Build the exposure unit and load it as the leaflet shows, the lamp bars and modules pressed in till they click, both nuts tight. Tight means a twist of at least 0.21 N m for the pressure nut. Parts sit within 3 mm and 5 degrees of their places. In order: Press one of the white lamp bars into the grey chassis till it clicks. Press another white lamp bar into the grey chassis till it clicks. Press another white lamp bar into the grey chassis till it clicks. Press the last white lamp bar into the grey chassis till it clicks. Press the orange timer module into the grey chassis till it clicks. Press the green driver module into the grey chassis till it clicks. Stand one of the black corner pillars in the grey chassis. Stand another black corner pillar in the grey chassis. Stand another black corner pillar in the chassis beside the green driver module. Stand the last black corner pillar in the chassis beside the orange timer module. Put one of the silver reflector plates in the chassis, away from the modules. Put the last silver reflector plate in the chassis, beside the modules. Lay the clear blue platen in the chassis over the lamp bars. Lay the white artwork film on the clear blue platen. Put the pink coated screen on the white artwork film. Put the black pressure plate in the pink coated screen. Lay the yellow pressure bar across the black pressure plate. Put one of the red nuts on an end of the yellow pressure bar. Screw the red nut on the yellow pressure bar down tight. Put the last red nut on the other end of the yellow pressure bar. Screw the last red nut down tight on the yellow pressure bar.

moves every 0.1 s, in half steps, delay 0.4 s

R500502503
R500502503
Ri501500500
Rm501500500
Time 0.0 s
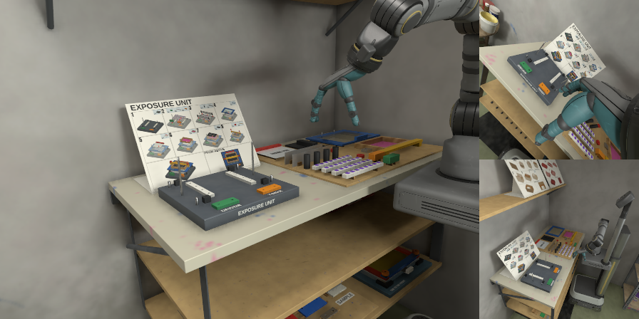C515 R551522414499600500435500576080t513490603i518589604m503590605e634472441

Ri502500500m502500500
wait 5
B500503500
B498510498
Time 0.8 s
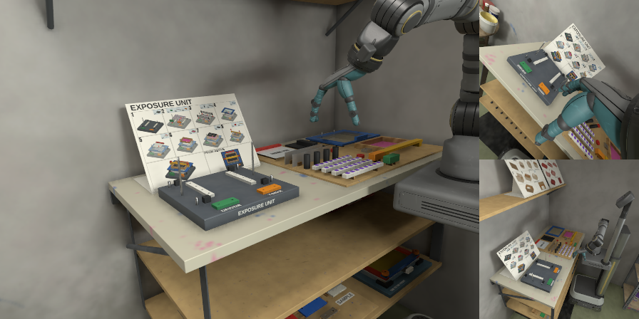C515 R551522414500600500435499576080t513490603i520589604m505590605e634472441

B496521497
B495531495
B494541494
B492549492
B491557491
B490562490
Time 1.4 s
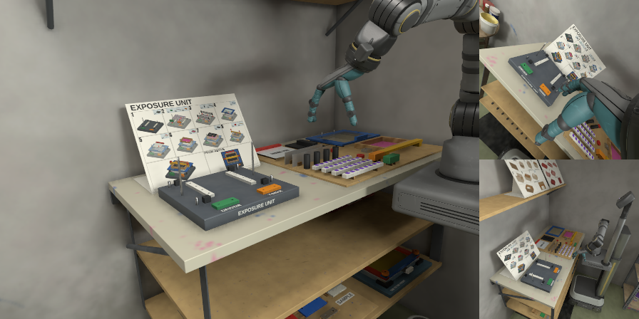C515 R549522412499600500435500576080t513490603i520589604m505590605e632472438

B490567490
B490569489
B489570489
B489569490
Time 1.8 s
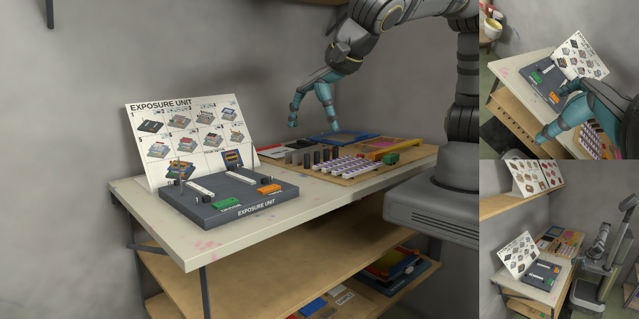C515 R535522399499600500437499577080t513490603i520589604m505590605e619472423

B490567490
B491562490
B492556491
B493548492
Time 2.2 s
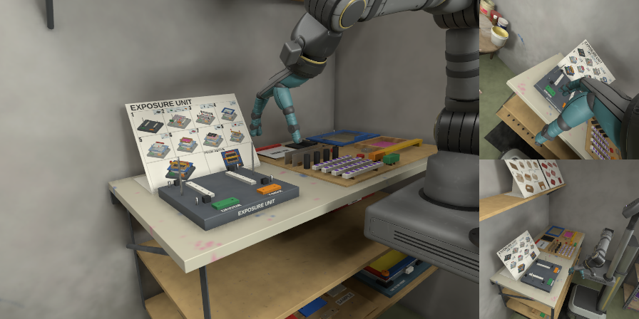C515 R514522381500600500439500579080t513490603i520589604m505590605e599472403

B495539494
B497529495
B499519497
B500509499
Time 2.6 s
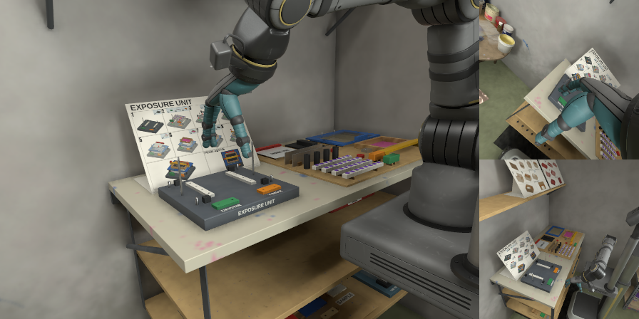C515 R497522366500600500441500581080t513490603i520589604m505590605e581472385

hold
hold
hold
hold
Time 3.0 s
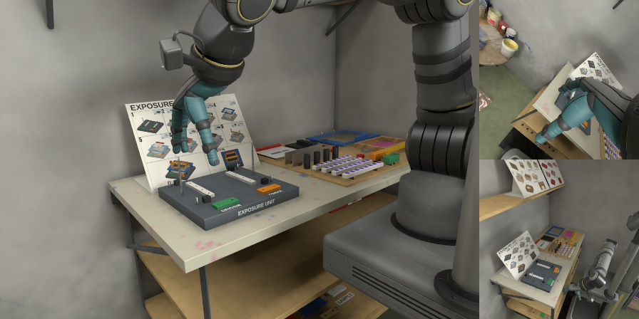C515 R486522357500600500442500582080t513490603i520589604m505590605e572472376

R500504503
R501514504e503512498
R501530504e503530498
R501548504e503546498
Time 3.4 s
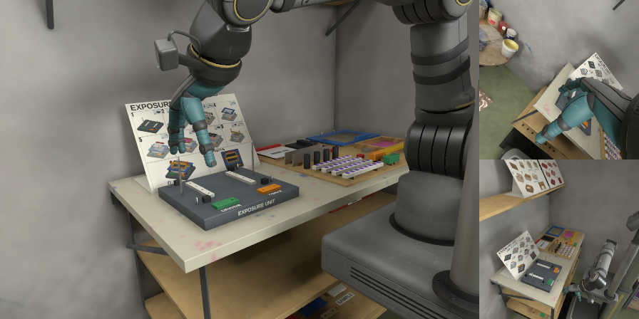C515 R485522357500600500442500582080t513490603i520589604m505590605e572472375

R500562503e500554497
R500566503e500556497
R500562503e500556497
R500560503e502556499
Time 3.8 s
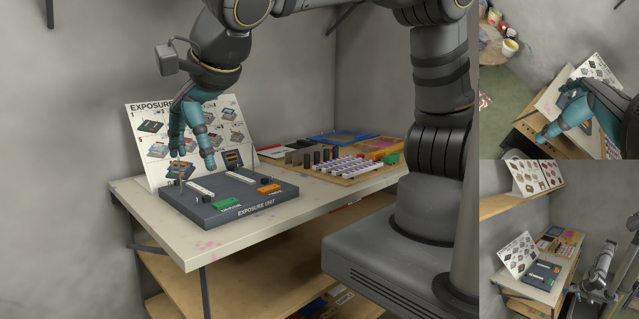C515 R485524357500600500442500582080t513490603i520589604m505590605e572473375

R500558503e502556499
R500556503e503556498
R501554504e503556498
R502552503e503556498
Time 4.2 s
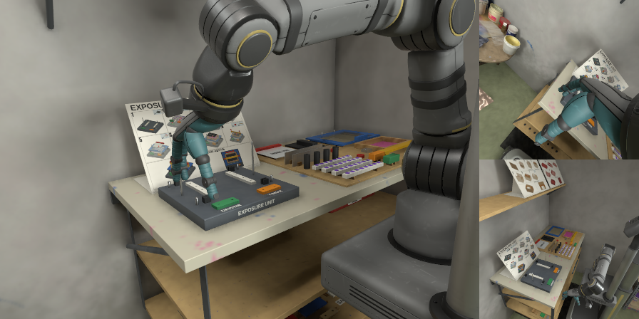C515 R485534357500600500442500582080t513490603i520589604m505590605e571482375

R500546503e503556498
R500532503e502542499
hold
hold
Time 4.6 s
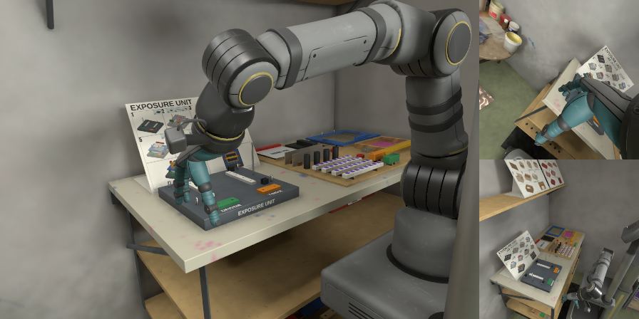C515 R485542357500600500442500582080t513490603i520589604m505590605e571492375

hold
hold
R501486502t500505501i500492501m500494500
R501466502t500511501i500486501m500489500
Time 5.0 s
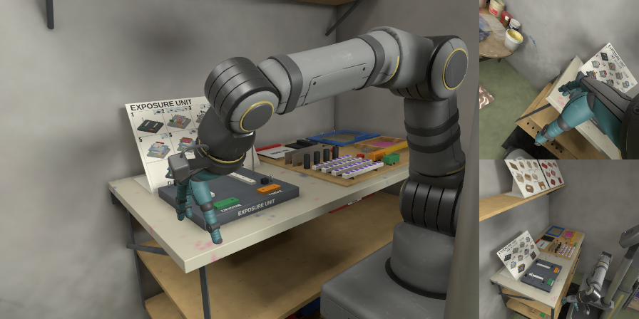C515 R485549357500600500442500582080t513490603i520589604m505590605e571499375

R500444503t500512501i500486501m500488500
R500432503t500513500i500489500m500488500
R501434504t500511500i500489500m500488500
R501446504t500512500i500489500m500488500
R501466504t500513500i500489500m500488500
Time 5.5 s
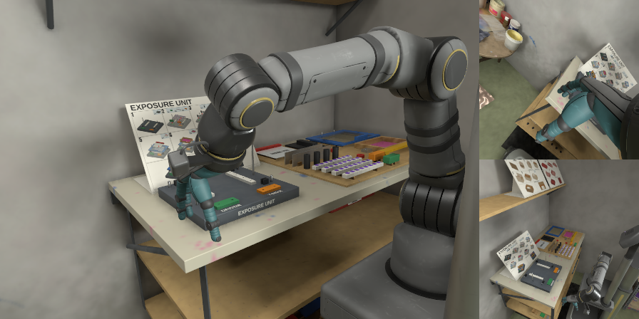C515 R485547357500600500442500582076t513494604i520581606m505584605e572499375

Rt500511500i500495500m500490500
Rt500503500i500495500m500495500
Rt500503500m500496500
Rt500503499i500496499m500498499
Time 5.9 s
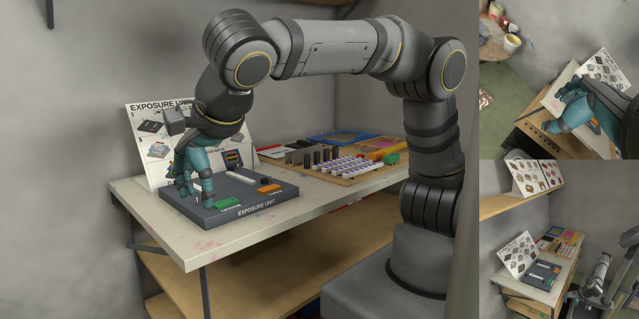C515 R485537357500600500442500582047t513509605i520567606m505570605e571499375

Rt501515497i499492498m500492498
Rt500503500i500499500m500498500
Rt500498501i500502501m500501501
R501502504
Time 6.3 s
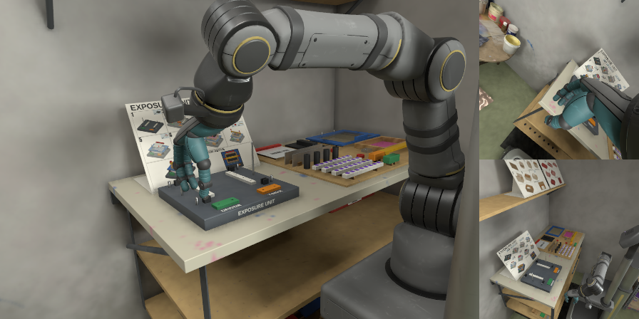C515 R485534357500600500442500582030t513517605i520560606m505561605e571499375

hold
Rm500501500
hold
hold
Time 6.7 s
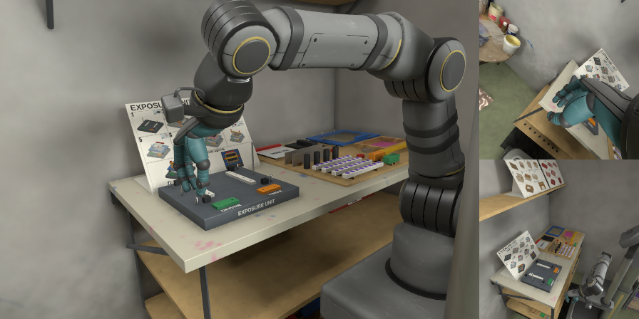C515 R485535357500600500442500582021t513523604i520557605m505557605e571499375

R499502506
R496502511499500498500
R493502523499500496500
R490504539498502494500
R486504557497502490500
R482506575494504487500
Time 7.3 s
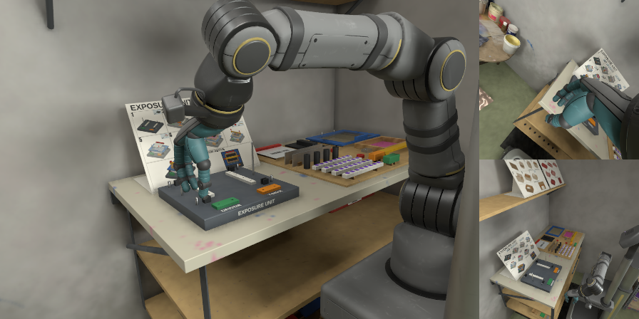C515 R485535357500600500442500582027t513520605i520559606m505559605e571499375

R480506594493504485500
R481506614490504485500
R483504630488502484500e486500537
R488502647485502484500e486500544
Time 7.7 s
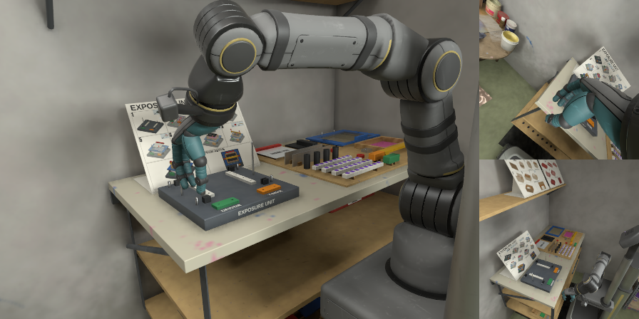C515 R484535363504600499443503582027t513520605i520559606m505559605e570499376

R495502662485502484500e487500548
R503500676484502487500e492500552
R515498687483500491500e498500555
R529496696482500494500e503500559
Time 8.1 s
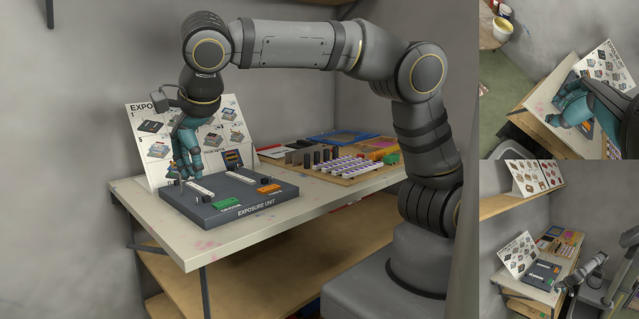C515 R481536378512599495445511583027t513520605i520559606m505559605e567500380

R545494703482500496500e510500561
R562490708483500501500e518498562
R582486711485498507500e527498563
R599484710490498510500e535498561
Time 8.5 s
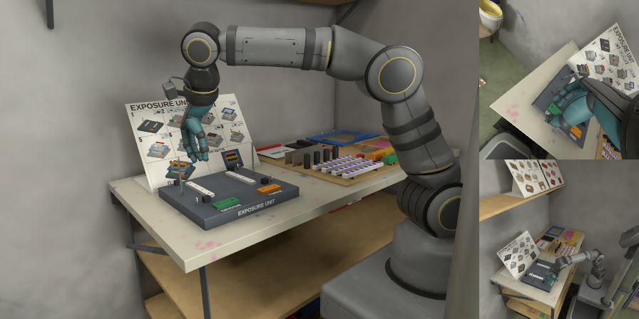C515 R482536409520597484447525581027t513520605i520559606m505559605e564500389

R617482703494498512500e543498558
R633480695498498514500e548496554
R647478684502498516500e553496548
R659476670505500516500e558494541
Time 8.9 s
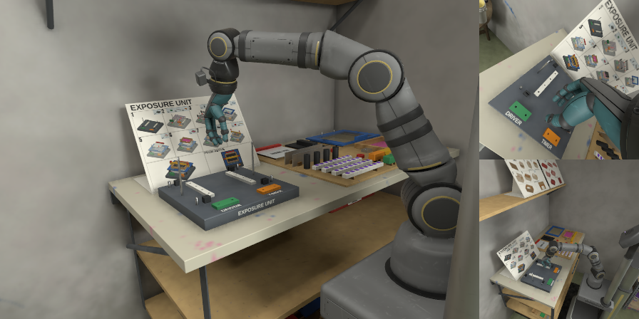C515 R492534443520595475447532578027t513520605i520559606m505559605e564501400

R669476654510500515500e562494533
R674474638514500514500e564494526
R675474619518500514500e563496519
R672474602520502510500e560496511
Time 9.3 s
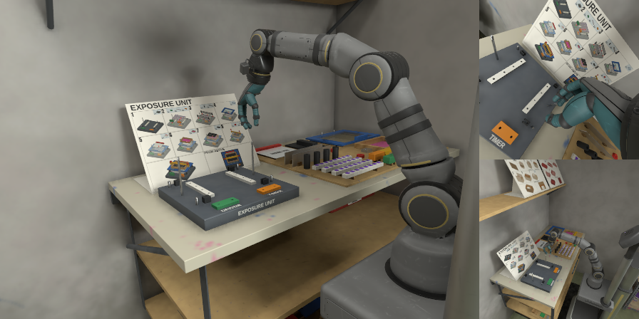C515 R513530474512596474443529577027t513520605i520559606m505559605e570502411

R665476584521504507500e558496506
R656478569519504505500
R642480554518504504500
R626482541518502504500
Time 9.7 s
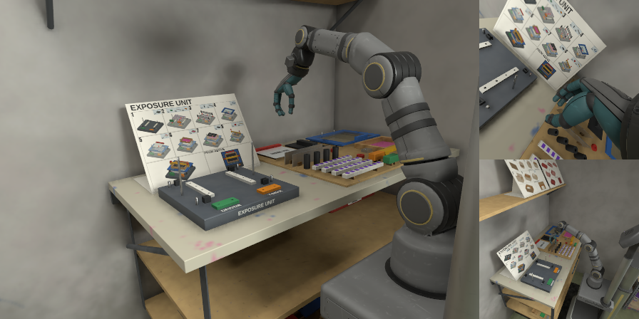C515 R541526496504598481441518579027t513520605i520559606m505559605e579502418

R606486531516502500500
R586488522513502500500
R561492516509502498500
R539496510
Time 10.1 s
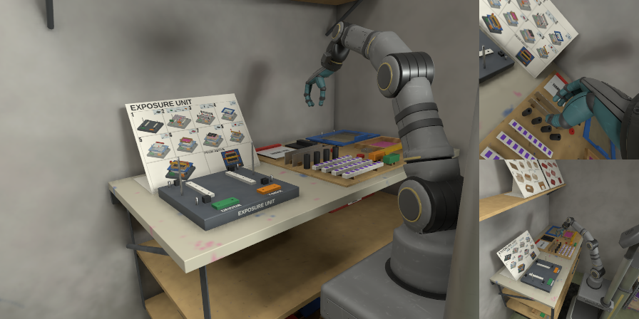C515 R566522508500600492442507581027t513520605i520559606m505559605e587503421

R519498508
hold
hold
hold
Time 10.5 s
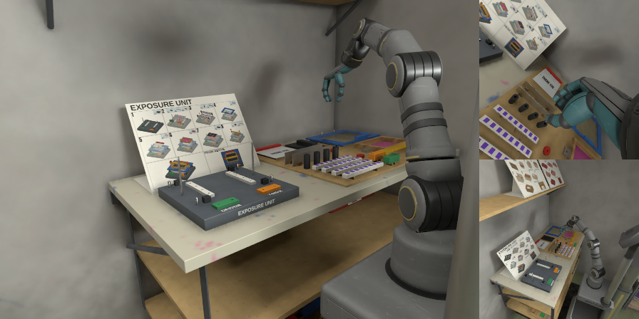C515 R580520511500600499443501582027t513520605i520559606m505559605e592502421

R500522503501500502500
R500546503
R500580503
R499606506
R498630504
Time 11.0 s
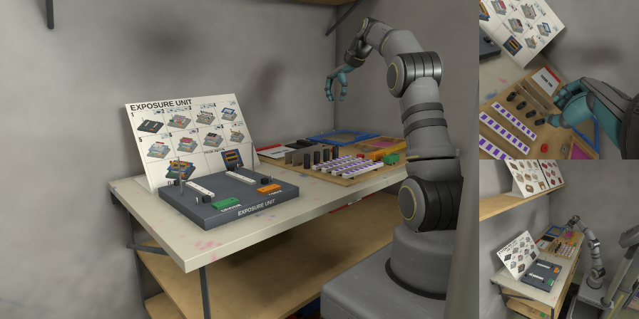C515 R581520511500600500443501582027t513520605i520559606m505559605e592503421

R500640503
R501640502
R501628502500502500500
R500604503
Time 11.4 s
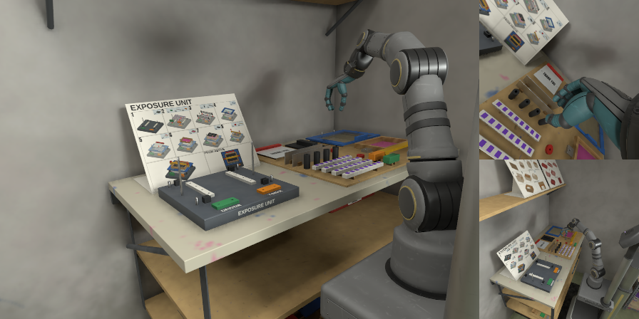C515 R581530511499600500443500582027t513520605i520559606m505559605e592501417

R500578503
R500546503
hold
hold
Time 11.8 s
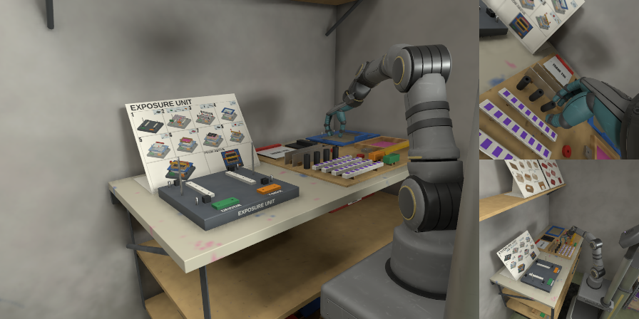C515 R581552512499600500443499582027t513520605i520559606m505559605e592500416

hold
hold
R497518502
R493536501499498498500
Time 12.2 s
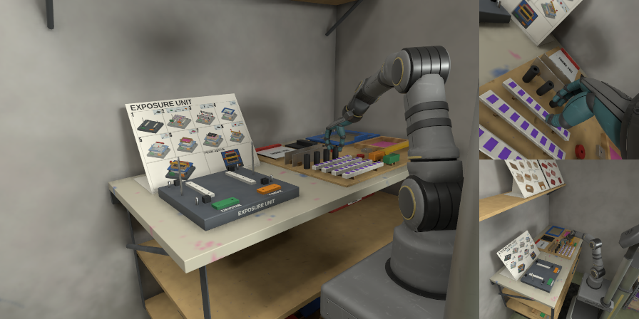C515 R581562511499600500444499583027t513520605i520559606m505559605e593500417

R490550500
R490554500
R494552502
R497546502
R498532504
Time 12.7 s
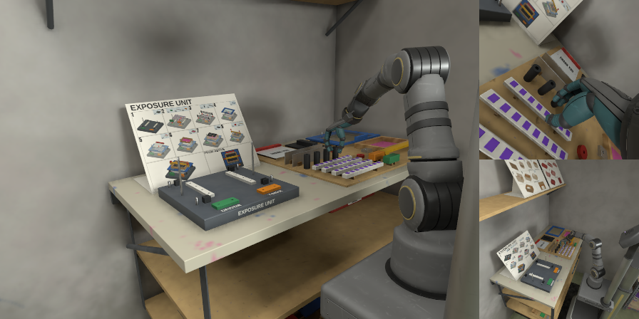C515 R581564511500600500444500583027t513520605i520559606m505559605e593500417

hold
R500506503
Rt500504500i500496500m500497500
Rt500507500i500493500m500495500
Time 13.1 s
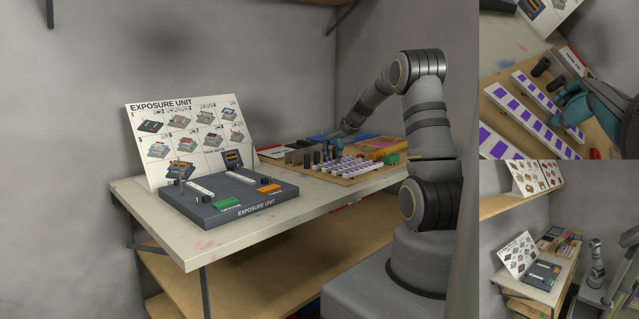C515 R580572511500600500443500582027t513520605i520559606m505559605e593501419

Rm500495500
Rt500506500i500493500m500495500
Rt500502500i500497500m500495500
Rt500501499i500498499m500495500
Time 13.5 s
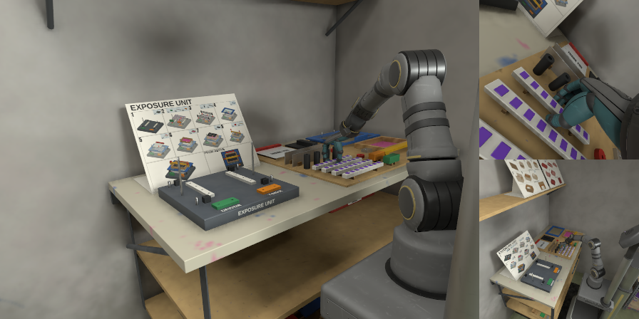C515 R580574511500600500443500582026t513520605i520558606m505559605e593502419

Rt500505498i500495498m500499499
Rt501510497i500494498m500498498
Rt501515496i499493498m500497498
Rm500495498
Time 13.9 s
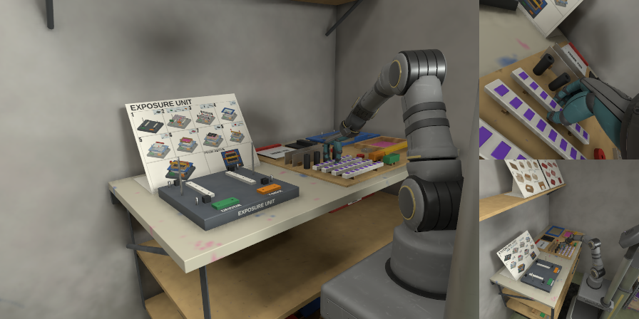C515 R580574511500600500443500582015t513525605i520552606m505553606e593502419

Ri498492498
hold
hold
R500478503
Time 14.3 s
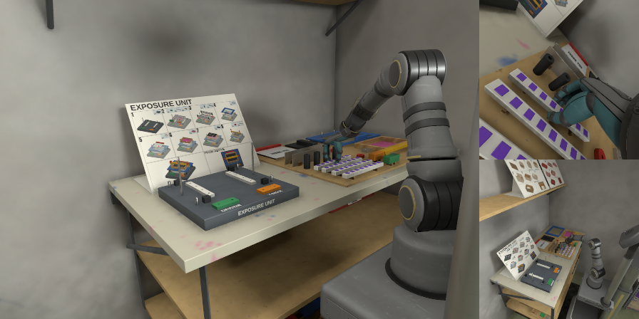C515 R580574511500600500443500582014t512525605i521551606m505553605e593502419

R498452501
R488412494
R473388485
R448376470
R424382455
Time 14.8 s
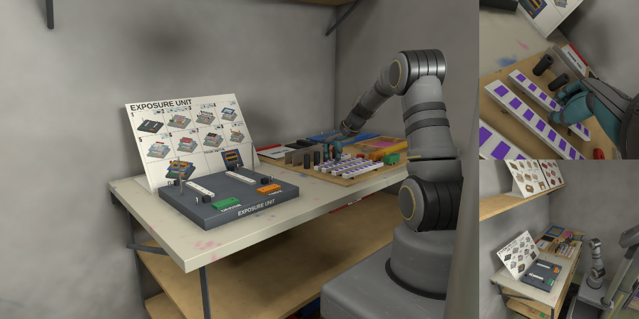C515 R580572511500600500443500582013t512526605i520551606m506553605e593502419

R399402439t503513497
R384422431
R374442421500498500500
R370456419
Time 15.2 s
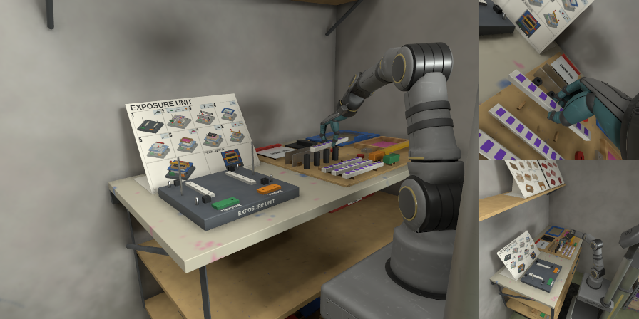C515 R575554508500600500443500582013t512526605i520551606m506553605e591499413

R366472417
R363490417
R363510417
R366528417
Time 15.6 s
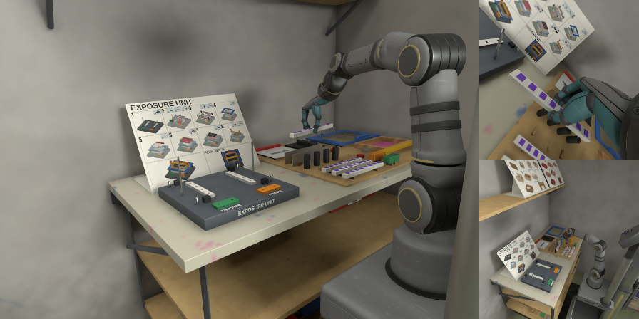C515 R556541496500600500443500582013t513526605i520551606m506552605e589496402

R370546419
R374564421
R377576424
R381582426
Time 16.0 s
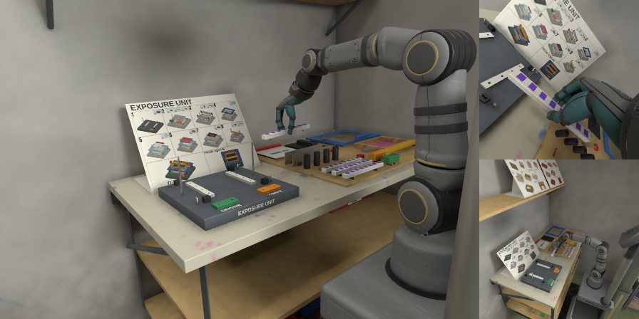C515 R533540481500600501442500582013t513526605i520551606m506552605e588495395

R386580429498498501500
R395576435
R412562447
R435548459
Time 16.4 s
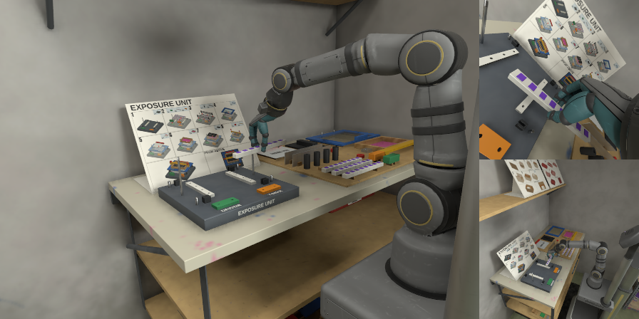C515 R513550468501600500442500582013t513526605i520551606m506552605e586495395

R461530477
hold
hold
hold
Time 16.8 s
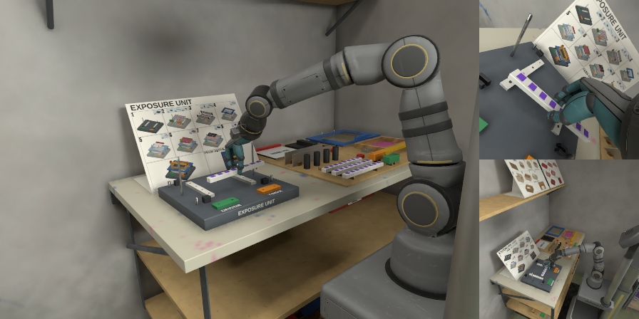C515 R496561457501600500442500581013t513526605i520551606m506552605e580496401

hold
hold
R499506506500502500500
R499510506498504501500
R498514507497508502500
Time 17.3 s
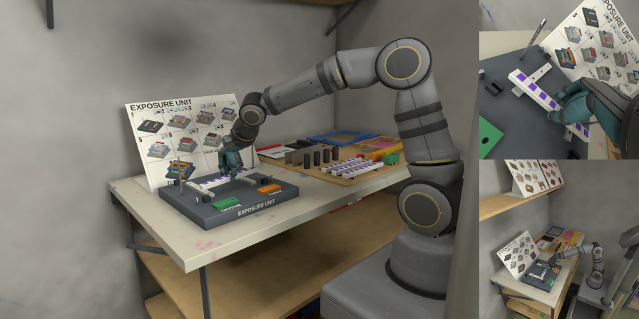C515 R493564455500600500442500581013t513526605i520551606m506552605e577497403

R499516506
R499516506498506504500
R501516504
R501516504
R500512503500502500500
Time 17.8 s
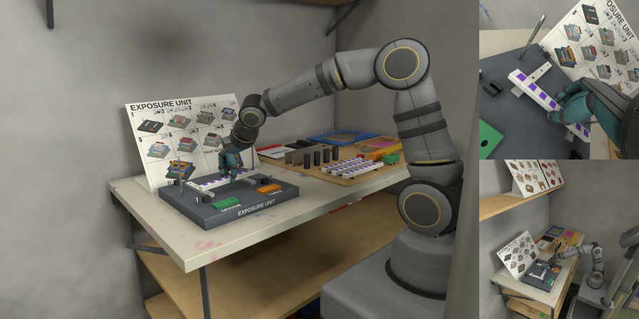C515 R493565455499600499444500583013t513526605i520551606m506552605e577498403

hold
hold
hold
hold
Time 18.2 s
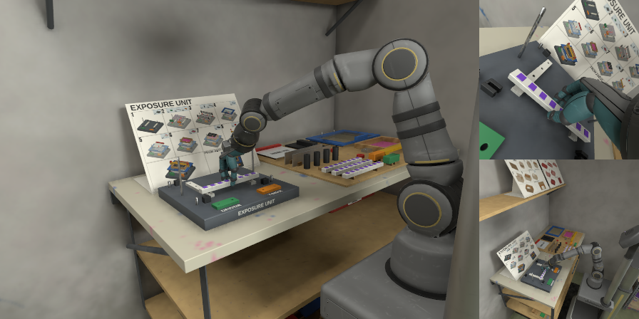C515 R493568455498600499445500584013t513526605i520551606m506552605e576498403

R500502503t504521492i498488495m499492496
R500504503t505530486i497484493m499487494
R500508503t505531485i497483493
R500514503m499486494
R500520503
R500524503
R500530503
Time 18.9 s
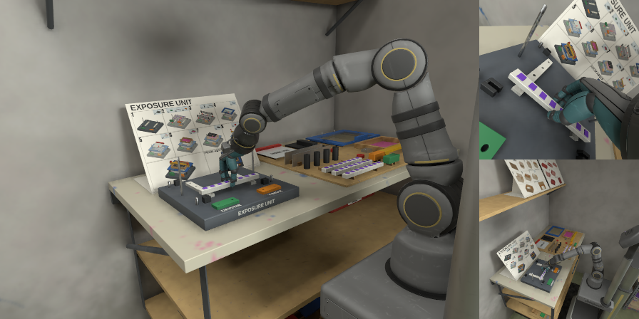C515 R493568455498600499446500584012t513527605i520551606m505552605e576498404

R500534503
R500534503t503530486e504502505
R500530503
R501516504
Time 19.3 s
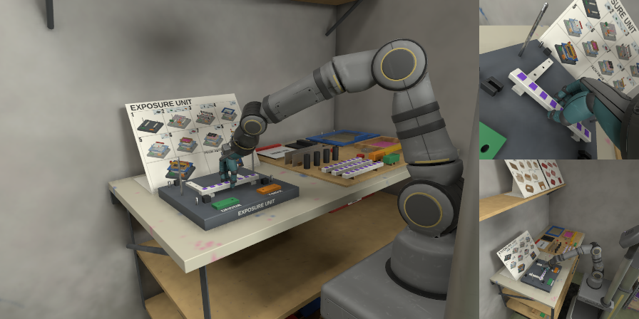C515 R493569455498600499446499584012t513527605i521551606m505552605e576498404

R501504504
R501502502
R501502502
hold
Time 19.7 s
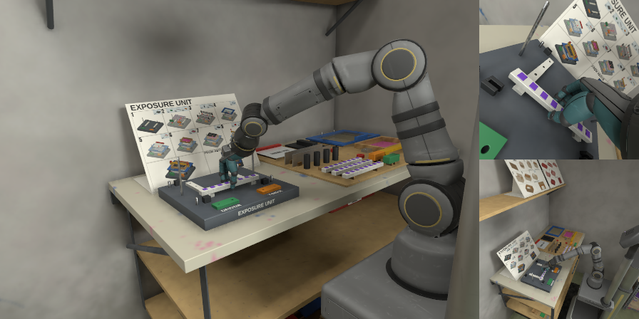C515 R492570455497600500446499584011t512526604i520550605m505551604e576498405

hold
hold
Rt502516495i498491497m500493497
R500502503t500499500i500499500m500499500
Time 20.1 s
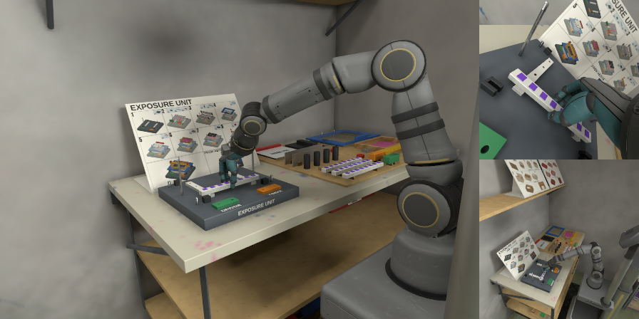C515 R492569455498600499446500584012t512526605i521550606m505551605e576498405

R500500503i500501500m500501500
R500496503m499500500
R502478503t500501500m500500499
R511460504t500499500i500501500m500501500
R543452509t500494499i500508499m500507499
R584456516500498500500i500509499m500509500
R621474522t500496499i499506499m500505500
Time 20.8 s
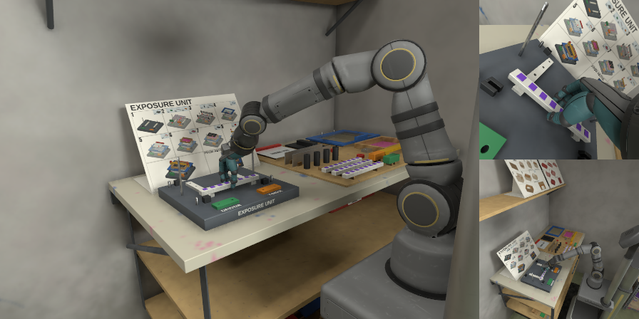C515 R492569455498600499446500584016t512524605i521552606m505553605e576498405

R644488524t500499500i499502500
R655500529
R657504532500498497500i500499500
R657506542i500499500
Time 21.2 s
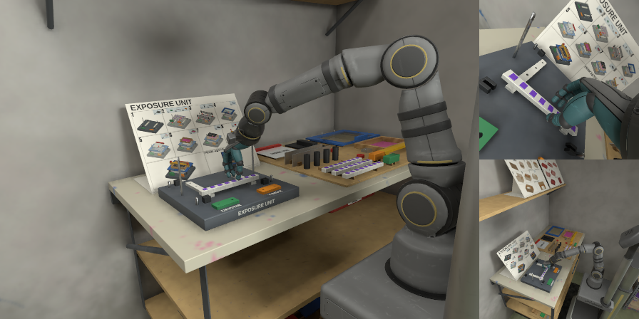C515 R496563456498600499446500584022t512521604i521556606m505556605e581496400

R655506549
R651506562
R645506574
R638506588500498497500
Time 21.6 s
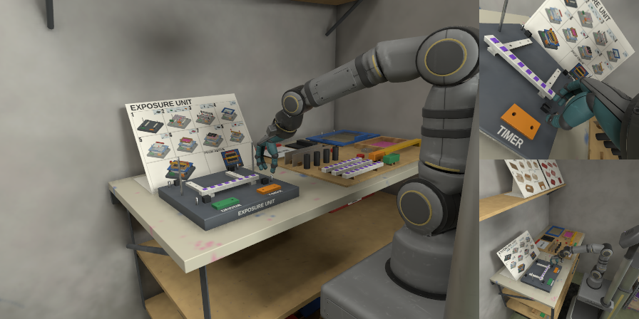C515 R523561460498600499445499584028t512519604i520560605m505560605e590495385

R632508597
R625508608
R619506613
R613506612502498499500
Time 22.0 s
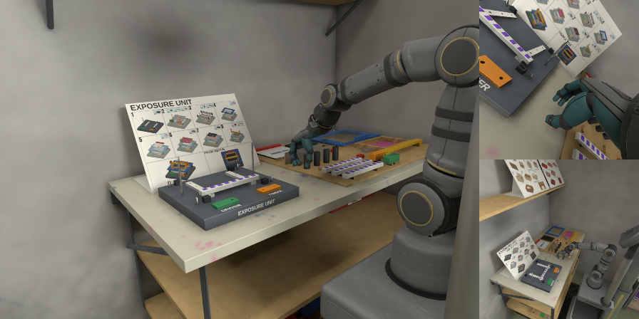C515 R547561469498600499444500583027t512519604i520559605m505560605e595495382

R603506605
R584506587503498498500
R562506566
R538504539
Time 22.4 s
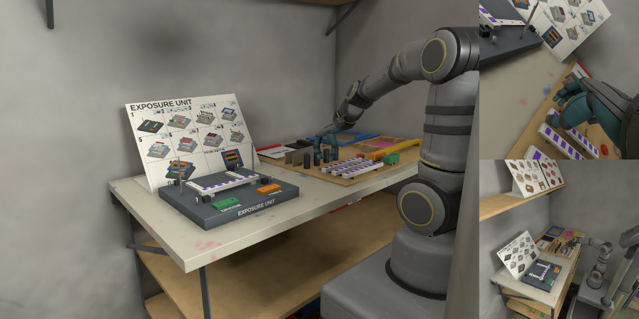C515 R566562484499600499444500583027t512519604i520559605m505560605e593495393

hold
hold
R501502504
hold
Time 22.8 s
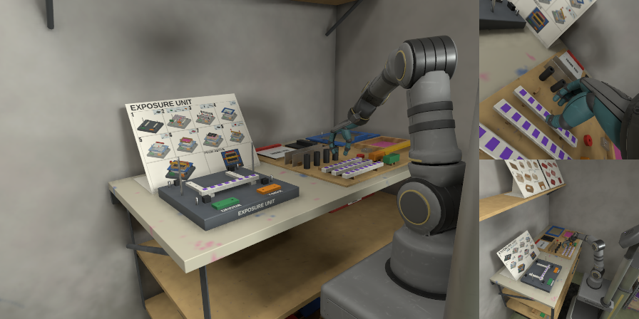C515 R583562501500600500443500582027t512519604i520559605m505560605e589497408

hold
R500518503
R500534503
R500548503
R500552503498502501500
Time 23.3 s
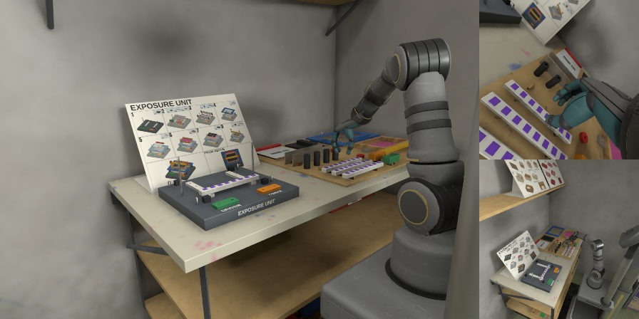C515 R585562503500600500443500582027t512519604i520559605m505560605e589498410

R500550503
R500544503
R500530503
hold
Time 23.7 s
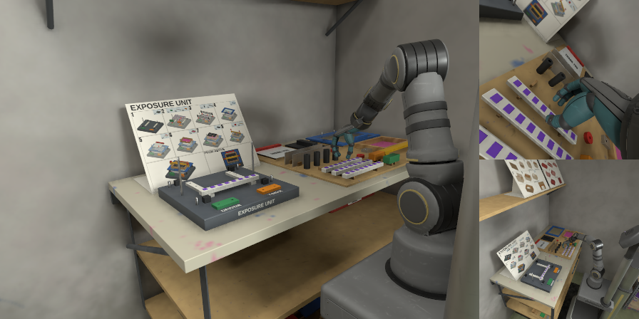C515 R585567503500600500443500582027t512519604i520559605m505560605e588498411

hold
R500504503t500502500i500498500m500498500
Rt500504500i500496500m500496500
Rt500504500i500496500
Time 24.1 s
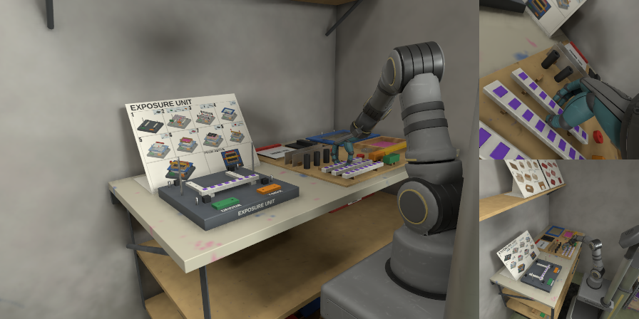C515 R585574503500600500443500582027t512519604i520559605m505560605e588499413

Rt500504500i500496500m500496500
Rt500504500i500496500m500496500
Ri500496500m500496500
Rt500503500i500495500m500496500
Rt501500500i500499500m501500500
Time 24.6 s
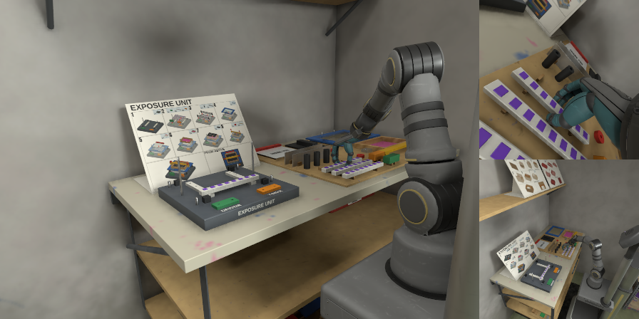C515 R585574503500600500443500582021t512522604i520556605m505557605e588499413

Rt501505499i500498499m500499499
Rt501509498i499497499m500498499
Rt501511496i499496498m500496498
Rt501510497
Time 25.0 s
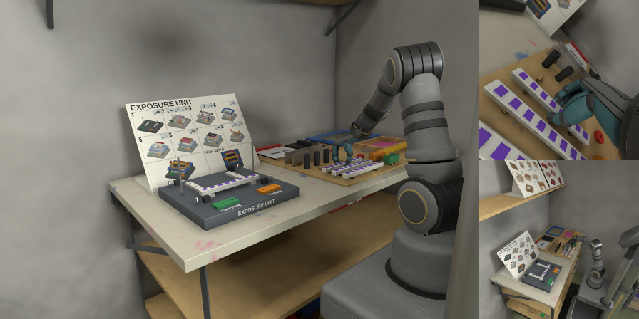C515 R585574503500600500443500582015t512524605i520552606m505553605e588499413

Rt501510497i499494498m500495498
hold
hold
R500480503
R496454498
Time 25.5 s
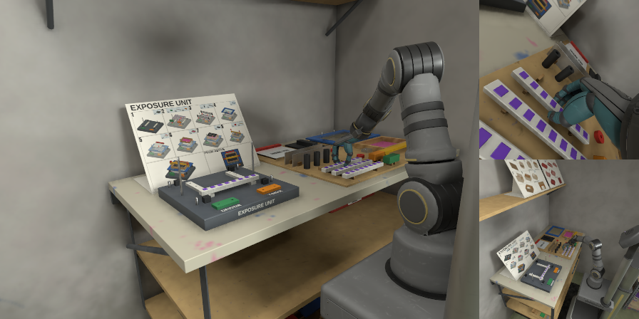C515 R585574503500600500443500582014t513526604i520553605m506553605e588499413

R480426485
R458414467
R429430442
R403456421
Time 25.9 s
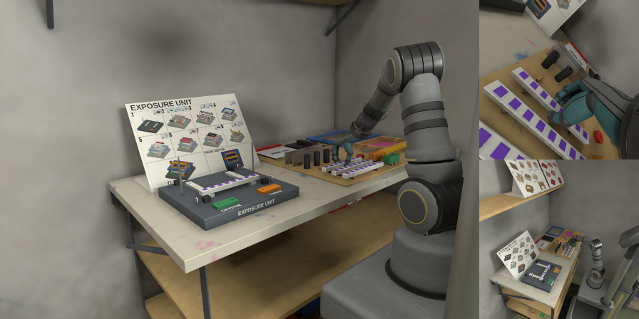C515 R585572503500600500443500582014t513526604i520552605m506553605e588499413

R387482408499498498500
R382494405
R376498407
R372500412498498501500
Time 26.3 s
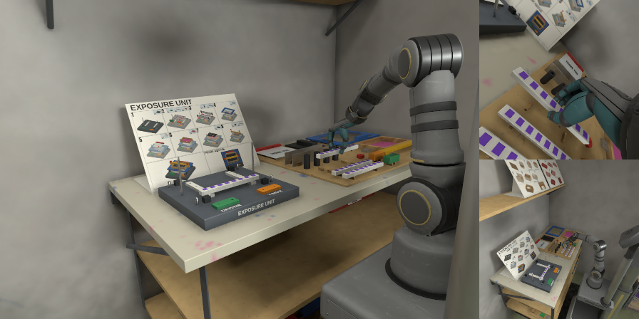C515 R578560496500600500444500583013t513526604i520552605m506553605e589496404

R365500423
R362500431
R356500443
R352500454
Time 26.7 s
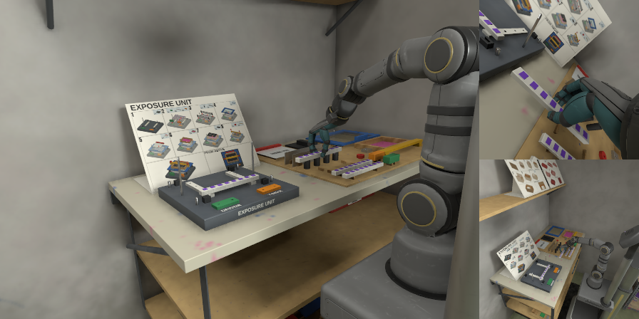C515 R558558480501600500443500582013t513526604i520552605m506553605e594495390

R346500466
R343500475
R342500484
R343502488
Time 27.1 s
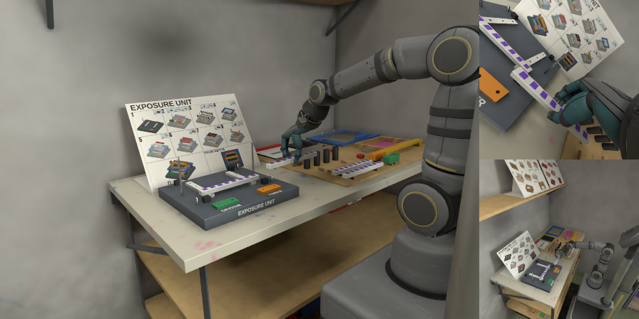C515 R535558469501600500442501582013t513526604i520552605m506553605e593495386

R351506492
R367516493501498502500
R405530496
R443540499
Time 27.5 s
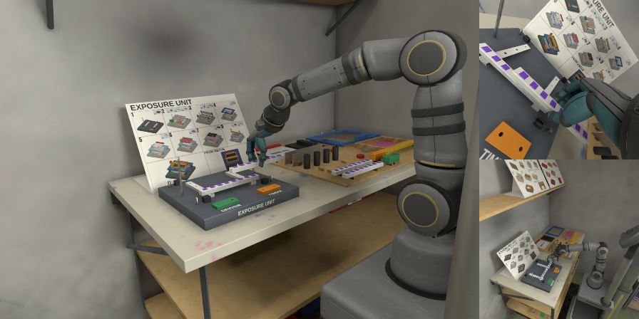C515 R510558464501600500442501582013t513526604i520552605m506553605e585495394

R476534501
hold
R498510504
hold
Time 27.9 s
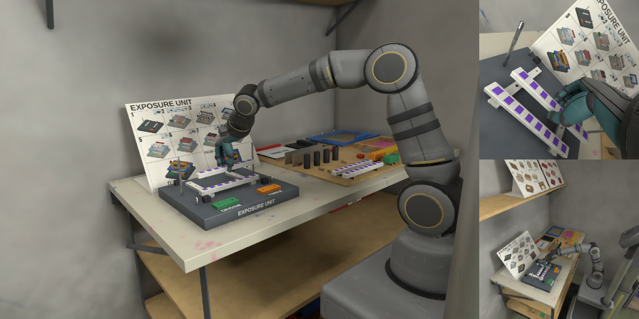C515 R489560462501600500442501581013t513526604i520552605m506553605e574499406

hold
hold
R500504503
R500508503
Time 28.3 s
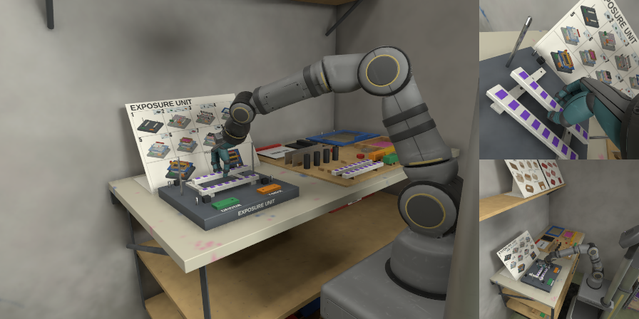C515 R487564462500600500442500581013t513526604i520552605m506553605e571500407

R501512504500502500500
R501516504
R501516504
R500518503
R500516503
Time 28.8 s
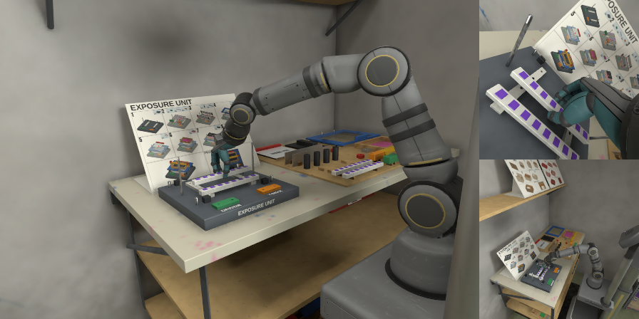C515 R487564462500600500442500581013t513526604i520552605m506553605e571500408

R500516503
hold
hold
hold
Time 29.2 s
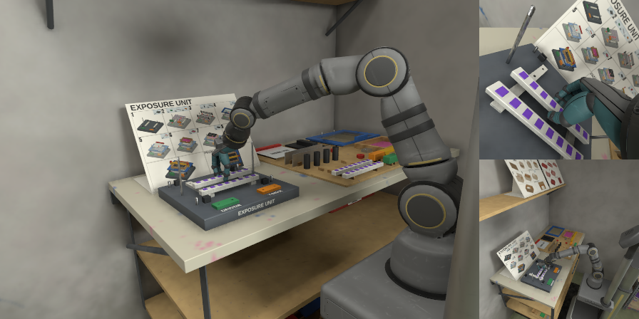C515 R488567462500600500442500582013t513526604i520552605m506553605e571501408

hold
Rt500513496i499493498m499494498
R500504503t502522492i499489497m499489496
R500508503t503527488i498486495m499487494
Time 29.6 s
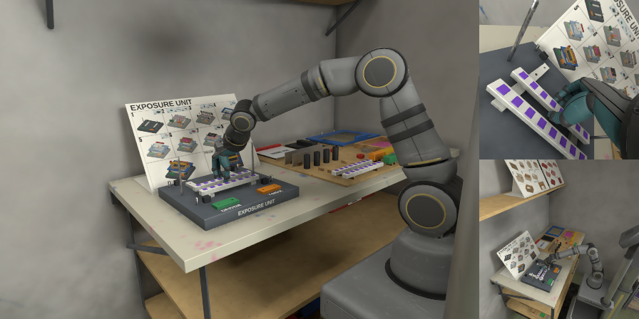C515 R487568462500600500442500582013t513526604i520552605m506553605e570501408

R500516503m499487494
R500520503t503527488i497486495m499487494
R501526504
R501532504
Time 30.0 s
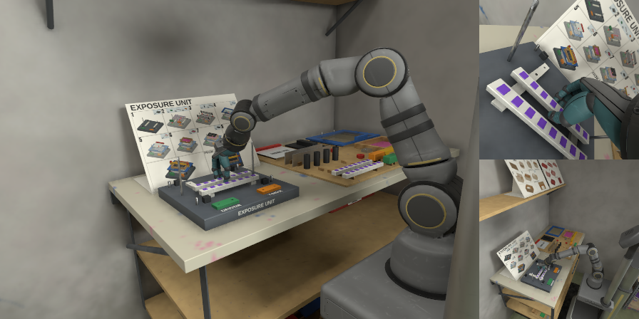C515 R487569462500600500442500582012t513527604i520552605m505552605e570501408

R501536504
R501536504
R501530504
R501516504
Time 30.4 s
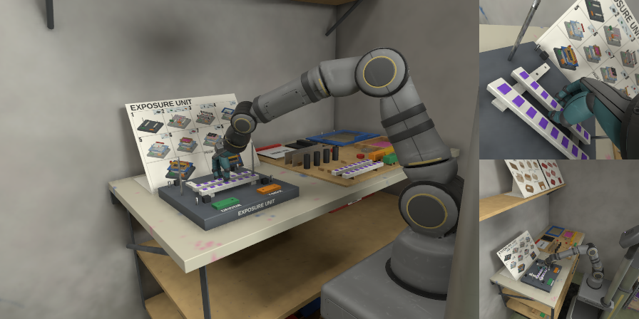C515 R487569462499600501442499582012t512527604i519551605m505551604e570501408

R502504503
R502500503
hold
hold
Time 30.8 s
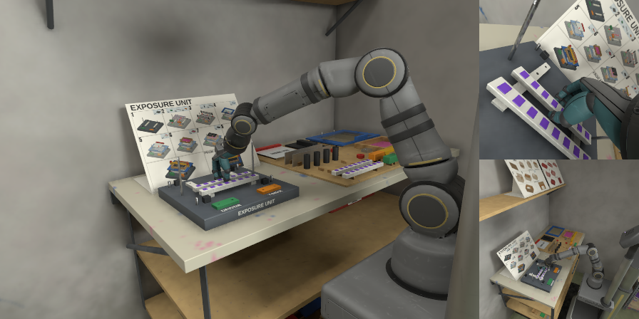C515 R487570463499600501442498582012t512527604i519551605m505551604e570501408

hold
Rt503521492i499489496m500490496
R500502503t501507498i500496499m500496499
R500500503t500499500i500501500m500501500
R500494503i499500500m499500500
R502478503i499501500m500501500
R511458501t500499500i500501500m500501500
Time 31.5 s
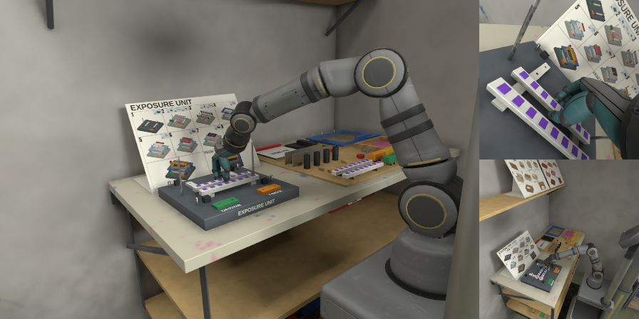C515 R487569463500600500442500582012t513527604i520551605m506552604e570501408

R547450501t500495500i500505500m500504500
R590456501t500494500i500506499m500506500
R631474501m500504500
R652490500t500498500i501502500m500502500
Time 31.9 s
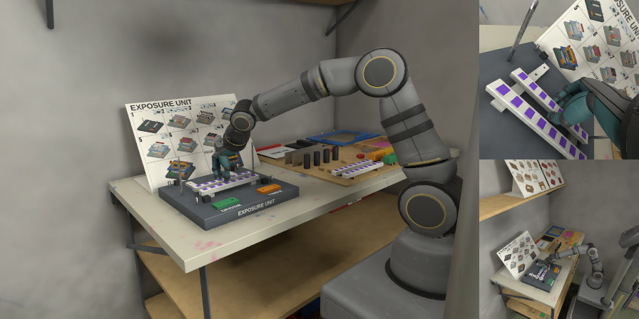C515 R488567463500600500442500582016t513525604i519554606m505554605e570501408

R663502504
R667506506499502498500
R668508516
R667506524
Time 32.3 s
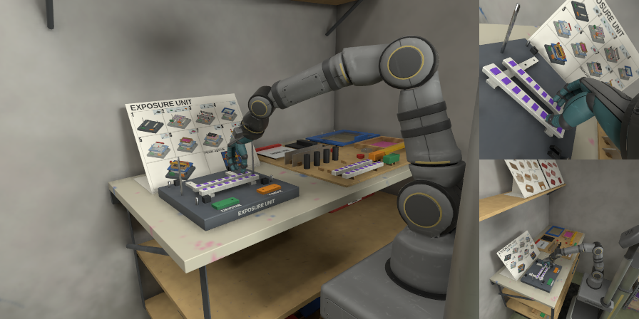C515 R502560462500600501442499582027t512519604i519559605m505559605e579497401

R663506540497500500500
R661506549
R655508564
R651508575
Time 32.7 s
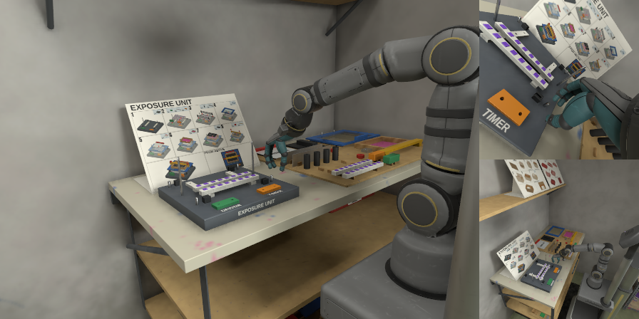C515 R530561464500600501443499582027t512519604i520559606m505559605e591495386

R646506586
R643506591
R636506592
R625506588
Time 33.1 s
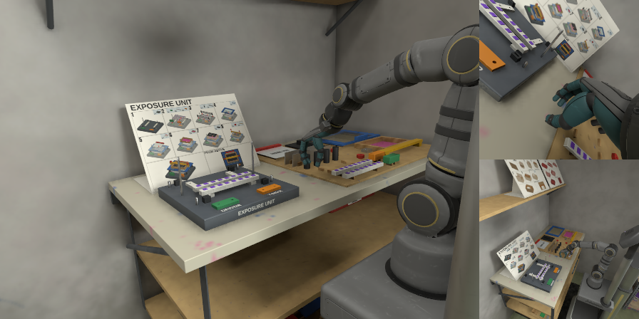C515 R556561472499600500443500582027t512519604i520559606m505559605e598495382

R604506574
R577506556
R546504535
hold
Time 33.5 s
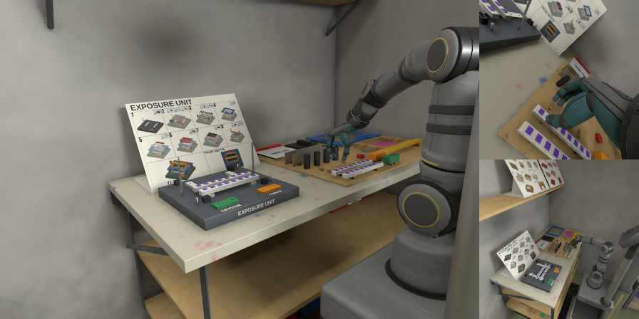C515 R578562486499600499443500582027t512519604i520559606m505559605e596495391

hold
R502502503
hold
hold
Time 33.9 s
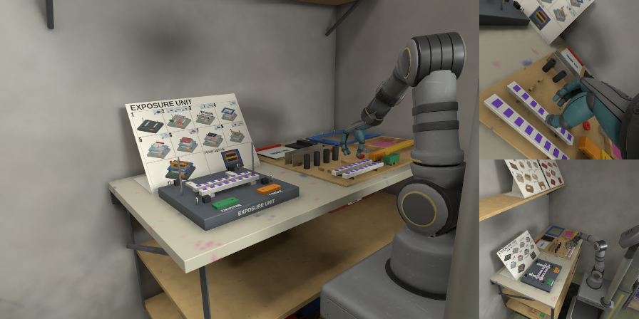C515 R591562494500600499443500582027t512519604i520559606m505559605e590496403

hold
R500518503
R500536503500502500500
R500550503
R500554503
R501550504
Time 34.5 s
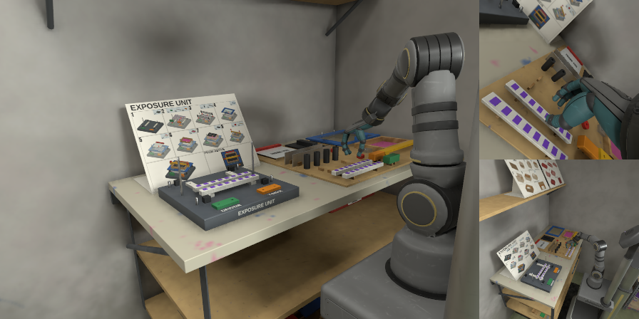C515 R591562495500600500443500582027t512519604i520559606m505559605e590496403

R501544502
R500530503
hold
hold
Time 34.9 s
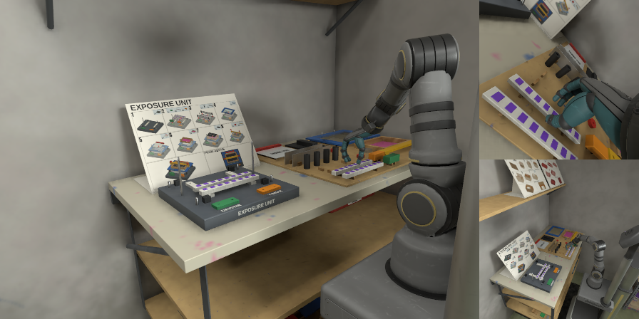C515 R591570495500600500443500582027t512519604i520559606m505559605e589496405

Rt500503500i500496500m500498500
Rt500505500i500494500m500496500
Ri500494500m500496500
Rt500504500i500494500m500496500
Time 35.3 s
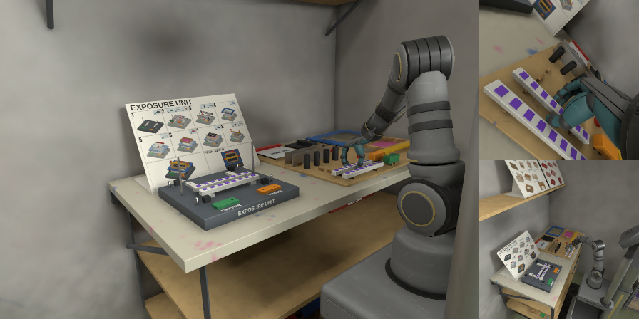C515 R591574495500600500443500583027t512519604i520559606m505559605e588497407

Rt500504500i500494500m500496500
Rt500501500i500499499m500496500
Rt500499500m500495500
Rt500502500i499496499m500500499
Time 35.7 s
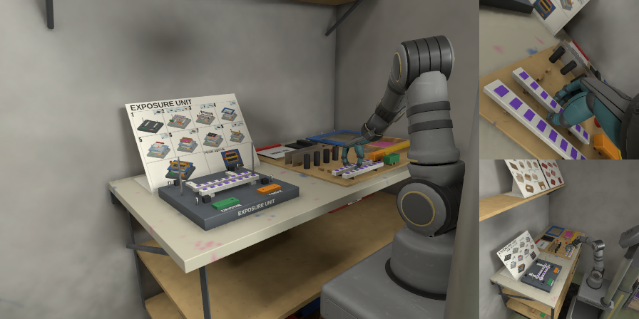C515 R591574495500600500444500583018t513524604i520554606m505555605e588497407

Rt501507498i499494499m500499499
Rt501512497i499493499m500498498
Rt501513496i499493498m500496498
Rt501512497
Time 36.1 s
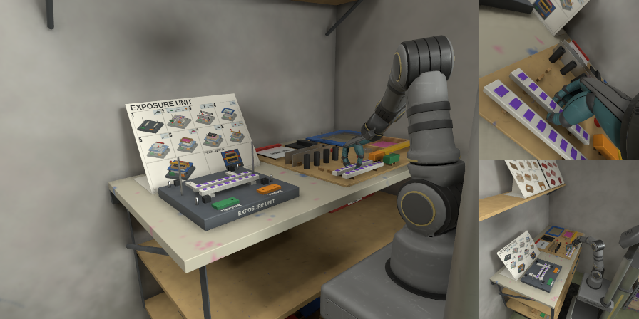C515 R591574495500600500444500583016t512523605i521552605m505551606e588497407

Rm500496499
hold
hold
R500478503
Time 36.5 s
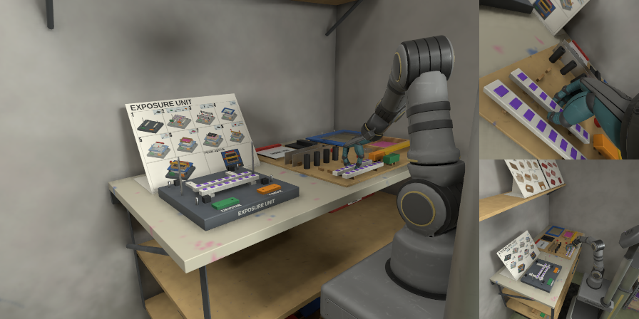C515 R591574495500600500444500583013t512525604i521551606m506552604e588497407

R491454502
R461428495
R425420485
R389420478
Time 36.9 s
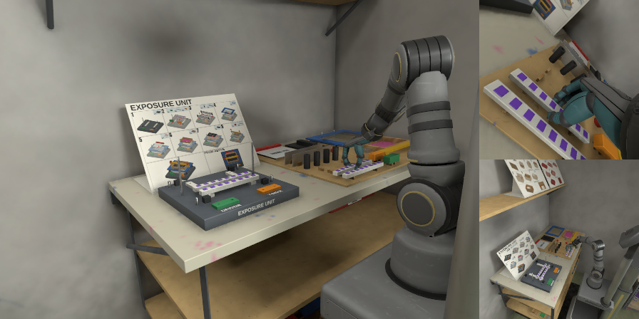C515 R591574495500600500444500583013t512525604i521551606m506552605e588497407

R369424473
R357428470500498500500
R354430470
R351432469
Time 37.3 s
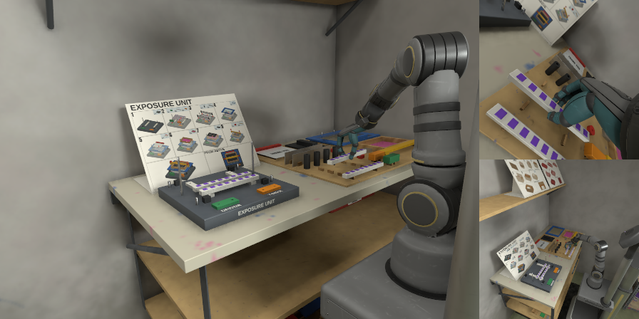C515 R584563493500600500443500582013t512525604i521551606m506552605e590496401

R351432469
R351432469
R351432469
R351434469t503511497i498492497
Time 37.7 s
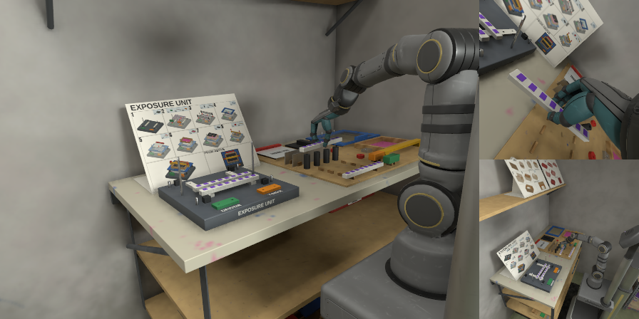C515 R564552488500600500443500582013t512525604i521551606m506552605e593495394

R351434469
R351434469
R350434468
R348442469501498502500
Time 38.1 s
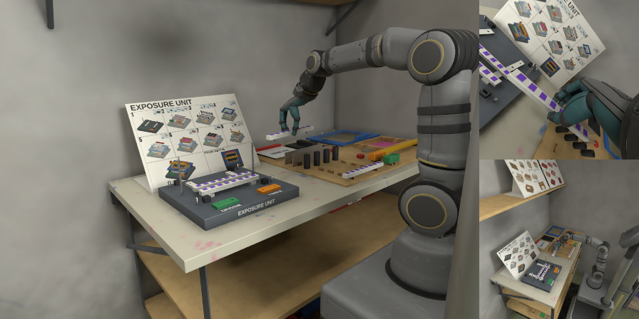C515 R536539482501600500443500582013t512525604i521551606m506552605e590495395

R348458469
R358494472
R376530475
R407570482
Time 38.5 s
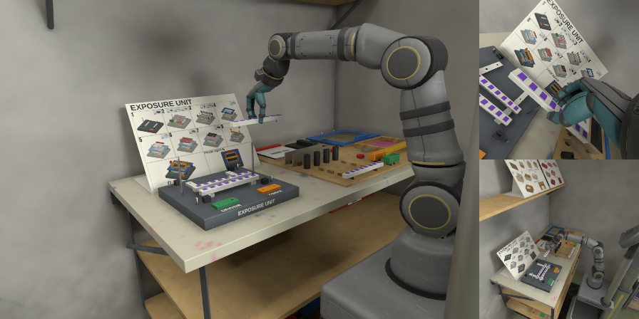C515 R511528476501600500443501582013t513525604i520550605m506552605e581496400

R436596489
R463614496
R482622499
R494626502
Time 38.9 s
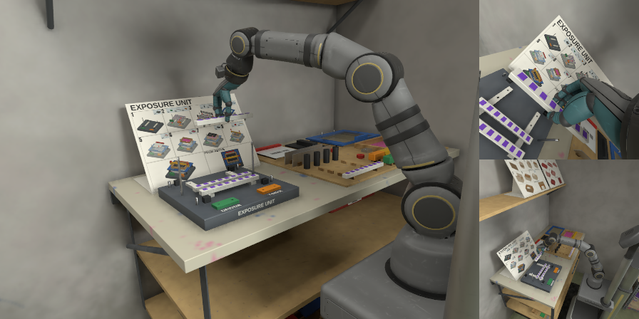C515 R489527471501600500442500582013t513525604i520550605m506552605e566502407

R500622503
R500606503
R501584502
R500554503
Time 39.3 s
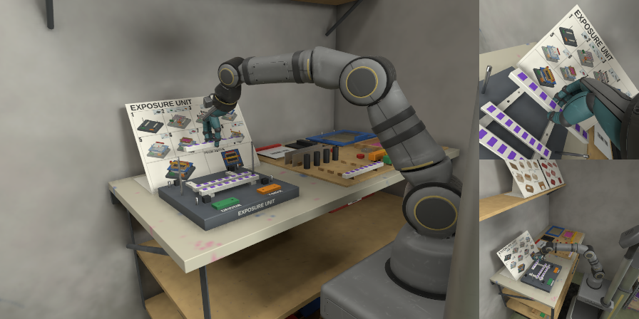C515 R482545470500600500442500582013t513525604i520550605m506552605e563503407

hold
hold
R501502504
hold
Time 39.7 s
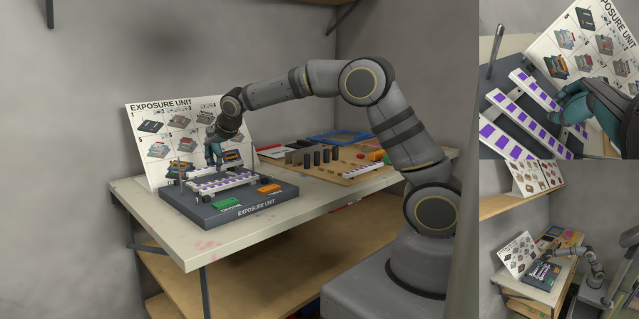C515 R482562469500600500442500582013t513525604i520550605m506552605e562504407

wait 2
R500502503
R500506503500502500500
R499510506
R498514507502504499500
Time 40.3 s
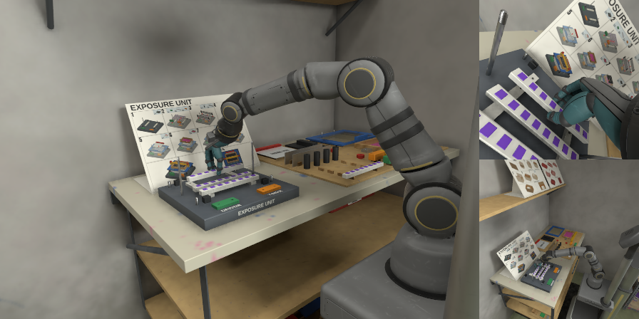C515 R482564470500600500442500582013t513525604i520550605m506552605e562504407

R498516507502504499500
R498516504502504499500
R498516504
R498516504500502500500t501511497m499497499
R498514504
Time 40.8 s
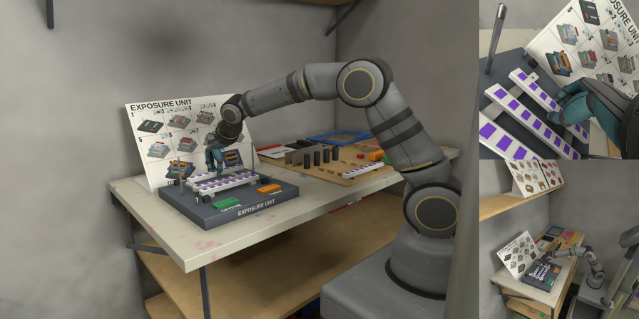C515 R482565470500600501443499582013t513525604i520550605m506552605e562504407

hold
hold
hold
hold
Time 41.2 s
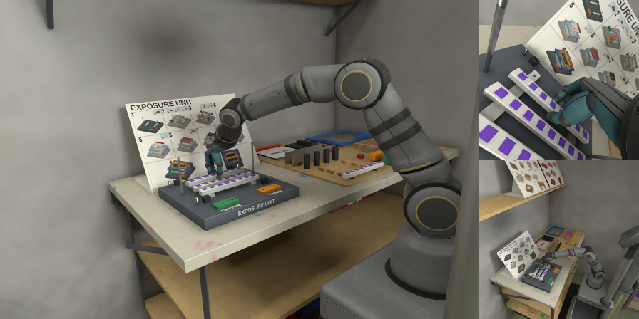C515 R482568470501600501445499583013t513525604i520550605m505552605e561505407

R501502504t502518494i498489496m500493497
R501508504t504527489i497484494m500489495
R501516504t504528488i497483493m500488494
R500520503t504529488
R500526503t504529487
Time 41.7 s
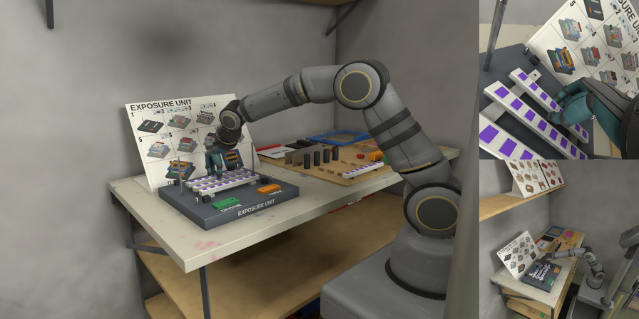C515 R482568470500600501445499583013t512525604i520550605m505552605e560505407

R500532503m498489495
R500536503
R500536503
hold
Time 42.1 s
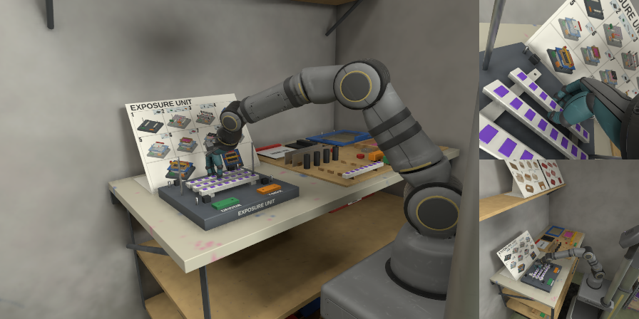C515 R482569470500600502445498584012t513525604i522549605m506550604e560505407

R501524502
R501516502
R501508502
R501502502
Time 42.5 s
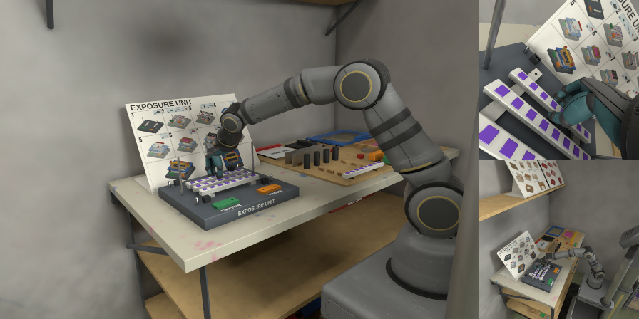C515 R482570470499600502445498583011t512525604i522549605m505550604e560505407

R501502502
R501502502
Ri495485494m500488494
hold
hold
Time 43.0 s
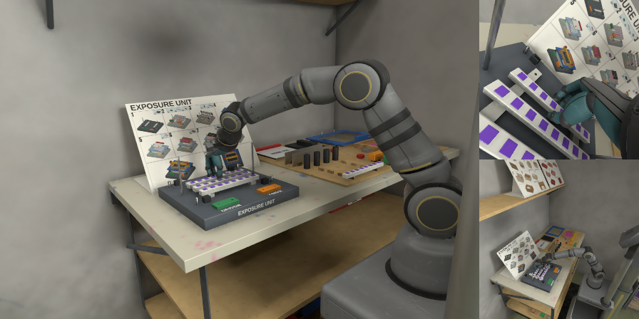C515 R482569470500600502445499584012t512525604i522549605m505550604e560505407

Rt502515495i499492497m499494497
R500502503t500499500i501499500m499500500
R500500503i501501500m499501500
R500494503i501500500
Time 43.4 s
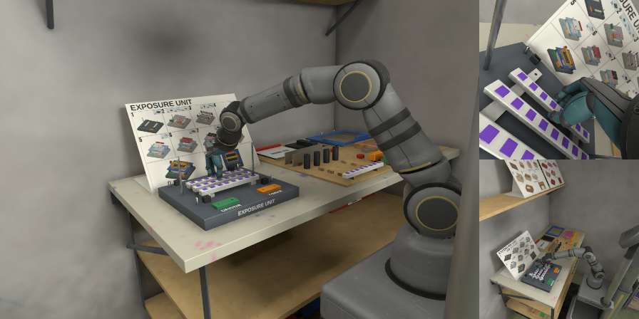C515 R482569470500600502445499583012t512526604i520550606m506551604e560505407

R502478503t500500499
R507456502t500499500i500501500m500501500
R530430499497500500500t500494500i500508499m500507500
R559418494496500498500i499509499m500508500
R601436489491500495500t500497500i499507499m500505500
R632468483485500491500i499502500
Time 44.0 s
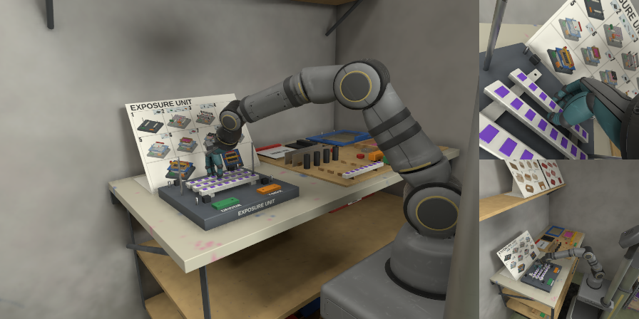C515 R482568470501600501445499583016t512523604i522552606m505553605e560505407

R652496483481498489500
R659510482479498486500
R663514487480498488500
R663516491483500488500
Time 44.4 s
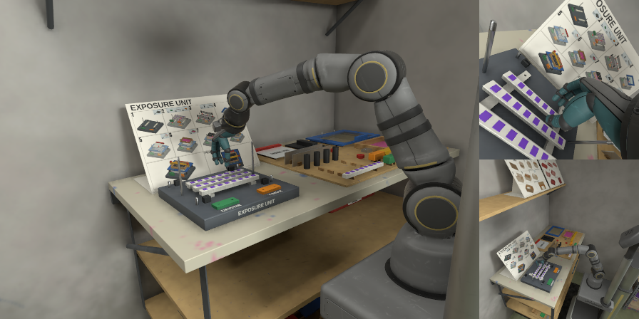C515 R490556469501600500445501583028t512519604i521560605m505560605e568500404

R664516501485500491500
R663516510
R664518521
R662516531500498500500
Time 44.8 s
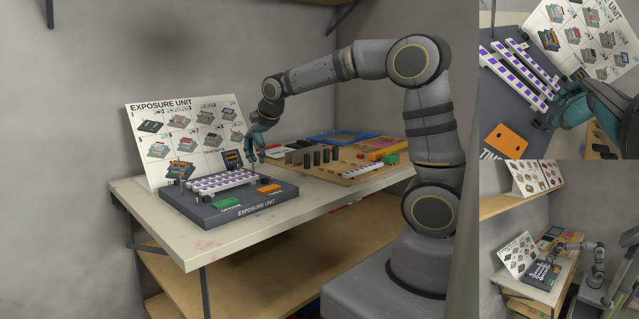C515 R516556466507599490445512582027t512519604i521559605m505559605e583496397

R660516542507498505500e558506464
R658514552511498507500
R655516559515500509500
R652516564516500510500
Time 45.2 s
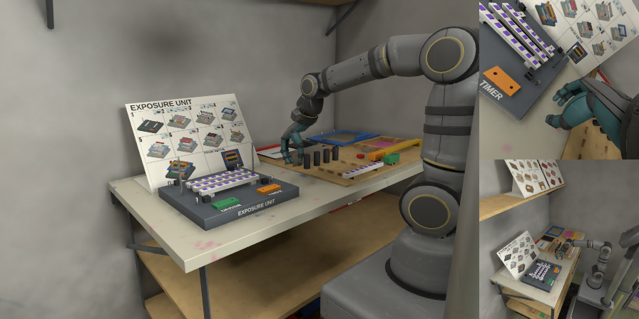C515 R542558466511598484445519581027t512519604i521559605m505559605e594495390

R645514564519500511500
R635514562516500510500
R612512552512500506500
R583510541
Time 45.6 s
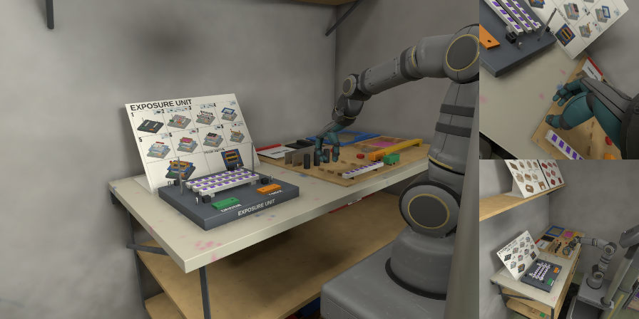C515 R565560472508599488444514581027t512519604i521559605m505559605e601495387

R551506526
R525506516502500499500
hold
hold
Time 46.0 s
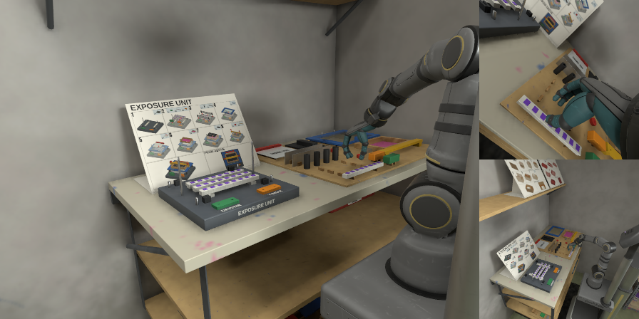C515 R590562483500600498443502582027t512519604i521559605m505559605e601495391

hold
hold
hold
R502504506
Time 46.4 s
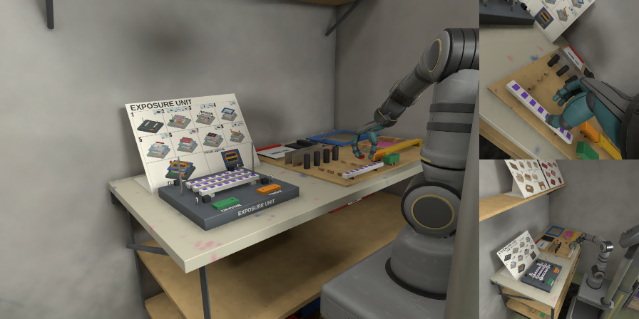C515 R597562486500600499443501582027t512519604i521559605m505559605e598495394

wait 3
R501520507
R501536507
R501552507501500502500
R501554507
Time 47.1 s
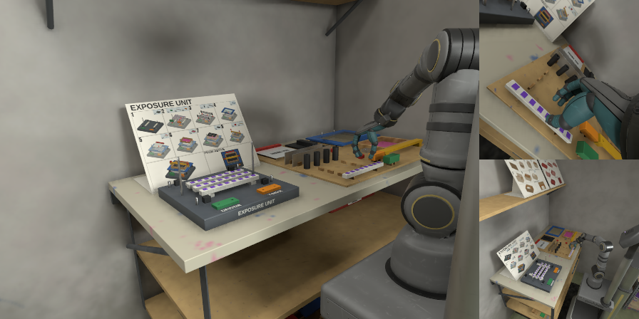C515 R597562486500600499443501582027t512519604i521559605m505559605e598495395

R502552506
R502544506
R502532506e481504512
Re492502503
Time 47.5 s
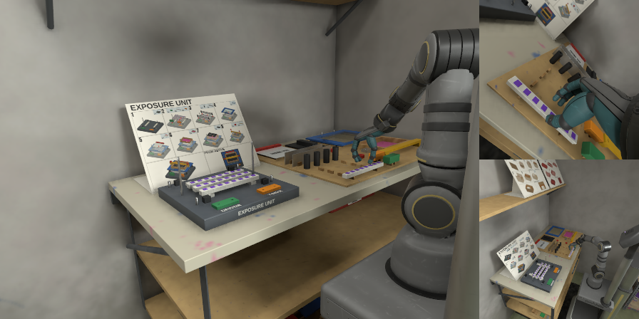C515 R597566486500600500443500582027t512519604i521559605m505559605e595495397

hold
Rt500503500i499497500m500498500
Rt500505500i499495500m500496500
hold
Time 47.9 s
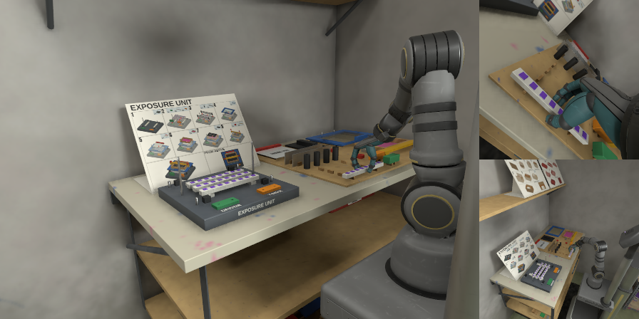C515 R597574487500600500443500582027t512519604i521559605m505559605e589496401

Rt500504500i500495500m500496500
Rt500503500i500495500m500496500
Rt500503500i500495500m500496500
Rt500499500i501500500m500496500
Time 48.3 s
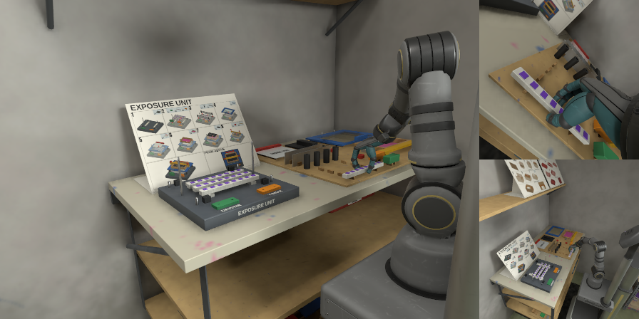C515 R597574487500600500443500582021t512522604i520556605m505557605e587496402

Ri500501499m500496500
Rt501504499i500497499m500499500
Rt501510498i499495499m500499499
Rt501513497i499493499m500497498
hold
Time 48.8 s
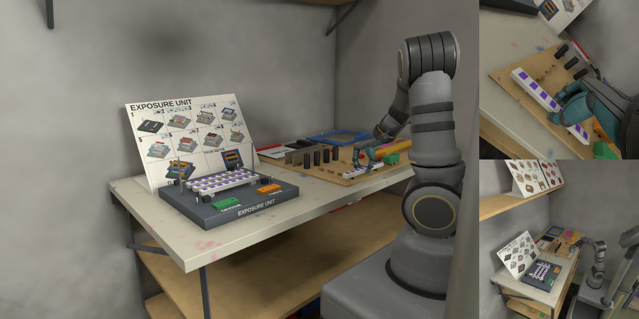C515 R597574487500600500443500582016t512524605i520552606m505553605e587496402

Ri499493498m500495498
hold
Rm500496498
hold
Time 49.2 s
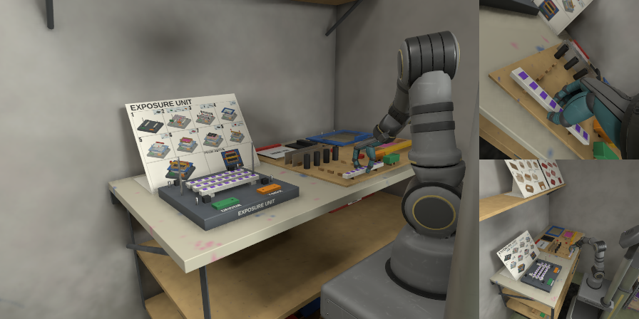C515 R597574487500600500443500582014t513525604i520552605m505552605e587496402

hold
R501480504
R498454504
R488418504
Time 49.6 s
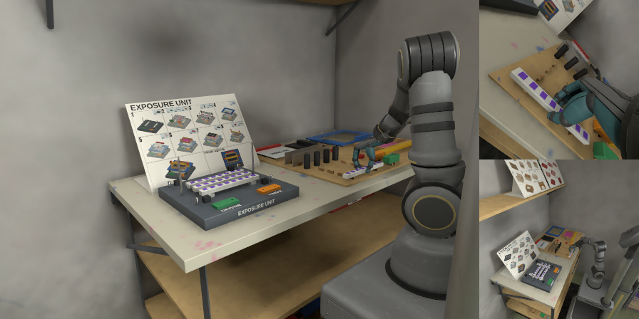C515 R597574487500600500443500582013t512525604i520551606m505552605e587496402

R477390506
R452376504
R427374501
R398388496
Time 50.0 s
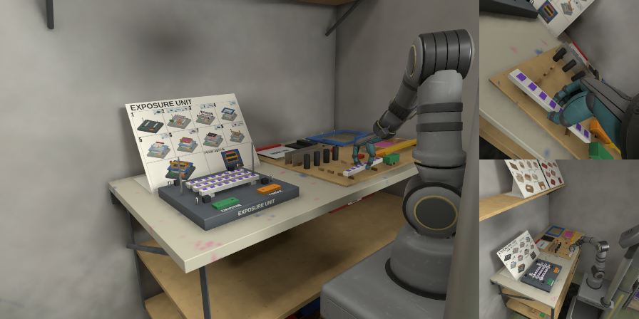C515 R596570486500600500443500582013t512525604i520551605m506552605e591495399

R378404494
R364420492
R357428493500498500500
R351436492
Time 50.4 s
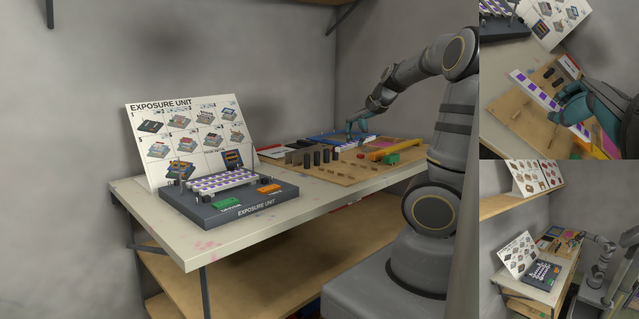C515 R588550486500600500443500582013t512525604i520551605m506552605e602496391

R349444492
R346456491
R343468491
R341484492t503511497
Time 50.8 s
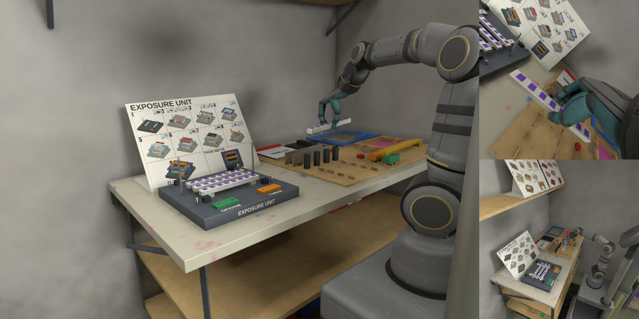C515 R566535484500600501443500582013t512525604i520551605m506552605e600495390

R340498491
R340512491500498503500
R342524490
R343536491
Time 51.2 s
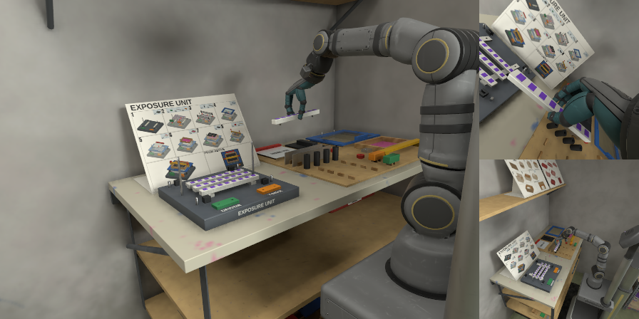C515 R543528483501600500442500582013t512525604i520551605m506552605e592495394

R346546491
R350558493
R357570493
R377584495
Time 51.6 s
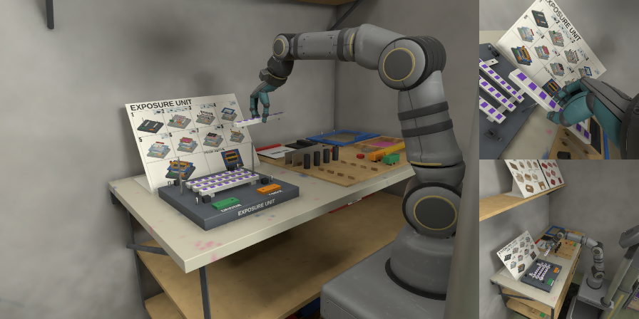C515 R514530480500600500442500581013t513525604i520551605m506552605e580497400

R401596497e440534504
R433604499
R456608502
R477596503
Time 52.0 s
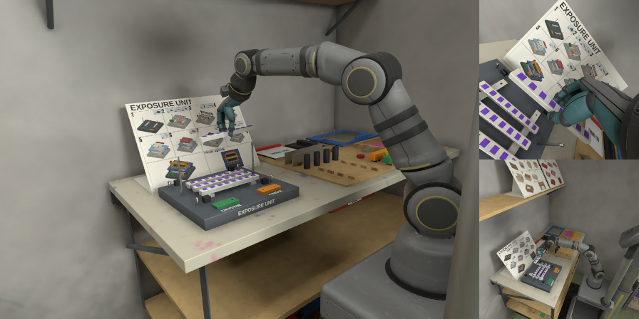C515 R489539478500600500442500581013t513525604i520551605m506552605e565503406

R490580503500498500500
R497550502
R500526503
hold
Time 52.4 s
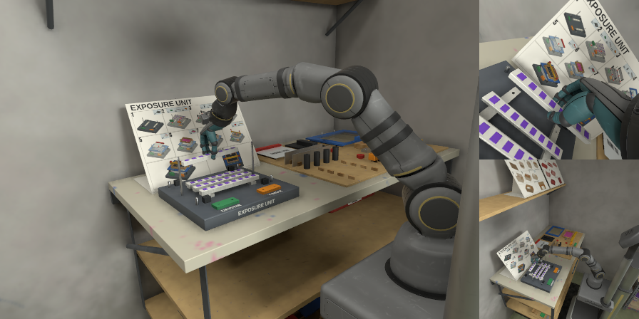C515 R478556477500600500442500581013t513525604i520551605m506552605e555509408

hold
Rt501511497i499493498m499497500
hold
hold
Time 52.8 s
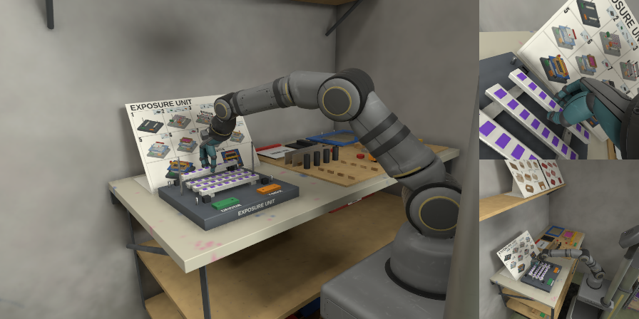C515 R477564477500600500441500581013t513525604i520551605m506552605e553510408

hold
R498498504
hold
hold
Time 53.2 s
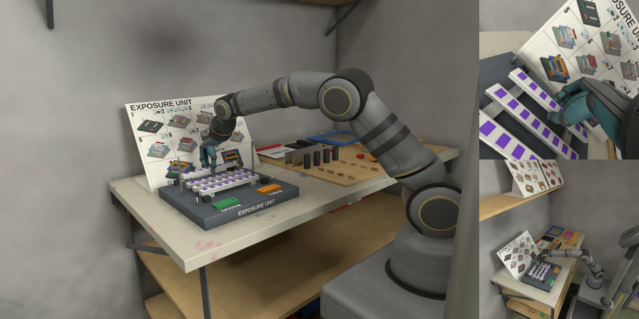C515 R477564477500600500441500581014t512525604i521551606m505552606e553510408

hold
hold
R498506504500504500500
R498512504503506500500
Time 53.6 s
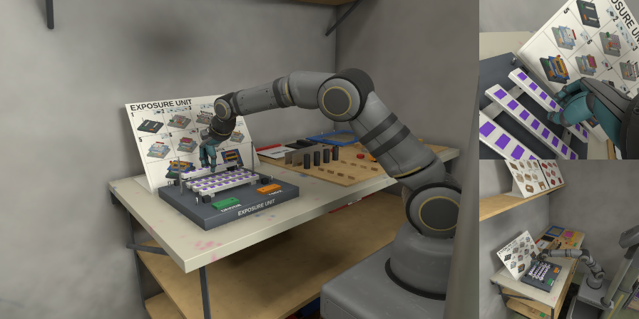C515 R477564477500600500441500581013t512525604i521551606m505552606e553510408

R498516504503508500500
R498516504503506500500
R500516503503506500500
R500516503
R500516503
R498516504500502500500
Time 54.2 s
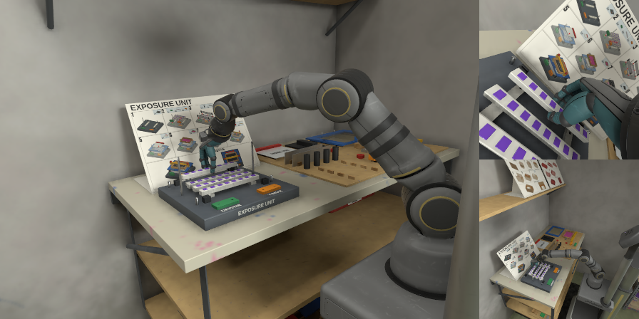C515 R477565477500600501443499582013t512525604i521551606m505552606e553510408

Rt502510497m500496498
hold
hold
hold
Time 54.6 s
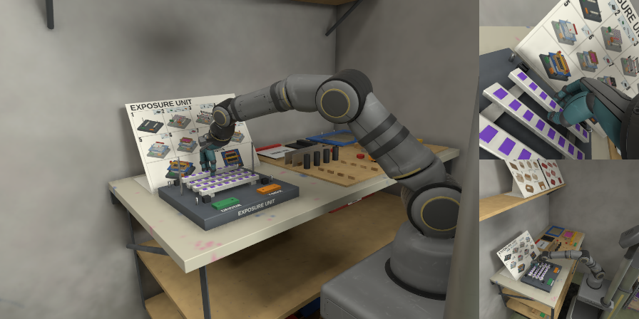C515 R477567477499600503445498584013t512525604i521551606m505552606e552510407

Rt503518494i498489496m500493497
R500502503t504527489i497485493m500488494
R500508503t504528488i497484493
R500516503t504528488i496484493m499487494
R500522503
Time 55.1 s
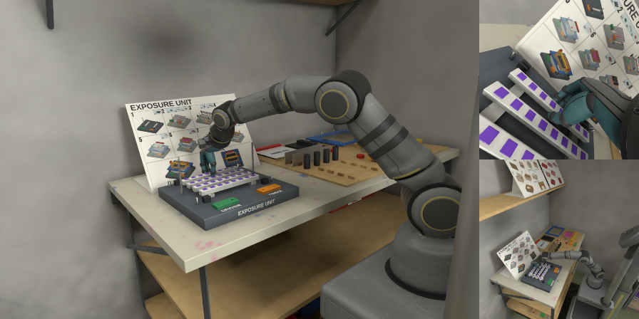C515 R477569477500600503446498584013t512525604i521551606m505552605e551511407

R500528503i496484493
R501534504
R501538504
R501538504t505528487i498485494
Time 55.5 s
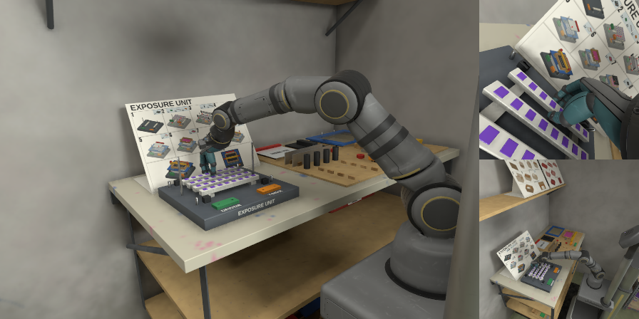C515 R477569477500600503446498584012t512526604i521550605m506551605e551511407

hold
R501526504
R501516504
R501508504
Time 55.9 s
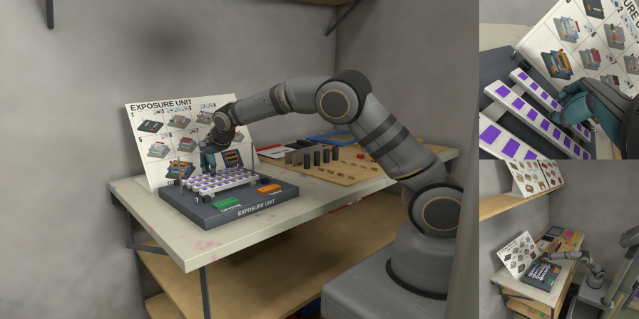C515 R477570477498600503446496584012t511526604i519550605m505551604e551511407

R501502504
R501500504
hold
hold
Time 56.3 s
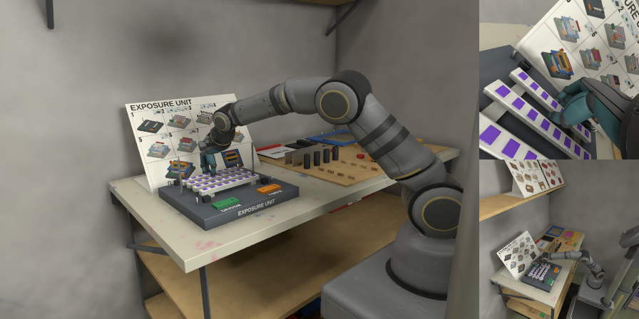C515 R477570477499600503446497584012t511526604i518550605m505551604e551511407

hold
Rt502515495i500492497m500493497
R501500504t499500500i500499500m500499500
R501498504t500499500i500501500m500501500
R500494503i499500500
R500476503i499500500
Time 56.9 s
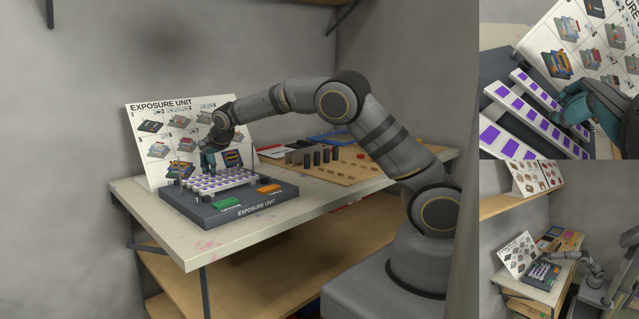C515 R477569477499600503446498584012t511526604i518550605m505551605e551511407

R502452503t500499500i499501500m500501500
R513416507t500493500i500508500m500507500
R533390512t501490500i501512499m500511500
R564382523t501492500i502510500
R597392533m500505500
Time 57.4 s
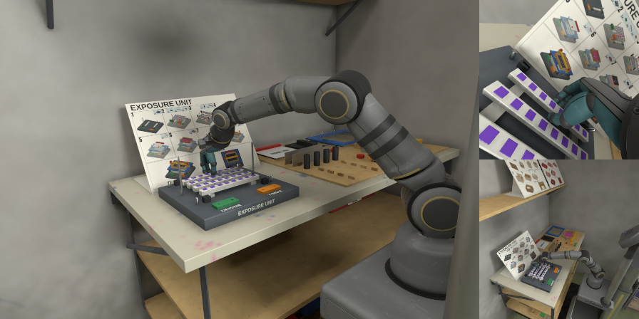C515 R477568477500600502446498584016t511524604i518552606m505553605e552511407

R626416541499498498500
R643440546
R652456548
R655464549497498500500
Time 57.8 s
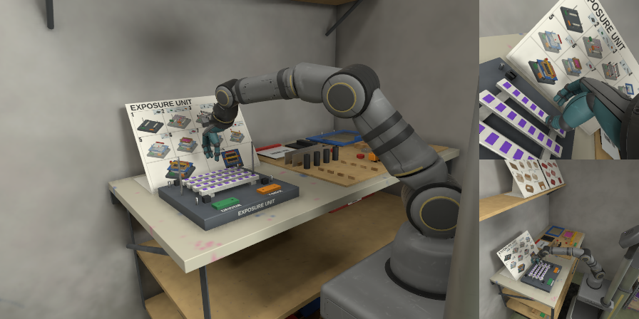C515 R481552479499600503446497584033t512516604i519562605m505562605e556507407

R658470549
R659478550
R659486550
R659494550
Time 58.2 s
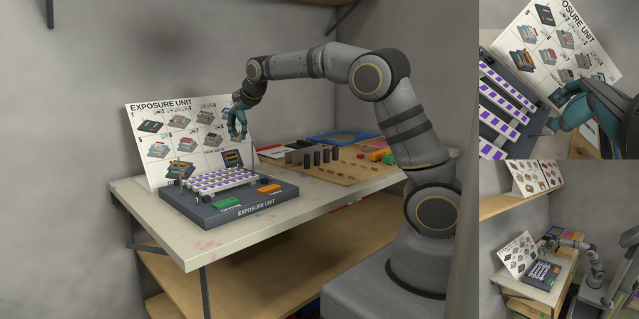C515 R503540485500600503445498584036t512515604i520564606m505563605e569500405

R659504550499498498500
R659514550
R659524550
R658534549
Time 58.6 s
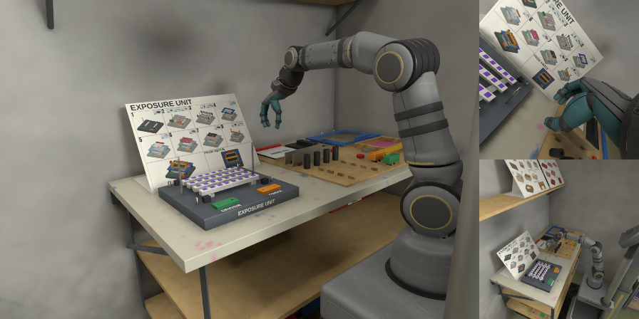C515 R526536492499600502445498583036t512515604i520564606m505563605e580497404

R655544549
R652552548499498498500
R650560548
R650566548
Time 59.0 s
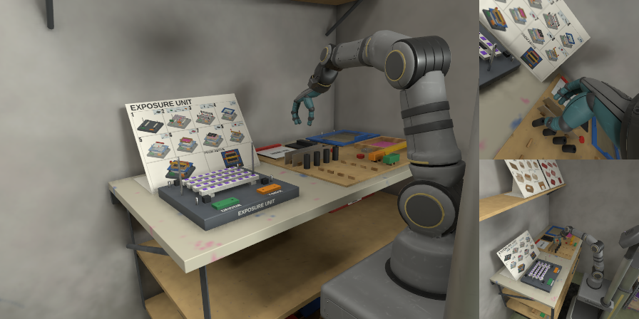C515 R555537501500600501444499583036t512515604i520564606m505563605e584497405

R648568546e520532571
R648568546500500500500e529540576
R641566544
R633564540500500500500
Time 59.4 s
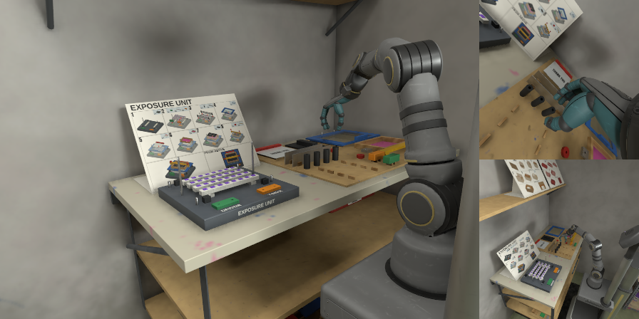C515 R581544508500600501443500582036t512515604i520564606m505563605e586499413

R607554533
R581542525
R548524516
R523512510500500500500
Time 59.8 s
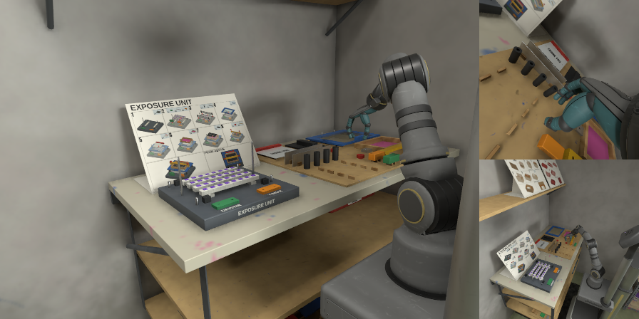C515 R605555516500600500443500582036t512515604i520564606m505563605e590506426

hold
hold
hold
hold
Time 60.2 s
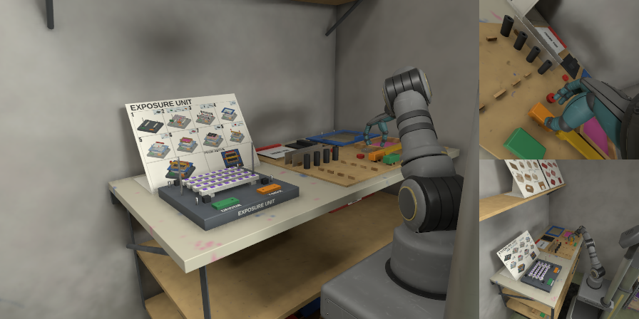C515 R620562520500600500443500582036t512515604i520564606m505563605e597513435

hold
hold
R501504502
hold
hold
R500502503
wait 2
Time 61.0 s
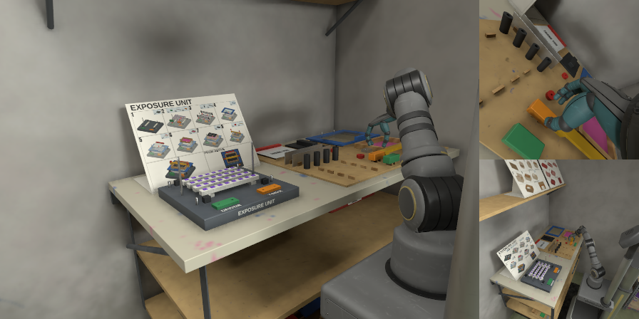C515 R621562520500600500443500582036t512515604i520564606m505563605e597514435

R500516503
R501530502
R501542502
R500544500499502498500
R500542503
R498538501
R500526503
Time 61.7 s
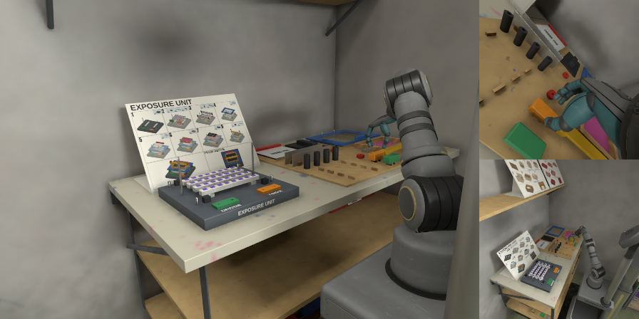C515 R621564520500600500443500582036t512515604i520564606m505563605e597514435

hold
hold
Rt501503501i500497500m500497500
Rt501505501i500494500m500495500
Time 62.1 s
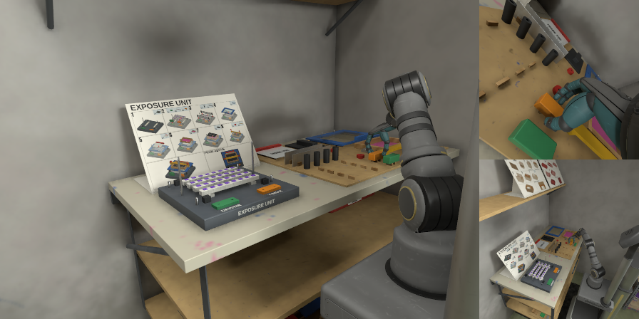C515 R621571520501600500443500582036t512515604i520564606m505563605e597514436

Rt500505500
Rt500506500i500494500m500495500
Rt500505500i500494500m500495500
Rt500505500i500494500m500495500
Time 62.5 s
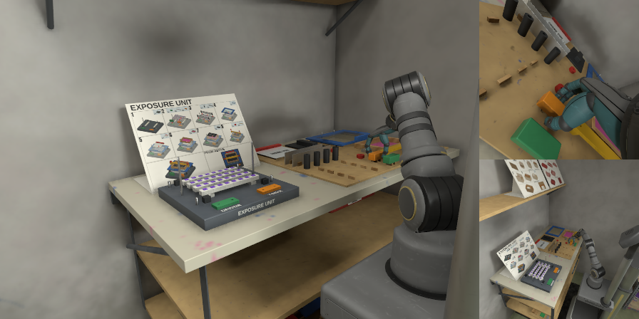C515 R621572520501600500443500582035t512515604i520563606m505563605e597514436

Rt500501500i500498500m500499500
Rt500506498i500497499m500499499
Rt501511497i499496498m500497498
Rt501513497i499495498m500496498
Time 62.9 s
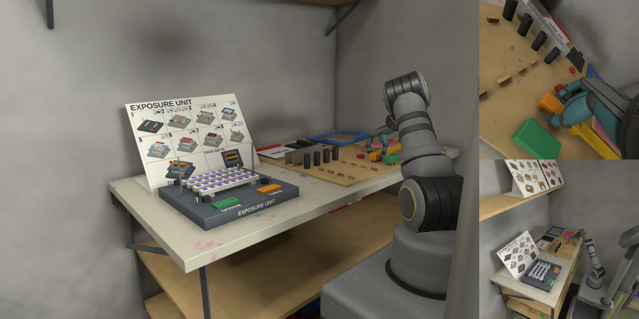C515 R621572520501600500443500582023t513520605i520556606m505557605e597514436

Rt501511497i499494498m500495498
Rt501511497i499493498m500494498
hold
hold
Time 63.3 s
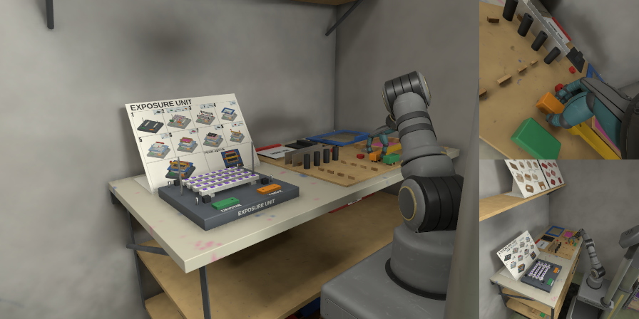C515 R621572520501600500443500582022t513522604i520556606m505557605e597514436

R498478501
R490454497
R461436477
R429436454
R396446432498498501500
R377456418
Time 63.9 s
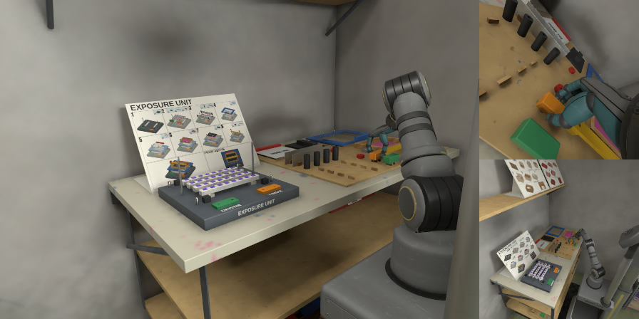C515 R621572520501600500443501582021t513522604i520555605m505556605e597514436

R367464411498498501500
R364470408
R363474407
R363480407
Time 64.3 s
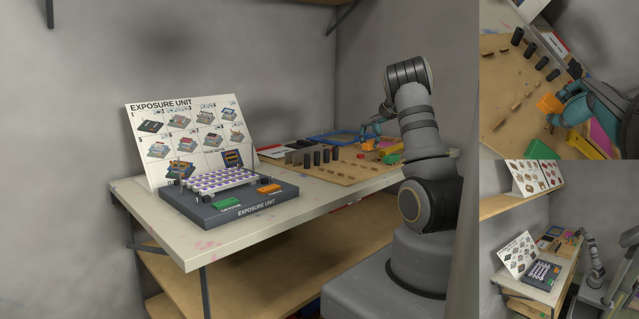C515 R609560512501600500443500582021t513522604i520555605m505556605e592506426

R362486408
R363492409
R363500409
R363506409498498501500
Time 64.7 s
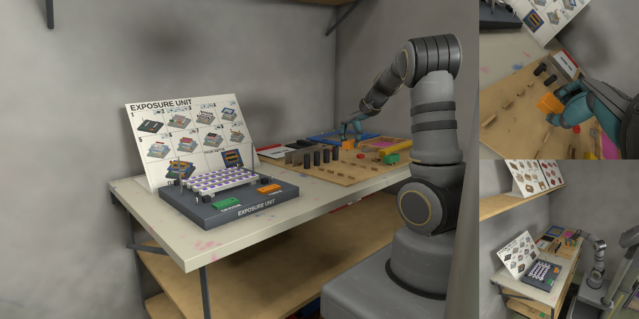C515 R587555496500600500443500582021t513522604i520555605m505556605e590496405

R363514409
R363520409
R364526408500498500500
R366530410
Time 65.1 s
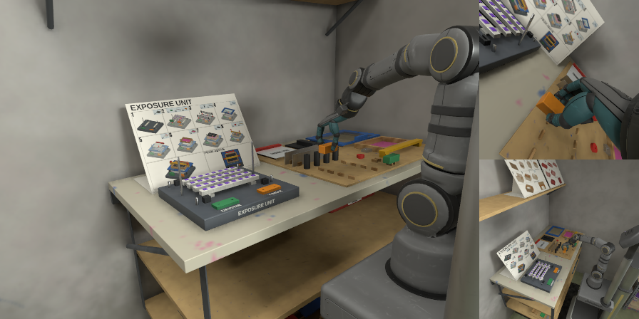C515 R565554481501600500443500582021t513522604i520555605m505556605e596495388

R371532413
R380532419
R401526435
R426518451
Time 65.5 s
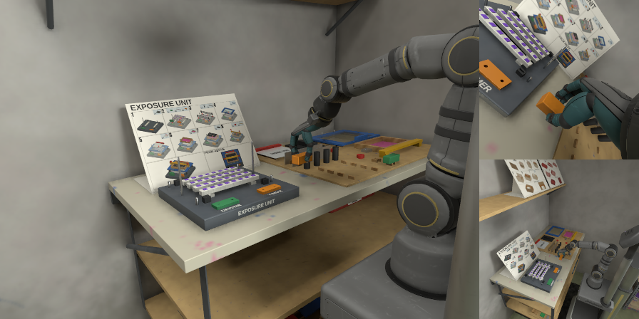C515 R542557465501600500442500581021t513522604i520555605m505556605e597495381

R455512472
hold
hold
hold
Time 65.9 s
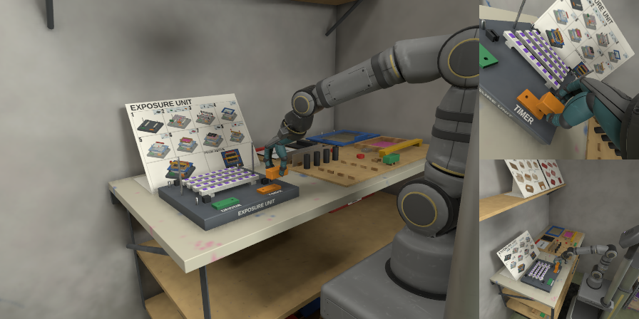C515 R523561452501600501442500581021t513522604i520555605m505556605e594495380

hold
hold
R498506504
R498510504498502501500
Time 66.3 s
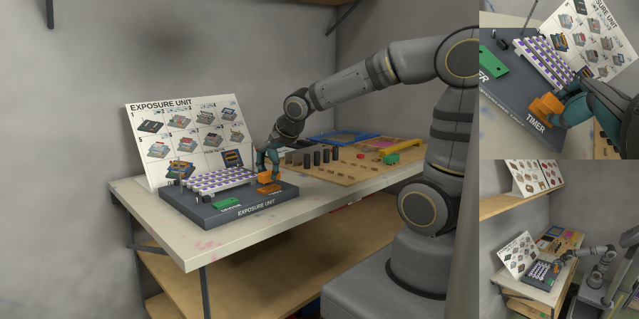C515 R519562449501600500442500581021t513522604i520555605m505556605e592495381

R498514504
R498516504t502512498
R498516504500502500500
R498516504
R498516504
R500514503
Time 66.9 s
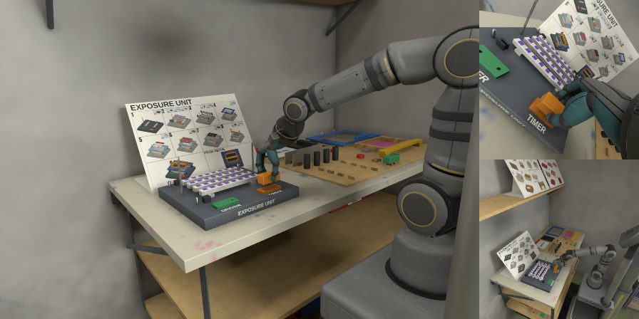C515 R519563449500600500442500582021t513522604i520555605m505556605e592495382

R500514503
R501514504
hold
R500502503
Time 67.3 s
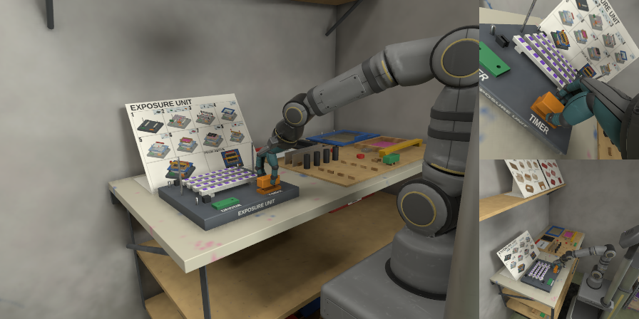C515 R519566449500600500443500582021t513521605i520555605m505556605e591495382

hold
Rt501512497i500494499m499496499
hold
hold
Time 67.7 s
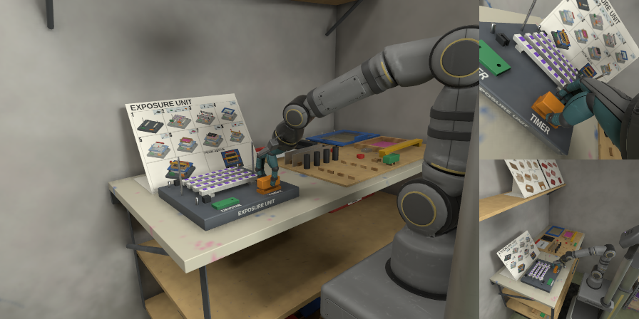C515 R519566449500600500443500582021t513521605i520555605m505555604e591495383

hold
hold
Rt502519493i498490497m500492497
R500504503t503529488i498485495m500488495
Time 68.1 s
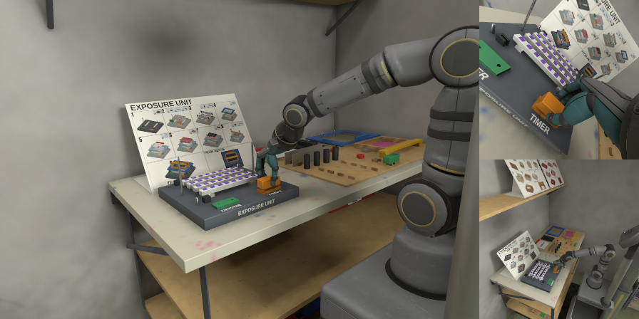C515 R519566449500600500443500582021t513521605i520555605m505556605e591495382

R500510503t503530488m500487495
R500516503i497484494m500486494
R500522503
R500528503t503529488
R501530504
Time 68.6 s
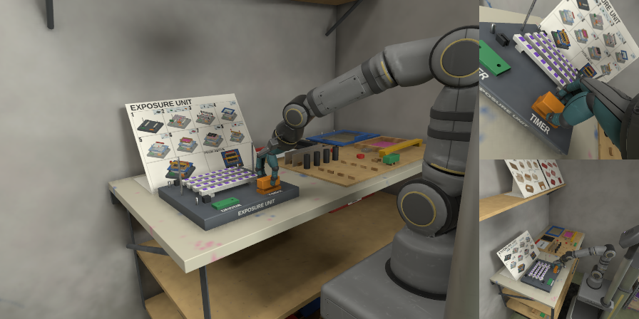C515 R519566449500600500443500582020t513523604i520555606m505556605e591495382

R501532504
R501528502
R501526502
R501514502
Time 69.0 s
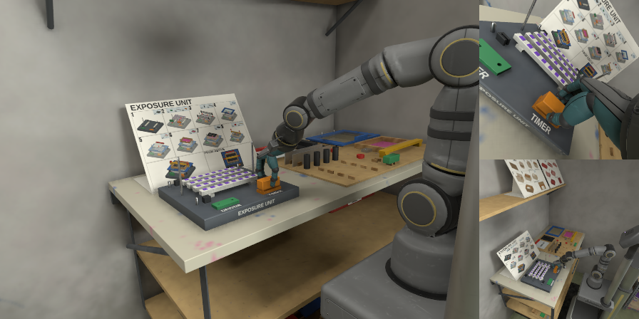C515 R519567449500600500443500582020t513522604i519555605m506555604e591495383

R501504502
R501502502
hold
hold
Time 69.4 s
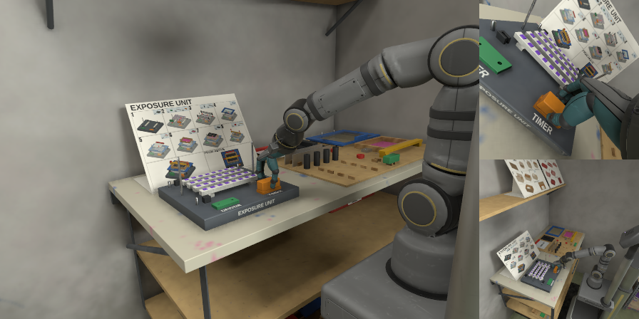C515 R518568449499600500443499582020t513522604i519554605m506555604e591495383

hold
Rt502523492i499488496m499490496
R501502504t501508498i500496499m500496499
R501500504t500499500i500501500m500501500
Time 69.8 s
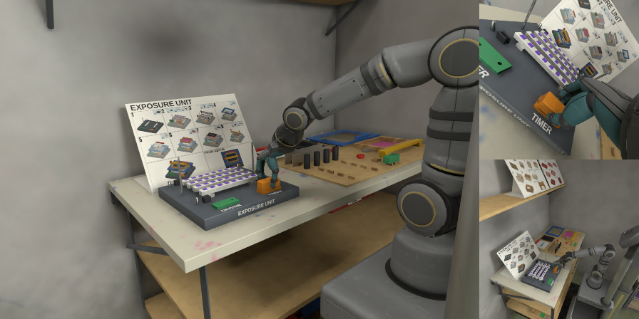C515 R519568449500600500443500582020t513522604i519555605m505555604e591495383

R500496503
R500478503t500499500
R507458505t500499500i499501500m500501500
R536446523498502497500t500495500i500504500m500504500
R573450542493500495500t500493500i500508500m500508500
R608468563489500493500t500495500i501506500m500506500
R631488575485500491500t500498500m500503500
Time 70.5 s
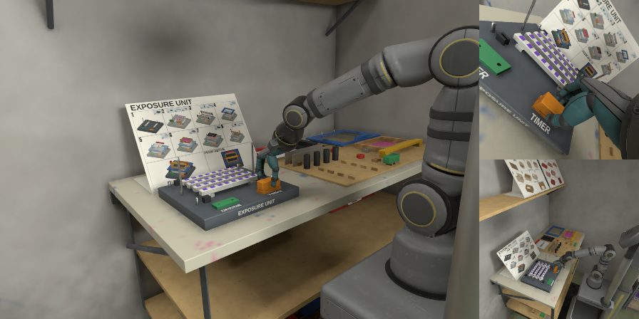C515 R519567449500600500443500582024t513520604i519557605m506557605e591495383

R641502582483500488500
R647508583482500486500
R648510582483500488500
R648510582487500490500
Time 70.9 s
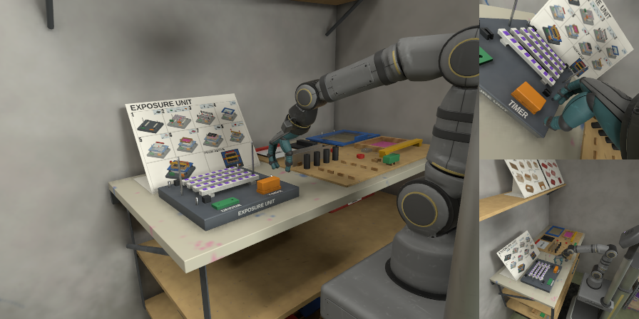C515 R528558454502600497443503582036t513515604i519563605m506563605e594495380

R648510582491500492500
R650510583
R650510583499500498500
R650510581504500502500
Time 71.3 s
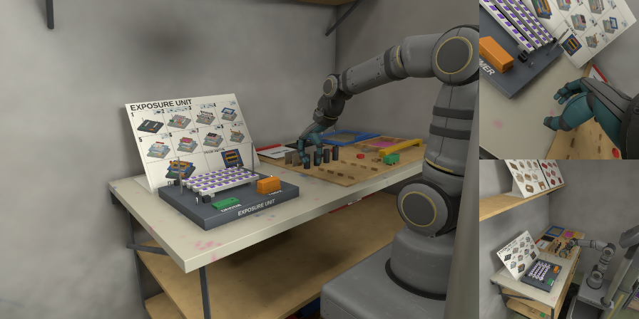C515 R555559469509599486444516581036t513515604i520564605m506564605e595495385

R650510581509500505500
R651510579513500507500
R651510579517500509500
R651510579520500510500
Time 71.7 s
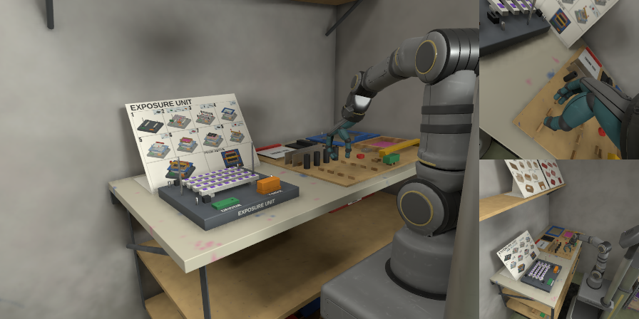C515 R579560482511598483444520581036t513515604i520564605m506564605e592495394

R646510576520500510500
R634510570517500509500
R611508558
R583508544508500504500
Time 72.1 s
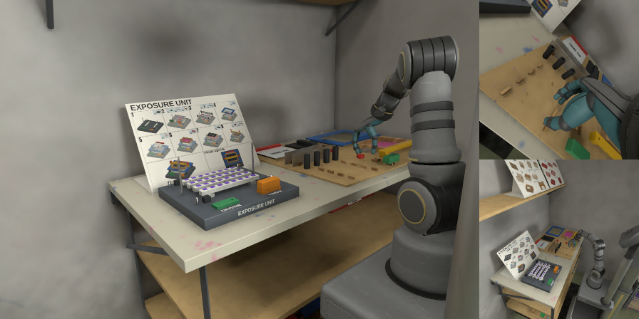C515 R604561495506599490443512582036t513515604i520564605m506564605e591497408

R549506527
hold
hold
hold
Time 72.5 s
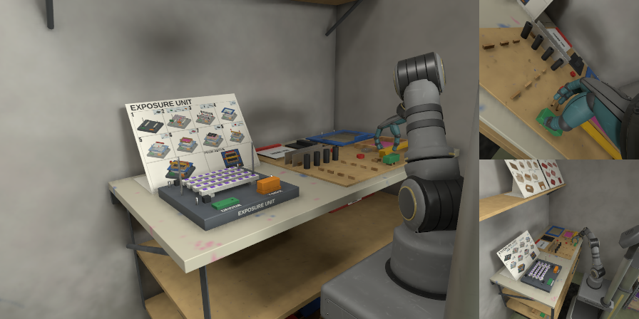C515 R625562506501600498443502582036t513515604i520564605m506564605e597504423

hold
hold
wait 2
R498502504
hold
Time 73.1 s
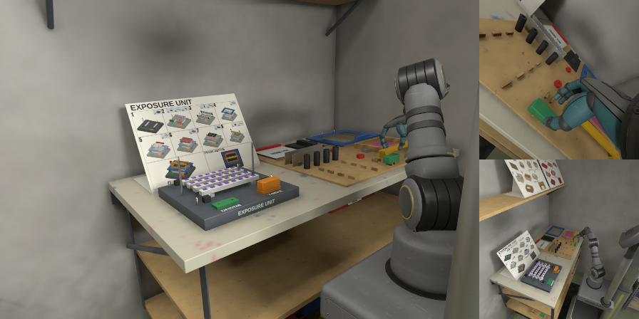C515 R629563509500600500443500582036t513515604i520564605m506564605e600508428

hold
R500516503
R500530503
R500542503
R500544503498500501500
R500542503
R500538503
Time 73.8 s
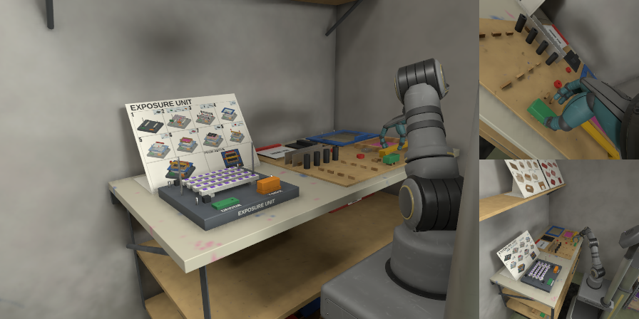C515 R629563509500600500443500582036t513515604i520564605m506564605e600508428

R500528503
hold
hold
Rt500504500i500497500m500498500
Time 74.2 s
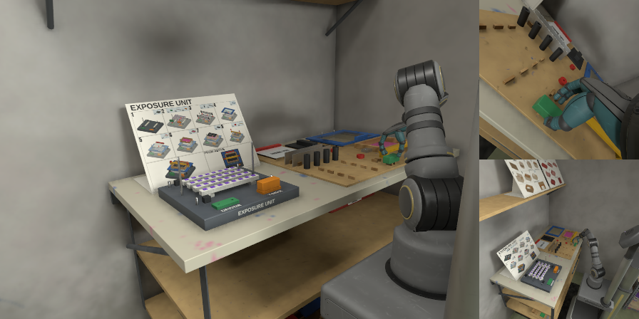C515 R629569509500600500443500582036t513515604i520564605m506564605e600508429

Rt500506500i500495500m500496500
Ri500495500
Rt500505500i500495500m500496500
Rt500504500i500495500m500496500
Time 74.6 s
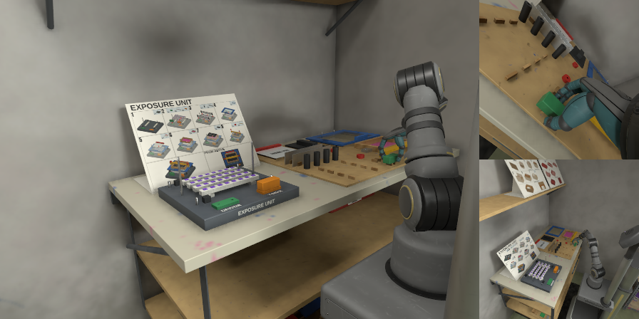C515 R629572509500600500443500582036t513515604i520564605m506564605e600509430

Rt500504500i500495500m500496500
Rt500499500i500499500m500496501
Rt500501499i500499499m499500500
Rt500506498i500497499m499499499
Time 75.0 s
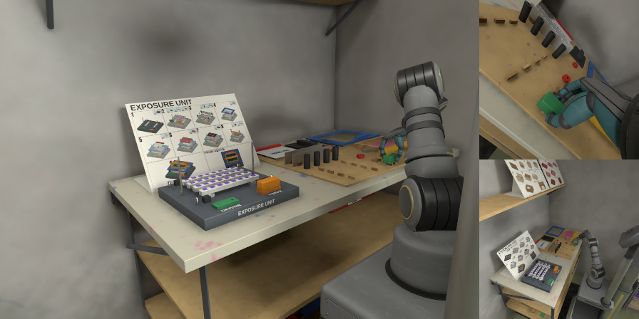C515 R629573509500600500443500582026t513520604i520559605m506560605e600509430

Rt501511498i499495499m500498499
Rt501512498i499494499m500496499
Rm500496499
Ri499493498m500495498
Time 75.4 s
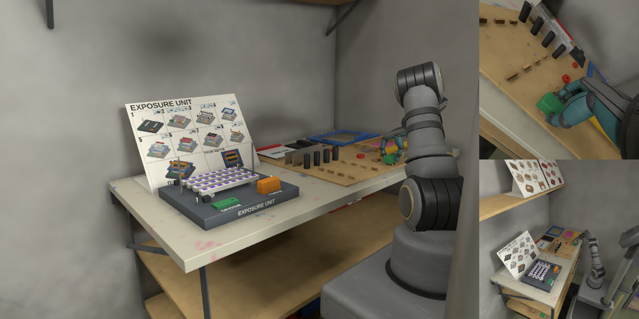C515 R629572509500600500443500582024t513520605i520557605m506557606e600509430

hold
hold
R498478501
R490454497
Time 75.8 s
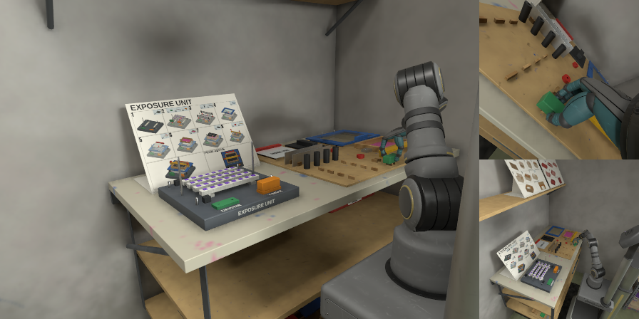C515 R629572509500600500443500582022t513522604i520556605m505557605e600509430

R457440478
R420446456
R384460436
R366474427
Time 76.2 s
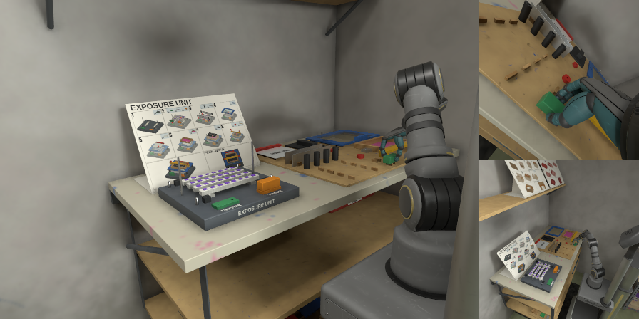C515 R629572509500600499443500582021t513522605i520556605m506557605e600509429

R357484422
R355488418
R353488417
R353488417
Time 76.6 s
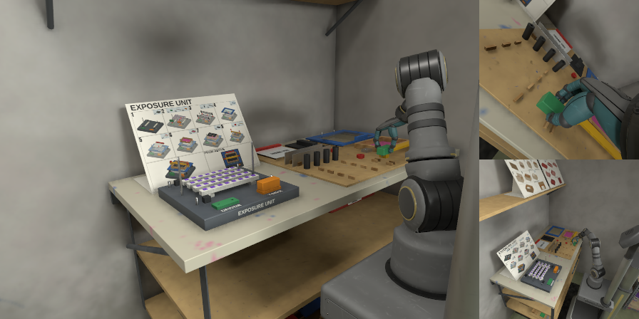C515 R618563503500600500443500582021t513522605i520556605m506557605e595502419

R353488420
R353488420
R353488420
R355486418
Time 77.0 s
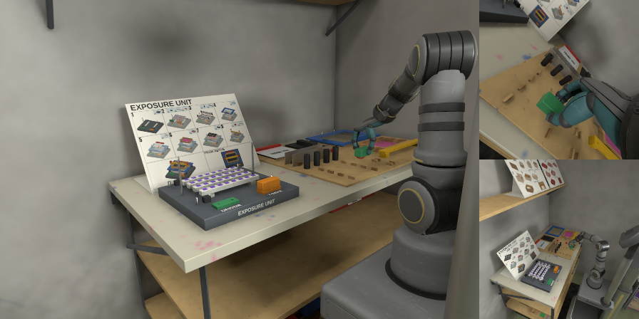C515 R595560489500600500443500582021t513522605i520556605m506556605e593495397

R356488420
R356488420
R355488418498498501500
R353488420e486510460
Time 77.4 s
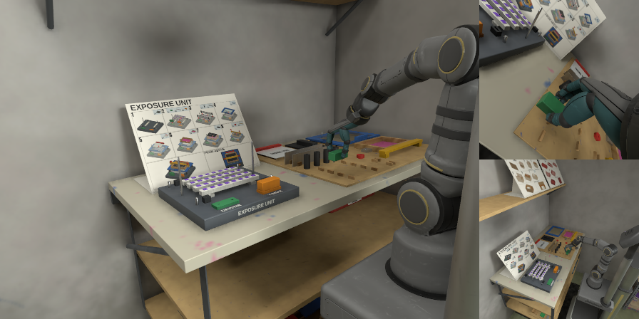C515 R570558475500600500443500582021t513522605i520556605m506556605e596495381

R353486420e482508471
R353488420e477504480
R353488420
R353488420
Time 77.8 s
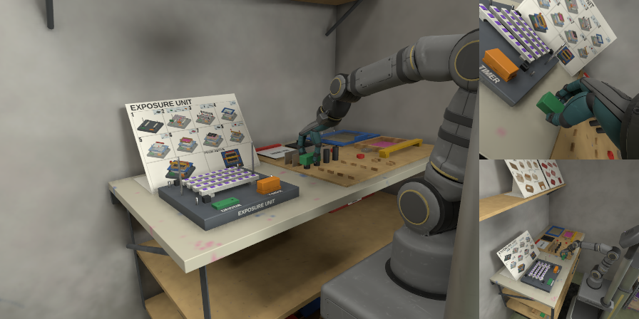C515 R547555461501600500443500582021t513522605i520556605m506556605e595497373

R353488420
R357494422
R373518432
R396544445
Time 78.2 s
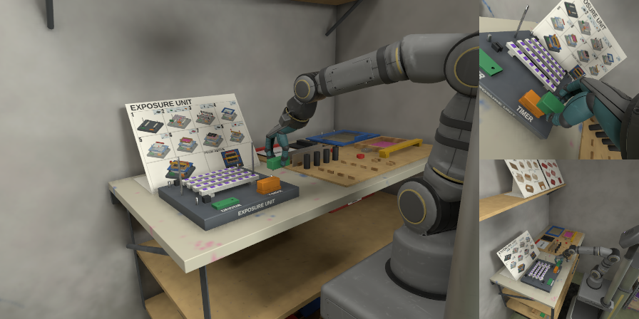C515 R522553448501600500442500582021t513522605i520556605m506556605e591497372

R428558463
R457562481500498503500
R474546493
hold
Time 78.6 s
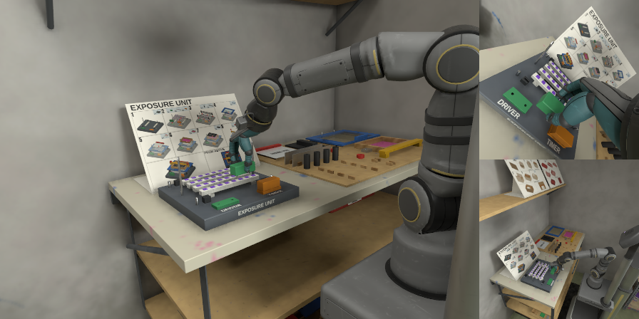C515 R500552434501600500442501582021t513522605i520556605m506556605e584496380

R488512501
hold
hold
hold
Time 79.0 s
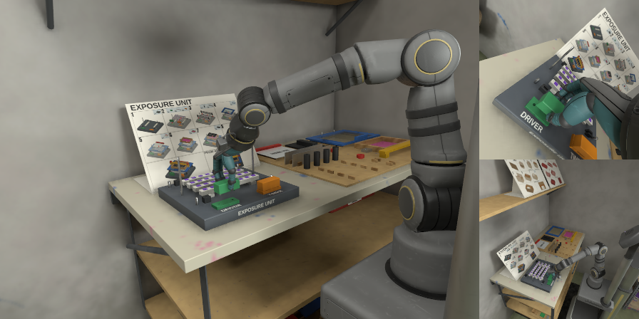C515 R491561429501600500442501582021t513522605i520556605m506556605e583496398

hold
hold
R494502505t501512497i500495499
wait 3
R495504504
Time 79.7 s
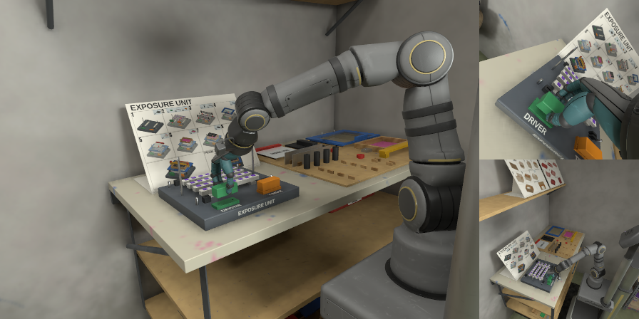C515 R491562429500600500442500581021t513522605i520556605m506556605e583496401

R495508504
R495512504500502503500
R495514504
R495516504500504503500
R495516504
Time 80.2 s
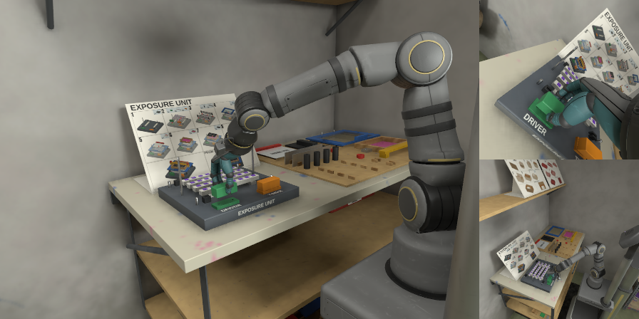C515 R490562429500600500442500581021t513522605i521556605m506557605e582496401

R494516502
R495516504
R497516502
R497514502
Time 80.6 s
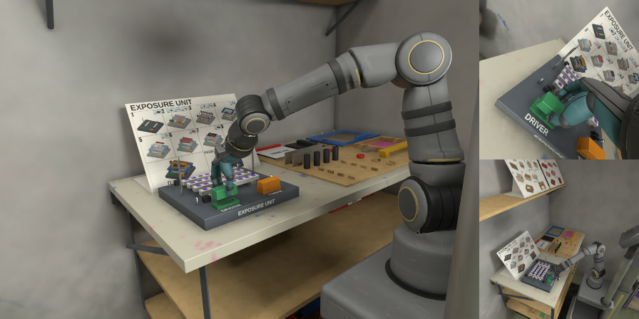C515 R490564429499600500443499582021t513522605i521556605m506557605e582496401

R498514504
hold
R495504504
hold
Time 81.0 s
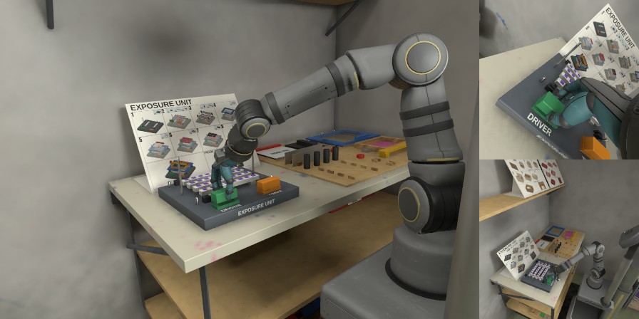C515 R490566429499600500443499582021t513522605i521556605m506557605e582497403

hold
R497504502
hold
hold
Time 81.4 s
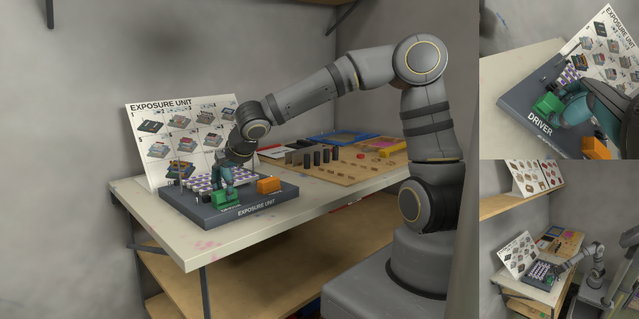C515 R490566429498600500443499582021t513522605i521556605m506556604e581497403

hold
Rt503519494i498491498m499493498
R497510502t504528489i498486496m499488496
R497518502t504529488i498485495m499488495
R498524504t504529488i498484495m499487495
R498528504
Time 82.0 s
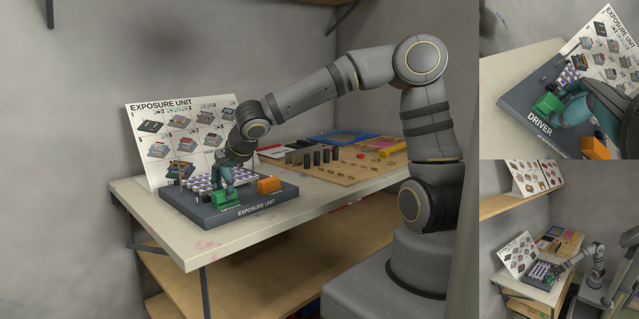C515 R490566429499600500443499582021t513522605i521556605m506556604e582497403

R498532504
R498532504
R498530504
R498526504
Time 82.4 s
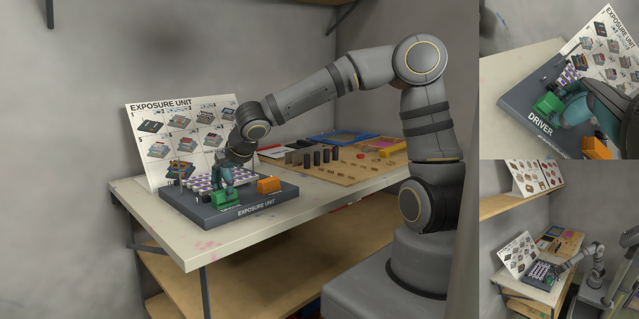C515 R490567429498600500443499582020t513523604i520555605m505556604e581497403

R498514504
R498502504
R500500503
hold
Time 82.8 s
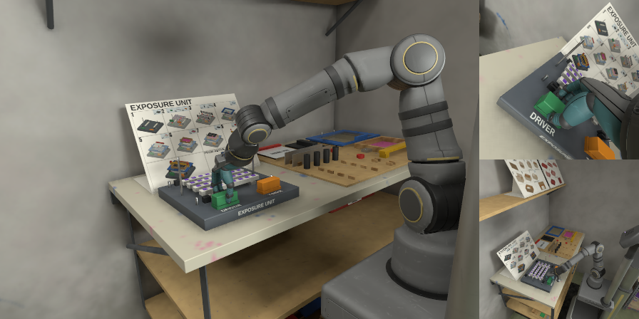C515 R490568429498600500443499582020t512522604i520554605m504555604e581497404

hold
hold
R497504502
hold
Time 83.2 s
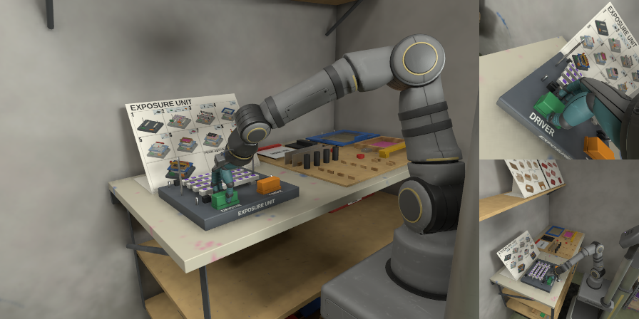C515 R490568429498600500443499582020t512522604i520554605m504555604e581497404

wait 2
Rt501516496i499492498m500494498
R498502504t500501500i500499500m500499500
R498500504t500499500i500501500m500501500
R497494502t500499500i500502500m500502500
R497480502t500499500i500502500m500502500
R499464506t500498500i500503500m500502500
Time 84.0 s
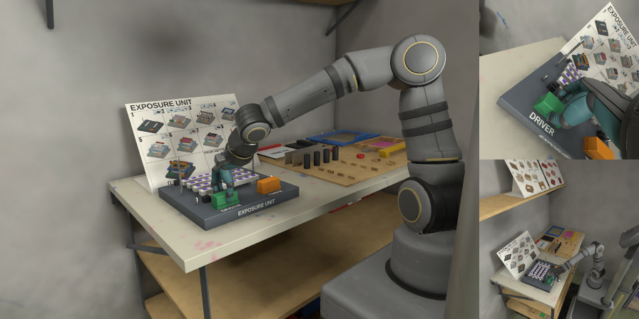C515 R490568429498600500443499582021t513522604i520555606m505555604e581497403

R515452526500506500500t500495499i500505499m500505500
R534448550500512500500t500496499e505490384
R556462578500518500500t500498500m501503501e503496384
R572478598500522500500e500502413
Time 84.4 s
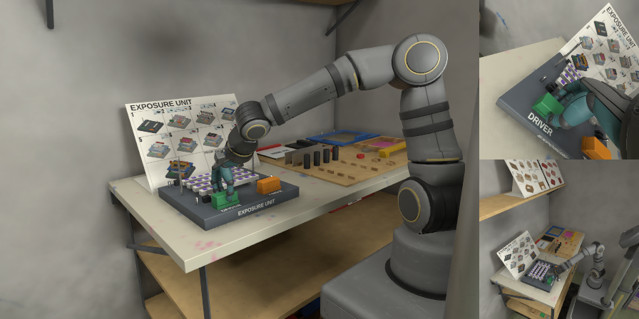C515 R490566429499600500443499582025t513519605i520557606m505558605e581497402

R586492613500526500500e502504445
R593500618500528500500t500501500i499501501
R593504618500528500500i500499501
R594506620499528498500i500499500
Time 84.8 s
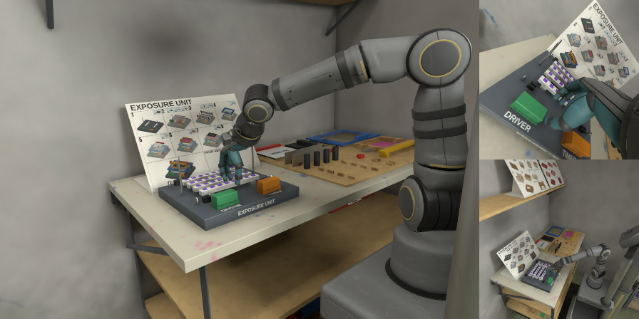C515 R495559435499600500448500585033t512516604i520562605m505562605e583495389

R593506618500528497500
R593504618500528497500
R588504609502526499500
R582506601502524499500
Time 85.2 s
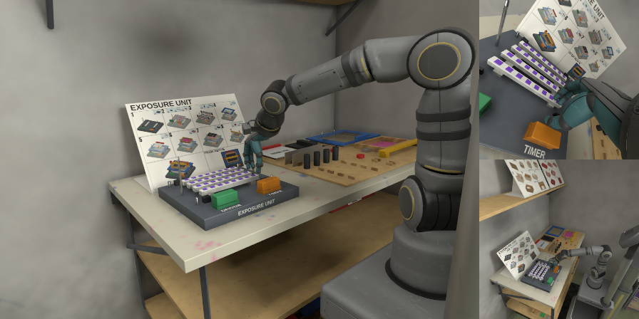C515 R512557456498600500463500593033t513516604i520562606m506562606e583495385

R564506582502518499500
R547506563500514500500
R527504537500508500500
R513502520
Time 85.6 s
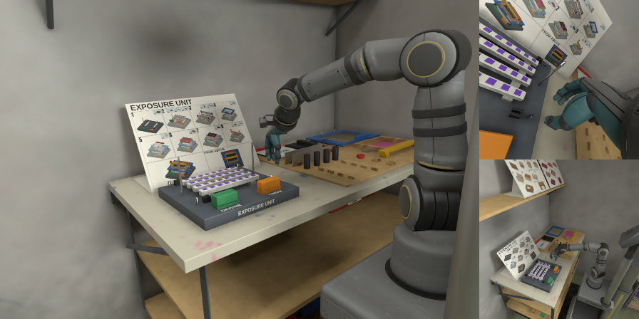C515 R527558474499600500477500597032t513517604i520561605m506562606e585495392

hold
hold
hold
hold
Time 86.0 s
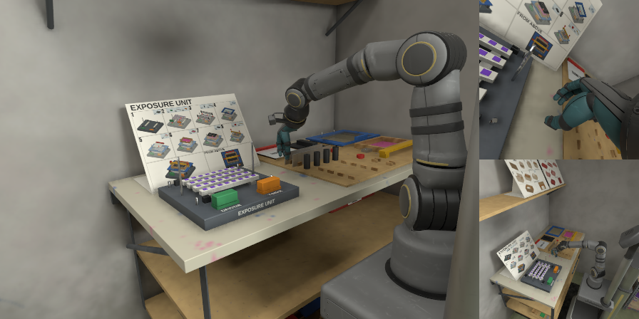C515 R535558483499600500485500599032t513517604i520561605m506562606e586495397

R498496504e497490487
R498482504e497476487
R498464504e497460487
R498448504e498450484
R499438506e496446482
R499440506e496444482
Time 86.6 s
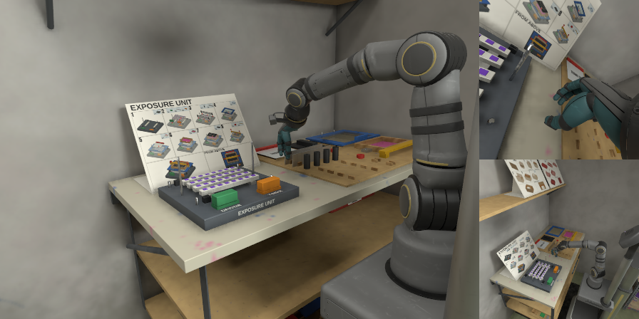C515 R535558484499600500485500599032t513517604i520561605m506562606e586495398

R499446506e498444484
R498448504e498444484
R497450502e496444482
R498448504e496444482
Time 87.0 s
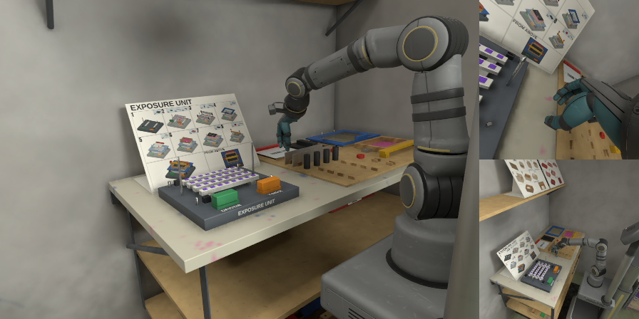C515 R535550484499600500485500599032t513517604i520561605m506562606e586488397

R498450504e496444482
R499450506e498444484
R498454504e496444485
R498460504e497444487
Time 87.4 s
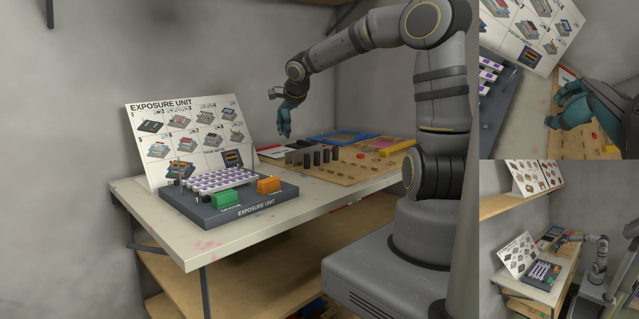C515 R535540484499600500485500599032t513517604i520561605m506562606e586479397

R498474504e497458487
hold
hold
hold
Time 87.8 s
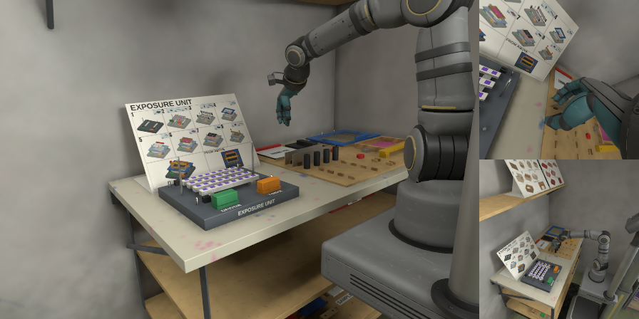C515 R535532484499600500485500599032t513517604i520561605m506562606e586470398

hold
R509518518
R522538534500496500500
R540564555499494498500
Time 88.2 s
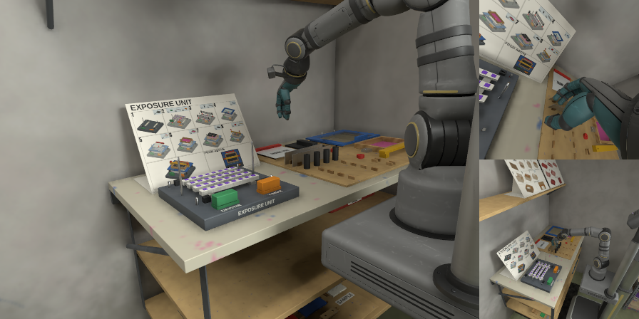C515 R535528484499600500485500599032t513517604i520561605m506562606e586465398

R553584570499490498500e524510553
R565600583500490500500e533518571
R570608590500488500500
R569606588500488500500
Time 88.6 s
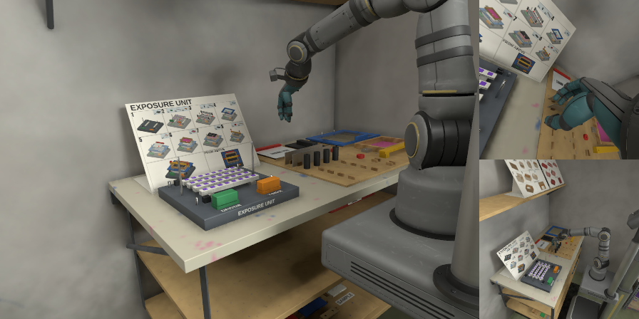C515 R537531486499600500484500599032t513517604i520561605m506562606e587465400

R565600583500490500500
R554582569503492500500
R541564552503494500500
R525538531
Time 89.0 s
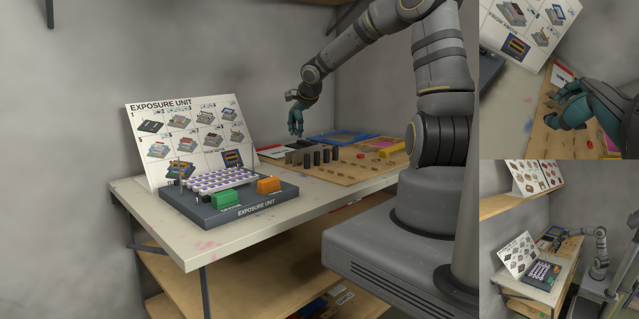C515 R548547499500600499478500598032t513517604i520561605m506562606e591469412

R511520517500498500500
hold
hold
hold
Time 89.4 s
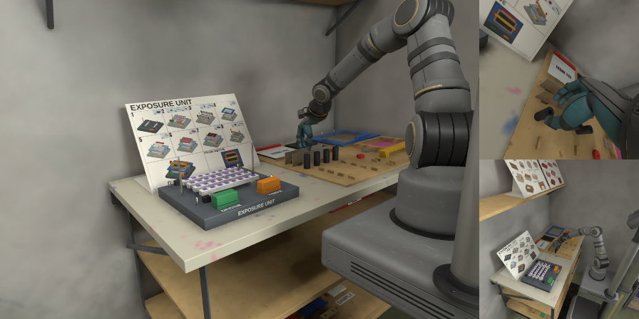C515 R556559510500600500474500597032t513517604i520561605m506562606e596475425

hold
hold
R500502503
R502502503
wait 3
R498520504
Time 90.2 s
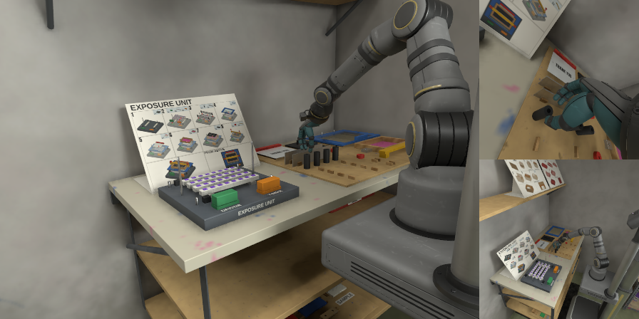C515 R557561511500600500473500596032t513517604i520561605m506562606e597476427

R497536505
R497548505500498500500
R498548504
R500536503
hold
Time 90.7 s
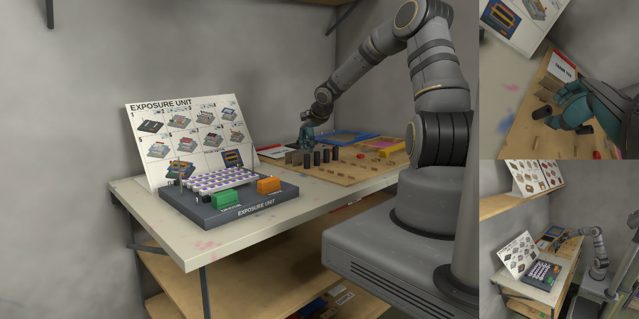C515 R558561511500600500473500596032t513517604i520561605m506562606e597476427

hold
Rt500503500i500498500m500496499
Rt500505500i500496500m500494499
Ri500496500m500494500
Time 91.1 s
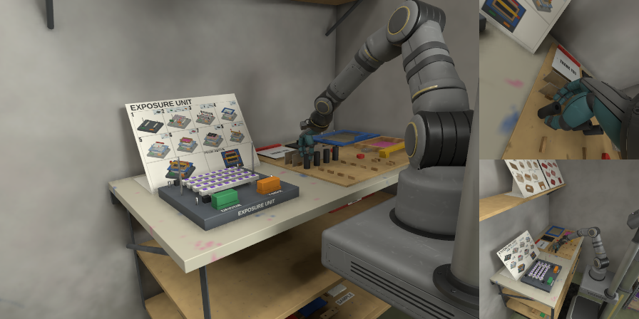C515 R557568511500600500473500596032t513517604i520561605m506562606e595478430

Rt500504500i500496500m500495500
Rt500504500i500496500m500496500
Rt500504500i500496500m500495500
Rt500504500i500496500m500495500
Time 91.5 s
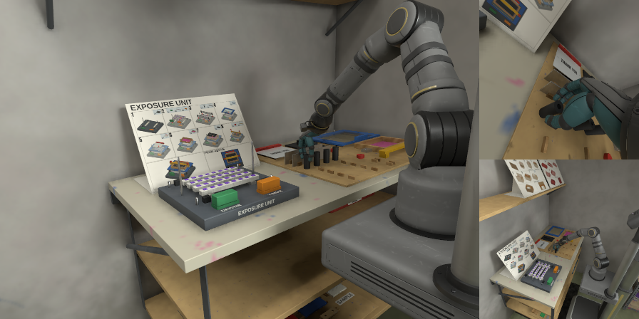C515 R557569511500600500473500596030t513518604i520561605m506560605e594478430

Rt500499500i500496500m499500500
Ri500496500m500501500
Rt500502499i499500500m500499499
Rt500507499i499499500m500496499
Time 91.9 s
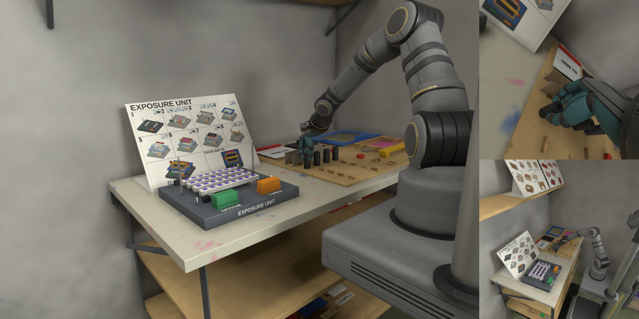C515 R557569511500600500473500596019t513523604i520556605m506554605e594478430

Rt501510498i499498499m500495498
Rt500508499
Rt500508498i499496498m500495498
Rt500509497i499495498m500494498
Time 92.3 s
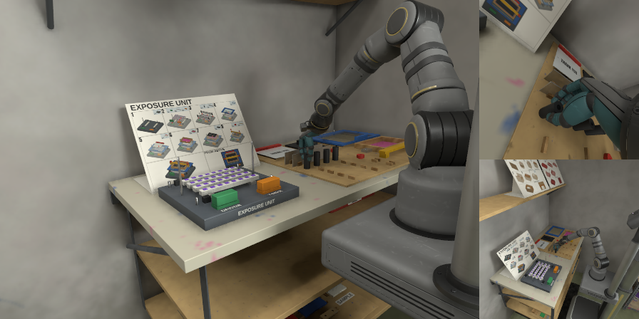C515 R557569511500600500473500596018t513522605i520552605m505554605e594478430

hold
hold
Rt501510497
hold
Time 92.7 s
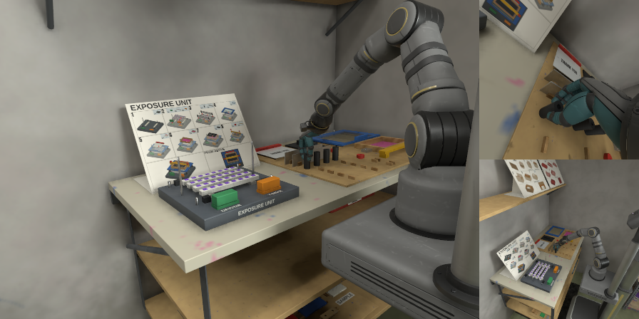C515 R557569511500600500473500596015t513524605i520552605m506552605e594478430

R500490503t500511497
R497470502m499494498
R483444501500498500500
R459422499500494500500
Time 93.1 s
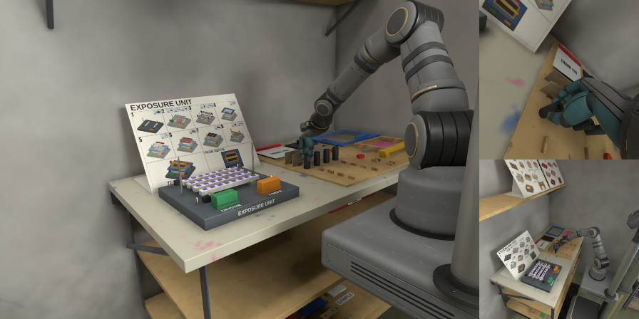C515 R557569511500600500473500596015t513525604i520552605m506552605e594478430

R422424495500488500500t501511497
R387444492499482498500t501512497e485496497
R360470490500476500500
R348486487500474500500i500495499m500493497
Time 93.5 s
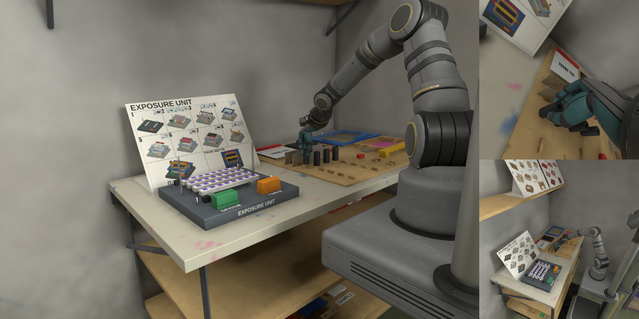C515 R556563511500600500472500596014t512525604i520552605m505552605e595477428

R344494485498474501500
R344494480498474501500
R345496474500474500500t501512496i499494498
R348496465501474502500
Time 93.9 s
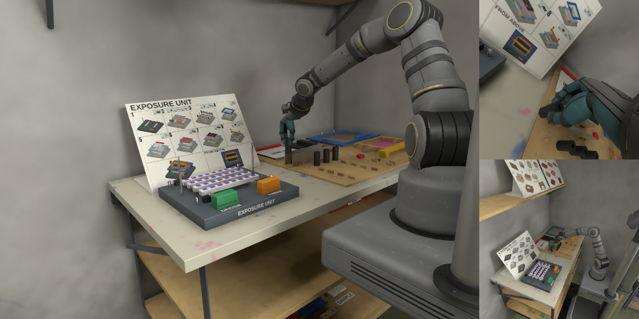C515 R541554509501600500464500593014t512525604i520552605m505552605e593477428

R350496458501474502500
R354494450501474502500
R358494439500474500500e438526503
R362494431500474500500e439526497
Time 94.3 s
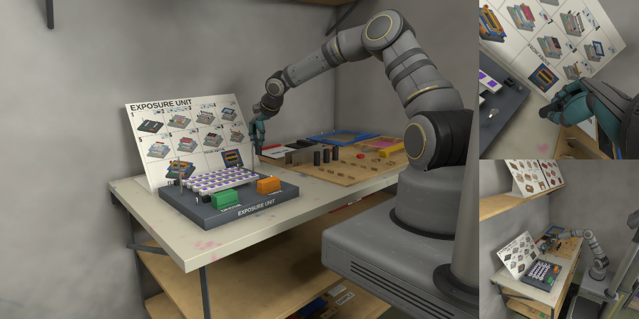C515 R513552505501600500449501586014t512525604i521552605m505552605e583482434

R365496423498474501500e440526491
R370496416501474502500e438522483
R373496409501474502500
R376494407501474502500
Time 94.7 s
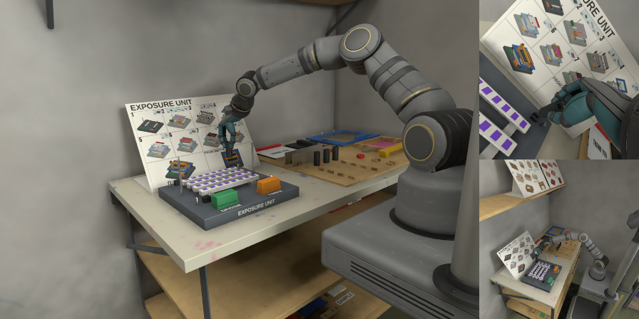C515 R492551497501600500438500579014t512525604i520552605m505552605e572488436

R380498409498476501500
R388504415498476501500
R411518432498482501500
R441534457501488502500
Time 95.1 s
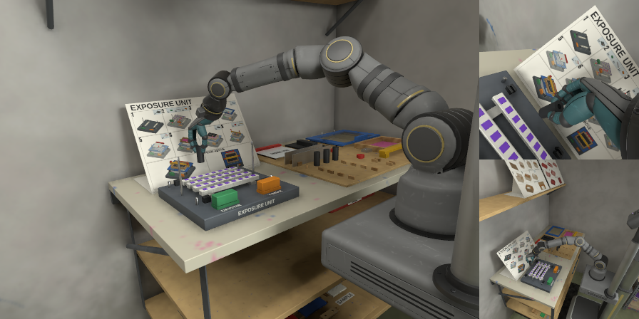C515 R467550481500600500426500567014t512525604i520552605m505552605e560494435

R470538481501494502500
hold
hold
hold
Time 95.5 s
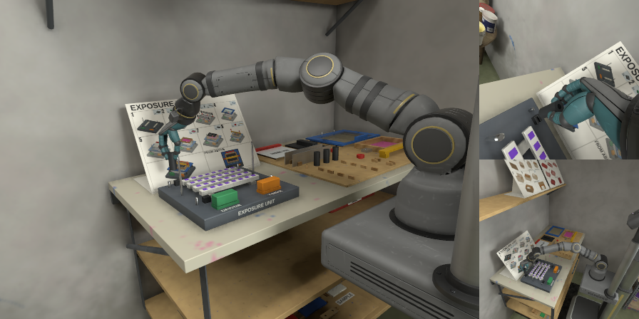C515 R451551467500600500418501558014t512525604i520552605m505552605e547502430

hold
R497502505
hold
hold
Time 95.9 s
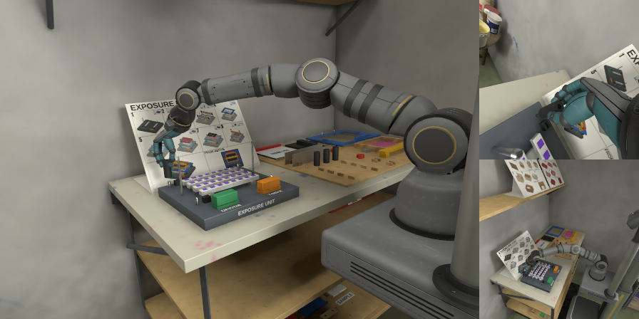C515 R448555465500600500417500556014t512525604i520552605m505552605e545505429

R498502504
R498506504
R498510507
R498514507503500500500
R498516507
R497516505
R497516505
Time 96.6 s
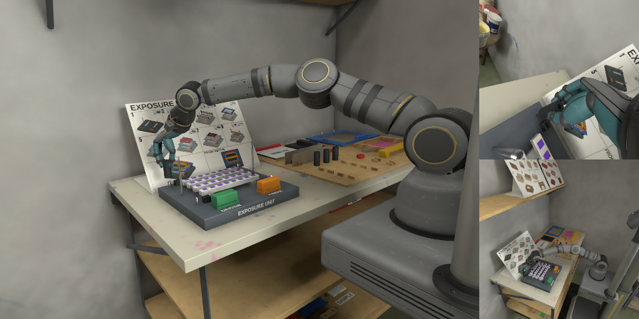C515 R448555465500600500417500556014t512525604i520552605m505552605e545505429

R497516505
R498516504
R498516504
R498516504
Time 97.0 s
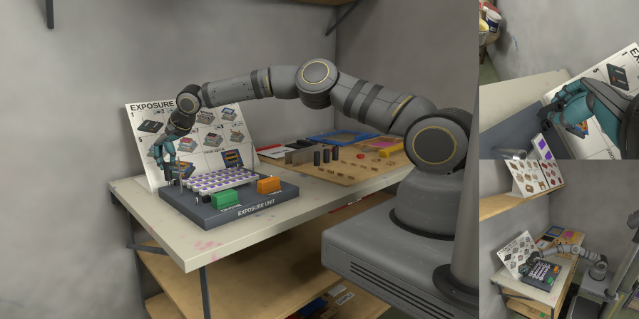C515 R448558466500600502417499556014t512525604i520552605m505552605e545505429

R498516504
R498516504
R498516504
R498516504
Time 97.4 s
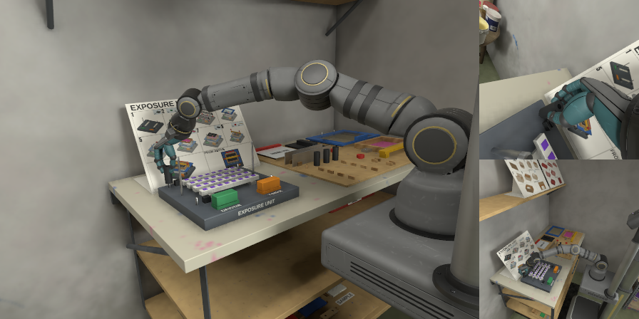C515 R448560466500600502417499556014t512525604i520552605m505552605e545506429

R498516504
R498514504
R498512504
hold
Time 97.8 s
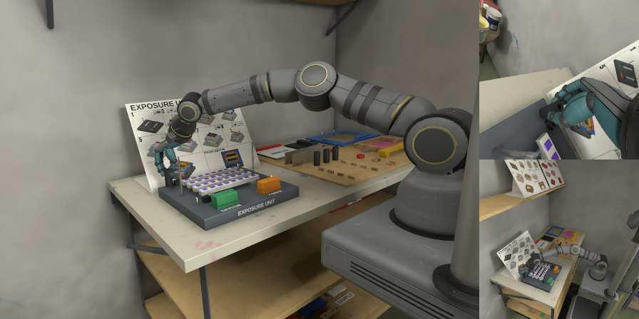C515 R448562466500600502417499556014t512525604i520552605m505552605e544506429

R498502504
hold
hold
hold
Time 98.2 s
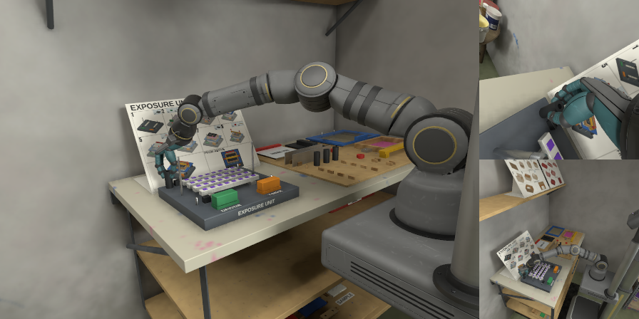C515 R448564466499600502417498556013t512525604i520552605m505552605e544507429

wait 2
Rt500507498i499497499m500495498
R498504504t500501500i500499500m500499500
Rt500499500i500501500m500501500
Rt500499500i500501500m500502500
R498502504t500498500i500502500m500502500
R498496504t500497500i500503500m500503500
R498478504t500495500i500506500m500507500
R495458504t500498500i500503500m500504500
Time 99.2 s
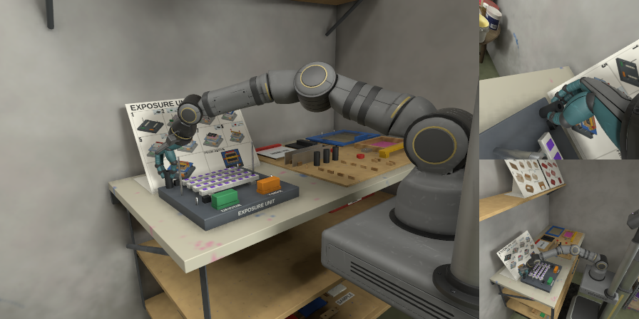C515 R448564466500600502417499556016t512524604i521553605m505553605e544507429

R497426505t500496500i499505500m500505500
R495402504
R498386504
R498384504500500500500
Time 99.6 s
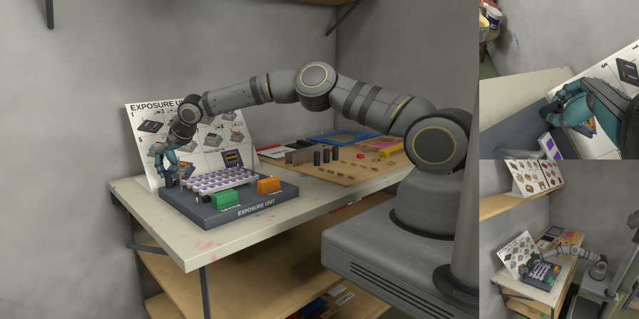C515 R448563466500600502417499556022t512521604i521556605m505556605e545506429

R498402504i500501500
R498426504
R495456504
hold
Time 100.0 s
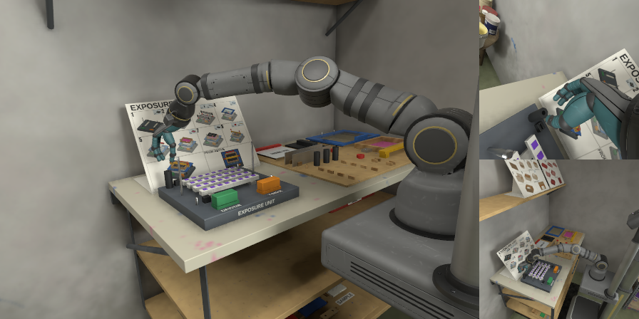C515 R448549466499600502417499556030t512518604i520561605m505561605e544504427

hold
hold
hold
hold
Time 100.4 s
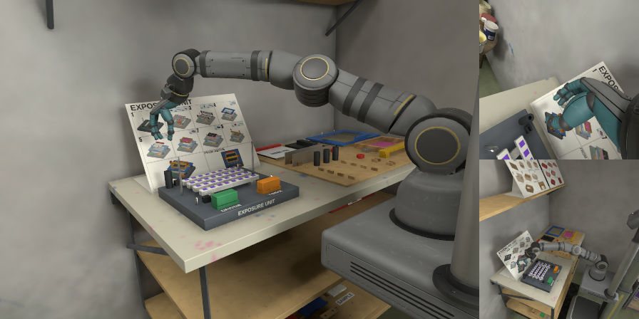C515 R448535466499600502417498556031t512518604i520562605m505561605e542503424

hold
R495500507
R493498508
hold
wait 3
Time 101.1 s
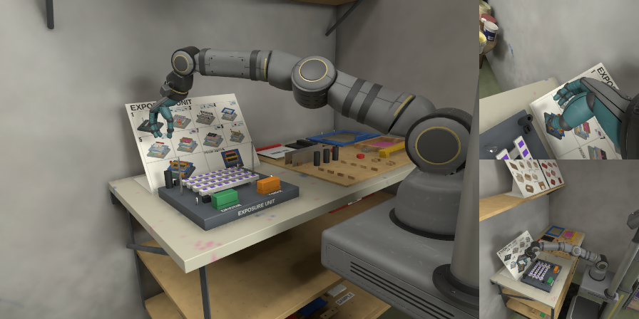C515 R448534466500600502417499556031t512518604i520562605m505561605e541504423

R496502508
R506506518500498497500
R528514536500492490500
R558526561499484483500
R592538585497478474500e551472542
R627548606495472471500e564466549
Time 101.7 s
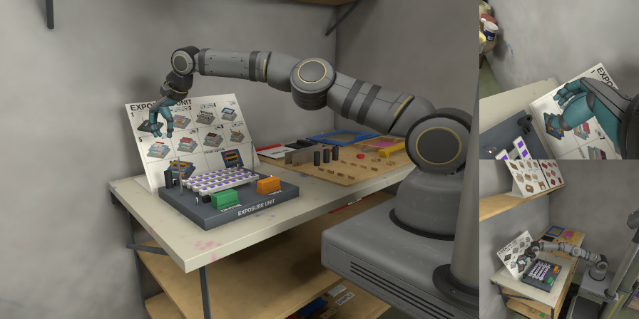C515 R448534466500600502417499556031t512518604i520562605m505561605e541505423

R661556620489468470500e578462551
R694560630485468474500e593460554
R723560632480468480500e605458550
R745554628480472490500e615454542
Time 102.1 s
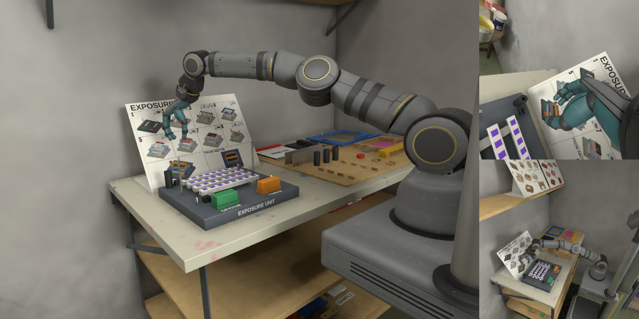C515 R459538475510600502413507549031t512518604i520562605m505561605e545504428

R758546615480476503500e619454531
R763536601486482514500e619456519
R756524583492490522500e615458507
R740514569499498528500e604460497
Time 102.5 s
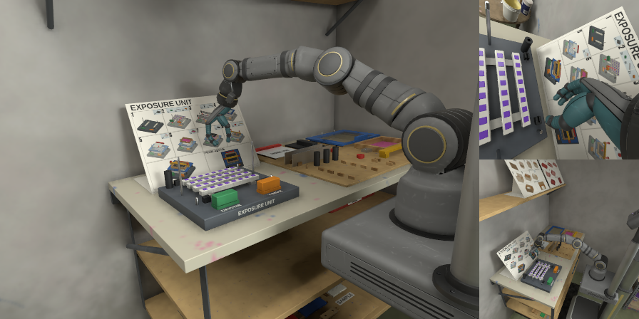C515 R491548495524597498408523531031t512518604i520562605m505561605e558499437

R716506554507504528500e593464488
R683502542513506526500e576468483
R645498529513506520500e559474481
R599498519511506514500e540478483
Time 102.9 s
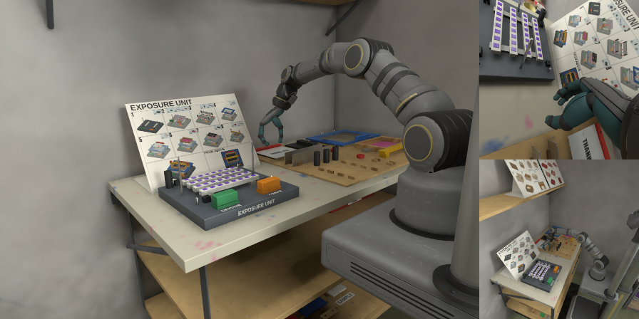C515 R534553511517598492404518520031t512518604i520562605m505561605e576494442

R555498512
hold
hold
hold
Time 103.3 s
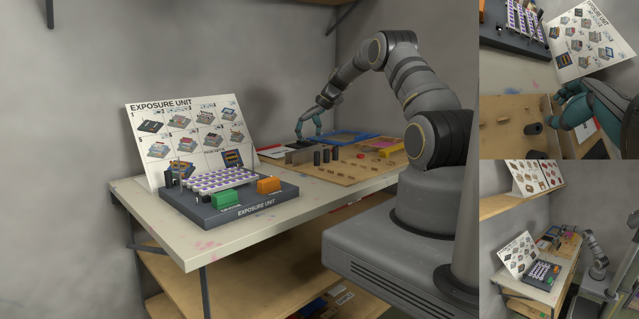C515 R563553518502600498403502524031t512518604i520562605m505561605e590490441

hold
hold
hold
R500504503
R501504502
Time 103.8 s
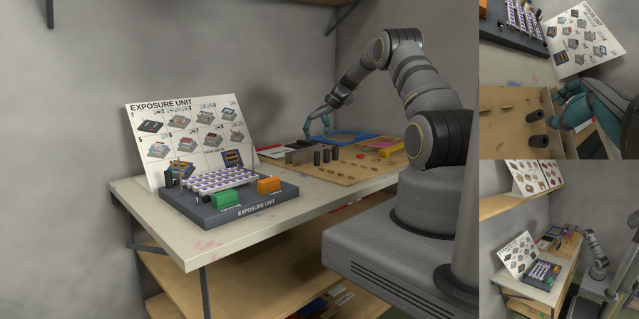C515 R568553519500600500403500525031t512518604i520562605m505561605e592489441

R504504502
R502504503
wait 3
R500524503
R500546503
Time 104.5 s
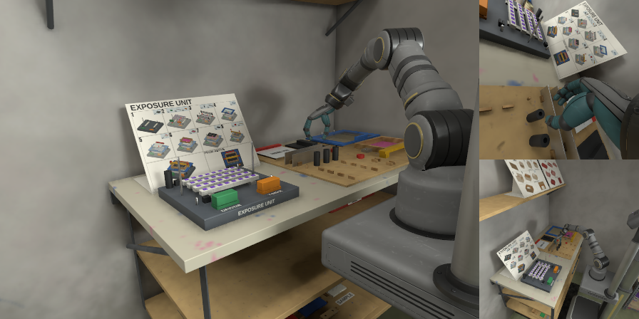C515 R568553518500600500403500525031t512518604i520562605m505561605e592489441

R500564503
R501570504
R501564504
R500558503
R498538504
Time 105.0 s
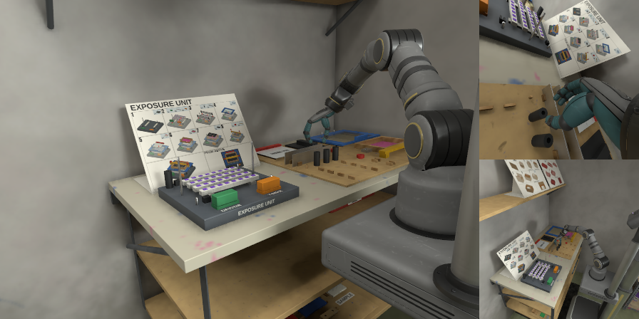C515 R568557518500600500403500525031t512518604i520562605m505561605e593489441

hold
hold
Rt501502500i500498500m500497500
Rt501504500i500496500m500495500
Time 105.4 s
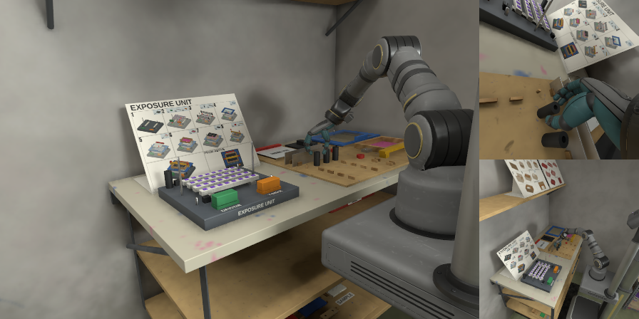C515 R568567518500600500403500525031t512518604i520562605m505561605e593493443

Ri500496500
Rt500503500i500496500m500495500
Rt500503500i500496500m500495500
Ri500496500m500495500
Rt500503500i500496500m500495500
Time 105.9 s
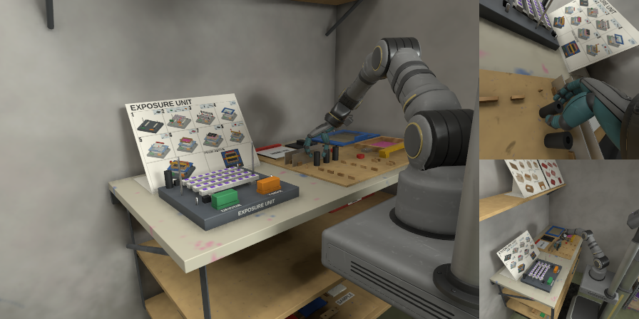C515 R568569518500600500403500525028t513519604i520560605m505559605e593493444

Rt500503500i500496500m500495499
Rt500499500i500496500m500500499
Ri500495500
Rt500503499i500499499m500498499
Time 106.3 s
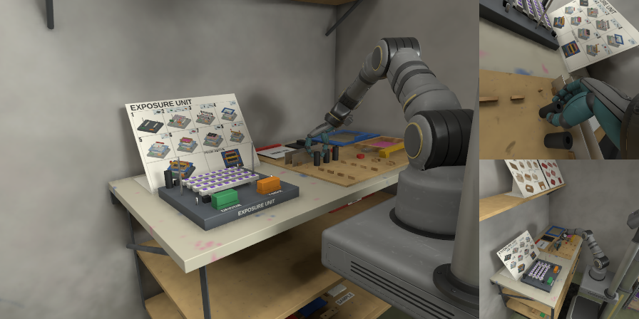C515 R568569518500600500403500525019t513522604i520555605m505553605e593493444

Rt501510498i499498499m500495499
Ri499499499
Rt501510498i499497499m500495499
Rt500509498m500494498
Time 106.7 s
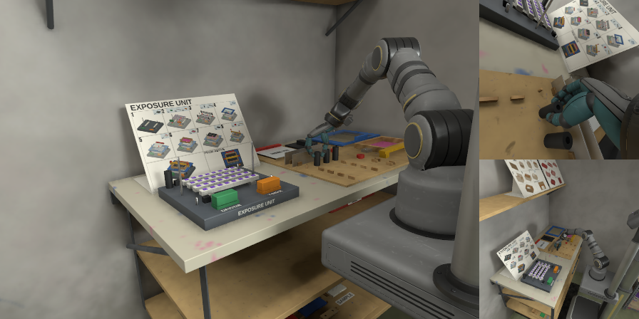C515 R568568518500600500403500525018t513521604i520552605m505552605e593493444

hold
hold
R500480503
R497454502
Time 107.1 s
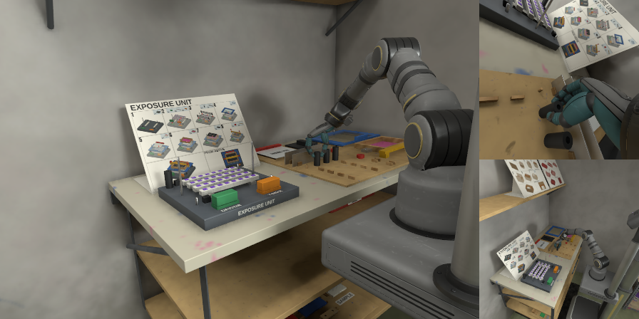C515 R568569518500600500403500525015t513524604i520552605m505552606e593493444

R482420499
R459402494500500500500
R422410485
R390432477
R364468472
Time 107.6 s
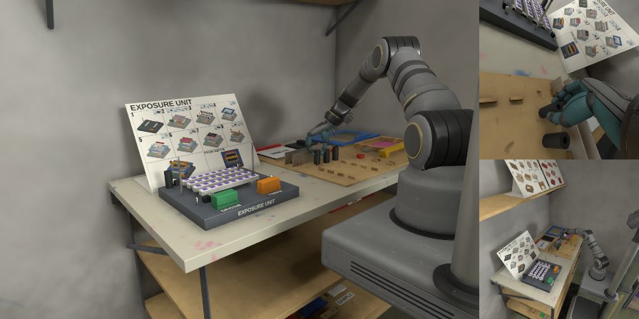C515 R568566518500600500403500525015t513524604i520552605m505551606e593492443

R351494469
R347512467
R346518466
R346520466
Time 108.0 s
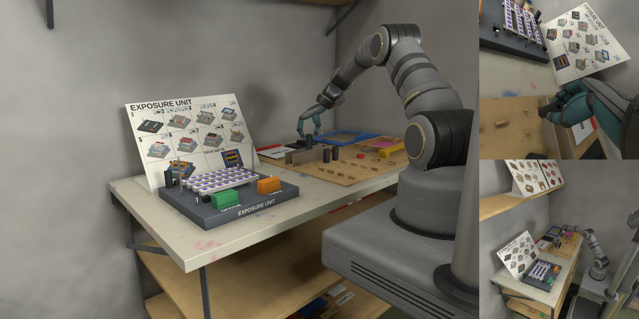C515 R557551516500600500403500525015t513524604i520552605m505551606e589486438

R346520466
R353518468t500510498i500496499m500493497
R365516471
R390514477t500512497i499495499
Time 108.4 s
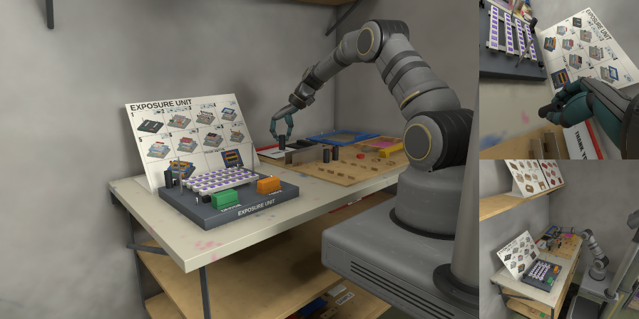C515 R533551510500600500403500525015t513524604i520552605m505551606e580485436

R419512485m499492496
R451508493
hold
hold
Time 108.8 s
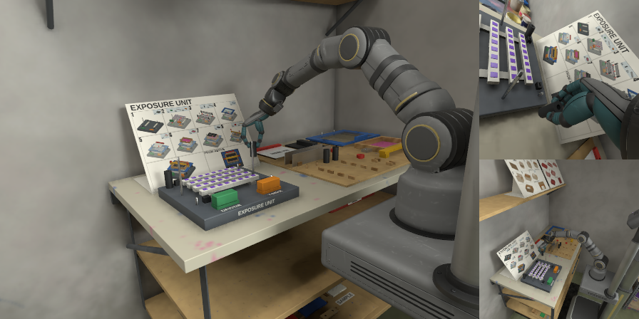C515 R509553504501600500403501525015t513524604i520552605m506551605e570488435

hold
Rt500513496i500495498
hold
R498504504
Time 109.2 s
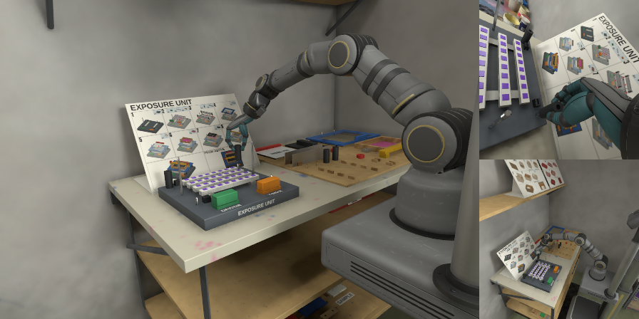C515 R498555501500600500403500525015t513524604i520552605m505551605e565491435

R497510505
R497514505497500500500
R498516507496500498500
R498516507496500498500
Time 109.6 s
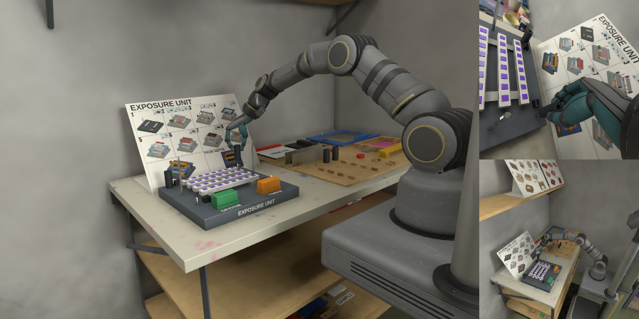C515 R498555501500600500403500525014t513524604i520551605m505551605e565491435

R498516507
R497516505
R498516504
R498516504
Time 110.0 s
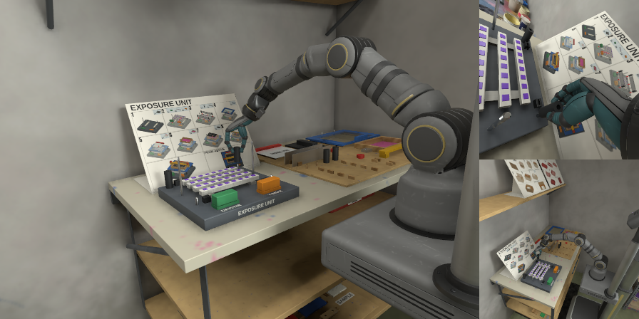C515 R498557501501600499403501525014t513524604i520551605m505551605e564492436

R499518506
R499518506
R499518506
R498516504
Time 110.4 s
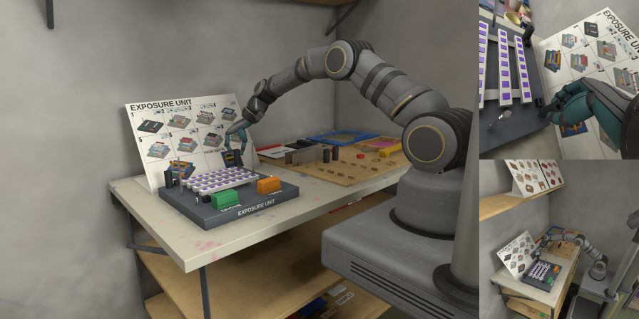C515 R497559501501600498403501525014t513524604i520551605m505551605e564493437

R498516504
R499518506
R501518504
R501514504
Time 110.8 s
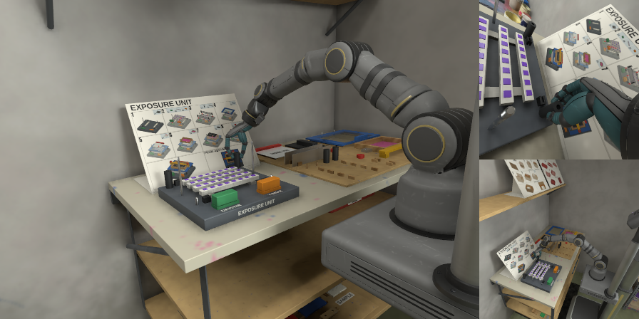C515 R497561501501600498403501525014t513524604i520551605m505551605e564494437

hold
R499502506
hold
hold
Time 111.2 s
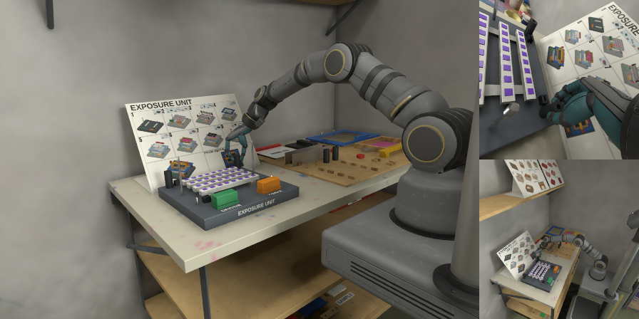C515 R497563501501600499403501525014t513524604i520551605m505550605e563495438

hold
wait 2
R500504503t500507498i499498499m500496498
R500506503t500501500i500499500m500499500
Rt500499500i500501500m500501500
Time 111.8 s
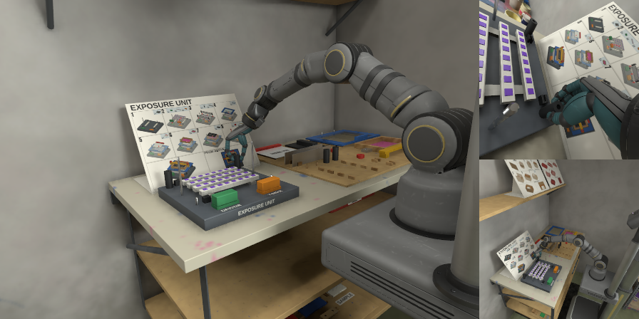C515 R497563501501600498403501525014t513524604i520551605m505550605e563495438

R499504506t500498500i500502500m500501500
R499502506t500498500i500502500m500502500
R499494506t500498500i500503500m500503500
R501478504t500496500i500506500m500508500
R504458505t500499500i500503500m500505500
R527438512t500496500i500506500m500506500
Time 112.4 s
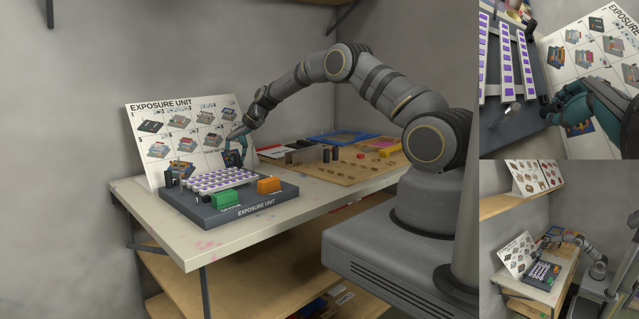C515 R497563501501600498403501525018t513522604i520553605m505552605e564495438

R557430521t500498500
R594438533
R621454540
R639470544
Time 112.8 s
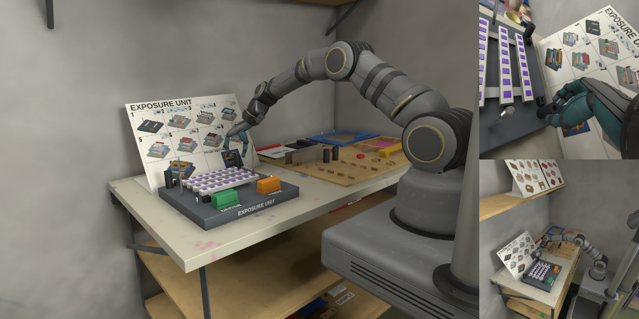C515 R498559501501600498403501525026t513519604i520558605m505558605e564494437

R647478548
R648492546
R650502548500500500500
R648518546
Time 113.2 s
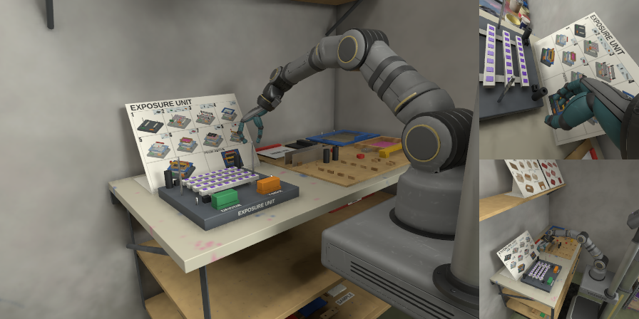C515 R513549506501600499403501525031t513518604i520561605m505561605e571488436

R647530548
R643542546500500500500
R640550545
R632554541
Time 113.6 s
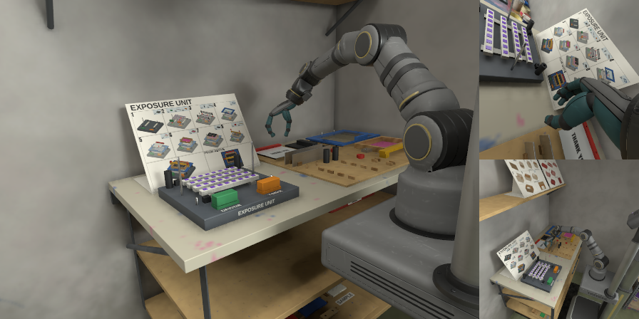C515 R537547513501600499403501525031t513517604i520562605m505561605e581486438

R621552537
R597544533
R574532526
R544520517
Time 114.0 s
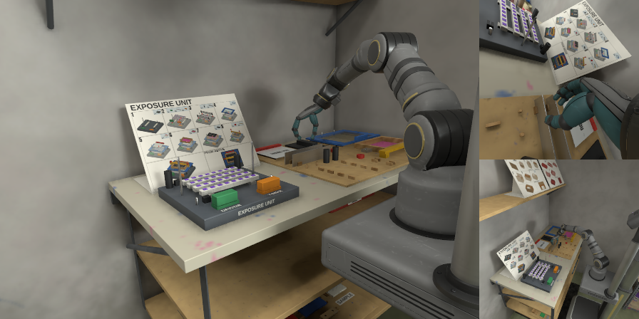C515 R561554520500600499403501525031t513517604i520562605m505561605e590491442

hold
hold
hold
hold
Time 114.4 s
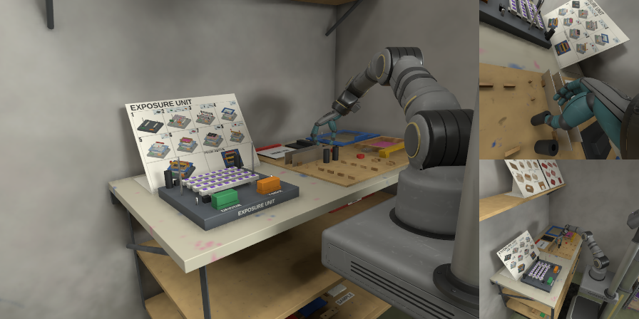C515 R577560525500600499403501525031t513517604i520562605m505561605e597498447

R499520506503500500500
R498536507
R498548507
R499546506501500502500
R500534503
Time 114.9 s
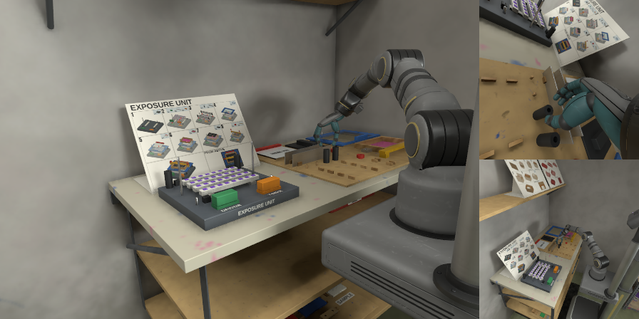C515 R578561525500600499403501525031t513517604i520562605m505561605e598500447

hold
hold
Rt500503500i500498500m500498500
R499502506t500506500i500496500m500495500
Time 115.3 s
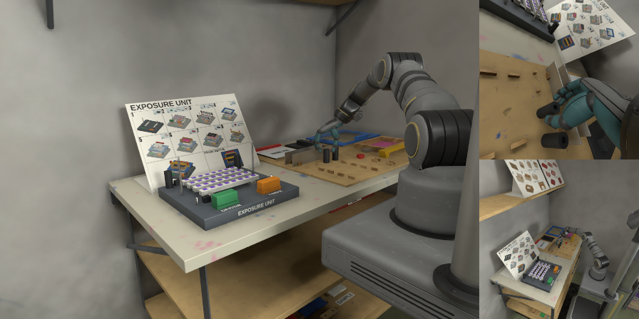C515 R578567526500600500403500525031t513517604i520562605m505561605e598501448

hold
Rt500505500i500496500m500495500
Rt500504500i500496500m500495500
Ri500496500m500495500
Rt500504500i500496500m500495500
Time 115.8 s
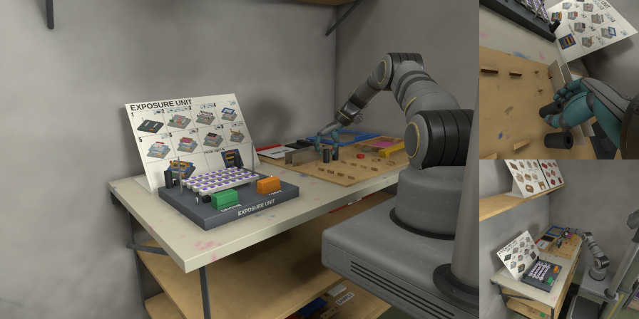C515 R578569525500600501403499525027t513520604i520560605m505559605e599502448

Rt500499500i500496500m501500500
Ri500498501
Rt500506499i499499500m500497499
Rt501512497i499497499m500494498
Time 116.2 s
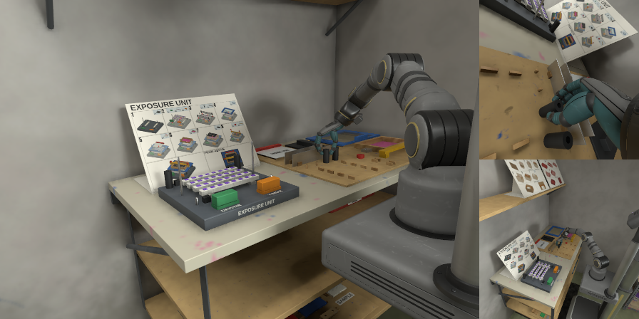C515 R578569526500600500403499525018t513524605i520555605m505554605e599502448

Rt501510498i499498499m499496499
Rt500509497i499497498m500496498
Rt500510497i499496498m500495498
Ri499495498m500494498
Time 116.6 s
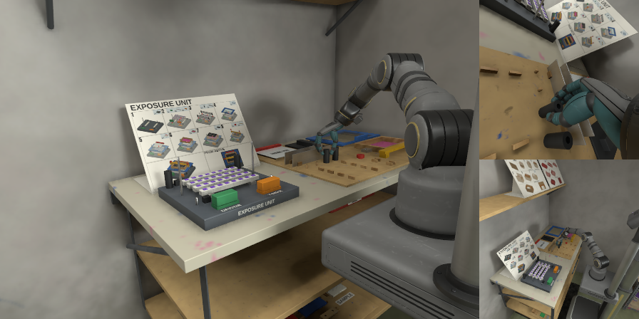C515 R578569526500600501403499525017t513523605i520553606m506553605e599502448

Rt500510497
hold
hold
R498480501
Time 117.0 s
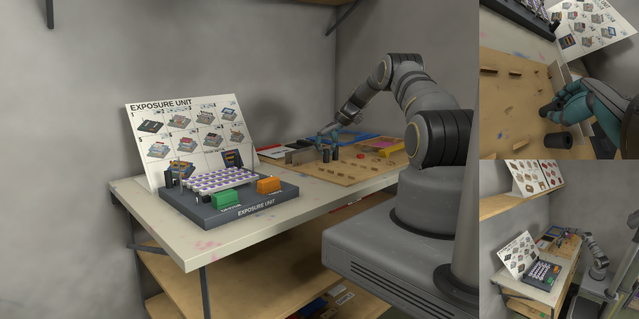C515 R578569526500600500403499525015t513526604i520554605m505552605e599502448

R492456496500498500500
R469434476500492500500
R440428453500484500500
R414432430500476500500e467412442
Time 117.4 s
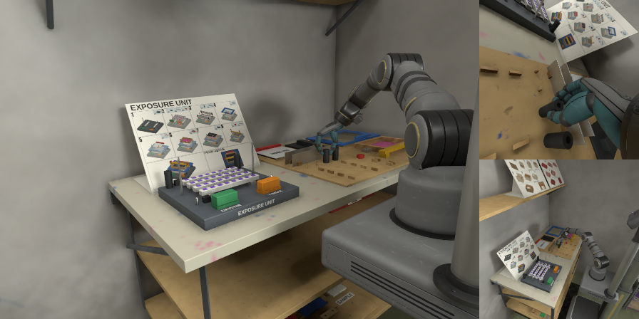C515 R578569526500600501403499525014t513526604i520554605m505552605e599502448

R399436414500470500500t500511497i500494499
R391442407499468498500t500512497m500494498
R388442402497468500500t500513496i499493498m499493497
R385446402497468500500
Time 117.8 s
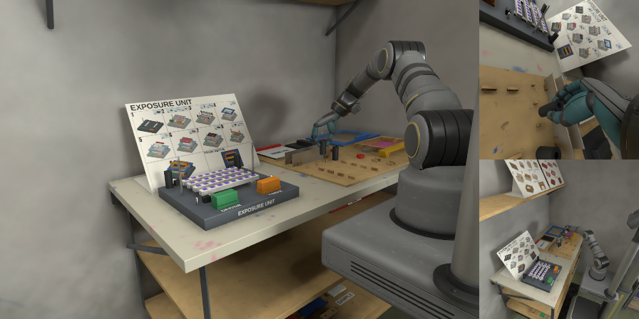C515 R572558521500600501402499520014t513526604i520554605m505552605e597495445

R385450402498466501500
R385458402498466501500m500493497
R384464401498466501500
R383474399497466500500
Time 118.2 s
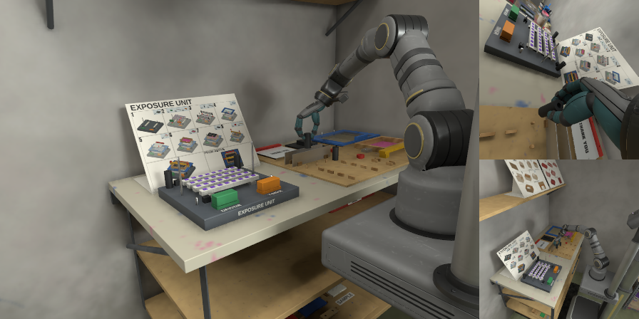C515 R555548505500600501400500502014t513526604i520553605m505552605e591483435

R381484397499466498500
R380494396500466500500
R380504396500466500500
R381514397498466501500
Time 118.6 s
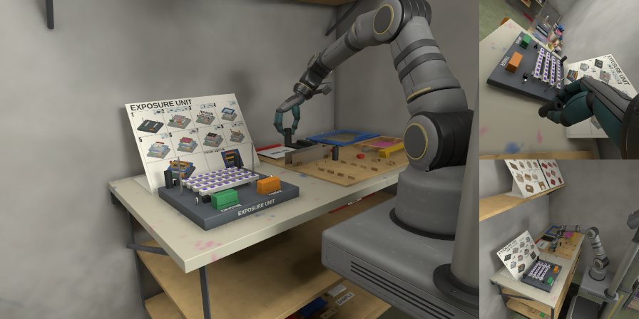C515 R536541488499600501401500483014t513526604i520553605m505551605e586476426

R381524397498466501500
R383534399498466501500
R384542401498466501500
R385546402500466500500
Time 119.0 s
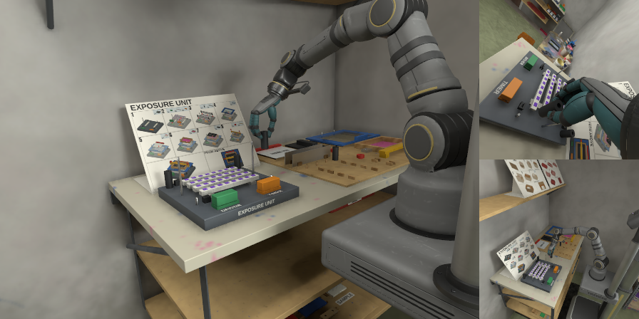C515 R516540470500600501407500464014t513526604i520553605m505551605e581473421

R385548402500468500500
R390546406500470500500
R399542414498472501500
R419536429498476501500
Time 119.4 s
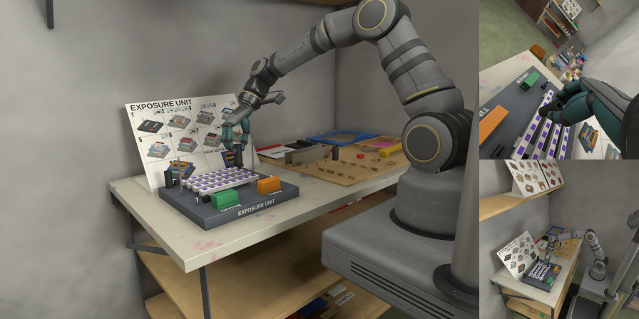C515 R497545453500600500415500447014t513526604i520553605m505551605e574475422

R439526449500482503500
R464516470
hold
hold
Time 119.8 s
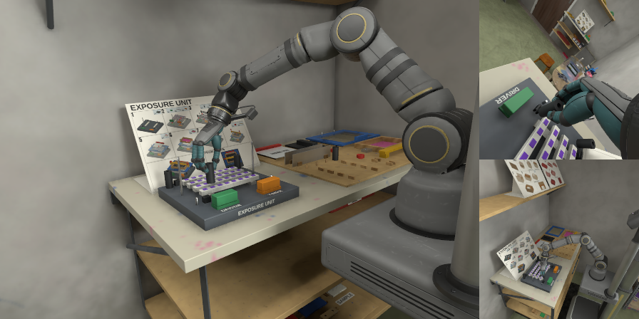C515 R479552437500600500426500433014t513526604i520553605m505551605e563482424

R497502502
R498502504
hold
R499504506t499513496
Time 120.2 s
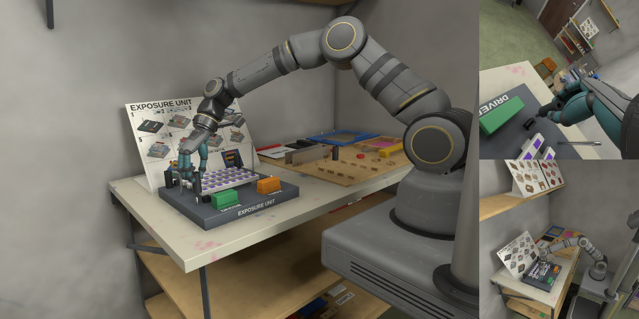C515 R473555431500600500430500429014t513526604i520553605m505551605e557486424

R499508506
R499514506498498501500
R498516504500498503500
R497516505
R497516505
R499516506
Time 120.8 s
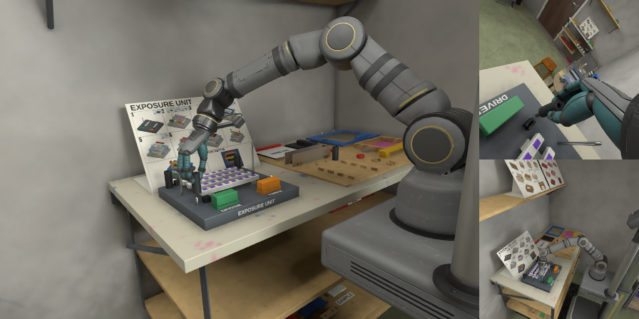C515 R473555432499600500430500429014t512526604i520553605m505551605e557486424

R499516506
R500516503
R500516503
R500516503
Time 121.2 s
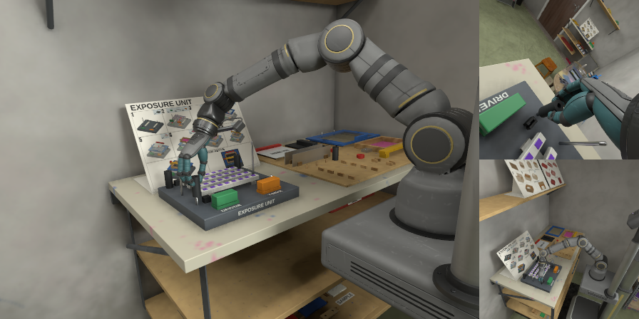C515 R473558432498600500431499428014t512526604i520553605m505552605e557487425

R500516503
R498516504
R498516504
R499516506
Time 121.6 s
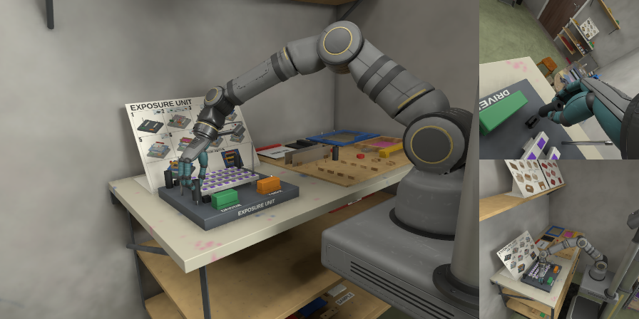C515 R473560432498600500430499428014t512526604i520553605m505552605e556488426

R501516504
R501516504
hold
R498502504
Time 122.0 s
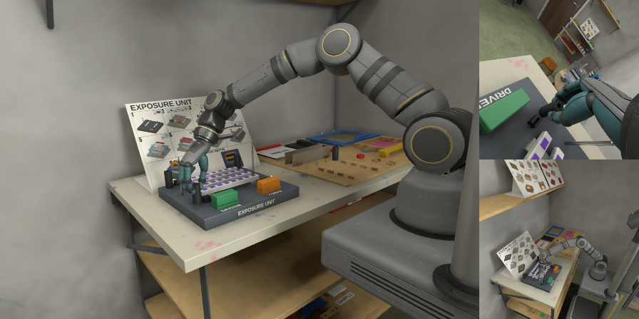C515 R473562432498600500431499428014t512526604i520553605m505552605e556488426

R501500504
hold
R501502504t502513496m500494498
hold
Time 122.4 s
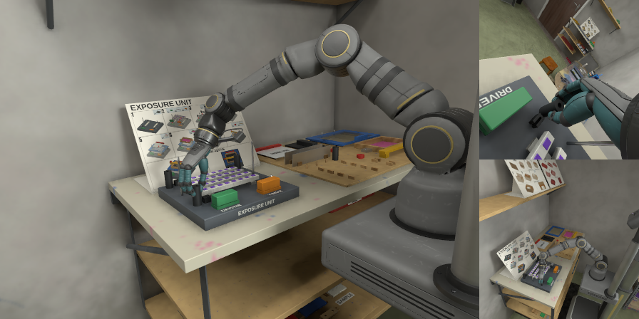C515 R473564432498600500431499428013t512526604i520553605m505551605e556489427

hold
Rt501509498i499495499m500495499
R501504504t500503500i500499500m500499500
Rt500499500i500501500m500501500
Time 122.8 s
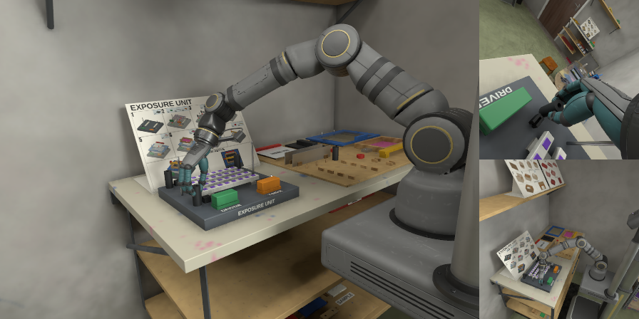C515 R473564432498600500431499428013t511526604i520553605m505551605e556489426

R500502503t500499500i500501500
R500500503t500498500i500502500m500502500
R500494503t500497500i500502500m500502500
R500478503t500494500i500506500m500507500
R503458508500502500500t500498500i500502500m500503500
R523440526500510500500t501495500i500505500m500506500
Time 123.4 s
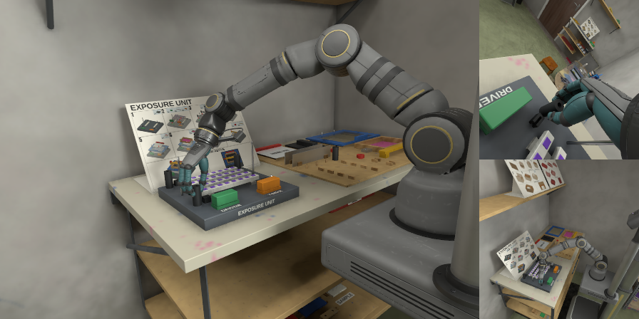C515 R473564432498600500430499428017t512525605i520555605m505553605e556489426

R548434549498522501500i500502500
R580446572498534501500
R600464589500544500500
R613478599499548498500
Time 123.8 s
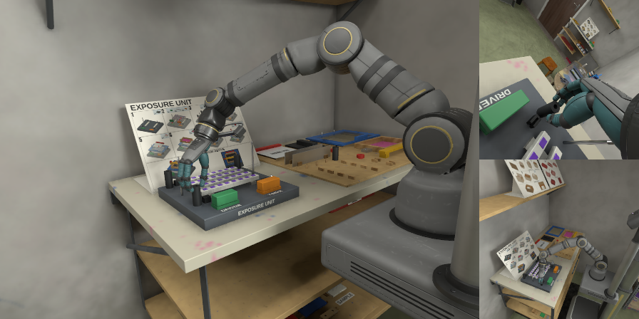C515 R473559432498600500430499429025t511521605i520559605m505558606e556488426

R617484604499552498500
R620484607499552498500
R618486605499552498500
R620488607499552498500
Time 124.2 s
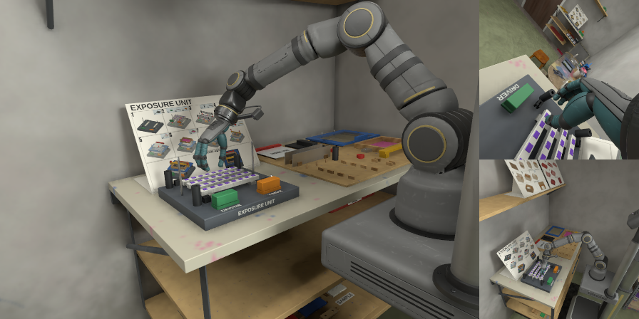C515 R486551443497600501418498443031t512518605i520561605m505562606e566479423

R620492607499552498500
R620498607499552498500
R620502607499552498500
R620506607499550498500
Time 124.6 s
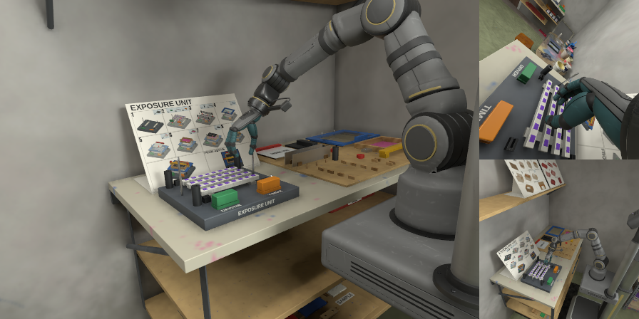C515 R503548458498600501406498467031t512518605i520561605m505562606e577473420

R620508607500550500500
R618514605500552500500
R618518605500552500500
R618524605499552498500
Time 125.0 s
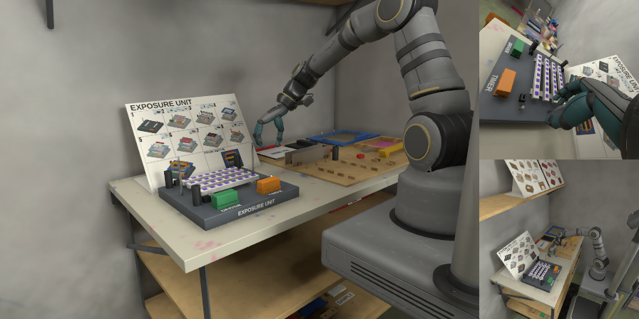C515 R525547478499600500400499500031t512518605i520561605m505562606e584471418

R620528607500552497500
R618532605499552498500
R617534604500550500500
R617534604500550500500
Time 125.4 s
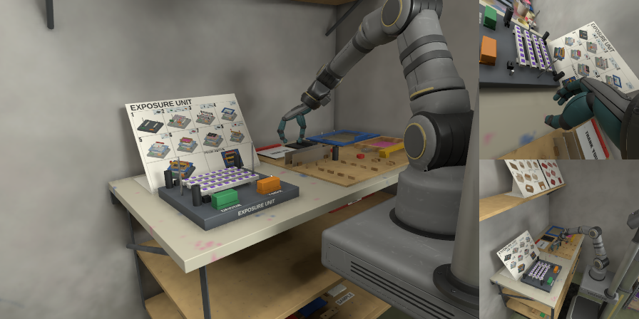C515 R545549495499600501404499529031t512518605i520561605m505562606e588473421

R617536604502550499500
R613534599502548499500
R603532592502546499500
R584526574500538500500
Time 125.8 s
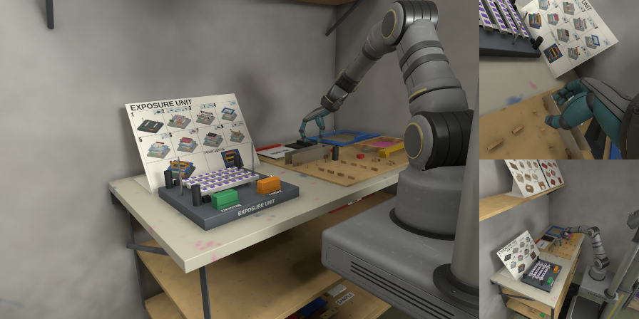C515 R564554512499600500416499555031t512518605i520561605m505562606e591477429

R560520557500528500500
R536514536
R518508519502508499500
hold
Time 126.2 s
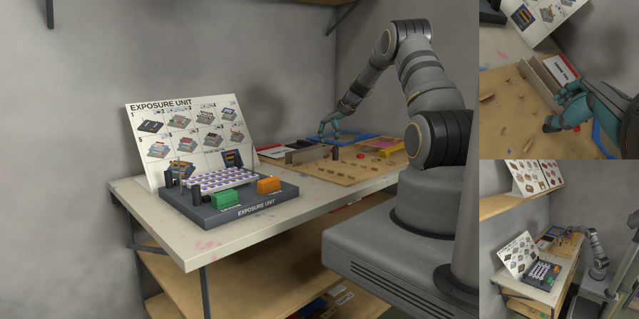C515 R582559527500600500434500575031t512518605i520561605m505562606e595485437

hold
hold
R497518502
R496536501
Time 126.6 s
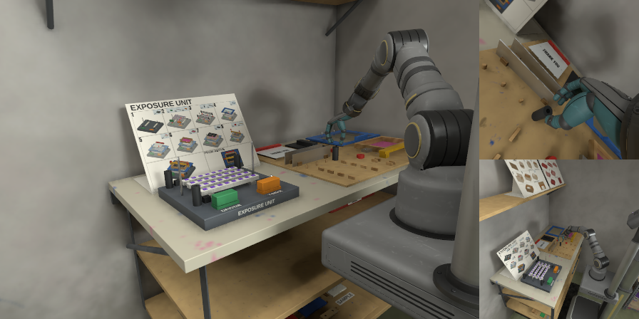C515 R589561533500600500442500581031t512518605i520561605m505562606e596490441

R497548502
R500546503
R500534503
hold
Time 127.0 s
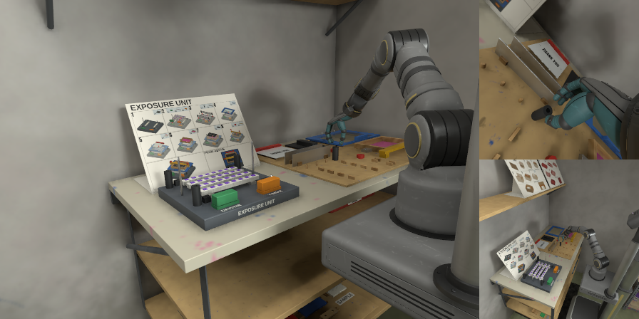C515 R588562533500600500442500581031t512518605i520561605m505562606e596490441

hold
Rt500504500i500497500m500496500
Rt500506500i500495500m500494500
Rt500506500
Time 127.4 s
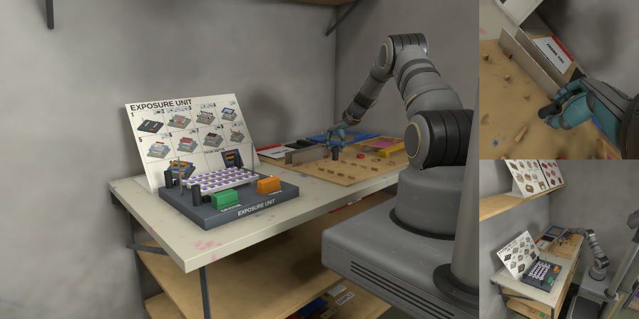C515 R588568532500600500442500581031t512518605i520561605m505562606e597492443

Rt500505500i500495500m500494500
Rt500504500i500495500m500494500
Rt500504500i500495500m500494500
Rt500500499i500495500m500499499
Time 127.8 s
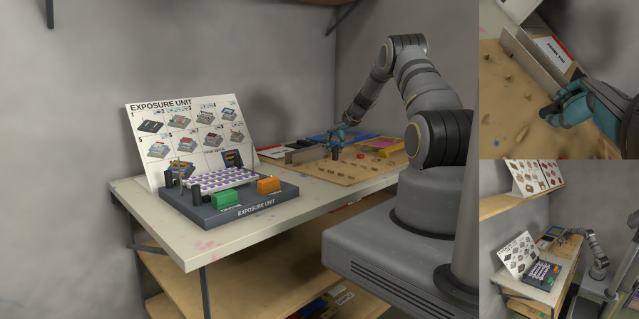C515 R588569532500600500442500581024t513521605i520558605m505558606e597492443

Rt500502499i500498500m500498499
Rt501508498i499498499m500496498
Rt501513497i499497499m500494498
hold
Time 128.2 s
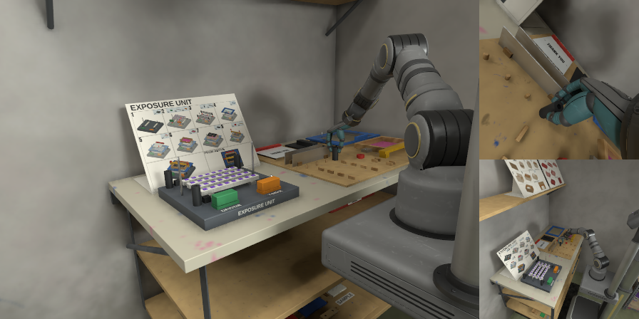C515 R588569532500600501442499581017t513524605i520553606m505553606e597492443

Ri499496498
Ri499495498m499494498
hold
hold
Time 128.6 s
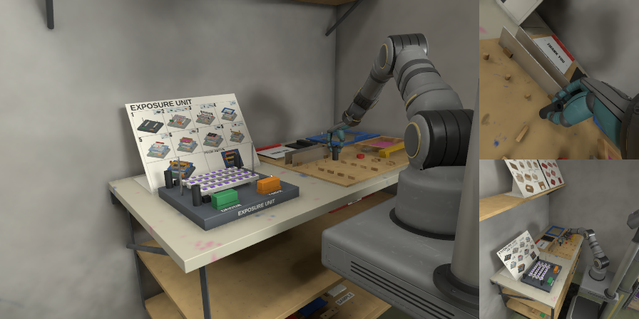C515 R588569532500600501442499581015t513525604i520553606m506553606e597492443

R498480501500498500500t501511497m500494498
R491456495500494500500t501512497
R468436472500480500500i500494499
R440434446498464501500
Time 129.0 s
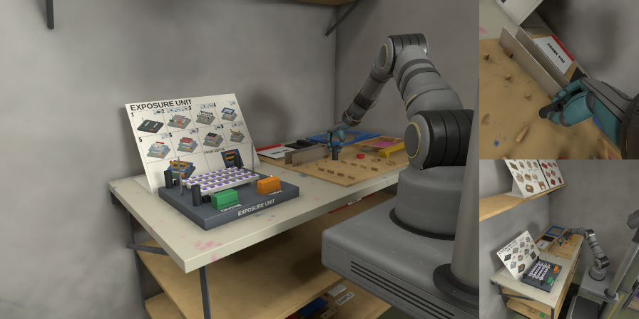C515 R588569532500600501442500581015t513525605i520553605m505552606e597492443

R415438421498448501500i499494498m500493497
R400446405497440500500t500514496i499493498
R391452397499434498500m500492497
R388460392499432498500
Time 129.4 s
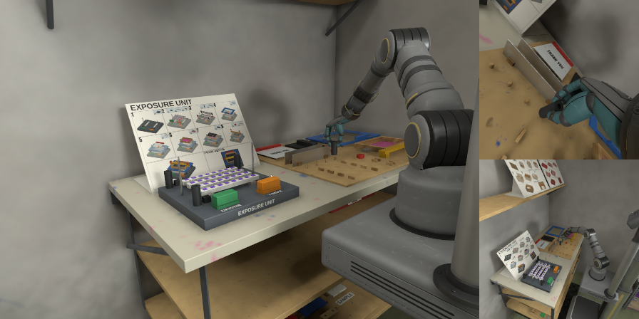C515 R585561530500600501437499578014t513525605i520553605m505552606e596489441

R385470392498430501500t501514496
R384480391498428501500
R382492389498428501500
R384504388497428500500
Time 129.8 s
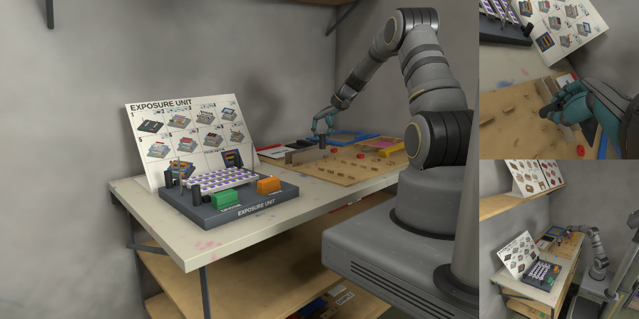C515 R570552514500600501415500553014t512525605i521552605m506552606e594480432

R384516388497428500500e469484473
R384524391497430500500
R390528396498434501500
R399530404498438501500
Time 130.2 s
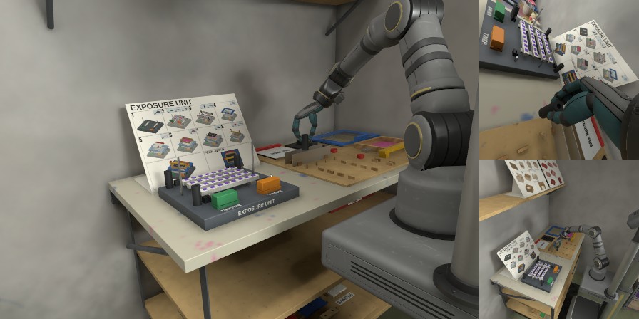C515 R551549496500600501401500516014t512525605i521552605m506552606e591475425

R418526422498450501500
R437520443500462500500
R462512468500478500500t502514496
hold
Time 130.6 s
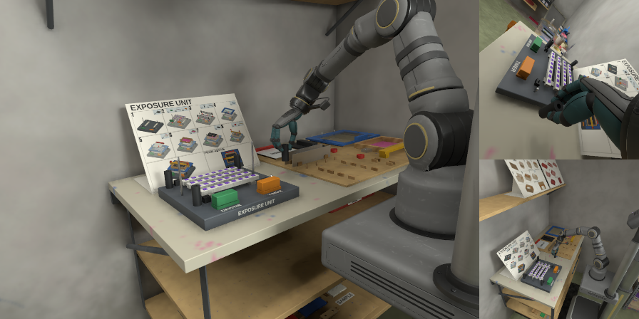C515 R532552477500600500403500477014t512525605i521552605m506552606e586474423

hold
hold
hold
R501504504498500501500
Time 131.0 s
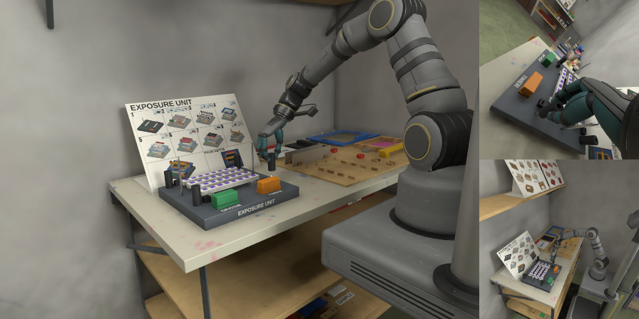C515 R522555467500600500410500457014t513525605i521552605m506552606e582475424

R502510503
R502514503497500502500
R501516502
R501516502497500502500
R500516503
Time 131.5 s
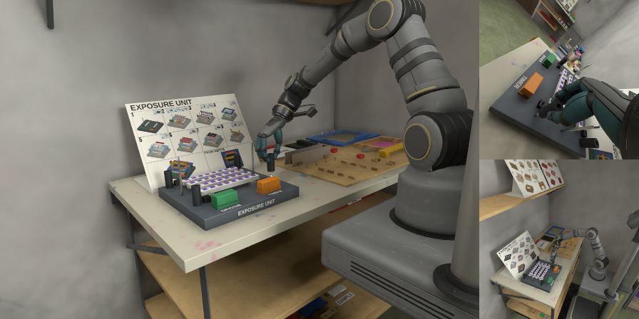C515 R522555467500600500410500456014t513525605i521552605m506552606e582475424

R501516504
R500516503
R500516503
R500516503
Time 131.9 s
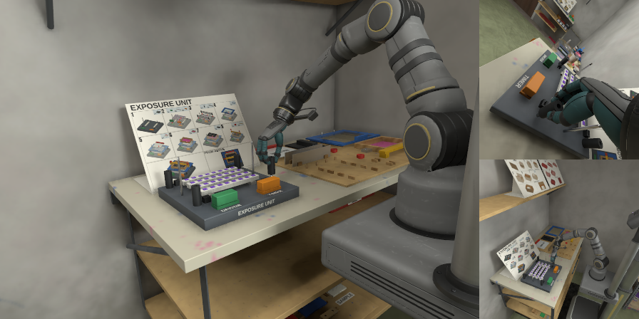C515 R522557467499600499410498456014t513525605i521552605m506552606e582476425

R500516503
R500518503
R500518503
R501518504
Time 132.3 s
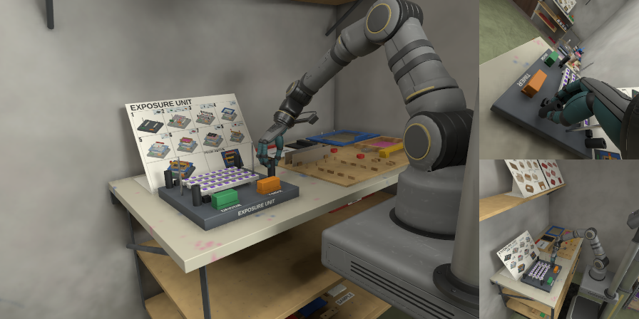C515 R522560467498600498410498457014t513525605i521552605m506552606e582476426

R501516504
R500516503
R500514503
R500502503
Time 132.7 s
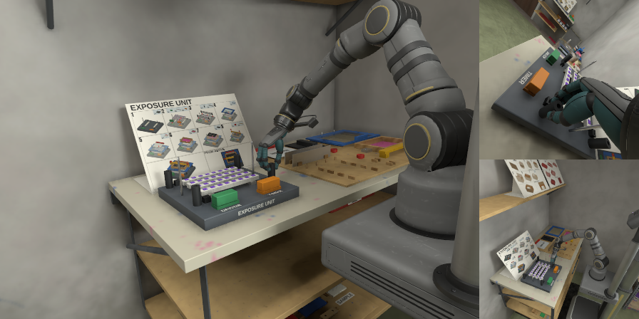C515 R522562467498600498410498456014t513525605i521552605m506552606e582477427

hold
hold
hold
hold
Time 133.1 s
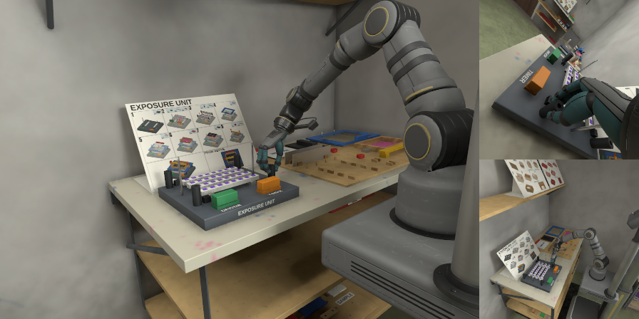C515 R522564467498600498410498457014t513525605i521552605m506552605e581478428

hold
Rt502514496i498493498m499494498
R500504503t501507498i499497499m500497499
R500506503t500499500i501500500m501500500
R500504503i500501500m500501500
Rt500499500i500502500m500502500
R501500504t500498500i500503500m500502500
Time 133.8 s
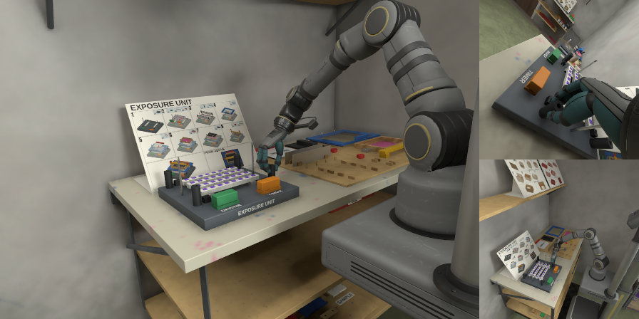C515 R522563467498600498410498456014t513525605i521552605m506552606e582477428

R501496504t500497500i500504500m500503500
R501478504t500494500i500506500m500507500
R501460507500502500500t500496500
R511440527500514500500i499503500
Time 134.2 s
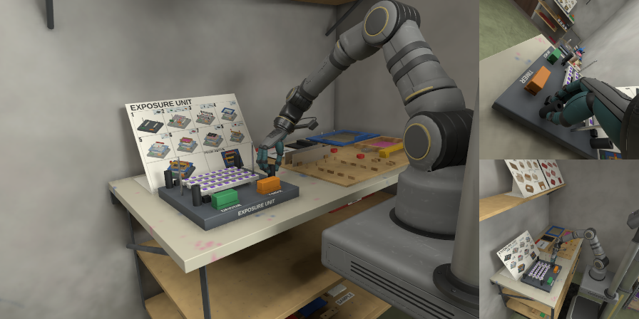C515 R522563467498600498410498456017t513523605i521554606m506553606e581478428

R526430553500528500500m499501500
R545440587500548500500
R559456614500562500500
R569472629500570500500
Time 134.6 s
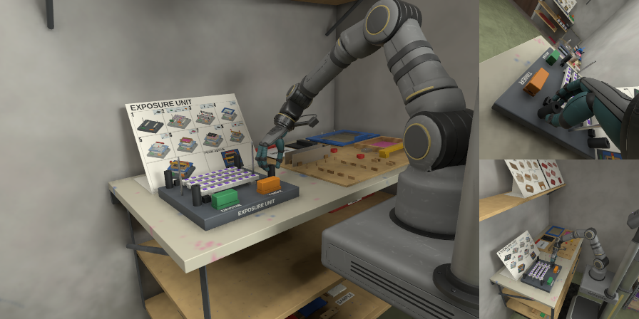C515 R523560467498600498410498457028t513519605i521559606m506559606e582477427

R572482637500574500500t500504500i500496500m500496500
R572494637502576499500t500507500i500494500m500494500
R572506637500576497500i500494500
R572520634500576497500t500504499i500498499m500497499
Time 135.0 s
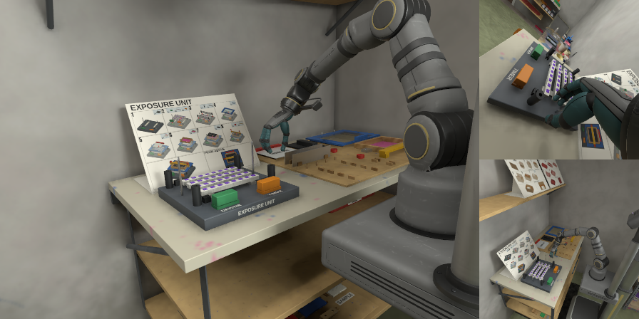C515 R528550478498600499403498477029t513518605i520560606m505560606e584475424

R572534634502574499500t500509498i500496499m500495498
R568546632502572499500t500501500i500499500m500499500
R567554631502570499500t500499500
R562558621502566499500
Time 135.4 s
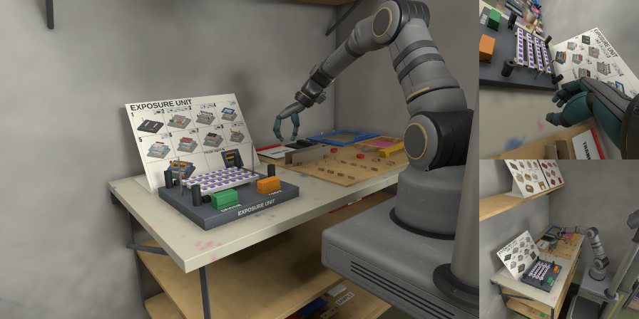C515 R540548500498600499402499520019t513523605i520555606m505556606e586477429

R556556611502562499500
R545546589502550499500
R533536568502538499500
R518522542
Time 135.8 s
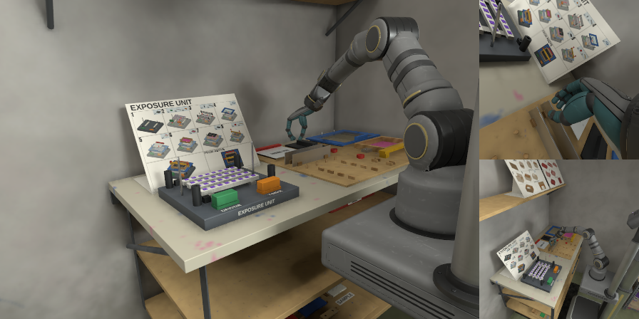C515 R551554521499600499418500558013t513527604i520553605m505553605e586485437

R507514522502510499500
R503506510
hold
hold
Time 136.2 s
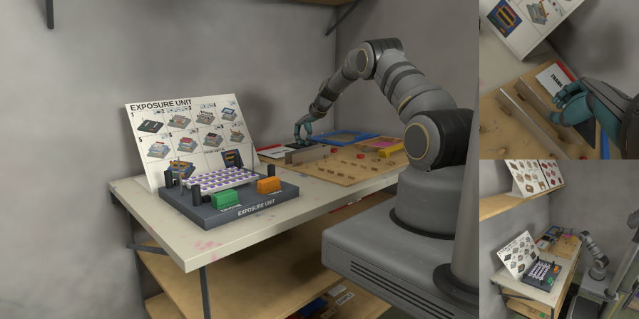C515 R559561536499600499438500578016t513525604i520554605m505554606e584494444

hold
R501518504500498500500
R502534506500496500500
R502548506
R501546507
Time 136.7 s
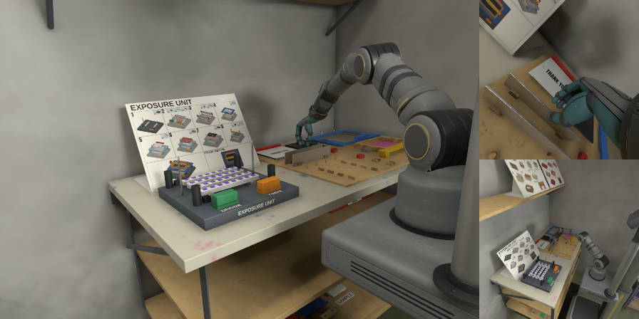C515 R561563539500600500443500582016t513525604i520554605m505554606e583496445

R499534506
R501520504
hold
Rt500502500i500497500m500496499
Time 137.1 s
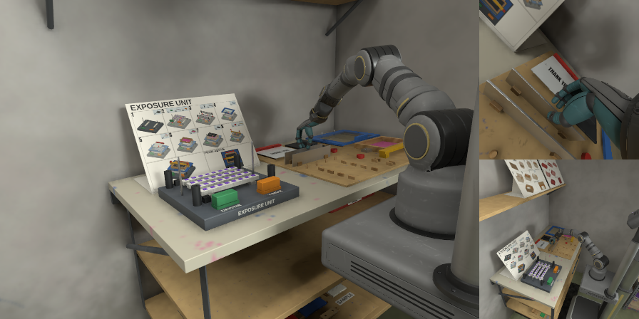C515 R561566539500600500442500581016t513525604i520554605m505554606e584498446

Rt500504500i500495500m500494499
Ri500495500
Rt500504500i500494500m500495500
Rt500504500i500494500m500496500
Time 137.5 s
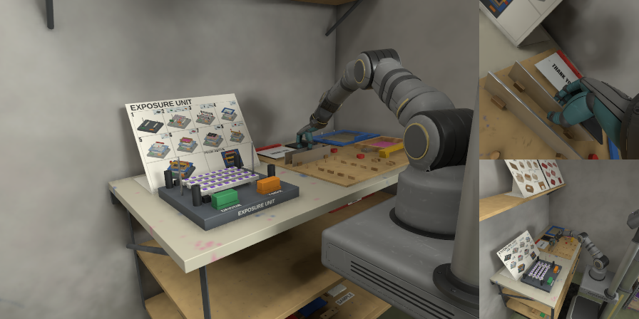C515 R561570539500600500442500581016t513525604i520554605m505554606e584499447

Ri500494499m500496500
Rt500504500i500495499m500495500
Rt500504500i500499499m500501500
Rt499500500i499498500m500499500
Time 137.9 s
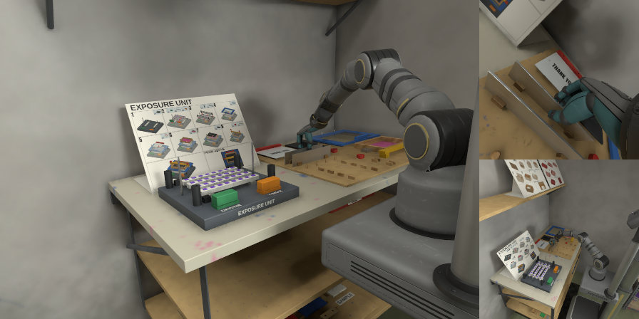C515 R561571539500600501442500581007t513529604i520548606m505548605e584499447

Rt500504498i499496498m500497498
Rt501508497i498493498m500494497
Rt501511496i498492497m499493497
Rm499494497
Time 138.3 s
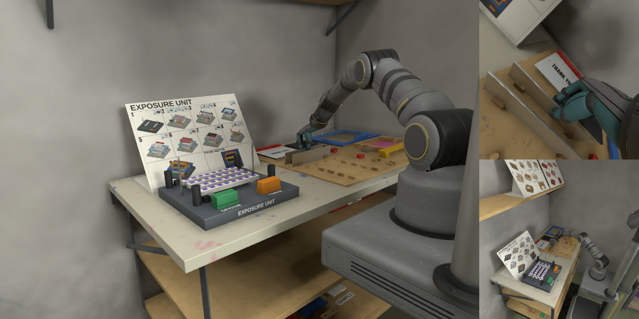C515 R561570539500600501442500581001t513532605i521545606m505546606e584499447

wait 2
R500478503
R496450501
R473418488
R445404472
R415402453
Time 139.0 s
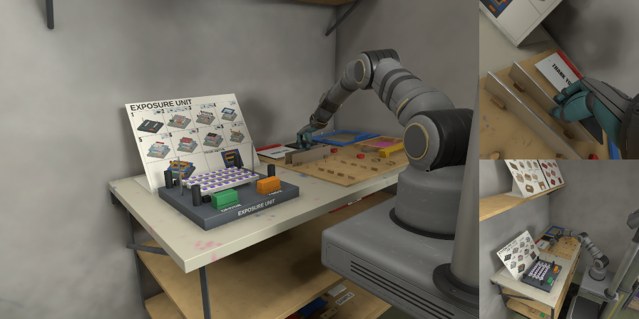C515 R561571539500600501442499581000t513533604i520544606m505544605e584499447

R393406439
R383410432
R378414428
R375422425
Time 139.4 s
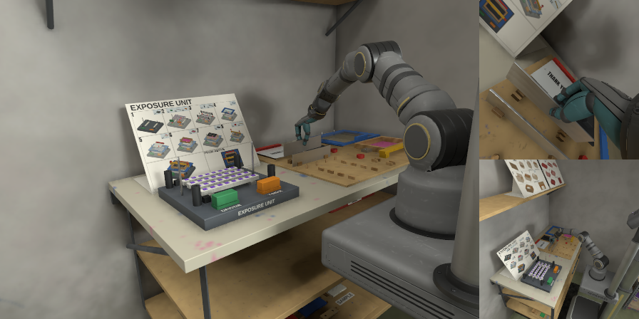C515 R559562538500600501442499581000t513533604i520544606m505544605e582494444

R371432423
R364450421
R360466419
R359488418
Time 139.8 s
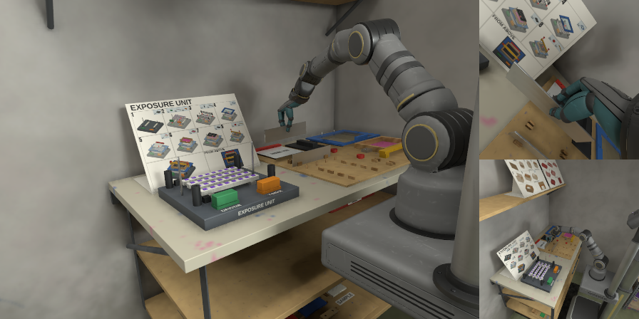C515 R540544526500600501442499581000t513533604i520544606m505544605e575484433

R359506418
R359526418
R362542418e438514457
R363552419e435522459
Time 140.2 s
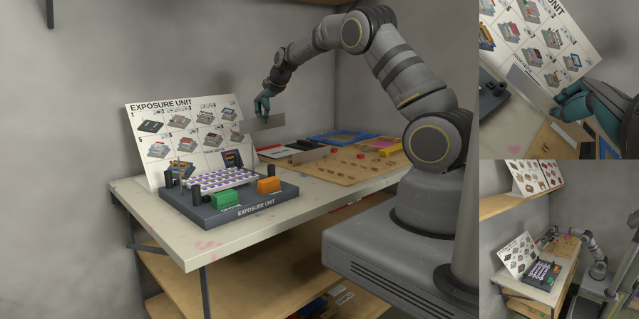C515 R518535512500600501442500581000t513533604i520544606m505544605e568479424

R370560422
R389574437
R416588451
R448588472
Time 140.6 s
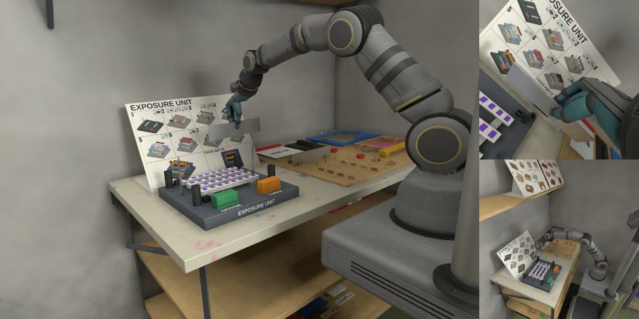C515 R495537498500600500442500581000t513533604i520544606m505544605e558481418

R472578487
R488550497
R497526502
hold
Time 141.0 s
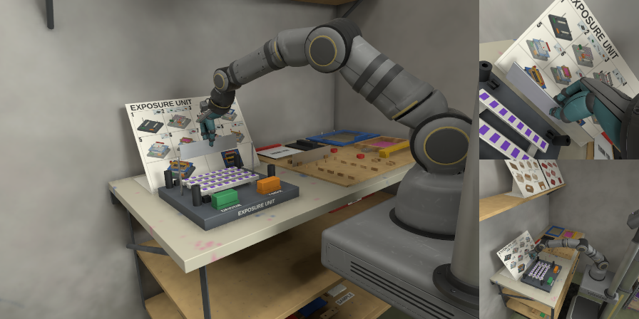C515 R476548486500600500442500581000t513533604i520544606m505544605e547487414

R501504504
hold
hold
R501504504
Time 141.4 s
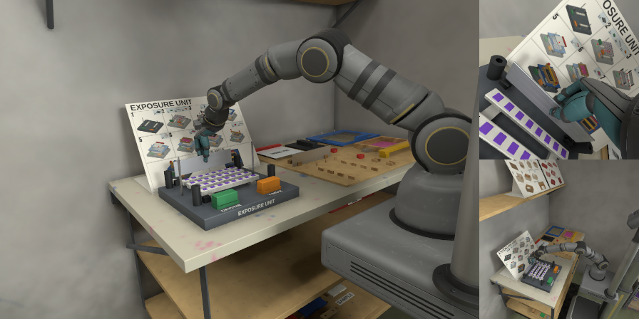C515 R473558484500600501442500581000t513533604i520544606m505544605e544491414

R501508504501500504500
R501512504502500506500
R499516506502498506500
R499516506501498504500
R499518506
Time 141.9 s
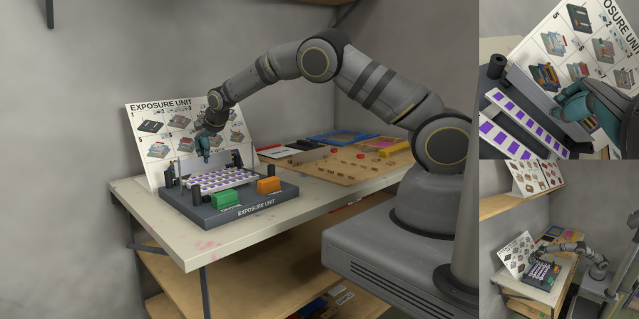C515 R473559484500600500442500581000t513533604i520544606m505544605e544491414

R500516503501500502500
R500516503
R500516503
R498516504
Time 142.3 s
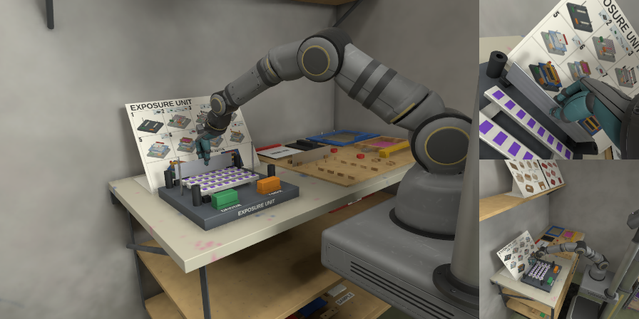C515 R473561484497600502441497581000t513533604i520544606m505544605e545491414

R498516504
R500502503
Rm500496498
hold
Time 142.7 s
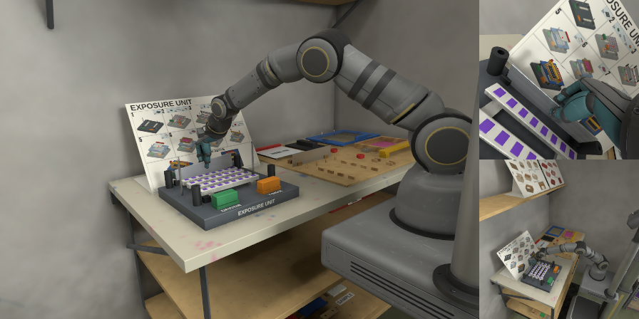C515 R473563484496600502441496581000t513533604i520544606m505544605e544491414

hold
hold
hold
hold
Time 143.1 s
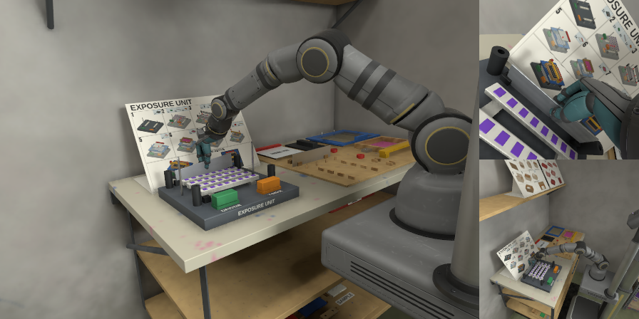C515 R473563484496600502441496581000t513533604i520544605m505544605e544491414

R498500504497498500500
R495500504496498498500
R495498504496498498500
R495496504496498498500
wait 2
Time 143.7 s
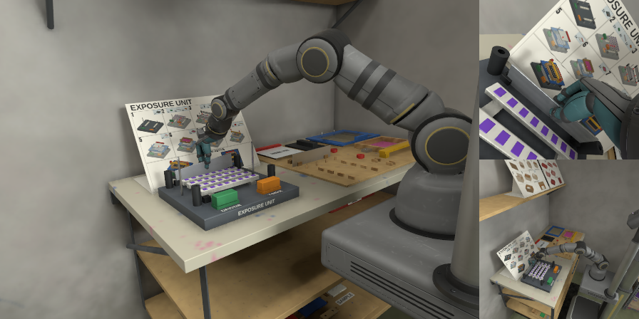C515 R473563484496600502441496581000t513533604i520544606m505544605e544491414

R500502503499500498500
hold
hold
hold
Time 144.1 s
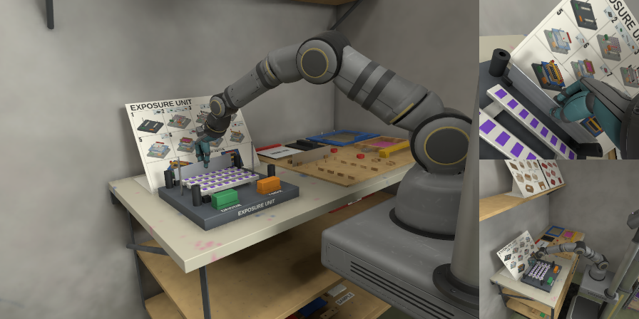C515 R472562484497600500440499580000t513533604i520544606m505544605e544492415

R498504504
R498508504
R498512504
R498516504497500500500
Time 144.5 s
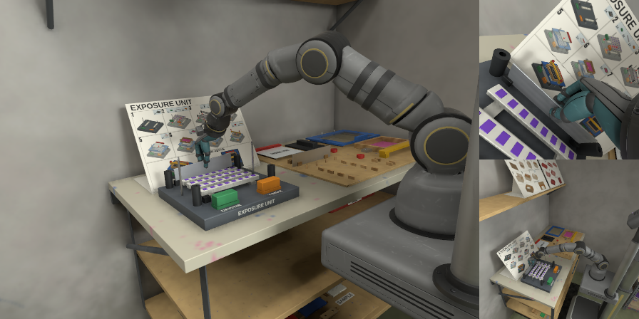C515 R472562484498600499440499580000t513533604i520544606m505544605e544492415

R498516504
R497516505496498498500
R497514502
hold
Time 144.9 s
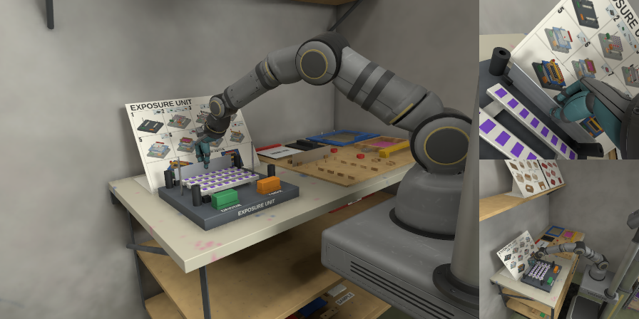C515 R472563484498600499440499580000t513533604i520544606m505544605e544492415

R500502503t502511496m500497499
R498502504500500500500
hold
hold
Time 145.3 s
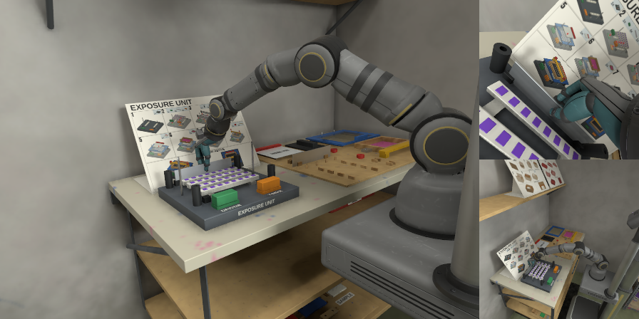C515 R472565484499600498440501580000t512533604i520544606m505544605e544494417

hold
hold
hold
R497504502t501505499i499497499m500498500
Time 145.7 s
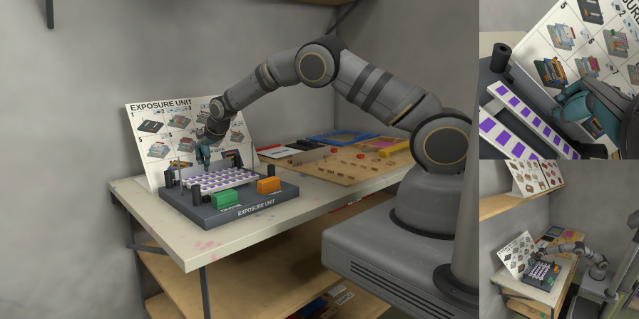C515 R472565484499600498440501580000t513533604i520544606m505544605e544494417

Rt500499500i500501500m500501500
hold
Rt500499500i500502500m500502500
R500500503t500498500i500502500m500503500
R501494504t500497500i500504500m500504500
R501476504t501495500i500507500m500506500
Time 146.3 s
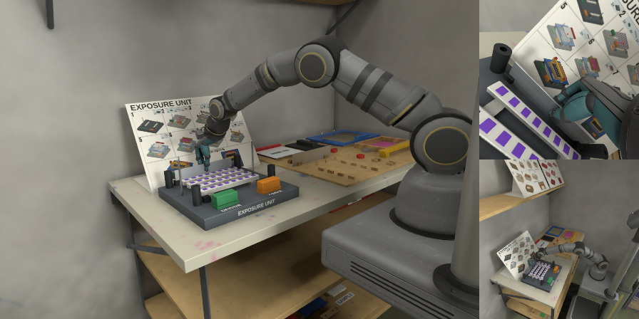C515 R472565484499600498440501580001t512531604i520545606m505545605e544494417

R505454506t501498500i500503500m500503500
R528434519t500496500i500505500m500505500
R560426534500502500500t500498500
R598438553
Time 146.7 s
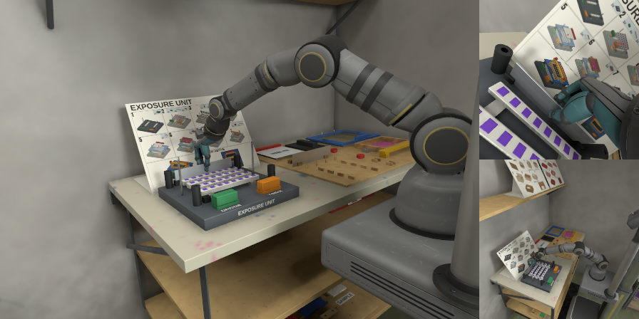C515 R472565484499600498440501580006t512529604i520548606m505548605e544493416

R625456565
R640472571502502499500
R646480573
R648488575
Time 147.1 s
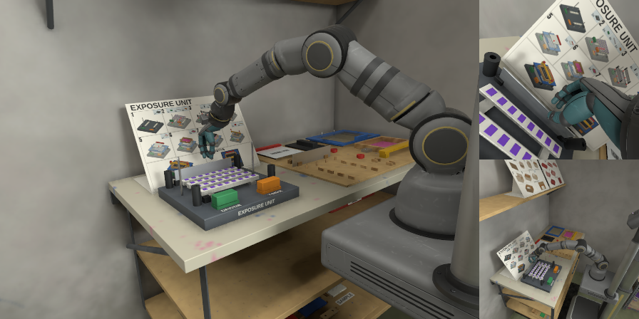C515 R478554487499600498440501580015t513525604i520553606m505553605e547489416

R649496576499502498500
R649506576
R648516575500502500500
R646524573502502499500
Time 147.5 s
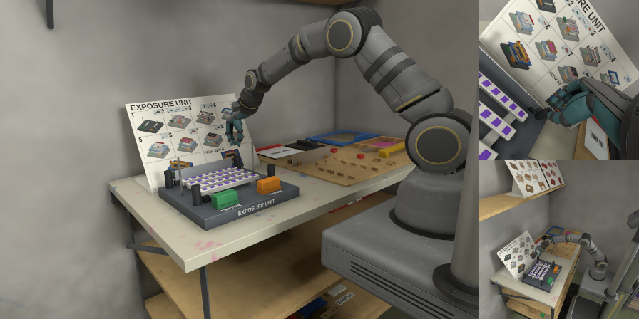C515 R500549498499600499441500581016t513525604i520554606m505554605e559481419

R645534574
R644542573
R642548574500502500500
R636550569
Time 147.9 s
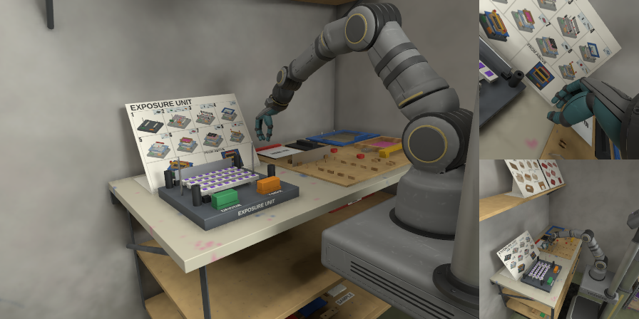C515 R525550510499600499441500581016t513525604i520554606m505554605e570478424

R626548564500504500500
R603540554
R578530541
R547520527
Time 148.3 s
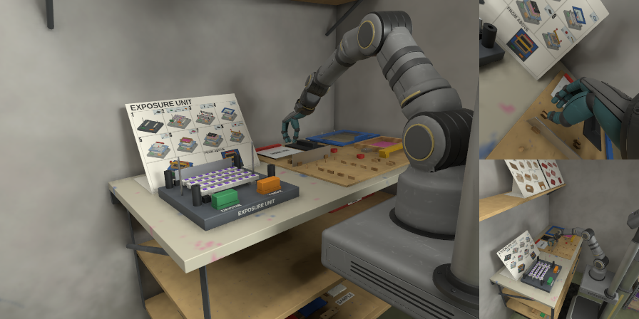C515 R548556522500600500442500581016t513525604i520554606m505554605e580481432

hold
hold
hold
hold
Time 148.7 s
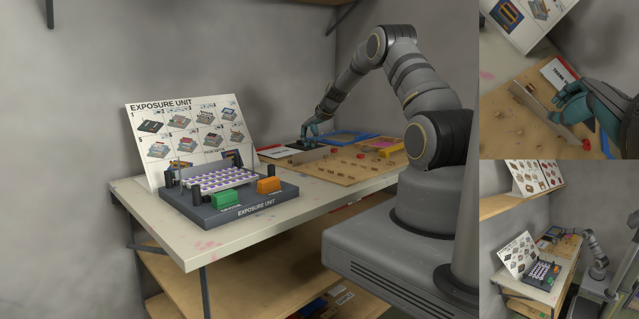C515 R565562530500600499443500582016t513525604i520554606m505554605e588487439

R501518504502498499500
R501532504502496499500
R504546505
R502546506
R501534504500498500500
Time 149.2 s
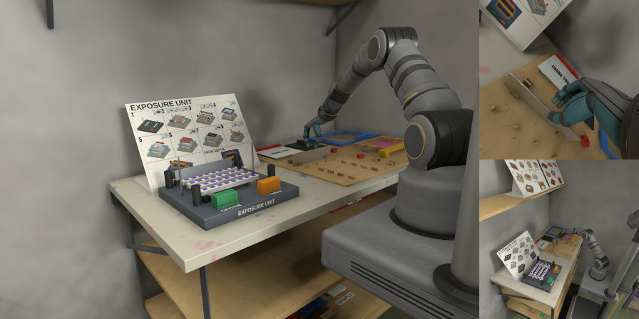C515 R567563531500600500443500582016t513525604i520554606m505554605e589488440

hold
R500508503
Rt500503500i500496500m500497500
Rt500505500i500494500m500495500
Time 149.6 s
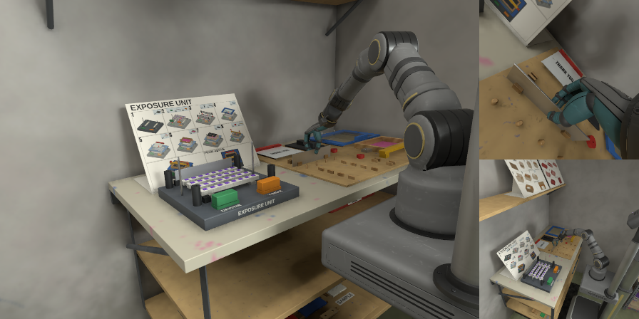C515 R567569531500600500442500581016t513525604i520554606m505554605e590490442

Ri500494500m500495500
Rt500505500i500494500m500495500
Rt500504500i500494500m500495500
Rt500504500i500494499m500495500
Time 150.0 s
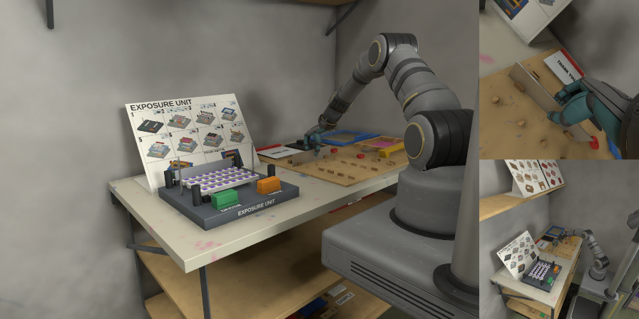C515 R567570531500600501441500581013t513526604i520552606m505553605e590491442

Rt500504500i500498499m500494500
Rt500502499i499496499m500499499
Rt501507497i498494498m500498498
Rt501511495i498492497m499496496
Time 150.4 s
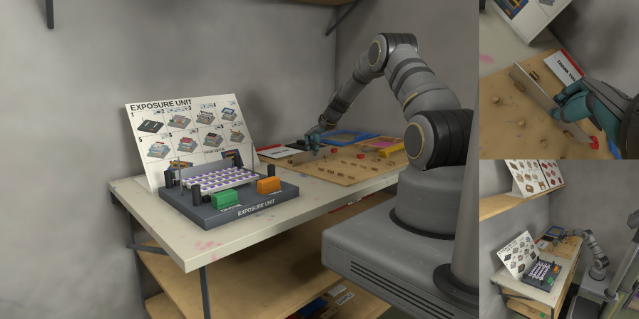C515 R567570531500600501441500581002t513532605i521546606m505546606e590491442

Rt501512496i498492497m499495497
Rt501511496
hold
R500490503
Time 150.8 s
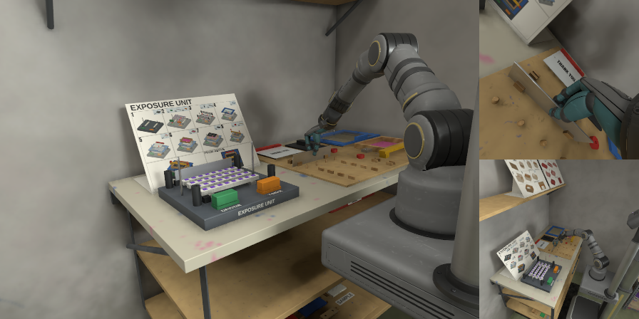C515 R567570531500600501441500581000t513533604i520544606m506545605e590491442

R500470503i497492497
R490446490
R471430469
R445430439
R423442415
R410456398
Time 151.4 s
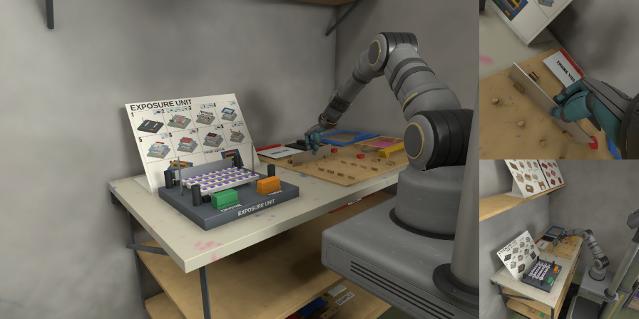C515 R567569531500600501441500581000t513533604i521545606m505545605e590490442

R404466390
R401468387
R401468387
R401468387
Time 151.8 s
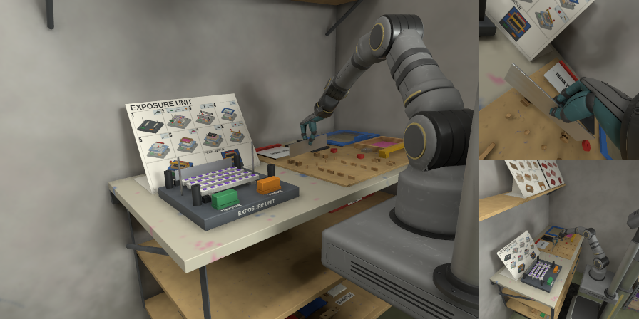C515 R562559525500600501441499581000t512533604i520544606m505545605e587481433

R399468388
R402468389
R402468389
R402468389
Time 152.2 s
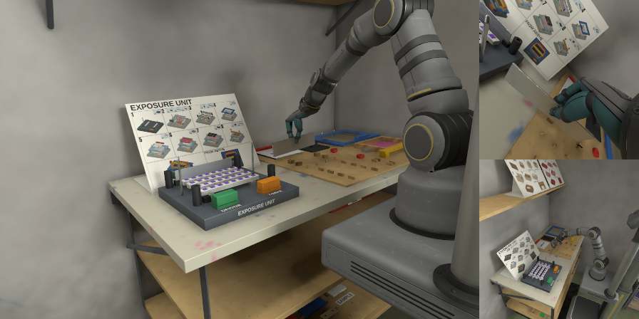C515 R546552506500600501442499581000t512533604i520544606m505545605e583472418

R401468387
R401470387
R401474387
R406492393
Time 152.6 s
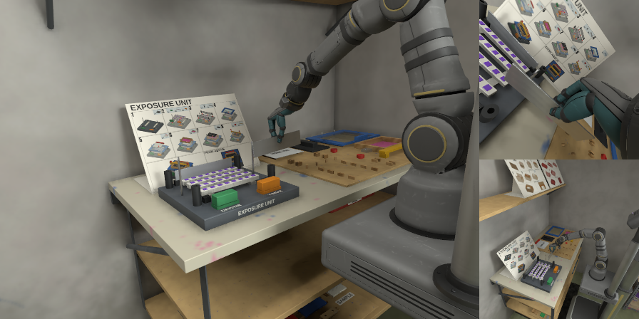C515 R528546485500600501441499581000t512533604i520544606m505545605e581467405

R415518404
R432552423498500501500
R451580447
R471590469
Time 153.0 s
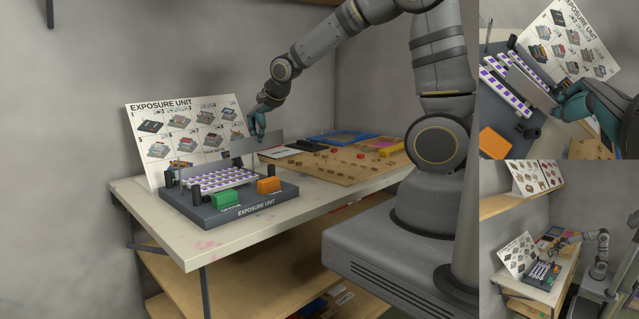C515 R512541465500600501441500581000t512533604i520544606m505545605e582466398

R486582486
R495560497
R500536500
hold
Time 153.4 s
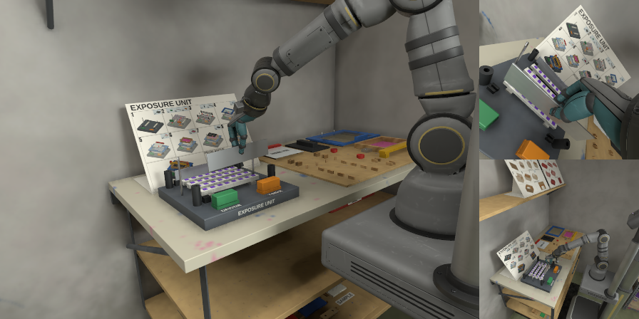C515 R500547451500600501441500581000t512533604i520544606m505545605e578466398

hold
hold
R501500504
hold
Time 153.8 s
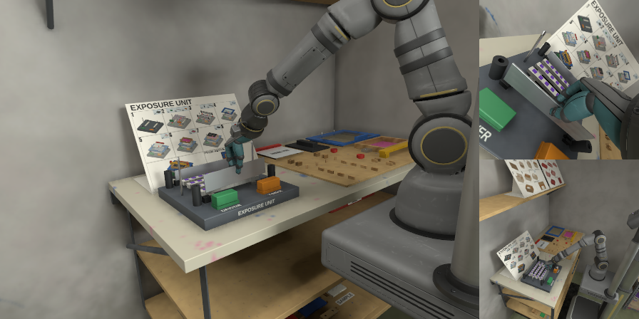C515 R498558449500600500441500581000t512533604i520544606m505545605e572468400

R502504506502502503500
R502508506505504506500
R502512506507506509500
R501512504507506509500
R500514503
R500514503501502504500
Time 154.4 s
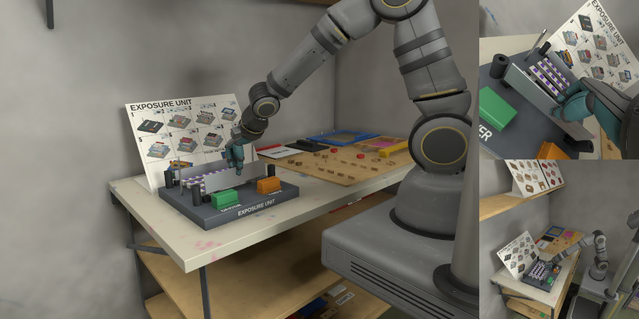C515 R498558449500600501441499581000t512533604i520544606m505545605e572468400

R498514504
R500512503
R500500503
hold
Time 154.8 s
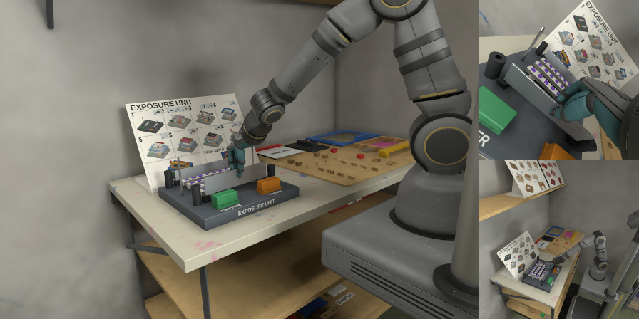C515 R498560449495600504444494583000t512533604i520544606m505545605e571468399

hold
hold
hold
hold
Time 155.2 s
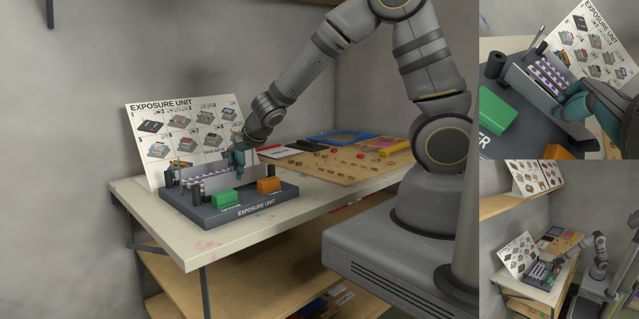C515 R498561449494600505444493583000t512534604i519544606m505545605e571468399

R500498503503502500500
R498496501
hold
hold
hold
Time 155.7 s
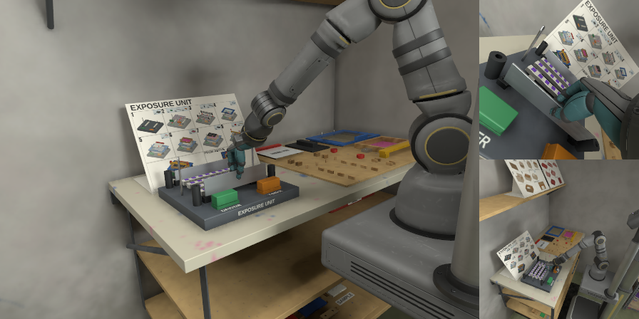C515 R498561449494600505444493583000t512533604i519544606m505545605e571468399

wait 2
R500502503501502502500
R500506503
R500510503500502503500
R501512504
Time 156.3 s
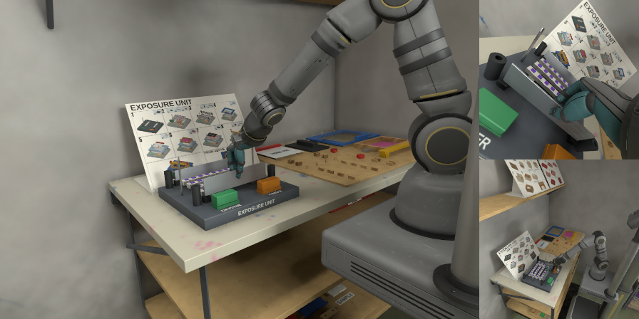C515 R498560449494600506445492583000t512533604i519544606m505545605e571468399

R500514503
R500514503
R500514503
R500514503
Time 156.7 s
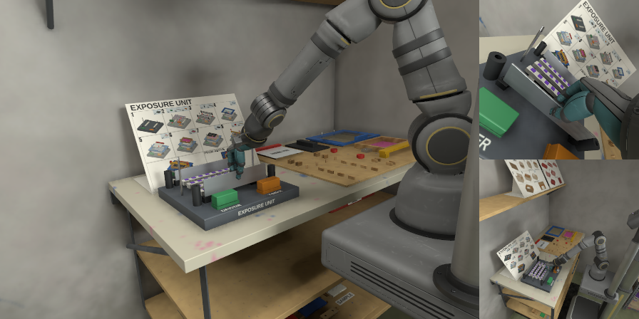C515 R498561449493600506446491584000t512533604i519544606m505545605e571468399

R500516503
R500516503
R501512504
hold
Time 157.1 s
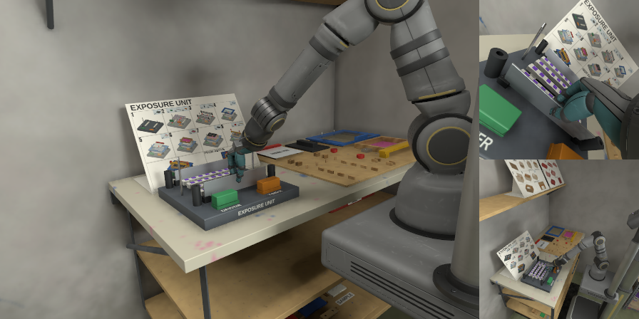C515 R498563449492600506446491584000t512533604i519544606m505545605e569469399

R500500503
Rt500510496i499493497m500496498
hold
hold
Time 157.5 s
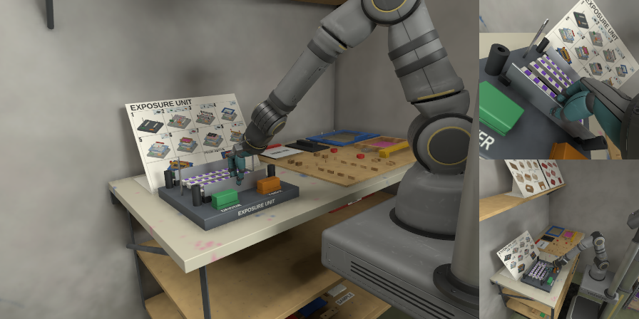C515 R498565449492599506446490584000t512534604i519544606m505545605e568469399

hold
hold
R501502504t501508497i499496498m500497499
R501504504t500502500i500499500m500499500
Rt500499500i500501500m500501500
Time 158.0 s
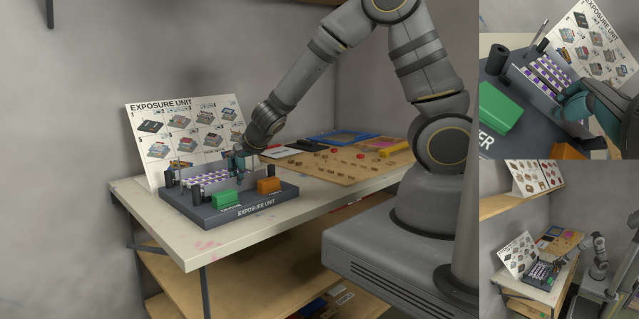C515 R498565449493600506446491584000t512533604i520544606m505545605e568469399

R500502503t500498500i500501500m500501500
R500498503t500498500i500502500m500502500
R500492503t500498500i500503500m500503500
R500474503t500495500i500507500m500505500
R499454506502498499500t500498500i499504500m500502500
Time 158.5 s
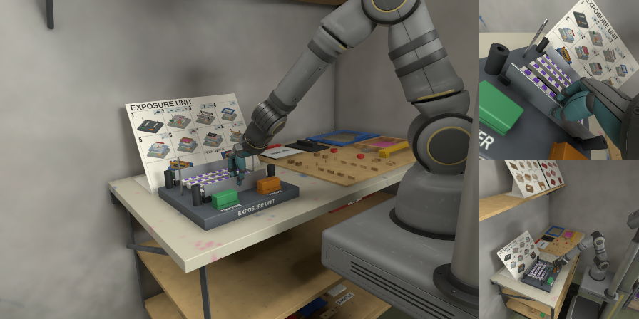C515 R498565449492600506446491584001t512532604i521545606m506546605e568469400

R507428512500486497500t501493500i499508499m500507500
R515414519501472494500t501489500i500511499m500511500
R520426525501460492500t501491500
R522452528503454490500i500506500
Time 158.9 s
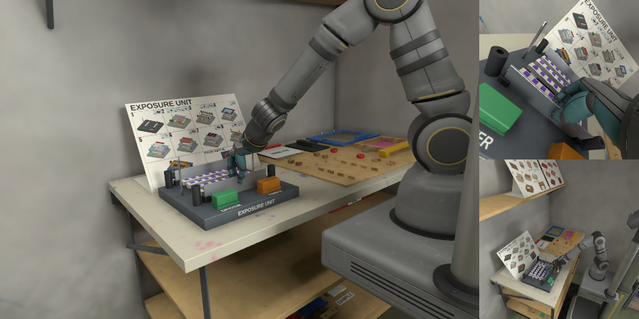C515 R498563449492600506446491584008t512529604i521549606m506550605e569469399

R523474530503450490500
R526486533503450490500
R527494535503448490500
R526502536503446490500
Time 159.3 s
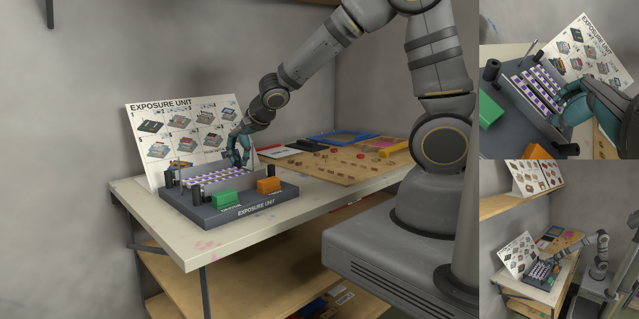C515 R500551451495600506434492575027t513519604i520560605m506560605e578466398

R528506536503438490500
R532506541503430490500
R536506546504422489500
R538508549503420488500
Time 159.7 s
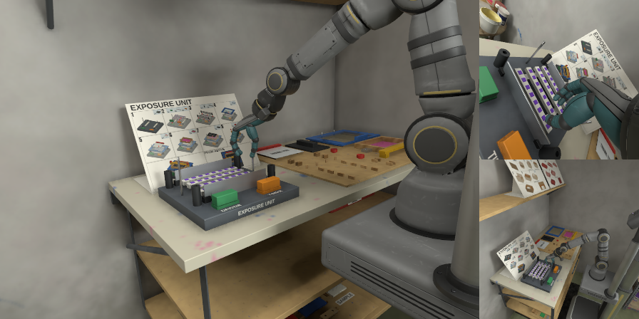C515 R505548456499600507416496553029t513518604i520560605m506561605e581466399

R541508549504418486500
R541510549503418485500
R543510548503418485500
R543510548503420485500
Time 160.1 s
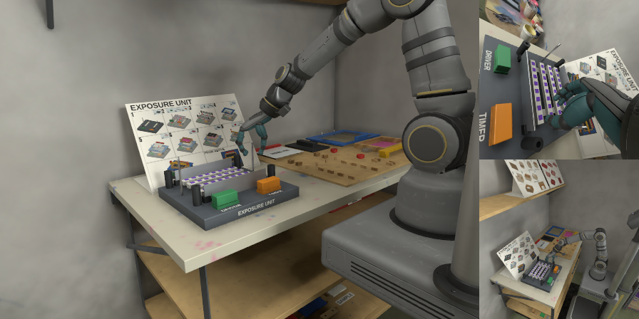C515 R511549463503600509401501517029t513518604i520560605m506561605e580467405

R543510548503420485500
R544510549503420485500
R543510548503420485500
R543510548503420485500
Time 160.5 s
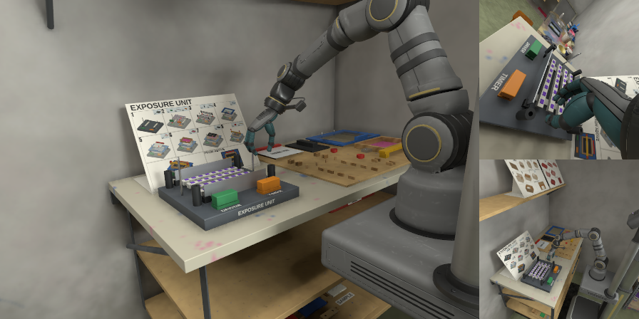C515 R517550470506599513405510471029t513518604i520560605m506561605e578471415

R537508544504428486500
R531508537503440488500
R521506527501460492500
R511504517501478494500
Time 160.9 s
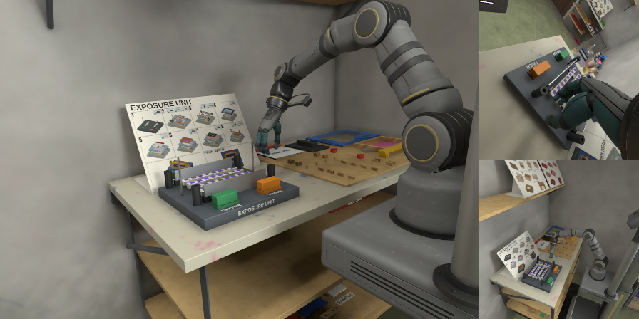C515 R525551478507598518429518432029t513518604i520560605m506561605e576477426

hold
hold
hold
hold
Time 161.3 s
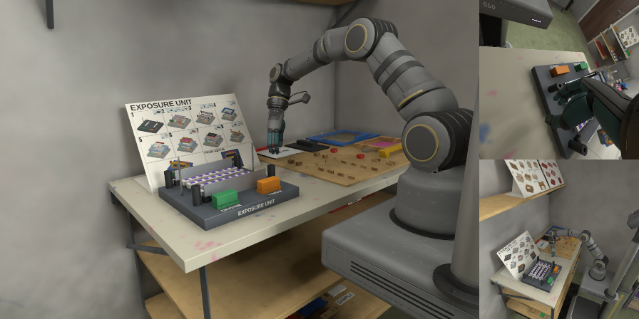C515 R529552483506597522455522413029t513518604i520560605m506561605e573484433

B501495500
B502488500
R502502506 B504479500
B506471500
B508463500
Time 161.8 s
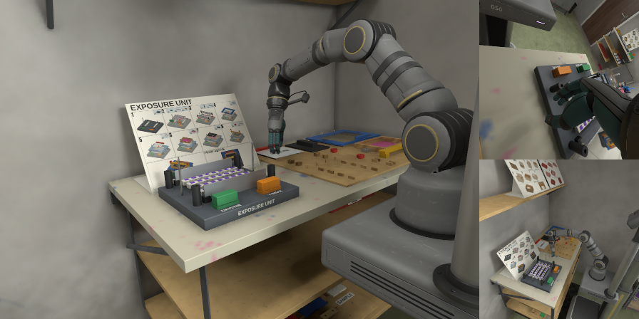C515 R530552484507597523458523412029t513518604i520560605m506561605e573485433

B509456500
B509450500
B509444500
B510439500
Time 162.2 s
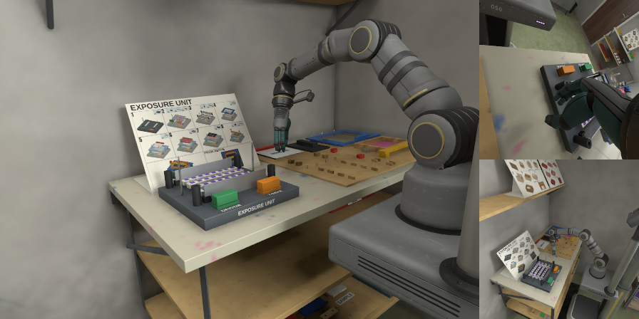C515 R534552487507597523458523413029t513518604i520560605m506561605e578485439

B511434500
B511431500
B512429500
R498500507 B513427500
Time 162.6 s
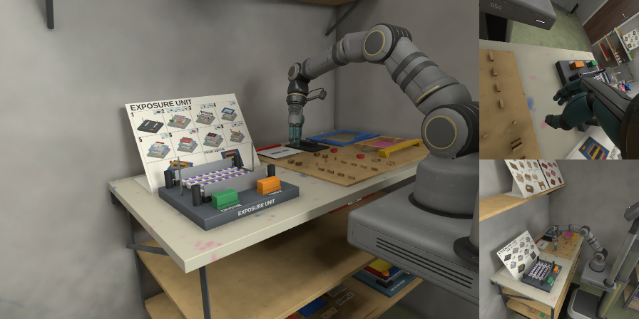C515 R549552504507597523457523413029t513518604i520560605m506561605e591487456

B514427500
B514428500
B513430500
B513432500
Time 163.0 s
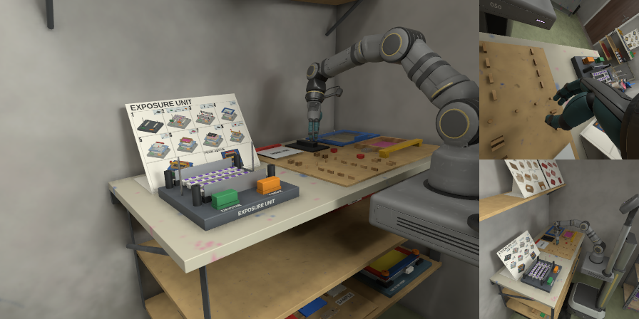C515 R570552525507597523457523413029t513518604i520560605m506561605e611487476

B512435500
B512440500
B511446500
R493500495 B509453500
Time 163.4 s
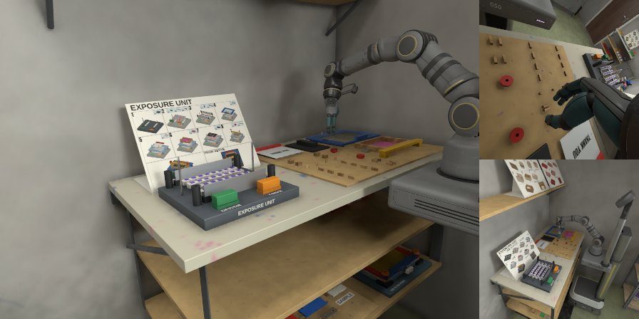C515 R591552547507597522457523413029t513518604i520560605m506561605e633487498

B508459500
R497504500 B507466500
B505474500
B503482500
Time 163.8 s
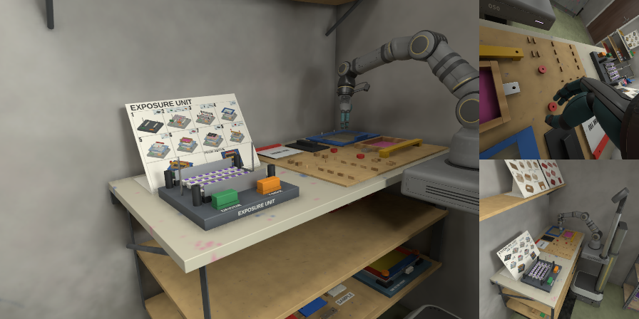C515 R609552566506597523457523413029t513518604i520560605m506561605e651485515

B501491500
hold
hold
hold
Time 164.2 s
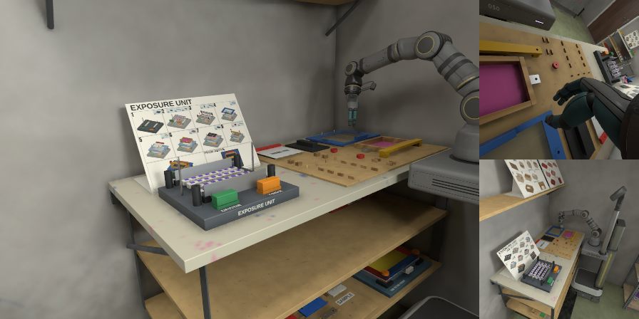C515 R619552577506597522457523412029t513518604i520560605m506561605e661484526

hold
R505506509502486499500
R511510517504472499500
R521516527509454498500
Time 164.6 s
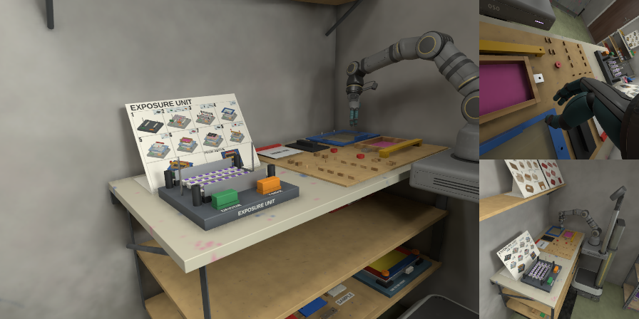C515 R621552578506597523457523413029t513518604i520560605m506561605e663484527

R527520535512440499500
R532522538512432499500
R534522540512428499500
R535524541513428497500
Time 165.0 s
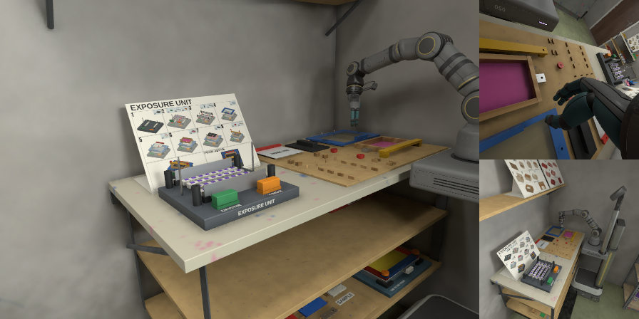C515 R622552579505597524463524410029t513518604i520560605m506561605e663485528

R535524541513428497500
R534524540512430496500e523498507
R532524538510434497500e556506522
R526520533510442497500e579514532
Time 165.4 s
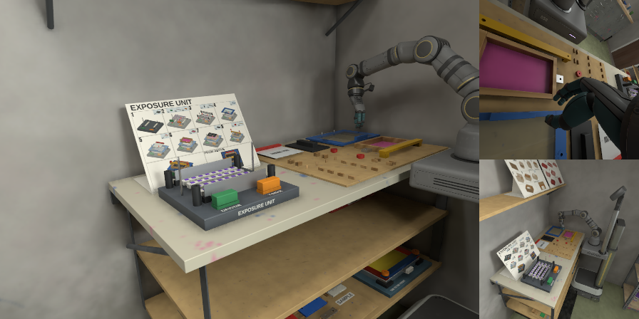C515 R627555584496595530496530405029t513518604i520560605m506561605e663488530

R521514530509454498500e590522534
R512506521507470499500e571516523
R504502515e546506510
Re526496500
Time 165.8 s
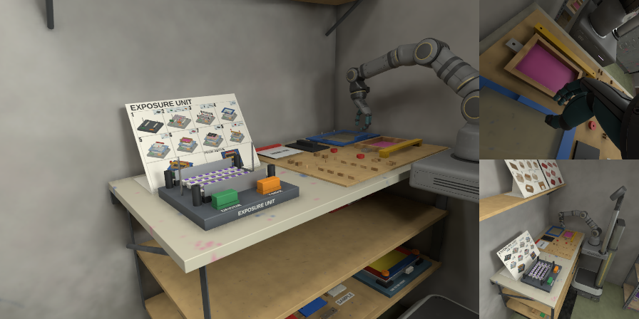C515 R633559591484593532534536413029t513518604i520560605m506561605e665490533

hold
R497502502
hold
hold
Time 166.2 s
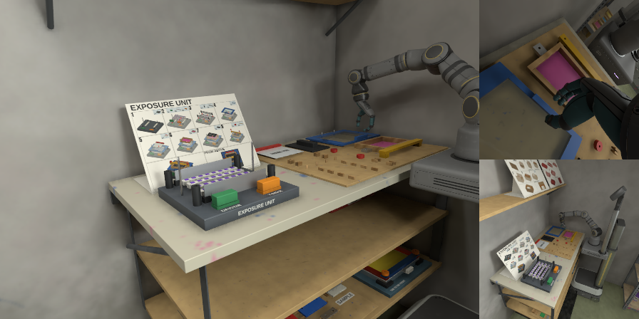C515 R636561594478592532552539424029t513518604i520560605m506561605e675494538

hold
R494502502
hold
hold
R496502501
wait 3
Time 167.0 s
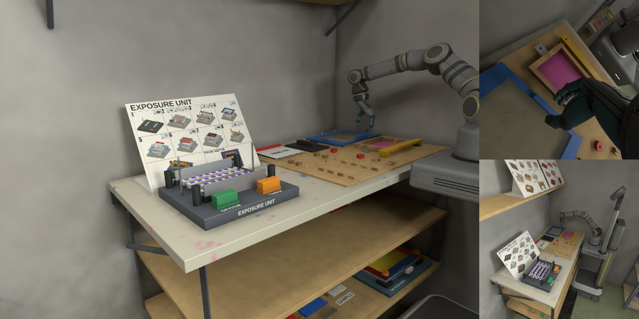C515 R636560595478592532552539424029t513518604i520560605m506561605e675495539

R495520504
R495538504503500500500
R495552504
R496554501
R497550502
R497546502
R497532502
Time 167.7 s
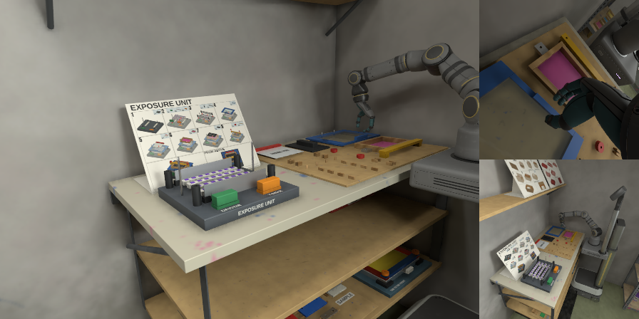C515 R636562594478592532552539424029t513518604i520560605m506561605e675495539

hold
hold
Rt500504500i500496500m500498501
hold
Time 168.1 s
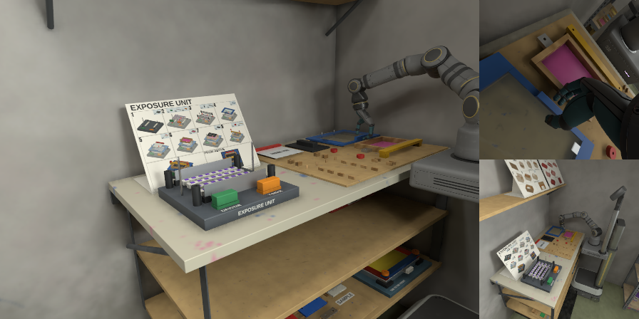C515 R635571595478592533552540425029t513518604i520560605m506560605e676497540

Rt500504500i500496500m500498501
Rt500504500i500496500m500503501
Ri500496500m500503501
Rt500503500i500496500
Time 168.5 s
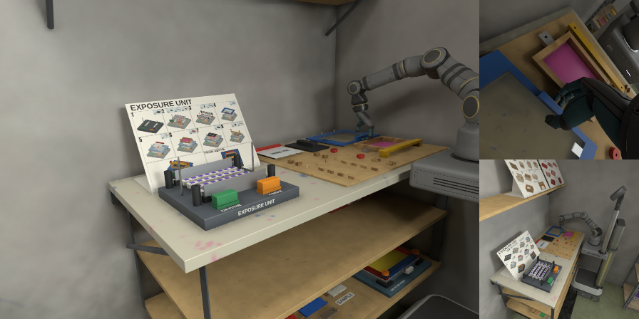C515 R635572595478592533552539424025t513519604i520560605m505555604e675498541

Rt500503500i500496500
Rt500504500i500496500
Ri500501500
Rt499502500
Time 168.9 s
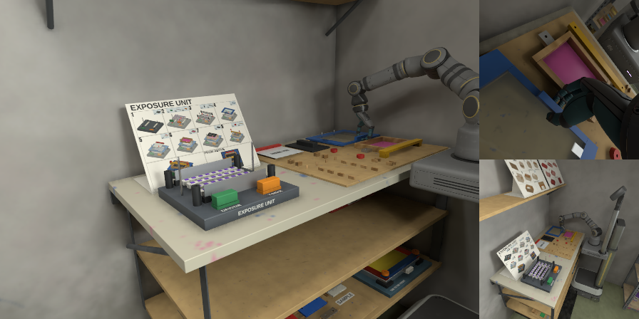C515 R636572594478592533552540424017t513524604i520555605m505552604e675498541

Rt500509497i499494498m500497499
Rt502519493i498488496m500492497
Rt503527487i498484494m499488494
Ri498486495m499488495
Rt503526488
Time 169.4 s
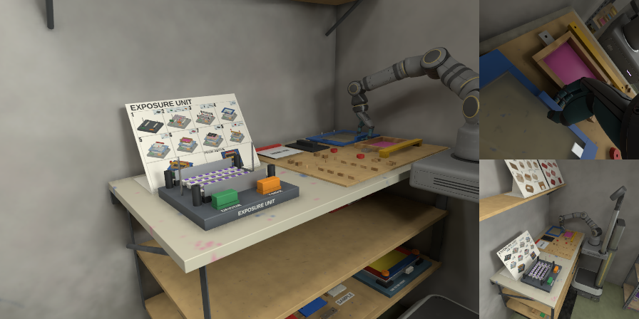C515 R636572594478592533552540424013t513527604i520553605m505552604e675498541

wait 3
R495480504
R494454502
R492422499
R487404490
R476398473504498502500
R465406456
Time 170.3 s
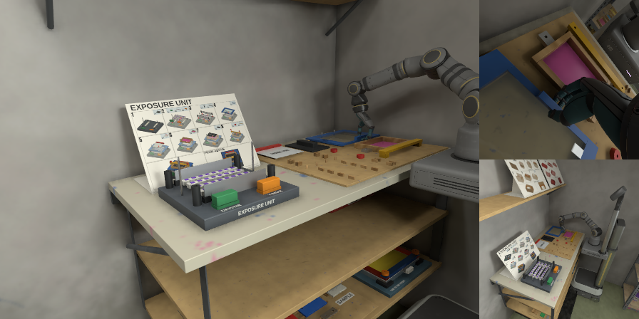C515 R636572594478592532552539424010t513529604i520550605m505551604e675498541

R452426436505498503500
R444444425
R437458417504500505500
R436464415
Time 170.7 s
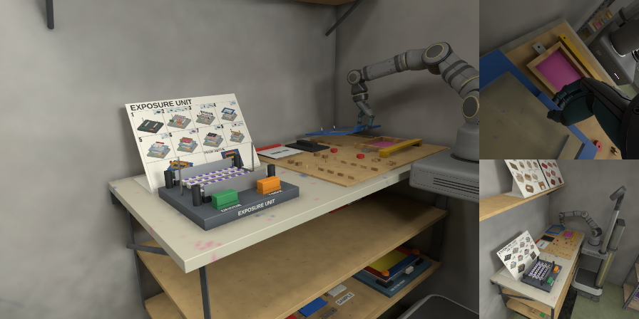C515 R635561593478592532552539424012t513527605i520550605m505552604e675493538

R436468413504500505500
R436468413
R435468411505500503500e504462453
R434466412
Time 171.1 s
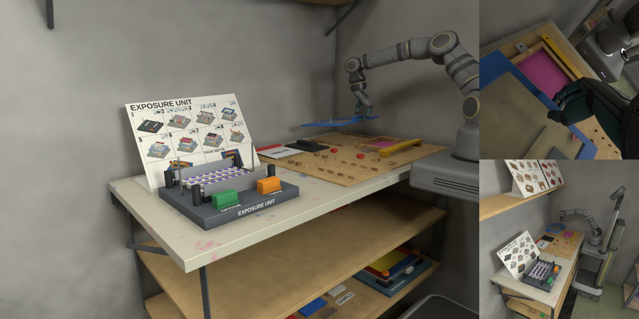C515 R627548581477592533553540425012t513527605i520550605m505552604e674485531

R435466414
R434466412504498505500
R434466412
R434466412504498505500
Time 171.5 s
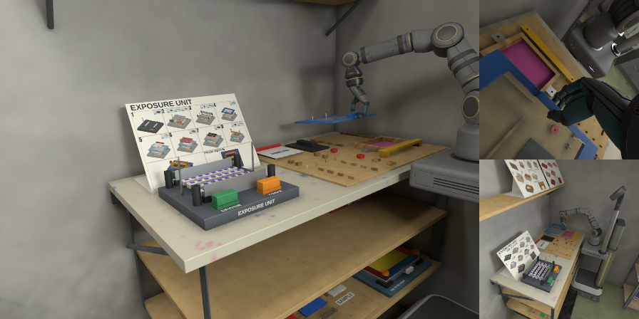C515 R617542566476591534552542426012t513527605i520550605m505552604e672480525

R435466411
R435466414505500503500
R434466412t503528486
R435466414
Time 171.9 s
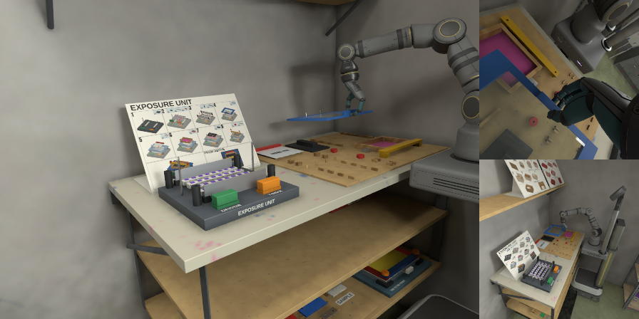C515 R607537551475590535552543426012t513527605i520550605m505552604e669477520

R444470425504498505500
R453474440
R469484463
hold
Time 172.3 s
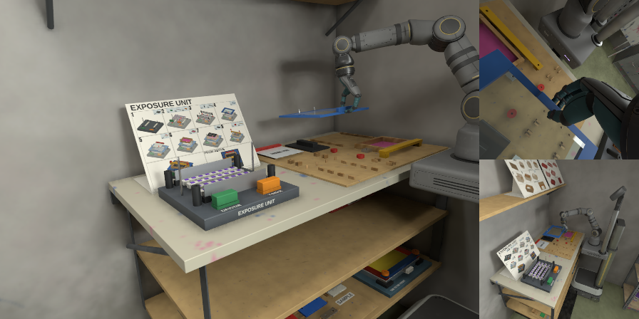C515 R598532538475590536552544427012t513527605i520550605m505552604e664476517

hold
hold
R494496502505500503500
hold
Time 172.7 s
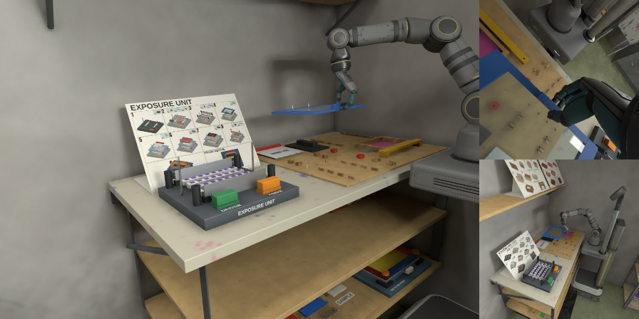C515 R589528525474589536552545427011t513527604i520550605m505552604e659476514

hold
hold
hold
R493498501504500505500
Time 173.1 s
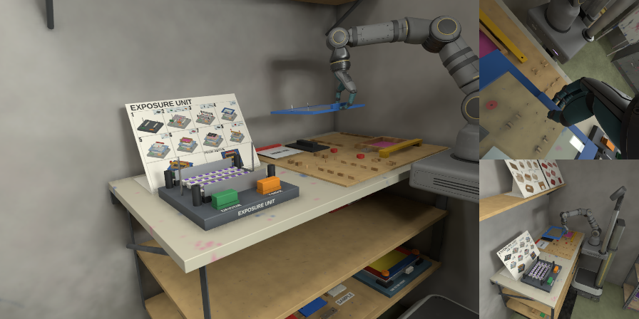C515 R589528525474589536552545427012t513527604i520550605m505552604e659476514

hold
R493496501
R493496501
hold
hold
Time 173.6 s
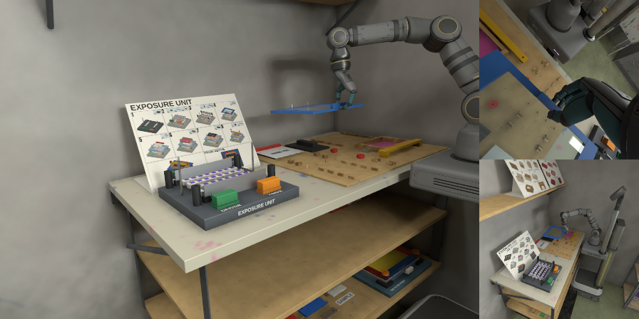C515 R589527525473589537552546428011t513527604i520550605m505552604e659476514

hold
B500502500
B500510500
B500522500
B501534500
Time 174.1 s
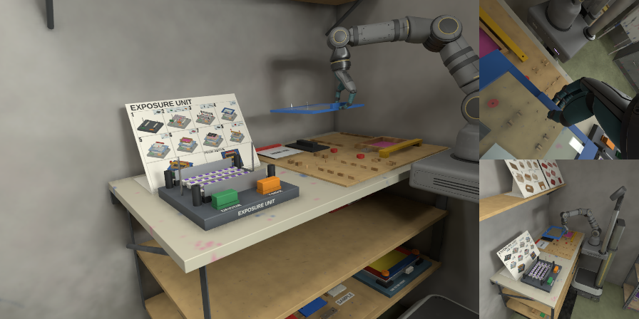C515 R589527525472588538552547428011t513527604i520550605m505552604e660476514

B501545500
B501554500
B500561500
B501565499
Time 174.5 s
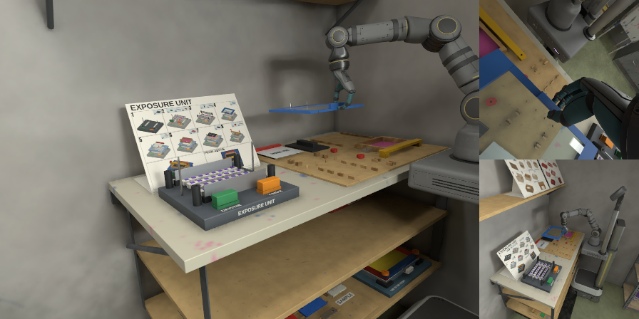C515 R586527523472588537551547428011t513527604i520550605m505552604e656476511

B501568499
B501569500
B500569501
B501565500
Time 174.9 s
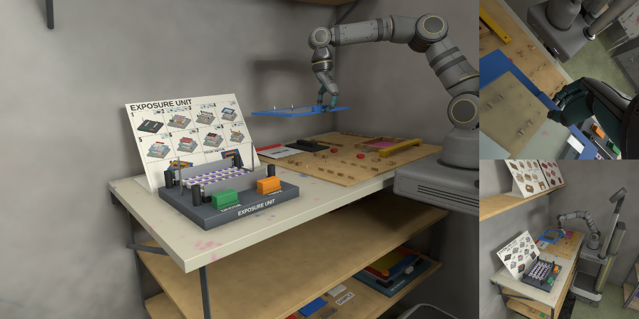C515 R567527510472588538551547428011t513527604i520550605m505552604e638476499

B501557499
B501549500
B500539500
B501529500
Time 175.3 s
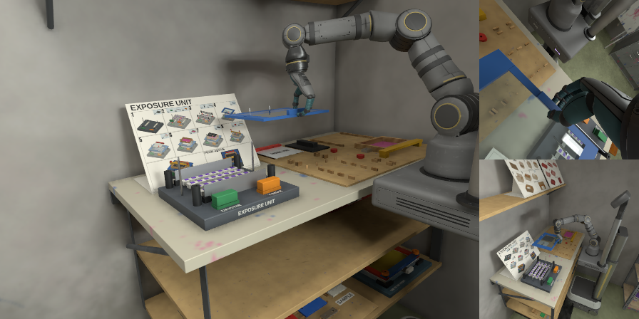C515 R544527492472588538552547428011t513527604i520550605m505552604e615476484

B500517499
hold
hold
hold
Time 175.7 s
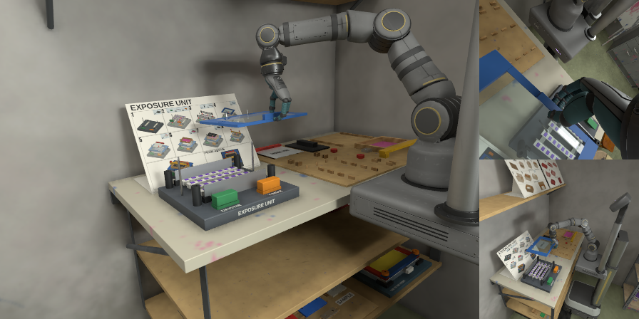C515 R528527483473588538552547428011t513527604i520550605m505552604e598477473

hold
hold
hold
hold
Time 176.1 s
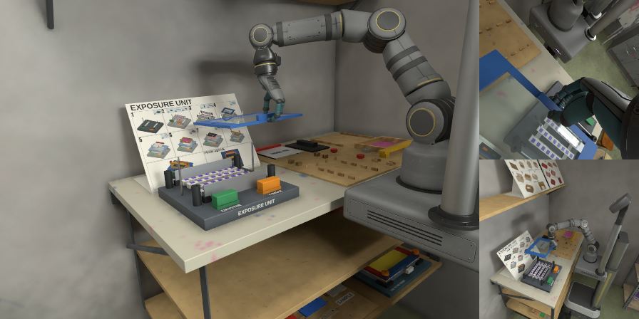C515 R523527480473588538551547428011t513527604i520550605m505552604e594477470

R487502487
R474506470
R459510448504500502500
R449512436
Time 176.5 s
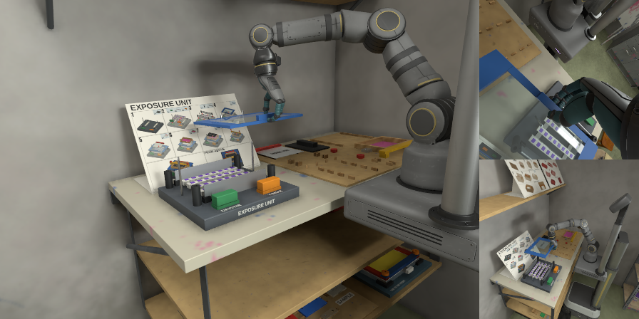C515 R523528480473588538551547428011t513527604i520550605m505552604e594477470

R445512426
R442514423504500505500
R441514422
R441514422
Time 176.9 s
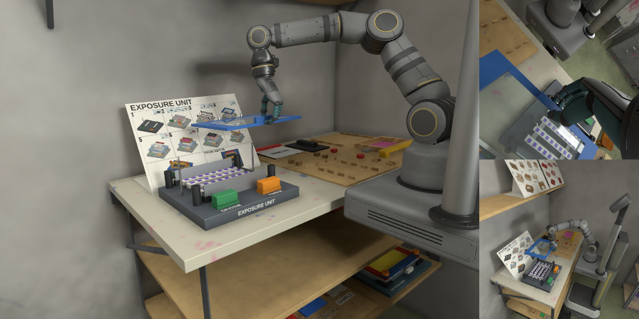C515 R520529476473588538551547428012t513527604i520550605m505552604e592478470

R442514423t504529486
R445512426
R452510436504500505500
R462508448
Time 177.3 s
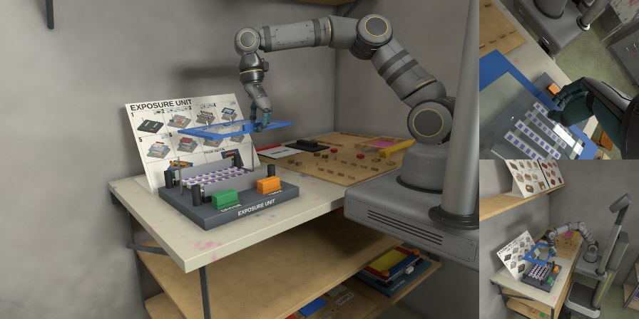C515 R511532463473588539551547428012t513527604i520550605m505552604e584481467

R477504470
R487500487
hold
hold
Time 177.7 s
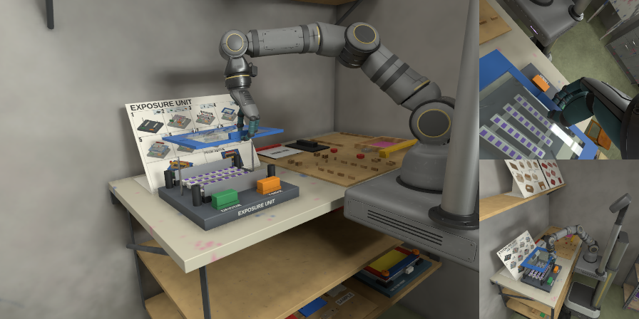C515 R503534450473588539551548428011t513527604i520550605m505552604e575486463

hold
hold
hold
R500496503
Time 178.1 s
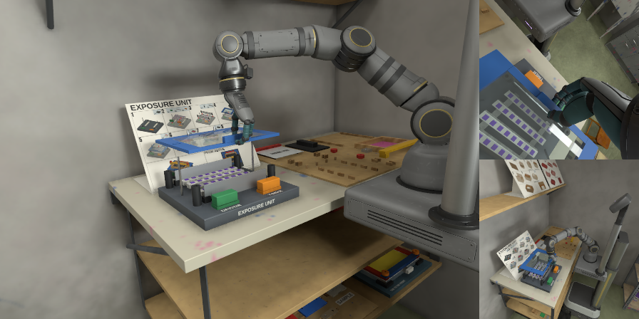C515 R500535446472588539551548429011t513527604i520550605m505552604e572487461

hold
R500496503
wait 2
R498508501504500502500t504528487i497489496
R497516500
R497524500506500501500
R496524501
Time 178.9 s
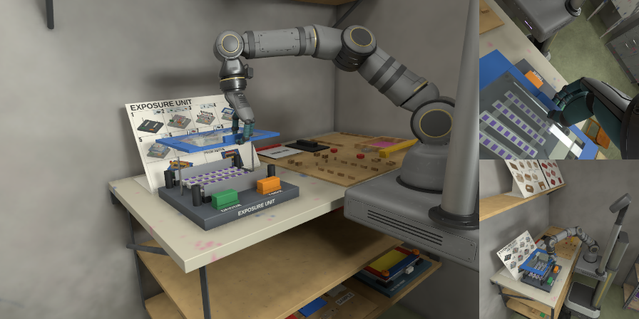C515 R500535446472588539551548429012t513527604i520550605m505552604e572487461

R497516500t502527488i499489496m500489495
hold
R498500501
hold
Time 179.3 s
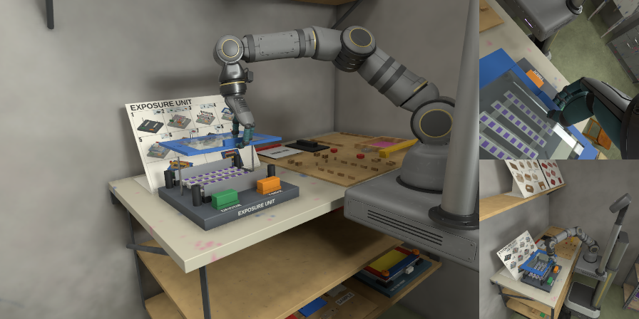C515 R500537446472587540551549429012t514527604i519551605m505552604e572487461

hold
R497498502505500503500t502527488
R497502502507498505500
R497508502509496505500
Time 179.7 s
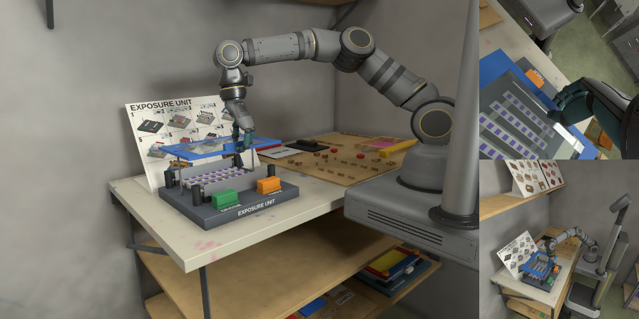C515 R500540446472587540551549429012t514526604i519551605m505552604e572488461

R497510502509496505500
R497512502
R497512500
R498512501
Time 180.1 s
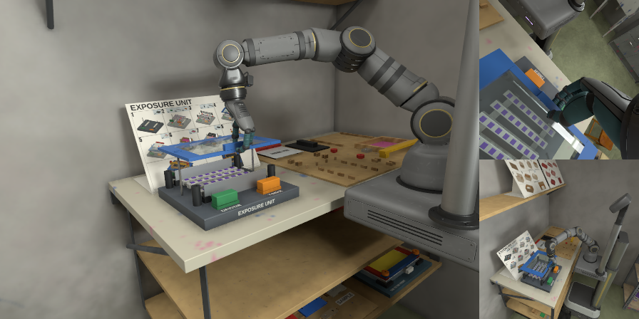C515 R500540446471586541551550430012t514526604i519551605m505552604e572487461

R498512501
R497508502
hold
hold
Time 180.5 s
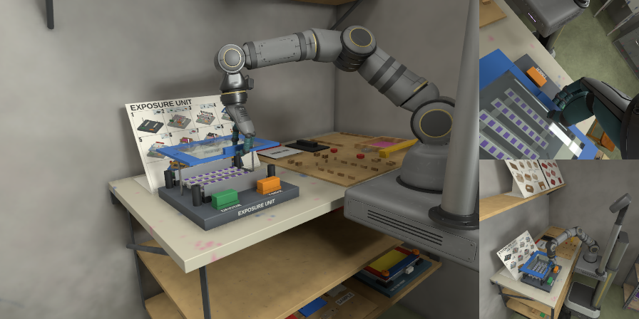C515 R500543446470585543551553432012t513526604i519551605m505552604e572487461

hold
Rt501527488i499490497m500489496
R501500502
R503504500
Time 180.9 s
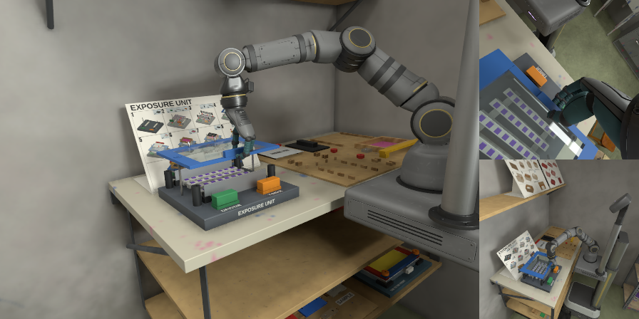C515 R500544446470585543551553432012t513526604i519551605m505552604e572487461

R502506499
R500506500
R497506502502498503500
R497506505
R497506505
R497506502
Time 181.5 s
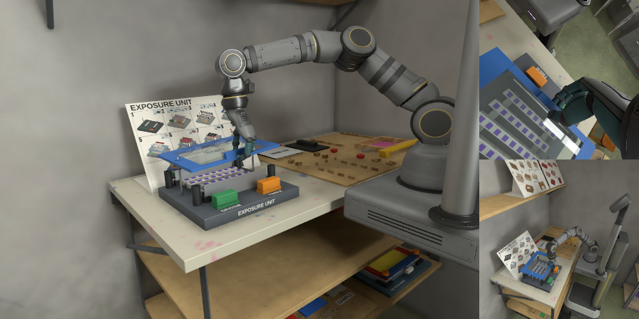C515 R500545446470585543551553432012t513527604i519551605m505552604e572487461

R498504501
hold
hold
hold
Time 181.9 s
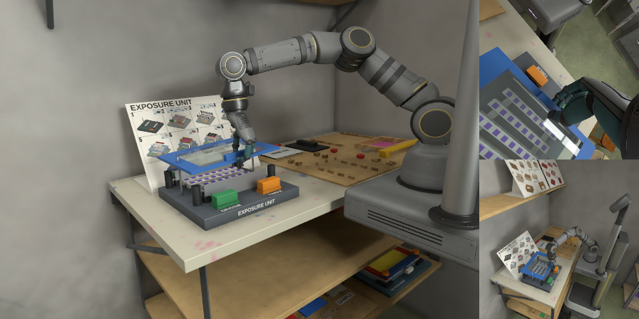C515 R500546446469585543551553432012t513527604i519551605m505552604e572487462

hold
R498498501501500504500
R498496501499500506500
R500496500498500507500
R499496498496500508500
R499496498496500508500
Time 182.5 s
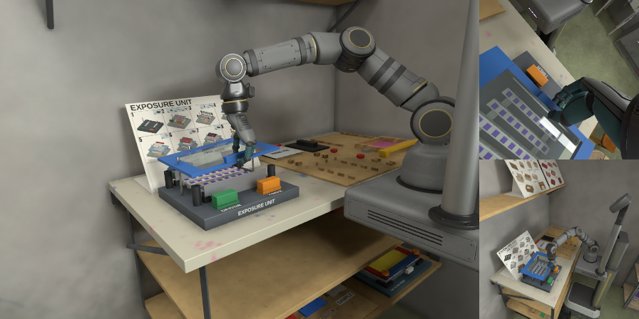C515 R500547446469585543551553432012t512527604i519551605m505552604e572488462

R499496498496500508500
R498496501
R498498504
hold
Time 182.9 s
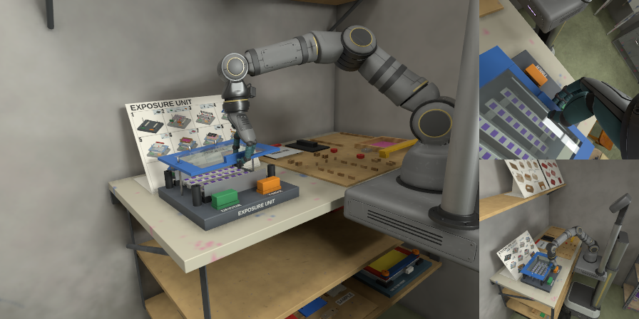C515 R500547445467585541550553431012t512527604i519551605m505552604e573487463

hold
hold
R498506504
R500514503
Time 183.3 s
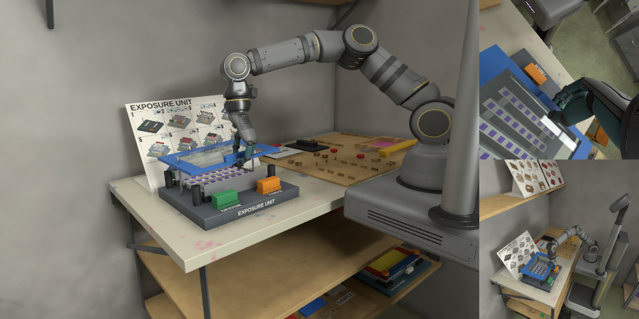C515 R500547445465585539549552430012t512527604i519551605m506552604e574486464

R500520503
R498522501
R497522502501500504500
R497522502
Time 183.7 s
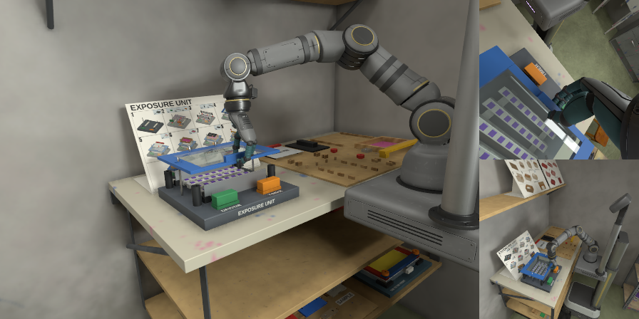C515 R500547446465585539549552430012t512527604i519551605m506552604e574486464

R500520503t503527488
R498518501
R498516501
R498514501
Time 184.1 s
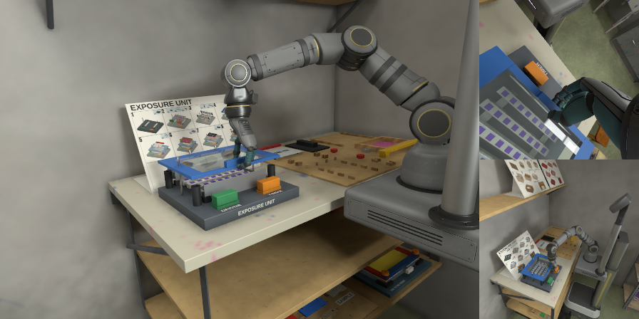C515 R500551446465585539549552430012t512527604i519551605m506552604e574487464

R498514501
R500512503
hold
R498504504
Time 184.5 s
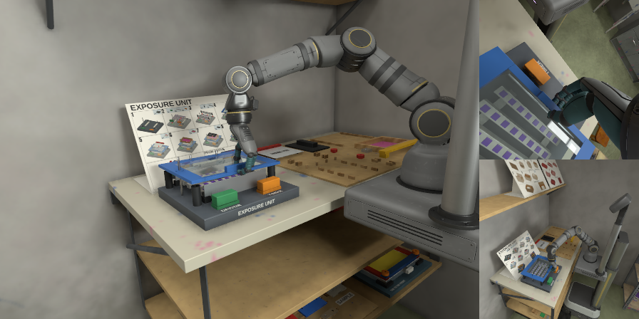C515 R500555446465585538548552429012t513527604i519551605m506552604e574488465

hold
hold
R500500503
hold
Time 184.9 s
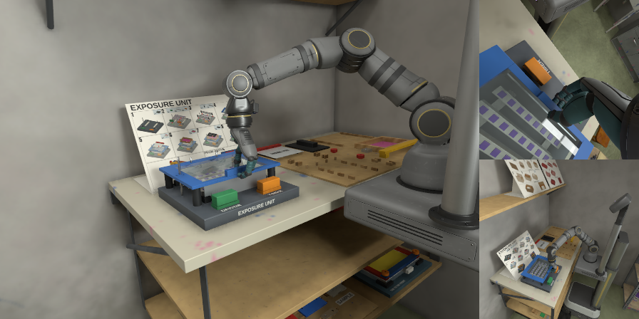C515 R500557446464585538548552429012t512527604i519551605m506552604e574488465

hold
hold
R498502504500500500500t503523490i499492497m499490496
Rt501510497i500497499m500496499
Rt500499500i500501500m500501500
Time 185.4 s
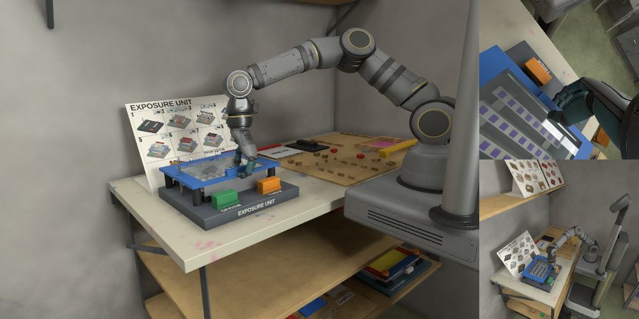C515 R500557446465585538548552429012t512527604i519551605m506552604e574488465

Rt500499500
Rt500499500i500502500m500503500
Rt500499499i500503500m500503500
R497502502t500496499i500505500m500505500
Rt501494500i500507500m500505501
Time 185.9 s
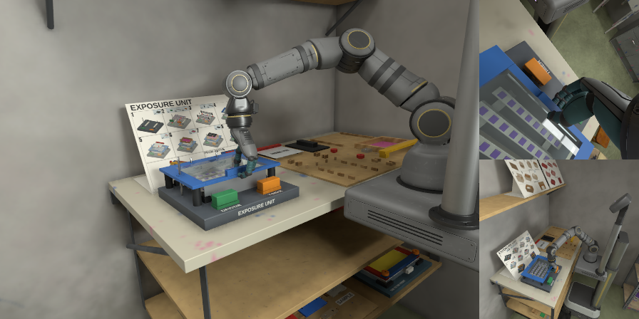C515 R500557446465586538549551429014t512525605i520552605m505552604e573488465

Rt501496500i500505500m500503501
Ri500502500
hold
R497482502t500501500
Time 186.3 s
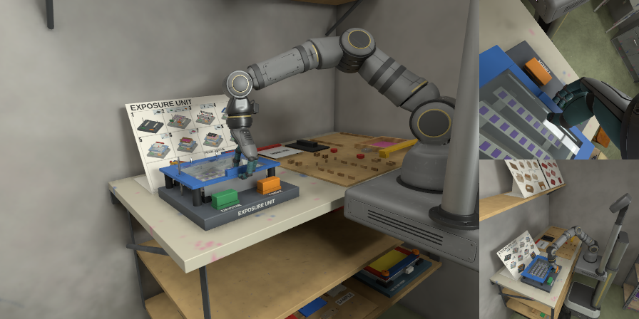C515 R500557446465585539548552429021t512522604i520556605m505556604e574488465

R498460504498502501500t500498500i500502500m500503500
R506434518497512500500i500503500
R518420536494526499500
R535432564492546499500
R550456586487564500500
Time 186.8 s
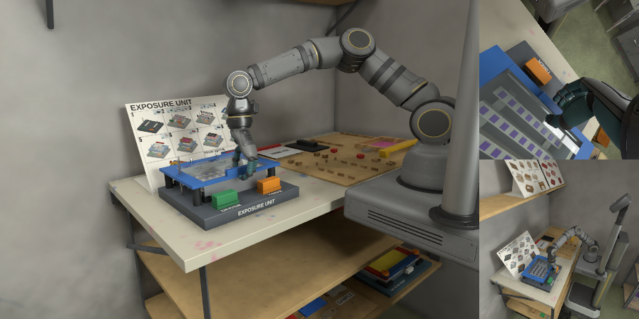C515 R500557446465585539548552429026t513519604i520559605m505558605e574488465

R560478603484576500500
R562490609483580498500
R558492612483580498500
R553492613484580500500
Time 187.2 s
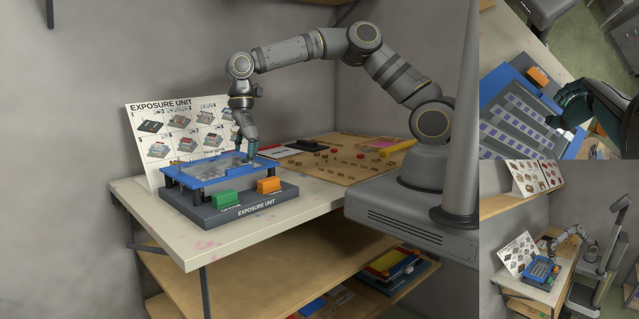C515 R503545450469586540539550423031t513518604i520562605m506561605e579483465

R546492617486580501500
R538492620485582504500
R526492624487582506500
R518490626486582508500
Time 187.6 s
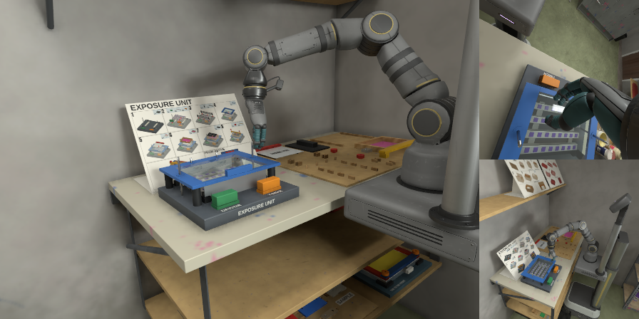C515 R512542465485589543507544410031t513518604i520562605m506561605e590478469

R507492629489580509500
R499490631490580510500
R490490633491580512500
R484490635490580513500
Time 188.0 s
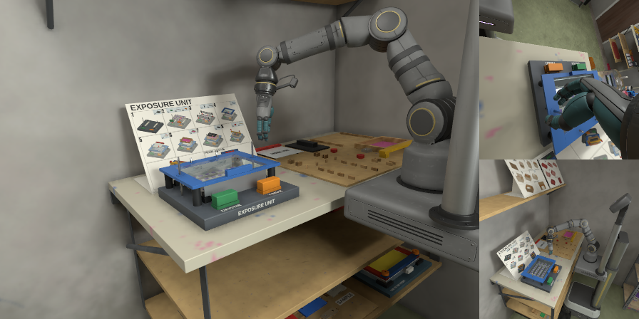C515 R521541486505593536460535415031t513518604i520562605m506561605e597476471

R479492636491580515500
R475492634493578513500
R477492617494568512500
R481492596496554511500
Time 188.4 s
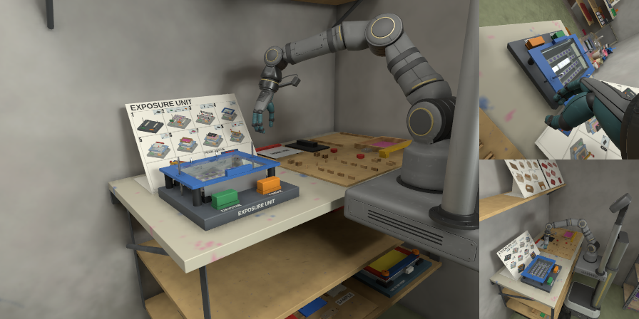C515 R522539506515596525424527441031t513518604i520562605m505561605e598479476

R485496565498536507500
hold
hold
R495498509
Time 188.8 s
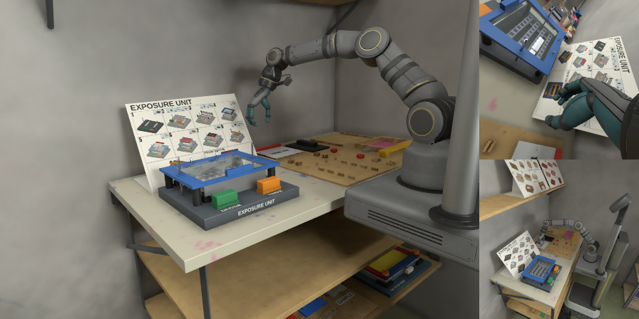C515 R520538526517598513404519479031t513518604i520562605m505561605e594487482

hold
hold
R512510521500510503500
R530520538499524506500
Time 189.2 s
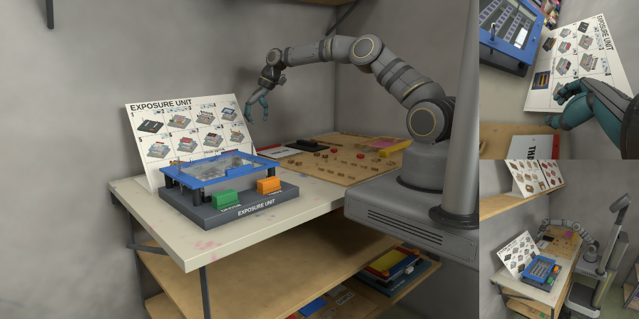C515 R518537534516598509401516494031t513518604i520562605m505561605e591490484

R552536563499542508500
R567548585499556511500
R566558603498568514500
R557562615500574516500
R536564624501578517500
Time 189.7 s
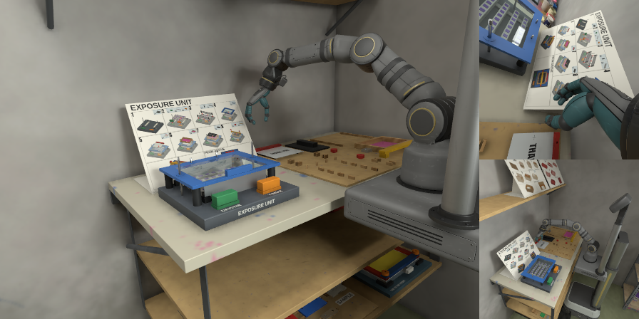C515 R520538535515599508401515499031t513518604i520562605m505561605e593489484

R517564632501578517500
R495562633502576516500
R477556630504570515500
R470546610506558511500
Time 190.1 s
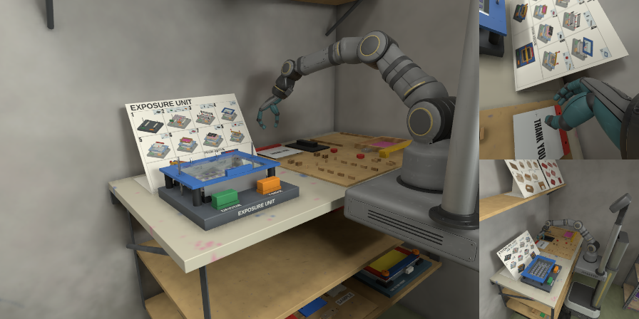C515 R530546547511599504404509528031t513518604i520562605m505561605e598488486

R467534587506542508500
R473522557505524506500
hold
hold
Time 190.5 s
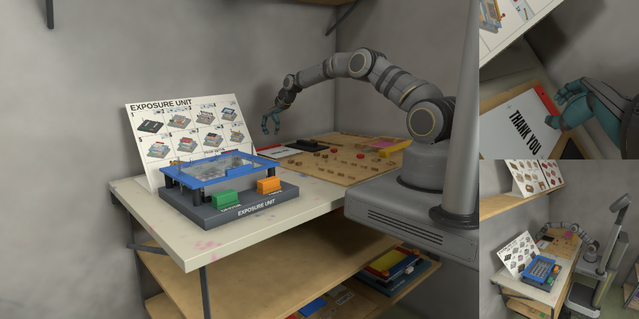C515 R532557570502600500428501570031t513518604i520562605m505561605e592500492

hold
hold
hold
hold
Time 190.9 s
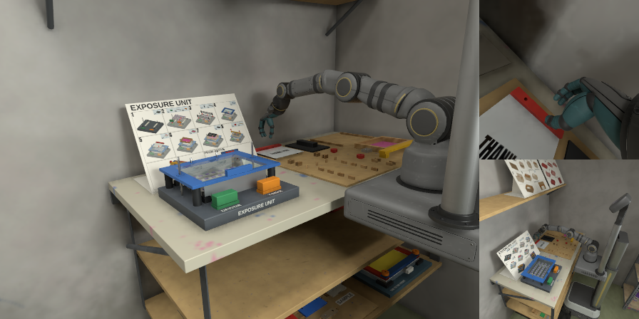C515 R529561579498600503443497582031t513518604i520562605m505561605e586513494

hold
R492504516
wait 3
R493516513499502498500
R493532513
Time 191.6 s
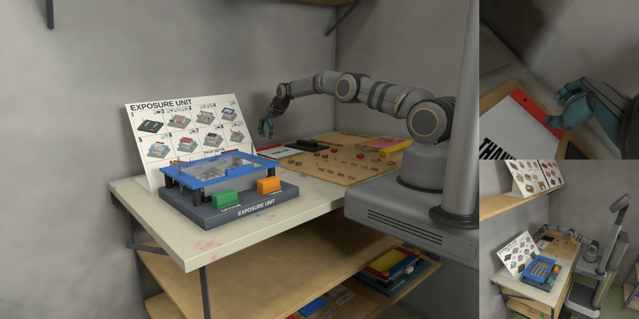C515 R529561579498600503443496582031t513518604i520562605m505561605e585513494

R491546515498502497500
R491552515498500497500
R491550515498500497500
R491544515498500497500
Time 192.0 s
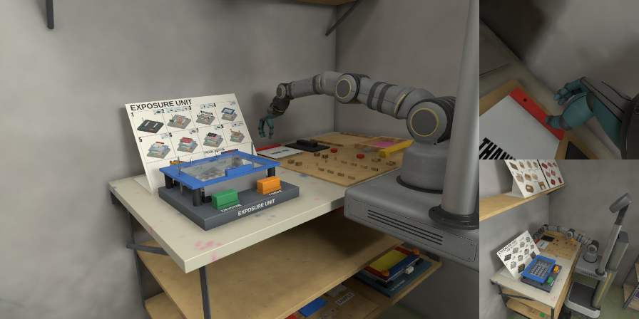C515 R529562579498600503443496582031t513518604i520562605m505561605e585514495

R492530516
R492516516
hold
hold
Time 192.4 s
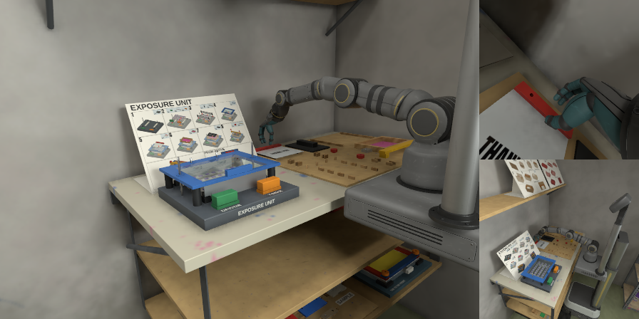C515 R529569579500600502443498582031t513518604i520562605m505561605e585518495

hold
R491504515
R491508515
R490512516498500501500
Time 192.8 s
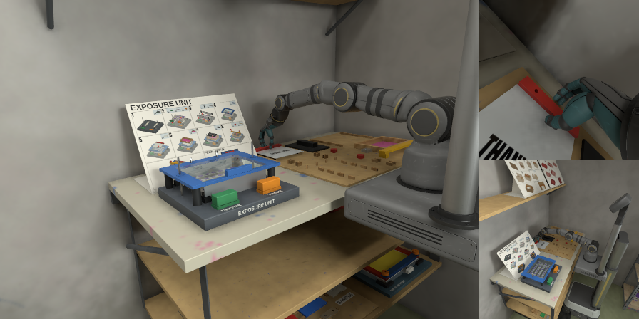C515 R529573579500600502444499583031t513518604i520562605m505561605e584520495

R491514517
R491514517
R491518517
R491504515t500500501
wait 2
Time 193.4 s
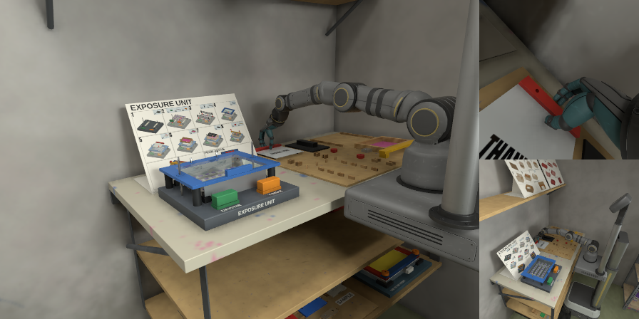C515 R529573579500600501444499583032t513517604i520562605m505561605e584520495

R492504516
Rt501499500
hold
Rt500505500i500495500m500495500
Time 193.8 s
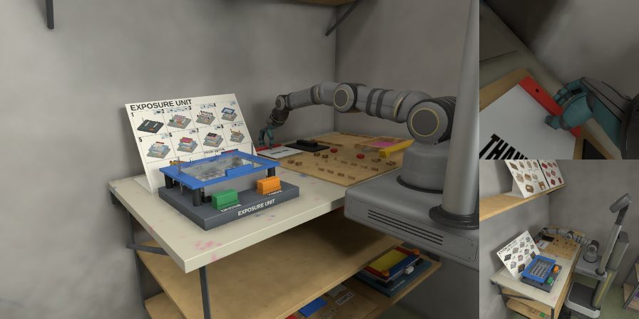C515 R529573579500600501444499583031t512518604i520562605m505561605e584521495

hold
Rt500505500
Rt500506500i500495500m500495500
Rt500506500m500501500
Ri501500500m500501500
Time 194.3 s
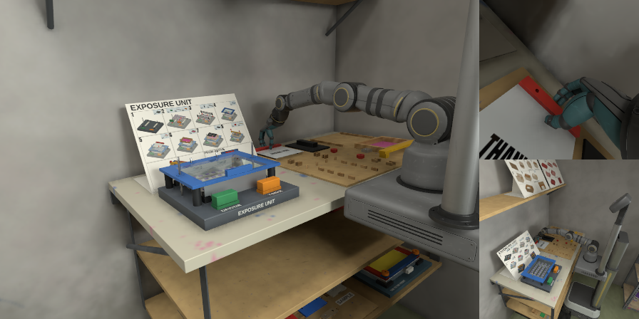C515 R529573579500600501444499583030t513518605i520561605m505561605e584520495

Rt500506500
Rt500507500i500501500
Rt500507499
R491506517t500505498i499496499m500497499
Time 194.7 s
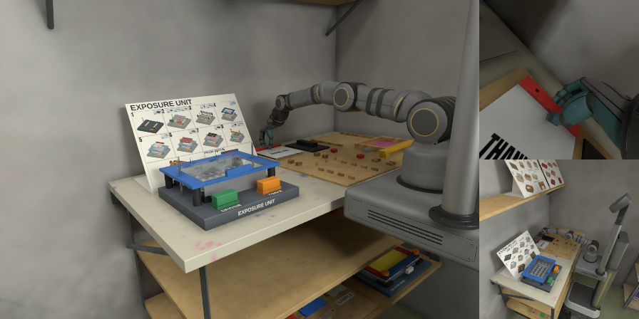C515 R529573579500600501444499583020t513523605i520556606m506556605e584520495

Rt501511496i499492498m500493498
Rt502517493i499488497m499490497
Rt502519493m499490497
hold
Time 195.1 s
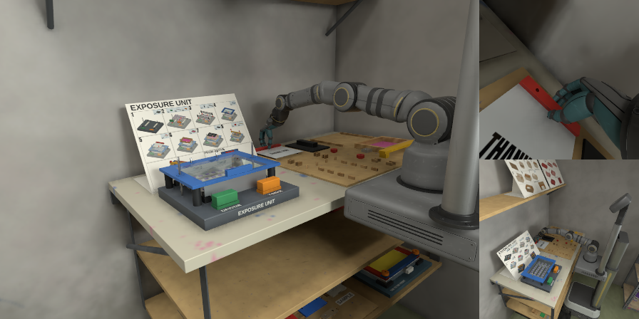C515 R529573579500600501444499583018t513527605i520558606m506558605e584520495

hold
R491480515
R491454515
R492412506
R494386492
R494370464
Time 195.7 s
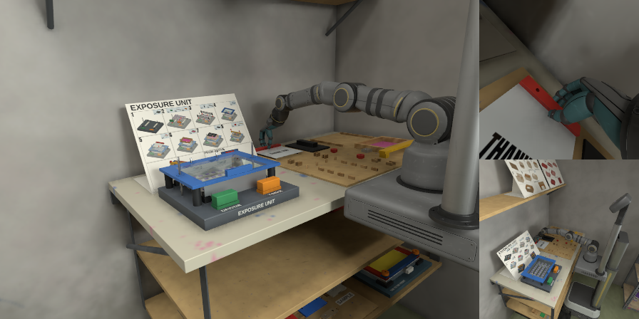C515 R529573579500600501444499583015t513529605i521556605m505557605e584520495

R497374434500498500500
R501396398501498502500
R504422372502500503500
R506452353502500503500
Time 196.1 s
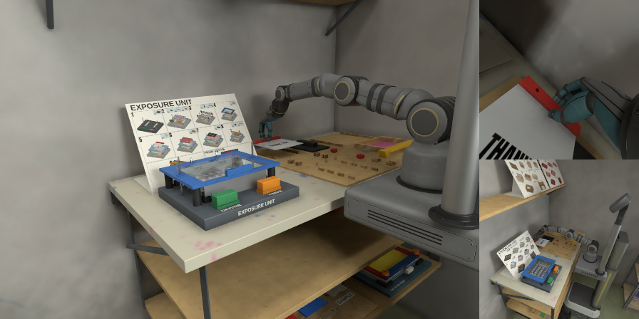C515 R529562578500600501444499583015t513529605i521556605m505556605e585514494

R503474345502500503500
R496488343502498503500
R485494341502498503500
R467496345505498503500
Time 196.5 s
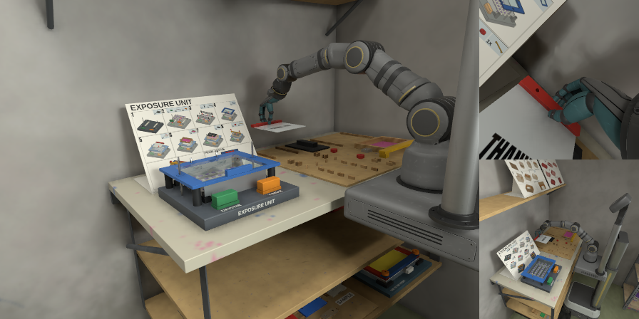C515 R529543563499600503443497582015t512529605i521556605m505556605e589489482

R448496350505500503500
R427496362505500503500
R408496374504500505500
R389496388504498505500
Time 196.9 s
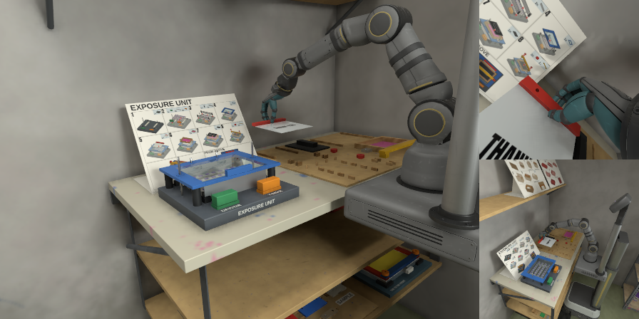C515 R529539537496600506443493582015t512529605i521556605m505556605e595473463

R377494401504498505500
R365494413505498503500
R359494420505500503500
R355496426505500503500
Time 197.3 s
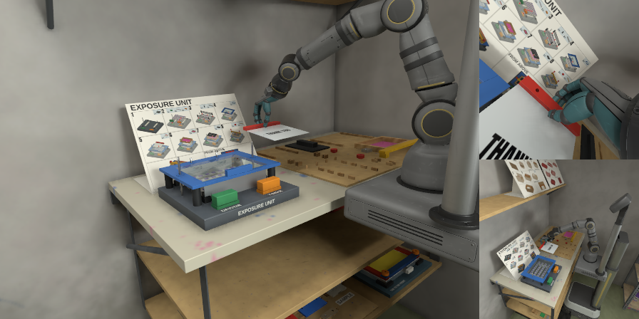C515 R519538513494599509443489581015t512529605i521556605m505556605e597469451

R359502430504500505500
R376526440504498505500
R400552454504498505500
R435568472
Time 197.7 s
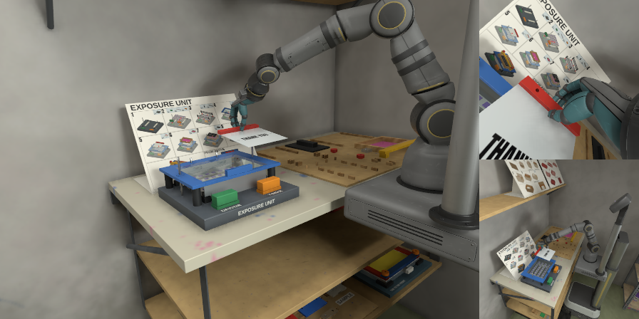C515 R498537497492599512443486581015t512529605i521556605m505556605e587472449

R465566487
R485546497
hold
hold
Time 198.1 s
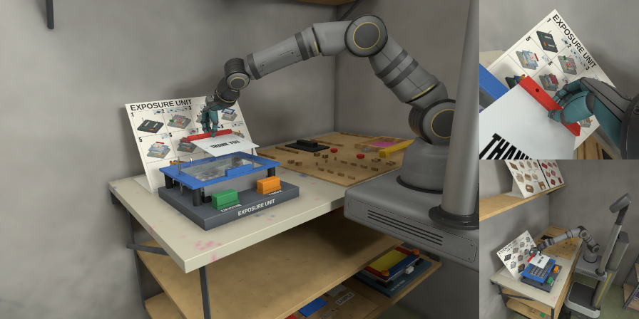C515 R477540486490599514443483580015t512529605i521556605m505556605e572483448

hold
hold
hold
R497504502495502497500
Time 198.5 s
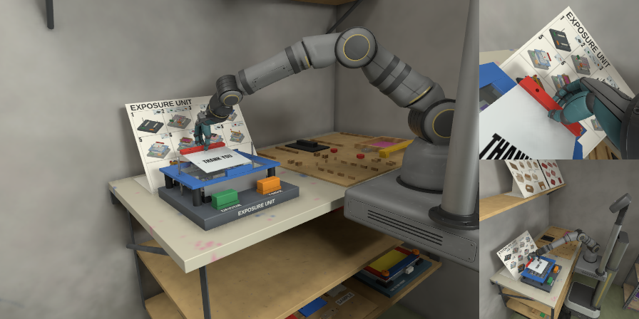C515 R473548484489598515443482580015t512529605i521556605m505556605e567487447

R497504502491502492500
R497506502487502490500
R495506504484502490500
R496506501484502490500
R497506502484502490500
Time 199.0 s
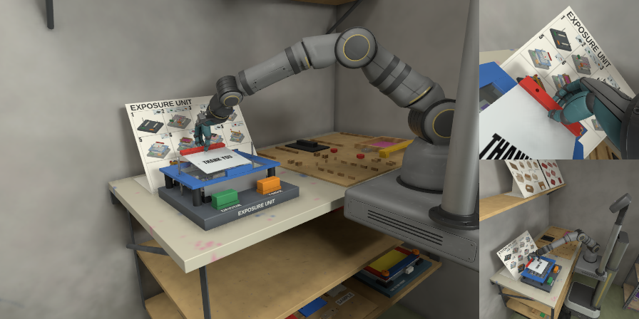C515 R473548484489598514443482580015t512529605i521556605m505556605e567487447

hold
hold
hold
hold
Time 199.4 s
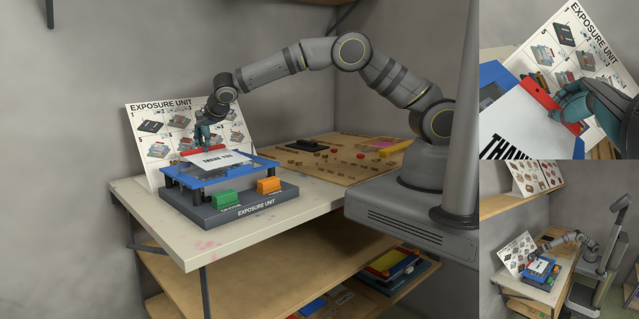C515 R473549484495600507443492582015t512529605i521556605m505556605e566490450

R495502504
R495506504t502518493i498489497
R492510503499502498500
R494512505
R495514504
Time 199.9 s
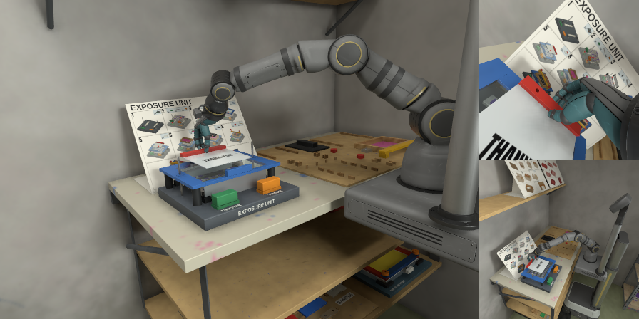C515 R474550483498600502443497582015t512529605i521556605m505556605e565491451

R497516502
R497516502
R495516504
R495516504
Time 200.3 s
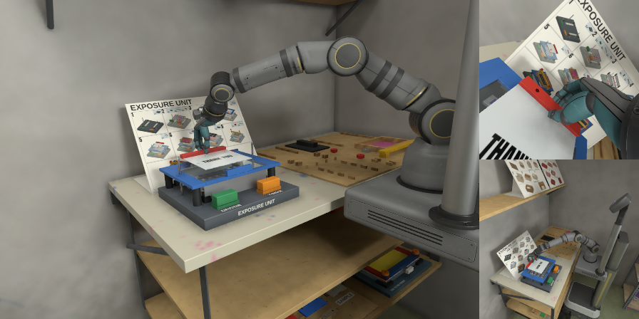C515 R473551483499600502444498583014t512528605i520556605m505556605e564492451

R497516502
R497516502
R497516502
R497516502
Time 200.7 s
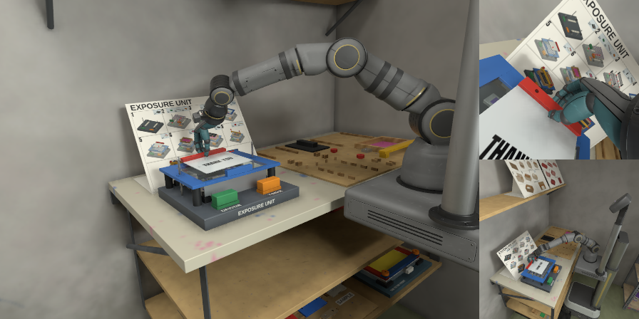C515 R473553483499600502444498583014t512528605i520555605m505556605e564493451

hold
hold
R495502504
hold
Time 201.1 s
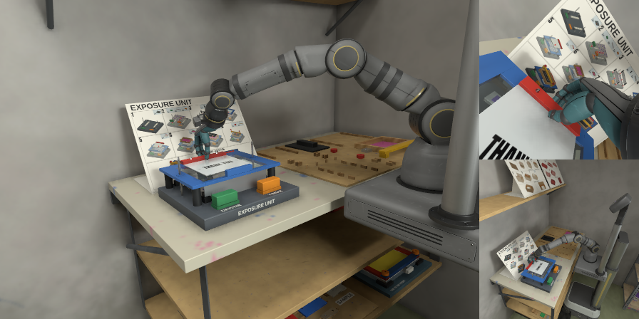C515 R473555483499600502444498583014t512529605i520556605m505556605e564493451

hold
hold
hold
hold
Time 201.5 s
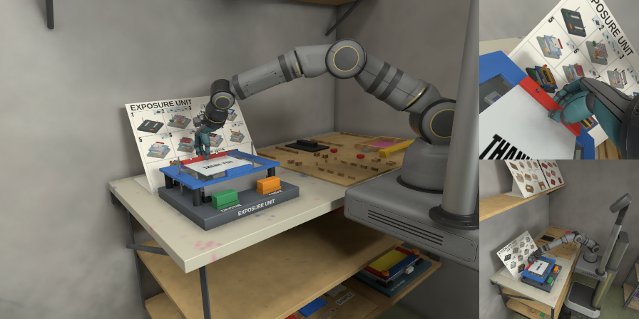C515 R473556483499600502444498583014t512529604i520556606m505556605e563493451

R495504504t501511496i499494498m500495498
Rt500502500i500499500m500499500
Rt500499500i500501500m500501500
R497502502t500499500i500502500m500502500
R497502502t500498500i500502500m500502500
R497496502t500497500i500503500m500503500
R497478505t500491500i500504500m500505500
R501454507t501492500i500503500m500503500
R519428518t501495500i500500499m500500499
R546416533i500499500m500498500
R582436553499500498500m500498500
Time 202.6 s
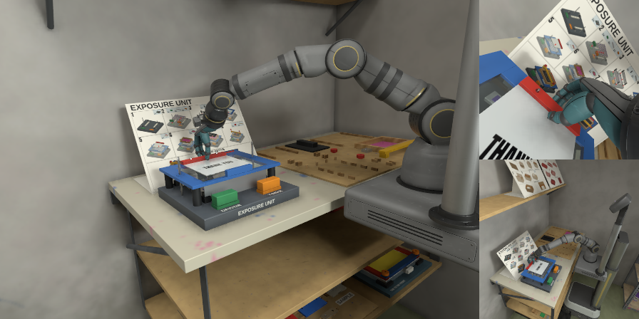C515 R473555483499600502444498583020t512526605i520559606m505559606e564493451

R611470570t500502500i500498500m500498500
R628500582498500497500t500505499
R635516585t501511498i499496499m500496499
R636520586496500498500t500503500i500499500m500499500
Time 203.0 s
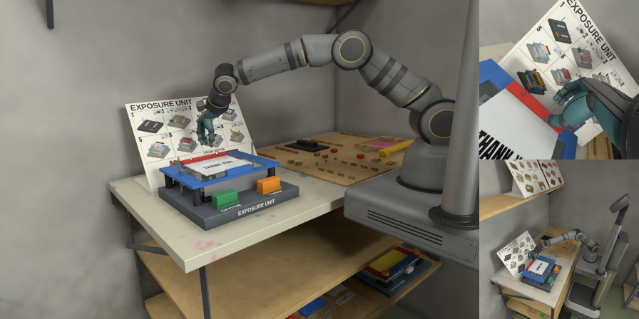C515 R476546485499600502444498583029t513519605i520560605m505561605e567488452

R638522585496500498500t500498500m500499500
R638522588
R638522588498500497500
R636522586498500497500
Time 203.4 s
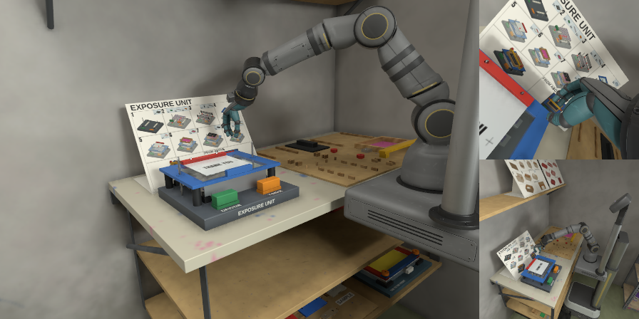C515 R496542497499600501444498583022t513523604i520558605m505559605e581477454

R636522586498500497500
R636522586498500497500
R639522587498500497500
R639522587498500497500
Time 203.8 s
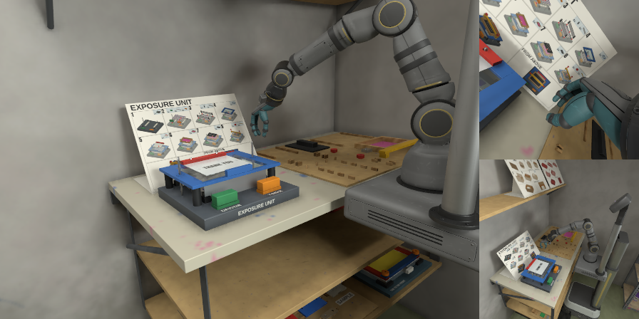C515 R521546513500600500444500583023t513522604i520558605m505558605e594471455

R638520588
R638520588498500497500
R638522588
R636522586
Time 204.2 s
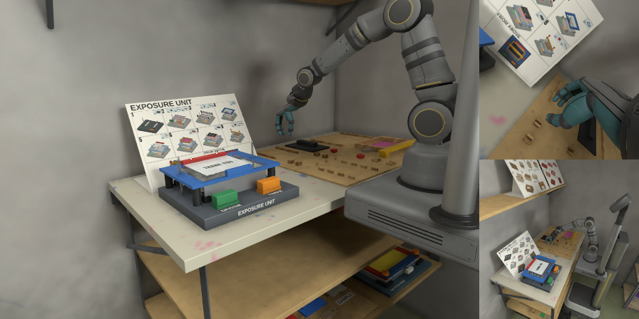C515 R544549526501600498444502583024t513521604i520558605m505558605e602468456

R636522586499500498500
R636522586
R638520588497498500500
R638520588
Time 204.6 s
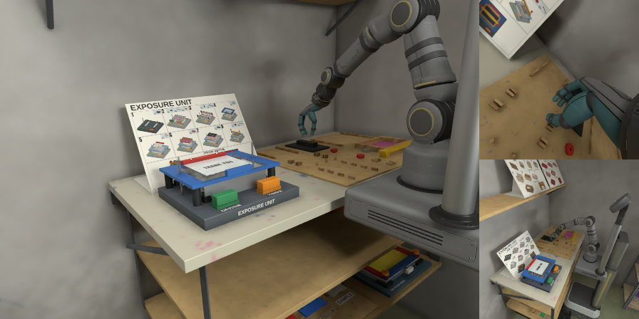C515 R567553540503600497444504583024t513521604i520558605m505558605e608469461

R638522588497500500500
R638522588499500498500
R638522588
R638522588499500498500
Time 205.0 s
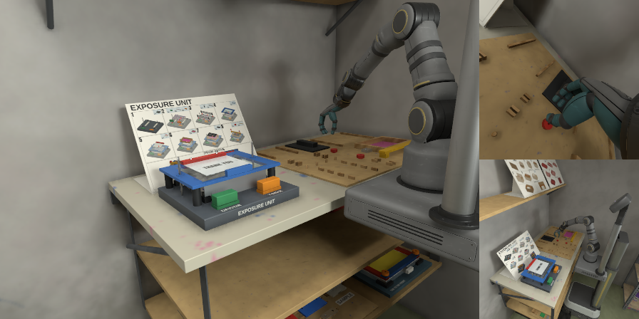C515 R590556554503600496443505582024t513521604i520558605m505558605e614472470

R636522586499500498500
R634522583
R625522578499500498500
R602518565
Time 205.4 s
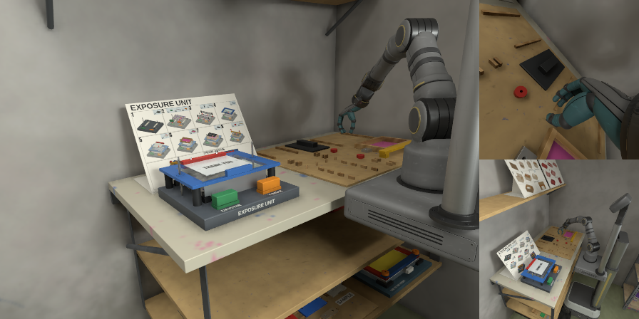C515 R613559568504600494443507582024t513521604i520558605m505558605e621480481

R576514552500502497500
R546508535
hold
hold
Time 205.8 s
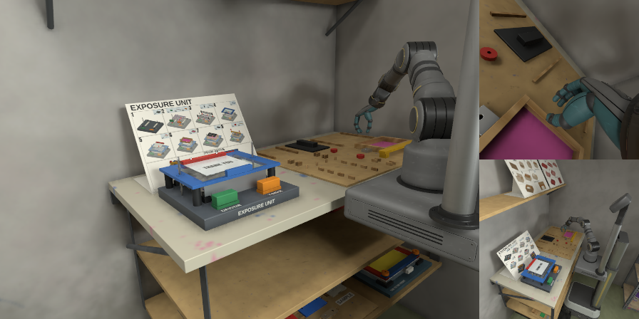C515 R634562580504600493443508582024t513521604i520558605m505558605e630494492

hold
hold
R501516507
R499530506
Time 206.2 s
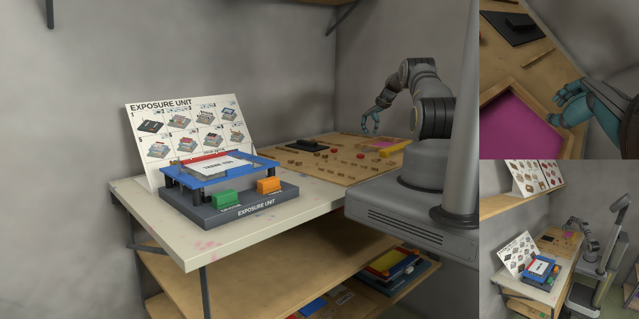C515 R642563585505600493444509582024t513521604i520558605m505558605e634505497

R499544506498498501500
R499546506
R499544506
R501538507
R501528507
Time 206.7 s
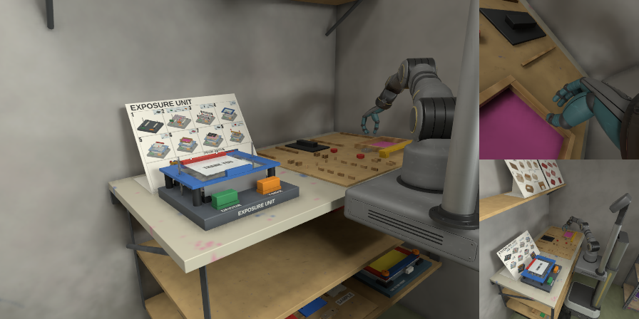C515 R642565585505600493444508582024t513521604i520558605m505558605e634505497

hold
hold
Rt500501500i500497500m500498500
Rt500504500i500495500m500496500
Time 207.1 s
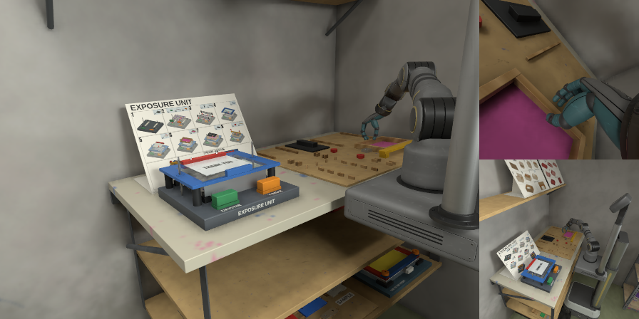C515 R642572585505600493443509582024t513521604i520558605m505558605e634508498

Rm500496500
Ri500495500m500496500
Rt500503500i500495500m500496500
Rt500503500i500495500m500496500
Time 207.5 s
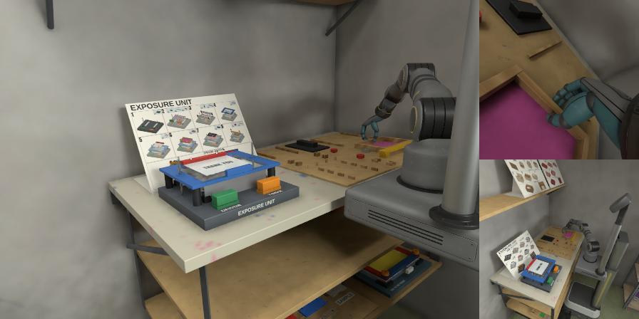C515 R642574585505600493443509582023t513522604i520557605m505558605e635509498

Ri500500499m500496500
Rt500498500m500495500
Rt500503499i499496499m500499499
Rt501513496i499491498m500495497
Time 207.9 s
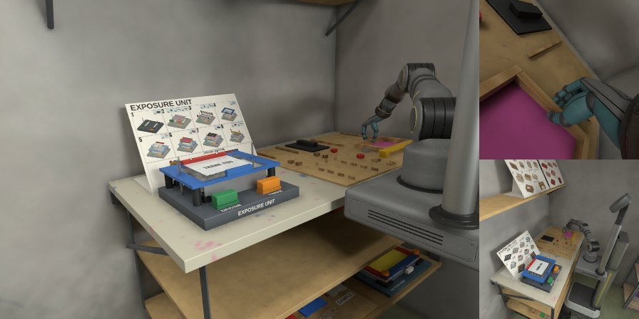C515 R642574585505600493443508582014t513525604i520552606m505553605e635509498

Rt502522492i498488497m500492495
Rt503524491i498488496m499490496
Rm499491496
hold
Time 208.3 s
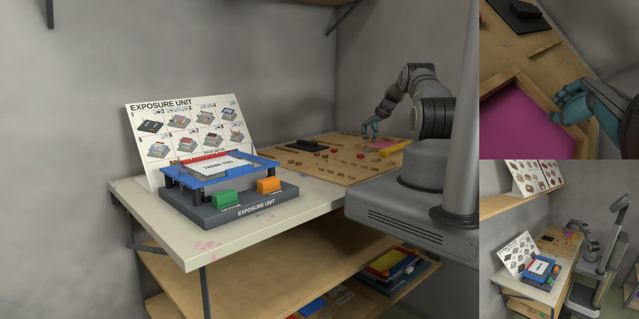C515 R642574585505600493443508582012t513525604i520551605m505550606e635509498

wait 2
R499488508
R499474508
R501458507
R501454507
R501454507
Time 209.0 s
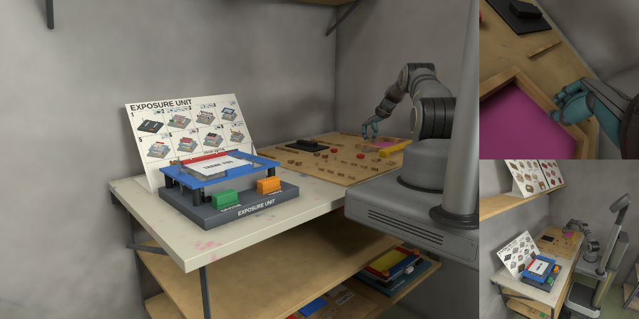C515 R642574585505600493443508582008t513528604i520549605m505549605e635509498

R499460506
R501472507
hold
hold
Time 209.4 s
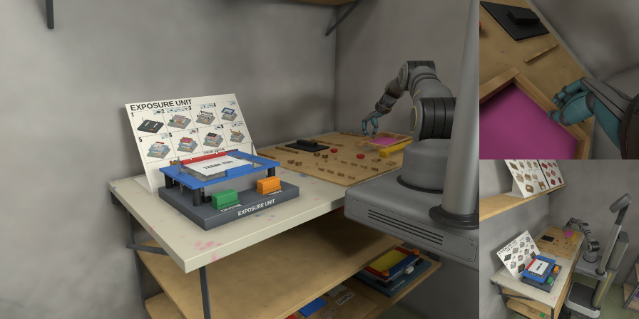C515 R642568585505600493443508582009t513527604i520549605m505549604e634507498

hold
R494478502
R483456495t502523490i497488495
R456442476499500498500
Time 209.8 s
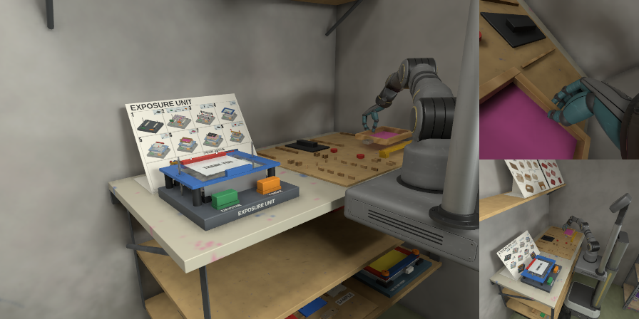C515 R641562585505600493443508582009t513527604i520549605m505549604e634505497

R428442460
R403446444497500500500
R392450437
R388454432
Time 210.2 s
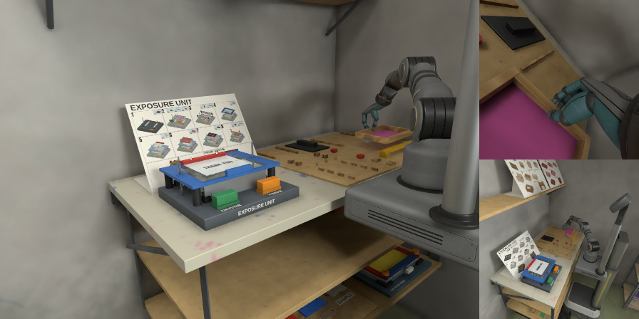C515 R641560585505600493443508582009t513527604i520549605m505549604e633503496

R388454432497500500500
R388456432
R387456434
R387456434496500501500
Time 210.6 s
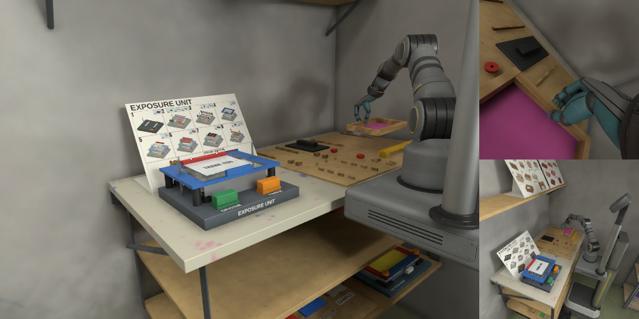C515 R627550576505600493443509582008t512527604i519549605m505549604e627487488

R387456434
R387458434
R387460434496498498500
R386464432
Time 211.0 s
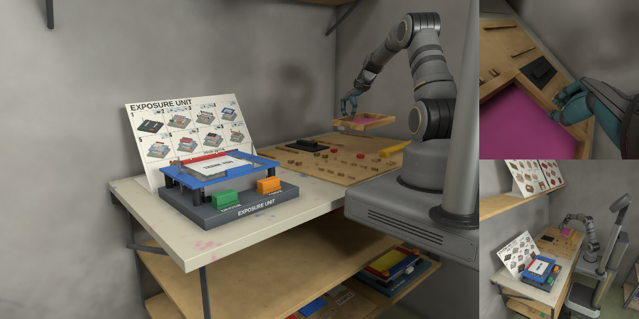C515 R611544566505600493443509582008t512527604i519549605m505549604e620476476

R386468432
R383472432497500500500
R383474432i499487495m500492497
R383478432
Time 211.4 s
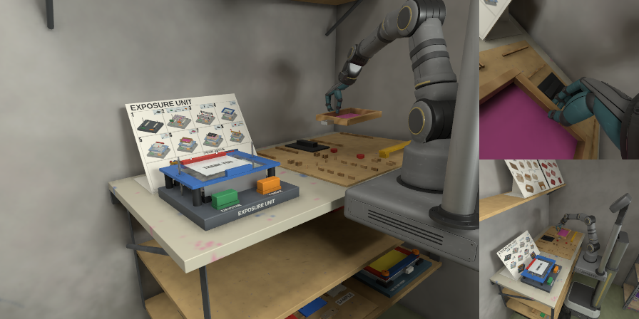C515 R591535553505600491443510582008t512527604i519549605m505549604e614470465

R382482430497500500500
R382486430
R380492429496500501500
R379496430
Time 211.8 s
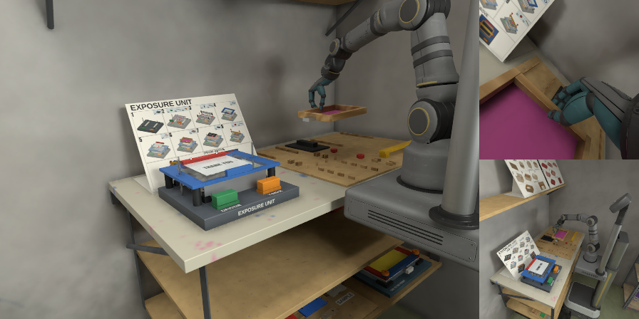C515 R572530541505599490443511581008t512527604i519549605m505549605e611467458

R379498430
R380502431
R380506429498498501500
R380510429
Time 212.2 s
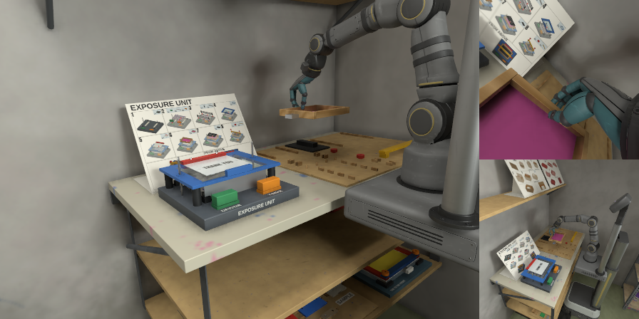C515 R553527528505599490443512581008t512527604i521548605m506549605e609467454

R380514429
R380518429497500500500t504523491m499491496
R382520430
R382522430
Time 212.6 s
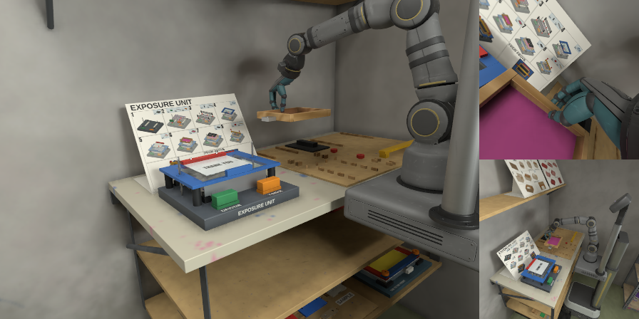C515 R533527516505599489443512581008t512527604i521548605m506549605e604468455

R382522430
R380522429498500501500
R382522430t505523490
R383522432498498501500
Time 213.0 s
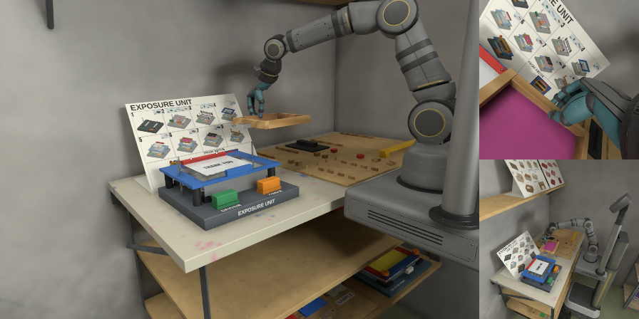C515 R514530504505599488443513581008t512527604i521548605m506549605e595471458

R387520437498498501500
R403518444
R424514458498500501500
R453508476
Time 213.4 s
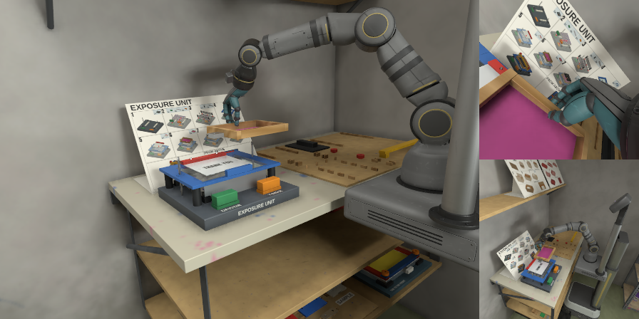C515 R495533491505599487443514581009t512527604i521548605m506549605e582478460

hold
hold
hold
hold
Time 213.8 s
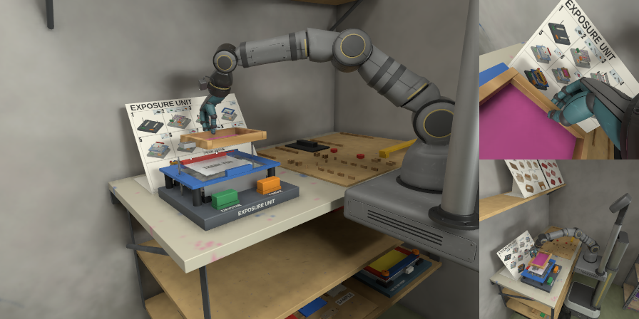C515 R478536481505599487442514580009t513527604i521548605m506549605e568489458

R494502505500502500500
R494506505502506499500
R494508505503508498500
R494508505502510496500
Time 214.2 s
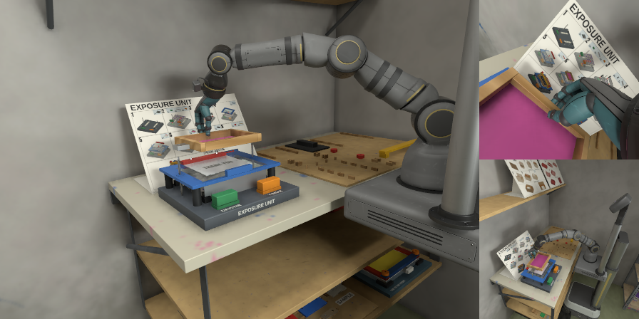C515 R476537480505599486442514580008t513527604i521548605m506549605e566492457

R494506505
R494504505500504497500
hold
R495500504
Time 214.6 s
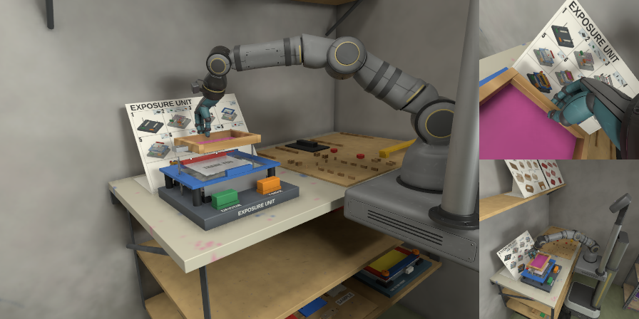C515 R476538480505599488445513582008t513527604i521548605m506549605e566493456

hold
hold
Rt505523490i497487494m499492496
R495502504
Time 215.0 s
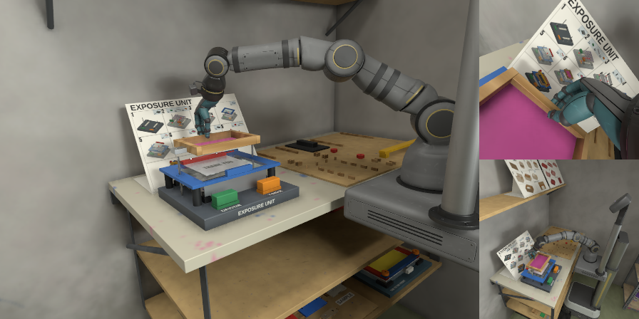C515 R476538480506599488447513584008t513527604i521548605m506549605e564494456

R497506502
R498510501
R498512501
R497512502
R497514502
R495514504
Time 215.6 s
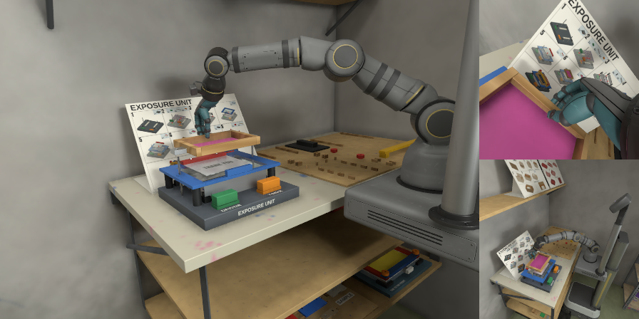C515 R476539480506599488447513584008t514527604i521547605m505549605e564494456

R497514502m500493497
hold
R495504504
hold
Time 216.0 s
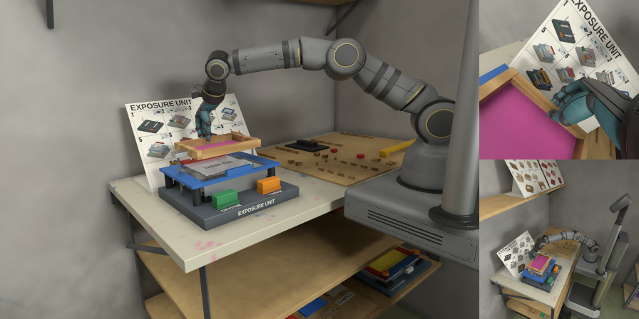C515 R476541480506599488447513584008t514527604i521547605m505549605e565493456

hold
hold
R495500504498500501500
R497502505497500502500
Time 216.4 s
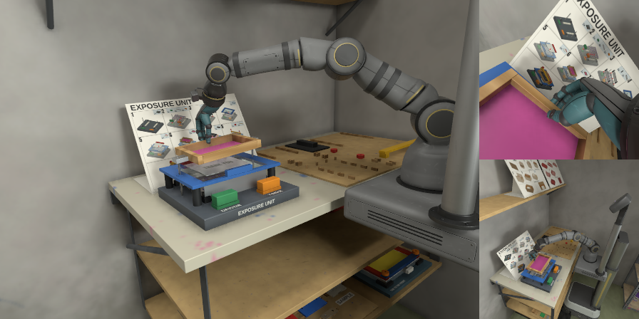C515 R476543479506599488447513584008t514527604i522548605m506549604e565493456

R495502507495498504500
R496502508494498505500
R496502508494498505500
R498502507494498505500
R498502504i496486494m499494498
R497502502497500502500
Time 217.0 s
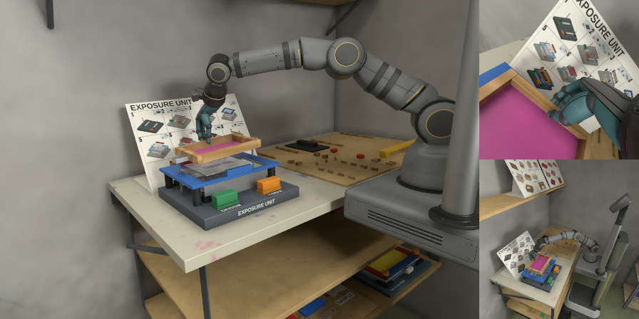C515 R476543480505599487447513584008t514527604i522548605m506549604e565493456

R498502501
hold
hold
R495500504
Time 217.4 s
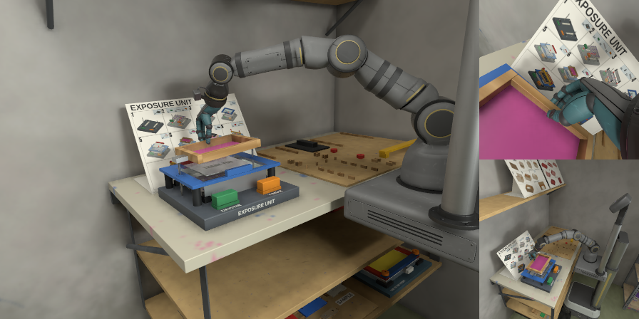C515 R476543480503599485445514583008t514527604i522548605m506549605e567492458

hold
hold
hold
R495500504500500497500
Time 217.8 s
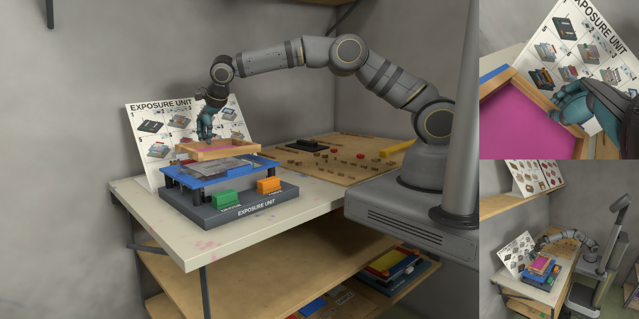C515 R476543480502599484446514583009t514527604i523548605m506549605e567491458

R494500505501500494500
R493502508504500492500i494485493
R493502508504500492500
R495502504502500493500
R496500501
R496502501500500497500
hold
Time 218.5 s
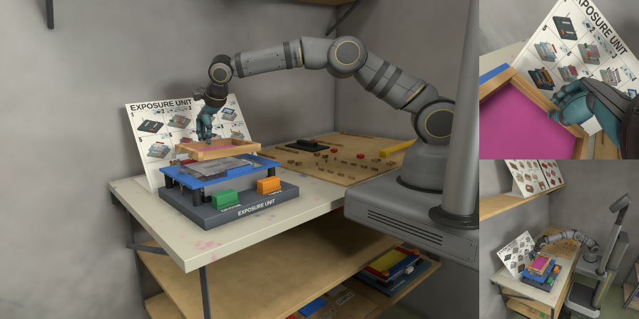C515 R476543480504599485446515583009t514527604i522548605m506549605e566492457

R495502504
hold
hold
R497502502
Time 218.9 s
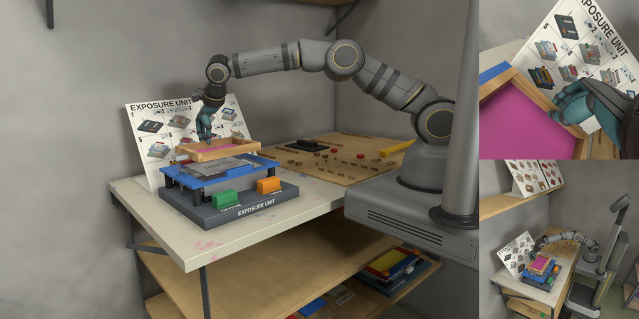C515 R476543480507599486446515583009t513527604i519548605m506549605e565494457

R499504498499500498500
R497508500
R495508504
R495510507
R495508504
hold
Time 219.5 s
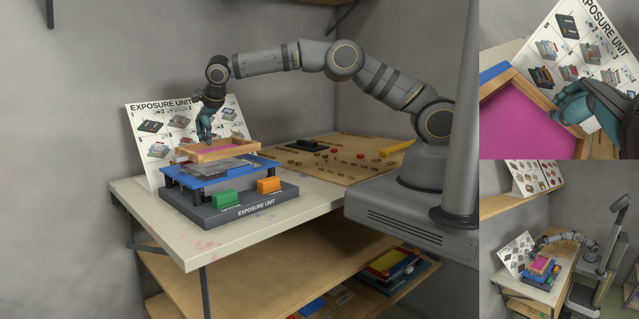C515 R476544480507599487446515583009t513527604i519548605m506549605e565494457

R497504502
hold
hold
Rt503522491i498485494
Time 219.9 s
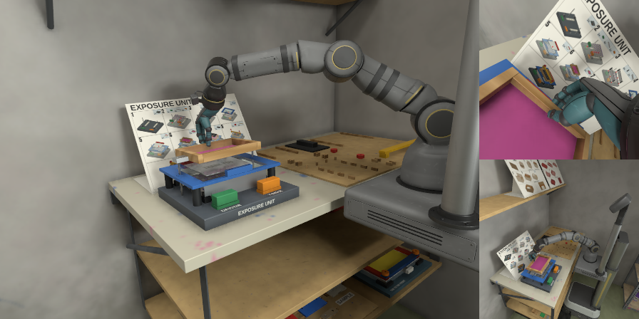C515 R476545480507599486446515583009t514528604i519548605m506550605e564495457

hold
hold
R496500501501500502500
R497500500502500503500
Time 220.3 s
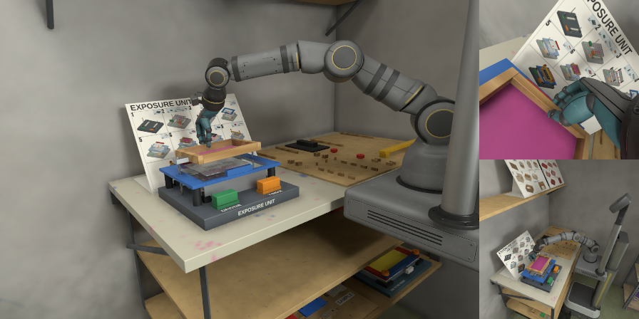C515 R476546480508599486446515583009t514528604i519548605m506550605e564494457

R498498497504500505500e530460489
R499498496502500506500
hold
R498502501502498503500
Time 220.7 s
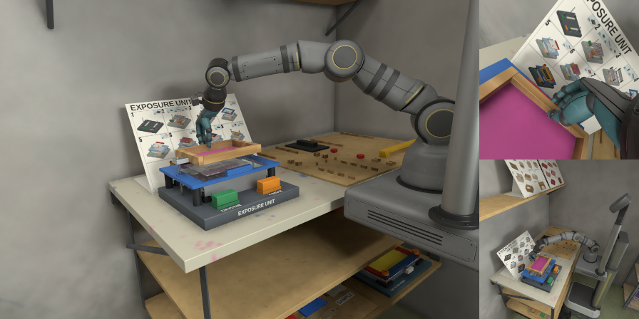C515 R476546480507599487447515583009t514527604i522548605m506550605e564494457

R498504504501498502500i494484492m499492496
R498504507
hold
R498504504i501485494
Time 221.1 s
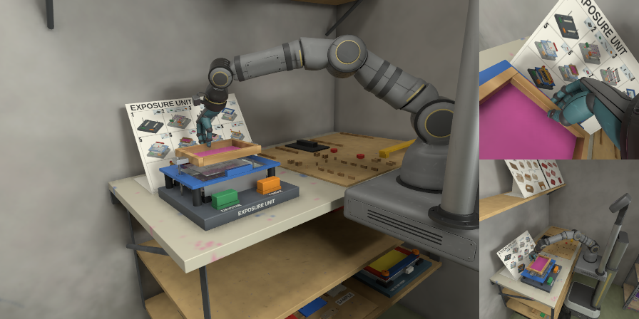C515 R476545480504599489447511584009t514528604i522548605m506550605e566492457

hold
hold
hold
hold
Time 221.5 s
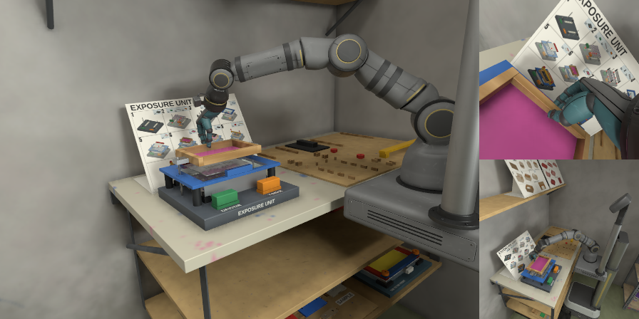C515 R476546480503599490446510583008t513528604i515548605m505549605e567491457

R496502501
R496508501499500498500
R495512504496500498500
R495516504
R495516504496500498500t500522491i495485493m500493498
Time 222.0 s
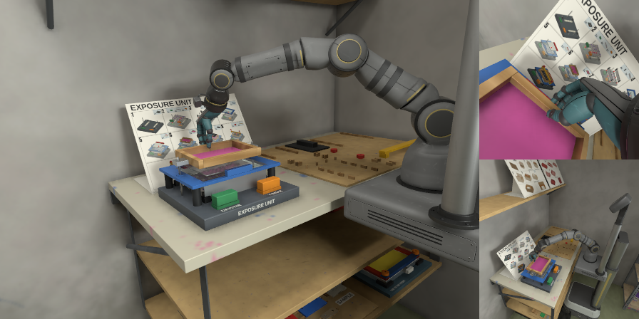C515 R477546480503599490446510583009t515527604i522548605m505549605e567491457

R495516504498500497500
R495516504498500497500
R495516504498500497500
R495516504
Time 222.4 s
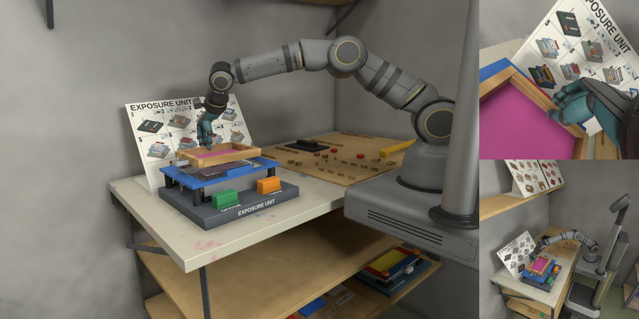C515 R476548480504599489446512583009t515527604i522548605m505549605e566492457

R497516502
R497516502
R497516502
R497516502
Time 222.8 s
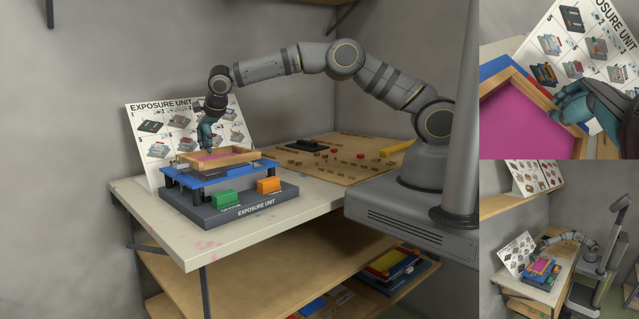C515 R476550480506599488447514583009t514527604i521548605m506549606e565493457

hold
R497508502
hold
hold
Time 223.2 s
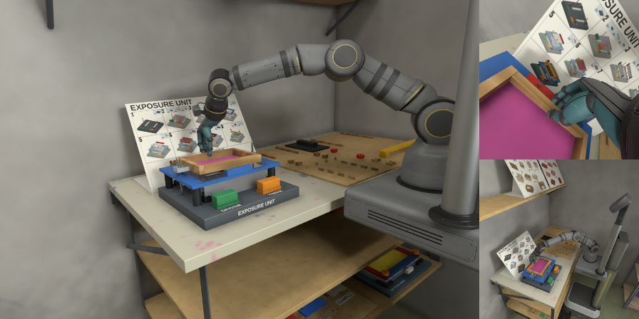C515 R476553480506599487447514583009t514527604i521548605m506549606e565494458

R497506502t500513496i497492497m499496498
R497508502t500501500i500499500m500499500
R497506502t500499500i500501500m500501500
Rt500499500i501502500m500502500
R497504502t500498499m500503500
R497498502t500500499i500500499m500501501
R495480504t500495500i500506500m500507501
R499456508500502500500t499491500i500513500m500514500
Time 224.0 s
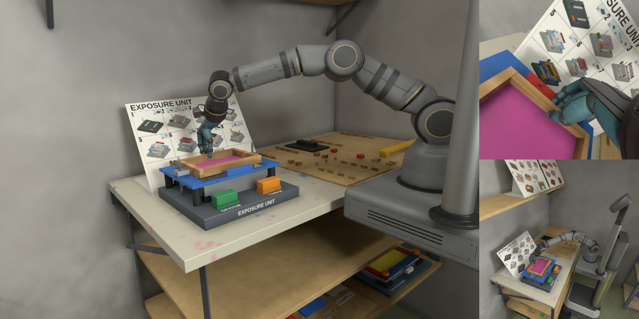C515 R476553480506599488447513583011t515526605i521549605m506550605e565494457

R518430526501510502500t499489500i499517500m500515499
R540420550501518504500t499492500i499511500m500509499
R570444580503532508500t499496500i499504500m500503500
R590480602505540509500
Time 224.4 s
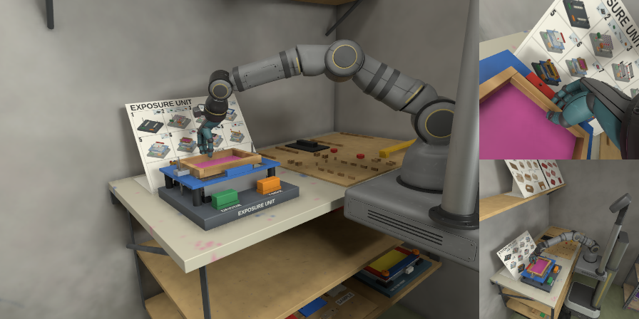C515 R476553480506599487447514583015t514524604i521551605m506552606e565494457

R603512615507548509500
R608524621507550509500
R611528622507550509500
R611530622507550509500
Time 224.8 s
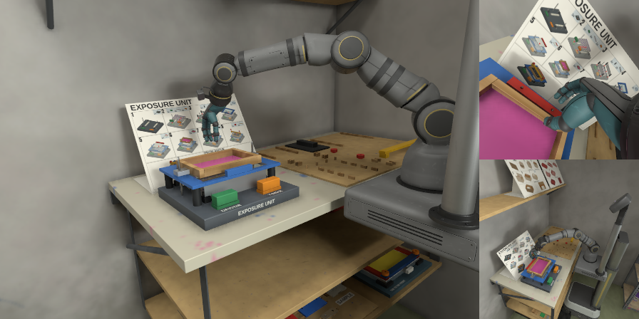C515 R482541486503599488454512588039t513514604i520566605m506566605e570488458

R610530620507550509500
R610530620507550509500
R608530621507550509500e542478505
R610530620506550511500
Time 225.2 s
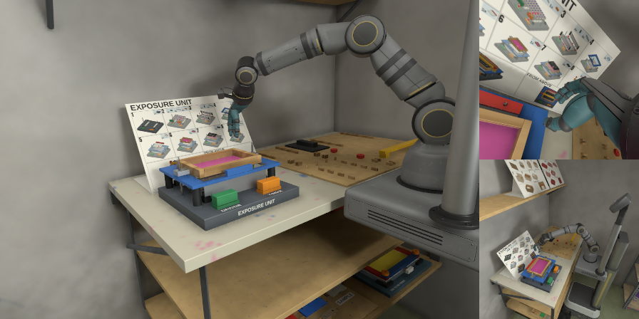C515 R499544505494600493479506598039t513514604i520565605m506565605e579480460

R608530621507550509500
R610530620507550509500
R608530621507548509500
R608530621507550509500
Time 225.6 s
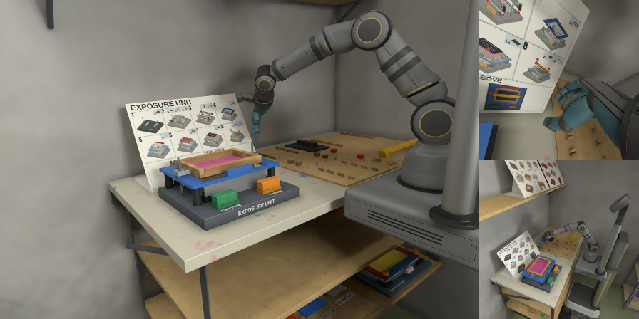C515 R517548524487599499507502600039t513514604i520565605m506565605e584478462

R608530621507550509500
R608530621507550509500
R608530621507550509500
R605530621509548511500
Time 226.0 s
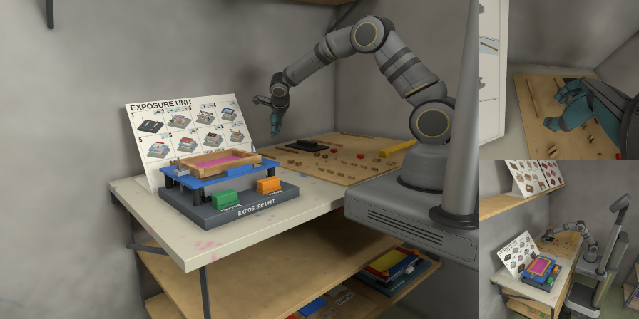C515 R535553544482598508535499594039t513514604i520565605m506565605e586479467

R603530618507546509500
R594528610509544508500
R577524592508536507500
R556518571507528505500
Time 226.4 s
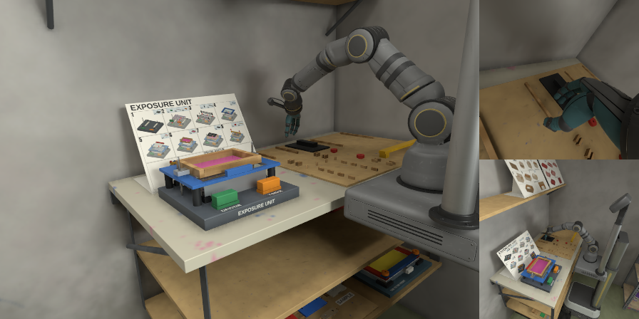C515 R553557564479596517560499580039t513514604i520565605m506565605e586485476

R533510545
hold
hold
hold
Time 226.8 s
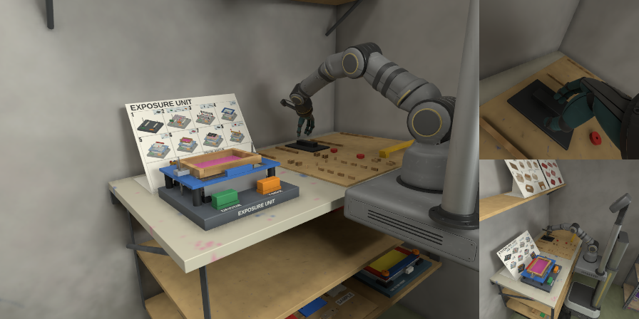C515 R569562581480595525578500562039t513514604i520565605m506565605e587495486

hold
R495518509
R494534512
R493548513
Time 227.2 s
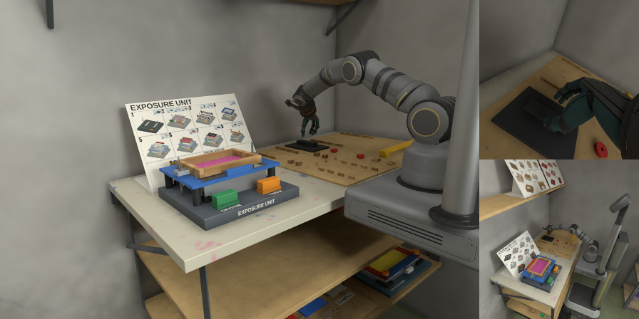C515 R574563586480594528582500557039t513514604i520565605m506565605e588499489

R494550512
R495548509499500498500
R496540508
R496530508
hold
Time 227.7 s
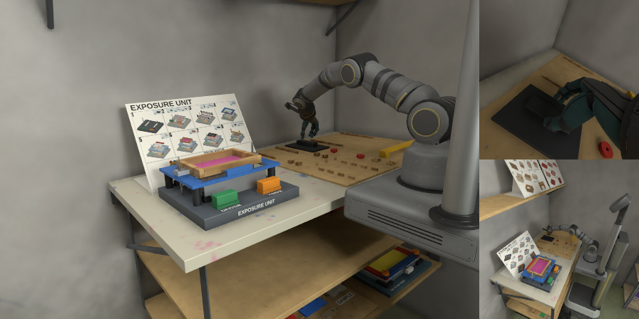C515 R573567587480594529582500557039t513514604i520565605m506565605e587501490

hold
Rt500503500i500497500m500497500
Rt500505500i500495500m500495500
hold
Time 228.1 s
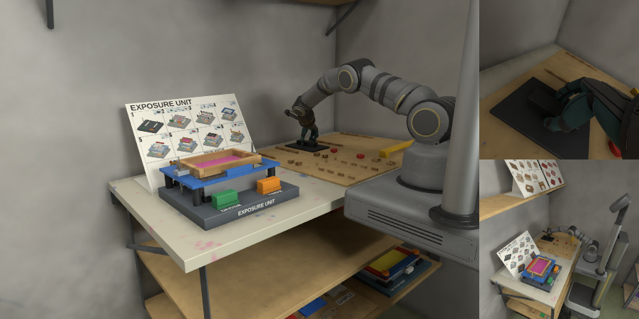C515 R573573587481594528582500557039t513514604i520565605m506565605e586505491

Rt500504500i500495500m499495500
Rt500504500i500495500m499496500
Ri500498500m499496500
Rt500499500i500501500m500496500
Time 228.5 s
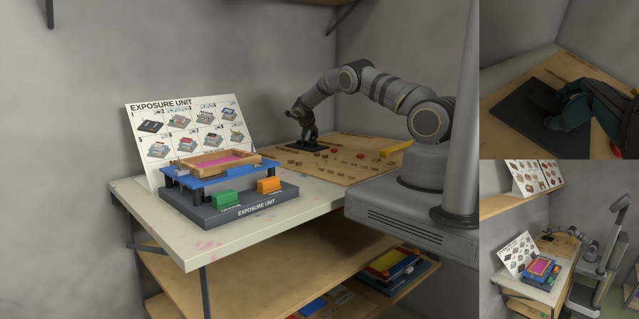C515 R573573587481594528582499557033t513516604i520562605m506563605e586505491

Rt500503499i500498499m500499500
Rt501512498i499493499m500496499
Rt501520495i499489498m499493498
Rt502521494i498489498m499491497
Rt502521494i498488497m499490497
Rm500490497
hold
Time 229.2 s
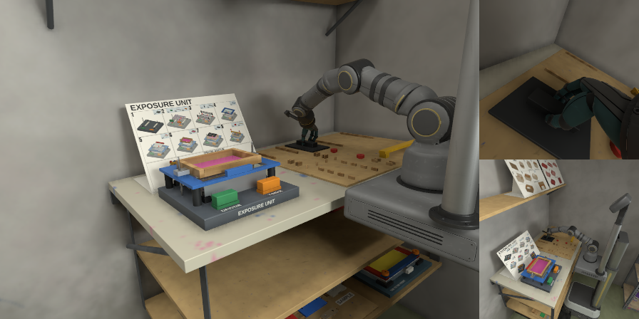C515 R573573587481594528582499557026t513520604i520558605m506559605e586505491

hold
R497482505
R492458499498498501500e516438475
R475432474500488500500t501518494i499490497m499492497e519406452
R454422445500476500500t502520494i499489497m499491497e517384428
R430424415500464500500t502521493i499488496
R418432396499458498500i499488497m500490497
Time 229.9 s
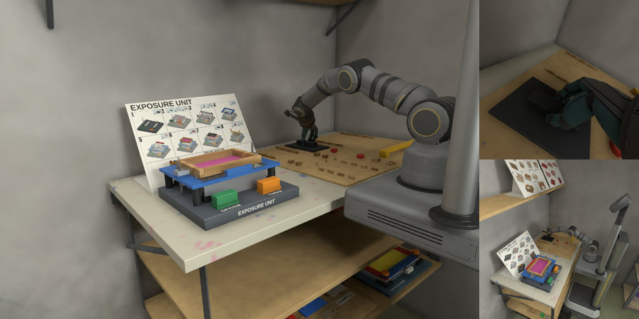C515 R573573587481594528582500557024t513521604i520558605m506558605e586505491

R413438386497456500500
R410442382497454500500
R409442381497454500500
R408444379498452501500
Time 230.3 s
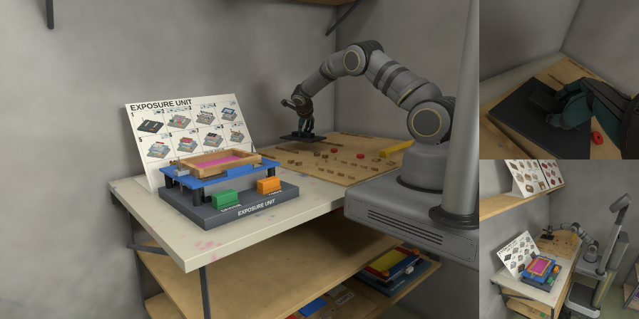C515 R566560577477594526574500568024t513521604i520558605m505558605e587492484

R408446379499452498500
R405450379499452498500
R405454379499452498500
R405458379497452500500
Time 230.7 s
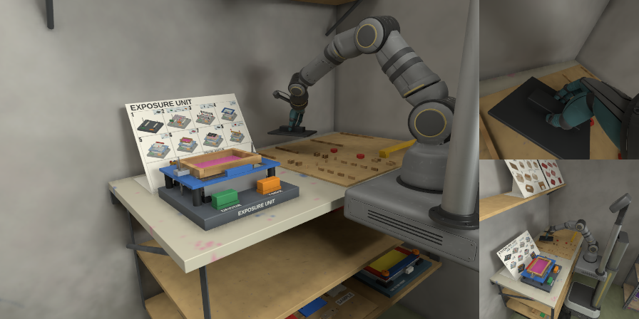C515 R551550557471594518554500584024t513521604i520558606m505558605e590479470

R404462377498450501500
R405466376498450501500
R402472376500450500500
R402476376500450500500
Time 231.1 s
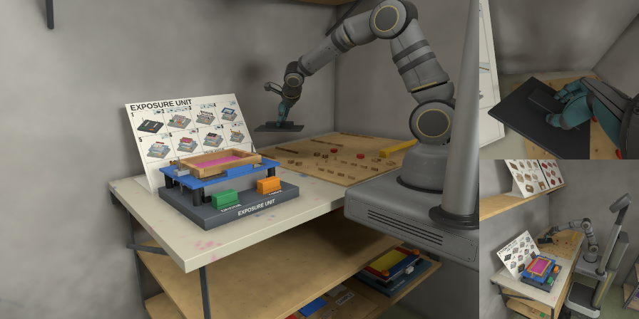C515 R536542536468594510529500596024t513521604i520558606m506558605e595471459

R401482374500450500500
R401484374498450501500
R403488373497450500500
R401490374497450500500
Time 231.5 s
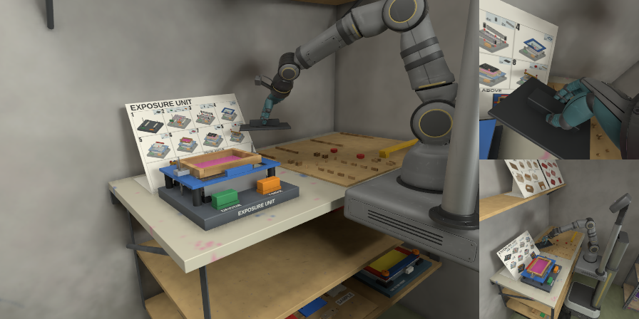C515 R520536514466594501501500600024t513521604i520558606m506558605e598468452

R401494371499450498500
R402498376498450501500
R415522391498456501500
R432546413498464501500
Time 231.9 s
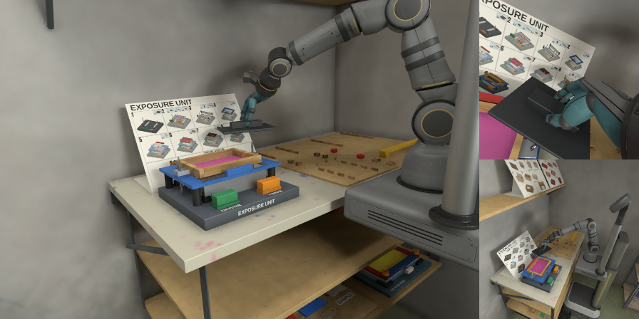C515 R504534492468594491473500596024t513521604i520558606m506558605e597468449

R458564447498478501500
R476564473
R491544492
R497524500500498500500
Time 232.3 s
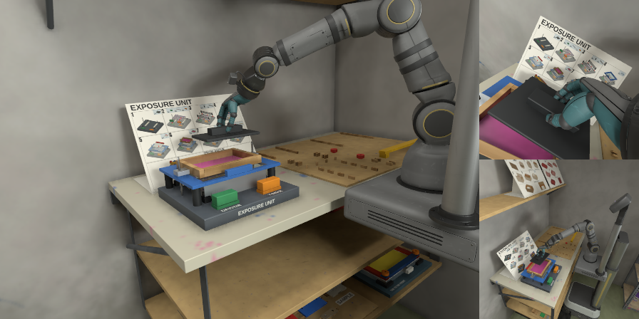C515 R489535472472594483448500586024t513521604i520558606m506558605e591470449

hold
R499502506
hold
hold
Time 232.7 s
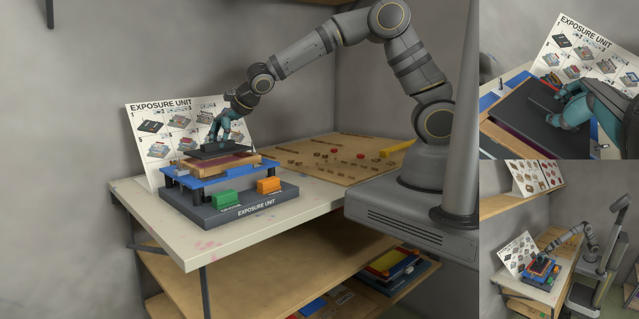C515 R485544466472594480442500582024t513521604i520558606m506558605e586473450

R498502504
R498508504501502502500
R497512502504502502500
R497514502504502502500
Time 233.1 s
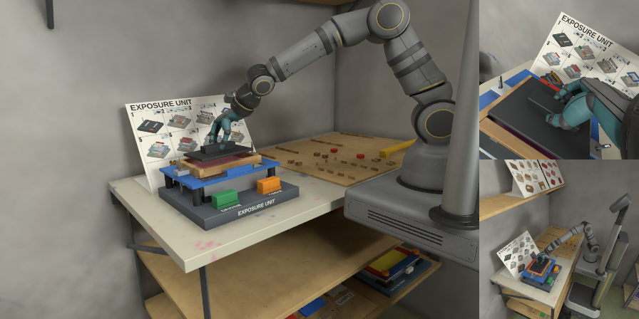C515 R486544466473594480442500581024t513521604i520558606m506558605e586473450

R497514502
R498512504
R500514503t503521494m499489496
R500514503
R500514503
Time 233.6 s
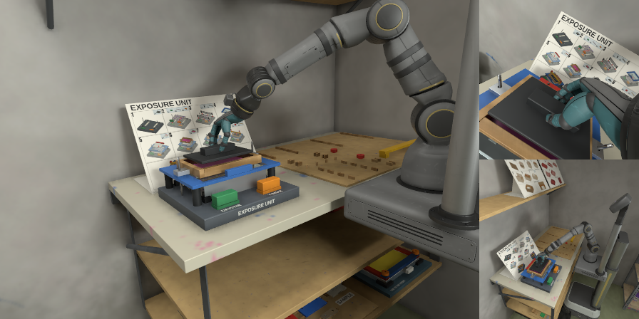C515 R485546466472594482443498582024t513521604i520558606m506558605e585473449

R498514504
R498514504
R498516504
R498516504
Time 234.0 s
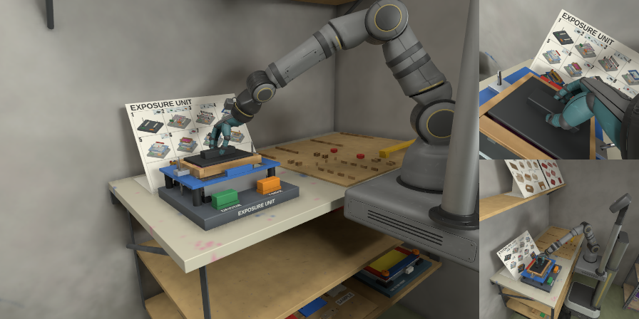C515 R485548466471594483443498582024t513521604i520558606m505558605e584474449

R498516504
R498514504
R500514503
R500512503
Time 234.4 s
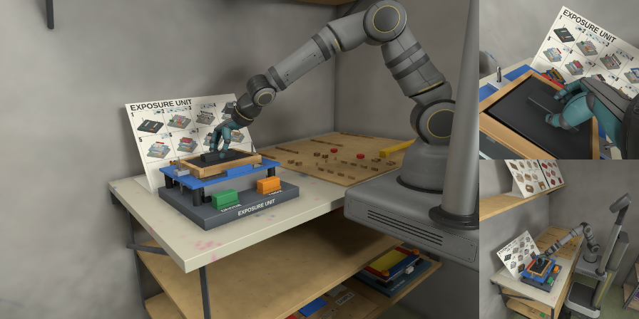C515 R485551466471594483443498582024t513520605i520557606m505557605e583474449

hold
R498500504
hold
hold
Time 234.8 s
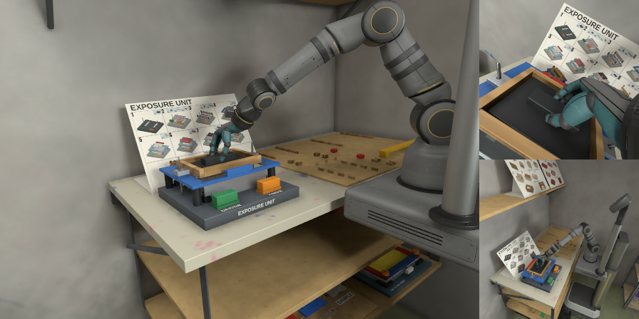C515 R485553466471594483443498582024t513520605i520557606m505557605e582475449

hold
hold
hold
R500502503500502500500t501513497i499493498m500494498
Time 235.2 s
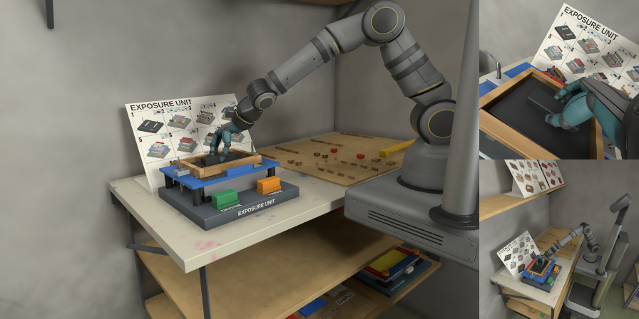C515 R485553466471594483443498582024t513520605i520557606m505557605e582475449

R500504503t500502500i500499500m500499500
Rt500499500i500501500m500501500
R498502504t500499500i500502500m500501500
R498500504t500498500i500502500m500502500
R498494504t500500499i500500499m500501500
R498476504t500495500i500504500m500505500
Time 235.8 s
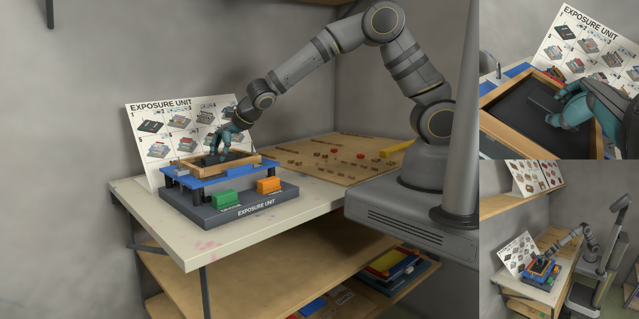C515 R485553466471594483443498582025t513520605i520558606m505557605e582475448

R501452504t500496500i500505500m500506500
R520424512499510498500t500497500i500504500m500504500
R543408522499522498500
R579422539499542496500
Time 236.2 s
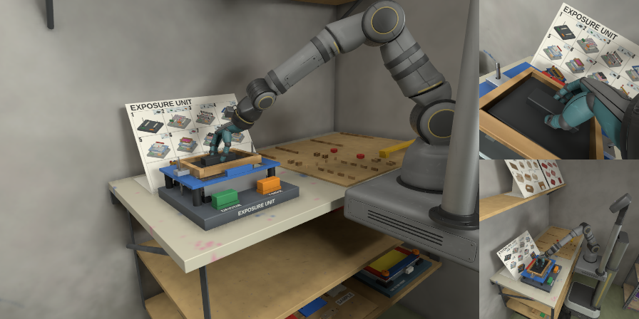C515 R485552467471594483444498582029t513518604i520560605m505560605e582475448

R612452555497558492500
R633480566497570490500
R641496570497574490500
R644502570497576490500
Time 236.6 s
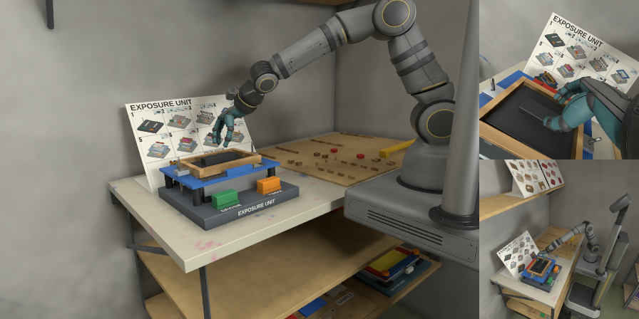C515 R489540468470594485449498586037t513514604i520564605m505565605e588472448

R645504572497578490500
R647506570497578490500
R645508572499578488500
R645510572497576490500
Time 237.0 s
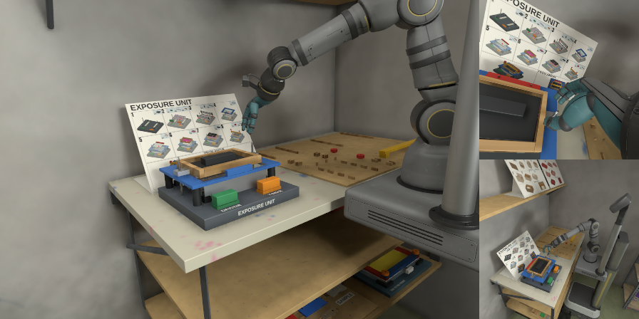C515 R510536479471595494485501599037t513514604i520564605m505565605e599467444

R644512570497576490500
R645514572495576491500
R645518572495578491500
R644520573494578492500
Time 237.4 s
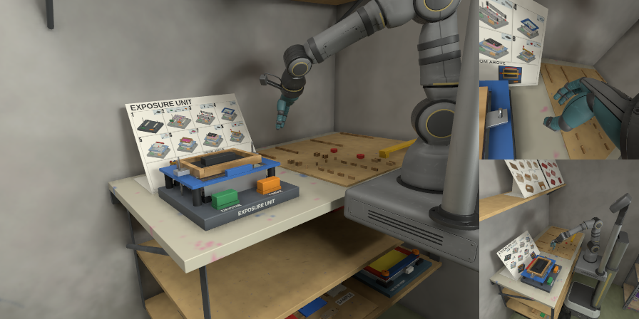C515 R534536490475597505528502596037t513514604i520564605m505565605e608465442

R642524571494578492500
R642526571492576493500
R642528571493576495500
R642530571492576496500
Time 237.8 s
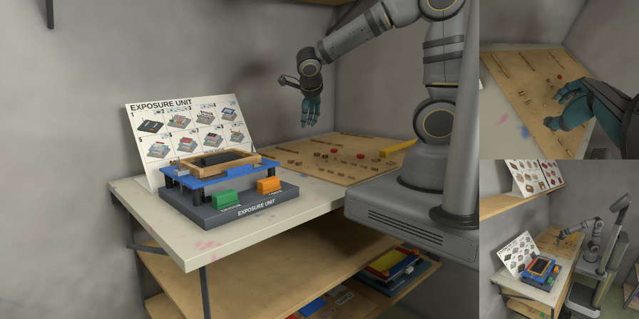C515 R559538502483598512566503575037t513514604i520564605m505565605e612465442

R642532571492574496500
R641536572492574499500
R641538572492574499500
R640540571493574501500
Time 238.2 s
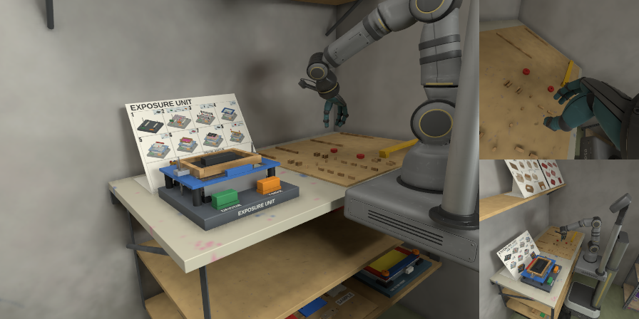C515 R582542513491599513591503541037t513514604i520564605m505565605e611465445

R640542571493574501500
R640544571493572501500
R641544572493572501500
R641544572493572501500
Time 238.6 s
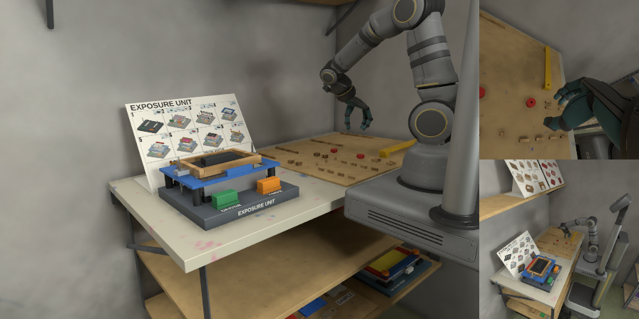C515 R606547525497599510600503499037t513514604i520564605m505565605e606467454

R641544572493572501500
R636542569493568501500
R626540566494562499500
R602532555494550499500
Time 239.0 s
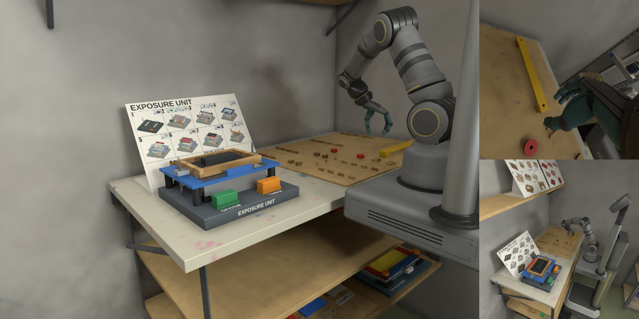C515 R629554536499600506591503458037t513514604i520564605m505565605e602475471

R576526545497538500500
R545516528500522500500
hold
hold
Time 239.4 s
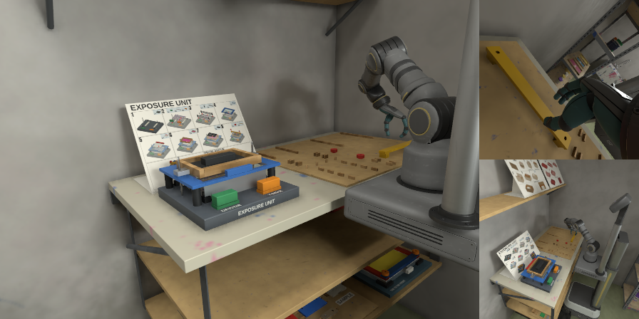C515 R651561546500600501568500427037t513514604i520564605m505565605e608492491

hold
R499502508500500500500
hold
hold
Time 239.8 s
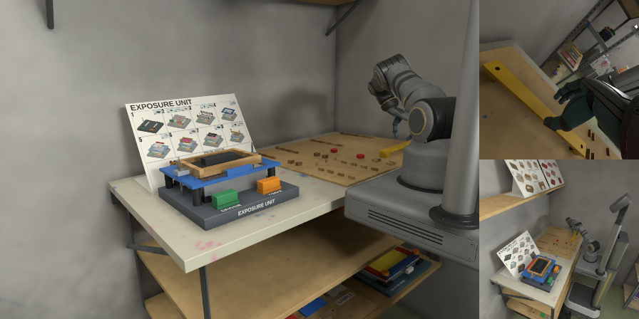C515 R658563550500600500558500418037t513514604i520564605m505565605e616504499

hold
R499520506
R498538507
R498552507
R499550508
R501536507
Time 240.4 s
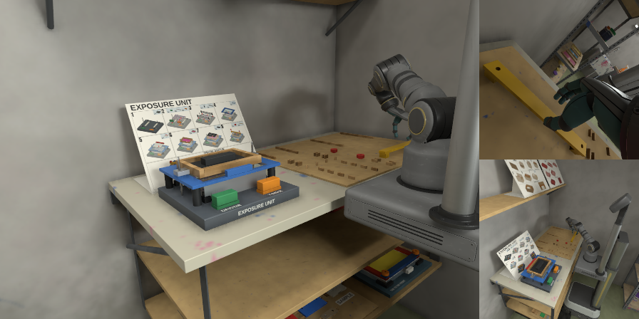C515 R658563550500600500558500418037t513514604i520564605m505565605e616504499

hold
hold
Rt500503500i500497500m500497500
Rt500505500i500495500m500495500
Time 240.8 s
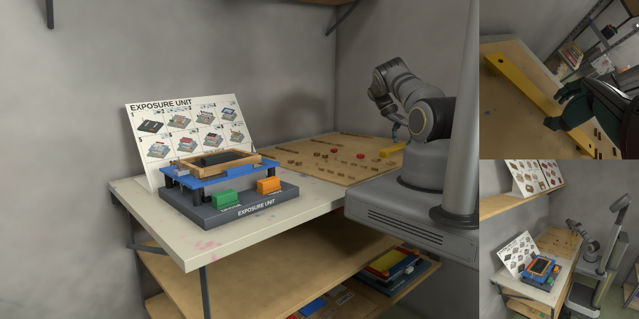C515 R658570550500600500558500418037t513514604i520564605m505565605e616506500

Ri500495500m500495500
Rt499504500i500495500m500495500
Rt499504500i500495500m500495500
Rt500504500i500495500m500495500
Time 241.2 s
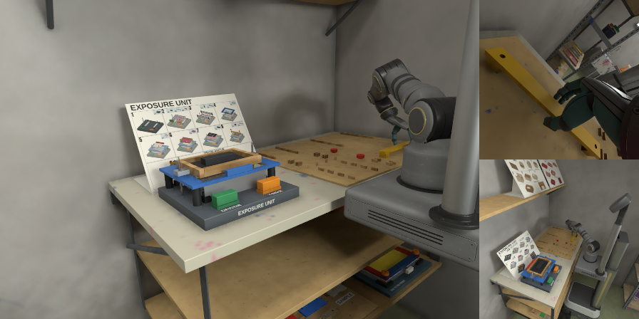C515 R658572550500600500558500418036t513515604i520564605m505564605e616507500

Rt500504500i499500500m501500500
Ri499498499m500498499
Rt501512497i499494498m500494498
Rt502520494i499489497m499489496
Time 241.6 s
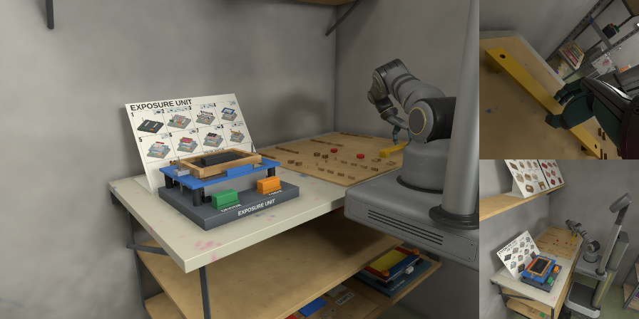C515 R658572550500600500558500418025t513520604i520558605m505558605e616507500

Rt502522493i499488497m499489496
Rt502522492i499488496m499488495
Ri499488497
Rm500489496
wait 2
R498480507
R492456503498494501500
R467434493499478498500
R437426481499458498500
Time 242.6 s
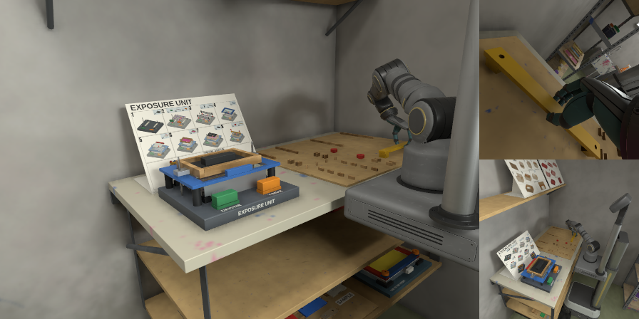C515 R658572550500600500558500418020t513523604i521555605m506556605e616507500

R408432470499440498500
R392442463500428500500
R382452460498424501500
R379456460499420498500
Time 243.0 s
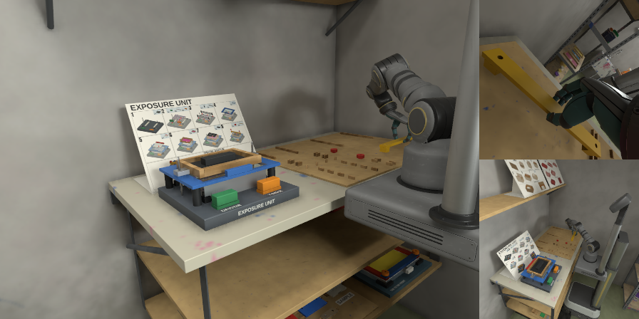C515 R656565549500600500563500422020t513523604i521555605m506556605e615503499

R379456460499420498500
R379456460499420498500
R379456460497420500500
R379456460497422500500
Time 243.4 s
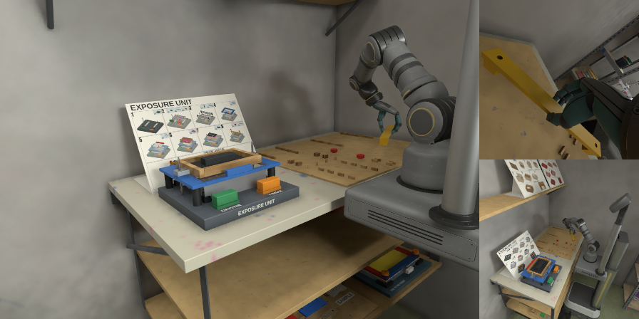C515 R638555543500600501588500453020t513523604i521555605m506556605e603485485

R379456460500422500500
R379454460500422500500
R379454460500420500500
R379454460499420498500
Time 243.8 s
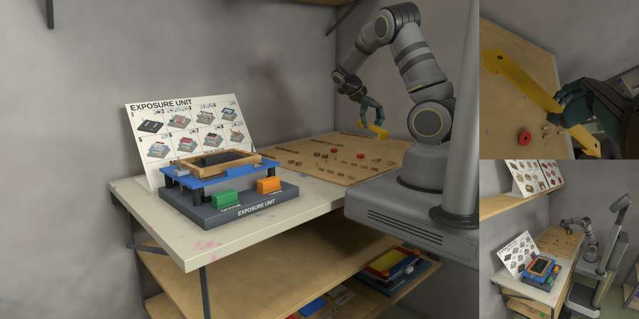C515 R619548535501600501600499497020t513523604i521555605m506556605e601473467

R379456460499420498500
R381456459500422500500
R382456460498424501500
R389458462498426501500
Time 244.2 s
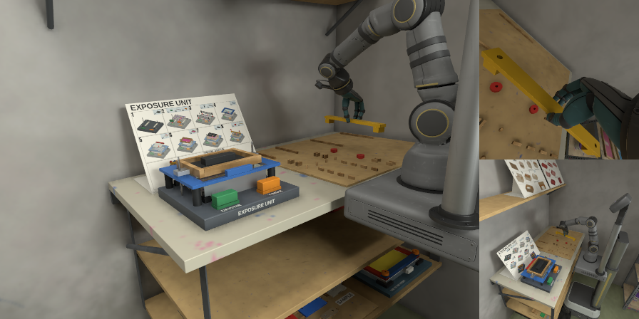C515 R599540528501600501591499542020t513523604i521555605m506556605e605467454

R405464470498438501500
R429474477500452500500
R455484487500470500500
hold
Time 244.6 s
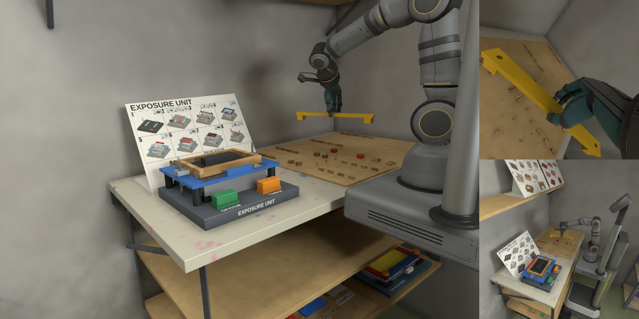C515 R579533520501600501564498577020t512523604i521555605m506556605e611465446

hold
hold
hold
B500501500
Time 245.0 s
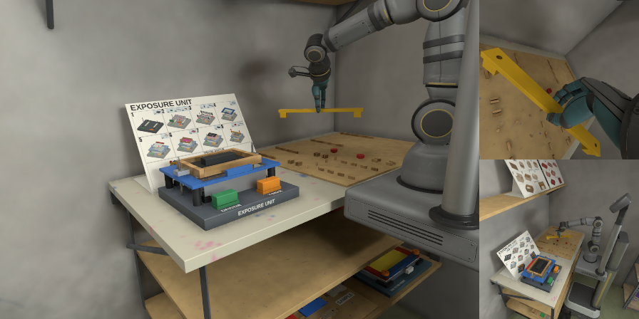C515 R568528516501600502541498591020t512523604i521555605m506556605e613465443

Rt504522492m499488495 B499508500
B498520500
B496535500
B495547500
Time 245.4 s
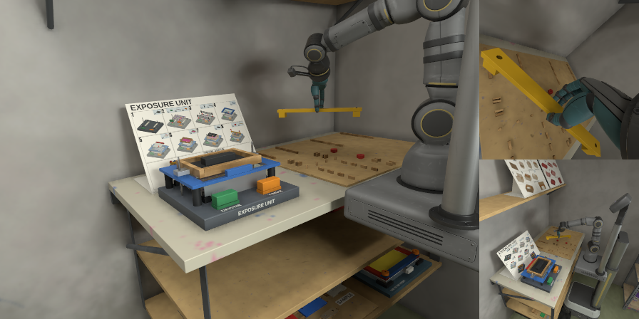C515 R568528516501600502540498592020t512523604i521555605m506556605e613465443

B494556500
B493561500
B493562500
B494559500
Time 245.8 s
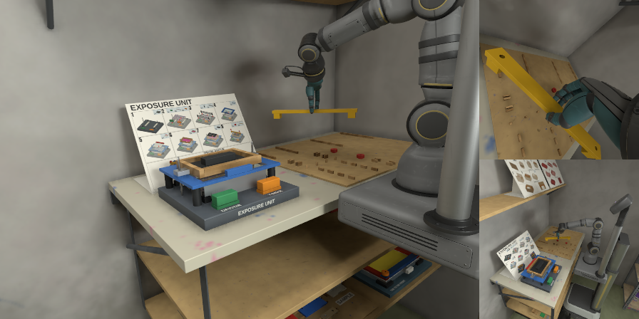C515 R560528510500600501540499592020t514523604i521556606m505556605e608465438

B495551500
Rt501522493 B496540500
B497526500
B498512500
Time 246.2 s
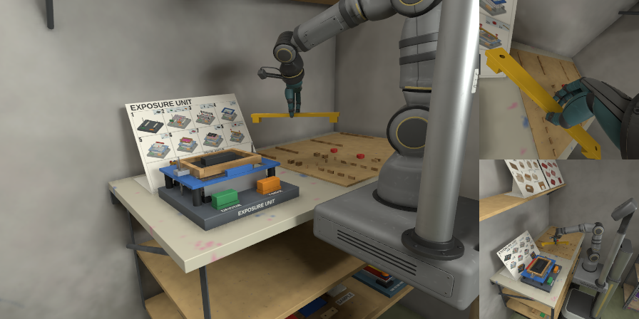C515 R541528492501600502540498592020t514523604i521556606m505556605e589465422

R502500506
hold
hold
hold
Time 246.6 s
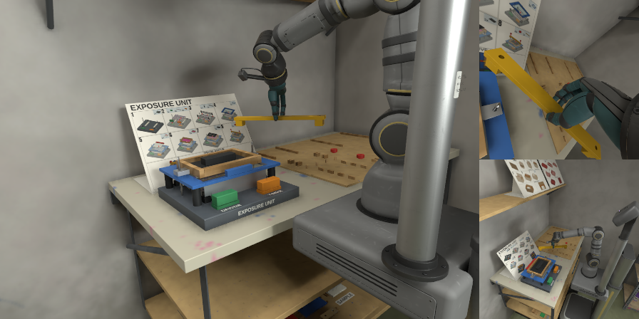C515 R530528483501600502540498592020t513522604i521555606m505555605e576465410

R480496498500488500500
R459488489500474500500
R429482477500454500500
R407480469497440500500
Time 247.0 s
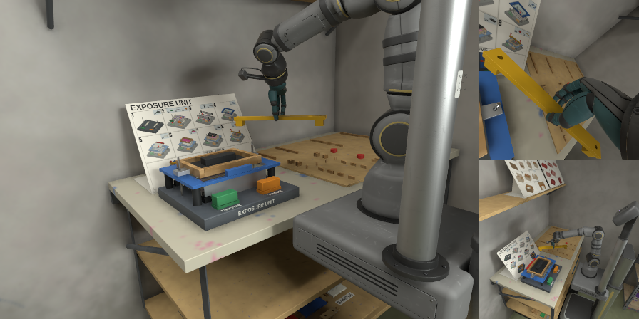C515 R530528483501600502540498592020t513522605i521555606m505555605e576465410

R392486463497430500500
R385498461498424501500
R382514460498422501500
R382528460498422501500
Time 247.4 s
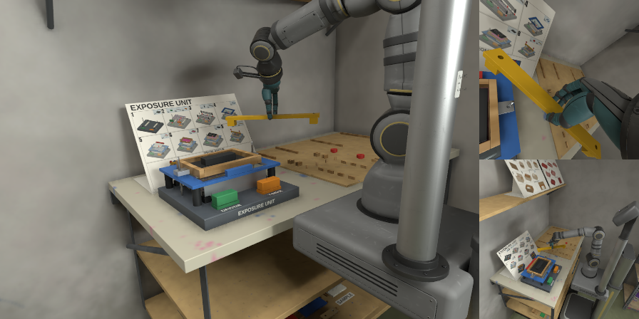C515 R523526480501600502525498597020t513522605i521555606m505555605e576465409

R386542462498426501500
R395552463498432501500
R414550471498446501500
R436540479498458501500
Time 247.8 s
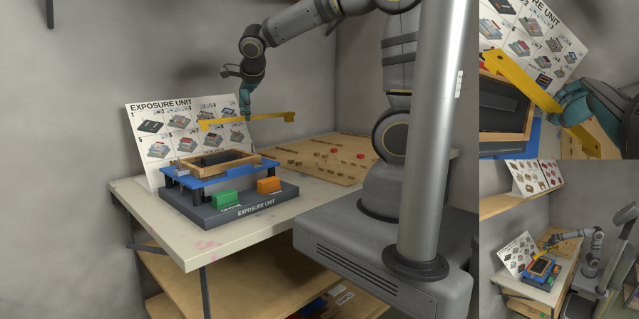C515 R504526473500600501483499599020t513522605i521555606m505555605e574465409

R461526490
hold
R494506502500496500500
hold
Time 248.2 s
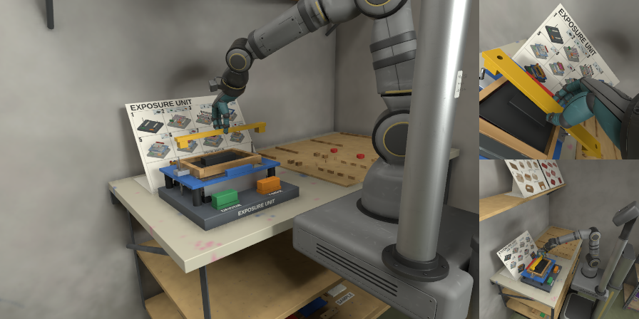C515 R488534467501600500449500586020t513522605i521555606m505555605e567466412

hold
hold
R501504507498500501500
R501508507497502502500
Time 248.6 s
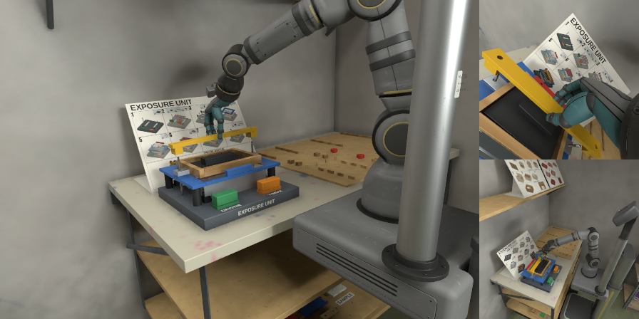C515 R485536466500600500442500581020t513522605i521555606m505555605e565466413

R502512509
R502514509497502502500
R501514507
R501514507
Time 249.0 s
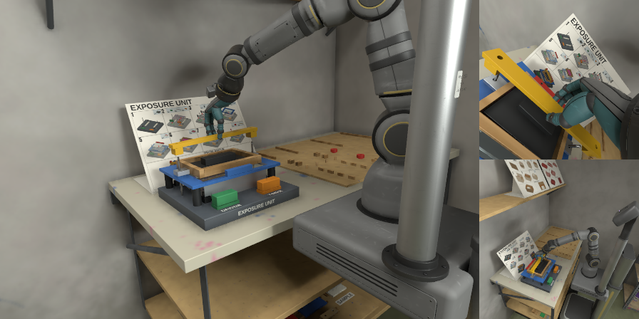C515 R485537466500600500442500581020t513522605i521555606m505555605e565466413

R499512506
R499512506
R498510504
R498508504
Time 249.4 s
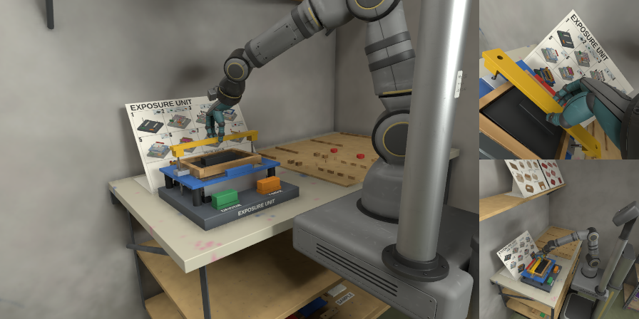C515 R485539466499600499443500582020t513522605i521555606m505555605e564467414

hold
hold
hold
hold
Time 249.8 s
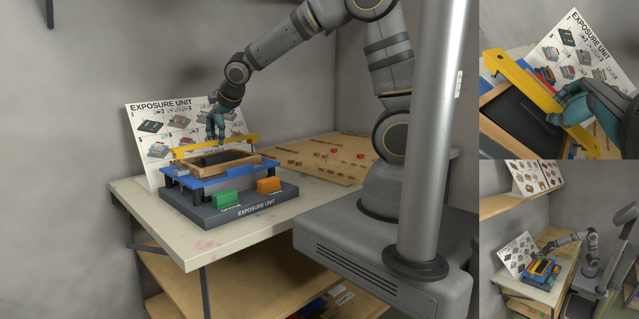C515 R485541467499600499443500582020t513522605i521555606m505555605e564467414

R500504503498500501500
R501506502
R501508502
R500510503
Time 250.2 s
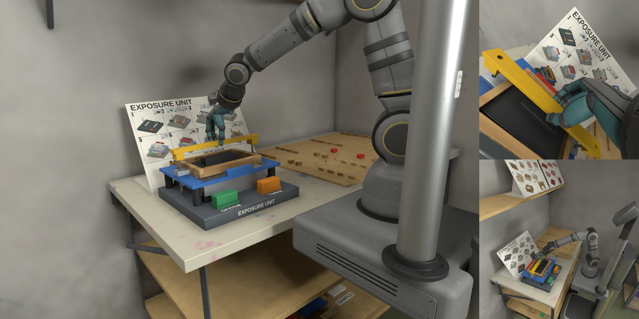C515 R485541467499600499443500582020t513522605i521555606m505555605e564467414

R498510504
R497510505
R497512505t503523492i498488496m499490496
R498514504
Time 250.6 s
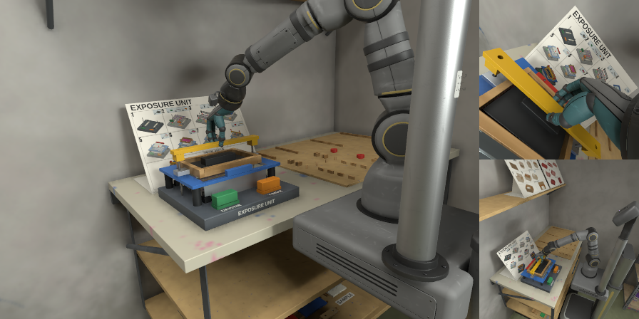C515 R485542466498600499443500582020t513522605i521555606m505555605e564467414

R499502506
R498502507
hold
hold
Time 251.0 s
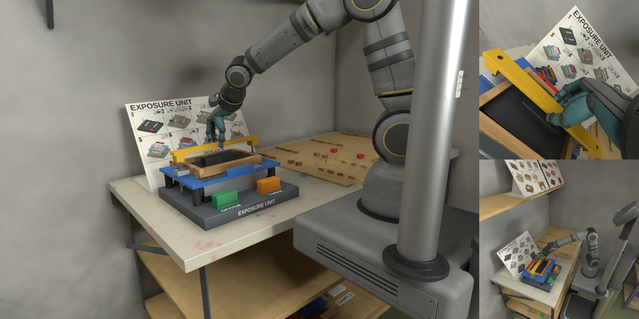C515 R485542466498600499443500582020t513522605i521555605m505555605e563467414

hold
hold
hold
R497500502
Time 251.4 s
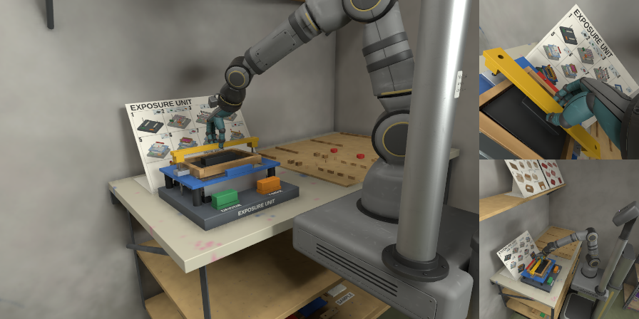C515 R485543467498600498443500582020t513522605i521555605m505555605e563467414

R497504500
R497506500499500498500
R498506504
R498506507
hold
R498504504
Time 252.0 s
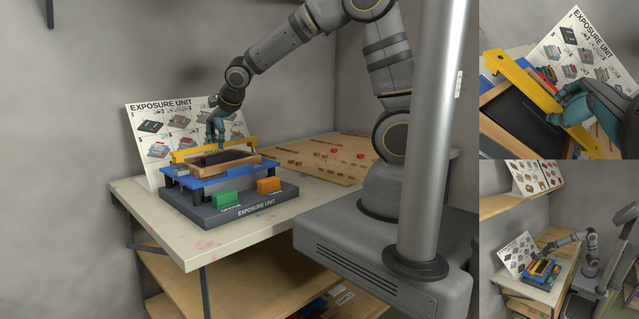C515 R485543466498600498443500582020t513522605i521555605m505555605e563467414

hold
hold
hold
hold
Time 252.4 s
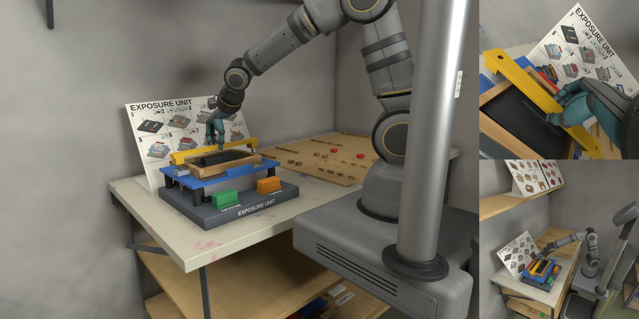C515 R485544467499600498443501582020t513522605i521555605m505555605e562467415

R500506503
R501510504
R501514504
R501514504
R500514503
R500516503
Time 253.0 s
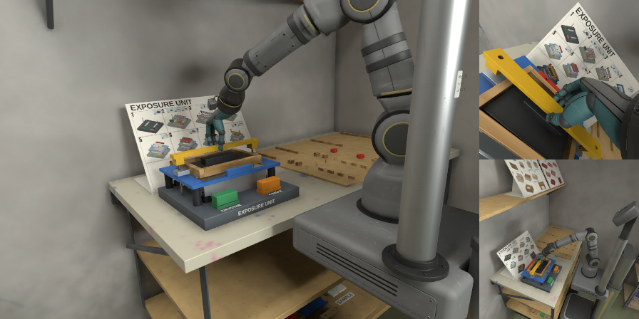C515 R485544466499600498443501582020t513522605i520555605m505555605e562467415

R498516504
R499514506
R498510504t502523491
hold
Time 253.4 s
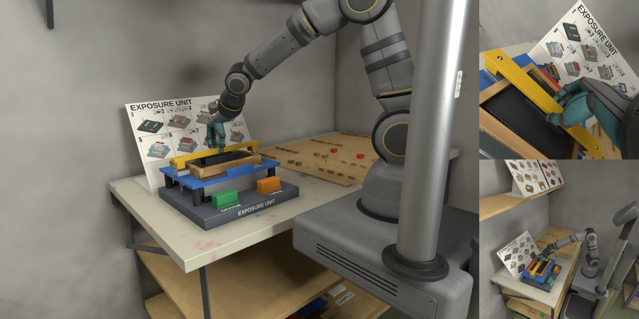C515 R485547466499600498443501582020t513522605i521555605m505555605e561467415

hold
hold
R500508503t501512497i499494498m500495499
Rt500500501i500500501m500500501
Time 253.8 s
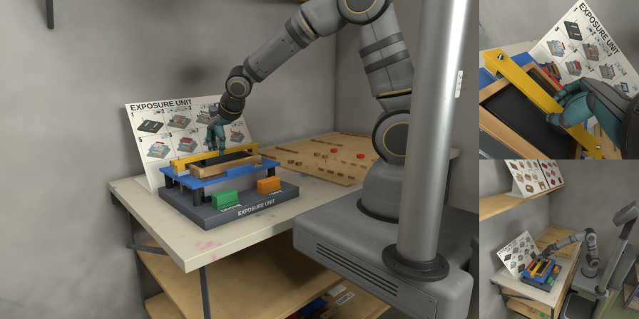C515 R485548466499600498443501582020t513522605i520555605m505555605e561468415

Rt500499500i500501500m500501500
Rt500499500i500502500m500502500
R501506504t500499499i500502499m500503500
R501498504t500501500i500500499m500501501
R502480506t500496500i500506500m500507502
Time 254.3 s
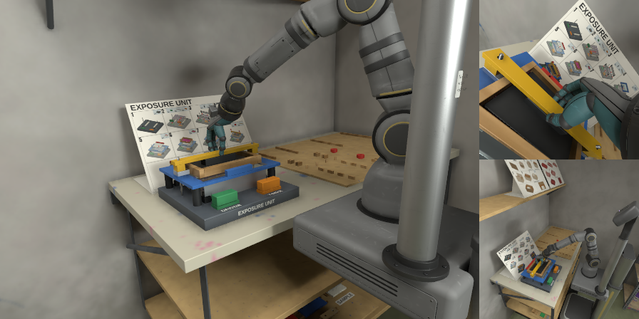C515 R485548466498600499443500582022t512521604i520555605m505555604e561468415

R506458511t500495500i500507500m500509501
R533442532500506500500
R563440557500512500500m501503500
R594450584499518498500
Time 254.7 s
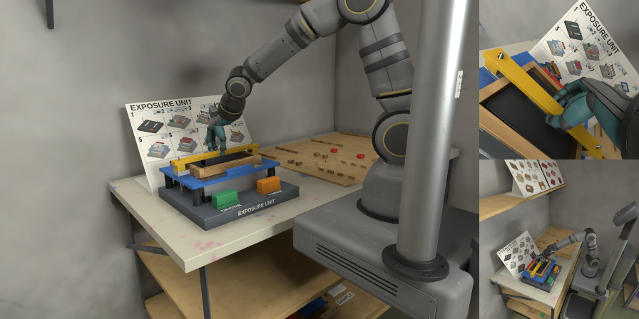C515 R485549466499600498443501582025t512519604i521557605m505558605e561468415

R611460599499520498500
R620468604499522498500
R622472607500522500500
R625476608502522499500
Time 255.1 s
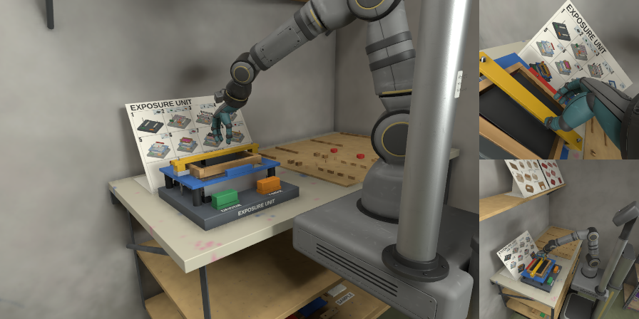C515 R491539472498600499446500584037t512515604i521564605m505565605e565466414

R624480609502522499500
R624488609502524499500
R625498610500524500500
R626510609499524498500
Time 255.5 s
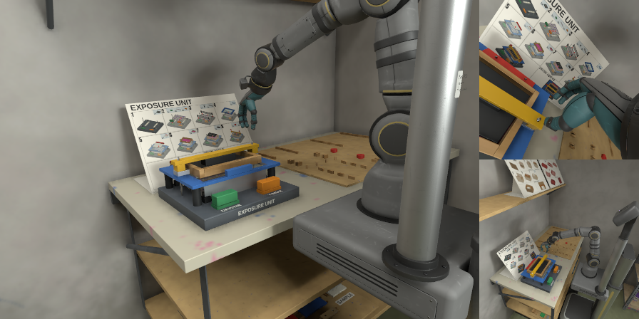C515 R508534486499600498455501589037t512515604i521564605m506565605e571465413

R626520609500522497500
R625530608502522499500
R622540607502522499500
R621552606502522499500
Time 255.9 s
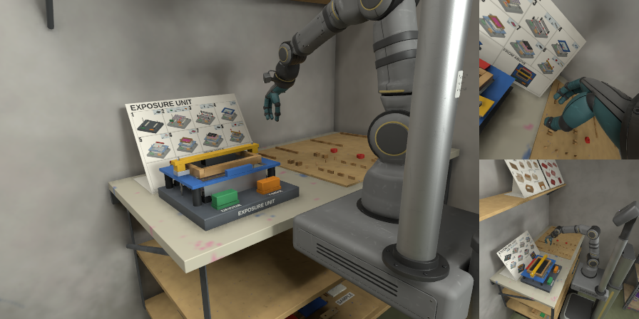C515 R531532505498600499469501595037t512515604i521564605m506565605e572466416

R619560603502522499500
R617568601502522499500
R615572601502522499500
R613576599502522499500
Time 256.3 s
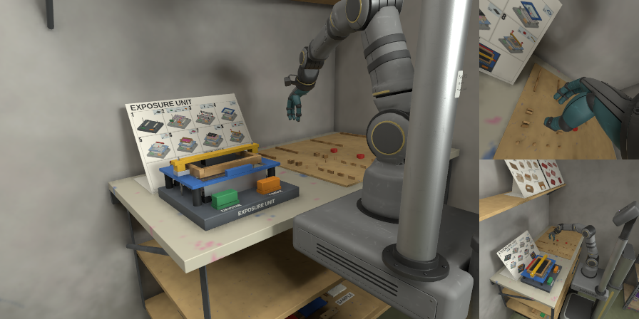C515 R551536523499600499481501598037t512515604i521564605m506565605e569468426

R611578599502522499500
R607574594502520499500
R598570589502518499500
R580558572503514500500
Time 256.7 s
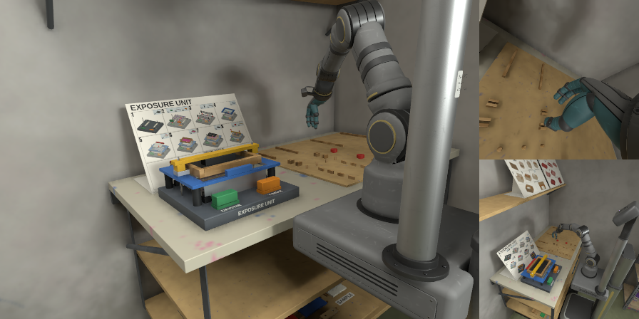C515 R568546537499600499491501600037t512514604i521564605m506565605e568476441

R560544557503512500500
R534526537
hold
hold
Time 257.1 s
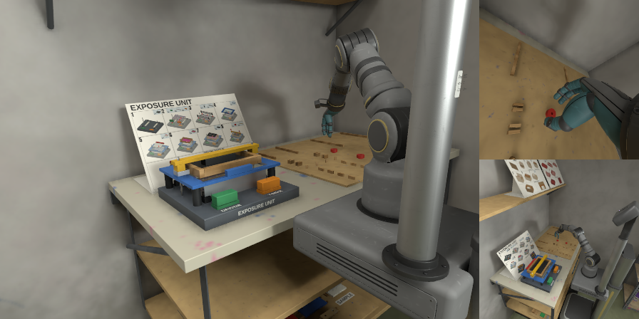C515 R588559553500600499504501600037t512514604i521564605m506565605e573488456

R499502506502500499500
R499502506
hold
hold
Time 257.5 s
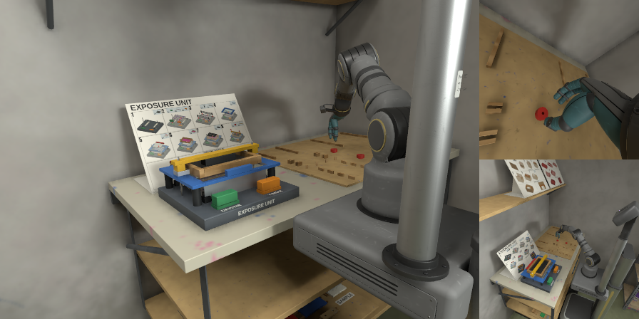C515 R594563558499600499508501600037t512514604i521564605m506565605e576496462

Ri499501500m500499500
Rt500494501i498507501m499492497
Rt501485501i496516501m499479483
Rt500479499i494521499m499473466
Rt501480498i495518498m500482466
Rt500487498i498510498m500493477
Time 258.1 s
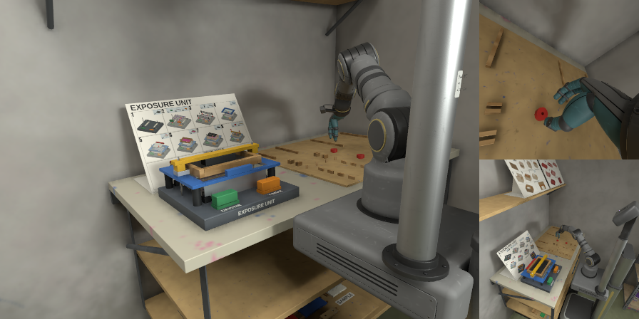C515 R594563559500600500508500600037t512514604i520565605m506564605e576496462

Ri498504499m501498490
Rm501499494
hold
R501512507t500505501i499495501m500500497
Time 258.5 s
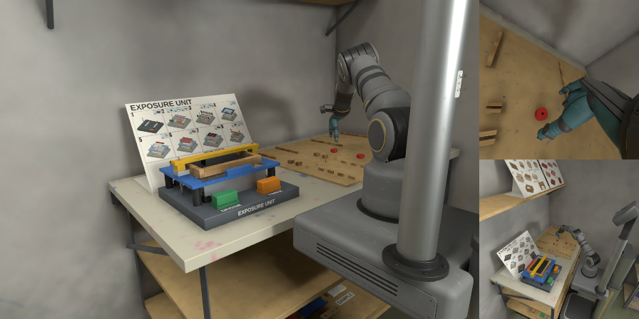C515 R594563559500600500508500600056t513493604i514587605m504537571e576496462

R501528507t500511501i499489501
R502546509t500512501i500489501
R503556508t500513500i500488500
R503558508t500512500i500487500
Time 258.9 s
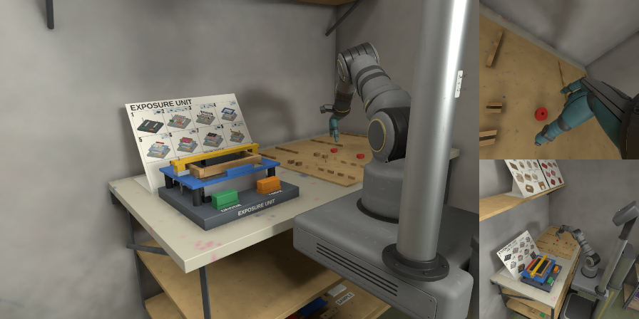C515 R594563559500600500508500600060t513489603i513589604m506536563e576496462

R502552509t500512500i500488500
R501542507t500505500i500496500
Rt501508500i501493500m500500498
Rt500502500i500498500m500501500
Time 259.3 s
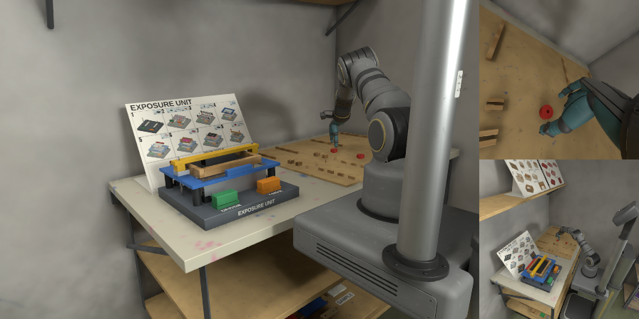C515 R595570559500600500508500600039t513504604i513575605m505536562e577499463

Rt500503500m500500501
Rt500503500i500495500m500500501
Rt500504500i500495500
Rt500504500
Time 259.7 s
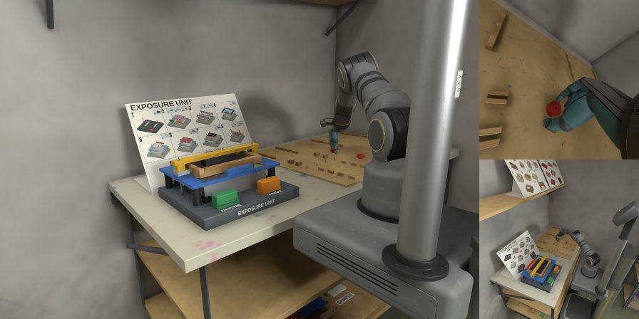C515 R595575559500600500508500600027t513512605i513566605m505536562e577502465

Rt500504500i500495500
Rt500504500i500495500
Rt500504500i500495500
Rt499500500i500499500
Rt500505499i500495499m500500499
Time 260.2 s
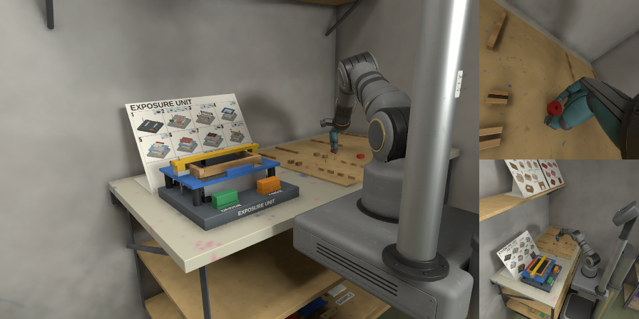C515 R595576559500600500508500600018t513517605i513560605m505536562e577502465

Rt500509498i501491498m500500497
Rt501513497i501488497
Rm500500497
Rt502513497i502488496m500500497
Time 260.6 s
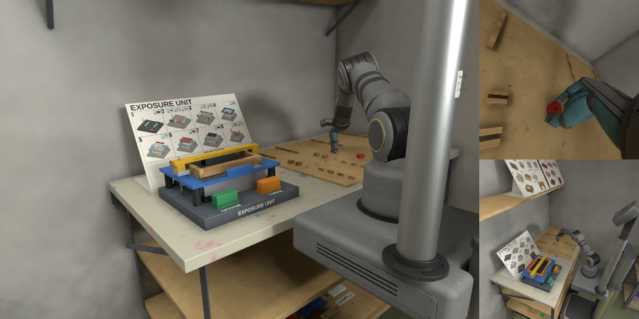C515 R595576559500600500508500600014t513519605i513557606m505536562e577502465

hold
Rm500500497
hold
hold
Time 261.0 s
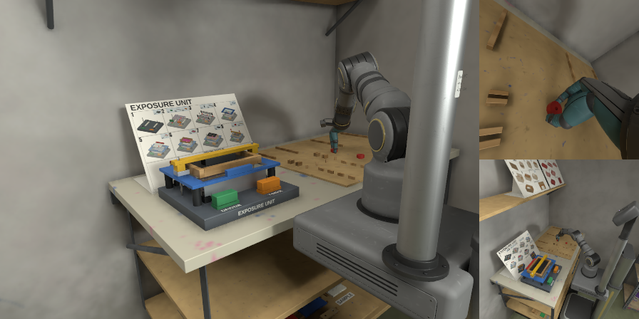C515 R595576559500600500508500600012t513521604i513555605m505537560e577502465

R498480504t501514497m500500498
R490454497500496500500
R464432477500484500500
R436424454500472500500t502513497m500501498
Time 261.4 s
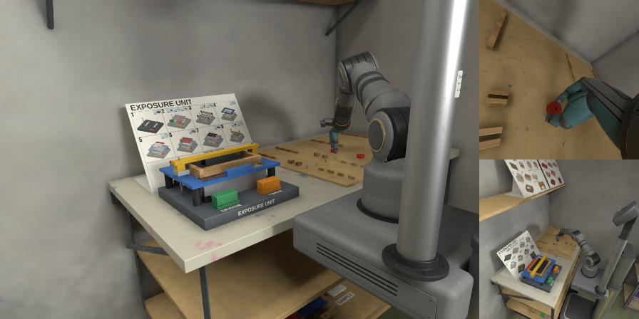C515 R595576559500600500508500600012t513521604i514555605m505537556e577502465

R407424430499460498500e496388414
R392428417497452500500e497390403
R383432409497448500500e501400398
R380434406498446501500e504410395
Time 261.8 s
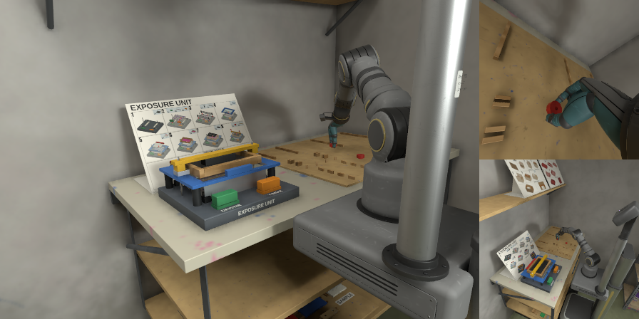C515 R593570558500600500505500600012t512521605i513555605m505537554e577497463

R380434406498446501500e506422394
R377434406497446500500
R377438406497446500500
R377442406497446500500
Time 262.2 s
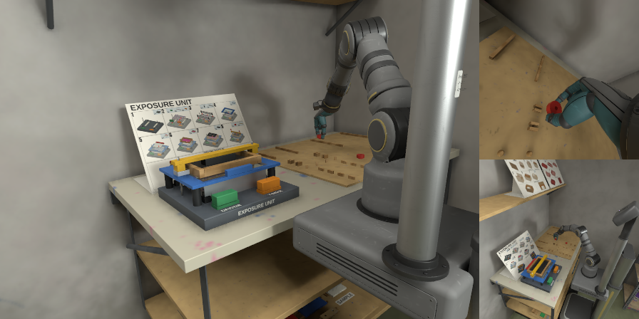C515 R575556543500600500477500597012t513521605i513555605m505538553e575482451

R376448404497444500500
R375454402498444501500
R374462401498444501500
R373468399498444501500
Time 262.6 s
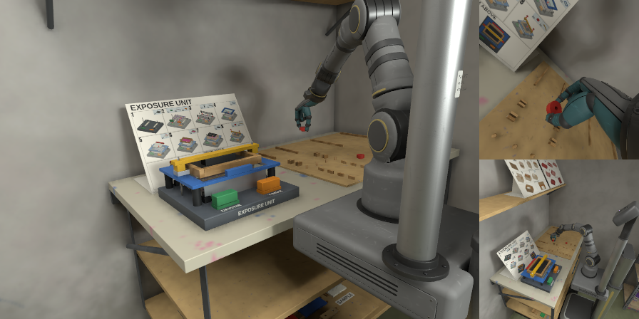C515 R555545527500600501449500586012t513521605i513555605m505538553e574473438

R370474399497442500500
R370480399497442500500
R370486399497442500500
R370492399500442500500
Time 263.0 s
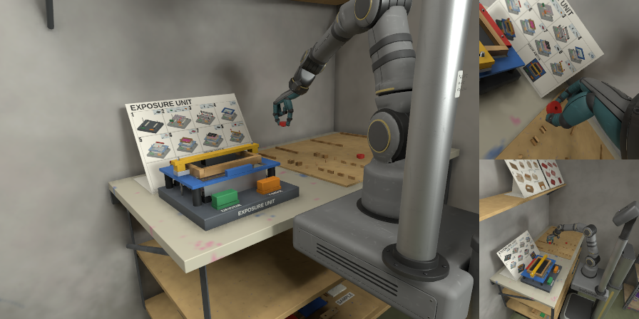C515 R535537510500600501425500566012t513521605i513555605m505538553e574468427

R370500399500442500500
R370508399498442501500
R370514399498442501500
R370518399498442501500
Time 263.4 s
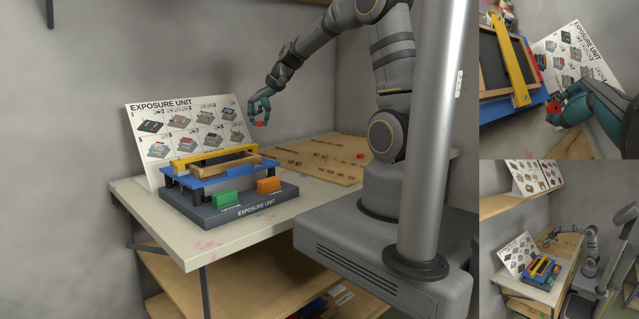C515 R514534492501600500408501538012t513521605i513555605m505538553e572467423

R370520399498442501500
R370520399498442501500
R375520402498444501500
R384520411498448501500
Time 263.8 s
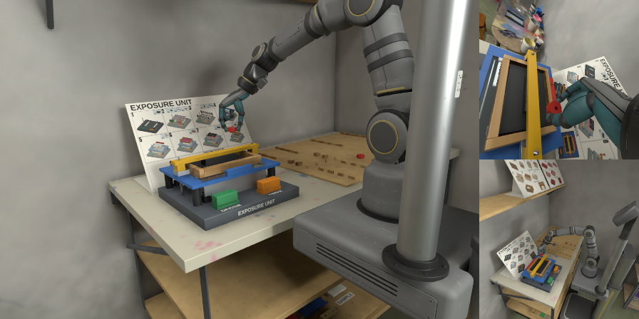C515 R493534475501600500400501506012t513521605i513555605m505538553e568468424

R404516426498458501500
R427512446500470503500
R457508471501482502500t503513497i501488497
R477504487
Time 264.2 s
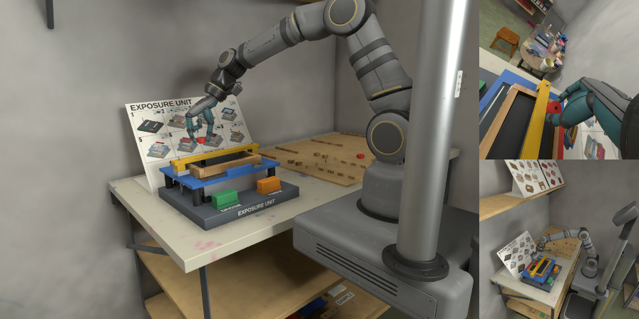C515 R472538458501600500404501474012t513521605i513555605m505538553e559472430

hold
R497500502498500501500
R498500504
hold
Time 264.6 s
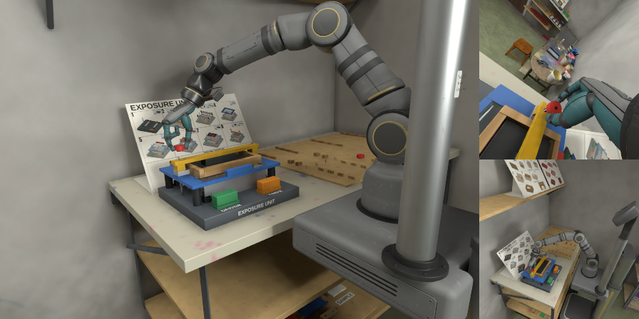C515 R461540449501600501409501458012t514521605i513555605m505538553e550478433

hold
hold
hold
R497500505t500513496
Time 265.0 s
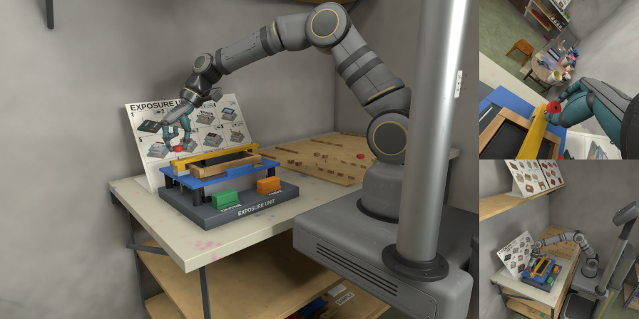C515 R461540448500600500410500457012t515521605i513555605m505538553e550478433

hold
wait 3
R495504504
R495510504
R495514504
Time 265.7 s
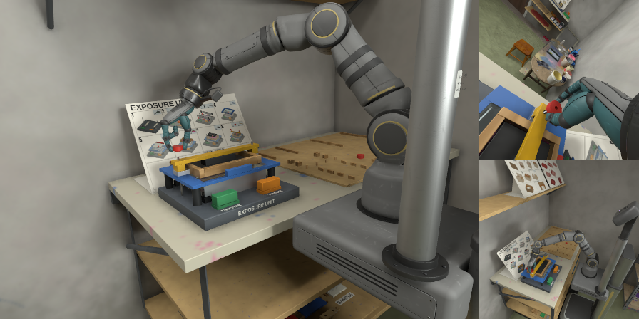C515 R461540448500600500410500457012t514522604i513556605m505538553e549478433

R497516502
R495516504
R497514505
R497514505
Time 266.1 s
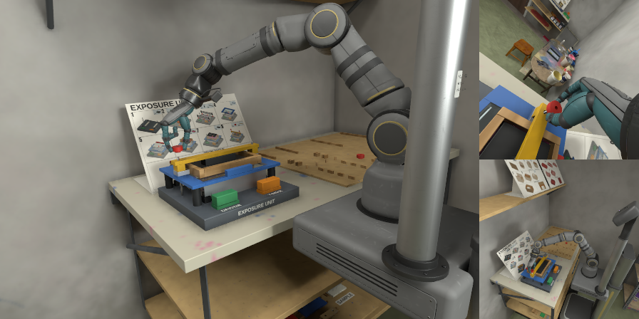C515 R460540448500600500410500457012t514522604i513556605m505538553e549478433

R498512504
R498512504t500512497i502487496
R497510502
hold
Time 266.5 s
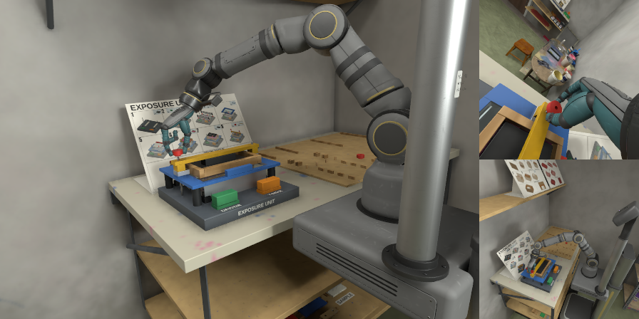C515 R460543448500600500410500457012t514522604i513556605m505538553e549479434

hold
R498502504
hold
hold
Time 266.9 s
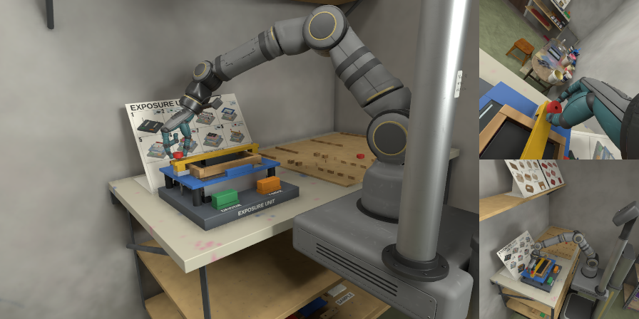C515 R460544448500600500410500457012t513522604i513555605m505538553e549479434

R498500504500514500500
R498502504500530500500
R498502504500550500500
R498502504500564500500
R499502506500574500500
R499502506500578500500
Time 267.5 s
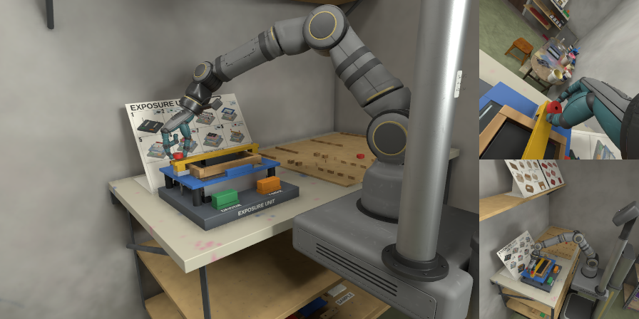C515 R460545448500600500408500460012t512521604i513555605m505538553e549479434

R499502506500578500500
R499502506500578500500
R499502506500578500500
R499502506501578502500
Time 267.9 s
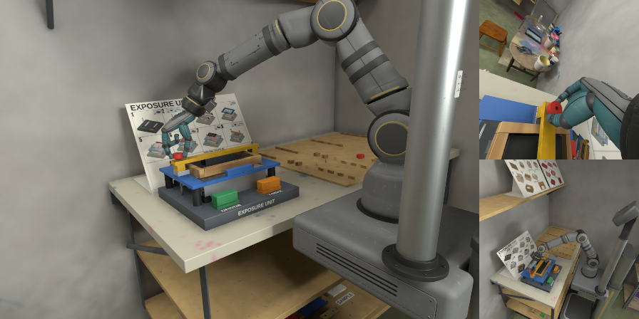C515 R460545448501600500400501495012t512522604i513555605m505538553e551475428

R498502507501572502500t503512497
R499500508501564502500
R499496508502546499500
R499492506502530499500
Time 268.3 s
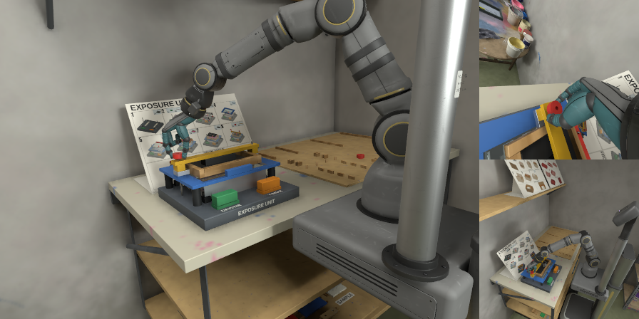C515 R460545449501600499408501539012t512522604i513555605m505538553e551472418

R499492506
hold
hold
hold
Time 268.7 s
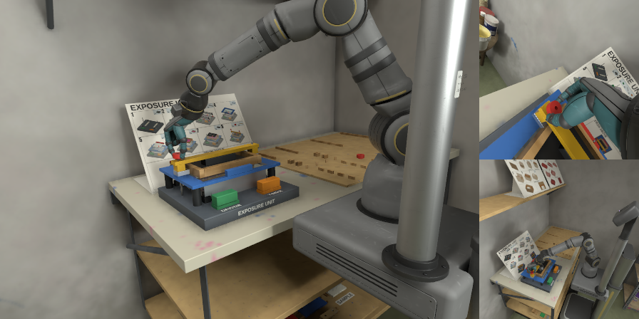C515 R460545449500600500426500567012t513521604i513555605m505538553e548472411

hold
R499502506
hold
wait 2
R499502506
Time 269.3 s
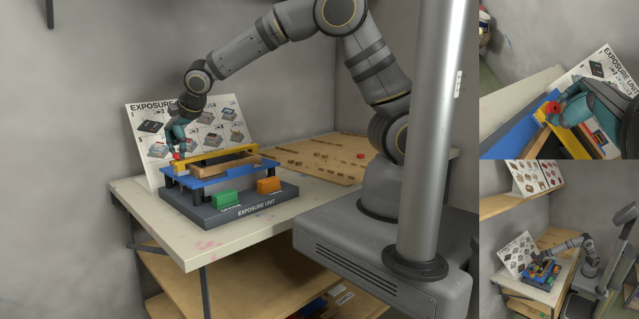C515 R460544449500600500429500570012t513521604i513555605m505538553e548472410

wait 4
Rt501506499i501494499
Rt499500500i500499500
Rt500499500i500501500
Rt500498500i500502500
Rt500498500i500502500
Rt500497500i500503500
Rt500492500i500508500m500499504
Rt499491500i500511500m500499506
Rm500499507
Rm500500505
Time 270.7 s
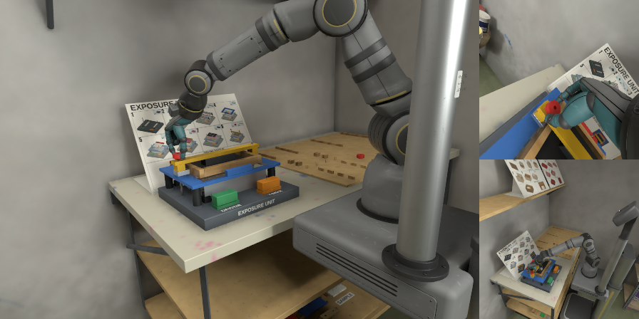C515 R461544449500600500429500570015t514519605i513557605m505538553e548472410

Rm500500504
hold
hold
hold
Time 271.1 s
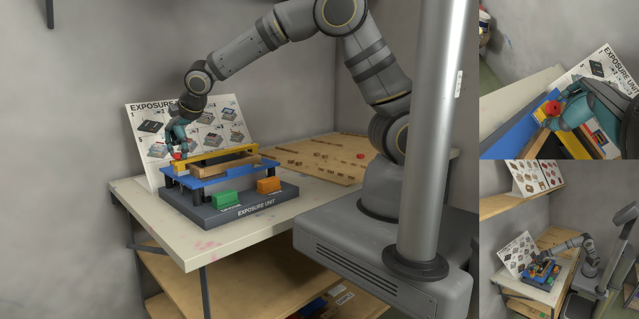C515 R461544449500600500429500570028t513511605i513567606m505536558e548472410

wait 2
R497500505
R492500506
R479500506
R459502507
R447502514
R446502525
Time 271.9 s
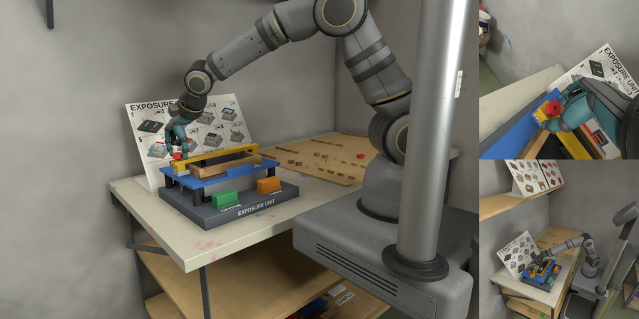C515 R460544449500600500428500570031t513509605i513569606m505536562e548472410

R461502538t500502500
R483502549
R507502551t498505500
R529502543t495506500
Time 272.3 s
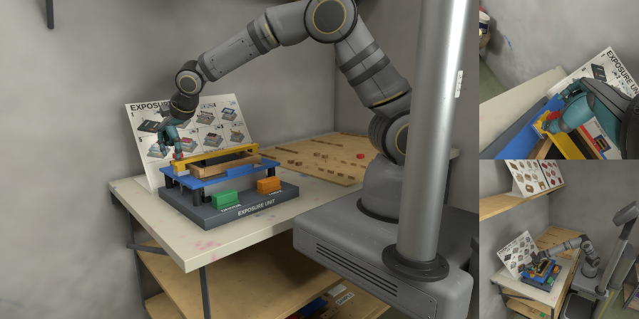C515 R455544450501600500429500570033t513507605i513569606m505536562e544475411

R544502524500500500500t491503500
R548504500t489498500
R536504474t492493500
R513504459t496491500
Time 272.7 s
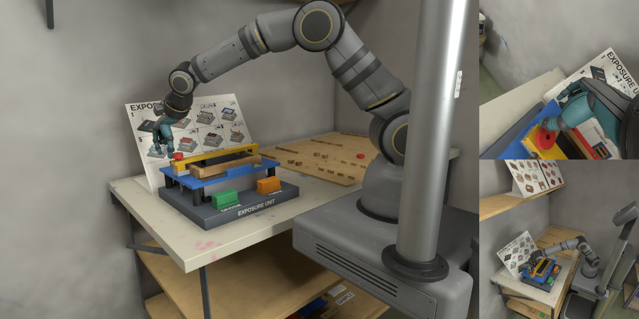C515 R451544455500600500429500570031t520509605i513569606m505536562e540478414

R491502459
R468502469t502495500
R456502489t504497500
R453502511t507500500
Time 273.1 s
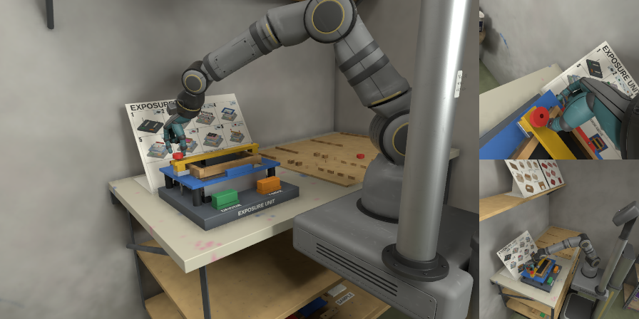C515 R459544455500600500429500570026t508514604i513569606m505536562e544475413

R462502532t508504500
R480502549t506508500
R505502552t502509500
R530502545t498509500
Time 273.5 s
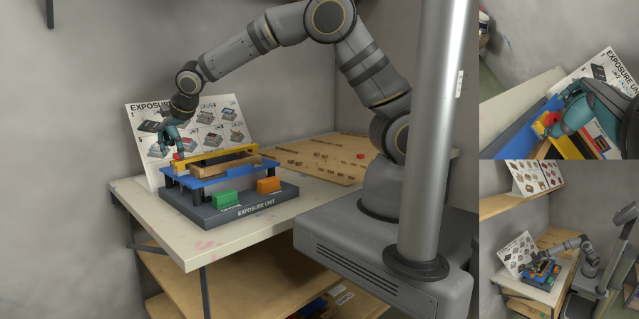C515 R456544450500600500429500570036t505504604i513569606m505536562e543475411

R544502527t493507500
R548504503
R535504477t489494501
R515504458t492490501
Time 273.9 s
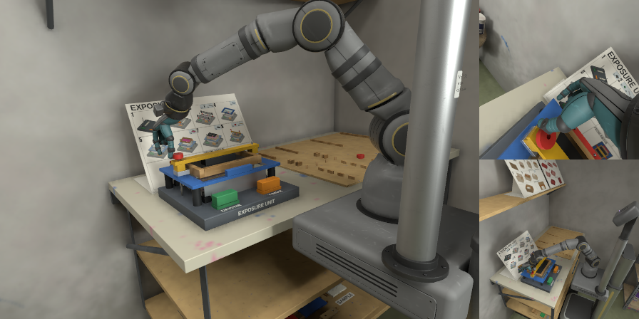C515 R451544455500600500429500570031t522509604i513569606m505536562e540478414

R491504456t496488501
R468504466t501488501
R455504487t505492501
R450504511t508496501
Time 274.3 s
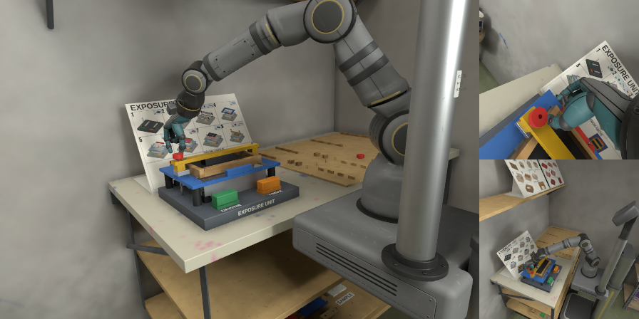C515 R458544457500600500429500570019t512520603i513569606m505536562e544475414

R462502532t509502501
R481502548t507507501
R505502552t503510501
R527502545t499512501
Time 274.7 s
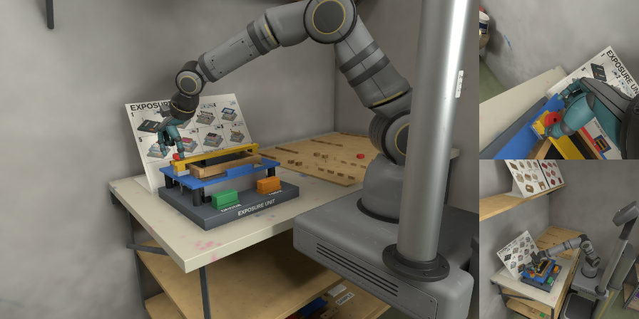C515 R455545450500600500429500570038t506502604i513569606m505536562e543475412

R542502528t494511500
R549504504t487507500
R541504481t485498500
R520506461t487490501
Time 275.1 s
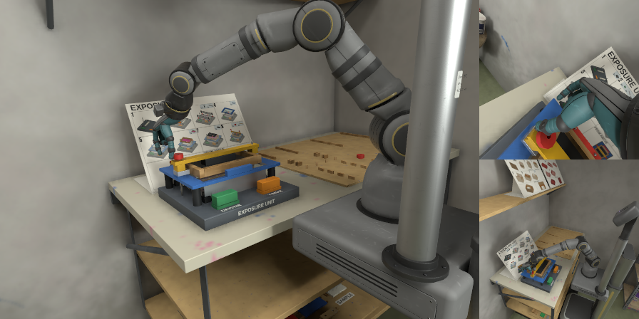C515 R451545455500600500429500570036t524504604i513569606m505536562e540478414

R494506457t492485501
R467506465t498484501
R455504485t504487501
R451504508t508493501
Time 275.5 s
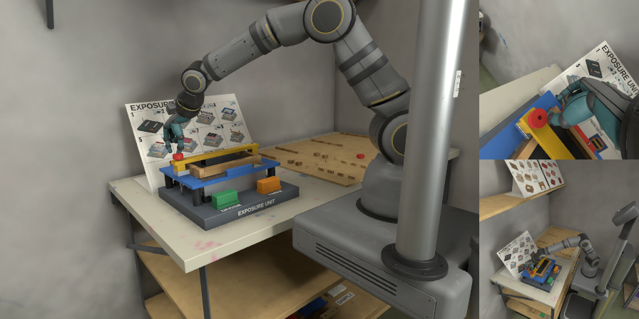C515 R458544456500600500429500571016t512524603i513569606m505536562e544475414

R461502531t510500501
R479502547t509506501
R504502553t505510500
R527502545t499512500
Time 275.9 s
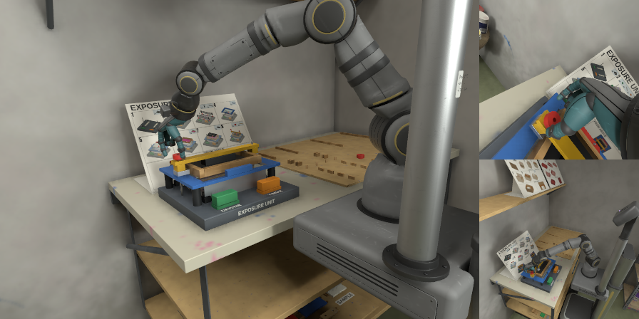C515 R455545450500600500429500570038t504502603i513569606m505536562e544475412

R548502529t495512500
R560504509t487510500
R557504486t481505501
R542504462t475497502
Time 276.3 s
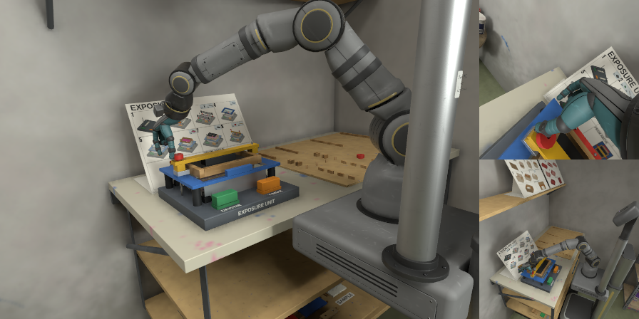C515 R451545455500600499429500570038t524501604i513569606m505536562e540478414

R528504458t471487503
R518506471t469480503
Rt474484499
R496504498t497494500
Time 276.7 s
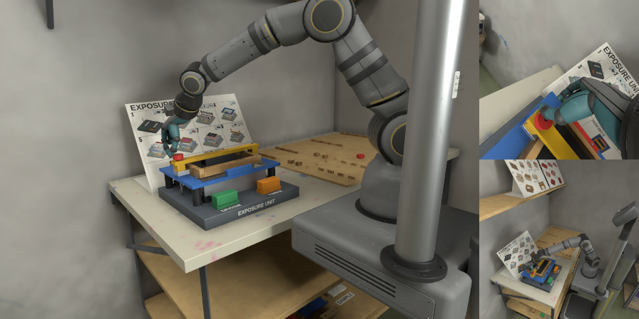C515 R457545454499600500430499571013t534527600i513569606m505536562e545474413

Rt507499501
Rt510502502
hold
hold
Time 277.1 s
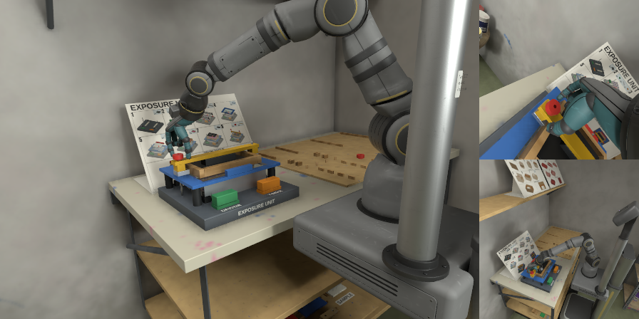C515 R461545449500600500429500570032t503508603i513569606m505536562e548472411

R497500505500486500500t501504500i499495500
R497502505500472500500
R499502506499450498500i500496500
R499504506499434498500i500497500
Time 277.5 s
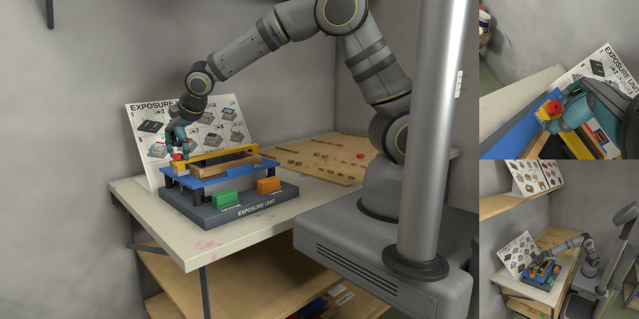C515 R461545448500600500429500570031t512509605i513569606m505536562e548472410

R499502506500420500500t501510498i501490498m500500499
R498502507498410501500t500501500i500498500m500500501
R498500507498404501500t500501500i500502500
R497500505498402501500i500505501m500500501
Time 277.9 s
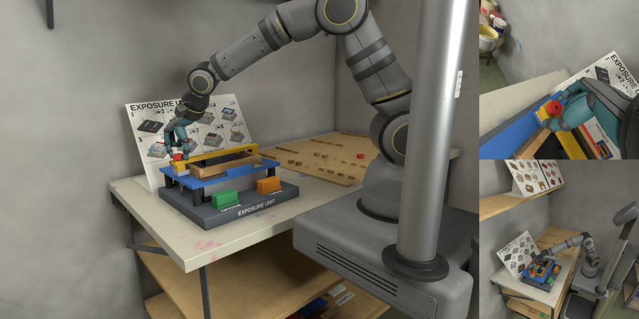C515 R461545448501600500417501556026t512512605i513564606m505536562e549472413

R495498504500408503500i500503500
R495500504497418502500i500501500
R497500502497434502500
R497500502498450501500t500503500i500497500
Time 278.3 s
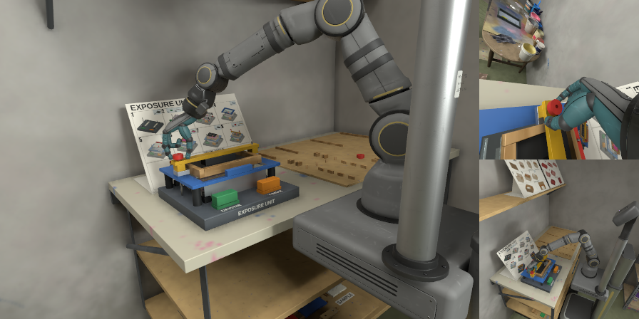C515 R461545449502600500401502510021t513515604i513562605m505536563e552473423

R497500502498470501500t500505500i500495500
Rt500505500i500495500
Rt500505500i500495500
Rt500504500i500495500
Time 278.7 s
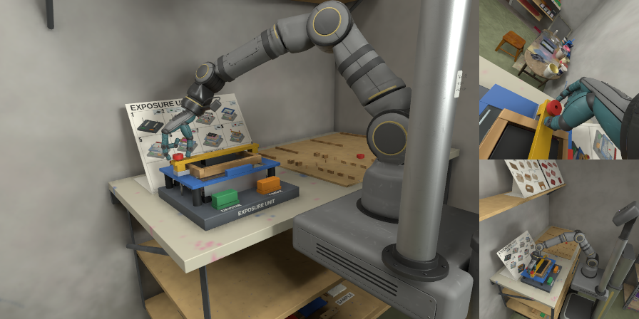C515 R461545449500600500406501466023t513515604i513564605m505536563e550477433

Rt500504500i500494500
Rt500503499i500495499
Rt501512497i502486496m500500498
Rt502521493i504478492m500500497
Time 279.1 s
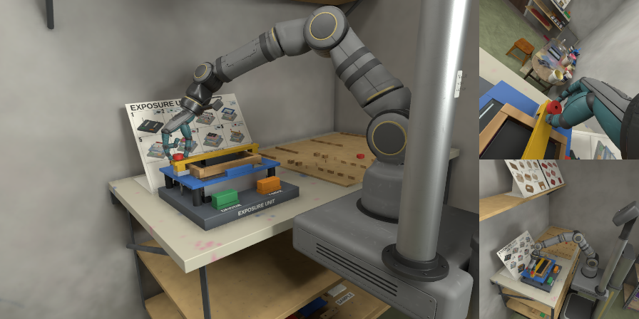C515 R460545449500600500410500457015t513520604i513559606m505536563e549479435

Rt502523492i504476491
Rt502524492i503476491m500500497
Rm500500497
hold
Rm500500497
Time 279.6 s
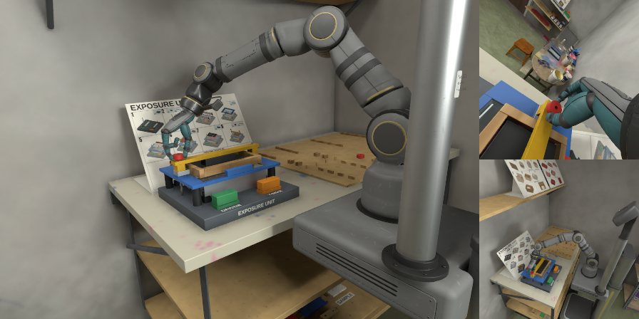C515 R460545449500600500410500457011t513523604i514557605m505536560e549479435

hold
hold
R498500507500516500500m500500498
R498500507500532500500
R499500506500552500500
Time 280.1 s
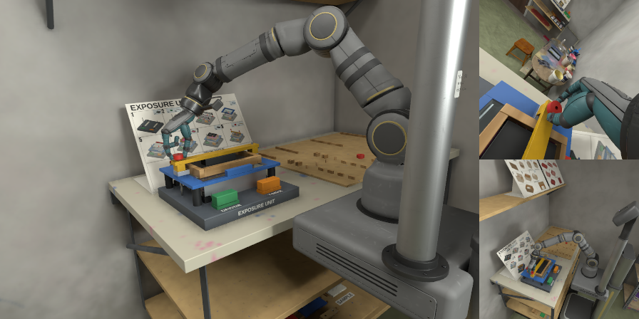C515 R460545448500600500410500457011t512523604i512556605m505536556e549479435

R499502506500564500500m500501498
R499502506500570500500
R499502506500572500500
R499500506500574500500
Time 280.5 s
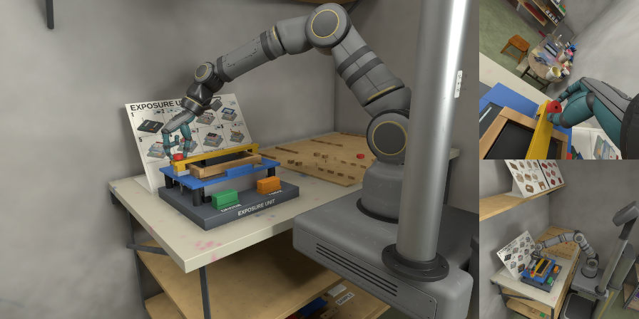C515 R460545449500600500406500467010t512523604i513556605m505536554e550478434

R499500506500574500500
R501500504501574502500
R501500504501574502500
R499500506501574502500
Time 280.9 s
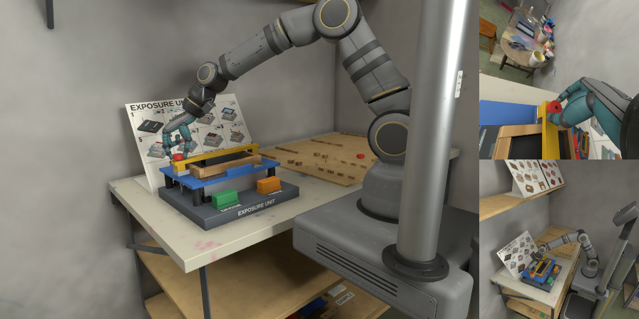C515 R460545449501600500400501505011t512523604i513556605m505537553e552474426

R499500506500574500500
R499500506500574500500
R501500504500574500500
R500500503500576500500
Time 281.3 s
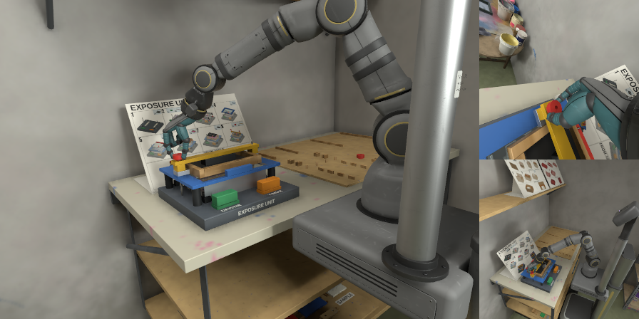C515 R461545449500600500411500546011t512523604i513556605m505537553e551472417

R500500503500576500500
R500500503502574499500
R500502503502574499500e472518461
R500502503502574499500t504523491
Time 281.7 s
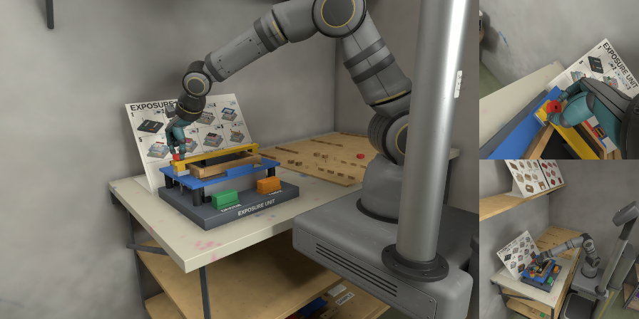C515 R461545449500600499437501578011t513523604i513556605m505537553e547473410

R500502503500574500500
R500500503500574500500
R497500502500574500500
R497500502500574500500
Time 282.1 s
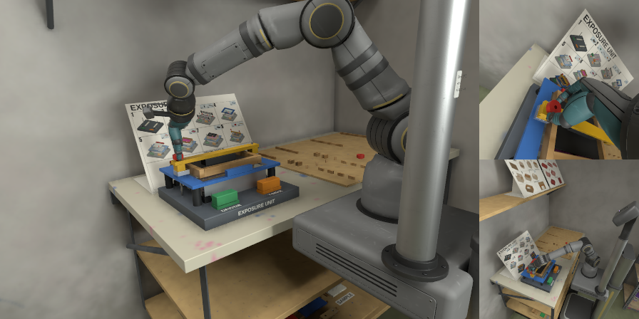C515 R461545449500600499475501597011t513523604i513556605m505537553e541477405

R497500502500574500500
R495500504500572500500
R492500503500570500500
R492500503500562500500
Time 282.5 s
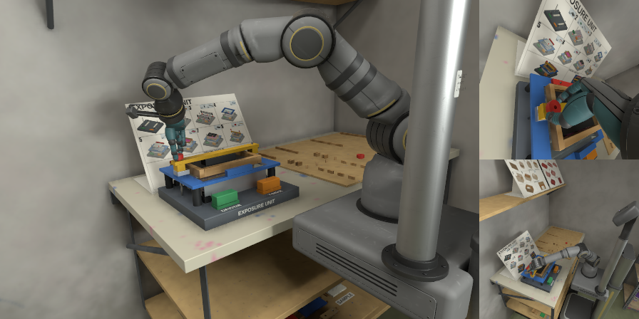C515 R461545449500600500517500599011t514523604i513556605m505537553e532484403

R492500503500552500500
R492500503500532500500
hold
hold
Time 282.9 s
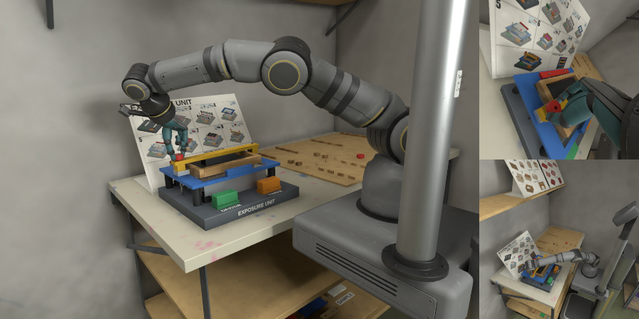C515 R461545448499600500551500586011t514523604i513556605m505537553e523495406

hold
hold
Rt502523491
hold
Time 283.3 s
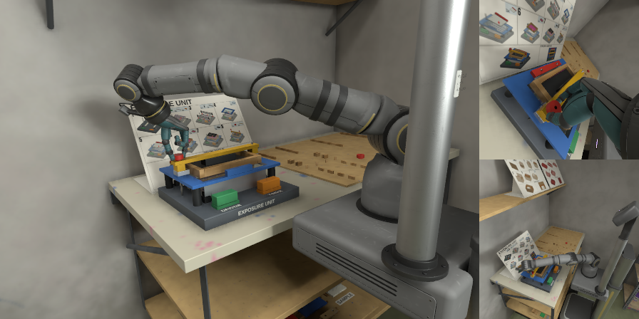C515 R461545448499600501569500572011t514523604i513556605m505537553e518505411

R494498502
R494498502500502500500
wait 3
Rt501512497i502488497
Rt500501500i500499500
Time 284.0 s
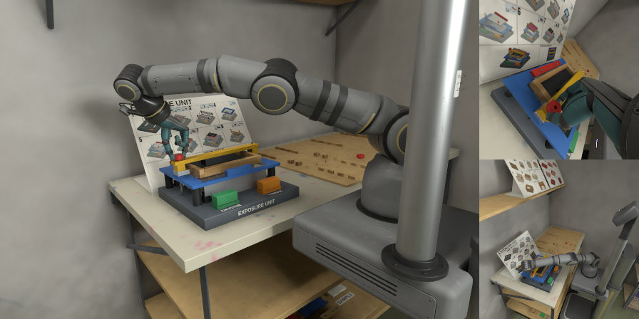C515 R461545448499600500570500572011t514523604i513556605m505537553e518505411

Rt500499500i500501500
Rt500499500i500501500
R492500503t500499500i500502500
Rt500498500i500503500
Rt499493500i499507500m500499504
Ri500505500m500499506
Rt499496500m500499507
Ri500501500m500500505
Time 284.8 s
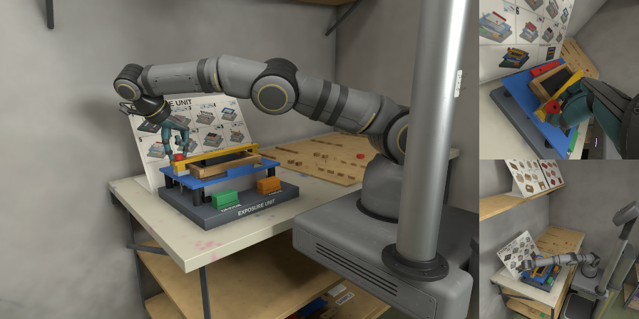C515 R461545448499600501570500571015t514520605i513558606m505537553e518505411

Rm500500504
hold
hold
hold
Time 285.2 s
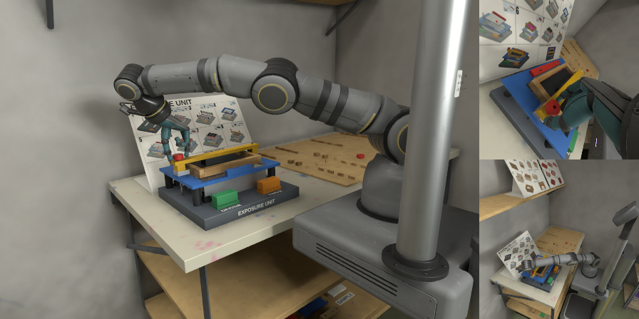C515 R461545448499600500570500571023t513514605i513564606m505536558e518505411

R491500505499492498500
R494502505499478498500
R495502504499456498500
R500502503499436498500
R500500503499418498500
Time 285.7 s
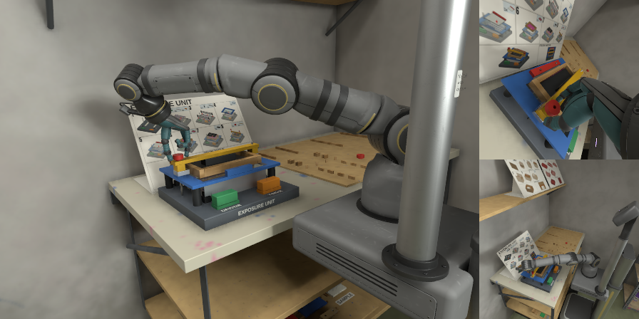C515 R461545448499600500570500571023t513514605i513564606m505536562e518505411

R500500503502406499500
R497502502500398500500
R498502501500394500500
R498504501500394500500
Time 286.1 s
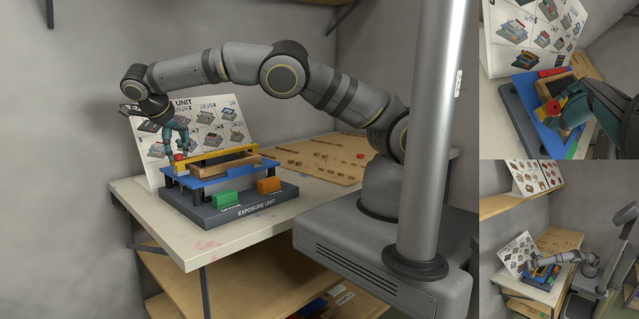C515 R461545448500600500550500587023t513514605i513564606m505536562e522497407

R498502504500394500500
R498502504500394500500
R498502504500394500500
R498502504500394500500
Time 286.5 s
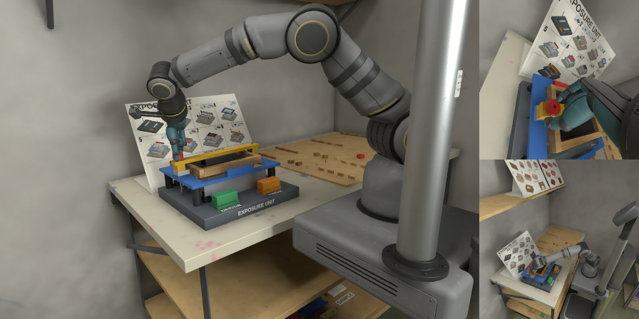C515 R461545448501600500502500600023t513514605i513564606m505536562e534482403

R498502504498394501500
R497500505498398501500
R496498508498404501500
R496496508500418503500
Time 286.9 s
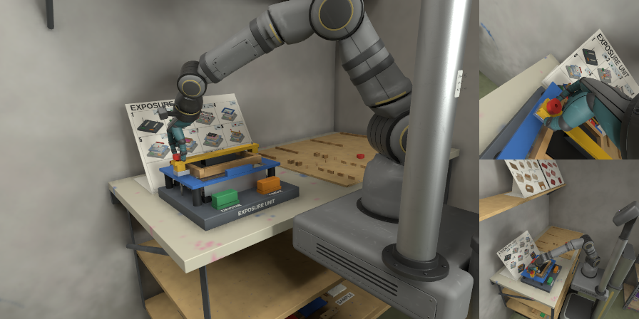C515 R461545448501600501438500579023t513514605i513564606m505536562e545474407

R496498508500434503500
R497500505500456503500t500505500i500494500
R495502504498476501500
Rt500505500i500494500
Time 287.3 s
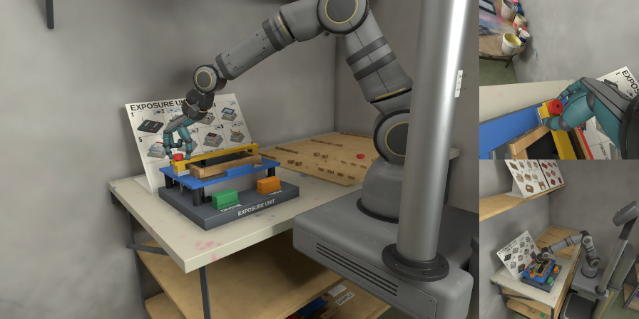C515 R461545448501600501406501533023t513514605i513564606m505536562e551471417

R498500504t500505500i500496500
Rt500504500i500499500
Rt500504500
Rt500505500i500499499
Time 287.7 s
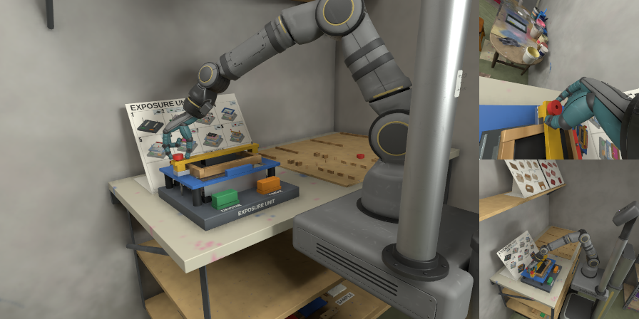C515 R461545448500600502400500509017t513518605i513560606m505536562e552472423

hold
Rt499502500
R498502504t500508498i501489498
Rt501516494i503480494m500500498
Rt502523491i504474491m500500497
hold
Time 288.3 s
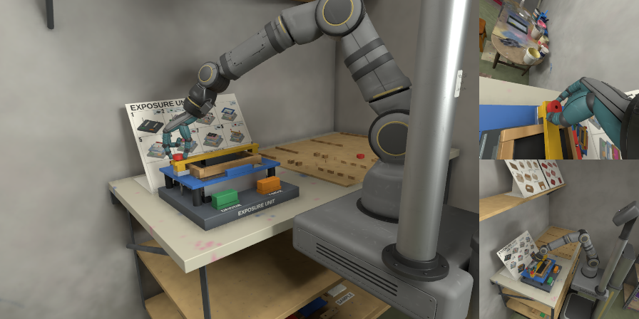C515 R461545448500600501400500508011t513524605i513559605m505536562e552472424

Rm500500497
Rm500500497
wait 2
R500502503500514500500t503522491m500500497
R500502503499530498500
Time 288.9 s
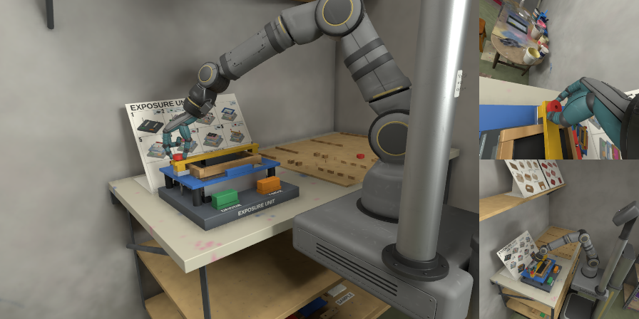C515 R461545449500600501400500508009t513525604i514557605m506536559e552473424

R500502503499548498500
R500502503500560500500
R500502503500568500500m500501499
R500502503500572500500
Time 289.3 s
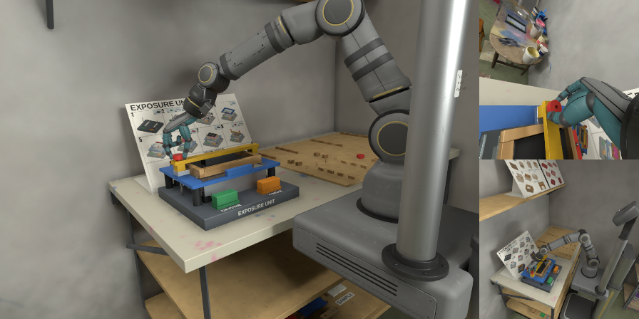C515 R461545449500600501401500512009t513525604i514557605m506536555e552472423

R499502506500572500500
R499502506500572500500t506522492m500501499
R499500506503572500500
R501500504503572500500
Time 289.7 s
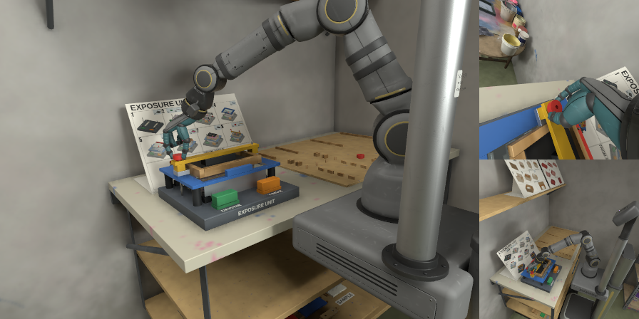C515 R461545448501600501410500543009t511526604i515558605m506537554e551471417

R501500504502572499500
R501502504500572500500
R500502503500574500500
R500502503502574499500
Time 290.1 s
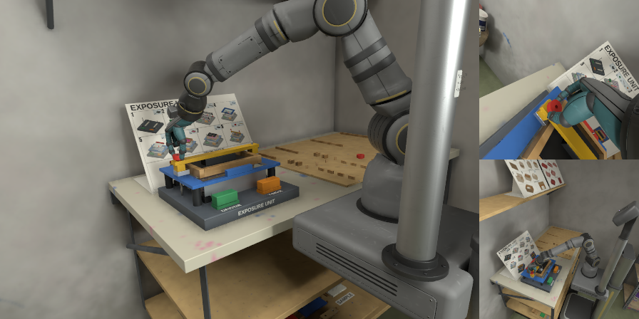C515 R461545448501600500434500575010t513526604i515558605m506538553e548472410

R500502503502572499500
R500502503502572499500
R500502503500572500500
R500502503500572500500
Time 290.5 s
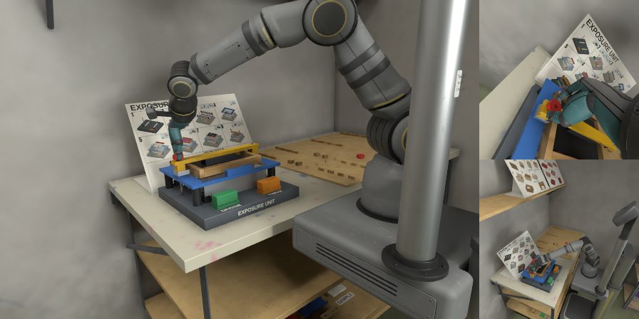C515 R461545448500600500464500593010t515525604i515558605m506538552e542476405

R498502504500572500500
R498502504499570498500
R498500504499570498500
R495500504500568500500
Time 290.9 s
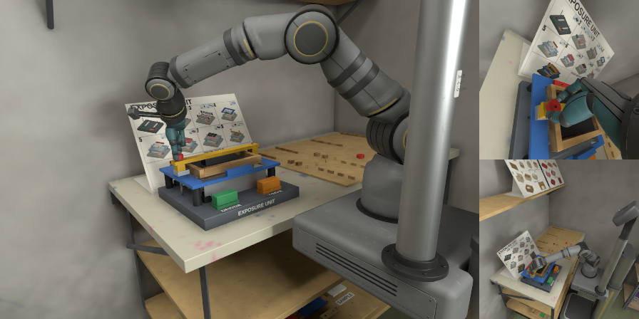C515 R461545448500600500510500600010t515525604i515557605m506538552e533483403

R495500504500562500500
R494500505500550500500
R495500504500532500500
hold
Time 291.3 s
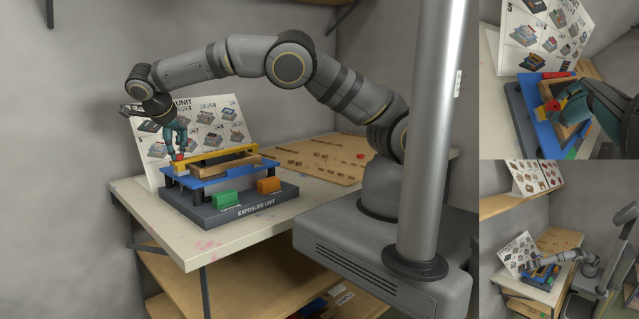C515 R461545448500600500548500588010t515524605i515557605m506538552e525493405

hold
hold
R494500505
hold
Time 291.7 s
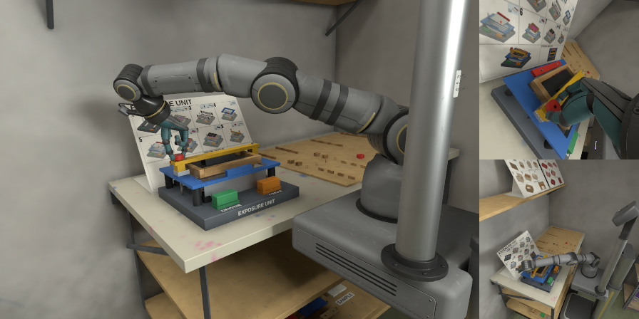C515 R461545448500600500569500573010t515524605i515556605m506538552e519504411

hold
hold
R494500505500500500500
hold
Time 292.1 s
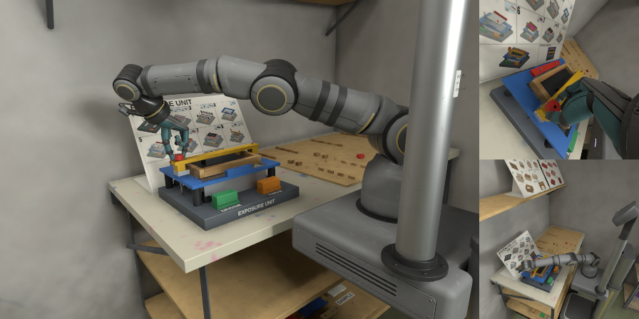C515 R461545448500600500570500572010t515524605i515556605m506538552e518505411

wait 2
Rt501515495i500486496
Rt500503499i500498499
Rt500499500i500501500
Rt500499500i501502500
Rt500499500i501502500
R491500505t500498500i501503500
Rt499492499i499507500m500499503
Rt498492499i498505500m500499506
Rt498495500m500498506
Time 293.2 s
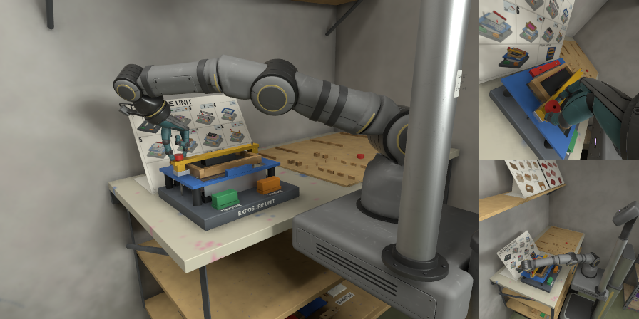C515 R461545448500600500570500572014t516521605i515558605m506538552e518505411

Ri498501500m500499506
Rt499501500m500500504
Rt499501500m500501503
R491500505500494500500
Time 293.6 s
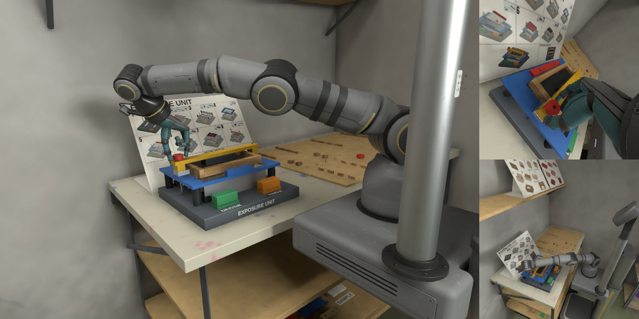C515 R461545448500600500570500572023t514514604i514564605m506537556e518505411

R492500503499480498500m500500501
R495502504499460498500
R498502504499436498500
R499502506499416498500
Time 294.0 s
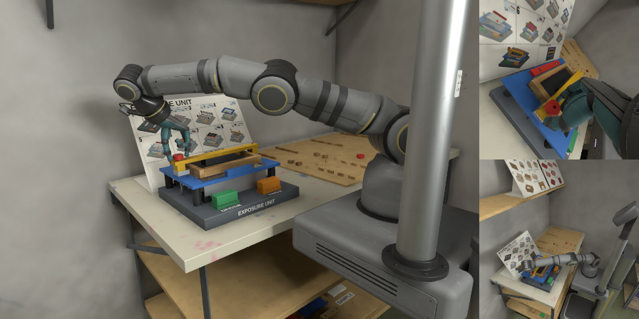C515 R461545448500600500570500572023t513514604i513564605m506536561e518505411

R500502503500402500500
R500502503500394500500
R500502503500390500500
R498502504500388500500
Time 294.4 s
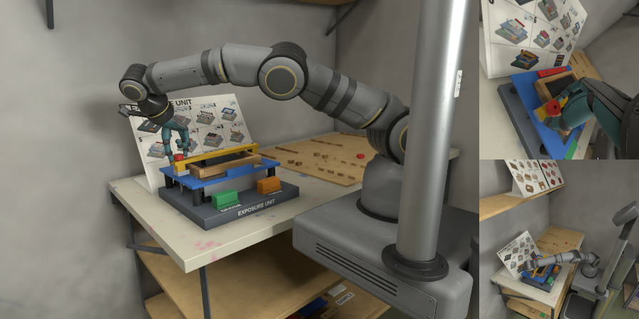C515 R461545448501600500550500586023t513514604i513564605m506537562e522498407

R497502502500388500500
R497502502500390500500
R498502504500390500500
R498502504498390501500
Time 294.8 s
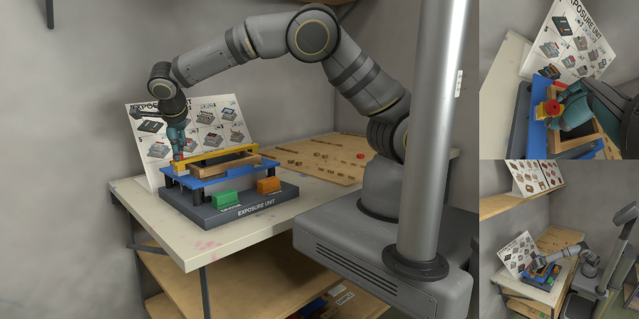C515 R461545449501600500493500600023t513514604i513564605m506537562e534482403

R497502505498390501500
R498500507498390501500
R497500510500390500500
R496498508498388501500
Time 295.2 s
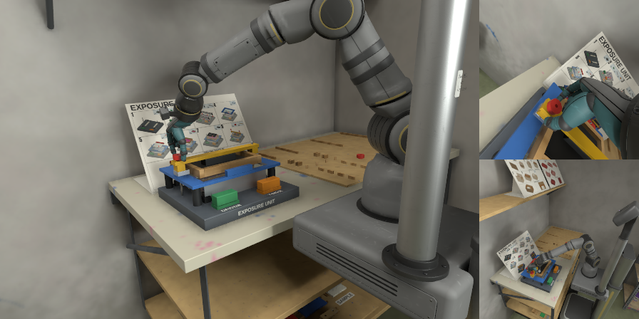C515 R461546448502600501435501576023t513514604i513564605m506537562e545473408

R495498507497388502500
R494498505495388504500
R494498505495388504500
R494498505497388502500
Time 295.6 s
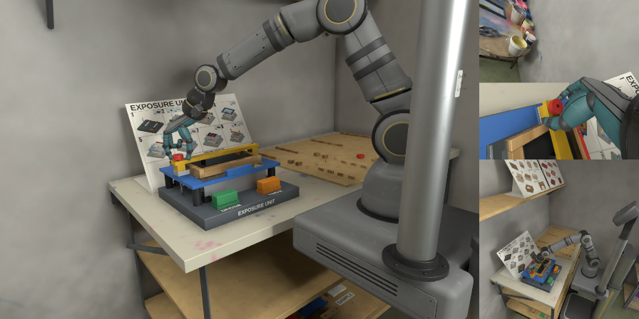C515 R461546448502600502403502524023t513514604i513564605m506537562e551472419

R494498505496388501500
R494498505496390501500
R495500507497396500500
R493500508498408501500
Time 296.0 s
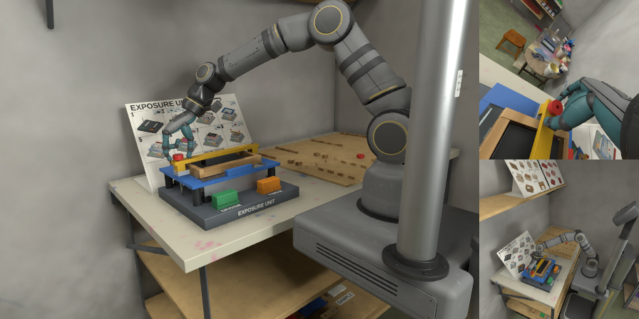C515 R461546448500600503408501461023t513514604i513564605m506537562e551477432

R493502508498426501500
R492502509500448500500t500504500i500496500
Rt500505500i500495500
R493500508500488500500t500505500i500495500
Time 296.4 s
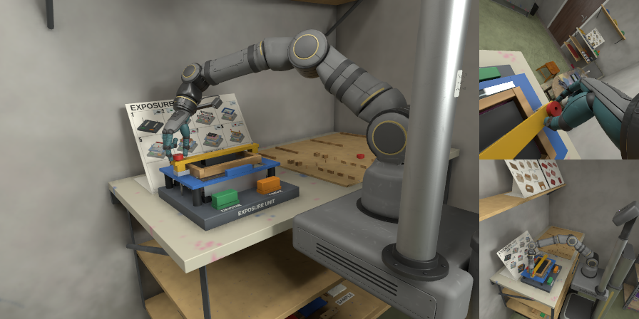C515 R460545448499600501447501415023t513514604i513564605m506537562e542490442

Rt500504500i500495500
Rt500504500i500495500
Rt500504500i500495500
Rt500502499i500498499
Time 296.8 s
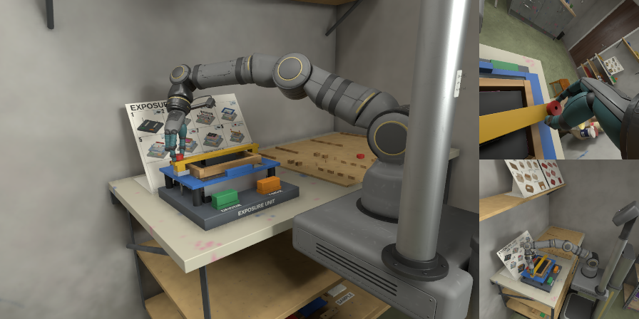C515 R460545449498600501473501404019t513517605i513561605m506537562e533502444

Rt501511497i502489497m500500499
Rt502520494i503481493m500500497
Rt502524492i503477491
Rm500500497
Rt503523492m500500497
Ri504478492
Rm500500497
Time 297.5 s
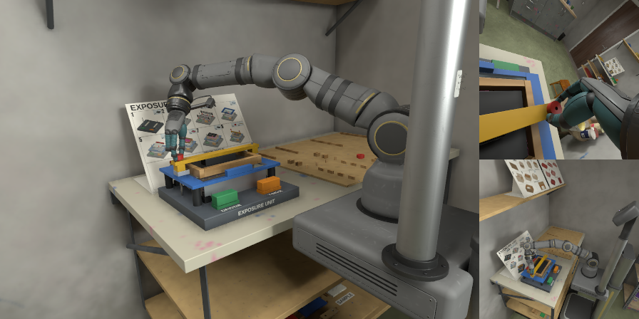C515 R460545448498600501475500403012t513522604i513556605m506537561e533502443

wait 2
Rm500500498
hold
R489498509
Rm500501499
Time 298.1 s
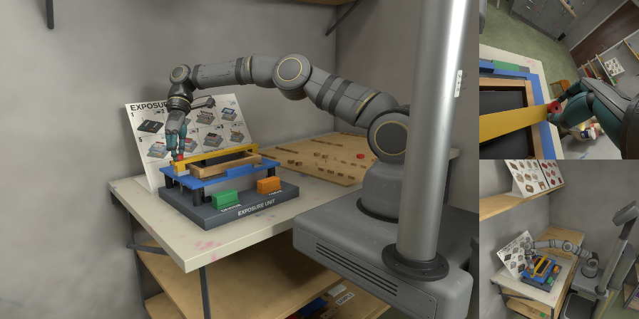C515 R461545448498600501475500403011t512522604i512555605m506537555e533502444

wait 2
R491498507499516498500
R491498507499534498500
R493500508499552498500
R495500507500564500500
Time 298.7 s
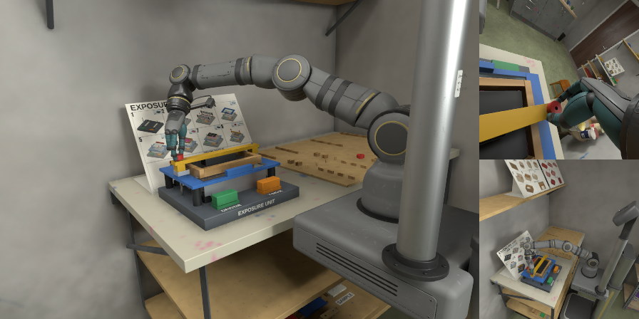C515 R460545448498600501475500403011t512522604i513555605m506537553e532503443

R495500507500572500500
R498500507500576500500
R498500507500576500500
R498500507501576502500
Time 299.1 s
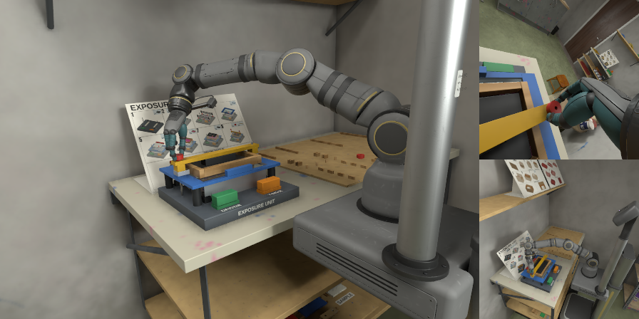C515 R460545448499600501461500408011t513522604i513555605m506538553e536498444

R498500507501576502500
R498500507500576503500
R499500508498576501500t506523492m500500499
R499500508500576500500
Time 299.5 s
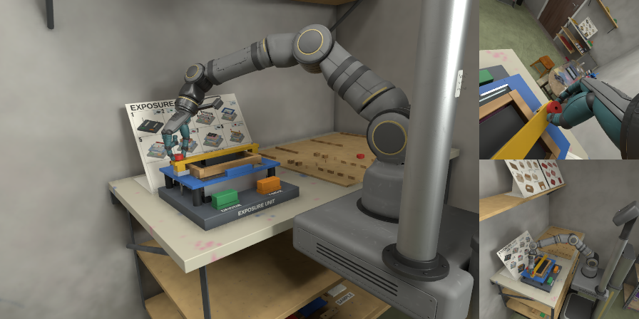C515 R460545448500600501428501431011t512522604i513555605m506538553e545486441

R499500508500576500500
R499500508500576500500
R501500507500576500500
R501500507501572502500
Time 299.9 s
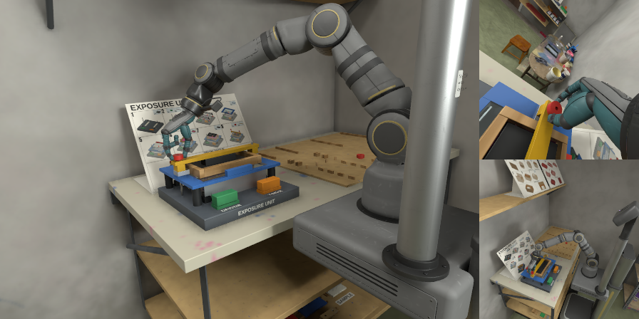C515 R460545448500600501406500467011t510522604i514556605m506538553e551478434

R502500509501560502500t509523492
R502500509501544502500
R503500513500534500500
R503500513502528499500
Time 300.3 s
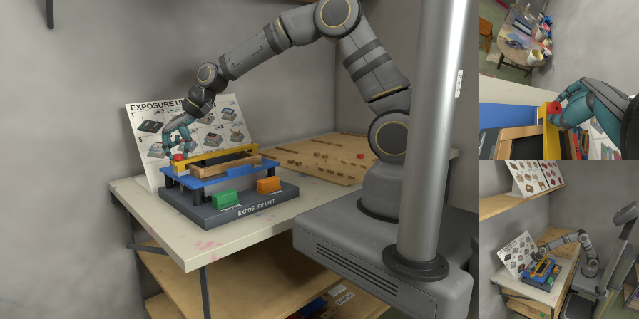C515 R460545448501600501400501509011t510522604i514556605m506538552e552473425

R503500513502528499500
R503500513502528499500
R504500515502528499500
R504500515502526499500
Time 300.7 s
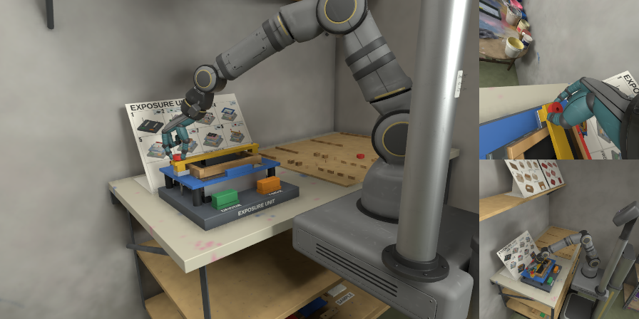C515 R460545448500600501407500536010t512523604i515555605m506538552e551472418

R506500513500526497500
R506500513500528497500
R506500513500528497500
R506500513502528499500t508521492
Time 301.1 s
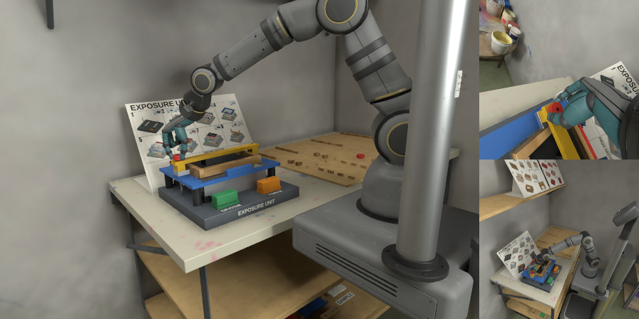C515 R460545448500600501412499548010t512524604i515555605m506538552e550471415

R506500513502528499500
R501502507500500500500
hold
hold
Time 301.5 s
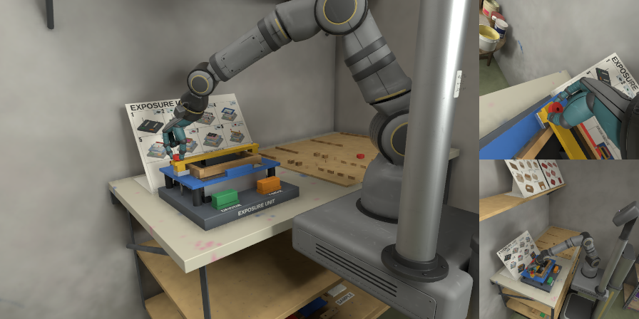C515 R460545448500600500420500561010t512524604i515555605m506538552e549472413

hold
hold
R499502506500500500500
hold
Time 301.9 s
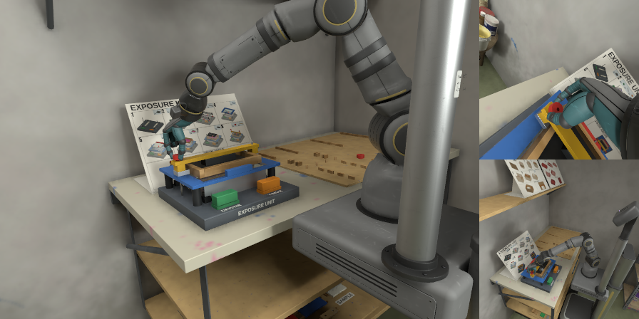C515 R460545448499600501424499565010t513524604i515555605m506538552e549472412

hold
hold
hold
R499502506500500500500
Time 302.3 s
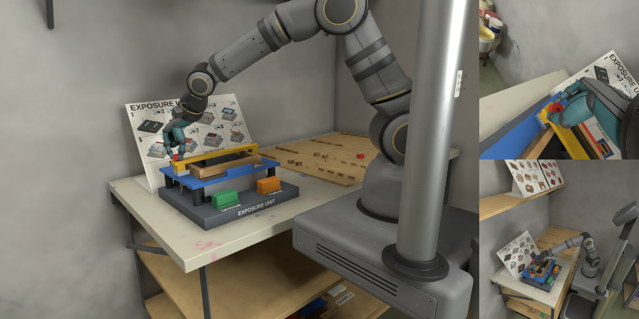C515 R460545447499600500422499563009t513524604i514555605m506538552e549472412

Rt508521492
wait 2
R499502506500500500500
Rt504521493i503477491
Rt497512496i504478490
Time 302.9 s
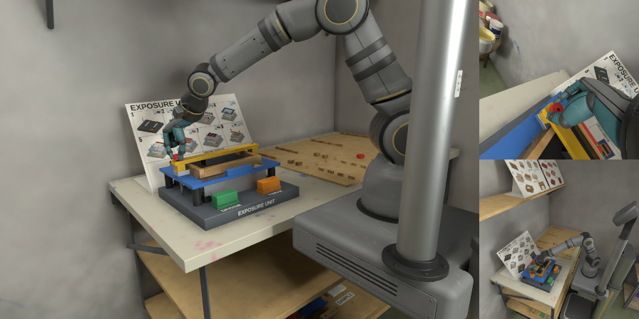C515 R460545447498600500422498562009t514524604i514555605m506538552e549472412

Rt493507498i504479491
hold
Rt494504499i504479491
hold
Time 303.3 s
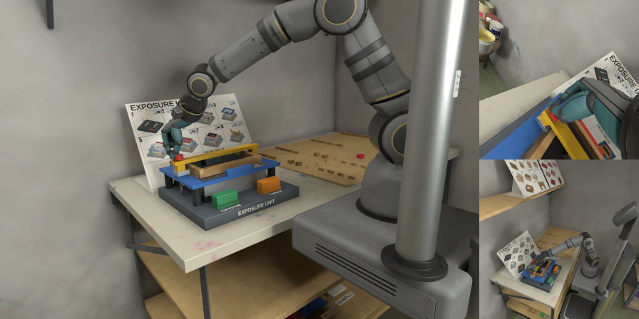C515 R458545448497600500422498562000t522542598i513550604m506538552e549472412

Rt495504499i504479491
Rt494502499i503481492m500500501
Rt493491503i501493497m500499504
Rt492476506i499508500m500499507
Rt492470506i498515500m499500507
Rt490468506i498516501m500500503
Rt488467504m500500502
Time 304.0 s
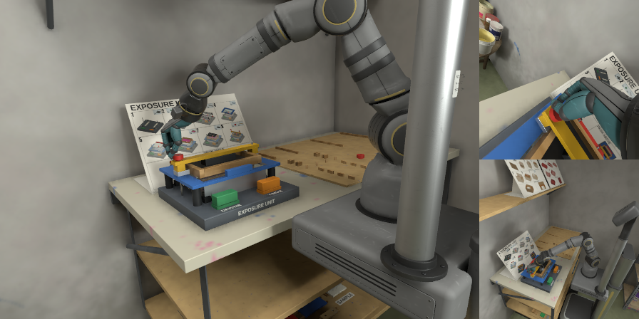C515 R458545447497600500422497562000t521544598i514549605m506538552e549472412

Rt488473500i500504500m500500503
Rt497494500
Rt502505500i500499500
Rt504509501i500499500
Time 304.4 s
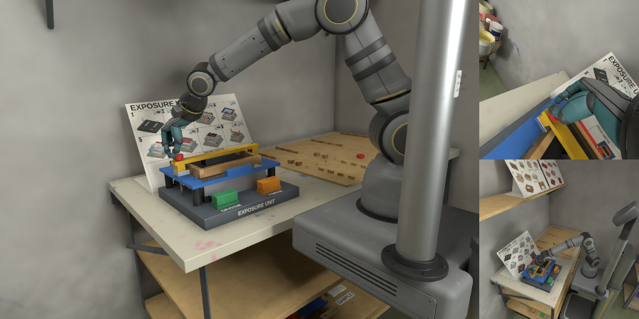C515 R459545447497600500422498562008t519528603i513561605m505537559e549472412

Rt503507500
hold
hold
hold
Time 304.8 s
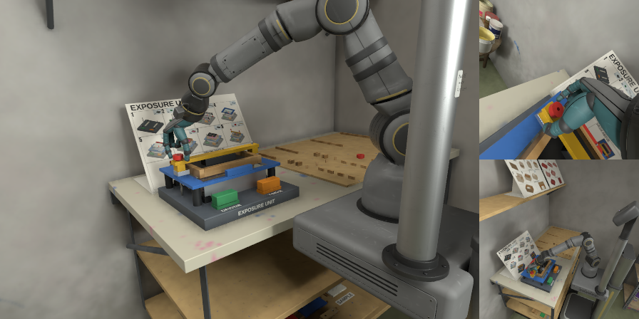C515 R460545448498600500422498562031t510507604i513565605m505537562e549472412

R499478506499502496500
R505450509499504496500
R515416516500510497500
R534398524499516498500
R566410542499530498500
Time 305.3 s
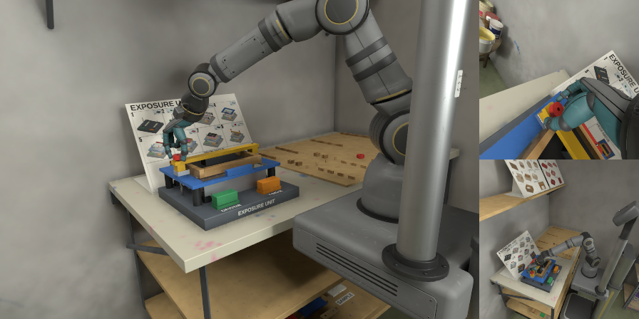C515 R460545447498600500422498562023t513514604i513564605m505537562e549472412

R598438560499544498500
R622480572499554498500
R632512577499560498500
R636530579499562498500
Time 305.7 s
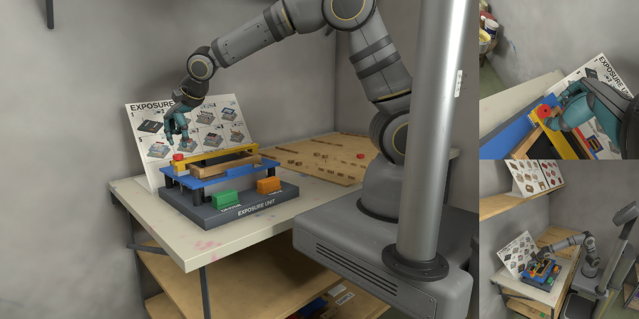C515 R462534449499600500425499566023t513514604i513564605m505537562e553470412

R636538579499562498500
R636540579499562498500
R636542579499562498500
R636542579499562498500
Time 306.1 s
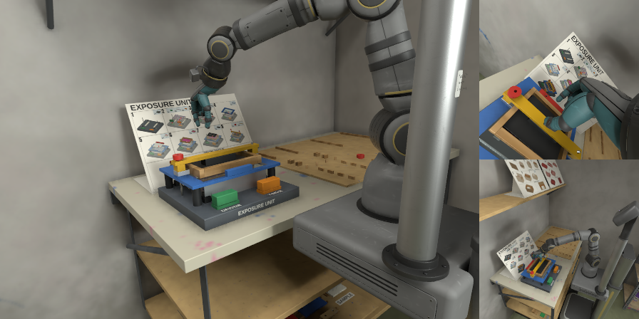C515 R480527459499600500445500584023t513514604i513564605m505537562e564466410

R636540579499562498500
R636540579499562498500
R635540577499562498500
R635540577499562498500
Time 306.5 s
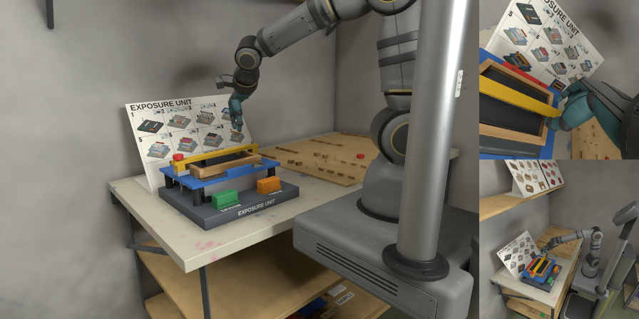C515 R502533471499600499477500597023t513514604i513564605m505537562e572465410

R635540577499560498500
R636540579499560498500
R636538579499560498500
R636538579499562498500
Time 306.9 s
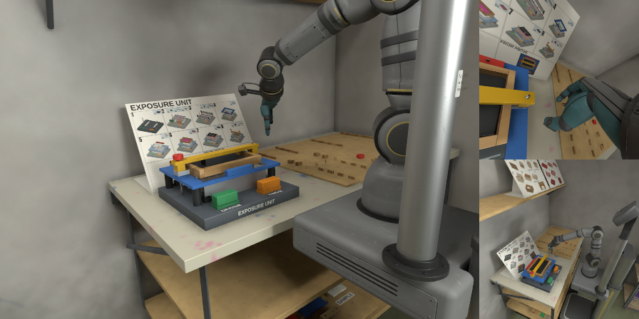C515 R525539484499600499513501599023t513514604i513564605m505537562e575465411

R636538579499562498500
R636538579500562497500
R636538579500562497500e467522552
R636538579502562499500
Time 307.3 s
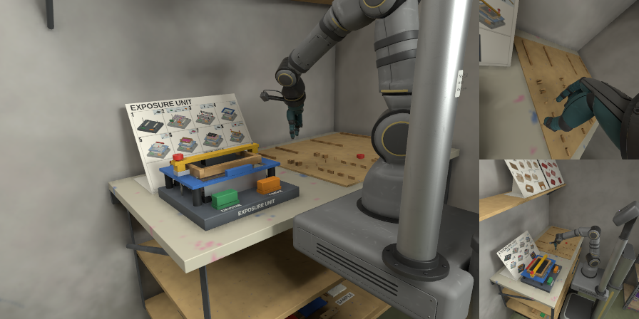C515 R547545497499600499545502589023t513514604i513564605m505537562e571465415

R636536579502560499500
R637536581502560499500
R637536581500560497500
R630536578500558497500
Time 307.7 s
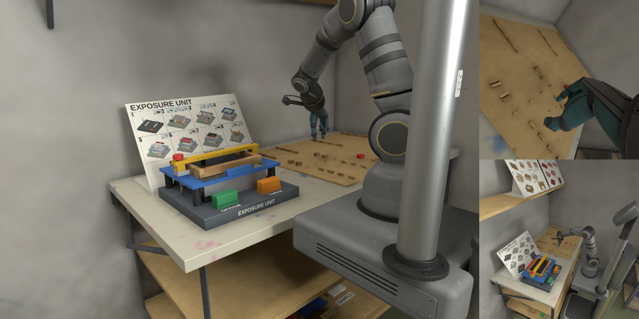C515 R570552509499600498574502568023t513514604i513564605m505537562e563469425

R620534571502552499500
R597528559502542499500
R571522546502532499500
R541514529500520500500
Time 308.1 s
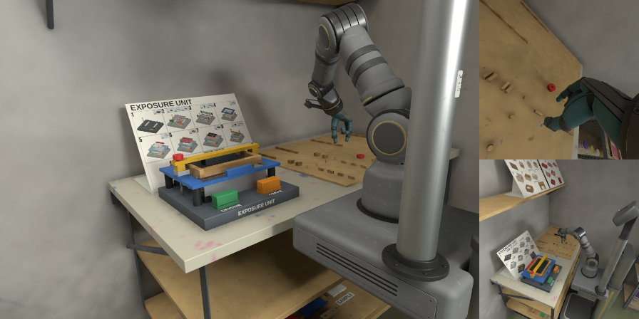C515 R592557521498600498592502538023t513514604i513564605m505537562e558479442

R519508518
hold
hold
hold
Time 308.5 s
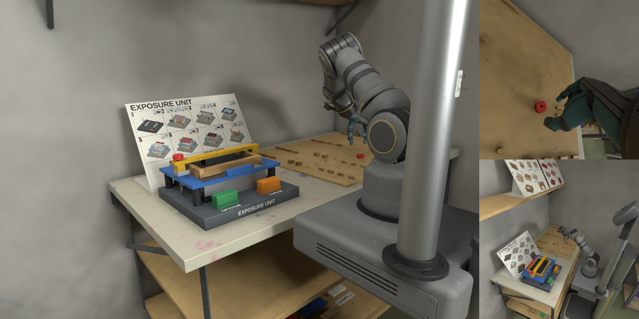C515 R610562531498600498599502512023t513514604i513564605m505537562e563492457

R498518504502498499500
R497536505502496496500
R495552504502496496500
R495558504502496496500
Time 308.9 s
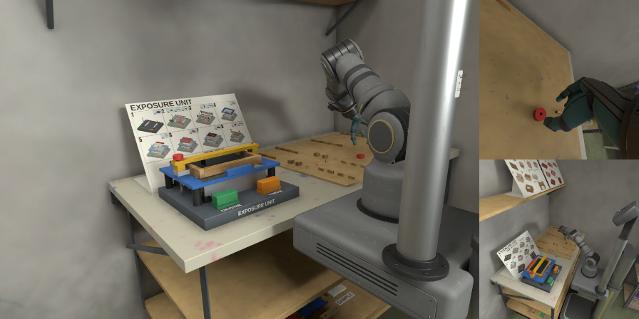C515 R612563532498600498600502508023t513514604i513564605m505537562e565494459

R498554504
R498548504502498499500
R499532506
hold
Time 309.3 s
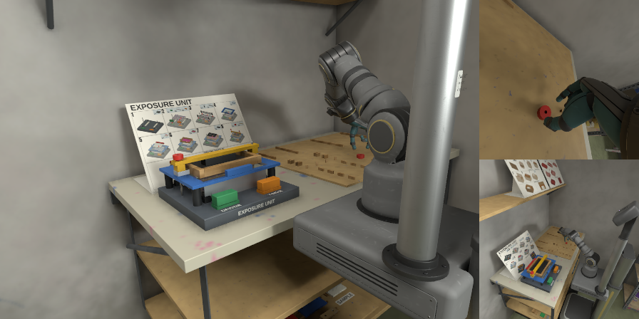C515 R612568532500600499600501510023t513514604i513564605m505537562e564496460

hold
Rt500501500i500497500
Rt500504500i500495500
hold
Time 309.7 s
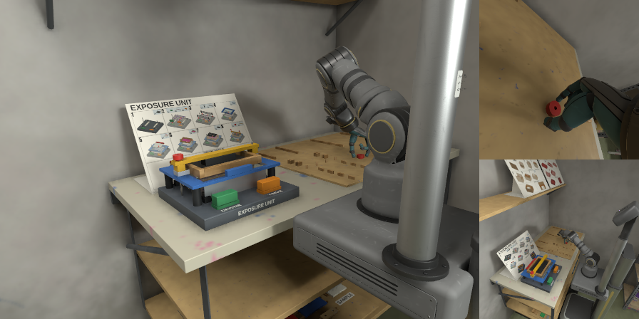C515 R611575532500600500599500511023t513514604i513564605m505537562e563498461

Rt500504500i500495500
Rt500504500i500495500
Ri500495500
Rt500503500i500495500
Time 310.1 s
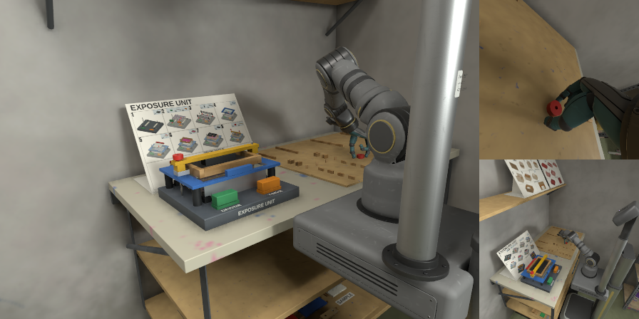C515 R611576532500600500599500511020t513516604i513561605m505537562e563499461

Rt500499500i500499500
Rt500504499i500496499
Rt500509498i501491497m500500497
Rt501513497i502489496
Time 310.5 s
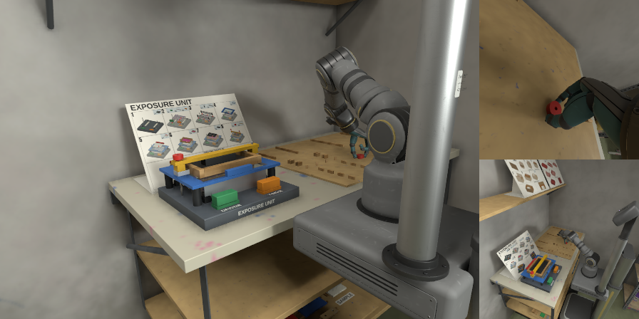C515 R611576532500600500599500511014t513520604i513556605m505537562e563499461

hold
Ri501490497m500500497
hold
Rm500500497
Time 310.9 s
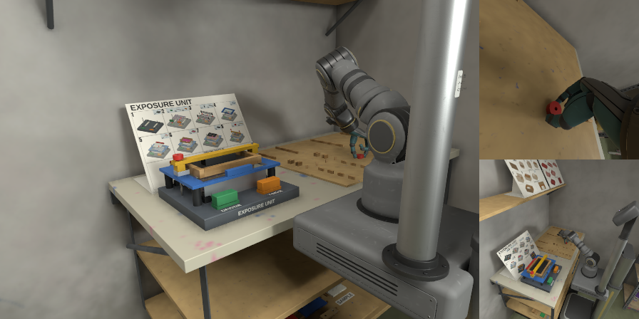C515 R611576532500600500599500511013t513520604i513555605m505537561e563499461

Rm500500497
hold
hold
Ri502489497m500500498
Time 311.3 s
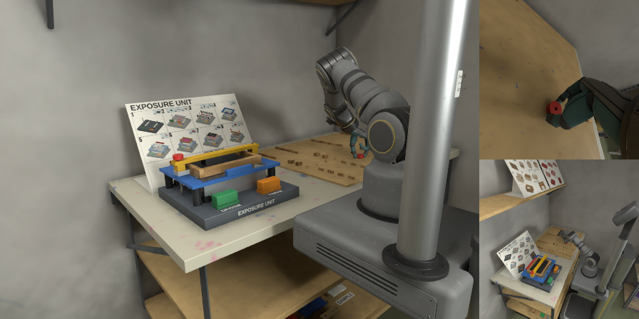C515 R611576532500600500599500511012t513521604i513554605m505537558e563499461

R499504506
hold
hold
hold
R498480504500498500500
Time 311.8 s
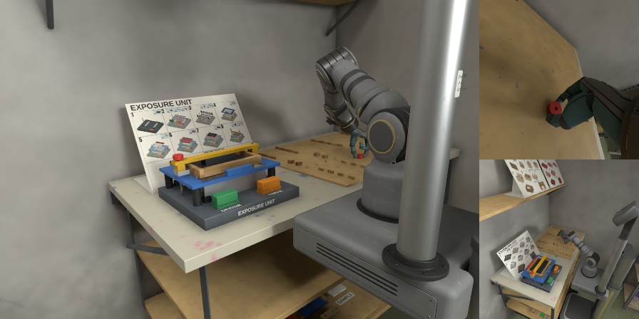C515 R611576532500600500599500511012t513521604i513555605m505537554e563499461

R491454502500494500500
R467424490500476500500
R437412475499456498500
R408406460499438498500
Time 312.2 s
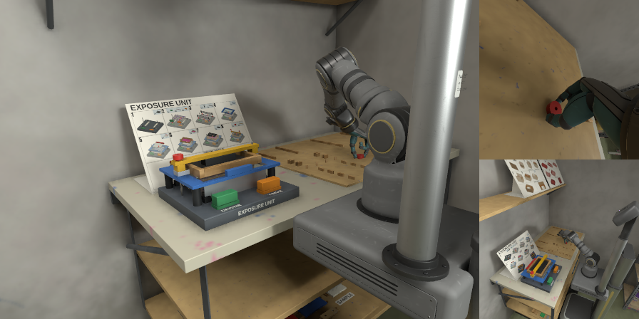C515 R611576532500600500599500511012t513521604i513554605m505537554e563499461

R390408451499426498500
R382412447500420500500
R381414446498418501500
R380420447497418500500
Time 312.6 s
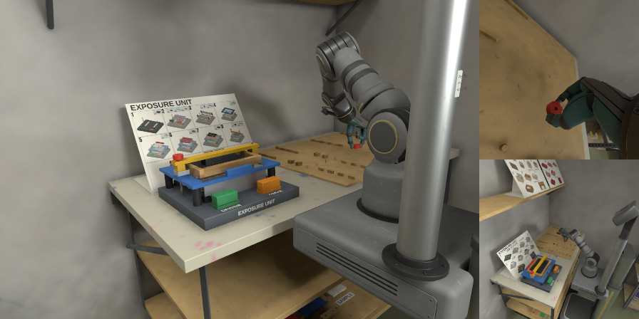C515 R605563530500600501597499526012t513521604i513554605m505537554e561491455

R381426449497418500500
R379436450497418500500
R379446450498418501500
R379458450498418501500
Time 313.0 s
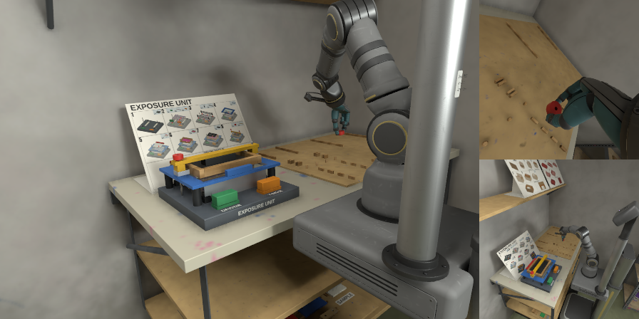C515 R587548520500600501576499565012t513521604i513554605m505537553e561474435

R381468449500418500500
R379478450500416500500
R379488450500416500500
R378498451498416501500
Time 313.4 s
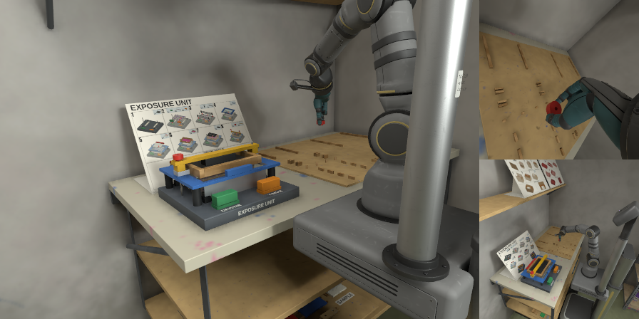C515 R567538511500600501538499593012t513521604i513554605m505537553e572466419

R379506453498418501500
R379516453497418500500
R379522453497418500500
R380528454498418501500
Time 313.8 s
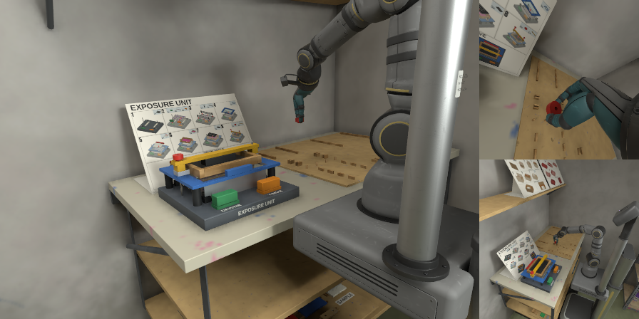C515 R547534502500600501491499600012t513521604i513554605m505537553e579465411

R385530458498422501500
R400526467498432501500
R421522478498448501500
R450514491498468501500
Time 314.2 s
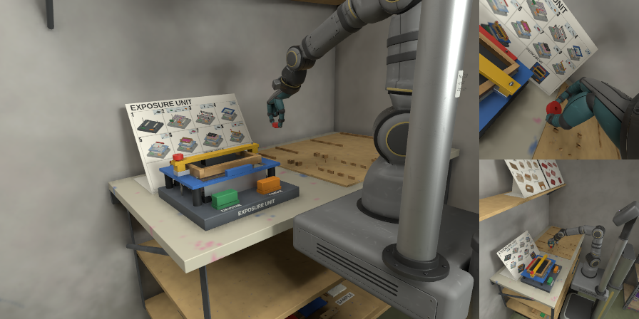C515 R530535493501600501452500588012t513521604i513554605m505537553e580465411

R476510501498484501500
hold
hold
R499508511498500501500
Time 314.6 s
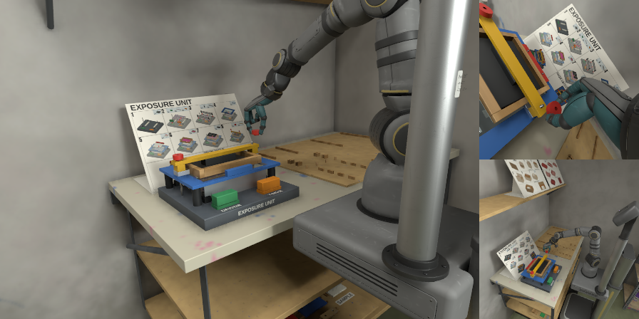C515 R512539485501600501420500560012t513521604i513554605m505537553e572465413

hold
hold
R499506511
R499510511
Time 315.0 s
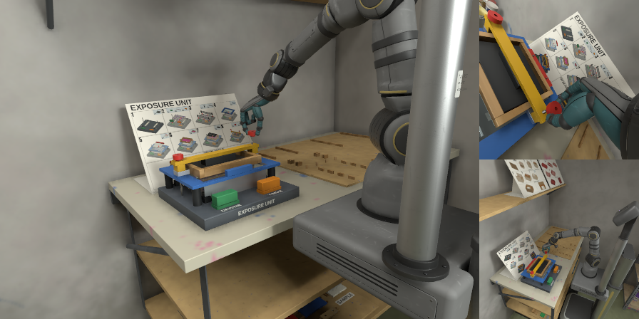C515 R510539484500600501418500557012t513521604i513554605m505537553e570465414

R497514510
R497520510t502512497i501490497m500501499
R496522511
R497522512
R496522511
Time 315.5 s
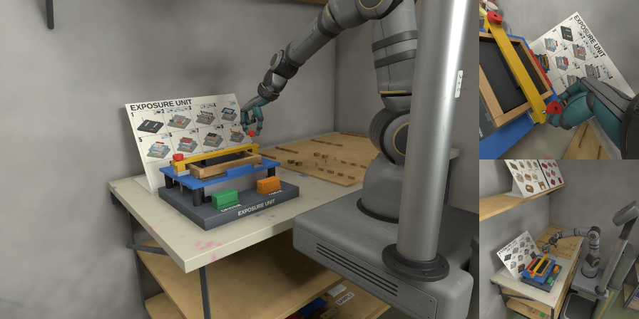C515 R510539484500600501418499557012t513521604i513554605m505537553e570465414

R497522510
R497520510
R499520511
R500518510
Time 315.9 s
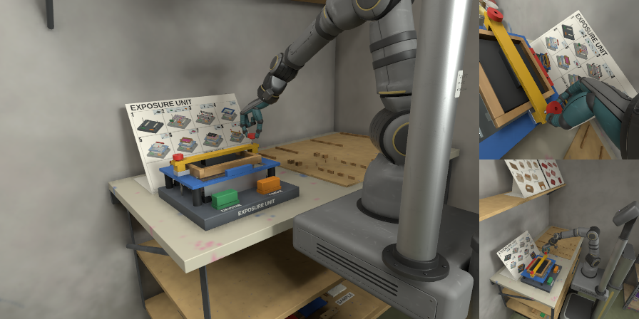C515 R510541484500600501418499557012t513521604i513554605m505538553e568466414

R500516510
hold
hold
hold
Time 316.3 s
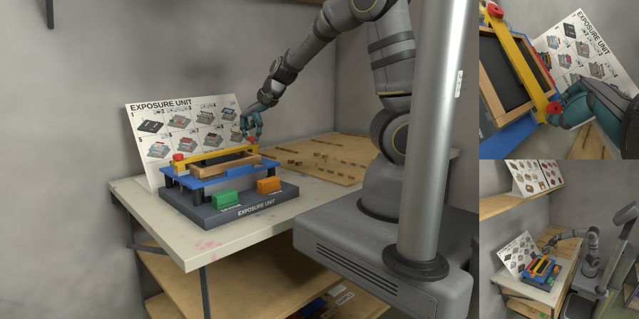C515 R510544484500600500418499557012t514521604i513554605m505538553e567466414

R500510510499516498500
R500512513500532497500
R500512513502550499500
R500510513500560500500
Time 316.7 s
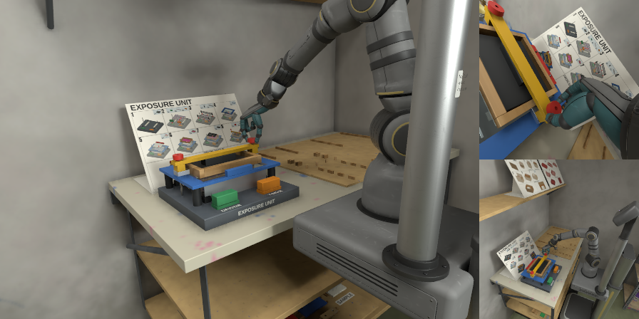C515 R510545484500600500418499557012t514521604i513555605m505538553e566466415

R499508511500568503500
R499506511500572503500t500510498i502488497
R497506510501576502500
R499504511503578500500
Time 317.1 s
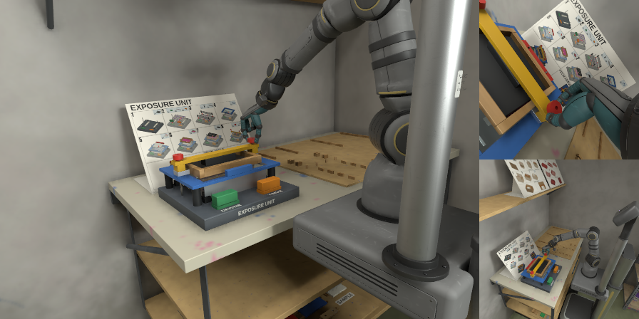C515 R510545484501600501429500571012t514522604i513555605m505538553e568466414

R499504508502580499500
R502504509500580500500
R501506507500576500500
R502504506500568500500
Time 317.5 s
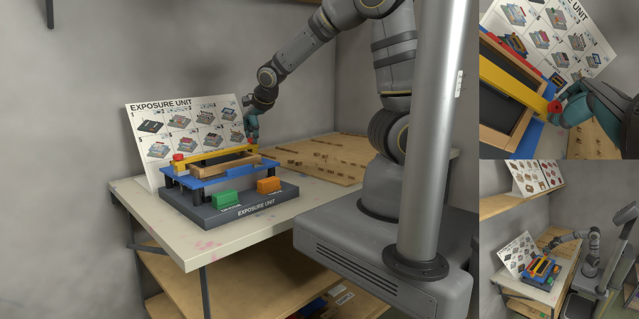C515 R510545484499600500463500593011t513523604i513557605m505538553e568465412

R501500504500552497500
R501496504499534498500
R501494504499518498500
hold
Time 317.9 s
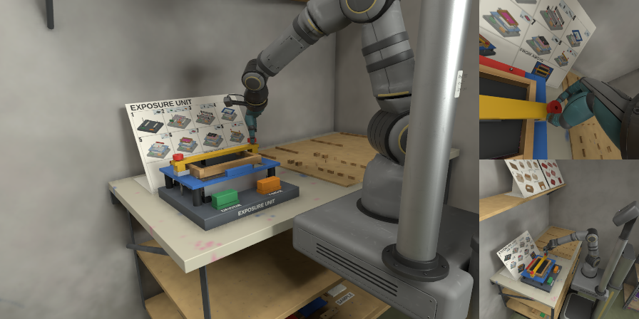C515 R510545484499600501505499600012t513522604i513555605m505538553e562467411

hold
hold
R499502506
hold
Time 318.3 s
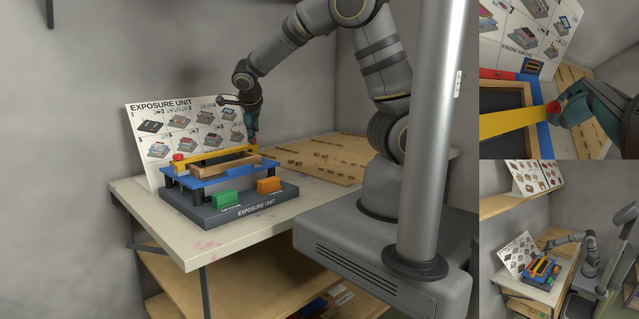C515 R510544484500600501524500597012t513522604i513555605m505538553e557468411

hold
hold
R499502506
hold
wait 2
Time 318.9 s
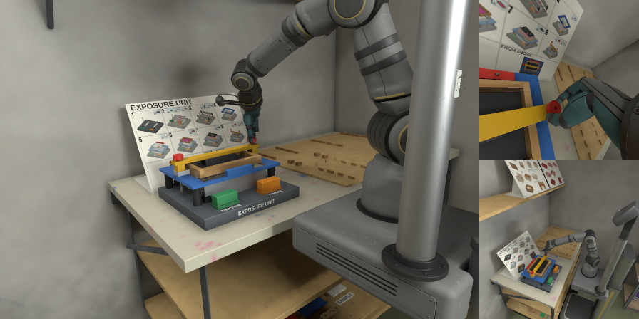C515 R510544484500600501524499597012t513522604i513555605m505538553e556469411

hold
Rt500506499i501493499
Rt500501500i500499500
Rt500499500i500501500
Rt500499500i500502500
Rt500498500i500502500
R497502505t500497500i500503500
Rt500492500i500508500m500499503
Rt500490500i500511500m500500505
Rt499492500m500500505
Rm500500505
Rm500500504
Rm500499504
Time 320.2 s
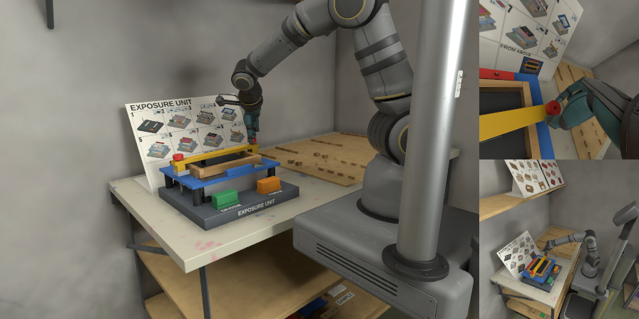C515 R510544484500600500525500597021t514515605i513562606m505537554e556469411

hold
hold
Rm500500501
hold
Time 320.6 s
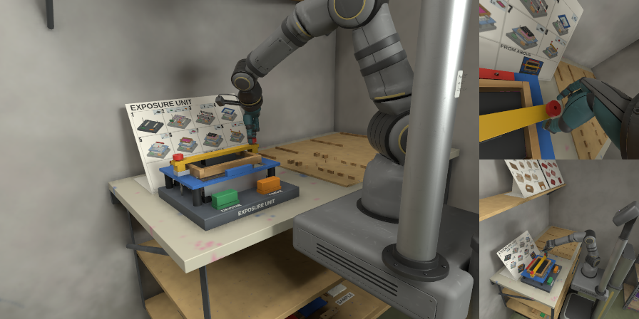C515 R510544484500600500524500597031t513509605i513569606m505537560e556469411

R498502507
R499502511
R494500522
R484500538
R480502552
R487502558
R506502556
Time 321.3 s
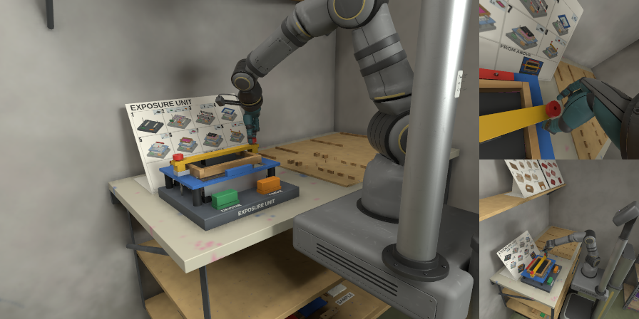C515 R510544485500600500524500597031t513509605i513569606m505537562e556469411

R527500545t500504500
R542500528t498507500
R548502503t495508500
R541502481t491506500
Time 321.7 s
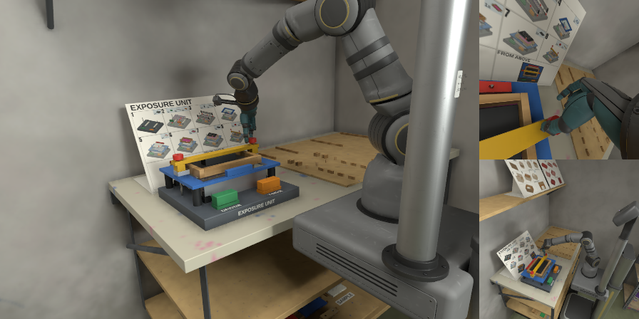C515 R508544491500600500525500597035t514505604i513569606m505537562e551471414

R519504462t489500500
R492504458t491495500
R470504468t495494500
R456504486t498494500
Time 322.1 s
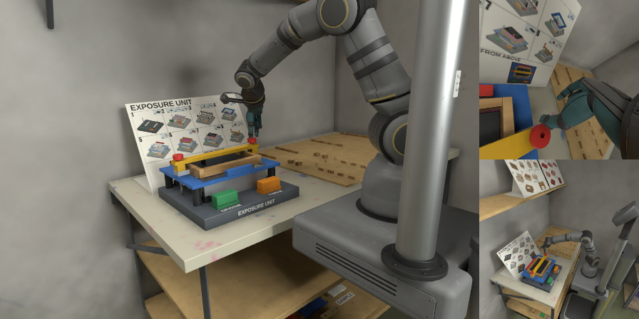C515 R514544495500600500525500597025t519515604i513569606m505537562e552471415

R453502511t501495500
R461502531t504496500
R477502549t507499500
R501502553t509504501
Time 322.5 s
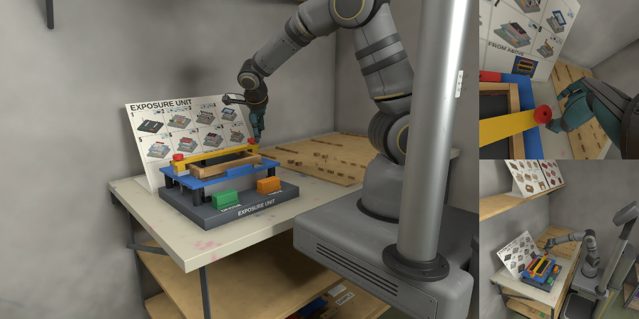C515 R514544488500600501524499597028t507512604i513569606m505537562e557468412

R526500546t508508501
R542500528t503510500
R548500503t498511500
R542502482t494509500
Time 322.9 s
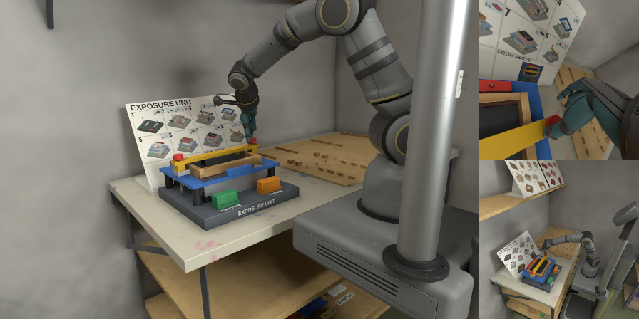C515 R508545491500600500524500597039t510501604i513569606m505537562e551471414

R523504464
R496506460t490496500
R470506468t491491501
R454506483t494488501
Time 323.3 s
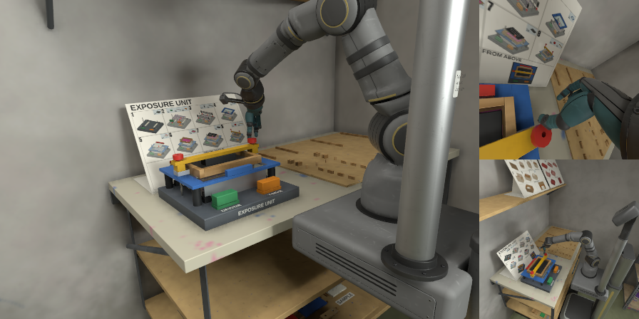C515 R514544495499600500525500597025t523515604i513569606m505537562e552471415

R449504507t499487501
R457504529t504490501
R476502547t508495501
R501502553t510501501
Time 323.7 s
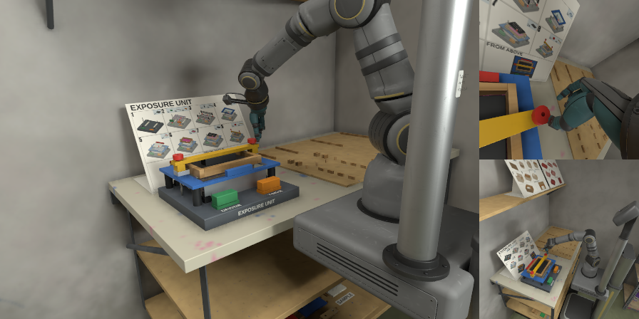C515 R514544488500600500525500597022t508518603i513569606m505537562e557468413

R526500546t509506501
R541502529t505510501
R549502504t499512500
R542502482t495512500
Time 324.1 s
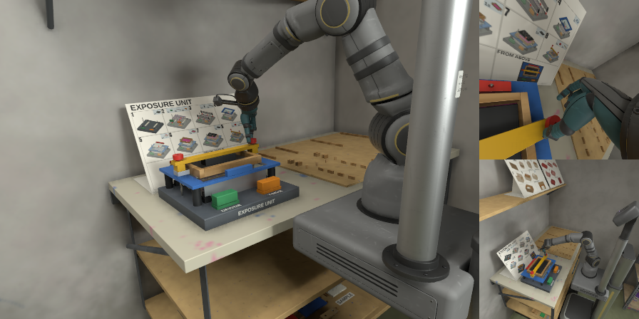C515 R508545490500600500524500597040t506500604i513569606m505537562e551471414

R526504465t486510500
R503504459t481502501
R474504464t483493501
R455506482t489486501
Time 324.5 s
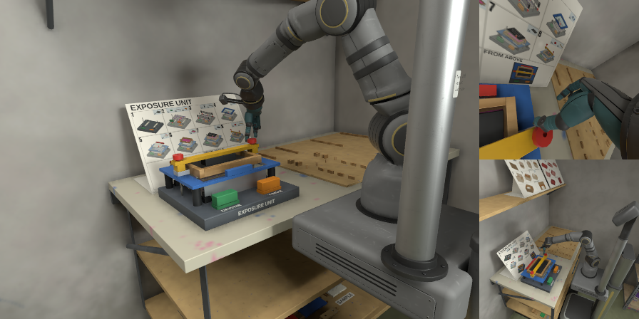C515 R513544494499600500525500597032t529508604i513569606m505537562e552471415

R449506507t495484501
R457504529t502485501
R473502547t507491501
R498502552t511498502
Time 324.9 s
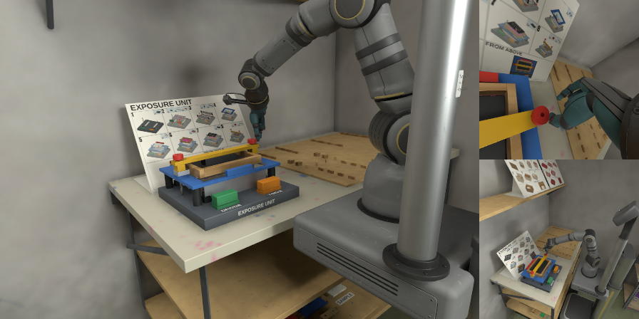C515 R514544489500600501525499597018t508522603i513569606m505537562e557468413

R524502547t513504502
R543502532t509510501
R551502506t502513500
R540502483t496514500
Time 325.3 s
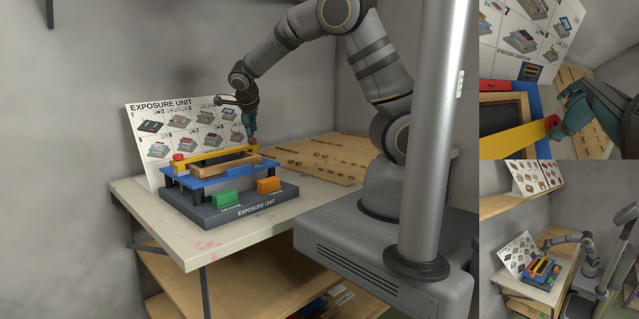C515 R509545490500600500524500597039t501501603i513569606m505537562e551471414

R527504466t487512500
R505504455t480508501
R483504450t475502502
R473504453t472494502
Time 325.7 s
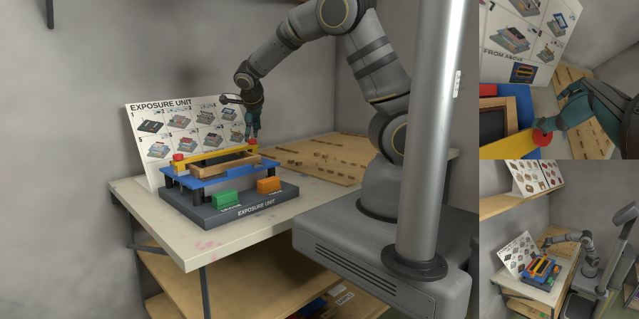C515 R513545494499600500525500597035t530505603i513569606m505537562e552471415

R481506466t470487502
R489504489t478491499
Rt497495500
Rt506497501
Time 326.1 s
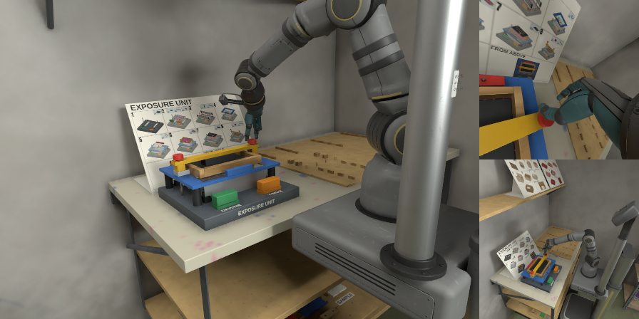C515 R512544487499600501526500597019t530521602i513569606m505537562e557469413

R497502505t509499501
hold
hold
R496502511
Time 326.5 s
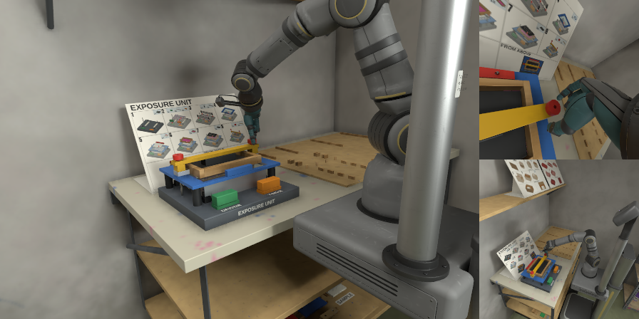C515 R510545484500600501525500597030t505510603i513569606m505537562e557468412

R494502518499498498500
R483502534499484498500
R473502547499468498500
R470502556500456500500
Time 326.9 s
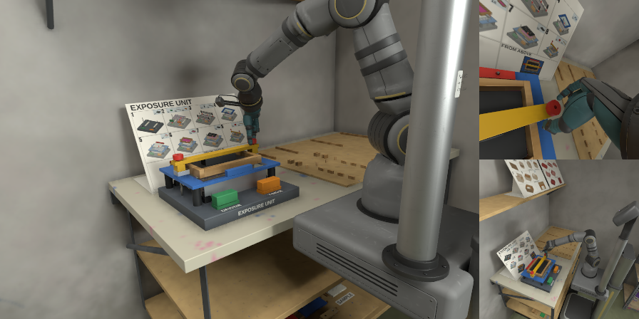C515 R510545484500600500524500597031t512509604i513569606m505537562e557469412

R478500556500452500500
R494500551500450500500
R509500541500450500500t499503500
R523502523500450500500
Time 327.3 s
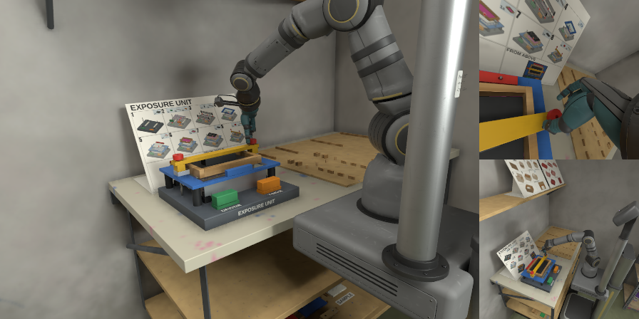C515 R508545488501600500514500599031t513509604i513569606m505537562e554469413

R532502508500450500500t495502500
R536504487500448500500
R531504468500448500500t493495501
R510506449500448500500t495493501
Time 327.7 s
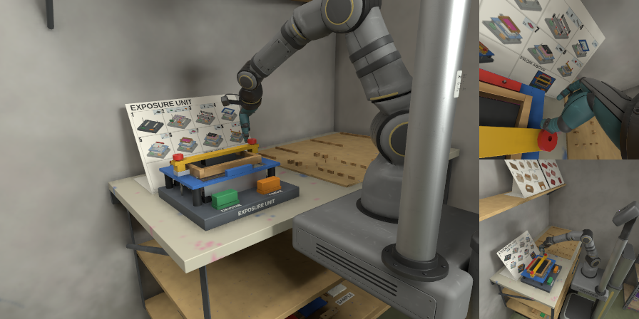C515 R506545495501600500486500599030t517510604i513569606m505537562e555470417

R490504439500452500500t499494500
R484504457500464500500t502498500
R488504479
Rt502501500
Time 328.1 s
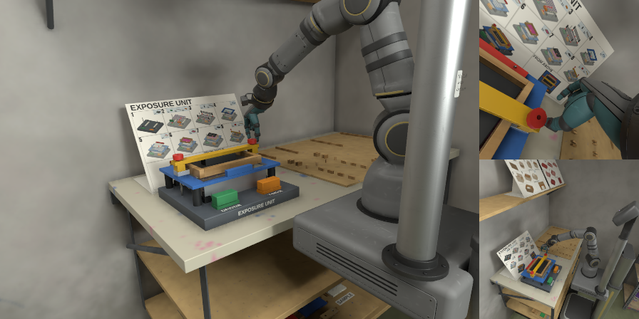C515 R512545492501600500459500591028t511512605i513569606m505537562e563467416

hold
hold
hold
hold
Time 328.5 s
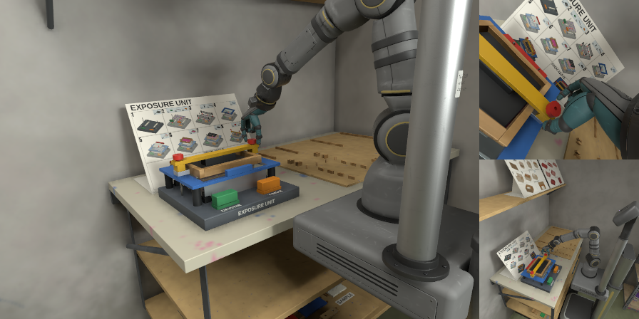C515 R510545484501600501442499582031t512509605i513569606m505537562e569465414

hold
R501504507
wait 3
R502502509497488500500t500503500i499497500
R505502509496476501500t500505500i499495500
R505504509496462501500t501501500i500499500
R503504510497454500500t501508499i501493499m500500499
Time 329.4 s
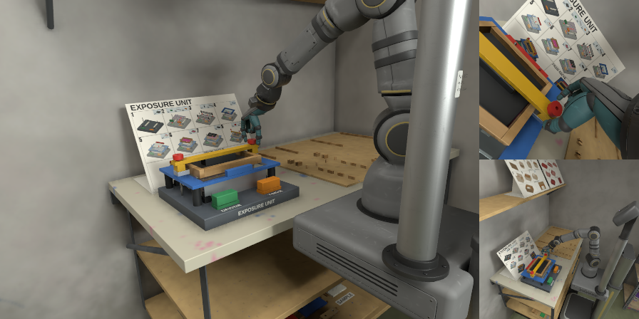C515 R510545484501600501442499581030t512510605i513569606m505537562e570465414

R500504510500454500500t500502500i500498500m499500500
R500504510500462500500t500505499i500494499m500500499
R499504508500476500500t500512498i501487498m500500498
Rt500504500i500496500m500500501
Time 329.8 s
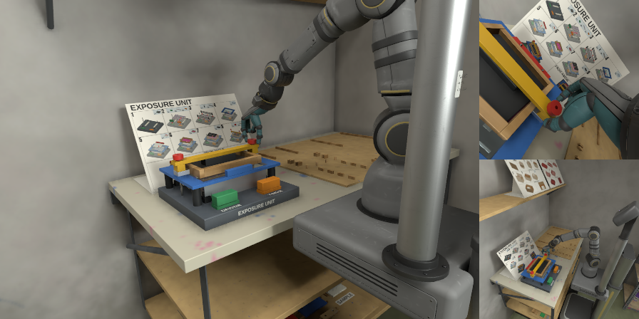C515 R510545484501600500434501575026t512513605i512566606m505537562e570465414

Rt500502501i500502501m500500501
R499504506498498501500t500501500i500497500
Rt501512497i501487497m500500498
Rt502522493i503476492m500500497
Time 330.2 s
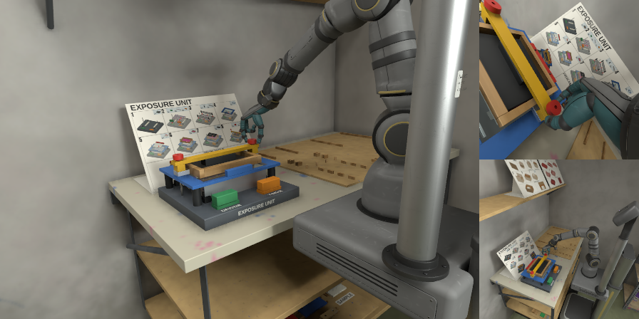C515 R510545484501600500419501558017t513518604i513560605m505537561e568466416

R499506506500500500500t502522492i503477491
Rt503523492i504477491m500500497
hold
Ri504478492m500500497
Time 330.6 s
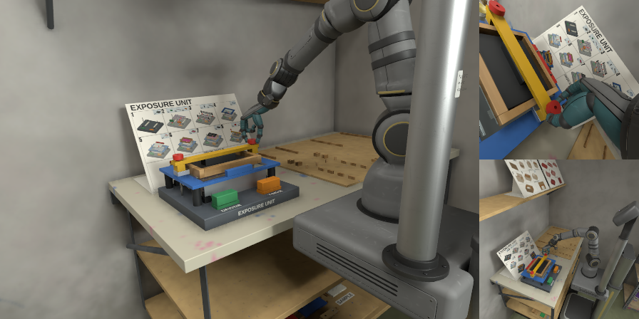C515 R510545484500600499417501556013t513522604i513558605m505536562e568466416

R499504506
hold
Rm500500498
hold
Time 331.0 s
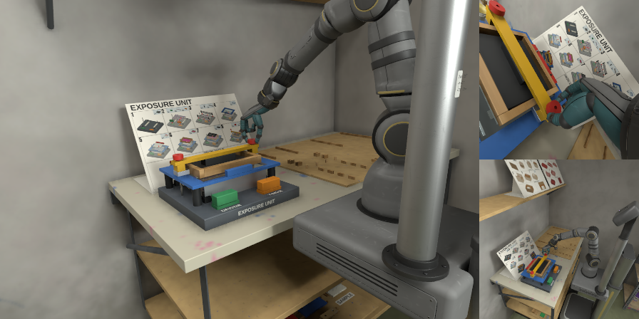C515 R510545484500600500417500556010t513523604i514556605m505537558e568466416

R499506506499508498500
R501506504499524498500t505522492i500477491m500501498
R501506504499544498500
R501504504500558500500
R499504506500568500500
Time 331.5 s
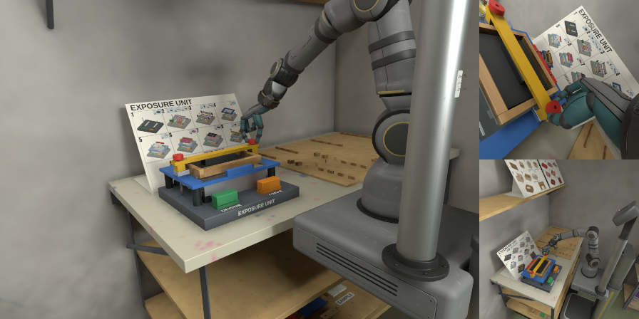C515 R510545484500600500418500557010t512523604i516556605m505537555e568466416

R499502506501572502500
R500502503501574502500
R500502503501574502500t502520493
R500502503501574502500
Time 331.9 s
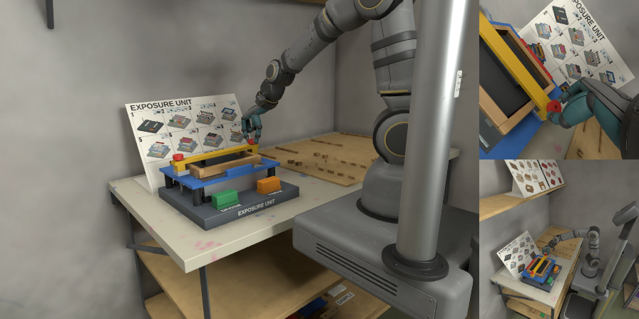C515 R510545484501600499433502574010t514524604i512557605m505538553e570466414

R500502503502574499500
R500502503502576499500
R500502503500576500500
R500502503500576500500t499520493
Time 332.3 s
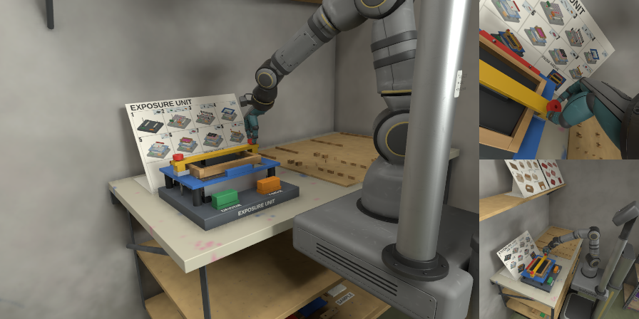C515 R510545484500600499469501595010t515525604i512558605m505538553e569465413

R500502503500574500500
R498502501499574498500e467510493
R498502501499574498500
R498502501499576498500
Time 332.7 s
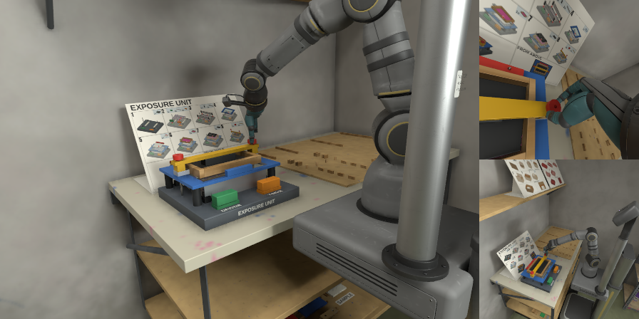C515 R510545484499600499505501600010t515525604i512557605m505538553e564467414

R498502501500576500500
R498502501500576500500
R500502503500574500500
R500502503499574498500
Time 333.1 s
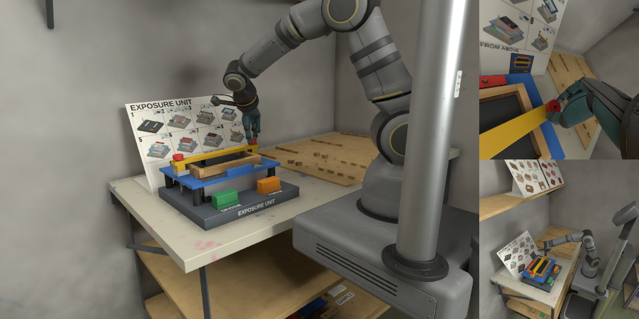C515 R510545484499600500550501587011t514524604i513557605m505538553e554470415

R500502503499574498500
R498502501499576498500
R498502501500576500500
R497502502500576500500
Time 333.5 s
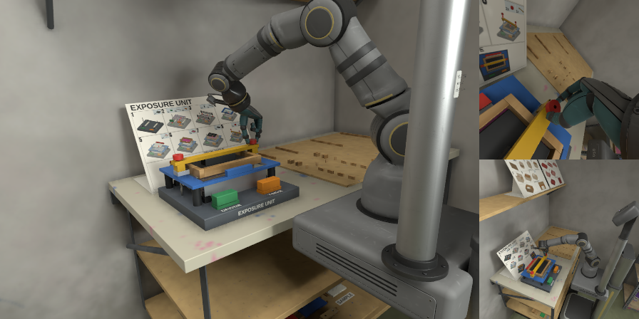C515 R510545483498600500581501559011t514524604i513557605m505538553e545475418

R497502502500574500500
R496502508500568500500
R496502508498560501500t502520493i503482493
R495500507498544501500t504522492i503480492
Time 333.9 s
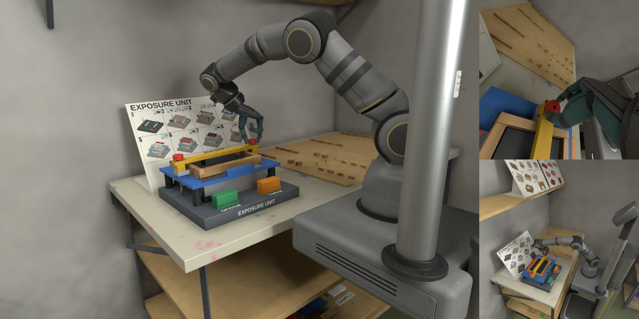C515 R510545483499600501598501520011t513523604i513556605m505538553e537482423

Rt507522492
hold
hold
R498500507500502500500
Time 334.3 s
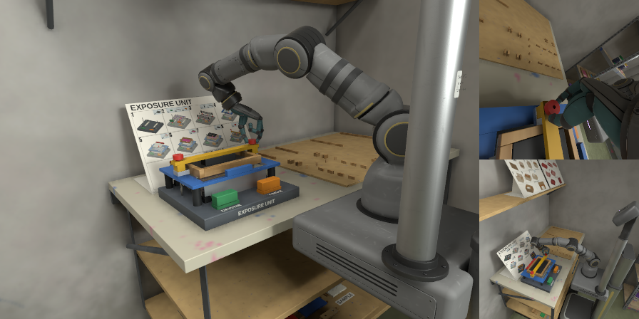C515 R510545483499600501598501483010t508524604i514554605m505538553e533489429

hold
Rt506517495i503485495
Rt502506499i501495499
Rt500499500i500501500
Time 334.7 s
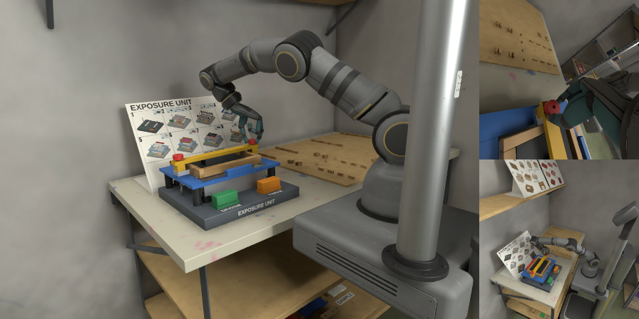C515 R510545483499600501597501476009t509524604i513554604m505538553e533491431

Rt500499500i499501500
R495502507t500499500i499502500
Rt501499500i500502500
Rt502494500i500506500m500500501
Rt503492500i500507500m500499505
Rt503494500m500500505
Rt502498500m500500505
Rt502500500m500500505
hold
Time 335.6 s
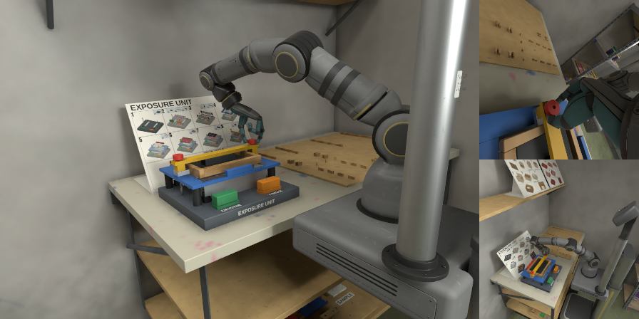C515 R510545483499600501597501475016t509519604i513558605m505538553e533491431

R497500505500498500500
R498500507499484498500
R498502507499466498500m500500501
R496502508499440498500
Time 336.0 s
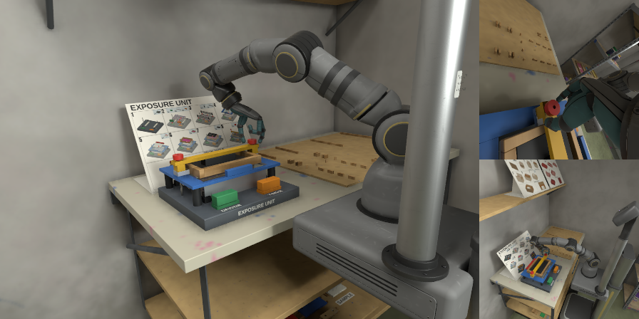C515 R510545483499600501597501475024t512514604i513564605m505537558e533491431

R496502508500418497500
R496502508500402497500
R498502507500392497500
R499502506500388500500
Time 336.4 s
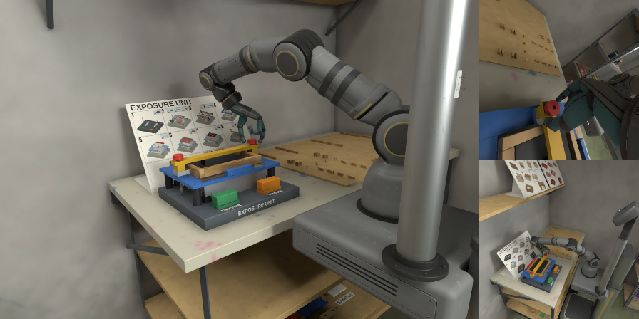C515 R510545483499600500598501482023t513514604i513564605m505537562e533490430

R499502506500388500500
R498502504500392500500
R498502504500400500500
R498502504500418500500
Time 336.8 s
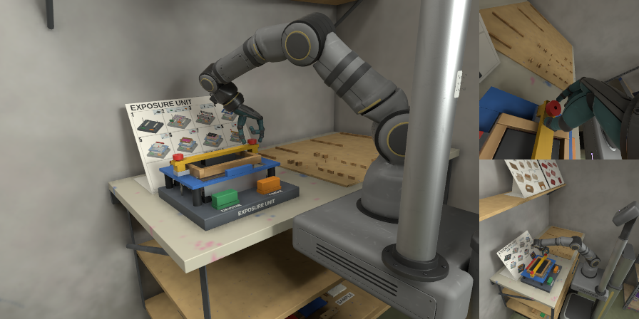C515 R510545484500600500595500532023t513514604i513564605m505537562e538482423

R498502504500440500500t500503500i500498500
R497502502500464500500t500505500i500496500
hold
Rt500504500i500496500
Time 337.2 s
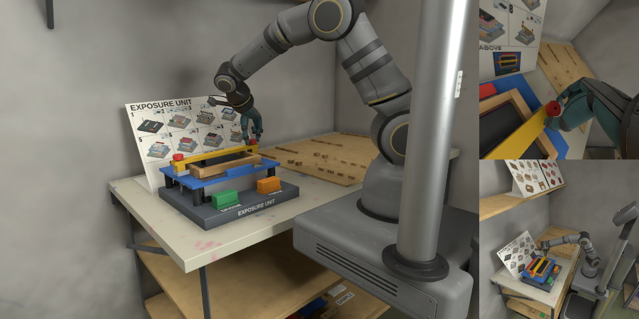C515 R511545484500600500558500582023t513514604i513564605m505537562e550472416

Rt500504500i500496500
hold
Rt500503500i500496500
Rt500504500
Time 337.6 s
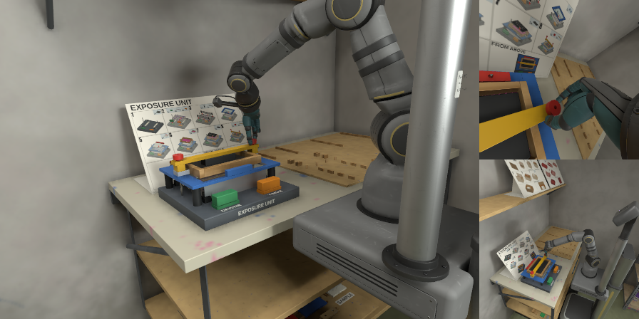C515 R511545484501600500533500594018t513518604i513561605m505537562e556469415

Rt499500500i501500500
Rt500509498i501492498m500500499
Rt502517495i503483495m500500497
Rt503523492i503478492
Rm500500497
Rt502523492i502478492m500500497
Ri503478492
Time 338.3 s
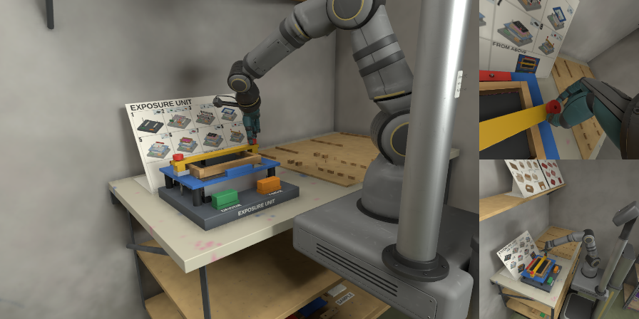C515 R510545484500600500533500594011t513522604i513556605m505537561e556469415

Rm500500497
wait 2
Rm500500498
R497502505
R496500508
Rm500501498
hold
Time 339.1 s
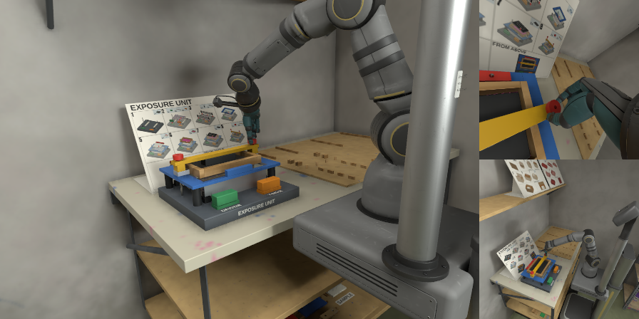C515 R510545484500600500533500594010t513523604i513555605m505537555e556469415

Rt503524491
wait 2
R497502505500514500500
R497502505500532500500
R497502505500550500500
R497500505500562500500
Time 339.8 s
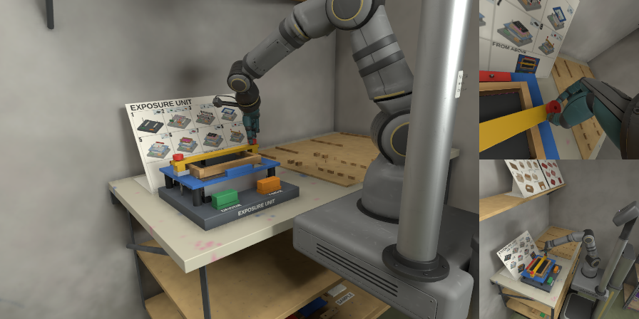C515 R510545484501600500533500594011t512523604i513555605m505538553e556469415

R497500505500568500500t507524492
R498500504500572500500
R498500504500572500500
R498500504500570500500t510524491
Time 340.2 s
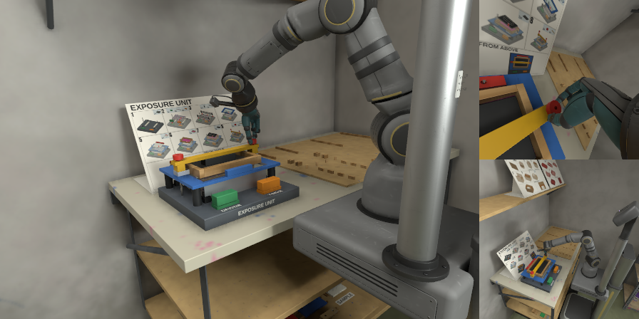C515 R510545484500600500550500587011t510523604i514555605m505538553e553471415

R497502505500558500500
R497502505500542500500
R497500505500532500500
R497500505500526500500t511524491
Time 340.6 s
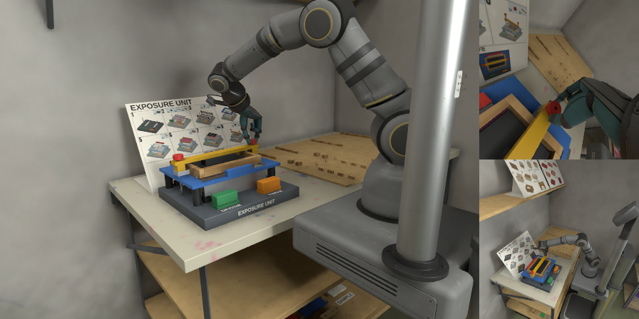C515 R510545484500600500580500561010t509523604i514555605m505538553e544476418

R497500505500526500500
R497500505500526500500
R497500505500540500500
R495500507500552500500t512524491
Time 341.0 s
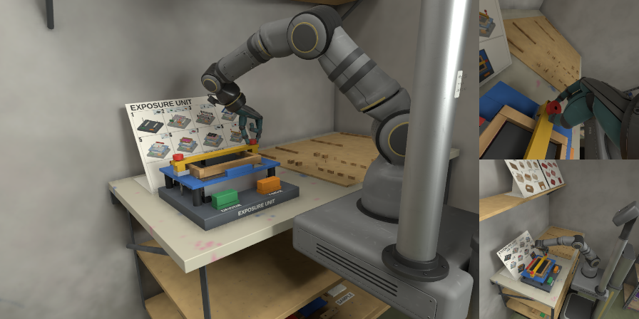C515 R510545484500600500592500539010t509523604i514555605m505538553e539480421

R495500507500550500500
R495500507500540500500
R495500507500530500500
R495500507500528500500
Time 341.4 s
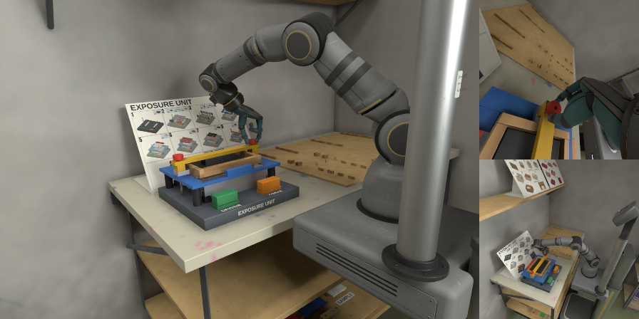C515 R510545484500600500597500522010t509523604i514555605m505538553e537483424

R495500507500526500500t513524491
R495500507500524500500
R495500507500522500500
R495500509500518500500
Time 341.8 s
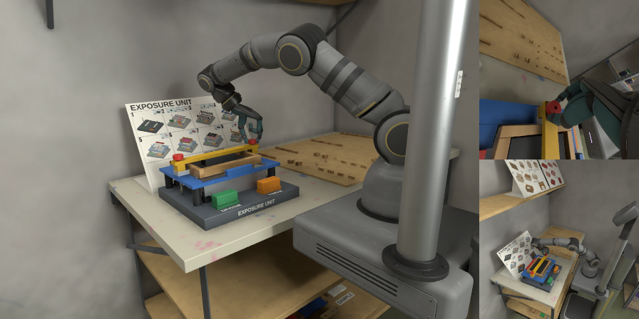C515 R510545484501600500600499500010t510524604i514556605m505538553e534488428

R495500509500516500500
R495500509498516501500
R495500509500516500500t513524490i502478491
R493500508500514500500
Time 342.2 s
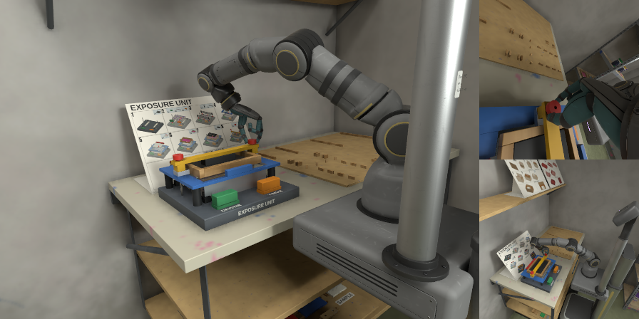C515 R510545484501600500599499487011t511523604i514556605m505538553e533490430

R495500507500510500500
hold
R496500508
hold
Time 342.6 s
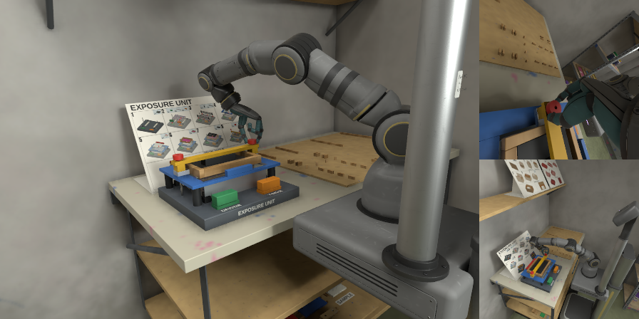C515 R510545484501600500598499479010t511524604i514556605m505538553e532492432

hold
Rt506512497i500488497
Rt499500500i500499500
Rt500499500i500501500
Rt501499500i501501500
Rt501498500i500502500
Rt501498500i500502500
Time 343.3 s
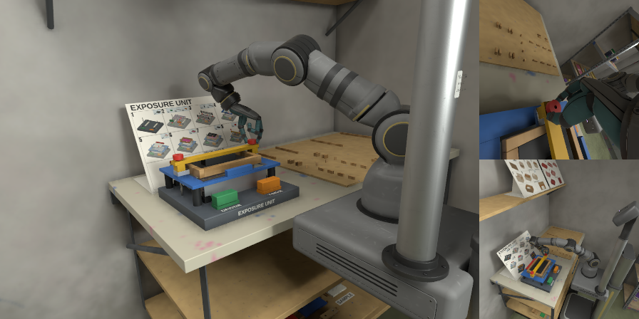C515 R510545484501600500597499476011t513523604i514557606m505538553e532493433

Rt501492500i499507500m500499504
Rm500500505
Rt500495500i499503500m500500505
Rm500500505
Rm500500504
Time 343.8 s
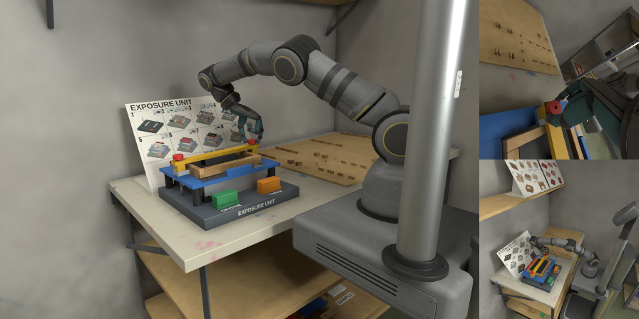C515 R510545484501600500597499476016t513520604i514560606m505538553e532493433

Rm500499504
hold
Ri499500500
hold
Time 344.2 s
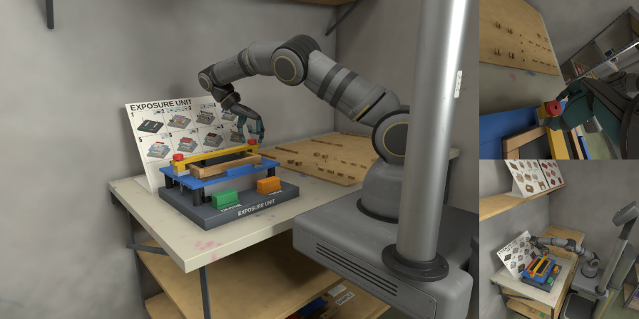C515 R510545484501600500597499475024t513514604i513564606m505537559e532493433

hold
R497502505501486502500
R497502505501468502500
R498502504501444502500
R498502504500426500500
R500500503500412500500
R498500504500404500500
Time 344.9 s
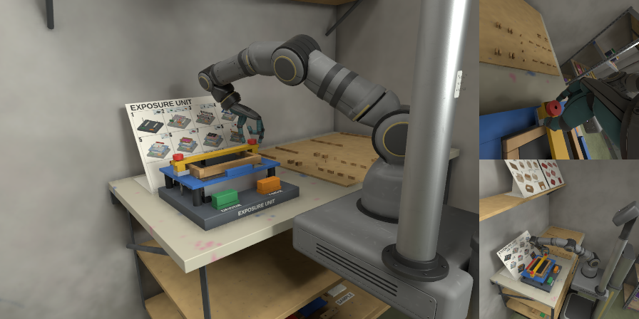C515 R510545484501600500597499477023t513514604i512564606m505536562e532492432

R498500504500404500500
R498502504500410500500
R498502504500426500500
R498502504500446500500t500503500i500495500
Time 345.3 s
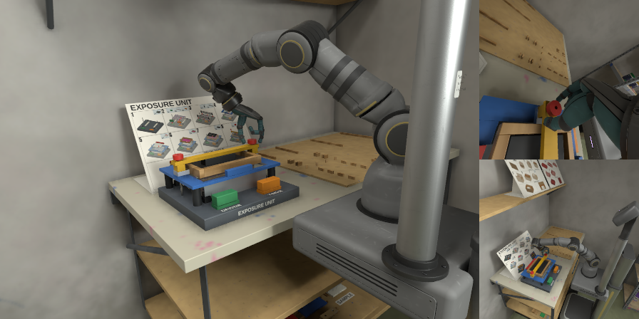C515 R510545484500600500599500513023t513514604i512564606m505536562e535485425

R498502504500468500500t500505500i500493500
Rt500505500i500493500
Rt500505500i500493499
Rt500504500i501493500
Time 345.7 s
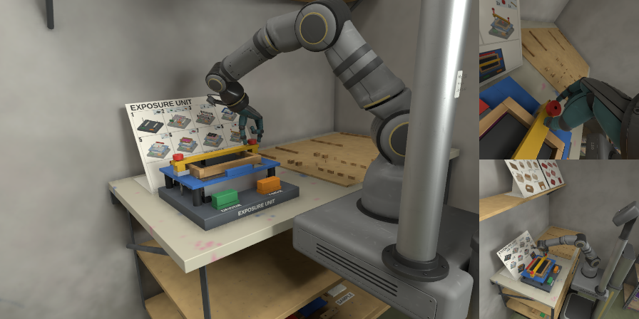C515 R510545484500600500579501561023t513514604i512564606m505536562e544476419

Rt500504500i500498500
Rt499504500
Rt500505499i501492498
Rt501513496i503482494m500500498
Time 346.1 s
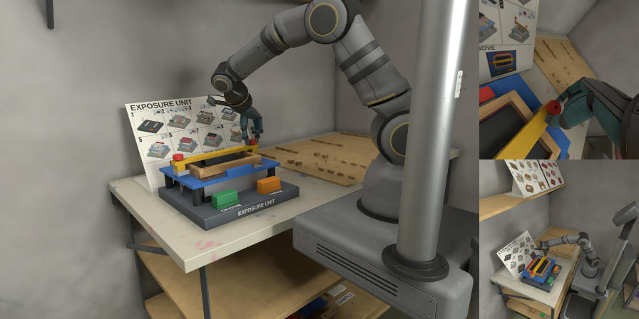C515 R510545484500600500570501572015t513519605i512558606m505536562e546474417

Rt502521493i504474490m500500497
Rt502523492i504474489
R495500504m500500497
Rt502524492i500475489m500500497
hold
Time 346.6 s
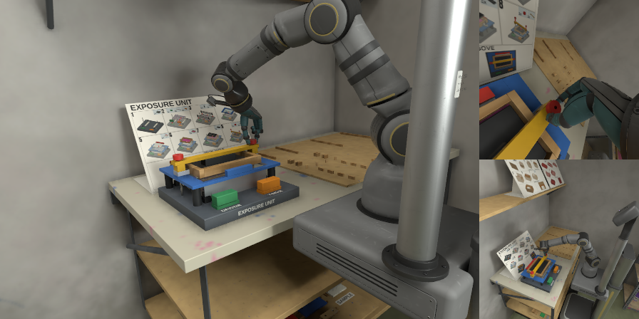C515 R510545484500600500570501571011t513522604i513555606m506536561e546474417

Rm500500497
hold
hold
R495500504500514500500t503523491m500500498
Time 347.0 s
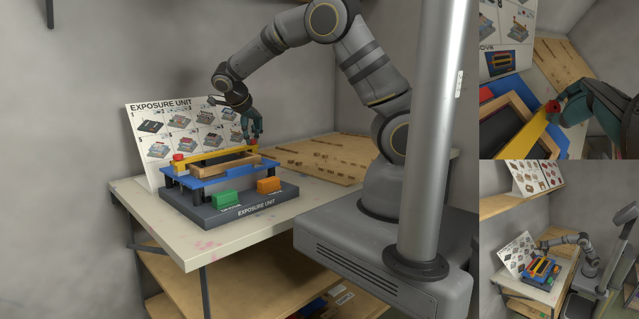C515 R511545484500600500570501571010t513522604i515555606m506536558e546474417

R495500504500530500500
R495500504500548500500
R495500504500560500500
R495500504500568500500t506523492m500501499
R494500502500570500500
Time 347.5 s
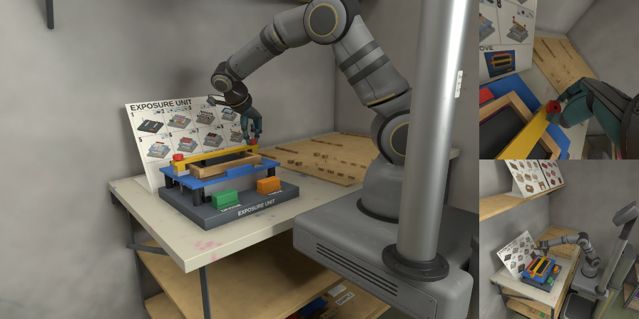C515 R510545484500600500571501570010t513522604i513555606m506536555e546474417

R496500501500572500500
R494500502500570500500t512523492
R494500502500558500500
R494500502500542500500
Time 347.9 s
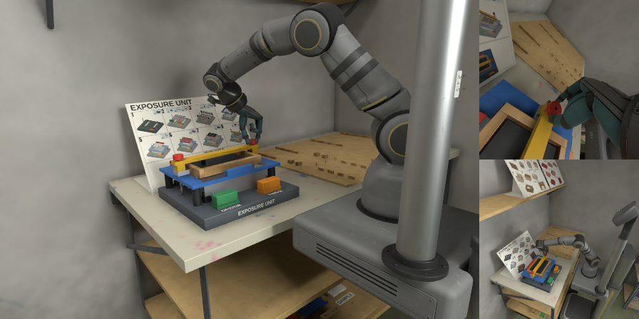C515 R510545484499600500591501542010t508523604i514554606m506537553e540479421

R494500502500530500500t514523492
R497502505500490500500
hold
Rt516524491
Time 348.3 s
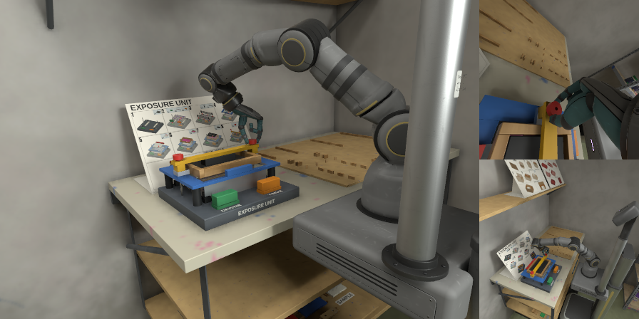C515 R510545484500600501600500507010t506523604i514554606m506537553e535486426

hold
R497502505
Rt508513497i501487496
Rt499500500i500499500
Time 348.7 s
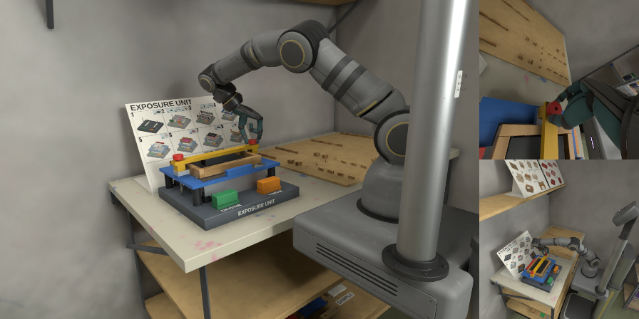C515 R510545484500600501600500508010t508523604i514554606m506537553e534486426

Rt500499500i500501500
Rt500499500i500502500
Rt501498500i500502500
Rt501497500i500502500
Rt503492500i500508500m500499503
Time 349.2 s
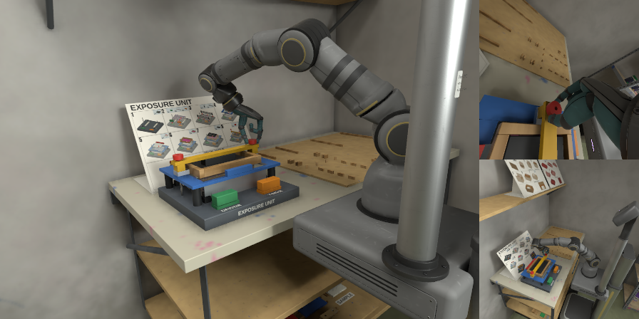C515 R510545484500600501600500510012t508522604i514555606m506537553e535486426

Rt504494500i499507499m500499506
Rt504497500m500499507
hold
Ri499500500m500500504
hold
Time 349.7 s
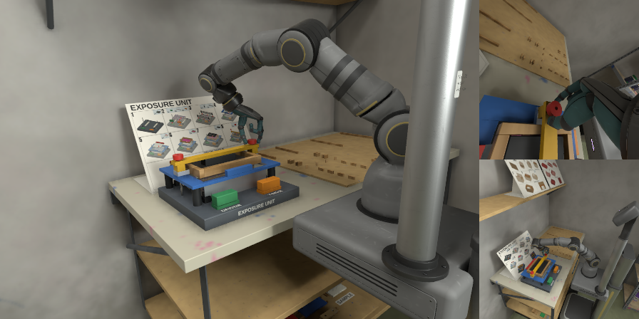C515 R510546484500600501600500509018t509518604i514559606m506537553e535486426

hold
hold
R497476505t500494500i500506500
R497448505t500488500i500512500
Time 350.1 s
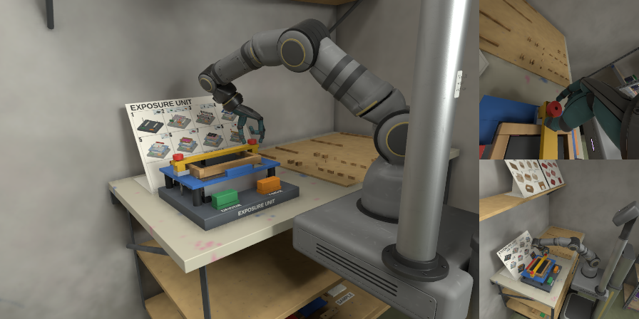C515 R510546484500600501600500509023t512514604i513564605m506536561e535486426

R500408503t500483500i500517500
R503382498t500482500i500517500
R514370486t500485499i500514498
R526376472
R531400465
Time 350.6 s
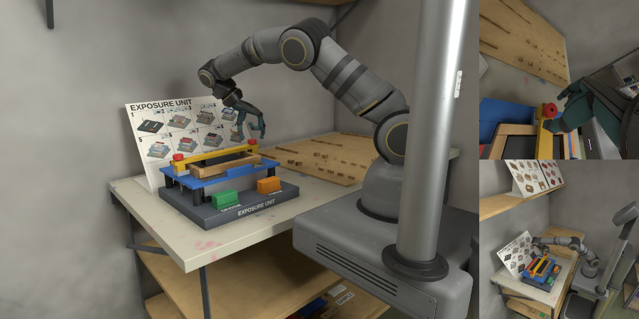C515 R510541484499600501600500509034t512508604i513572605m506536562e535485426

R528428468
R518460481
hold
hold
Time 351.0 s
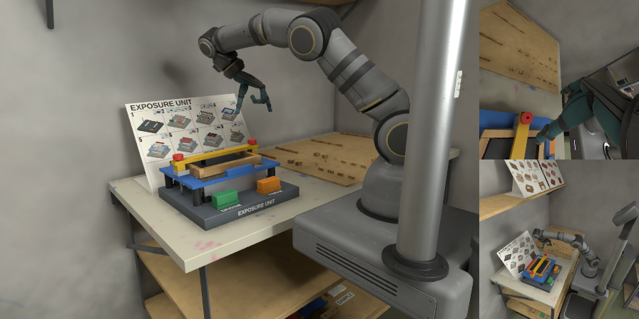C515 R513520481499600501600501509059t512490604i513588604m506536562e539481424

hold
hold
hold
hold
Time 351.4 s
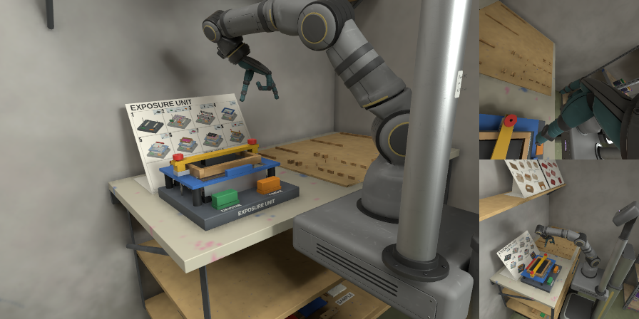C515 R517513477499600501600501509060t512490603i513589603m506536562e544476421

hold
hold
hold
hold
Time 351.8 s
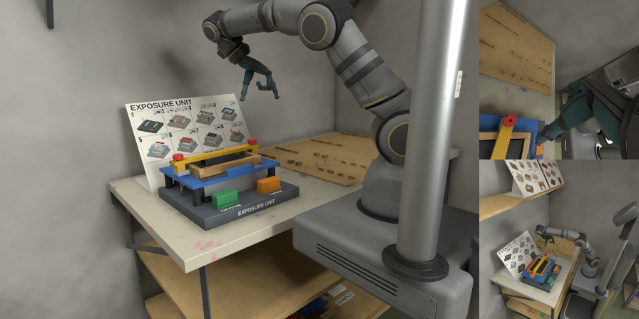C515 R517513477500600501600500509060t512490603i513589603m506536562e544476421

hold
hold
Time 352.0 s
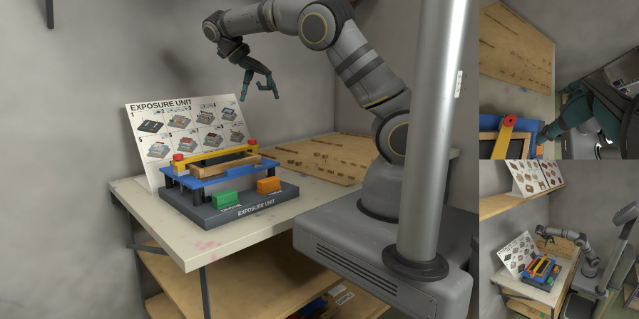C515 R517513477500600501600500509060t512490603i513589603m506536562e544476421

hold
hold
hold
hold
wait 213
done
